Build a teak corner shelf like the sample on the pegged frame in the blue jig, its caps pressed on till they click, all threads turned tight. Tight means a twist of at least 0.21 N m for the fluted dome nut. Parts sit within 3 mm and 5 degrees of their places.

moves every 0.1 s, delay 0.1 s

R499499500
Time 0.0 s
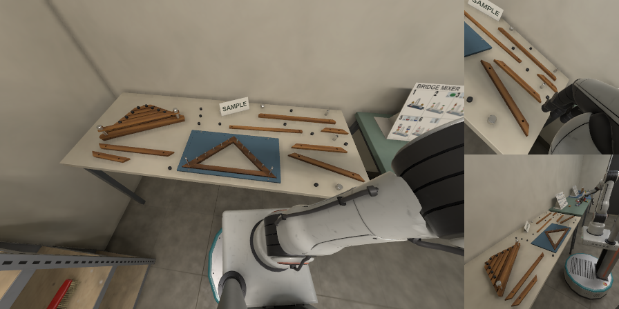C555 R650613296500600500497500600136t521485675i530648677m506649678r482650673l460647646e555529265

Ri499500500m500498500
Ri497500500m500473498r500485502l500497502
Ri494500500m501437479r501441491l502469509
Ri493500499m502424446r502417458l509424494
Rm503448440r503433425l510416454
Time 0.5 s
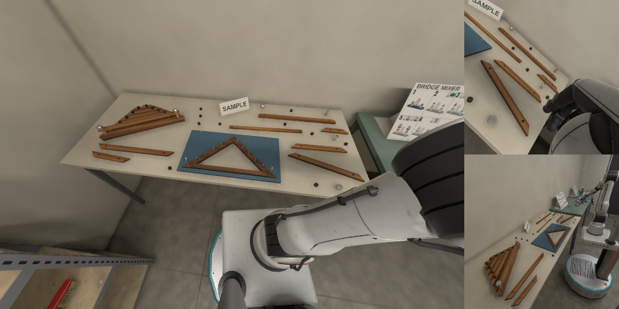C555 R650613296500600500497500600116t521484675i525648677m506597664r483604669l462623654e555529265

Rm502480459r502472437l506449436
R499500501m501496485r501496469l501488453
Rm500499492r501500493l500501483
Ri500501500m500500494r501500497l501501493
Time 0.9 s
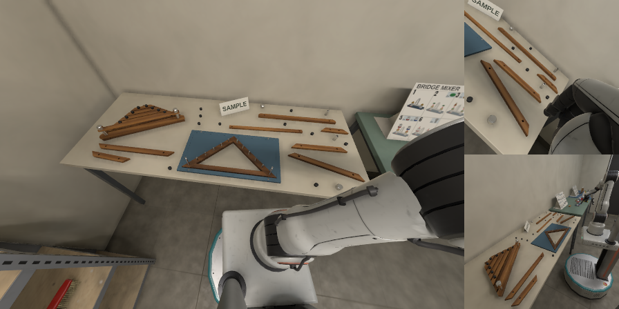C555 R650613296500600500497500600097t521484675i522643678m509562611r485557596l469554590e555529265

Rt500506501i500496500r500500498l501501495
Rt500511501i500490500
Rt500514501i500488500
Rt500513500i500489500
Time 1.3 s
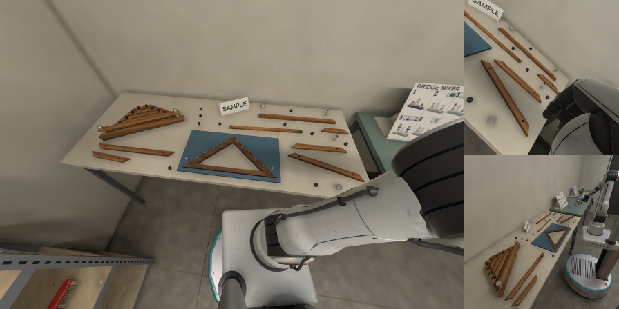C555 R650613296500600500497500600083t522493676i522635678m509562606r486557594l470555585e555529265

Rt500512500i500488500
Rt500512500i500489500
Rt500512500i500489500
Rt500511500i500488494
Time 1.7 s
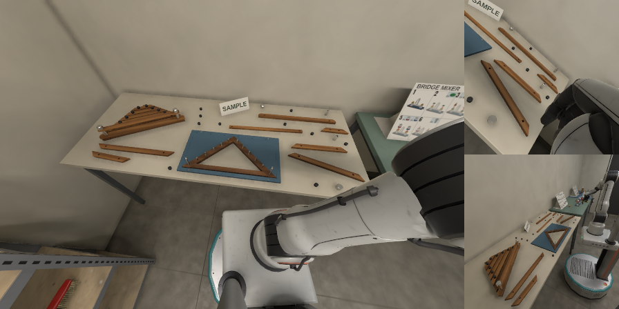C555 R650613296500600500497500600060t522510677i522620678m509562606r486557594l470555585e555529265

Rt500509498i500488488
Rt500509492i501489480
Rt500510485i501490485
Rt500506488i501497492
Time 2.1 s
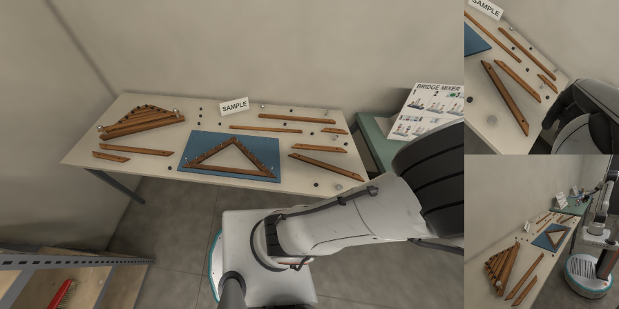C555 R650613296500600500497500600037t522524671i523602660m509562606r486557594l470555585e555529265

Rt501504490i501497498
Rt501506492i500497500
Rt501505494i500497500
hold
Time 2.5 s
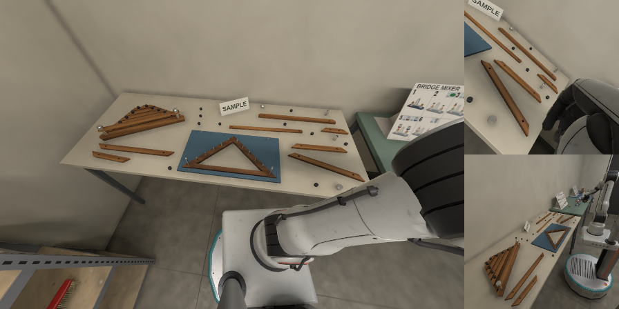C555 R650613296500600500497500600026t523532657i524597657m509562606r486557594l470555585e555529265

Rt501502499
Rt500502500
Rt500502500
Rt500502500
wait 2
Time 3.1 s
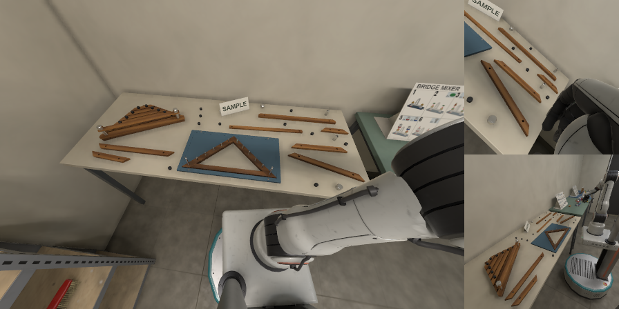C555 R650613296500600500497500600022t523536655i524597657m509562606r486557594l470555585e555529265

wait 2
R497503509
R492507522500501500500
R487511536
R485514545500501499500
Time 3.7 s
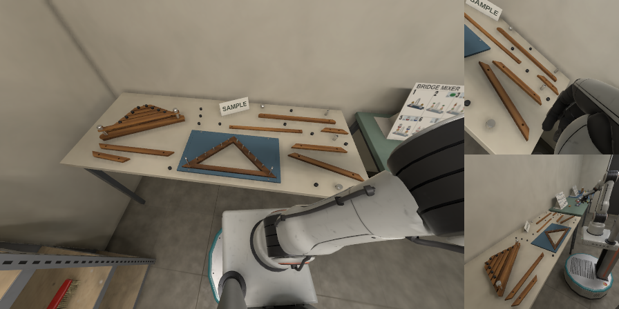C555 R648615303500600500498500600022t523536655i524597657m509562606r486557594l470555585e554529266

R484517550500502499500
R483517551
R482516552501502499500
R482516552
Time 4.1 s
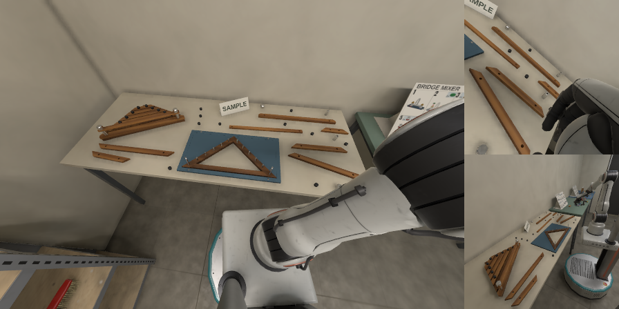C555 R641623324500600498500502600021t523536655i524597657m509562606r486557594l470555585e551528268

R483516550502502499500
R483517550
R483516550502502499500
R483517551502502499500
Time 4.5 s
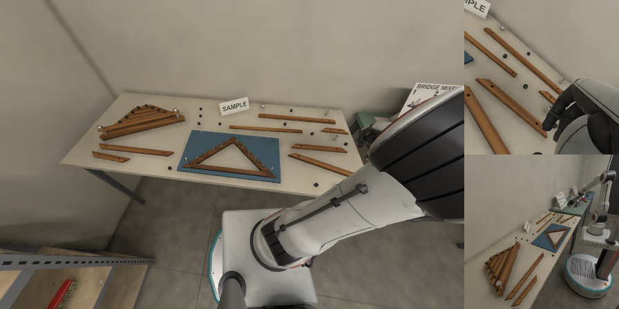C556 R635630346500600498502502600021t523536655i524597657m509562606r486557594l470555585e552529272

R483517551502502499500
R483516550
R483517551502502499500
R483517552
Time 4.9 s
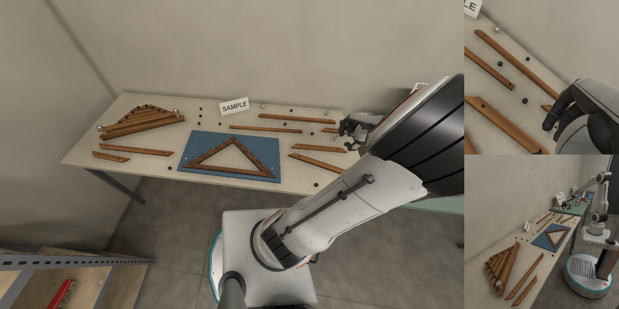C556 R628638368500600498505502600021t523536655i524597657m509562606r486557594l470555585e556530279

R483517550502502499500
R483516550
R483516550502502500500
R483516550
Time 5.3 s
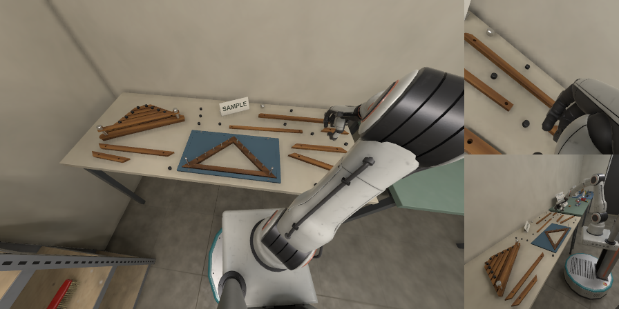C556 R621646390500600498508502600021t523536655i524597657m509562606r486557594l470555585e561534289

R483516549502502499500
R484516550
R484516550502502499500
R483517550
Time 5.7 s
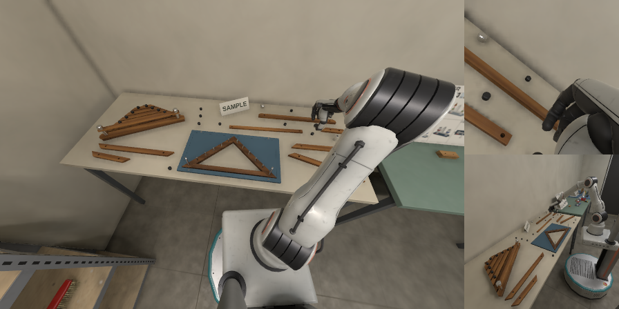C556 R615653412500600498510502599021t523536655i524597657m509562606r486557594l470555585e564540303

R483516550503502499500
R483516551
R485514545502502500500
R488511534
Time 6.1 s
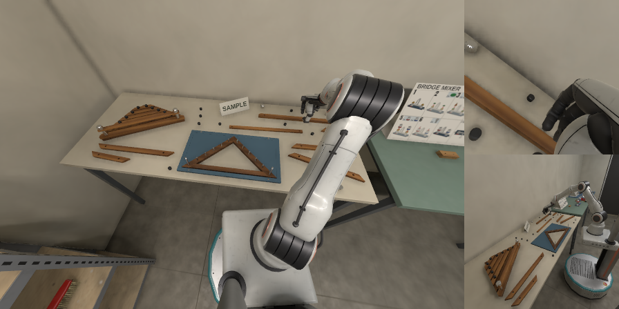C556 R608661433500600498513502599021t523536655i524597657m509562606r486557594l470555585e566550317

R492506522
R496501509
hold
hold
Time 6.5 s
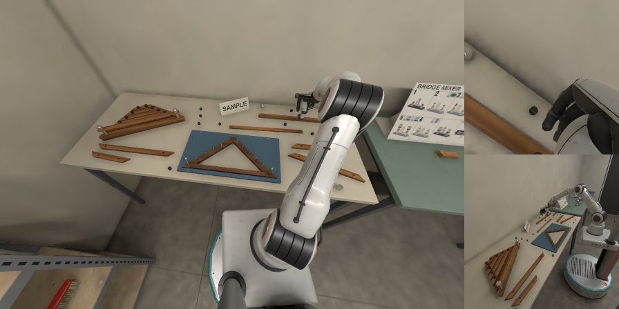C556 R606663441499600499514501599021t523536655i524597657m509562606r486557594l470555585e566556324

hold
hold
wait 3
R500499498
R500501498
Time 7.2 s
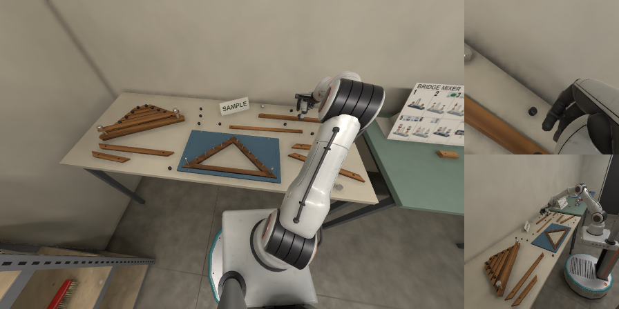C556 R606663442500600500514500599021t523536655i524597657m509562606r486557594l470555585e566556324

R500503498
R499505498
R500505498
R500504499
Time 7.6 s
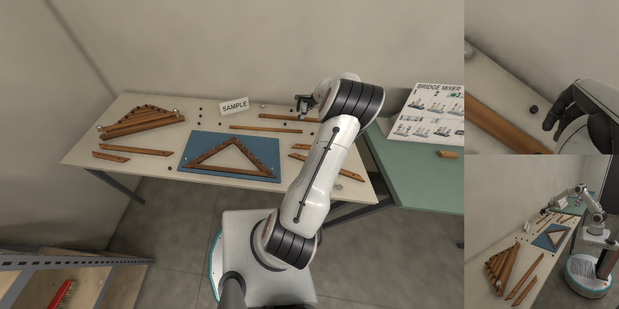C556 R606665441500600500514500599021t523536655i524597657m509562606r486557594l470555585e566556324

R500504499
R500504499
R500504498
R500504498
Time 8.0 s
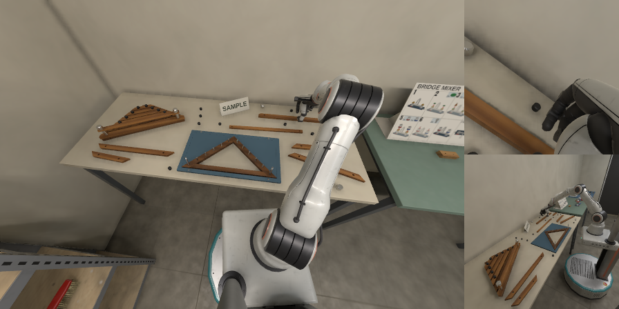C556 R606667441500600500514500599021t523536655i524597657m509562606r486557594l470555585e566557324

R500504498500501499500
R500505499
R499505499
R500505499
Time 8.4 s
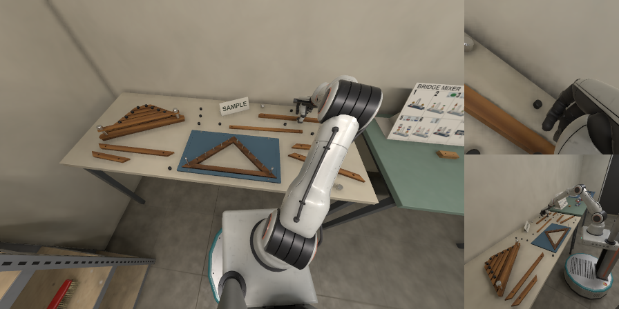C556 R606669441500600500514500599021t523536655i524597657m509562606r486557594l470555585e566557325

R500504499
R500504499
R499504499501500500500
R499505498
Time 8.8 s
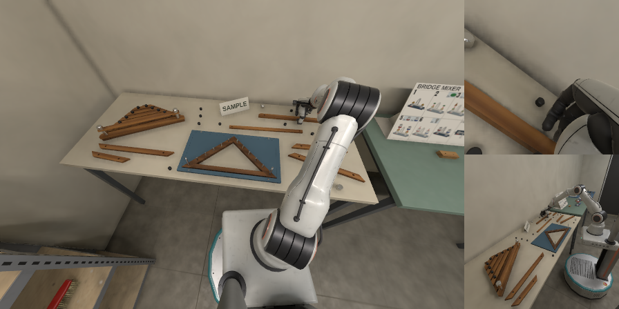C556 R606672441500600500514500599021t523536655i524597657m509562606r486557594l470555585e567558326

R500504499
R500504499
R500504499
R500499499
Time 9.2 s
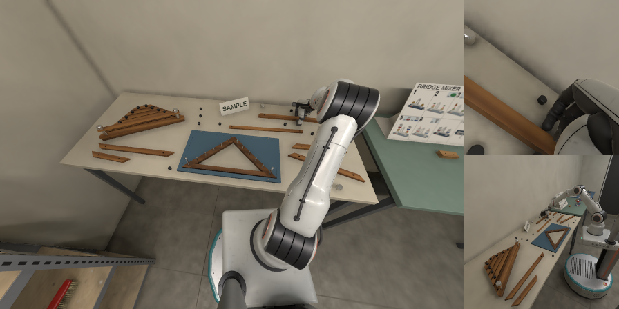C556 R606674441501600500514499599021t523536655i524596656m509562606r486557594l470555585e567559326

Ri500501501
R499499499
hold
hold
hold
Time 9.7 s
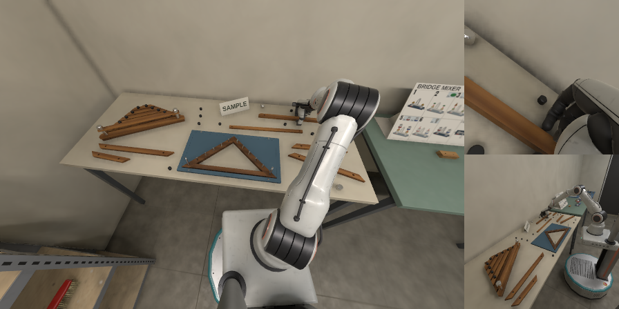C556 R606674441500600500514499599021t523537655i524597656m509562606r486557594l470555585e567559326

Rt501501500i500499501
Rt501505500i500495500
hold
Ri500495500
Ri501495500
Rt500501500i501495500
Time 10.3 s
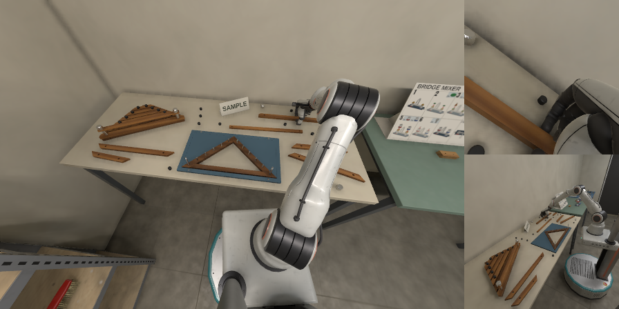C556 R606674441500600500514499599014t525541655i524592656m509562605r486557594l470555585e567559326

Rt500502500i501495500
Rt500499499i500499499
Rt500503498i500496498m500500497r500501497l500500498
Rt501508496i501492496m500499495r500500496l501500496
R500498499t501510496i502491496m500500495r500500496l501501496
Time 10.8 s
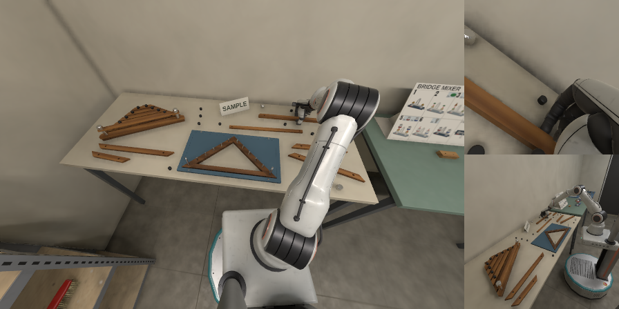C556 R606674441500600500514500599012t524541654i525589656m509562605r486557593l470555584e567559326

R498489498t501511497i502490497m500500495r500500496l501501496
R495477498m500500496r500500496l501501496
R481475496m500500496r500501496
R463482492i501490495m500500496r500501496l500501497
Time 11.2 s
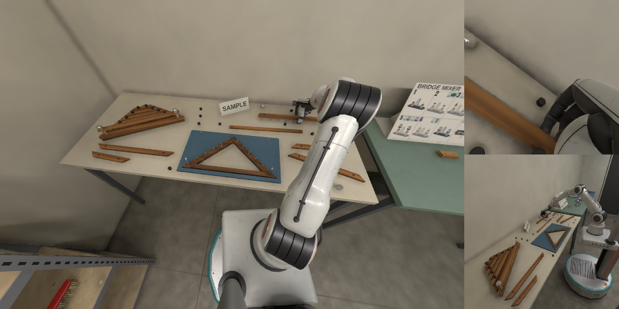C556 R605670440500600501515499599010t525543654i526588657m509562598r486557587l470557579e566557324

R450489489m500500496r500501496l500501497
R447490488m500500496r500501496l500501497
R447492488499499500500m500501496l500501497
R448492489r499502498l500501498
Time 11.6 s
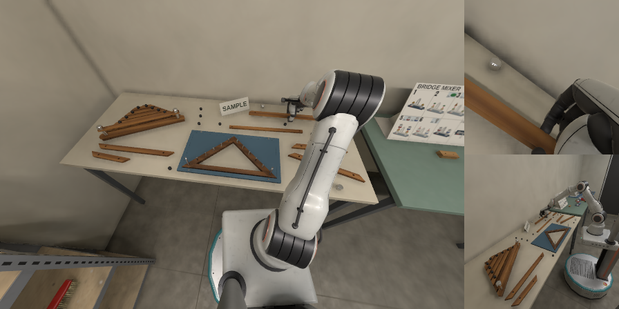C556 R587664437501600501515499599010t525543654i525588656m509562593r486558582l470558575e557548319

R449493489m500502498r499502498
R449492489
R448492488
R449492489
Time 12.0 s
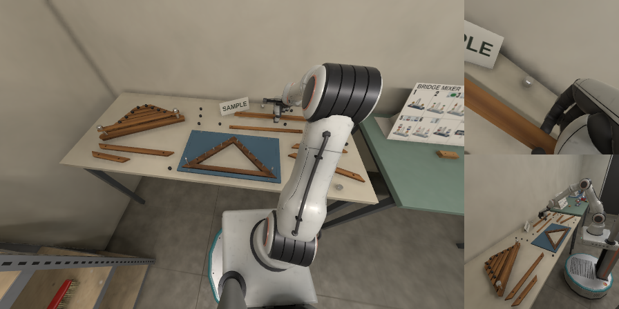C556 R564661432501600501514499599011t525543654i525588656m509564589r486560580l469559573e547542313

R448492488
R448492489
R448492489499500501500
R448493488
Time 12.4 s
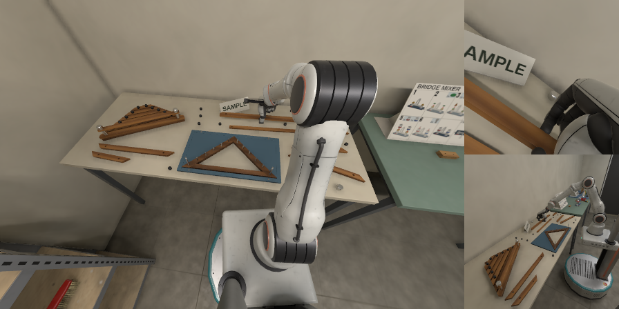C556 R542658428501600501514499599011t525543654i525588656m509564589r486560580l469559573e539538307

R448492488
R450493489
R449493489
R448492488
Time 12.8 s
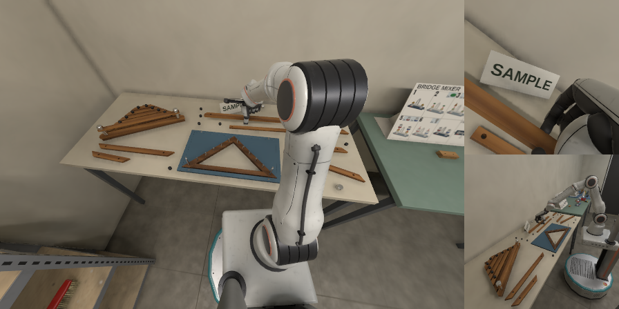C556 R519655423501600500514500599011t525543654i525588656m509564589r486560580l469559573e532536303

R449492488
R449493488
R449493488
R448492488
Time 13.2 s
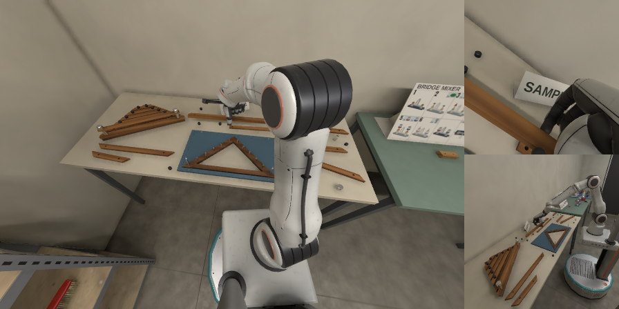C556 R497653419501600500514500599011t525543654i525588656m509564589r486560580l469559573e525536301

R449492488
R450492489
R449492489
R449492488
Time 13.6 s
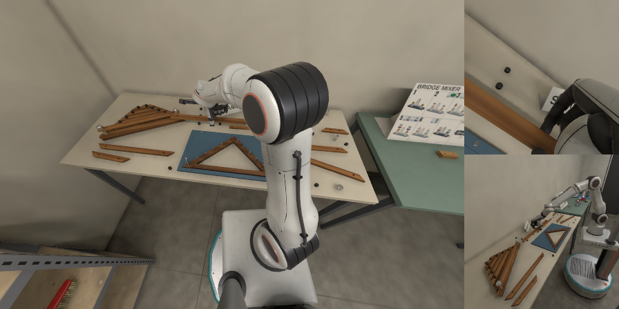C556 R474650414501600500514500599011t525543654i525588656m509564589r486560580l469559573e518537301

R449492488
R450492488
R450492488
R452492489
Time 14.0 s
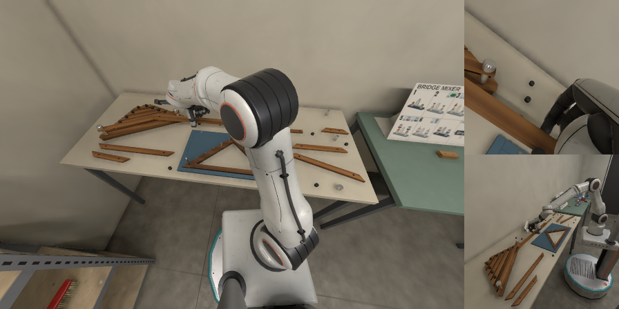C556 R451647410501600500514500599011t525543654i525588656m509564589r486560580l469559573e509540302

R458493491
R467494492
R481496495500499501500
R493498498
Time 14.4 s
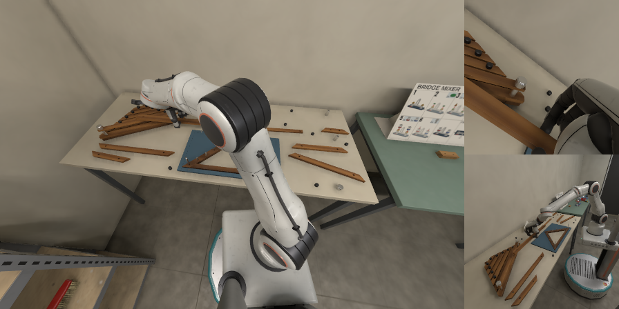C556 R432644406501600500514500599011t525543654i525588656m509564589r486560580l469559573e501545303

R500498499
hold
hold
hold
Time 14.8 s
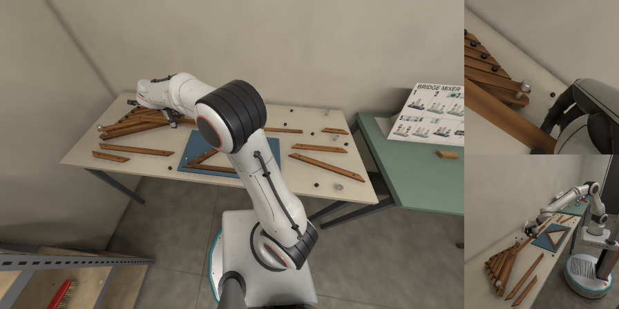C556 R430644405500600500513500599011t525543654i525588656m509564589r486560580l469559573e500545303

hold
R502498500
hold
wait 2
B499499500
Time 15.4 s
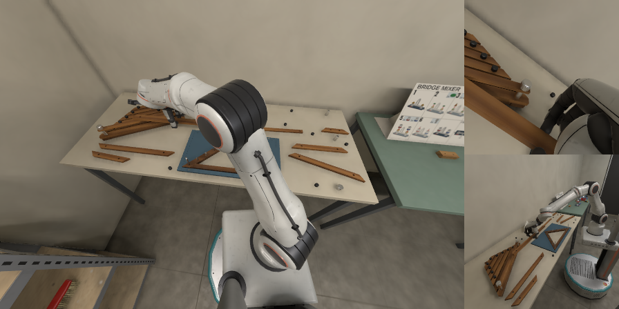C556 R431644406500600500513500599011t525543654i525588656m509564589r486560580l469559573e500545303

B495495500
B488488500
B481480499
B473472499
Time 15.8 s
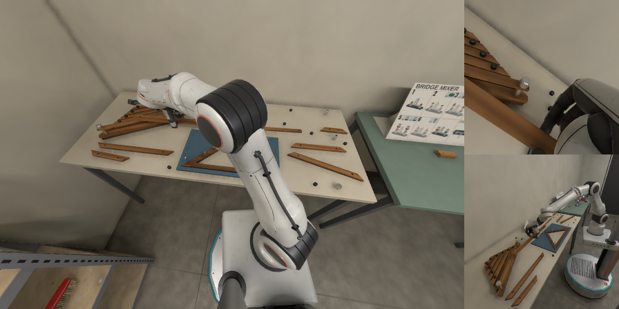C556 R431644405500600499513501599011t525543654i525588656m509564589r486560580l469559573e501545302

B468467499
B463462499
B459458499
B455454500
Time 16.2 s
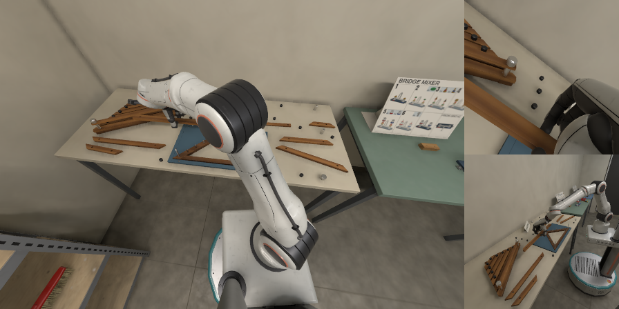C556 R431644405500600500513500599011t525543654i525588656m509564589r486560580l469559573e501545303

B454453499
B453451499
B454452499
B456455499
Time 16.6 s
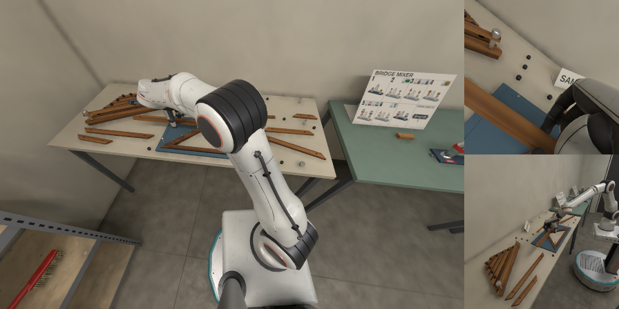C556 R431644406500600500513500599011t525543654i525588656m509564589r486560580l469559573e500545303

B459458499
B465463499
B470469499
B475475500
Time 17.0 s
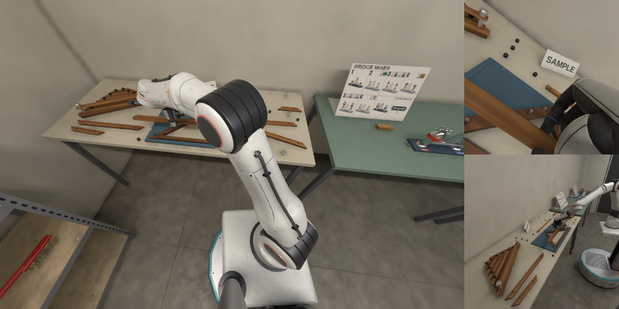C556 R430644406500600500513500599011t525543654i525588656m509564589r486560580l469559573e500545303

B482482500
B490489500
hold
hold
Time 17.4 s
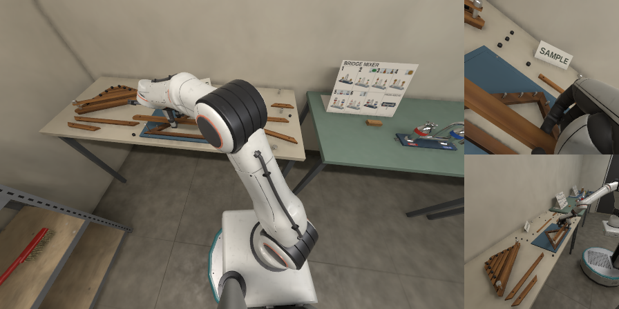C555 R430644406500600500513500599011t525543654i525588656m509564589r486560580l469559573e500545303

hold
hold
hold
R501499499
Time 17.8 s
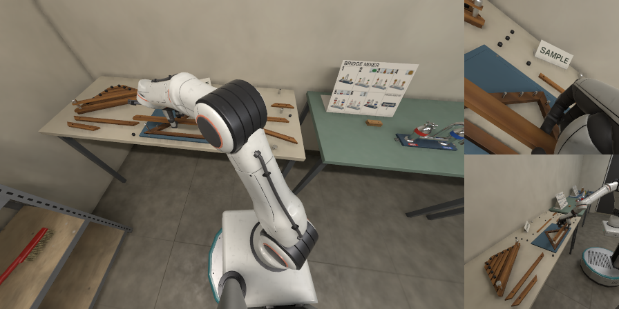C556 R430644406500600500513500599011t525543654i525588656m509564589r486560580l469559573e500545303

R501502499
R501504499
R501504499
R501504499
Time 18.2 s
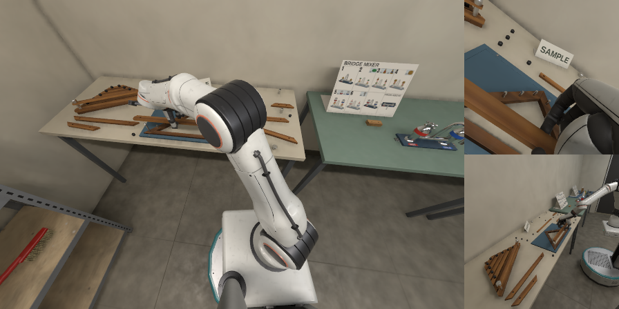C556 R430645406500600500513500599011t525543654i525588656m509564589r486560580l469559573e500546303

R502504499
R502504499
R501504499
R501504499
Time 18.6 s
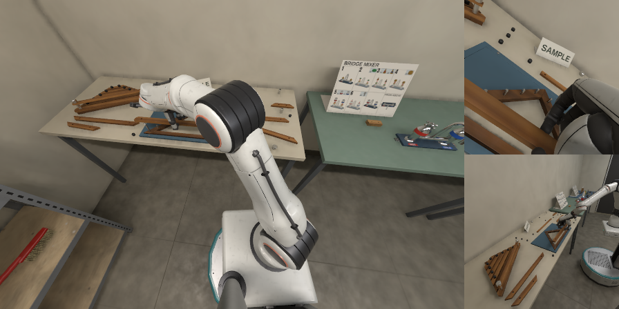C556 R431648406500600500513500599011t525543654i525588656m509564589r486560580l469559573e500546304

R501504499
R502504499
R501504499500501501500
R501503499
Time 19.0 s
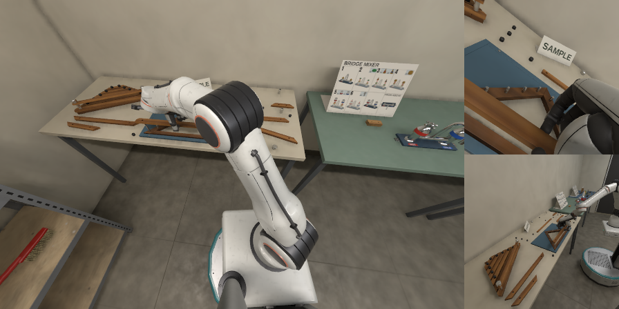C556 R431650406500600500513500599011t525543654i525588656m509564589r486560580l469559573e499547304

R501503499
R501504499
R501504499
R501504499
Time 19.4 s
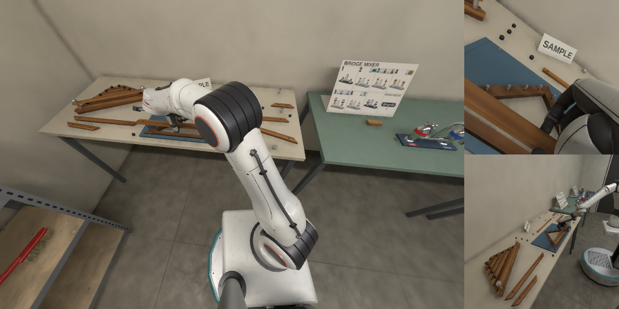C556 R431653406499600499514501599011t525543654i525588656m509564589r486560580l469559573e499547305

R501504499
R501504499
R501504499
R501503499
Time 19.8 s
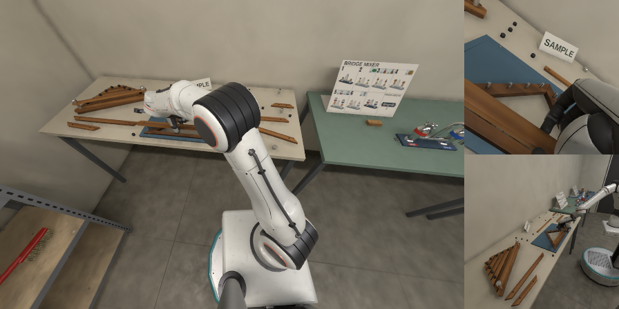C556 R431655406499600499514501599011t525543654i525588656m509564589r486560580l469559573e498548305

R501501499
hold
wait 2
R501498499501500501500
R501498499501500502500
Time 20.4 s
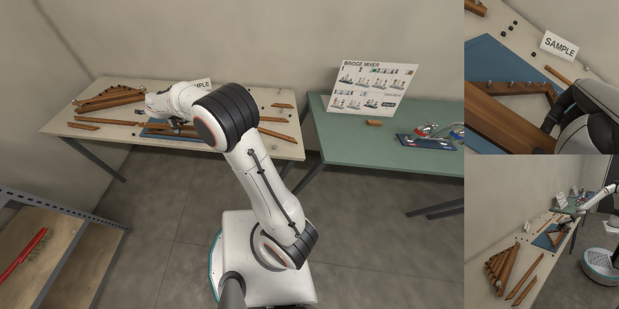C556 R431656406499600499514501599011t525543654i525588656m509564589r486560580l469559573e498548306

R501497499500500502500
R502498499500500502500
hold
R502500499500500501500
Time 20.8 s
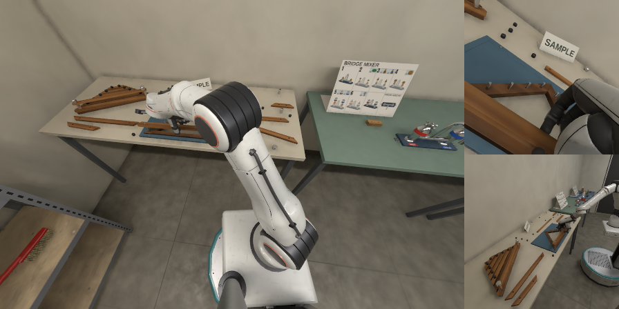C556 R431656406497600500514500599011t525543654i525588656m509564589r486560580l469559573e499547305

R501499500
R501499500
hold
R500499499
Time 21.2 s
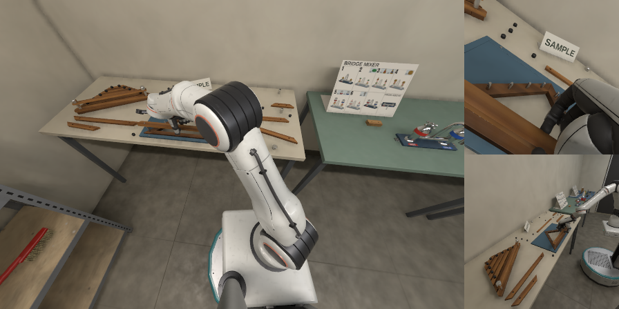C556 R431656406496600500514501599011t525543654i525588656m509564589r486560580l469559573e499547305

R501499498
R501500498
R501500499
R501501500
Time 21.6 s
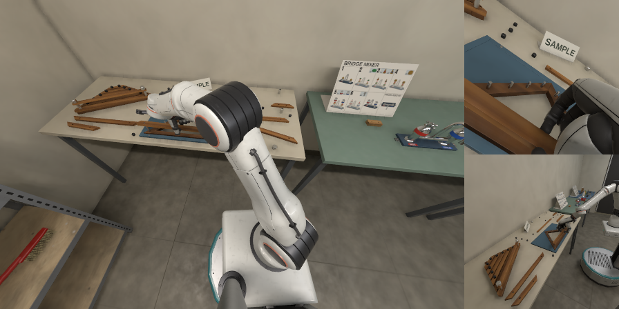C556 R431657406496600500514500599011t525543654i525588656m509564589r486560580l469559573e499547305

hold
hold
hold
R501508499500500499500
R500518499500500498500
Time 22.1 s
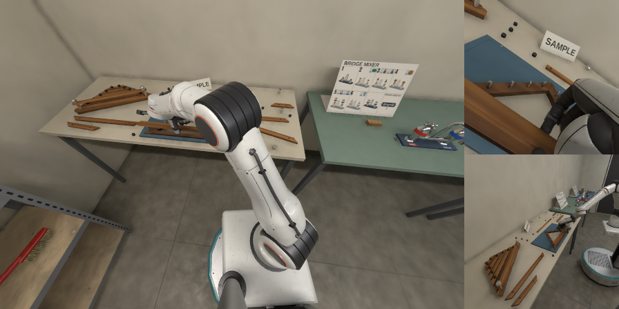C556 R431657406496600500514501599011t525543654i525588656m509564589r486560580l469559573e498548306

R500523499500500498500
R500520499500500498500
R500515499
R500510499
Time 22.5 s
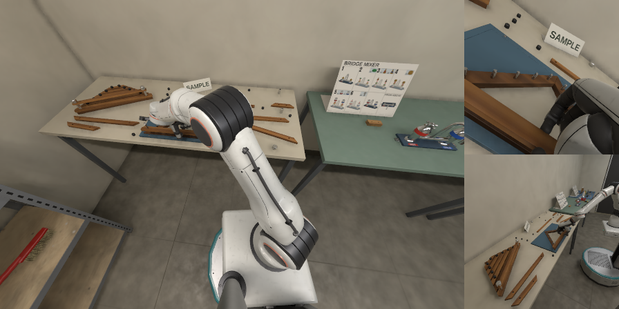C556 R431666406499600499514501599011t525543654i525588656m509564589r486560580l469559573e495551308

R501503499
R501500499
hold
hold
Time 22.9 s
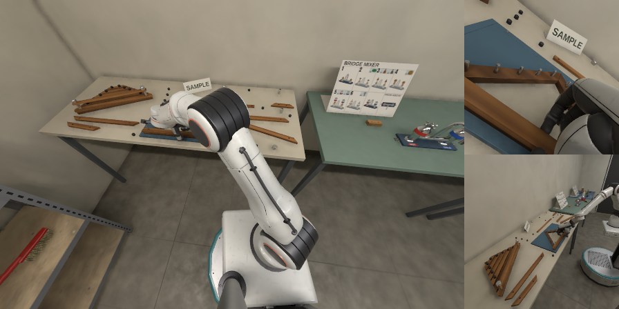C556 R430669406499600500514500599011t525543654i525588656m509564589r486560580l469559573e494553309

Rt501505499i501495498
Rt500499500i500499500
Ri500501500
Rt500499500i500502500
Rt500499500i500502500
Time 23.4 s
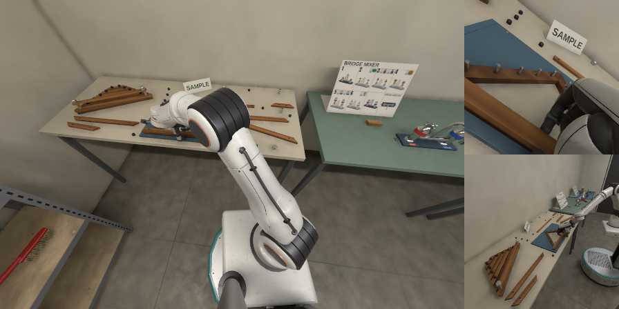C556 R430669406499600500514501599014t524541655i525589657m509564589r486560580l469559573e494553309

Rt500498500i500503500
Rt499493500i499507500m500499506r500500504l500499502
Rt499495500m500499508r500498505l501497508
Rt499498500m500500508r501496506l500499506
Rt500501500m500500508r500498507l500499503
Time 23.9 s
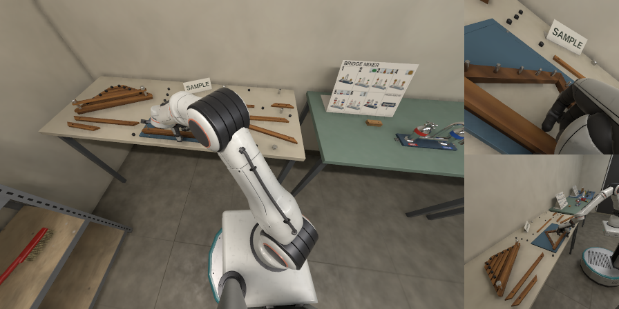C556 R430670406499600500514501599023t524535655i524596657m509563596r486558585l469556578e494553309

R502492500m500499507r500500506l501500502
R505479501m500499506r500501505l501500502
R516474504r500500503l501500502
R533482511500502500500r500500503l500500502
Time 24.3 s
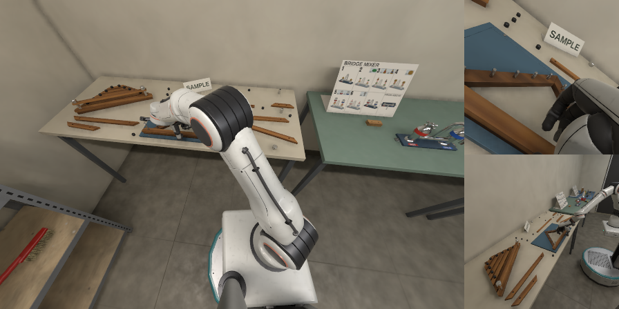C556 R432664406499600500514500599021t524536655i524597657m509562605r486557592l469557581e496551308

R547493516500503500500l500500502
R551497517500503500500l500500502
R551498517500503500500
R550498517500504500500l501499501
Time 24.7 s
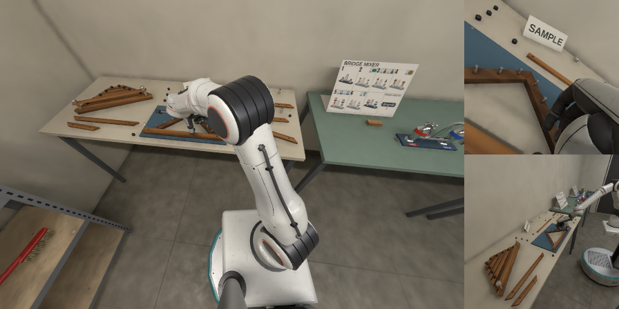C556 R451661413499600500518500598022t524536655i524597657m509562605r486557594l469556583e504546308

R551499517501504500500l501499501
R551499517501503500500
R551499516500503499500
R551498516500504499500
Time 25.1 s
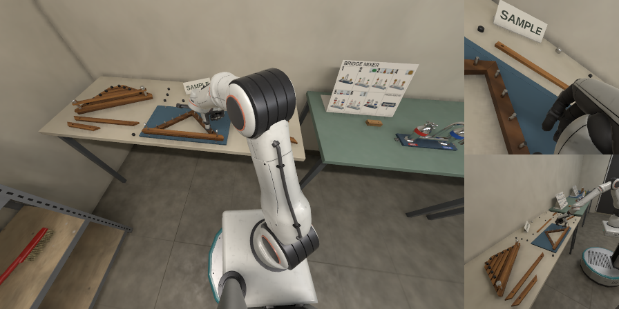C556 R473661421499600500523500597022t524536655i524597657m509562605r486557594l470555584e513543309

R550498513501504499500
R553499509501504499500
R554499503501504500500
R553499497500504500500
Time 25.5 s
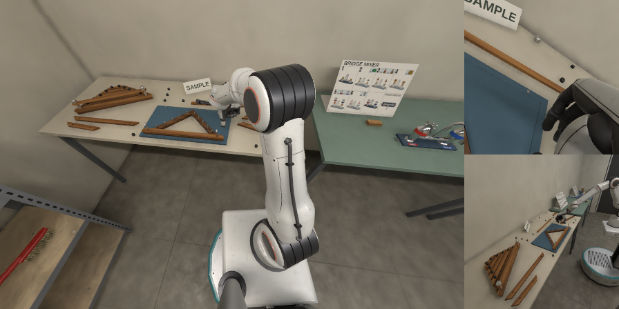C556 R496661426499600500528500596022t524536655i524597657m509562605r486557594l470555584e520542311

R552499492500504499500
R553499489500504499500
R552498486500503499500
R552498485500503499500
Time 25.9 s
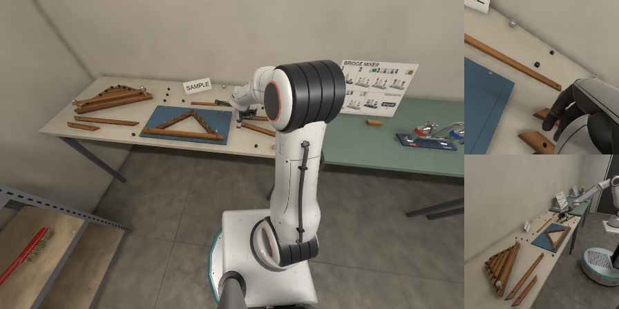C556 R518661422499600500533500594022t524536655i524597657m509562605r486557594l470555584e528538307

R551499485500504500500
R550500486500504500500
R552500486500504499500
R551501485500504499500
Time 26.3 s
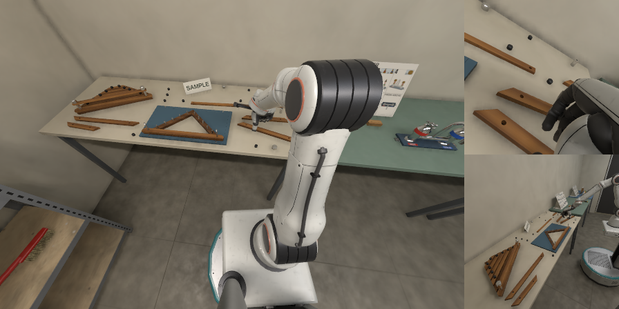C556 R540661416499600500538500593022t524536655i524597657m509562605r486557594l470555584e535535301

R540507488500503499500
R523516493500502499500
R509517497
R502509499
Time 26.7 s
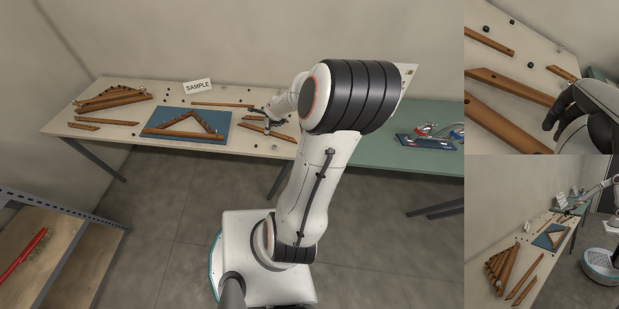C556 R555666412499600500541500591022t524536655i524597657m509562605r486557594l470555584e540535300

hold
R500498499
hold
hold
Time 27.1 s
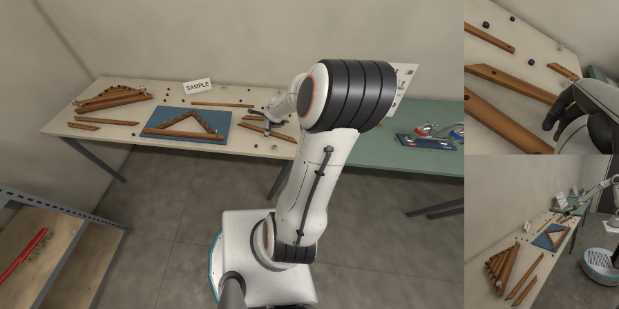C556 R555668412500600500541500591022t524536655i524597657m509562605r486557594l470555584e540535302

hold
R499499499
hold
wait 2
R499507500
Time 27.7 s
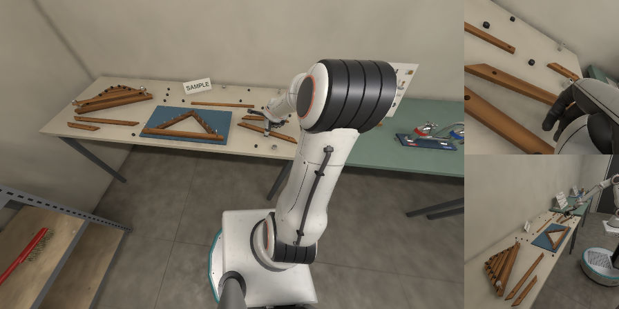C556 R555668412500600500541500591022t524536655i524597657m509562605r486557594l470555584e540535302

R499513501500501500500
R499515501
R500512500
R500507499
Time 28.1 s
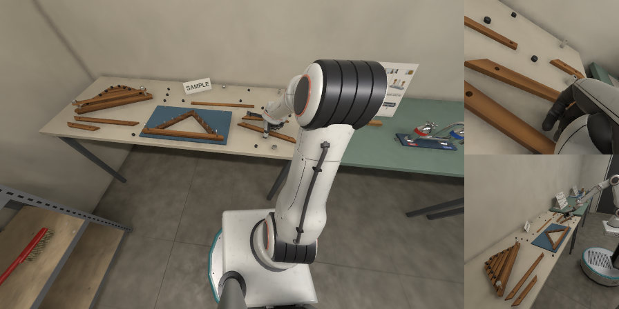C556 R554672412500600500542500591022t524536655i524597657m509562605r486557594l470555584e540537305

hold
hold
Rt500503500i500498501
Rt501505499i501495500
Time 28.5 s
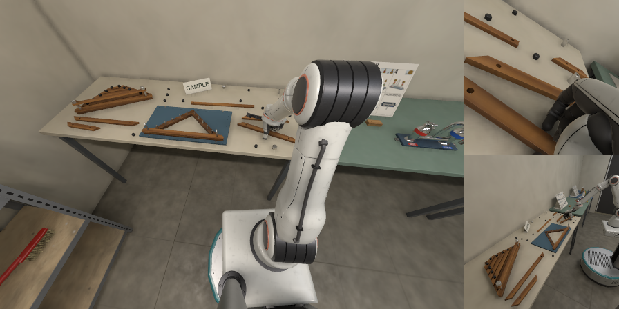C556 R554674412500600500542500591021t524536655i524597656m509562605r486557594l470555584e540538307

Rt501505500
Ri500495500
Ri500495500
Rt500502500
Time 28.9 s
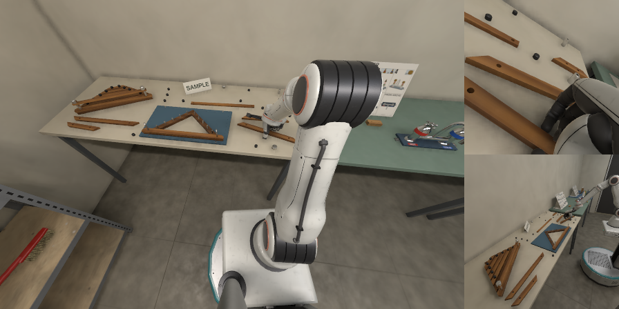C556 R554674412500600500542500591014t525541655i525592656m509562605r486557594l470555584e540538307

Rt499498499i500499500
Rt500502498i501497498m500500499r500500498l500500499
Rt500506497i501493497m500499495r500500496l500500496
Rt501509497i501491496r500500496l501501496
R500496500m500500495r500500496l501501496
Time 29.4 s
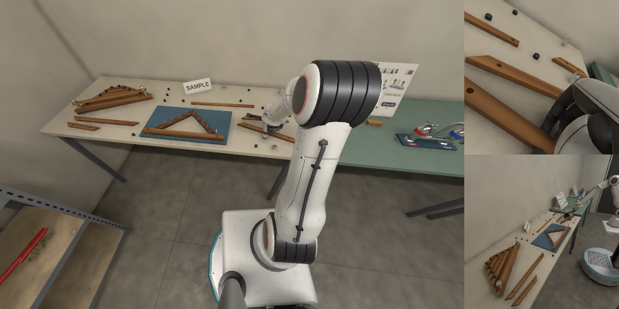C556 R554674412500600500542500591011t524542654i525588655m509562603r486557592l470556583e540538307

R500486500t501510497i501491497m500500495r500500496l501501496
R499474499r500500496
R494466499m500500496r500501496l500501497
R487465500499499500500t501510497i502490496m500500496r500501496l500501497
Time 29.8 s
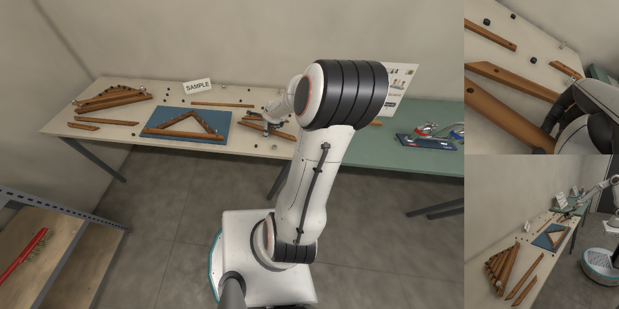C556 R554669412500600501542499591010t524543654i525588656m509561596r486557587l470557577e540536303

R475471502499498500500
R462477503500497501500m500501496r499501496l500501497
R453488503499496500500
R448495504499496500500
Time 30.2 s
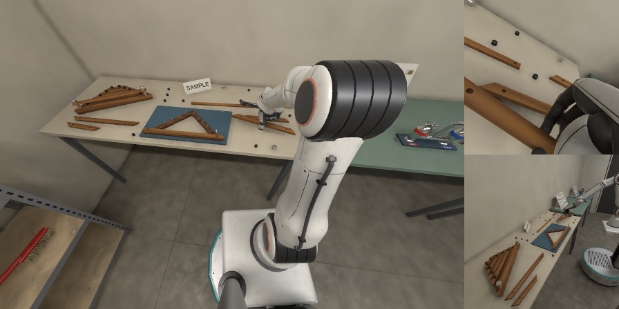C556 R543656413500600501540499592010t524543654i525588656m509562592r486558582l470558574e537533296

R446499504500496501500m500502498r500502499l500501499
R446499504500496501500
R445499504500496501500
R445500504500496501500r499502499
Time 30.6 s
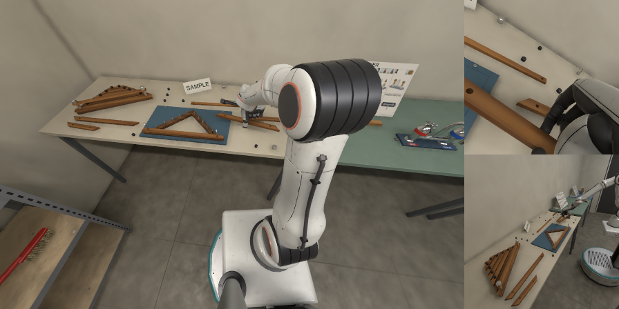C556 R520655415500600500535500594011t524543654i525588656m509564589r486560580l469560572e531534298

R445499503500496501500
R446499503500496501500
R446499504500496501500
R446499504500496501500
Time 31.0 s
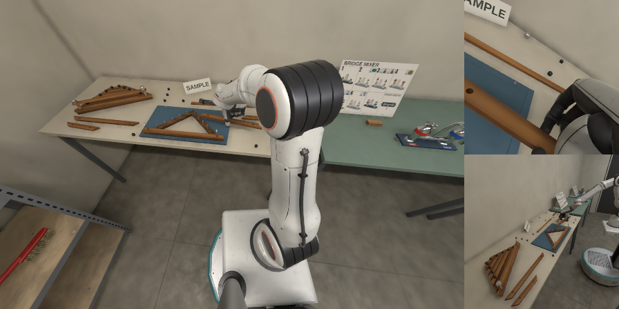C556 R496655417500600500529500596011t524543654i525588656m509564589r485561579l469560572e523537302

R447499503500495501500
R448499503501495501500
R446498504501496501500
R447498504500496501500
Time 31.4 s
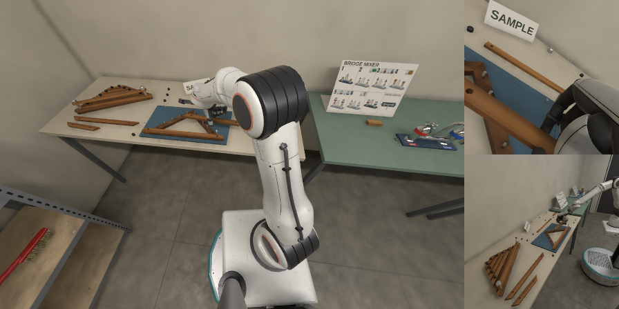C556 R472655420500600500523500597011t524543654i525588656m509564589r485561579l469560572e514542307

R446499504500496501500
R446499504501496501500
R447499503501496501500
R451502503500496501500
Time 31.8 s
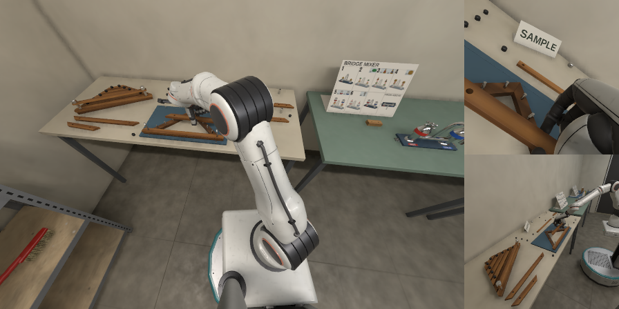C556 R448655422501600500518500598011t524543654i525588656m509564589r485561579l469560572e503549312

R466511502
R483518501501498501500
R496513500
hold
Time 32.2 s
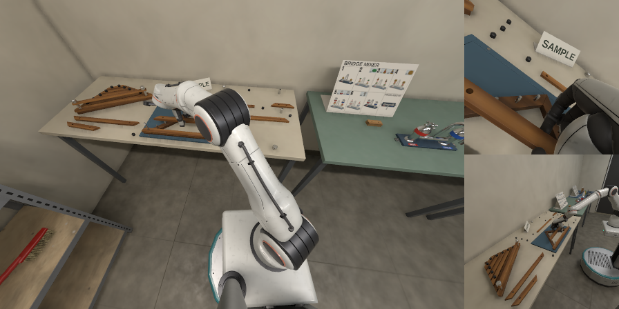C556 R433660423501600499514501599011t524543654i525588656m509564589r485561579l469560572e495558316

hold
hold
hold
hold
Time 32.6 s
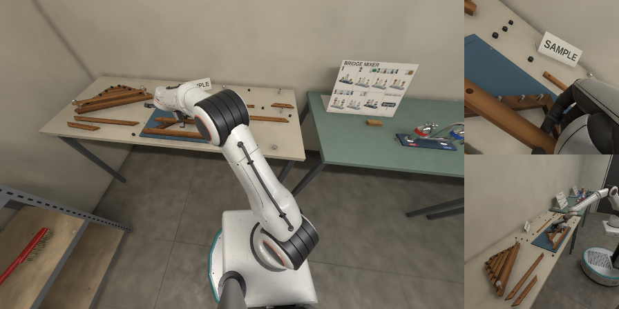C556 R433661423500600500513500599011t524543654i525588656m509564589r485561579l469560572e495558316

Rt502510497
hold
hold
R502499500
R502501500500501500500
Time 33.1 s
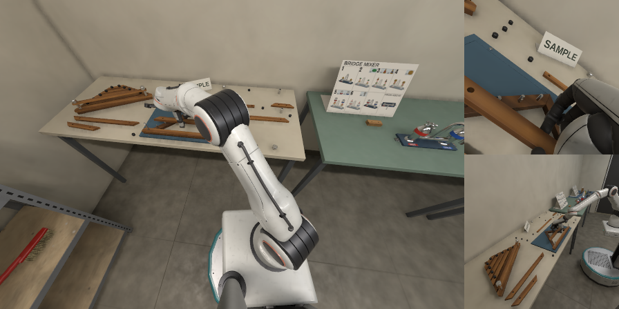C556 R433661423500600500513500599011t525543654i525588656m509564589r485561579l469560572e495558316

R501504499
R501504499
R501503499
R501503500
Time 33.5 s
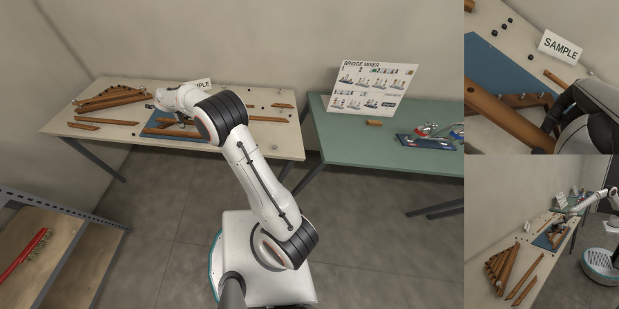C556 R433663423500600500514500599011t525543654i525588656m509564589r485561579l469560572e495559317

R501504499
R501498499
R501496499
hold
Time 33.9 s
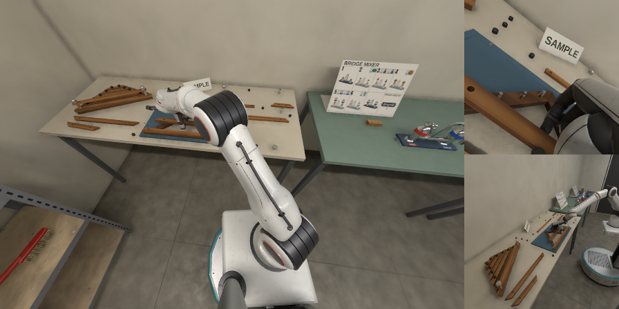C556 R433665423500600500514500599011t525543655i525588656m509564589r485561579l469560572e494559317

hold
hold
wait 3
R500497499
R500498499500499499500
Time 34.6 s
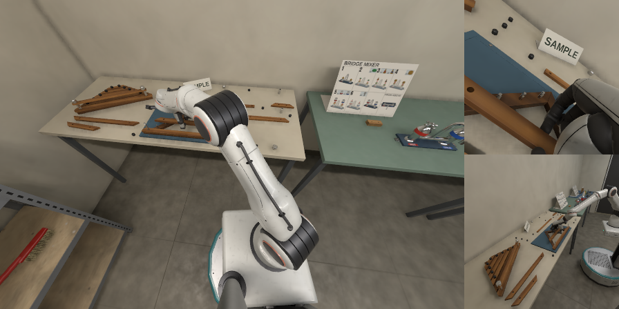C556 R433664424500600500514500599011t525543655i525588656m509564589r485561579l469560572e494559317

R501501499
R501503499
R501503499
R501504499
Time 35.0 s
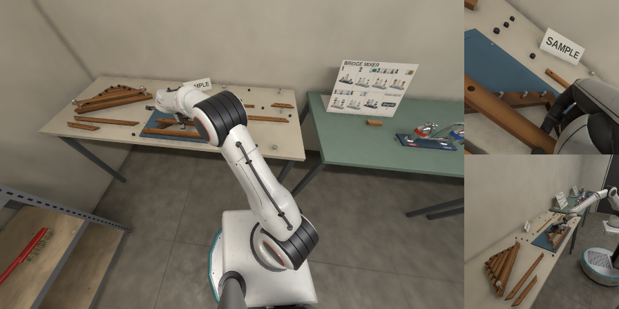C556 R433665424501600500513500599011t525543655i525588656m509564589r485561579l469560572e494559317

R501504499
R501502499
hold
hold
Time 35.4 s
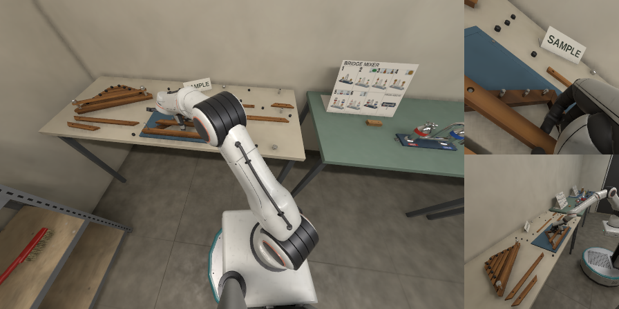C556 R433667423501600500513500599011t525543655i525588656m509564589r485561579l469560572e494560318

R501503499
R501508499
R501507499
hold
hold
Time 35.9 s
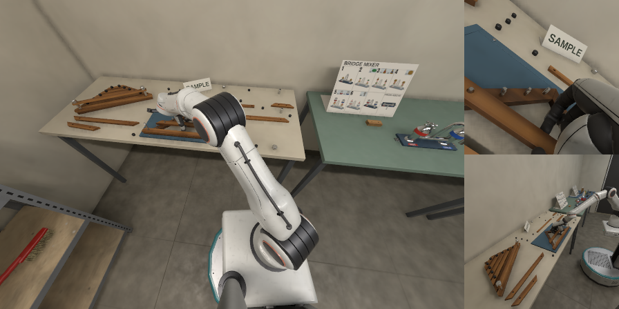C556 R433669424501600499513500599011t525543654i525588656m509564589r485561579l469560572e493561318

R501499499
hold
hold
hold
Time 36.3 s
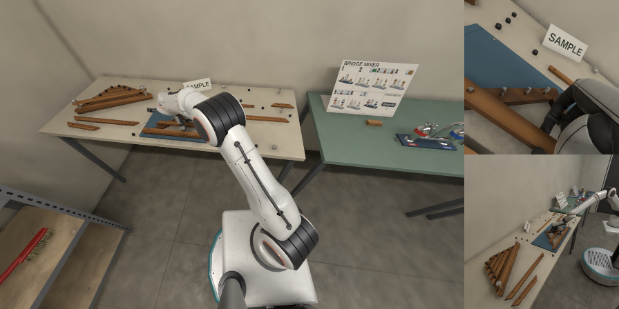C556 R433668424501600499513501599011t525543655i525588656m509564589r485561579l469560572e493561318

R501498499500500500500
hold
hold
hold
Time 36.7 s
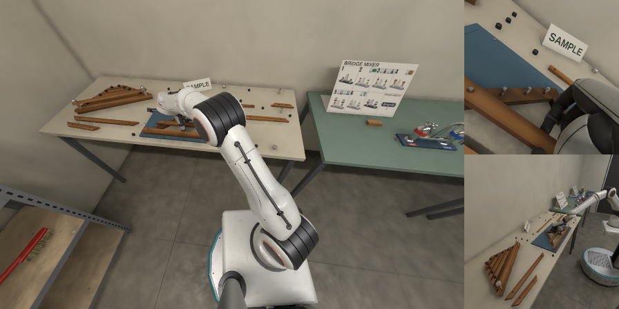C556 R433668423501600499513501599011t525543655i525588656m509564589r485561579l469560572e493561318

Rt502507498i501493497
Rt500502499i500498499r501500500l499500500
R501499499t500499500i500501500
Rt500499500i500501500
Rt500498500i500502500
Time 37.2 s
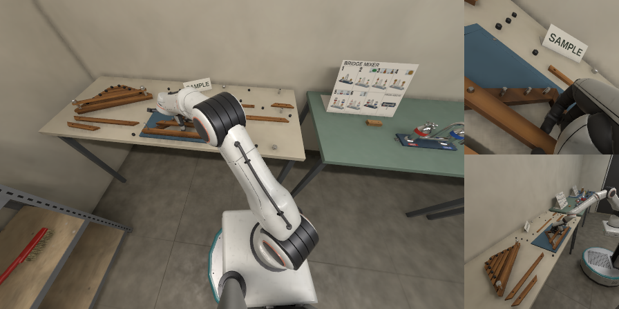C556 R433668423501600499513501599013t525542655i525589657m509564589r486561579l468560572e493561318

Rt500497500i500502500r499500500l501500500
Rt499493500i499507500m500499503r499499502l501500502
Rt499493500m500498509l502496504
Rt499494501m500497511r500497508l502495506
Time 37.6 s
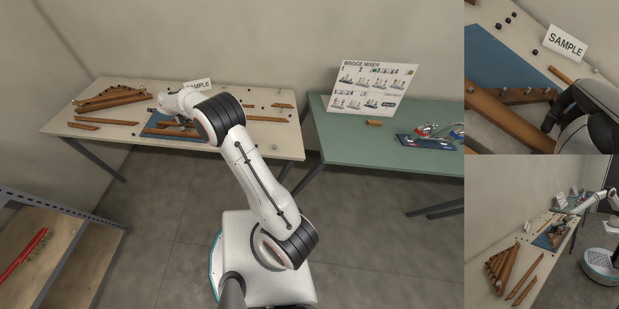C556 R433668423501600499513501599018t525539655i525593657m509564589r486561580l468560572e493561318

Rt499497500m500499510r500498505l501499505
R501496499m500500507r501496506l501500504
R502485499501500500500m500501505r500497505
R507473500t500501500l500500502
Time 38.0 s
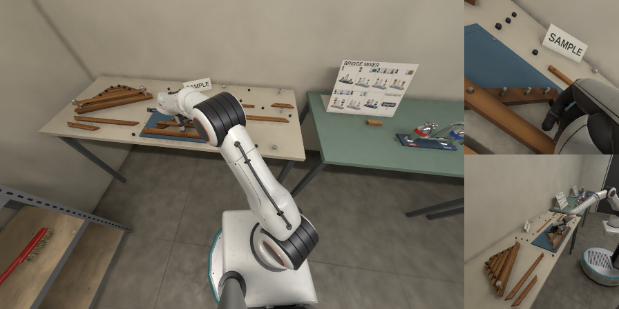C556 R433668423501600499513501599024t524533655i524597657m509561602r486557587l469556579e493561318

R523469503t500503500r500500503l500500502
R540475505r500501502l500500502
R550488507t500502500l501500502
R555498507r500501502l501500502
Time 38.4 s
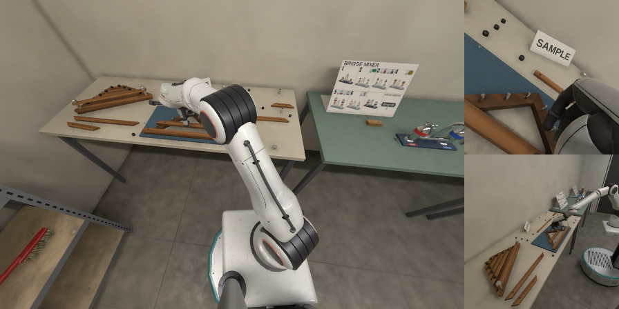C556 R442657425501600500513500599023t524535655i524597657m509562605r486556592l469556582e500553315

R555504507r500501501l501500502
R556504507
R555504507500500500500
R556504507
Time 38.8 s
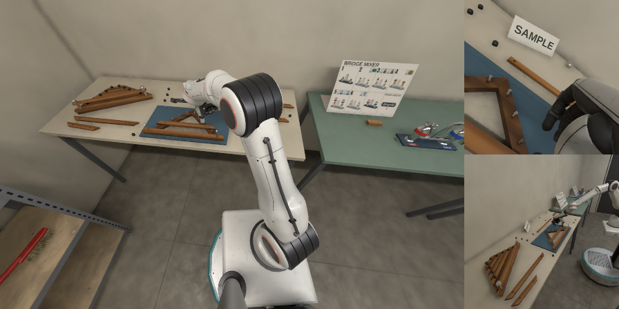C556 R465658428501600500513500599022t524536655i524597657m509562605r486557594l470556584e511547314

R556504508
R556504508
R556504507500500500500
R556504507
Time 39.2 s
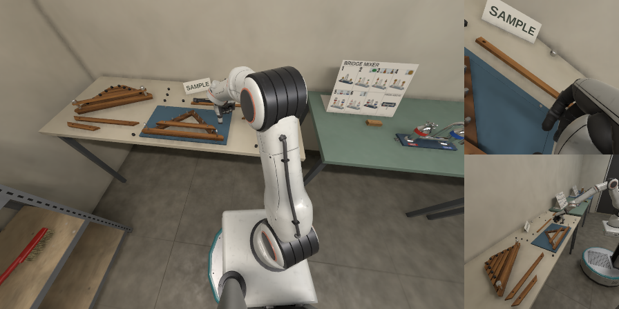C556 R489660432500600500513500599022t524536655i524597657m509562605r486557594l470556584e520544314

R555504507
R555503508501500500500
R556503508
R554504507
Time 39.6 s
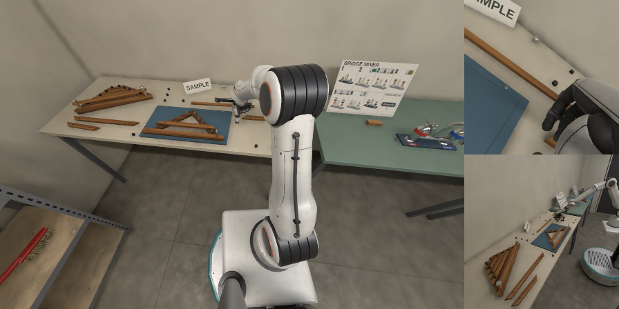C556 R513663435500600500512500599022t524536655i524597657m509562605r486557594l470556584e529543315

R555504507500500500500
R556504507
R555504507
R552504507
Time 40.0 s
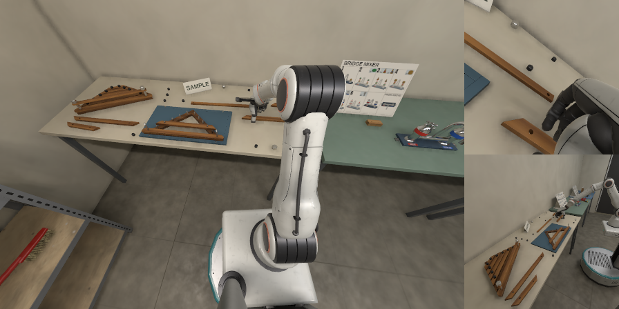C556 R537665438500600500512500599022t524536655i524597657m509562605r486557594l470556584e538545318

R543504506
R530505503
R514503501
R504500500
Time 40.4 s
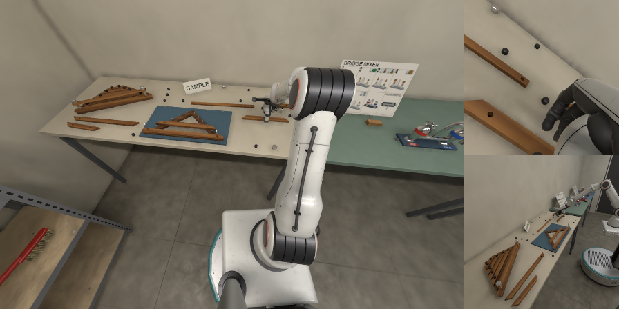C556 R555667441499600500512500599022t524536655i524597657m509562605r486557594l470556584e545548321

hold
hold
hold
hold
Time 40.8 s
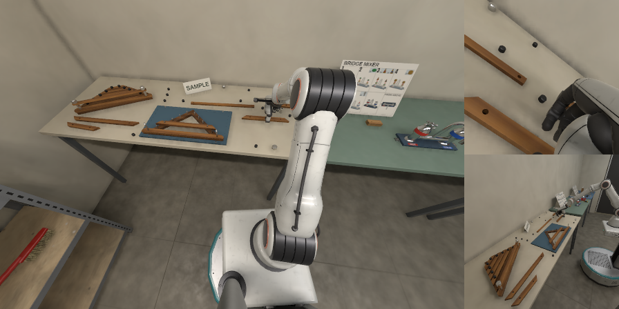C556 R556668441500600500512500599022t524536655i524597657m509562605r486557594l470556584e545548321

R499499499
hold
R499499499
hold
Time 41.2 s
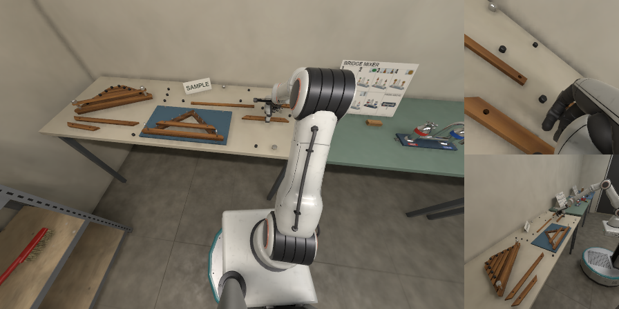C556 R556668441500600500512500599022t524536655i524597657m509562605r486557594l470556584e545548321

hold
R500500499
R500506499
R500512500
R500514500
R500512500
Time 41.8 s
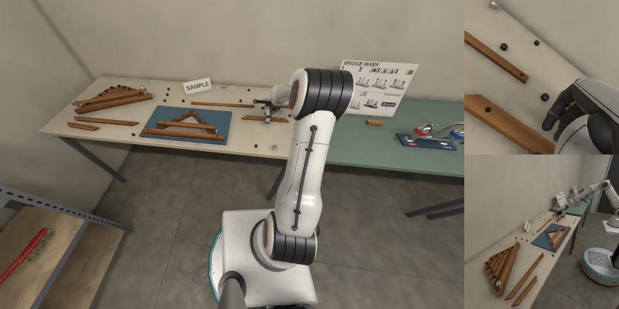C556 R556671441500600500512500599022t524536655i524597657m509562605r486557594l470556584e545549323

R500507499
hold
R500499498500499500500
hold
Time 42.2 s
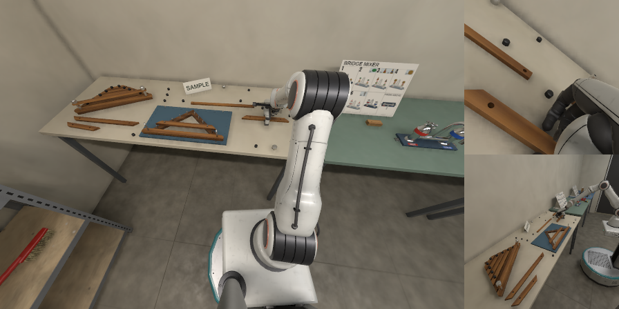C556 R556674441500600500512500599022t524536655i524597656m509562605r486557594l470556584e546550324

hold
Rt500503500i500497500
Rt500505500i500495500
Rt501504500
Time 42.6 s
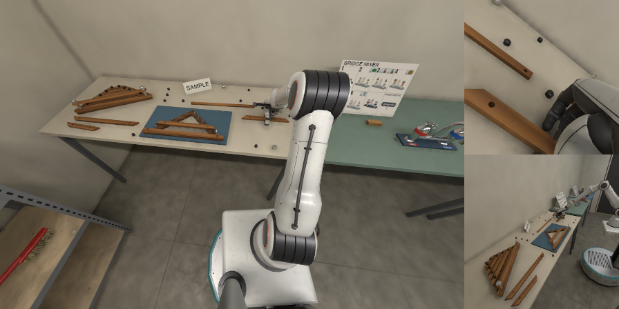C556 R556674441500600500511500599019t524538655i524595656m509562605r486557594l470556584e546550324

Rt501503500i501495500
Ri501495500
Rt500502500i501495500
Rt500498500i500499500
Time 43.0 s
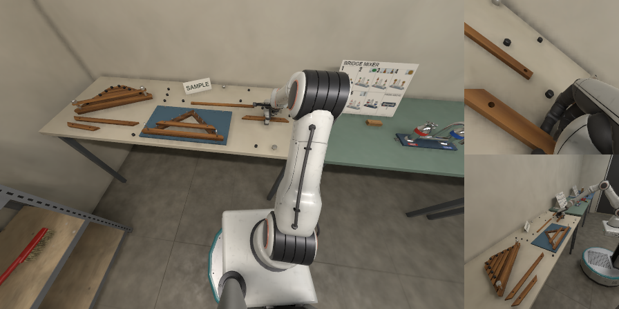C556 R556674441500600500511500599013t525541655i525590657m509562605r486557594l470556584e546550324

Rt500502498i500497498m500500499r500500499l500500499
Rt501507497i501494497m500499495r500500496l500500496
Rt501510496i502491496
R500497500i501492497m500500495r500500496l501501496
R498486500t500510497i501490496m500500495r500500496l501501497
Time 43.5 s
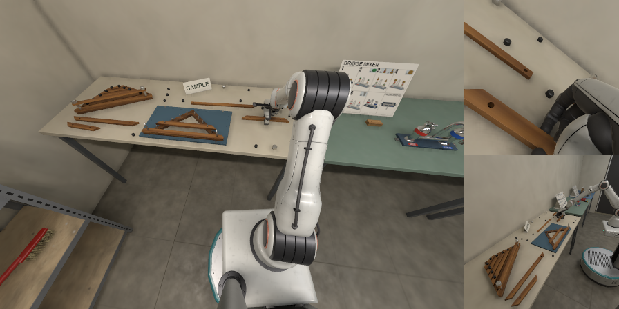C556 R556674441500600500511500599010t525543654i525588656m509561601r486557590l470556581e546550324

R493475499r500500496l501501497
R476477497m500500496r500501496l500501497
R457485495m500500496r500501496l500501497
R446492495500500500500
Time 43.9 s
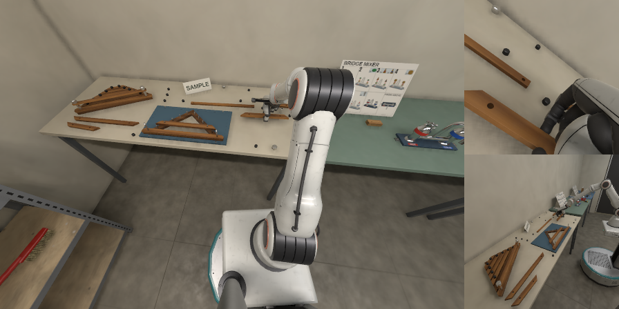C556 R551667441500600500511500599010t524543654i525588656m509561596r486557586l470557577e543547321

R446493495t502510497m500501496r499501496l500501497
R446495495
R445494494
R446494494m500502498r500502499l500501499
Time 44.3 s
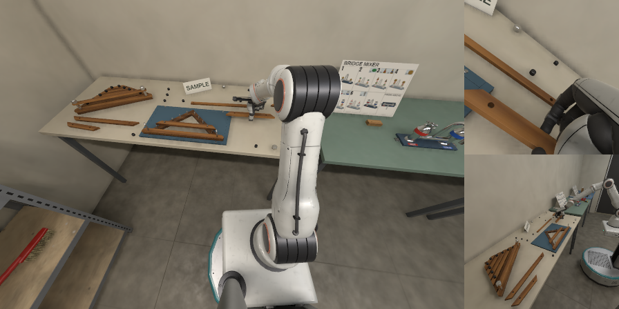C556 R528664439500600501511499599010t525543654i525588656m509562590r486558581l469559573e534545318

R446494495
R445494495499501501500
R447494495r499502499
R446494494
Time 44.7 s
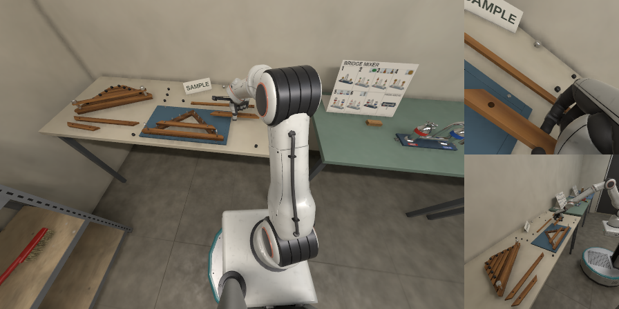C556 R504662437500600500512500599011t525543654i525588656m509564589r486560580l469560572e525545317

R445494494
R446494494
R447494495
R447494495
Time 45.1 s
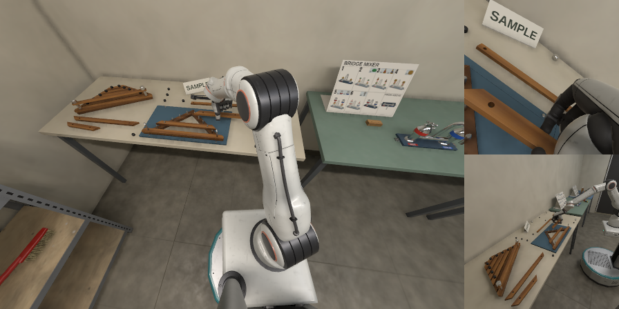C556 R480659435500600500513500599011t525543654i525588656m509564589r485561579l469560572e516548317

R447494495
R446494494501500500500
R447494495
R447495495
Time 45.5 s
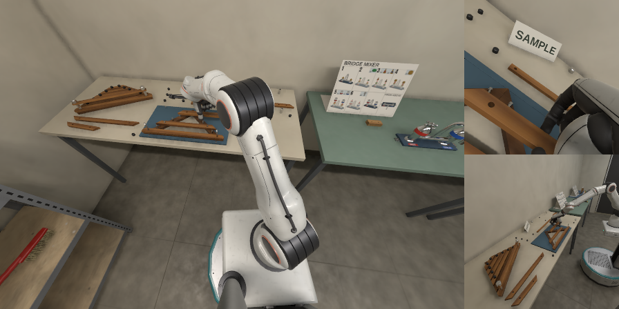C556 R456657434500600500513500599011t525543654i525588656m509564589r485561579l469560572e506553318

R449498495500500501500
R465508496
R483517497
R496514499
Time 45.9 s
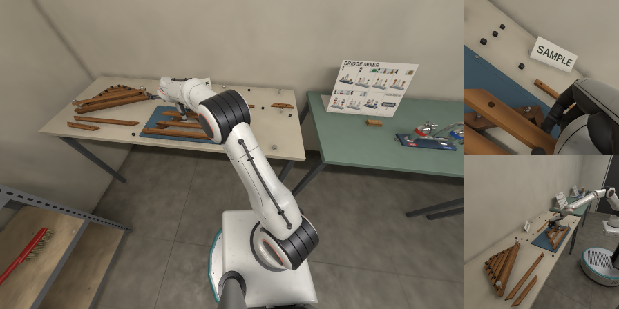C556 R435658432500600500513500599011t525543654i525588656m509564589r485561579l469560572e496561321

hold
hold
hold
hold
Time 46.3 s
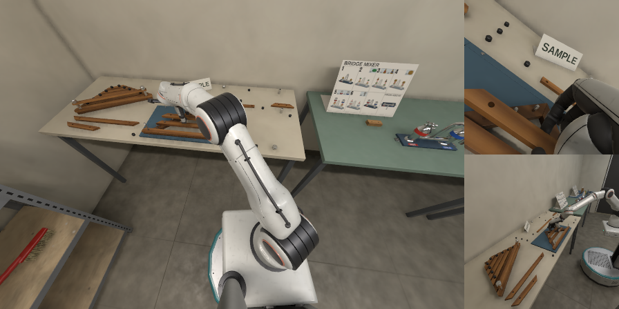C556 R434662432500600500513500599011t525543654i525588656m509564589r485561579l469560572e494563321

hold
R502498499
hold
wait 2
R501499499
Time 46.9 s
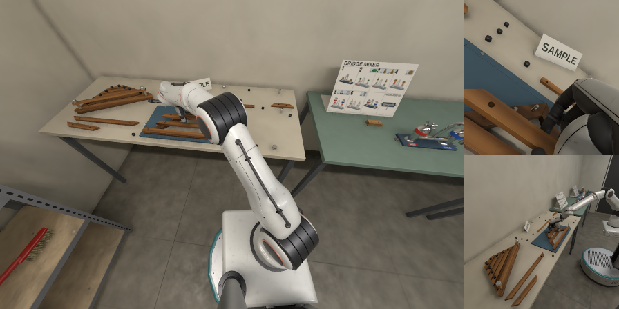C556 R434662432499600500513500599011t525543654i525588656m509564589r485561579l469560572e495563321

R502501499
R502503500
R501504500
R501504499
R501504499
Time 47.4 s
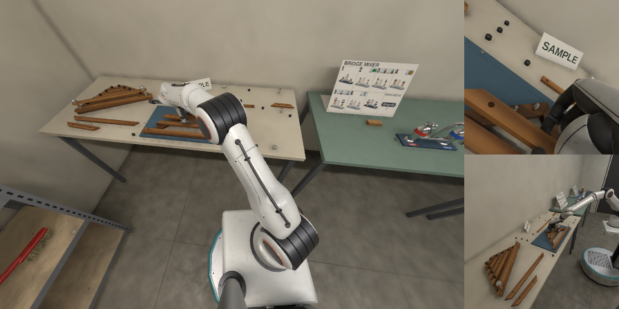C556 R434663432499600500513500599011t525543654i525588656m509564589r485561579l469560572e494563322

R501504499
R501504499
R501502499
R501500499
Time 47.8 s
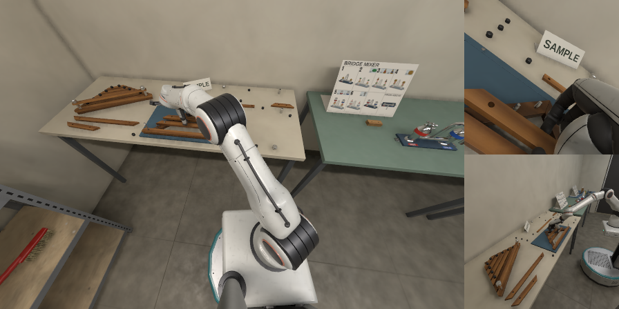C556 R434666432499600500513500599011t525543654i525588656m509564589r485561579l469560572e494564322

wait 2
Rt500505498i501495498
Rt499500500i500499500
Rt500499500i500501500
Rt500499500i500502500
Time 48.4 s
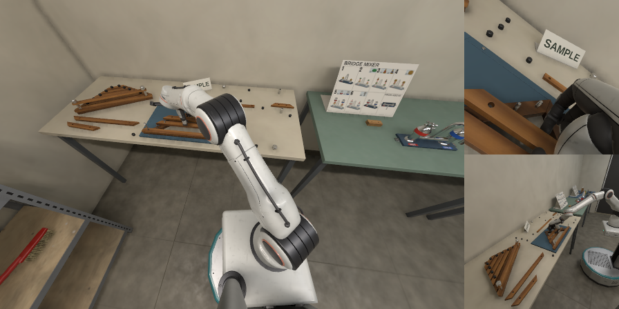C556 R434666432499600500513500599012t525542654i525588656m509564589r485561579l469560572e494564322

Rt501498500
Rt500497500i500502500
Rt499495500i499506500m500498506r500498505l501497503
Ri499506500m500497510l500498504
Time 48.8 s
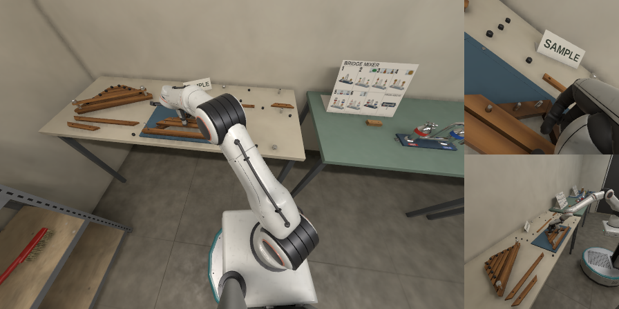C556 R434666432499600500513500599016t525540654i525591657m509564589r485561579l469560572e494564322

Rm500497511r501496506l501497508
Rm500500509r500498507l501499505
Rm500501506r500499506
Rm500501504r500501505l500500502
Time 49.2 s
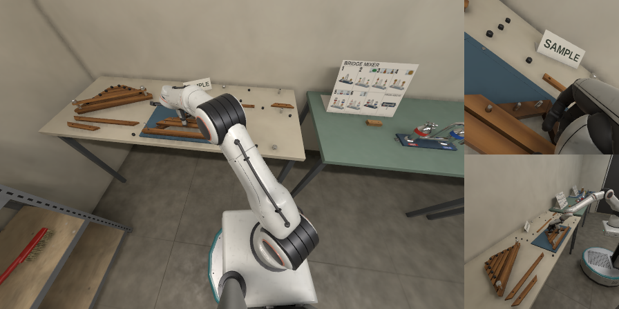C556 R434666432499600500513500599021t524536654i524596657m509561601r486557587l469556580e494564322

R504492500r500500503l500500502
R508481500500501500500r500500503l500500502
R521478502500503500500l501500502
R540488506500506500500
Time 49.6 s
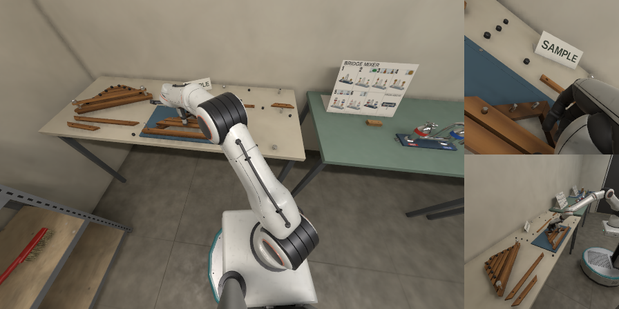C556 R436662432499600500514500599022t524536654i524597657m509562605r486557593l469556582e495562321

R553498508500509500500l501499502
R556500508500509500500
R555499508500509500500
R555499508500509499500
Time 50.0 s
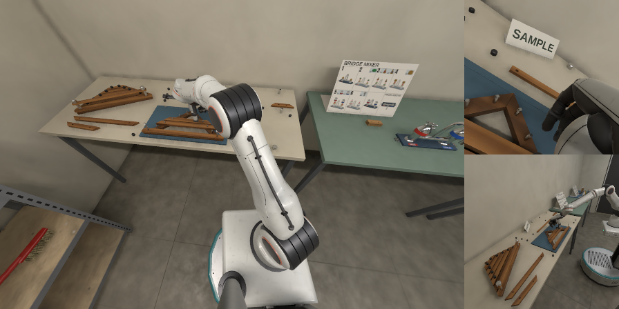C556 R455660436499600501525500597022t524536654i524597657m509562605r486557594l470555584e503556321

R556500508500509499500
R555500508500509499500
R555500508500510499500
R555499508500509499500
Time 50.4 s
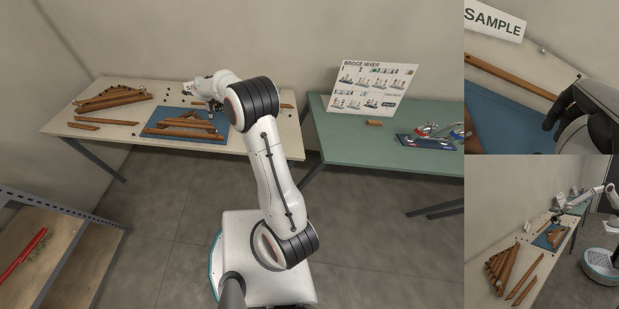C556 R479660439499600501537500593022t524536654i524597657m509562605r486557594l470555585e512553321

R555499508500509499500
R556499508500509499500
R555500507500509499500
R554500507500509499500
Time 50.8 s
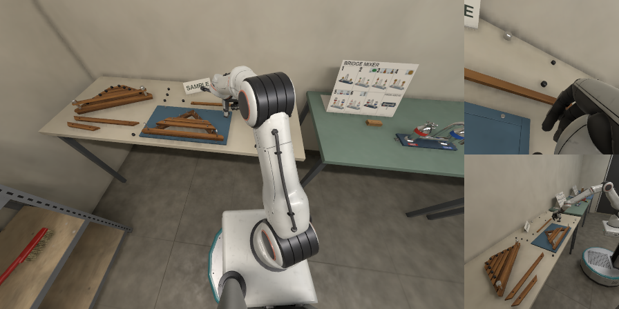C556 R503660443499600500550500587022t524536654i524597657m509562605r486557594l470555585e519551323

R554500508500509500500
R555500509500509500500
R554500508500509499500
R553500508500509499500
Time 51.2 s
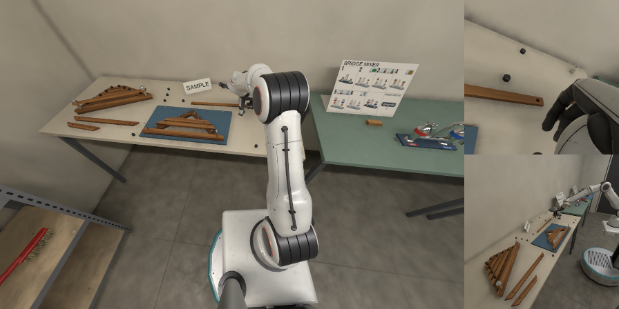C556 R527661447499600500561501579022t524536654i524597657m509562605r486557594l470555585e527552325

R553499508501509499500
R554499508501509499500
R554500508500509499500
R554500508500509499500
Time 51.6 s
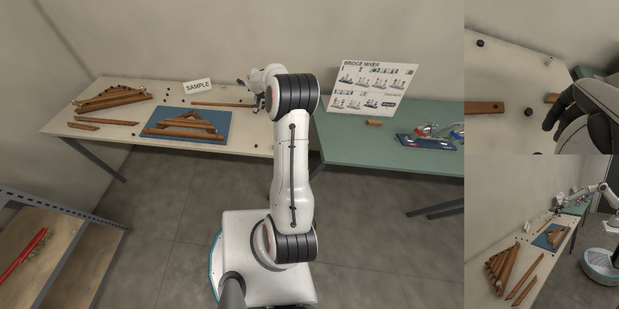C556 R550661450499600500571501570022t524536654i524597657m509562605r486557594l470555585e535555329

R554500508501509499500
R553499508501509499500
R548499507501508499500
R537500505501507499500
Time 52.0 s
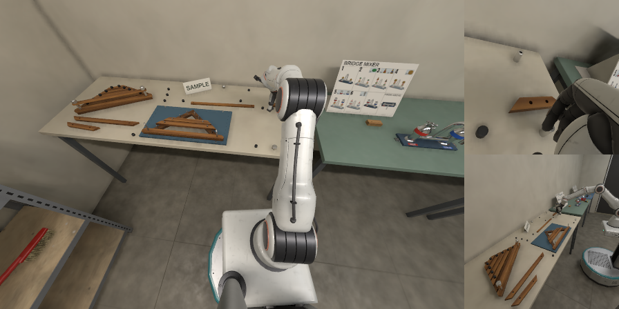C556 R574661454499600500580501560022t524536654i524597657m509562605r486557594l470555585e543560334

R524499503
R510499501500502499500
hold
hold
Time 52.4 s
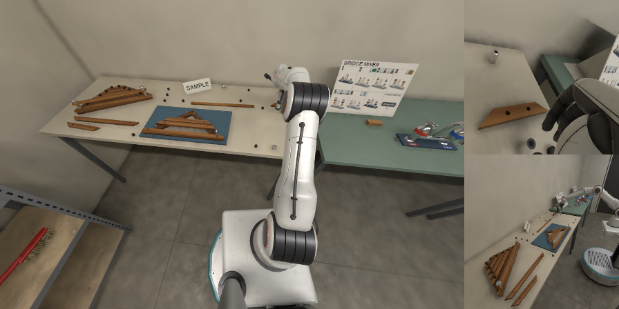C556 R585662455499600500584501554022t524536654i524597657m509562605r486557594l470555585e547564336

hold
hold
R499499499
R498499499
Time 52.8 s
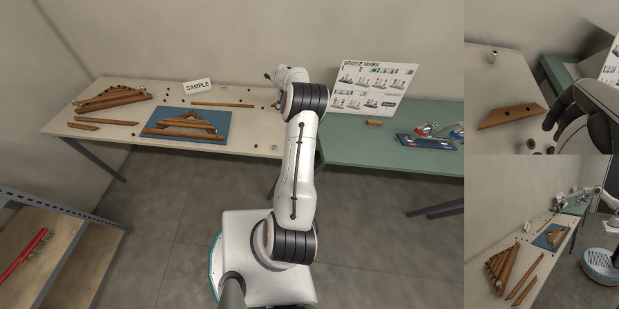C556 R585662455500600500584500554022t524536654i524597657m509562605r486557594l470555585e547564336

hold
hold
hold
R499506502t500501500i500499500
R497513503t500504499i500497499m500500499r500500499l500500499
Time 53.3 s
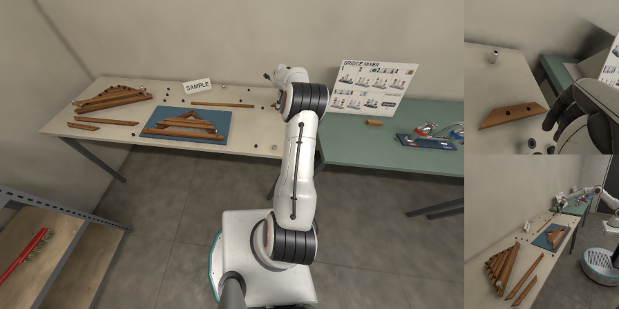C556 R585662456500600500584500554022t524536654i524597657m509562605r486557594l470555585e547564336

R497517502t500502500i500498500m500500501r500501500l501500500
R499514501t500502500i500498499m499500500r500500499l501500500
R500514499t501505499i501495498m500500497r500501497l500501498
R500511499t500499500i500500501m500500501r499500500l500500501
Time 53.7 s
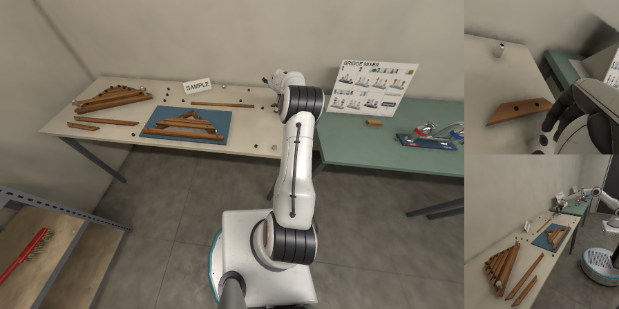C556 R584669457500600500584500554017t524539654i524594656m509562605r486557593l470555584e547567339

R500506499t500502500i500497500m500500499r500500499l500500499
Rt500499501i500501501m500500502r500500502l500499501
Rt500502500i500497499m499500500r501500500
Rt500500501i500501500m500500502r500500501
Rt500502500i500498500
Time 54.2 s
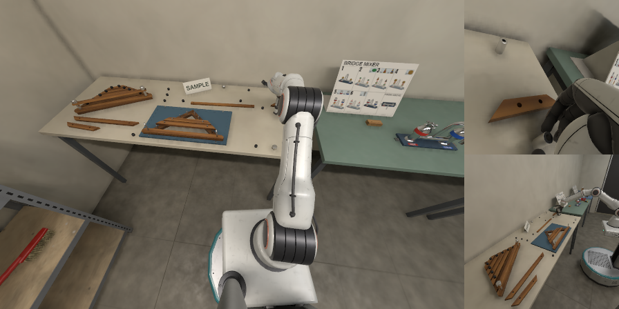C556 R584672457500600500584500554014t524541655i524592656m509561605r486557593l470555584e547569339

Rt500504500i500496500
Rt500505500
Ri500495500
Rt500502500i500496500
Rt500502500i500495500
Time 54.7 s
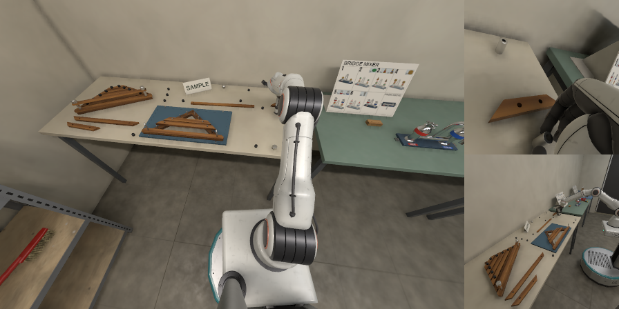C556 R584672457500600500584500554007t524546655i525587656m509561606r486557594l470555584e547569339

Rt500502500i501495500
Rt500503500i501495500
Rt500500499i500499499
Rt500504498i500497498m500500497r500500498l501501498
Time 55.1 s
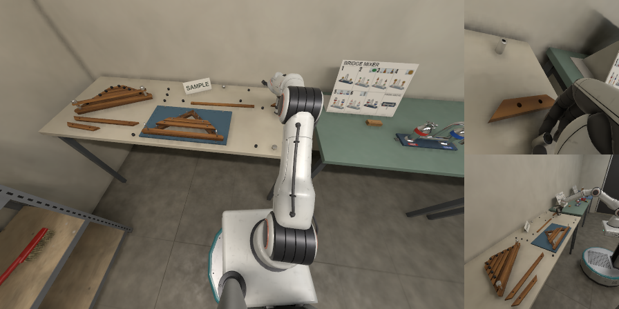C556 R584672457500600500584500554004t524547655i526583657m509561606r486557594l470555584e547569339

Rt501507496i501494496m500499495r500500496l501501496
Rt501508496i501493496r500500496
R500497499t501508497i501492497m500500495r500500496l501501496
R499486499500499500500m500500495r500500496l501501497
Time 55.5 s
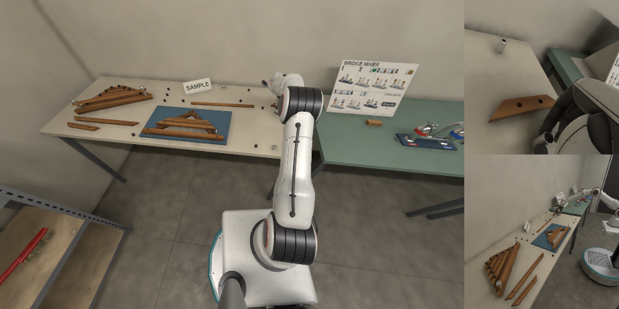C556 R584672457500600500584500554001t524549653i526583656m509561601r486557589l470556580e547569339

R494475496m500500495r500501496l501501497
R478475486500496500500m500500496r500501496l500501497
R462483477500493500500m500500496r499501496l500501497
R455489473500492499500m500500496r499501496l500501497
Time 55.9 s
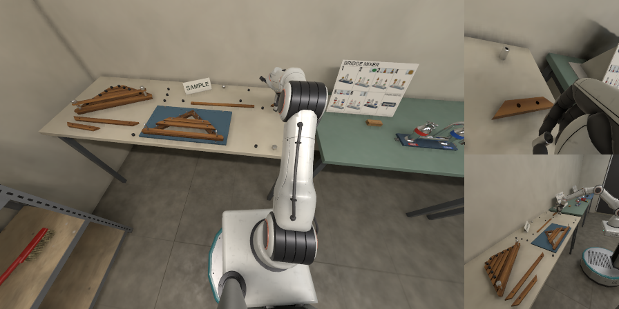C556 R577663453500600500582500558002t524549654i526582656m509561594r486558584l470558576e545562335

R452491471500492500500
R452491471499492501500m500502498r500502497l500501498
R452491471499491501500
R452492471499491501500
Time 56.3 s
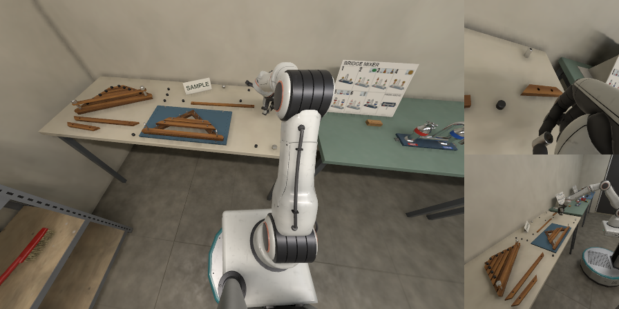C556 R557660441501600501574499567002t524549654i526582656m509562591r486559580l469559573e537550324

R452492471499492500500m500501498r499502499
R453492471499492500500
R453492471499492501500
R453492472499492501500
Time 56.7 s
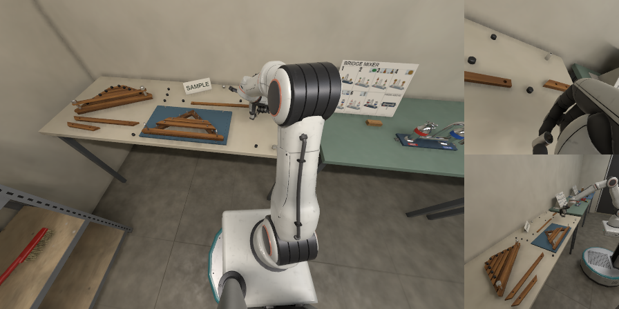C556 R536656429501600502565498576003t524549654i526582656m509564589r485561580l469559572e531541313

R453492472498491501500
R451492471498491501500
R452491471499491501500
R452492471499492501500
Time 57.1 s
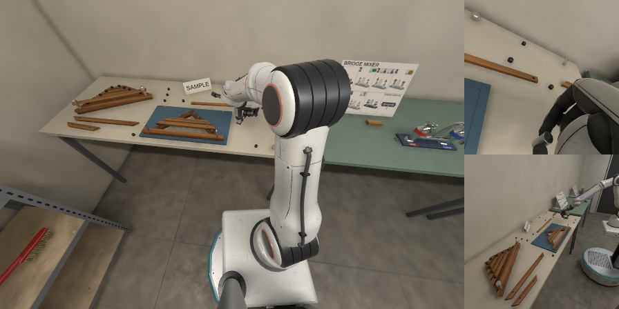C556 R515653417501600501555498584003t524549654i526582656m509564588r485561580l469559572e527536303

R453492471499492501500
R452492471499491501500i501492496
R454491473499491501500
R461493477498493501500
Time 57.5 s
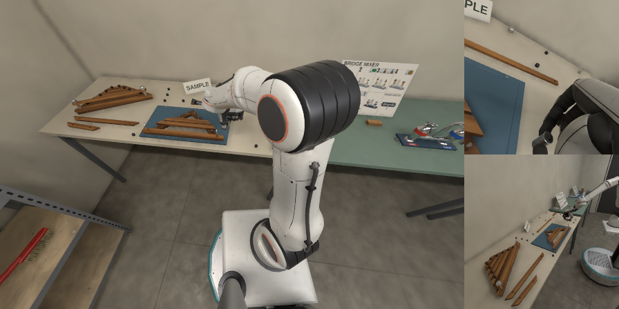C556 R494650405501600502544498590003t524549654i526582656m509564588r485561580l469559572e524533294

R472495483498495501500
R485497491
R496498497
hold
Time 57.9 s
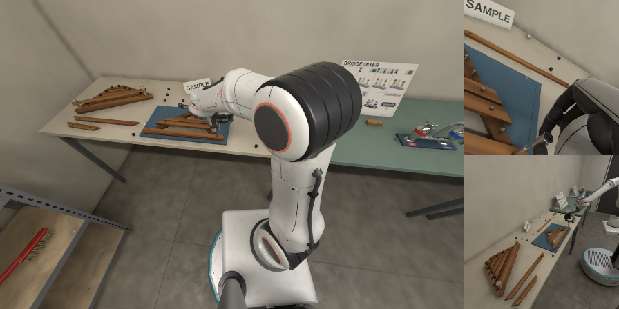C556 R483648399501600501538499592003t524549654i526582656m509564588r485561580l469559572e522532290

hold
R501499499500500501500
hold
R499500499
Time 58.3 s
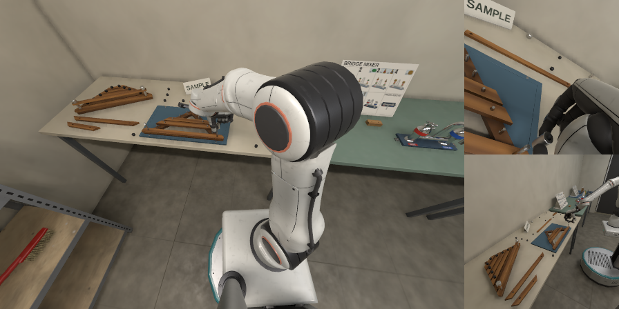C556 R483648399500600500538500592003t524549654i526582656m509564588r485561580l469559572e522532290

R497501499501500500500
R496502499502499500500
R496502498502499500500
R497502498502500500500
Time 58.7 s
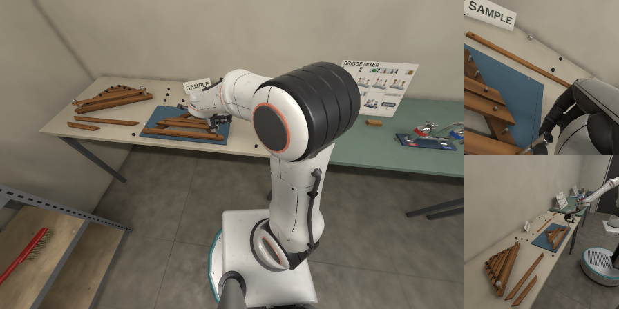C556 R482649399500600502538498593003t524549654i526582656m509564588r485561580l469559572e522532290

R498503499
R500504499
R501504499
R501504499
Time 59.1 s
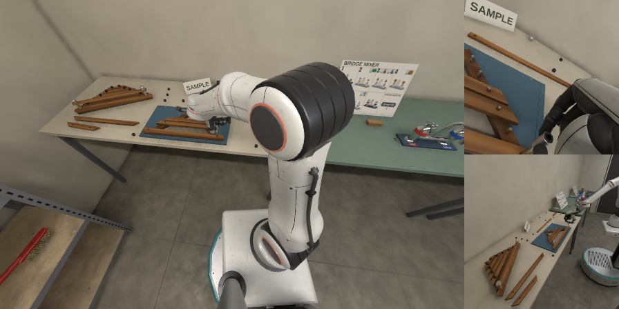C556 R481651399501600503538497593003t524549654i526582656m509564588r485561580l469559572e521533291

R501504499
R501504499
R501504499
R501504500
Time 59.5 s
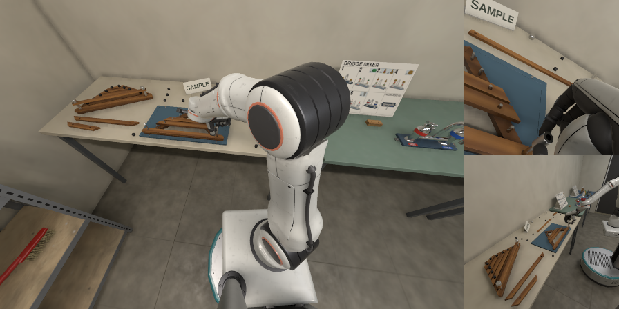C556 R481653399500600503538497593003t524549654i526582656m509564588r485561580l469559572e520533292

R501504500
R501502499
R501500499501500500500
Rt501504499i501494497
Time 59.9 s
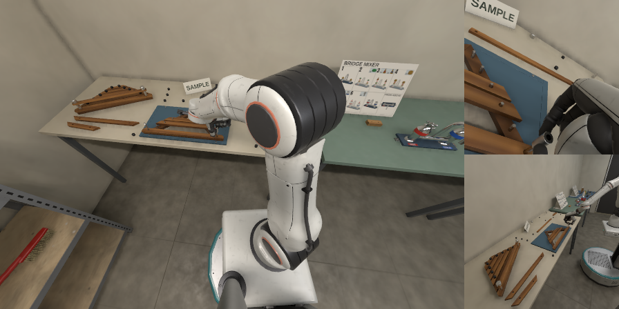C556 R481655399501600503538497593003t524549654i526582656m509564588r485561580l469559572e520534293

hold
hold
hold
R502499499
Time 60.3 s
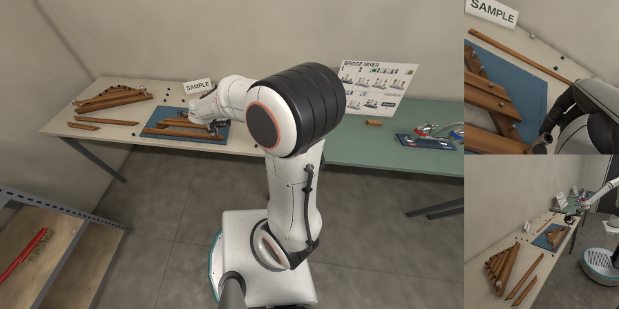C556 R481655399501600504538496593003t525548654i526582656m509564588r485561580l469559572e520534293

hold
hold
hold
R502507499
R502515499
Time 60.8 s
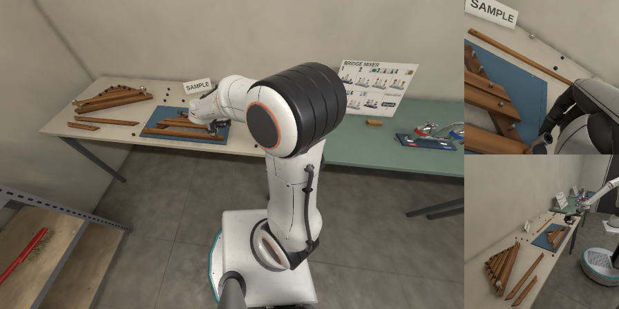C556 R481655399500600504538496593003t525548654i526582656m509564588r485561580l469559572e520534293

R501518499t501506498
R501516499
R501513499
R501508499i501493497
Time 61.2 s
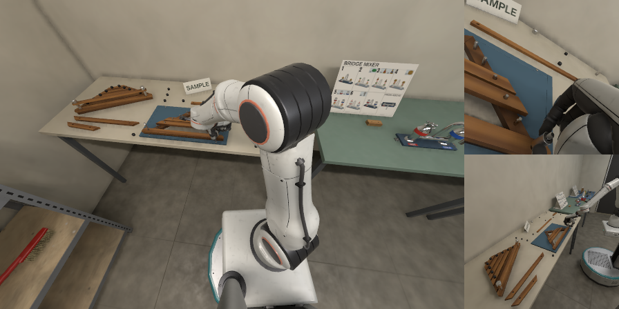C556 R481663399501600504538496593003t525548654i526582656m509564588r485561580l469559572e518535296

R501503499
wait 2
Rt500503499i500497498
Rt499500500i500499500
Rt500499500i500501500
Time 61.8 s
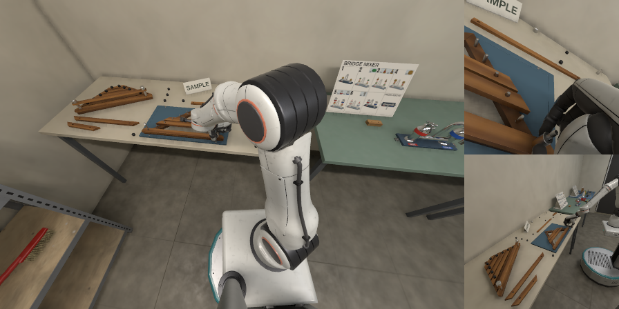C556 R481664399501600504538496593003t525548654i526582656m509564588r485561580l469559572e517536297

Rt500498500i500501500
Rt501498500i500502500
Rt500497500i499503500
Rt500492500i499510500m500499506r500497504l501498503
Rt499490501i499512500m500499508r501496505l501496505
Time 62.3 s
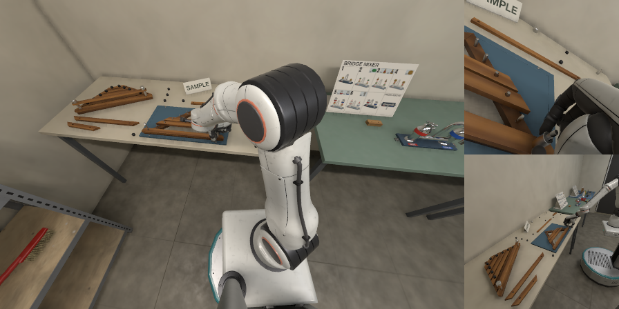C556 R481664399501600504538496593008t525545654i525585656m509564588r485561580l469559572e517536297

Rt499494500m500501510r500498508l501497508
Rm500500509r500499505l500500505
Rm499499507r500500503l501500503
Rm499499505r500500503l501500502
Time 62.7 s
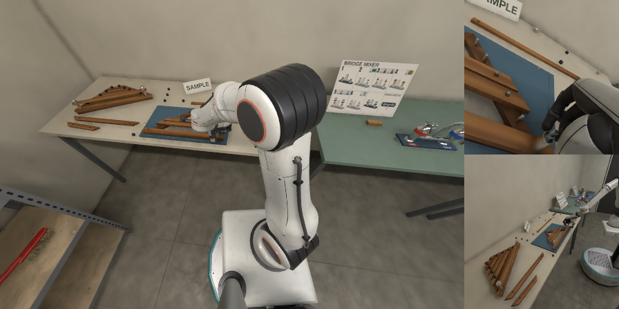C556 R481664399501600504538496593022t524537654i524597656m509563600r486558588l469556580e517536297

R501492500r500500503l501499503
R501478500r500500503
R507468503r500500503l500500502
R517465510499499500500
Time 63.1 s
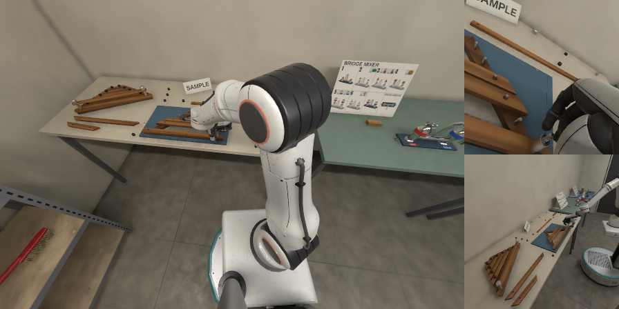C556 R481660399501600504538496593022t524537654i524597657m508562605r486557591l470555583e518535295

R529474519499498500500r500500502
R538489526499498500500
R542501528499498501500
R543505529499497501500
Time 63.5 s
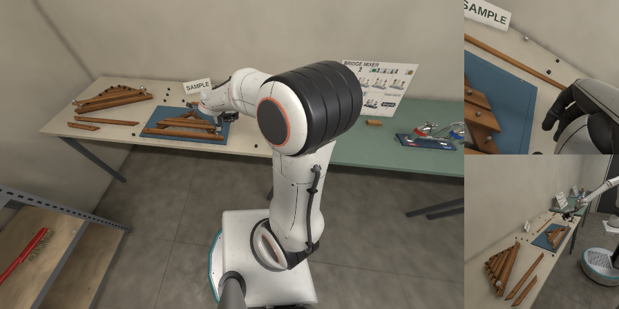C556 R492650407501600503536497593022t524537654i524597657m508562605r486557594l470555584e524533293

R544504530500497500500
R544504529500498500500
R544504529501498500500
R544504529501498500500
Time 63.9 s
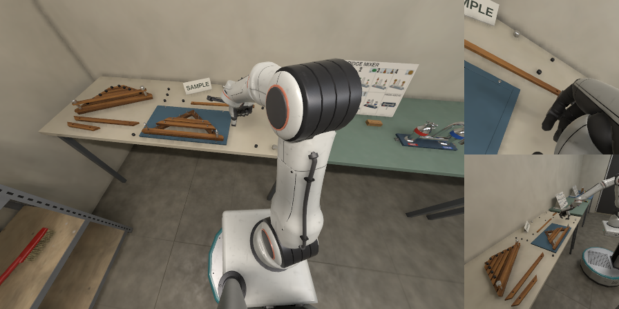C556 R510652419499600500531500595022t524537654i524597657m508562605r486557594l470555584e528535300

R543504529500498500500
R544504530500497500500
R544504530501497500500
R543504529502498500500
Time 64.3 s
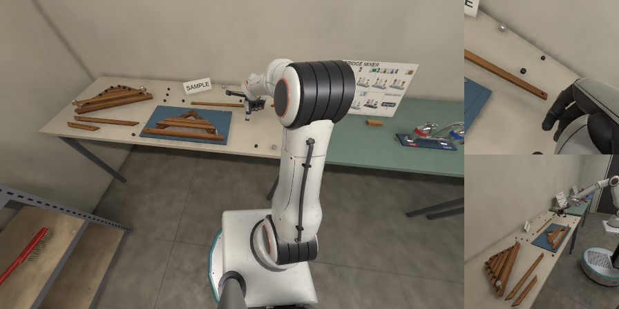C556 R529655432499600499527501596022t524537654i524597657m508562605r486557594l470555584e534539310

R543504528501498500500
R544504529501498500500
R542504529502498500500
R543505529502498499500
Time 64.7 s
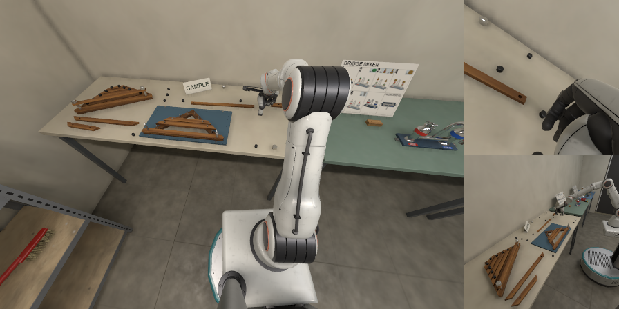C556 R548657445499600499523502597022t524537654i524597657m508562605r486557594l470555584e541546320

R543505529501498499500
R543504529501497500500
R542504528
R544505530502498500500
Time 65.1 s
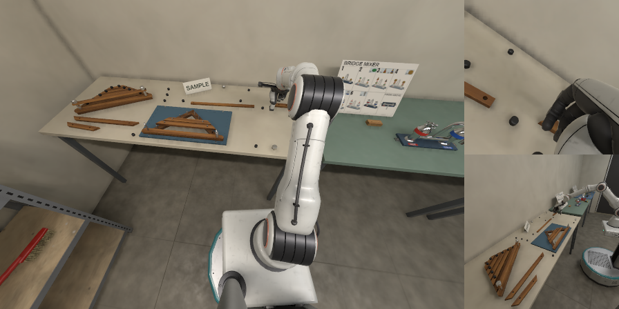C556 R566659457499600499519502598022t524537654i524597657m508562605r486557594l470555584e549557330

R541506529502497500500
R538507526
R532510522501499500500
R519518514501499500500
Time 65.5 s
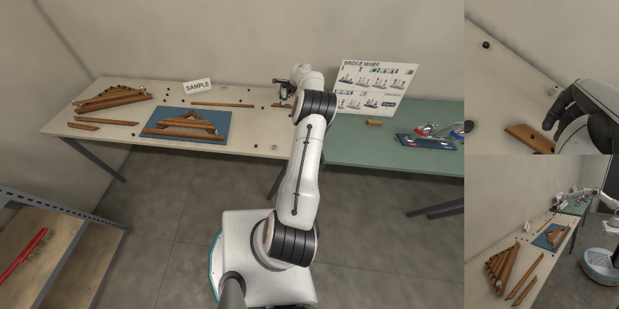C556 R585661470499600499516501599022t524537654i524597657m508562605r486557594l470555584e558573340

R508520506
R502512501502500499500
hold
hold
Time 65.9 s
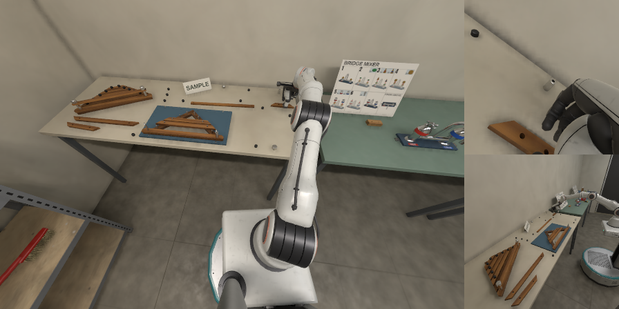C556 R590668474499600499514501599022t524537654i524597657m508562605r486557594l470555584e562583343

hold
R499499500
hold
R498503499
R497509498500501499500
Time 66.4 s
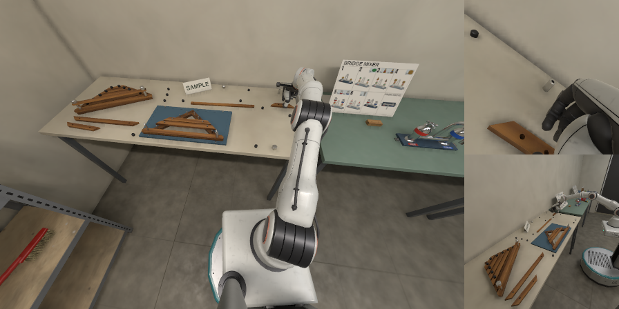C556 R590668474499600500515500599022t524537654i524597657m508562605r486557594l470555584e561583343

R497512498
R498511499
R500507499
hold
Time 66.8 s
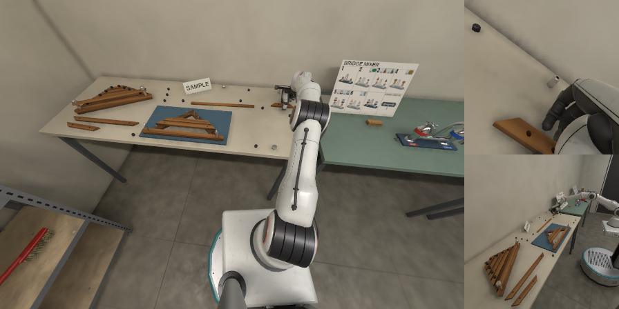C556 R589673474500600500516500599022t524537654i524597657m508562605r486557594l470555584e561583344

hold
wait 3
R499499499
R498499499
hold
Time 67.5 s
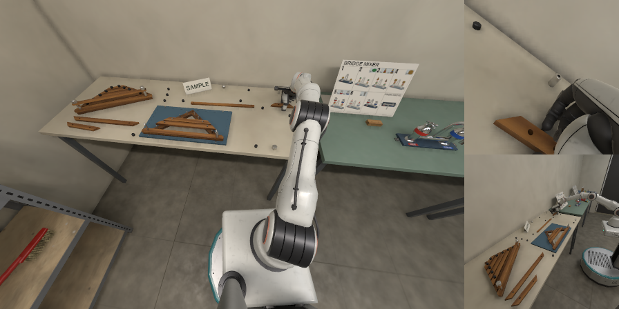C556 R589673474500600500515500599022t524537654i524597657m508562605r486557594l470555584e561584344

hold
hold
Rt500504500i500495500
Rt500505500
Ri500495500
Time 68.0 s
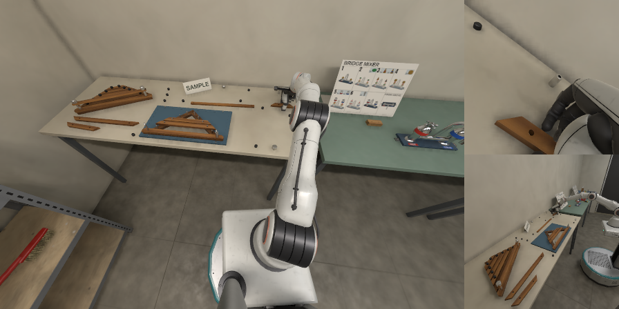C556 R589673474500600500515500599018t524539654i524595657m508562605r486557594l470555584e561584344

Ri500495500
Rt500501500i500495500
Rt500502500i501494499
Rt500503500i500499499
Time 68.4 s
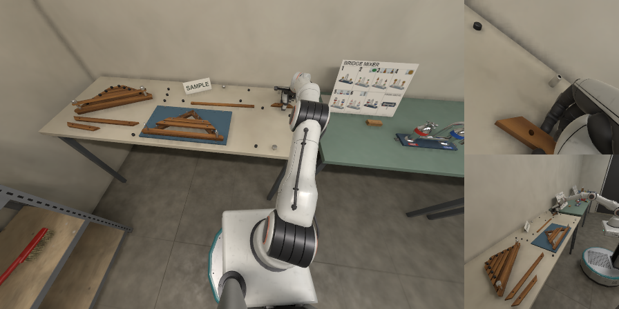C556 R589673474500600500515500599013t524542654i524590657m508562605r486557594l470555584e561584344

Rt500501499i500497498r500500499
Rt501505498i501493497m500500496r500500496l501501497
Rt501508496i502489495l501501496
R499494499i502490496m501500495r500500496
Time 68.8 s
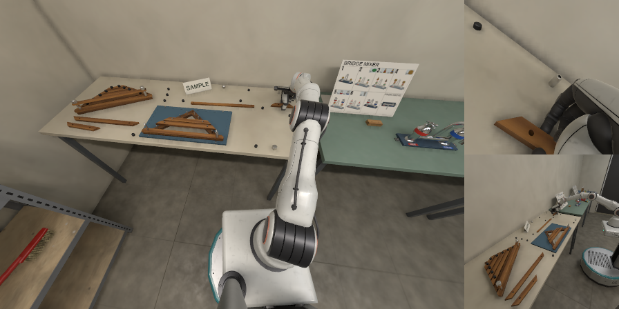C556 R589674474500600500515500599011t524543654i525588656m509562602r486557591l470556582e561584344

R498482499t501510497i502490497m501500496r500500496l501501496
R489475497m500500496r500500496
R470479494i501490496m500500496r500501496l500501497
R454488492m500500496r500501496l500501497
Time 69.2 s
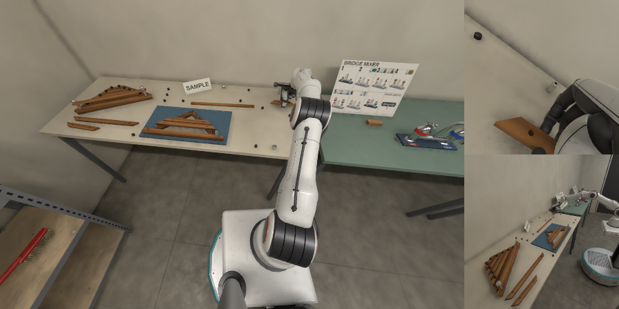C556 R585667473500600500516500599010t524543654i525588657m509562597r486557586l470557578e559580343

R448493491m500500496r500501496l500501497
R447495490m500500496r499501496l500501497
R447495490
R446495490m500501497r499502498l500501498
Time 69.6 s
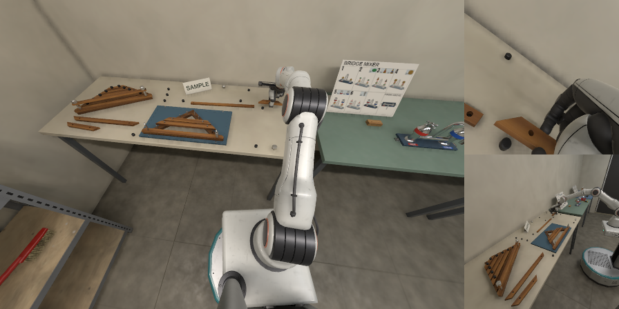C556 R563664470500600501516499599010t524543654i525588657m509562591r486559581l469559574e550569339

R447495490
R447496490
R446495490500499500500m500501499r500502499
R446495491
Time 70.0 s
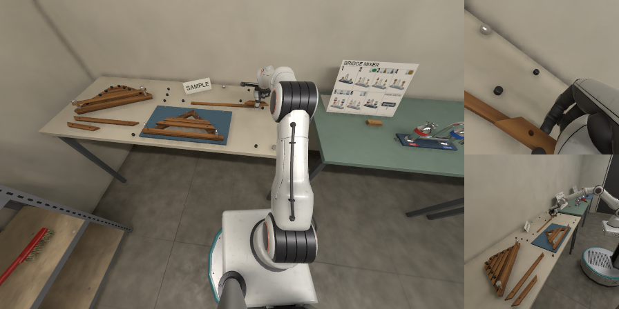C556 R539662466500600501516499599011t524543654i525588657m509563589r485560580l469560573e540563336

R448495491
R448496491
R446495490499499501500
R446495490
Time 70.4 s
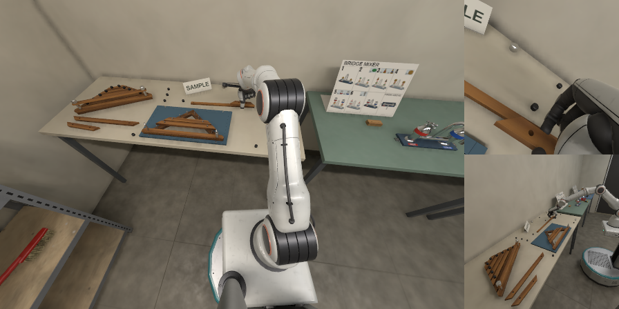C556 R516661463500600501515499599011t524543654i525588657m509564589r486561580l469560572e530560333

R449495490
R447496490
R447496490
R447495491
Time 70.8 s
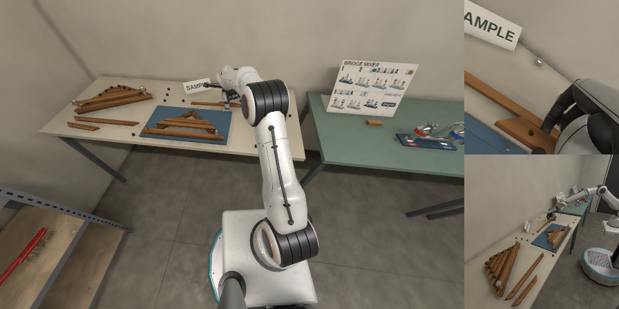C556 R493659459500600500514500599011t524543654i525588657m509564589r486561580l469560572e520560331

R447494491500499500500
R448495490
R448496490
R448495491
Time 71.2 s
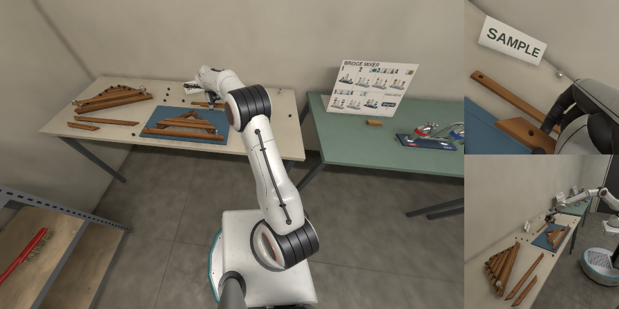C556 R469657455500600500514500599011t524543654i525588657m509564589r486561580l469560572e510563331

R448495491
R448496490
R447497490
R455503491
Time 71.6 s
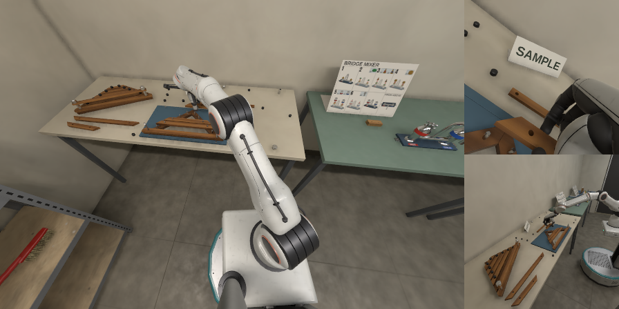C556 R446656452500600500514500599011t524543654i525588657m509564588r486561580l469560572e500570331

R474514495
R490519498
R498511499
R500501499
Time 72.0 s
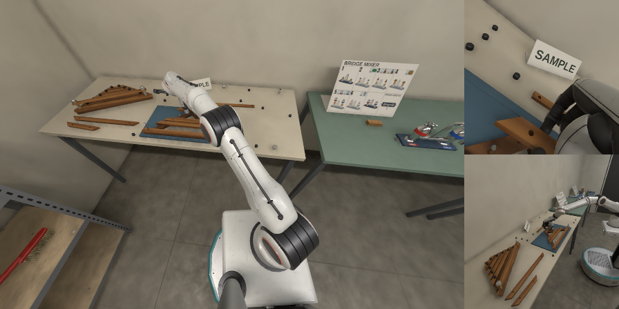C556 R436662450501600500514500599011t524543654i525588657m509564588r486561580l469560572e493579332

hold
hold
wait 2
R503498499
hold
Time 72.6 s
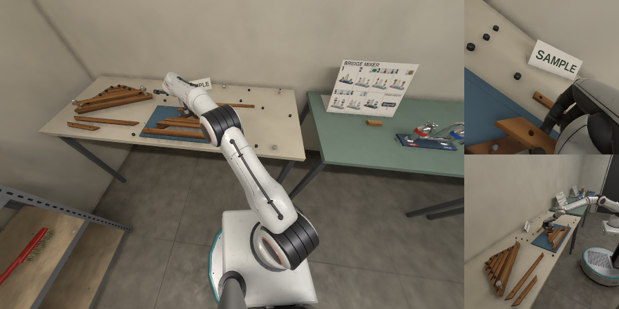C556 R435662450500600500514500599011t524543654i525588657m509564588r486561580l469560572e493579332

hold
hold
hold
R502500499500500499500
R502502500500501499500
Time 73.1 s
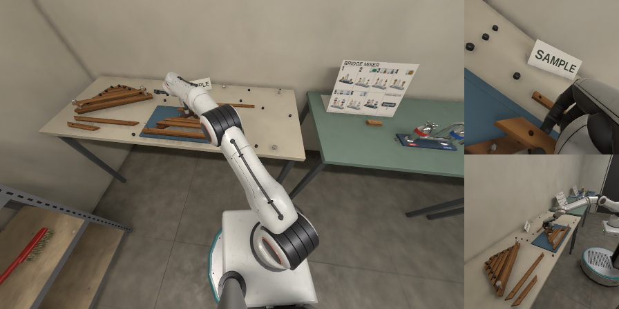C556 R436662450500600500514500599011t524543654i525588657m509564588r486561580l469560572e493579332

R501503500
R501503499
R501503499
R501503499
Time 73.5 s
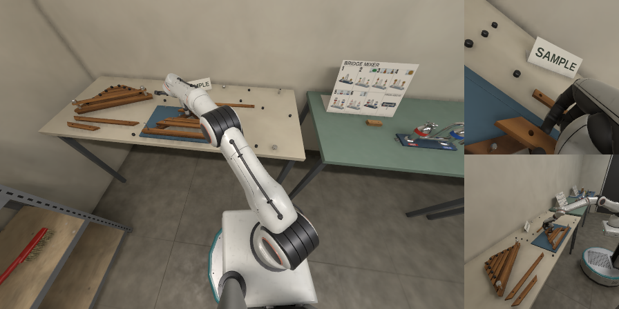C556 R436664450501600500515500599011t524543654i525588657m509564588r486561580l469560572e493580332

R501504499
R501504499
R501504499
R501502499
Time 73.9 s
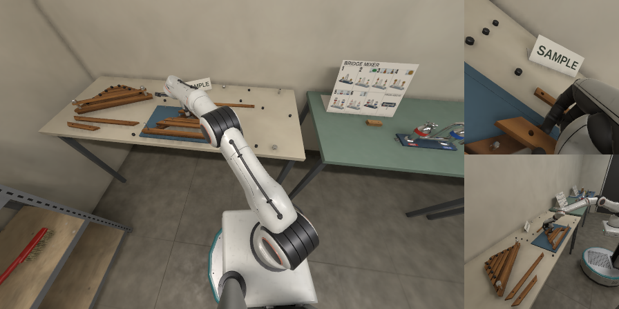C556 R436666450501600500515500599011t524543654i525588657m509564588r486561580l469560572e492581332

R501501499
hold
hold
hold
R501502499
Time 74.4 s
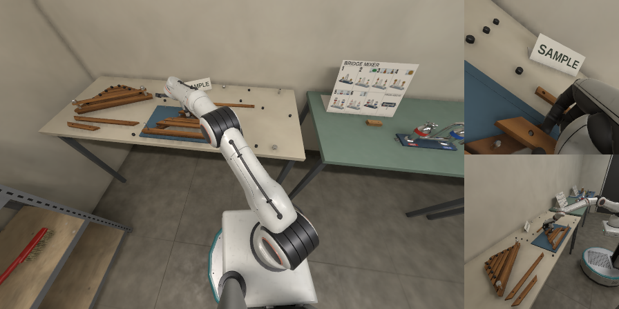C556 R436667450501600500514500599011t524543654i525588657m509564588r486561580l469560572e492581333

R501505499
R502504499
R501500499
R501500499
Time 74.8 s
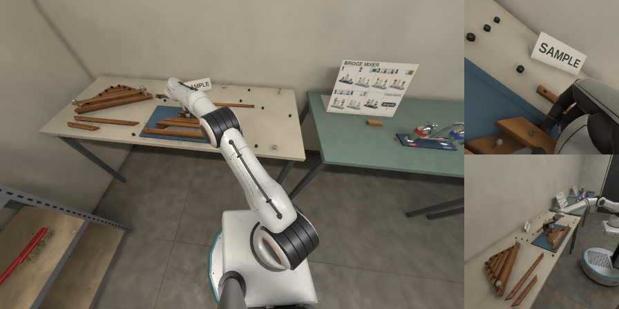C556 R436668450501600500514500599011t524543654i525588657m509564588r486561580l469560572e492582333

hold
Rt501507497i501493497
Rt500502499i500497499
Rt500499500i500501500
Rt500499500i500501500
Rt500498500i500502500
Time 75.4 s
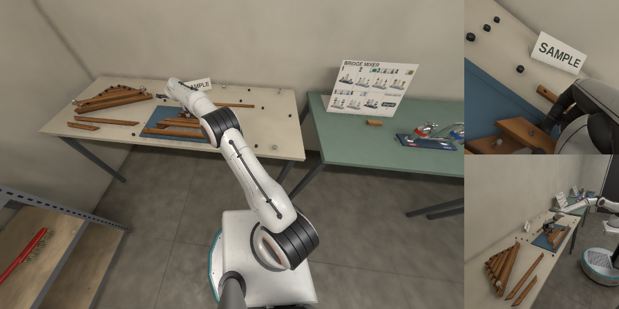C556 R436668450501600499515500599013t524542654i525589657m509564588r486561580l469560572e492582333

Rt500497500i500502500
Rt499493501i499507499m500499503r500499502l500499502
Rt499491502i499507499m500499508r500500505l500500504
Rt499492502m500499508r500499506l500498505
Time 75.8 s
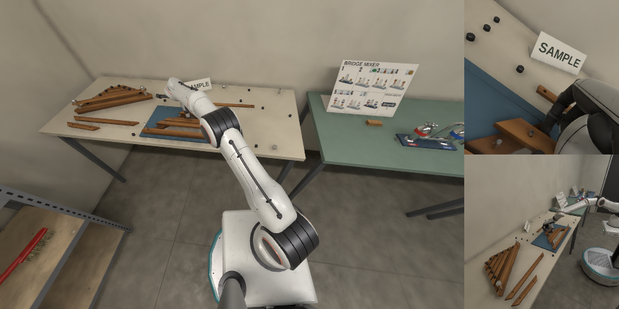C556 R436668450501600499515500599019t524538654i524594656m509563590r486561581l469559573e492582333

Rt500495500i500501500m500500509r500499504l501497508
R501498499m500500508r500496506
R501486499m500499507r500497505l501498504
R501471499r500498505l501500502
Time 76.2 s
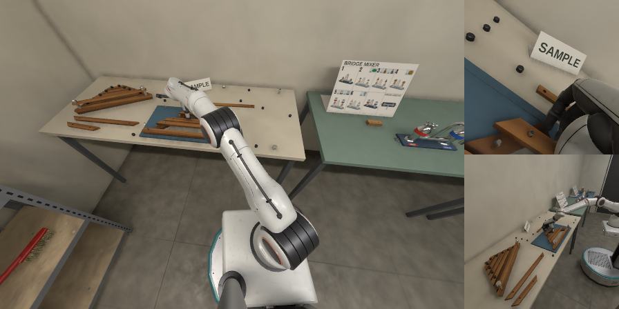C556 R436668450501600499515501599026t523532655i524597656m509562602r486558589l469556582e492582333

R501455499t500503500r500500503l501500502
R501450499t500504500r500500503
R500457499t500504500
R500469499
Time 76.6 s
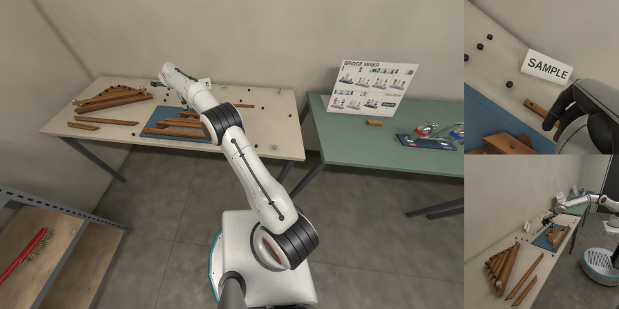C556 R436650451501600500515500599023t523534655i524597656m509561605r486557593l470556584e493577331

R501483499
R502494499
hold
R501499499
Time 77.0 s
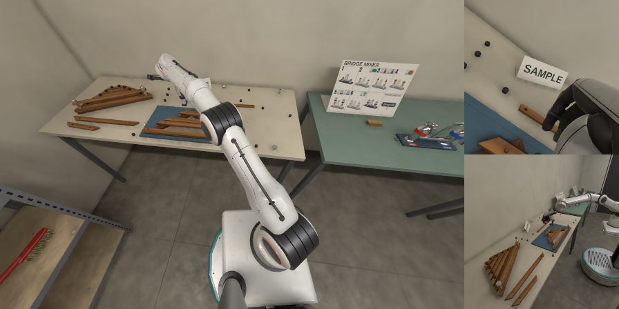C556 R436644450501600500515500599022t524536655i524597656m509561605r486557594l470556584e494576331

hold
B501504500
B503512500
B506522500
B509531500
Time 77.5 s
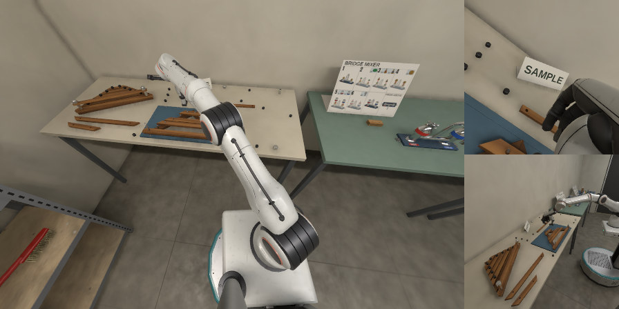C556 R436644450501600500514500599022t524536655i524597656m509561605r486557594l470556584e493576331

B511538500
B512545500
B514551500
B516557500
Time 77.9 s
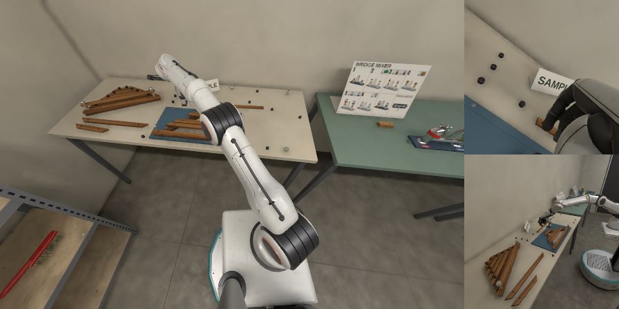C556 R436644450501600500514500599022t524536655i524597656m509561605r486557594l470556584e493577331

B517561500
B518565500
B518566500
B518566500
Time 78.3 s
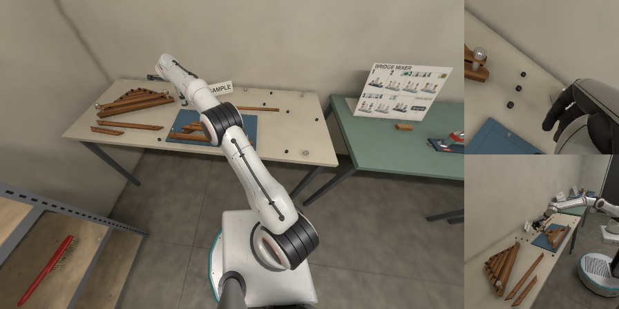C556 R436644450501600500514500599022t524536655i524597656m509561605r486557594l470556584e493576331

B518566500
B518564500
B517561500
B516557500
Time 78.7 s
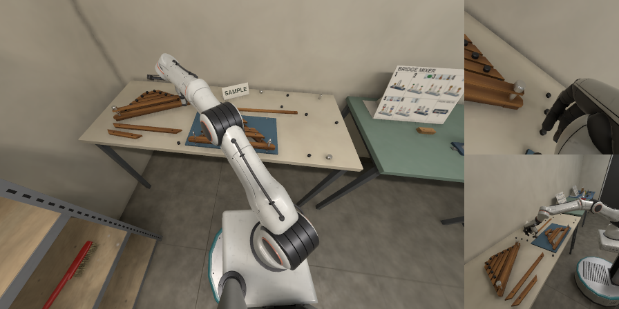C556 R436644450501600500515500599022t524536655i524597656m509561605r486557594l470556584e494576331

B514551500
B513546500
B511538500
B509531500
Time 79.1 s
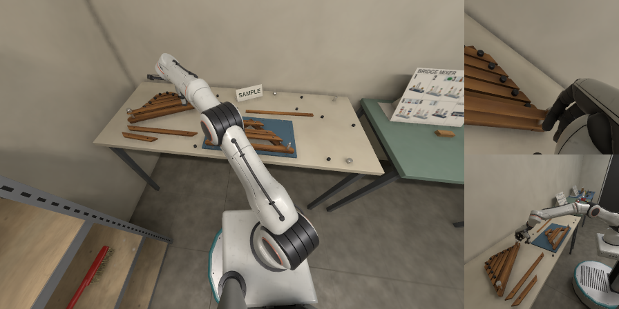C556 R436644450501600500515500599022t524536655i524597656m509561605r486557594l470556584e494576331

B506523500
B503514500
hold
hold
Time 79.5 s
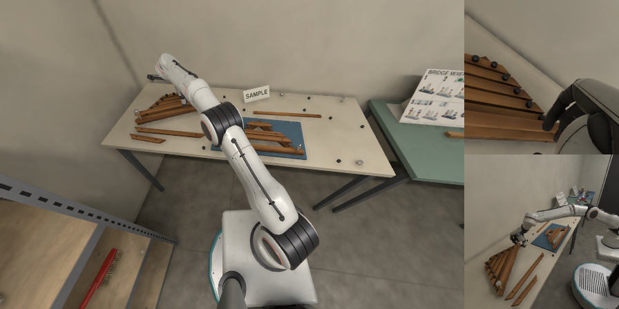C556 R437644450501600500515500599022t524536655i524597656m509561605r486557594l470556584e494576331

hold
hold
R499500497
R492502488500499500500
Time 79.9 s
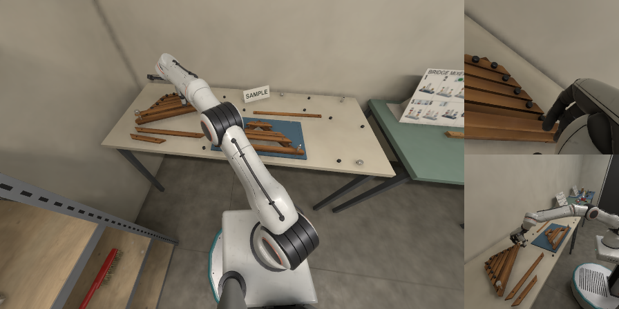C556 R436644450501600500515500599022t524536655i524597656m509561605r486557594l470556584e494576331

R482505478500498500500
R472510467500496500500
R468512463500496500500
R467512461500496500500
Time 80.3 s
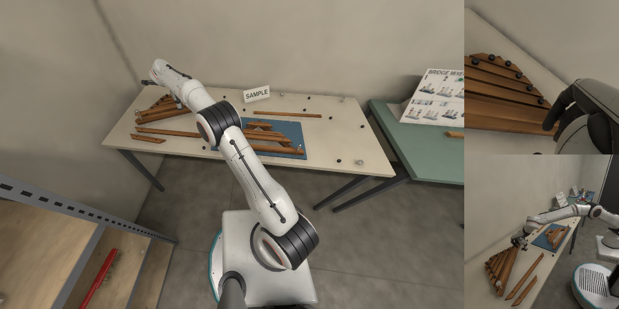C556 R428647442501600500511500599022t524536655i524597656m509561605r486557594l470556584e491572326

R466513460500495500500
R465513459500495501500
R465513459498496501500
R467512461496496500500
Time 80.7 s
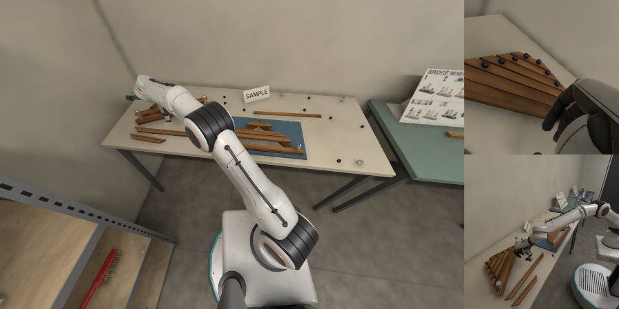C556 R413653425501600500504500600022t524536655i524597656m509561605r486557594l470556584e486567318

R466513461495496500500
R466513462494496500500
R467513462493496500500
R466512461493495501500
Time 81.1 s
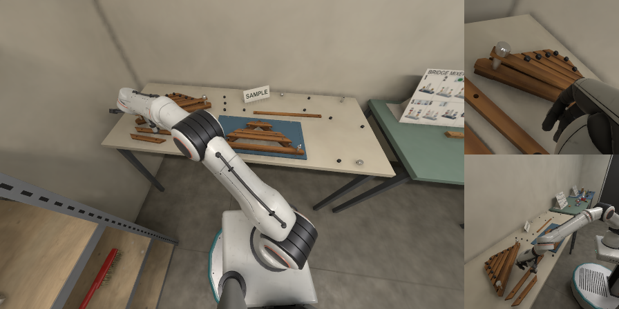C556 R397659408501600494499506600022t524536655i524597656m509561605r486557594l470556584e480570314

R467512462494495501500
R474509469495496500500
R481507478496498500500
R490503488497499501500
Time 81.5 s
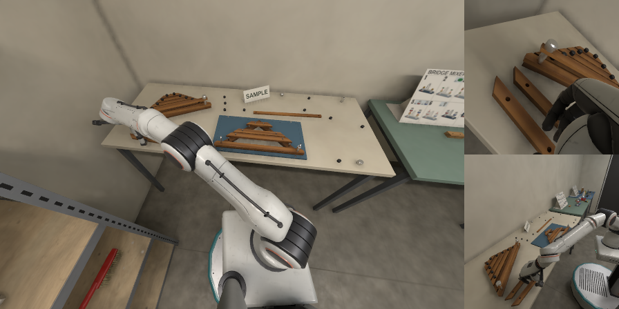C556 R383665392502599486492515599022t524536655i524597656m509561605r486557594l470556584e473577311

hold
hold
hold
hold
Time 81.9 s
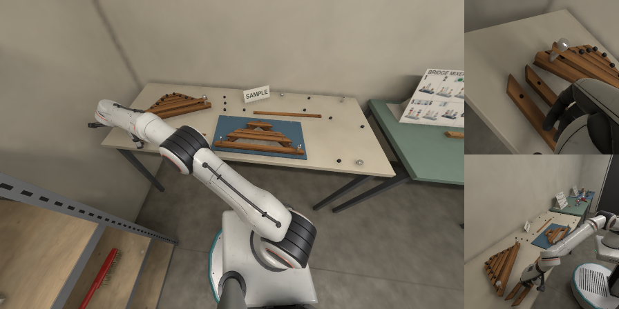C556 R380666389502599483491517598022t524536655i524597656m509561605r486557594l470556584e471579310

R500500501
R500500503
R499501503
R499501503
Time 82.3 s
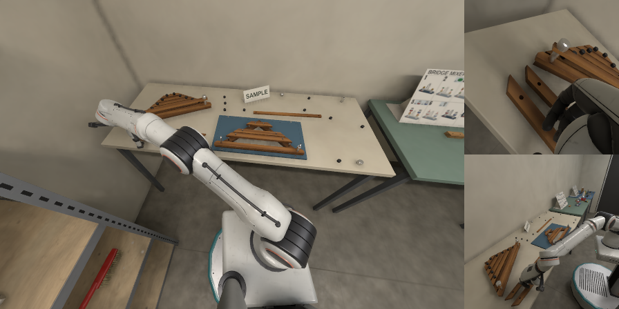C556 R380666390502599483491517598022t524536655i524597656m509561605r486557594l470556584e471580311

R500503502
R500503502
R501502501
R501503500
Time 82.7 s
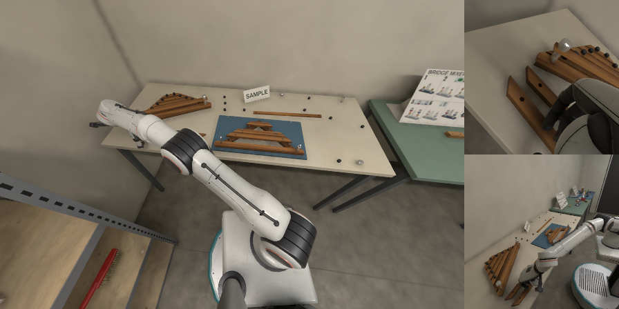C556 R379668392502599483491517598022t524536655i524597656m509561605r486557594l470556584e470583312

R501504499
R501504499
R501499499
hold
hold
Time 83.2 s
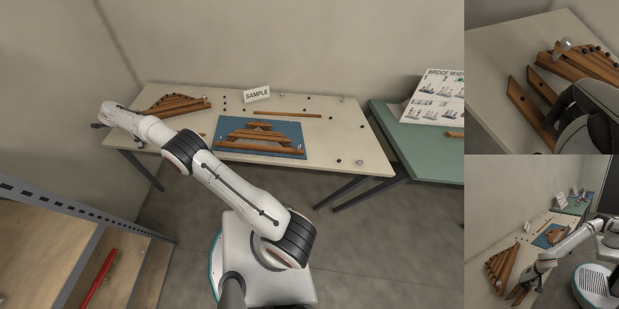C556 R379669392502599483491517598021t524536655i524596656m509561605r486557594l470556584e470584312

hold
hold
Ri499501501
hold
hold
R501501498
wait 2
R501502495
R500502489i500501501
R498502485
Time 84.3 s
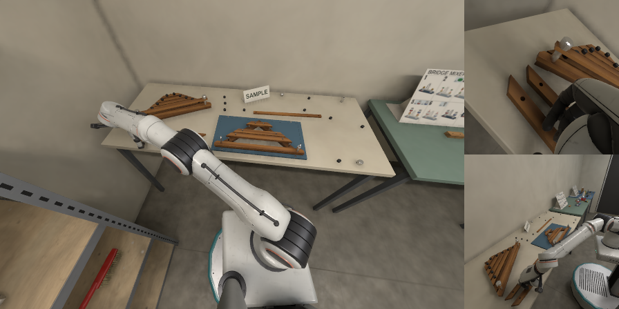C556 R379669391501599483491517598021t523536655i524597656m509561605r486557594l470556584e470583312

R498501483
R499501484
R499501485
R499501489
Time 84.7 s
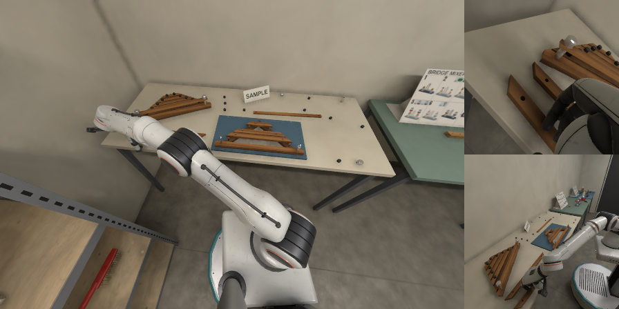C556 R378669386501599484491516598022t523536655i524597657m509561605r486557594l470556584e470579309

hold
hold
R503500499
R508496504502501500500
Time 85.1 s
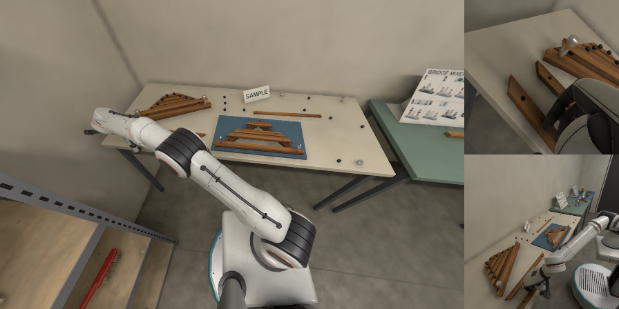C556 R377669383501599484491516598022t523536655i524597657m509561605r486557594l470556584e470578308

R516492512504503500500i499501500
R526492521507505500500i500500499
R533496528509506500500
R537499531509507500500
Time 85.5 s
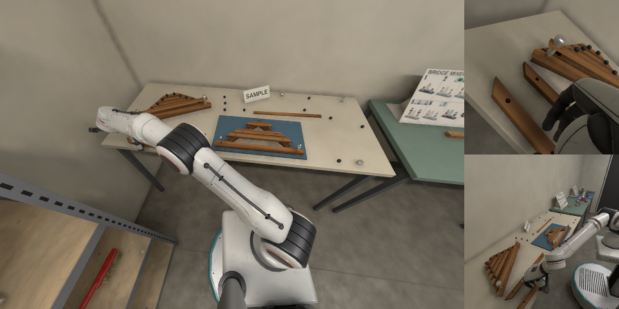C556 R383667389501599489495511599022t523536655i524598657m509561605r486557594l470556584e473573308

R538498532507508500500
R537498532504508500500
R535499530501507500500
R529501524501506500500
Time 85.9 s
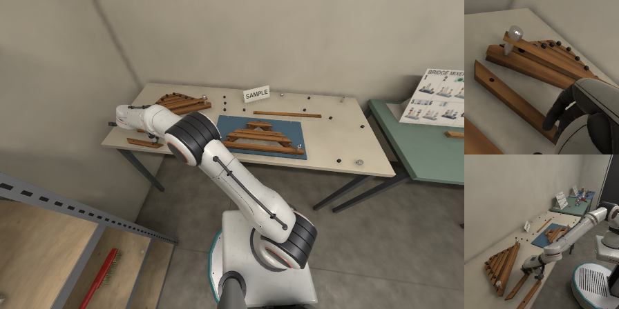C556 R399667403500600499506501600022t523536655i524597656m509561605r486557594l470556584e479567311

R520502517501504499500
R510500507
R504499502
hold
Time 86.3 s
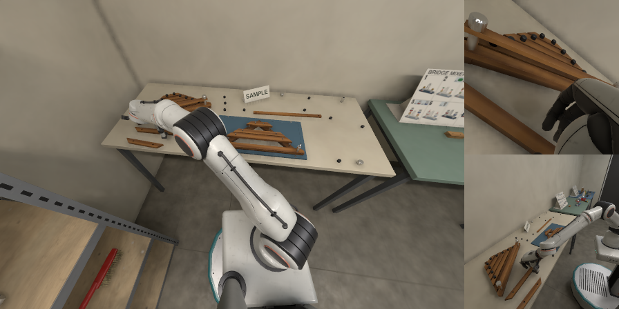C556 R408668411500600499512501599022t523536655i524597656m509561605r486557594l470556584e482568314

hold
hold
hold
R500505501500501501500
R499510502501502501500
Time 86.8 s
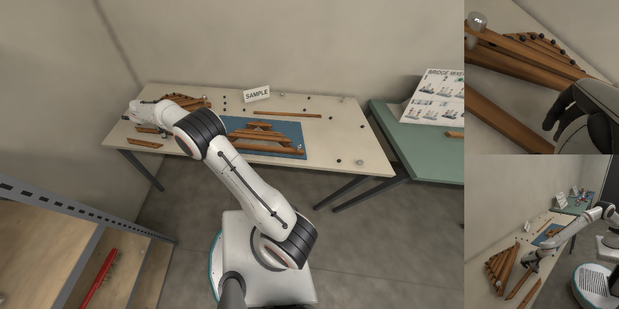C556 R408668411500600499512500599022t523536655i524597656m509561605r486557594l470556584e482568314

R499513501
R500510499
R501505499
hold
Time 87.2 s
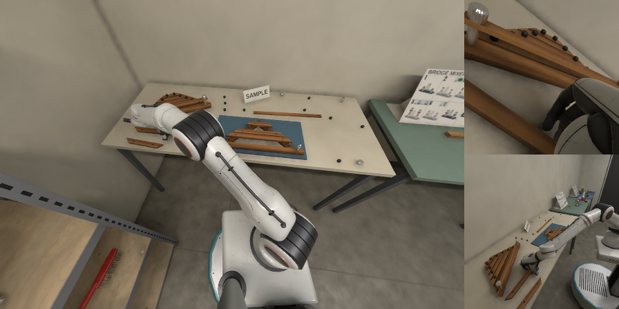C556 R408673412500600500514500599022t523536655i524597656m509561605r486557594l470556584e481571315

hold
hold
Rt501505500i501495500
hold
Ri501495500
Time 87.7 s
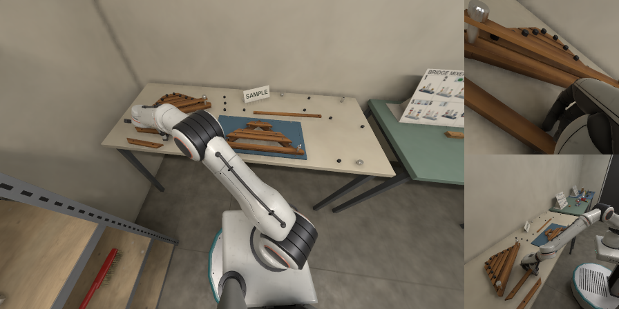C556 R408674412500600500514500599018t524539655i524594656m509561605r486557594l470556584e481571315

Rt500502500i500495500
Ri500495500
Rt500502500i500495500
Rt500500499i500499499
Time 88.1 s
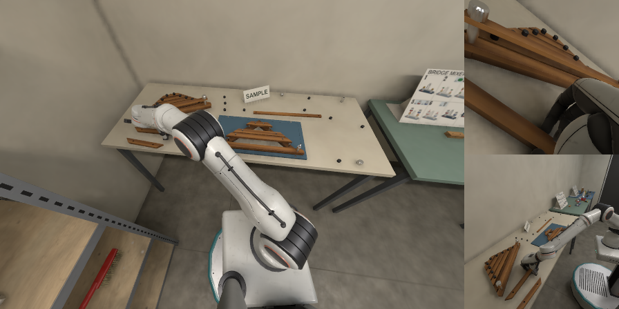C556 R408674412500600500514500599012t524541655i525589657m509561605r486557594l470556584e481571315

Rt501504498i501496498m500500498r500501497l500500498
Rt501508496i502492496m500500495r500500496l501500496
Rt501509496i502491496r500500496l501501496
R501492499t501510497i502490496m500500495r500500496l501501496
R501479499i501490496m500500496r500500496l501501496
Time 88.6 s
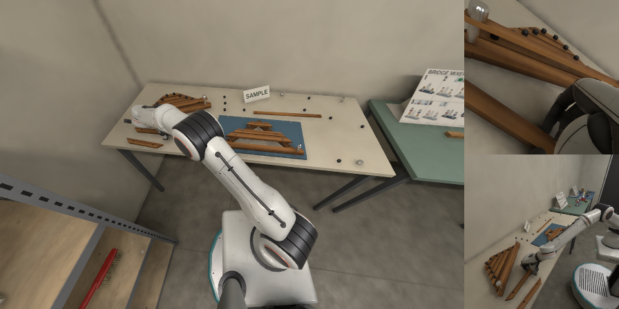C556 R408674412500600500514500599010t525543654i526588656m509561600r486557589l470556580e481571315

R502468499500501500500m500500496r500501496
R505461497500503500500m500500496r500501496l500501497
R511465493500507500500m500500496r500501496l500501497
R518470489500512500500m500500496r499501496l500501497
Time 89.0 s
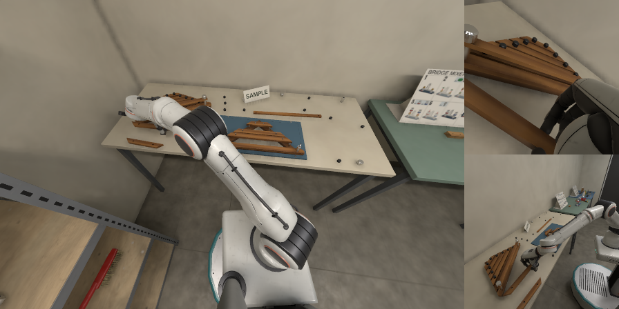C556 R409661411499600501517500598010t525543654i525587656m509562594r486558584l470558576e483566313

R523481485499516500500m500501496l500501497
R526490484499518499500r499502498
R528496483500520499500m500502498l500501499
R527497483500519499500
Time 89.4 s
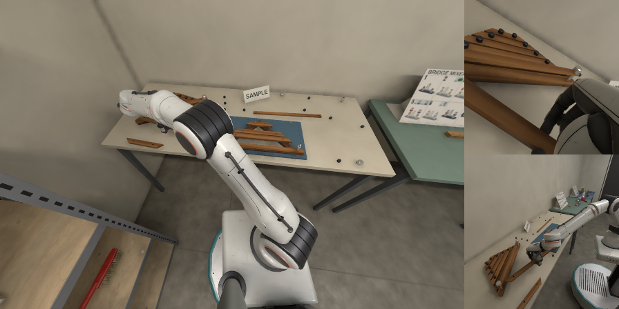C556 R419654405499600501541500591011t525543654i525587656m509563590r486559580l469559573e486559309

R528496483499519499500r500502499
R528496483499519499500
R527497483499520499500
R527497483499520498500
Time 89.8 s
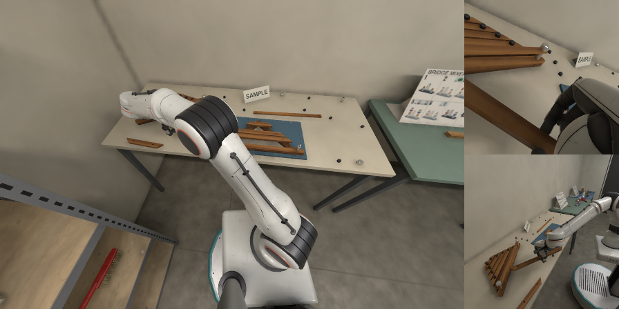C556 R430653398498600501565500576011t525543654i525587656m509564589r486561580l469560572e488555306

R528497485499519498500
R529496487499519499500
R529496488499519499500
R528497489499519499500
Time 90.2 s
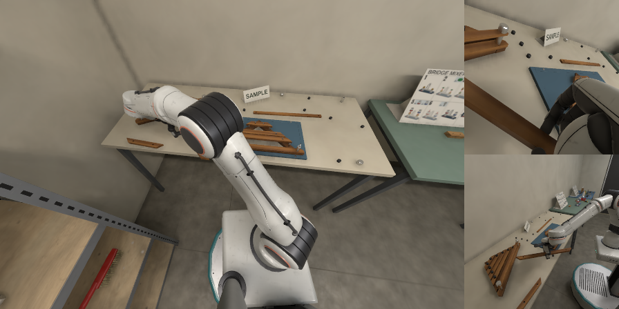C556 R442651392499600501584501554011t525543654i525587656m509564589r486561580l469560572e491553305

R528497490500519499500
R528497490500520499500
R528496490499520499500
R529497491499519499500
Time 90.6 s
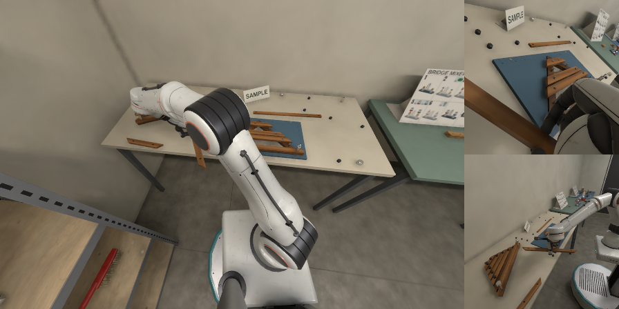C556 R453650388499600501596501528011t525543654i525587656m509564589r486561580l469560572e494551306

R529497491499519499500
R528497491499520499500
R528497492499519499500
R529497493499519499500
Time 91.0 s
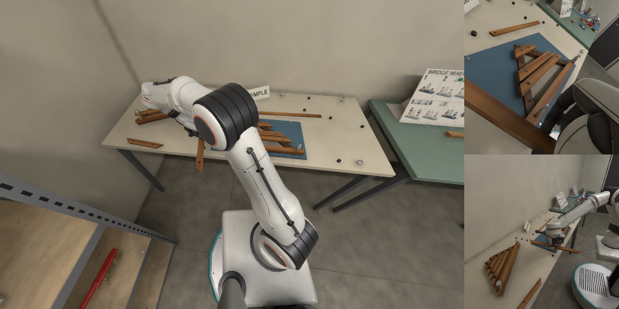C556 R465649384499600501600501499011t525543654i525587656m509564589r486561580l469560572e498549307

R529496494499519499500
R528496496500519499500
R529497497500519499500
R529497498499519500500
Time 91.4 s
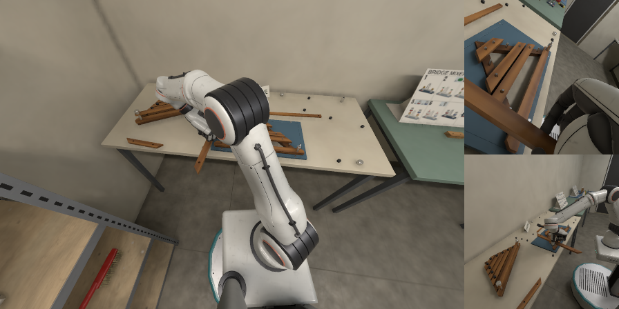C556 R477648382500600501596500471011t525543654i525587656m509564589r486561580l469560572e502548309

R529497498499520500500
R528496498499519499500
R528496498500518499500
R529496499500519500500
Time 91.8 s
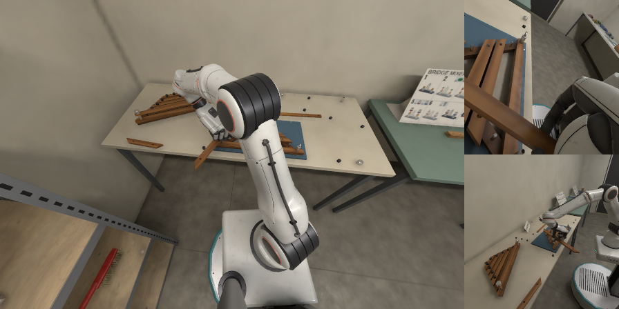C556 R489647381500600500583500444011t525543654i525587656m509564589r486561580l469560572e508547312

R529497499500519500500
R529497500499519500500
R528496500499518500500
R528496502500518500500
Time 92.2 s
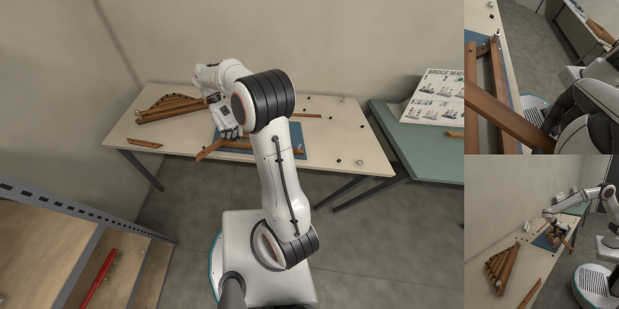C556 R501646381500600500564500423011t525543654i525587656m509564589r486561580l469560572e515546314

R529496503500519499500
R530496505500519499500
R529497506500519500500
R529497505500519500500
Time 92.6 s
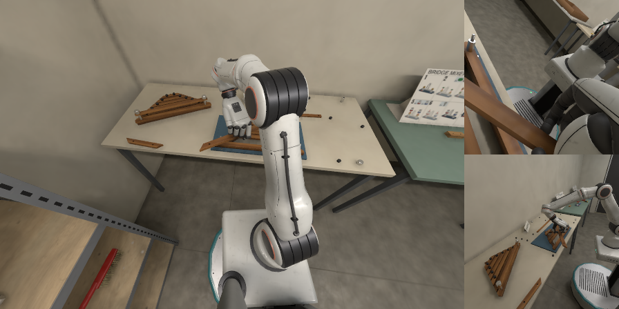C556 R513645383501600500539500408011t525543654i525587656m509564589r486561580l469560572e521546317

R530496505500518500500
R530496506500518500500
R530497506500519500500
R529499506500518500500
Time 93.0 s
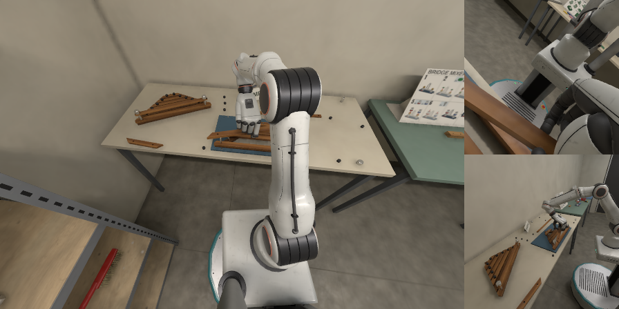C556 R526644386501600500511500401011t525543654i525587656m509564589r486561580l469560572e529547321

R526510505500516500500
R522528504501514500500
R514538502501509500500
R506534500
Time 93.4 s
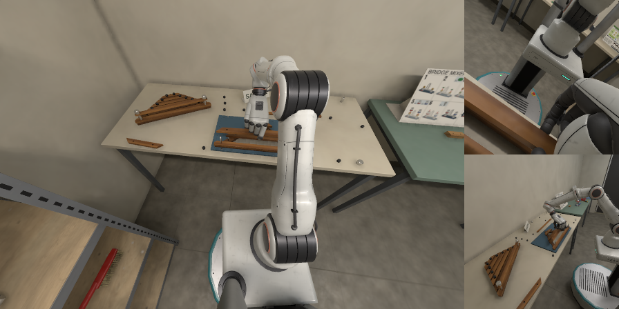C556 R536652388500600499488499401011t525543654i525587656m509564589r486561580l469560572e536551325

R501523499
R500508499501500500500
hold
hold
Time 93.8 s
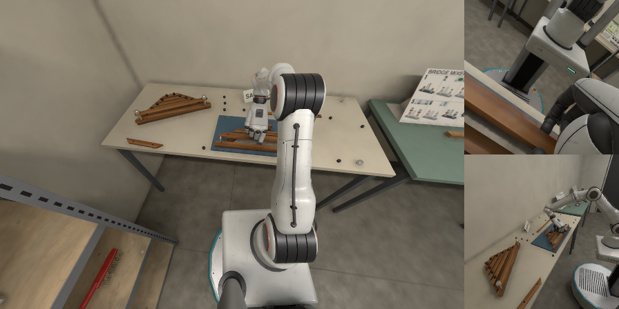C556 R537660388500600499486499401011t525543654i525587656m509564589r486561580l469560572e537554328

R500499499
hold
R499500499
R499500499
hold
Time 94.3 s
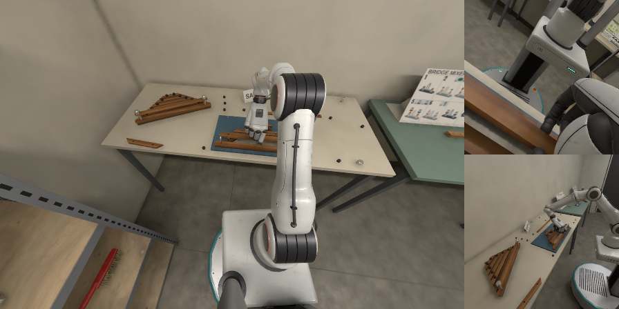C556 R537660388500600500486500401011t525543654i525587656m509564589r486561580l469560572e537554328

hold
hold
R501501499
R501503499
R501504500
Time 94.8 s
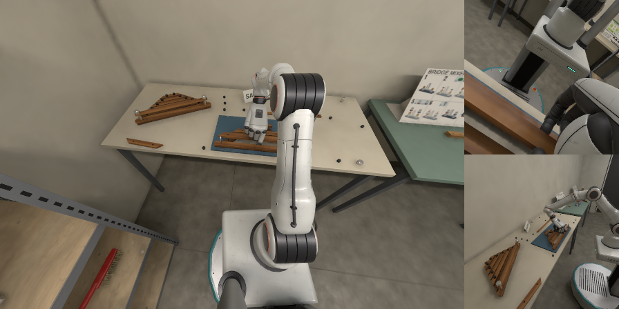C556 R537661388500600500486500401011t525543654i525587656m509564589r486561580l469560572e537554328

R501504500
R501504499
R500504499
R500504499500499500500
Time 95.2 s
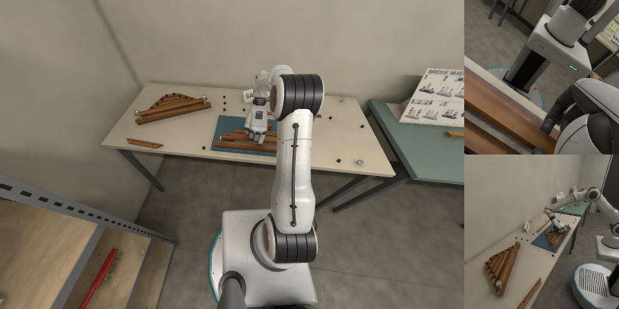C556 R537663388500600500486500401011t525543654i525587656m509564589r486561580l469560572e537555329

R500504499
R501504499
R501503499
R500502499
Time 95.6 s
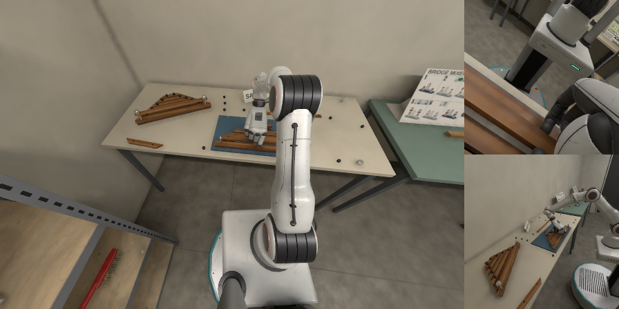C556 R537666388500600499487500401011t525543654i525587656m509564589r486561580l469560572e537556330

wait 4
Rt500507498i501492497
Rt500502499i500497499
Rt500499500i500501500
Rt500499500
Rt500498500i500502500
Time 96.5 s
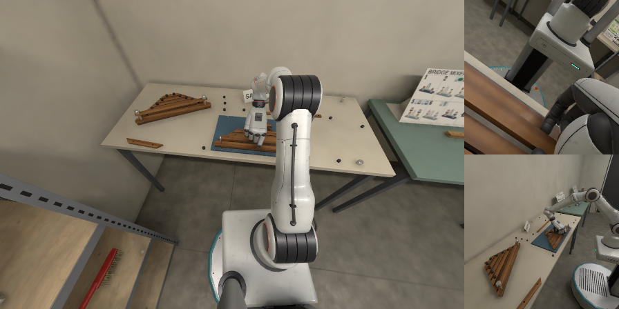C556 R537666388500600500487500401013t525541655i525588657m509564589r486561580l469560572e537556330

Rt500498500i500502500
Rt499494500i499508500m500498507r500500504l500500503
Rt499496500m500497510r500499506l501497507
Rm500498510r500495507l500498504
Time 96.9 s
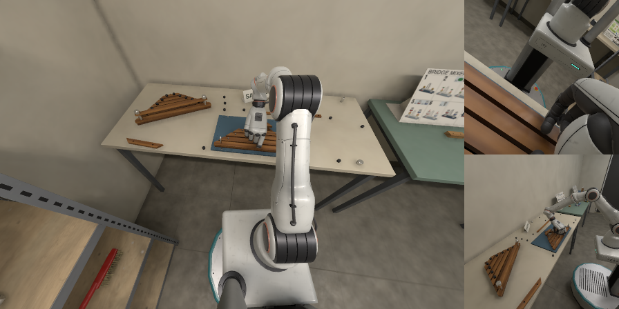C556 R537666388500600500487500401018t524538654i525592656m509563591r486561581l469560573e537556330

Rm500500508r500497507l501498506
R501498499m499501506r500501505l501499506
R501492499r500501505l501499505
R500486499
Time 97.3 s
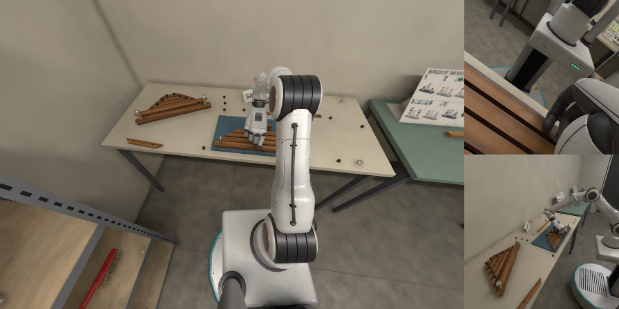C556 R537666388500600500487500401022t524536654i524597656m509561603r486558590l469556582e537556330

R500485499m500500501l500499501
R501487499r500499501
R501492500
hold
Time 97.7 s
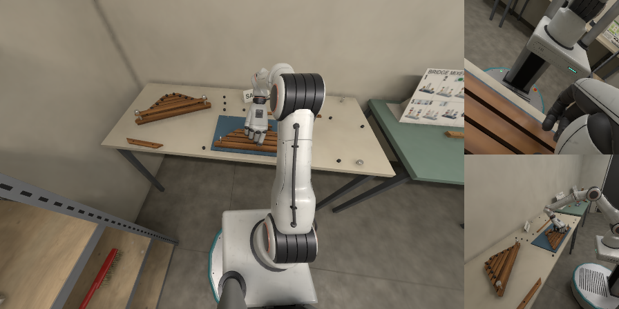C556 R537660388500600500487500401022t524536654i524597656m508562605r486558593l469555584e537554328

R500500499
hold
B501500500
B509499500
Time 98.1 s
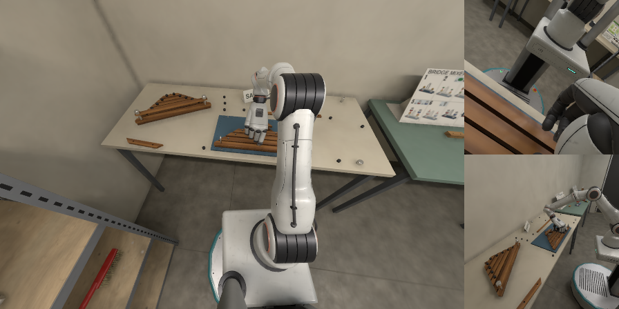C556 R537660388500600500487500401022t524536655i524597656m509562605r486557593l469555584e537554328

B524497500
B539494500
B547493501
B547494501
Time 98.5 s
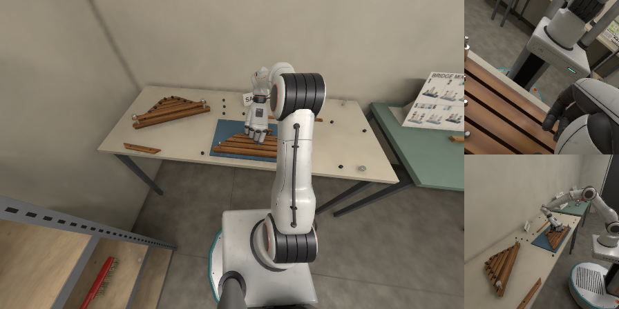C556 R537660389500600500487500401022t524536654i524597656m508562605r486557593l469555584e537554326

B538495500
B523497500
hold
hold
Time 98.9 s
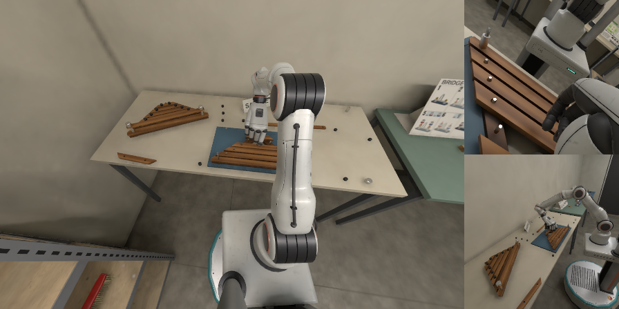C556 R537660388500600499487499401022t524536655i524597656m508562605r486557593l469555584e537554327

hold
hold
hold
hold
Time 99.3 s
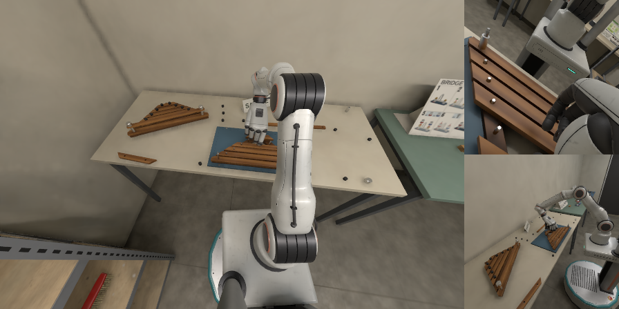C556 R537660388500600499487500401022t524536655i524597656m508562605r486557593l469555584e537554328

hold
R494491498500497500500
R487484497500493500500
R476488496500487500500
R468498494500483500500
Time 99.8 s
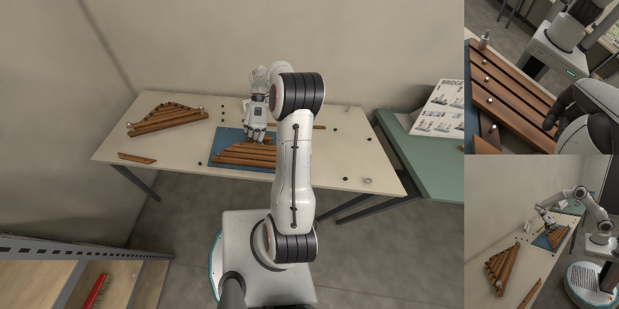C556 R534656388500600500492500400022t524536655i524597656m509562605r486557593l469555584e535552327

R464502493500481500500
R465502493500481500500
R466502493500481500500
R464502493500481500500
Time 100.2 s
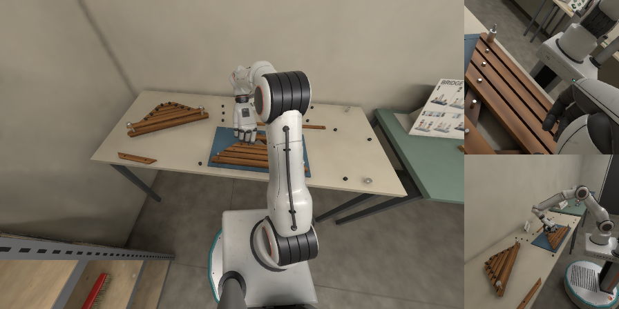C556 R520656386500600500519500402022t524536655i524597656m509562605r486557593l469555584e526551325

R465501494500481500500
R466502494500481500500
R465502494500481501500
R465502493500481501500
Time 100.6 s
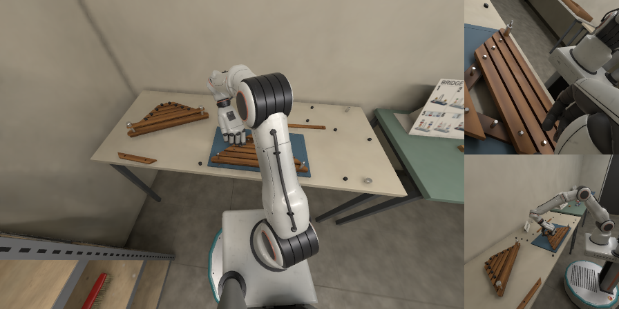C556 R504658383501600500547499412022t524536655i524597656m509562605r486557593l469555584e516552322

R465501493501482501500
R466501494501482500500
R466501495500481500500
R465502494500480501500
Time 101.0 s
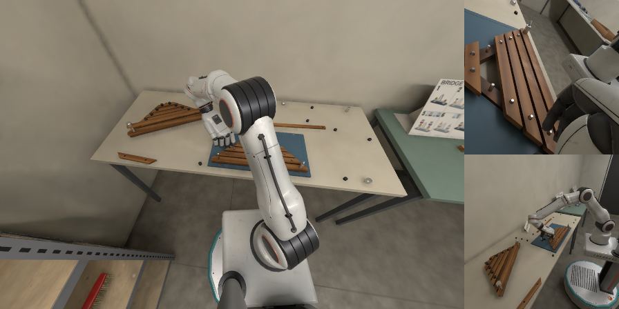C556 R488659381501600500570500428022t524536655i524597656m509562605r486557593l469555584e507553319

R465502493500481501500
R466501494500481501500
R466501494501482501500
R466502494501481501500
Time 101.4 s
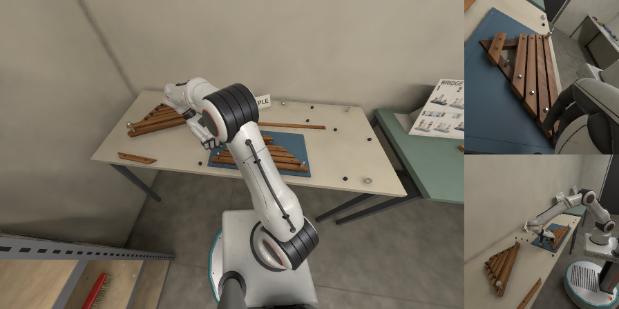C556 R473660379500600499588499452022t524536655i524597656m509562605r486557593l469555584e499555316

R466502494500481500500
R466502494500481500500
R466501494501481501500
R466501494501482501500
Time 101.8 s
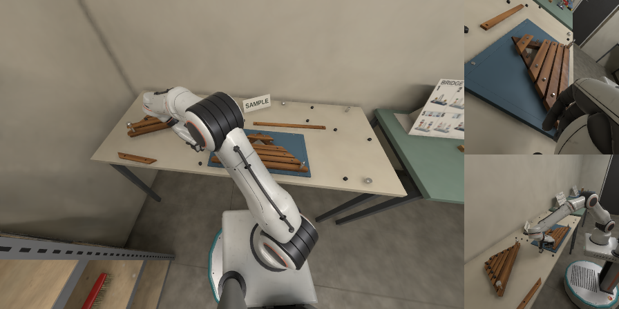C556 R457661377501600499598499480022t524536655i524597656m509562605r486557593l469555584e491557312

R465501494500481501500
R464502495500481501500
R466502495501481501500
R466502494501481501500
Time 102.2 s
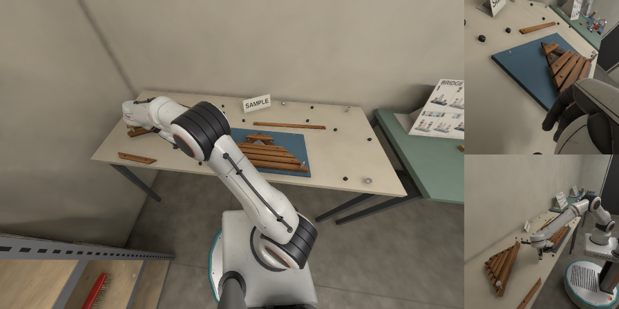C556 R442662375501600499600499508022t524536655i524597656m509562605r486557593l469555584e484560308

R465501494500481501500
R465501495500481501500
R465501495500481502500
R466501495501481502500
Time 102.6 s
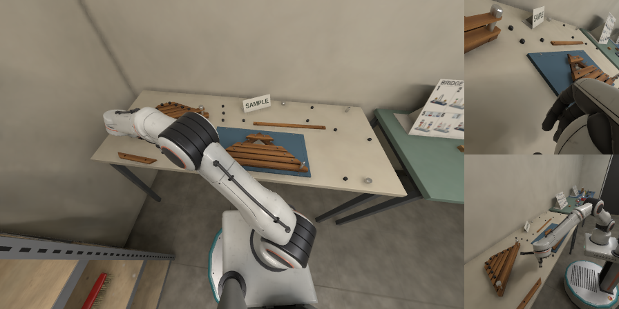C556 R426663373501600499593499537022t524536655i524597656m509562605r486557593l469555584e478564304

R466501495501481501500
R465501495500481501500
R466501495500481502500
R466502495501481502500
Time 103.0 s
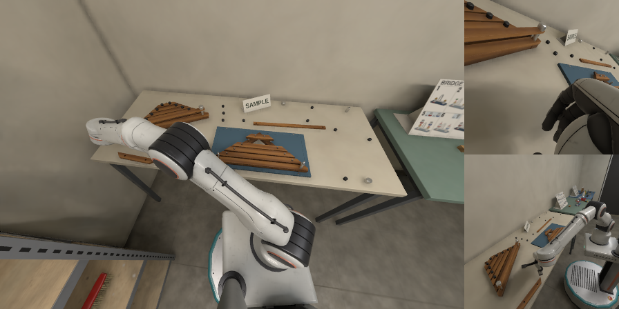C556 R410664371501600499579499562022t524536655i524597656m509562605r486557593l469555584e473567300

R465501495501481501500
R464502495500481501500
R465501495500481502500
R465501495500481502500
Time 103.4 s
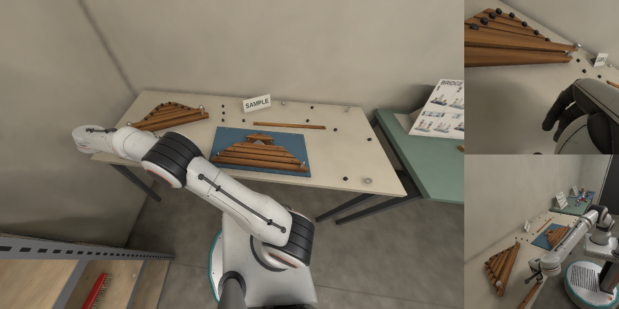C556 R395665369502600499558499582022t524536655i524597656m509562605r486557593l469555584e469571297

R465501496500481502500
R467502496500482502500
R473502496500485502500
R481503498501489502500
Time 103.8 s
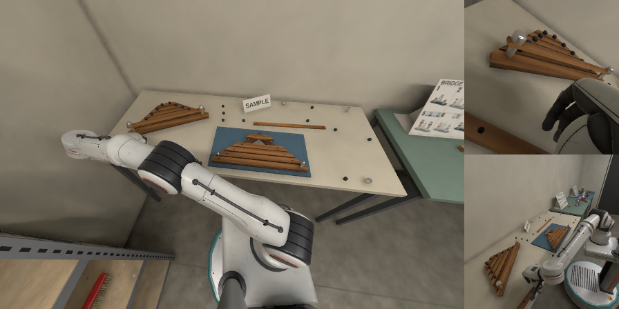C556 R379667367502600499532500595022t524536655i524597656m509562605r486557593l469555584e465576296

R491501500501494502500
R498499500
hold
hold
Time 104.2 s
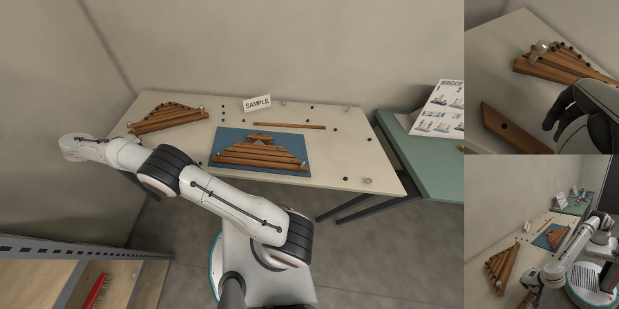C556 R374668367501600500522500598022t524536655i524597656m509562605r486557593l469555584e464578295

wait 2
R502499500
hold
R502498500
R502498499
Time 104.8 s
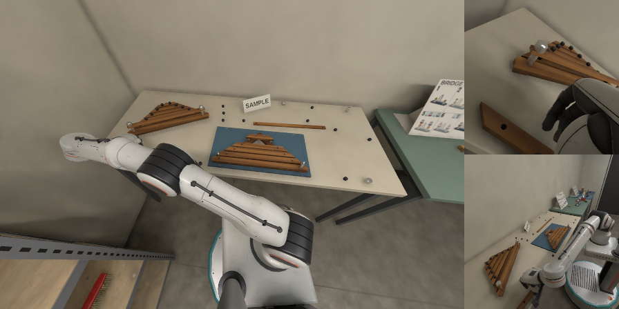C556 R374668367500600500522500598022t524536655i524597656m509562605r486557593l469555584e464577295

hold
hold
R500506498
R499512497
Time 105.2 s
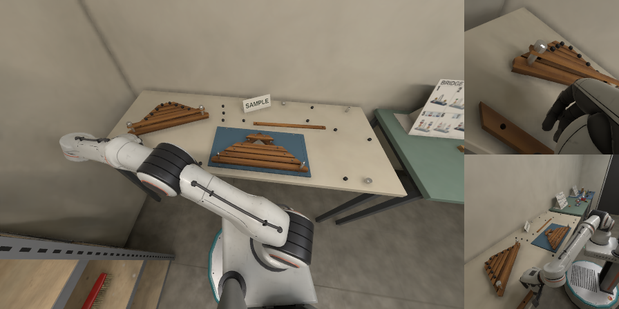C556 R374667367500600500522500598022t524536655i524597656m509562605r486557593l469555584e464577295

R500515497
R501512498
R501507499
R500501499
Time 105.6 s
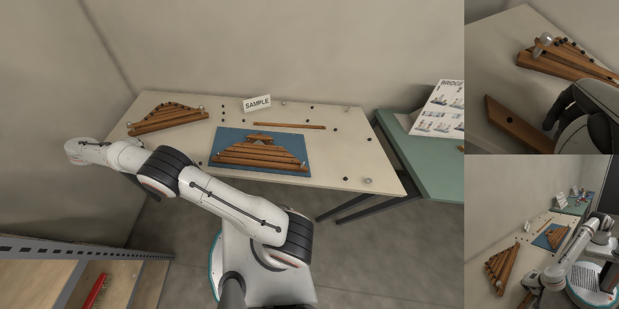C556 R374673366500600500522500598022t524536655i524597656m509562605r486557593l469555584e463579295

R501499499
hold
Rt500503500i500497500
Rt501505500i501495500
Rt501505500
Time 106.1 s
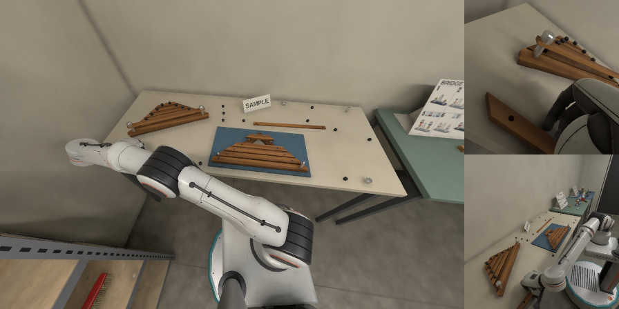C556 R374674366500600500522500598020t524537655i524596656m509562605r486557593l469555584e463579295

Ri500495500
Ri500495500
Rt500502500i500495500
Rt500502500i500499500
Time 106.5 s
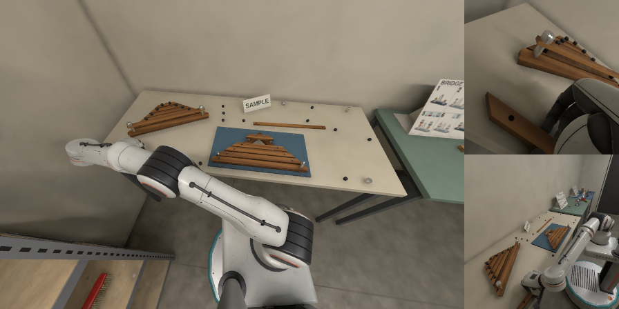C556 R374674366500600500522500598013t525541655i525590656m509561605r486557593l469555584e463579295

Rt500500499i500498499
Rt500504498i501495498m500500497r500500497l501501497
Rt501508497i502491496m500500495r500500496l501501496
R501497499t501509497i502491496r500500496
R502486500500501500500t501510497i501490496m500500495r500500496l501501496
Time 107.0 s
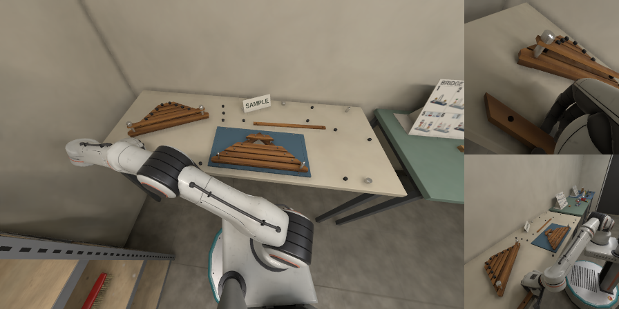C556 R374674366500600500522500598011t525543654i525588656m509562601r486557590l470556581e463579295

R505475500500502500500m500500496r500500496
R517476502500508500500m500500496r500501496l501501497
R530488503500515500500m500500496r500501496l500501497
R536495505500518500500m500500496r500501496l500501497
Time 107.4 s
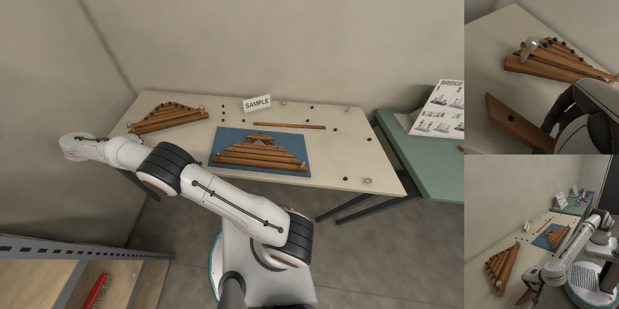C556 R378666367500600500531500595010t525543654i525588656m509562596r486558585l470557577e465575295

R537496505500519499500m500500496r499501496l500501497
R538497505499520499500m500501496l500501497
R537497504499519499500r499502498
R537497504500519499500m500502498l500501499
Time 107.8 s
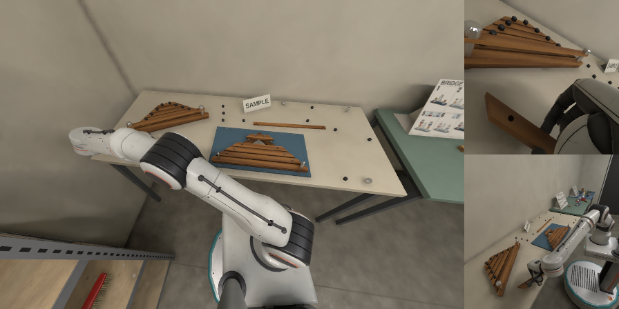C556 R394665369499600500556501583010t525543654i525588656m509562590r486559581l469559573e469570296

R538497504500519499500
R537497505500519498500r500502499
R538497505500519498500
R537498504499519499500
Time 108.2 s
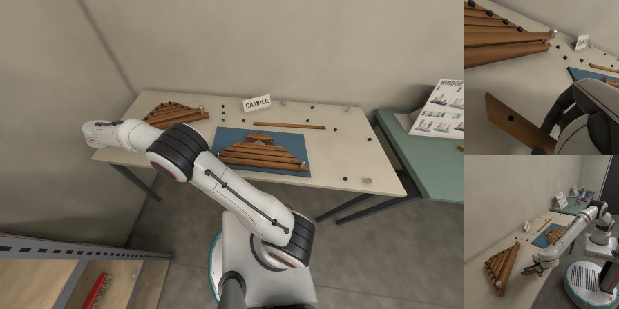C556 R409664371499600500577501564011t525543654i525588656m509564589r486561580l469560572e473565299

R538497505499519499500
R538497505500519499500
R538497504500520499500
R536497504499519499500
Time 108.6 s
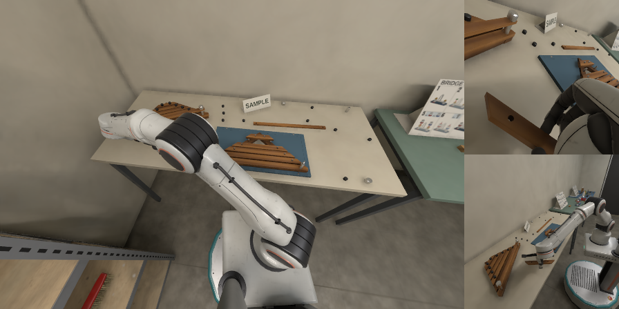C556 R425663373498600501592501539011t525543654i525588656m509564589r486561580l469560572e478562302

R537497505499519498500
R537497505500519499500
R536497504500519499500
R537497505499519499500
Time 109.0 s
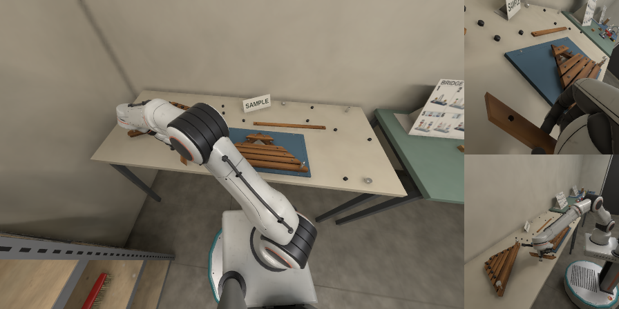C556 R440662375499600501599501511011t525543654i525588656m509564589r486561580l469560572e484559306

R537497505499519499500
R537497505500519499500
R537497504500519499500
R537496504499519499500
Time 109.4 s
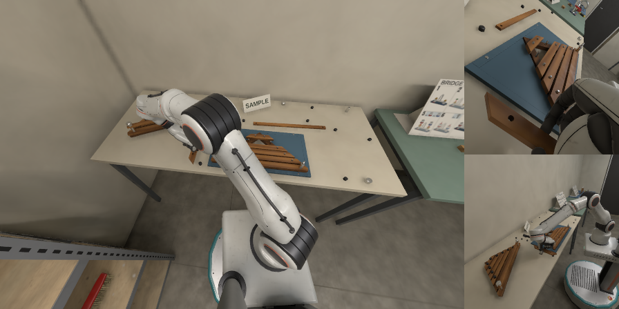C556 R456661377499600501598501483011t525543654i525588656m509564589r486561580l469560572e490556310

R536496505499519499500
R535497505500519500500
R537497505500519499500
R537497504500519499500
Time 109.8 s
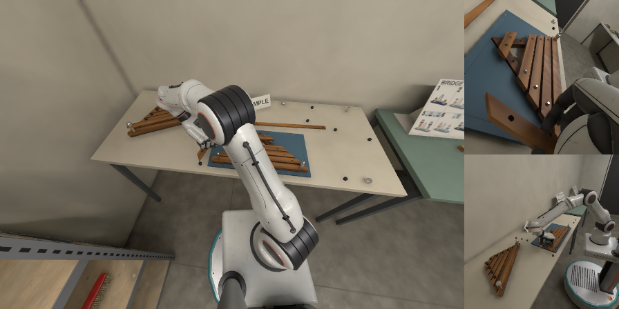C556 R471660379499600501589501455011t525543654i525588656m509564589r486561580l469560572e497554314

R536497505500519500500
R535496504499518500500
R537496505499518499500
R536497505500518499500
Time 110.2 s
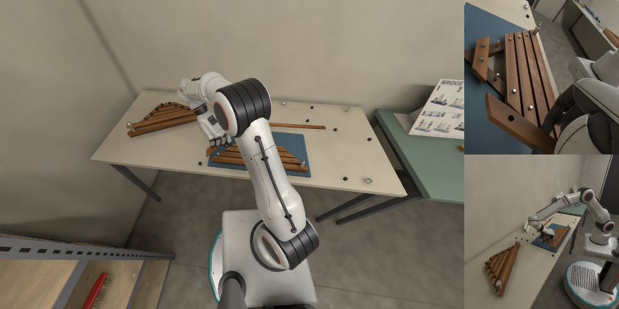C556 R487659381499600500573500432011t525543654i525588656m509564589r486561580l469560572e506552318

R536497505500519500500
R536496504500519500500
R537496505500519500500
R536497505500518500500
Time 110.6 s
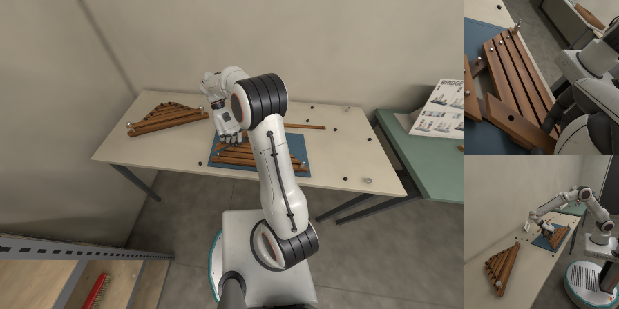C556 R502657383500600500550501414011t525543654i525588656m509564589r486561580l469560572e514551321

R536497505499518499500
R536497505500518499500
R536497505500518500500
R535496504500518500500
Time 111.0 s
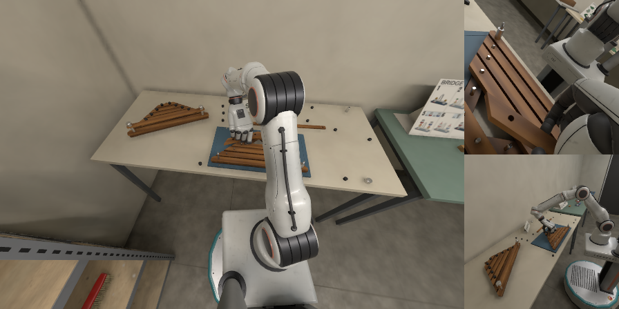C556 R518657386500600500524500403011t525543654i525588656m509564589r486561580l469560572e524551324

R536497505500518499500
R536497505500519500500
R534500505500518500500
R523509503501512500500
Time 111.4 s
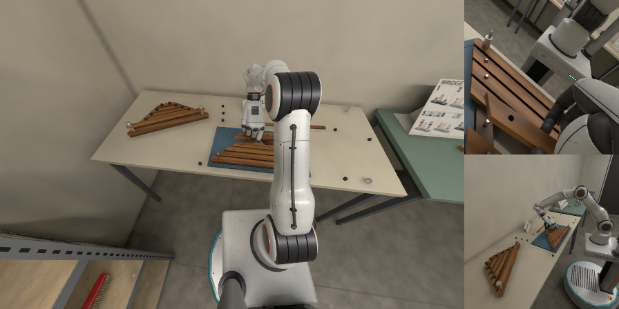C556 R533656388500600500496500400011t525543654i525588656m509564589r486561580l469560572e533552326

R513517501501506499500
R505513499
hold
hold
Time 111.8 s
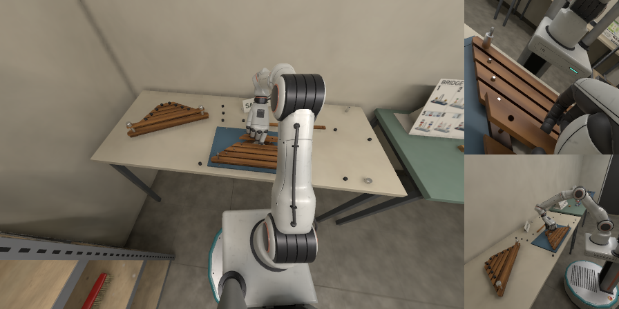C556 R538661389501600500487500401011t525543654i525588656m509564589r486561580l469560572e537554329

hold
hold
hold
R499500499
R499500499500501501500
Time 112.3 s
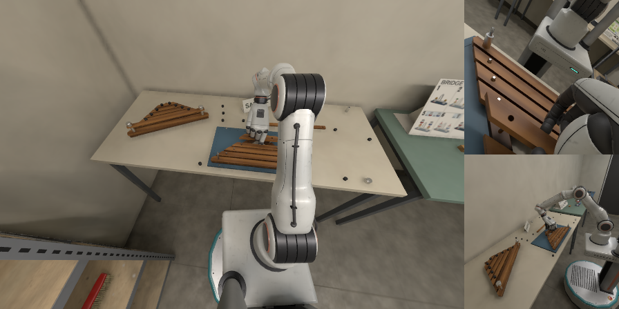C556 R538661389501600500487500401011t525543654i525588656m509564589r486561580l469560572e537554329

hold
R501499499500500500500
R500499499
hold
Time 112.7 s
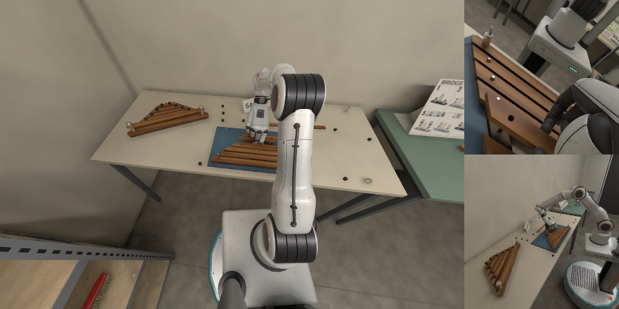C556 R538661389500600500487500401011t525543654i525588656m509564589r486561580l469560572e537554329

R500500499
R500502499
R500504499500499499500
R500504500
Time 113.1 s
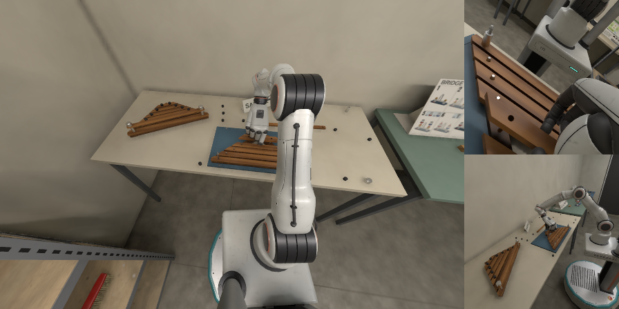C556 R538662389500600500487500401011t525543654i525588656m509564589r486561580l469560572e537554329

R500504500
R501504499
R501504498
R501504499
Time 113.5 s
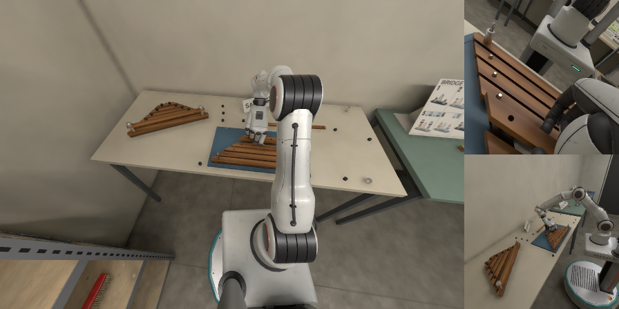C556 R538664389501600500488500401011t525543654i525588656m509564589r486561580l469560572e537555330

R501504499
R500504499
R500503499
hold
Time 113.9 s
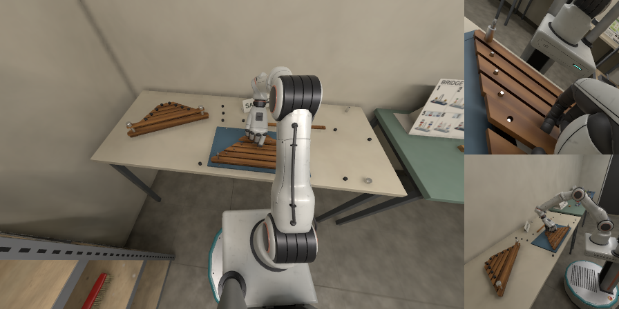C556 R538666389501600500487500401011t525543654i525588656m509564589r486561580l469560572e537556330

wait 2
Rt500507497i501493497
Rt500503499i500497499
Rt500499500i500501500
Rt500499500
Rt500498500i500502500
Rt500498500i500502500
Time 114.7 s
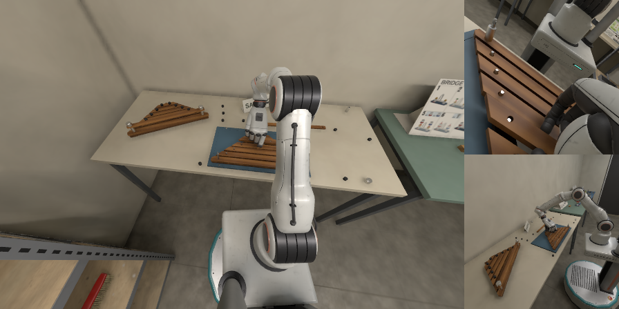C556 R538666389501600500488500401014t525541654i525589656m509564589r486561580l469560572e537556331

Rt499494501i499507500m500499503r500499502l500499502
Rt499496500i498509500m500499508r500500505l500500504
Ri499508500m500497510r500499506l500498505
Ri499505501m500499510r500499504l501497508
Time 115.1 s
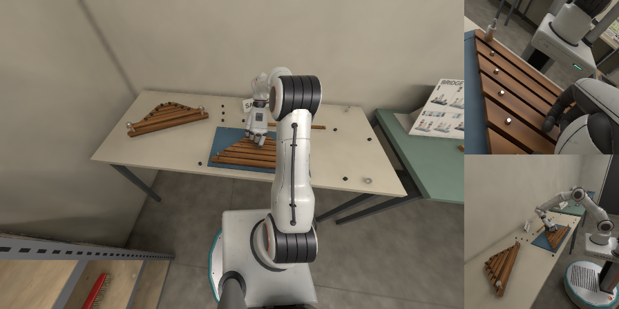C556 R538666389501600500488500401021t524536655i524595656m509563593r486561582l469559574e537556331

R501498499m500500507r500496506
R505488499500498500500m500501505r500497505l501498504
R513479500500495500500r500498505l501500502
R530483501500490500500i500498499r500500503l501500502
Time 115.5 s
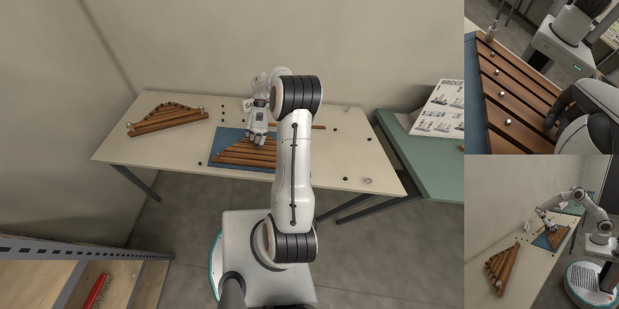C556 R539665389501600500489500401023t524536654i523600657m509562604r486557590l469556582e537556330

R547496501500484500500i500497499m500500501r500500503
R554502501500481500500i500497500
R556502501500480499500
R556502501500481499500
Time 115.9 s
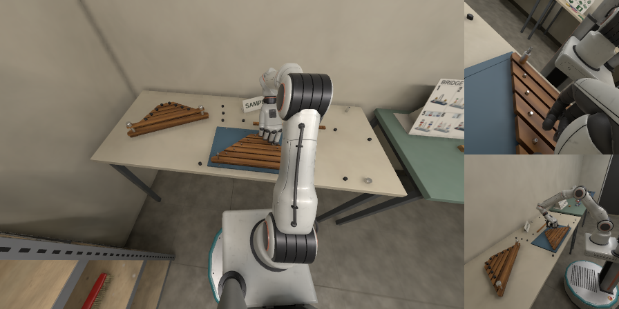C556 R556661390500600501510501401022t524536654i524598656m509562605r486557594l470556584e541554328

R556502502500481499500
R556502502500481498500
R555502502500481498500
R555502501500480499500
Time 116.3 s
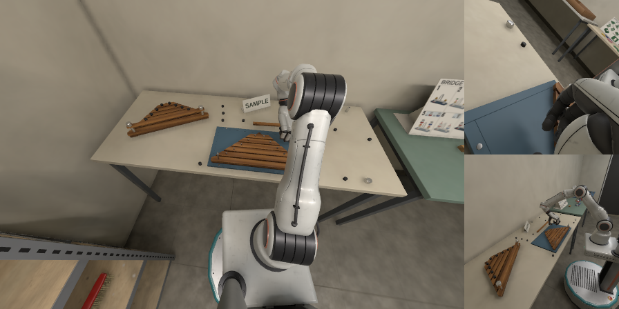C556 R580662390500600501538501407022t524536654i524597657m509562605r486557594l470556584e547553327

R555502501500480499500
R555502502501481498500
R556501502501481498500
R555501502501481499500
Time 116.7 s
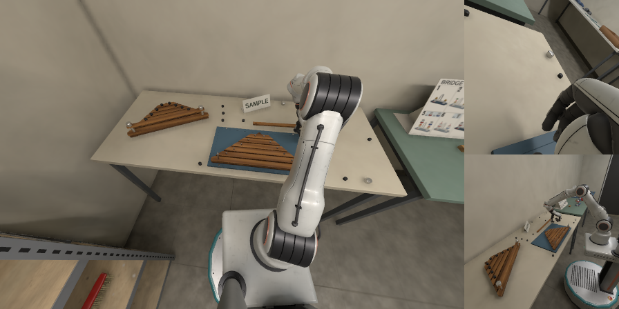C556 R604663391499600500563501423022t524536654i524597657m509562605r486557594l470556584e554553325

R555501502501481499500
R555502501501481498500
R556502501501480498500
R555501502501481499500
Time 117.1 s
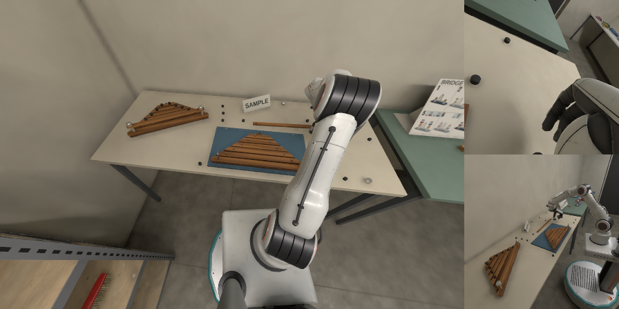C556 R628664392499600500583501444022t524536654i524597657m509562605r486557594l470556584e562553322

R555501502501481499500
R555502502501481498500
R555502502502481498500
R555501502502481499500
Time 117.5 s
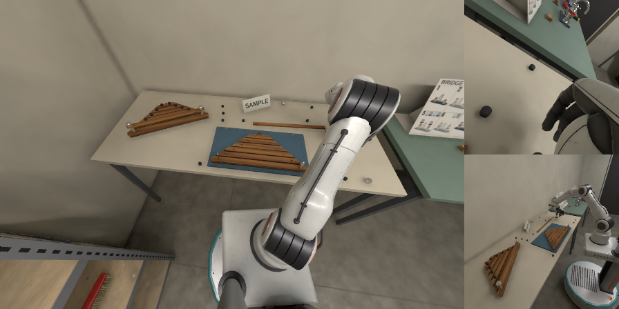C556 R652665393499600499595501470022t524536654i524597657m509562605r486557594l470556584e571555320

R555501502502481499500
R555500502502481498500
R554501502502481498500
R554501502502481499500
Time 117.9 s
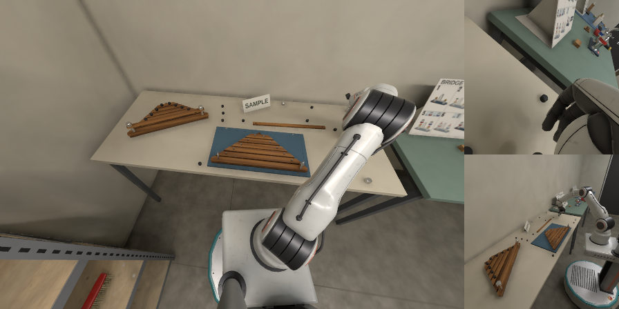C556 R676666394498600499600502499022t524536654i524597657m509562605r486557594l470556584e582560318

R553501502502482499500
R545501501502485498500
R531501501502489498500
R517500501502494498500
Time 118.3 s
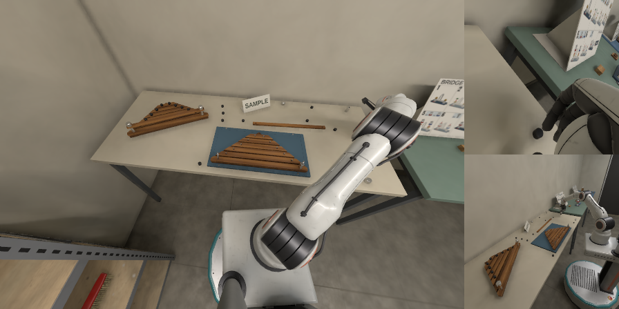C556 R697667395498600499597502525022t524536654i524597657m509562605r486557594l470556584e594572316

R506499500
hold
hold
hold
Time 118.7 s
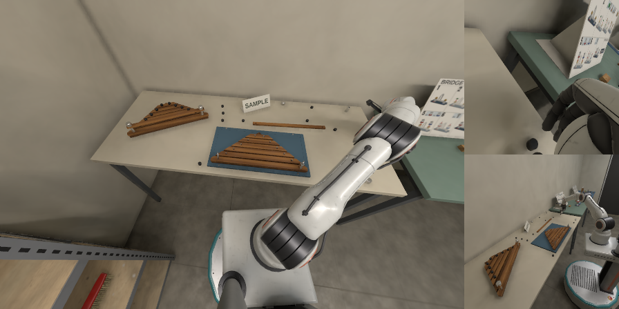C556 R702668395499600500595501531022t524536654i524597657m509562605r486557594l470556584e597574316

R500505501t500502500i500497500
R500511502t500501500i500498499
R500514501t500504499i501495498m500500498r500501498l500500498
R499510500t500503500i500498500m500500501r500501500l500500501
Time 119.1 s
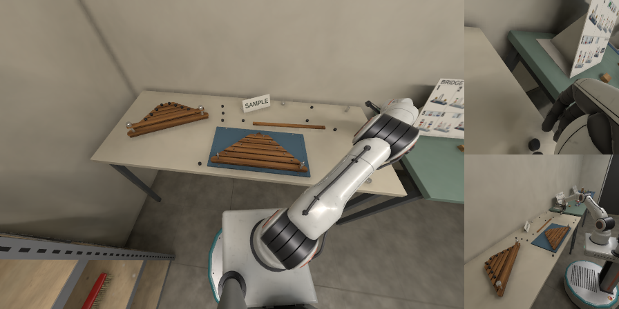C556 R702670396500600500595500530020t524537654i524595657m509562605r486557594l470556584e597576317

R499505499501501499500t500502499i500497499m500500499r500500499l501500500
Rt500500501i500500501m500500501r500500501l501500501
Rt501500500i500498500
Rt501504499i501495499m500500497r500500497l500500497
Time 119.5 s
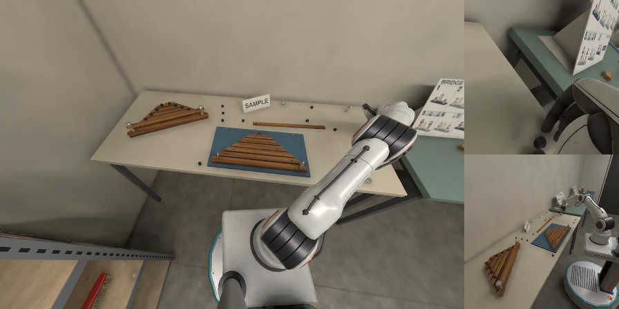C556 R702674396500600501596500530016t524540654i524593656m509562605r486557593l470556584e597577317

Rt500501500i500500501m500500501r500500501l500500501
Ri500502501r500500501l500500501
hold
hold
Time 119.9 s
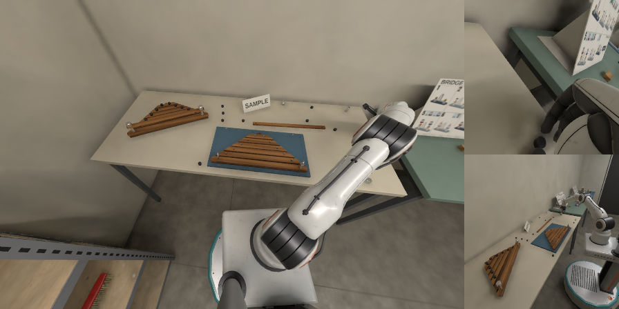C556 R702673396500600501596499530014t524541654i525592657m509561605r486557594l470556584e597577317

hold
Rt500505500i500494499
hold
Ri500495500
Rt500502500i500495500
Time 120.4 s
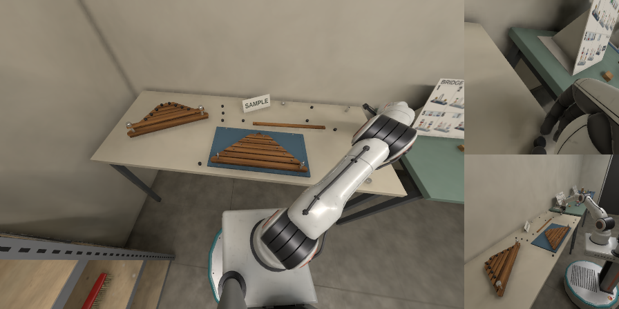C556 R702673396500600501596499530008t524545654i525588656m509561606r486557594l470556585e597577317

Ri501495500
Rt500502500i501495500
Rt500503500i501495500
Rt500499500i500499500
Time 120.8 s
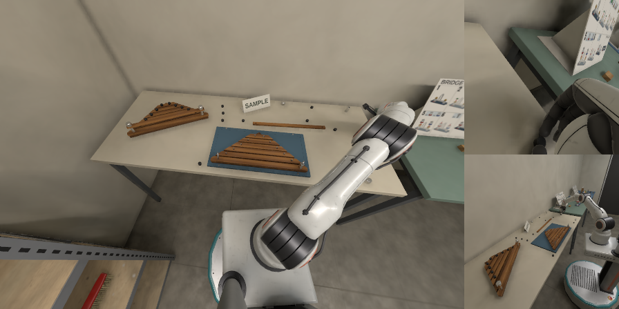C556 R702673396500600501596499530004t524547655i526584657m509561606r486557594l470556585e597577317

Rt500504498i500496497m500500498r500500498l500500498
R498499499t501508496i501492495m500499495r500500496l501500496
Rt502511495i502490494r500500496l501501496
Ri502491496m500500495r500500496l501501496
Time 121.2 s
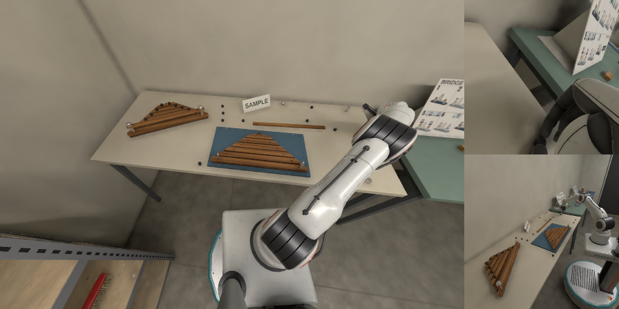C556 R702673396500600501596499530002t524548654i526581655m509561602r486557591l470556582e597577317

R499491499t502512496i502490496m500500495r500500496l501501496
R499479499m500500495r500500496
R492470497500503500500m500500496r499501496l500501497
R480470493500508500500m500500496r499501496l500501497
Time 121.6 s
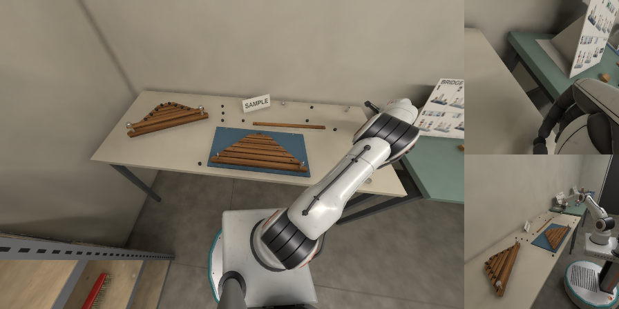C556 R702668396501600501596499529001t524549654i526582656m509561596r486557586l470557577e596575316

R467476489500513500500i502489495m500500496r500501496l500501497
R458486486499516500500
R453493484499518501500m500501497r500502498l500501498
R451495484499519501500
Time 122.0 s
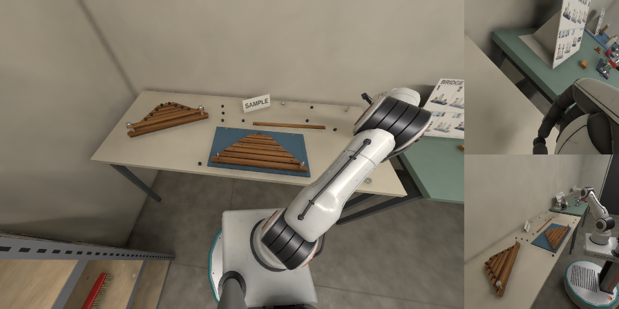C556 R687660391501600502600499509001t524549654i527581657m509561591r486558581l470558574e587561314

R450495484498520501500i501489494m500502498r499502498
R450495484498520501500
R451495484498520501500
R451495484498519501500
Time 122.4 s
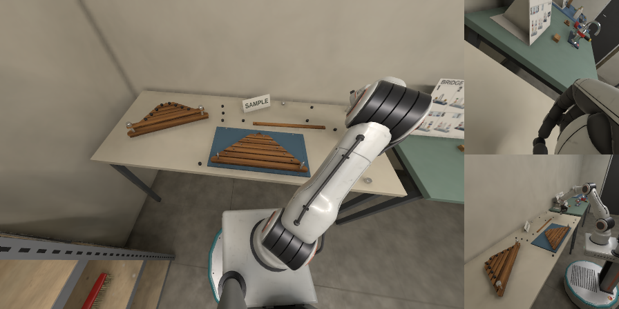C556 R666658385502600502598499479001t524549654i526581657m509563589r486560580l469559572e575551312

R451496484498519502500
R452495484498519502500
R452495484498519502500
R452495485499519501500
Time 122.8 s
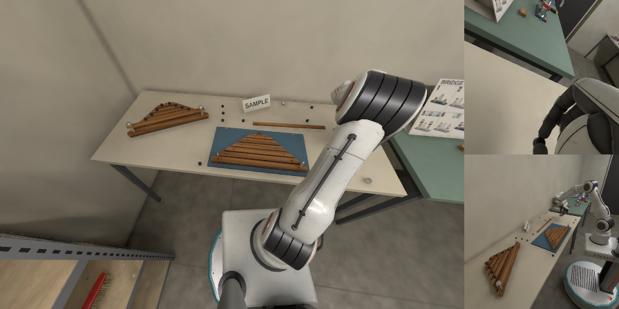C556 R646655379502600502588499452001t524549654i526581657m509563589r486560580l469559572e566545311

R451496484499520501500
R452496484498520502500
R452496484498519502500
R450495485499519502500
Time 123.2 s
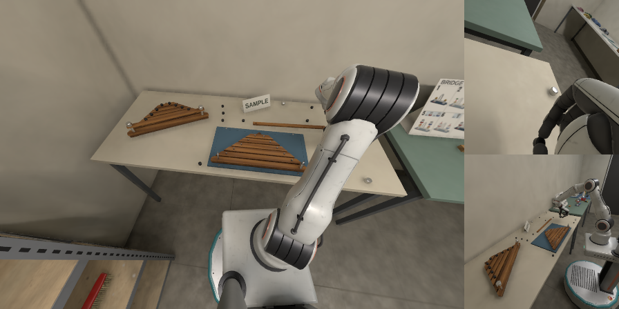C556 R625654372502600501570499429001t524549654i526581657m509563589r486560580l469559572e559542309

R450495484499520502500
R451495484499520502500
R452496485499519502500
R452496485499520502500
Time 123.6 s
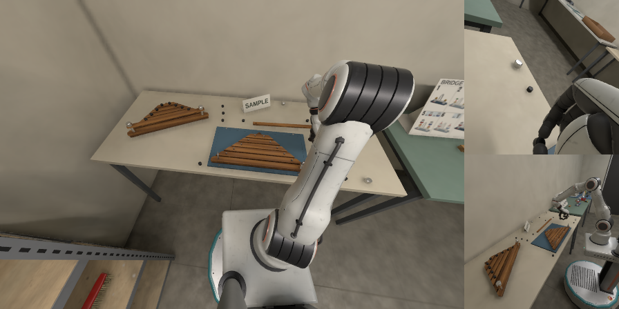C556 R604651366502600501547500412001t524549654i526581657m509563589r486560580l469559572e553539307

R452495484499520501500
R452495484499519501500
R454502485499519502500
R458514486499518502500
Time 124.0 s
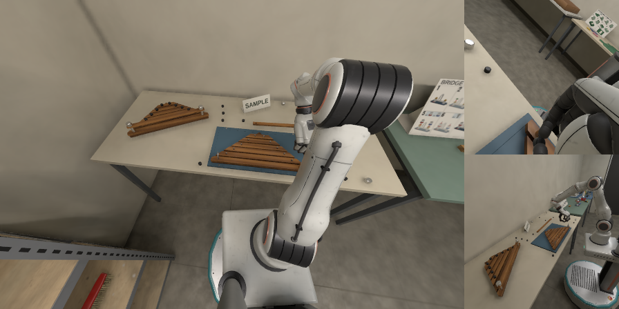C556 R583650360503600501519500402001t524549654i526581657m509563589r486560580l469559572e548537304

R469523490499513502500
R484528494
R496523497
R500511499
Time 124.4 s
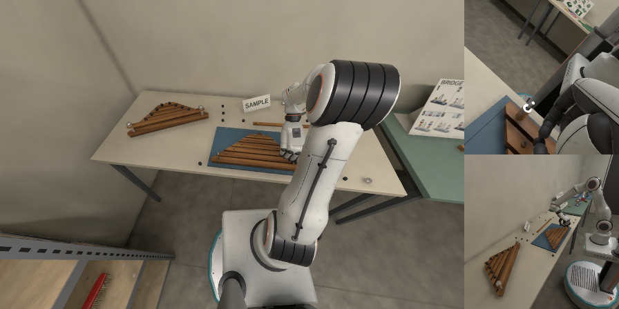C556 R573660356502600499505499400001t524549654i526581657m509563589r486560580l469559572e546538306

hold
hold
hold
hold
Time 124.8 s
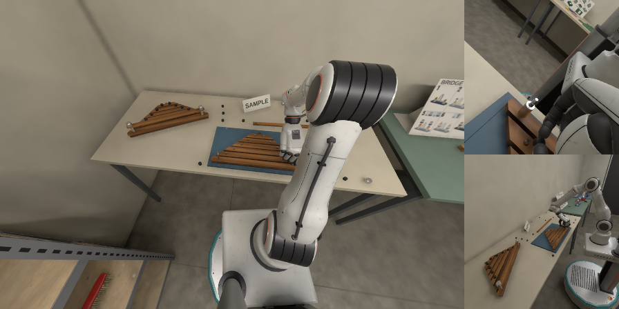C556 R573661357501600499505499400001t524549654i526581657m509563589r486560580l469559572e547539308

hold
R500500499
R501500499
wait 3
R500500500501501500500
R501500500
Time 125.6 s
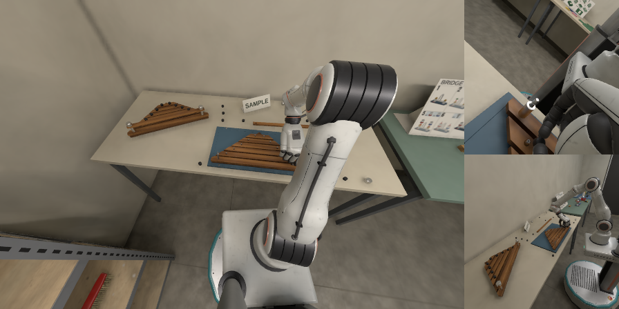C556 R573662357501600499505499400001t524549654i526581657m509563589r486560580l469559572e547539308

R502499499502500501500
R502499499
R502499499502500501500
R502500499503500501500
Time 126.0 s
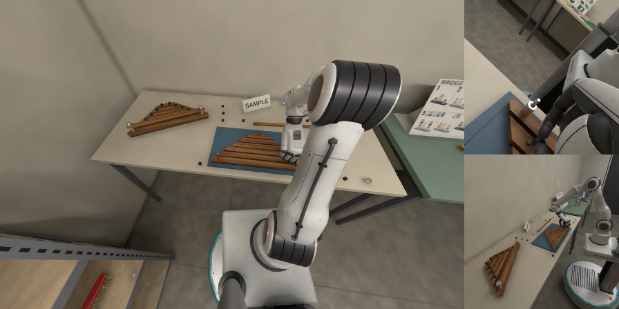C556 R573662357500600502504502400001t524549654i526581657m509563589r486560580l469559572e547538307

R503500499
R502500499502500501500
R502499499502500501500
R502499499502500501500
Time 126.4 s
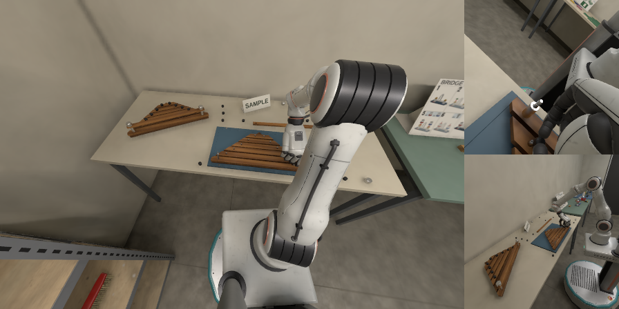C556 R574662357498600505504505400001t524549654i526581657m509563589r486560580l469559572e548537305

R502500499502500501500
R502500499502500500500
R502499499502500500500
R502499499502500501500
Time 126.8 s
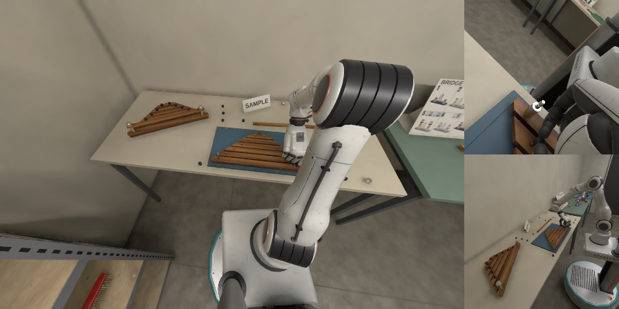C556 R575662357497600508504508400001t524549654i526581657m509563589r486560580l469559572e548537303

R502500499502500501500
R502500499502500501500
R502500500502500501500
R502502500
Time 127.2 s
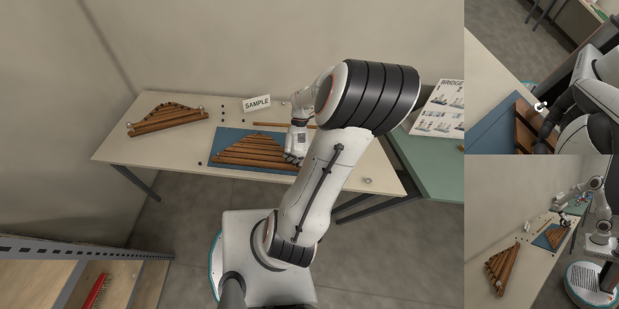C556 R576662357496599511504511401001t524549654i526581657m509563589r486560580l469559572e548536302

R501504499501500500500
R500505499
R500504499
R500505500
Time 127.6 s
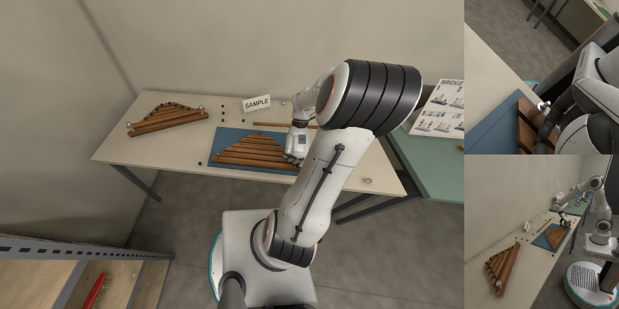C556 R576664357496599512504512401001t524549654i526581657m509563589r486560580l469559572e548536302

R500506500
R500505500
R500506500
R500508500
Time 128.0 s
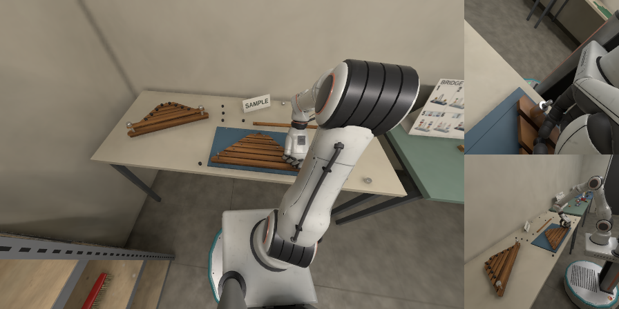C556 R576665357496599512504513401001t524549654i526582656m509563589r486560580l469559572e549536303

R500500500
hold
hold
hold
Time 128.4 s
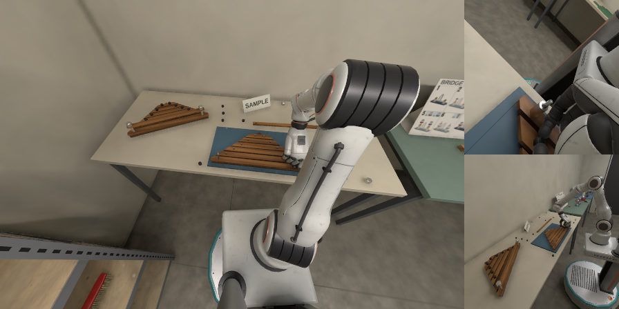C556 R576665357496599512504513401001t524550654i526582656m509563589r486560580l469559572e549536303

hold
hold
R500500500
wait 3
Rt502510496m500501500r500501499
Rt501505498i501495497r500501500
Rt500499500i500500501m500499500r500499500
Ri500501500m500499500r500499500
Rt500498500i500502500
Rt500497500i500502499
R500499499t500496500i499503499
R500499499t500492501i498510500m500499507r500499502l500499502
Rt500494501i499508500m500498510r500498509l501497507
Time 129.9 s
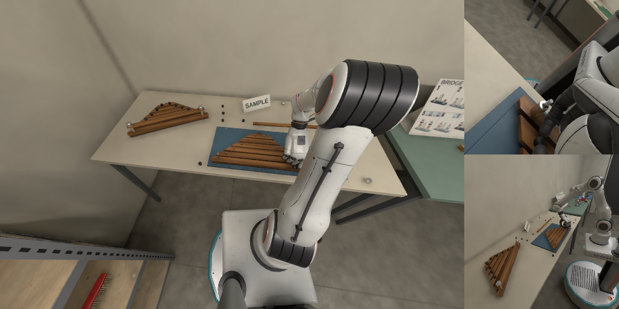C556 R576665357496599512504512401006t524546653i525585656m509563589r486560580l469559572e549536303

Rm500499512r500500507l500498505
Rm500500508r500499504
Rm500501505r500500503l501498504
Rt501500500m500501503
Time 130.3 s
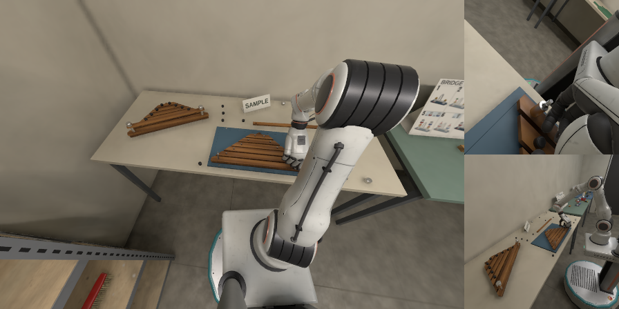C556 R576665357496599512504512401015t524540654i524593656m509561602r486558587l469557578e549536303

R500490499r500500503l501499504
R500476499r500500503
R503462502500498500500r500500503l500501502
R508453505498495500500r500499502
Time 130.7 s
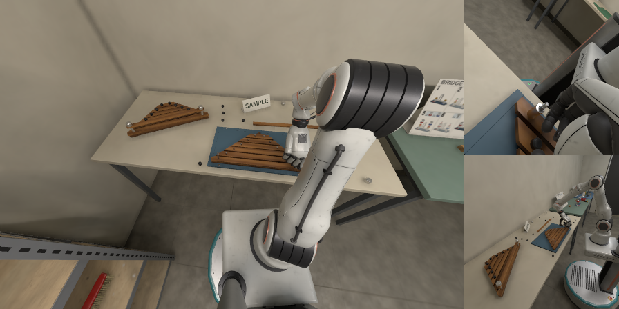C556 R576661357496599513504513401016t524540654i524593656m509562605r486558591l470555583e548535300

R516461511497491499500
R524476518496486498500
R529492521494482498500r500500501
R530501521494481498500
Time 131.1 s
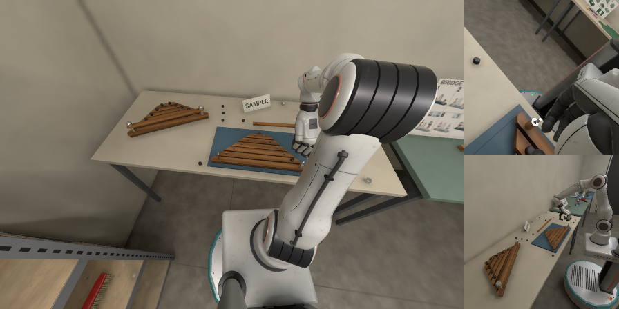C556 R583645362495599509518510402016t524540654i524593656m509562605r486557593l469555584e548534299

R531505521495482498500
R531505521496482497500
R531505522498481497500
R531505522500480498500
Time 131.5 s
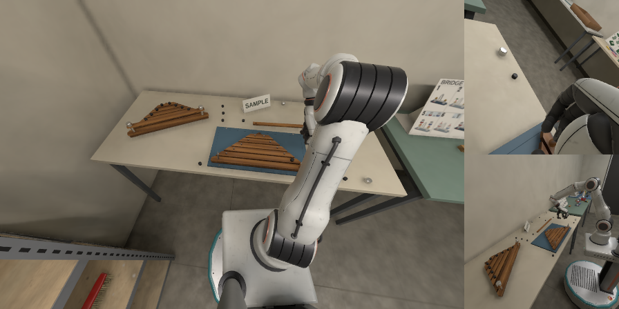C556 R596646370496600499544501410016t524540654i524593656m509562605r486557594l469555584e551540308

R531505521501480499500
R531505521502481499500
R531504521502481498500
R531504521501481498500
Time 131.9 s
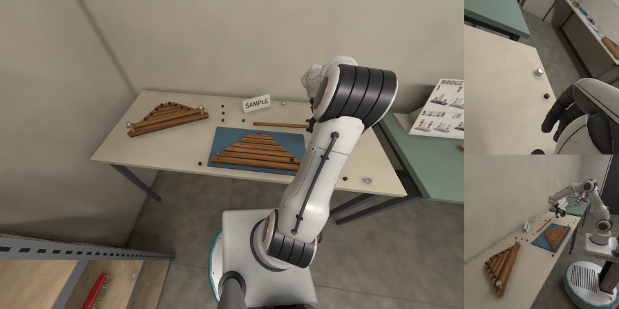C556 R610648380497600498568500427016t524540654i524593656m509562605r486557594l469555584e554543313

R531504521502481499500
R531504521502481499500
R531504521502481499500
R531504522502481499500
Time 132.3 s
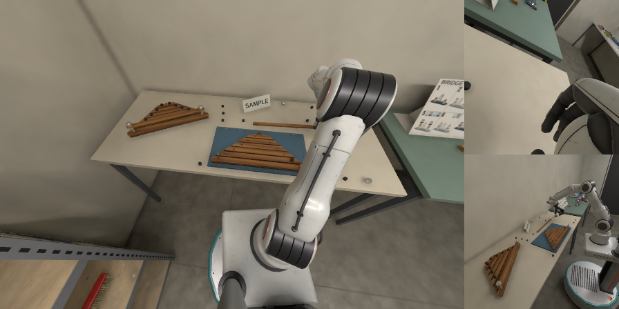C556 R624650389498600497586500449016t524540654i524593656m509562605r486557594l469555584e558546315

R532505521502480499500
R531504521502481499500
R531504521502481499500
R531504522502480499500
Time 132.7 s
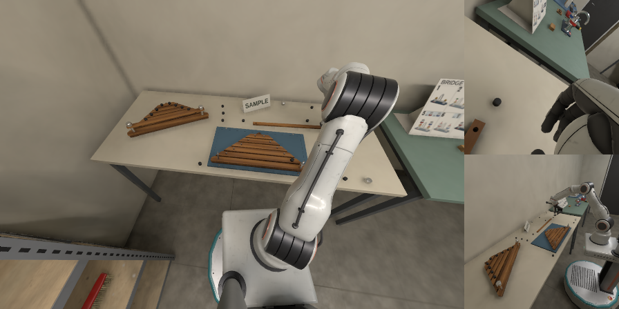C556 R637652399498600497597501475016t524540654i524593656m509562605r486557594l469555584e563549317

R531504522502480499500
R532504522503481499500
R529511520503482499500
R527521518502483499500
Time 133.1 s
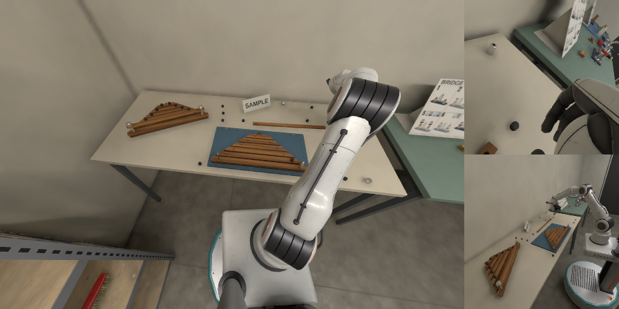C556 R651654408499600498600501504016t524540654i524593656m509562605r486557594l469555584e569554320

R519528513502488499500
R509530506
R501521501
R499510499
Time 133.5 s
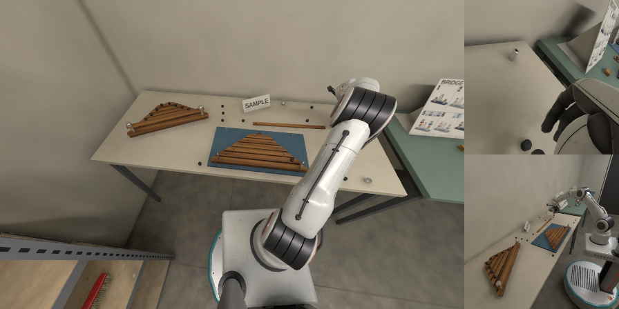C556 R659665414499600498598501522016t524540654i524593656m509562605r486557594l469555584e575561323

hold
R500499499
hold
R500503500
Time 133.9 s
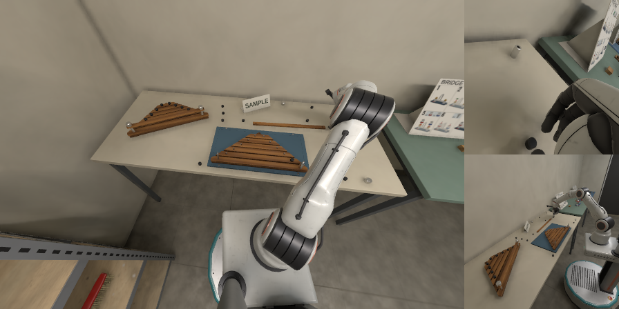C556 R659668414500600500598500522016t524540654i524593656m509562605r486557594l469555584e576562324

R500508502501500500500
R500511503
R501511502
R500507500
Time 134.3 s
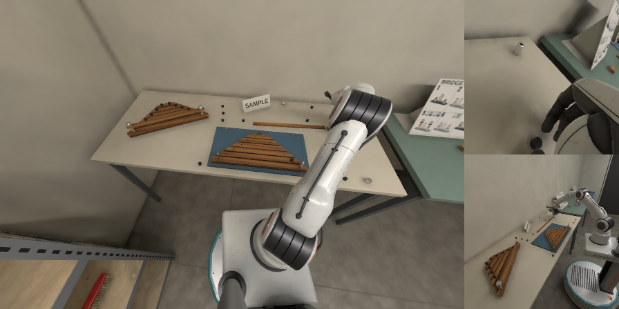C556 R660672416500600500598500522016t524540654i524593656m509562605r486557594l469555584e576564325

R499503499
R499499499
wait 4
R499498499
hold
R499498499
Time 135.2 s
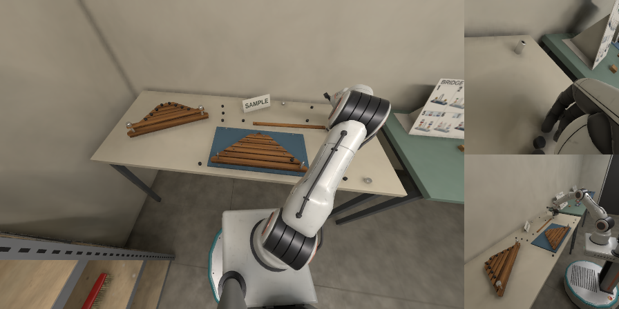C556 R660673416500600500598500521016t524540654i524593656m509562605r486557594l469555584e577565325

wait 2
Rt500503500i500497500
Rt500505500i501495500
hold
Ri501495500
Rt500501500i500495500
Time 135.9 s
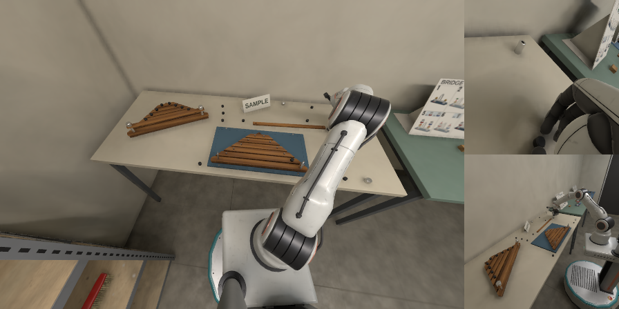C556 R660673416500600500598500521010t525544654i525589656m509562605r486557594l469555584e577565325

Rt500501500i500495500
Rt500503500i500495500
Rt500504500i501495500
Rt500504500i501495500
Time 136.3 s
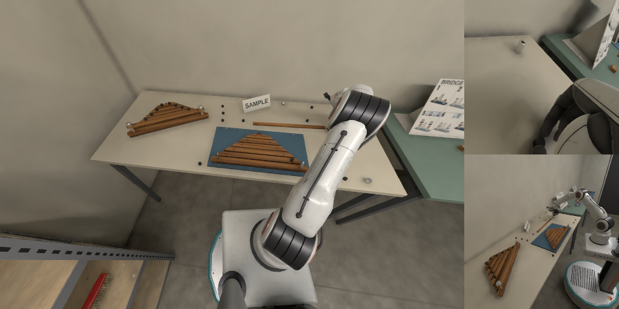C556 R660673416500600500598500521005t525546654i525584657m509562605r486557594l469555584e577565325

Rt500501499i500498498r500500499
Rt501506497i501494496m500500496r500500496l501501497
Rt501510495i502490494l501501496
R499496499t501511495m500500495r500500496
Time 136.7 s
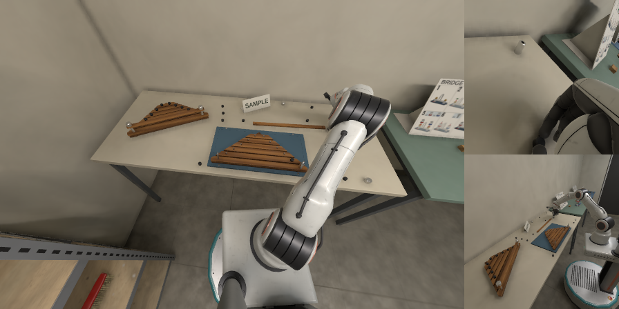C556 R660673416500600500598500521003t524547654i526581656m509562604r486557593l470556583e577564325

R497485498t501512495i502489495m500500495r500500496l501501497
R492475495500499500500r500500496l501501497
R477479486500498500500m500500496r500500496l500501497
R462488477500498500500t502511496m500500496r499501496l500501497
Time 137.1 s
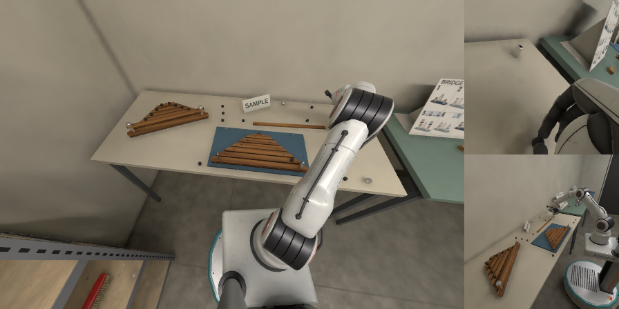C556 R658668415500600500598500522001t524549654i526581656m509562597r486557587l470557578e575561323

R454494473500498500500
R453496472499497500500m500500496r500501496l500501497
R452498471499497501500
R452497471499497501500i502488494m500501497r500501497l500501497
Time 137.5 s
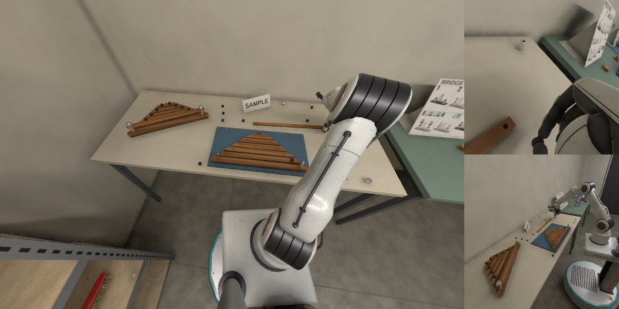C556 R640664405501600501597499526001t524549654i526581657m509562593r486558583l469559575e565547314

R452497471499497501500
R453497471499497501500m500501498r499502499
R453498471
R453498472499498502500
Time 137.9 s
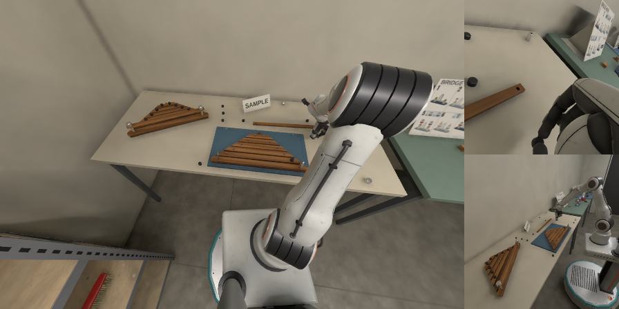C556 R620663393502600501595498530001t524549654i526581657m509563590r486559580l469560572e554537302

R453498472499497502500r500502499
R452497471499497501500
R453497472499497501500
R452498471498497502500
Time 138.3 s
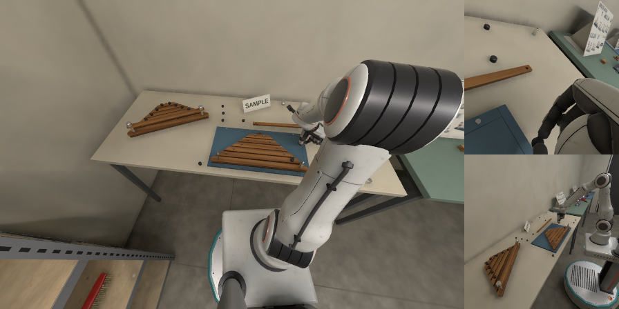C556 R600662381502600502594498533001t524549654i526581657m509564589r486561579l469560572e545531290

R454498472498497502500
R455499473499497502500
R463499478
R474499484498498502500
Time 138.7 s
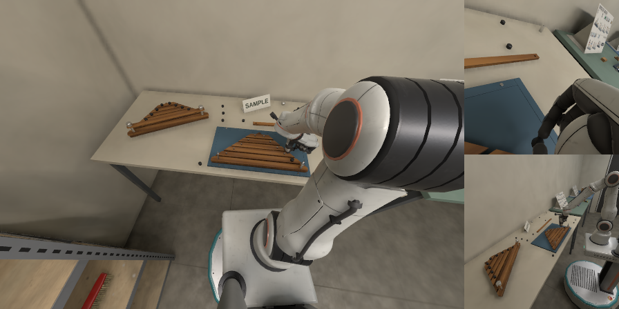C556 R579661369501600502593498537001t524549654i526581657m509564589r486561579l469560572e539528276

R487500492
R496500498
R500501500499500501500
hold
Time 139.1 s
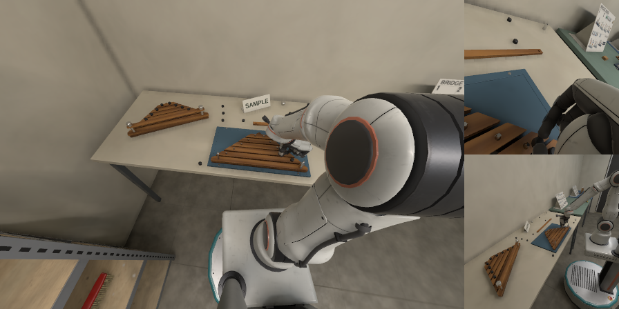C556 R572661365501600501592499539001t524549654i526581657m509564589r486561579l469560572e538527271

hold
hold
hold
R500500500
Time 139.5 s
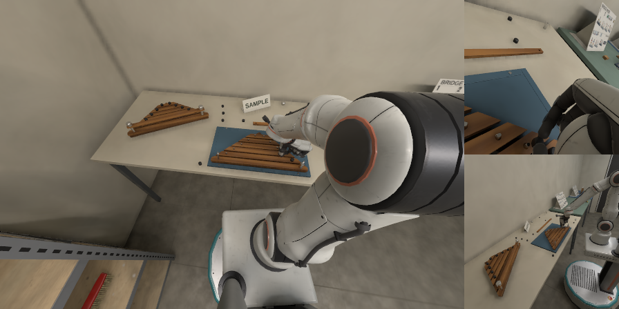C556 R572661365500600500592500539001t524549654i526581657m509564589r486561579l469560572e538527271

hold
R500500500
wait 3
R500500501500500501500
R500500501499500502500
R500500501
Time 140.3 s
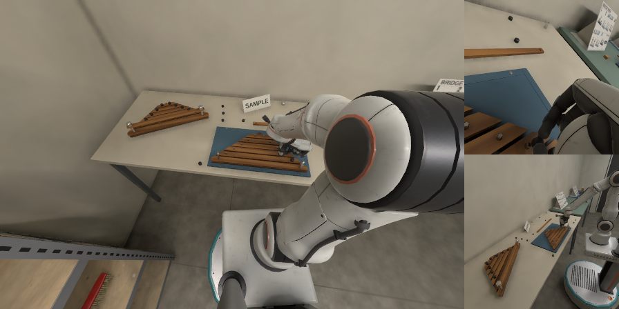C556 R572661365499600500592501539001t524549654i526581657m509564589r486561579l469560572e538527272

R499500501499500501500
R499500501498500501500
R500500501498500502500
R500500501498500502500
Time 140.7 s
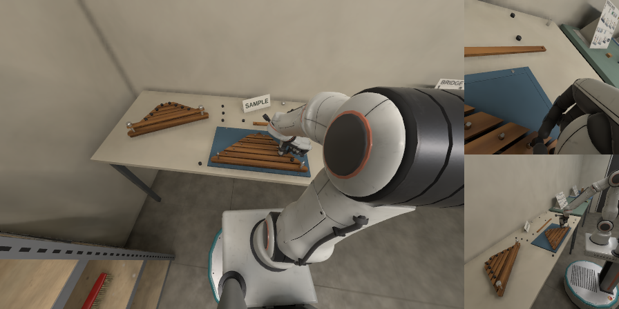C556 R572661366497600497592503539001t524549654i526581657m509564589r486561579l469560572e538528273

R499500501
R499500501499500501500
R499501501498500502500
hold
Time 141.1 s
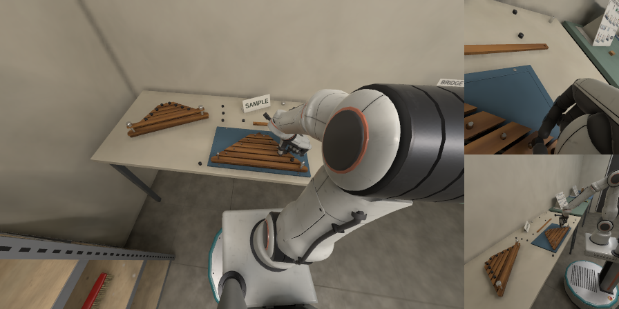C556 R571662366495600495592506538001t524549654i526581657m509564589r486561579l469560572e538528274

R499500501499500502500
R499499501499500502500
R500500501498500502500
R500502500
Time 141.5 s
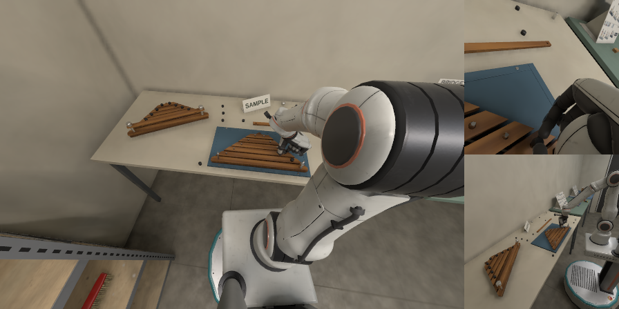C556 R570662367492599493592510538001t524549654i526581657m509564589r486561579l469560572e539528276

R500504500
R500504500t503511496
R500505500
R500506500
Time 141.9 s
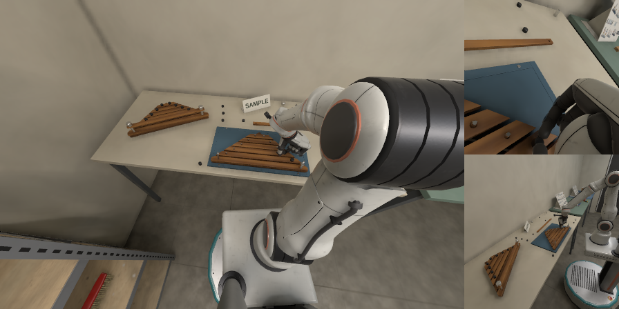C556 R570664367492599492592511538001t525549654i526580657m509564589r486561579l469560572e539528278

R500506500
R500505500
R500508500
R500509500
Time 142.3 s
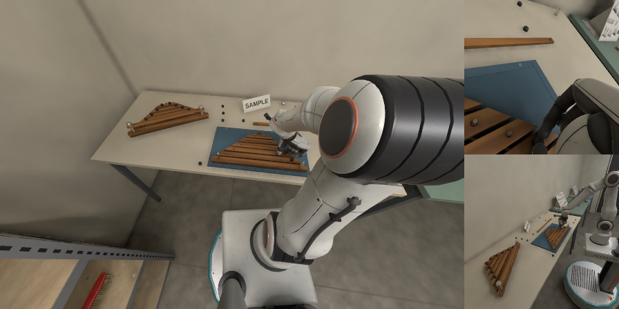C555 R570665367492599492592511538002t525549654i526580657m509564589r486561579l469560572e539528279

R500499500t501511495
hold
hold
hold
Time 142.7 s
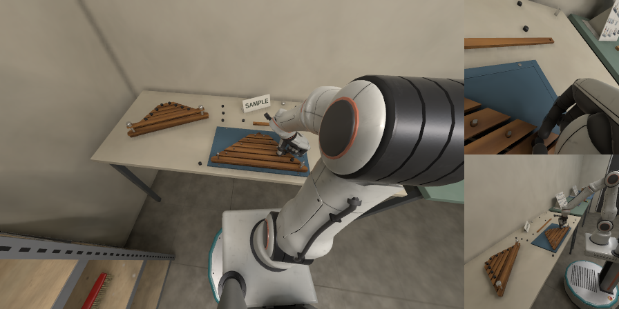C556 R570665367491599492592511538001t524549654i526580657m509564589r486561579l469560572e539528278

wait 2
Rt501506498i501494497
Rt500501500i500499500
Rt500499500i500501500
Rt500498500i500502500
Rt500497500i500502500
Rt501496500i500503500
Rt500492500i499509499m500499505r500499502l500499502
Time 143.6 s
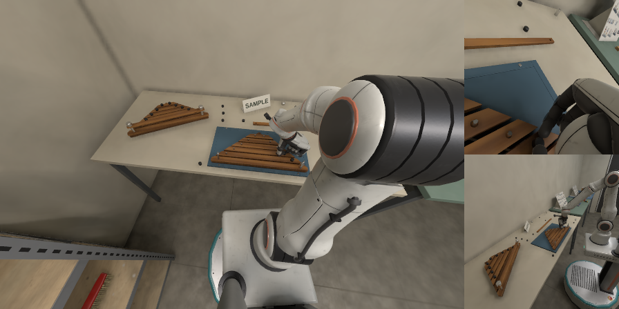C556 R570665367492599492592511538005t524546654i526583657m509564589r486561579l469560572e539528279

R500500499i499510499m500498510r500497509l501497508
Rt500497501i499507500m500497511r500498506l500498505
Rm499500509r500496506l501497505
Rm499501506r500497505l501498504
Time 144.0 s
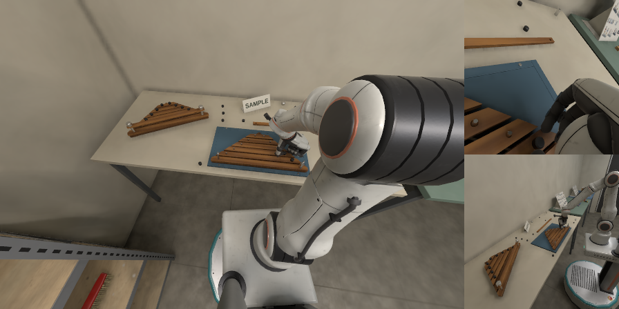C556 R570665367492599492592511538015t524540655i525593657m509561600r486559586l469557578e539528279

Rm500501504
R504496500500501500500r500500503l501500503
R513490501500504499500r500501502l501500502
R526489502501507498500m500500501r500501502l500500502
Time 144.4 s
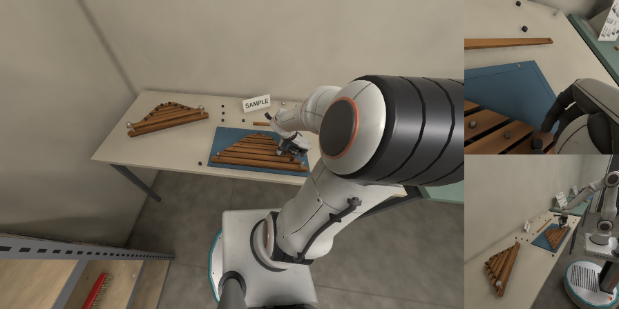C556 R572664367492599492592511537015t524540655i525593657m509562605r486556592l470555583e539528278

R542495503501511497500
R552502502502514496500l500501501
R554504502502515495500
R554504497502515494500
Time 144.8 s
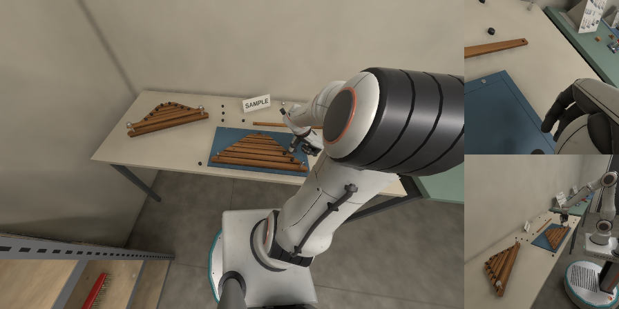C556 R590663368494600495598507520015t524540655i525593657m509562605r486557593l470555584e542529282

R552504489502515495500
R549504479501515496500
R544503469501513497500
R540503462501512497500
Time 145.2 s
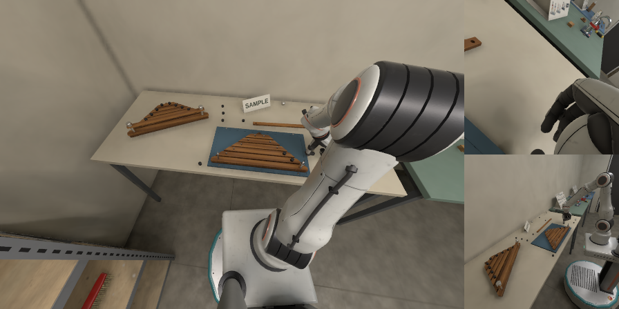C556 R613665362498600498600502498015t524540655i525593657m509562605r486557593l470556584e548531289

R538503457501512498500
R536503458500512498500
R536503457500512498500
R532503461500511498500
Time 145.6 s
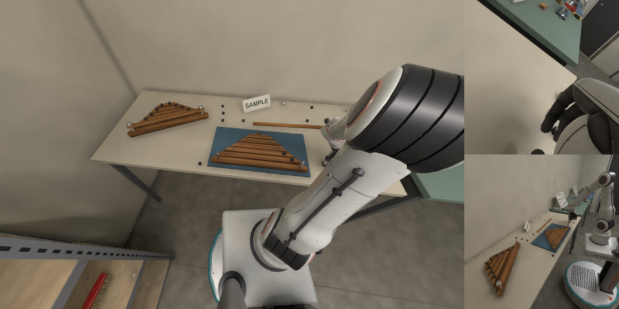C556 R629666344498600500598502481015t524540655i525593657m509562605r486557593l470556584e552531286

R524503470499508499500
R516503479499506499500
R507501491
hold
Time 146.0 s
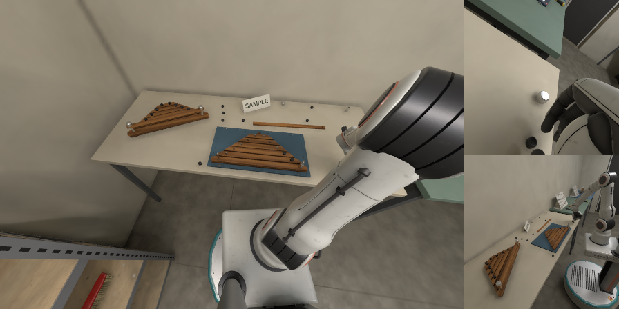C556 R639668332498600501595502470015t524540655i525593657m509562606r486557593l470556584e555531284

hold
R500506502499500498500
R502512504
R502514504
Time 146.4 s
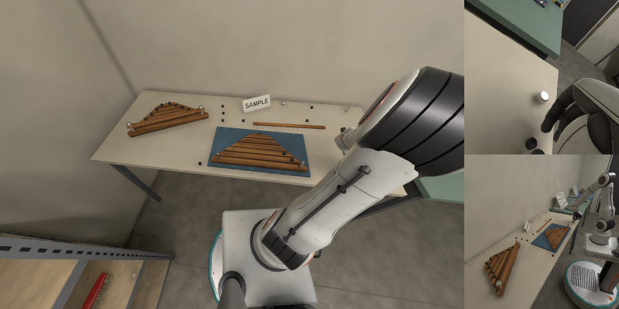C556 R639669333500600500595500470015t524540655i525593657m509562605r486557593l470556584e556531285

R500511502500500499500
R499506500
hold
hold
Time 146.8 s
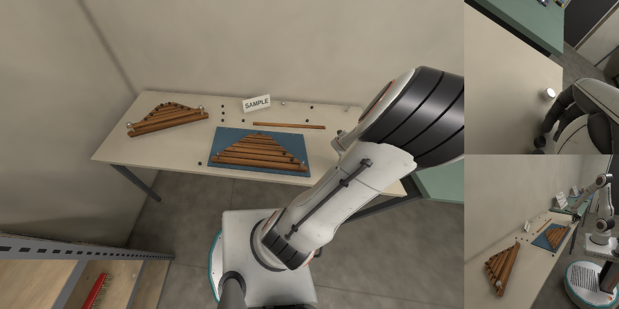C556 R640674334501600499595499470015t524540655i525593657m509562605r486557593l470556584e559533289

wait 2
Rt500505500i500495500
hold
Ri500495500
Rt500502500i501495500
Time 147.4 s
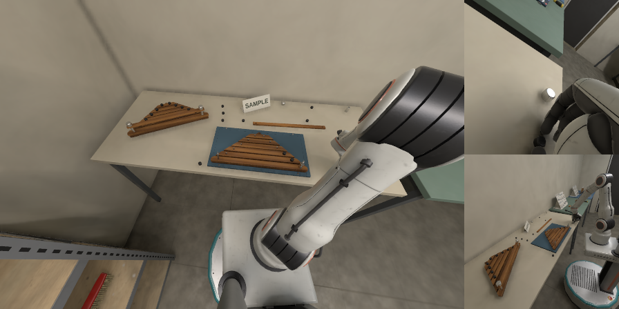C556 R640673334501600499595499470009t525545655i525589657m509562605r486557593l470556584e559533289

Ri501495500
Rt500502500i501494500
Rt500503500i500494500
Rt500500499i500499499
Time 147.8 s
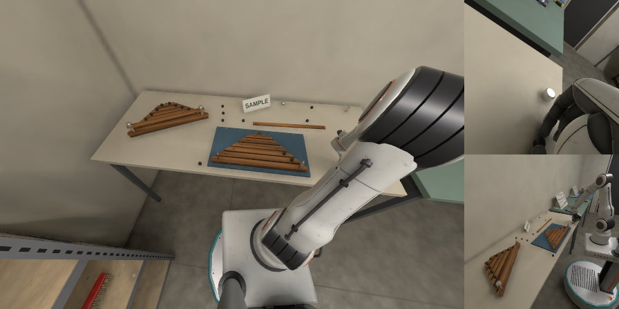C556 R640673334501600499595499470004t525547655i526583657m509562605r486557593l470556584e559533289

Rt500504497i500496497m500500499r500501499l500500499
Rt501508496i502492495m500500495r500500496l501500496
Rt501512495i502489494r500500496
Rt501511496m500500495r500500496l501501496
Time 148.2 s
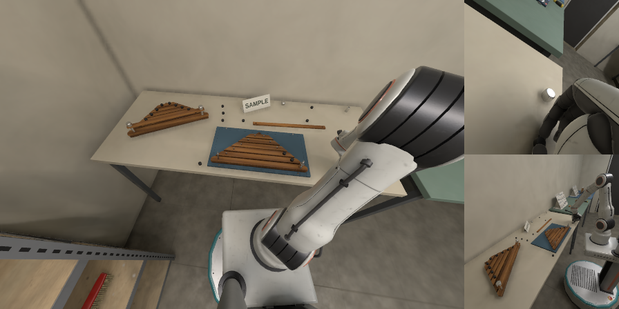C556 R640673334501600499595499470002t525548654i526581656m509562602r486557591l470556582e559533289

R500493500t501511496i502489496m500500495r500500496l501501496
R499481500r500500496
R497470501500499500500t501512496i502489495m500500496r500501496l500501497
R492464503500498500500m500500496r499501496l500501497
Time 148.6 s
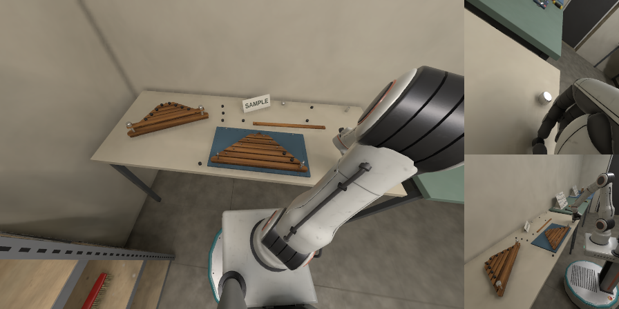C556 R639668334501600499595499470001t525549654i527580657m509562596r486557586l470557577e557532287

R483468509500495500500
R470475516500490500500t501511495m500500496r499501497l500501497
R460487520499487501500
R453495524500485501500i502489494m500501497r500502498l500501498
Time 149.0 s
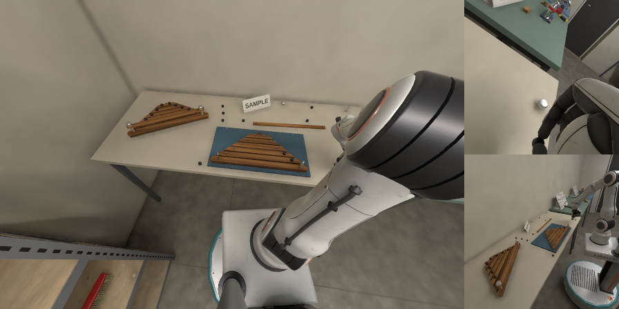C556 R630656339502600500598498481001t525549655i526580657m509562591r486558581l469558574e547529278

R452500525500484501500
R451500525500483501500
R452500525500484502500m500501499r499502499
R450501526500483502500
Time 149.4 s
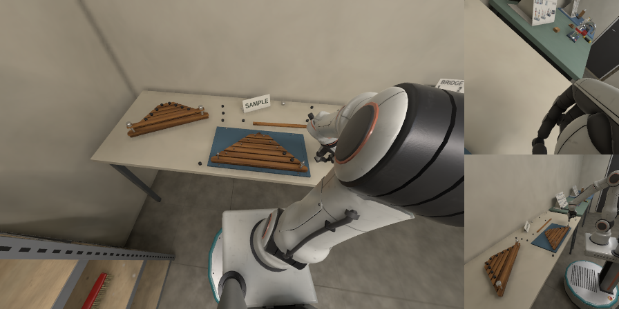C556 R609655350503600499600497504001t525549655i526580657m509563589r486559580l469559572e541528272

R451501525501484502500
R450501525501484502500
R451501525500483502500
R451501526500483502500
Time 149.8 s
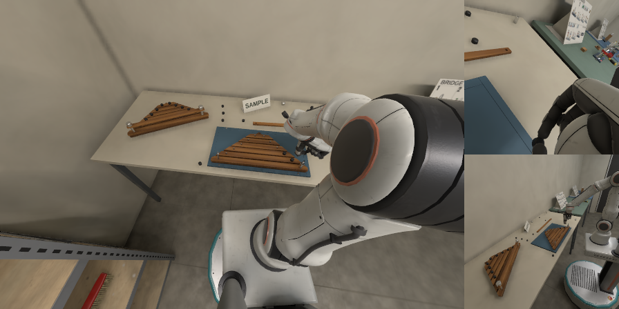C556 R588655362503600500596497528002t525549655i526580657m509564589r485561580l469559572e538527269

R452501526500484503500
R452502525500484503500
R461509520501487502500
R476519511501492502500
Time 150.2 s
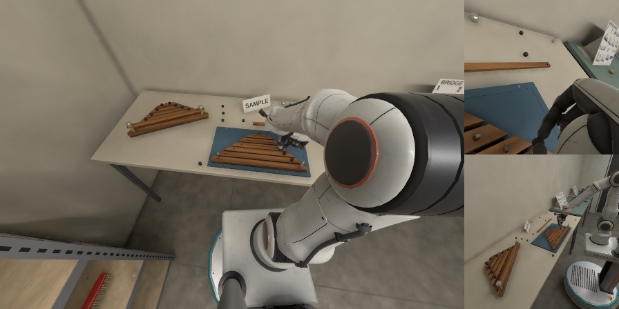C556 R568656373503600500587498549002t525549655i526580657m509564589r485561580l469559572e538527271

R491520504500496502500
R498511501
hold
R500499499501500501500
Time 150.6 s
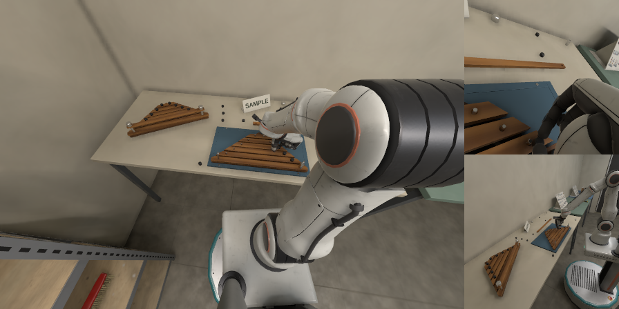C556 R564662375502600500584499554002t525549655i526580657m509564589r485561580l469559572e538528277

hold
hold
R500500500499500501500
R500500501499500502500
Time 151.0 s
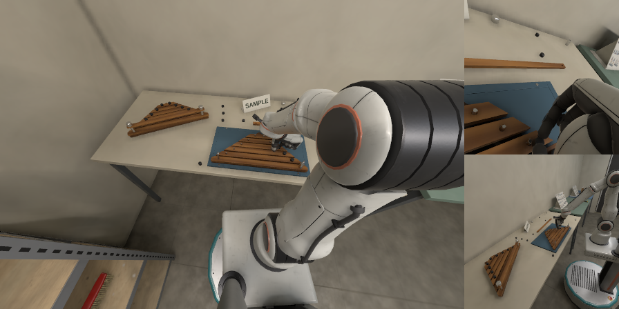C556 R564662375501600500584499554002t525549655i526580657m509564589r485561580l469559572e538528277

R500500502499500502500
R500500501499500502500
R500499501499500502500
R500499501499500502500
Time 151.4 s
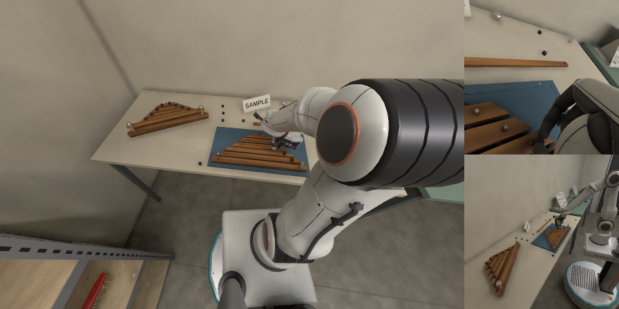C556 R563662375498600498584503554002t525549655i526580657m509564589r485561580l469559572e538528277

R500500501499500502500
R500500501499500502500
R500499501498500501500
R500499501498500501500
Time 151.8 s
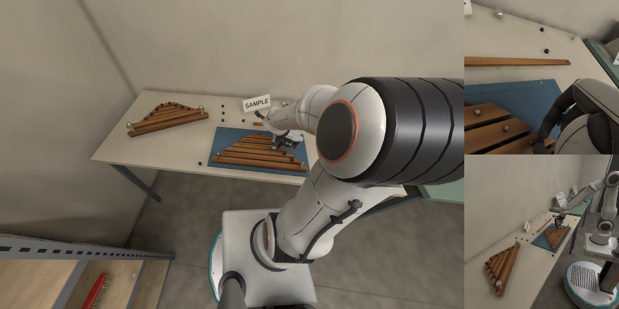C556 R563662376495600497584506554002t525549655i526580657m509564589r485561580l469559572e538528278

R500500501499500502500
R500500500499500502500
R500500500499500502500
R500500501499500502500
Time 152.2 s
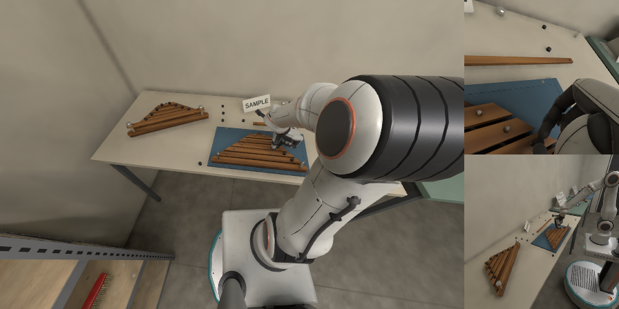C556 R563662376493600494584509554002t525549655i526580657m509564589r485561580l469559572e538528279

R500500501499500502500
R500500501499500502500
R500501501499500501500
R500503500
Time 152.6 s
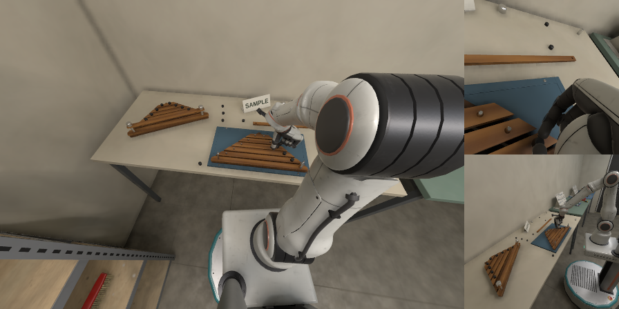C556 R563662377490599493584513553002t525549655i526580657m509564589r485561580l469559572e539529280

R500504500
R500505499
R500505499
R500506499
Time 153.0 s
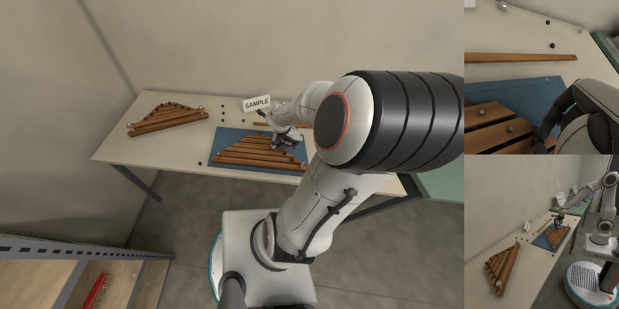C556 R563664377490599492584513553002t525549655i526581657m509564589r485561580l469559572e539529282

R500506499
R500507499
R500509499
R500500500
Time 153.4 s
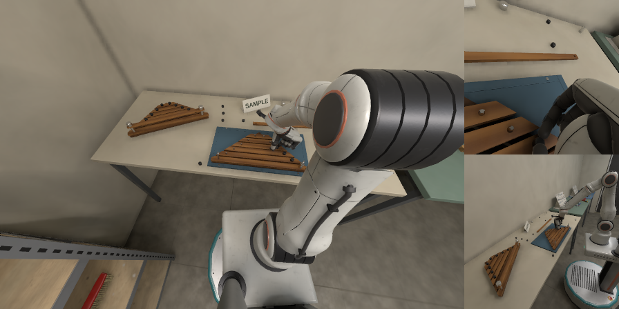C555 R563665378490599493584513553002t524548654i526580656m509564589r485561580l469559572e539529283

R500499499
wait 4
Rt501508497i501492496
Rt500502499i500498499
Rt500499500i500501500
Rt500498500i500502500
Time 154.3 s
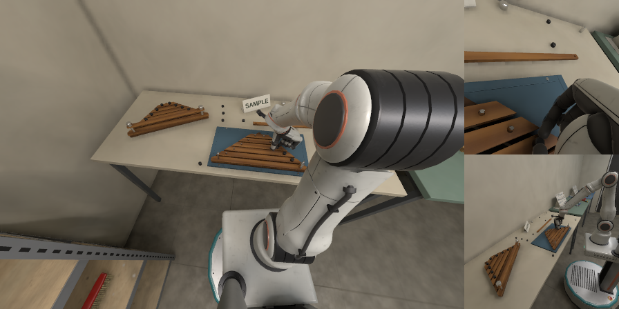C556 R563665377490599492584513553002t524549654i526581657m509564589r485561580l469559572e539529283

R500500499t500497500i500502500
Rt500497501i500502500
Rt500494500i499508499m500499503r500499502l500499502
Rt500493500i499510499m500499508l501498505
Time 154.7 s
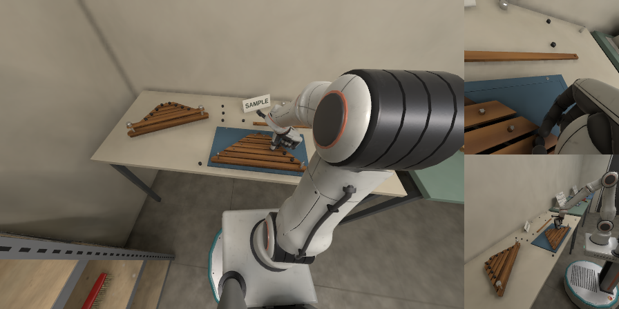C556 R563665377490599492584513553007t524545654i526584657m509564589r485561580l469559572e539529283

Rt500496500i499508500m500500510r500497508l502496506
Ri499503500m500500509r500498506l501498507
Rm500499508
Rr500500503l500501504
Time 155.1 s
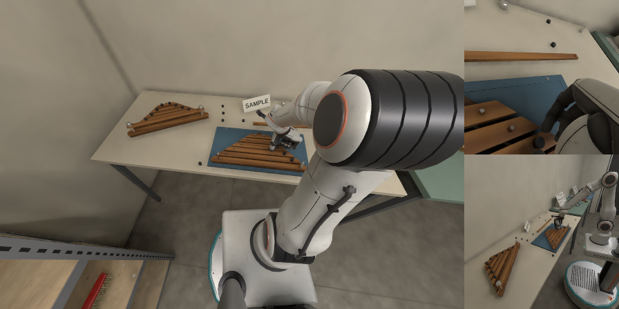C556 R563665377490599492584513553016t524540654i525593656m509563600r486558587l469556580e539529283

R501498501m500500503r500500503l501500503
R506491507501501500500r500500503
R514487516503502500500r500500503l501499502
R524491528505504500500m499500501r500500503
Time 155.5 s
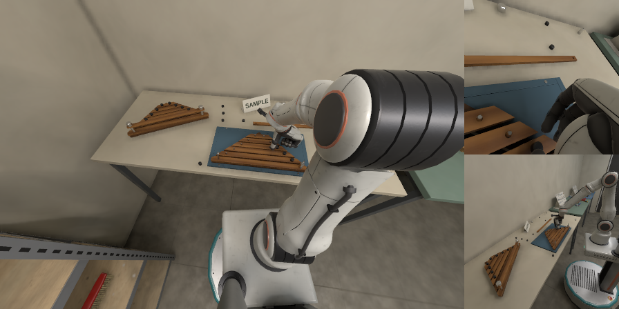C556 R564663379490599494584512553016t524540654i524593656m509562605r486558591l470556584e539529283

R531499537506506500500
R534503540507506500500m500500501
R534503541508506499500
R534502541508507499500
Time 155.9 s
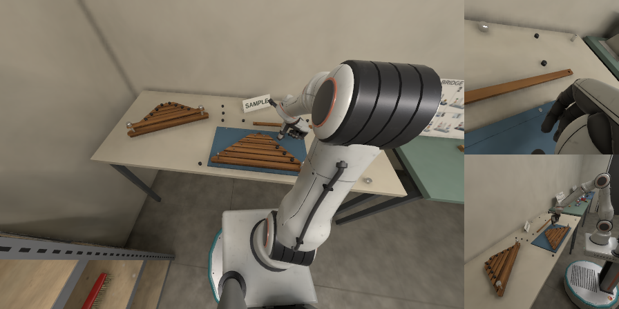C556 R578662396489599503588509547016t524540654i524593656m509562605r486558593l470555585e542532293

R534502541508507499500
R534502541508506498500
R534503541508506498500
R533502540508507499500
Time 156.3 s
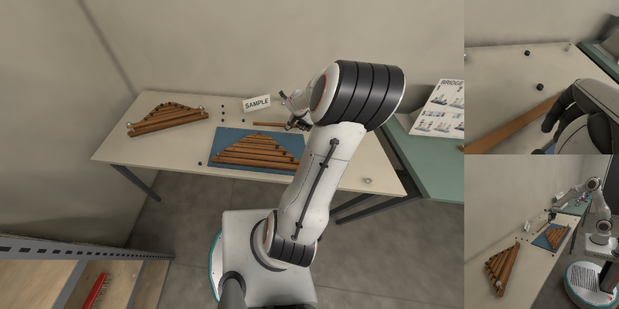C556 R593664414490599513592504539016t524540654i524593656m509562606r486558593l470555585e548538306

R534502541508507499500
R535502542508506500500
R534502541508506500500
R534501540508506500500
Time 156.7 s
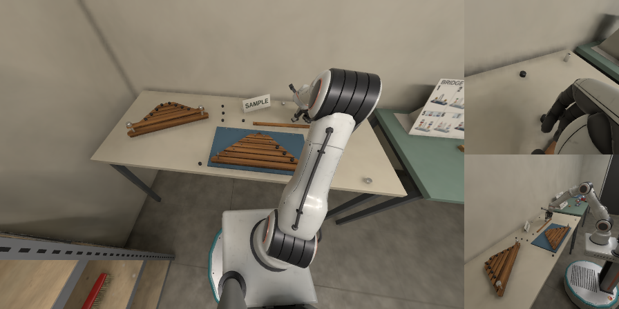C556 R608665433491597524595502530016t524540654i524593656m509562606r486558593l470555585e555548319

R534502541508506500500
R535502542508506500500
R534502542507507500500
R533502540507507500500
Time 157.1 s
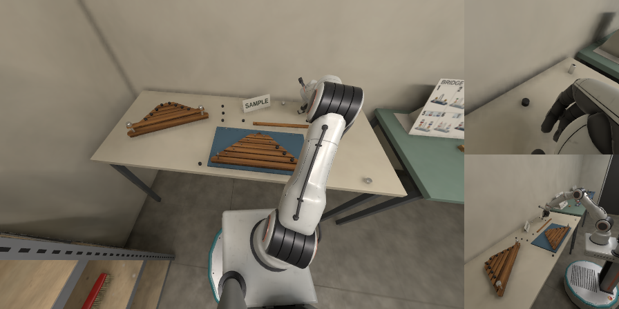C556 R623666451492594533598501522016t524540654i524593656m509562606r486558593l470555585e562561330

R532502540508506500500
R526502532507505500500
R519502522505504500500
R509500511
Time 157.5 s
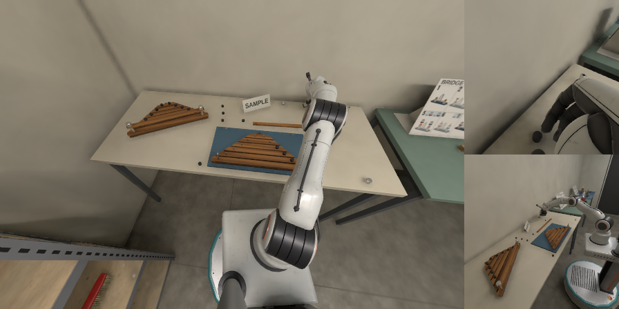C556 R636668467493591541599501514016t524540654i524593656m509562606r486558593l470555585e569580339

hold
R499498500
hold
R500501500
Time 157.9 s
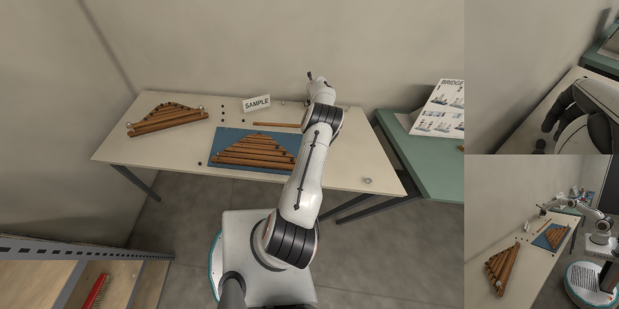C556 R638668469494590543599501513016t524540654i524593656m509562606r486558593l470555585e570584341

R503505500501500499500
R506510501
R505512501
R502510500
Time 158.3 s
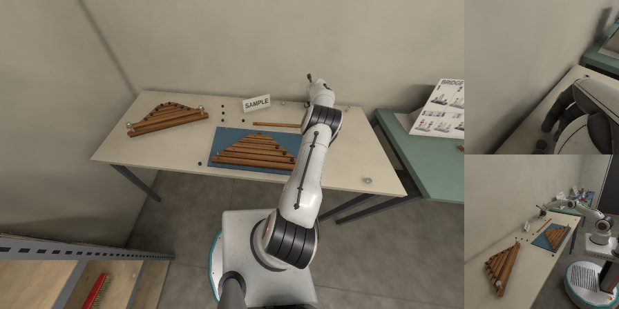C556 R639671470494590543599500513016t524540654i524593656m509562606r486558593l470555585e570586342

R500505499501500499500
hold
hold
hold
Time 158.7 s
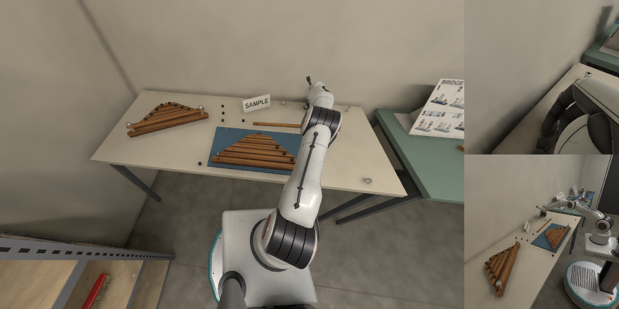C556 R640674470495590544599499513016t524540654i524593656m509562606r486558593l470555585e571588342

hold
R499498499
R499497498
hold
R499498499
R499499499
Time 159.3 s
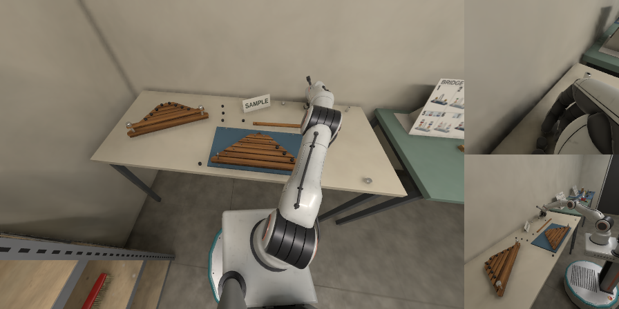C556 R640673470495590544599499513016t524540654i524593656m509562606r486558593l470555585e571588342

hold
Rt500503500i500497500
Rt500505500i500495500
hold
Ri501495500
Rt500501500i501495500
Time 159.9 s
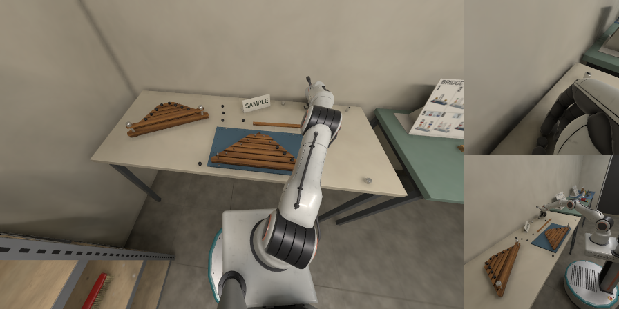C556 R639673470495590544599499513009t524545654i525589656m509562606r486558593l470555585e571588342

Rt500501500i500495500
Rt500503500i500495500
Rt500503500i500495500
Rt500504500i500498500
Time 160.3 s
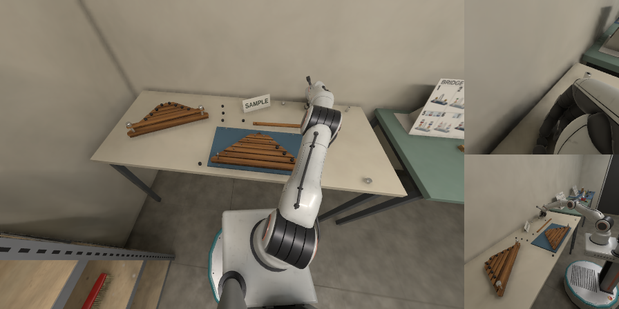C556 R640673470495590544599499513005t524546654i525584657m509562606r486558593l470555585e571588342

Rt500502499i500497498m500500499l500501499
Rt501506497i501493496m500500496r500500496l500501497
Rt501510495i502489494m500499495l501500496
R499496499m500500495r500500496l501501496
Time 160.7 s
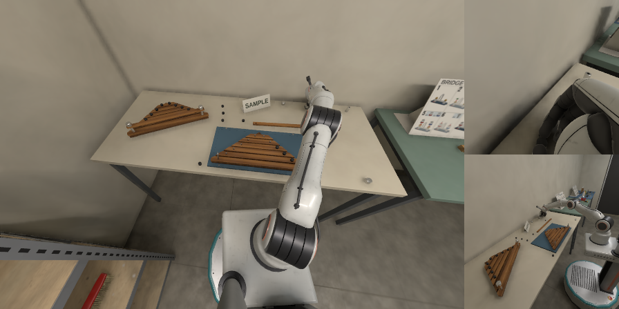C556 R640673470495590544599499513002t524548654i526582656m509562604r486558592l470556584e571587342

R499485498t501511496i502489495m500500495r500500496l501501496
R496475495500498500500m500500496r500501496l501501496
R487478486500493500500m500500496r500501496
R479488477500489500500t501509496i502490495m500500496r500501496l500501497
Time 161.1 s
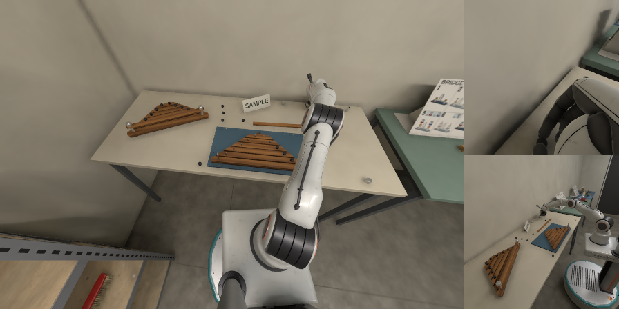C556 R639668469495590544599499514001t524549654i526581657m509562597r486558587l470557578e570583340

R473493470500486501500t501511495i502489494m500500496r500501496l500501497
R468493465500484501500m500500496r500501496l500501497
R468494465499484500500m500501497l500501497
R473496470499486501500m500501497r499502498
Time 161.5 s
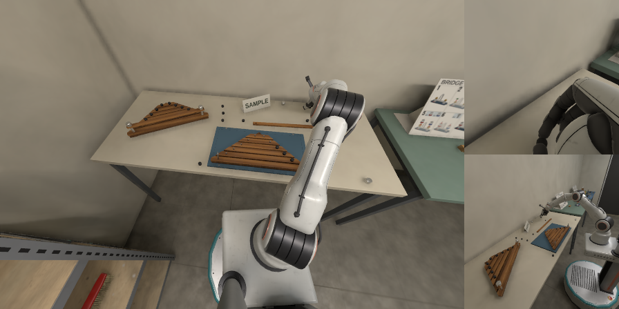C556 R627664458487590542594498533001t524549654i526581657m509562592r486559582l470558574e567564330

R477497475499488502500
R479498478499489501500
R481498481500491501500
R485498485500493501500
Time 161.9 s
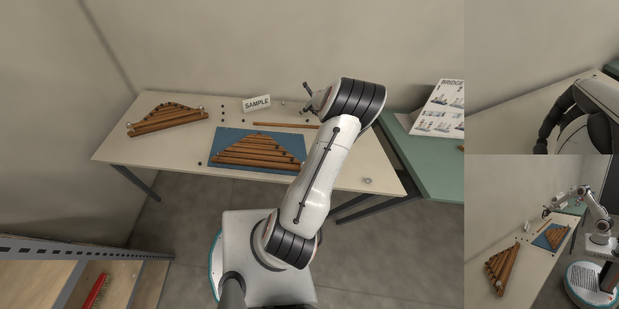C556 R617662446479590539587498550002t524549654i526581657m509563589r486560580l469559572e565554322

R487498487499494501500
R487498488499494501500
R488498488500494501500
R489498489500494501500
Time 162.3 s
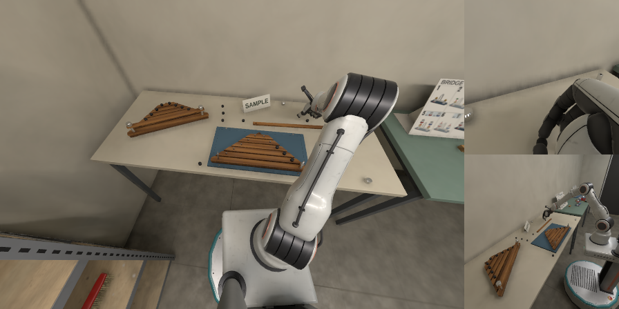C556 R611662440475590536582499558002t524549654i526581657m509563589r485560580l469559572e564549317

R488497488500493500500
R486496486500492500500
R485497483500492501500
R485497484500492501500
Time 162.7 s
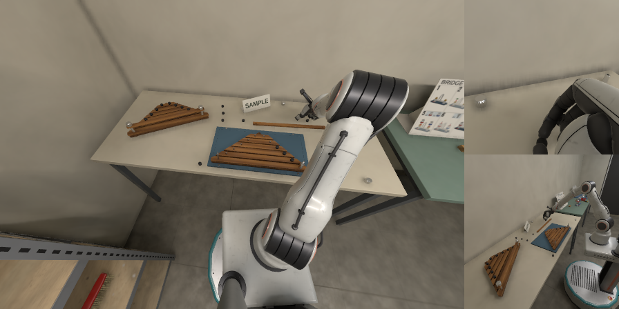C556 R605661435472590534575499566002t524549654i526581657m509563589r485560580l469559572e562546314

R484498484500492500500
R479496478500489500500
R471495468500485501500
R465494462500482501500
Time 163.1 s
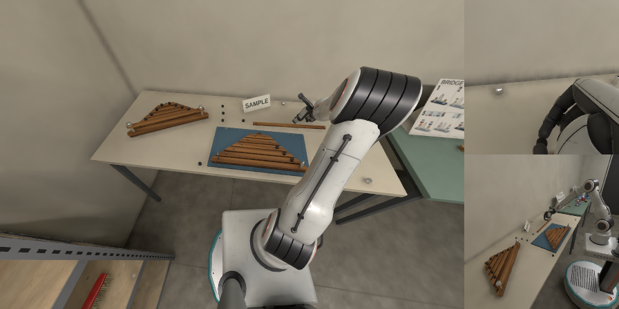C556 R597660427468590530566499575002t524549654i526581657m509563589r485560580l469559572e560542308

R463495461499481501500
R463495462499481501500
R463495462499481501500
R464495463499481501500
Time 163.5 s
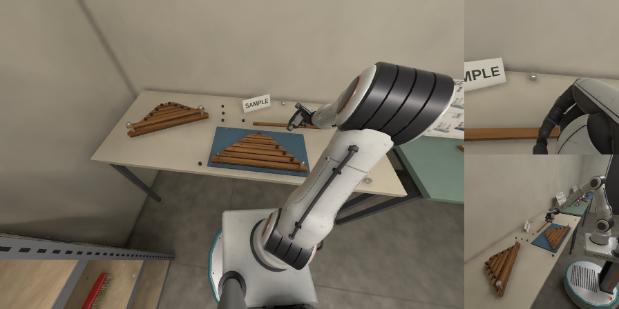C556 R581658411462590521545498590002t524549654i526581657m509563589r485560580l469559572e556536298

R463496462499480502500
R464496462499480502500
R463497462499481502500
R472506471498485501500
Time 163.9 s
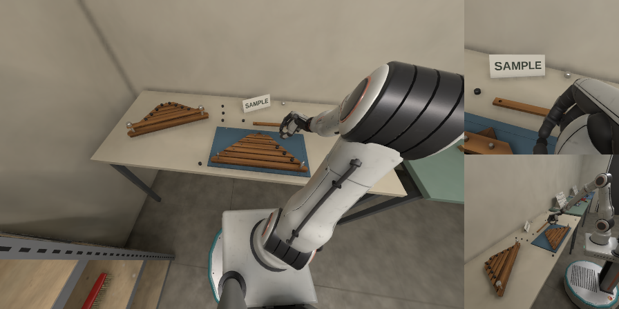C556 R565656395458590510519498598002t524549654i526581657m509563589r485560580l469559572e552532289

R485517484498491501500
R495517494
R499508498
hold
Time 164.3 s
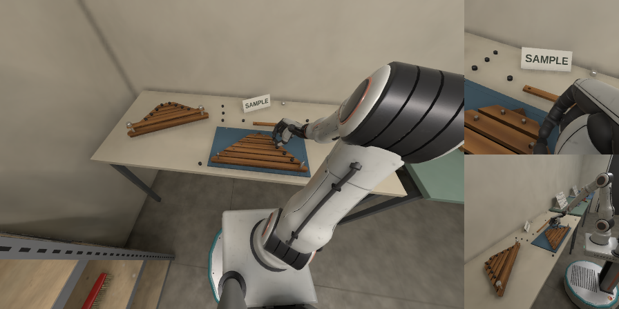C556 R557661387457590503505499600002t524549654i526581657m509563589r485560580l469559572e552532289

hold
hold
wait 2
R500500500
hold
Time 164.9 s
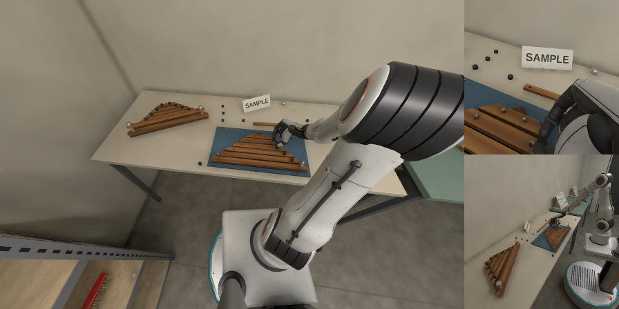C556 R557661387456590502504499600002t524549654i526581657m509563589r485560580l469559572e552532290

hold
hold
R498500500
R496501501
R495501501
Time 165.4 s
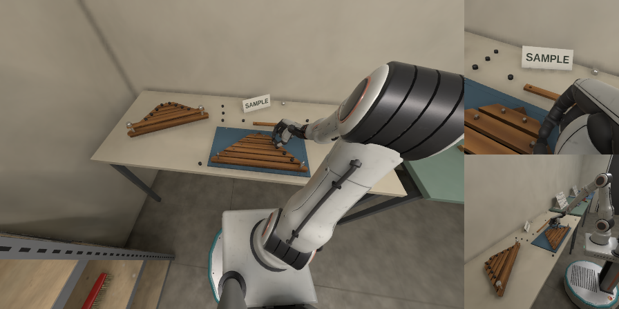C556 R557662387456590502504499600002t524549654i526581657m509563589r485560580l469559572e552532290

R495501501
R495501501
R495501501
R496502501
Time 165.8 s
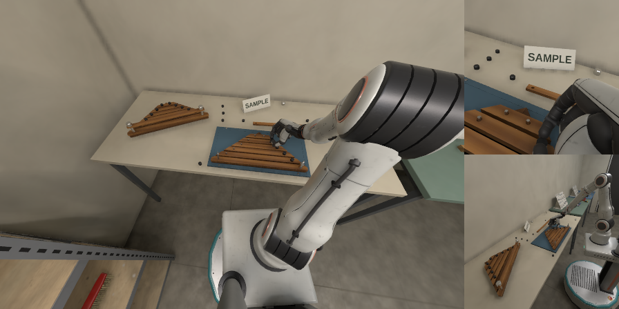C556 R555662388456590502504499600002t524549654i526581657m509563589r485560580l469559572e552532291

R497503500
R498504500
R499505500t502511496m500501500r500501499
R500505499
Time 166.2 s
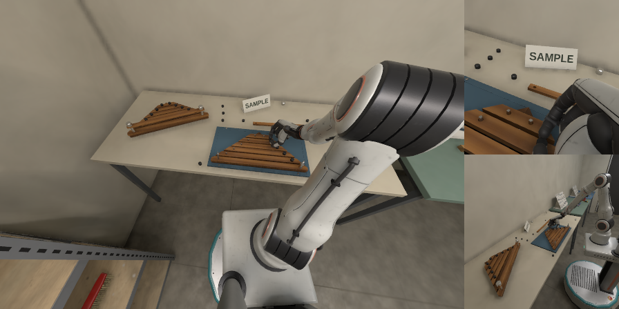C556 R553664388456590502504500600002t524549654i526581657m509563589r486560580l469559572e552533292

R500504499
R500505499t502509497i502490495l500501500
R500506499t501506498i501493497
R500507499t501507497i502492496
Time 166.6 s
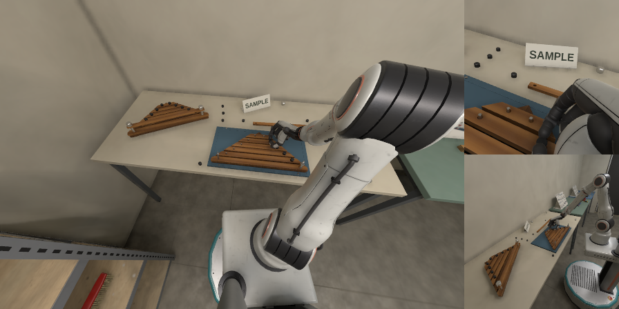C556 R554666389456590503504499600002t525549654i526581656m509564589r486561579l469560572e553533294

R500509499500500500500t501509497i502491496
R499508499t501510497i502490496
R500500500500500500500t499512496i501489496
R499499499t499512496i501489495
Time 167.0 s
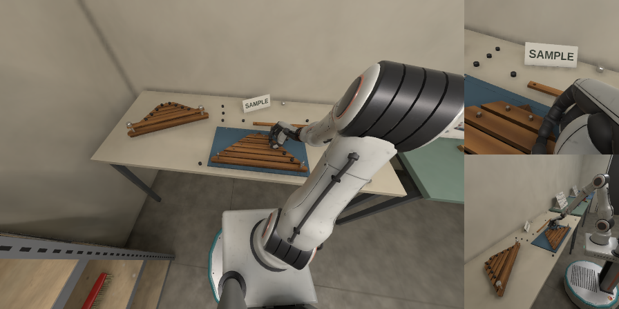C556 R554667389456590503505499600003t526548654i526581656m509564589r486561579l468560572e553534295

hold
Rt501512495
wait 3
Rt500506498i501495498
Rt500499500i500499500
Ri500501500
Rt500498500i500502500
Rt500498500i500502500
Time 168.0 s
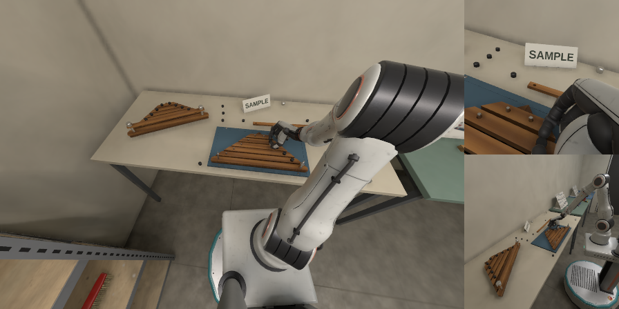C556 R554666389456590503505499600005t525546654i526582657m509564589r486561579l468560572e553533294

Rt500497500i500503500
Rt499491502i498511500m500499507r500499502l500499502
Rt499490503i498513500m500497510r500497509l501496505
Rt498490502i498511500m500498511r500498506l501497508
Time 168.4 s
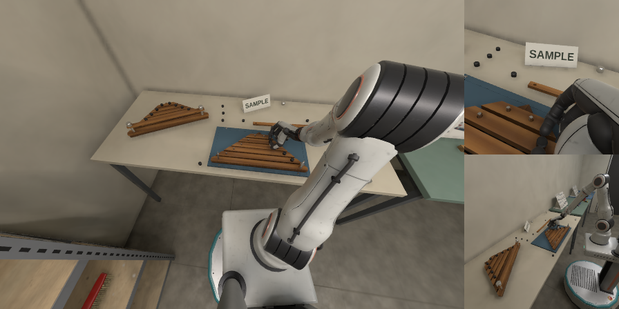C556 R554666389456590503505499600013t525541654i525590656m509563593r486560581l468559573e553534294

Rt498493501i499504500m499500508r500496506l501499504
R503497501499502499500t498495500m499501505r500497505l501500502
R509489505499504498500i500499500m500501503l501500502
R519487512499509497500t499501500i500498500m500500502r500500503
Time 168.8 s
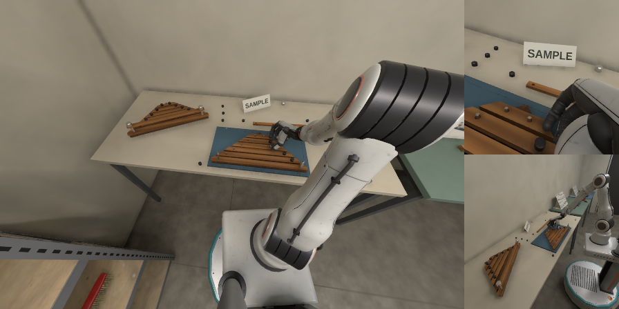C556 R555665389457590503507500600024t524534655i524597656m509562604r486556590l469556579e553533293

R529492519498514495500t500505500i500497500r500501502l500500502
R534497523498517493500t501506500r500501502l500500502
R535498524498517492500i500498500r500501502l500500502
R534498523498517493500l501500502
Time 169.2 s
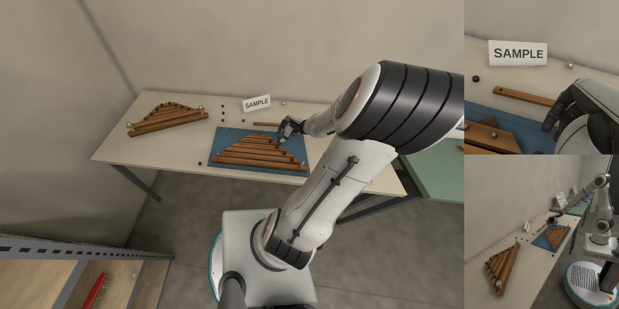C556 R568663398465593508527502596017t524539655i524594656m509561605r486556593l469556582e552533293

R532498522498516493500
R528498520498514493500l501499501
R520497516499510494500l500499501
R514498511500507496500
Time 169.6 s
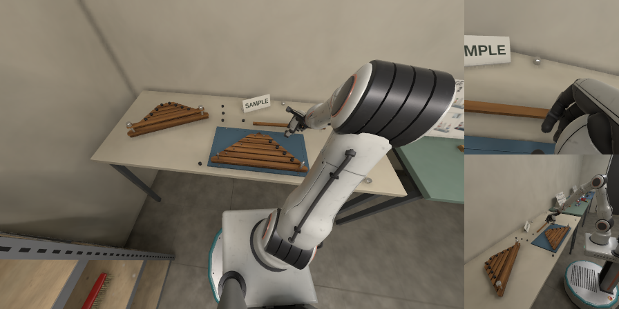C556 R582663407474596511548503588016t524540655i524593656m509561605r486557594l470556584e553535297

R512499508500507496500
R512498508499506496500
R511499508499506497500
R511499508499506497500
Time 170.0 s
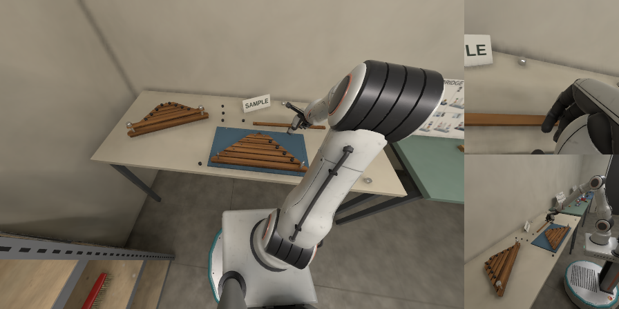C556 R587662411480597512556502583016t524540655i524593656m509561605r486557594l469555584e553536299

R511500507499506498500
R511498507499506498500
R511500506498505498500
R512499507498505498500
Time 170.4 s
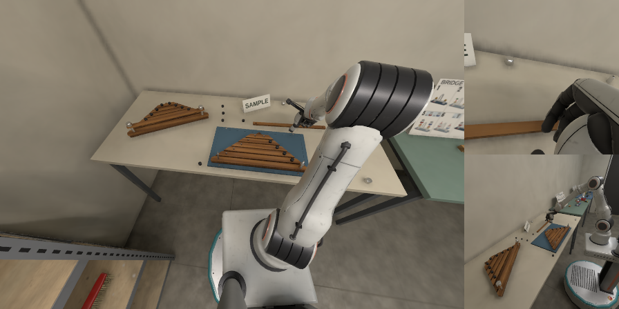C556 R592662414483598512563502578016t524540655i524593656m509561605r486557594l469555584e554537302

R512499507499506498500
R515498509498507497500
R522499515496511496500
R530498520496514496500
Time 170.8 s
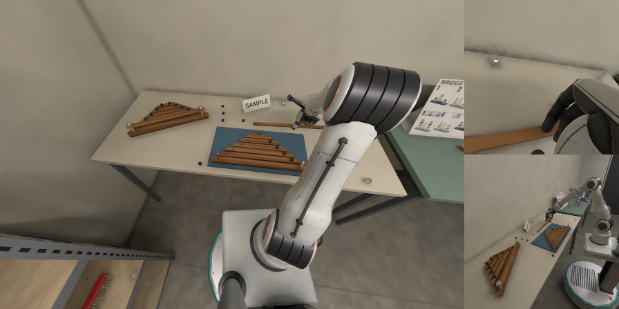C556 R599662418487599510570503571016t524540655i524593656m509561605r486557594l469555584e555539306

R533498523495516495500
R535498523495517494500
R535499525495518494500
R533501523495517494500
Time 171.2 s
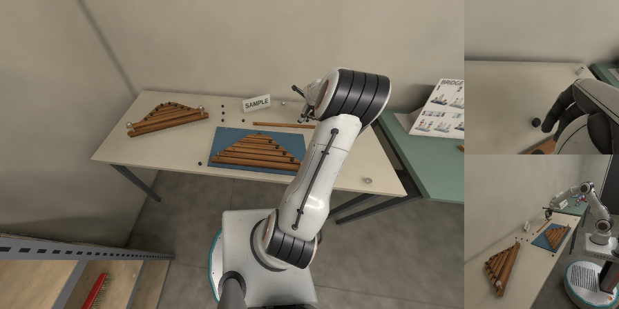C556 R614662428494600504586503552016t524540655i524593656m509561605r486557594l469555584e558547317

R523510516496511495500
R511519507498505497500
R503515502500502498500
hold
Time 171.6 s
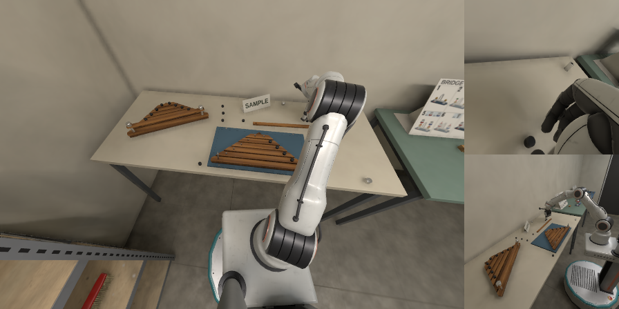C556 R622668434498600499592502539016t524540655i524593656m509561605r486557594l469555584e561559328

hold
hold
R500505501
R501510504
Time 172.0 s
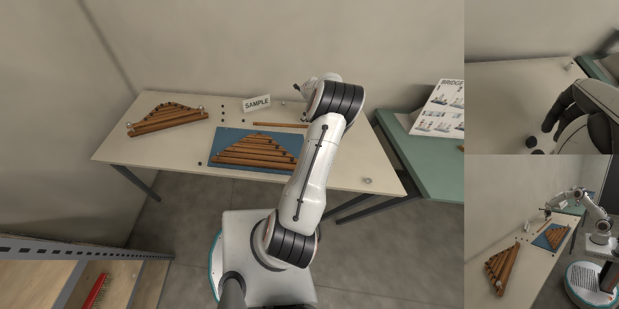C556 R622668434499600500592500539016t524540655i524593656m509561605r486557594l469555584e561559329

R501513504500501499500
R500509501
R499505499500500500500
hold
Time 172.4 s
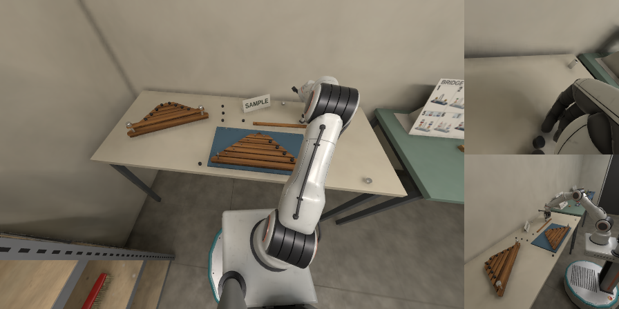C556 R623673436500600500593500538016t524540655i524593656m509561605r486557594l469555584e562563331

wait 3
Rt500505500i501495500
hold
Ri500495500
Rt500502500i500495500
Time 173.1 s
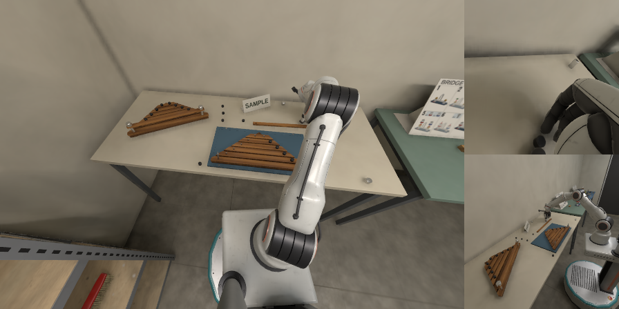C556 R623673436500600500592500538011t524544655i525590657m509561605r486557594l469555584e562563332

Ri500495500
Rt500502500i501495500
Rt500503500i501495500
Rt500504500i501495500
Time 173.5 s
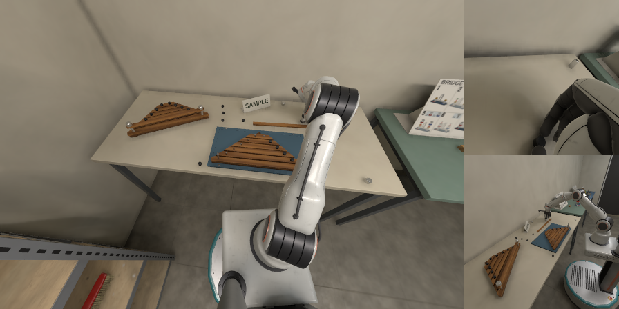C556 R623673436500600500592500538006t524546655i525585657m509561605r486557594l469555584e562563332

Rt500500499i500499499
Rt500504497i500496497m500500498r500501498l501500499
Rt501508496i501491495m500500495r500500496l501501496
Rt502511495i502489494r500500496
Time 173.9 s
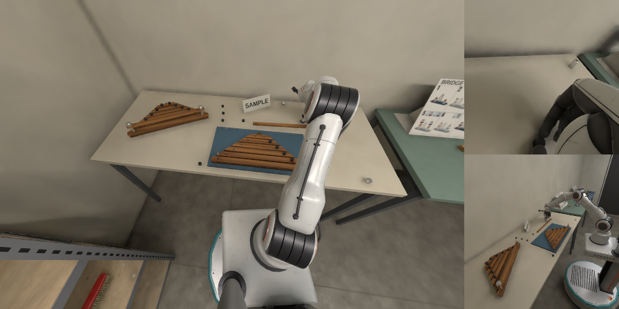C556 R623673436500600500592500538004t524547654i526583656m509562605r486557593l470555584e562563332

R499493499i502490495m500500495r500500496l501501496
R498481498t501512495i502490495m500500496r500500496l501501497
R488477493500499500500t501512496m500500496r500500496l501501497
R472483484500497500500m500500496r500501496l500501497
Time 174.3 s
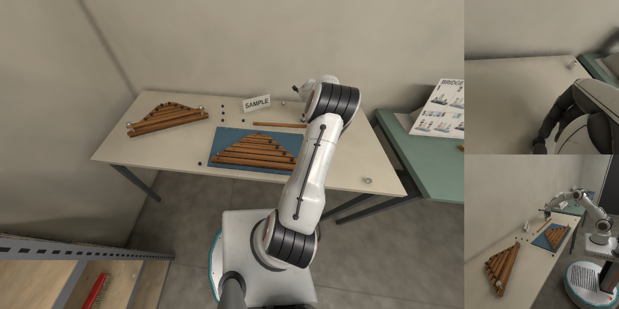C556 R623670435500600500592500538002t525548654i526581656m509562598r486557588l470557579e561561330

R460491477500496500500m500500496r500501496l500501497
R456494474500496500500m500500496r499501496l500501497
R454497473499495500500i502489495m500501496r499501496l500501497
R455497474499495500500
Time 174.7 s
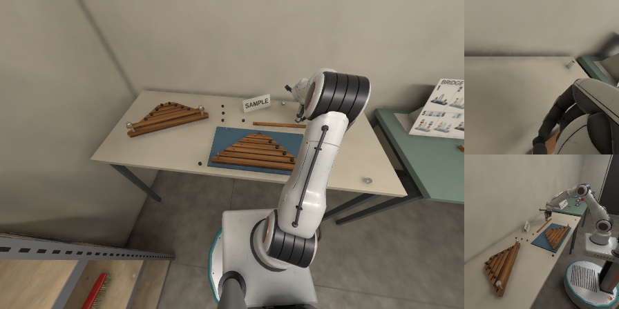C556 R607665427500600501590499543001t525549654i526581656m509562593r486558583l470558575e554550322

R454497473499496501500m500502498r500502498l500501498
R455497474499496501500
R455497474499495501500
R454497473499495501500t501512495i502488494r499502499
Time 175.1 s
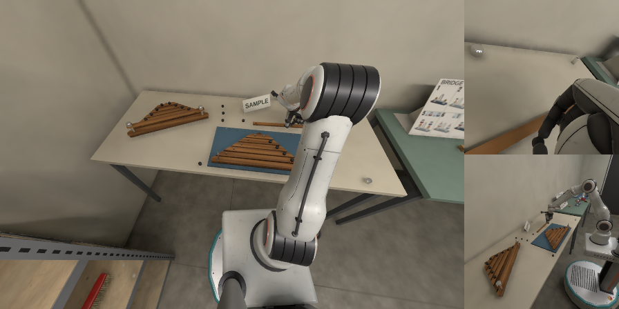C556 R588664416501600501587498549002t524549654i526581657m509564589r486560580l469560572e546541312

R455497473499495501500
R455498474499495501500
R456498474498495501500
R455497473498496501500
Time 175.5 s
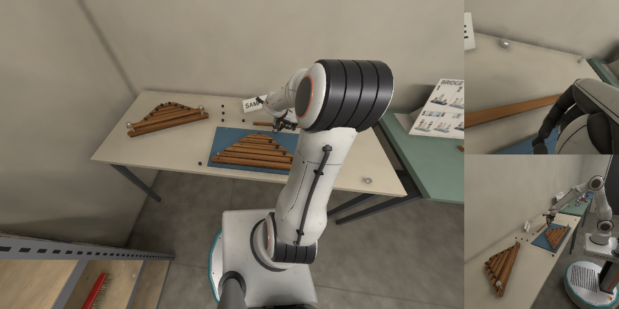C556 R568663406501600502583498555002t524549654i526581657m509564589r485561579l469560572e539535301

R461497477499496502500
R468498482499496502500
R480499488
hold
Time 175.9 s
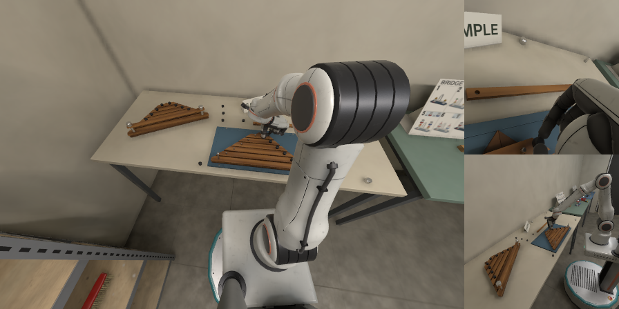C556 R551662396501600501580499560002t523549654i526581657m509564589r485561579l469560572e535532293

R499500498
hold
hold
R500500500
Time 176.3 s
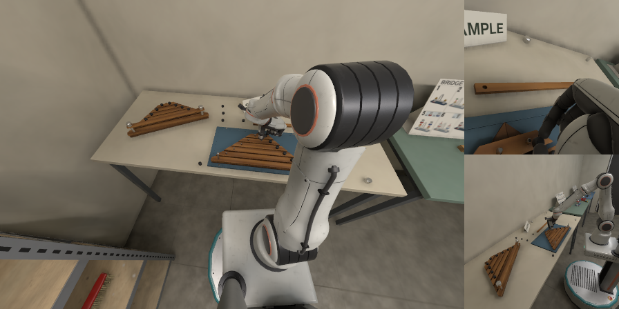C556 R549662395500600500580500561002t523549654i526581657m509564589r485561579l469560572e534531292

R500500501499500501500
R500500501498500502500
R500500501
R500499501499500501500t503512495
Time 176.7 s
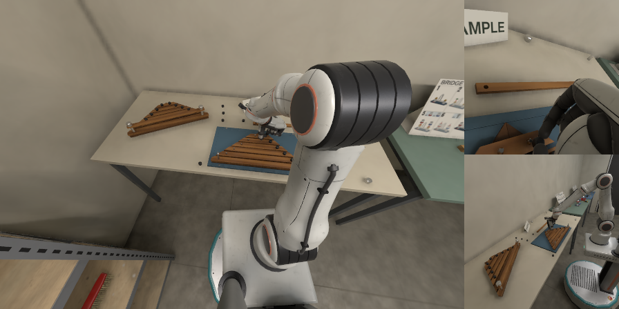C556 R548662395499600499580502561002t523549654i526581657m509564589r485561579l469560572e535532292

R500499501499500502500
R500500501499500502500
R500500501498500501500
R500499501498500501500
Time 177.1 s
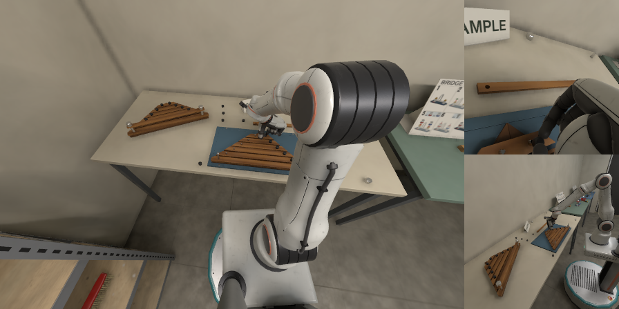C556 R548662396496600497579505560002t524549654i526581657m509564589r485561579l469560572e535532293

R500499501499500502500
R500500500499500502500
R500500500499500502500
R500500501499500502500
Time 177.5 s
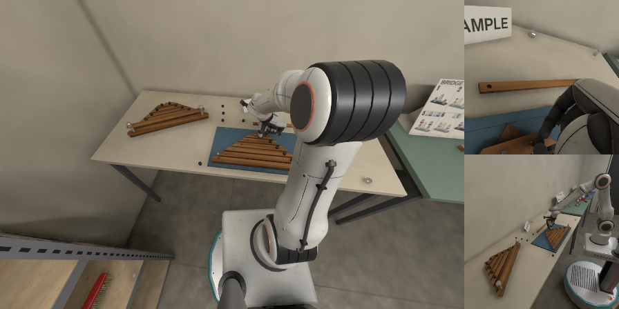C556 R548662396494600494579508560002t524549654i526581657m509564589r485561579l469560572e535532294

R500500501499500501500
R500500501498500501500
R500500501498500502500
R500500500
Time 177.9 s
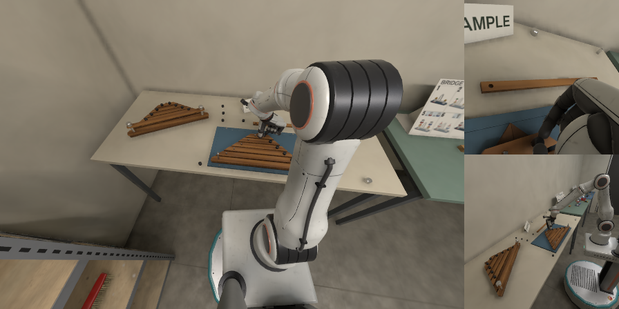C556 R547662397492599492579511560002t524549654i526581657m509564589r485561579l469560572e535533296

R500501500500500501500
R499503500
R500505500
R500505499
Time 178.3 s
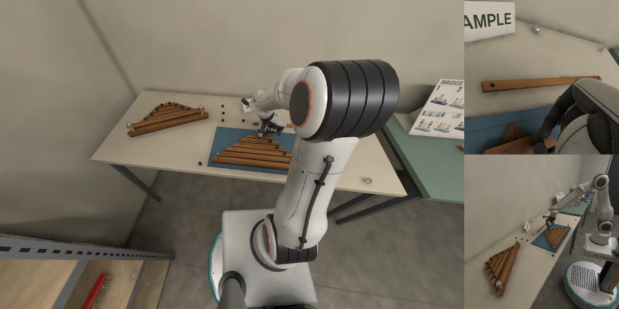C556 R547663397490599491579513560002t524549654i526581657m509564589r485561579l469560572e536533297

R500505499
R500505499
R500507499
R500509499
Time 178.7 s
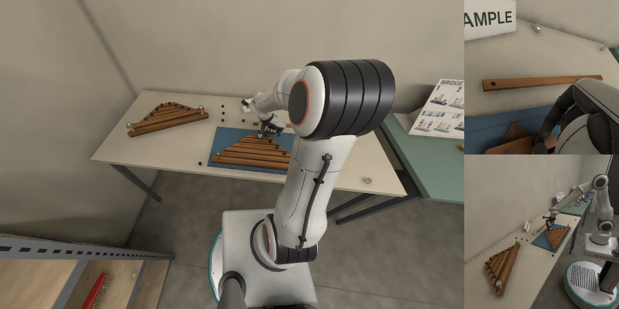C556 R547665397490599492579513560002t524549654i526581657m509564589r485561579l469560572e535534298

R500500500
hold
hold
hold
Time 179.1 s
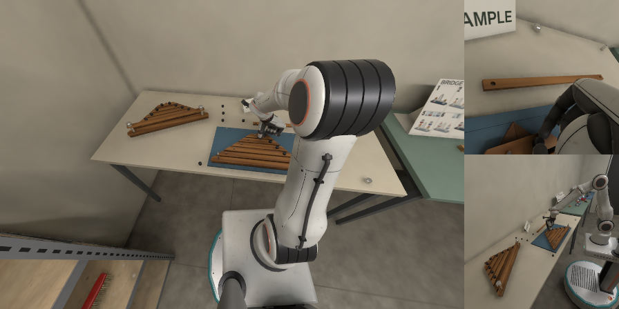C556 R547665397490599491579513560002t524549654i526581657m509564589r485561579l469560572e536533298

hold
hold
R500499499
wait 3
Rt501510496i502490495
Rt501504498i501495498
Rt500499500i500501500
hold
Rt500498500i500502500
Rt500497500i499502499r501500500l499500500
Rt500495500i499505499m500500501r501500501l499500501
Rt500491500i499510499m500499507r501499502l500499502
Rt501495500i499508500m500497510r500497509l501498504
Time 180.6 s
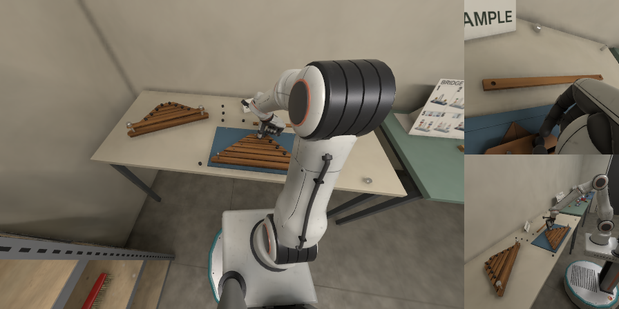C556 R547665397490599491579513560007t524546654i525585656m509564590r486561579l468560572e536533298

Rm500498511r499498506l502497508
Rm500500508r500496506l501499505
Rm500501505r500497505l502497505
R500499500r500498504l501498504
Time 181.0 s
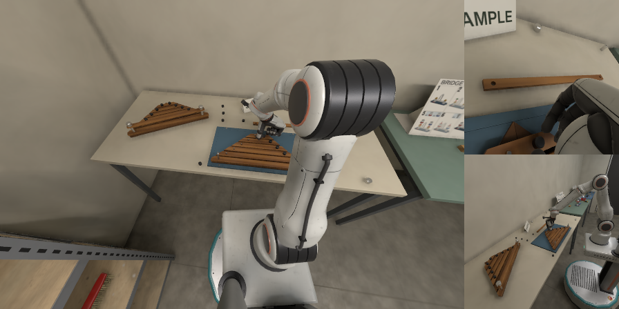C556 R547665397490599491579513560015t524540654i524593656m509561602r486558587l469557579e535533298

R496495506501499499500m500500502r500500503
R490489514502497498500r500501502l500500502
R480492526503494496500l500501502
R473501536505492495500r500501502
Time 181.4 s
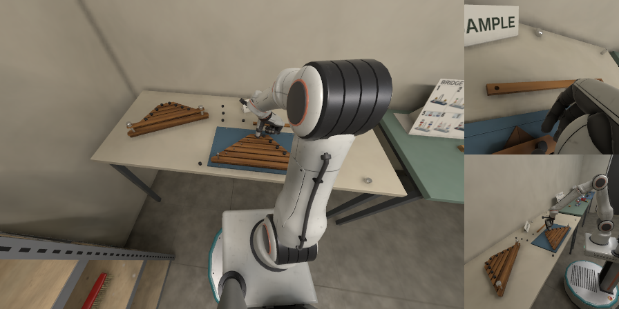C556 R545663400492599492578511562015t524540654i524593656m509562605r486556592l470555583e535534298

R468507543505491495500
R468507544505491496500
R468506544504491498500
R470505542502491500500
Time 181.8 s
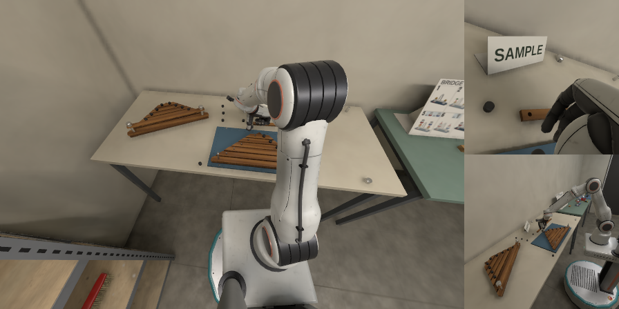C556 R533665418500600497570502571015t524541654i524593656m509562605r486557594l470556585e529540310

R475505535502493501500
R481505527502494501500
R489503514
R497500505
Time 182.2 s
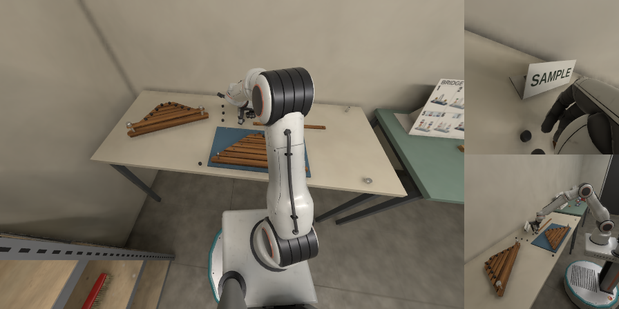C556 R522668434501600498562501579015t524541654i524593656m509562605r486557594l470556585e525548320

hold
R502498499
hold
hold
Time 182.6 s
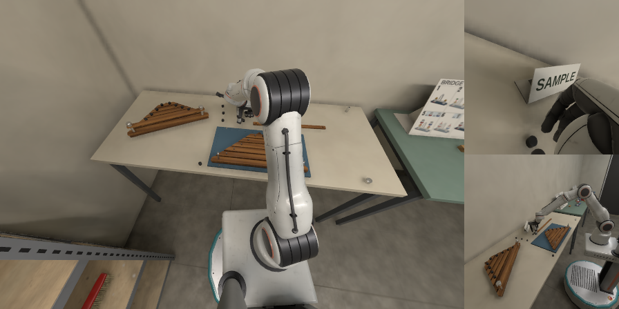C556 R521668435500600499561500579015t525541654i524593656m509562605r486557594l470556585e524549321

hold
R502499499
hold
hold
hold
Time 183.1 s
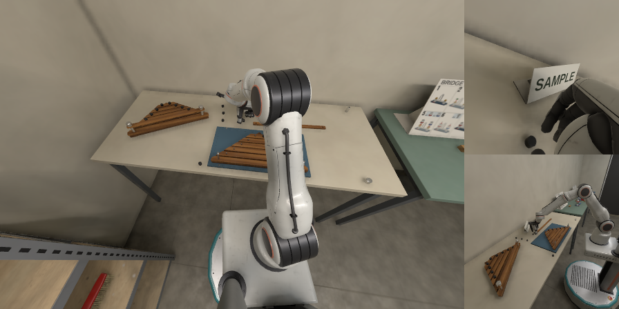C556 R521668435500600500561500579015t525541654i524593656m509562605r486557594l470556585e525548321

R499504502
R498510505
R498513504
R500511502501499500500
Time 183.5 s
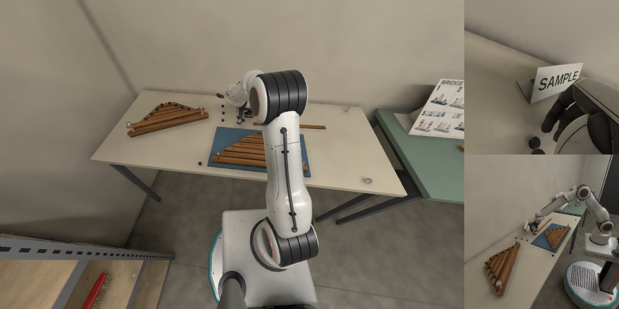C556 R521671437500600499561501579015t525541654i524593656m509562605r486557594l470556585e524550323

R500506500
hold
hold
hold
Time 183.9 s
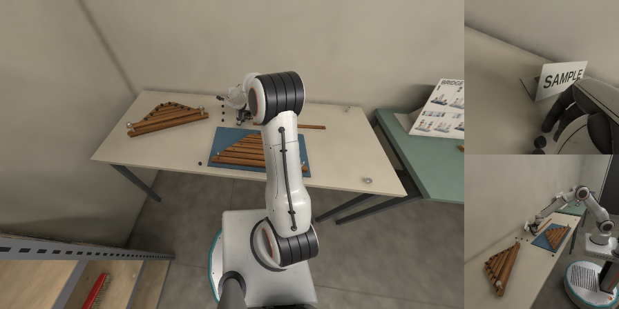C556 R520673437500600500560500580015t525541654i524593656m509562605r486557594l470556585e524551324

Rt500505500i501495500
hold
Ri501495500
R501499499i500495500
Rt500501500i500495500
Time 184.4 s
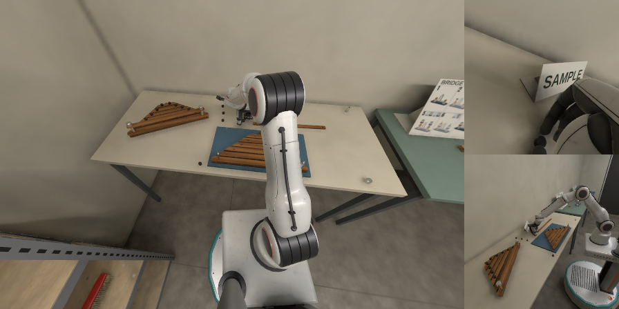C556 R520673437500600500560500580008t525545654i525588657m509562605r486557594l470556585e524551324

Rt500502500i500495500
Rt500503500i501495500
Rt500504500i501495500
Rt500501500i500498499r499500499
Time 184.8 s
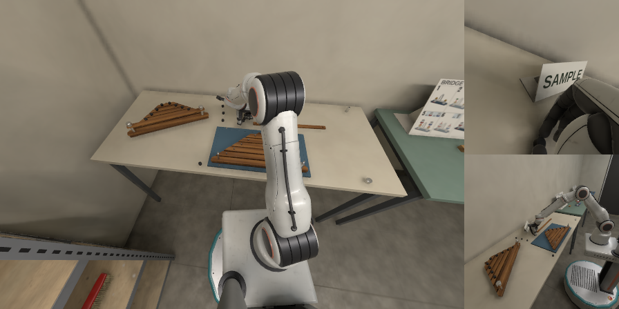C556 R520673437500600500560500580004t525547655i526583657m509562605r486557594l470556585e524551324

Rt501505497i501494496m500500496r499501497l501500497
Rt501510495i502490494m500499495r500500496
Rt501511495m500500495r500500496l501501496
R501493499t501512496i502489495m500500495r500500496l501501496
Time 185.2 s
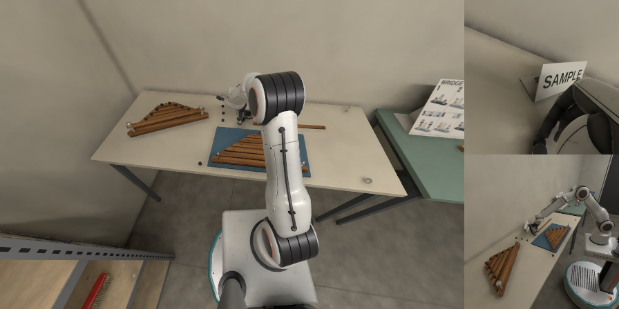C556 R520673437500600500560500580001t525548654i526581656m509561601r486557591l470556582e524551324

R501482498m500500495r500500496
R505475489500501500500m500500496r500501496l501501497
R512477473500502500500m500500496r500501496l500501497
R517482461500503500500m500500496r500501496l500501497
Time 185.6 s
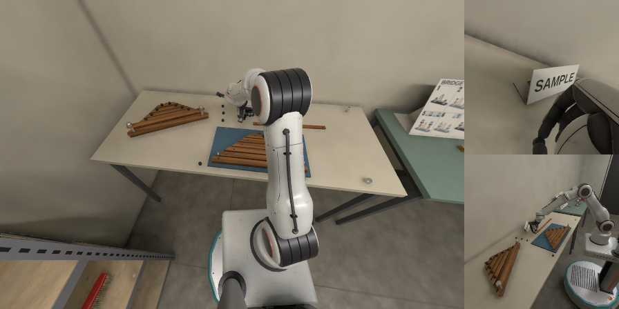C556 R522666434500600500561499579001t525549654i526581657m509562595r486557586l470557578e525548320

R519485456500503500500m500500496r500501496l500501497
R519487455499503500500
R520488454499503500500m500502498r499502498l500501497
R519489455499503500500
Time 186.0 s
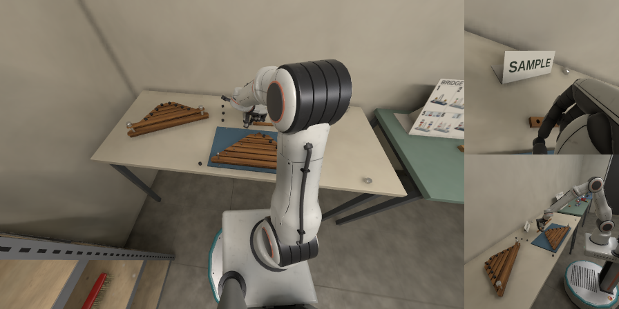C556 R530660415500600502565499576001t525549654i526581657m509562591r486558581l469559574e529537305

R519490455498503500500m500502498r499502498
R516499463
R510512479
R504516491
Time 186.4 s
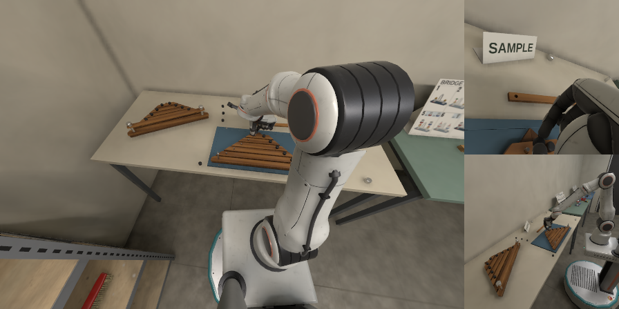C556 R536658399500600501567499574002t525549654i526581657m509564589r485560580l469559572e533531290

R501509497
hold
R500499499500501500500
hold
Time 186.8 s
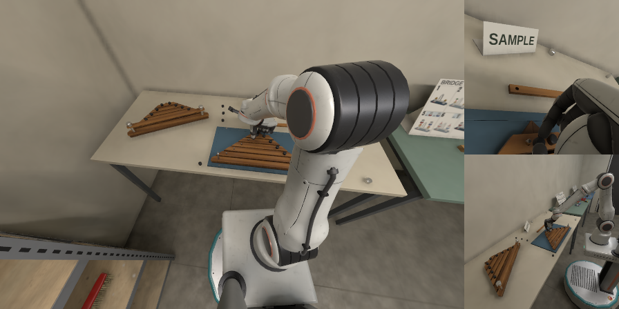C556 R537661397500600500567500574002t525549654i526581657m509564589r485560580l469559572e533531291

hold
hold
R500500500499500501500
R500500501499500502500
R500500501499500502500
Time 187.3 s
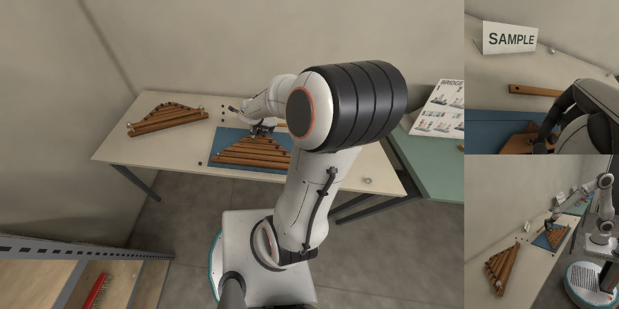C556 R537662397499600499568501574002t525549654i526581657m509564589r485560580l469559572e533531291

R500499501498500502500
R500499501
R500500501499500502500
R499500500499500502500
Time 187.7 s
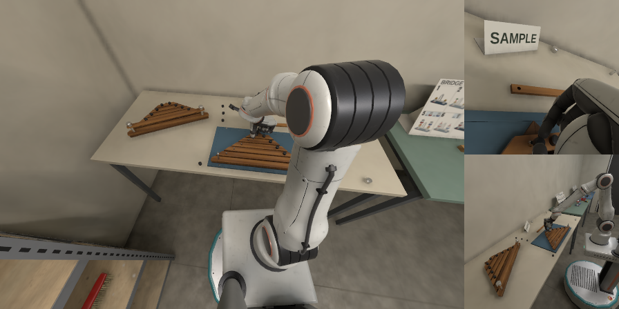C556 R536662398497600497567504574002t525549654i526581657m509564589r485560580l469559572e533532292

R500500501499500502500
R500500501499500502500
R500500501499500502500
R499499501499500502500
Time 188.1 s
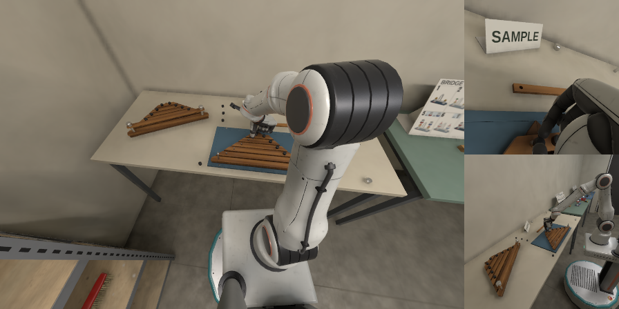C556 R536662398494600495567508574002t525549654i526581657m509564589r485560580l469559572e533532293

R499499501498500502500
hold
R500501500499500501500
R500502500499500501500
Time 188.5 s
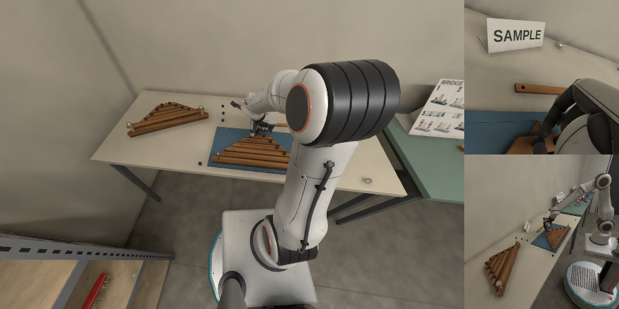C556 R535662399491599493567511573002t525549654i526581657m509564589r485560580l469559572e534532294

R500503500
R500504500500500501500
R500505499
R501505499
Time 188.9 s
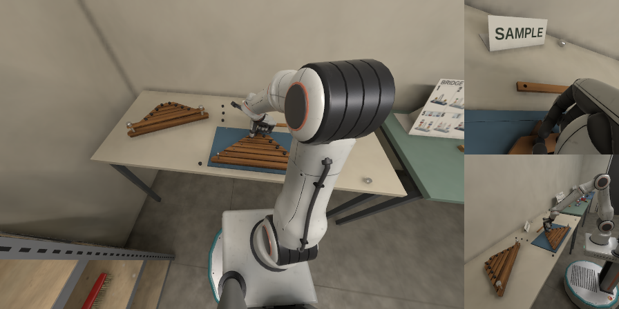C556 R535664399490599492567512573002t525549654i526581657m509564589r485560580l469559572e534533296

R501505499
R501506499
R501508499
R500510499
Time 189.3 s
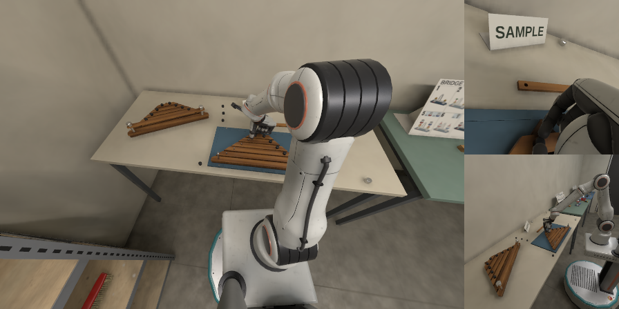C556 R535665400490599493567512573002t525549654i526581656m509564589r485560580l469559572e534533297

R500499500
R500499499
hold
hold
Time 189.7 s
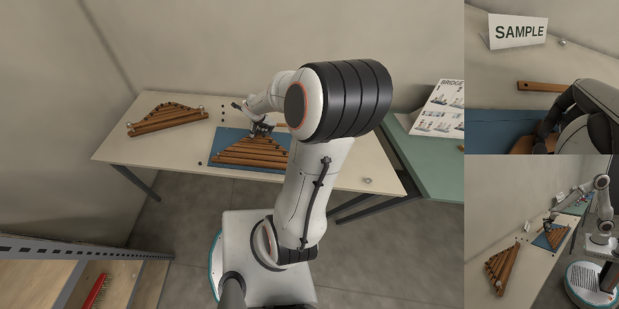C556 R535665399490599492567512573002t525549654i526581657m509564589r485560580l469559572e533533296

hold
hold
R500499499
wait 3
Rt501508496i501491495
Rt500503499i500497499
Rt500499500i500501500
Rt500498500
Rt500497500i500502500
Rt500497500i500502499r501500500l499500500
Rt500495500i499507499m500499503r501499502l500499502
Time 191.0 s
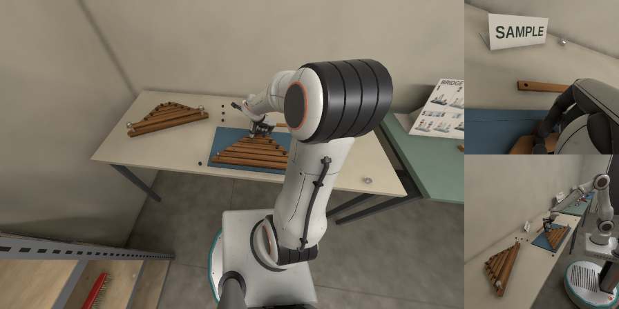C556 R535665399490599492567512573005t524547654i526583657m509564589r485560580l469559572e533533296

Rt500493500i499510499m500499508r501496504l500499502
Rt500495500m500499508r500498508l501497507
Ri499503500m500500509r499499506l501499504
Rt500500501m500499508r499500504l501498507
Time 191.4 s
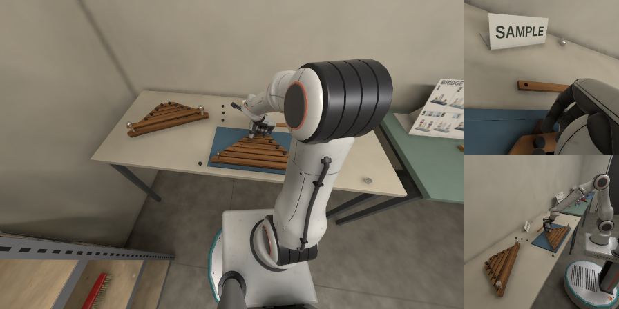C556 R535665399490599492567512573016t524541654i525593656m509563596r487557584l468557575e533533296

Rm500499507r500500503l501499506
R500498501m499500503r500500503
R493493505501500499500m499500502r500500503
R483489512502501498500m500500501r500500503l501500501
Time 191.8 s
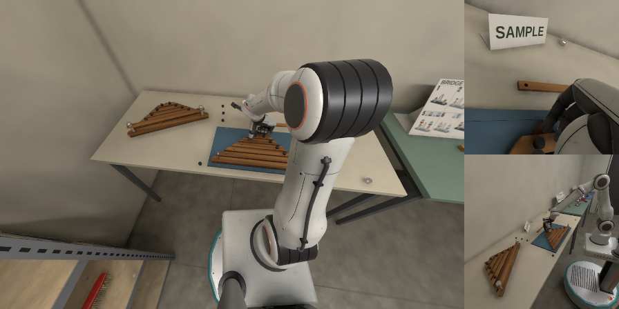C556 R535665399490599492567512573015t524541655i524593656m509562604r486557590l469556583e533533296

R470493521503501496500r500500503
R460501529503502495500
R456506532504502495500
R456506533504502496500
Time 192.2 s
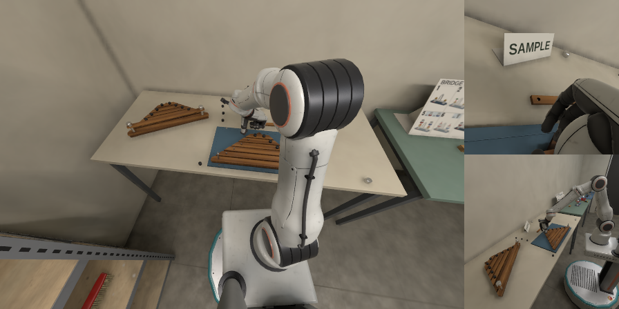C556 R523662409495600496569506572015t524541655i524593656m509562605r486557594l470556584e528536303

R455505533503502498500
R456505532502502499500
R456505533501502499500
R459505531500502500500
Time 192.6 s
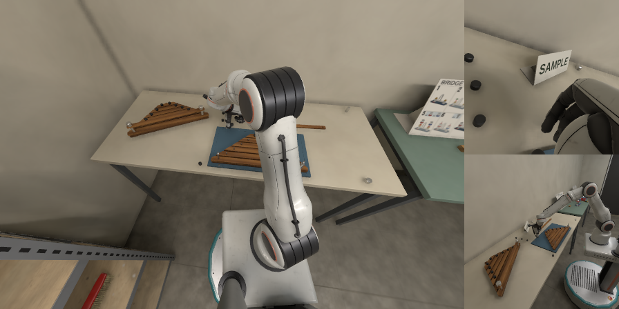C556 R504665424500600500572500570015t524541655i524593656m509562605r486557594l470556584e517546316

R466505526
R476504519501501500500
R488501509
R497499502
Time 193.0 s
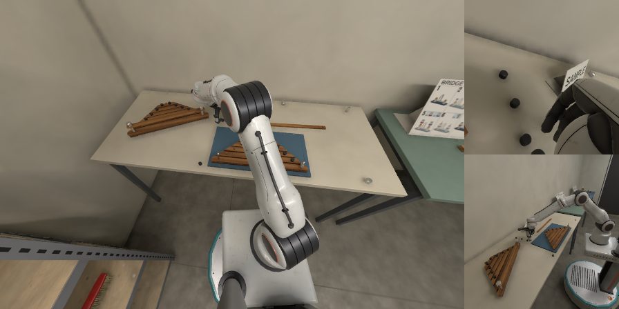C556 R489668435501600499574500567015t524541655i524593656m509562605r486557594l470556584e508559326

hold
hold
R501505503501500501500
R501510505501500502500
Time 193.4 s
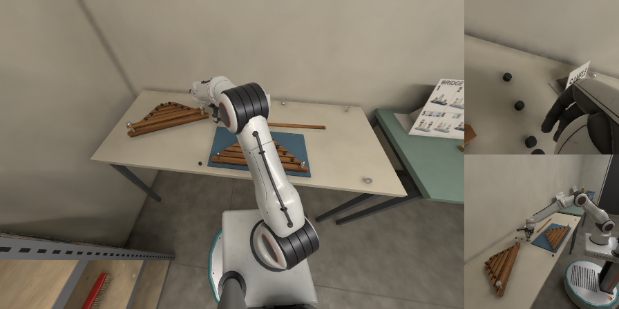C556 R488668436501600500574500567015t524541655i524593656m509562605r486557594l470556584e507560326

R501513504
R501510502
R501506499
hold
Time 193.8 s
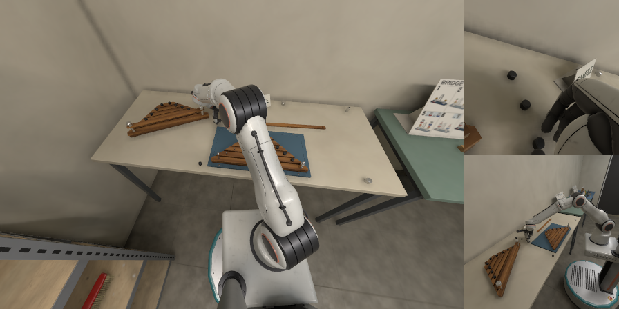C556 R487673438499600500574500567015t524541655i524593656m509562605r486557594l470556584e507562328

R501498499
hold
Rt500503499i500498500
Rt500505500i500495501
hold
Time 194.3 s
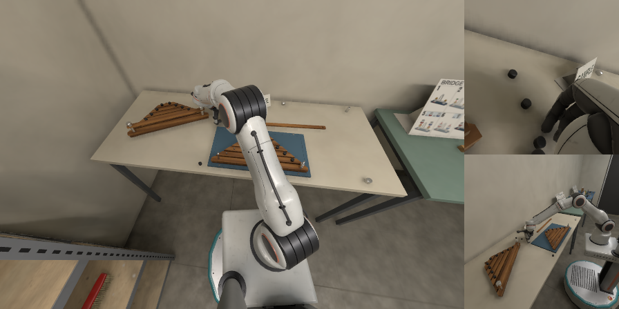C556 R487673438499600500574500567014t524541655i524593656m509562605r486557594l470556584e507562328

Ri501495500
Rt500501500i501494499
Rt500502500i501494500
Rt500503500i500495500
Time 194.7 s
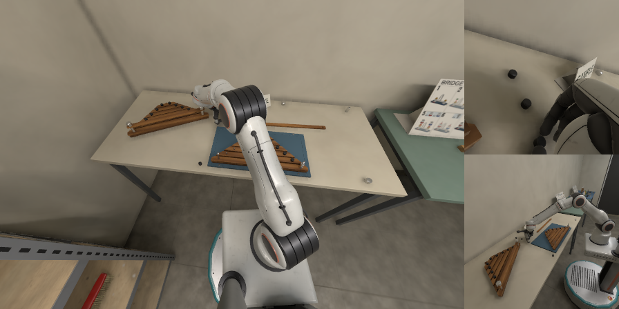C556 R487673438499600500574500567007t524546655i525586657m509562605r486557594l470556584e507562328

Rt500504500i500495500
Rt500501499i500497499
Rt501505497i501494496m500500497r500500497l500500497
Rt501510495i502490494m500499495r500500496l501500496
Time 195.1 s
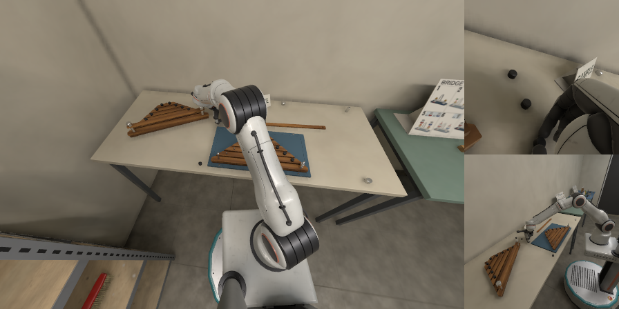C556 R487673438499600500574500568003t524547655i525583658m509562605r486557594l470556584e507562328

Rt501511495i502489494r500500496
R501497499t501512495i502489495m500500495r500500496l501501496
R502486498m500500495r500500496
R505475494500501500500i502489495m500500496r500501496l500501497
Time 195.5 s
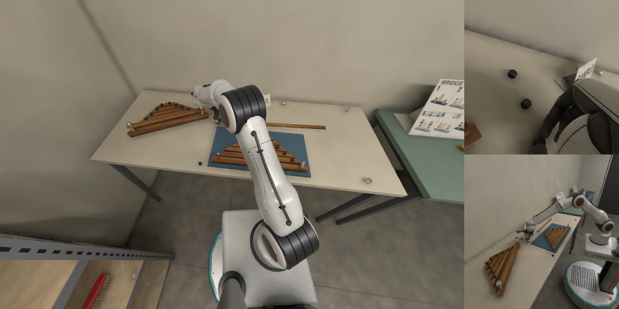C556 R487673438499600500574500567001t525548654i526581656m509561599r486557589l470556580e507562328

R516474480500507500500m500500496r500501496l500501497
R527482465500512500500m500500496r500501496l500501497
R533488457500515500500i502488494m500500496r499501496l500501497
R534490455499516500500m500501497r499501497l500501497
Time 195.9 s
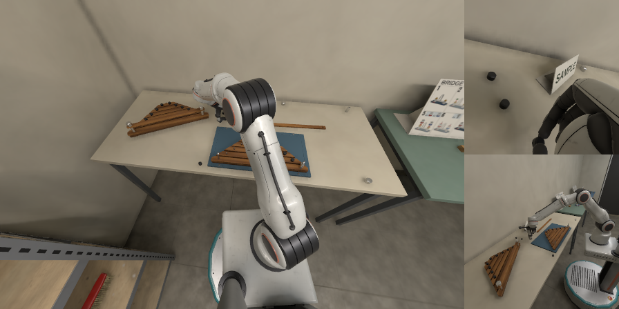C556 R494664430499600501580500560001t525549654i526581657m509561593r486558584l470558575e511553322

R535490455499516500500
R535490455499516499500t501512495m500502498r500502498l500501499
R534490455498515499500
R534491455498516499500
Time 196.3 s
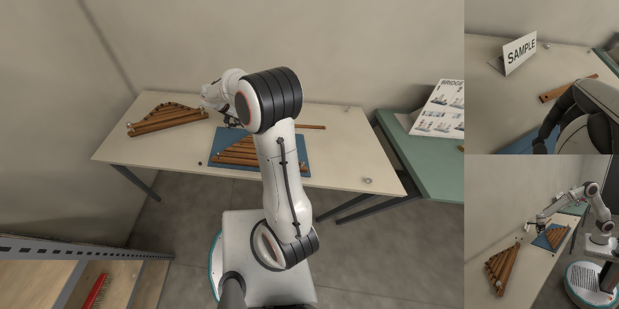C556 R508660411499600503592500540001t525549654i526581657m509563590r486559580l469559573e517543311

R535491455498516499500
R532494458498515499500
R523506469498511499500
R512517484499505499500
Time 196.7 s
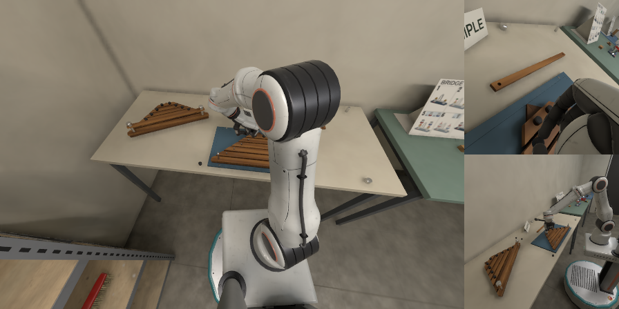C556 R522656392499600502598501518002t525549654i526581657m509564589r486560580l469559572e523536300

R505515493499502499500
hold
hold
R501499499499500500500
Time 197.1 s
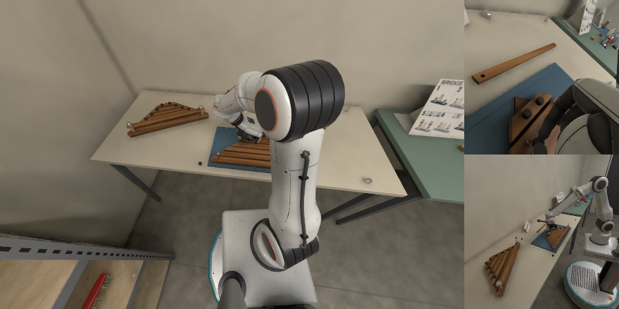C556 R525662388500600502599500514002t525549654i526581657m509564589r486560580l469559572e524536300

hold
hold
R500500500
R500500500500500501500
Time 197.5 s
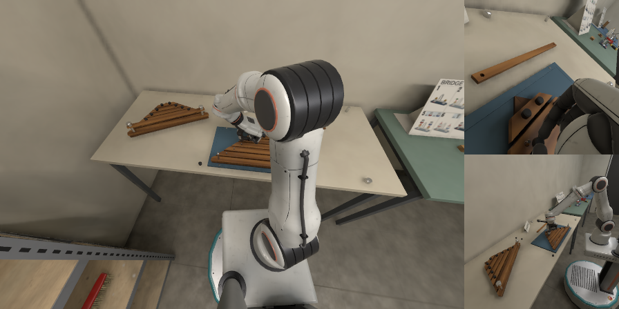C556 R525662388500600501599500514002t525549654i526581657m509564589r486560580l469559572e523536301

R500499501500500502500
R501499501500500502500
R501499501500500502500
R501500501499500502500
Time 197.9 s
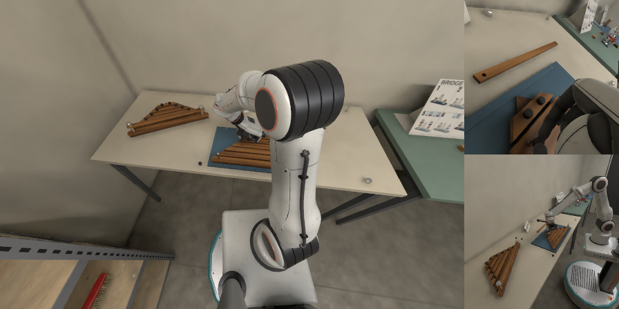C556 R525662389498600500599502514002t525549654i526581657m509564589r486560580l469559572e524536301

R501499501499500503500
R501500500
R501499500500500502500
R501500500500500502500
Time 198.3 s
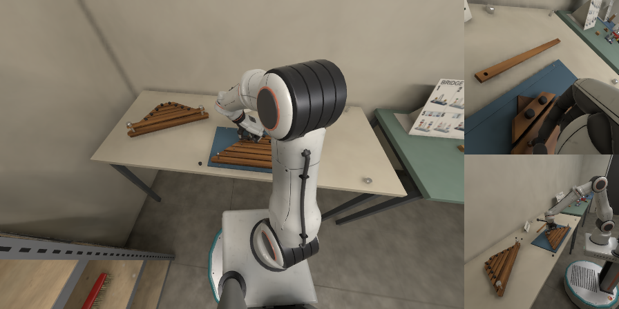C556 R525662389495600499599506514002t525549654i526581657m509564589r486560580l469559572e525536301

R501500501500500503500
hold
R501499501500500502500
R501499501499500502500
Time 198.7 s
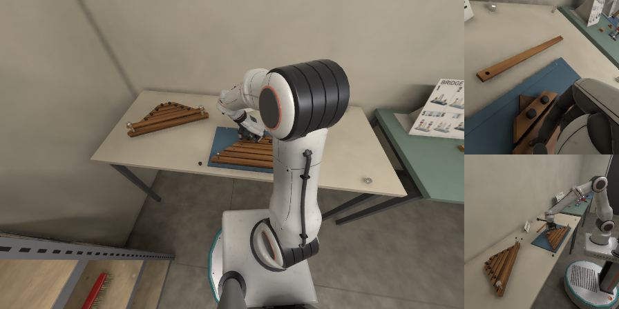C556 R524662390491600499599509514002t525549654i526581657m509564589r486560580l469559572e525536301

R501499500499500502500
R501500500500500502500
R501500501500500503500
hold
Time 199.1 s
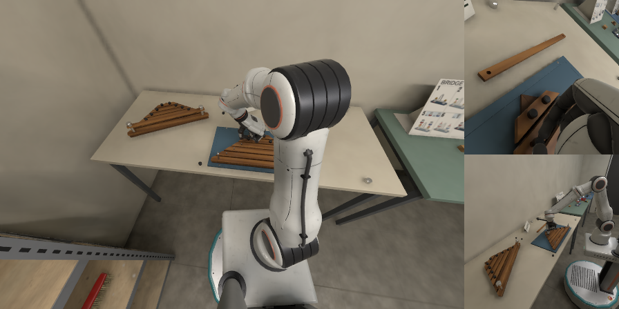C556 R524662390488599498598512513002t525549654i526581657m509564589r486560580l469559572e526536301

R500499501500500502500
R500501501500500502500
R501502500
R501504499
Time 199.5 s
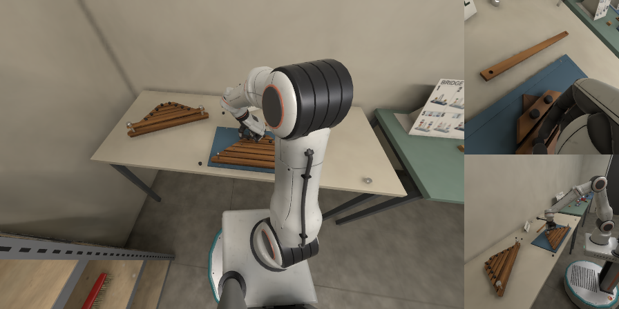C556 R524663391485599498598515513002t525549654i526581657m509564589r486560580l469559572e527536301

R501504499500500501500
R500505499
R500505500500500500500
R500505500
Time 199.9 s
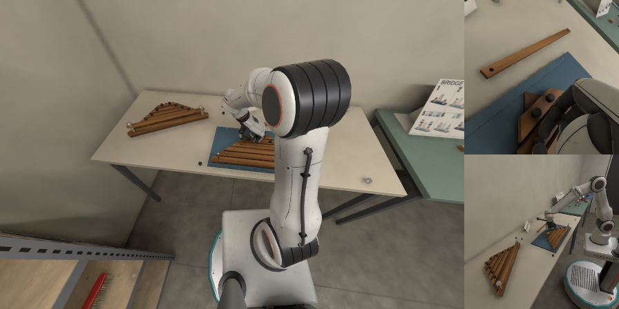C556 R524665391484599498598516513002t524549654i526581657m509564589r486560580l469559572e527536302

R500507500
R501500500
R500499500
hold
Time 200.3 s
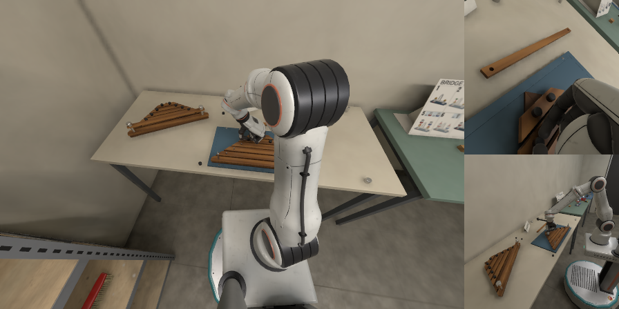C556 R524665391484599498598516513002t524549654i526581657m509564589r486560580l469559572e526536303

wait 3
Rt501510496r499501499
Rt501505498i501494497r500501500
Rt500499500i500500501r500499500
Ri500501500r500499500
Rt500498500i500502500
Rt500497500i500502499
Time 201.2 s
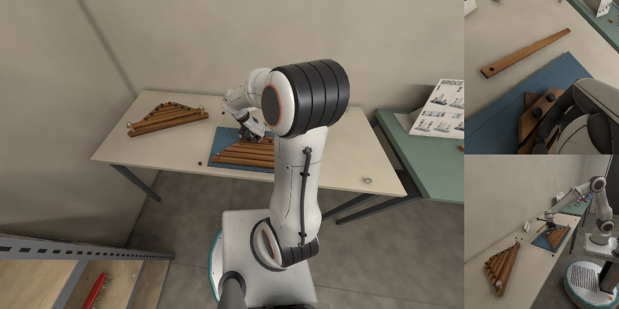C556 R524665391484599498598516513003t524548654i526582658m509564589r486560580l469559572e526536303

Rt500496500i499503499
Rt500491500i498511499m500499506r500499502l500500503
Rt500494501m500499508r500498509l501497507
Ri499506500m500500508r500500507l500498505
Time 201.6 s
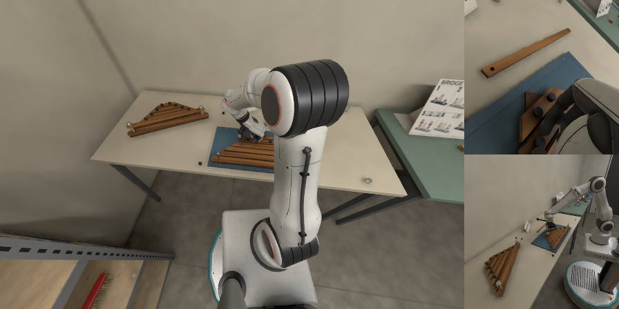C556 R524665391484599497598516513014t524541654i525590656m509563593r486559581l469559574e526536303

Rm499500508r500499504l501498507
R500491500m499499507r500500503l501499506
R499477502500499500500t501501500m500499506l501498504
R492476513501494498500m500500503r500500503l501500502
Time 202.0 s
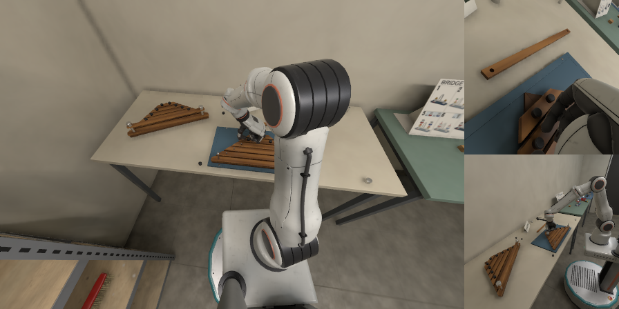C556 R524663391484599498598516513016t524540655i524594657m509562603r486558589l470556583e527536302

R483486528501488496500r500500503
R476498539501485494500r500500503l500500501
R475505542502484494500
R474508543503482495500
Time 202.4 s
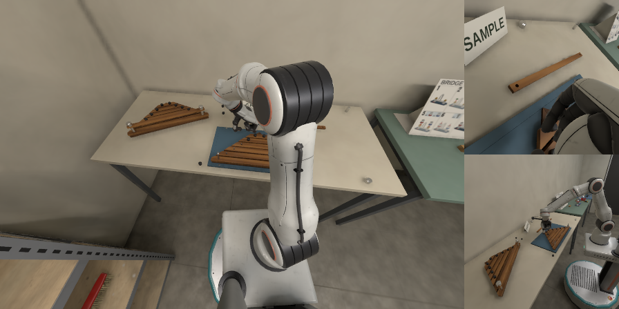C556 R517658404492600496595509531016t524540655i524594657m509562605r486558593l470556585e523538306

R474508543504482495500r500500501
R474508543504483496500
R474508544503482498500
R474508544502482499500
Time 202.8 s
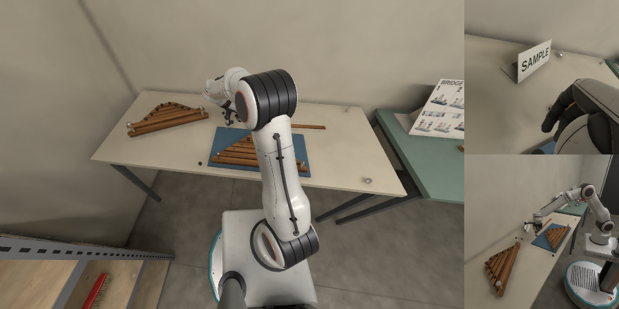C556 R506661424500600498584501555016t524540655i524594657m509562605r486557594l469555585e516547317

R475508544502482500500
R475508544502482501500
R475507544502482502500
R478507538502485502500
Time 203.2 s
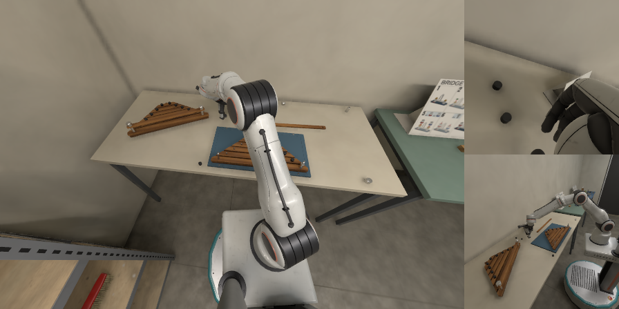C556 R494665443501600498566501575016t524540655i524594657m509562605r486557594l469555585e512558327

R484506528502489502500
R491504517502493501500
R498501507502497501500
R500499501
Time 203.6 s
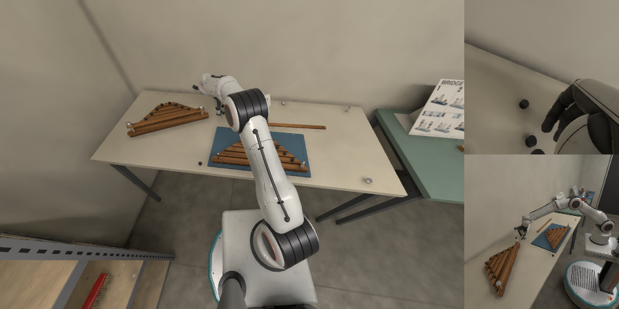C556 R488668454501600498554501584016t525540655i524594657m509562605r486557594l469555585e510568334

hold
hold
R500503501501500501500
R500508503502500501500
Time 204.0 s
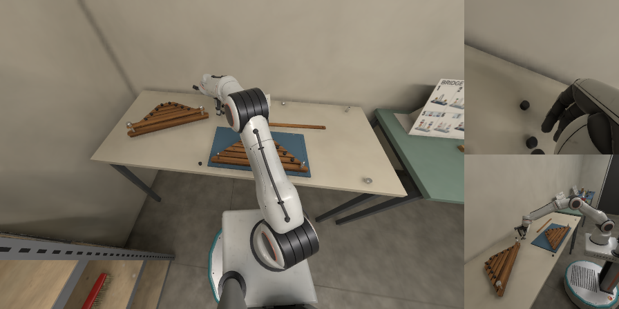C556 R488668454500600500554500584016t525540655i524594657m509562605r486557594l469555585e510567334

R500512503
R501512501
R501509500
hold
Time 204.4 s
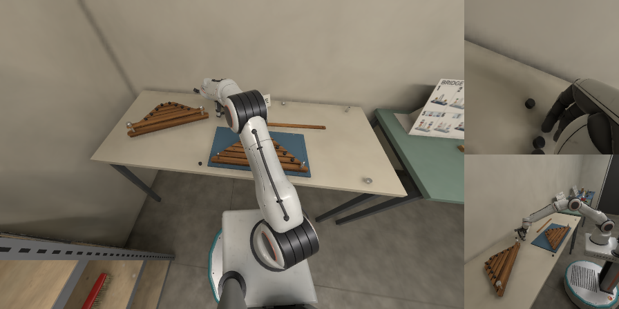C556 R488673456500600501554500584016t525540655i524594657m509562605r486557594l469555585e510570335

hold
hold
Rt500504500i501495500
hold
Rt500504500i501495500
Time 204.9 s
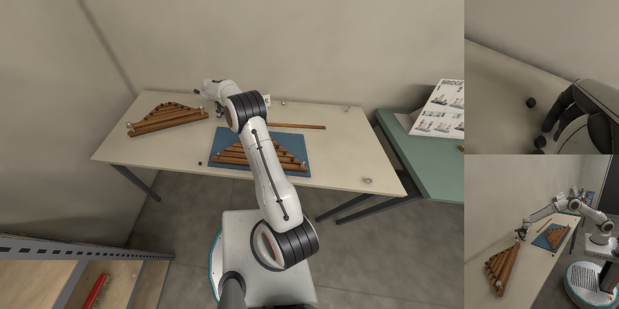C556 R488673456500600501554499584014t525541655i524593657m509562605r486557594l469555585e510570335

Ri500495500
Rt500502500i500495500
Rt500502500i501495500
Rt500503500i501495500
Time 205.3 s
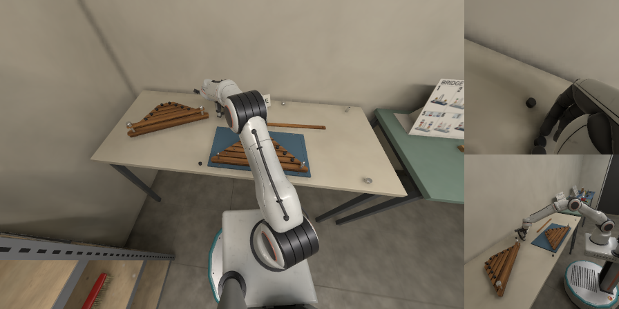C556 R488673456500600501554499584007t525546655i525586657m509562605r486557594l469555585e510570335

Rt500504500i501495500
Rt500500499i500499499
Rt500504497i500495497m500500498r500500498l501500498
Rt501509496i501491495m500500495r500500496l501501496
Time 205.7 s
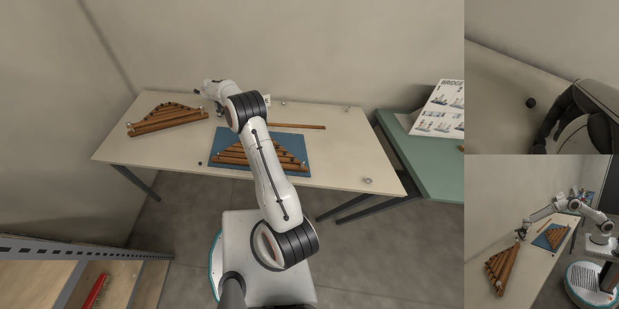C556 R488673456500600501554499584004t525547655i526583657m509562605r486557594l469555585e510570335

Rt501511495i502489494r500500496
R501491498i502490495m500500495r500500496l501501496
R502480497t501512495i502489495m500500496r500500496l501501496
R506475486m500500496r500500496
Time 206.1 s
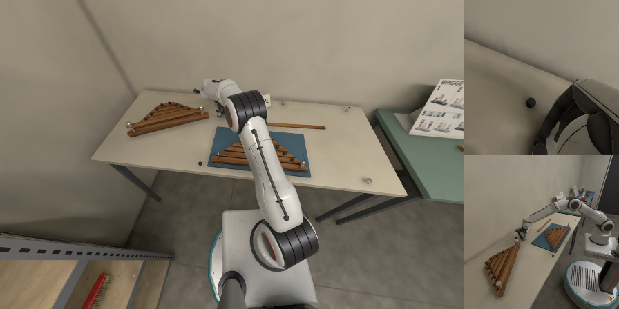C556 R488673455500600501554499584002t524548654i526581656m509562600r486557589l470556580e510569335

R513481470m500500496r499501496l500501497
R518487458t502511496m500500496r499501496l500501497
R520490452m500500496r500501496l500501497
R520492452m500501496r500501497l500501497
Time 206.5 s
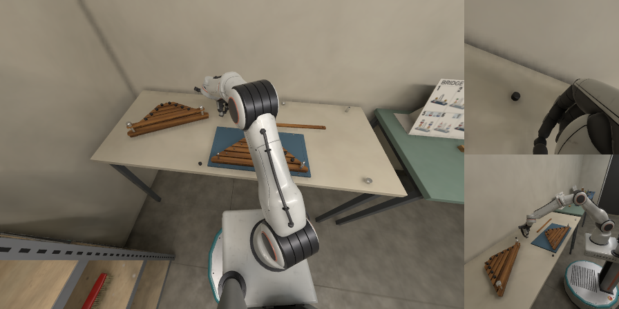C556 R492664445500600502554499584002t524549654i526581656m509562594r486558584l470558576e514556326

R520493452
R520493452m500502498r499502498l500501498
R521493451
R521492452
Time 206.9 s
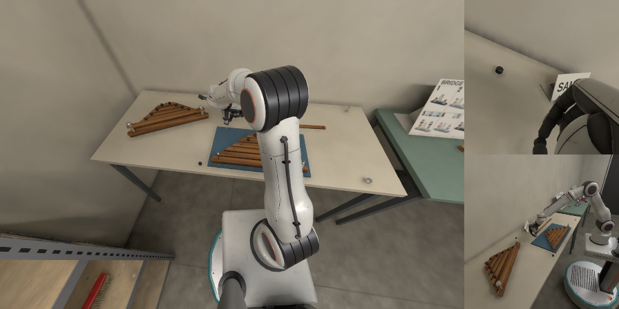C556 R501661424499600502554498584002t524548654i526581656m509563590r486559580l469559573e520542311

R520493453
R520493452
R520493451
R520494452
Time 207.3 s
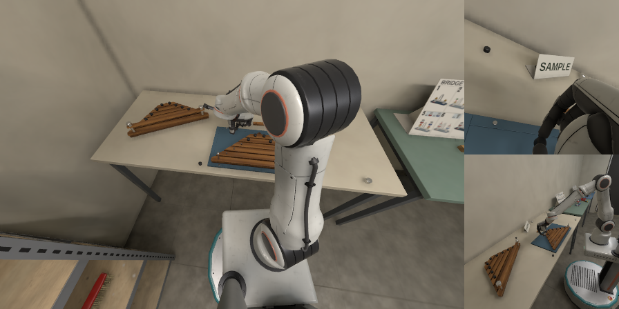C556 R509658403499600502554498584003t524549654i526581656m509564589r486560580l469560572e526533294

R520496453
R516504463
R509516480
R504518492
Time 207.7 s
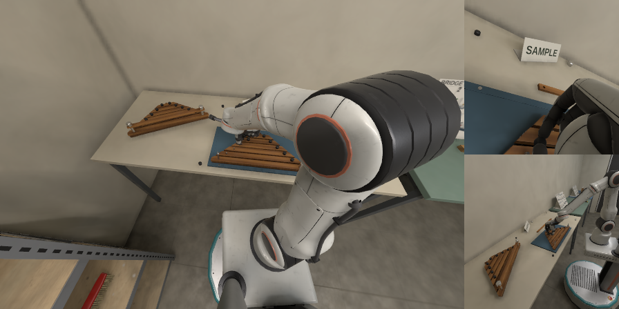C555 R516657385499600503554498584003t524549654i526581656m509564589r486560580l469560572e533528278

hold
hold
hold
hold
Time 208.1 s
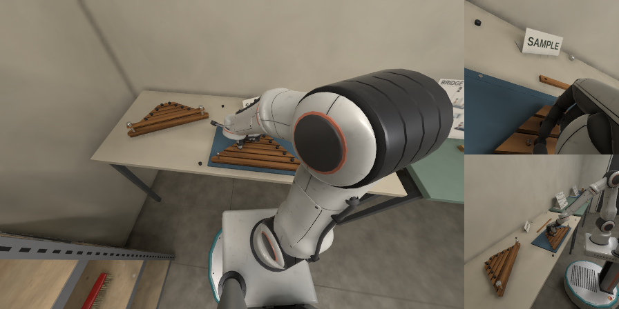C556 R517662382500600501554499584003t524549654i526581656m509564589r486560580l469560572e532529280

R499501500
R498501501
R497502502
R497502503501500499500
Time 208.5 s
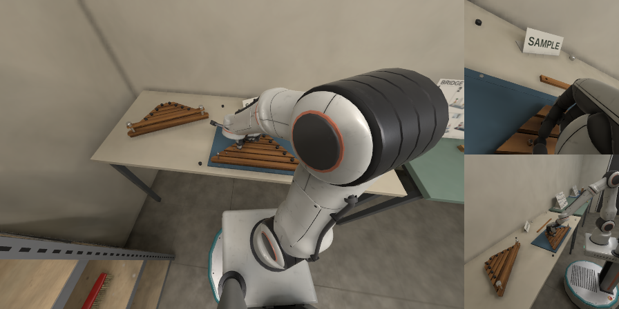C556 R517662383500600501554499584003t524549654i526581656m509564589r486560580l469560572e532529280

R497502503
R497501502
R498502501
R499504500
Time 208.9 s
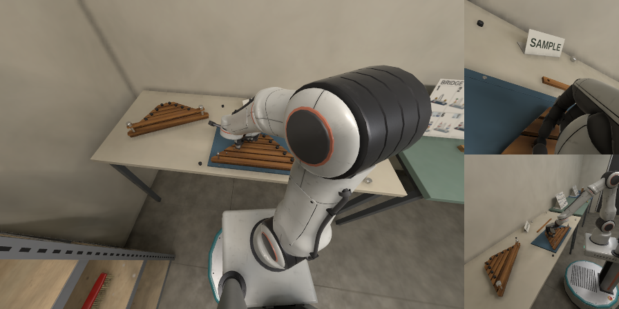C556 R515663384501600502554498584003t524549654i526581656m509564589r486560580l469560572e530529283

R500505500
R501504500
R501504500
R501504499
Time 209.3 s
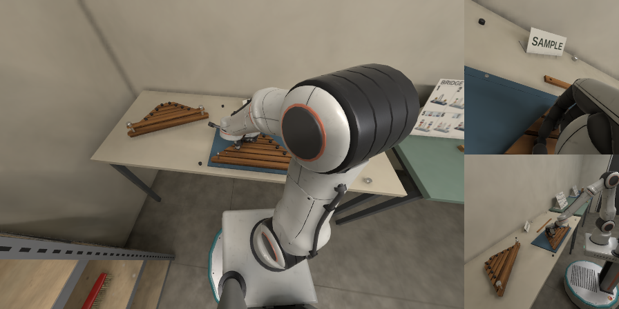C556 R515665384501600502554498584003t524549654i526581656m509564589r486560580l469560572e530530284

R500505499501500499500
R500506499
R501507499
R501508499
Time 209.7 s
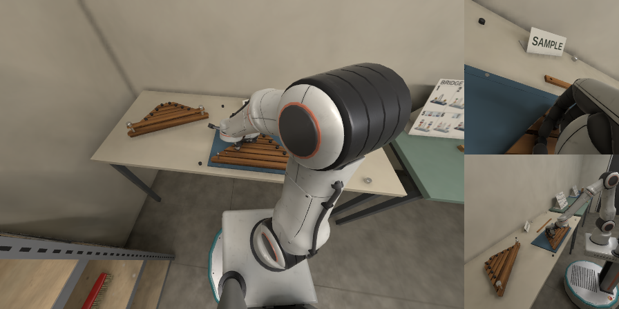C556 R515667385501600503554497584003t524549654i526581656m509564589r486560580l469560572e529530286

R501509499
R500500500500500500500
hold
hold
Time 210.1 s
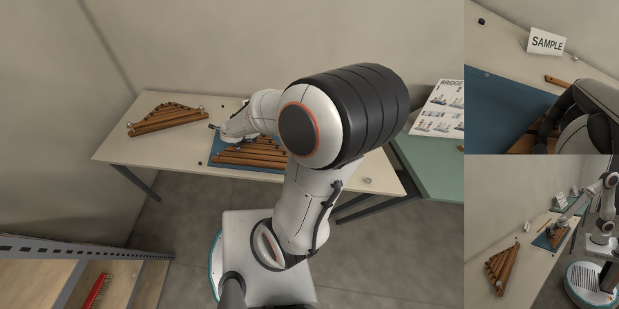C556 R515666385501600503554497584003t524548654i526581656m509564589r486560580l469560572e529530286

hold
hold
hold
R501500500500500500500
hold
R500500500
hold
R501500500
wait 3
Rr500501499
Rt501506498i501495498r500501500
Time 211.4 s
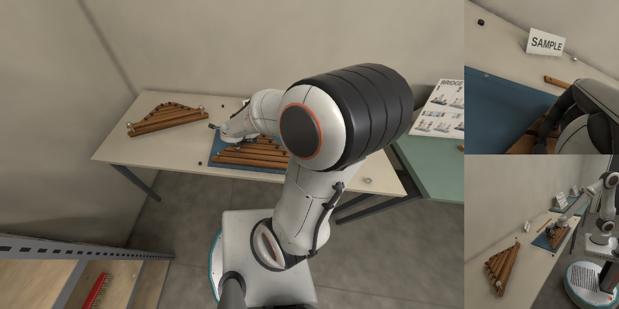C556 R515666385501600504554496584003t524548654i526580656m509564589r486560580l469560572e529530285

Rt500499500i500499500r501500500l499500500
Ri500501500
Rt500499500i500502500
R500500499t500499500i500502500
Rt500497500i499503500r499500500l501500500
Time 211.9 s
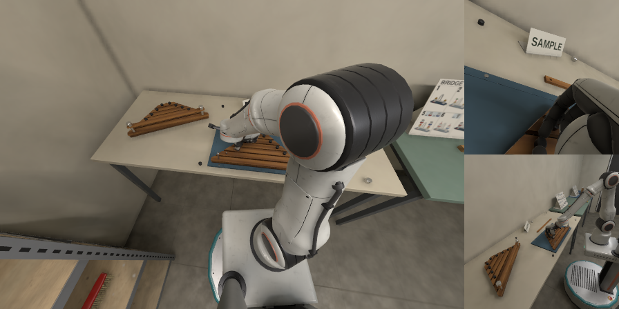C556 R515666385501600504554496584006t524545654i526582656m509564589r487560580l468560572e529530285

Rt500491502i498510500m500498506r499497504l502498505
Rt500494500m500497510r499497509l502497507
Rt500497500i499507500m500498511r500500507l501498504
Ri499504500m500500508r500500503l501497505
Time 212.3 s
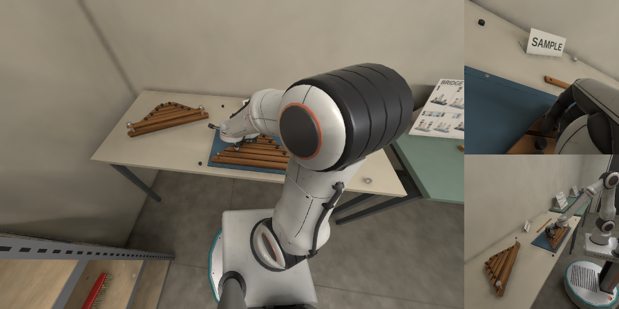C556 R515666385501600504554496584016t524539655i524592656m509561598r486557586l469557578e529530285

Rm500501505r500500503l501498504
Rt501501500i500501500m500500503
R499495505499499500500i500499500m500500502r500500503l501500502
R497489513498496500500r500500503l500500502
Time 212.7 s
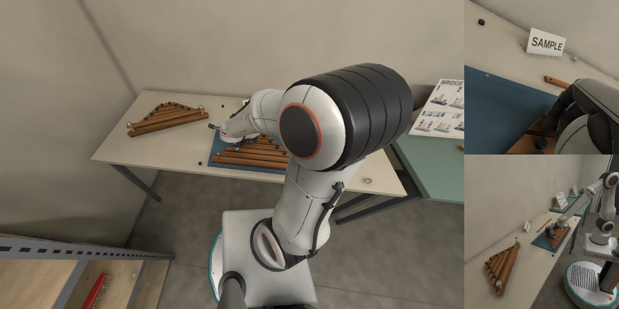C556 R515666385501600503554497584017t524539655i524594656m509562604r486558590l470555582e529530285

R492490527498493500500t500501500r500500503
R488497540499491500500i500499500r500499502l500501502
R485501550499489501500
R484502551500488501500
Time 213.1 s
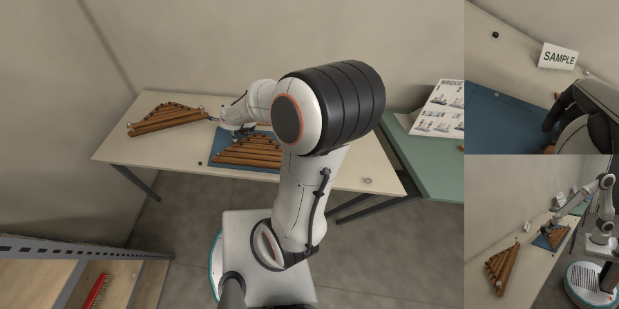C556 R510664398501600500544499590016t525540655i524593656m509562605r486557593l469555584e528532291

R484501552500488501500
R484501551500489501500
R485500551501489501500
R485501551502488501500
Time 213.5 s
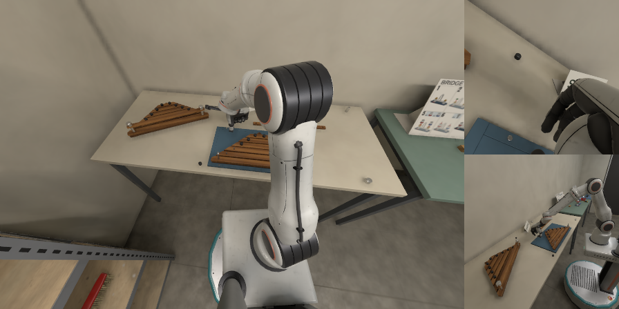C556 R503665421501600497527502596016t525540655i524593656m509562605r486557594l470555585e524539307

R485500551502488501500
R485500551502489501500
R485500552502489501500
R485501551502488501500
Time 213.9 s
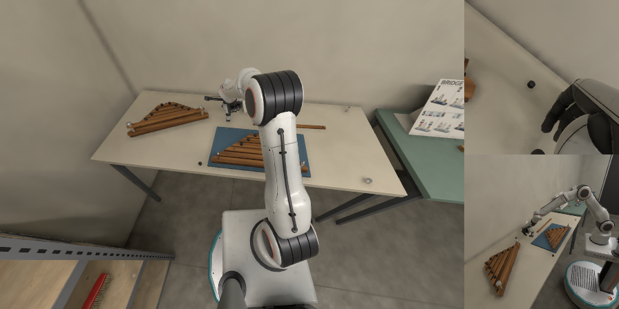C556 R496666443501600497510503599016t525540655i524593656m509562605r486557594l470555585e522550322

R486501549502489501500
R486501546502490501500
R487501542503491501500
R490501535503492501500
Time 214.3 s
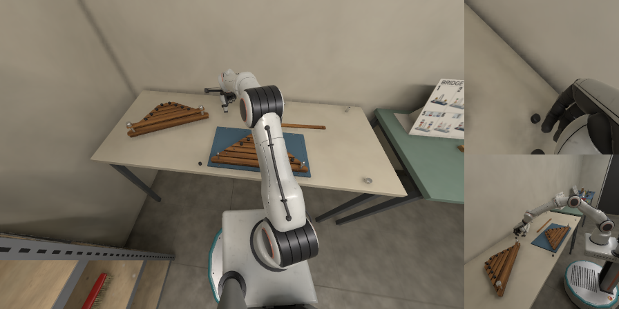C556 R490667464502600497493503600016t525540655i524593656m509562605r486557594l470555585e520567336

R494501523502495501500
R497500511
hold
hold
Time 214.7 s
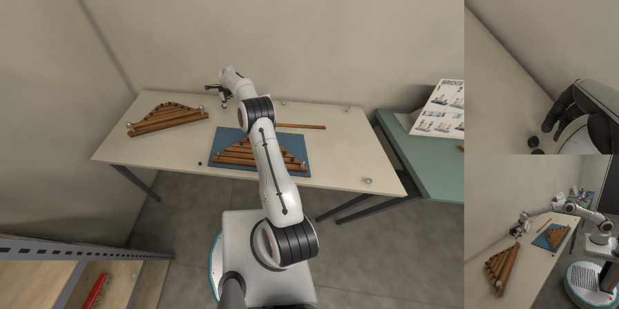C556 R487668473502600498487502599016t525540655i524593656m509562605r486557594l470555585e519580344

hold
R500504501501500501500
R499509503502500502500
R500512502
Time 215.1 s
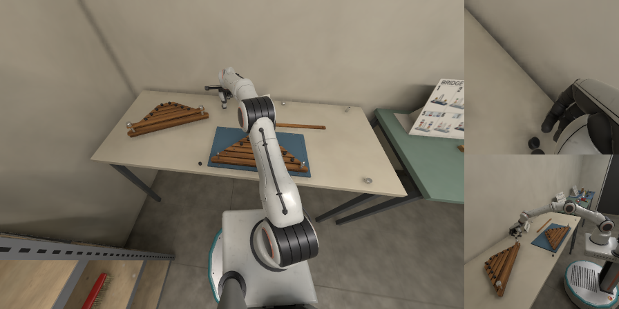C556 R487669474501600499487501599016t525540655i524593656m509562605r486557594l470555585e519580344

R500509500
R500505499
hold
R501499499
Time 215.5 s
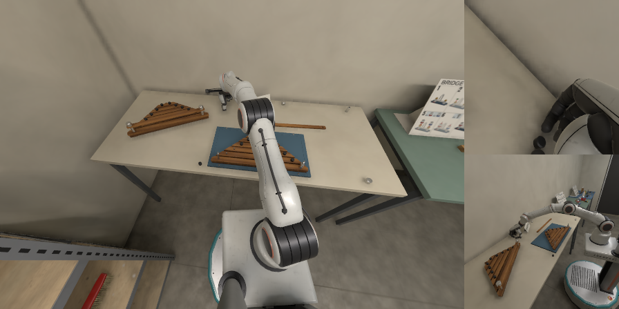C556 R487673474500600500487500599016t525540655i524593656m509562605r486557594l470555585e519582344

hold
Rt500502500i500497500
Rt500504500i501495500
Rt500504500
Rt500503500i501495500
Rt500502500i500495500
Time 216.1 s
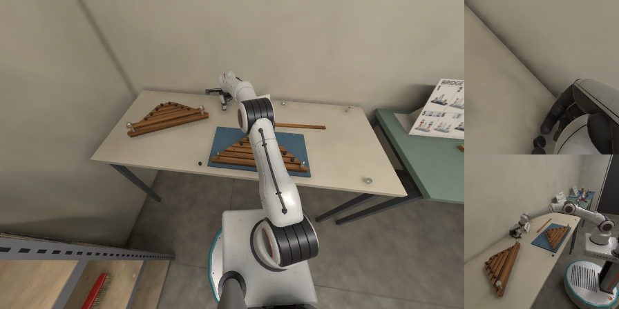C556 R487673474500600500487500599010t525544655i525589656m509562605r486557594l470555585e519582344

Rt500502500i500495500
Rt499503500i500495500
Rt500504500i501495500
Rt500500499i500499500
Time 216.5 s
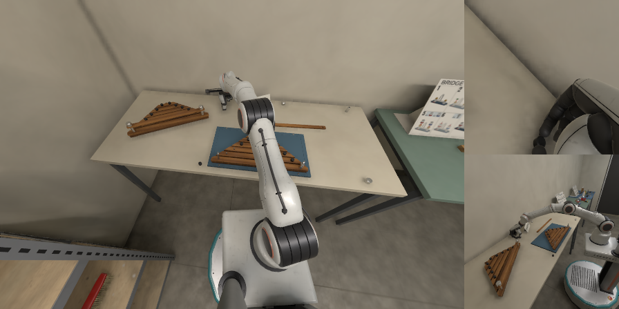C556 R487673474500600500487500599005t524546655i525584657m509562605r486557594l470555585e519582344

Rt501503497i501496497m500500499r500500499l501500498
Rt501508496i501492495m500500495r500500496l501500496
Rt501511495i502489494r500500496
R501497499i502491495m500500495r500500496l501501496
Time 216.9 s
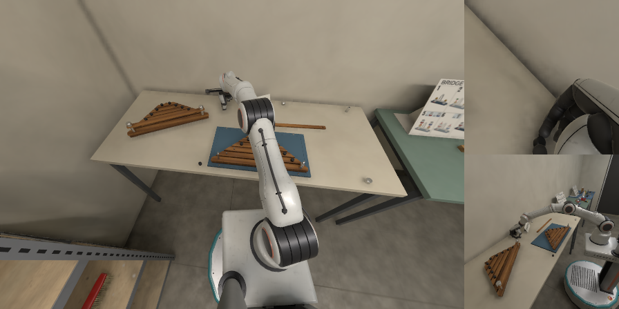C556 R487673474500600500487500599003t524547654i526582656m509562603r486557592l470555583e519582344

R501486498t502512496i502490496m500500496r500500496l501501496
R502476494501502500500m500500496r500501496
R505478480500506500500m500500496r500501496l500501497
R508488466500509500500m500500496r500501496l500501497
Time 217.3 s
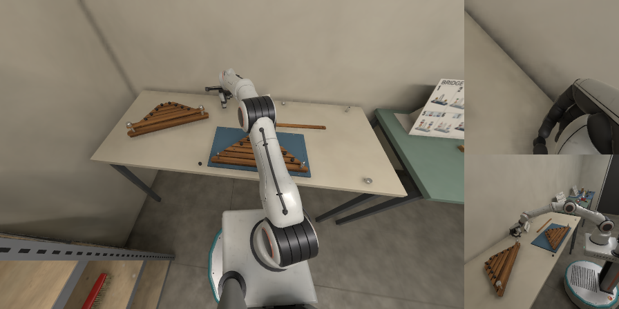C556 R487668473500600501488499599002t524548654i526581656m509562597r486557586l470557578e519578343

R510494457500511500500m500500496r499501496l500501497
R511496450499513500500m500501496r499501497l500501497
R511497446499514499500
R512497447499514499500m500502498r500502498l500501498
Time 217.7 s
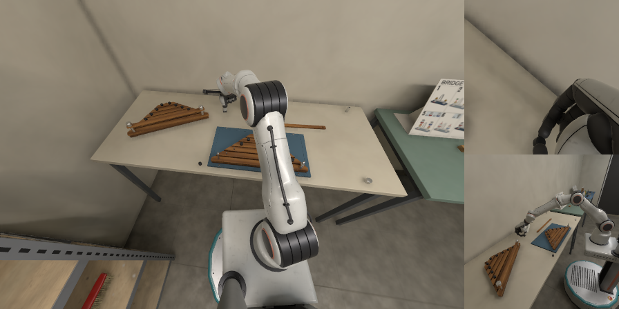C556 R491665456499600502505498600002t524549654i526581656m509562591r486558582l469558574e520559330

R512498446498514499500
R512497446498515499500
R512497446498515499500m500500499r499502499
R513497447498514499500
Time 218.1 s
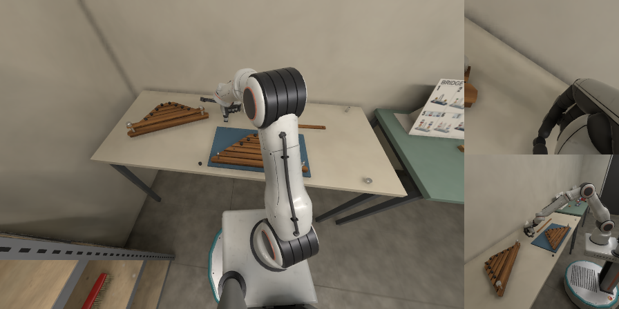C556 R495664433499600503526498597003t524549654i526581656m509564589r486560580l469559572e521545315

R513498446498513499500
R513498446498510499500
R512498447498506499500
R512498447498503499500
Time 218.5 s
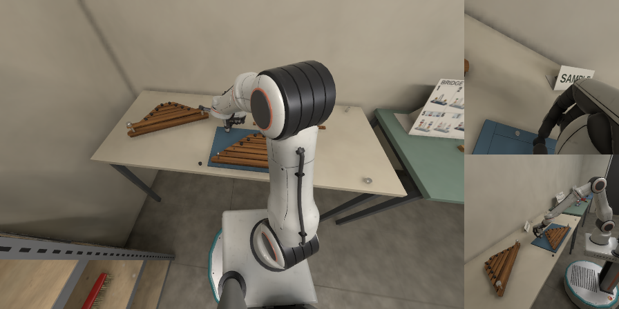C556 R500662410499600503543498590002t524549654i526581656m509564589r485561579l469559572e523536301

R512497447498501499500
R513497447
R511498453
R509499463
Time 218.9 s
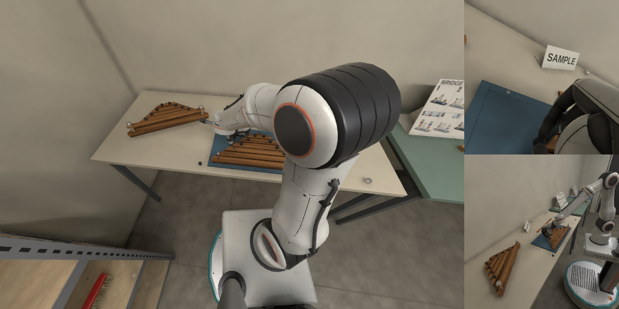C556 R505661387500600503546498589002t524549654i526581656m509564589r485561579l469559572e529530284

R506500476
R503500490
hold
hold
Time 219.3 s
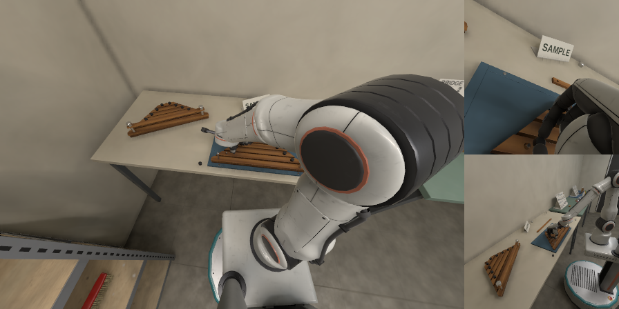C556 R507661376500600502546498589002t524549654i526581656m509564589r485561579l469559572e532528276

hold
R500499499499500500500
hold
R498500500499500500500
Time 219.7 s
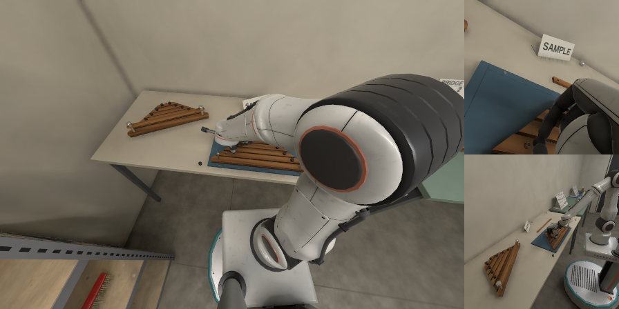C556 R507661376500600501546499589002t524549654i526581656m509564589r485561579l469559572e532528276

R497501500498500500500
R497502500498500500500
R498502500498500501500
R498501500498500501500
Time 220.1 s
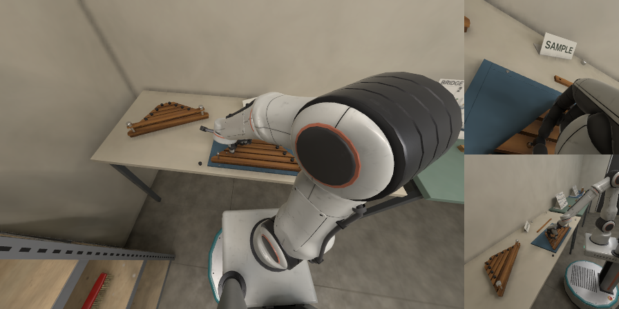C556 R506662376500600499546501589002t524549654i526581656m509564589r485561579l469559572e531528277

R498501500498500501500
R498501500498500500500
R498502500
R499503500
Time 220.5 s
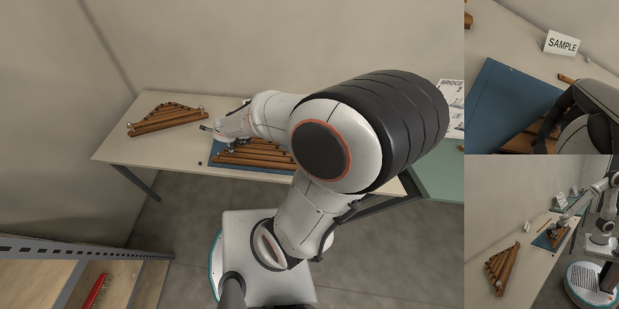C556 R505663376499600495546504589002t524549654i526581656m509564589r485561579l469559572e531529279

R500505499
R501505499
R501505499t503511496
R501506499
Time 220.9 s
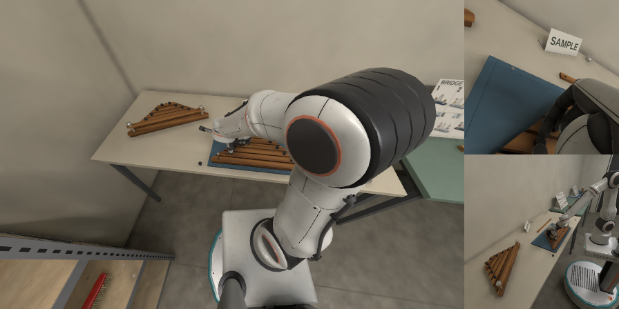C556 R504664376500600495546504589002t524549654i526581656m509564589r485561579l469559572e530529280

R500505499
R500505499
R500507499
R500508499
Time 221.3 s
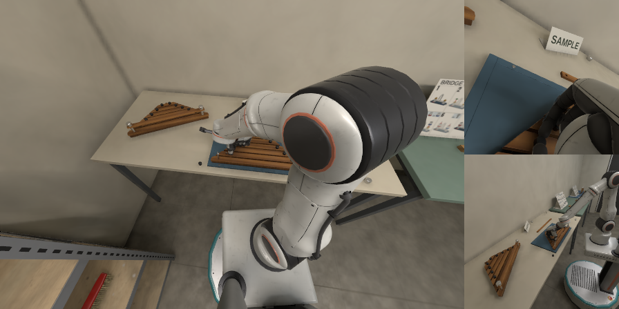C556 R504666376499600495546504589002t525549654i526582656m509564589r485561579l469559572e529529282

R500508499499500500500
R500499500500500500500
R500499499t501511496
hold
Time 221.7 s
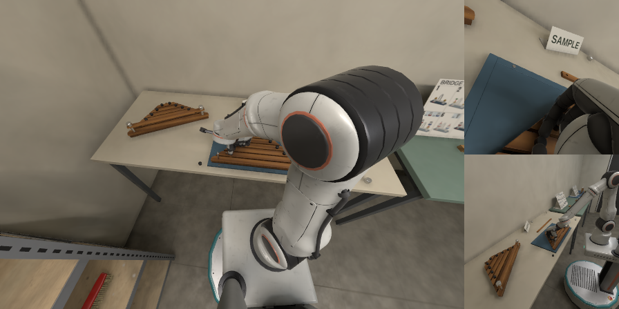C556 R504666377499600496546504589003t525548654i526581656m509564589r485561579l469559572e529529282

R500501499499500500500
hold
hold
R500499500500500500500
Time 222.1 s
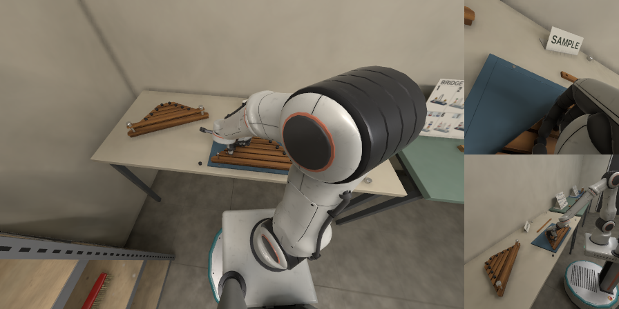C556 R504666376499600495546504589003t525548654i526581656m509564589r485561579l469559572e529529282

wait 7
Ri502489495
Rt501505498i501495498r501500500l499500500
Rt500499500i499500500
Ri500501500
Rt500499500i500502500
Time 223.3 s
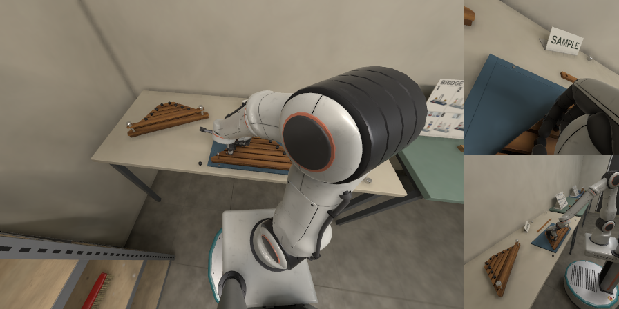C556 R504666377499600496546504589005t524547655i526582656m509564589r486561579l468559572e529529282

R501500499t500498500i500502500r499500500l501500500
Rt501497500i500503500
Rt500492500i499509500m500498507r500497504l502497503
Rt500495500m500499508r500497509l502496505
Ri499505500m500500508r500498506l501499506
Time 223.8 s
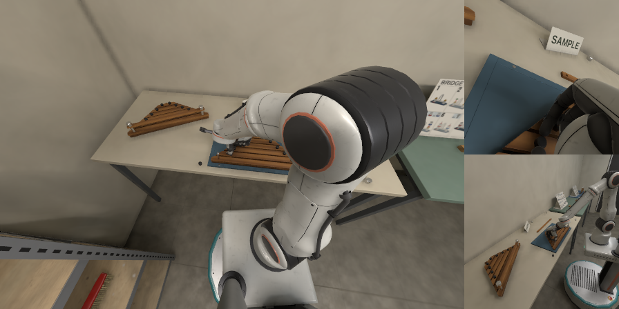C556 R504666376499600495546504589011t525543655i526588656m509563590r486560580l468558573e529529282

Rm499500509r500499503l501499504
Rr500500503
Rm500499506l500500502
R497495501500498500500i499501500r500500503l500500503
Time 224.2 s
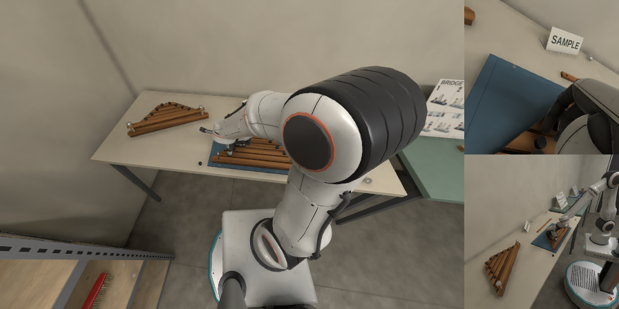C556 R504666376499600495546504589016t524540655i525592656m509562603r486557588l470555579e529529282

R490489504500496500500r500500503
R478488510501491500500r500500503l501500502
R465493517502486500500r500500503l501500503
R458498515502484500500
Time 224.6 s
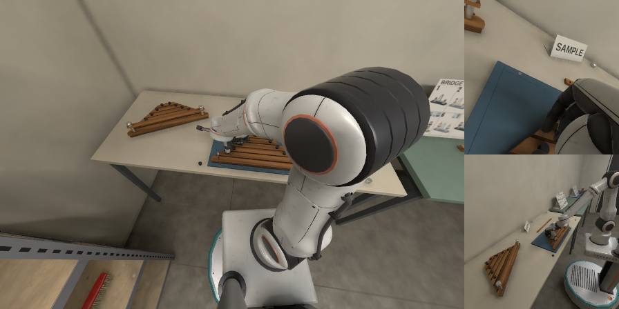C556 R499663379500600496539504592016t524540655i524593656m509561605r486557592l469555582e529529281

R456499508502483500500
R458499493502486501500
R463498475501491502500
R468498463501495501500
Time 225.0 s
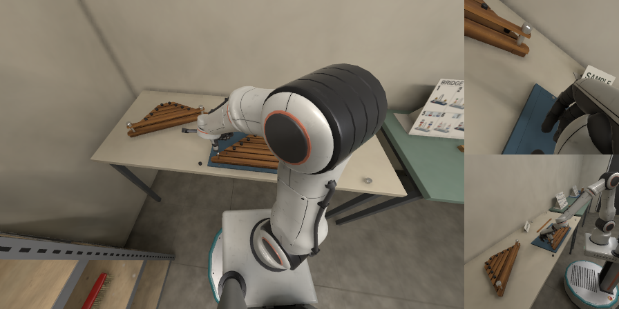C556 R481662382502600498517501599016t525540655i524593656m509562605r486557594l470555584e524531285

R470498458
R472501457
R472502458
R480509467
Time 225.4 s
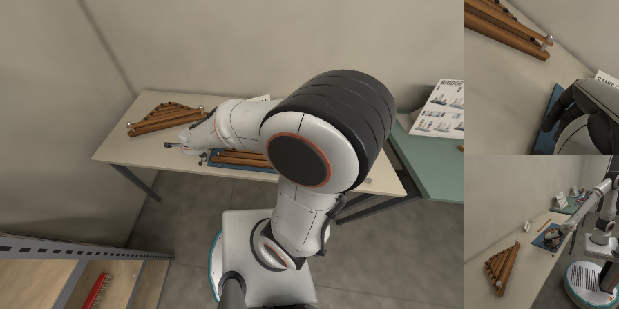C556 R467662366501600501513499599016t525540655i524593656m509561605r486557594l470555584e523530279

R489517480
R497517492
R500509498
hold
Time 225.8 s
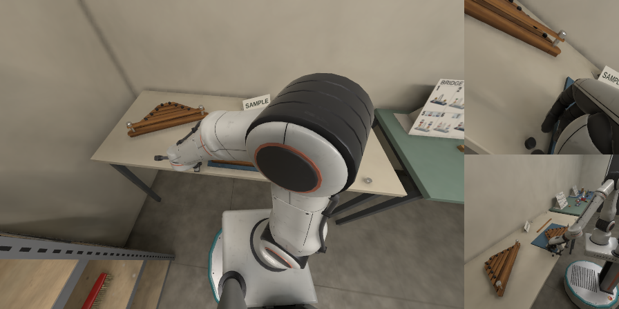C556 R461667356501600500513500599016t525540655i524593656m509561605r486557594l470555584e519530279

hold
R501500500
R500505502500500501500
R499509504
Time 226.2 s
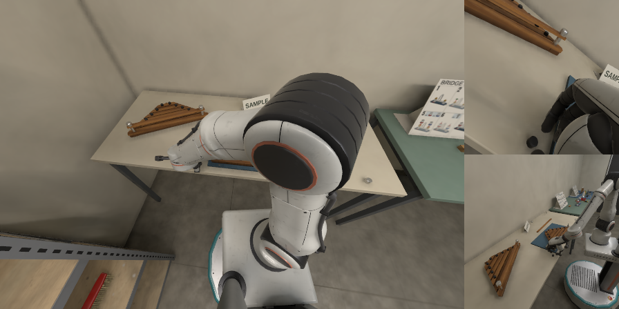C556 R460668356501600499513501599016t525540655i524593656m509561605r486557594l470555584e519530280

R499512503501500501500
R500510501
R501506499
hold
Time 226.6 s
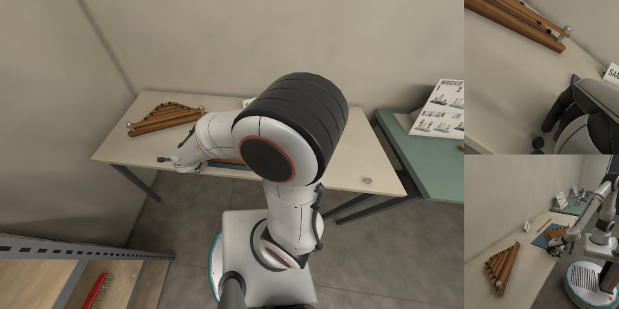C556 R460673358500600500513500599016t525540655i524593656m509561605r486557594l470555584e516532282

hold
hold
Rt500505500i501495500
hold
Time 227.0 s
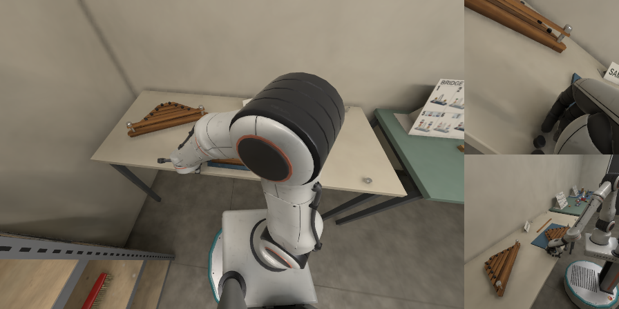C556 R460673358500600500513500599016t525540655i524593656m509561605r486557594l470555584e515532282

Ri501495500
Rt500502500i500495500
Ri500495500
Rt500502500i501495500
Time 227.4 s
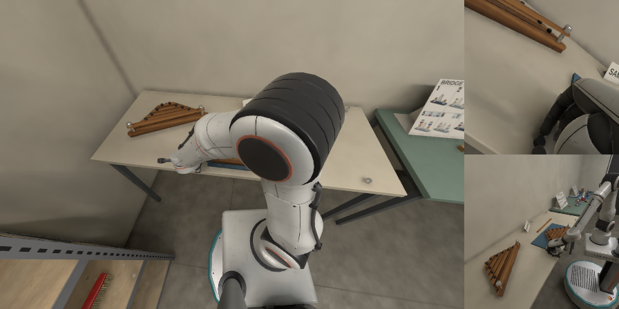C556 R460673358500600500513500599007t525545655i525586657m509561605r486557594l470555584e515532282

Rt500503500i501495500
Rt500504500i501495500
Rt500500499i500499500
Rt500504498i500496498m500500498r500500498l500500499
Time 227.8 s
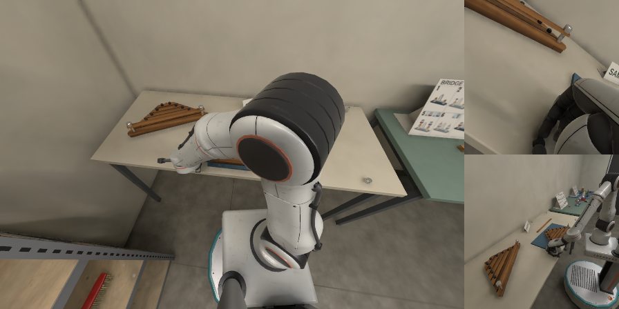C556 R460673358500600500513500599003t525547655i526582657m509561605r486557594l470555584e515532282

Rt501508496i501492495m500500495r500500496l501500496
Rt501511495i502489494r500500496
R501493500m500500495r500500496l501501496
R501483500t501512496i502489495m500500495r500500496l501501496
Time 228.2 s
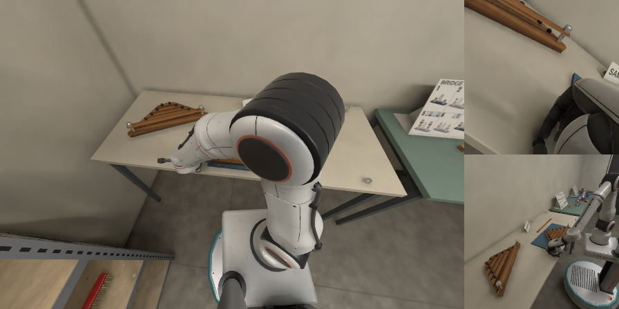C556 R460673358500600500513500599001t525548654i526580656m509562601r486557590l470555581e515532282

R501473500r500500496
R503469501m500500496r500501496l500501497
R509468502499502500500m500500496r500501496l500501497
R517469504499504500500
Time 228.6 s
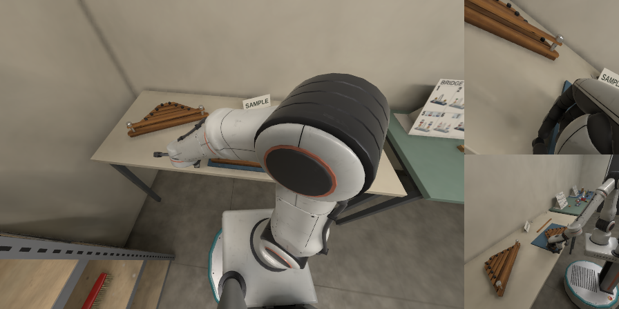C556 R461662358499600501513500599001t524549654i526581657m509562595r486558585l470557576e522530278

R526471507500505500500m500501496r499501496l500501497
R537477510500507500500
R543483512500509500500
R545485512500509499500m500501498r500502499l500501499
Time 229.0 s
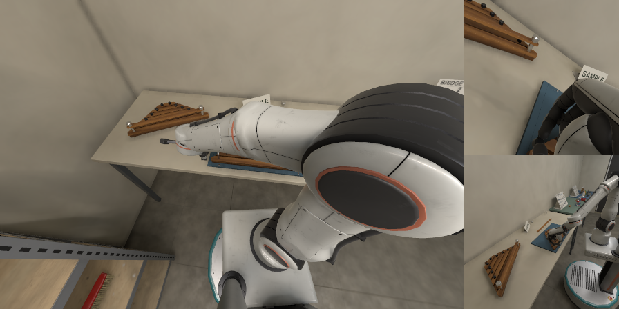C556 R473650361498600500522500597001t524549654i526581657m509563590r486559580l469558573e532528270

R546487512500509499500
R547492512500509499500
R538507510500508499500
R524528506500505499500
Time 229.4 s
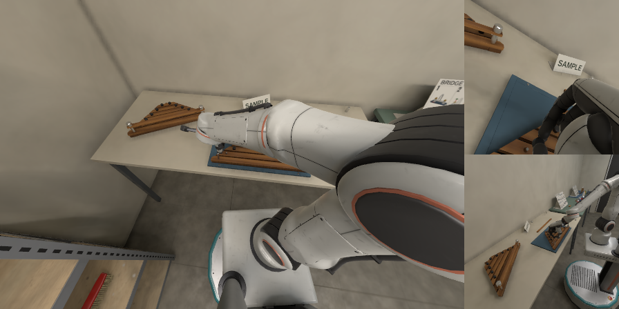C556 R493646367498600500535501594001t524549654i526581657m509564589r486560580l469559572e539527264

R512538503
R504533501501501499500
R501522499501501499500
hold
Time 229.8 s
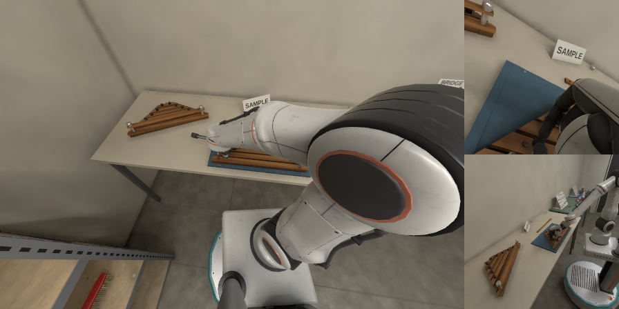C556 R497660368499600499538501592001t524549654i526581657m509564589r486560580l469559572e534527270

hold
hold
hold
hold
R501500500
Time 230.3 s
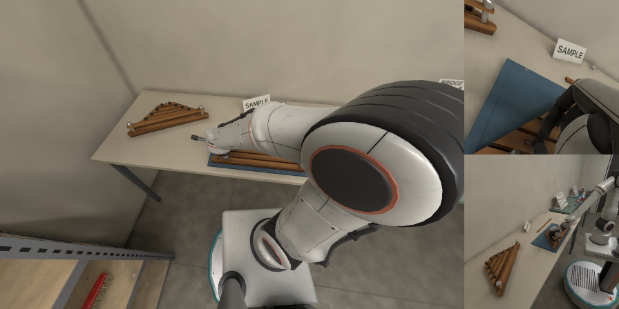C556 R497661368499600500538500592001t524549654i526581657m509564588r486560580l469559572e533528272

R501501501
hold
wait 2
R500499500
R498500500499500500500
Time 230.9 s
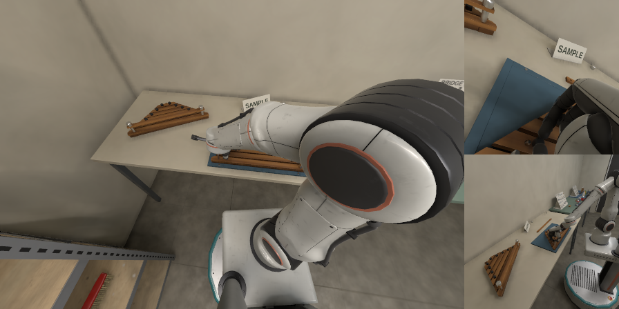C556 R497662368499600500538500592001t524549654i526581657m509564588r486560580l469559572e533528273

R497500501498500500500
R497500502498500501500
R497499502498500501500
R497500501498500500500
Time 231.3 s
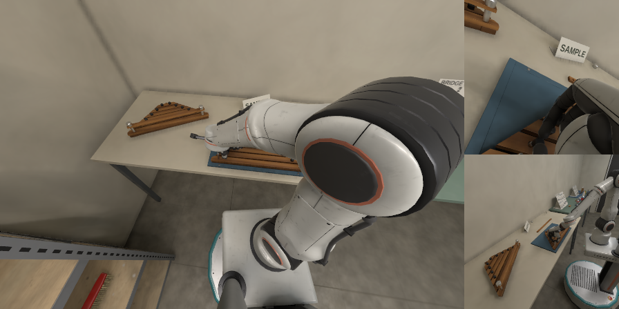C556 R496662368499600497538503592001t524549654i526581657m509564588r486560580l469559572e532528274

R498501501498500500500
R499502501
R500504500
R500505499
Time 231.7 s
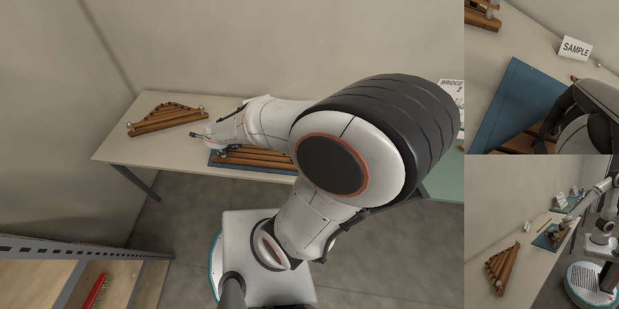C556 R495663369499600495538505592001t524549654i526581657m509564588r486560580l469559572e531528276

R501505499
R501504500t502510496i502488493r499501499
R501505500
R501506500
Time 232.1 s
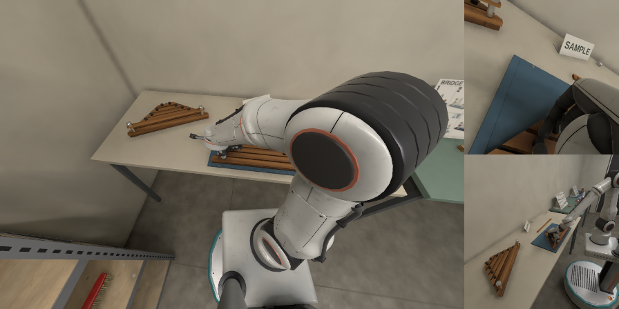C556 R495665369499600495538505592001t524549654i526581657m509564588r486561579l469559572e530528277

R501507499
R500509499
R501500500
hold
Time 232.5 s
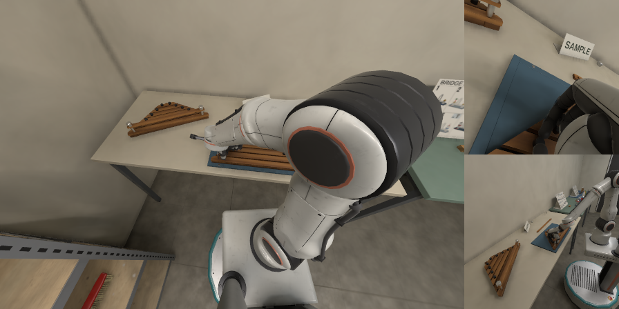C555 R494665369498600495538505592002t524549653i526581656m509564588r485561579l469559572e529529278

R500500500500500500500t501511495i502489494
hold
hold
hold
R501500500
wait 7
Rt501509497i502491496
Rt500504499i500497499
Rt500499500i500501500r501500500l499500500
hold
Rt500498500i500502500
Rt500497500i500502500
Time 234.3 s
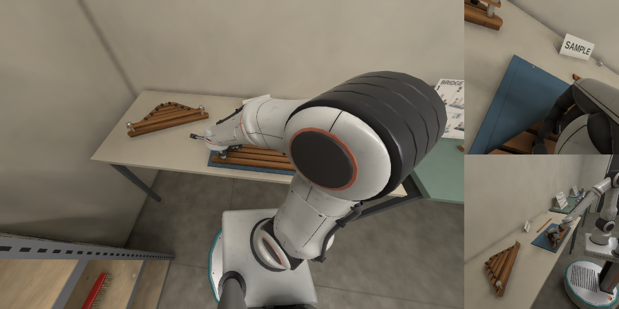C556 R495665369498600495538505592003t524548654i526582657m509564588r486561579l468559572e530528277

Rt500494501i499506500m500500502r499499501l501499501
Rt500491501i499509500m500499508r499499505l501500504
Rt500495501m500499508r499498505l501499505
Rt500499500m500500509r500498509l502497508
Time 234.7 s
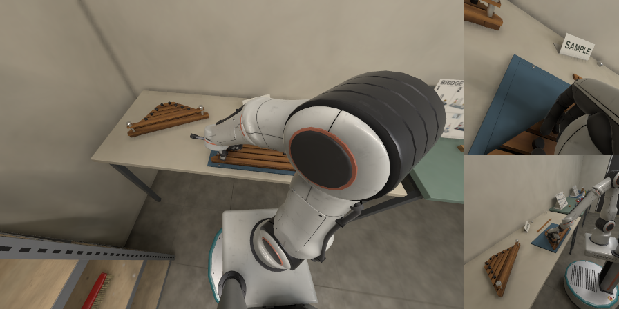C556 R495665369498600495538505592014t524540655i525590657m509563594r486560583l468559575e530528277

Rm499500508
Rm499499507r500501505l500500504
R501497499t500501500m500500503r500500503l500500503
R500489499m500500502r500500503
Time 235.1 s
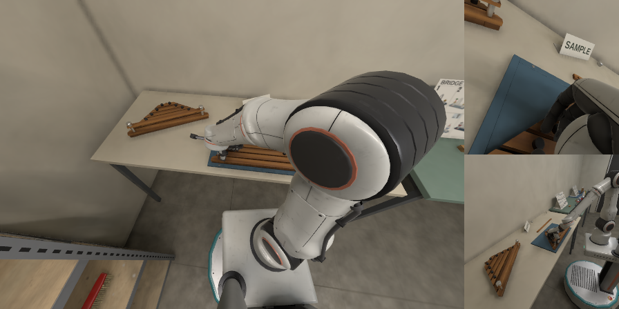C556 R495665369498600495538505592014t524541654i525592657m509562604r486558591l469556582e530528277

R500478499501500500500
R500466499502500499500r500499502l501500501
R501460499502500499500m500500501r500499501
R500464500499500500500
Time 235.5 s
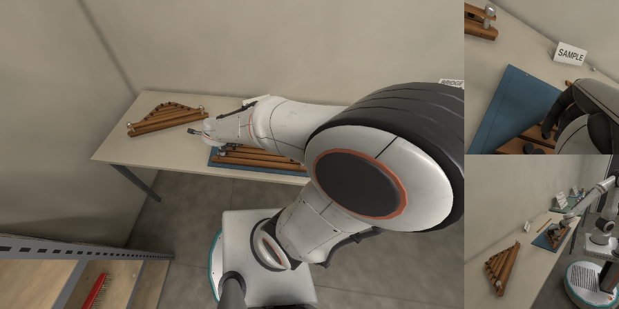C556 R494654369499600498538503592014t524541654i525592657m509562605r486557594l470556584e534528271

R501472500497500501500
R501486500
R501495500
R500500500499500500500
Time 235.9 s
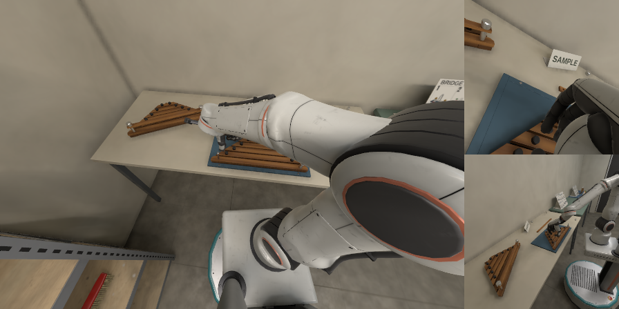C556 R494644369498600496538505592014t524541654i525592657m509562605r486557594l470556584e538527265

hold
hold
hold
B499496500
B498489500
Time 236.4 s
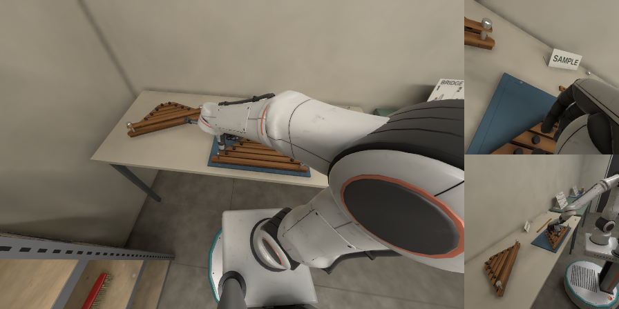C556 R494644369498600495538505592014t524541654i525592657m509562605r486557594l470556584e538527265

B497481500
R503499500 B496473500
B494465500
B493459500
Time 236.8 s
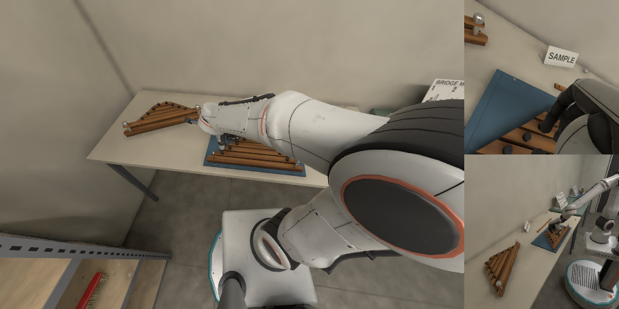C556 R495644369499600495538505592014t524541654i525592657m509562605r486557594l470556584e538527265

B492452501
B491445501
B490441500
B489437500
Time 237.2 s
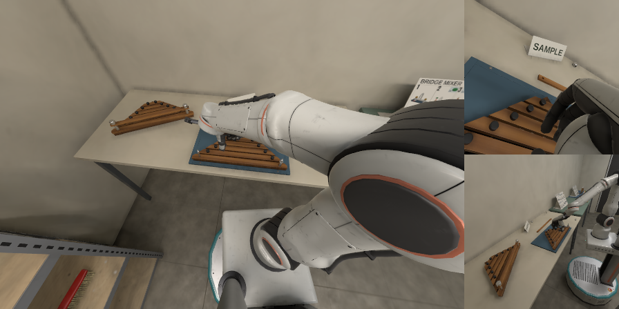C556 R495644369498600495538505592014t524541654i525592657m509562605r486557594l470556584e538527265

B489434500
B489433501
B488430501
B488430500
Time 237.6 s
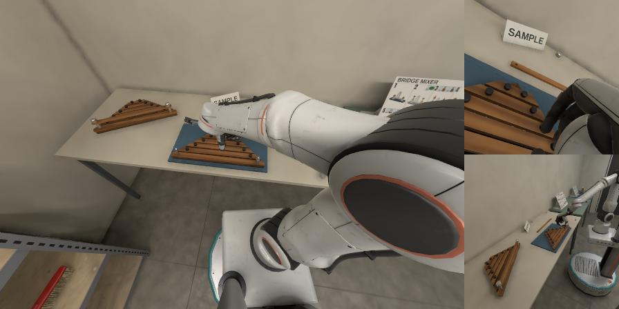C556 R495644369498600495538505592014t524541654i525592657m509562605r486557594l470556584e538527265

B488431500
B489433501
B489437501
B490442500
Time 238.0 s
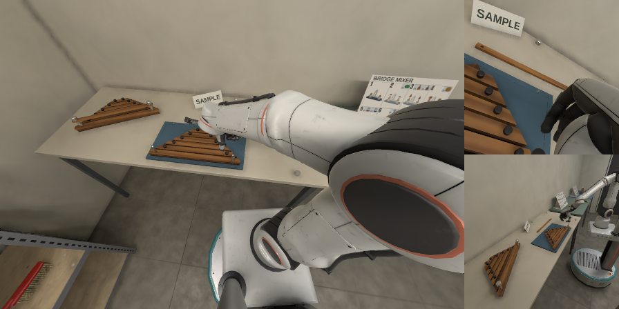C556 R494644369498600495538505592014t524541654i525592657m509562605r486557594l470556584e538527265

B491445500
B492450500
B493457500
B494464500
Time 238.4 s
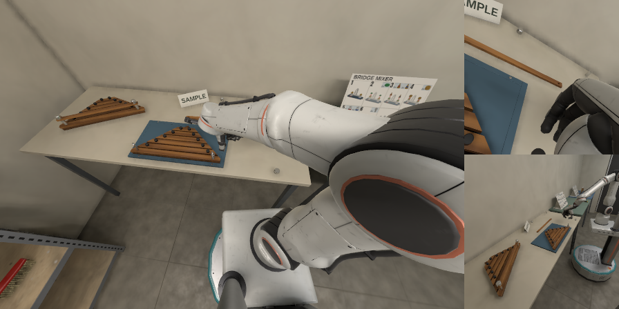C556 R494644369498600495538505592014t524541654i525592657m509562605r486557594l470556584e537527265

B495472500
B497480500
B498488500
hold
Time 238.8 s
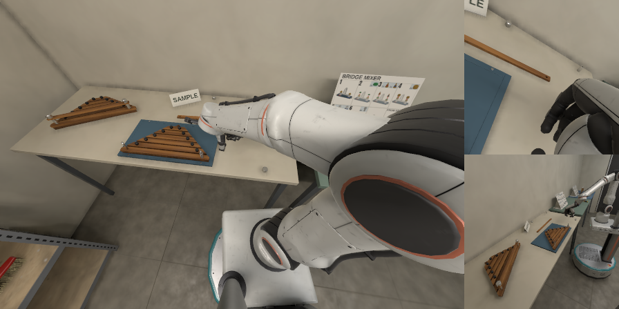C556 R494644369498600495538505592014t524541654i525592657m509562605r486557594l470556584e537527265

hold
hold
hold
R510501511501502500500t500499500i500501500
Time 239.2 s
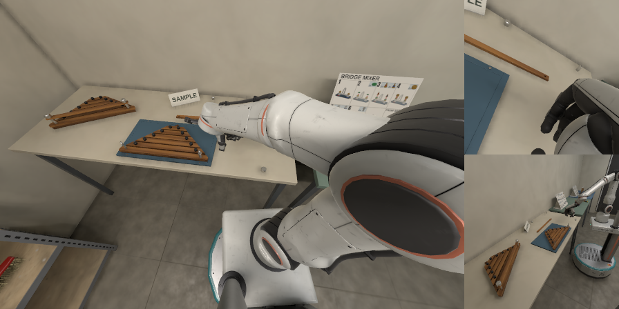C556 R495644369498600495538505592014t524541654i525592657m509562605r486557594l470556584e538527265

R519504524501505501500
R526506535501507501500
R529506540502508501500
R532506543503508501500
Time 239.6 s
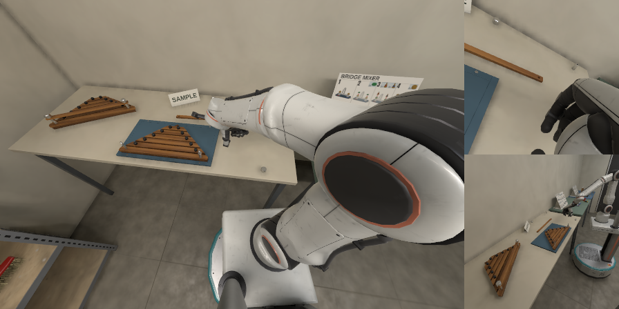C556 R501646378497600496544505590015t524541655i525593657m509562605r486557594l470556584e535527271

R533506543504508500500
R532506542504509500500
R532506542504509500500
R532506543504509500500
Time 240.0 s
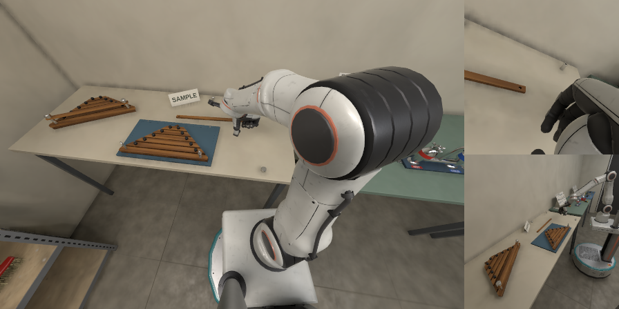C556 R515649397495600499554504584015t524540655i525593657m509562605r486557594l470556584e532529284

R532506543504509500500
R532506542504508500500
R533506543504508500500
R532506542503509500500
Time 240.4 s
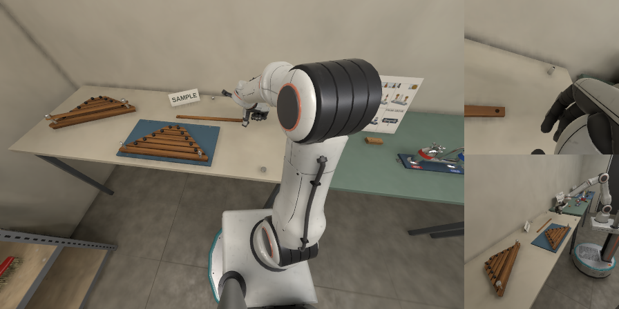C556 R528652415494600502564502576015t524540655i525593657m509562605r486557594l470556584e531534299

R532505543503509500500
R532505543504509500500
R532506543504509500500
R532506543503509500500
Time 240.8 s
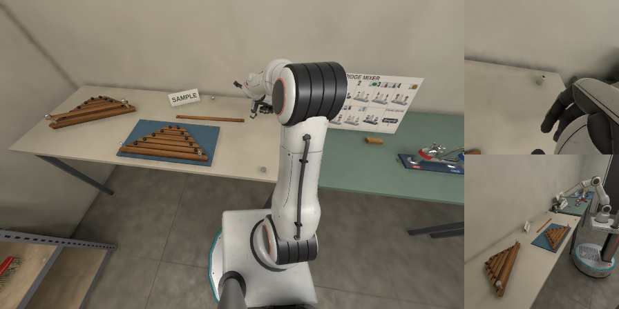C556 R542655434493600505574501568015t524540655i525593657m509562605r486557594l470556584e533542314

R532506544503508500500
R533505544503508500500
R532506543503509501500
R532506543504509500500
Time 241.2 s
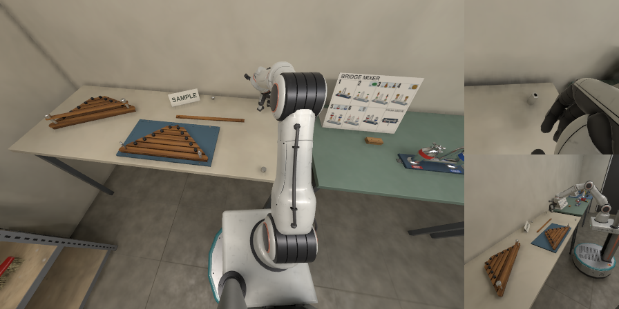C556 R556659453493599508581501558015t524540655i525593657m509562605r486557594l470556584e537555329

R531506541504508500500
R526504534503507500500
R518502525503505500500
R510500514
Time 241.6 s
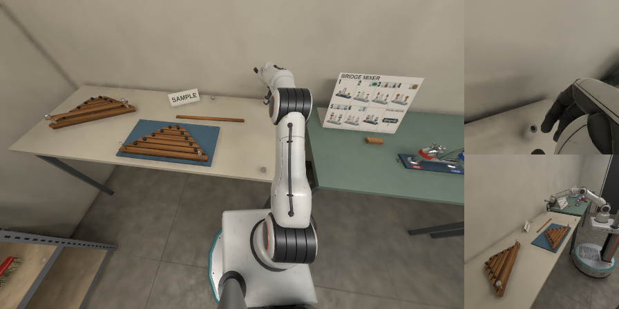C556 R568662470492599511588502548015t524540655i525593657m509562605r486557594l470556584e541572342

hold
R500498500
hold
hold
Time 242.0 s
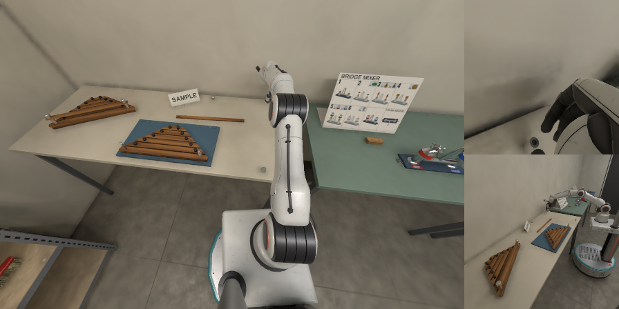C556 R571662474493599513589500546015t524540655i525593657m509562605r486557594l470556584e542577344

R500499499500501500500
R500502501
R500509504
R500514505
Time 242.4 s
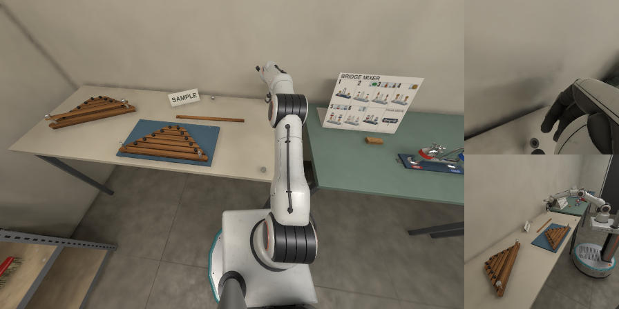C556 R571662474493599513589500545015t524540655i525593657m509562605r486557594l470556584e542578345

R500516502
R500513500
R500513499
R500509499
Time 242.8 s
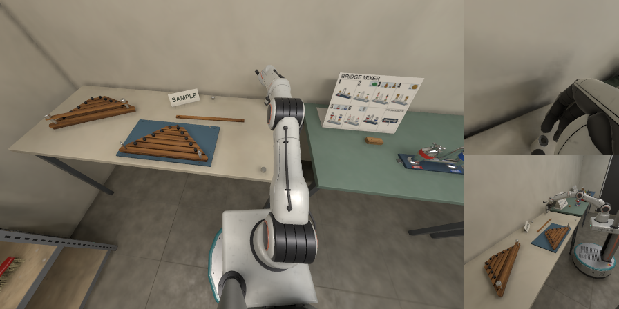C556 R571669475493599513589500545015t524540655i525593657m509562605r486557594l470556584e542582347

R500505499
hold
hold
hold
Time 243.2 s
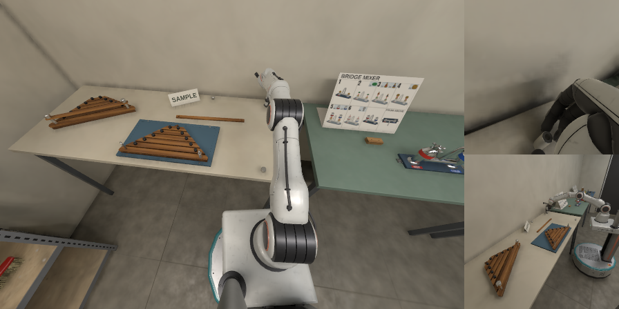C556 R571672476493599513589500545015t524540655i525593657m509562605r486557594l470556584e542583347

hold
R500498499
R500498498
R500498498
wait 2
Rt500503500i500497500
Rt500505500i500495500
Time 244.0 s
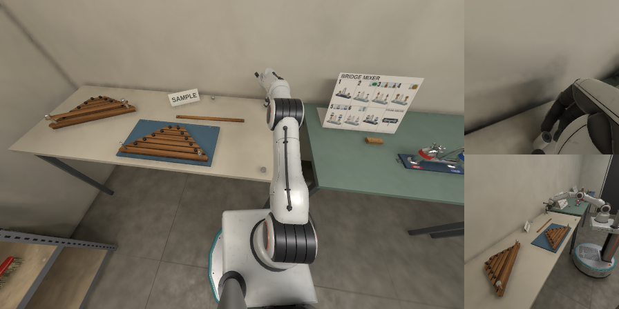C556 R571672475493599513589500545015t524541655i525593657m509562605r486557594l470556584e542583347

Rt500505500i500495500
Ri500494500
Ri501494500
Rt500502500i501494500
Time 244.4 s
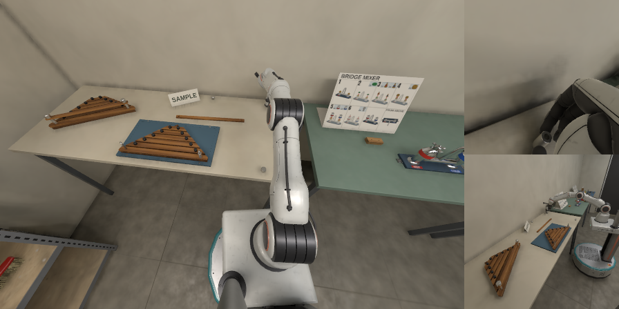C556 R571672475493599513589500545007t524546655i525587657m509562605r486557594l470556584e542583347

Rt500503500i501494499
Rt500503500i500494499
Rt500501499i500498499
Rt501504497i501495497m500500497r500500497l500500497
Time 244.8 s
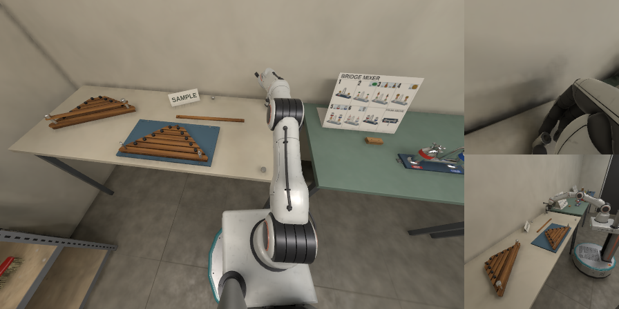C556 R571672475493599513589500545003t524547655i526582657m509562605r486557594l470556584e542583347

Rt501507496i502492495m500499495r500500496l501500496
Rt501508497r500500496l501501496
R500496499t501509497i501491496m500500495r500500496l501501496
R499486498m500500495r500500496
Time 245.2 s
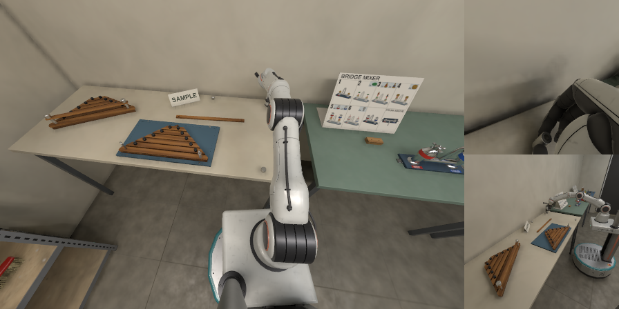C556 R571672475493599513589500545001t524548654i526581656m509561600r486557589l470556580e542583347

R494476497500499500500m500500496r500501496l500501497
R478477490500494500500m500500496r500501496l500501497
R462487481500490500500m500500496r500501496l500501497
R453492477500488500500m500500496r500501496l500501497
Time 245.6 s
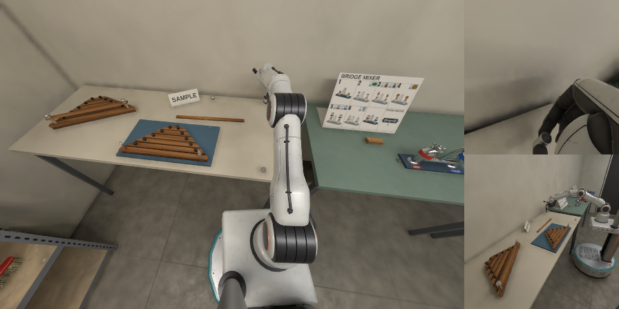C556 R565664473492599513586500551001t524548654i526581656m509561594r486558584l470558576e541577344

R451493477500487500500m500501497l500501497
R452495477500487500500m500501497r499502498l500501498
R452496477499487501500
R452495477499487501500m500502498r499502498
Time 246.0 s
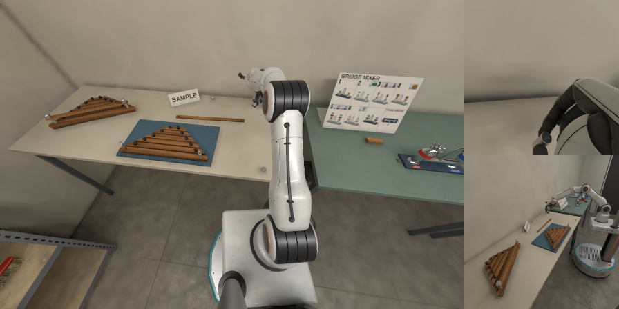C556 R543662463491599512575499566002t524548654i526580656m509562590r486559581l469559573e534562335

R451495477499487501500
R451495477499487501500
R451496477499487501500
R452495477499487501500
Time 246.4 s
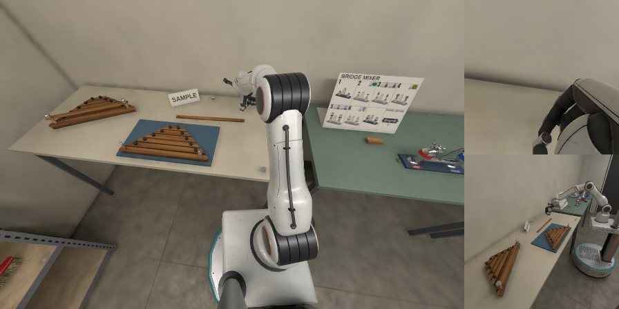C556 R521660453489599510561499579003t524548654i526581656m509564588r485560580l469559572e528553327

R452495477499487501500
R452495478500487501500
R452496478500487501500
R452495478499487501500
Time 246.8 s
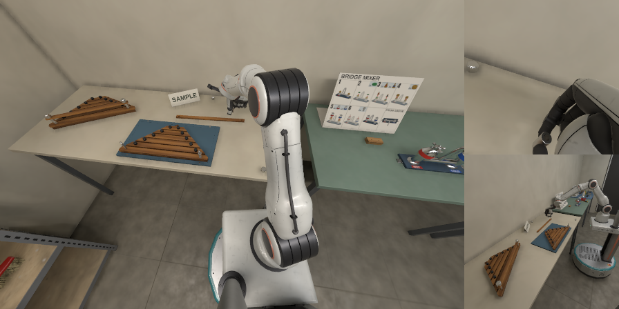C556 R500658444487599508544499590003t524548654i526581656m509564588r485560579l469559572e523548320

R452495478499487501500
R452495478499487501500
R452495477499487501500
R452495477499487501500
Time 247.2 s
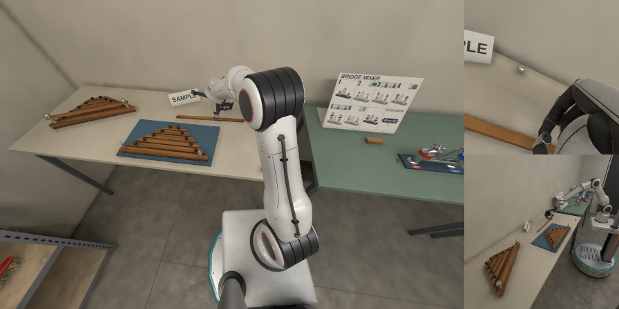C556 R478657434486599504526499597003t524548654i526581656m509564588r485560579l469559572e518545315

R452495478500487501500
R451495478500487501500
R451495478499487501500
R451495478499486501500
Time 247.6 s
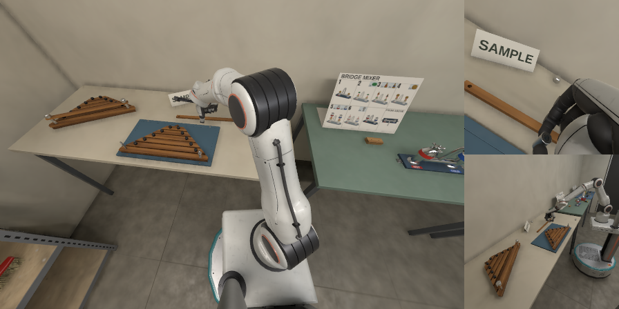C556 R457655424486599502507499600003t524548654i526581656m509564588r485560579l469559572e513544311

R452495478500487501500
R452495477500487501500
R451495478499487501500
R451495478499487502500
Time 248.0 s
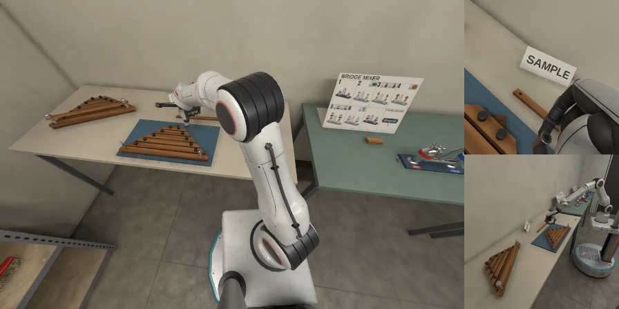C556 R435653415487599499487500599003t524548654i526580656m509564588r485560579l469559572e508545308

R450495477499487502500
R451495477500487501500
R452495478500487501500
R452495478500487501500
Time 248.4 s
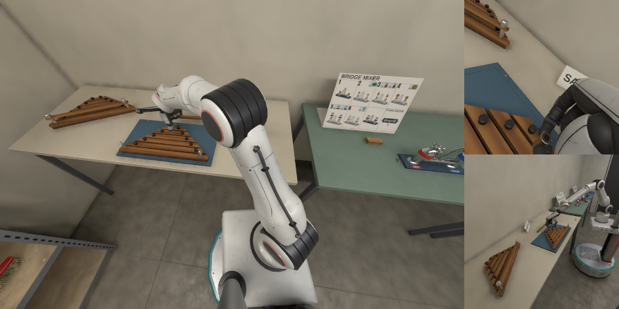C556 R413652405487599496468500595003t524548654i526581656m509564588r485560579l469559572e501547307

R452495478500487501500
R450494477500487502500
R450494477499487502500
R452495478499487501500
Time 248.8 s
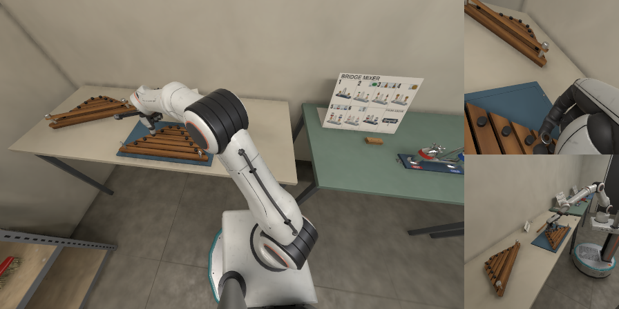C556 R392650395488599493450500586003t524548654i526581656m509564588r485560579l469559572e493552307

R452495478500487501500
R451495477500487502500
R452495478500488502500
R460496482500490502500
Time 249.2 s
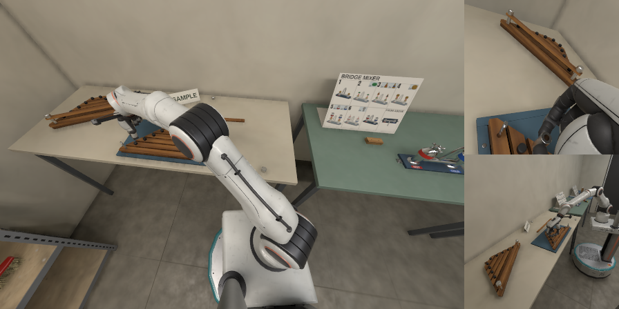C556 R370649386490599490434501575003t524548654i526581656m509564588r485560579l469559572e484561308

R472496487500492502500
R486497494
R496498498
R501499500499500501500
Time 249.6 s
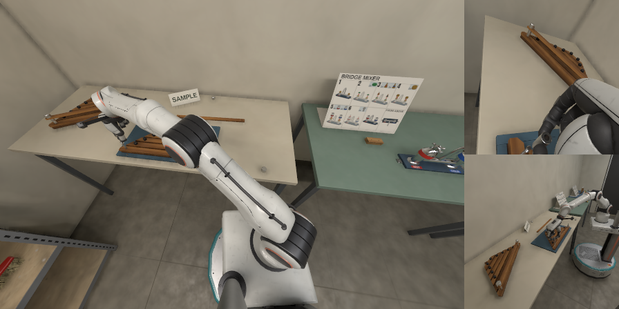C556 R360648381490599490427500568003t524548654i526581656m509564588r485560579l469559572e477569309

hold
hold
hold
R500499497
R500500495
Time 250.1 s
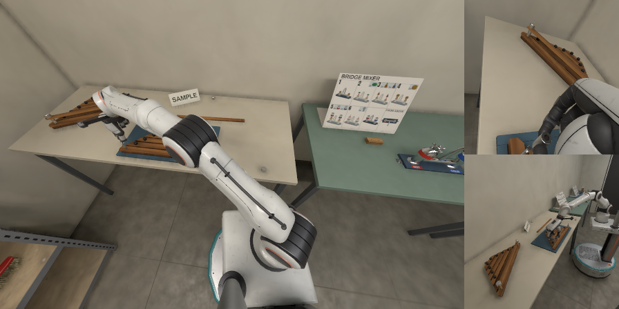C556 R360648381490599489427500568003t524548654i526581656m509564588r485560579l469559572e477569309

R500501494501500500500
R500501495
R500501496
R500503496
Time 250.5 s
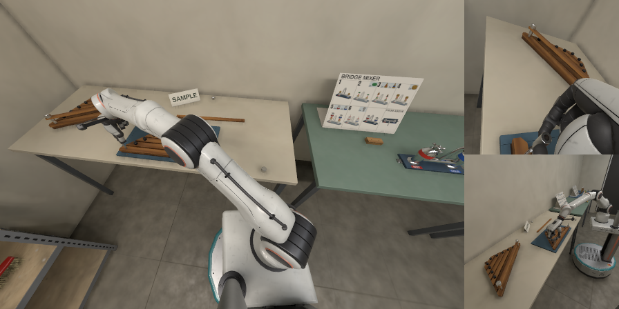C556 R359649380490599489427500568003t524548654i526581656m509564588r485560579l469559572e477569308

R501504497
R501504499
R501503500
R501503499
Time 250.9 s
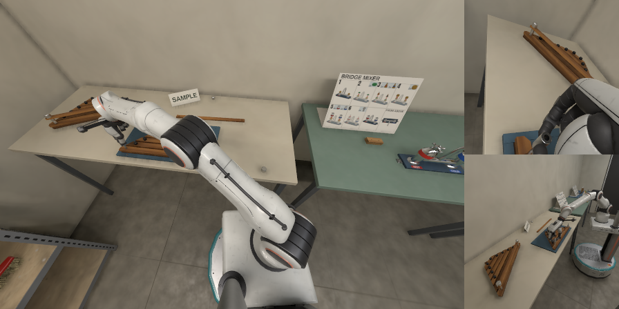C556 R359651379490599489427500568003t524548654i526581656m509564588r485560579l469559572e477569308

R502504499
R501504499
R501503499
R501503499
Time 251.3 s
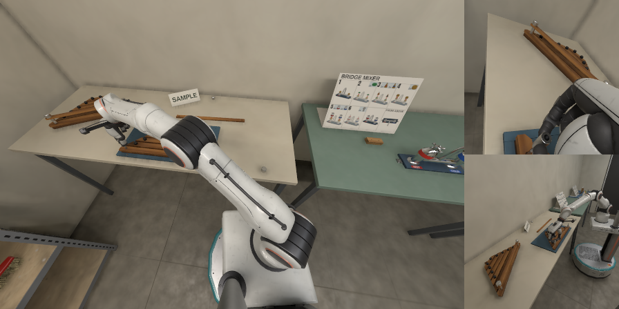C556 R359653379490599489427500568003t524548654i526581656m509564588r485560579l469559572e476569308

hold
hold
hold
hold
hold
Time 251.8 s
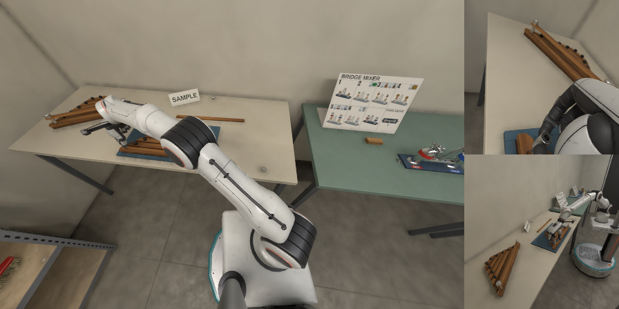C556 R359654379490599489427500568003t524548654i526581656m509564588r485560579l469559572e476570309

R501506499
R501514499
R501520499
R501518499
R501513499
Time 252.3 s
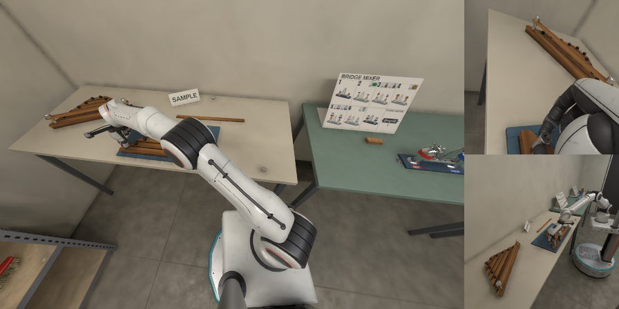C556 R359660379490599489427500568003t524548654i526580656m509564588r485560579l469559572e475571309

R501507499
hold
hold
Rt501507497i501494497
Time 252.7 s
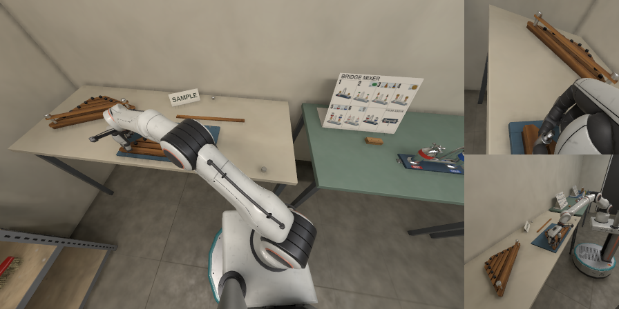C556 R359664379490599489427500568003t524548654i526580656m509564588r485560579l469559572e475572309

Rt500502499i500498499
Rt500499500i500501500
Rt500499500i500501500
Rt500498500i500502500
Rt500498500i499502500
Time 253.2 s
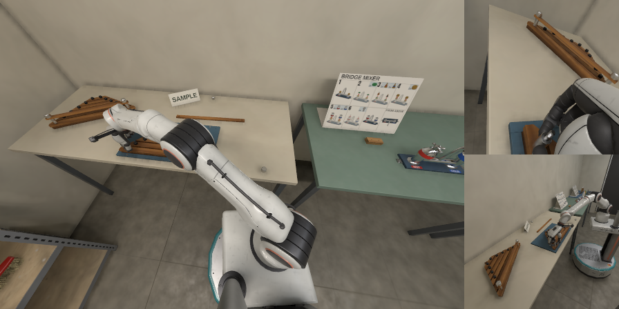C556 R359664379490599489427500568005t524546654i526582657m509564588r485560579l469559572e475572309

Rt500494501i499507500m500499503r500499502l500499502
R501499500t500490500i499512499m500499508r501496504
Rt500492501i499511500m500499508r500498508l501497507
Rt500497500i499506500m500500509r500499506l501499504
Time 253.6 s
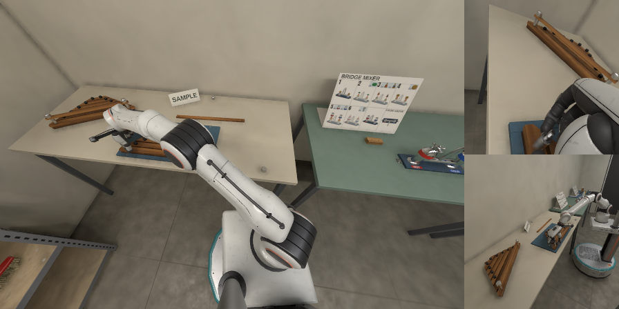C556 R359664379490599489427500568018t524538654i525592656m509563594r486558583l468558574e475573310

Rm500500508r500500504l501498507
Rm500499507r500500503l501499506
R501496499r500500503
R501484499r500500503
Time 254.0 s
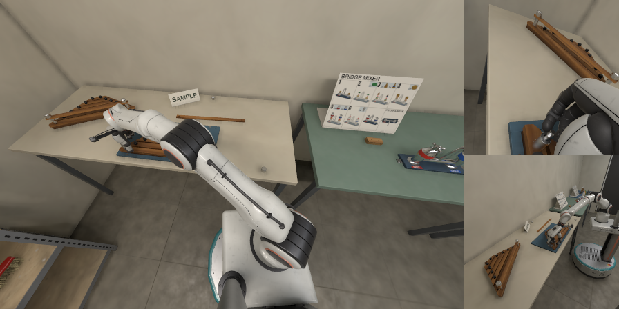C556 R359664379490599489427500568020t524537655i524596656m509562604r486557589l469555583e475573310

R503472500r500500503
R514468507501503500500r500500503
R527475515501506499500
R538487521500509499500
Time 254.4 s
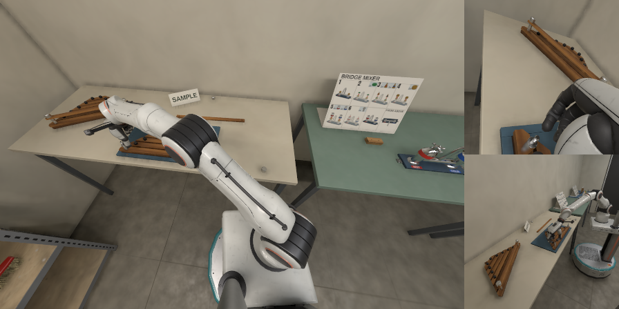C556 R363654381489599491429499571020t524537655i524596656m509562605r486557593l470556584e477568309

R543500523500510498500l500500501
R545506525501511498500m500500501
R544506525501511498500
R545506526501511498500
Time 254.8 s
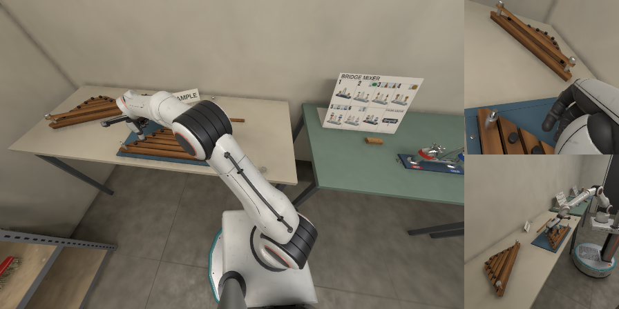C556 R381654392489599493441500581020t524537655i524596656m509562605r486557594l469556585e486559309

R545506526501510497500l501500500
R545506525502510497500
R544505525502511498500
R545506525501511497500
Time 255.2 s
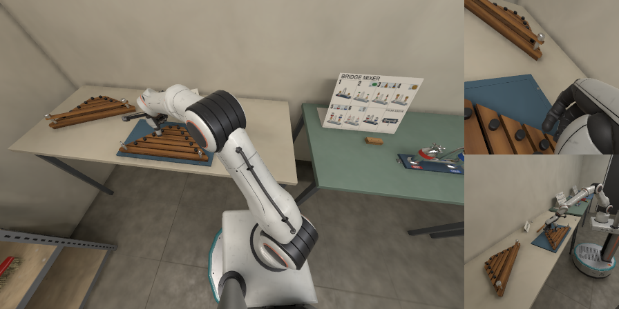C556 R400657404491599496455499589020t524537655i524596656m509561606r486557594l470556585e493555310

R545506526501511497500
R546506526501511497500
R546506526501511497500
R545506526501511497500
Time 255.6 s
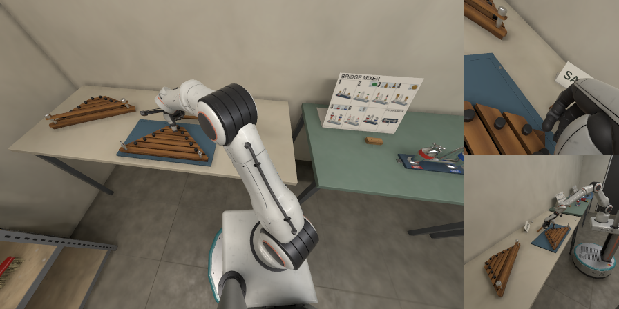C556 R420659415493600498470500596020t524537655i524596656m509561606r486557594l470556585e498553313

R545506526501511497500
R544506526501510498500
R544506526501511498500
R545506525501511497500
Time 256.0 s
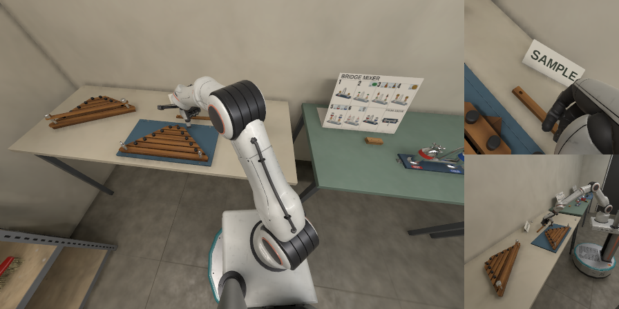C556 R439662427495600499486500599020t524537655i524596656m509561606r486557594l470556585e503553317

R546506526501511497500
R545506526500511497500
R543507525500511498500
R533508519501508498500
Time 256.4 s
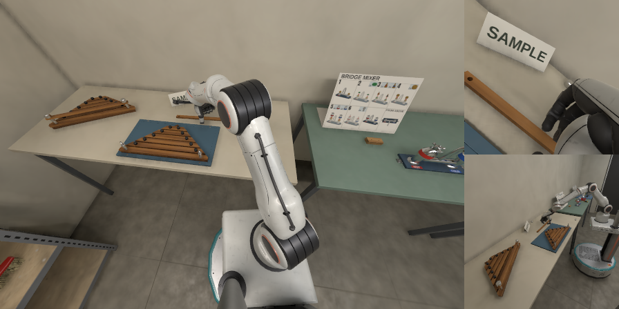C556 R459665438498600499503501600020t524537655i524596656m509561606r486557594l470556585e507555322

R522510512501505498500
R510505506
R504501501501501499500
hold
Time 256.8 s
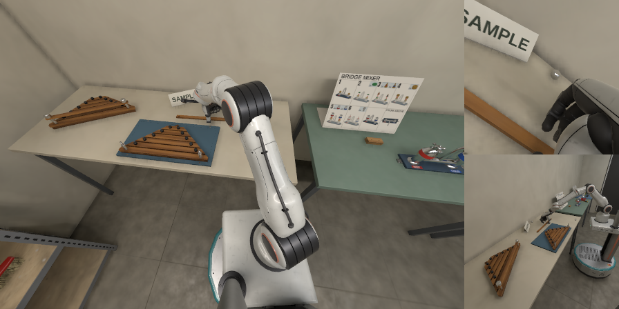C556 R467669443499600500509500600020t524537655i524596656m509562606r486557594l470556585e509558326

R500499499
hold
R500501499
R500503499
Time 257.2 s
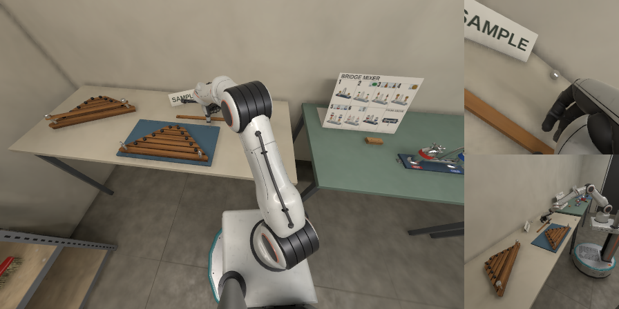C556 R467669443500600500510500600020t524537655i524596656m509562606r486557594l470556585e509558326

R501504500
R501504500
R501503500
R501504499
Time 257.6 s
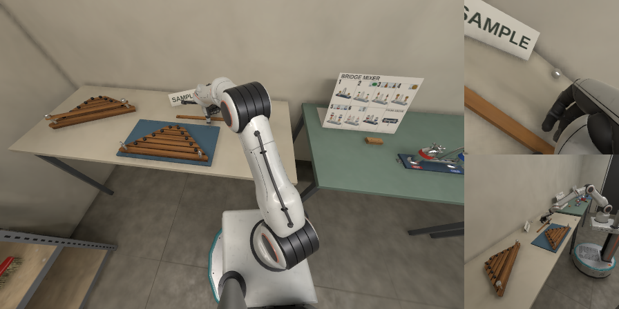C556 R467671443500600500510500600020t524537655i524596656m509562606r486557594l470556585e508559326

R501504499
R501504499
R501503499
R501503499
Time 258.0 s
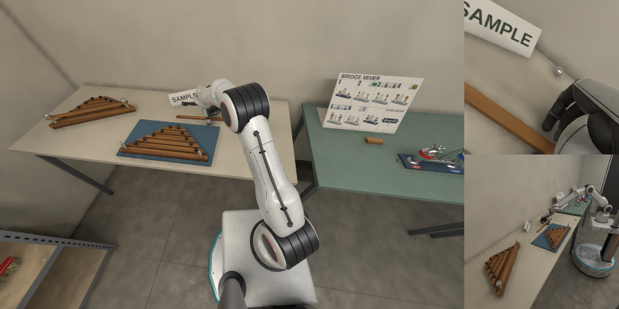C556 R467673443500600500510500600020t524537655i524596656m509562606r486557594l470556585e508560327

R501504499
R501504499
R501498499
hold
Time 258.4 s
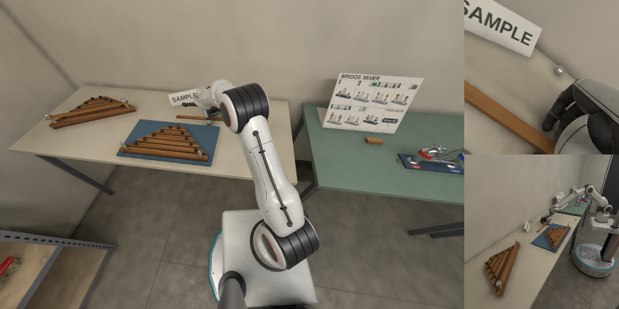C556 R467674443500600501510499600020t524537654i524595655m509562606r486557594l470556585e508560327

Ri500501501
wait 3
Rt500505500i500495500
hold
Ri501495500
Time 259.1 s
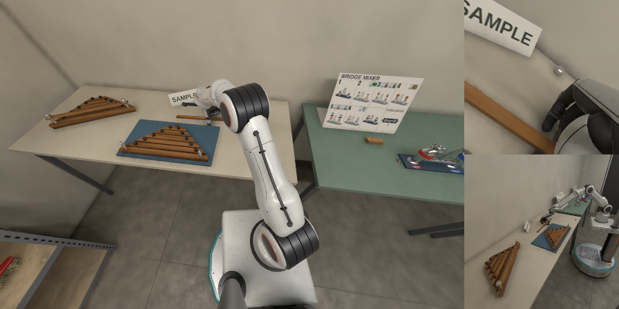C556 R467674443500600500510500600016t524540655i524593657m509562606r486557594l470556585e508560327

Ri501495500
Rt501502500i501495500
Ri500495500
Rt500503500i500495500
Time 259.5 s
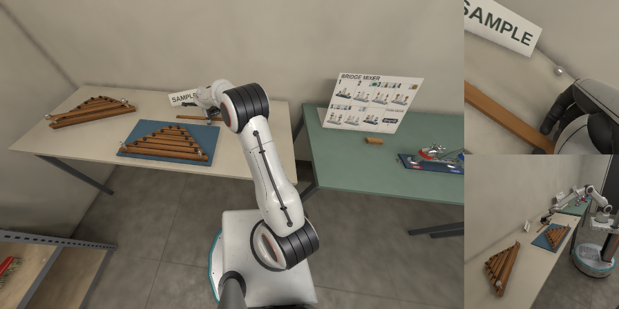C556 R467674443500600500510500600010t524543655i525587657m509562606r486557594l470556585e508560327

Rt500504500i500495500
Rt500504500i500499500
Rt501503498i501497498m500500499r500500499l500500499
Rt501507497i502492496m500500496r500500496l500500496
Rt501510495i502488494m500499495l501500496
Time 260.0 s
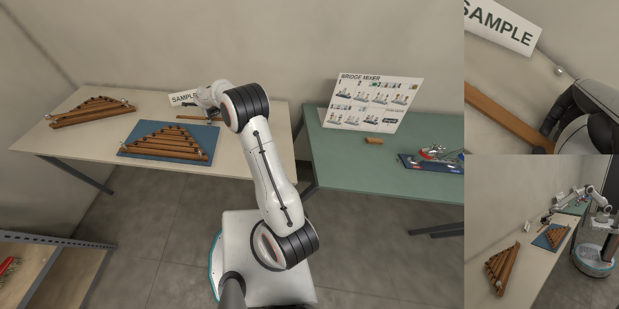C556 R467674443500600500510500600006t525545654i526585657m509562605r486557593l470556584e508560327

R500493499m500500495r500500496l501501496
R500482498t501512496i502488495m500500495r500500496l501501496
R499471497m500500495r500500496
R497466494t501512495m500500496r500501496l500501497
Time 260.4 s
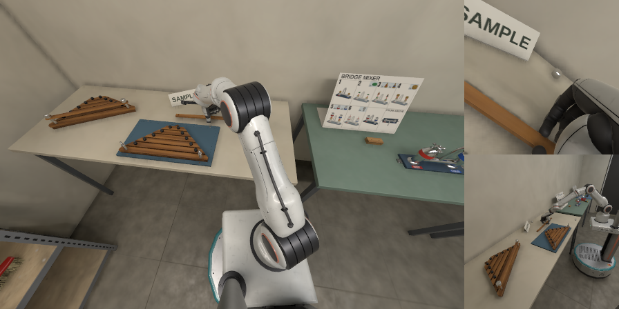C556 R467669442500600501510499600005t525546655i526583657m509561598r486557587l470557578e508559326

R492466488m500500496r500501496l500501497
R486469480m500500496r500501496l500501497
R479475471m500500496r499501496l500501497
R474483464499501500500
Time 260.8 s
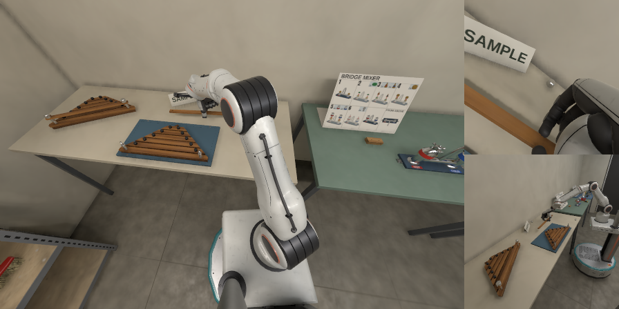C556 R462656436500600501510499600005t525546655i526583657m509561592r486558582l470558575e509552319

R471488460m500502498r499502498l500501498
R469491458499501499500
R469492458
R468493458m500501499r500502499
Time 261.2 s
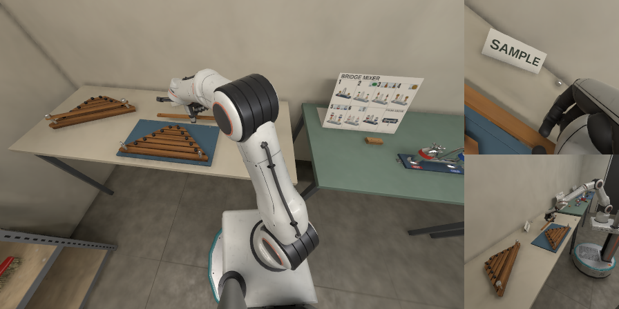C556 R448651419500600501511499599006t525546655i526583657m509563590r486560580l469559572e506546310

R469492458499501500500
R470492459
R470493458
R469492457
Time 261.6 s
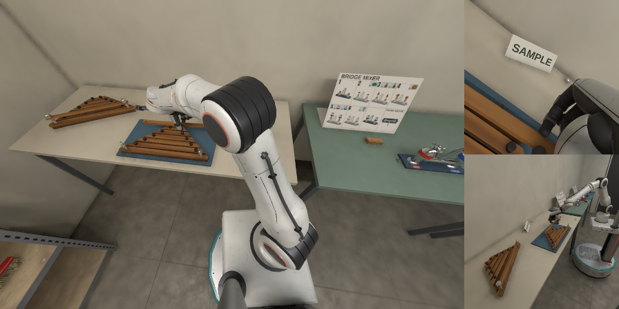C556 R435648402500600501513499599006t525546655i526583657m509564589r486561579l469559572e503543301

R469492458499501500500
R469493459
R469493458
R469493458
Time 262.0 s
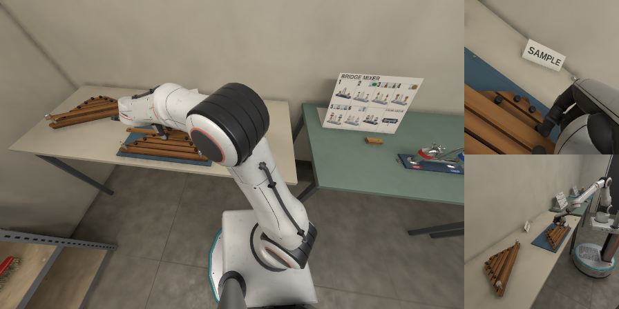C556 R421645384500600501514499599006t525546655i526583657m509564589r486561579l469559572e499542294

R474498465499500500500
R484510478
R493515489
R499509497
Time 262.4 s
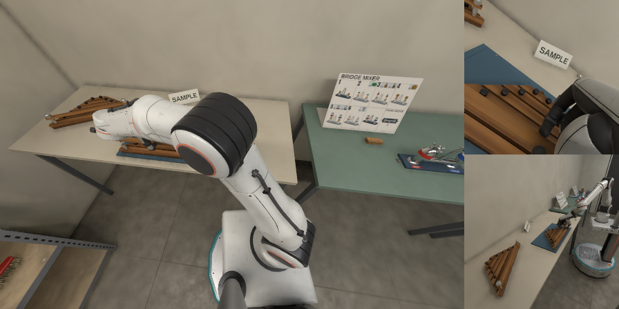C556 R411647371501600501514499599006t525546655i526583657m509564589r486561579l469559572e495543290

hold
hold
R501499499
R500500500
R500502500500501501500
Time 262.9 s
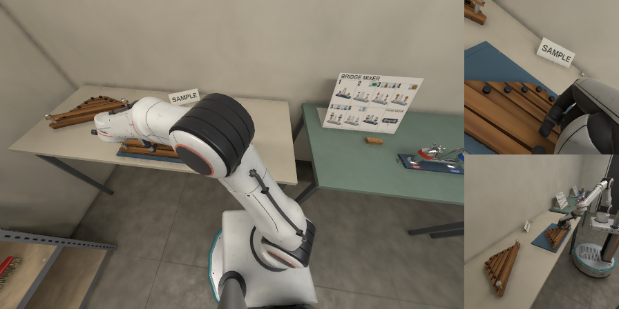C556 R411648371500600500514500599006t525546655i526583657m509564589r486561579l469559572e494543290

R501503501
R501504501500501501500
R501504501
R501504500
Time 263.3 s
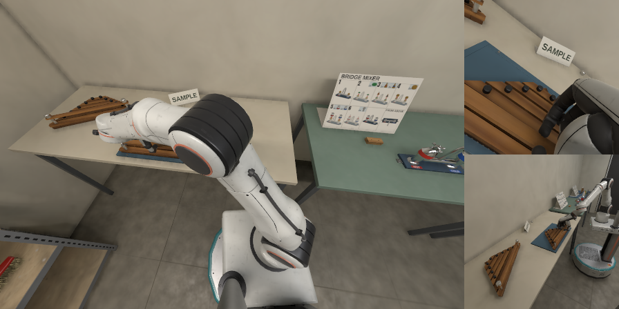C556 R410650371499600500515500599006t525546655i526583657m509564589r486561579l469559572e493544291

R501504500
R501504500
R502504499
R501499499
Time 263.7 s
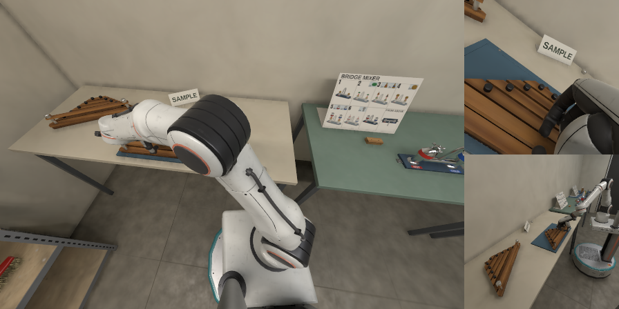C556 R410652372499600500515500599006t525546654i526583657m509564589r486561579l469559572e493544291

hold
hold
hold
hold
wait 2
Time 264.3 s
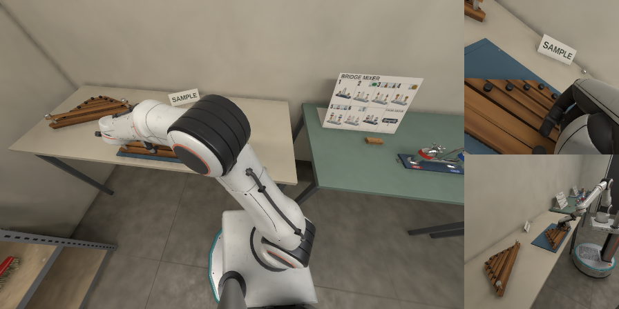C556 R410652372499600500515500599006t524546655i526583657m509564589r486561579l469559572e492544291

R501498500500501501500
hold
R501500499
R501502499
R501503499501500501500
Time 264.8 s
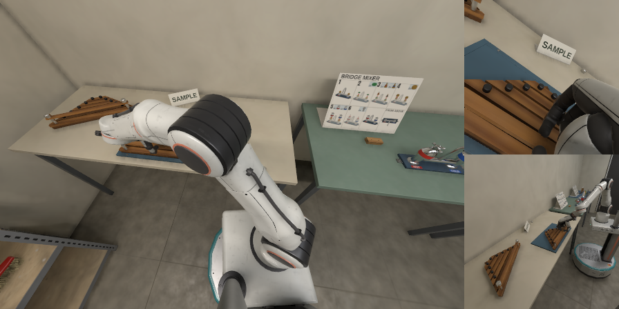C556 R410652372498600500516500599006t524546655i526583657m509564589r486561579l469559572e493544291

R501504500
R501504500500500500500
R501504500
R501504499
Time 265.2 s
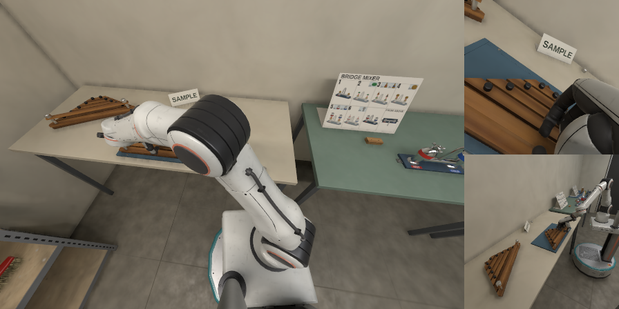C556 R410654372498600500516500599006t524546655i526583657m509564589r486561579l469559572e492545291

R501503499
R501504499
R501499500t503512496
hold
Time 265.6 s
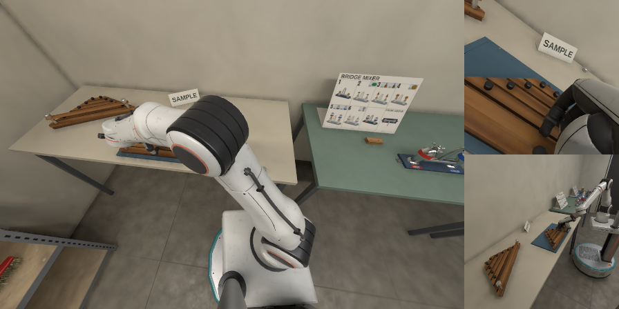C556 R410655372498600500516500599006t524546654i526583657m509564589r486561579l469559572e492545292

R501499499
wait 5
R502499500
hold
R502500500
hold
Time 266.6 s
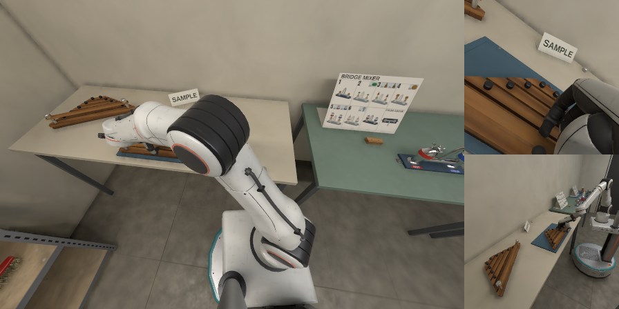C556 R411655372498600500516500599006t525546655i526583657m509564589r486561579l469559572e492545292

hold
R500499499
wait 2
R501500500
R501501500
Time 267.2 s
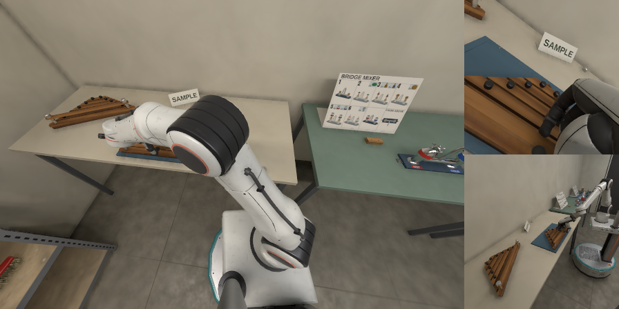C556 R411655372498600500516500599006t525546655i526583657m509564589r486561579l469559572e492545292

R501503500
R501502499
hold
hold
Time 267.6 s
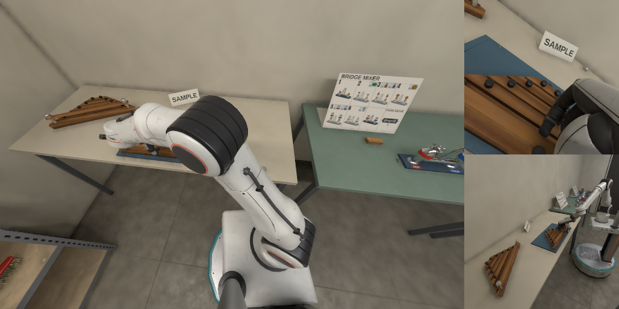C556 R411656372498600500516500599006t525546655i526583657m509564589r486561579l469559572e492545292

hold
R501500500
R501501500
hold
hold
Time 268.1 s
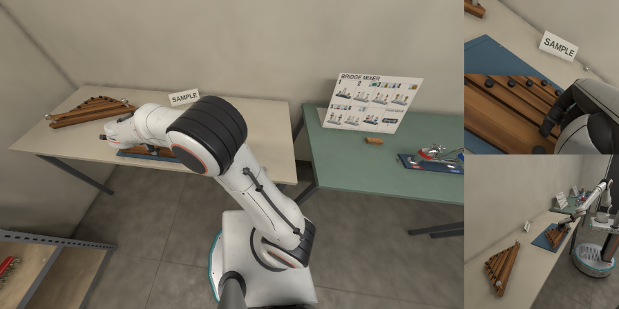C556 R411657372498600500516500599006t525546655i526583657m509564589r486561579l469559572e491545292

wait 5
R502500500t501506498i501494497
Rt500500499i500499500
Rt500499500i500501500
Rt500499500i500502500
R501499499t500498500i500502500
Rt500498500i499503500
Rt500492500i499509499m500498506r500497504l501498504
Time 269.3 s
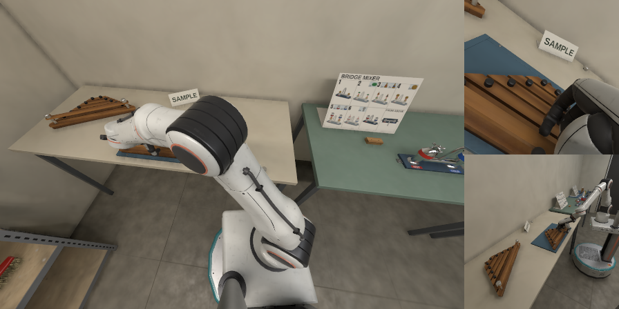C556 R411657372498600500516500599010t525543655i526586657m509564589r486561579l469559572e491545292

Rt500494500m500499508r500496505
Rt499498500i499506500m500500508r500497509l501498508
Rm499500509r500499507l501498506
R501492500m499499507r500499505l500500504
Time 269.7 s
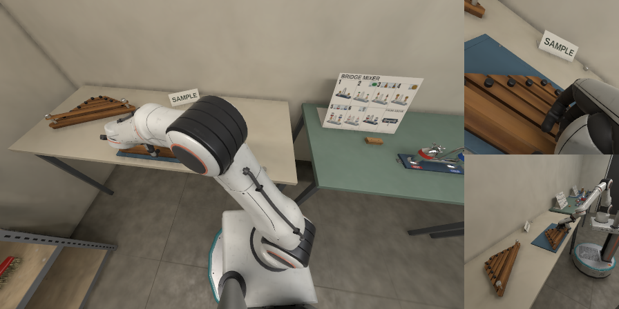C556 R411657372498600500516500599019t524538655i524594657m509563598r486557587l470556579e491545292

R501479500m500499506r500500503l500500502
R501471499r500500503l500500503
R501471499r500500503
R500479499r500500502
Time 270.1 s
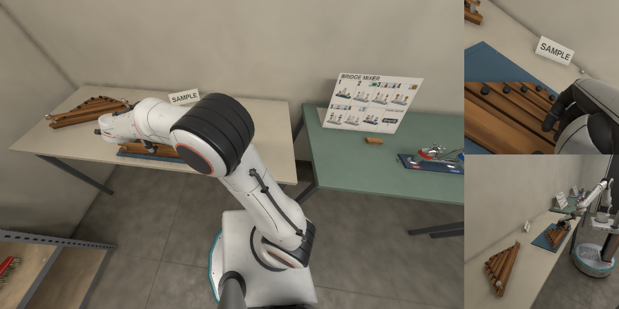C556 R411649372498600500516500599018t524538655i524595657m509562605r486557592l469556583e494543291

R500489500l501500501
hold
hold
hold
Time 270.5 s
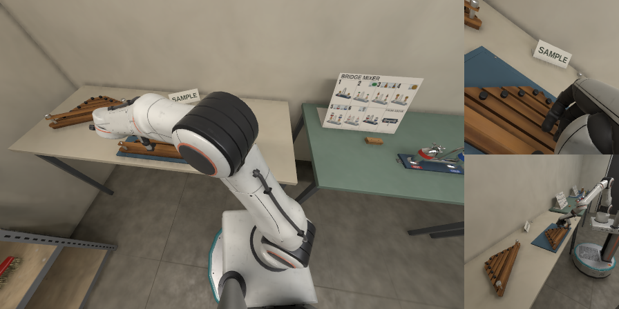C556 R411645372498600500516500599018t524538655i524595657m509562605r486557594l470556584e495542290

hold
Rt500497505i500504506m499500506
Rt500483517i497522518m498502527
Rt501465521i504540520m497531558
Rt499458514i507539512m499577562
Rt498466503i506524502m501572539
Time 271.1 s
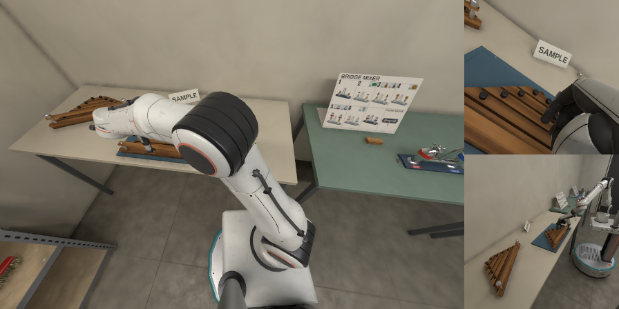C556 R411645372498600500516500599072t524511676i525630678m507578655r486557594l470556584e495542290

Rt497482498i506509499m503549510
Rt498492498i505505498m502521499
hold
Rt500499500i501504499
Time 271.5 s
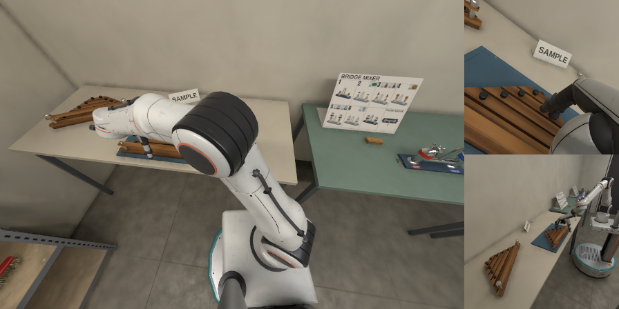C556 R411645372498600500516500599136t521484675i533644678m509647678r486557594l470556584e495542290

Rt500503501i500501499m500496500
Rt500508501i500495499m500490500
Rt500513501i500491499m500487500
Rt500512500m500487500
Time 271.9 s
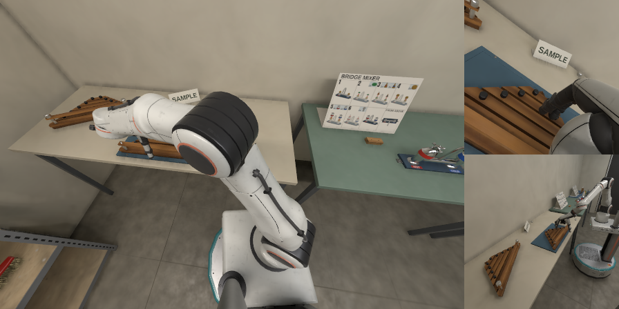C556 R411645372498600500516500599128t521491677i533638679m509641677r486557594l470556584e495542290

Rt500512500i500492499m500487500
Rt500513500i500488500m500487500
Rt500513500i500487500m500488500
Rt500512500i500487500m500488500
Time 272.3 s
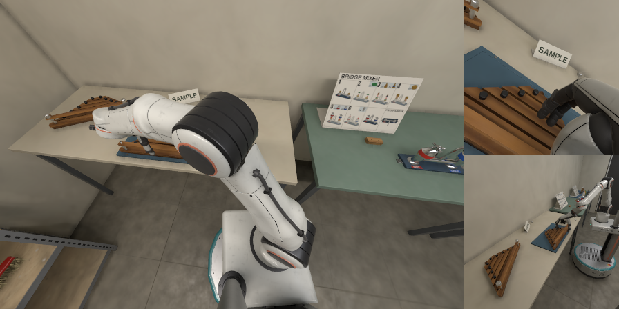C556 R411645372498600500516500599095t521508677i533625678m509624677r486557594l470556584e495542290

Rt500511500i500487500m500488500
Rt500510500i500488500m500488500
Rt500510500i500488500m500489500
Rt500509500i500488500m500489500
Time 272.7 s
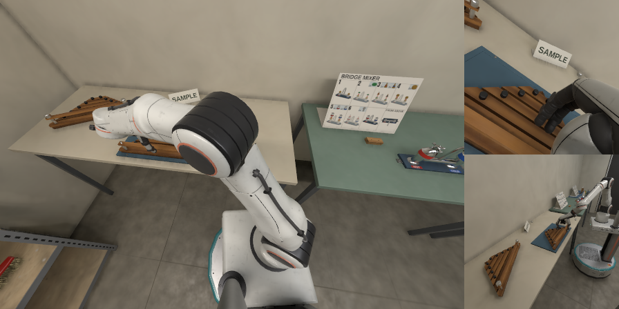C556 R411645372498600500516500599065t521522677i533609678m509608678r486557594l470556584e495542290

Rt500509500i500491500m500496500
Rt500509500i500496500m500496500
Rt500500499m500499500
Rt501505498i500496499m500494499r500500498l500500498
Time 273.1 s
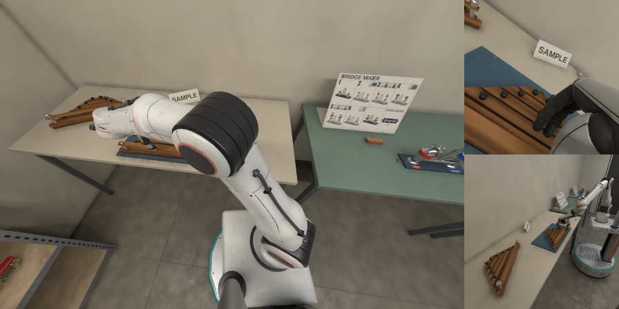C556 R411645372498600500516500599045t521533677i533599678m509600678r486557594l470556584e495542290

Rt500503500i500499500m500498500r500500501l500499500
Rt500506500i500498500m500499500r500500499l500500499
Rt501512499i500495500m500496499r500501496l500501497
Rt500498500i500501500m500501500r500500501l500500501
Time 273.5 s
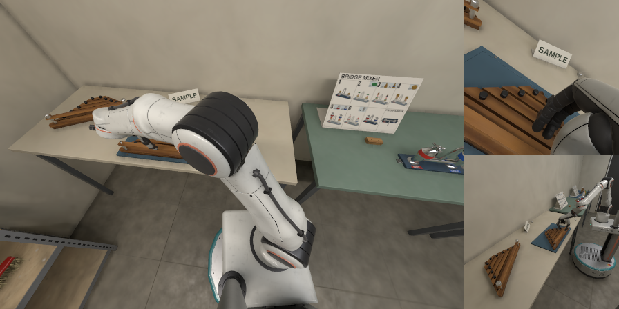C556 R411645372498600500516500599038t522537676i533596678m509597677r486557593l470556583e495542290

Rt499496501m500501501r500500502
hold
hold
hold
R503498499500501500500
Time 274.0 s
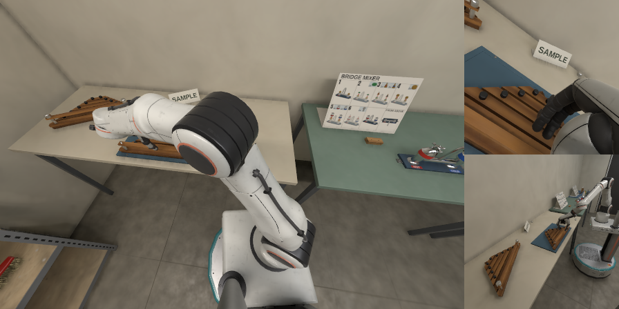C556 R411645372498600500516500599041t521535676i533598678m509597678r486557594l469555585e495542290

R513495497500504500500
R526492495500508500500
R540493492500513500500
R549497490500517499500
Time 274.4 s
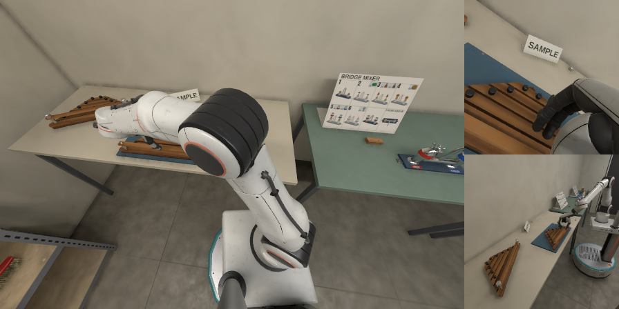C556 R418643370498600501525500597041t521535676i533598678m509597678r486557594l469555585e498540289

R554499489500518499500
R555500490500518499500
R556500490499519499500
R555499489499519498500
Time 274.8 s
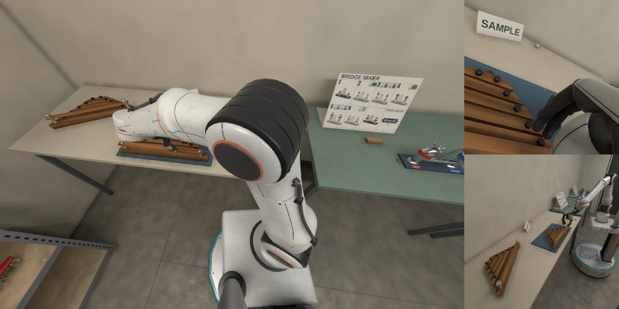C556 R441643366497600502550500587041t521535676i533598678m509597678r486557594l469555585e508535284

R554499489499518498500
R554499490499518498500
R556500490499519498500
R555500489499519498500
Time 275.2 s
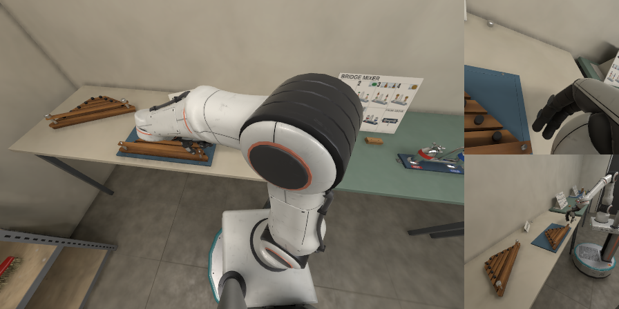C556 R465642362498600501572501570041t521535676i533598678m509597678r486557594l469555585e518531280

R555499489499519498500
R555499490499519499500
R555500490499519499500
R555500489499519498500
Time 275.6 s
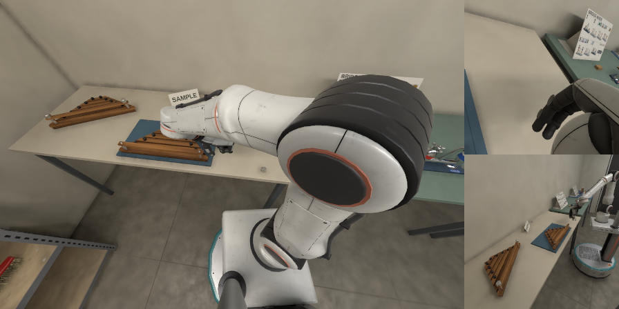C556 R488643357498600501588502547041t521535676i533598678m509597678r486557594l469555585e527528275

R554499490500518498500
R555499490500519498500
R555500490499519498500
R556500490499519498500
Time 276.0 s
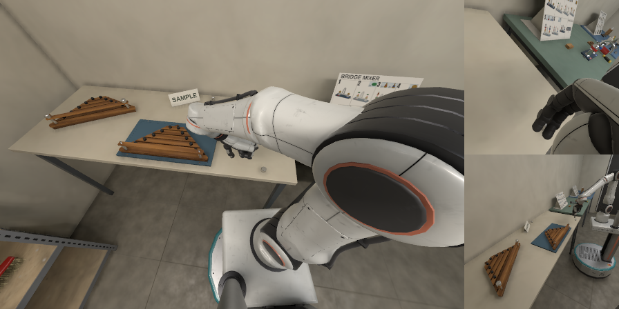C556 R512642352498600501598501521041t521536676i533598678m509597678r486557594l469555585e535527269

R554500490499519498500
R553504490499518498500
R543520492500515498500
R532534494500511498500
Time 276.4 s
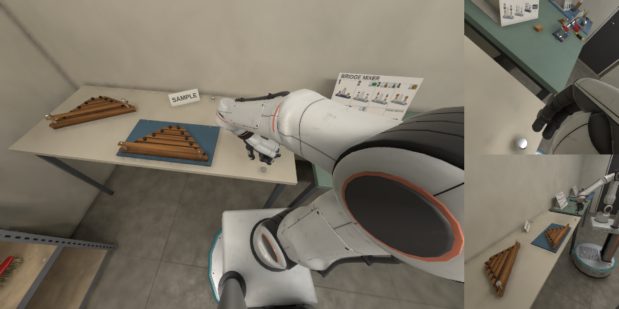C556 R534644348498600500600502494040t521536676i533598678m509597678r486557594l469555585e538527264

R517537496500506498500
R506531498
R501516499
R501505499
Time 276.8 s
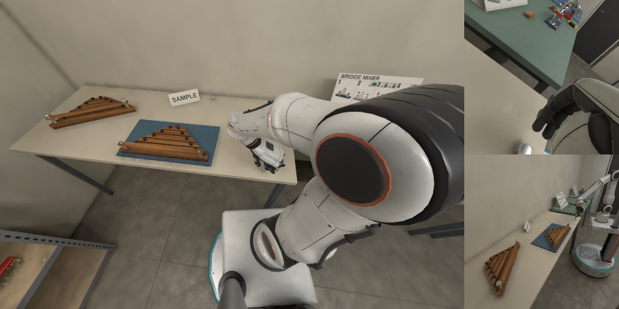C556 R541659347500600500599500486040t521536676i533598678m509597678r486557594l469555585e535528272

hold
R500500500
R500502501
R499509502
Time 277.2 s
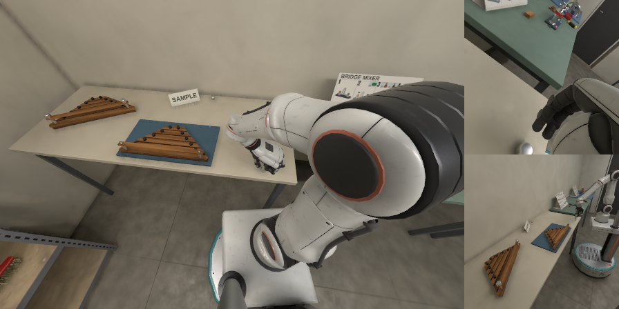C556 R541659347500600500599500486040t521536676i533598678m509597678r486557594l469555585e535528273

R499516504
R499519503
R500517501
R501509499500500500500
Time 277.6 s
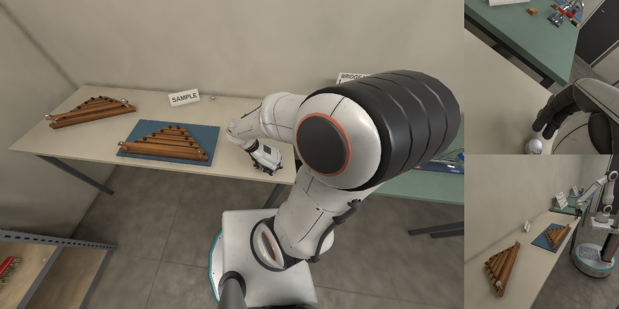C556 R540666348500600500599500486040t521536676i533598678m509597678r486557594l469555585e532528279

R501502499
hold
hold
Rt500503500i500499500m500497500
Rt500505500i500496500m500495500
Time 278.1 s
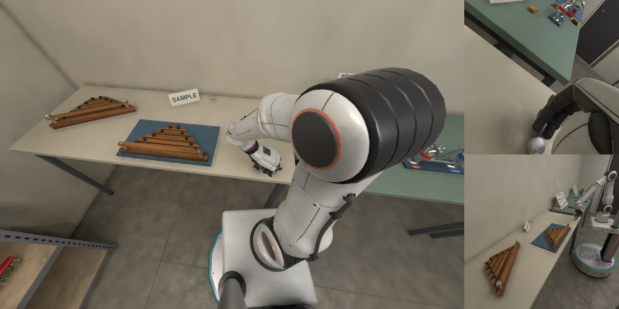C556 R540668348500600500599500486040t521536676i533598678m509597678r486557594l469555585e532529281

Rt500505500m500495500
Rt500504500i500496500m500495500
Rt500504500i500496500m500495500
Rt500504500m500495500
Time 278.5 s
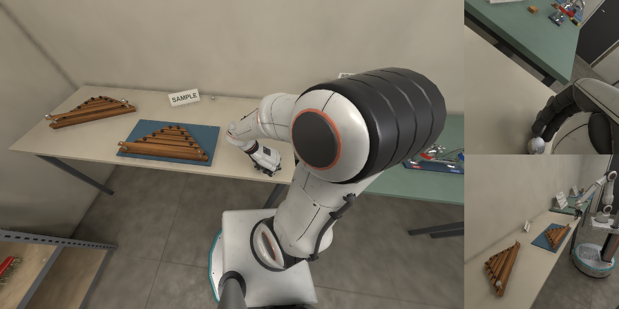C556 R540668348500600500599500486030t521541677i533594678m509591678r486557594l469555585e532529281

Rt500504500i500496500m500495500
Rt500504500i500496500m500495500
Rt500499500i500496500m500500499
Ri500496500
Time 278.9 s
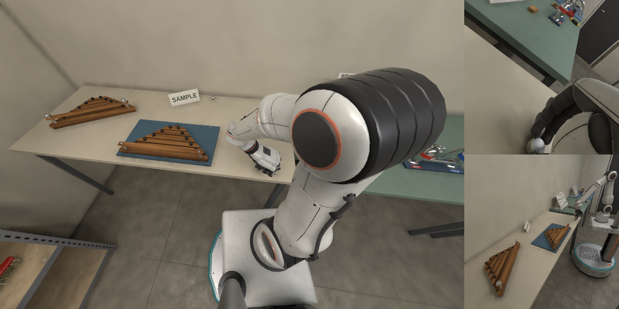C556 R540668348500600500599500486022t522544677i533589678m509587679r486557594l469555585e532529281

Ri500496500
Ri500496500
Rt500505499i500500499m500499500
Rt501510498i500499499m500497499r500500496l501501497
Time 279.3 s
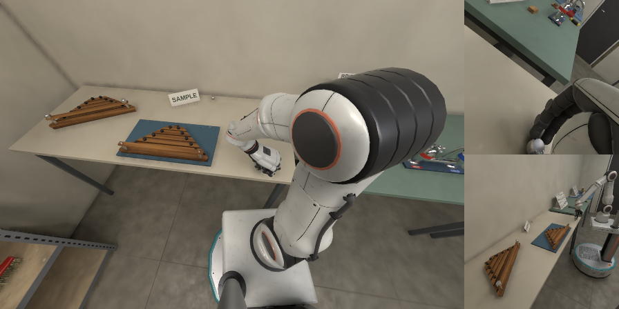C556 R540668348500600500599500486022t521542677i533585678m509587677r486557594l469555585e532529281

R500498500t501509498l501501496
R499487500i499497499r500500496
R496477500500498500500t500507498i499496499m500496498r500500496l501501496
R481477503500492500500t500509498i499495499m500495498r500500496
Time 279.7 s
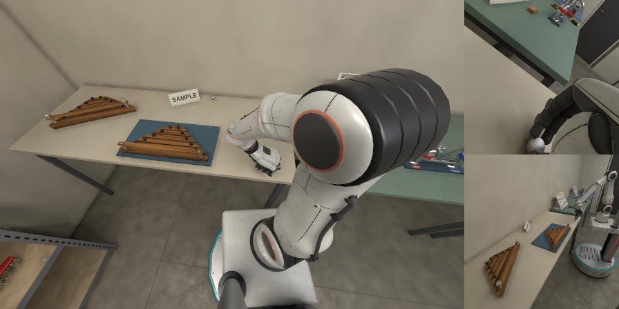C556 R540665348500600500599500486019t522546676i534586678m509587678r486557590l470556581e532529279

R465482506500486500500t501510497m500494498r500501496l501501497
R456487508499483500500t501512497i499494498r500501496l500501497
R454489509499482500500t501513497m500493498r500501496l500501497
R453490509500481501500i499494498m500493497r499501496l500501497
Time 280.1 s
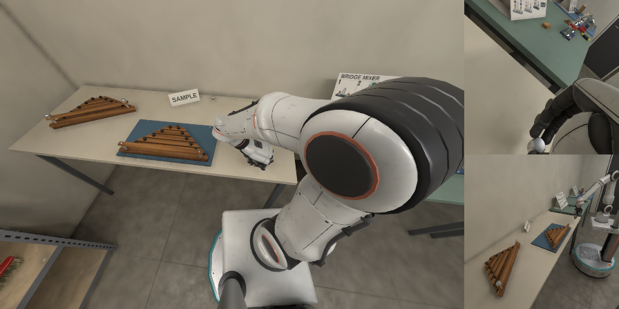C556 R527657350501600500600499504018t522546676i534585678m509587678r486558585l470558577e533528274

R454491509500481501500t501513496l500501497
R454490509500481502500r499502498
R453490509500481502500
R454490508500481502500
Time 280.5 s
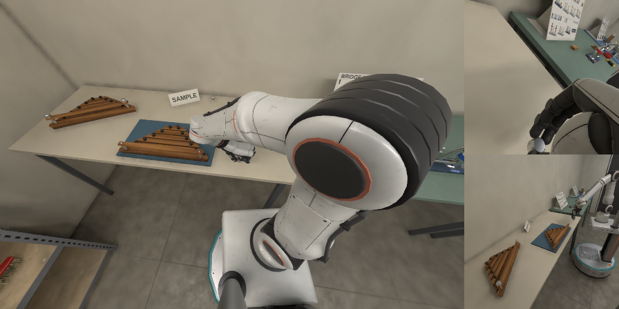C556 R507653355502600500595499531018t522546676i534585678m509587677r486559581l469559573e529528275

R454490509500481501500r500502499l500500499
R453489509500481501500
R453489509499482502500
R454490509499482502500
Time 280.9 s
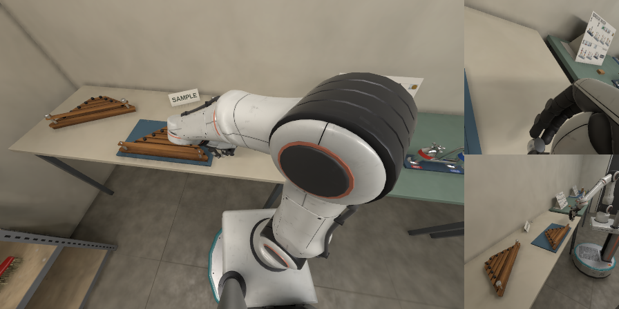C556 R487648359502600500582498557018t522546676i534585678m509587677r486561580l469559572e525529277

R456490509500482502500
R464492506501485501500
R473493505501488501500
R486496503
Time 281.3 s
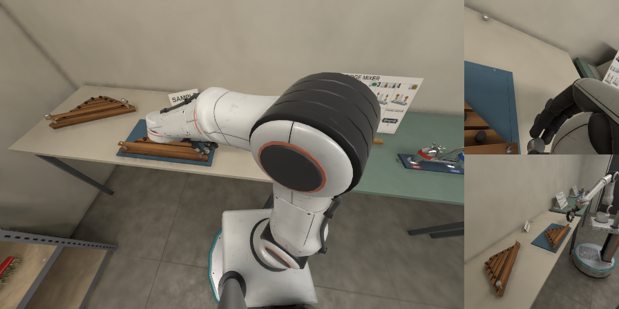C556 R468645362502600500566499575018t522546676i534585678m509587677r486561580l469559572e520530279

R496498501500498502500
Rt501510497i499495498m499494497
Rt501508498i499496499m499495498
hold
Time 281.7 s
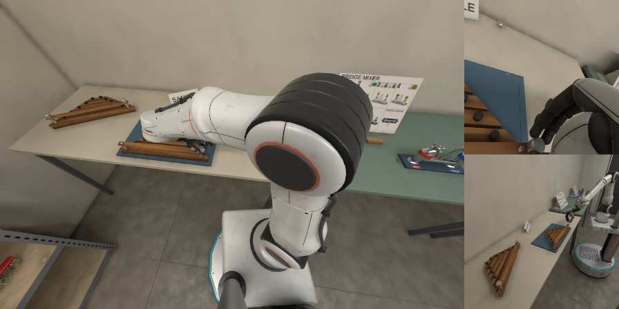C556 R464644363501600500561500579018t522546676i534585677m509587677r486561580l469559572e520530279

R499500501
R497500501500500499500
R495500501
R495500501501500499500
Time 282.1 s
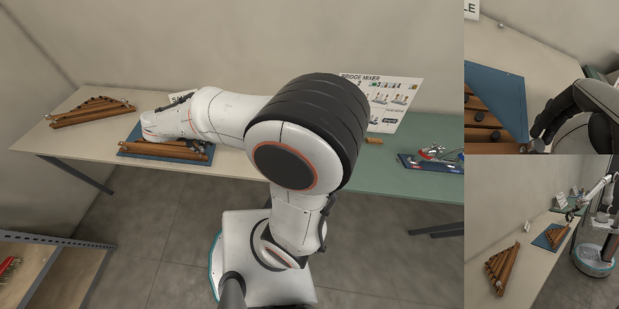C556 R463644363501600500561499579019t522546676i533585678m508586677r486561580l469559572e519531280

R496501501
R496501501
R496501501500500499500
R497502501
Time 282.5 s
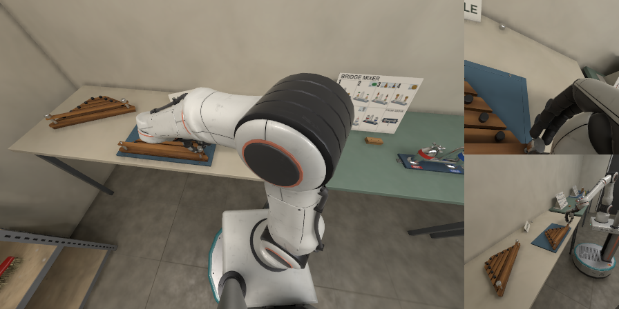C556 R461645364502600501561498579019t522546676i533585678m508586677r486561580l469559572e516531281

R499504500
R501504500
R501504499
R501504499
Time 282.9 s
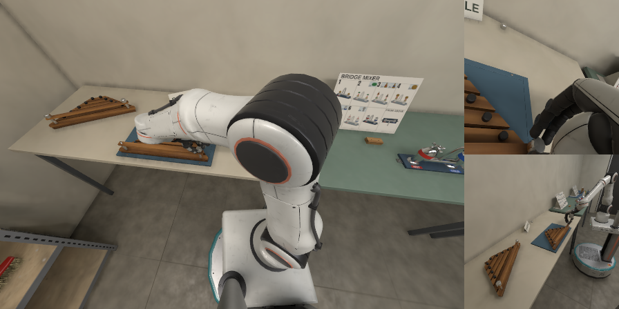C556 R460646364503600501561498579019t522546676i533585678m508586677r486561580l469559572e515532282

hold
R501501500t500509498
Rt500511497i499495498
Rt500513497i499494498m500494498
R501501499500501501500
R502501500500505502500t501511497i499495499m500495498
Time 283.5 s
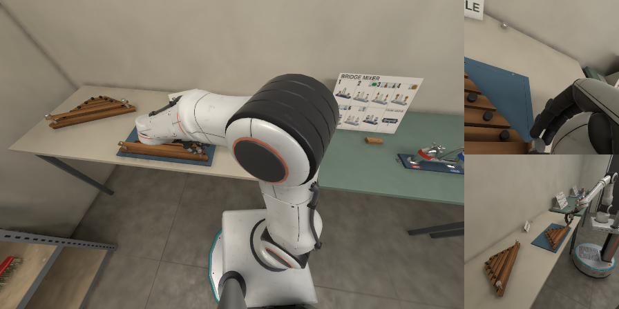C556 R460647364503600501562498579018t521546676i533585677m508586677r486561580l469559572e514532282

R502501500500513503500t501510497
R502501500500528503500i499496499
R502501500500542501500t501509498m500496499
R501501500499549500500
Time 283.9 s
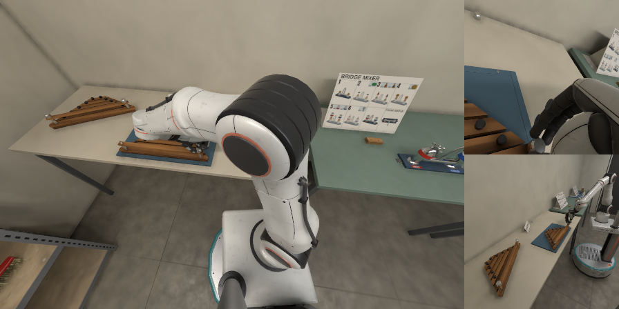C556 R460647365499600501582500557018t521545676i533585678m508586677r486561580l469559572e511534285

R501501500499550500500
R501501499499551500500
R501501499499550500500
R500502499499550500500
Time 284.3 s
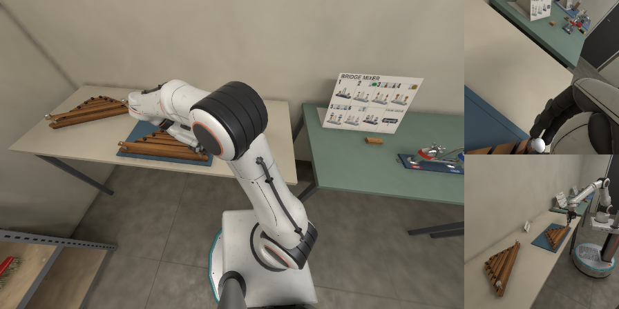C556 R460647364500600501599500485019t521546676i533585678m508586677r486561580l469559572e499543298

R500501499499550501500
R500501499500550501500
R501501499500549501500t500507498
R500501499499549502500
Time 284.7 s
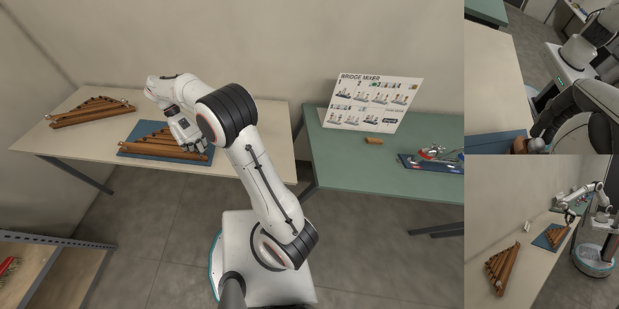C556 R460647364502600502562500421019t522546676i533586678m508587677r486561580l469559572e498551310

R500501499499546502500
R500500499500530502500
R501499499500510502500
hold
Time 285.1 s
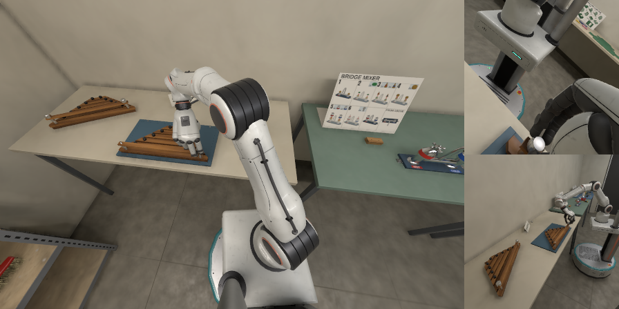C556 R460648364502600501512500401018t521546676i534586678m508586677r486561580l469559572e504551315

hold
R501499499500500500500
hold
hold
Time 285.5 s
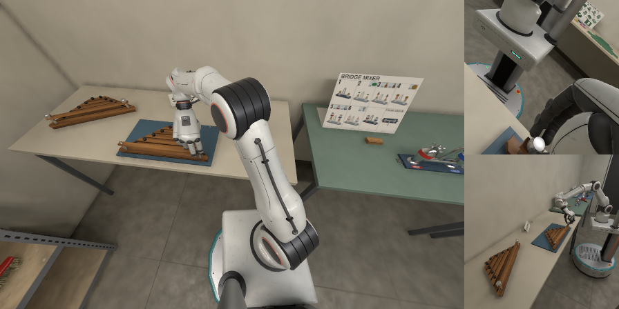C556 R460647364501600500512500401018t521546676i534586678m508586677r486561580l469559572e504551315

hold
Rt500504499i499497499m500498499
R501500499500498501500t500501500i500499500m500499500
R501500499500496501500t500499500i500501500m500501500
R501500499500492500500t500499500i500502500m500502500
R501500500500475500500t500498500i500502500m500503500
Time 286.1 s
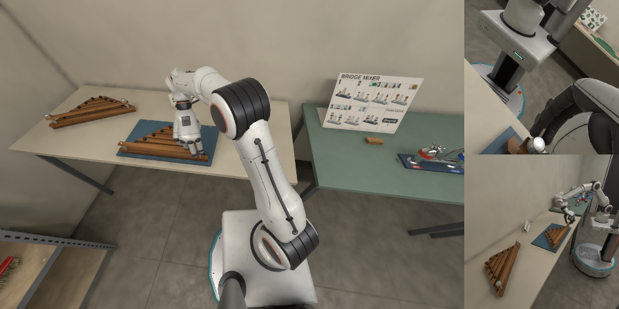C556 R460648364500600500517500401021t521544677i534587678m508587677r486561580l469559572e504551315

R501499500500457500500t500498500i500503500m500503500
R500499499500449500500t500495500i500505500m500505500r500498503l501498503
R500499499501447499500t500497500r500496505l500498504
R501499499501448499500t500498500r500497509l501498508
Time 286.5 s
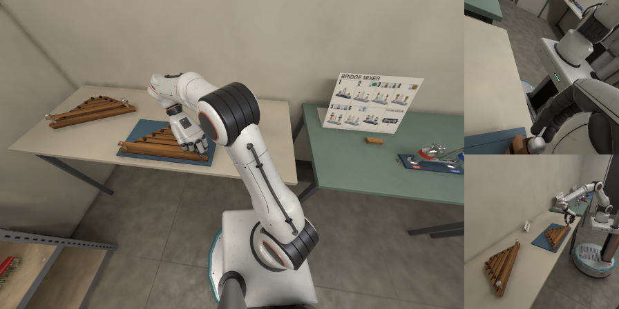C556 R460648364499600500571501430030t521541677i534592678m508592677r486560581l469558574e499551311

R501498499501447499500m501501500r500500506
R501498500501448499500r500500504l501500503
R500498500501448499500r500500503l500500502
R500499499501447499500r500500503l500500502
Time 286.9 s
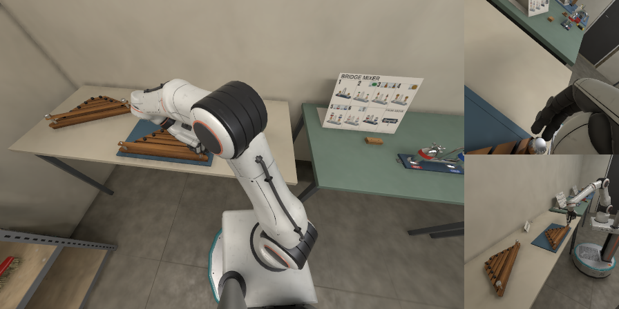C556 R460648365499600500600501502032t521540677i534593678m509594678r486558589l469556580e499544299

R501498499501447499500r500500503l500500502
R501498499501447500500r500500502l501500502
R500498499501449501500r500499502
R501498499501449501500l501499502
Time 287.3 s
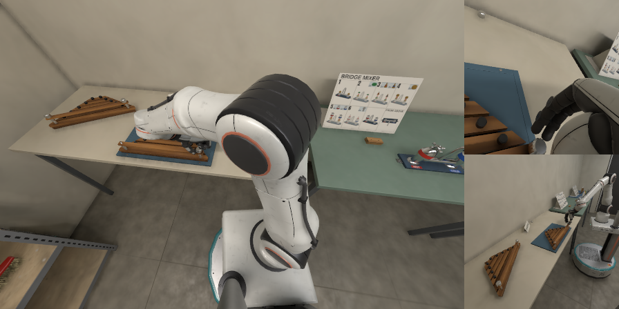C556 R460648365500600499568501573032t521540677i534593678m509594678r486558593l469556583e511534285

R501498498501451501500
R501498498501456501500
R501498499501461502500
R501499499500466502500
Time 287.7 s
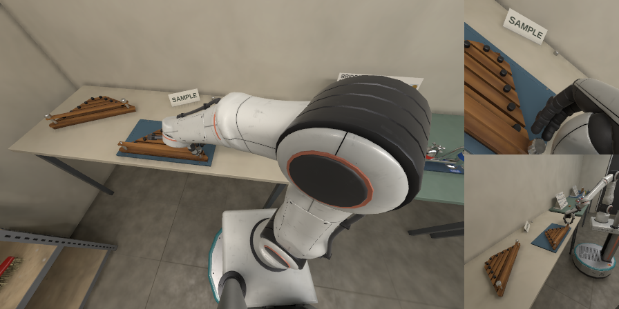C556 R460648365501600499504501600032t521540677i534593678m509594678r486557594l470555584e527528275

R502498499500479502500
R502498500
R501498500501500501500
hold
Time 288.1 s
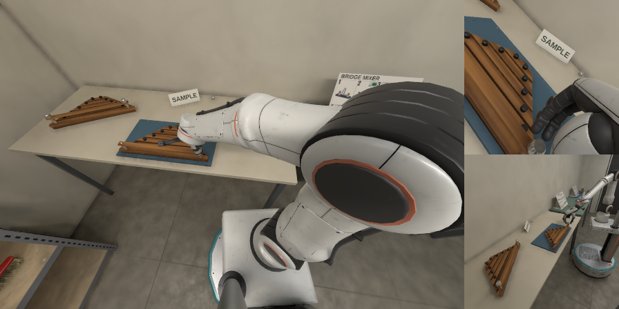C556 R460648364500600499479501598032t521540677i534593678m509594678r486557594l470555584e532528271

hold
R502500499500501500500t500503500i500496500m500498500
R503499498500502500500t500505500i500494500m500496500
R502499498500503500500i500494500m500496500
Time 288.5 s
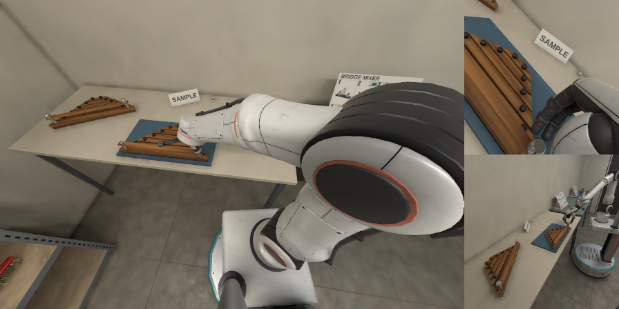C556 R460648364500600500480500598029t521541677i534591678m509593678r486557594l470555584e532528271

R501499499500503500500t500504500i500494500m500496500
R501500500500504500500t500504500i500494500m500496500
R501499500501505500500t500499500i500499499m500496500
R501499499501508500500m500495500
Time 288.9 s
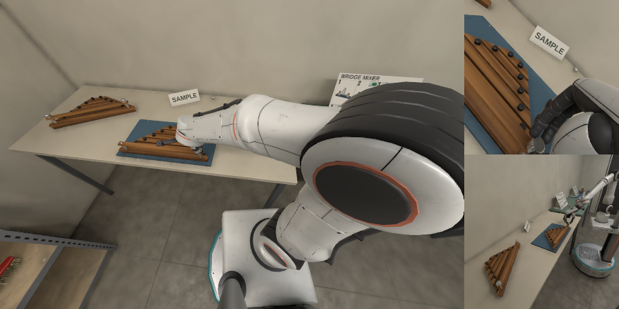C556 R460647364500600500485500599021t521544677i534585679m509587678r486557594l470555584e532528271

R501500499500514500500t501504499i499496499m500499500
R501500500499527500500t501509498i499493499m500498498r500500498l500500498
R501500500500540500500t501512498i499492499m499497498r500500496l501500496
R501500500500548499500t501512497m499496498r500500496l501501496
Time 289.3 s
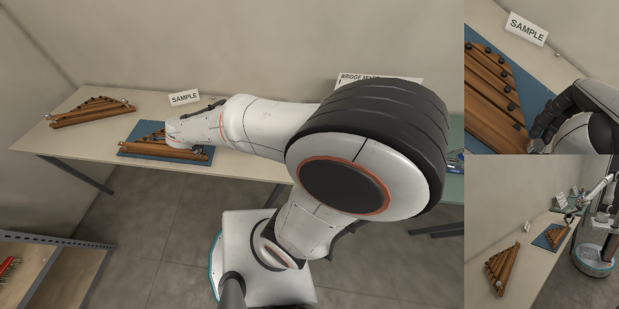C556 R460647364499600500517500599019t521544677i534584678m509586677r486557593l470555583e529528273

R501500500500550499500r500500496l501501496
R501501500499550499500m500497499r500500496l501501496
R501500500499550499500t503511497i498493498r500500496
R501500499499550499500r500501496l500501497
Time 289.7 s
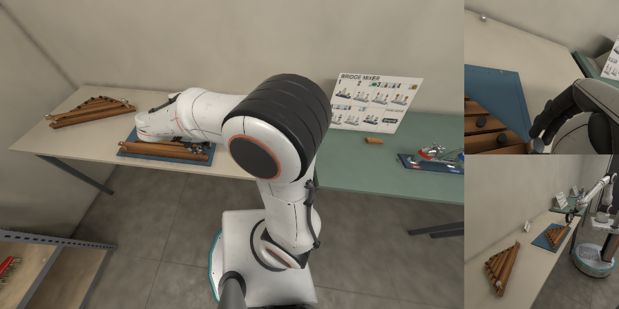C556 R461647364499600501580500560018t520545677i534584679m508586677r486557587l470557578e513533284

R501501499499551499500r500501496l500501497
R501501500498550500500
R501501500498550500500i499492497m500498499r499501497l500501497
R501501499499549500500
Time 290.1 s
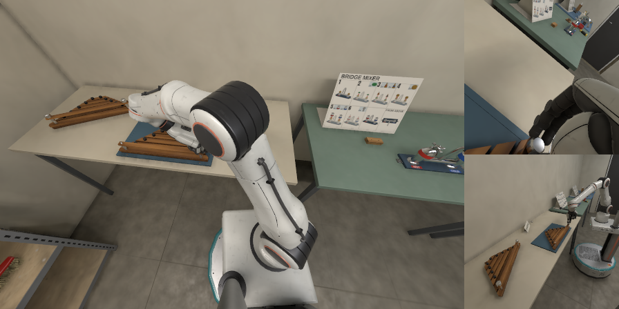C556 R461647364500600501599500487018t521545677i534584679m509585677r486558583l470558574e500543297

R501501499499550501500r499502498l500501498
R502500499499551501500
R502500500499550501500
R502500500500549501500r500502499
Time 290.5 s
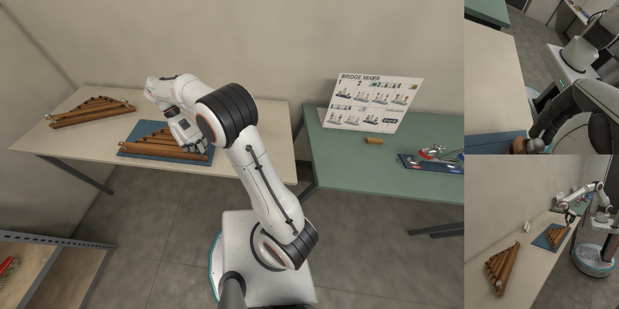C556 R461648364502600501564500423018t520545677i535583678m509585677r486559580l469559572e498551310

R502500499500549502500
R502500499499531502500
R502500499499511502500
R501500499
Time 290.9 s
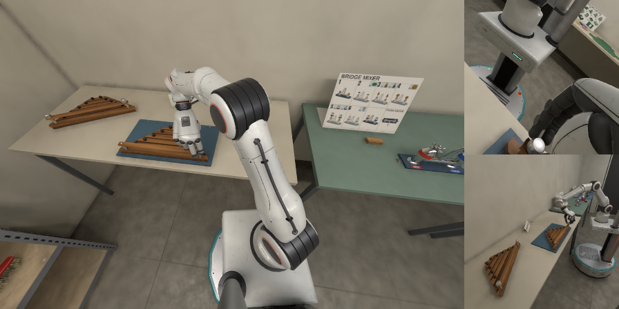C556 R461648364502600500513499401018t520545677i535583678m509585677r486561580l469559572e504551315

hold
Rt503510498i498494498m500499500
Rt501504499i499498499
R501500500500499501500t500499500i500501500m500501500
R501500500500497501500t500499500
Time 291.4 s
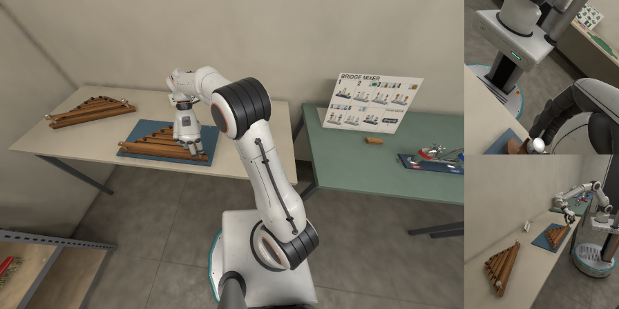C556 R461648363501600500512499401019t520544677i534584678m509586677r486561580l469559572e505550315

R501500500500493501500t500498500i500502500m500502500
R501499500501476501500t500498500i500502500m500503500
R501499499501458500500t500495500i500506500m500505500r500499501l500499501
R500499499500450499500t501497500i500508500m500506500r500499502l500498505
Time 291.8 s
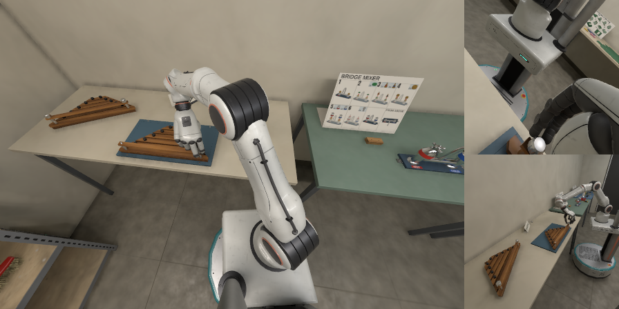C556 R461648364500600500530500404024t520542677i535587678m509588677r486561580l469559572e503551314

R500499499500448499500i499506500m500504501r500497509l501496506
R501499499500447499500r500497507l501498507
R501499499501447499500t501500500r500499503
R501499499501447499500r500498504l501500503
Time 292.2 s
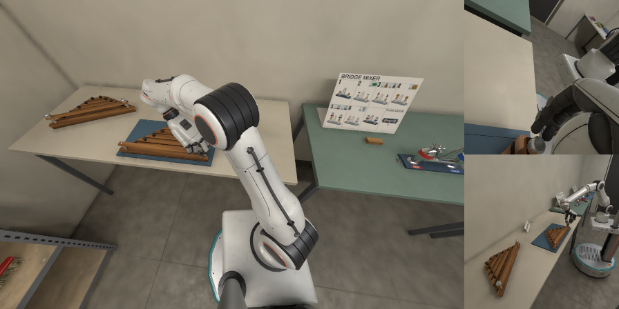C556 R461648364499600500588501452033t520539677i534594678m509594678r486557587l469555579e498548306

R500498499501446499500r500500503l501500502
R500498499501448499500r500500503l501500503
R501498499501448500500r500500503
R501498499501447500500r500500503l500500502
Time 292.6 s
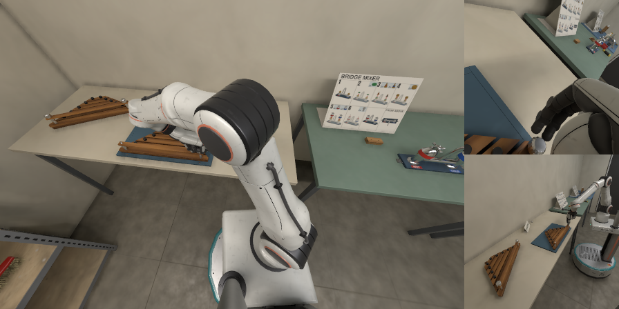C556 R461648364500600500596500529034t521539677i534594678m509594678r486557591l470555582e504539292

R501498499501448500500
R500498499501449500500l500500501
R501498498500451501500
R501498498500455501500
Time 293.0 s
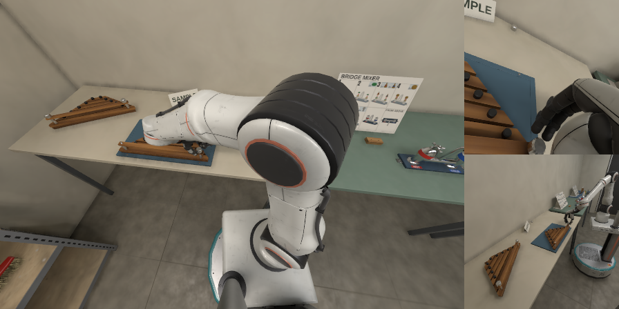C556 R460648364501600500546500589034t521539677i534594678m509594678r486557594l470555584e520530279

R501499498501461502500
R501499499501465502500
R502498499500478502500
R502497500500492502500
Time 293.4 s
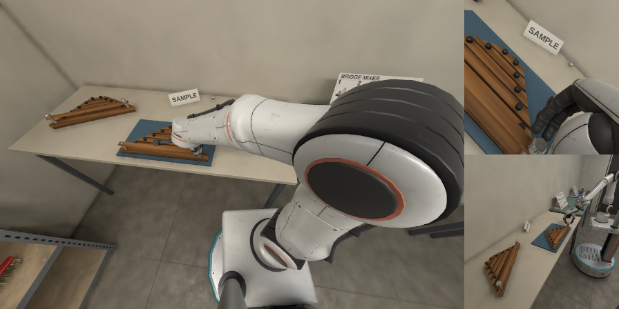C556 R460648364501600500486500599034t521539677i534594678m509594678r486557594l470555585e532528271

R501499500
hold
hold
hold
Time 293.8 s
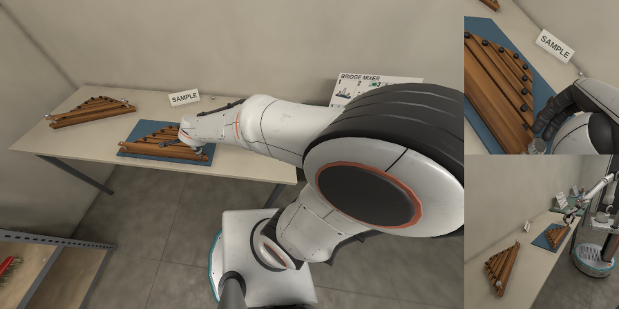C556 R460648364500600500479500598034t521539677i534594678m509594678r486557594l470555585e533528270

R501499500501501500500t500506500i500494500m500495500
R501499500501502500500
R501499499500503500500t500505500i500494500m500494500
R501499500500503500500t500499500i500494500m500494500
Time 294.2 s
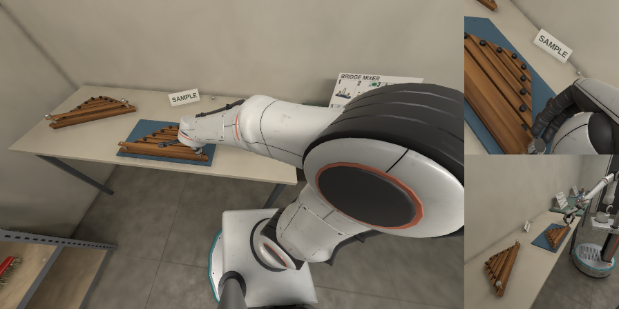C556 R460648364499600500481500598024t521543677i534589678m509589678r486557594l470555585e533528270

R501499500500504500500t500499500i500494500m500494500
R501499500500505500500i500493500m500498500
R501500499500508500500t500503499i500498499m500498499
R501500499500514500500t501508498i499498498m500497498r500501498l500500499
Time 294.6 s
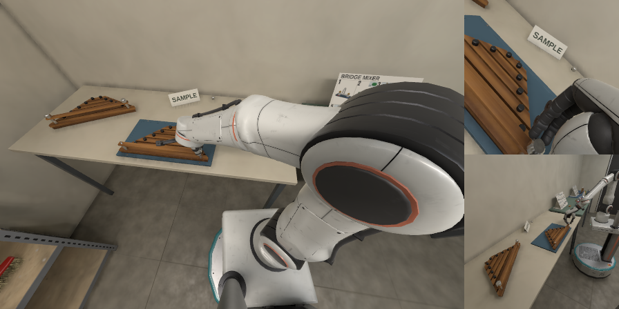C556 R460647364499600500488500599021t521541677i534583679m509586679r486557594l470555585e532528271

R501500499500528500500t501511498i499496498m500495498r500500496l501501496
R501499500500541499500t501511497i499495498m500494497r500500496
R501499500500547499500i499494498r500500496l501501496
R500500500500549499500r500500496l501501496
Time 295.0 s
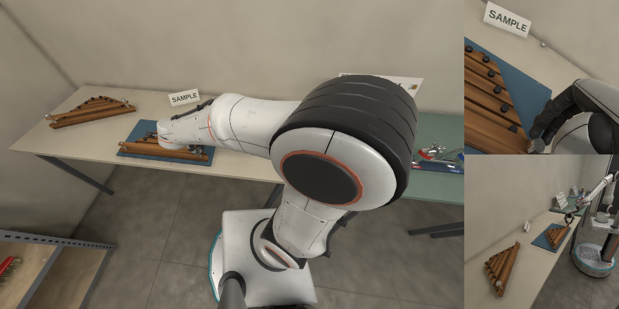C556 R461648364499600501535500594019t521544677i534584678m509585678r486557590l470556581e525529275

R500499500499550499500t501510498r500500496
R500499500499550499500r500501496l500501497
R501500500499550499500t502510498r499501496l500501497
R501500500499550500500
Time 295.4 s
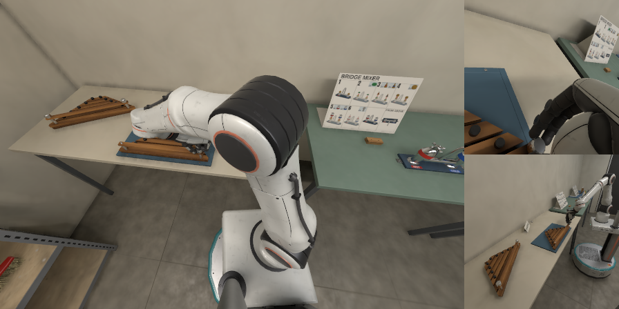C556 R461648364500600501590500543019t521544677i534583678m509586678r486558584l470558576e509535287

R501499500499550500500r499501497l500501497
R500499500499551500500
R500500500499549500500
R501500500499550501500r500502498l500501499
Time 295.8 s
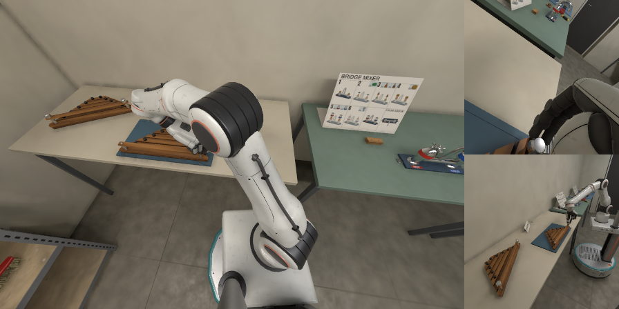C556 R461648364501600501595500469019t521544677i534583678m509586678r486558581l469559573e498545301

R501499500499550501500
R501499500499550501500
R501499500500550501500
R501499500500548502500
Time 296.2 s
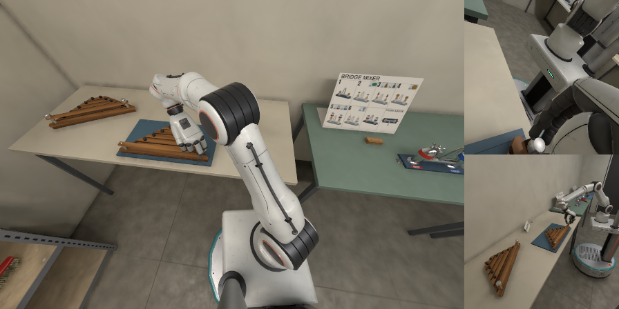C556 R461648364502600501548500412019t521544677i534583678m509586678r486560580l469560572e499552312

R501499500500531502500
hold
R500499499500501502500
Rt502508498m500494498r500501500
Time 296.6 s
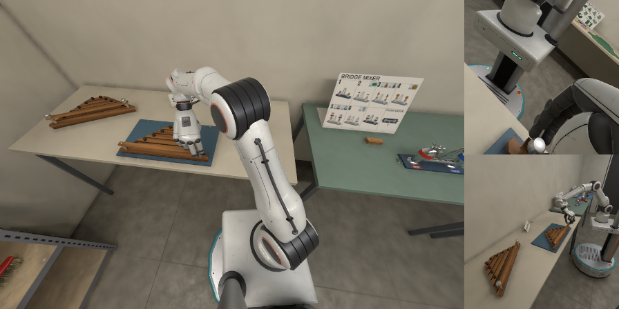C556 R461648364502600500513500401019t521544677i534584678m509585678r486560579l469560572e504551315

Rt501507498i499496499m500495498
R501499500t500503499i500498499m500498499
R502499500500499501500t499500500i500501500m500501500r500499500
R502499500500497501500t500499500i500501500m500501500
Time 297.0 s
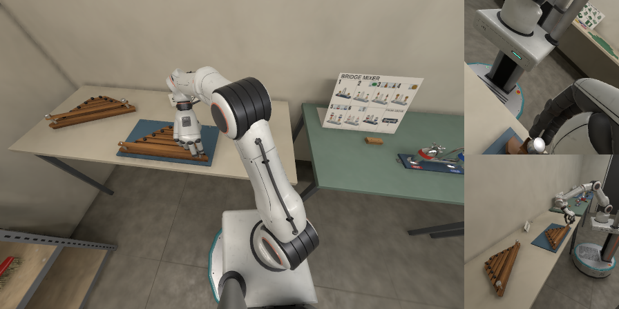C556 R461648364501600500513500401020t522544677i535584678m509586678r486561580l469560572e505550315

R501499499500493500500t500498500i500502500m500502500
R501499499500477500500t500497500i500502500m500502500
R501499499500459500500t500495500i500506500m500506500r500500501l500499501
R500500499500450499500t500497500i499507500m500506500r500498506l501497504
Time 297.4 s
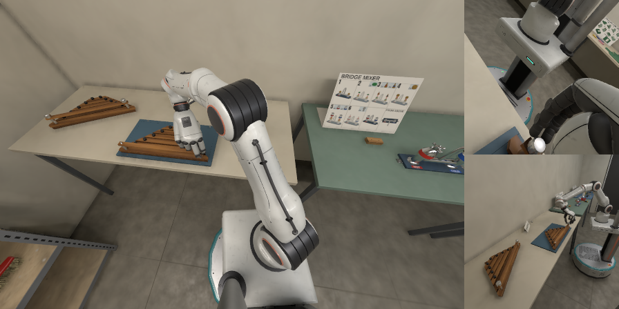C556 R461648364499600500537500407025t521541677i535587678m509589678r486560580l469560573e503551314

R500500499500447499500t500499500m500504500r500499505l502496506
R501499499501448499500r500498509l500499505
R501498499501449499500l500499504
R500499498501448498500r500499506
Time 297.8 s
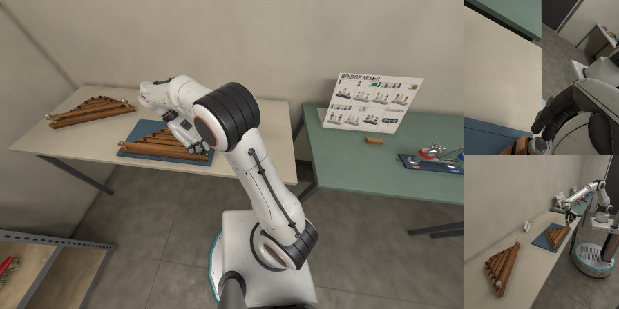C556 R461648364499600500592501461033t521539677i534593678m509594678r486557588l469556579e498548306

R500499499501446499500l501500502
R501498499501447499500r500500503l501500502
R501498499501448500500l501500502
R500498498501449500500l500500503
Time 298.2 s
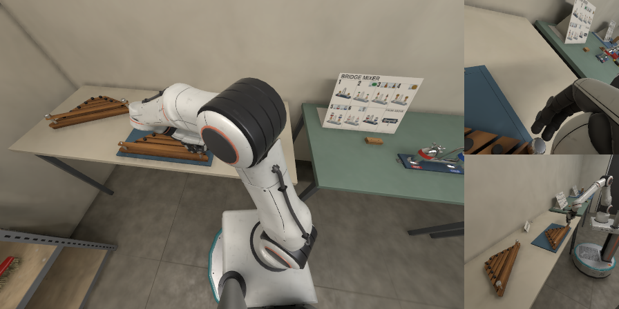C556 R461648364500600500592500539033t521539677i534593678m509594678r486557593l470556582e504538292

R501498498501448500500l500500502
R501499499501448500500
R501499498500450501500
R501499498500455501500
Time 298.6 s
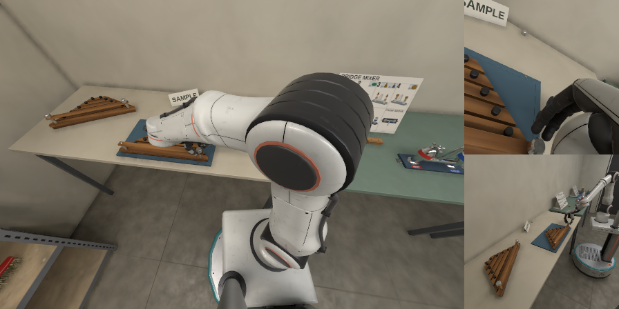C556 R460648364501600499537500593033t521539677i534593678m509594678r486557594l470556584e520530279

R501498498501461502500
R501499499501465502500
R502498499501478502500
hold
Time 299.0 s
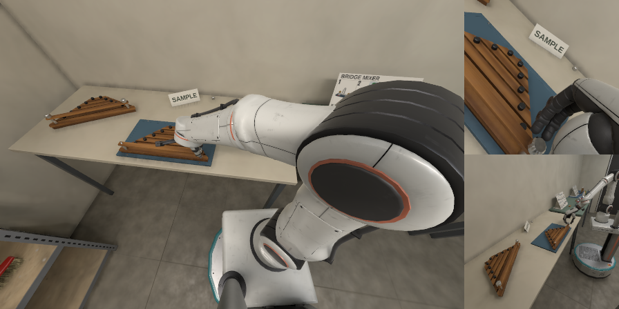C556 R460648364501600500481500598033t521539677i534593678m509594678r486557594l470556584e531528271

R501499499500499501500
hold
hold
R501499500500502501500t500503500i500498500m500497500
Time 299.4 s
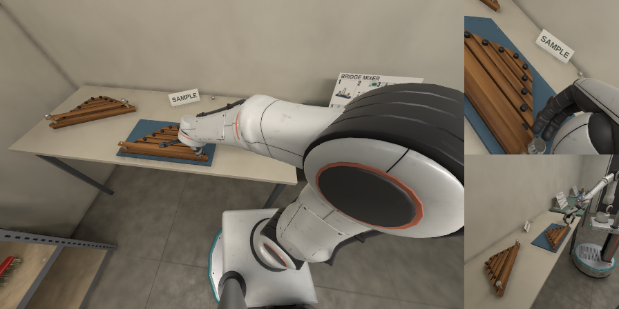C556 R460648364500600500478500598033t521539677i534593678m509594678r486557594l470556584e533528270

R501499500500503500500t500505500i500495500m500494500
R501499500500503500500t500505500i500495500m500494500
R501500500500502500500t500505500i500495500m500494500
R501500500500503500500t500499500i500495500m500494500
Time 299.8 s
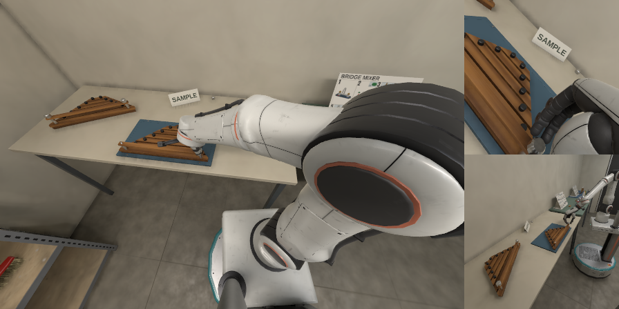C556 R460648364499600500482500598024t521543677i534588678m509588678r486557594l470556584e533528271

R501499500500505500500t500499500i500495500m500498500
R501499499500509500500i500494500
R501500499500514500500t500504499i500499499m500497498
R501500499500527500500t501508498i499498498m500494497r500501498l501500499
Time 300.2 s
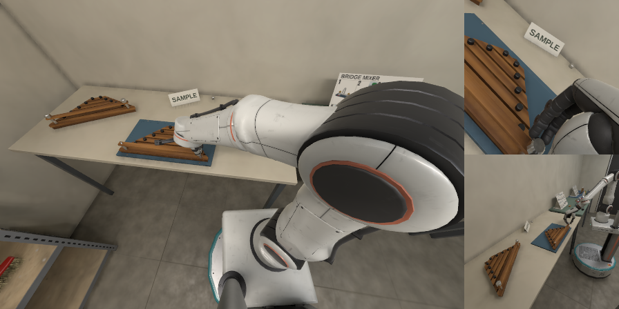C556 R460648364499600500493500600022t521542677i534584679m509586679r486557594l470556584e532528271

R501500499500541499500t501511497i499496498m499493497r500500496l501501496
R501500500500548499500t501511498r500500496
R500500500500550499500t501510498i499494499r500500496l501501496
R500500500500550499500r499500496l500501497
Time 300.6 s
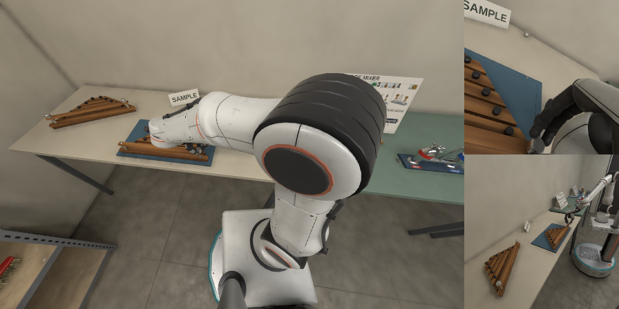C556 R461648364499600501553500585019t521544677i534584678m508584678r486557590l470557580e521530278

R501500500499549499500r499500496l500501497
R501500500499550499500r500501496l500501497
R501500500499550499500t502510497r500501496l500501497
R501500500499549500500
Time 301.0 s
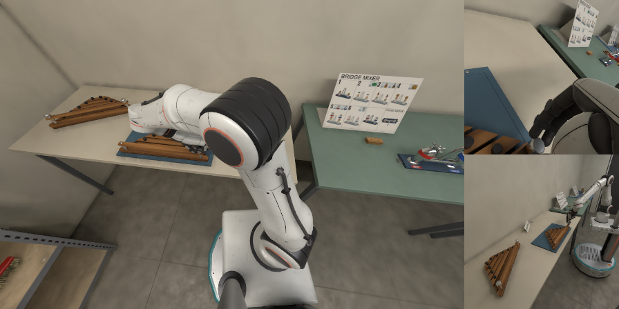C556 R461648364500600502597500525018t520544677i534584678m508584678r486557585l470558576e505537290

R501501500499550500500r500501496l500501497
R501500500499550501500
R501500500499550501500
R501500500499550501500m500496499r499502499l500500499
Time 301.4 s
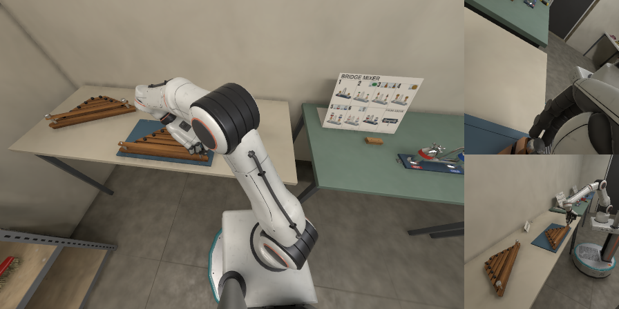C556 R461648363501600502588500452018t520544676i534584678m508584678r486558581l469559573e497547304

R502500500499551501500
R502500500499549502500
R502500500500546502500t503510498r500502499
R502500500500531502500
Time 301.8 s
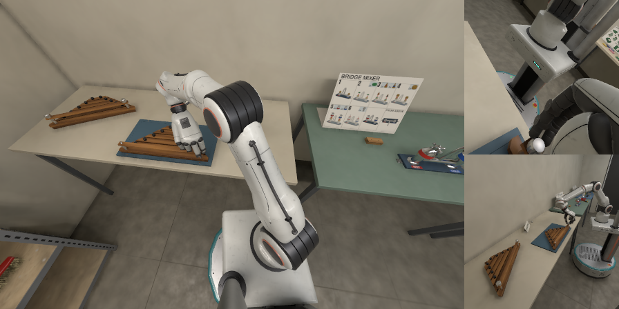C556 R461648363502600500531500405018t520544676i534584678m508584678r486560580l469559572e501552314

hold
hold
hold
Rt501506499i499497499m500498499
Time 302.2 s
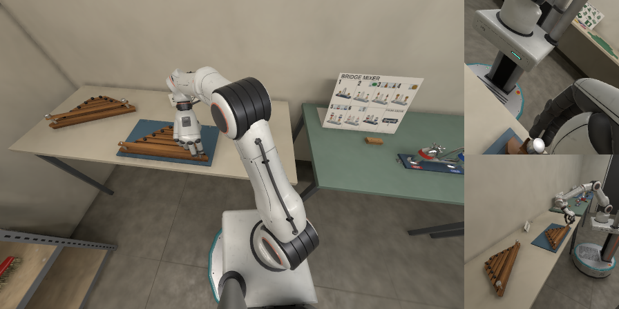C556 R461648363501600500513500401018t520544676i534584678m508584678r486561579l469559572e505550315

R501500500500499501500t500501500i500499500m500499500
R501500500500497501500t500499500i500501500m500501500
R501500500500492500500t500499500i500502500m500502500
R501500500500474500500t500498500i500502500m500503500
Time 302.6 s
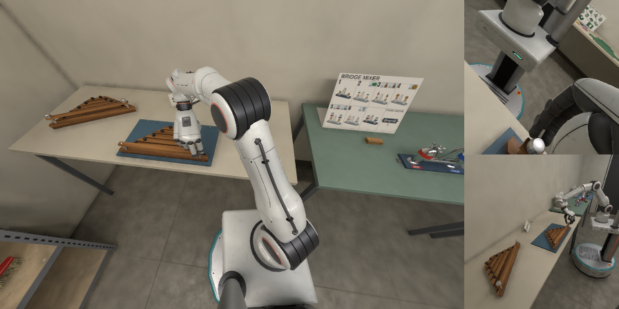C556 R461648363501600500516499401021t520542677i534585679m508585678r486561579l469559572e505550315

R501499500500457501500t500497500i500503500m500503500
R501499500501449500500t501495500i500508500m500508500r500499502l500499502
R501499500501448499500t501497500m500507500r500497509l501497508
R500499499500447499500t501500500r500498506l501498505
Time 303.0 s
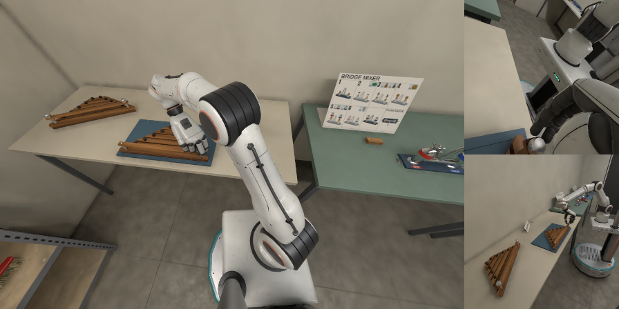C556 R461648364499600500571501430032t521538677i534591678m508592678r486560581l468559573e499551311

R500499499500447499500i500501500m501501500r500496506l502497505
R501499499501446499500r500497505l501498504
R501498499501446499500
R500498499501447499500r500500503l500500503
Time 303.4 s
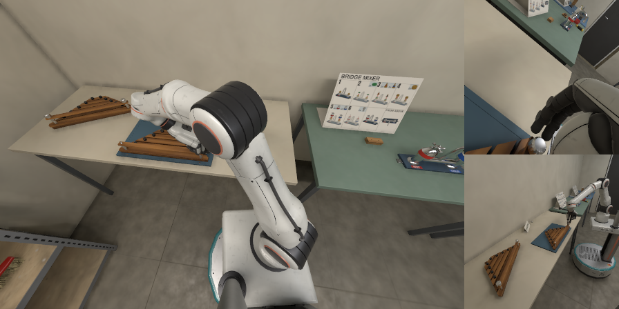C556 R461648364499600500600501503034t521539677i534594678m509594678r486556590l470555581e499544299

R500498499501449500500r500501502
R501498499501447500500r500501502l501501502
R501498499501448501500r500501502
R501498499500448501500
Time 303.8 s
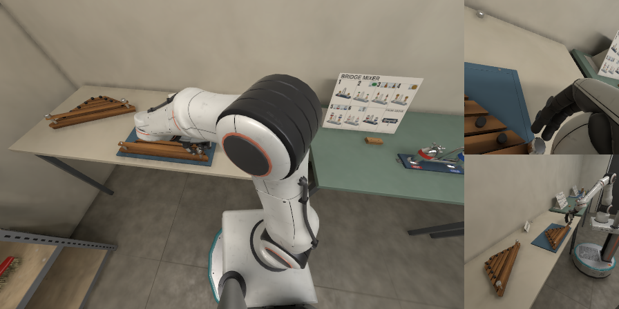C556 R461648364500600500569500573034t521539677i534594678m509594678r486557593l470555584e511534285

R501498498500450501500
R501499498501456501500
R501499498501461502500
R501498499500466502500
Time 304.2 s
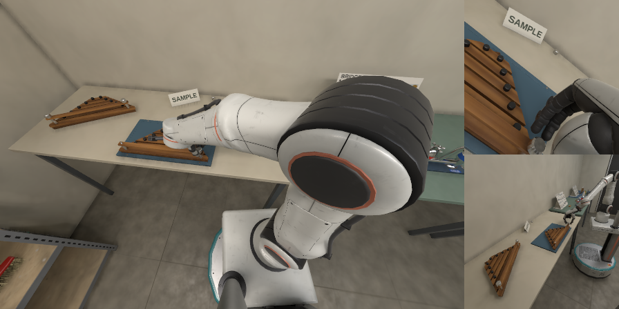C556 R460648364501600499504501600034t521539677i534594678m509594678r486557594l470556584e527528274

R501498500501479502500
R501498500
hold
R502499500500500500500
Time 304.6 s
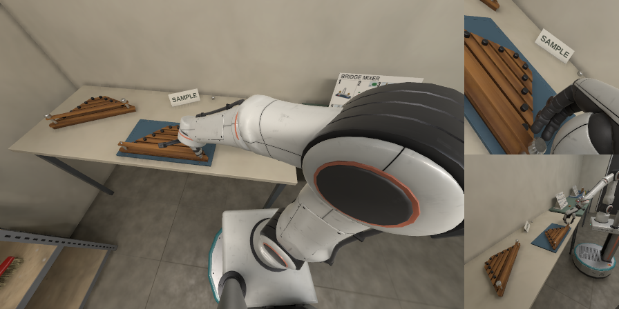C556 R460648364500600500479500598034t521539677i534594678m509594678r486557594l470556584e533528271

R501499500500500500500
R501499500
Rt500503500i499496500m500496500
R501498499500501500500t500505500i499493500m500494500
R501498499500502501500t500505500i500493500m500494500
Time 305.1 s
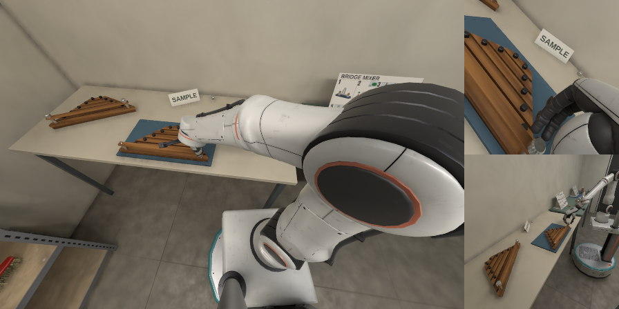C556 R460648364500600500479500598032t521540677i534593678m509593678r486557594l470556584e533528271

R501498499500503501500t500505500i500493500m500494500
R502499500500503500500t500505500i500493500m500498500
R501499500500503500500t500502499i500497499m500498499
R501500499500505500500t500505498i499497498m499497498r500500498l500500499
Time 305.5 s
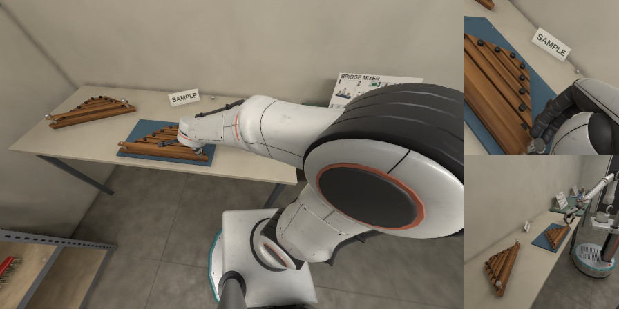C556 R460648364499600500483500598021t521544677i534585679m509588679r486557594l470556584e533528270

R501500499500509500500t501507498i499497498m499496498r500500496l500500496
R501499499500514500500t501507498r500500496l501500496
R501499500500527499500t501508498i499495498r500500496l501501496
R501499500500540499500t501509498i499494498m500495498r500500496l501501496
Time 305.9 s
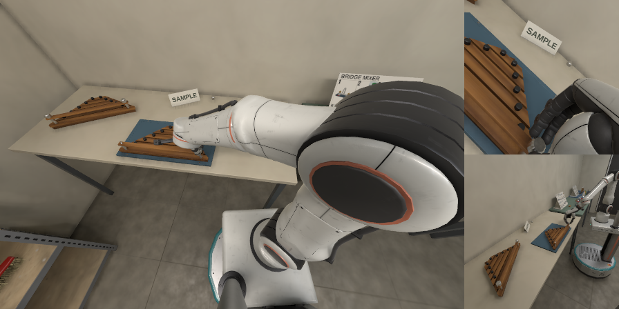C556 R460648363499600500497500600019t521545676i534586678m509587678r486557590l470556581e531528271

R501500500500547499500r500500496
R501500500500550499500t502509498r500501496l500501497
R501500500500551499500m500496499r499501496l500501497
R501500500499550499500
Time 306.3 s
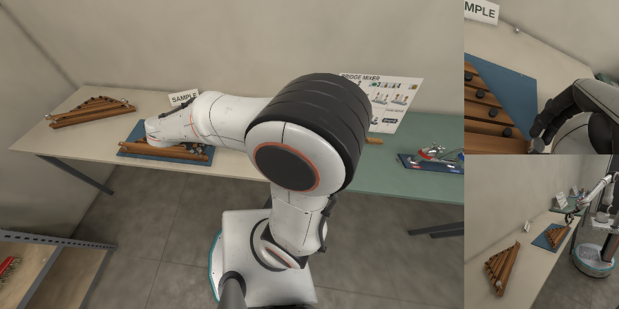C556 R461648364499600501560500580019t521545676i534585678m509586678r487557585l470557577e517531281

R501500500499549499500m500497499r499501497l500501497
R501500500499550499500
R501500500499550500500
R502500500499550500500r500502498l500501499
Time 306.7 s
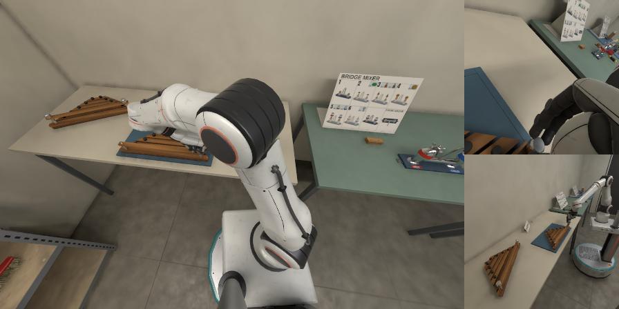C556 R461648364500600502599500517019t521545677i534585678m509586678r486558581l469558573e502540294

R502500499499550500500
R501501499499550501500
R502500499499550501500
R502500499499551501500r500502499
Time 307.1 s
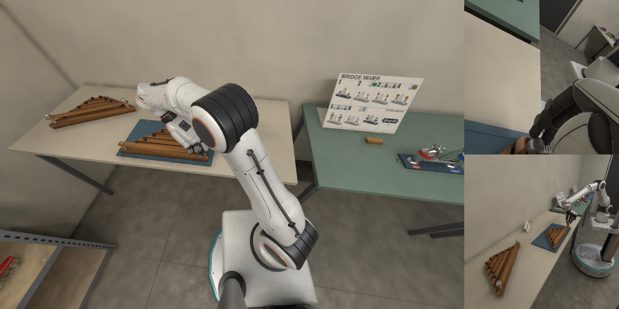C556 R461648364501600502583500444019t521545677i534585678m509586678r486560580l469559572e497549307

R502500499499550502500
R502500499499548502500
R501500499499531502500
R501500499500511502500
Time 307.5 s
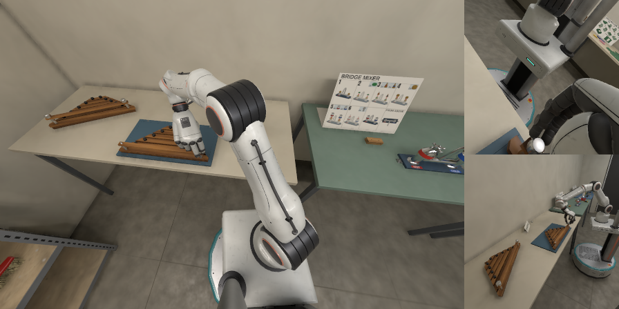C556 R461648363502600500522500402019t521545677i534584678m509585678r486561579l469560572e503551314

hold
hold
Rt502508498i499497499m500498499
R501500500500498501500t501503500i500499500m500499500
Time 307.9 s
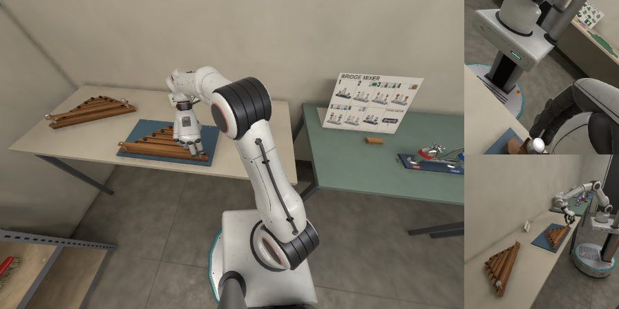C556 R461648363501600500512500401019t521545677i534584678m509585678r486561579l469560572e505550315

R501500500500496501500t500499500i500501500m500501500
R501500500500492501500i500501500m500501500
R501500499500475500500t500498500i500502500m500502500
R501499499500457500500t500498500i500502500m500503500
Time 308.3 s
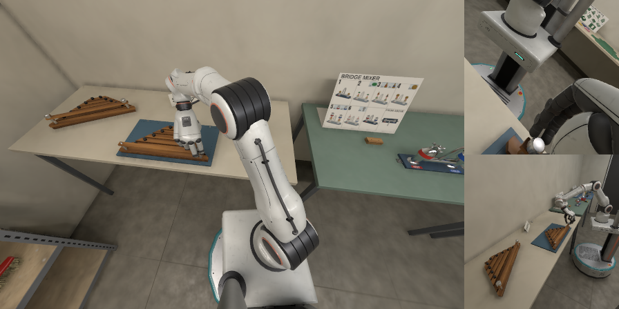C556 R461648364500600500518500402022t521543677i534586678m509587678r486561579l469560572e504550315

R500499499500449500500t500495500i500506500m500506500r500499501l500499501
R501500499500447499500i500506500r500498506l501498505
R501500499501448499500t500498500r500498505l500498504
R501499499501446499500t501500500r500498509l501498507
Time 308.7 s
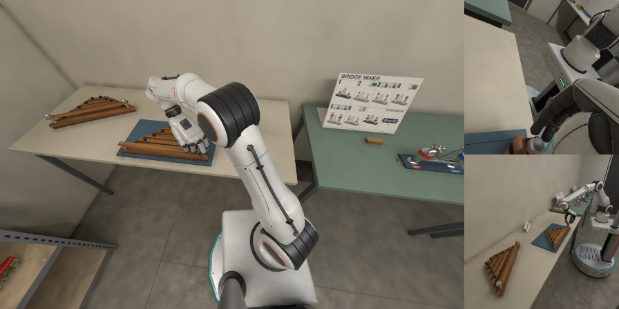C556 R461648364499600500577501437032t521539677i534592678m509593678r486560581l469558574e498550309

R501498499501447499500r500499506l500499505
R500498500501448499500r499500505l500500504
R500498500501447499500t500501500i499500500r500500503l501500502
R501498499501448499500r500500503l501500502
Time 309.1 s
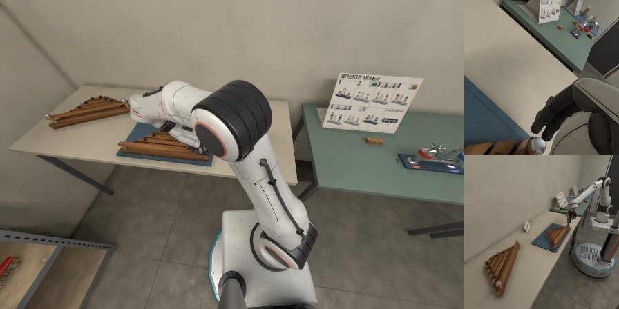C556 R461648364499600500599501512033t521539677i534593678m509593678r486558590l469556581e502541295

R501498498501447500500r500499502l501500502
R501498498500447500500r500499502l500499502
R501498499500449501500
R500499499501450501500l501499501
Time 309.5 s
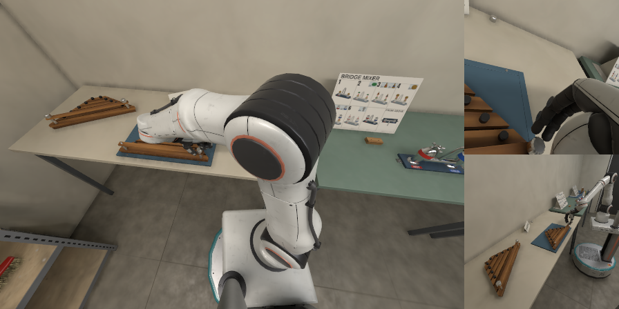C556 R461648364500600500561500579032t521539677i533593678m509593678r486557593l469556584e516532282

R501498498501456501500
R501498498501461501500
R501498499500466502500
R501498499500479502500
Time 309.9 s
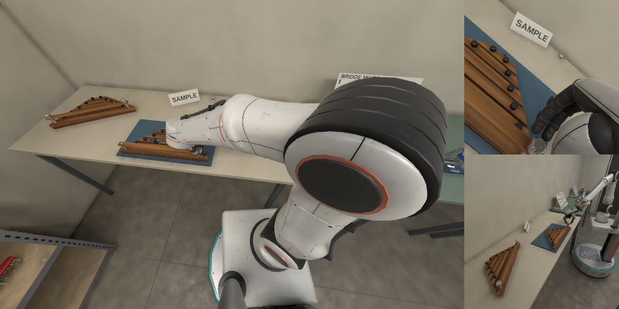C556 R460648364501600500498500600032t521539677i533593678m509593678r486557594l470555585e530528273

R501498500501493502500
hold
hold
R502499500500501501500t500504500i500497500m500497500
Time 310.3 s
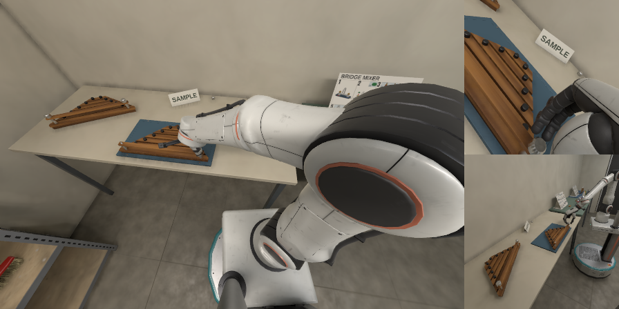C556 R460648363500600500479500598032t521539677i533593678m509593678r486557594l470555585e533528270

R501499500500502500500t500506500i500495500m500495500
R501499500500503500500i500495500m500495500
R501499500500503500500t500505500i500495500m500495500
R501499500500504500500t500500499i500495500m500495500
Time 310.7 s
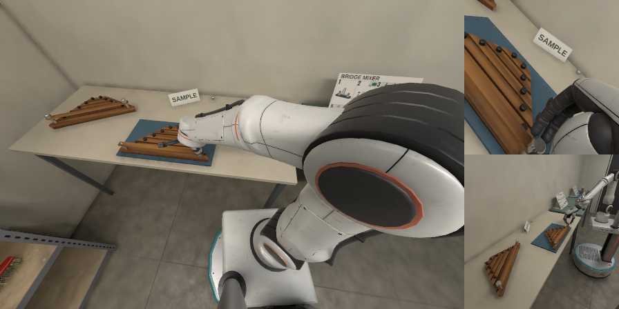C556 R460648364499600500482500598024t521544677i533589678m509589678r486557594l470555585e533528270

R501499500500505500500i500495500m500498500
R501500500500508500500t500504499i500499499
R501500499500514500500t501509499i500499499m500497498r500500498l500501498
R501500499500528500500t501513498i499497499m500495498r500500496l501500496
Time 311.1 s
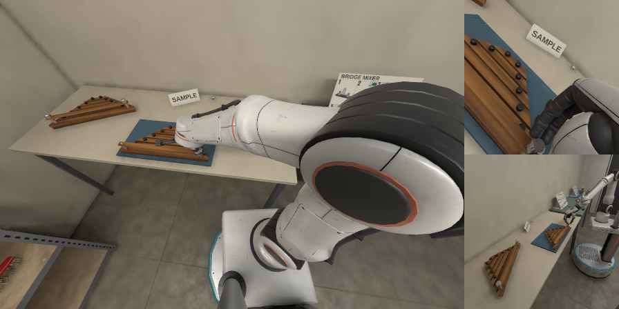C556 R460648364499600500490500600021t521543676i534585678m509587679r486557594l470555585e532528271

R501500500500541499500m500494497r500500496l501501496
R500500501500548499500t501511497i499495498r500500496l501501496
R501500501500549499500r500500496l501501496
R501500500500549499500r500500496
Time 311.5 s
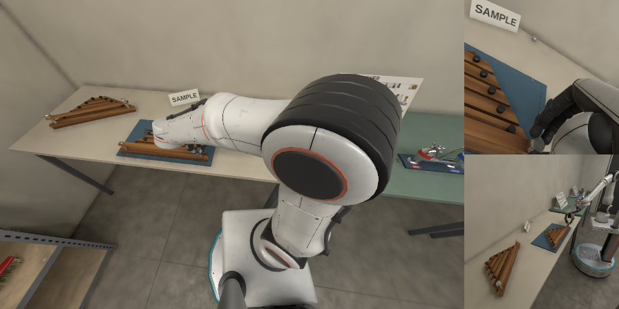C556 R461648364499600501545500589019t521546677i533585678m509586678r486557589l470556580e521530278

R501500500499550499500t502511497r500501496l500501497
R501500500499550499500i499496499r500501496l500500497
R502500500499550499500r499501496l500501497
R502500500499549499500
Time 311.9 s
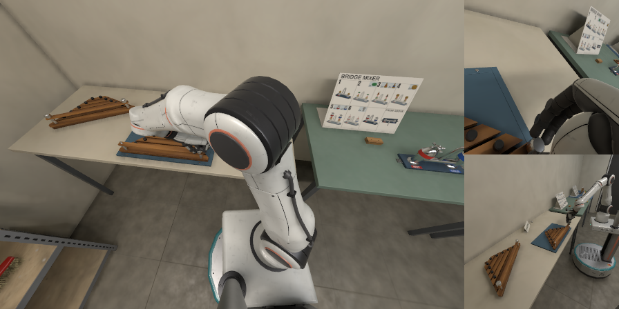C556 R461648364499600502594500534019t521545677i534585678m509586678r487558584l470557575e505537290

R502501500499550500500r499501497l500501498
R502501500499551500500
R502500500499551501500m500496498r500502498l500501499
R502500500499551501500
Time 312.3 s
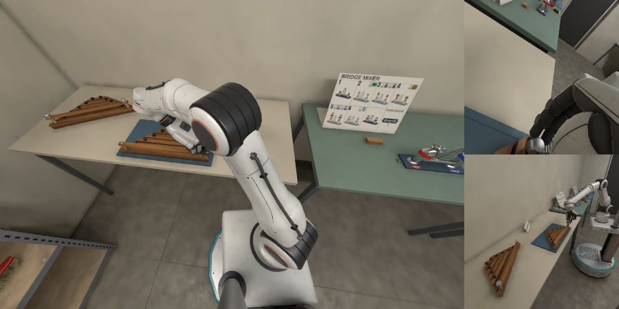C556 R461648364501600502592500461019t521545677i533585678m509586678r486559580l469558573e497547304

R502500499499549501500
R502500499499550501500
R502500499499549502500
R502500499499532502500
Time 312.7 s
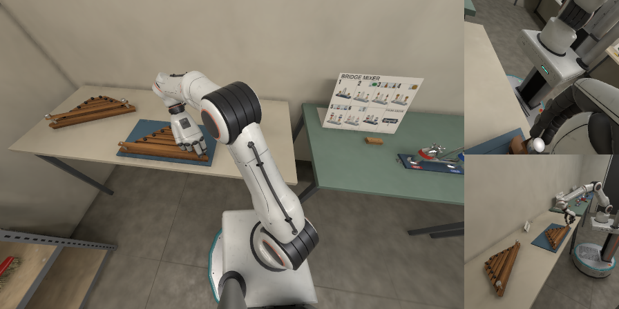C556 R461648364502600501540500408019t521545677i533585678m509586677r486560580l469559572e501552313

R502500499500512502500
R501500499
hold
Rt502509498i500497499m499496499r500501500
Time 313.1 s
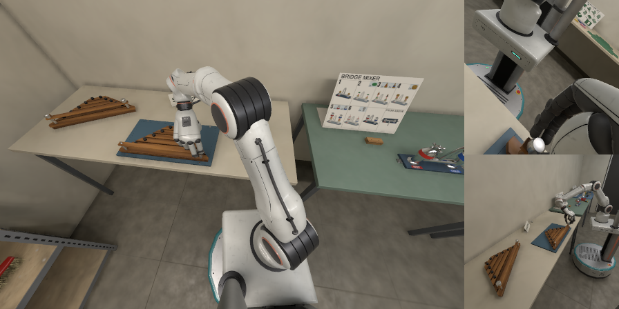C556 R461648364502600500512500401019t521545677i533585678m509586677r486560580l469559572e505550315

Rt501503500i500499500m500499500
R501500500500499501500t500499500i500501500m500501500r500499500
R501500500500497500500t500499500r500499500
R501500500500493500500t500498500i500502500m500502500
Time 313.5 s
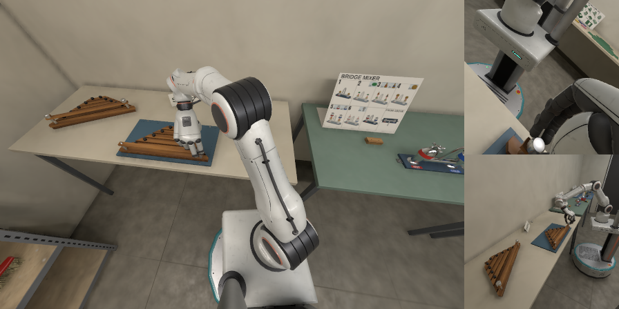C556 R461648364501600500513500401021t521544677i534586678m509587678r486560580l469559572e505550315

R501499499500477501500t500498500i500502500m500502500
R501499499500458500500t500495500i500506500m500505500r500500501l500499501
R500499498500449499500m500505500r500500505l501498505
R500500499500447499500t500498499i500504500r500499505l500498504
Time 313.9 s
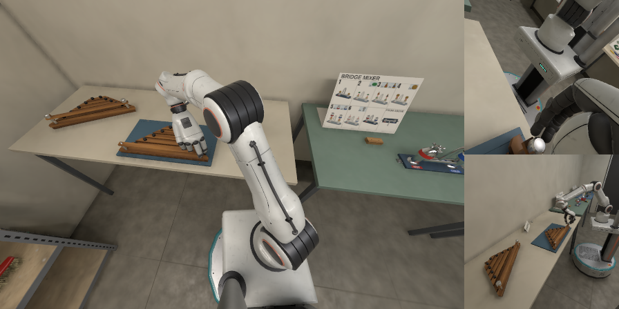C556 R461648364500600500554500416030t521540677i534591678m509591678r486559581l469558573e501551313

R501499499500448499500m500501500r500498509l501498508
R501499499501449499500
R500499499501448499500r500499506l501499505
R500498499501447499500
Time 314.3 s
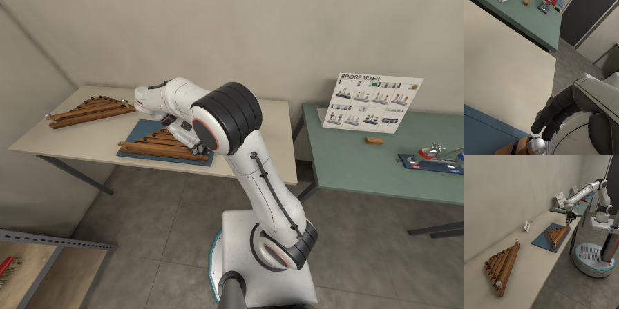C556 R461648364499600500598501480033t521539676i534593678m509594678r486557590l470556582e498546303

R501498499501448499500r499500503l500500502
R501498498501448500500
R500498498501448500500r500500501
R500498498501447500500
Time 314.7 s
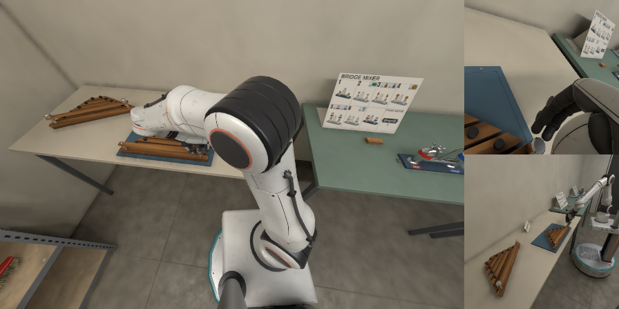C556 R461648364500600500583500556033t521539676i534593678m509594678r486557594l469555584e507536289

R501498499501448500500
R501499498500450501500
R501499498500455501500
R501498498501460502500
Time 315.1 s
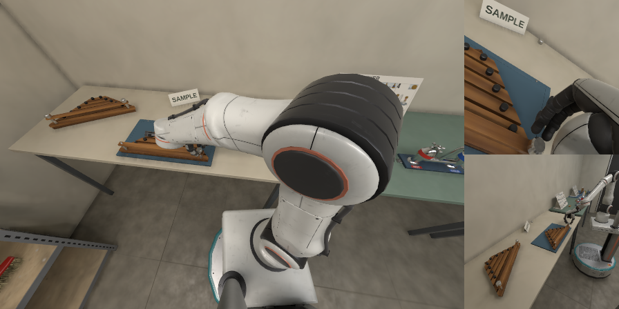C556 R460648364501600499521501598033t521539676i534593678m509594678r486557594l469556584e524529277

R501498499500464502500
R502498499500478502500
R501498500501493502500
hold
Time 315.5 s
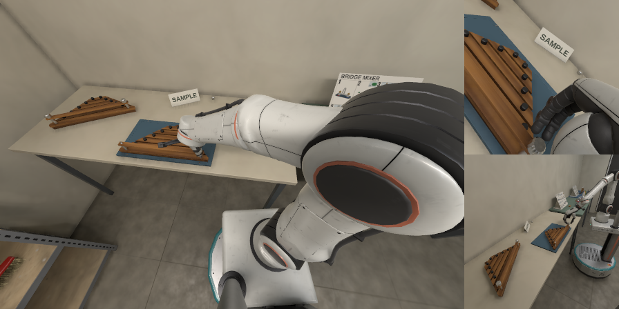C556 R460648363500600500479501598033t521539676i534593678m509594678r486557594l469556584e532528271

R501499500
Rt500501500i500498500m500498500
R501499500500501500500t500503500i500496500m500495500
R501499500500502500500i500496500
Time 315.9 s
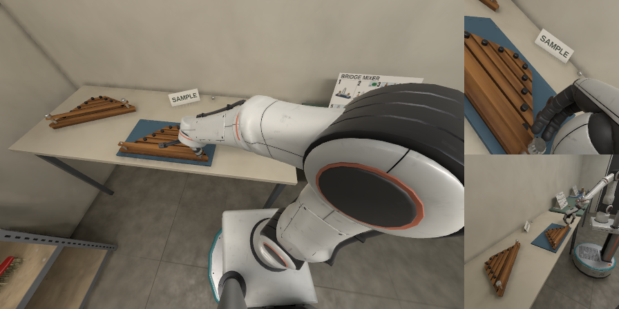C556 R460648363500600500479500598031t521540676i534592678m509592678r486557594l469556584e533528270

R501499500500503500500t500503500i500495500m500495500
R501499500500503500500t500503500i500496500m500495500
R501499499500503500500i500495500m500495500
R501500499500505500500t500498501i500495500m500500499
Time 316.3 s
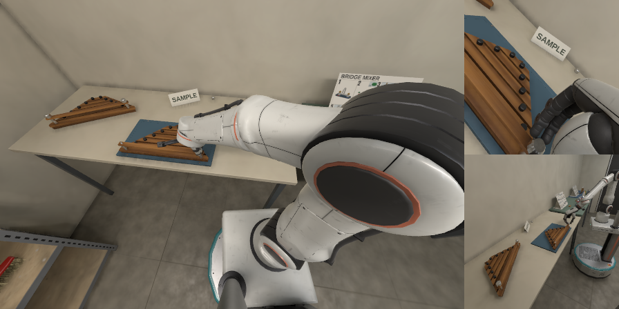C556 R460648364500600500483500599022t521543676i534586678m509587678r486557594l469556584e533528271

R501500499500508500500t500499500i499500500m500498499
R501500499500513500500t501504499i499499499m500496499r500500499
R502500499500526500500t501508498i499497498m500494498r500500496l501501497
R501500500500539500500t501510498i500495499m499493498l501501496
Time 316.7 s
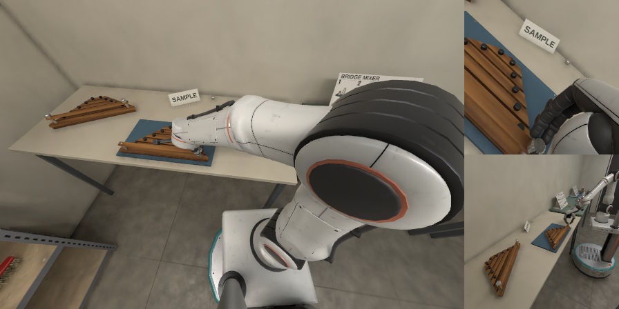C556 R460648364499600500501500600021t521544676i533585678m509587678r486557593l469556584e531528272

R501500500500547499500r500500496
R501500500500551499500r500500496l501501497
R501500500500550499500r500500496l501501497
R501500500499549499500r500501496l500501497
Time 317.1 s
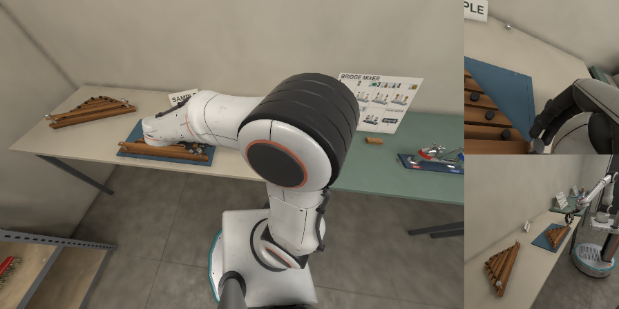C556 R461648364499600502566500575019t521544676i534584678m508585678r486557587l470557579e518531280

R501500500499550499500r500501496l500501497
R501500500499550499500
R501501500499550500500r499501496l500501497
R501501500499551500500
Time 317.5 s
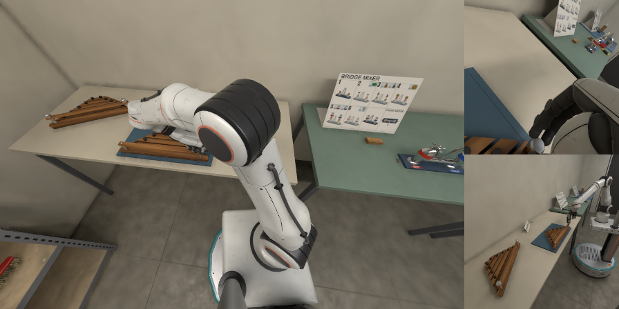C556 R461648364500600502600500509019t521544676i534584678m508585678r486558583l470558575e503540293

R501500500498550500500r499501497l500501497
R501500500499549501500r500502498
R501501500499549501500
R501500500499551501500
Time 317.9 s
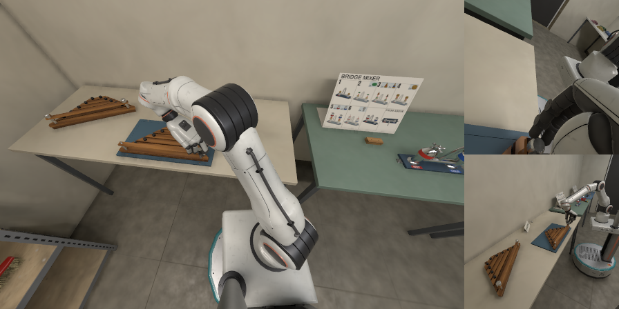C556 R461648364501600501578500438019t521544676i534584678m508585678r486560580l469560572e497549307

R501500500500550501500
R502500500500549502500
R502500500500533502500
R501500500500514502500
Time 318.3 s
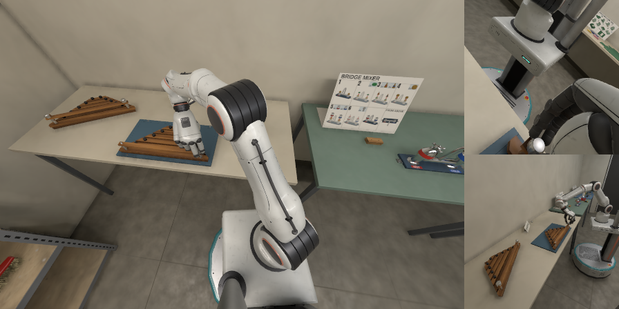C556 R461648364502600500517500402019t521544676i534584678m508585678r486560579l469560572e503551315

hold
hold
Rt500508498m500496498r499501500
R502500500500498501500t500503499i499499499m500498499r500501500
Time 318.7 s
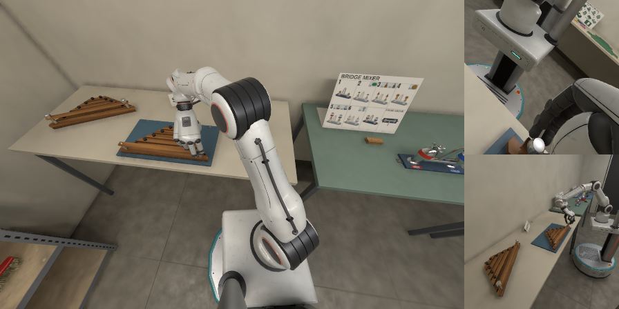C556 R461648364502600500512500401019t521544676i534584678m508585678r486560579l469560572e505551315

R502500500500496501500t500499500i500501500m500501500r500499500
R501500500500492501500t500499500i500501500m500501500r500499500
R501499500500475500500t500498500i500502500m500502500
R501499500500457500500t500498500i500502500m500502500
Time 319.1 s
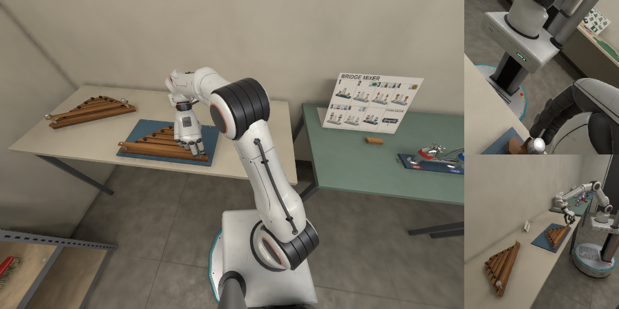C556 R461648364500600500523500403022t521543676i534586678m508587678r486559580l469560572e504551315

R500500499500449500500t500495500i500505500m500504500l500500501
R500500499501447499500i500507500m500506500r500497504l500499502
R501499498501448499500t500499500r500498508l501497507
R501498498500447499500l501498505
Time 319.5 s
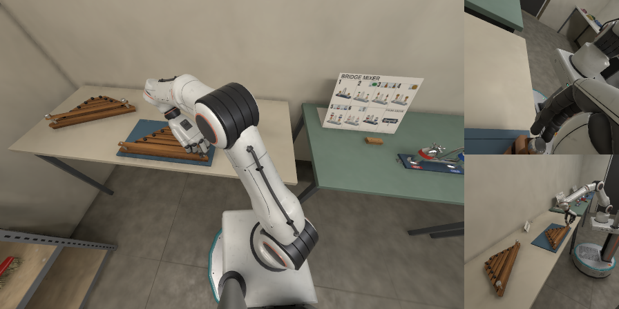C556 R461649364499600500584501446033t521538676i534592678m508593678r486557582l469559574e498550309

R501498499501448499500r500500504l501498507
R500498499501448499500r500500503l501499506
R500498499501447499500r500500503l501499505
R500498499501448500500r500500503
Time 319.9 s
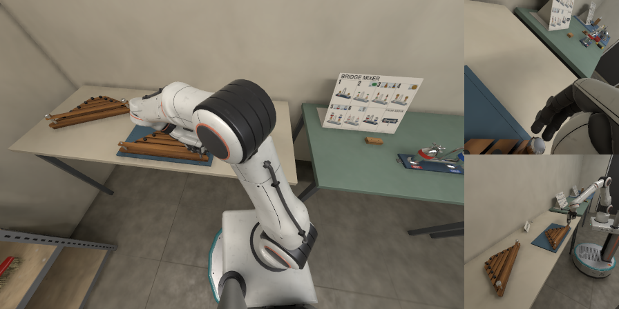C556 R461648364500600500598500522033t521539676i534594678m508594678r486557589l470556583e502541295

R501498499501447500500r500500503
R501498498501449500500r500500503l500500501
R500498498501449501500
R500499498500450501500m501499499
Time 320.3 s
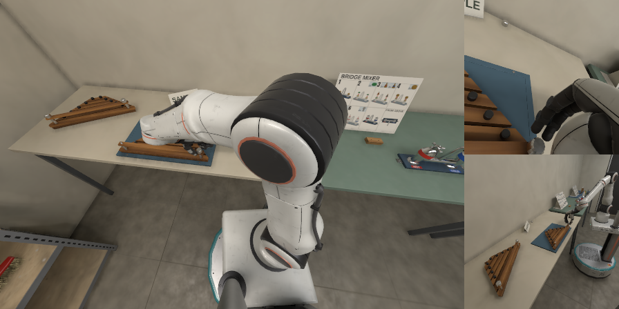C556 R461648364500600500553500585033t521539676i534594678m508594678r486557593l470555585e516532282

R501499498500455501500
R501498498501461502500
R501498499501466502500
R502498499501479502500
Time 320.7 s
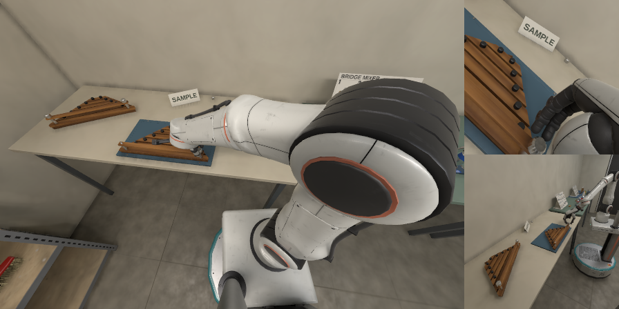C556 R460648363501600500491500600033t521539676i534594678m509593678r486557593l470555585e530528273

R502498500
hold
hold
R501499500500502500500t500505500i500495500m500496500
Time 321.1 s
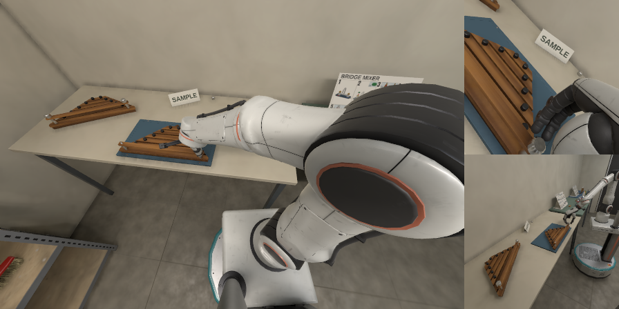C556 R461648363499600500479500598033t521539676i534594678m509593678r486557593l470556585e533527270

R501499500500502500500
R501499500500502500500i500495500m500496500
R501499500500503500500t500504500i500495500m500496500
R500499500500504500500t500499500i500495500m500496500
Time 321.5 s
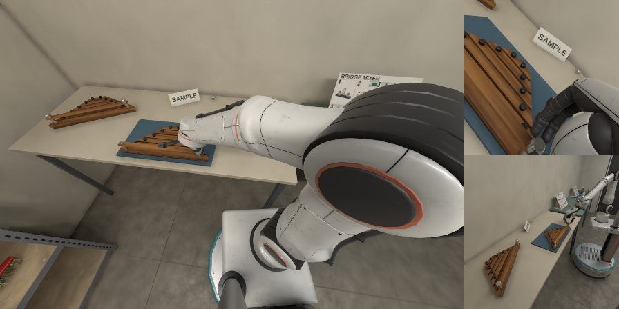C556 R461648364500600500482500598023t521544677i534588678m509589678r486557593l470556585e533528270

R500500500500505500500i500494500m500495500
R501500499500509500500t501501500i499499500m499500500
R501500499500514500500t501507499i499499499m499499499r500500499l501500499
R502500499500527500500t501511498i499498499m500497498r500501496l501500496
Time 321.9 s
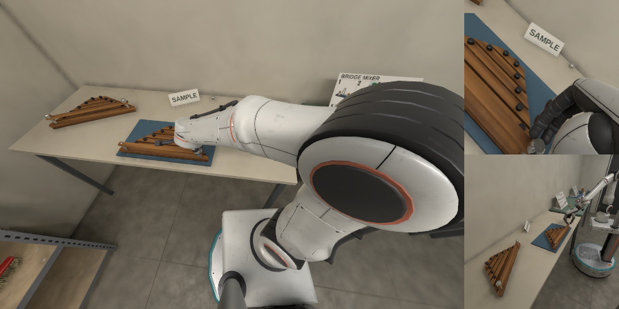C556 R460648364499600500493500600022t521543677i534585679m509588678r486557593l470556585e532528271

R502500500500541500500t501511497i499495498m500495498r500500496
R501500500500548499500r500500496l501501496
R501500500500549499500i499493498r500500496l501501496
R501500500499550499500m500496499r500500496
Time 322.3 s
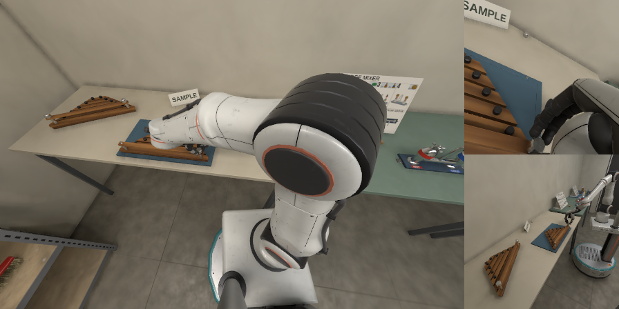C556 R461648364499600501552500586019t521545676i534585678m509586677r486557588l470556580e522530278

R501500500499550499500r499501496l500501497
R501500500499550499500t502511498r499501496l500501497
R502500500499550499500
R502500500498550500500i499495498r500501497l500501497
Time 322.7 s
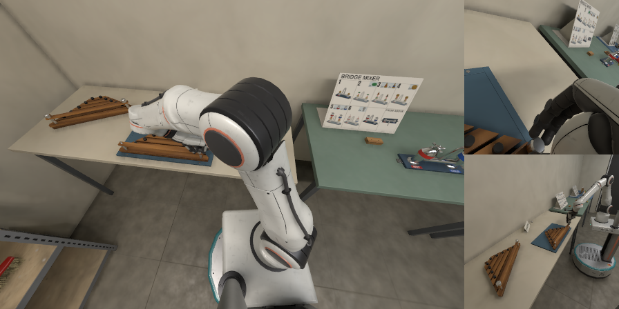C556 R461648364500600502597500525019t520545677i534584678m509586678r486558583l470558576e505537290

R502500500498549500500
R502501500499550500500
R501501500499550501500t502511497r500502498l500501499
R502500500499550501500
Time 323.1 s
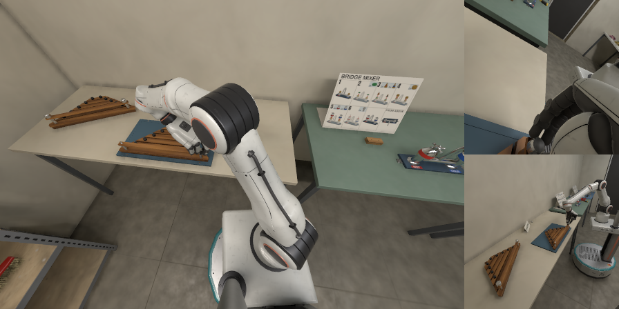C556 R461648364501600502588500452018t520545677i534584678m509585678r486559581l469559573e497547304

R502500500499550501500
R502500500500549501500
R502500500500548502500
R502500500499532502500
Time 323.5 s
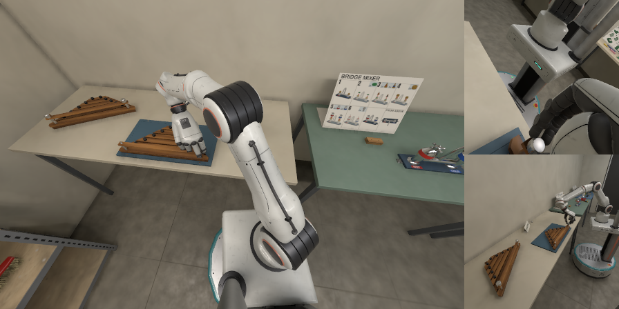C556 R461648364503600501531500405018t520545677i534584678m509586678r486560580l469559573e501552314

hold
R501500499500501502500
hold
hold
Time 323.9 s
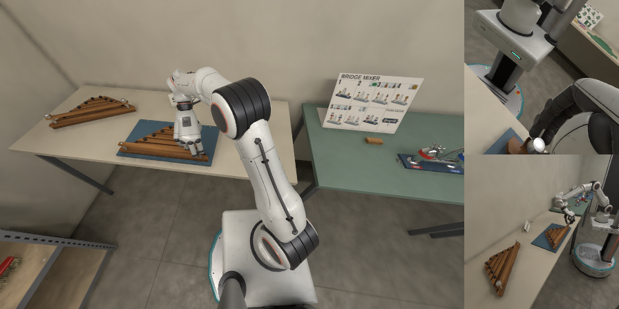C556 R461648364501600500512499401018t520545677i534584678m509586678r486560580l469559573e505551315

R501500500t503509498i499496499m500497499
R501500500500499500500t501503500i499498500m500499500
R501500500500497500500t500499500i500501500m500501500
R501500500500492501500t500499500m500501500
R501500500500475501500t500498500i500502500m500502500
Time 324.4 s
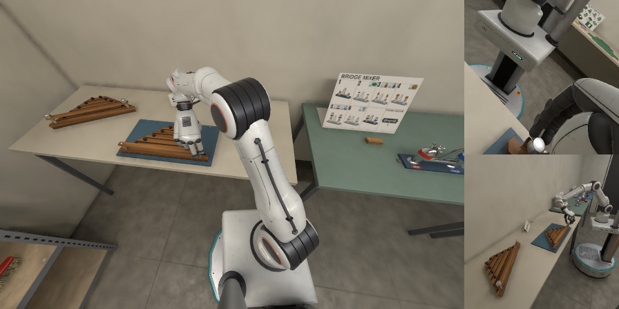C556 R461648364501600499514499401020t520544677i534585678m509587678r486560580l469559573e504551315

R501500499501457500500t500498500i500502500m500502500
R500500499501448500500t500495500i500506500m500505500r500499501l500499501
R501499499500447499500t501496500i500506500m500505500r500500505l501497504
R501498499500448499500r500498505l502496505
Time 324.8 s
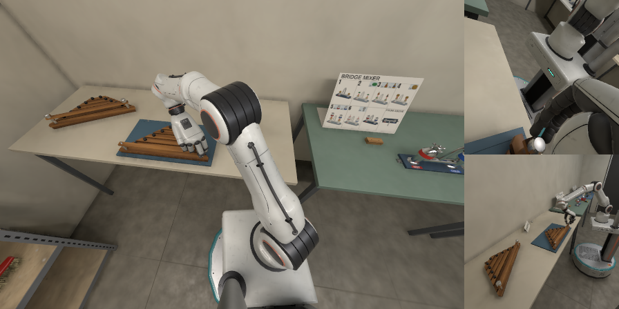C556 R461649364499600500564501423027t520541677i534589678m509590678r486560580l469559573e499551311

R500498499501448499500i499502500r500498510l501498507
R500498499501446499500t501500500
R501498499501447499500r500499506l501499504
R501498499501448499500r499500503l500500502
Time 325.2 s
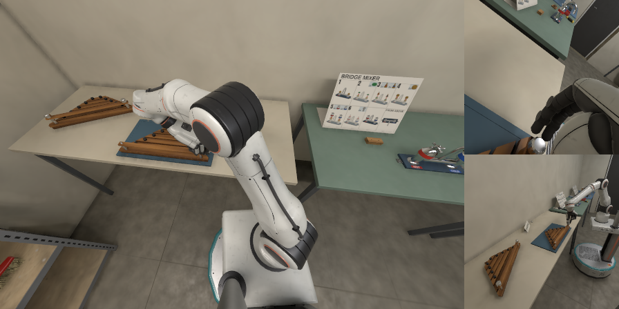C556 R461649364499600500600501492033t521539677i534593678m509594678r486557590l470556581e499544299

R500498498501447500500l500500503
R500498498501448500500
R501498498501447500500r500500501
R501498499501448501500
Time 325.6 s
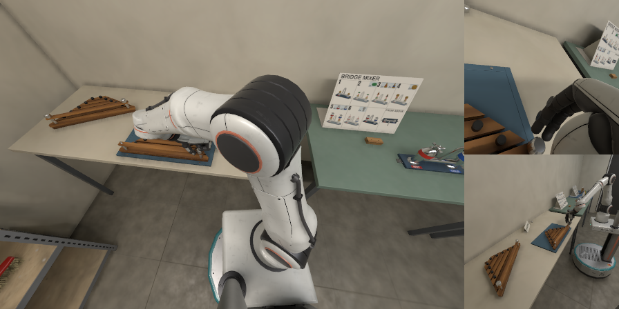C556 R461649364500600500576500565033t521539677i533594678m509594678r485557593l469555584e511534285

R501499498500450501500
R501499498500456501500
R500498498501459502500
R501498499501465502500
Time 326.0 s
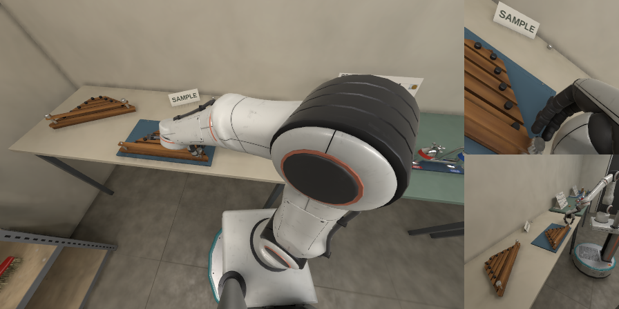C556 R461649364501600499512501599033t521539677i533594678m509594678r486557594l469555584e527528274

R502498499501481502500
R501498500501494502500
hold
hold
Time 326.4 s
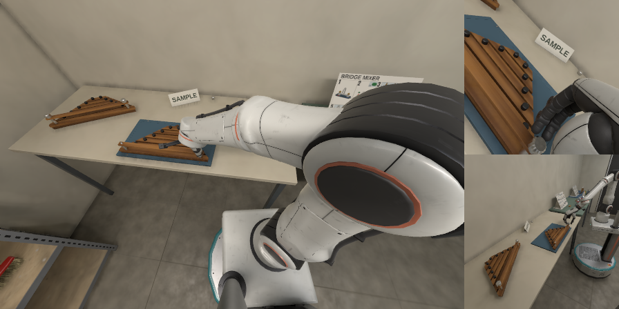C556 R460649363500600500479500598033t521539677i533594678m509594678r486557594l469555584e533528270

R502499500500501500500t500505500i500497500m500496500
R501499500500502500500t500506500i500495500m500494500
R501499500500503500500t500506500i500495500m500494500
R501499500500503500500t500505500i500495500m500494500
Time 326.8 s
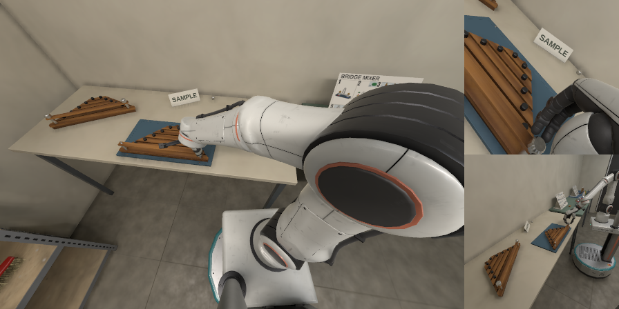C556 R460649363499600500480500598026t521543677i533591678m509590678r486557594l469555584e533528270

R501499500500504500500t500501500i500495500m500494500
R501499500500505500500i500495500m500499499
R501500499500508500500t500504499i500499500m500497499
R501500499500514500500t501509498i500499499m500496498r500500498l501500499
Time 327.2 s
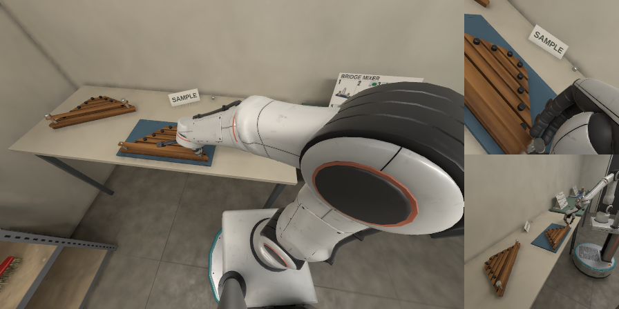C556 R461648364499600500487500599021t521544677i534586679m509586679r486557594l469555584e532528271

R501500499500528500500t501512497i499497499m500494498r500500496l501501496
R501500500500541500500t501513496i499495498m500493497r500500496
R501500501500547499500t501512497r500500496l501501496
R501499501500550499500m499493497r500500496l501501497
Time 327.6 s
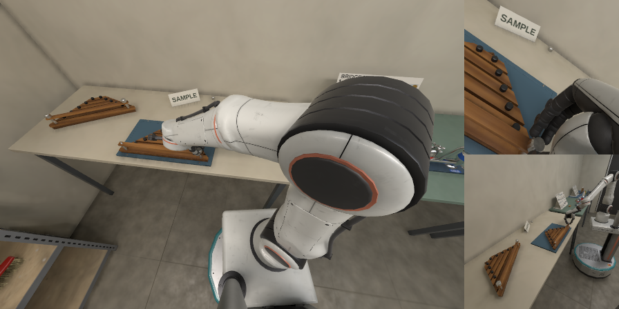C556 R461648364498600501526500596019t521546677i534586678m509586679r486557590l470556581e525529275

R501499500499550499500i499496499r500501496l501501497
R501500500499549499500r500501496l500501497
R501500500499551499500
R502500500499550499500m500495498r500501496l500501497
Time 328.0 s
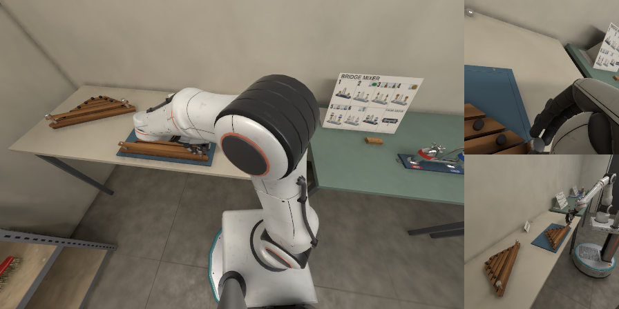C556 R461648364499600502585500552018t521545677i534585678m509585678r486558585l470558577e509535287

R502500501499550500500
R502500500499550500500r500501497l500501497
R502500500498550500500r499502497l500501498
R502500500499551501500
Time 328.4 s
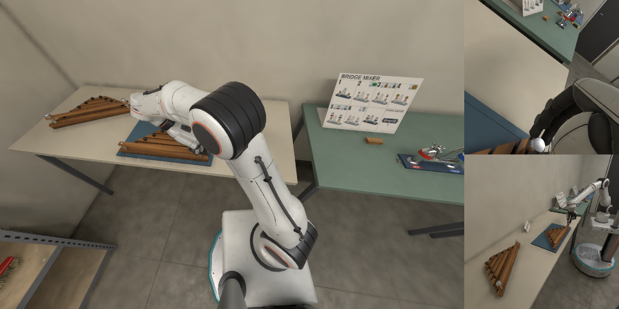C556 R461648364501600502598500479018t521545677i534585678m509585678r486559582l469559574e498545301

R502500500499550501500
R502500500499549501500
R502500500499550501500
R502500500500549502500
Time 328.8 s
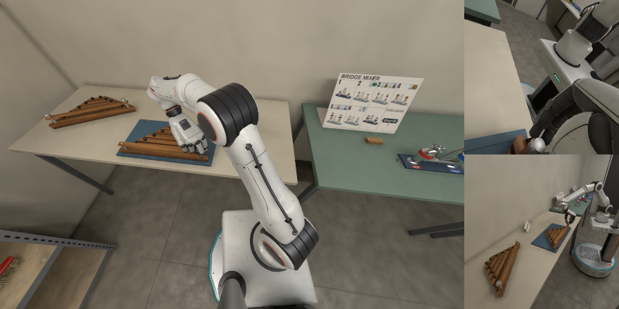C556 R461649364502600501556500417018t520546677i534585678m509586678r485560580l469559572e499552312

R501499500500532502500
R501499499500512502500t506512497m500493498r500501499
hold
hold
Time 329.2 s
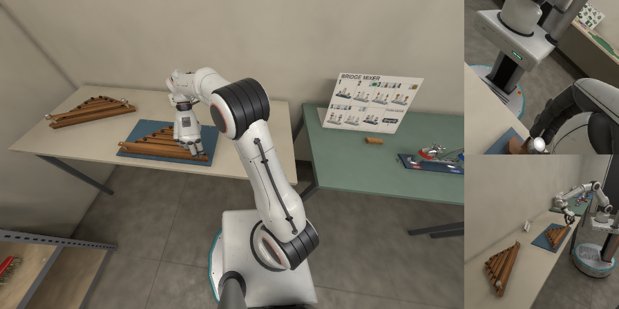C556 R461649364502600500512500401018t518546677i534585678m509586679r485560580l469559572e504551315

Rt505510498m500495498
R501499500500499501500t502504499i500499499m500498499
R501499500500497501500t500499500i500501500m500501500
R501499500500492500500i500501500m500501500
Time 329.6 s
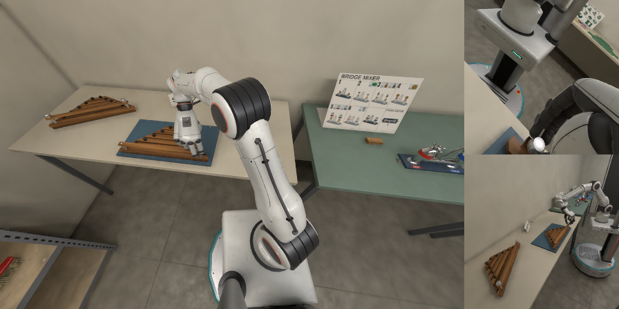C556 R461649364501600500513500401019t519546677i534586678m509586679r486561579l469559572e505551315

R501499499500476500500t500498500i500501500m500502500
R501500499500460500500t500497500i500502500
R501500499500453500500t500495500i500505500m500505499r500499501l500499501
R501499499500451499500t502495500i500506500m500506499r500498506l501498505
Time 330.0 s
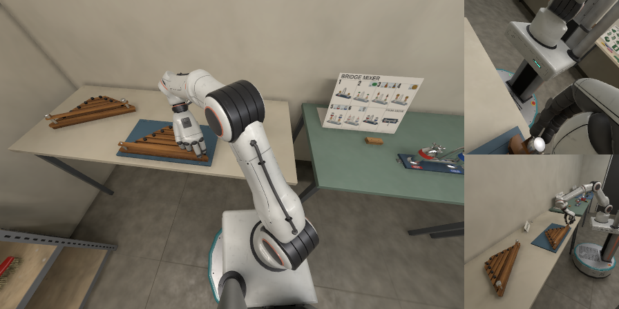C556 R461649364500600500546500411024t518543677i534588678m509589679r486561579l469559572e501551313

R501499499501451499500t502497500m500504499r500498505l500498504
R500499498501451499500t502499500r500498509l501498507
R500499498501451499500l500499505
R500498498501450499500r500499506l501500504
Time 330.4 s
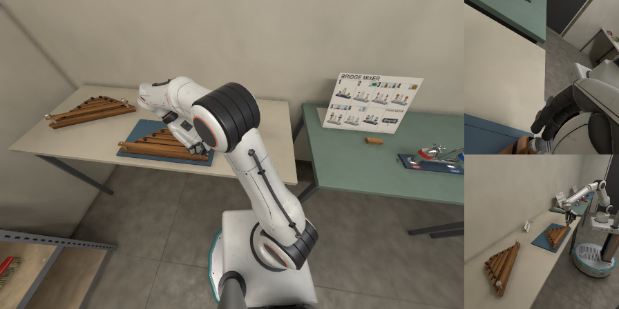C556 R461649364499600500594501465034t520539677i534594678m509594678r486558586l469557578e498547304

R501498499501451499500t501501500l501500502
R501498498501454499500r500500503l501500502
R500498498501472499500l500500502
R500498498501490500500l500499502
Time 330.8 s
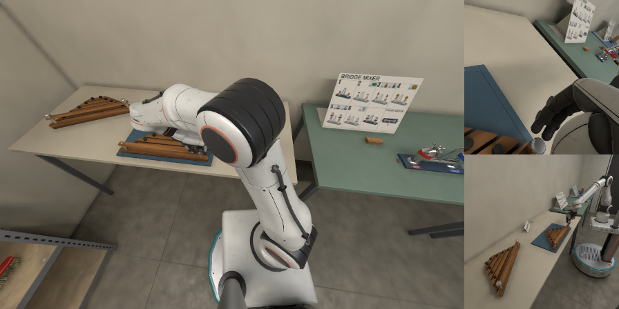C556 R461649364500600500593500537033t521539677i534594678m509594678r486557592l470556582e505538291

hold
R501500500
Rt500504500i499497500m500497500
R501499500500502500500t500506500i499495500m500495500
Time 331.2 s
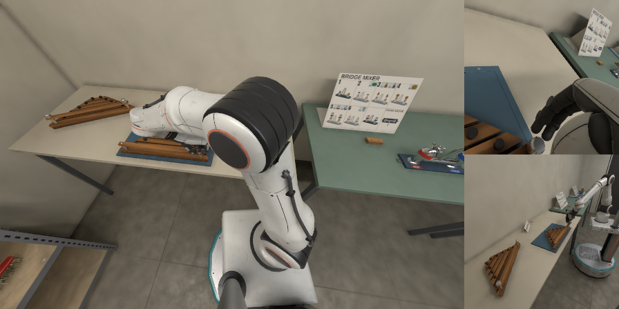C556 R461649364500600501589500545033t521540677i534594678m509594678r486557594l469555584e507536289

R501499499500503500500t500506500i500495500m500495500l501500500
R501499499500503500500t500505500i500495500m500495500
R502500500500502500500t500500499i500495500m500495500
R502500500500503500500t500499499i500495500m500495500
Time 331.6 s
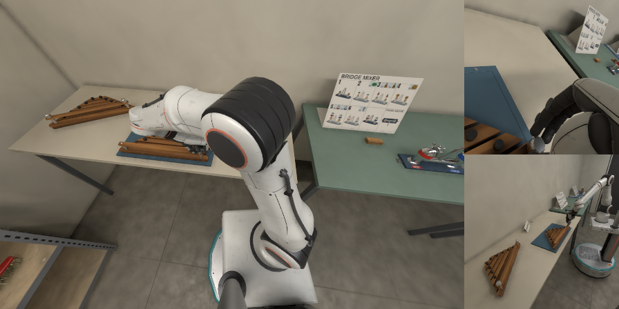C556 R461648364500600501591500542021t521545677i534587678m509588678r486557594l470555584e506537289

R501500500500505500500t500504499i500499500m499500500
R500499499500509500500t501509498i500499499m500500499r500500499l500500499
R501499499500514500500t501513497i499498498m500498498r500500496l500500496
R502499500500527500500t502513497i499496498m500495498l501501496
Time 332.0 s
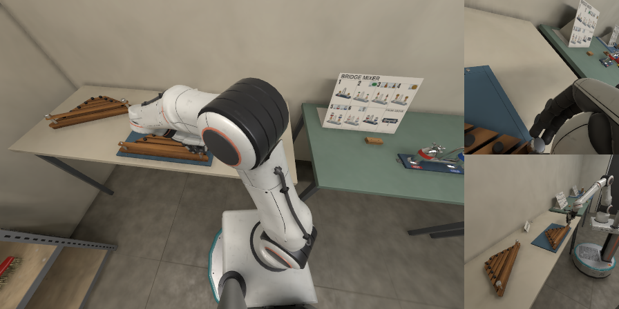C556 R461649364500600501595500532020t521545677i534586678m509587678r486557593l470555584e504538291

R502499501500539500500r500500496l501501496
R501500501500545500500r500500496l501501496
R502500501500546500500t506512497m500497499r500500496
R502500501499546501500i499495499r500501496l500501497
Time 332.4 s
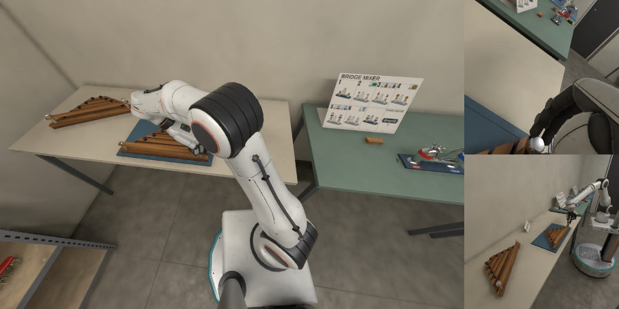C556 R461648364501600501597500474018t518546676i534586677m509586677r486557587l470557578e498545300

R502500500499545501500r500501496l500501497
R503500501500545500500
R503500500500545501500t507511498r500501496l500501497
R503500500500547501500
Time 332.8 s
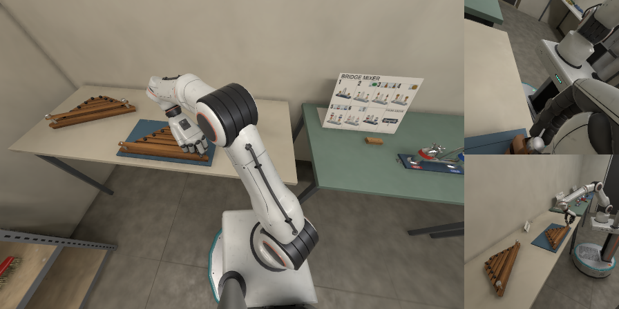C556 R461649364502600501559500419018t519546676i534586678m509586678r486558583l470558574e498551311

R502499499499543501500
R501498499499526502500m499495498r499502499l500501499
R501498499500510502500
hold
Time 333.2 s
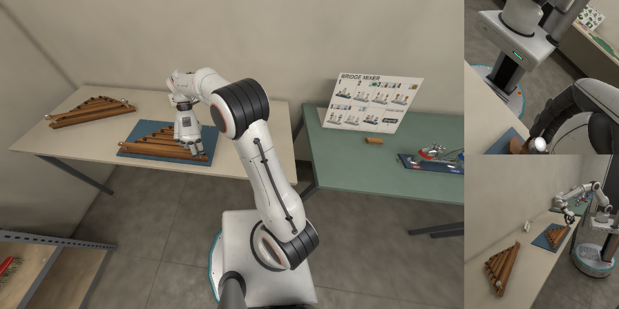C556 R461649364502600499513499401019t522546677i534585678m509588678r486559580l469559572e504551315

Rt502510497i499497499r500502499
Rt501507498m500495498r500501499
Rt500502500i500499500m500498500r500499500
R501498499500499500500t500499500i500501500m500501500
R501498499500497500500t500499500i500502500m500501500
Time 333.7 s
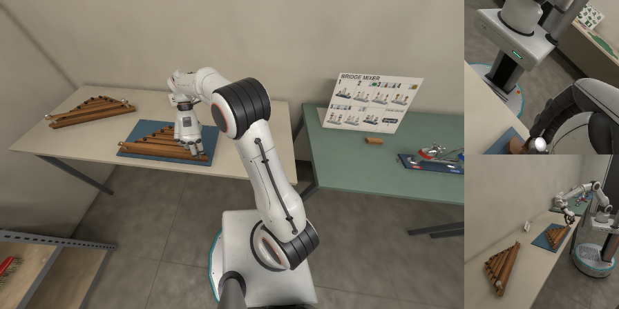C556 R461649364501600500513499401019t523546677i534585678m508588678r486560579l469560572e505551315

R501499499500493500500t500499500i500502500m500502500
R501499499500477501500t500498500i500502500m500503500
R501500499500460501500t499494500i500505500m500506500r500500502l500499502
R500500498501452500500i500505500m500504499r500499503
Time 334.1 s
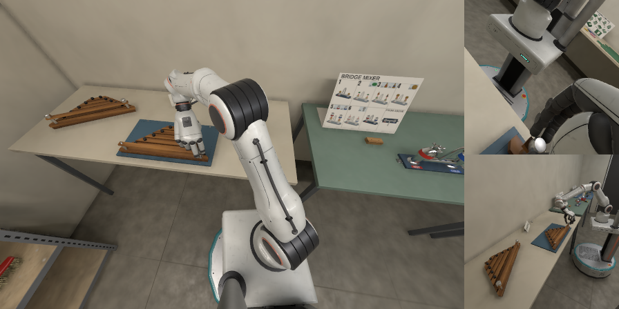C556 R461649364500600500529500404024t523544677i534588678m508590679r486560580l469560572e503551315

R500499499501451499500t499497499i500504500r500498508l501497507
R501499499501451498500r500499506l501498504
R501499499501454498500m500499500r500499504l501498507
R500499499500471498500r500500503l501499506
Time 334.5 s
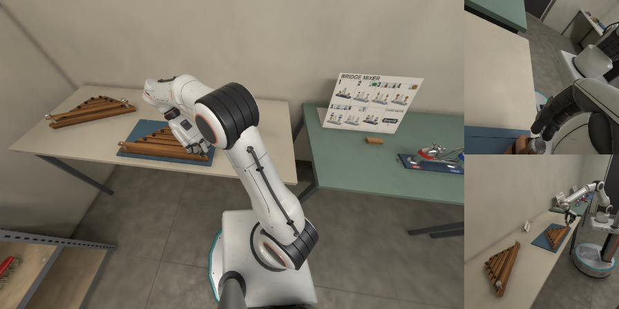C556 R461649364499600500585501447033t522539676i534593678m508594678r486558587l469556578e498549307

R501498499500491499500r500500503
Rr500500503
R501499499r500500503l500500501
Rt500502500i500498500m501498500r500500503
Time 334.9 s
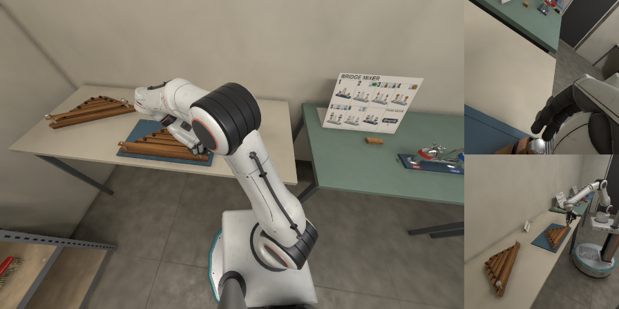C556 R461649364500600500596500471033t522539676i534593678m508593678r486558591l470555584e498546303

R500499499t500504500i500496500m501496500
R499499499i500496500m500495500
R499500499500502500500t500503500i500495500m500495500
R500500499500503500500t500503500i500495500m500495500
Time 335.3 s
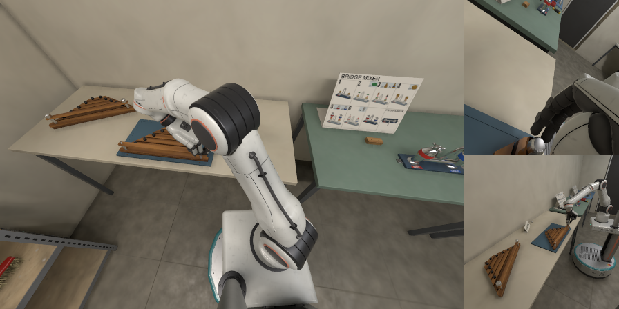C556 R461649364500600500596500470026t522542676i534590678m509590678r486558593l469555584e497547303

R501499499500504500500t499503500i500495500m499500500
R501499499500505500500t499503500i499500500m500501500
R501499500500507500500t500505499i499497499m500496499
R501499500500509500500t502516495i498491497m500490496r500500496l501501497
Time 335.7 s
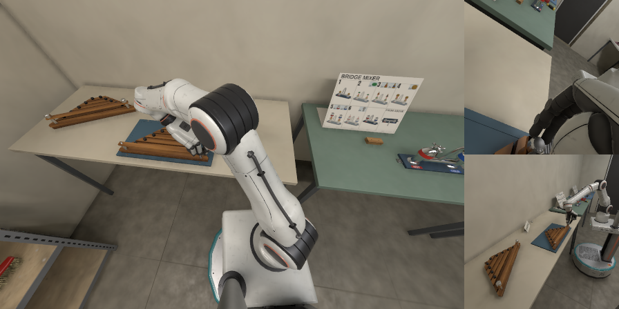C556 R460649364501600500594499465021t521544677i534586678m509588678r486558593l469555584e497548304

R501499499500511500500t503522493i498487496m499487495l501501496
R501499499501512501500r500500496
R501499499501513501500t504522493i498488496m499487495r500500496l501501496
R501499499500513500500t505523492r500500496
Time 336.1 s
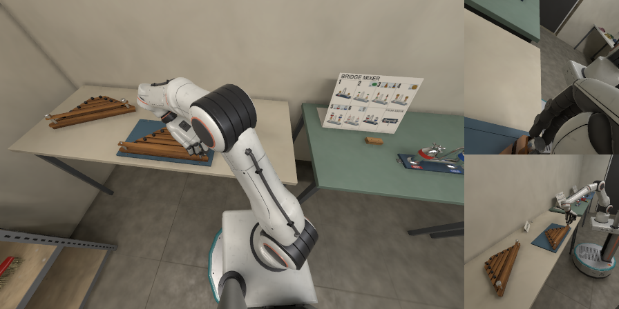C556 R461649364501600501587500450017t520546676i534585678m508586678r486558589l470556581e497549306

R501499499499513500500t506526491i497487495m500486494r500501496l501501497
R501499499500513501500t508529490i496485495m500485494r499501496l500501497
R501498498500514501500t508531489m500484493r499501496l500501497
R501498498500514500500t509531489r499501496l500501497
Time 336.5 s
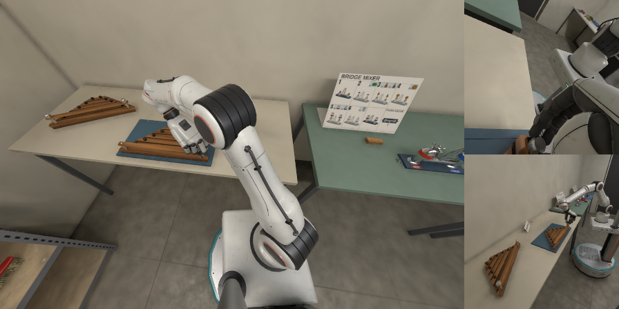C556 R461649364501600501576500435016t518547676i535584678m509586678r486558584l470558576e497551309

R501499499500514500500i496485494l500501497
R500499498500514501500m499483492r500502498
R500499498500514501500
R500499498499514501500t510531488r500502499
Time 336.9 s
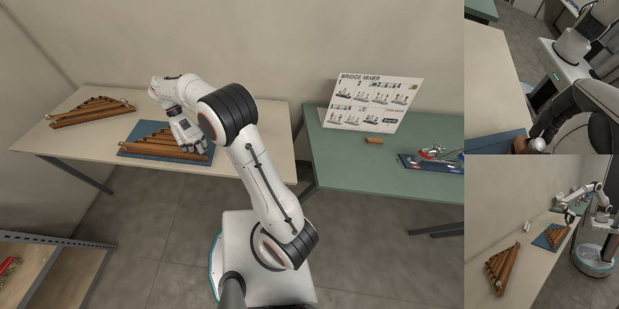C556 R461649364501600501561500420016t518547676i534583678m509586678r486559580l469559573e498552312

R500499498499513501500
R500498498500513501500
R500498498500510500500t512531488
R500499498500507500500
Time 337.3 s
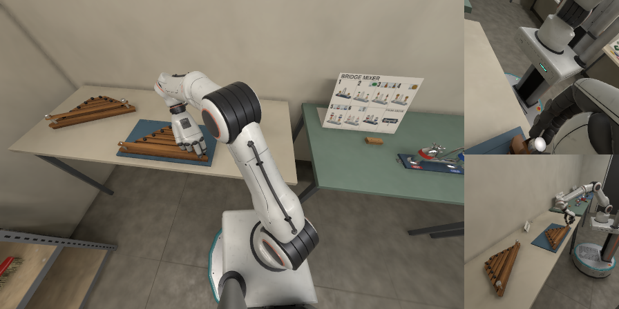C556 R461649364501600500544500410016t518547676i534583678m509586678r486561580l469559572e500552314

R500499498500506501500
R500498498500505501500
R501498499500505501500
R501499499500505500500t513531488i497483494
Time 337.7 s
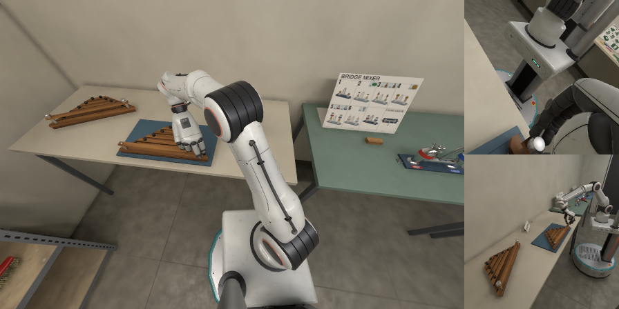C556 R460649364501600500536500407016t518547676i534585678m509585678r486561580l469559572e501552314

R501499499500505500500
R501499499500505500500
R502499499500505501500
R502498499500505501500
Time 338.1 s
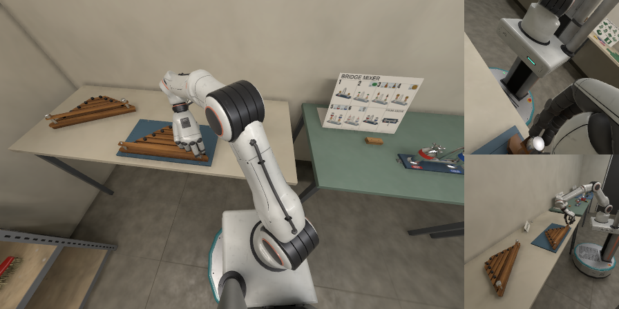C556 R460649364501600500530500405016t519547676i535585678m509584677r486561580l469559572e502552315

R502498499500505500500t513531488i495482493m499486494
R502499499500506500500
R502499499500509500500
R502498499500512500500t514531488i496480492m499489495
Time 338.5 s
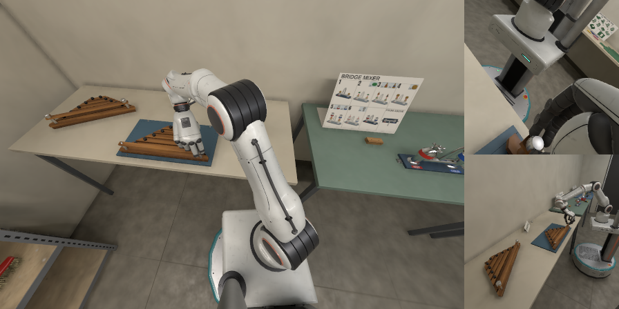C556 R460649364501600500524500403015t519547675i534586678m508582677r486561580l469559572e503551315

R502498499500509500500
hold
hold
R501499499500500500500
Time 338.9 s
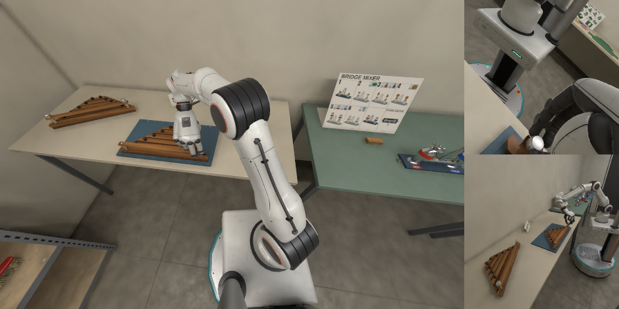C556 R460649364501600500513500401014t519548675i535586678m507581676r486561580l469559572e504551315

hold
hold
Rt515531488i495479492m500491496
R501499499500500500500
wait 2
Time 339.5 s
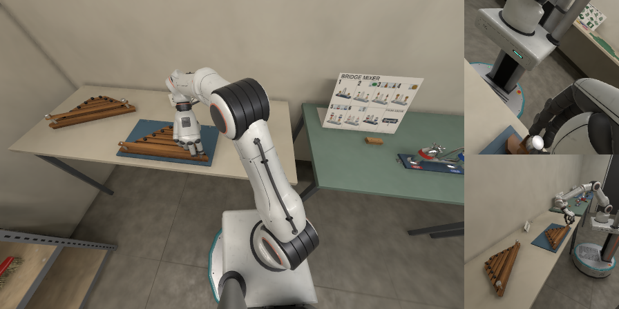C556 R460649364501600500515500401014t520548675i535586678m507581676r486561580l469559572e504551315

hold
Rt515529490
Rt508514496i497490497m500496499
Rt499500500i500501500m500501500
Rt500499500
Rt501499500i500501500m500502500r501500500l499500500
Rt501499500i500501500m500502500
Rt501497500i500503500m500503500
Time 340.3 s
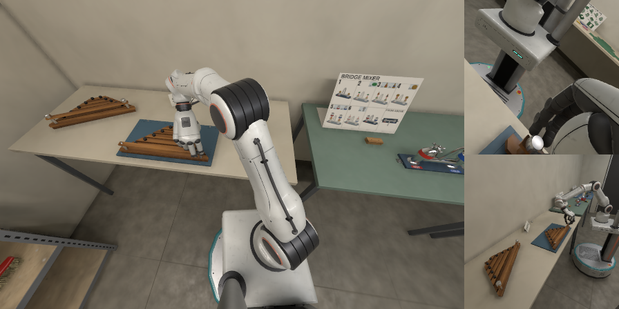C556 R460649364501600500514500401019t519545676i536589679m507583677r487561580l468559572e504551315

Rt502490500i499509499m500512500r499498505l502497503
Ri498508499m501511501l501499504
Rt501495500i499504499r500496506l501498508
Rt501500501i499500500r500498508l501499505
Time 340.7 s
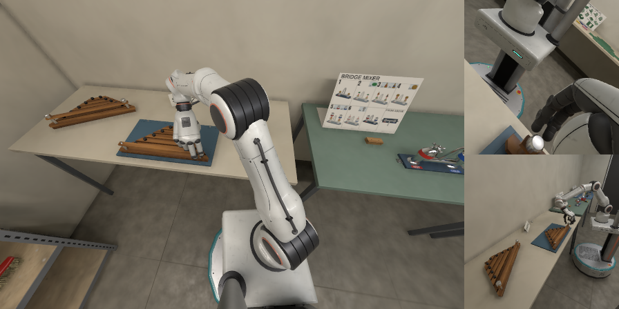C556 R460649364501600500514500401038t521536676i534597678m508595677r486559584l469557576e504551315

R501491499500501500500l500500502
R502478499500502500500r499501505l501500502
R502471499r500500503
R502471499m501501500r500500502l500500502
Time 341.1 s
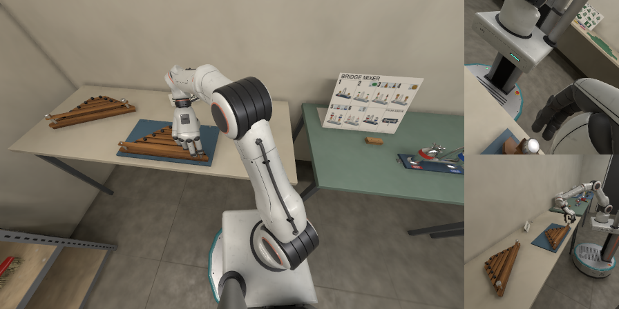C556 R460643364501600500512500401037t521537677i534596678m508595677r486557592l469556581e505550314

R501481499l500500503
R501491499
hold
Rl501499501
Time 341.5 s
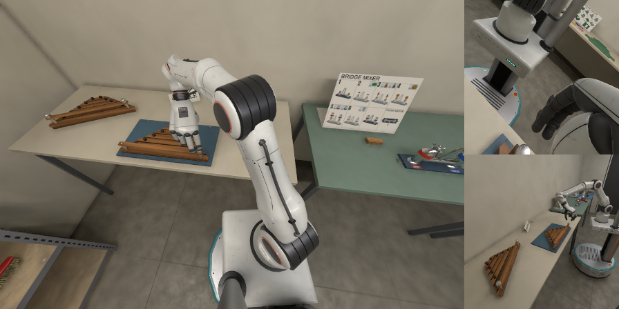C556 R460636364501600500512500401038t521537677i534596678m509596678r486557594l469556584e506548313

hold
B501505500
B503516500
B505531500
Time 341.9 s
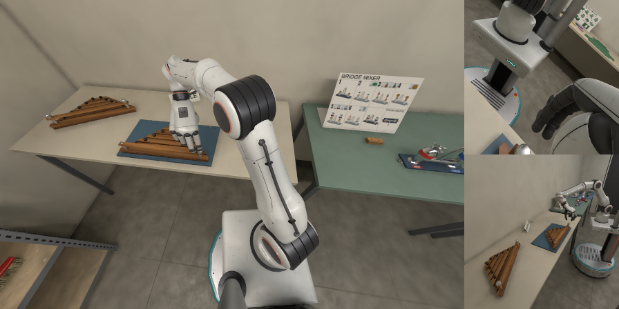C556 R460636364501600500512500401038t521537677i534596678m509596678r486557594l470555585e506548313

B507545499
B508553499
B508555500
B508553500
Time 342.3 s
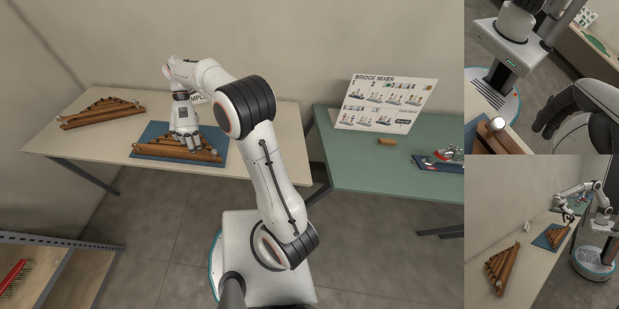C556 R460637364501600500512500401038t521537677i534596678m509596678r486557594l470555585e509548312

B507544500
B505533500
B503516500
R503498499
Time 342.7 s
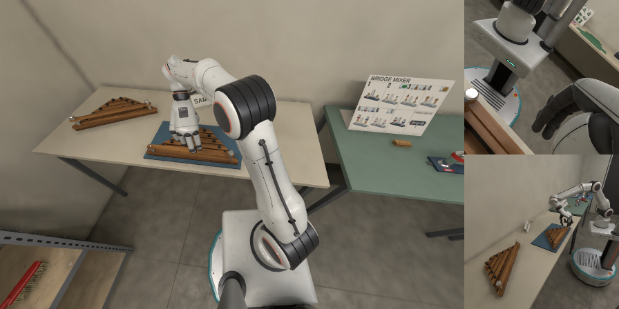C556 R461637364501600500512499401038t521537677i534596678m509596678r486557594l470555585e508548312

hold
hold
hold
hold
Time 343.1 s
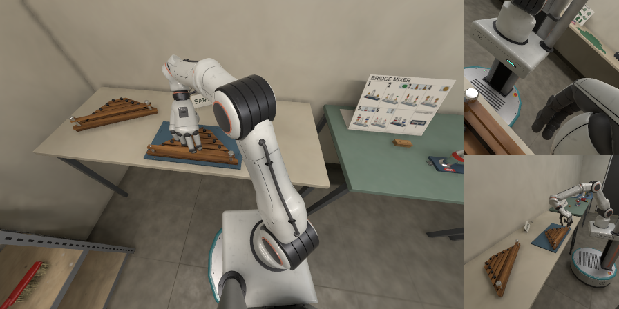C556 R460636364501600500512500401038t521537677i534596678m509596678r486557594l470555585e506548313

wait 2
Rt500498500i500503501m499498500
Rt500486502i498517503m498486491
Rt500469503i494533503m498473467
Rt501462500i491541498m500469441
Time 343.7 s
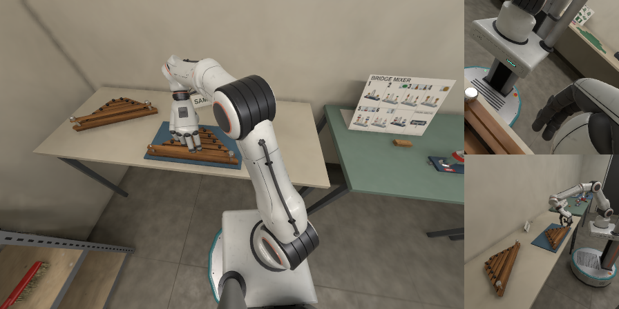C556 R460637364501600500512500401043t521533678i533603680m508591675r486557594l470555585e506548313

Rt500465496i492532495m501484451
Rt500477496i494518496m502495471
Rm501498490
Rm500500492
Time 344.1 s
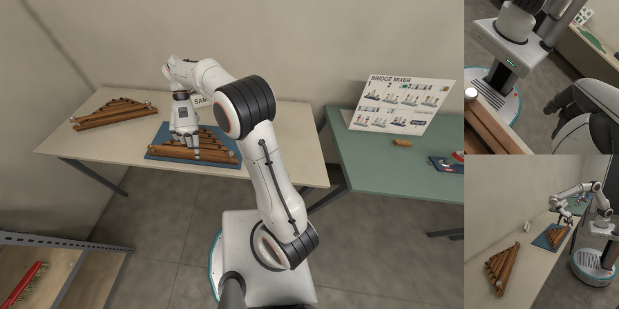C556 R460636364501600500512500401095t521488676i523648677m508562614r486557594l470555585e506548313

hold
hold
hold
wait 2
R504501508500495499500t500507501i499496501
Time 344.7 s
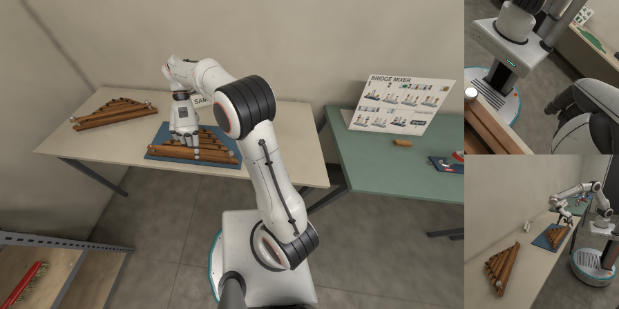C556 R460636364501600500512500401098t521484675i522646677m508562606r486557594l470555585e506548313

R508502518501489499500t500511503i500493502m500500499r500500499l500500499
R510504526501485499500t500504501i500498501r499500500l500501500
R512504529501482498500t500508502i500497501m500500499r500500499l500500499
R513505531501481497500t500498499i500503499m500500501r500500501l500500501
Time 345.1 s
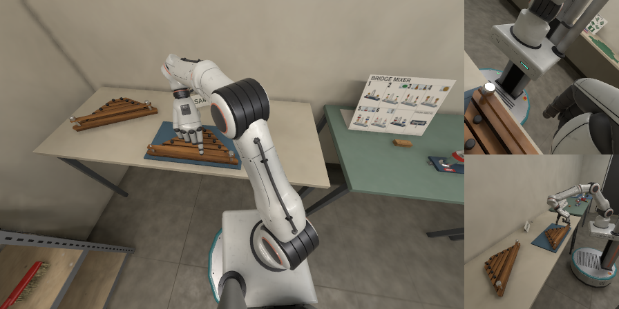C556 R463637371502600501526500403086t521492677i522639679m508562605r486557593l470556584e504552317

R513505532502480497500m500500501
R512506532502480497500
R512505532503481497500
R513505532503481497500
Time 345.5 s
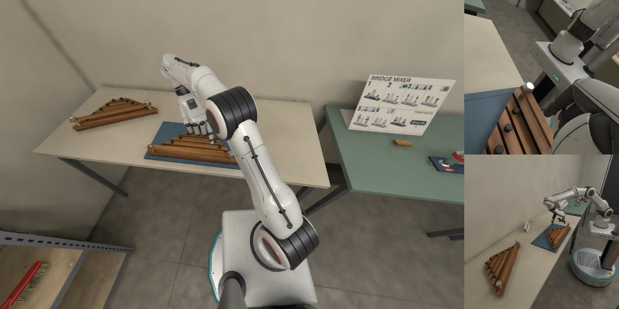C556 R468640385504600502553500415089t521491677i522642678m508562606r486557594l469556585e500561323

R513504532503481498500
R513504532503481498500
R513504533503480498500
R513505532504480498500
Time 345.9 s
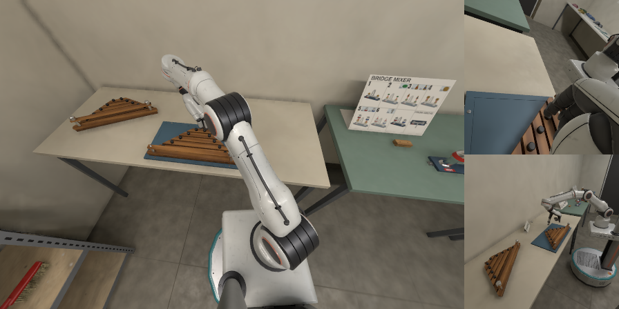C556 R474642399505600506575500434090t521491676i522642678m508562606r486557594l469556585e498567327

R513504532504481499500
R513503532504481499500
R513504533504480499500
R512504532504480499500
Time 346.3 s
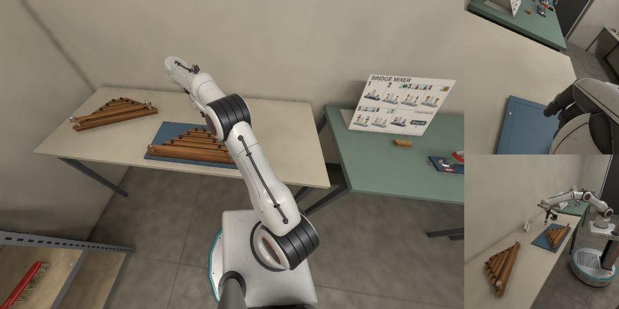C556 R479645413505599511591500458090t521491676i522642678m508562606r486557594l469556585e498568328

R512504533504481499500
R513504533504481500500
R513504532504481501500
R513503532504480501500
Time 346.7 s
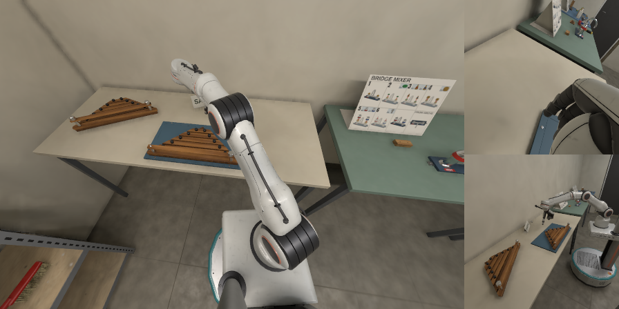C556 R484647428502599515599500486090t521491676i522642678m508562606r486557594l469556585e500568329

R513503532504480500500
R513503532504480500500
R513504532504481501500
R513503532504481502500
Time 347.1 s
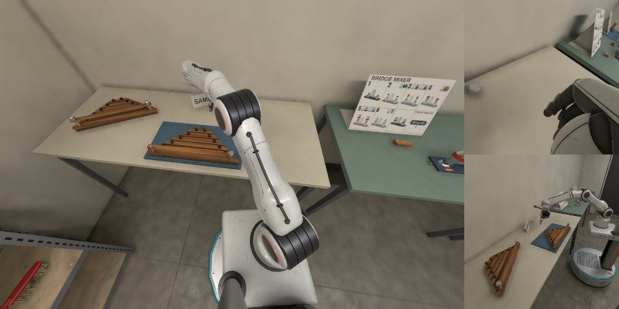C556 R489649443497598519599500516090t521491676i522642678m508562606r486557594l469556585e505565330

R513503532503481503500
R513503532503481504500
R514504533502481504500
R514504533502481504500
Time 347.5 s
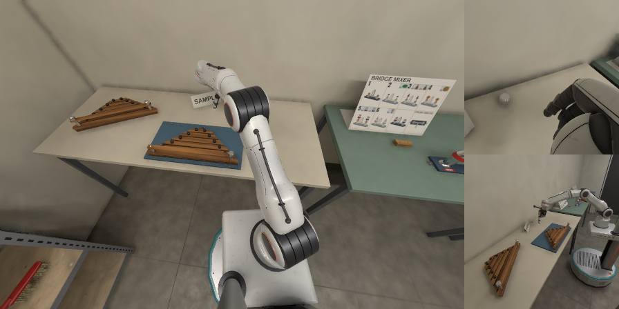C556 R494652457488598519590502543090t521491676i522642678m508562606r486557594l469556585e511565332

R513503533502481505500
R513503533502481505500
R513503533503482505500
R512503527503485504500
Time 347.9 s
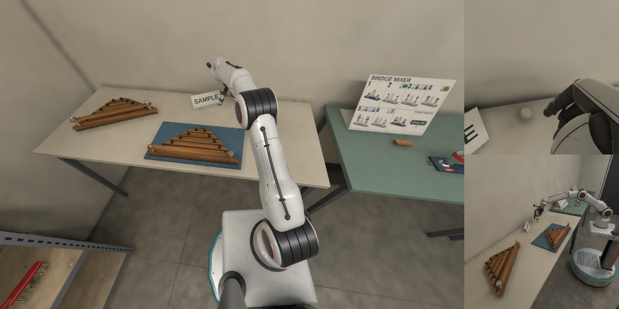C556 R499654471478597514574507567090t521491676i522642678m508562606r486557594l469556585e518570338

R509501520502489503500
R505499511502494502500
hold
hold
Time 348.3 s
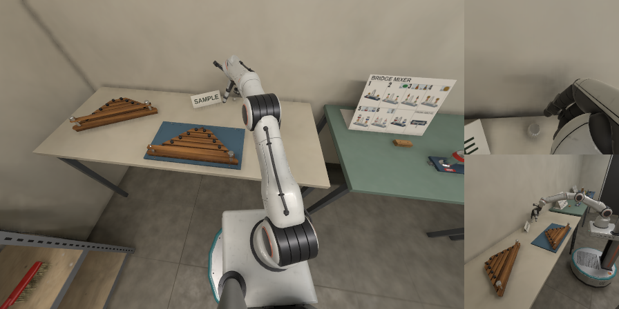C556 R502655480473596511561509579090t521491676i522642678m508562606r486557594l469556585e522577343

hold
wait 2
R500499499
hold
R500499499
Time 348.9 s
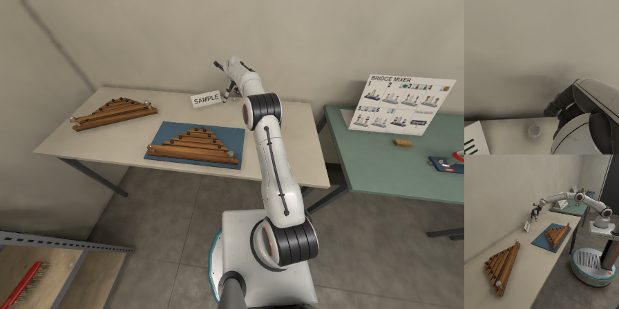C556 R502655480472595512561508579090t521491676i522642678m508562606r486557594l469556585e523576343

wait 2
R500510499
R500520499
R501524499
R500518498
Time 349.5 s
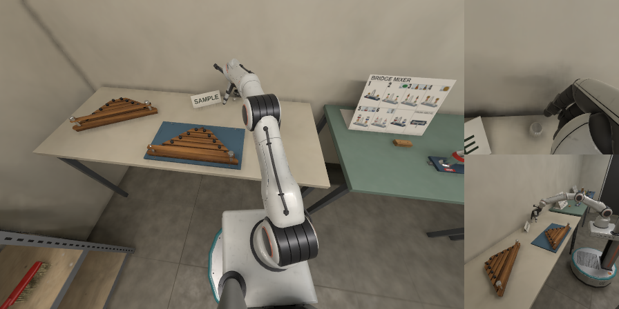C556 R502660480472595512561508579090t521491676i522642678m508562606r486557594l469556585e522578343

R496512495
R492505493
R489501492
R488500491
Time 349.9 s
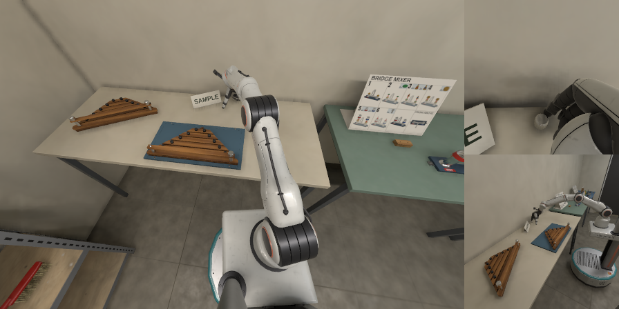C556 R500666479472595512561508579090t521491676i522642678m508562606r486557594l469556585e521578343

R487499490
R488497491
R492491493
R496485496
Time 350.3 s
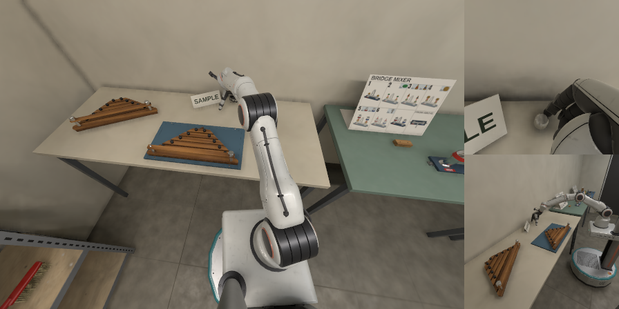C556 R494666475472595512561508579090t521491676i522642678m508562606r486557594l469556585e519575341

R500478498
R502478500
R502485500
hold
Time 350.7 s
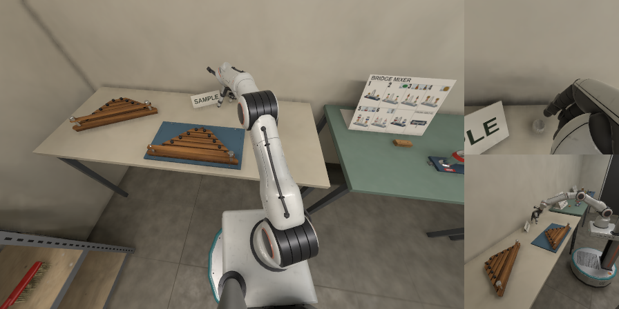C556 R493658475472595512561508579090t521491676i522642678m508562606r486557594l469556585e519572340

hold
R501499499
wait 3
R502498499
hold
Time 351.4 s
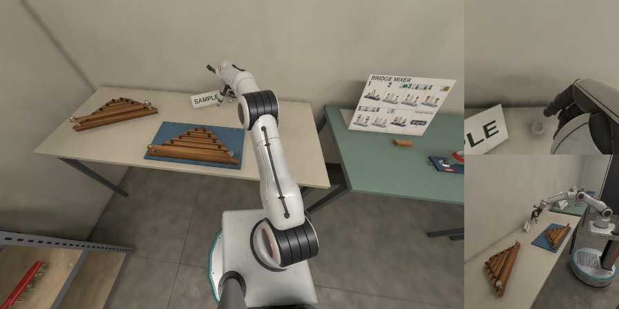C556 R493657475472595512561508579090t521491676i522642678m508562606r486557594l469556585e519572340

hold
hold
R505488497500501500500
R513479494499503498500
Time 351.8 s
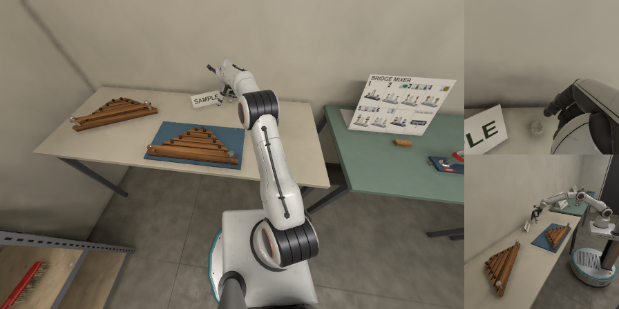C556 R494657475472595512561508579090t521491676i522642678m508562606r486557594l469556585e519572340

R528485487499506495500
R541502480497510492500
R547510478497511491500
R549510478497512491500
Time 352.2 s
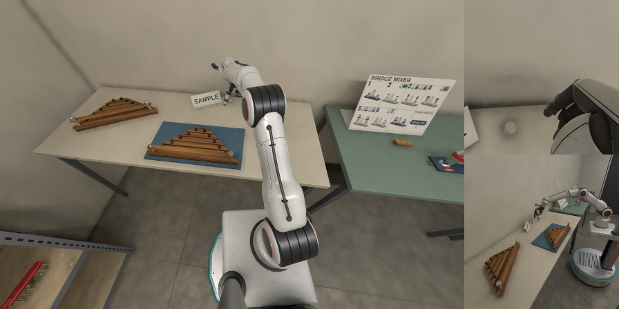C556 R507653469481597512570504571090t521490676i522642678m508562606r486557594l469556585e521566336

R550509478495512492500
R550510478493512493500
R550510478493512494500
R547510479493512494500
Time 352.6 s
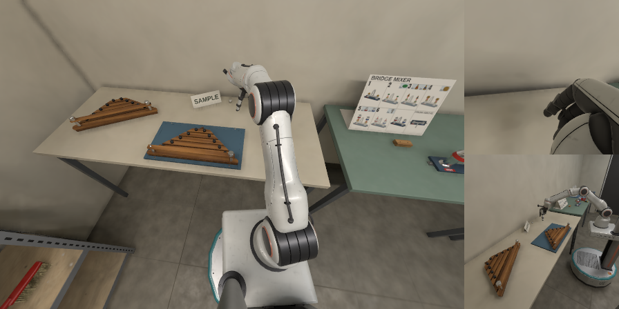C556 R529658459493599508582501558090t521490676i522642678m508562606r486557594l469556585e525562334

R540509482493510495500
R528507486495507496500
R516503492497504497500
hold
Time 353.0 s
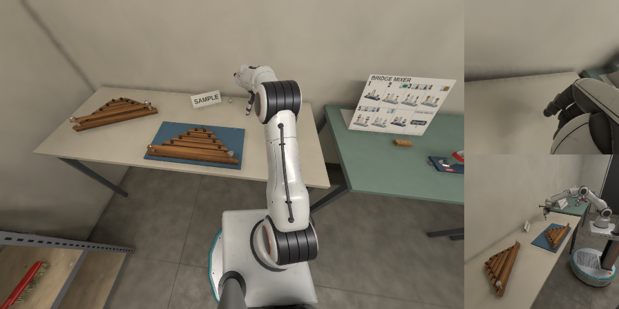C556 R544661452499600501589501546090t521491676i522642678m508562606r486557594l469556585e529562335

R501500499
hold
hold
hold
hold
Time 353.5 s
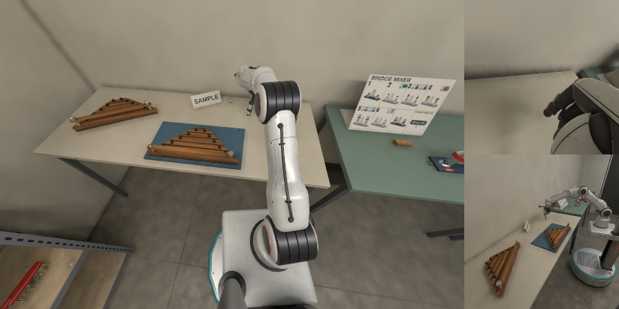C556 R545662452500600500589500546090t521490676i522642678m508562606r486557594l469556585e529562335

R500500499
hold
R500499499
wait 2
B501503500
B505512500
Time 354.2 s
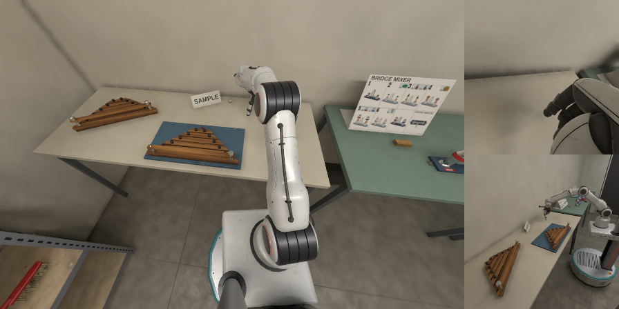C556 R544662452500600500589500546090t521490676i522642678m508562606r486557594l469556585e529562335

B511525500
B517537500
B521547500
B523552500
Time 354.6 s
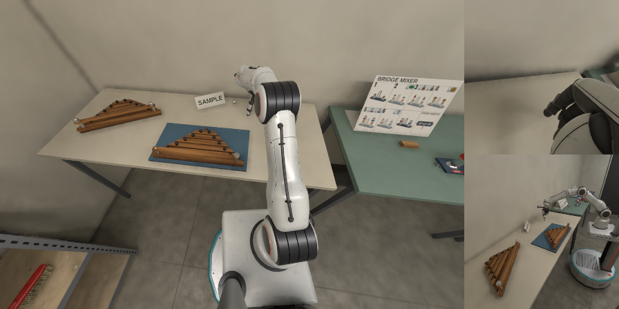C556 R544662452499600500589501546090t521490676i522642678m508562606r486557594l469556585e528563335

B524555500
B524554500
B522550500
B518541500
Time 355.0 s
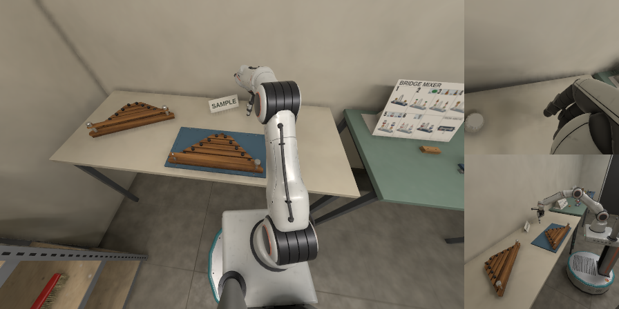C556 R545662452500600500589500546090t521490676i522642678m508562606r486557594l469556585e529562335

B514531500
B508517501
hold
hold
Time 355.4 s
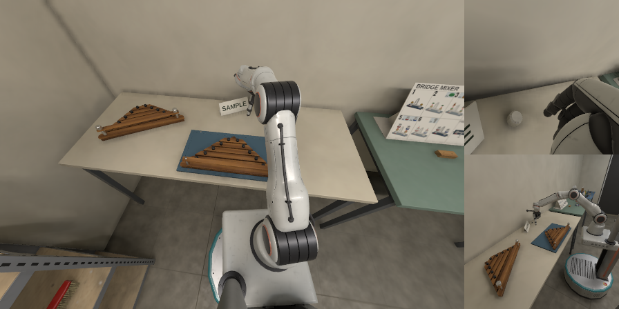C556 R545662451500600500589500546090t521490676i522642678m508562606r486557594l469556585e530562335

hold
hold
R500499499
R501499499i501501500m500500503
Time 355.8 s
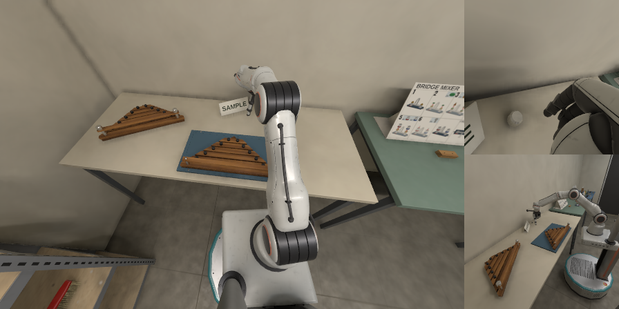C556 R544662452500600500589500546090t521490676i522642678m508562606r486557594l469556585e529562335

Rt500498500i504503500m499502524
Rt500496499i509505499m498529555
Rt500495499i509505499m500562561
Rt500496499i507505499m501573542
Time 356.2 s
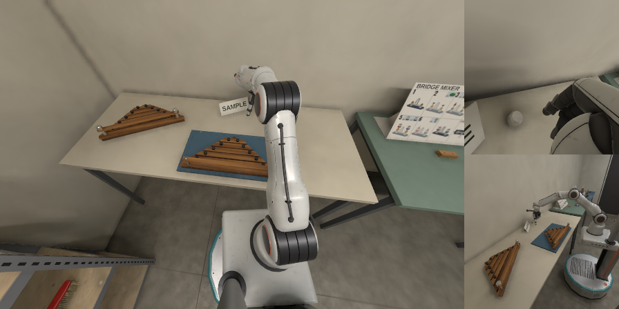C556 R545662452500600500589500546095t521488676i527644678m507567637r486557594l469556585e529562335

Rm502555514
Rm501529502
hold
hold
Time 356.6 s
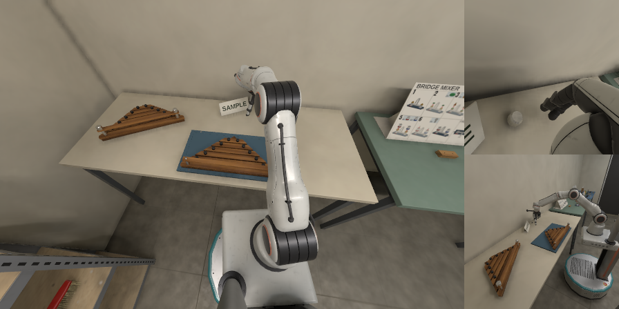C556 R545662452500600500589500546136t521485675i533648677m508646678r486557594l469556585e529562335

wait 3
Rt500509502i500494501m500495500
Rt500515502i500488501m500490500
Rt500515501i500487501m500489500
Rt500510500i500489500m500489500
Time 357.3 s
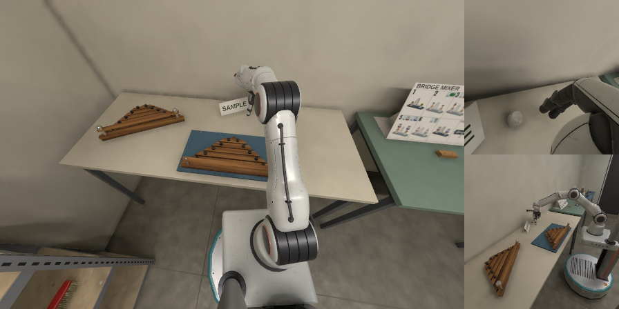C556 R545662452500600500589500546127t521494677i533641678m508644678r486557594l469556585e529562335

Rt500509500i500490500m500489500
Rt500510500i500490500m500489500
Rt500510500i500490500m501489500
Rt500509500i500490500m501488500
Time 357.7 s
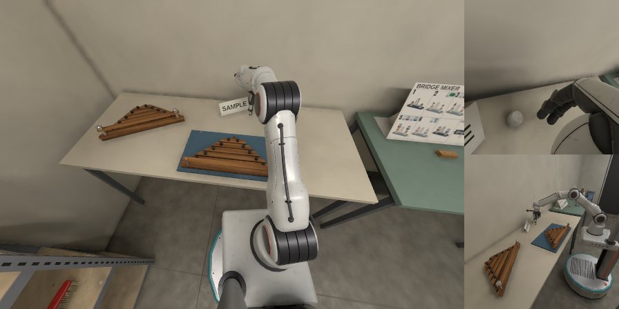C556 R545662452500600500589500546098t521508677i533626678m508629678r486557594l469556585e529562335

Rt500508500i500490500m500488500
Rt500508500i500489500m500488500
Rt500508500i500488500m500487500
Rt500509500i500487500m500487500
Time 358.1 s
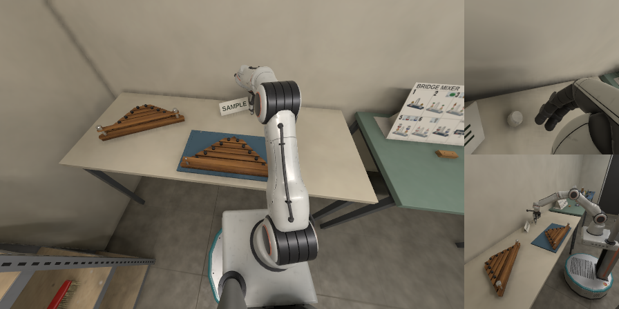C556 R545662452500600500589500546073t521519677i533612679m509613678r486557594l469556585e529562335

Rt500509500i500494500m500489500
Rt500510499i500494499
Rt500504499i500494499m500496499r500500499l501500499
Rt500500499i500498500m500499500l501500500
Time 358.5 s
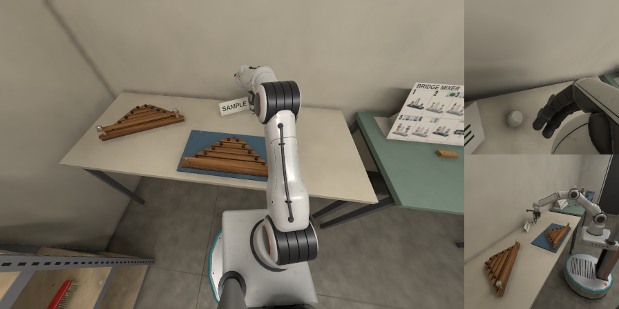C556 R545662452500600500589500546048t521530677i533601678m509599678r486557594l469556585e529562335

Rt500503500i500499500
Rt501511498i500496499m500495498r500501498l500500498
Rt500500501i501500500m500500499r500501500l500499500
Rt500499500i500501500m500501500r500500501l500500501
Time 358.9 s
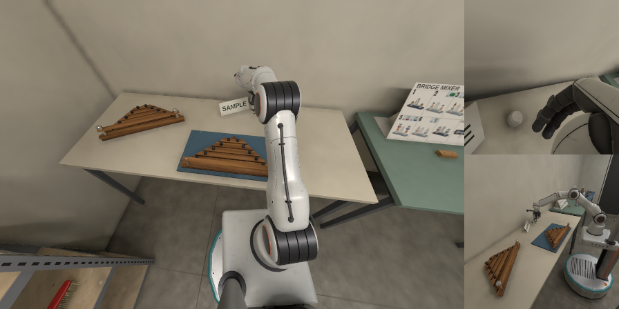C556 R545662452500600500589500546039t522536676i533596678m509596678r486557593l470556584e529562335

R501499500t499497501l500500501
hold
R500499501
R500498501
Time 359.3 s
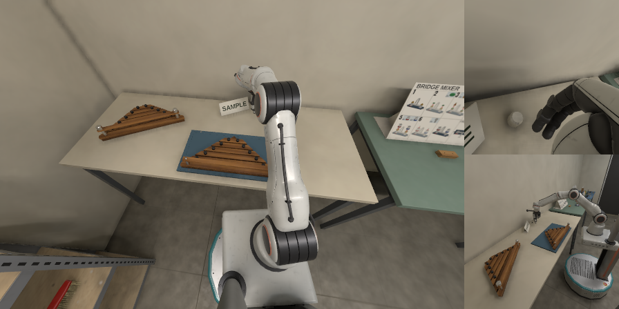C556 R545662452500600500589500546041t521535676i533597678m509597678r486557594l469555585e529563335

R500498501
R501499501
R501499501
R501499502
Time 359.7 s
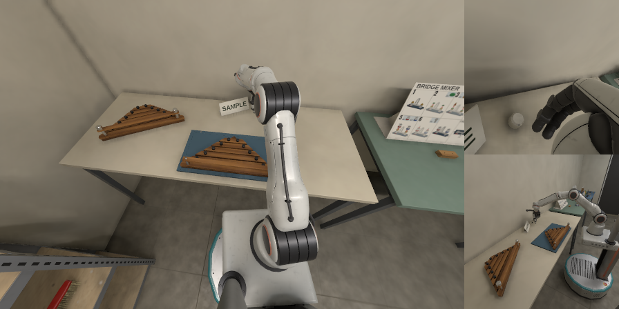C556 R545661453500600500589500546041t521535677i533597678m509597678r486557594l469555585e529563336

R501498502
R501499502
R500499502
R500499503
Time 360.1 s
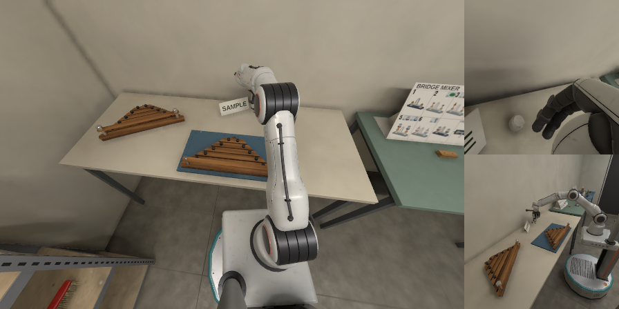C556 R545661454500600500589500546041t521535677i533597678m509597678r486557594l469555585e529564337

R501498503
R501498503
R501498503
R501498504
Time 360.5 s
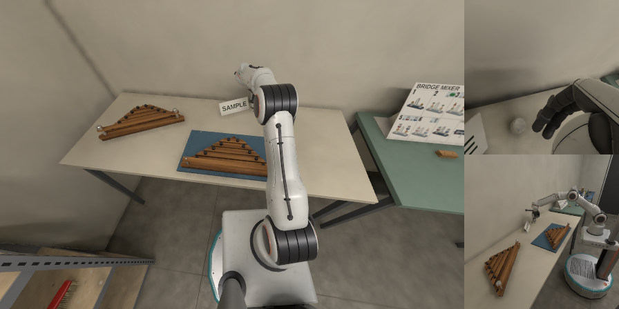C556 R545661456500600500589500546041t521535677i533597678m509597678r486557594l469555585e529566338

R501499505
R501498506
R501497506
R501498506
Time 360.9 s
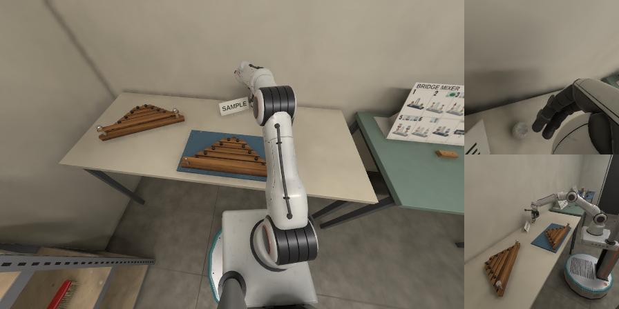C556 R545661458500600500589500546041t521535677i533597678m509597678r486557594l469555585e529568339

R501499506
R501498507
R501497507
R501498506
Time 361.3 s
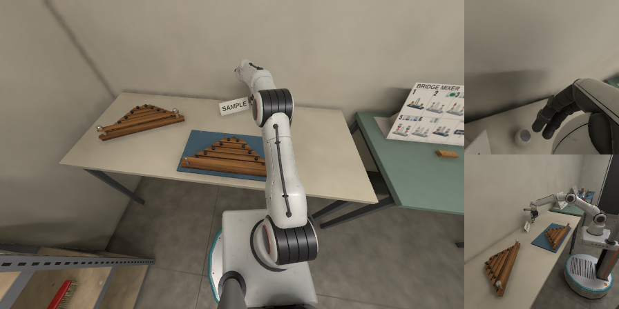C556 R545660461500600500589500546041t521535677i533597678m509597678r486557594l469555585e529572341

R501498505
R501499504
R500498504
R500498503
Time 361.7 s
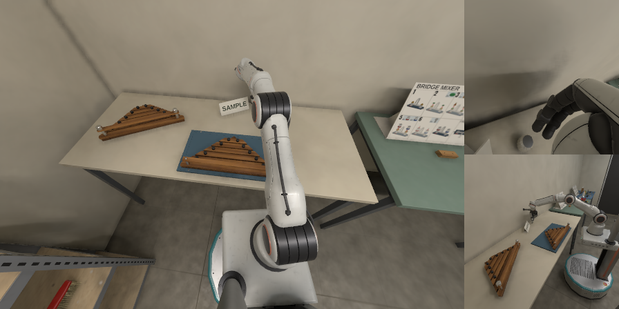C556 R546660464500600500589500546041t521535677i533597678m509597678r486557594l469555585e529575343

R501498503
R501498504
R501498503
R500499501
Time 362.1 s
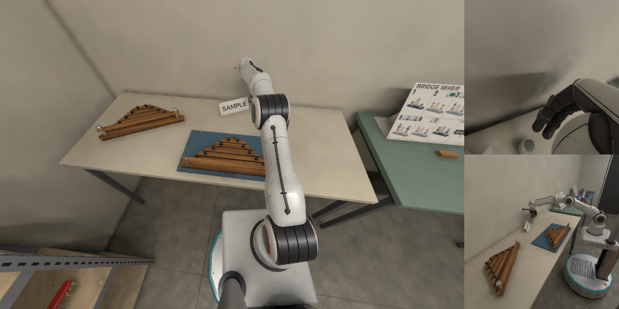C556 R546659466500600500589500546041t521535677i533597678m509597678r486557594l469555585e529578345

hold
hold
R501499499
hold
hold
R501499499
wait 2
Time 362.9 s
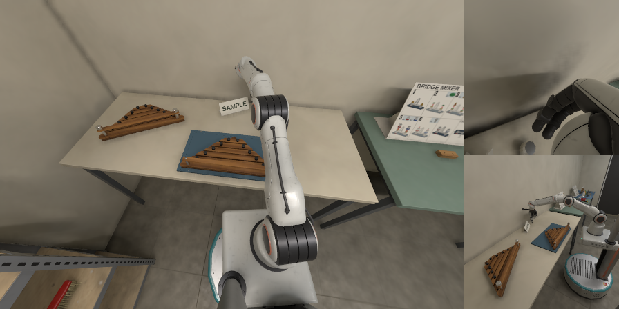C556 R546659467500600500589500546041t521535677i533597678m509597678r486557594l469555585e529579345

R502508500
R502516500
R502519500
R501515499
R501509499
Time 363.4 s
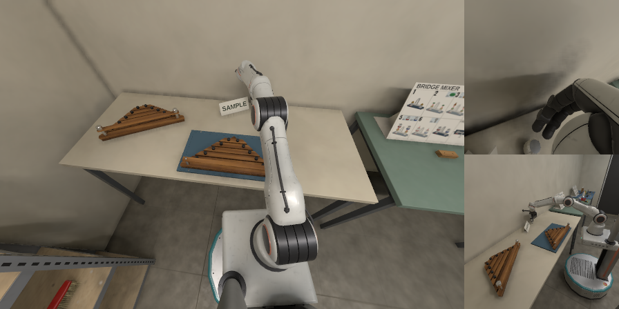C556 R546665467500600500589500546041t521535677i533597678m509597678r486557594l469555585e529581346

R500502499
hold
hold
hold
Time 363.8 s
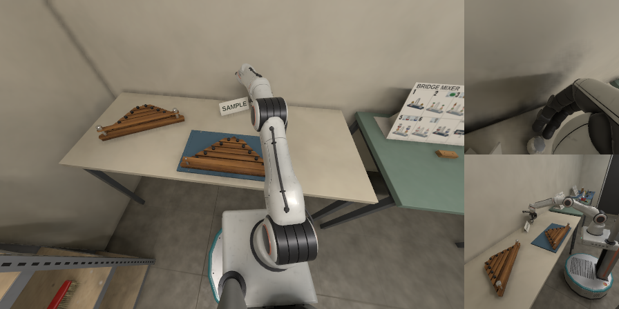C556 R547667467500600500589500546041t521535677i533597678m509597678r486557594l469555585e529582346

hold
Rt500505500i500497500m500496500
hold
Rt500505500i500497500m500496500
Rt500504500i500497500m500496500
Rt500504500i500497500m500496500
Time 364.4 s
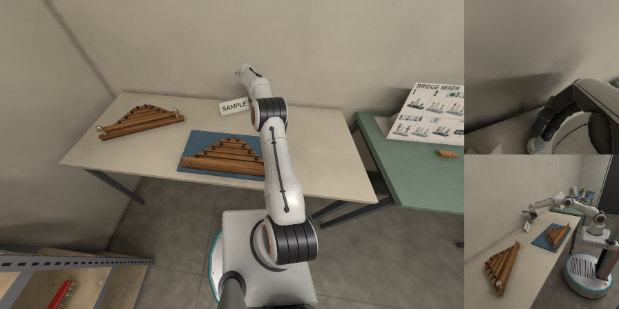C556 R547667467500600500589500546031t521540677i533594678m509593678r486557594l469555585e529582346

Rt500504500i500497500m500496500
Rt500504500i500496500m500496500
Rt500504500m500496500
Rt500499500i500496500m500501500
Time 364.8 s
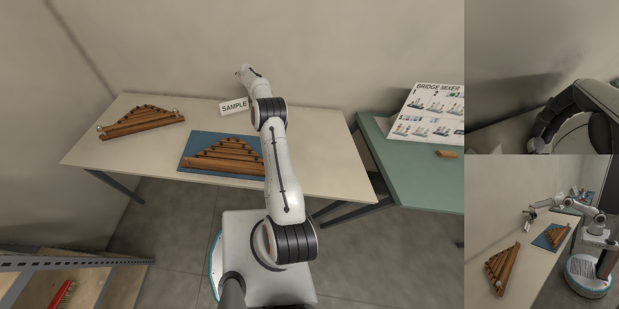C556 R547667467500600500589500546023t522544677i533589678m509588678r486557594l469555585e529582346

Ri500496501m500501500
Rt500501500i500501501m500499500
Rt500508498i500500499m500496499r500500499l501500499
Rt501510497i500498498m500495498r500500496l501501496
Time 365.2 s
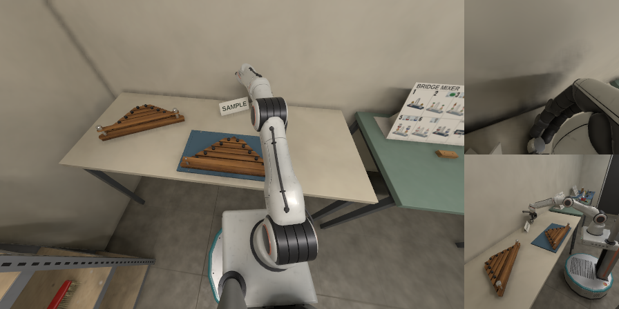C556 R547667467500600500589500546022t522544677i533588679m509588678r486557594l469555585e529582346

Rt500507498i500498499
R500492498t500507498i499497499m499495498r500500496l501501496
R499480497t500508498m499494498r500500496l501501496
R493474491500497500500t500510498i499496499r500500496
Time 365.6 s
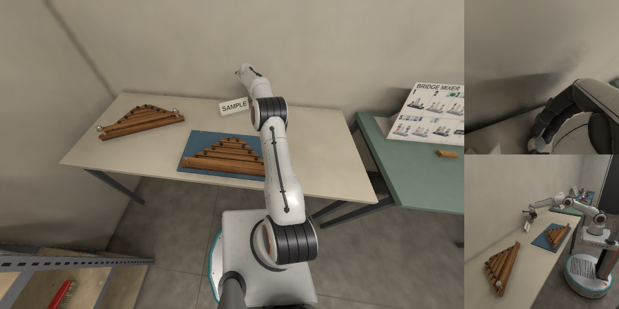C556 R546665467500600500589500546019t522546676i533587677m509588678r486557589l470557580e529581346

R483482479500493500500m500494498r500501496l500501497
R475489470500491500500t500511497i500496499m500493497r500501496l500501497
R470492463500489500500t500512496i499495498r500501496l500501497
R466492460500487500500t500513496m500492497r499501496l500501497
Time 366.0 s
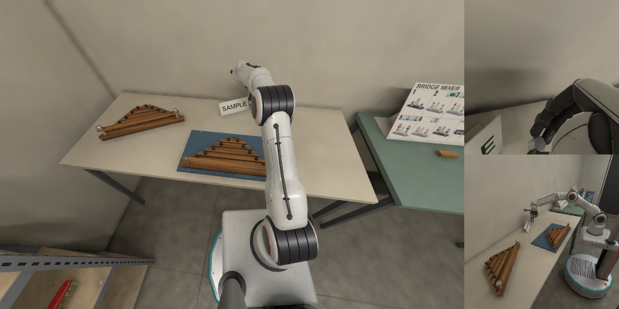C556 R538659457500600501583500555019t522547676i533587678m509588678r486558584l470558576e528567338

R466493458499486500500r499501497l500501497
R466493458499486500500r499502498
R466493459499487501500
R465493458499487501500
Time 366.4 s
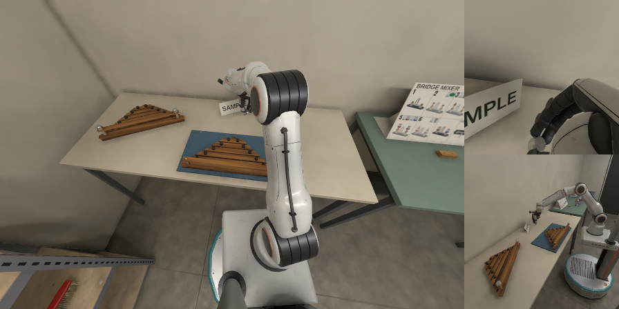C556 R523656440501600501570499572018t522547676i533587677m509587678r486559580l469559572e525550323

R466493459498487500500t499513497r500502499
R465493458498486500500
R466493459499486501500
R466493459499487501500
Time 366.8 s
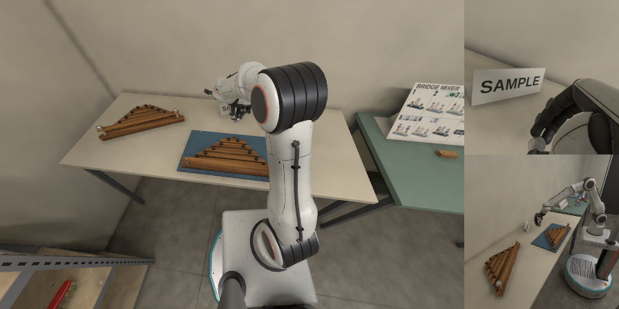C556 R507653422501600501553498584018t522547676i533587677m509588678r486561579l469559572e523540308

R466493459498487501500
R466493459498486501500
R466493459499486501500
R465493459499487501500
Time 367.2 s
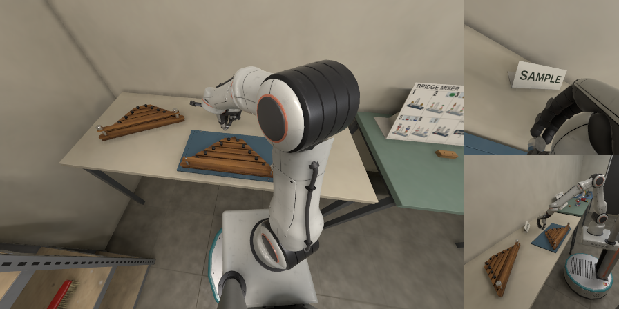C556 R491651404501600501535499594018t522547677i533587677m509588678r486561579l469559572e524533294

R465493460498487501500
R465493460498486501500
R465493459499486501500
R465493459499486501500
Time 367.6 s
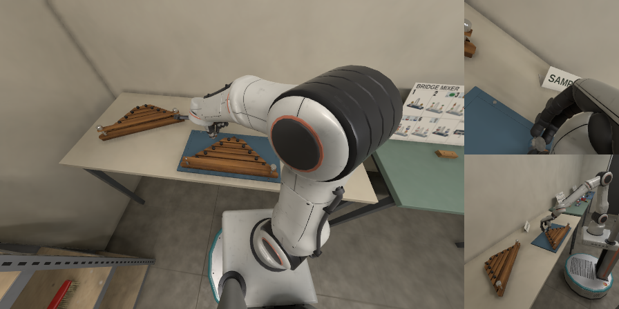C556 R476648387501600501515499599018t522547677i533587677m509588678r486561579l469559572e526530283

R465493460498486500500
R465493460498486500500
R464493459498486501500
R466494460498486501500
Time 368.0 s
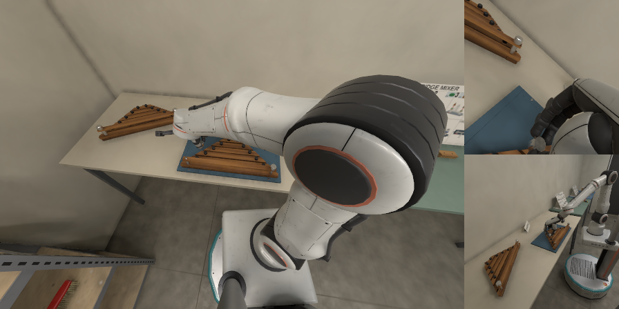C556 R460646369501600501494499600018t522547677i533587677m509588678r486561579l469559572e529528274

R472494468499489501500
R480496477499492501500
R489497488
R496498497498498501500
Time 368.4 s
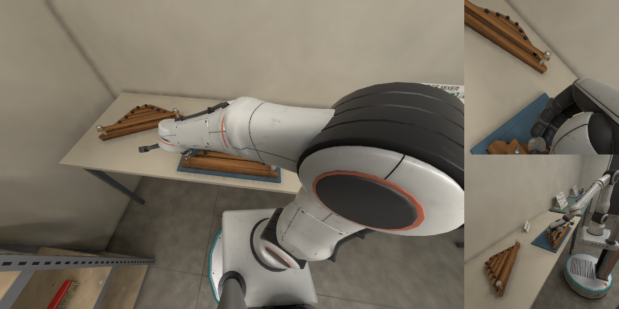C556 R449644357501600501480499598018t522547677i533587677m509588678r486561579l469559572e531528271

Rt498511497i500497500
Rt498508497i500498500m500494497
hold
hold
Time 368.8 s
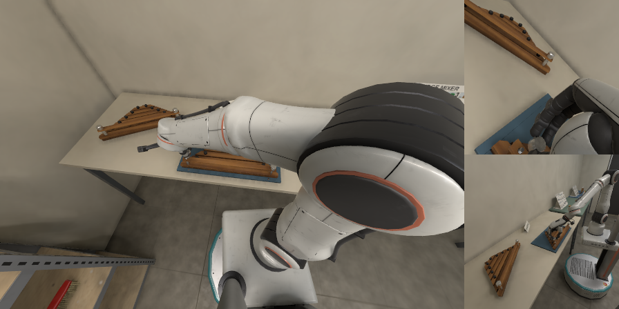C556 R448644357500600500479500598019t521547676i533587678m509588678r486561579l469559572e531528270

hold
hold
Rt499510497
Rm500493497
hold
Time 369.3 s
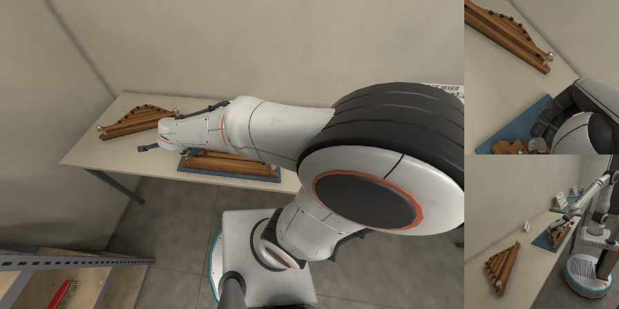C556 R448644357500600500479500598019t521547676i533587678m509588677r486561579l469559572e531528271

R501500500i500497499
R500500499t500511497m499492497
R499500498
R498500496
R497500495t500512497m500492497
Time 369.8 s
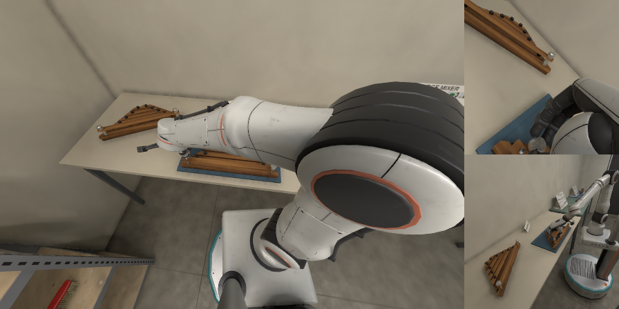C556 R448644356500600500479500598019t521547676i534586677m508588677r486561579l469559572e531528271

R498500495
R498501496
R498501496
R498502496
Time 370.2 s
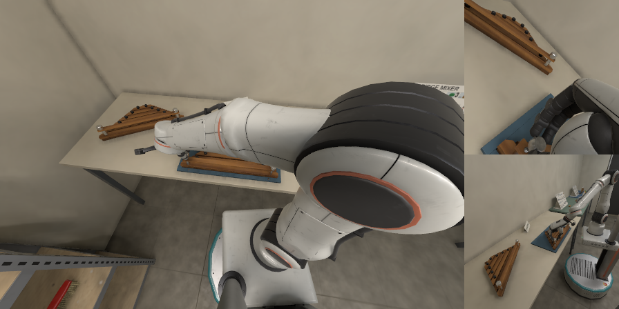C556 R446644354500600500479500598018t521547676i534587677m509588677r486561579l469559572e530528271

R499503497
R500504499
R501504500
R501505500
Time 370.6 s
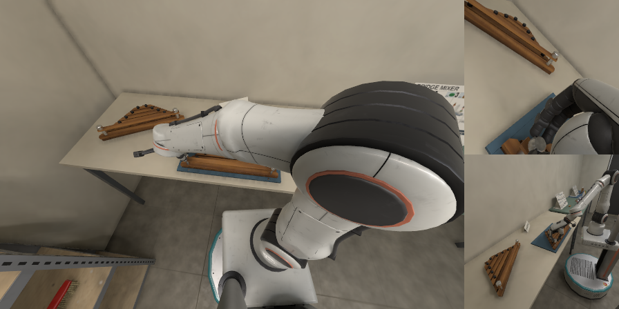C556 R445646353500600500479500598018t521547676i534587677m509588677r486561579l469559572e529528271

R501504500
hold
Ri499497499
Rt500513496i499496499m500491497
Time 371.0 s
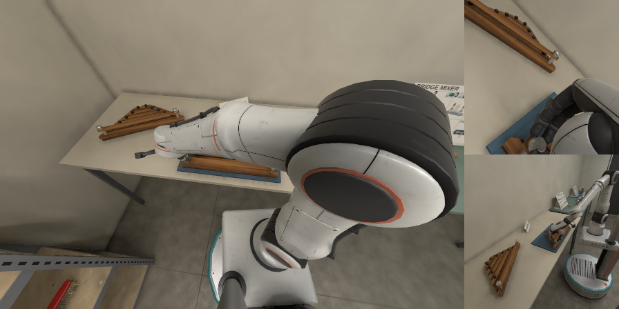C556 R445648353500600500479500598018t521547676i534586677m509588677r486561579l469559572e529528272

hold
R501499500500503500500t500512496i499497499m500492497
R501498501501508500500t500511497m500493497
R501498502501520500500t500510498i499498500m500493498
R502498502500536500500
R502499502500546500500t500510497
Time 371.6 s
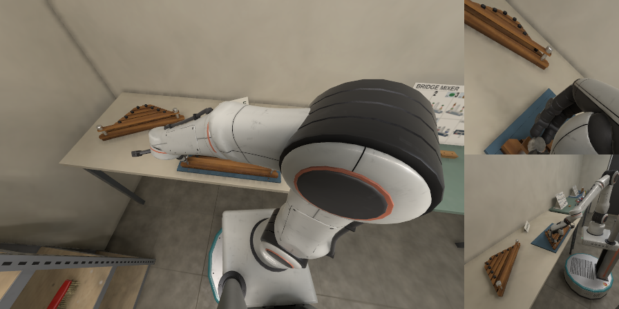C556 R445647354500600500493500600019t521546676i533586677m509587678r486561579l469559572e526528273

R501499501500548499500m499495498
R501499501500548499500i500499500
R501500500500549499500
R502500500499549499500
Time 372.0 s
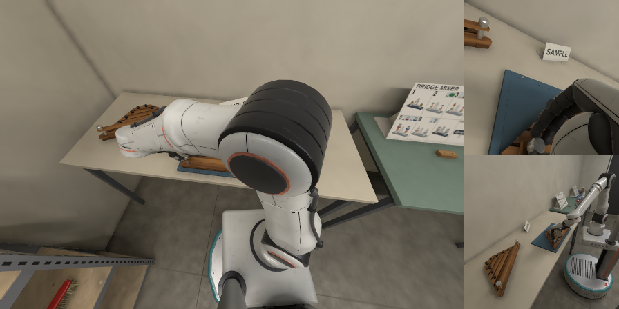C556 R446647354499600501560500580020t521545677i533586678m509586678r486561579l469559572e510533281

R502500501499550499500
R502500501499549499500
R502500501499548500500
R502500501499548500500
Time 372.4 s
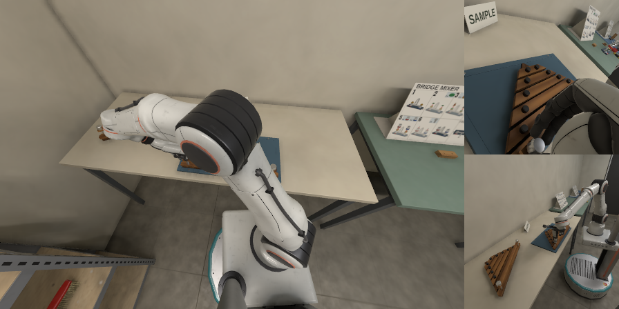C556 R446647354500600501598500518020t520545676i533586678m508586677r486561579l469559572e495543292

R502500500499549500500
R502500500499548501500t502511497i500499499
R503500500499550501500
R503499500499549501500t503511497
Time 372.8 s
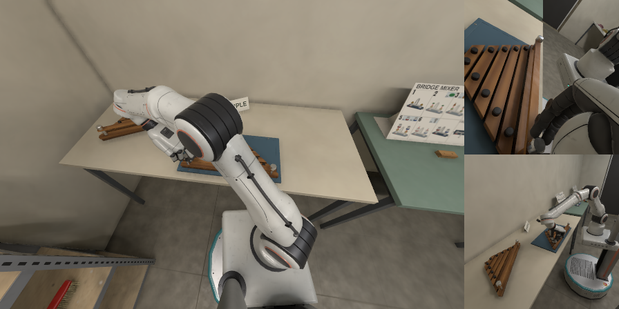C556 R446647354501600501585500447020t520545676i533586678m508586678r486561579l469559572e491552304

R502499500499549501500
R502499500499537502500
R502499500499518502500
R502499499
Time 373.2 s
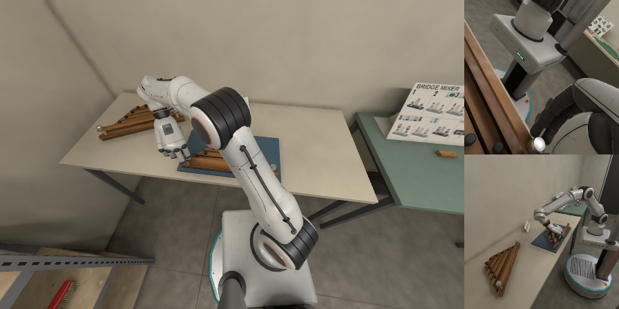C556 R446647354502600500533499406019t521546676i533587678m508587678r486561579l469559572e496553311

hold
hold
Rt501505499i500499500m500498499
R501499499501499500500t500501500i500500501m500499500
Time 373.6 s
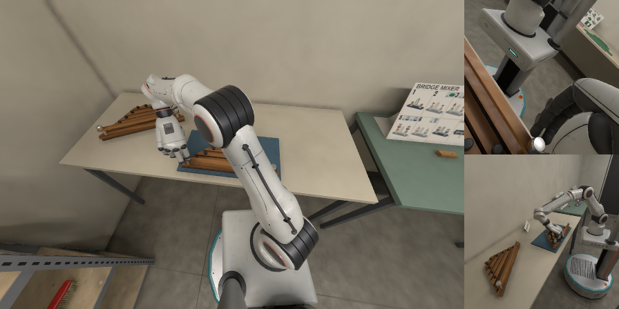C556 R446647354501600499529499404019t521546676i533587678m508587677r486561579l469559572e497553311

R501499499501497500500t500499500i500501500m500501500
R501499500500492501500t500498500i500502500m500502500
R501499500500475501500t500498500i500503500m500503500
R501499499500458500500t500497500i500503500m500503500
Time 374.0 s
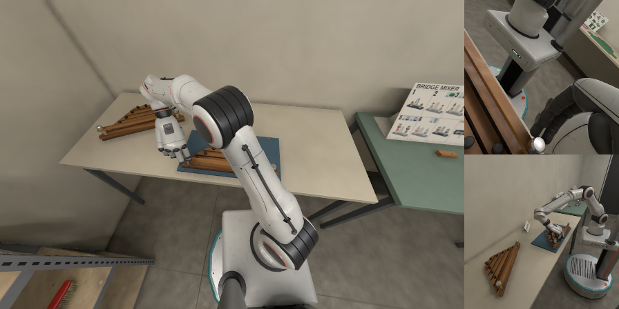C556 R446647354500600500535500406023t521544676i534588678m508588678r486561579l469559572e496553311

R500500498500450499500t500497500i500503500m500503500
R500500498500449499500m500503500r500499502l500499502
R501499498501449499500t501498500i500502500r500497509l501497508
R501498499501448499500r500498506l500499506
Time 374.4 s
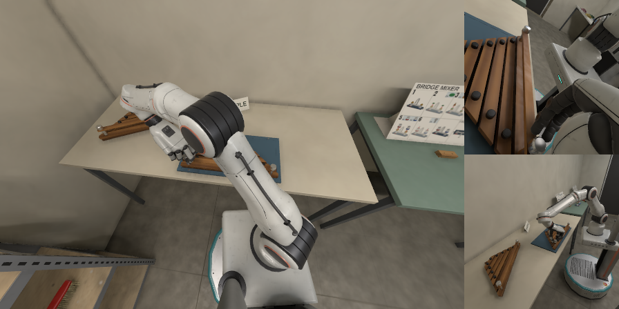C556 R446648354499600499586500450030t520541676i534592678m508593678r486561580l469559572e491552304

R500498499501449499500r500496506l500499503
R500498499501450499500r500497505l501498504
R501498498501449500500m501500500
R501498498501450500500r500500503l501499505
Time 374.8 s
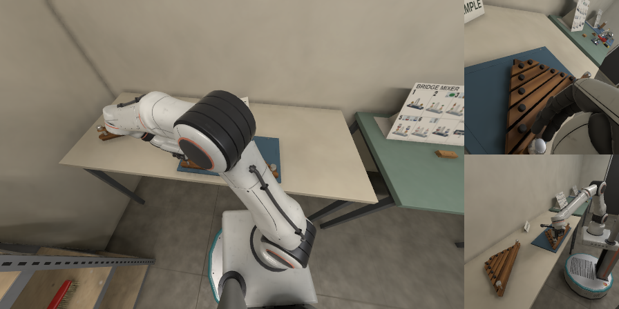C556 R446648355500600499597500525032t521540676i534593678m508593678r486556589l469556579e496542291

R500498498501448500500r500501502
R500498498501449500500
R501498498501450501500r500501502
R501499498500451501500
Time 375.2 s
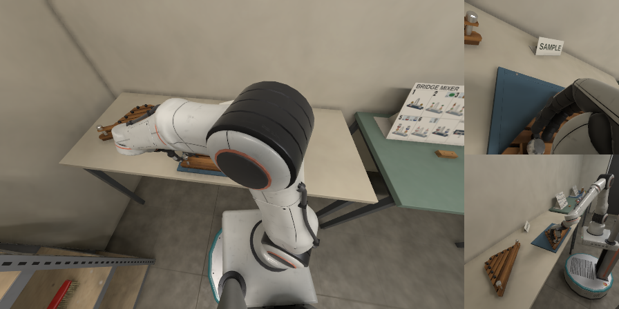C556 R446647354501600500552500585032t521539676i534593678m509593678r486556593l470555584e511533280

R501499498500452501500
R501499498500455502500
R501498499501468502500
R501497500501486502500
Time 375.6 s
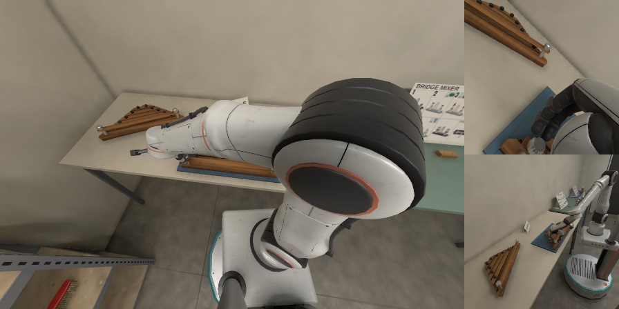C556 R446648354502600500482501598032t521539676i534593678m509593678r486557594l470555585e527528273

hold
hold
hold
hold
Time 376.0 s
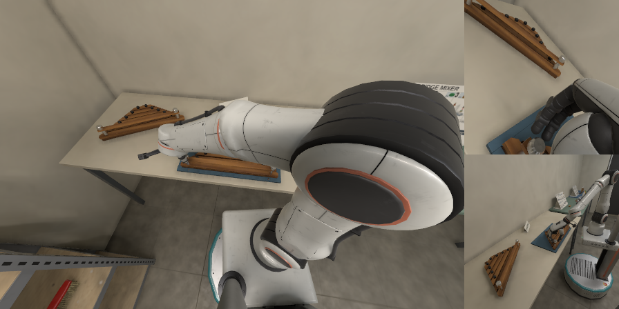C556 R445647354500600501470500595032t521539676i534593678m509593678r486557594l470555585e530528271

R502499499
R502500499
hold
hold
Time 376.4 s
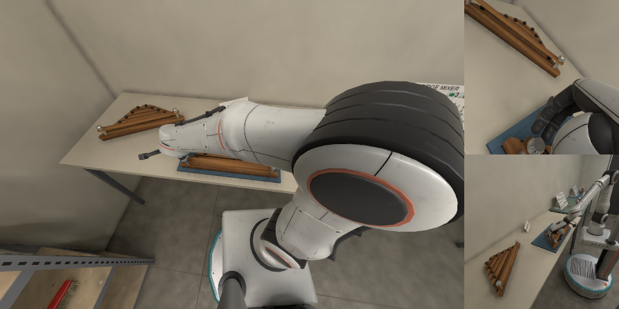C556 R446647354500600501471499596032t521539676i534593678m509593678r486557594l470555585e530528271

hold
R501499500499501500500t500503500i500496500m500496500
R501499500499502500500t500505500i500495500m500495500
R501499499500503501500i500495500m500495500
R501499499500503501500t500504500i500495500m500495500
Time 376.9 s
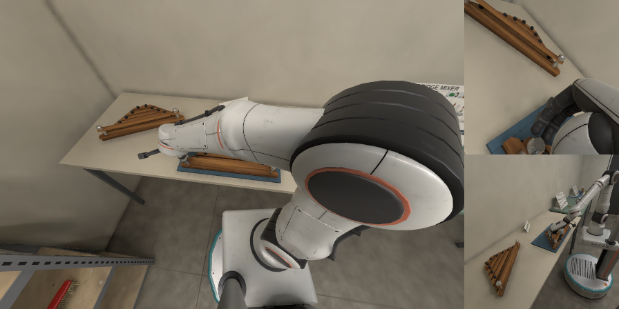C556 R446647354500600500472500596026t521542676i534590678m509590678r486557594l470555585e530528271

R501499500500504500500t500504500i500495500m500499500
R501500500500505500500t500499500i500499500
R501500499500508500500t500504499i499499499m499498499r500500499l500501499
R501499499500514500500t501508497i499497498m499495498r500500496l501501497
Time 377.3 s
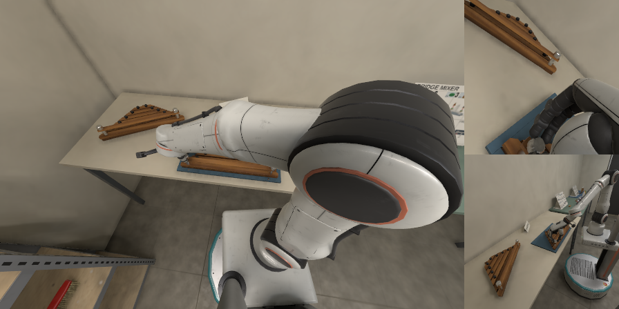C556 R446647354499600500478500598022t521544677i534586679m509588678r486557594l470555585e529528272

R501499500500528499500t501509497l501501496
R501500501500541499500t501508498i499495499r500500496l501501496
R501500501500547499500r500500496l501501496
R501499500500549499500r500500496
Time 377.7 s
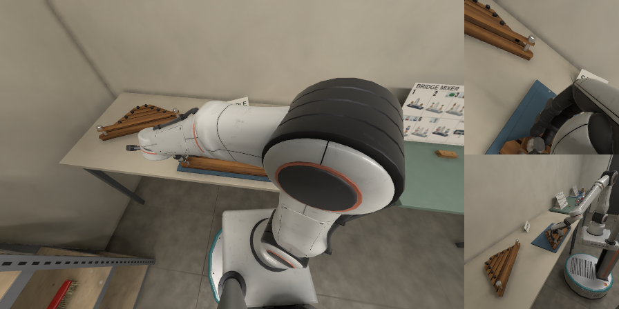C556 R446647354499600500518500598019t521545676i534586678m508586677r486557590l470556580e521529275

R501500500500549499500t501509498r500501496l500501497
R501500500500549499500r500501496l500500497
R501500501499549499500t501510498i499495499r499501496l500501497
R502500501499548499500
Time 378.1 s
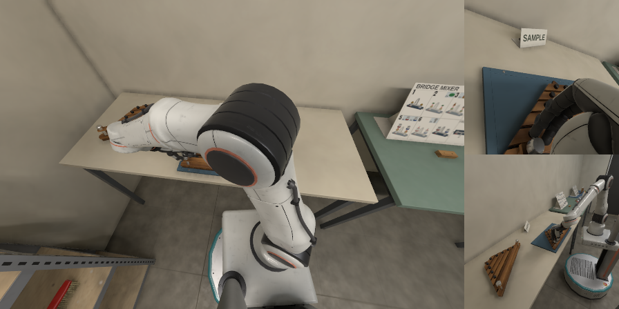C556 R446647354499600502580500560019t521545676i533586678m508586677r486557584l470558576e504536284

R502500500499548500500r499501497l500501498
R502501500499549500500
R502501500498549500500r500502498l500501498
R502501500498549500500
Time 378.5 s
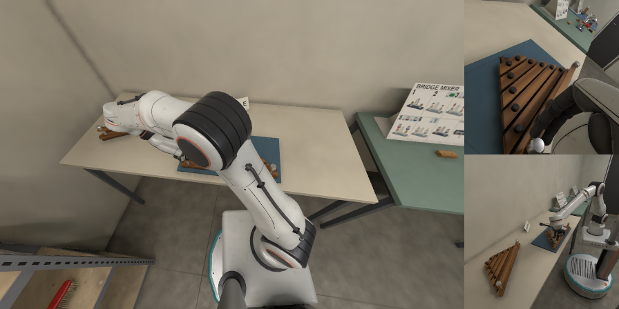C556 R446647354500600502600500491019t520545677i533585678m508586677r486558581l469559573e492547296

R502500500499549501500
R502500500500549501500r499502499
R502500500499548501500
R502500500499545502500
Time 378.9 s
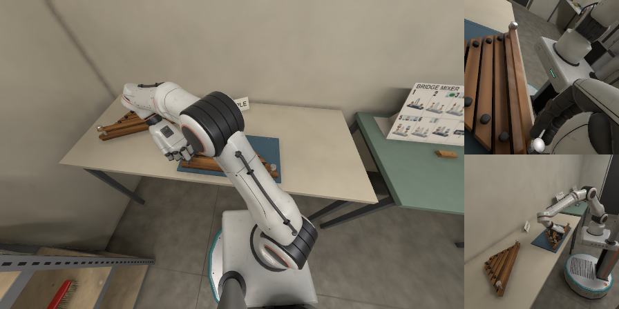C556 R446647354501600502567500426019t520545677i533585678m508586677r486560580l469559572e492553307

R502500500499528502500
hold
hold
R501500499500500501500
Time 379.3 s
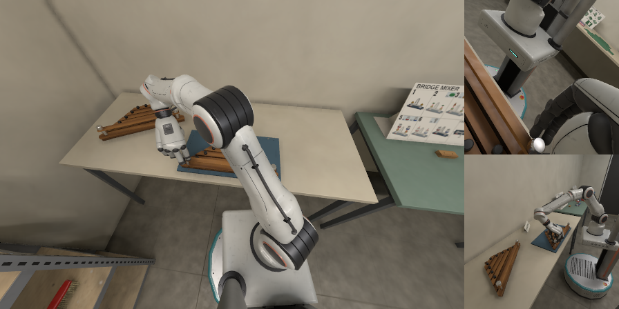C556 R446647354502600500530500404019t520545676i533585678m508586677r485561579l469560572e496553311

hold
Rt504510497
Rt503508498i500497499m500498500
R501500500500499501500t501503500i500499500m500499500
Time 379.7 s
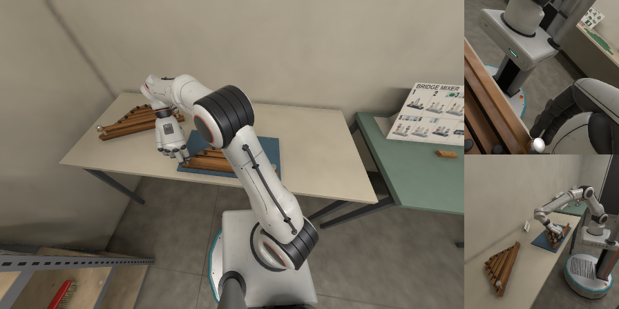C556 R446647354501600500529500404019t520545676i533585678m508586677r485561579l469560572e496553311

Rt499499500i500501500m500501500
R501500500500497501500t499499500m500502500
R501500500500492501500t499498500i499502500m500502500
R501499499501475500500t500498500i500502500m500503500
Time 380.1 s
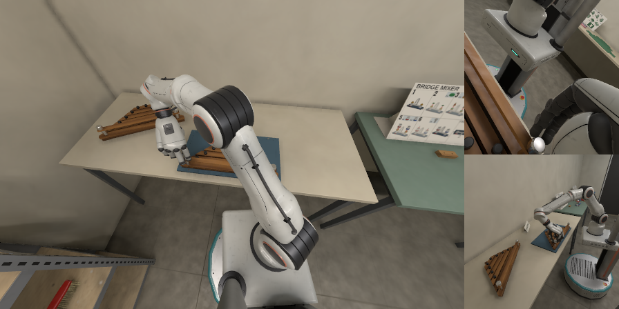C556 R446648354500600500533500406022t520544677i534587678m508588678r485561579l469560572e496553311

R501499499501458500500t500495500i500507500m500505500r500499502l500499502
R500499498500450500500t501496500m500505500
R501499499500449499500t501498500m500503500r500497508l501497507
R501499499501449499500t501500500r500498506l501499504
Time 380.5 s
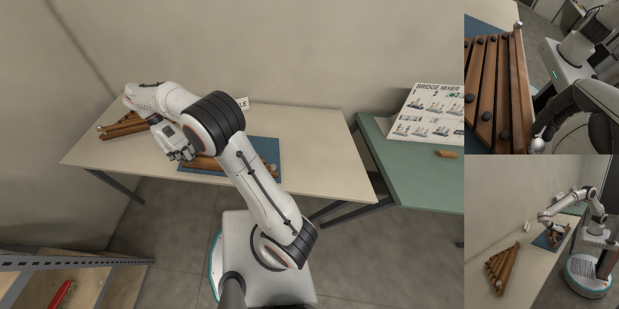C556 R446648354499600500582501442033t520539677i533594679m508593678r485560582l468558574e492552306

R501499499501449499500l501498507
R501498499501450499500i500499499r500500503l501499506
R500498499501449499500
R500498498501449499500r500500503
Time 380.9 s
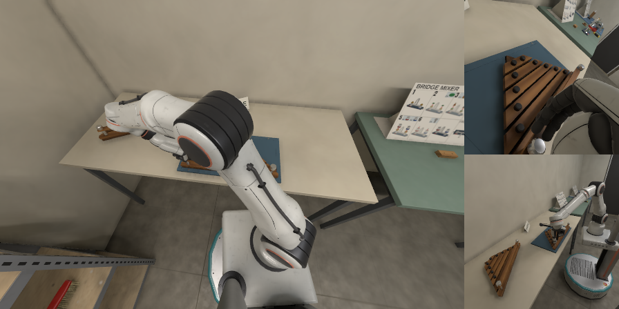C556 R446648354499600499599501515033t521539677i533593678m508594678r486558589l469556583e494545294

R501498498501449500500r500500503l501500501
R501498499501449501500r500500503
R501498499501450501500r500500503
R501498498501450500500
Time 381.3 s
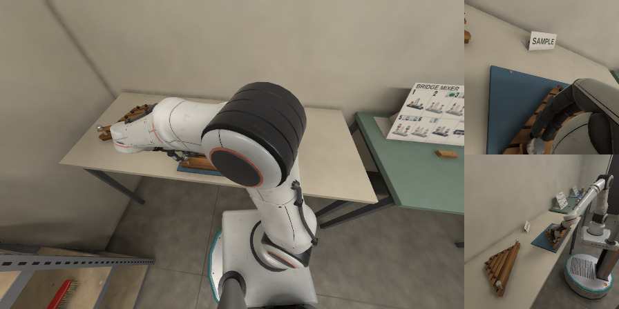C556 R446648354500600499560501580032t521539677i533593678m508594678r486558592l470556584e507535282

R501499498501450501500
R501499498500453502500
R501498498500455502500
R501497499501469502500
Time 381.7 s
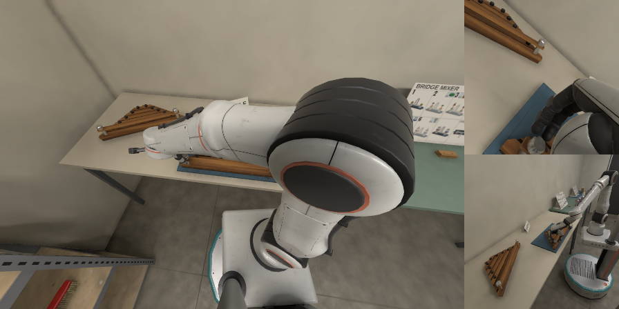C556 R446648354501600499490501599032t521539677i533593678m508594678r486558594l470556584e524529274

R501498500501487502500
hold
hold
R502499500500501500500t501502500
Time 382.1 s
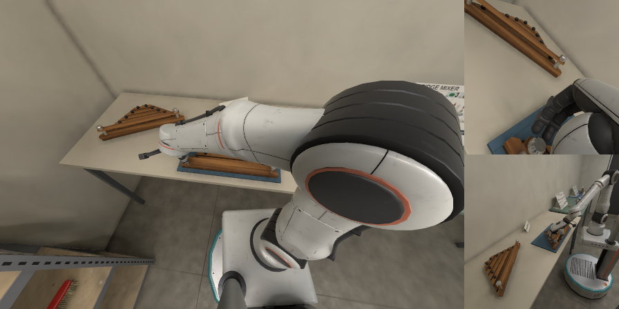C556 R445648354500600500470500595032t521539677i533593678m508594678r486558594l470556584e530528271

R502499499500502500500t501505500i500497500m500496500
R501499499500503500500t500505500
R501499500500503500500t500505500i500497500m501496500
R501499500500504500500t500504500i500497500m501496500
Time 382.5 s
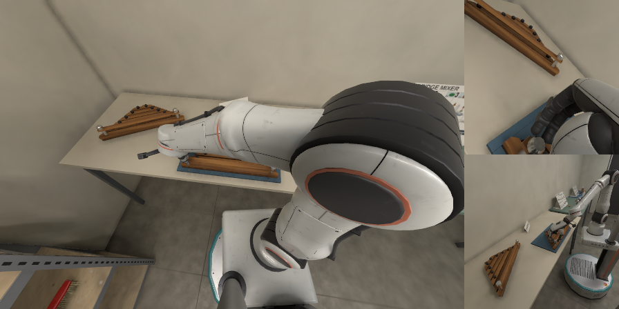C556 R446648354500600500474500596024t521544677i533590678m508590678r486558594l470556584e530528271

R501499500500505500500t500499500i500497500m500496500
R501499500500509500500i500496500m500499500
R500500500500514500500m500501500
R501500500500527500500t500504499i500501500m500498499
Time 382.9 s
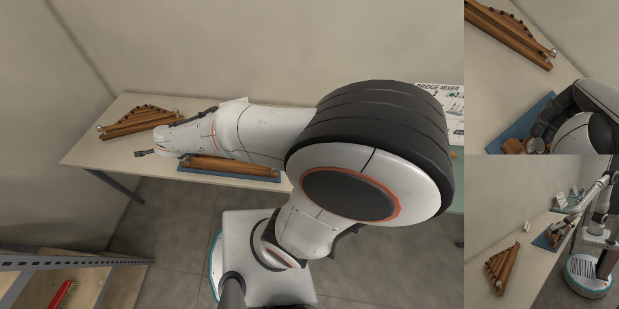C556 R446647354500600500485500599022t521543677i534587678m509588678r486558594l470556584e528528272

R501500500500541500500t501508499i500500499m500496499r500500498l500500498
R501500500501548499500t501511498i499497499m499495499r500500496l501500496
R500500500500549499500t502511497m499495498r500500496
R500500501499548499500t502511497i499496499r500500496l501501496
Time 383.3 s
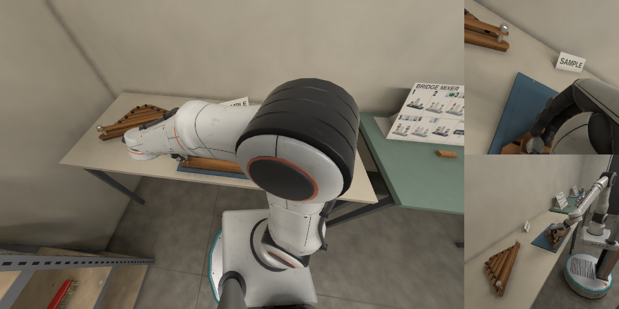C555 R446647354499600501545500589019t520546677i533587677m509586678r486557591l470556581e517531277

R501500501499548499500r500500496l501501496
R501500501499548499500r500501496
R501500501499548499500r500501496l500501497
R502501502499549499500r500501496l500501497
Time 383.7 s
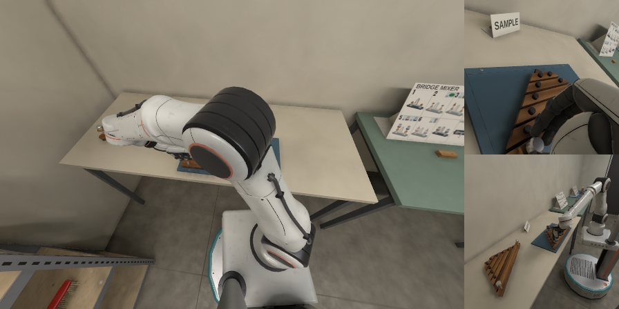C556 R446647354499600501593500536019t520546677i533587677m508585677r486558586l470557577e500539287

R502501502499549500500
R502500501499548500500t503511497m500497499r500501497l500501497
R502500501499548500500
R502501501499549501500r499502498l500501498
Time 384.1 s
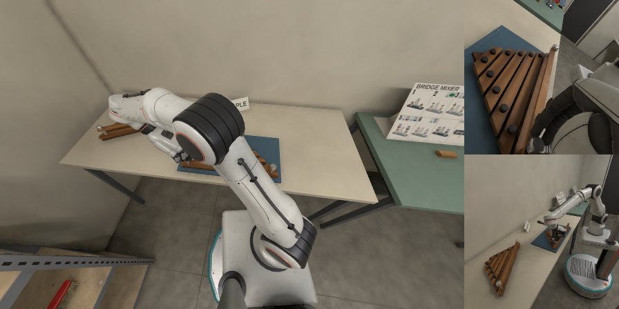C556 R446647354501600501593500464019t520546677i533586677m508585677r486559581l469558573e491549300

R503500501499550501500
R503500501499549501500
R503500501500545501500r500502499
R503500500500527502500
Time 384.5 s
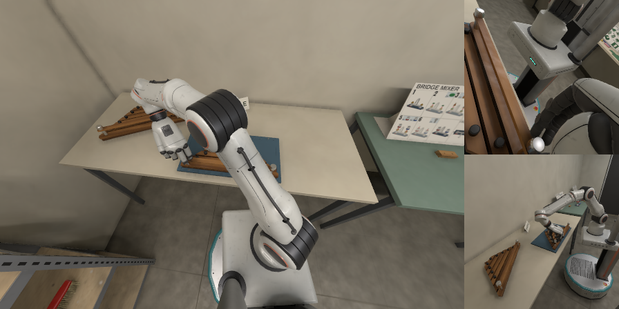C556 R446648354502600501545500411019t520546676i533586677m508585677r486560580l469559572e493554310

R503500500499510502500
hold
R502500500500500501500
hold
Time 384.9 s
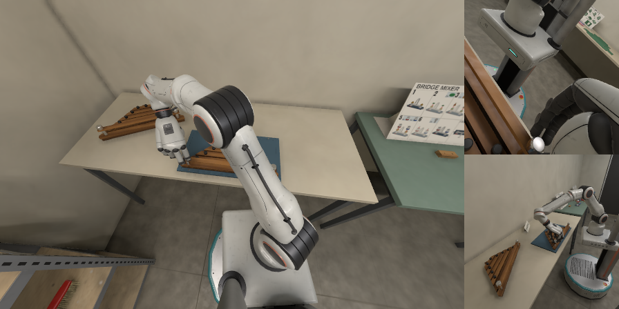C556 R446648354501600500529499404019t520546676i533586677m508585677r486562580l469559572e496553311

hold
R502500500500499501500t503508498i500497499m500497499
R502500500500498501500t501503500i500499500m500499500
R502500500500497500500t500499500i500501500m500501500
R501500500500492500500t500499500i500502500m500502500
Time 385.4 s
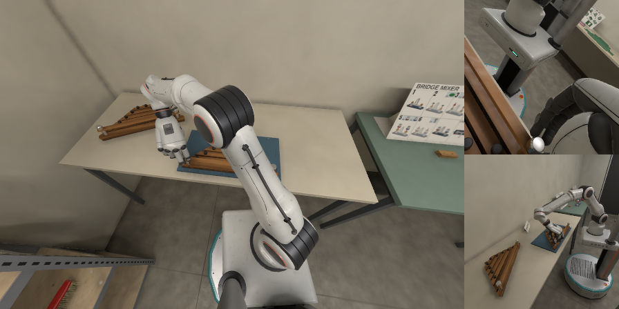C556 R446648354500600500530500405019t520545677i534587677m508586677r486562580l469559572e496553311

R501500500500475501500t500498500i500502500m500502500
R501500499500458501500t500498500i500503500m500502500
R501499499501450500500t500495500i500504500m500505500r500499502l500499502
R501499499501448499500t501496500r500500505
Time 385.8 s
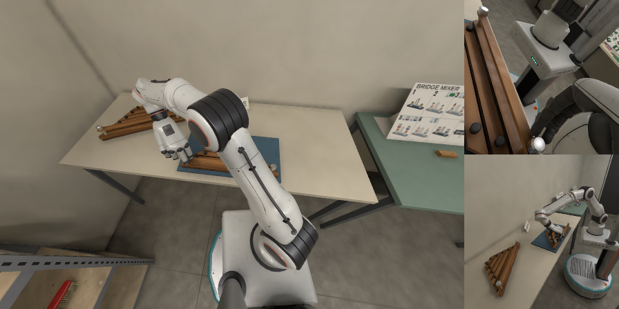C556 R446648354499600500561500421024t520543677i533589677m508588677r486562580l469559572e493553309

R501499499501448499500r500499506l500499506
R501499499501450499500i500501501r500495506l501499504
R501498498501449499500t501500500r500496506l501498508
R501498498501449499500m501501500r500498506
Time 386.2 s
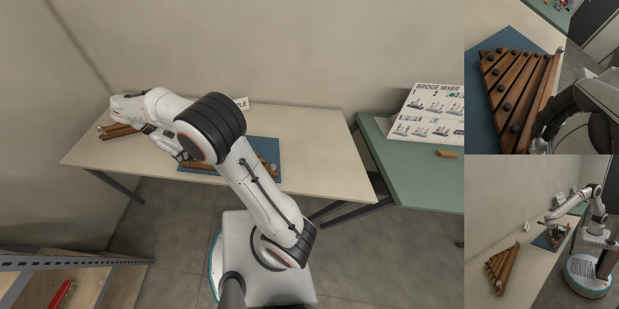C556 R446648354499600500599501487032t520539677i534593678m508593678r486559586l469558577e492547298

R500498499501449499500r500501505l501499505
R500498499501449500500r500500503
R501498499501449500500
R501498498500449501500r500500501l500500501
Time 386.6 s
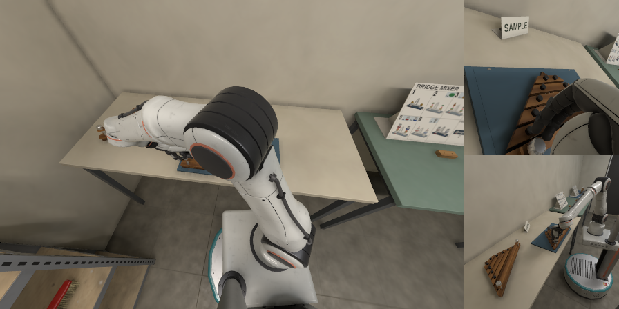C556 R446648354500600500580500560033t521539677i534593678m509594678r486557593l470556584e503537285

R501498498500450501500
R501498498501451501500
R501499498501453501500
R501499498500454502500
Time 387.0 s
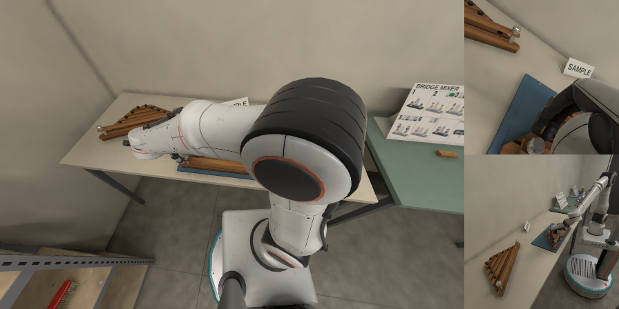C556 R446648354501600499518501598033t521539677i534593678m509594678r486557594l470556585e520530276

R502498499500468502500
R502497500501487502500
hold
hold
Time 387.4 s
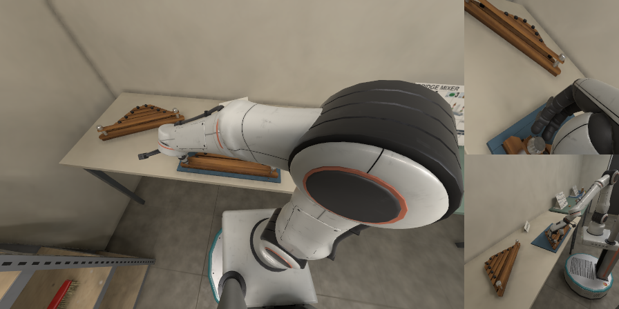C556 R446648354501600500470500596033t521539677i534593678m509594678r486557594l470556585e529528272

R501499500500501501500t500502500i500498500m500499500
R501499499500502500500t500506500i500494500m500496500
R501499499500503500500i500494500m500496500
R501500500500503500500t500505500i500494500m500495500
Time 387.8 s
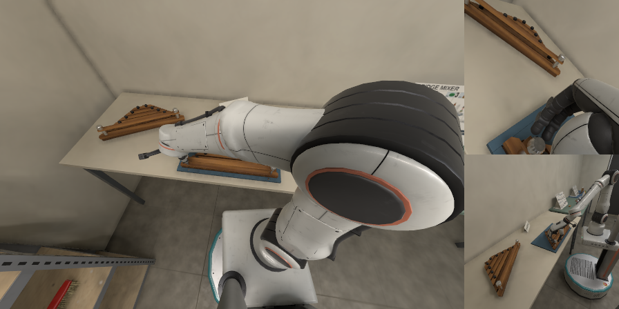C556 R446648354500600500472500596028t521542677i534591678m509592678r486557594l470556585e530528271

R501500500500504500500t500505500i500494500m500495500
R501499500500505500500t500500499i500499499m500495500
R501499500500508500500t500502499i500497499m499500500
R501500500500514500500t501506498i499495498m500499498r500500498l501500498
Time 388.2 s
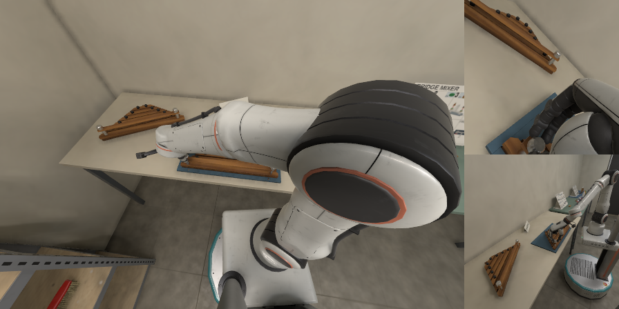C556 R446648354500600500478500598021t521545677i534586679m509588678r486557594l470556585e529528272

R501500500500528500500t501511498i499494499m500497498r500500496l501500496
R501499500500542500500t502512497i499494498m500496498r500500496
R501499500500547499500r500500496l501501496
R501500501500548499500m500497499r500500496l501501496
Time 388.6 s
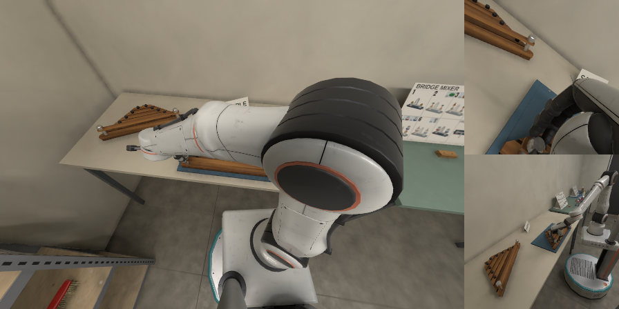C556 R446648354499600500519500598019t521546677i534585678m509587677r486557590l470556581e521529275

R501500501500549499500i498494498r500500496
R501500501499549499500r500501496l500501497
R501500501499549499500r500501496l500501497
R501500501499549499500
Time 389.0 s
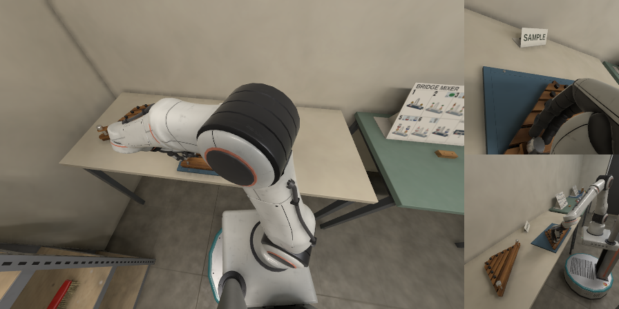C556 R446648354499600501580500560019t521545677i534585678m509587677r486557585l470557577e504536284

R501500501499550499500r499501497l500501497
R502500501499549500500
R502500501499549500500r499502498
R502500500499548500500r500502498l500501499
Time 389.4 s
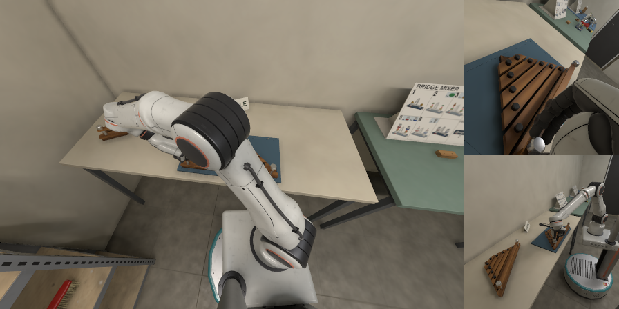C556 R446648354500600502600500490019t521545676i534585678m509587677r486558581l469559573e492547297

R502500500499548501500
R502500500499549501500r500502499
R502500500499549501500
R502500500500545501500
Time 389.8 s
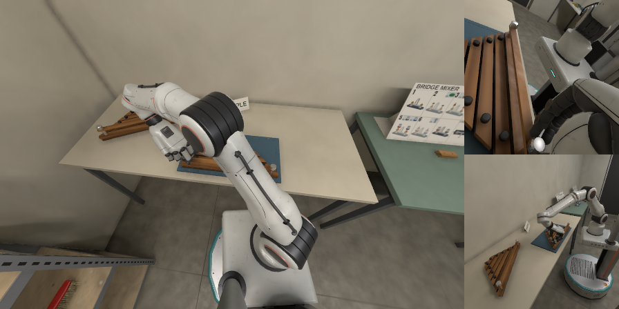C556 R446648354501600501567500426019t520545676i534585678m509587677r486560580l469560572e491554308

R501499500500527502500
R501499500499509502500
hold
R501499499500500502500
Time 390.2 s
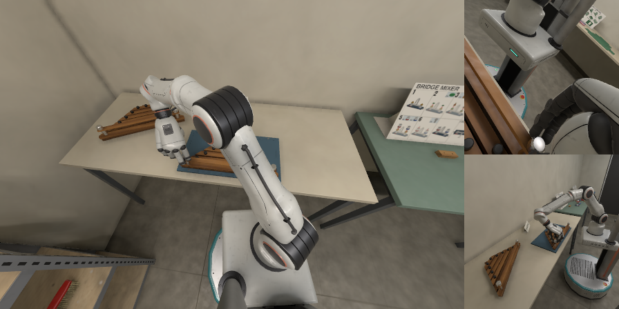C556 R446648354502600500529500404019t521546676i534585678m509587677r486561580l469560572e496553311

hold
hold
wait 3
Rt503510497i499493498
hold
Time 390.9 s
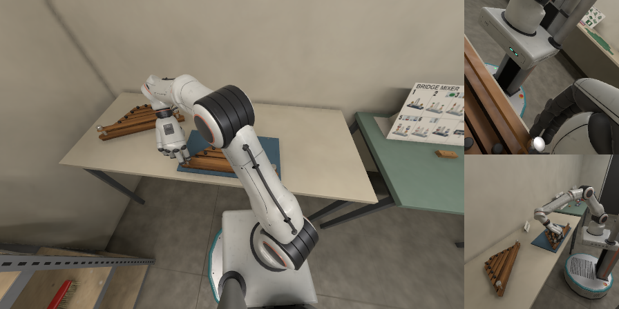C556 R446648354500600500529500404019t521546676i534585678m509587677r486561580l469560572e496552311

hold
Rt501505499i499497499m500499500
R501499499500499500500t499500500i499500500m500500501
R501499499500497500500t500499500i500501500m500501500
R501499499500492500500t500499500i500502500m500502500
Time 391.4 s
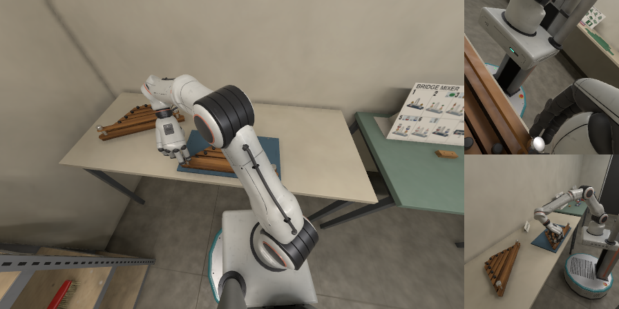C556 R446648354500600500530500405020t521545676i534586678m509587678r486561580l469560572e496553311

R501499499500475500500t500498500i500502500m500503499
R501499499501459500500t500497500i500503500m500503500
R500500498501452499500t500496500i500506500m500505500r500497504l501497503
R501499498500449499500m500503501r500496505l500498504
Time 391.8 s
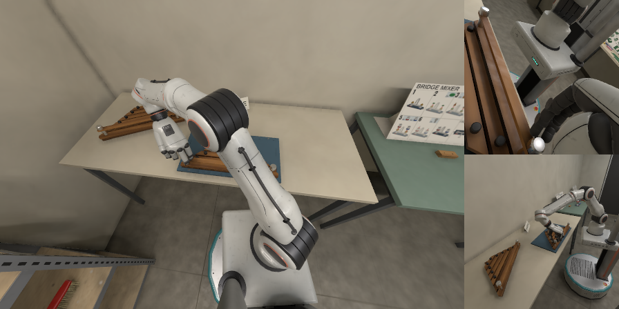C556 R446648354499600500561501421026t521542676i534589678m509591677r486561580l469560572e493553308

R501499498500448499500r500498508l501497508
R501499499501449499500r500499506
R500499499501449499500l501500503
R501498499501449499500r500500503l500500503
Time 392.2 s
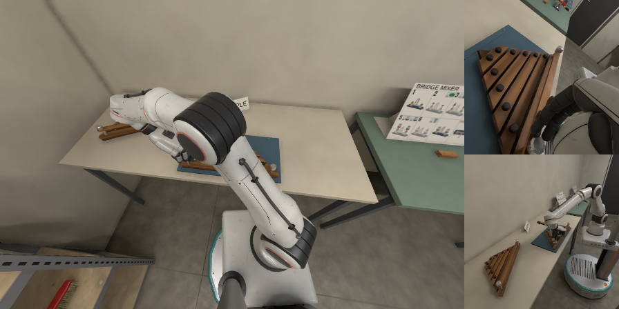C556 R446648354499600499599501487032t521540676i534594678m509594678r486557588l470556580e492547298

R501498498501450500500r500500503
R501498498501450500500r500500503
R501498498501449500500r500500503l501500502
R501498498501450501500
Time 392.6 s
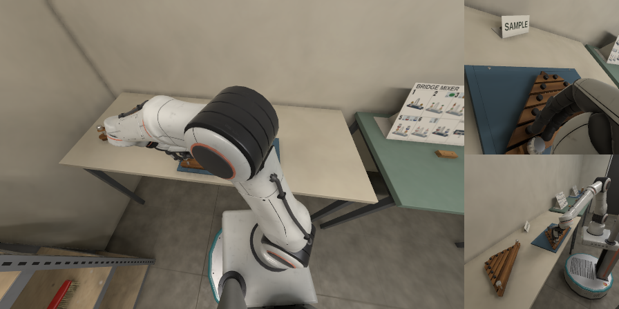C556 R446648354500600499580501560033t521540676i534594678m509594678r486557592l469556583e503537285

R501498498501450501500
R501499498501452501500
R501499498500452501500
R501499498500455502500
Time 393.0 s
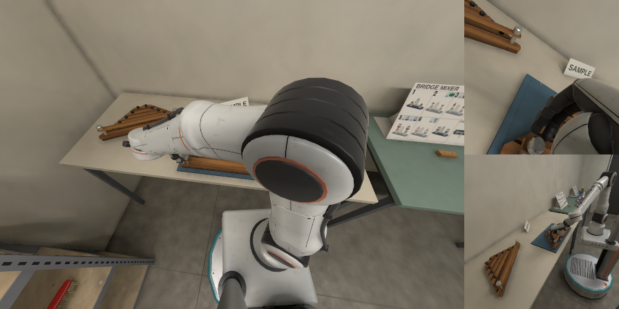C556 R446648354501600499517500599033t521540676i534594678m509594678r486557594l470556585e520530276

R502498499501468502500
R502498500501487502500
hold
R501499500
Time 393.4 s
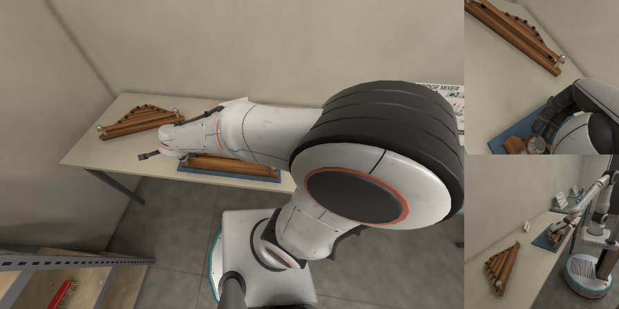C556 R445648353501600500470500595033t521540676i534594678m509594678r486557594l470556585e530528271

hold
hold
hold
R502500500
hold
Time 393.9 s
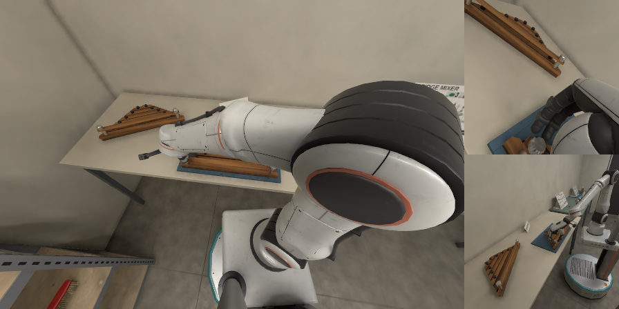C556 R445648354500600500471500596033t521540676i534594678m509594678r486557594l470556585e530528271

hold
R500499500500501500500t500501500i499498500m500498500
R500499500500502500500t500504500i499494500m500495500
R501499500500502500500i500494500m500495500
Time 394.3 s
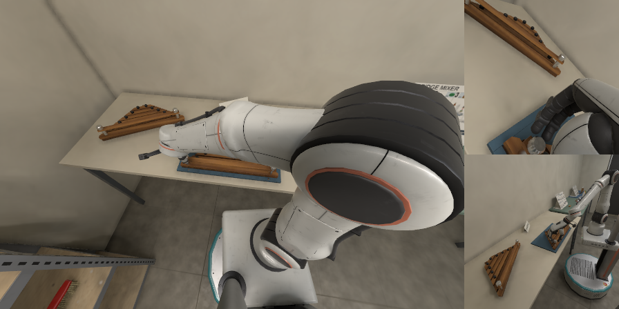C556 R445648354500600500472500596031t521540676i534593678m509592678r486557594l470556585e530528271

R501499500500503500500t500504500i500494500m500494500
R501499500500504500500t500504500i500494500m500494500
R501499500500505500500i500494499m500499499
R501500500500508500500t501502500i500498499m500498499
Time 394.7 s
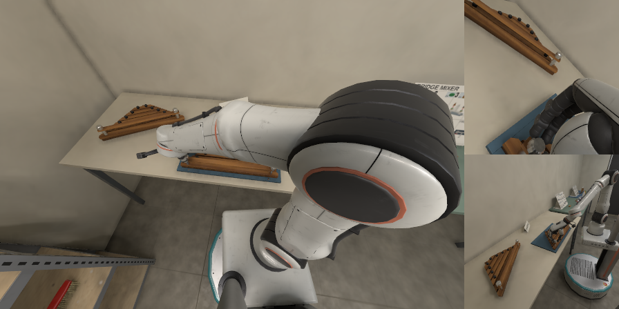C556 R446648354500600500477500597021t521544677i534586679m509587679r486557594l470556585e529528272

R501500499500514500500t501506498i499497498m500496498r500500498l500500498
R501500500500528499500t501509497i499496498m499494498r500500496l501500496
R501499500500541499500t501509498r500500496
R500499500500548499500t501509498i499495499r500500496l501501496
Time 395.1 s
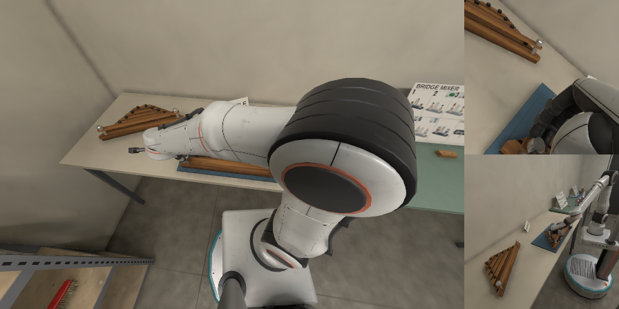C556 R446648354499600500509500600019t521545676i534585678m509586678r486557591l470556582e524529274

R501499501500549499500r500500496l501501496
R501500501500549499500r500500496
R501500500500548499500m500497499r500501496l500501497
R501500500499549499500r499501496l500500497
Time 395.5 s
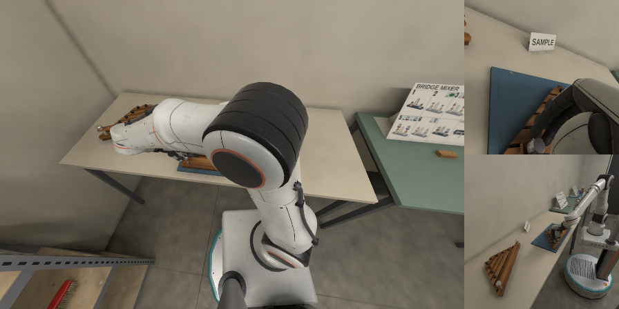C556 R446648354499600501573500568019t521545677i534585678m508585678r486557586l471557577e508534282

R501500501499549499500r499501496l500501497
R501500501499548500500
R501500501499548500500r500502497l500501498
R501500501499549500500
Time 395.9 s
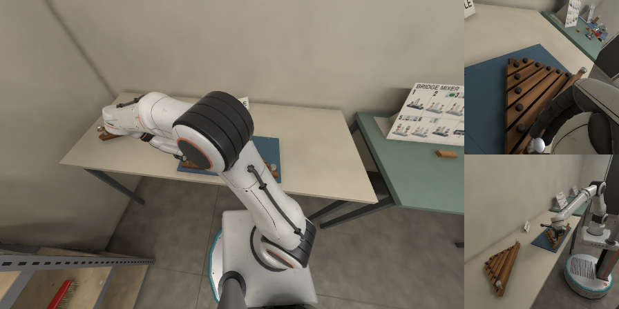C556 R446648354500600501600500501019t520545676i534585678m508585678r486558582l470558574e494544293

R501500501499550501500r500502498l500501499
R501500500499549501500
R501500500499548501500
R501500501499548501500
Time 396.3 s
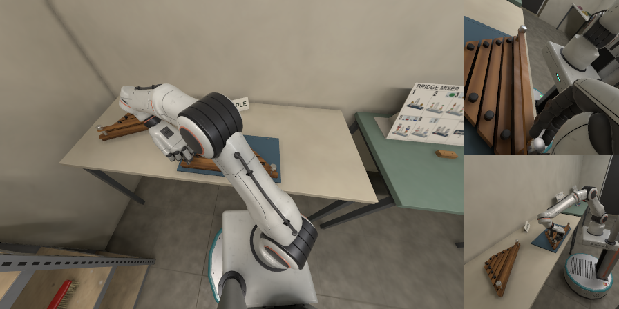C556 R446648354501600501574500433019t520545676i534585678m508586678r486560580l469559573e490553306

R501500501500545502500
R501499500500528502500
R501499500
R501499500500502502500
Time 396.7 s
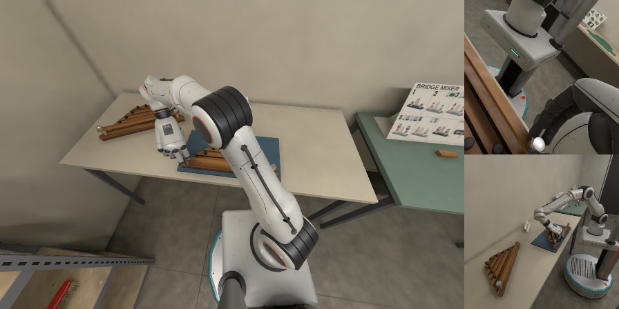C556 R446648354502600500530500405019t521545676i534585678m508586678r486560580l469559573e495553311

R501499500500500502500t502507498r499501499
Rt502506498m501497499
hold
Rt501505499i499496499m500498499
Rt500502500i500499500m499499500
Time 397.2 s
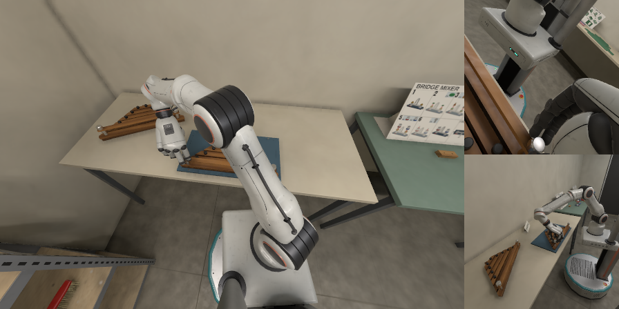C556 R446648354500600500530500405019t521545676i534586678m509586678r485561579l469559572e496553311

R501499500500499500500t499500500i500501500m499500500
R501499500500497500500t500499500i500501500m500501500
R501500499500492500500t500498500i500502500m500502500
R501500499500475500500t500497500i500502500m500503500
R501500499500459500500t500495500i500507500m500507500r500499502l500499502
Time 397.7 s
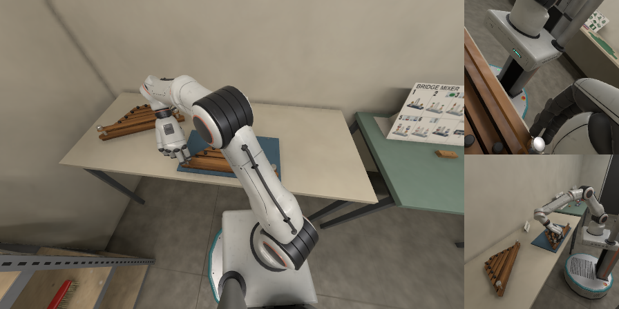C556 R446648354500600500536500407023t521544676i535588679m508588678r485561579l469559572e496553311

R500499498501451500500i499506499m500506499l500500504
R501499498501449499500t501498500i499503499m501503499r500498508l500499505
R501499498501449499500r500498506l502496506
R501499499501449499500r500499504l501497507
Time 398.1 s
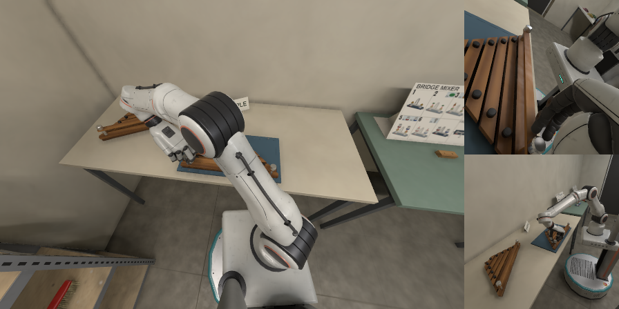C556 R446648354499600500587501451033t521539676i534594678m509594678r486559583l468559576e491551304

R501498499501449499500r500500503l501499505
R501498498501449499500r500500503l501500503
R500498498501450499500r500500503l501500502
R500498498501450500500r500500503
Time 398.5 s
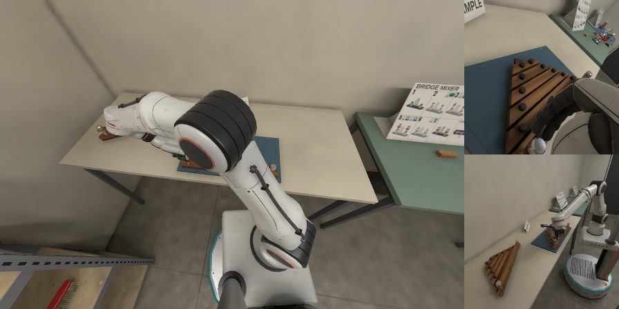C556 R446648354499600500597501526033t521539676i534594678m509594678r486558589l469556583e496542291

R501498498501449500500r500500503
R502498498501448500500
R501498498501451501500r500499502
R501499498500453501500
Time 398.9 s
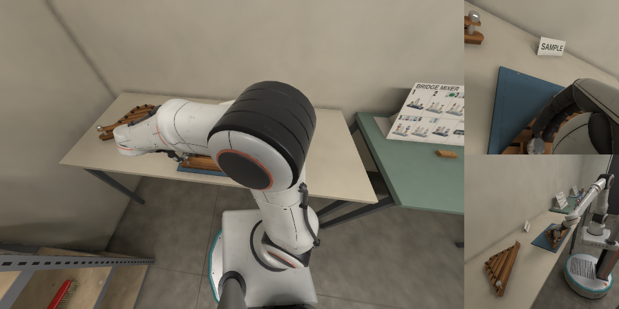C556 R446648354501600499551500586033t521539676i534594678m509594678r486558593l470555584e511533280

R501499498500453501500
R501499498500454502500
R502498499501468502500
R502497500501487502500
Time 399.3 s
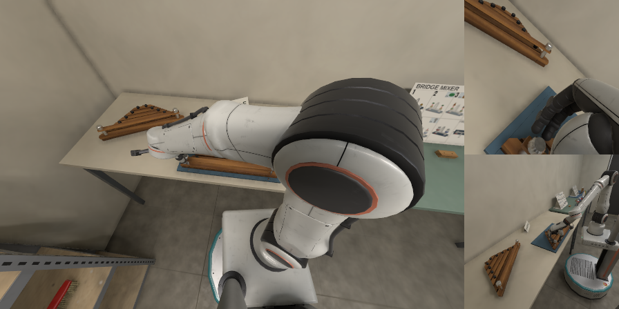C556 R445648354501600499481501598033t521539676i534594678m509594677r486557594l470555584e527528273

hold
hold
R501500499500502501500
R501500499500503500500t500504500i500496500m500496500
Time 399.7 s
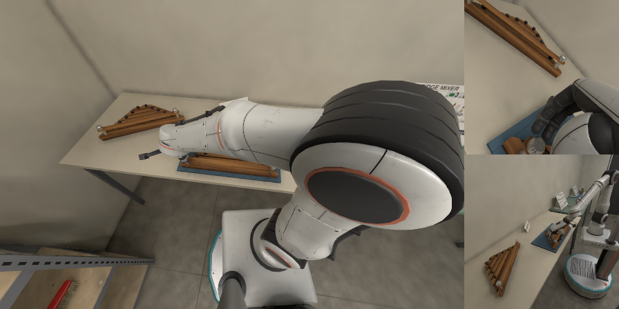C556 R446648354500600500470500595033t521539676i534594678m509594677r486557594l470555584e530528271

R501500500500503500500
R501499500500503500500t500504500i500496500m500496500
R501499500500503500500t500504500i500496500m500496500
R501499500500505500500i500496500m500496500
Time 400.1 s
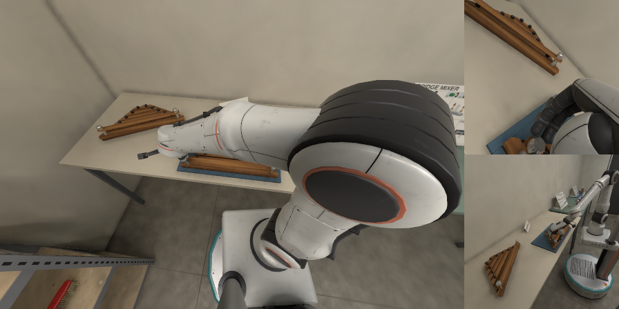C556 R446648354500600500474500597025t522543676i534590678m509590678r486557594l470555584e529528272

R501500500500509500500t500499500i500496500m500496500
R501500500500514500500t499500500i500501500m499500500
R501500500500527500500t500505499i500499500m500499500r500500499l500500499
R501499500500541500500t501509498i499498499m500498499r500500496l501500496
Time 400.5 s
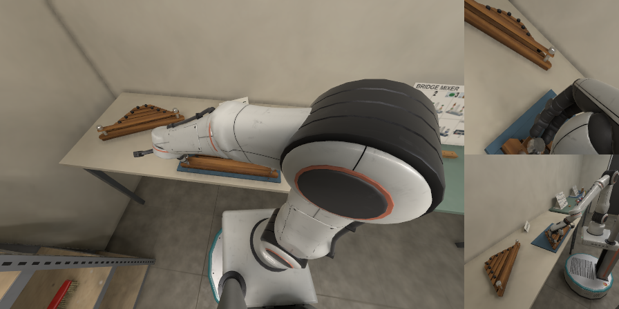C556 R446648354500600500488500599022t521543677i534586678m509587678r486557594l470555584e527528273

R500499500500548499500t502510497i499496498m500496498
R500500500500550499500r500500496l501501496
R500500501500548499500t502510498i499495499m500496499r500500496l501501496
R500499501499548499500m500497499r500501496
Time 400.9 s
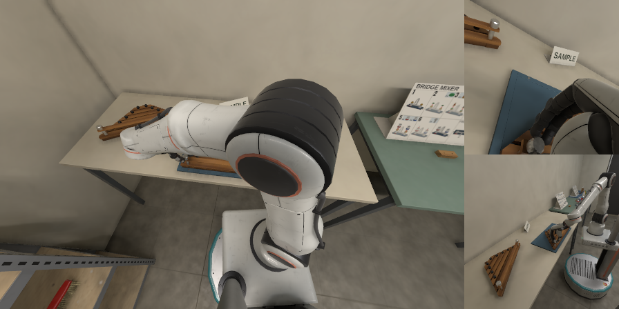C556 R446648354499600500553500585020t520545676i533587677m509586677r486557590l470556580e512532280

R501500501499549499500t503510498r500501496l500501497
R501500501499548499500r500501496l500501497
R501500501499548499500
R501501501499549500500r500501496l500501497
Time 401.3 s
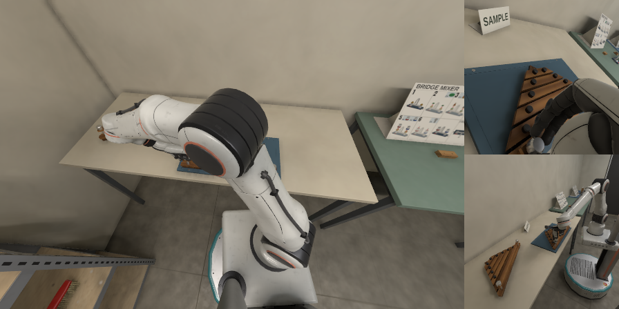C556 R446648354500600501596500528020t520545677i533586678m509586677r486557584l470557576e497542290

R501500501499548500500
R502500501499548500500
R502501501499548501500r499502499l500501499
R502500501499550501500
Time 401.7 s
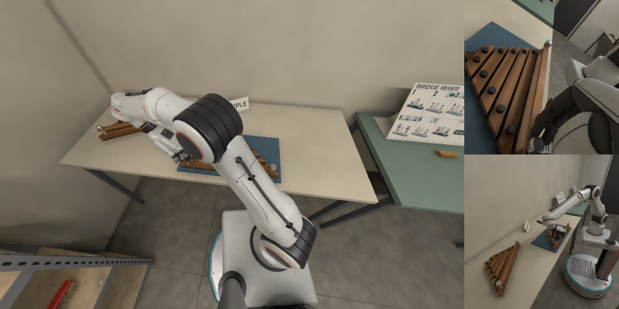C556 R446648354501600501590500456019t521545677i533586678m509586677r486558581l469558573e490551303

R502500501500549501500
R502500501500545501500t504511497r500502499
R502499500499528502500
hold
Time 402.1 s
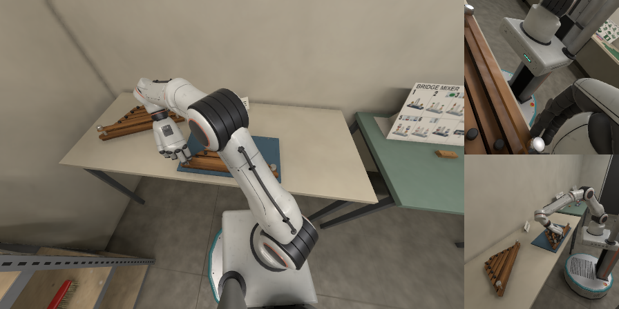C556 R446648354502600501538500407019t521545676i533587678m509586677r486560580l469559572e495553311

R502500500500501502500
hold
hold
Rt501507499i500496499m500498500
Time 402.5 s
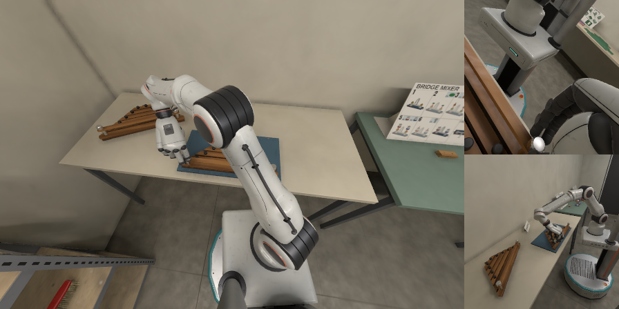C556 R446648354501600500529500404019t522546676i533587678m509586677r486561579l469559572e496553311

R501499499500498500500t500502500i500499500m500499500
R501499499500497500500t500499500i500501500m500501500
R501500500500492500500i500501500
R501500500500475501500t500499500i500502500m500502500
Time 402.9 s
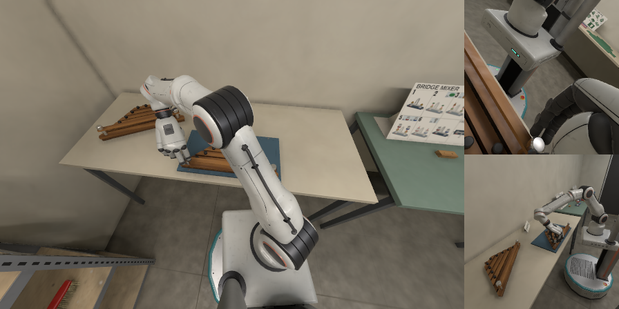C556 R446648354500600500533500406022t522544677i534588678m509587678r486561579l469559572e496553311

R501500499500458500500t500498500i500503500m500502500
R500499498501451500500t500495500i500505500m500504500r500499502l500499502
R500499498501450499500m500505500
R501499499501449499500r500497508l501497507
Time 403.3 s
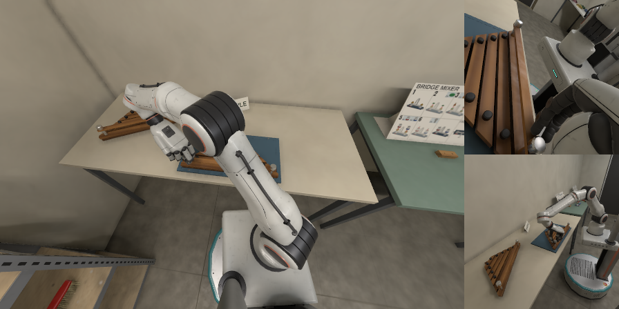C556 R446648354499600500582501443029t522541677i534592678m509591678r486560581l469559573e492553307

R501499499501449499500i500501500r500498505l501499504
R501498498501450499500r500496506l501498507
R500498498501449499500r500498505l501499506
R500498498501449499500
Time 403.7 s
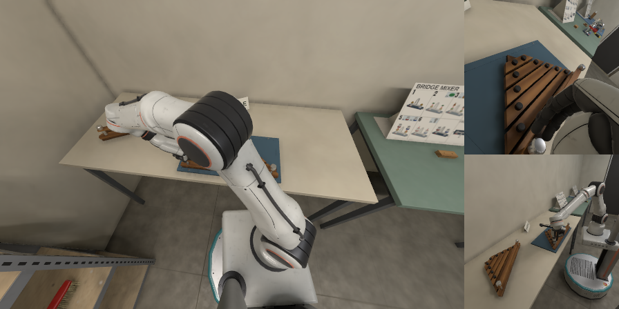C556 R446649354499600499599501516033t522539677i534593678m509594678r486556588l469556581e494545295

R500498498501449500500r500500503
R501497499501449500500r500501502l500500501
R501498499501450501500r500501502
R501498498500451501500
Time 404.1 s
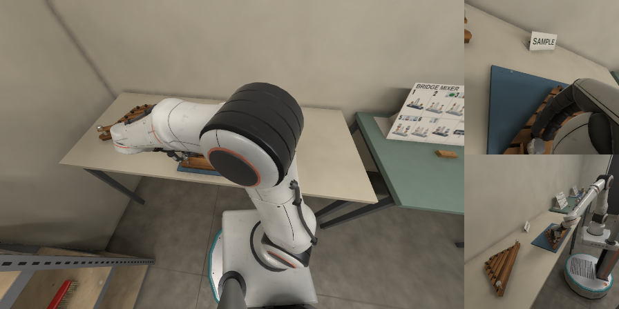C556 R446648354501600499559500581033t522539677i534593678m509594678r486556593l470556584e507535283

R501498497500452501500
R501498498501453501500
R501499498501454502500
R501498499501468502500
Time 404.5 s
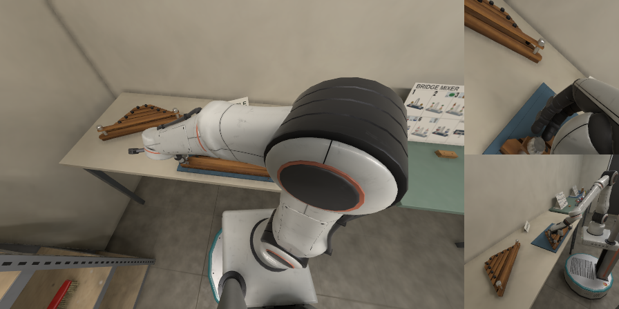C556 R446648354502600499490501600033t522539677i534593678m509594678r486557593l469556584e524529274

R501497500501487502500
hold
hold
R502500499500502501500t500501500i500498500m500499500
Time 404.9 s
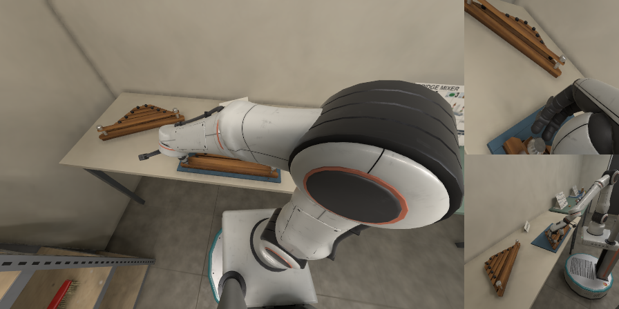C556 R445648354500600500470500595033t522539677i534593678m509594678r486557593l469556584e529528272

Rt500505500i500495500m500495500
R501499500499503500500i500495500
R501499500499503500500t499505500i500494500m500495500
R501499500500504500500t499504500i500494500m500495500
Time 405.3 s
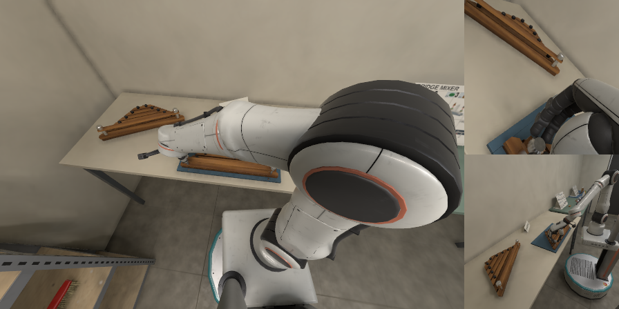C556 R445648354500600500474500596024t522544677i534589678m509589678r486557593l469556584e529528272

R501499500501505500500t500504500i500494500m500495500
R501500499500508500500t500502499i499498499m500500499
R501500499500514500500t501506498i499498499m500499499r500501497l501500498
R501500500500528500500t501510497i499496498m500497498r500500496l501501496
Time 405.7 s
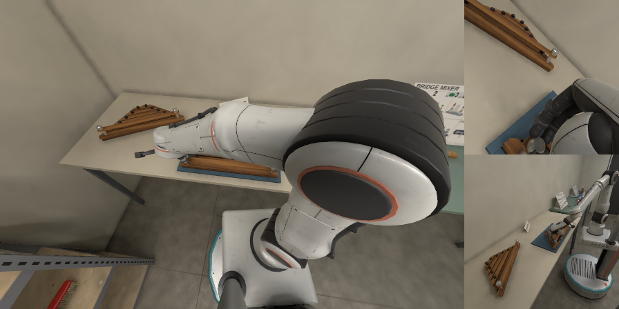C556 R446648354500600500484500599020t521545677i534586679m509588678r486557593l470556584e528528272

R501499501500541499500m500496498r500500496
R501499501500548499500i499494498m500495498r500500496l501501496
R501499500500549499500t501510498r499500496l501501497
R501499501500549499500r499501496l500501497
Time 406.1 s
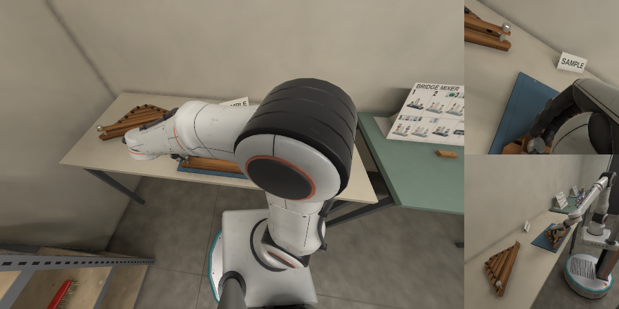C556 R446648354499600500544500590019t521546676i534585678m509586677r486557588l470557579e517531277

R501500501499549499500r500501496l500501497
R501500500499548499500
R501500500499549499500t502511497m499497499r500501496l500501497
R501500501499549500500
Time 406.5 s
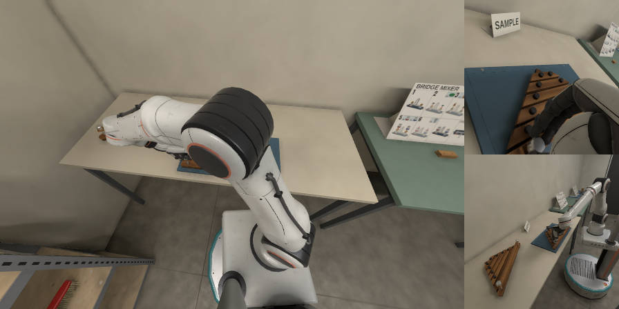C556 R446648354499600501593500536019t521545677i534585678m509586677r486558583l470558576e500539287

R501500501499548500500r499501497l500501497
R502500500499549500500r499502498
R502500500499549500500
R501500500499548501500
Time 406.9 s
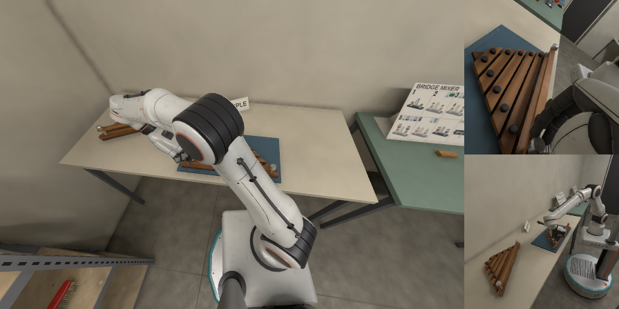C556 R446648354501600501593500463018t521546677i534585678m508586677r486560580l469559572e491549300

R501500500499548501500
R501500500499547501500
R501500500499545502500
R501499500500528502500
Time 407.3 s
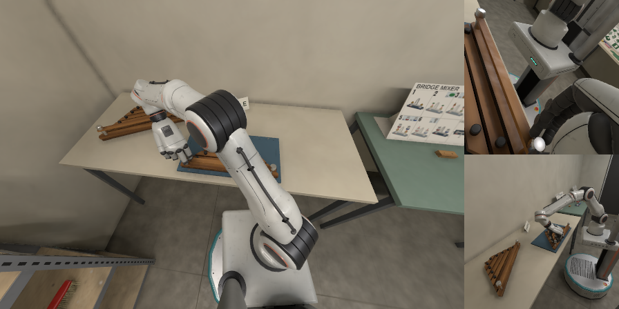C556 R446648354502600500545499411018t521546676i534585678m508586677r486560579l469559572e493554310

R501499500500510502500
hold
hold
Rt501505499i499497499m500498499
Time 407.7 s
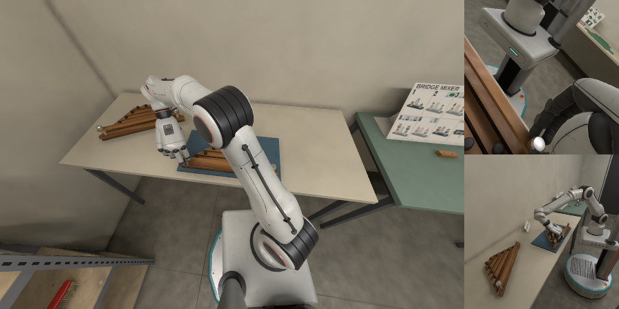C556 R446648354501600500529500404018t521546676i534586678m508587677r486560579l469559572e496553311

R501499500500499501500t500499500i500499500m500499500
R501499500500497501500i500501500m500501500
R501500499500492500500t500498500i500501500m500502500
R501500499500475500500t500498500i500502500m500502500
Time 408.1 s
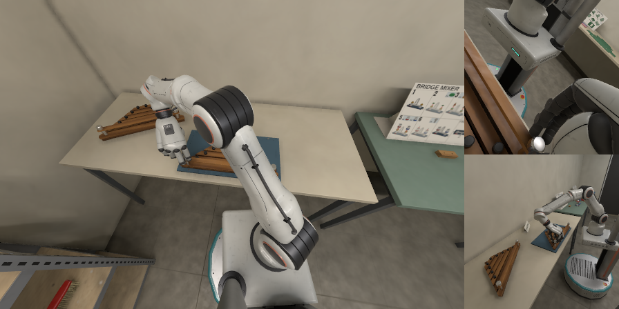C556 R446648354500600500533500406021t521545677i534587678m508588678r486560579l469559572e496553311

R501500499500458500500t500497500i500503500m500503500
R501499499500450500500t500496500i500506500m500505500r500500504l501498504
R501499499501450499500i499505500r500498505l500498504
R501499499501449499500t500498500r500498510l501497508
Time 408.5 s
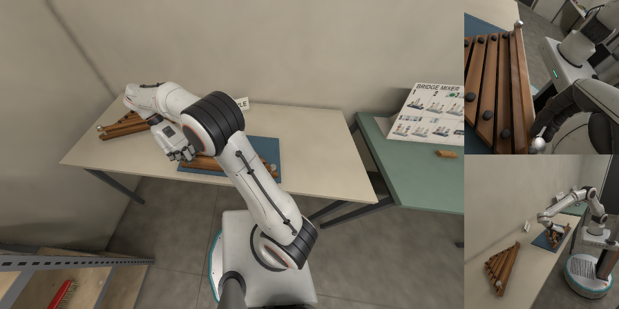C556 R446648354499600499582501442030t521541677i534592678m508593678r486560582l469558575e492553307

R501498498501449499500m501500500l500499505
R501498498501449499500l500500504
R500498498501450499500r500500503l501500502
R500499499501449499500r500500503l501500502
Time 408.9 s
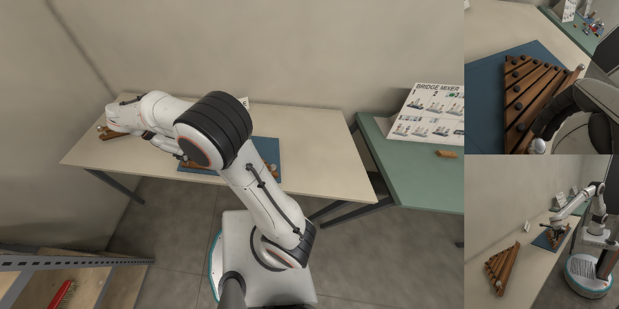C556 R446649354499600499599501515032t521540677i533594678m509593678r486558590l469557581e494545295

R501498499501449500500l501500502
R501498498501449500500r500499502l500500502
R501498498501449501500
R501498498501450501500l501499501
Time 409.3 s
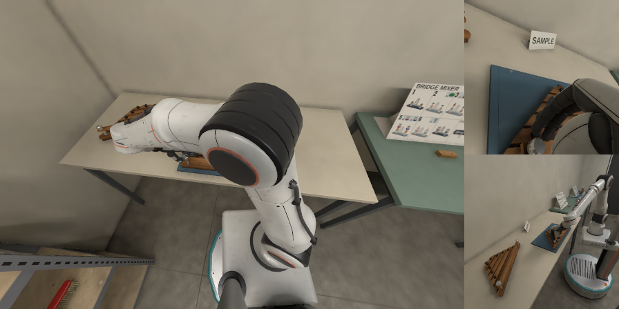C556 R446649354501600499560500580032t521540677i533594678m509593678r486557594l469556584e506535283

R501498498501451501500
R501499498500453501500
R502499498500455502500
R502498499501467502500
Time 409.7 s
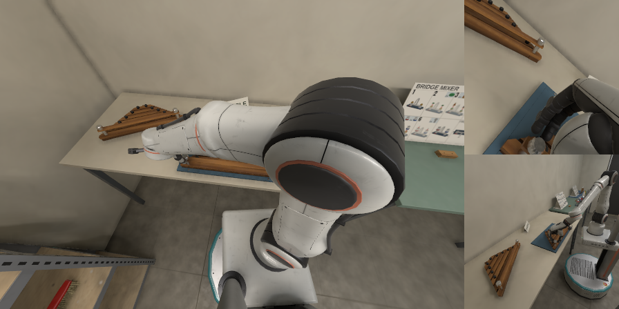C556 R446649354502600499491501600032t521540677i533594678m509593678r486557594l470555585e523529275

R502497499501486502500
hold
R501499500
Rt500501500i500498500m500499500
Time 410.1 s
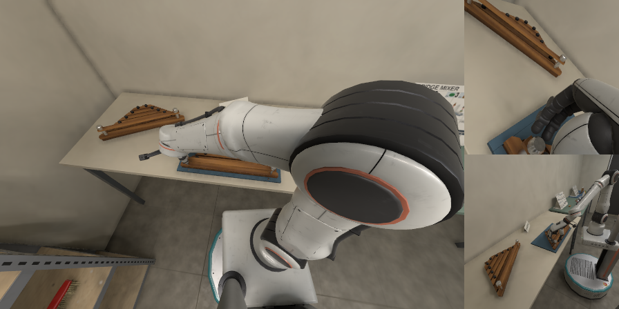C556 R446648354500600500470500595032t521540677i533594678m509593678r486557594l470555585e530528272

R501500500t500505500i500494500m500495500
R501500500500502500500i500494500
R501500500500503500500t500504500i500494499m500495500
R501499500500503500500t500504500i500494499m500495500
R502499499500503500500t500499500i500495500m500495500
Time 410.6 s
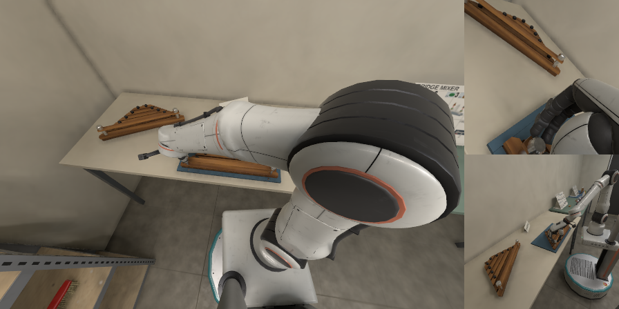C556 R445648354500600500473500596022t521544677i533587678m509588678r486557594l470555585e529528272

R501499499500504500500t500502500i500499500m499500500
R501500499500508500500t501506498i499499499m499499499r500501498l500500498
R501500500500512500500t501511497i499497498m500497498r500500496l501500496
R501499500500523500500i499496498m500496498r500500496
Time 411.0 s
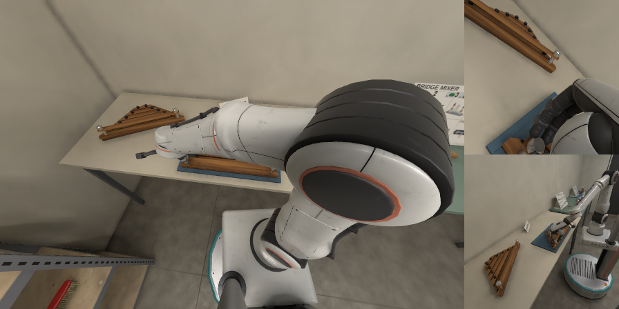C556 R446648354500600500480500598021t521544677i534586678m509587678r486557594l470555584e528528272

R501499501500538500500i499494498m500495498r500500496l501501496
R501499501500546499500t501509498r500500496l501501496
R501499501500549499500r500501496
R501499500500549499500i499495499m500496499r500501496l500501497
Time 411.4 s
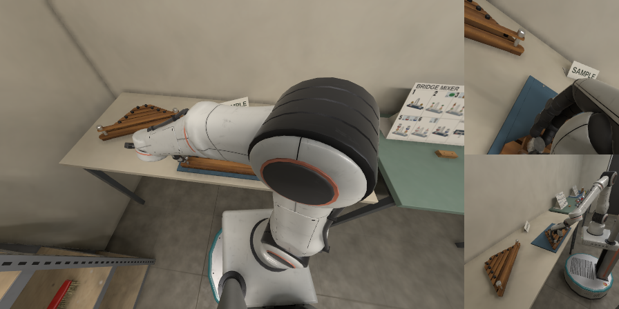C556 R446648354499600500530500595019t521545676i534586678m509586678r486557588l470556579e518530277

R501499500500548499500i499496499m500497499r500501496l500501497
R501500501499549499500
R501500501499549499500r500501496l500501497
R501500501499549500500
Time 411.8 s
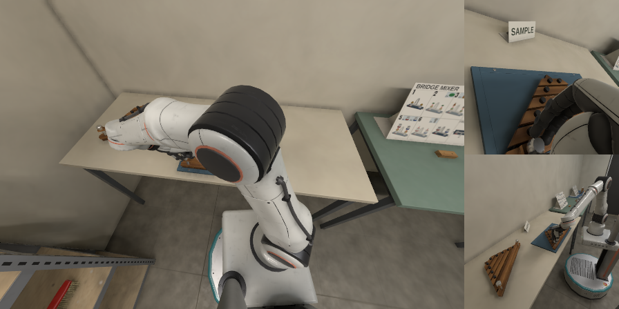C556 R446648354499600501587500550019t521545677i534585678m509586678r486558583l470558575e501538287

R501500501499549500500
R501500501499548500500r499502499l500501499
R501500501499549500500
R502500500499549501500
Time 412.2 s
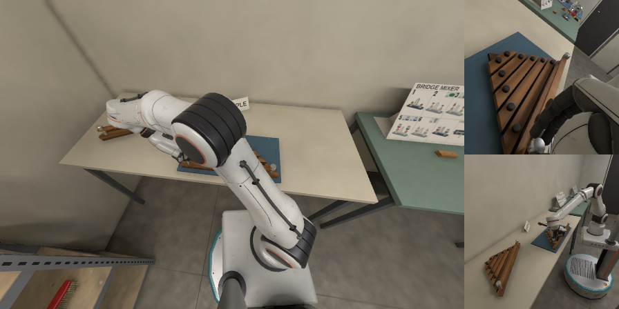C556 R446648354501600501597500478019t520545677i534585678m509586678r486559580l469559572e491549299

R502500501499548501500m500496498r500502499
R501500501499549501500
R501500500500548502500
R501499500500534502500
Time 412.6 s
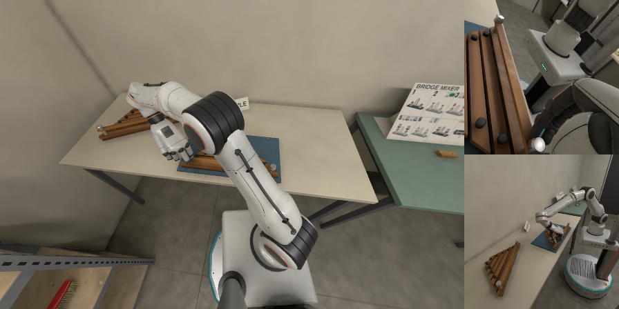C556 R446649354502600501557499418019t520545676i534586678m509586677r486561579l469559572e492554309

hold
R501499500499502502500
R501499500500500502500t502508498m500497499
Rm500496499
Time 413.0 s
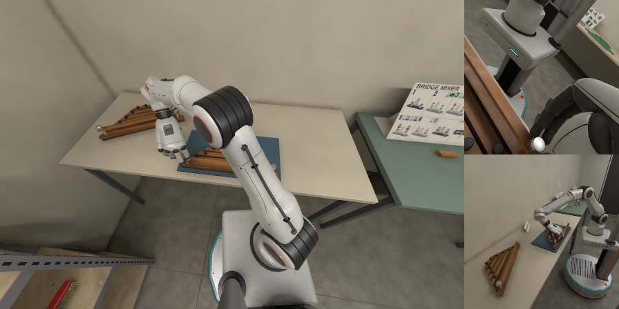C556 R446648354501600500530499404019t521545676i534586678m509586677r486561579l469559572e496553312

Rt502509498
hold
Rt501504499i500498499m500498499
R501499499500499500500t500499500i500501500m500500499
R502499499500497500500m500501500
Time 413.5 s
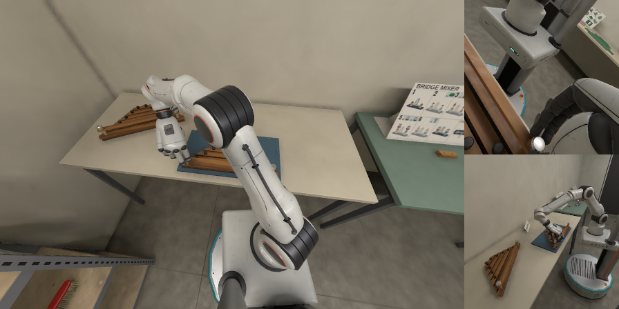C556 R446648354500600500530500404019t521546676i534587678m509587678r486561579l469559572e496553311

R501499499500495500500t500498500i500502500m500502500
R501499499500482500500t500498500i500502500m500503500
R501500499500463500500t500496500i500504500m500504500
R500500498500452500500t500496500i500505500m500504500r500498506l501498505
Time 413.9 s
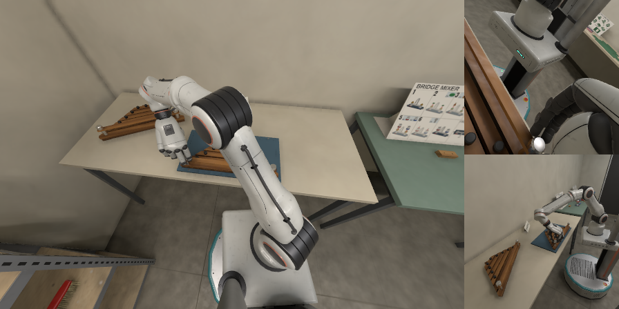C556 R446648354500600500542500409024t521543677i534589678m509589678r486561579l469559572e495553311

R500499498501449499500r500498505l500498505
R501499499501448499500r500497509l501497508
R501499499501449499500r500500505l500499505
R501499499501450499500r499501505l500500504
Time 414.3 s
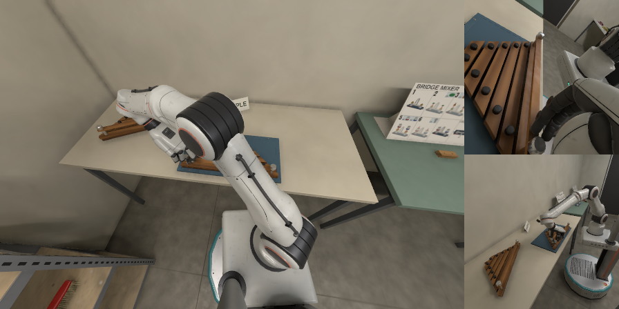C556 R446649354499600500593501463032t521539677i534594678m509593678r486559586l469557578e491550302

R501498498501449499500r500500503l500500502
R501498498501448499500l501500502
R500498499501450500500r500499502l501500502
R500498499501449500500r500499502l501500502
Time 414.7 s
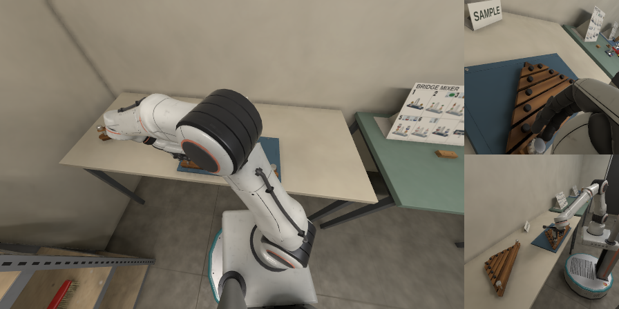C556 R446649354500600499592501538033t521539677i534594678m509593678r486558591l469556582e498541289

R501498498501449500500
R501498497501450500500r500499501l500499501
R501499498500451501500
R501499498500452501500
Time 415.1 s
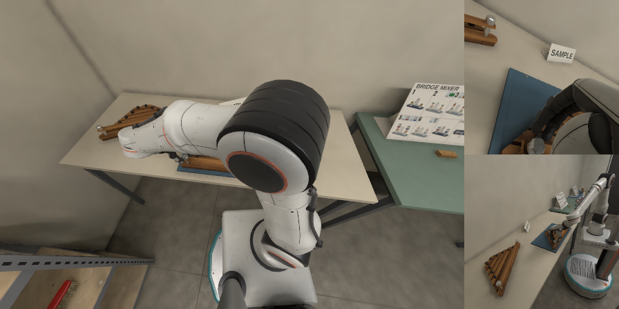C556 R446649354501600499540500592033t521539677i534594678m509593678r486557593l470556584e514532279

R502499498500453502500
R501498498501463502500l501500500
R501497499501482502500
R501498500
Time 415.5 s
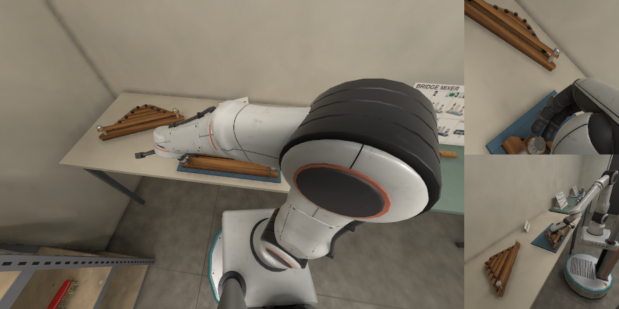C556 R445649354501600500474501597033t521539677i534594678m509593678r486557594l470555585e528528272

hold
hold
Rt501505500i500495500m500495500
R501499499500502500500
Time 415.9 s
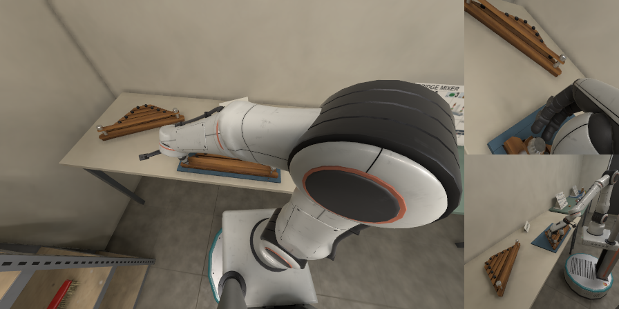C556 R445648354500600500471500596033t521539677i534594678m509593678r486557594l470555585e529528272

R501499499500503500500t500505500i500495500m500495500
R501500500500503500500t500504500i500495500m500495500
R501500500500504500500t500504500i500495500m499500500
R501499500500505500500t500499500i500498500m500501500
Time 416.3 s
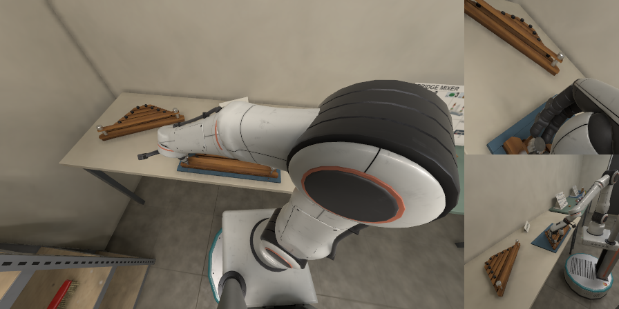C556 R446648354500600500474500597022t521544677i534587678m509588678r486557594l470555585e529528272

R501499499500508500500t500504499m500497499l500500499
R501500500500514500500t501508498i499497499m500495499r500500496l500500496
R501500500500528500500t501507498i499498499l501500496
R501499500500541500500t501507498i499497499r500500496l501501496
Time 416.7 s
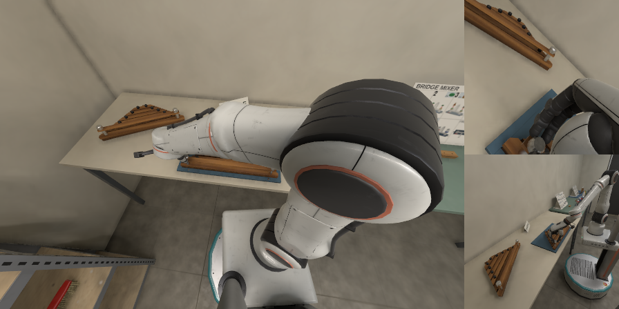C556 R446648354500600500488500599020t521545677i534586678m509587678r486557592l470555583e527528273

R500499501500548499500t501508498r500500496l501501496
R500500501500549499500t501509498i499496499m500496498r500500496
R501500500500549499500t502510497i499496498r500501496l500501497
R501500500500549499500r500501496l500501497
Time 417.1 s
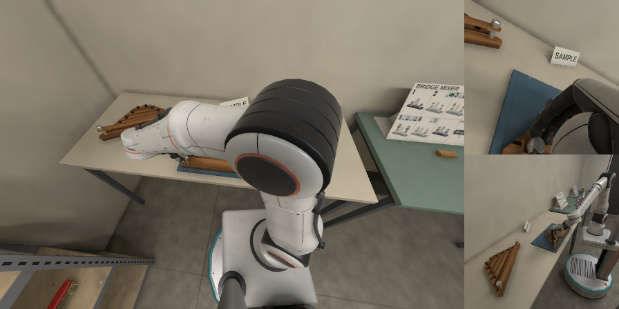C556 R446648354499600500552500585020t520545677i534586678m509586678r486557587l470556578e512532280

R501500501499549499500r500501496l500501497
R501499501499549499500i499496499r499501496l500501497
R502500501499549500500
R502500501499549500500r499502498l500501498
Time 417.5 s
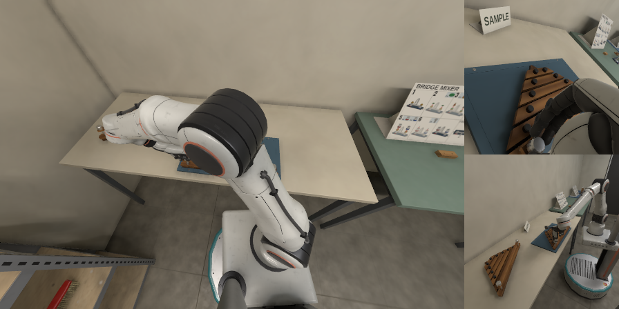C556 R446648354500600501596500528020t521545676i534586677m509586678r486558582l469558574e496542290

R502500501499549500500
R501500500499549500500
R502500500499548501500r500502499
R502500500499548501500
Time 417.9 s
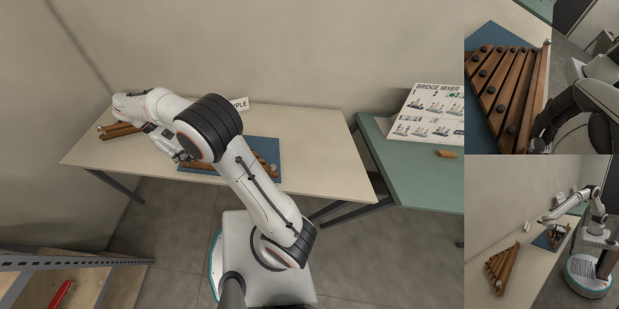C556 R446649354501600501589500455019t521545676i534586678m509586678r485559580l469559572e490552303

R502499500499549501500
R502499500499546501500
R501499500500529502500
hold
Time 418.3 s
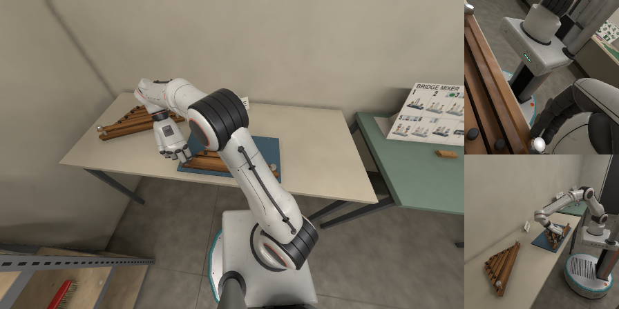C556 R446649354502600500538499408019t520545676i534586678m509587678r486561579l469559572e495554311

hold
Rt503506499i499498500m500497499
Rt503507499m500496499
Rt502508499i499496499
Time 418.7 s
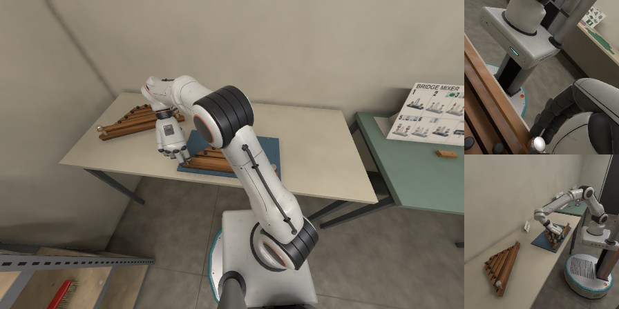C556 R446649354501600500530500405019t521546676i533586678m509587678r486561579l469559572e496553311

Rt501504499i500498499m500498499
Rt500500499i500499500m500500499
R502499499500498500500t500499500i500501500m500501500
R502499499500496500500t500498500i500502500m500502500
R501499499500485500500t500498500i500502500m500503500
R501499499500467500500t500497500i500503500m500503500
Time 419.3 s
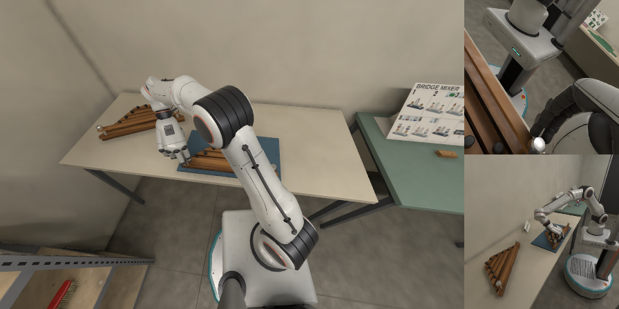C556 R446649354500600500533500406023t521544676i534588678m509589678r486561579l469559572e496553311

R500499499500455500500t500497500i500505500m500504500r500499501l500499501
R500499499500452499500r500498506l501498505
R500500499500450499500t500498500r500498505
R500499498501450499500r500498509l501498508
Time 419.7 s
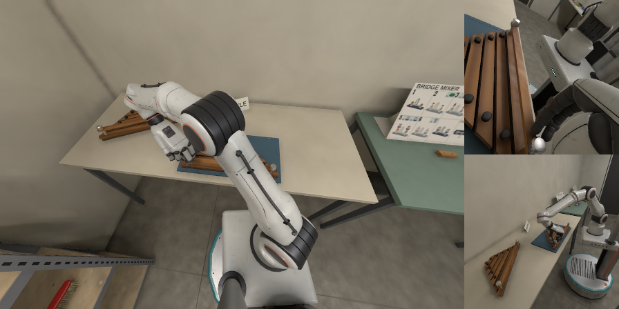C556 R446649354499600500580501440031t521541676i534593678m509593678r486559582l469558574e491553306

R501498498501451499500
R501498498501451499500r500499506l501499505
R501499499501451499500
R500498499501451500500r500500503l500500502
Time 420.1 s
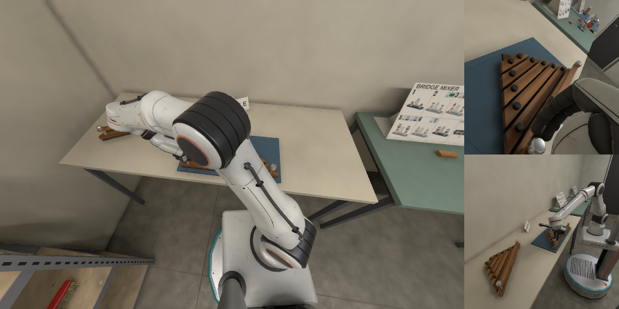C556 R446649354499600499599501511032t521540676i534593678m509593678r486557591l470555582e494545294

R500498498501463500500
R500498498501482500500l500500501
hold
hold
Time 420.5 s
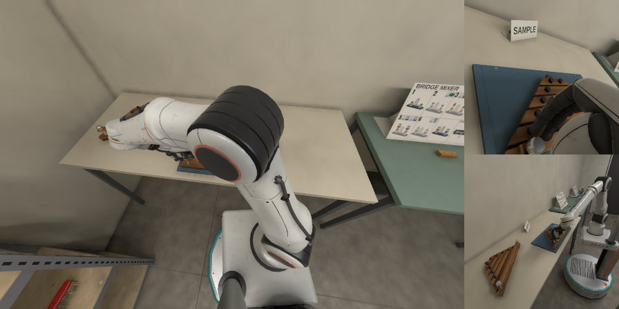C556 R446649354500600500580500560032t521540676i534593678m509593678r486557594l469555584e502537285

hold
R502499499500501500500t501504500i500494500m500495500
R501499500500502500500
R501499500500503500500t500504500i500494500m500495500
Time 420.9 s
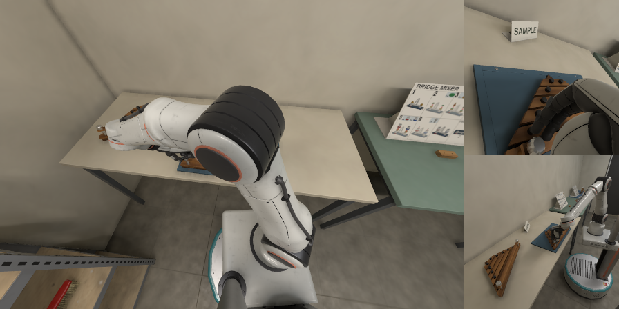C556 R446649354500600500581500559030t521540676i534592678m509592678r486557594l469555584e502537285

R501500500500503500500t500503500i500494500m500495500
R501500500500504500500t500499500i500494500m500495500
R501499499500505500500t500501500i500498500m500499500
R501499499500508500500t501505499i499498499m500499499r500500499l501500499
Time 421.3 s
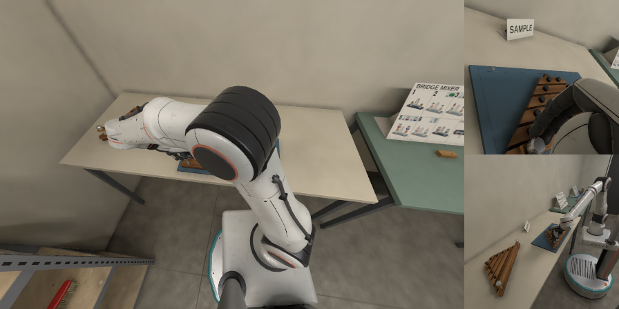C556 R446649354500600500584500555021t521543677i534585679m509586679r486557594l469555584e501538286

R501500499500514500500t501509498i499497498m499497498r500500496l501501496
R501500500500527500500t501510498i499495498m499496498
R501500500500539500500t501508498i499496498r500500496l501501496
R501500501500544500500t502509498i499495499r500500496l501501497
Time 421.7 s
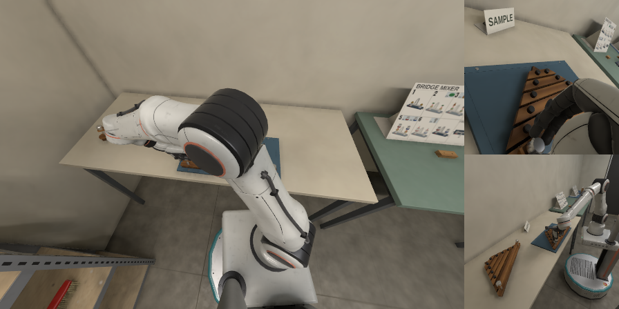C556 R446649354500600500594500533019t521544676i534585678m509586678r486557590l470556581e497541290

R502500500500545500500t503508498r500500496l501501497
R501500500500545500500i499496499r500501496l500501497
R501500500499546501500r500501496l500501497
R501500500499546501500
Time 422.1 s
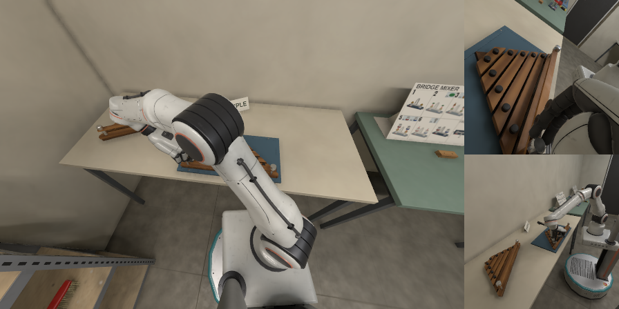C556 R446649354501600501594500466019t520545676i534585678m508586678r486557586l470557577e490550301

R501500500499545501500t503507498m500495498r499501496l500501497
R501499500500545501500
R501498499500542501500
R501498499499526502500r500502498l500501499
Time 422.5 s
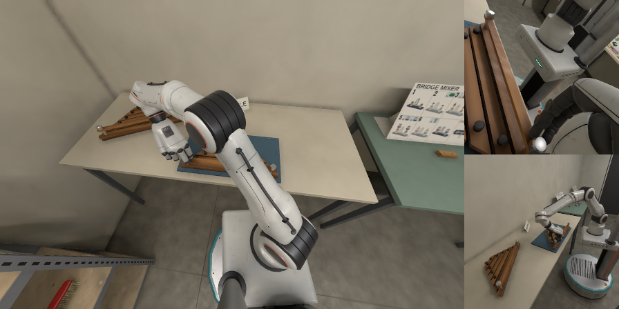C556 R446649354502600501550500414019t521546676i534584678m509588678r486559581l469559573e493554310

hold
hold
Rt501506499r499501499
Rt501505499i499498499m500496498r500501500
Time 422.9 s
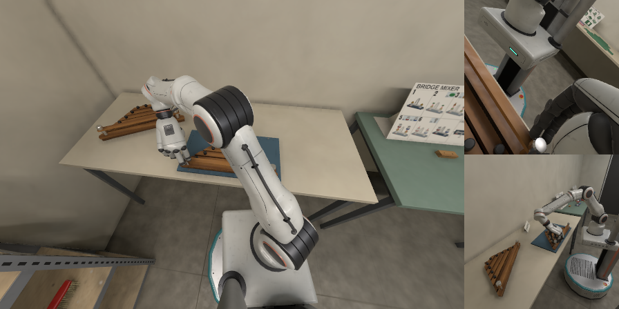C556 R446649354501600500529499404018t522546676i534584678m509587678r486560579l469560572e496553312

Rt500502500i500499500m500498500
R501498500500499500500t500499500i500501500m500501500r500499500
R501499500500497500500t500499500i500501500m500501500r500499500
R501499499501492500500t500498500i500502500m500502500
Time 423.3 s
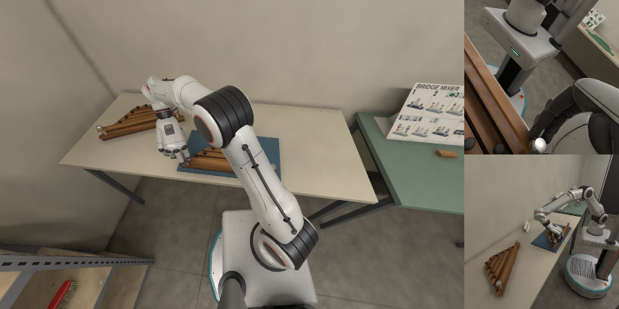C556 R446649354500600499531499405021t521544676i534585678m509589679r486560580l469560572e496553312

R501499499501477500500t500497500i500502500m500502500
R501499499500461500500t500495500i500506500m500505500r500500502l500499502
R501500498500453500500t500497500i500507500m500503499r500499502l500500504
R501500498500451499500r500498508l500498505
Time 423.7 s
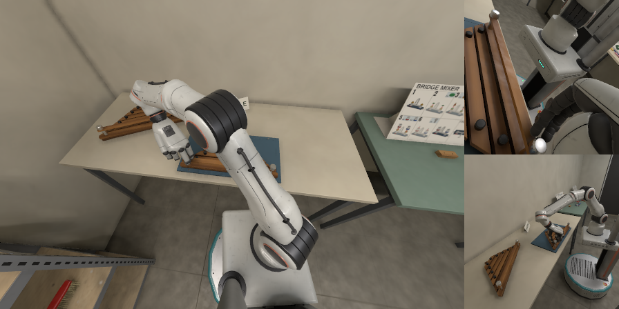C556 R446649354499600500567501426029t521540676i534590678m509593679r486560581l469559573e493553309

R501499499501451499500r500498506l501497508
R501499499501456499500
R501498498501472498500r500500503l501500502
Rr500500503l501500502
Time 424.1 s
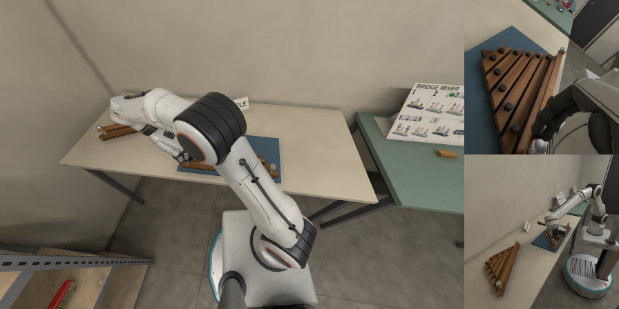C556 R446649354499600500599501485032t521540676i534593678m509593678r486557588l469556582e491548299

Rr500500503
R501500500500500500500r500500503
Rr500500503l500499502
hold
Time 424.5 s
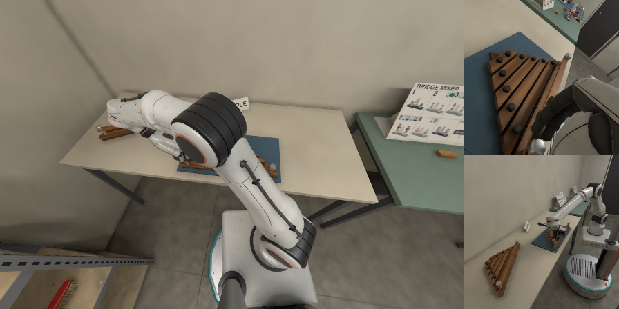C556 R446649354500600500599500488032t521540676i534593678m509593678r486557592l470556583e491548298

Rt500502500i500497500m500498500
R499500499500501500500t500504500i500495500m500495500
R498499499500502500500i500495500
R499499499500502500500t500503500i500495500m500495500
R500499499500502500500t500503500i500495500m500495500
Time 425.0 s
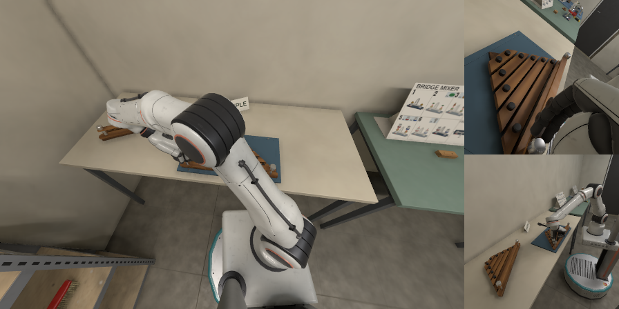C556 R445649354500600500599500487025t521543676i534589678m509589678r486557593l469555585e491548298

R501499499500504500500t500503500i500494500m500495500
R501499499500505500500t500504499i499497499m500498499
R501499500500507500500t501516495i498492497m500493496r499500497l501501497
R501500500500509500500t503528490i497487494m499487493r500500496l501501496
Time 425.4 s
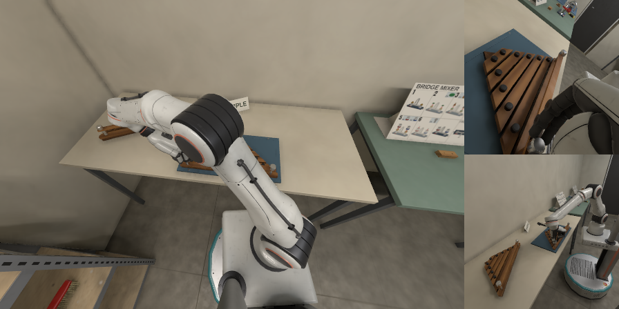C556 R445649354501600500598499481020t521544677i534585679m509586678r486557593l469555585e490549299

R501499499500511501500t504531488i497484494m499486493r500500496
R501499499500512501500t505531489m499485494r500500496l501501496
R501499499500513500500r500500496
R501498499500513500500i497484494r500501496l501501497
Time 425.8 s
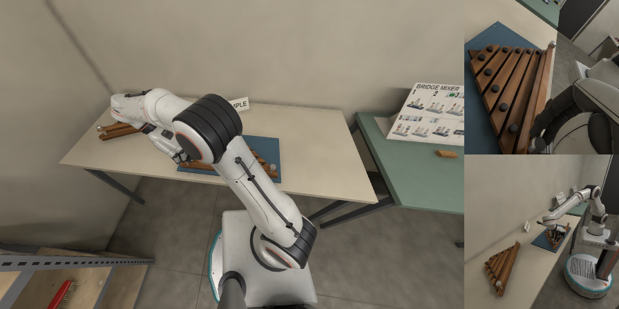C556 R445649354500600500594500466017t519547675i534585678m508586677r486557588l470557580e490551301

R501499499500513500500t507530489m500484493r500501496l500501497
R501499499500514500500
R501499499500514500500t508530489r499501496l500501497
R501499499500513501500
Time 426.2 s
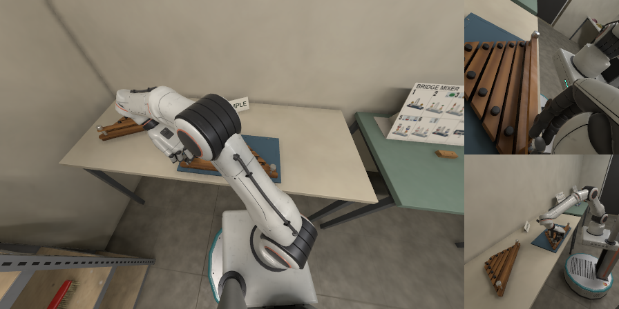C556 R445649354501600500585500448017t518547676i534584677m509586678r486558583l470558576e490553305

R501499499500513501500t509530489r499501497l500501497
R501499499500513500500
R500499499500510500500r500502499
R501499499500507500500
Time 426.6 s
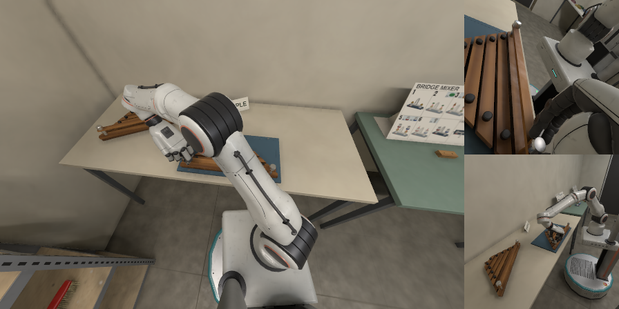C556 R445649354500600500574500432017t518547676i534584677m509586678r486559580l469559573e491554307

R501499499500505500500
R500499499500505500500t511531489m498483492r500501499
R500499499500505501500
R501499499500505501500
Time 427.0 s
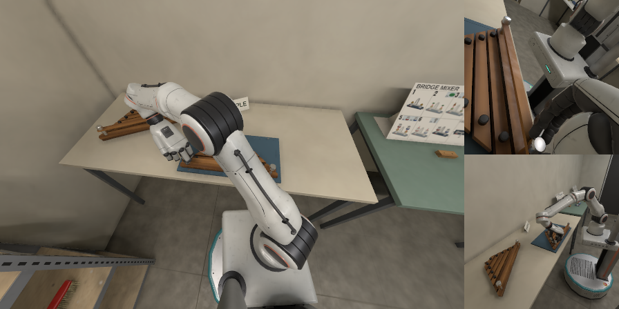C556 R445649354501600500568500427016t518547676i534583677m509586678r486560580l469559572e491554308

R501499499500505500500
R501499499500505500500
R501499499500505500500t512530489
R501499498500505500500
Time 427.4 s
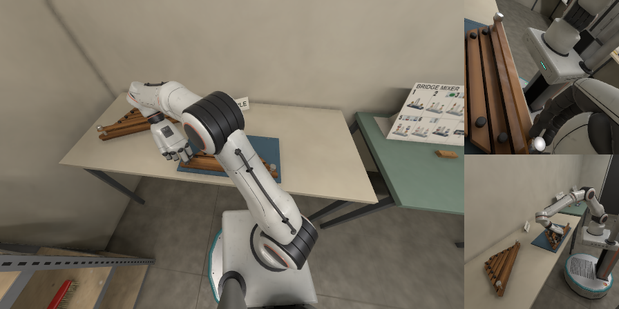C556 R445649354500600500563500422015t518548675i535584677m508585677r486561579l469559572e492554309

R501499498500505500500
R501499499500506500500
R501499499500509500500t513530488i496484494m500485493
R501499499500512501500
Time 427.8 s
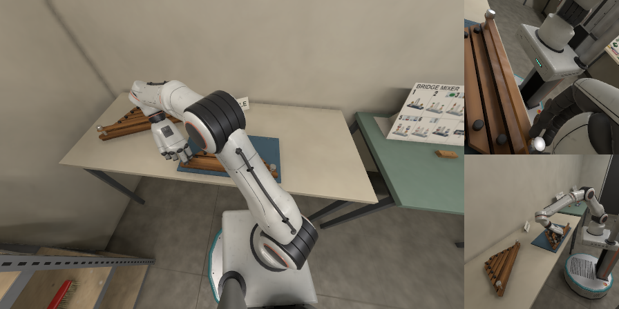C556 R445649354501600500557500418015t518547676i535584677m508585677r486561579l469559572e492554309

R501499499500510501500
R501499499500507500500
R501499499500505500500t514530489
R501499499500499500500
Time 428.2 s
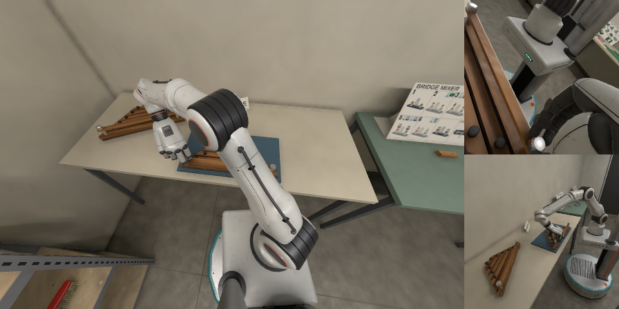C556 R445649354501600500546500411015t518548675i535584677m508585677r486561579l469559572e493554310

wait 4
Rt511523492i496487495m500489495
Rt504508498i499496499m500496499
Rt500499500i500501500m500501500
Rt500499500i500501500m500501500
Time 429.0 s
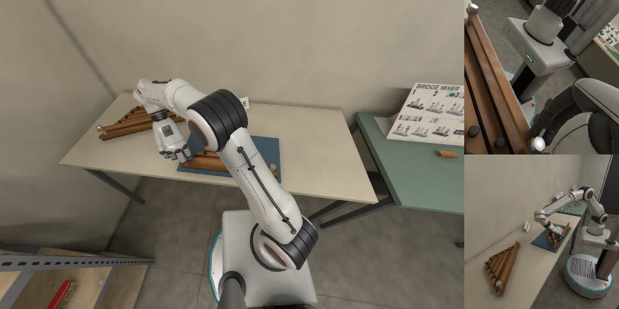C556 R445649354501600500547500412018t519546676i535585678m508586678r486561579l469559572e493554310

Rt500499500i500502500m500502500
Rt501498500i500502500m500502500
Rt501495500i500506500m500506500r500499502l500499502
Rt502494500i499507500m501507500r500496504
Rt502497501i499505500m501505500r500499507l501497507
Ri499502500r500499505l501499504
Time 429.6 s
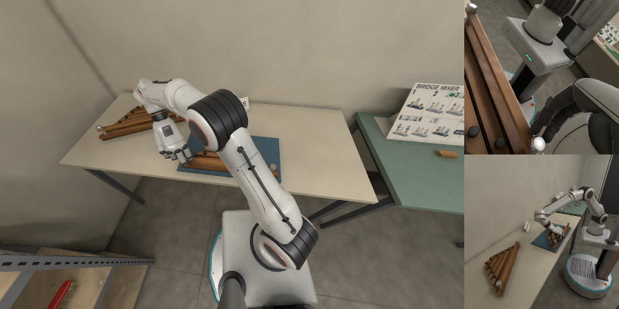C556 R445649354501600500547500412030t520540676i535592678m508592678r486559581l469558574e493554310

Ri499500500r500499503l501498507
Rr499501505l501499506
Rr499501505
Rr500501504
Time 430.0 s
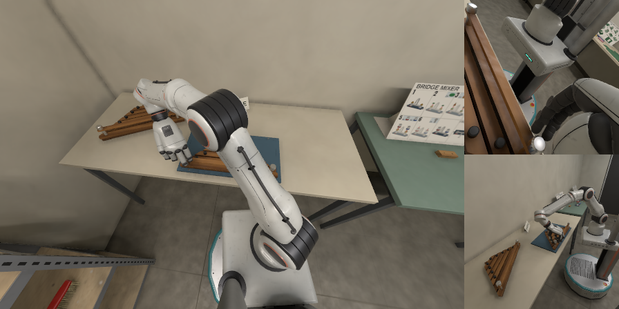C556 R445649354501600500547500412033t521539677i534594678m509594678r486558588l470556582e493554310

Rr500500502l500500501
Rr500499502
hold
Rr500499502
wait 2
Rt500494500i500506500m500505500
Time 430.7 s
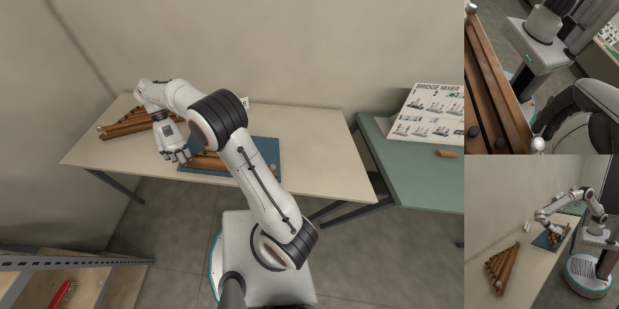C556 R445649354501600500547500412033t521540677i534594678m509594678r486557594l469556585e493554310

Rt500488500i500511500m500511500
Rt500488500i500512500m500512500
hold
R500499499
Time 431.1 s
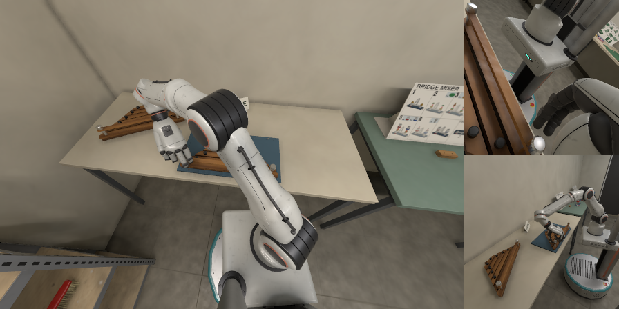C556 R445649354501600500547500412056t521528677i534605678m509606678r486557594l469556585e493554310

hold
R501499499
hold
R502491499
R502478500
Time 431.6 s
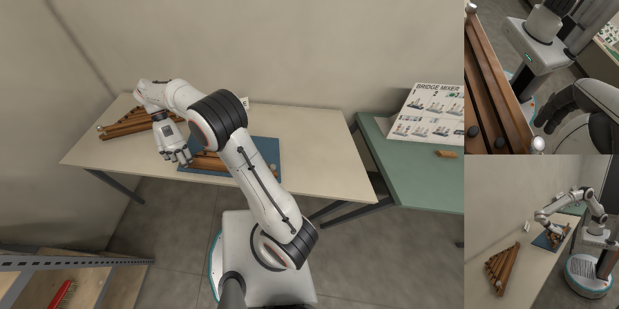C556 R445649354501600500547500412059t521527677i534607678m509607678r486557594l469556585e493554310

R508469505500502501500
R518468513500505500500
R529474522500508500500
R537485528500511500500
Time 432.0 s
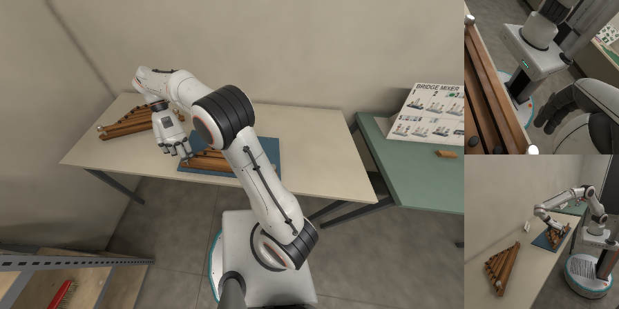C556 R449637357500600501544500410059t521526677i534607678m509607678r486557594l469556585e497551310

R541494531500512499500
R542498531500512499500
R542498529500511499500
R543497527500511499500
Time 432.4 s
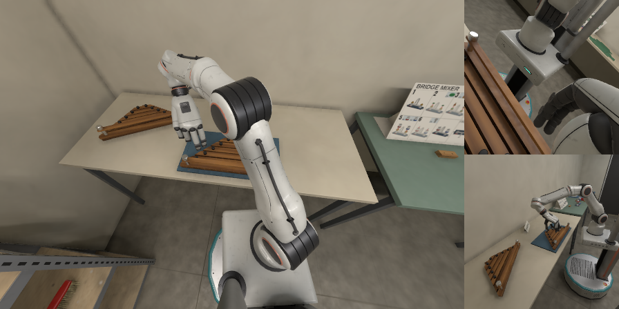C556 R465633370500600500528500404059t521526677i534607678m509607678r486557594l469556585e506550315

R546496525500512499500
R547497521500512500500
R549497519501511500500
R549496517501511499500
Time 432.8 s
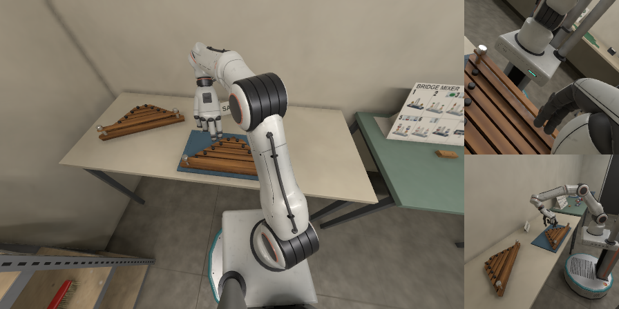C556 R484632380500600499510499401059t521526677i534607678m509607678r486557594l469556585e515550320

R548496516501511499500
R548497516500511499500
R550497513500511499500
R551497510500511499500
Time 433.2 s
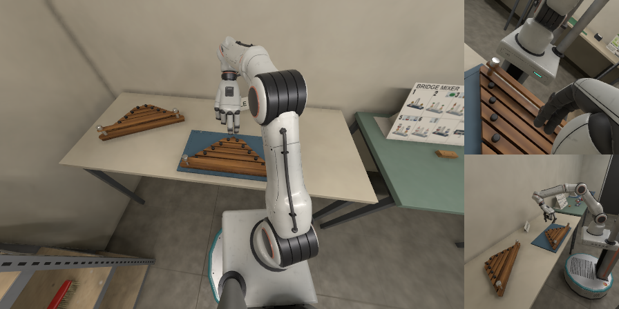C556 R505631388500600500493500400059t521526677i534607678m509607678r486557594l469556585e525550323

R552496507501512499500
R552497504501512499500
R551497502500511500500
R550497502500511500500
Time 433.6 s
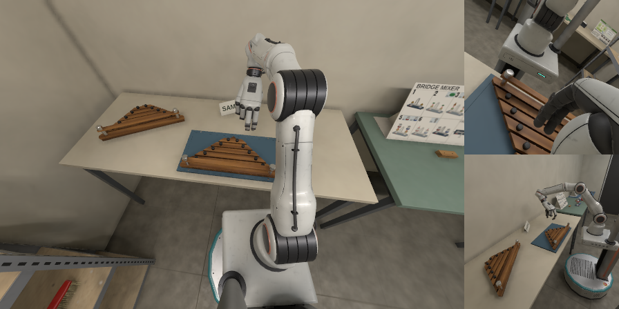C556 R528630392500600500475500403059t521526677i534607678m509607678r486557594l469556585e535549323

R546497502500510499500
R535497501500507499500
R521498501500504499500
R510499500
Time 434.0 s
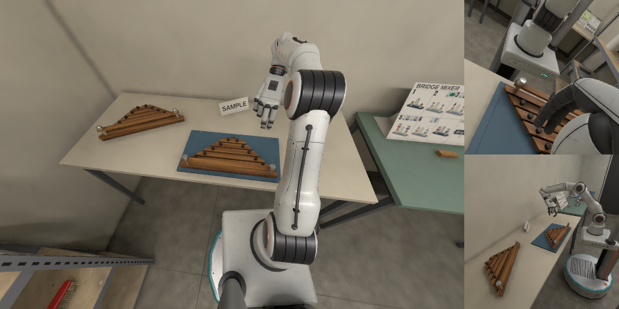C556 R547629392499600500462499408059t521526677i534607678m509607678r486557594l469556585e544550324

hold
hold
hold
hold
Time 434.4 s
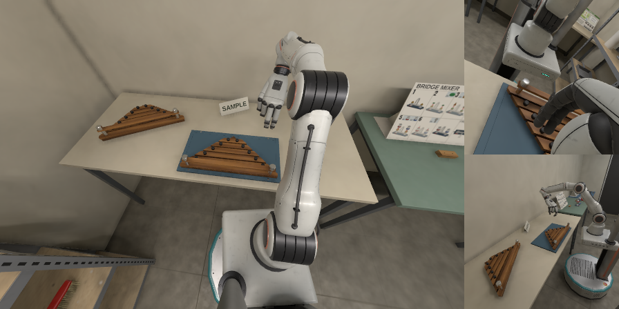C556 R549629393500600499460500408059t521526677i534607678m509607678r486557594l469556585e545550324

R499500499
hold
hold
R500499499
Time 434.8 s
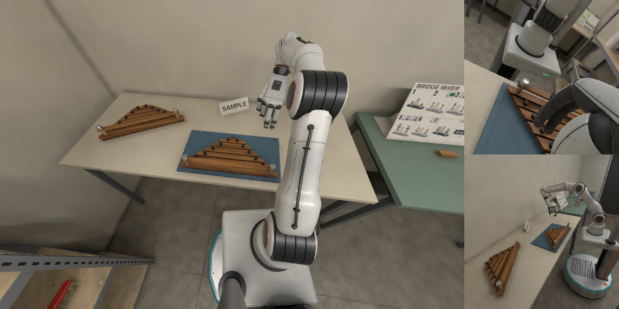C556 R549629393500600499460500408059t521526677i534607678m509607678r486557594l469556585e545550324

hold
hold
hold
hold
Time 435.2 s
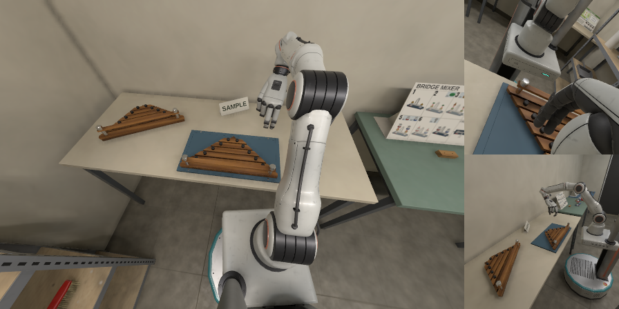C556 R549629393500600499460500408059t521526677i534607678m509607678r486557594l469556585e545550324

hold
hold
hold
hold
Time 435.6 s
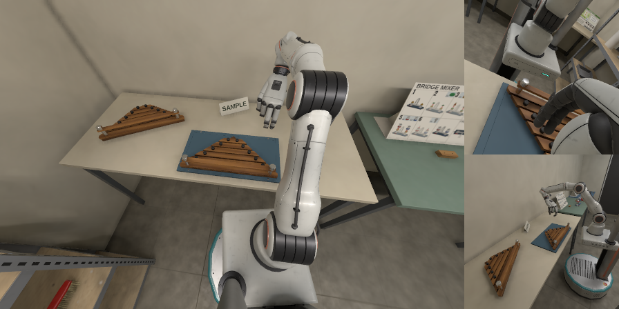C556 R549629393500600500460500408059t521526677i534607678m509607678r486557594l469556585e545550324

done
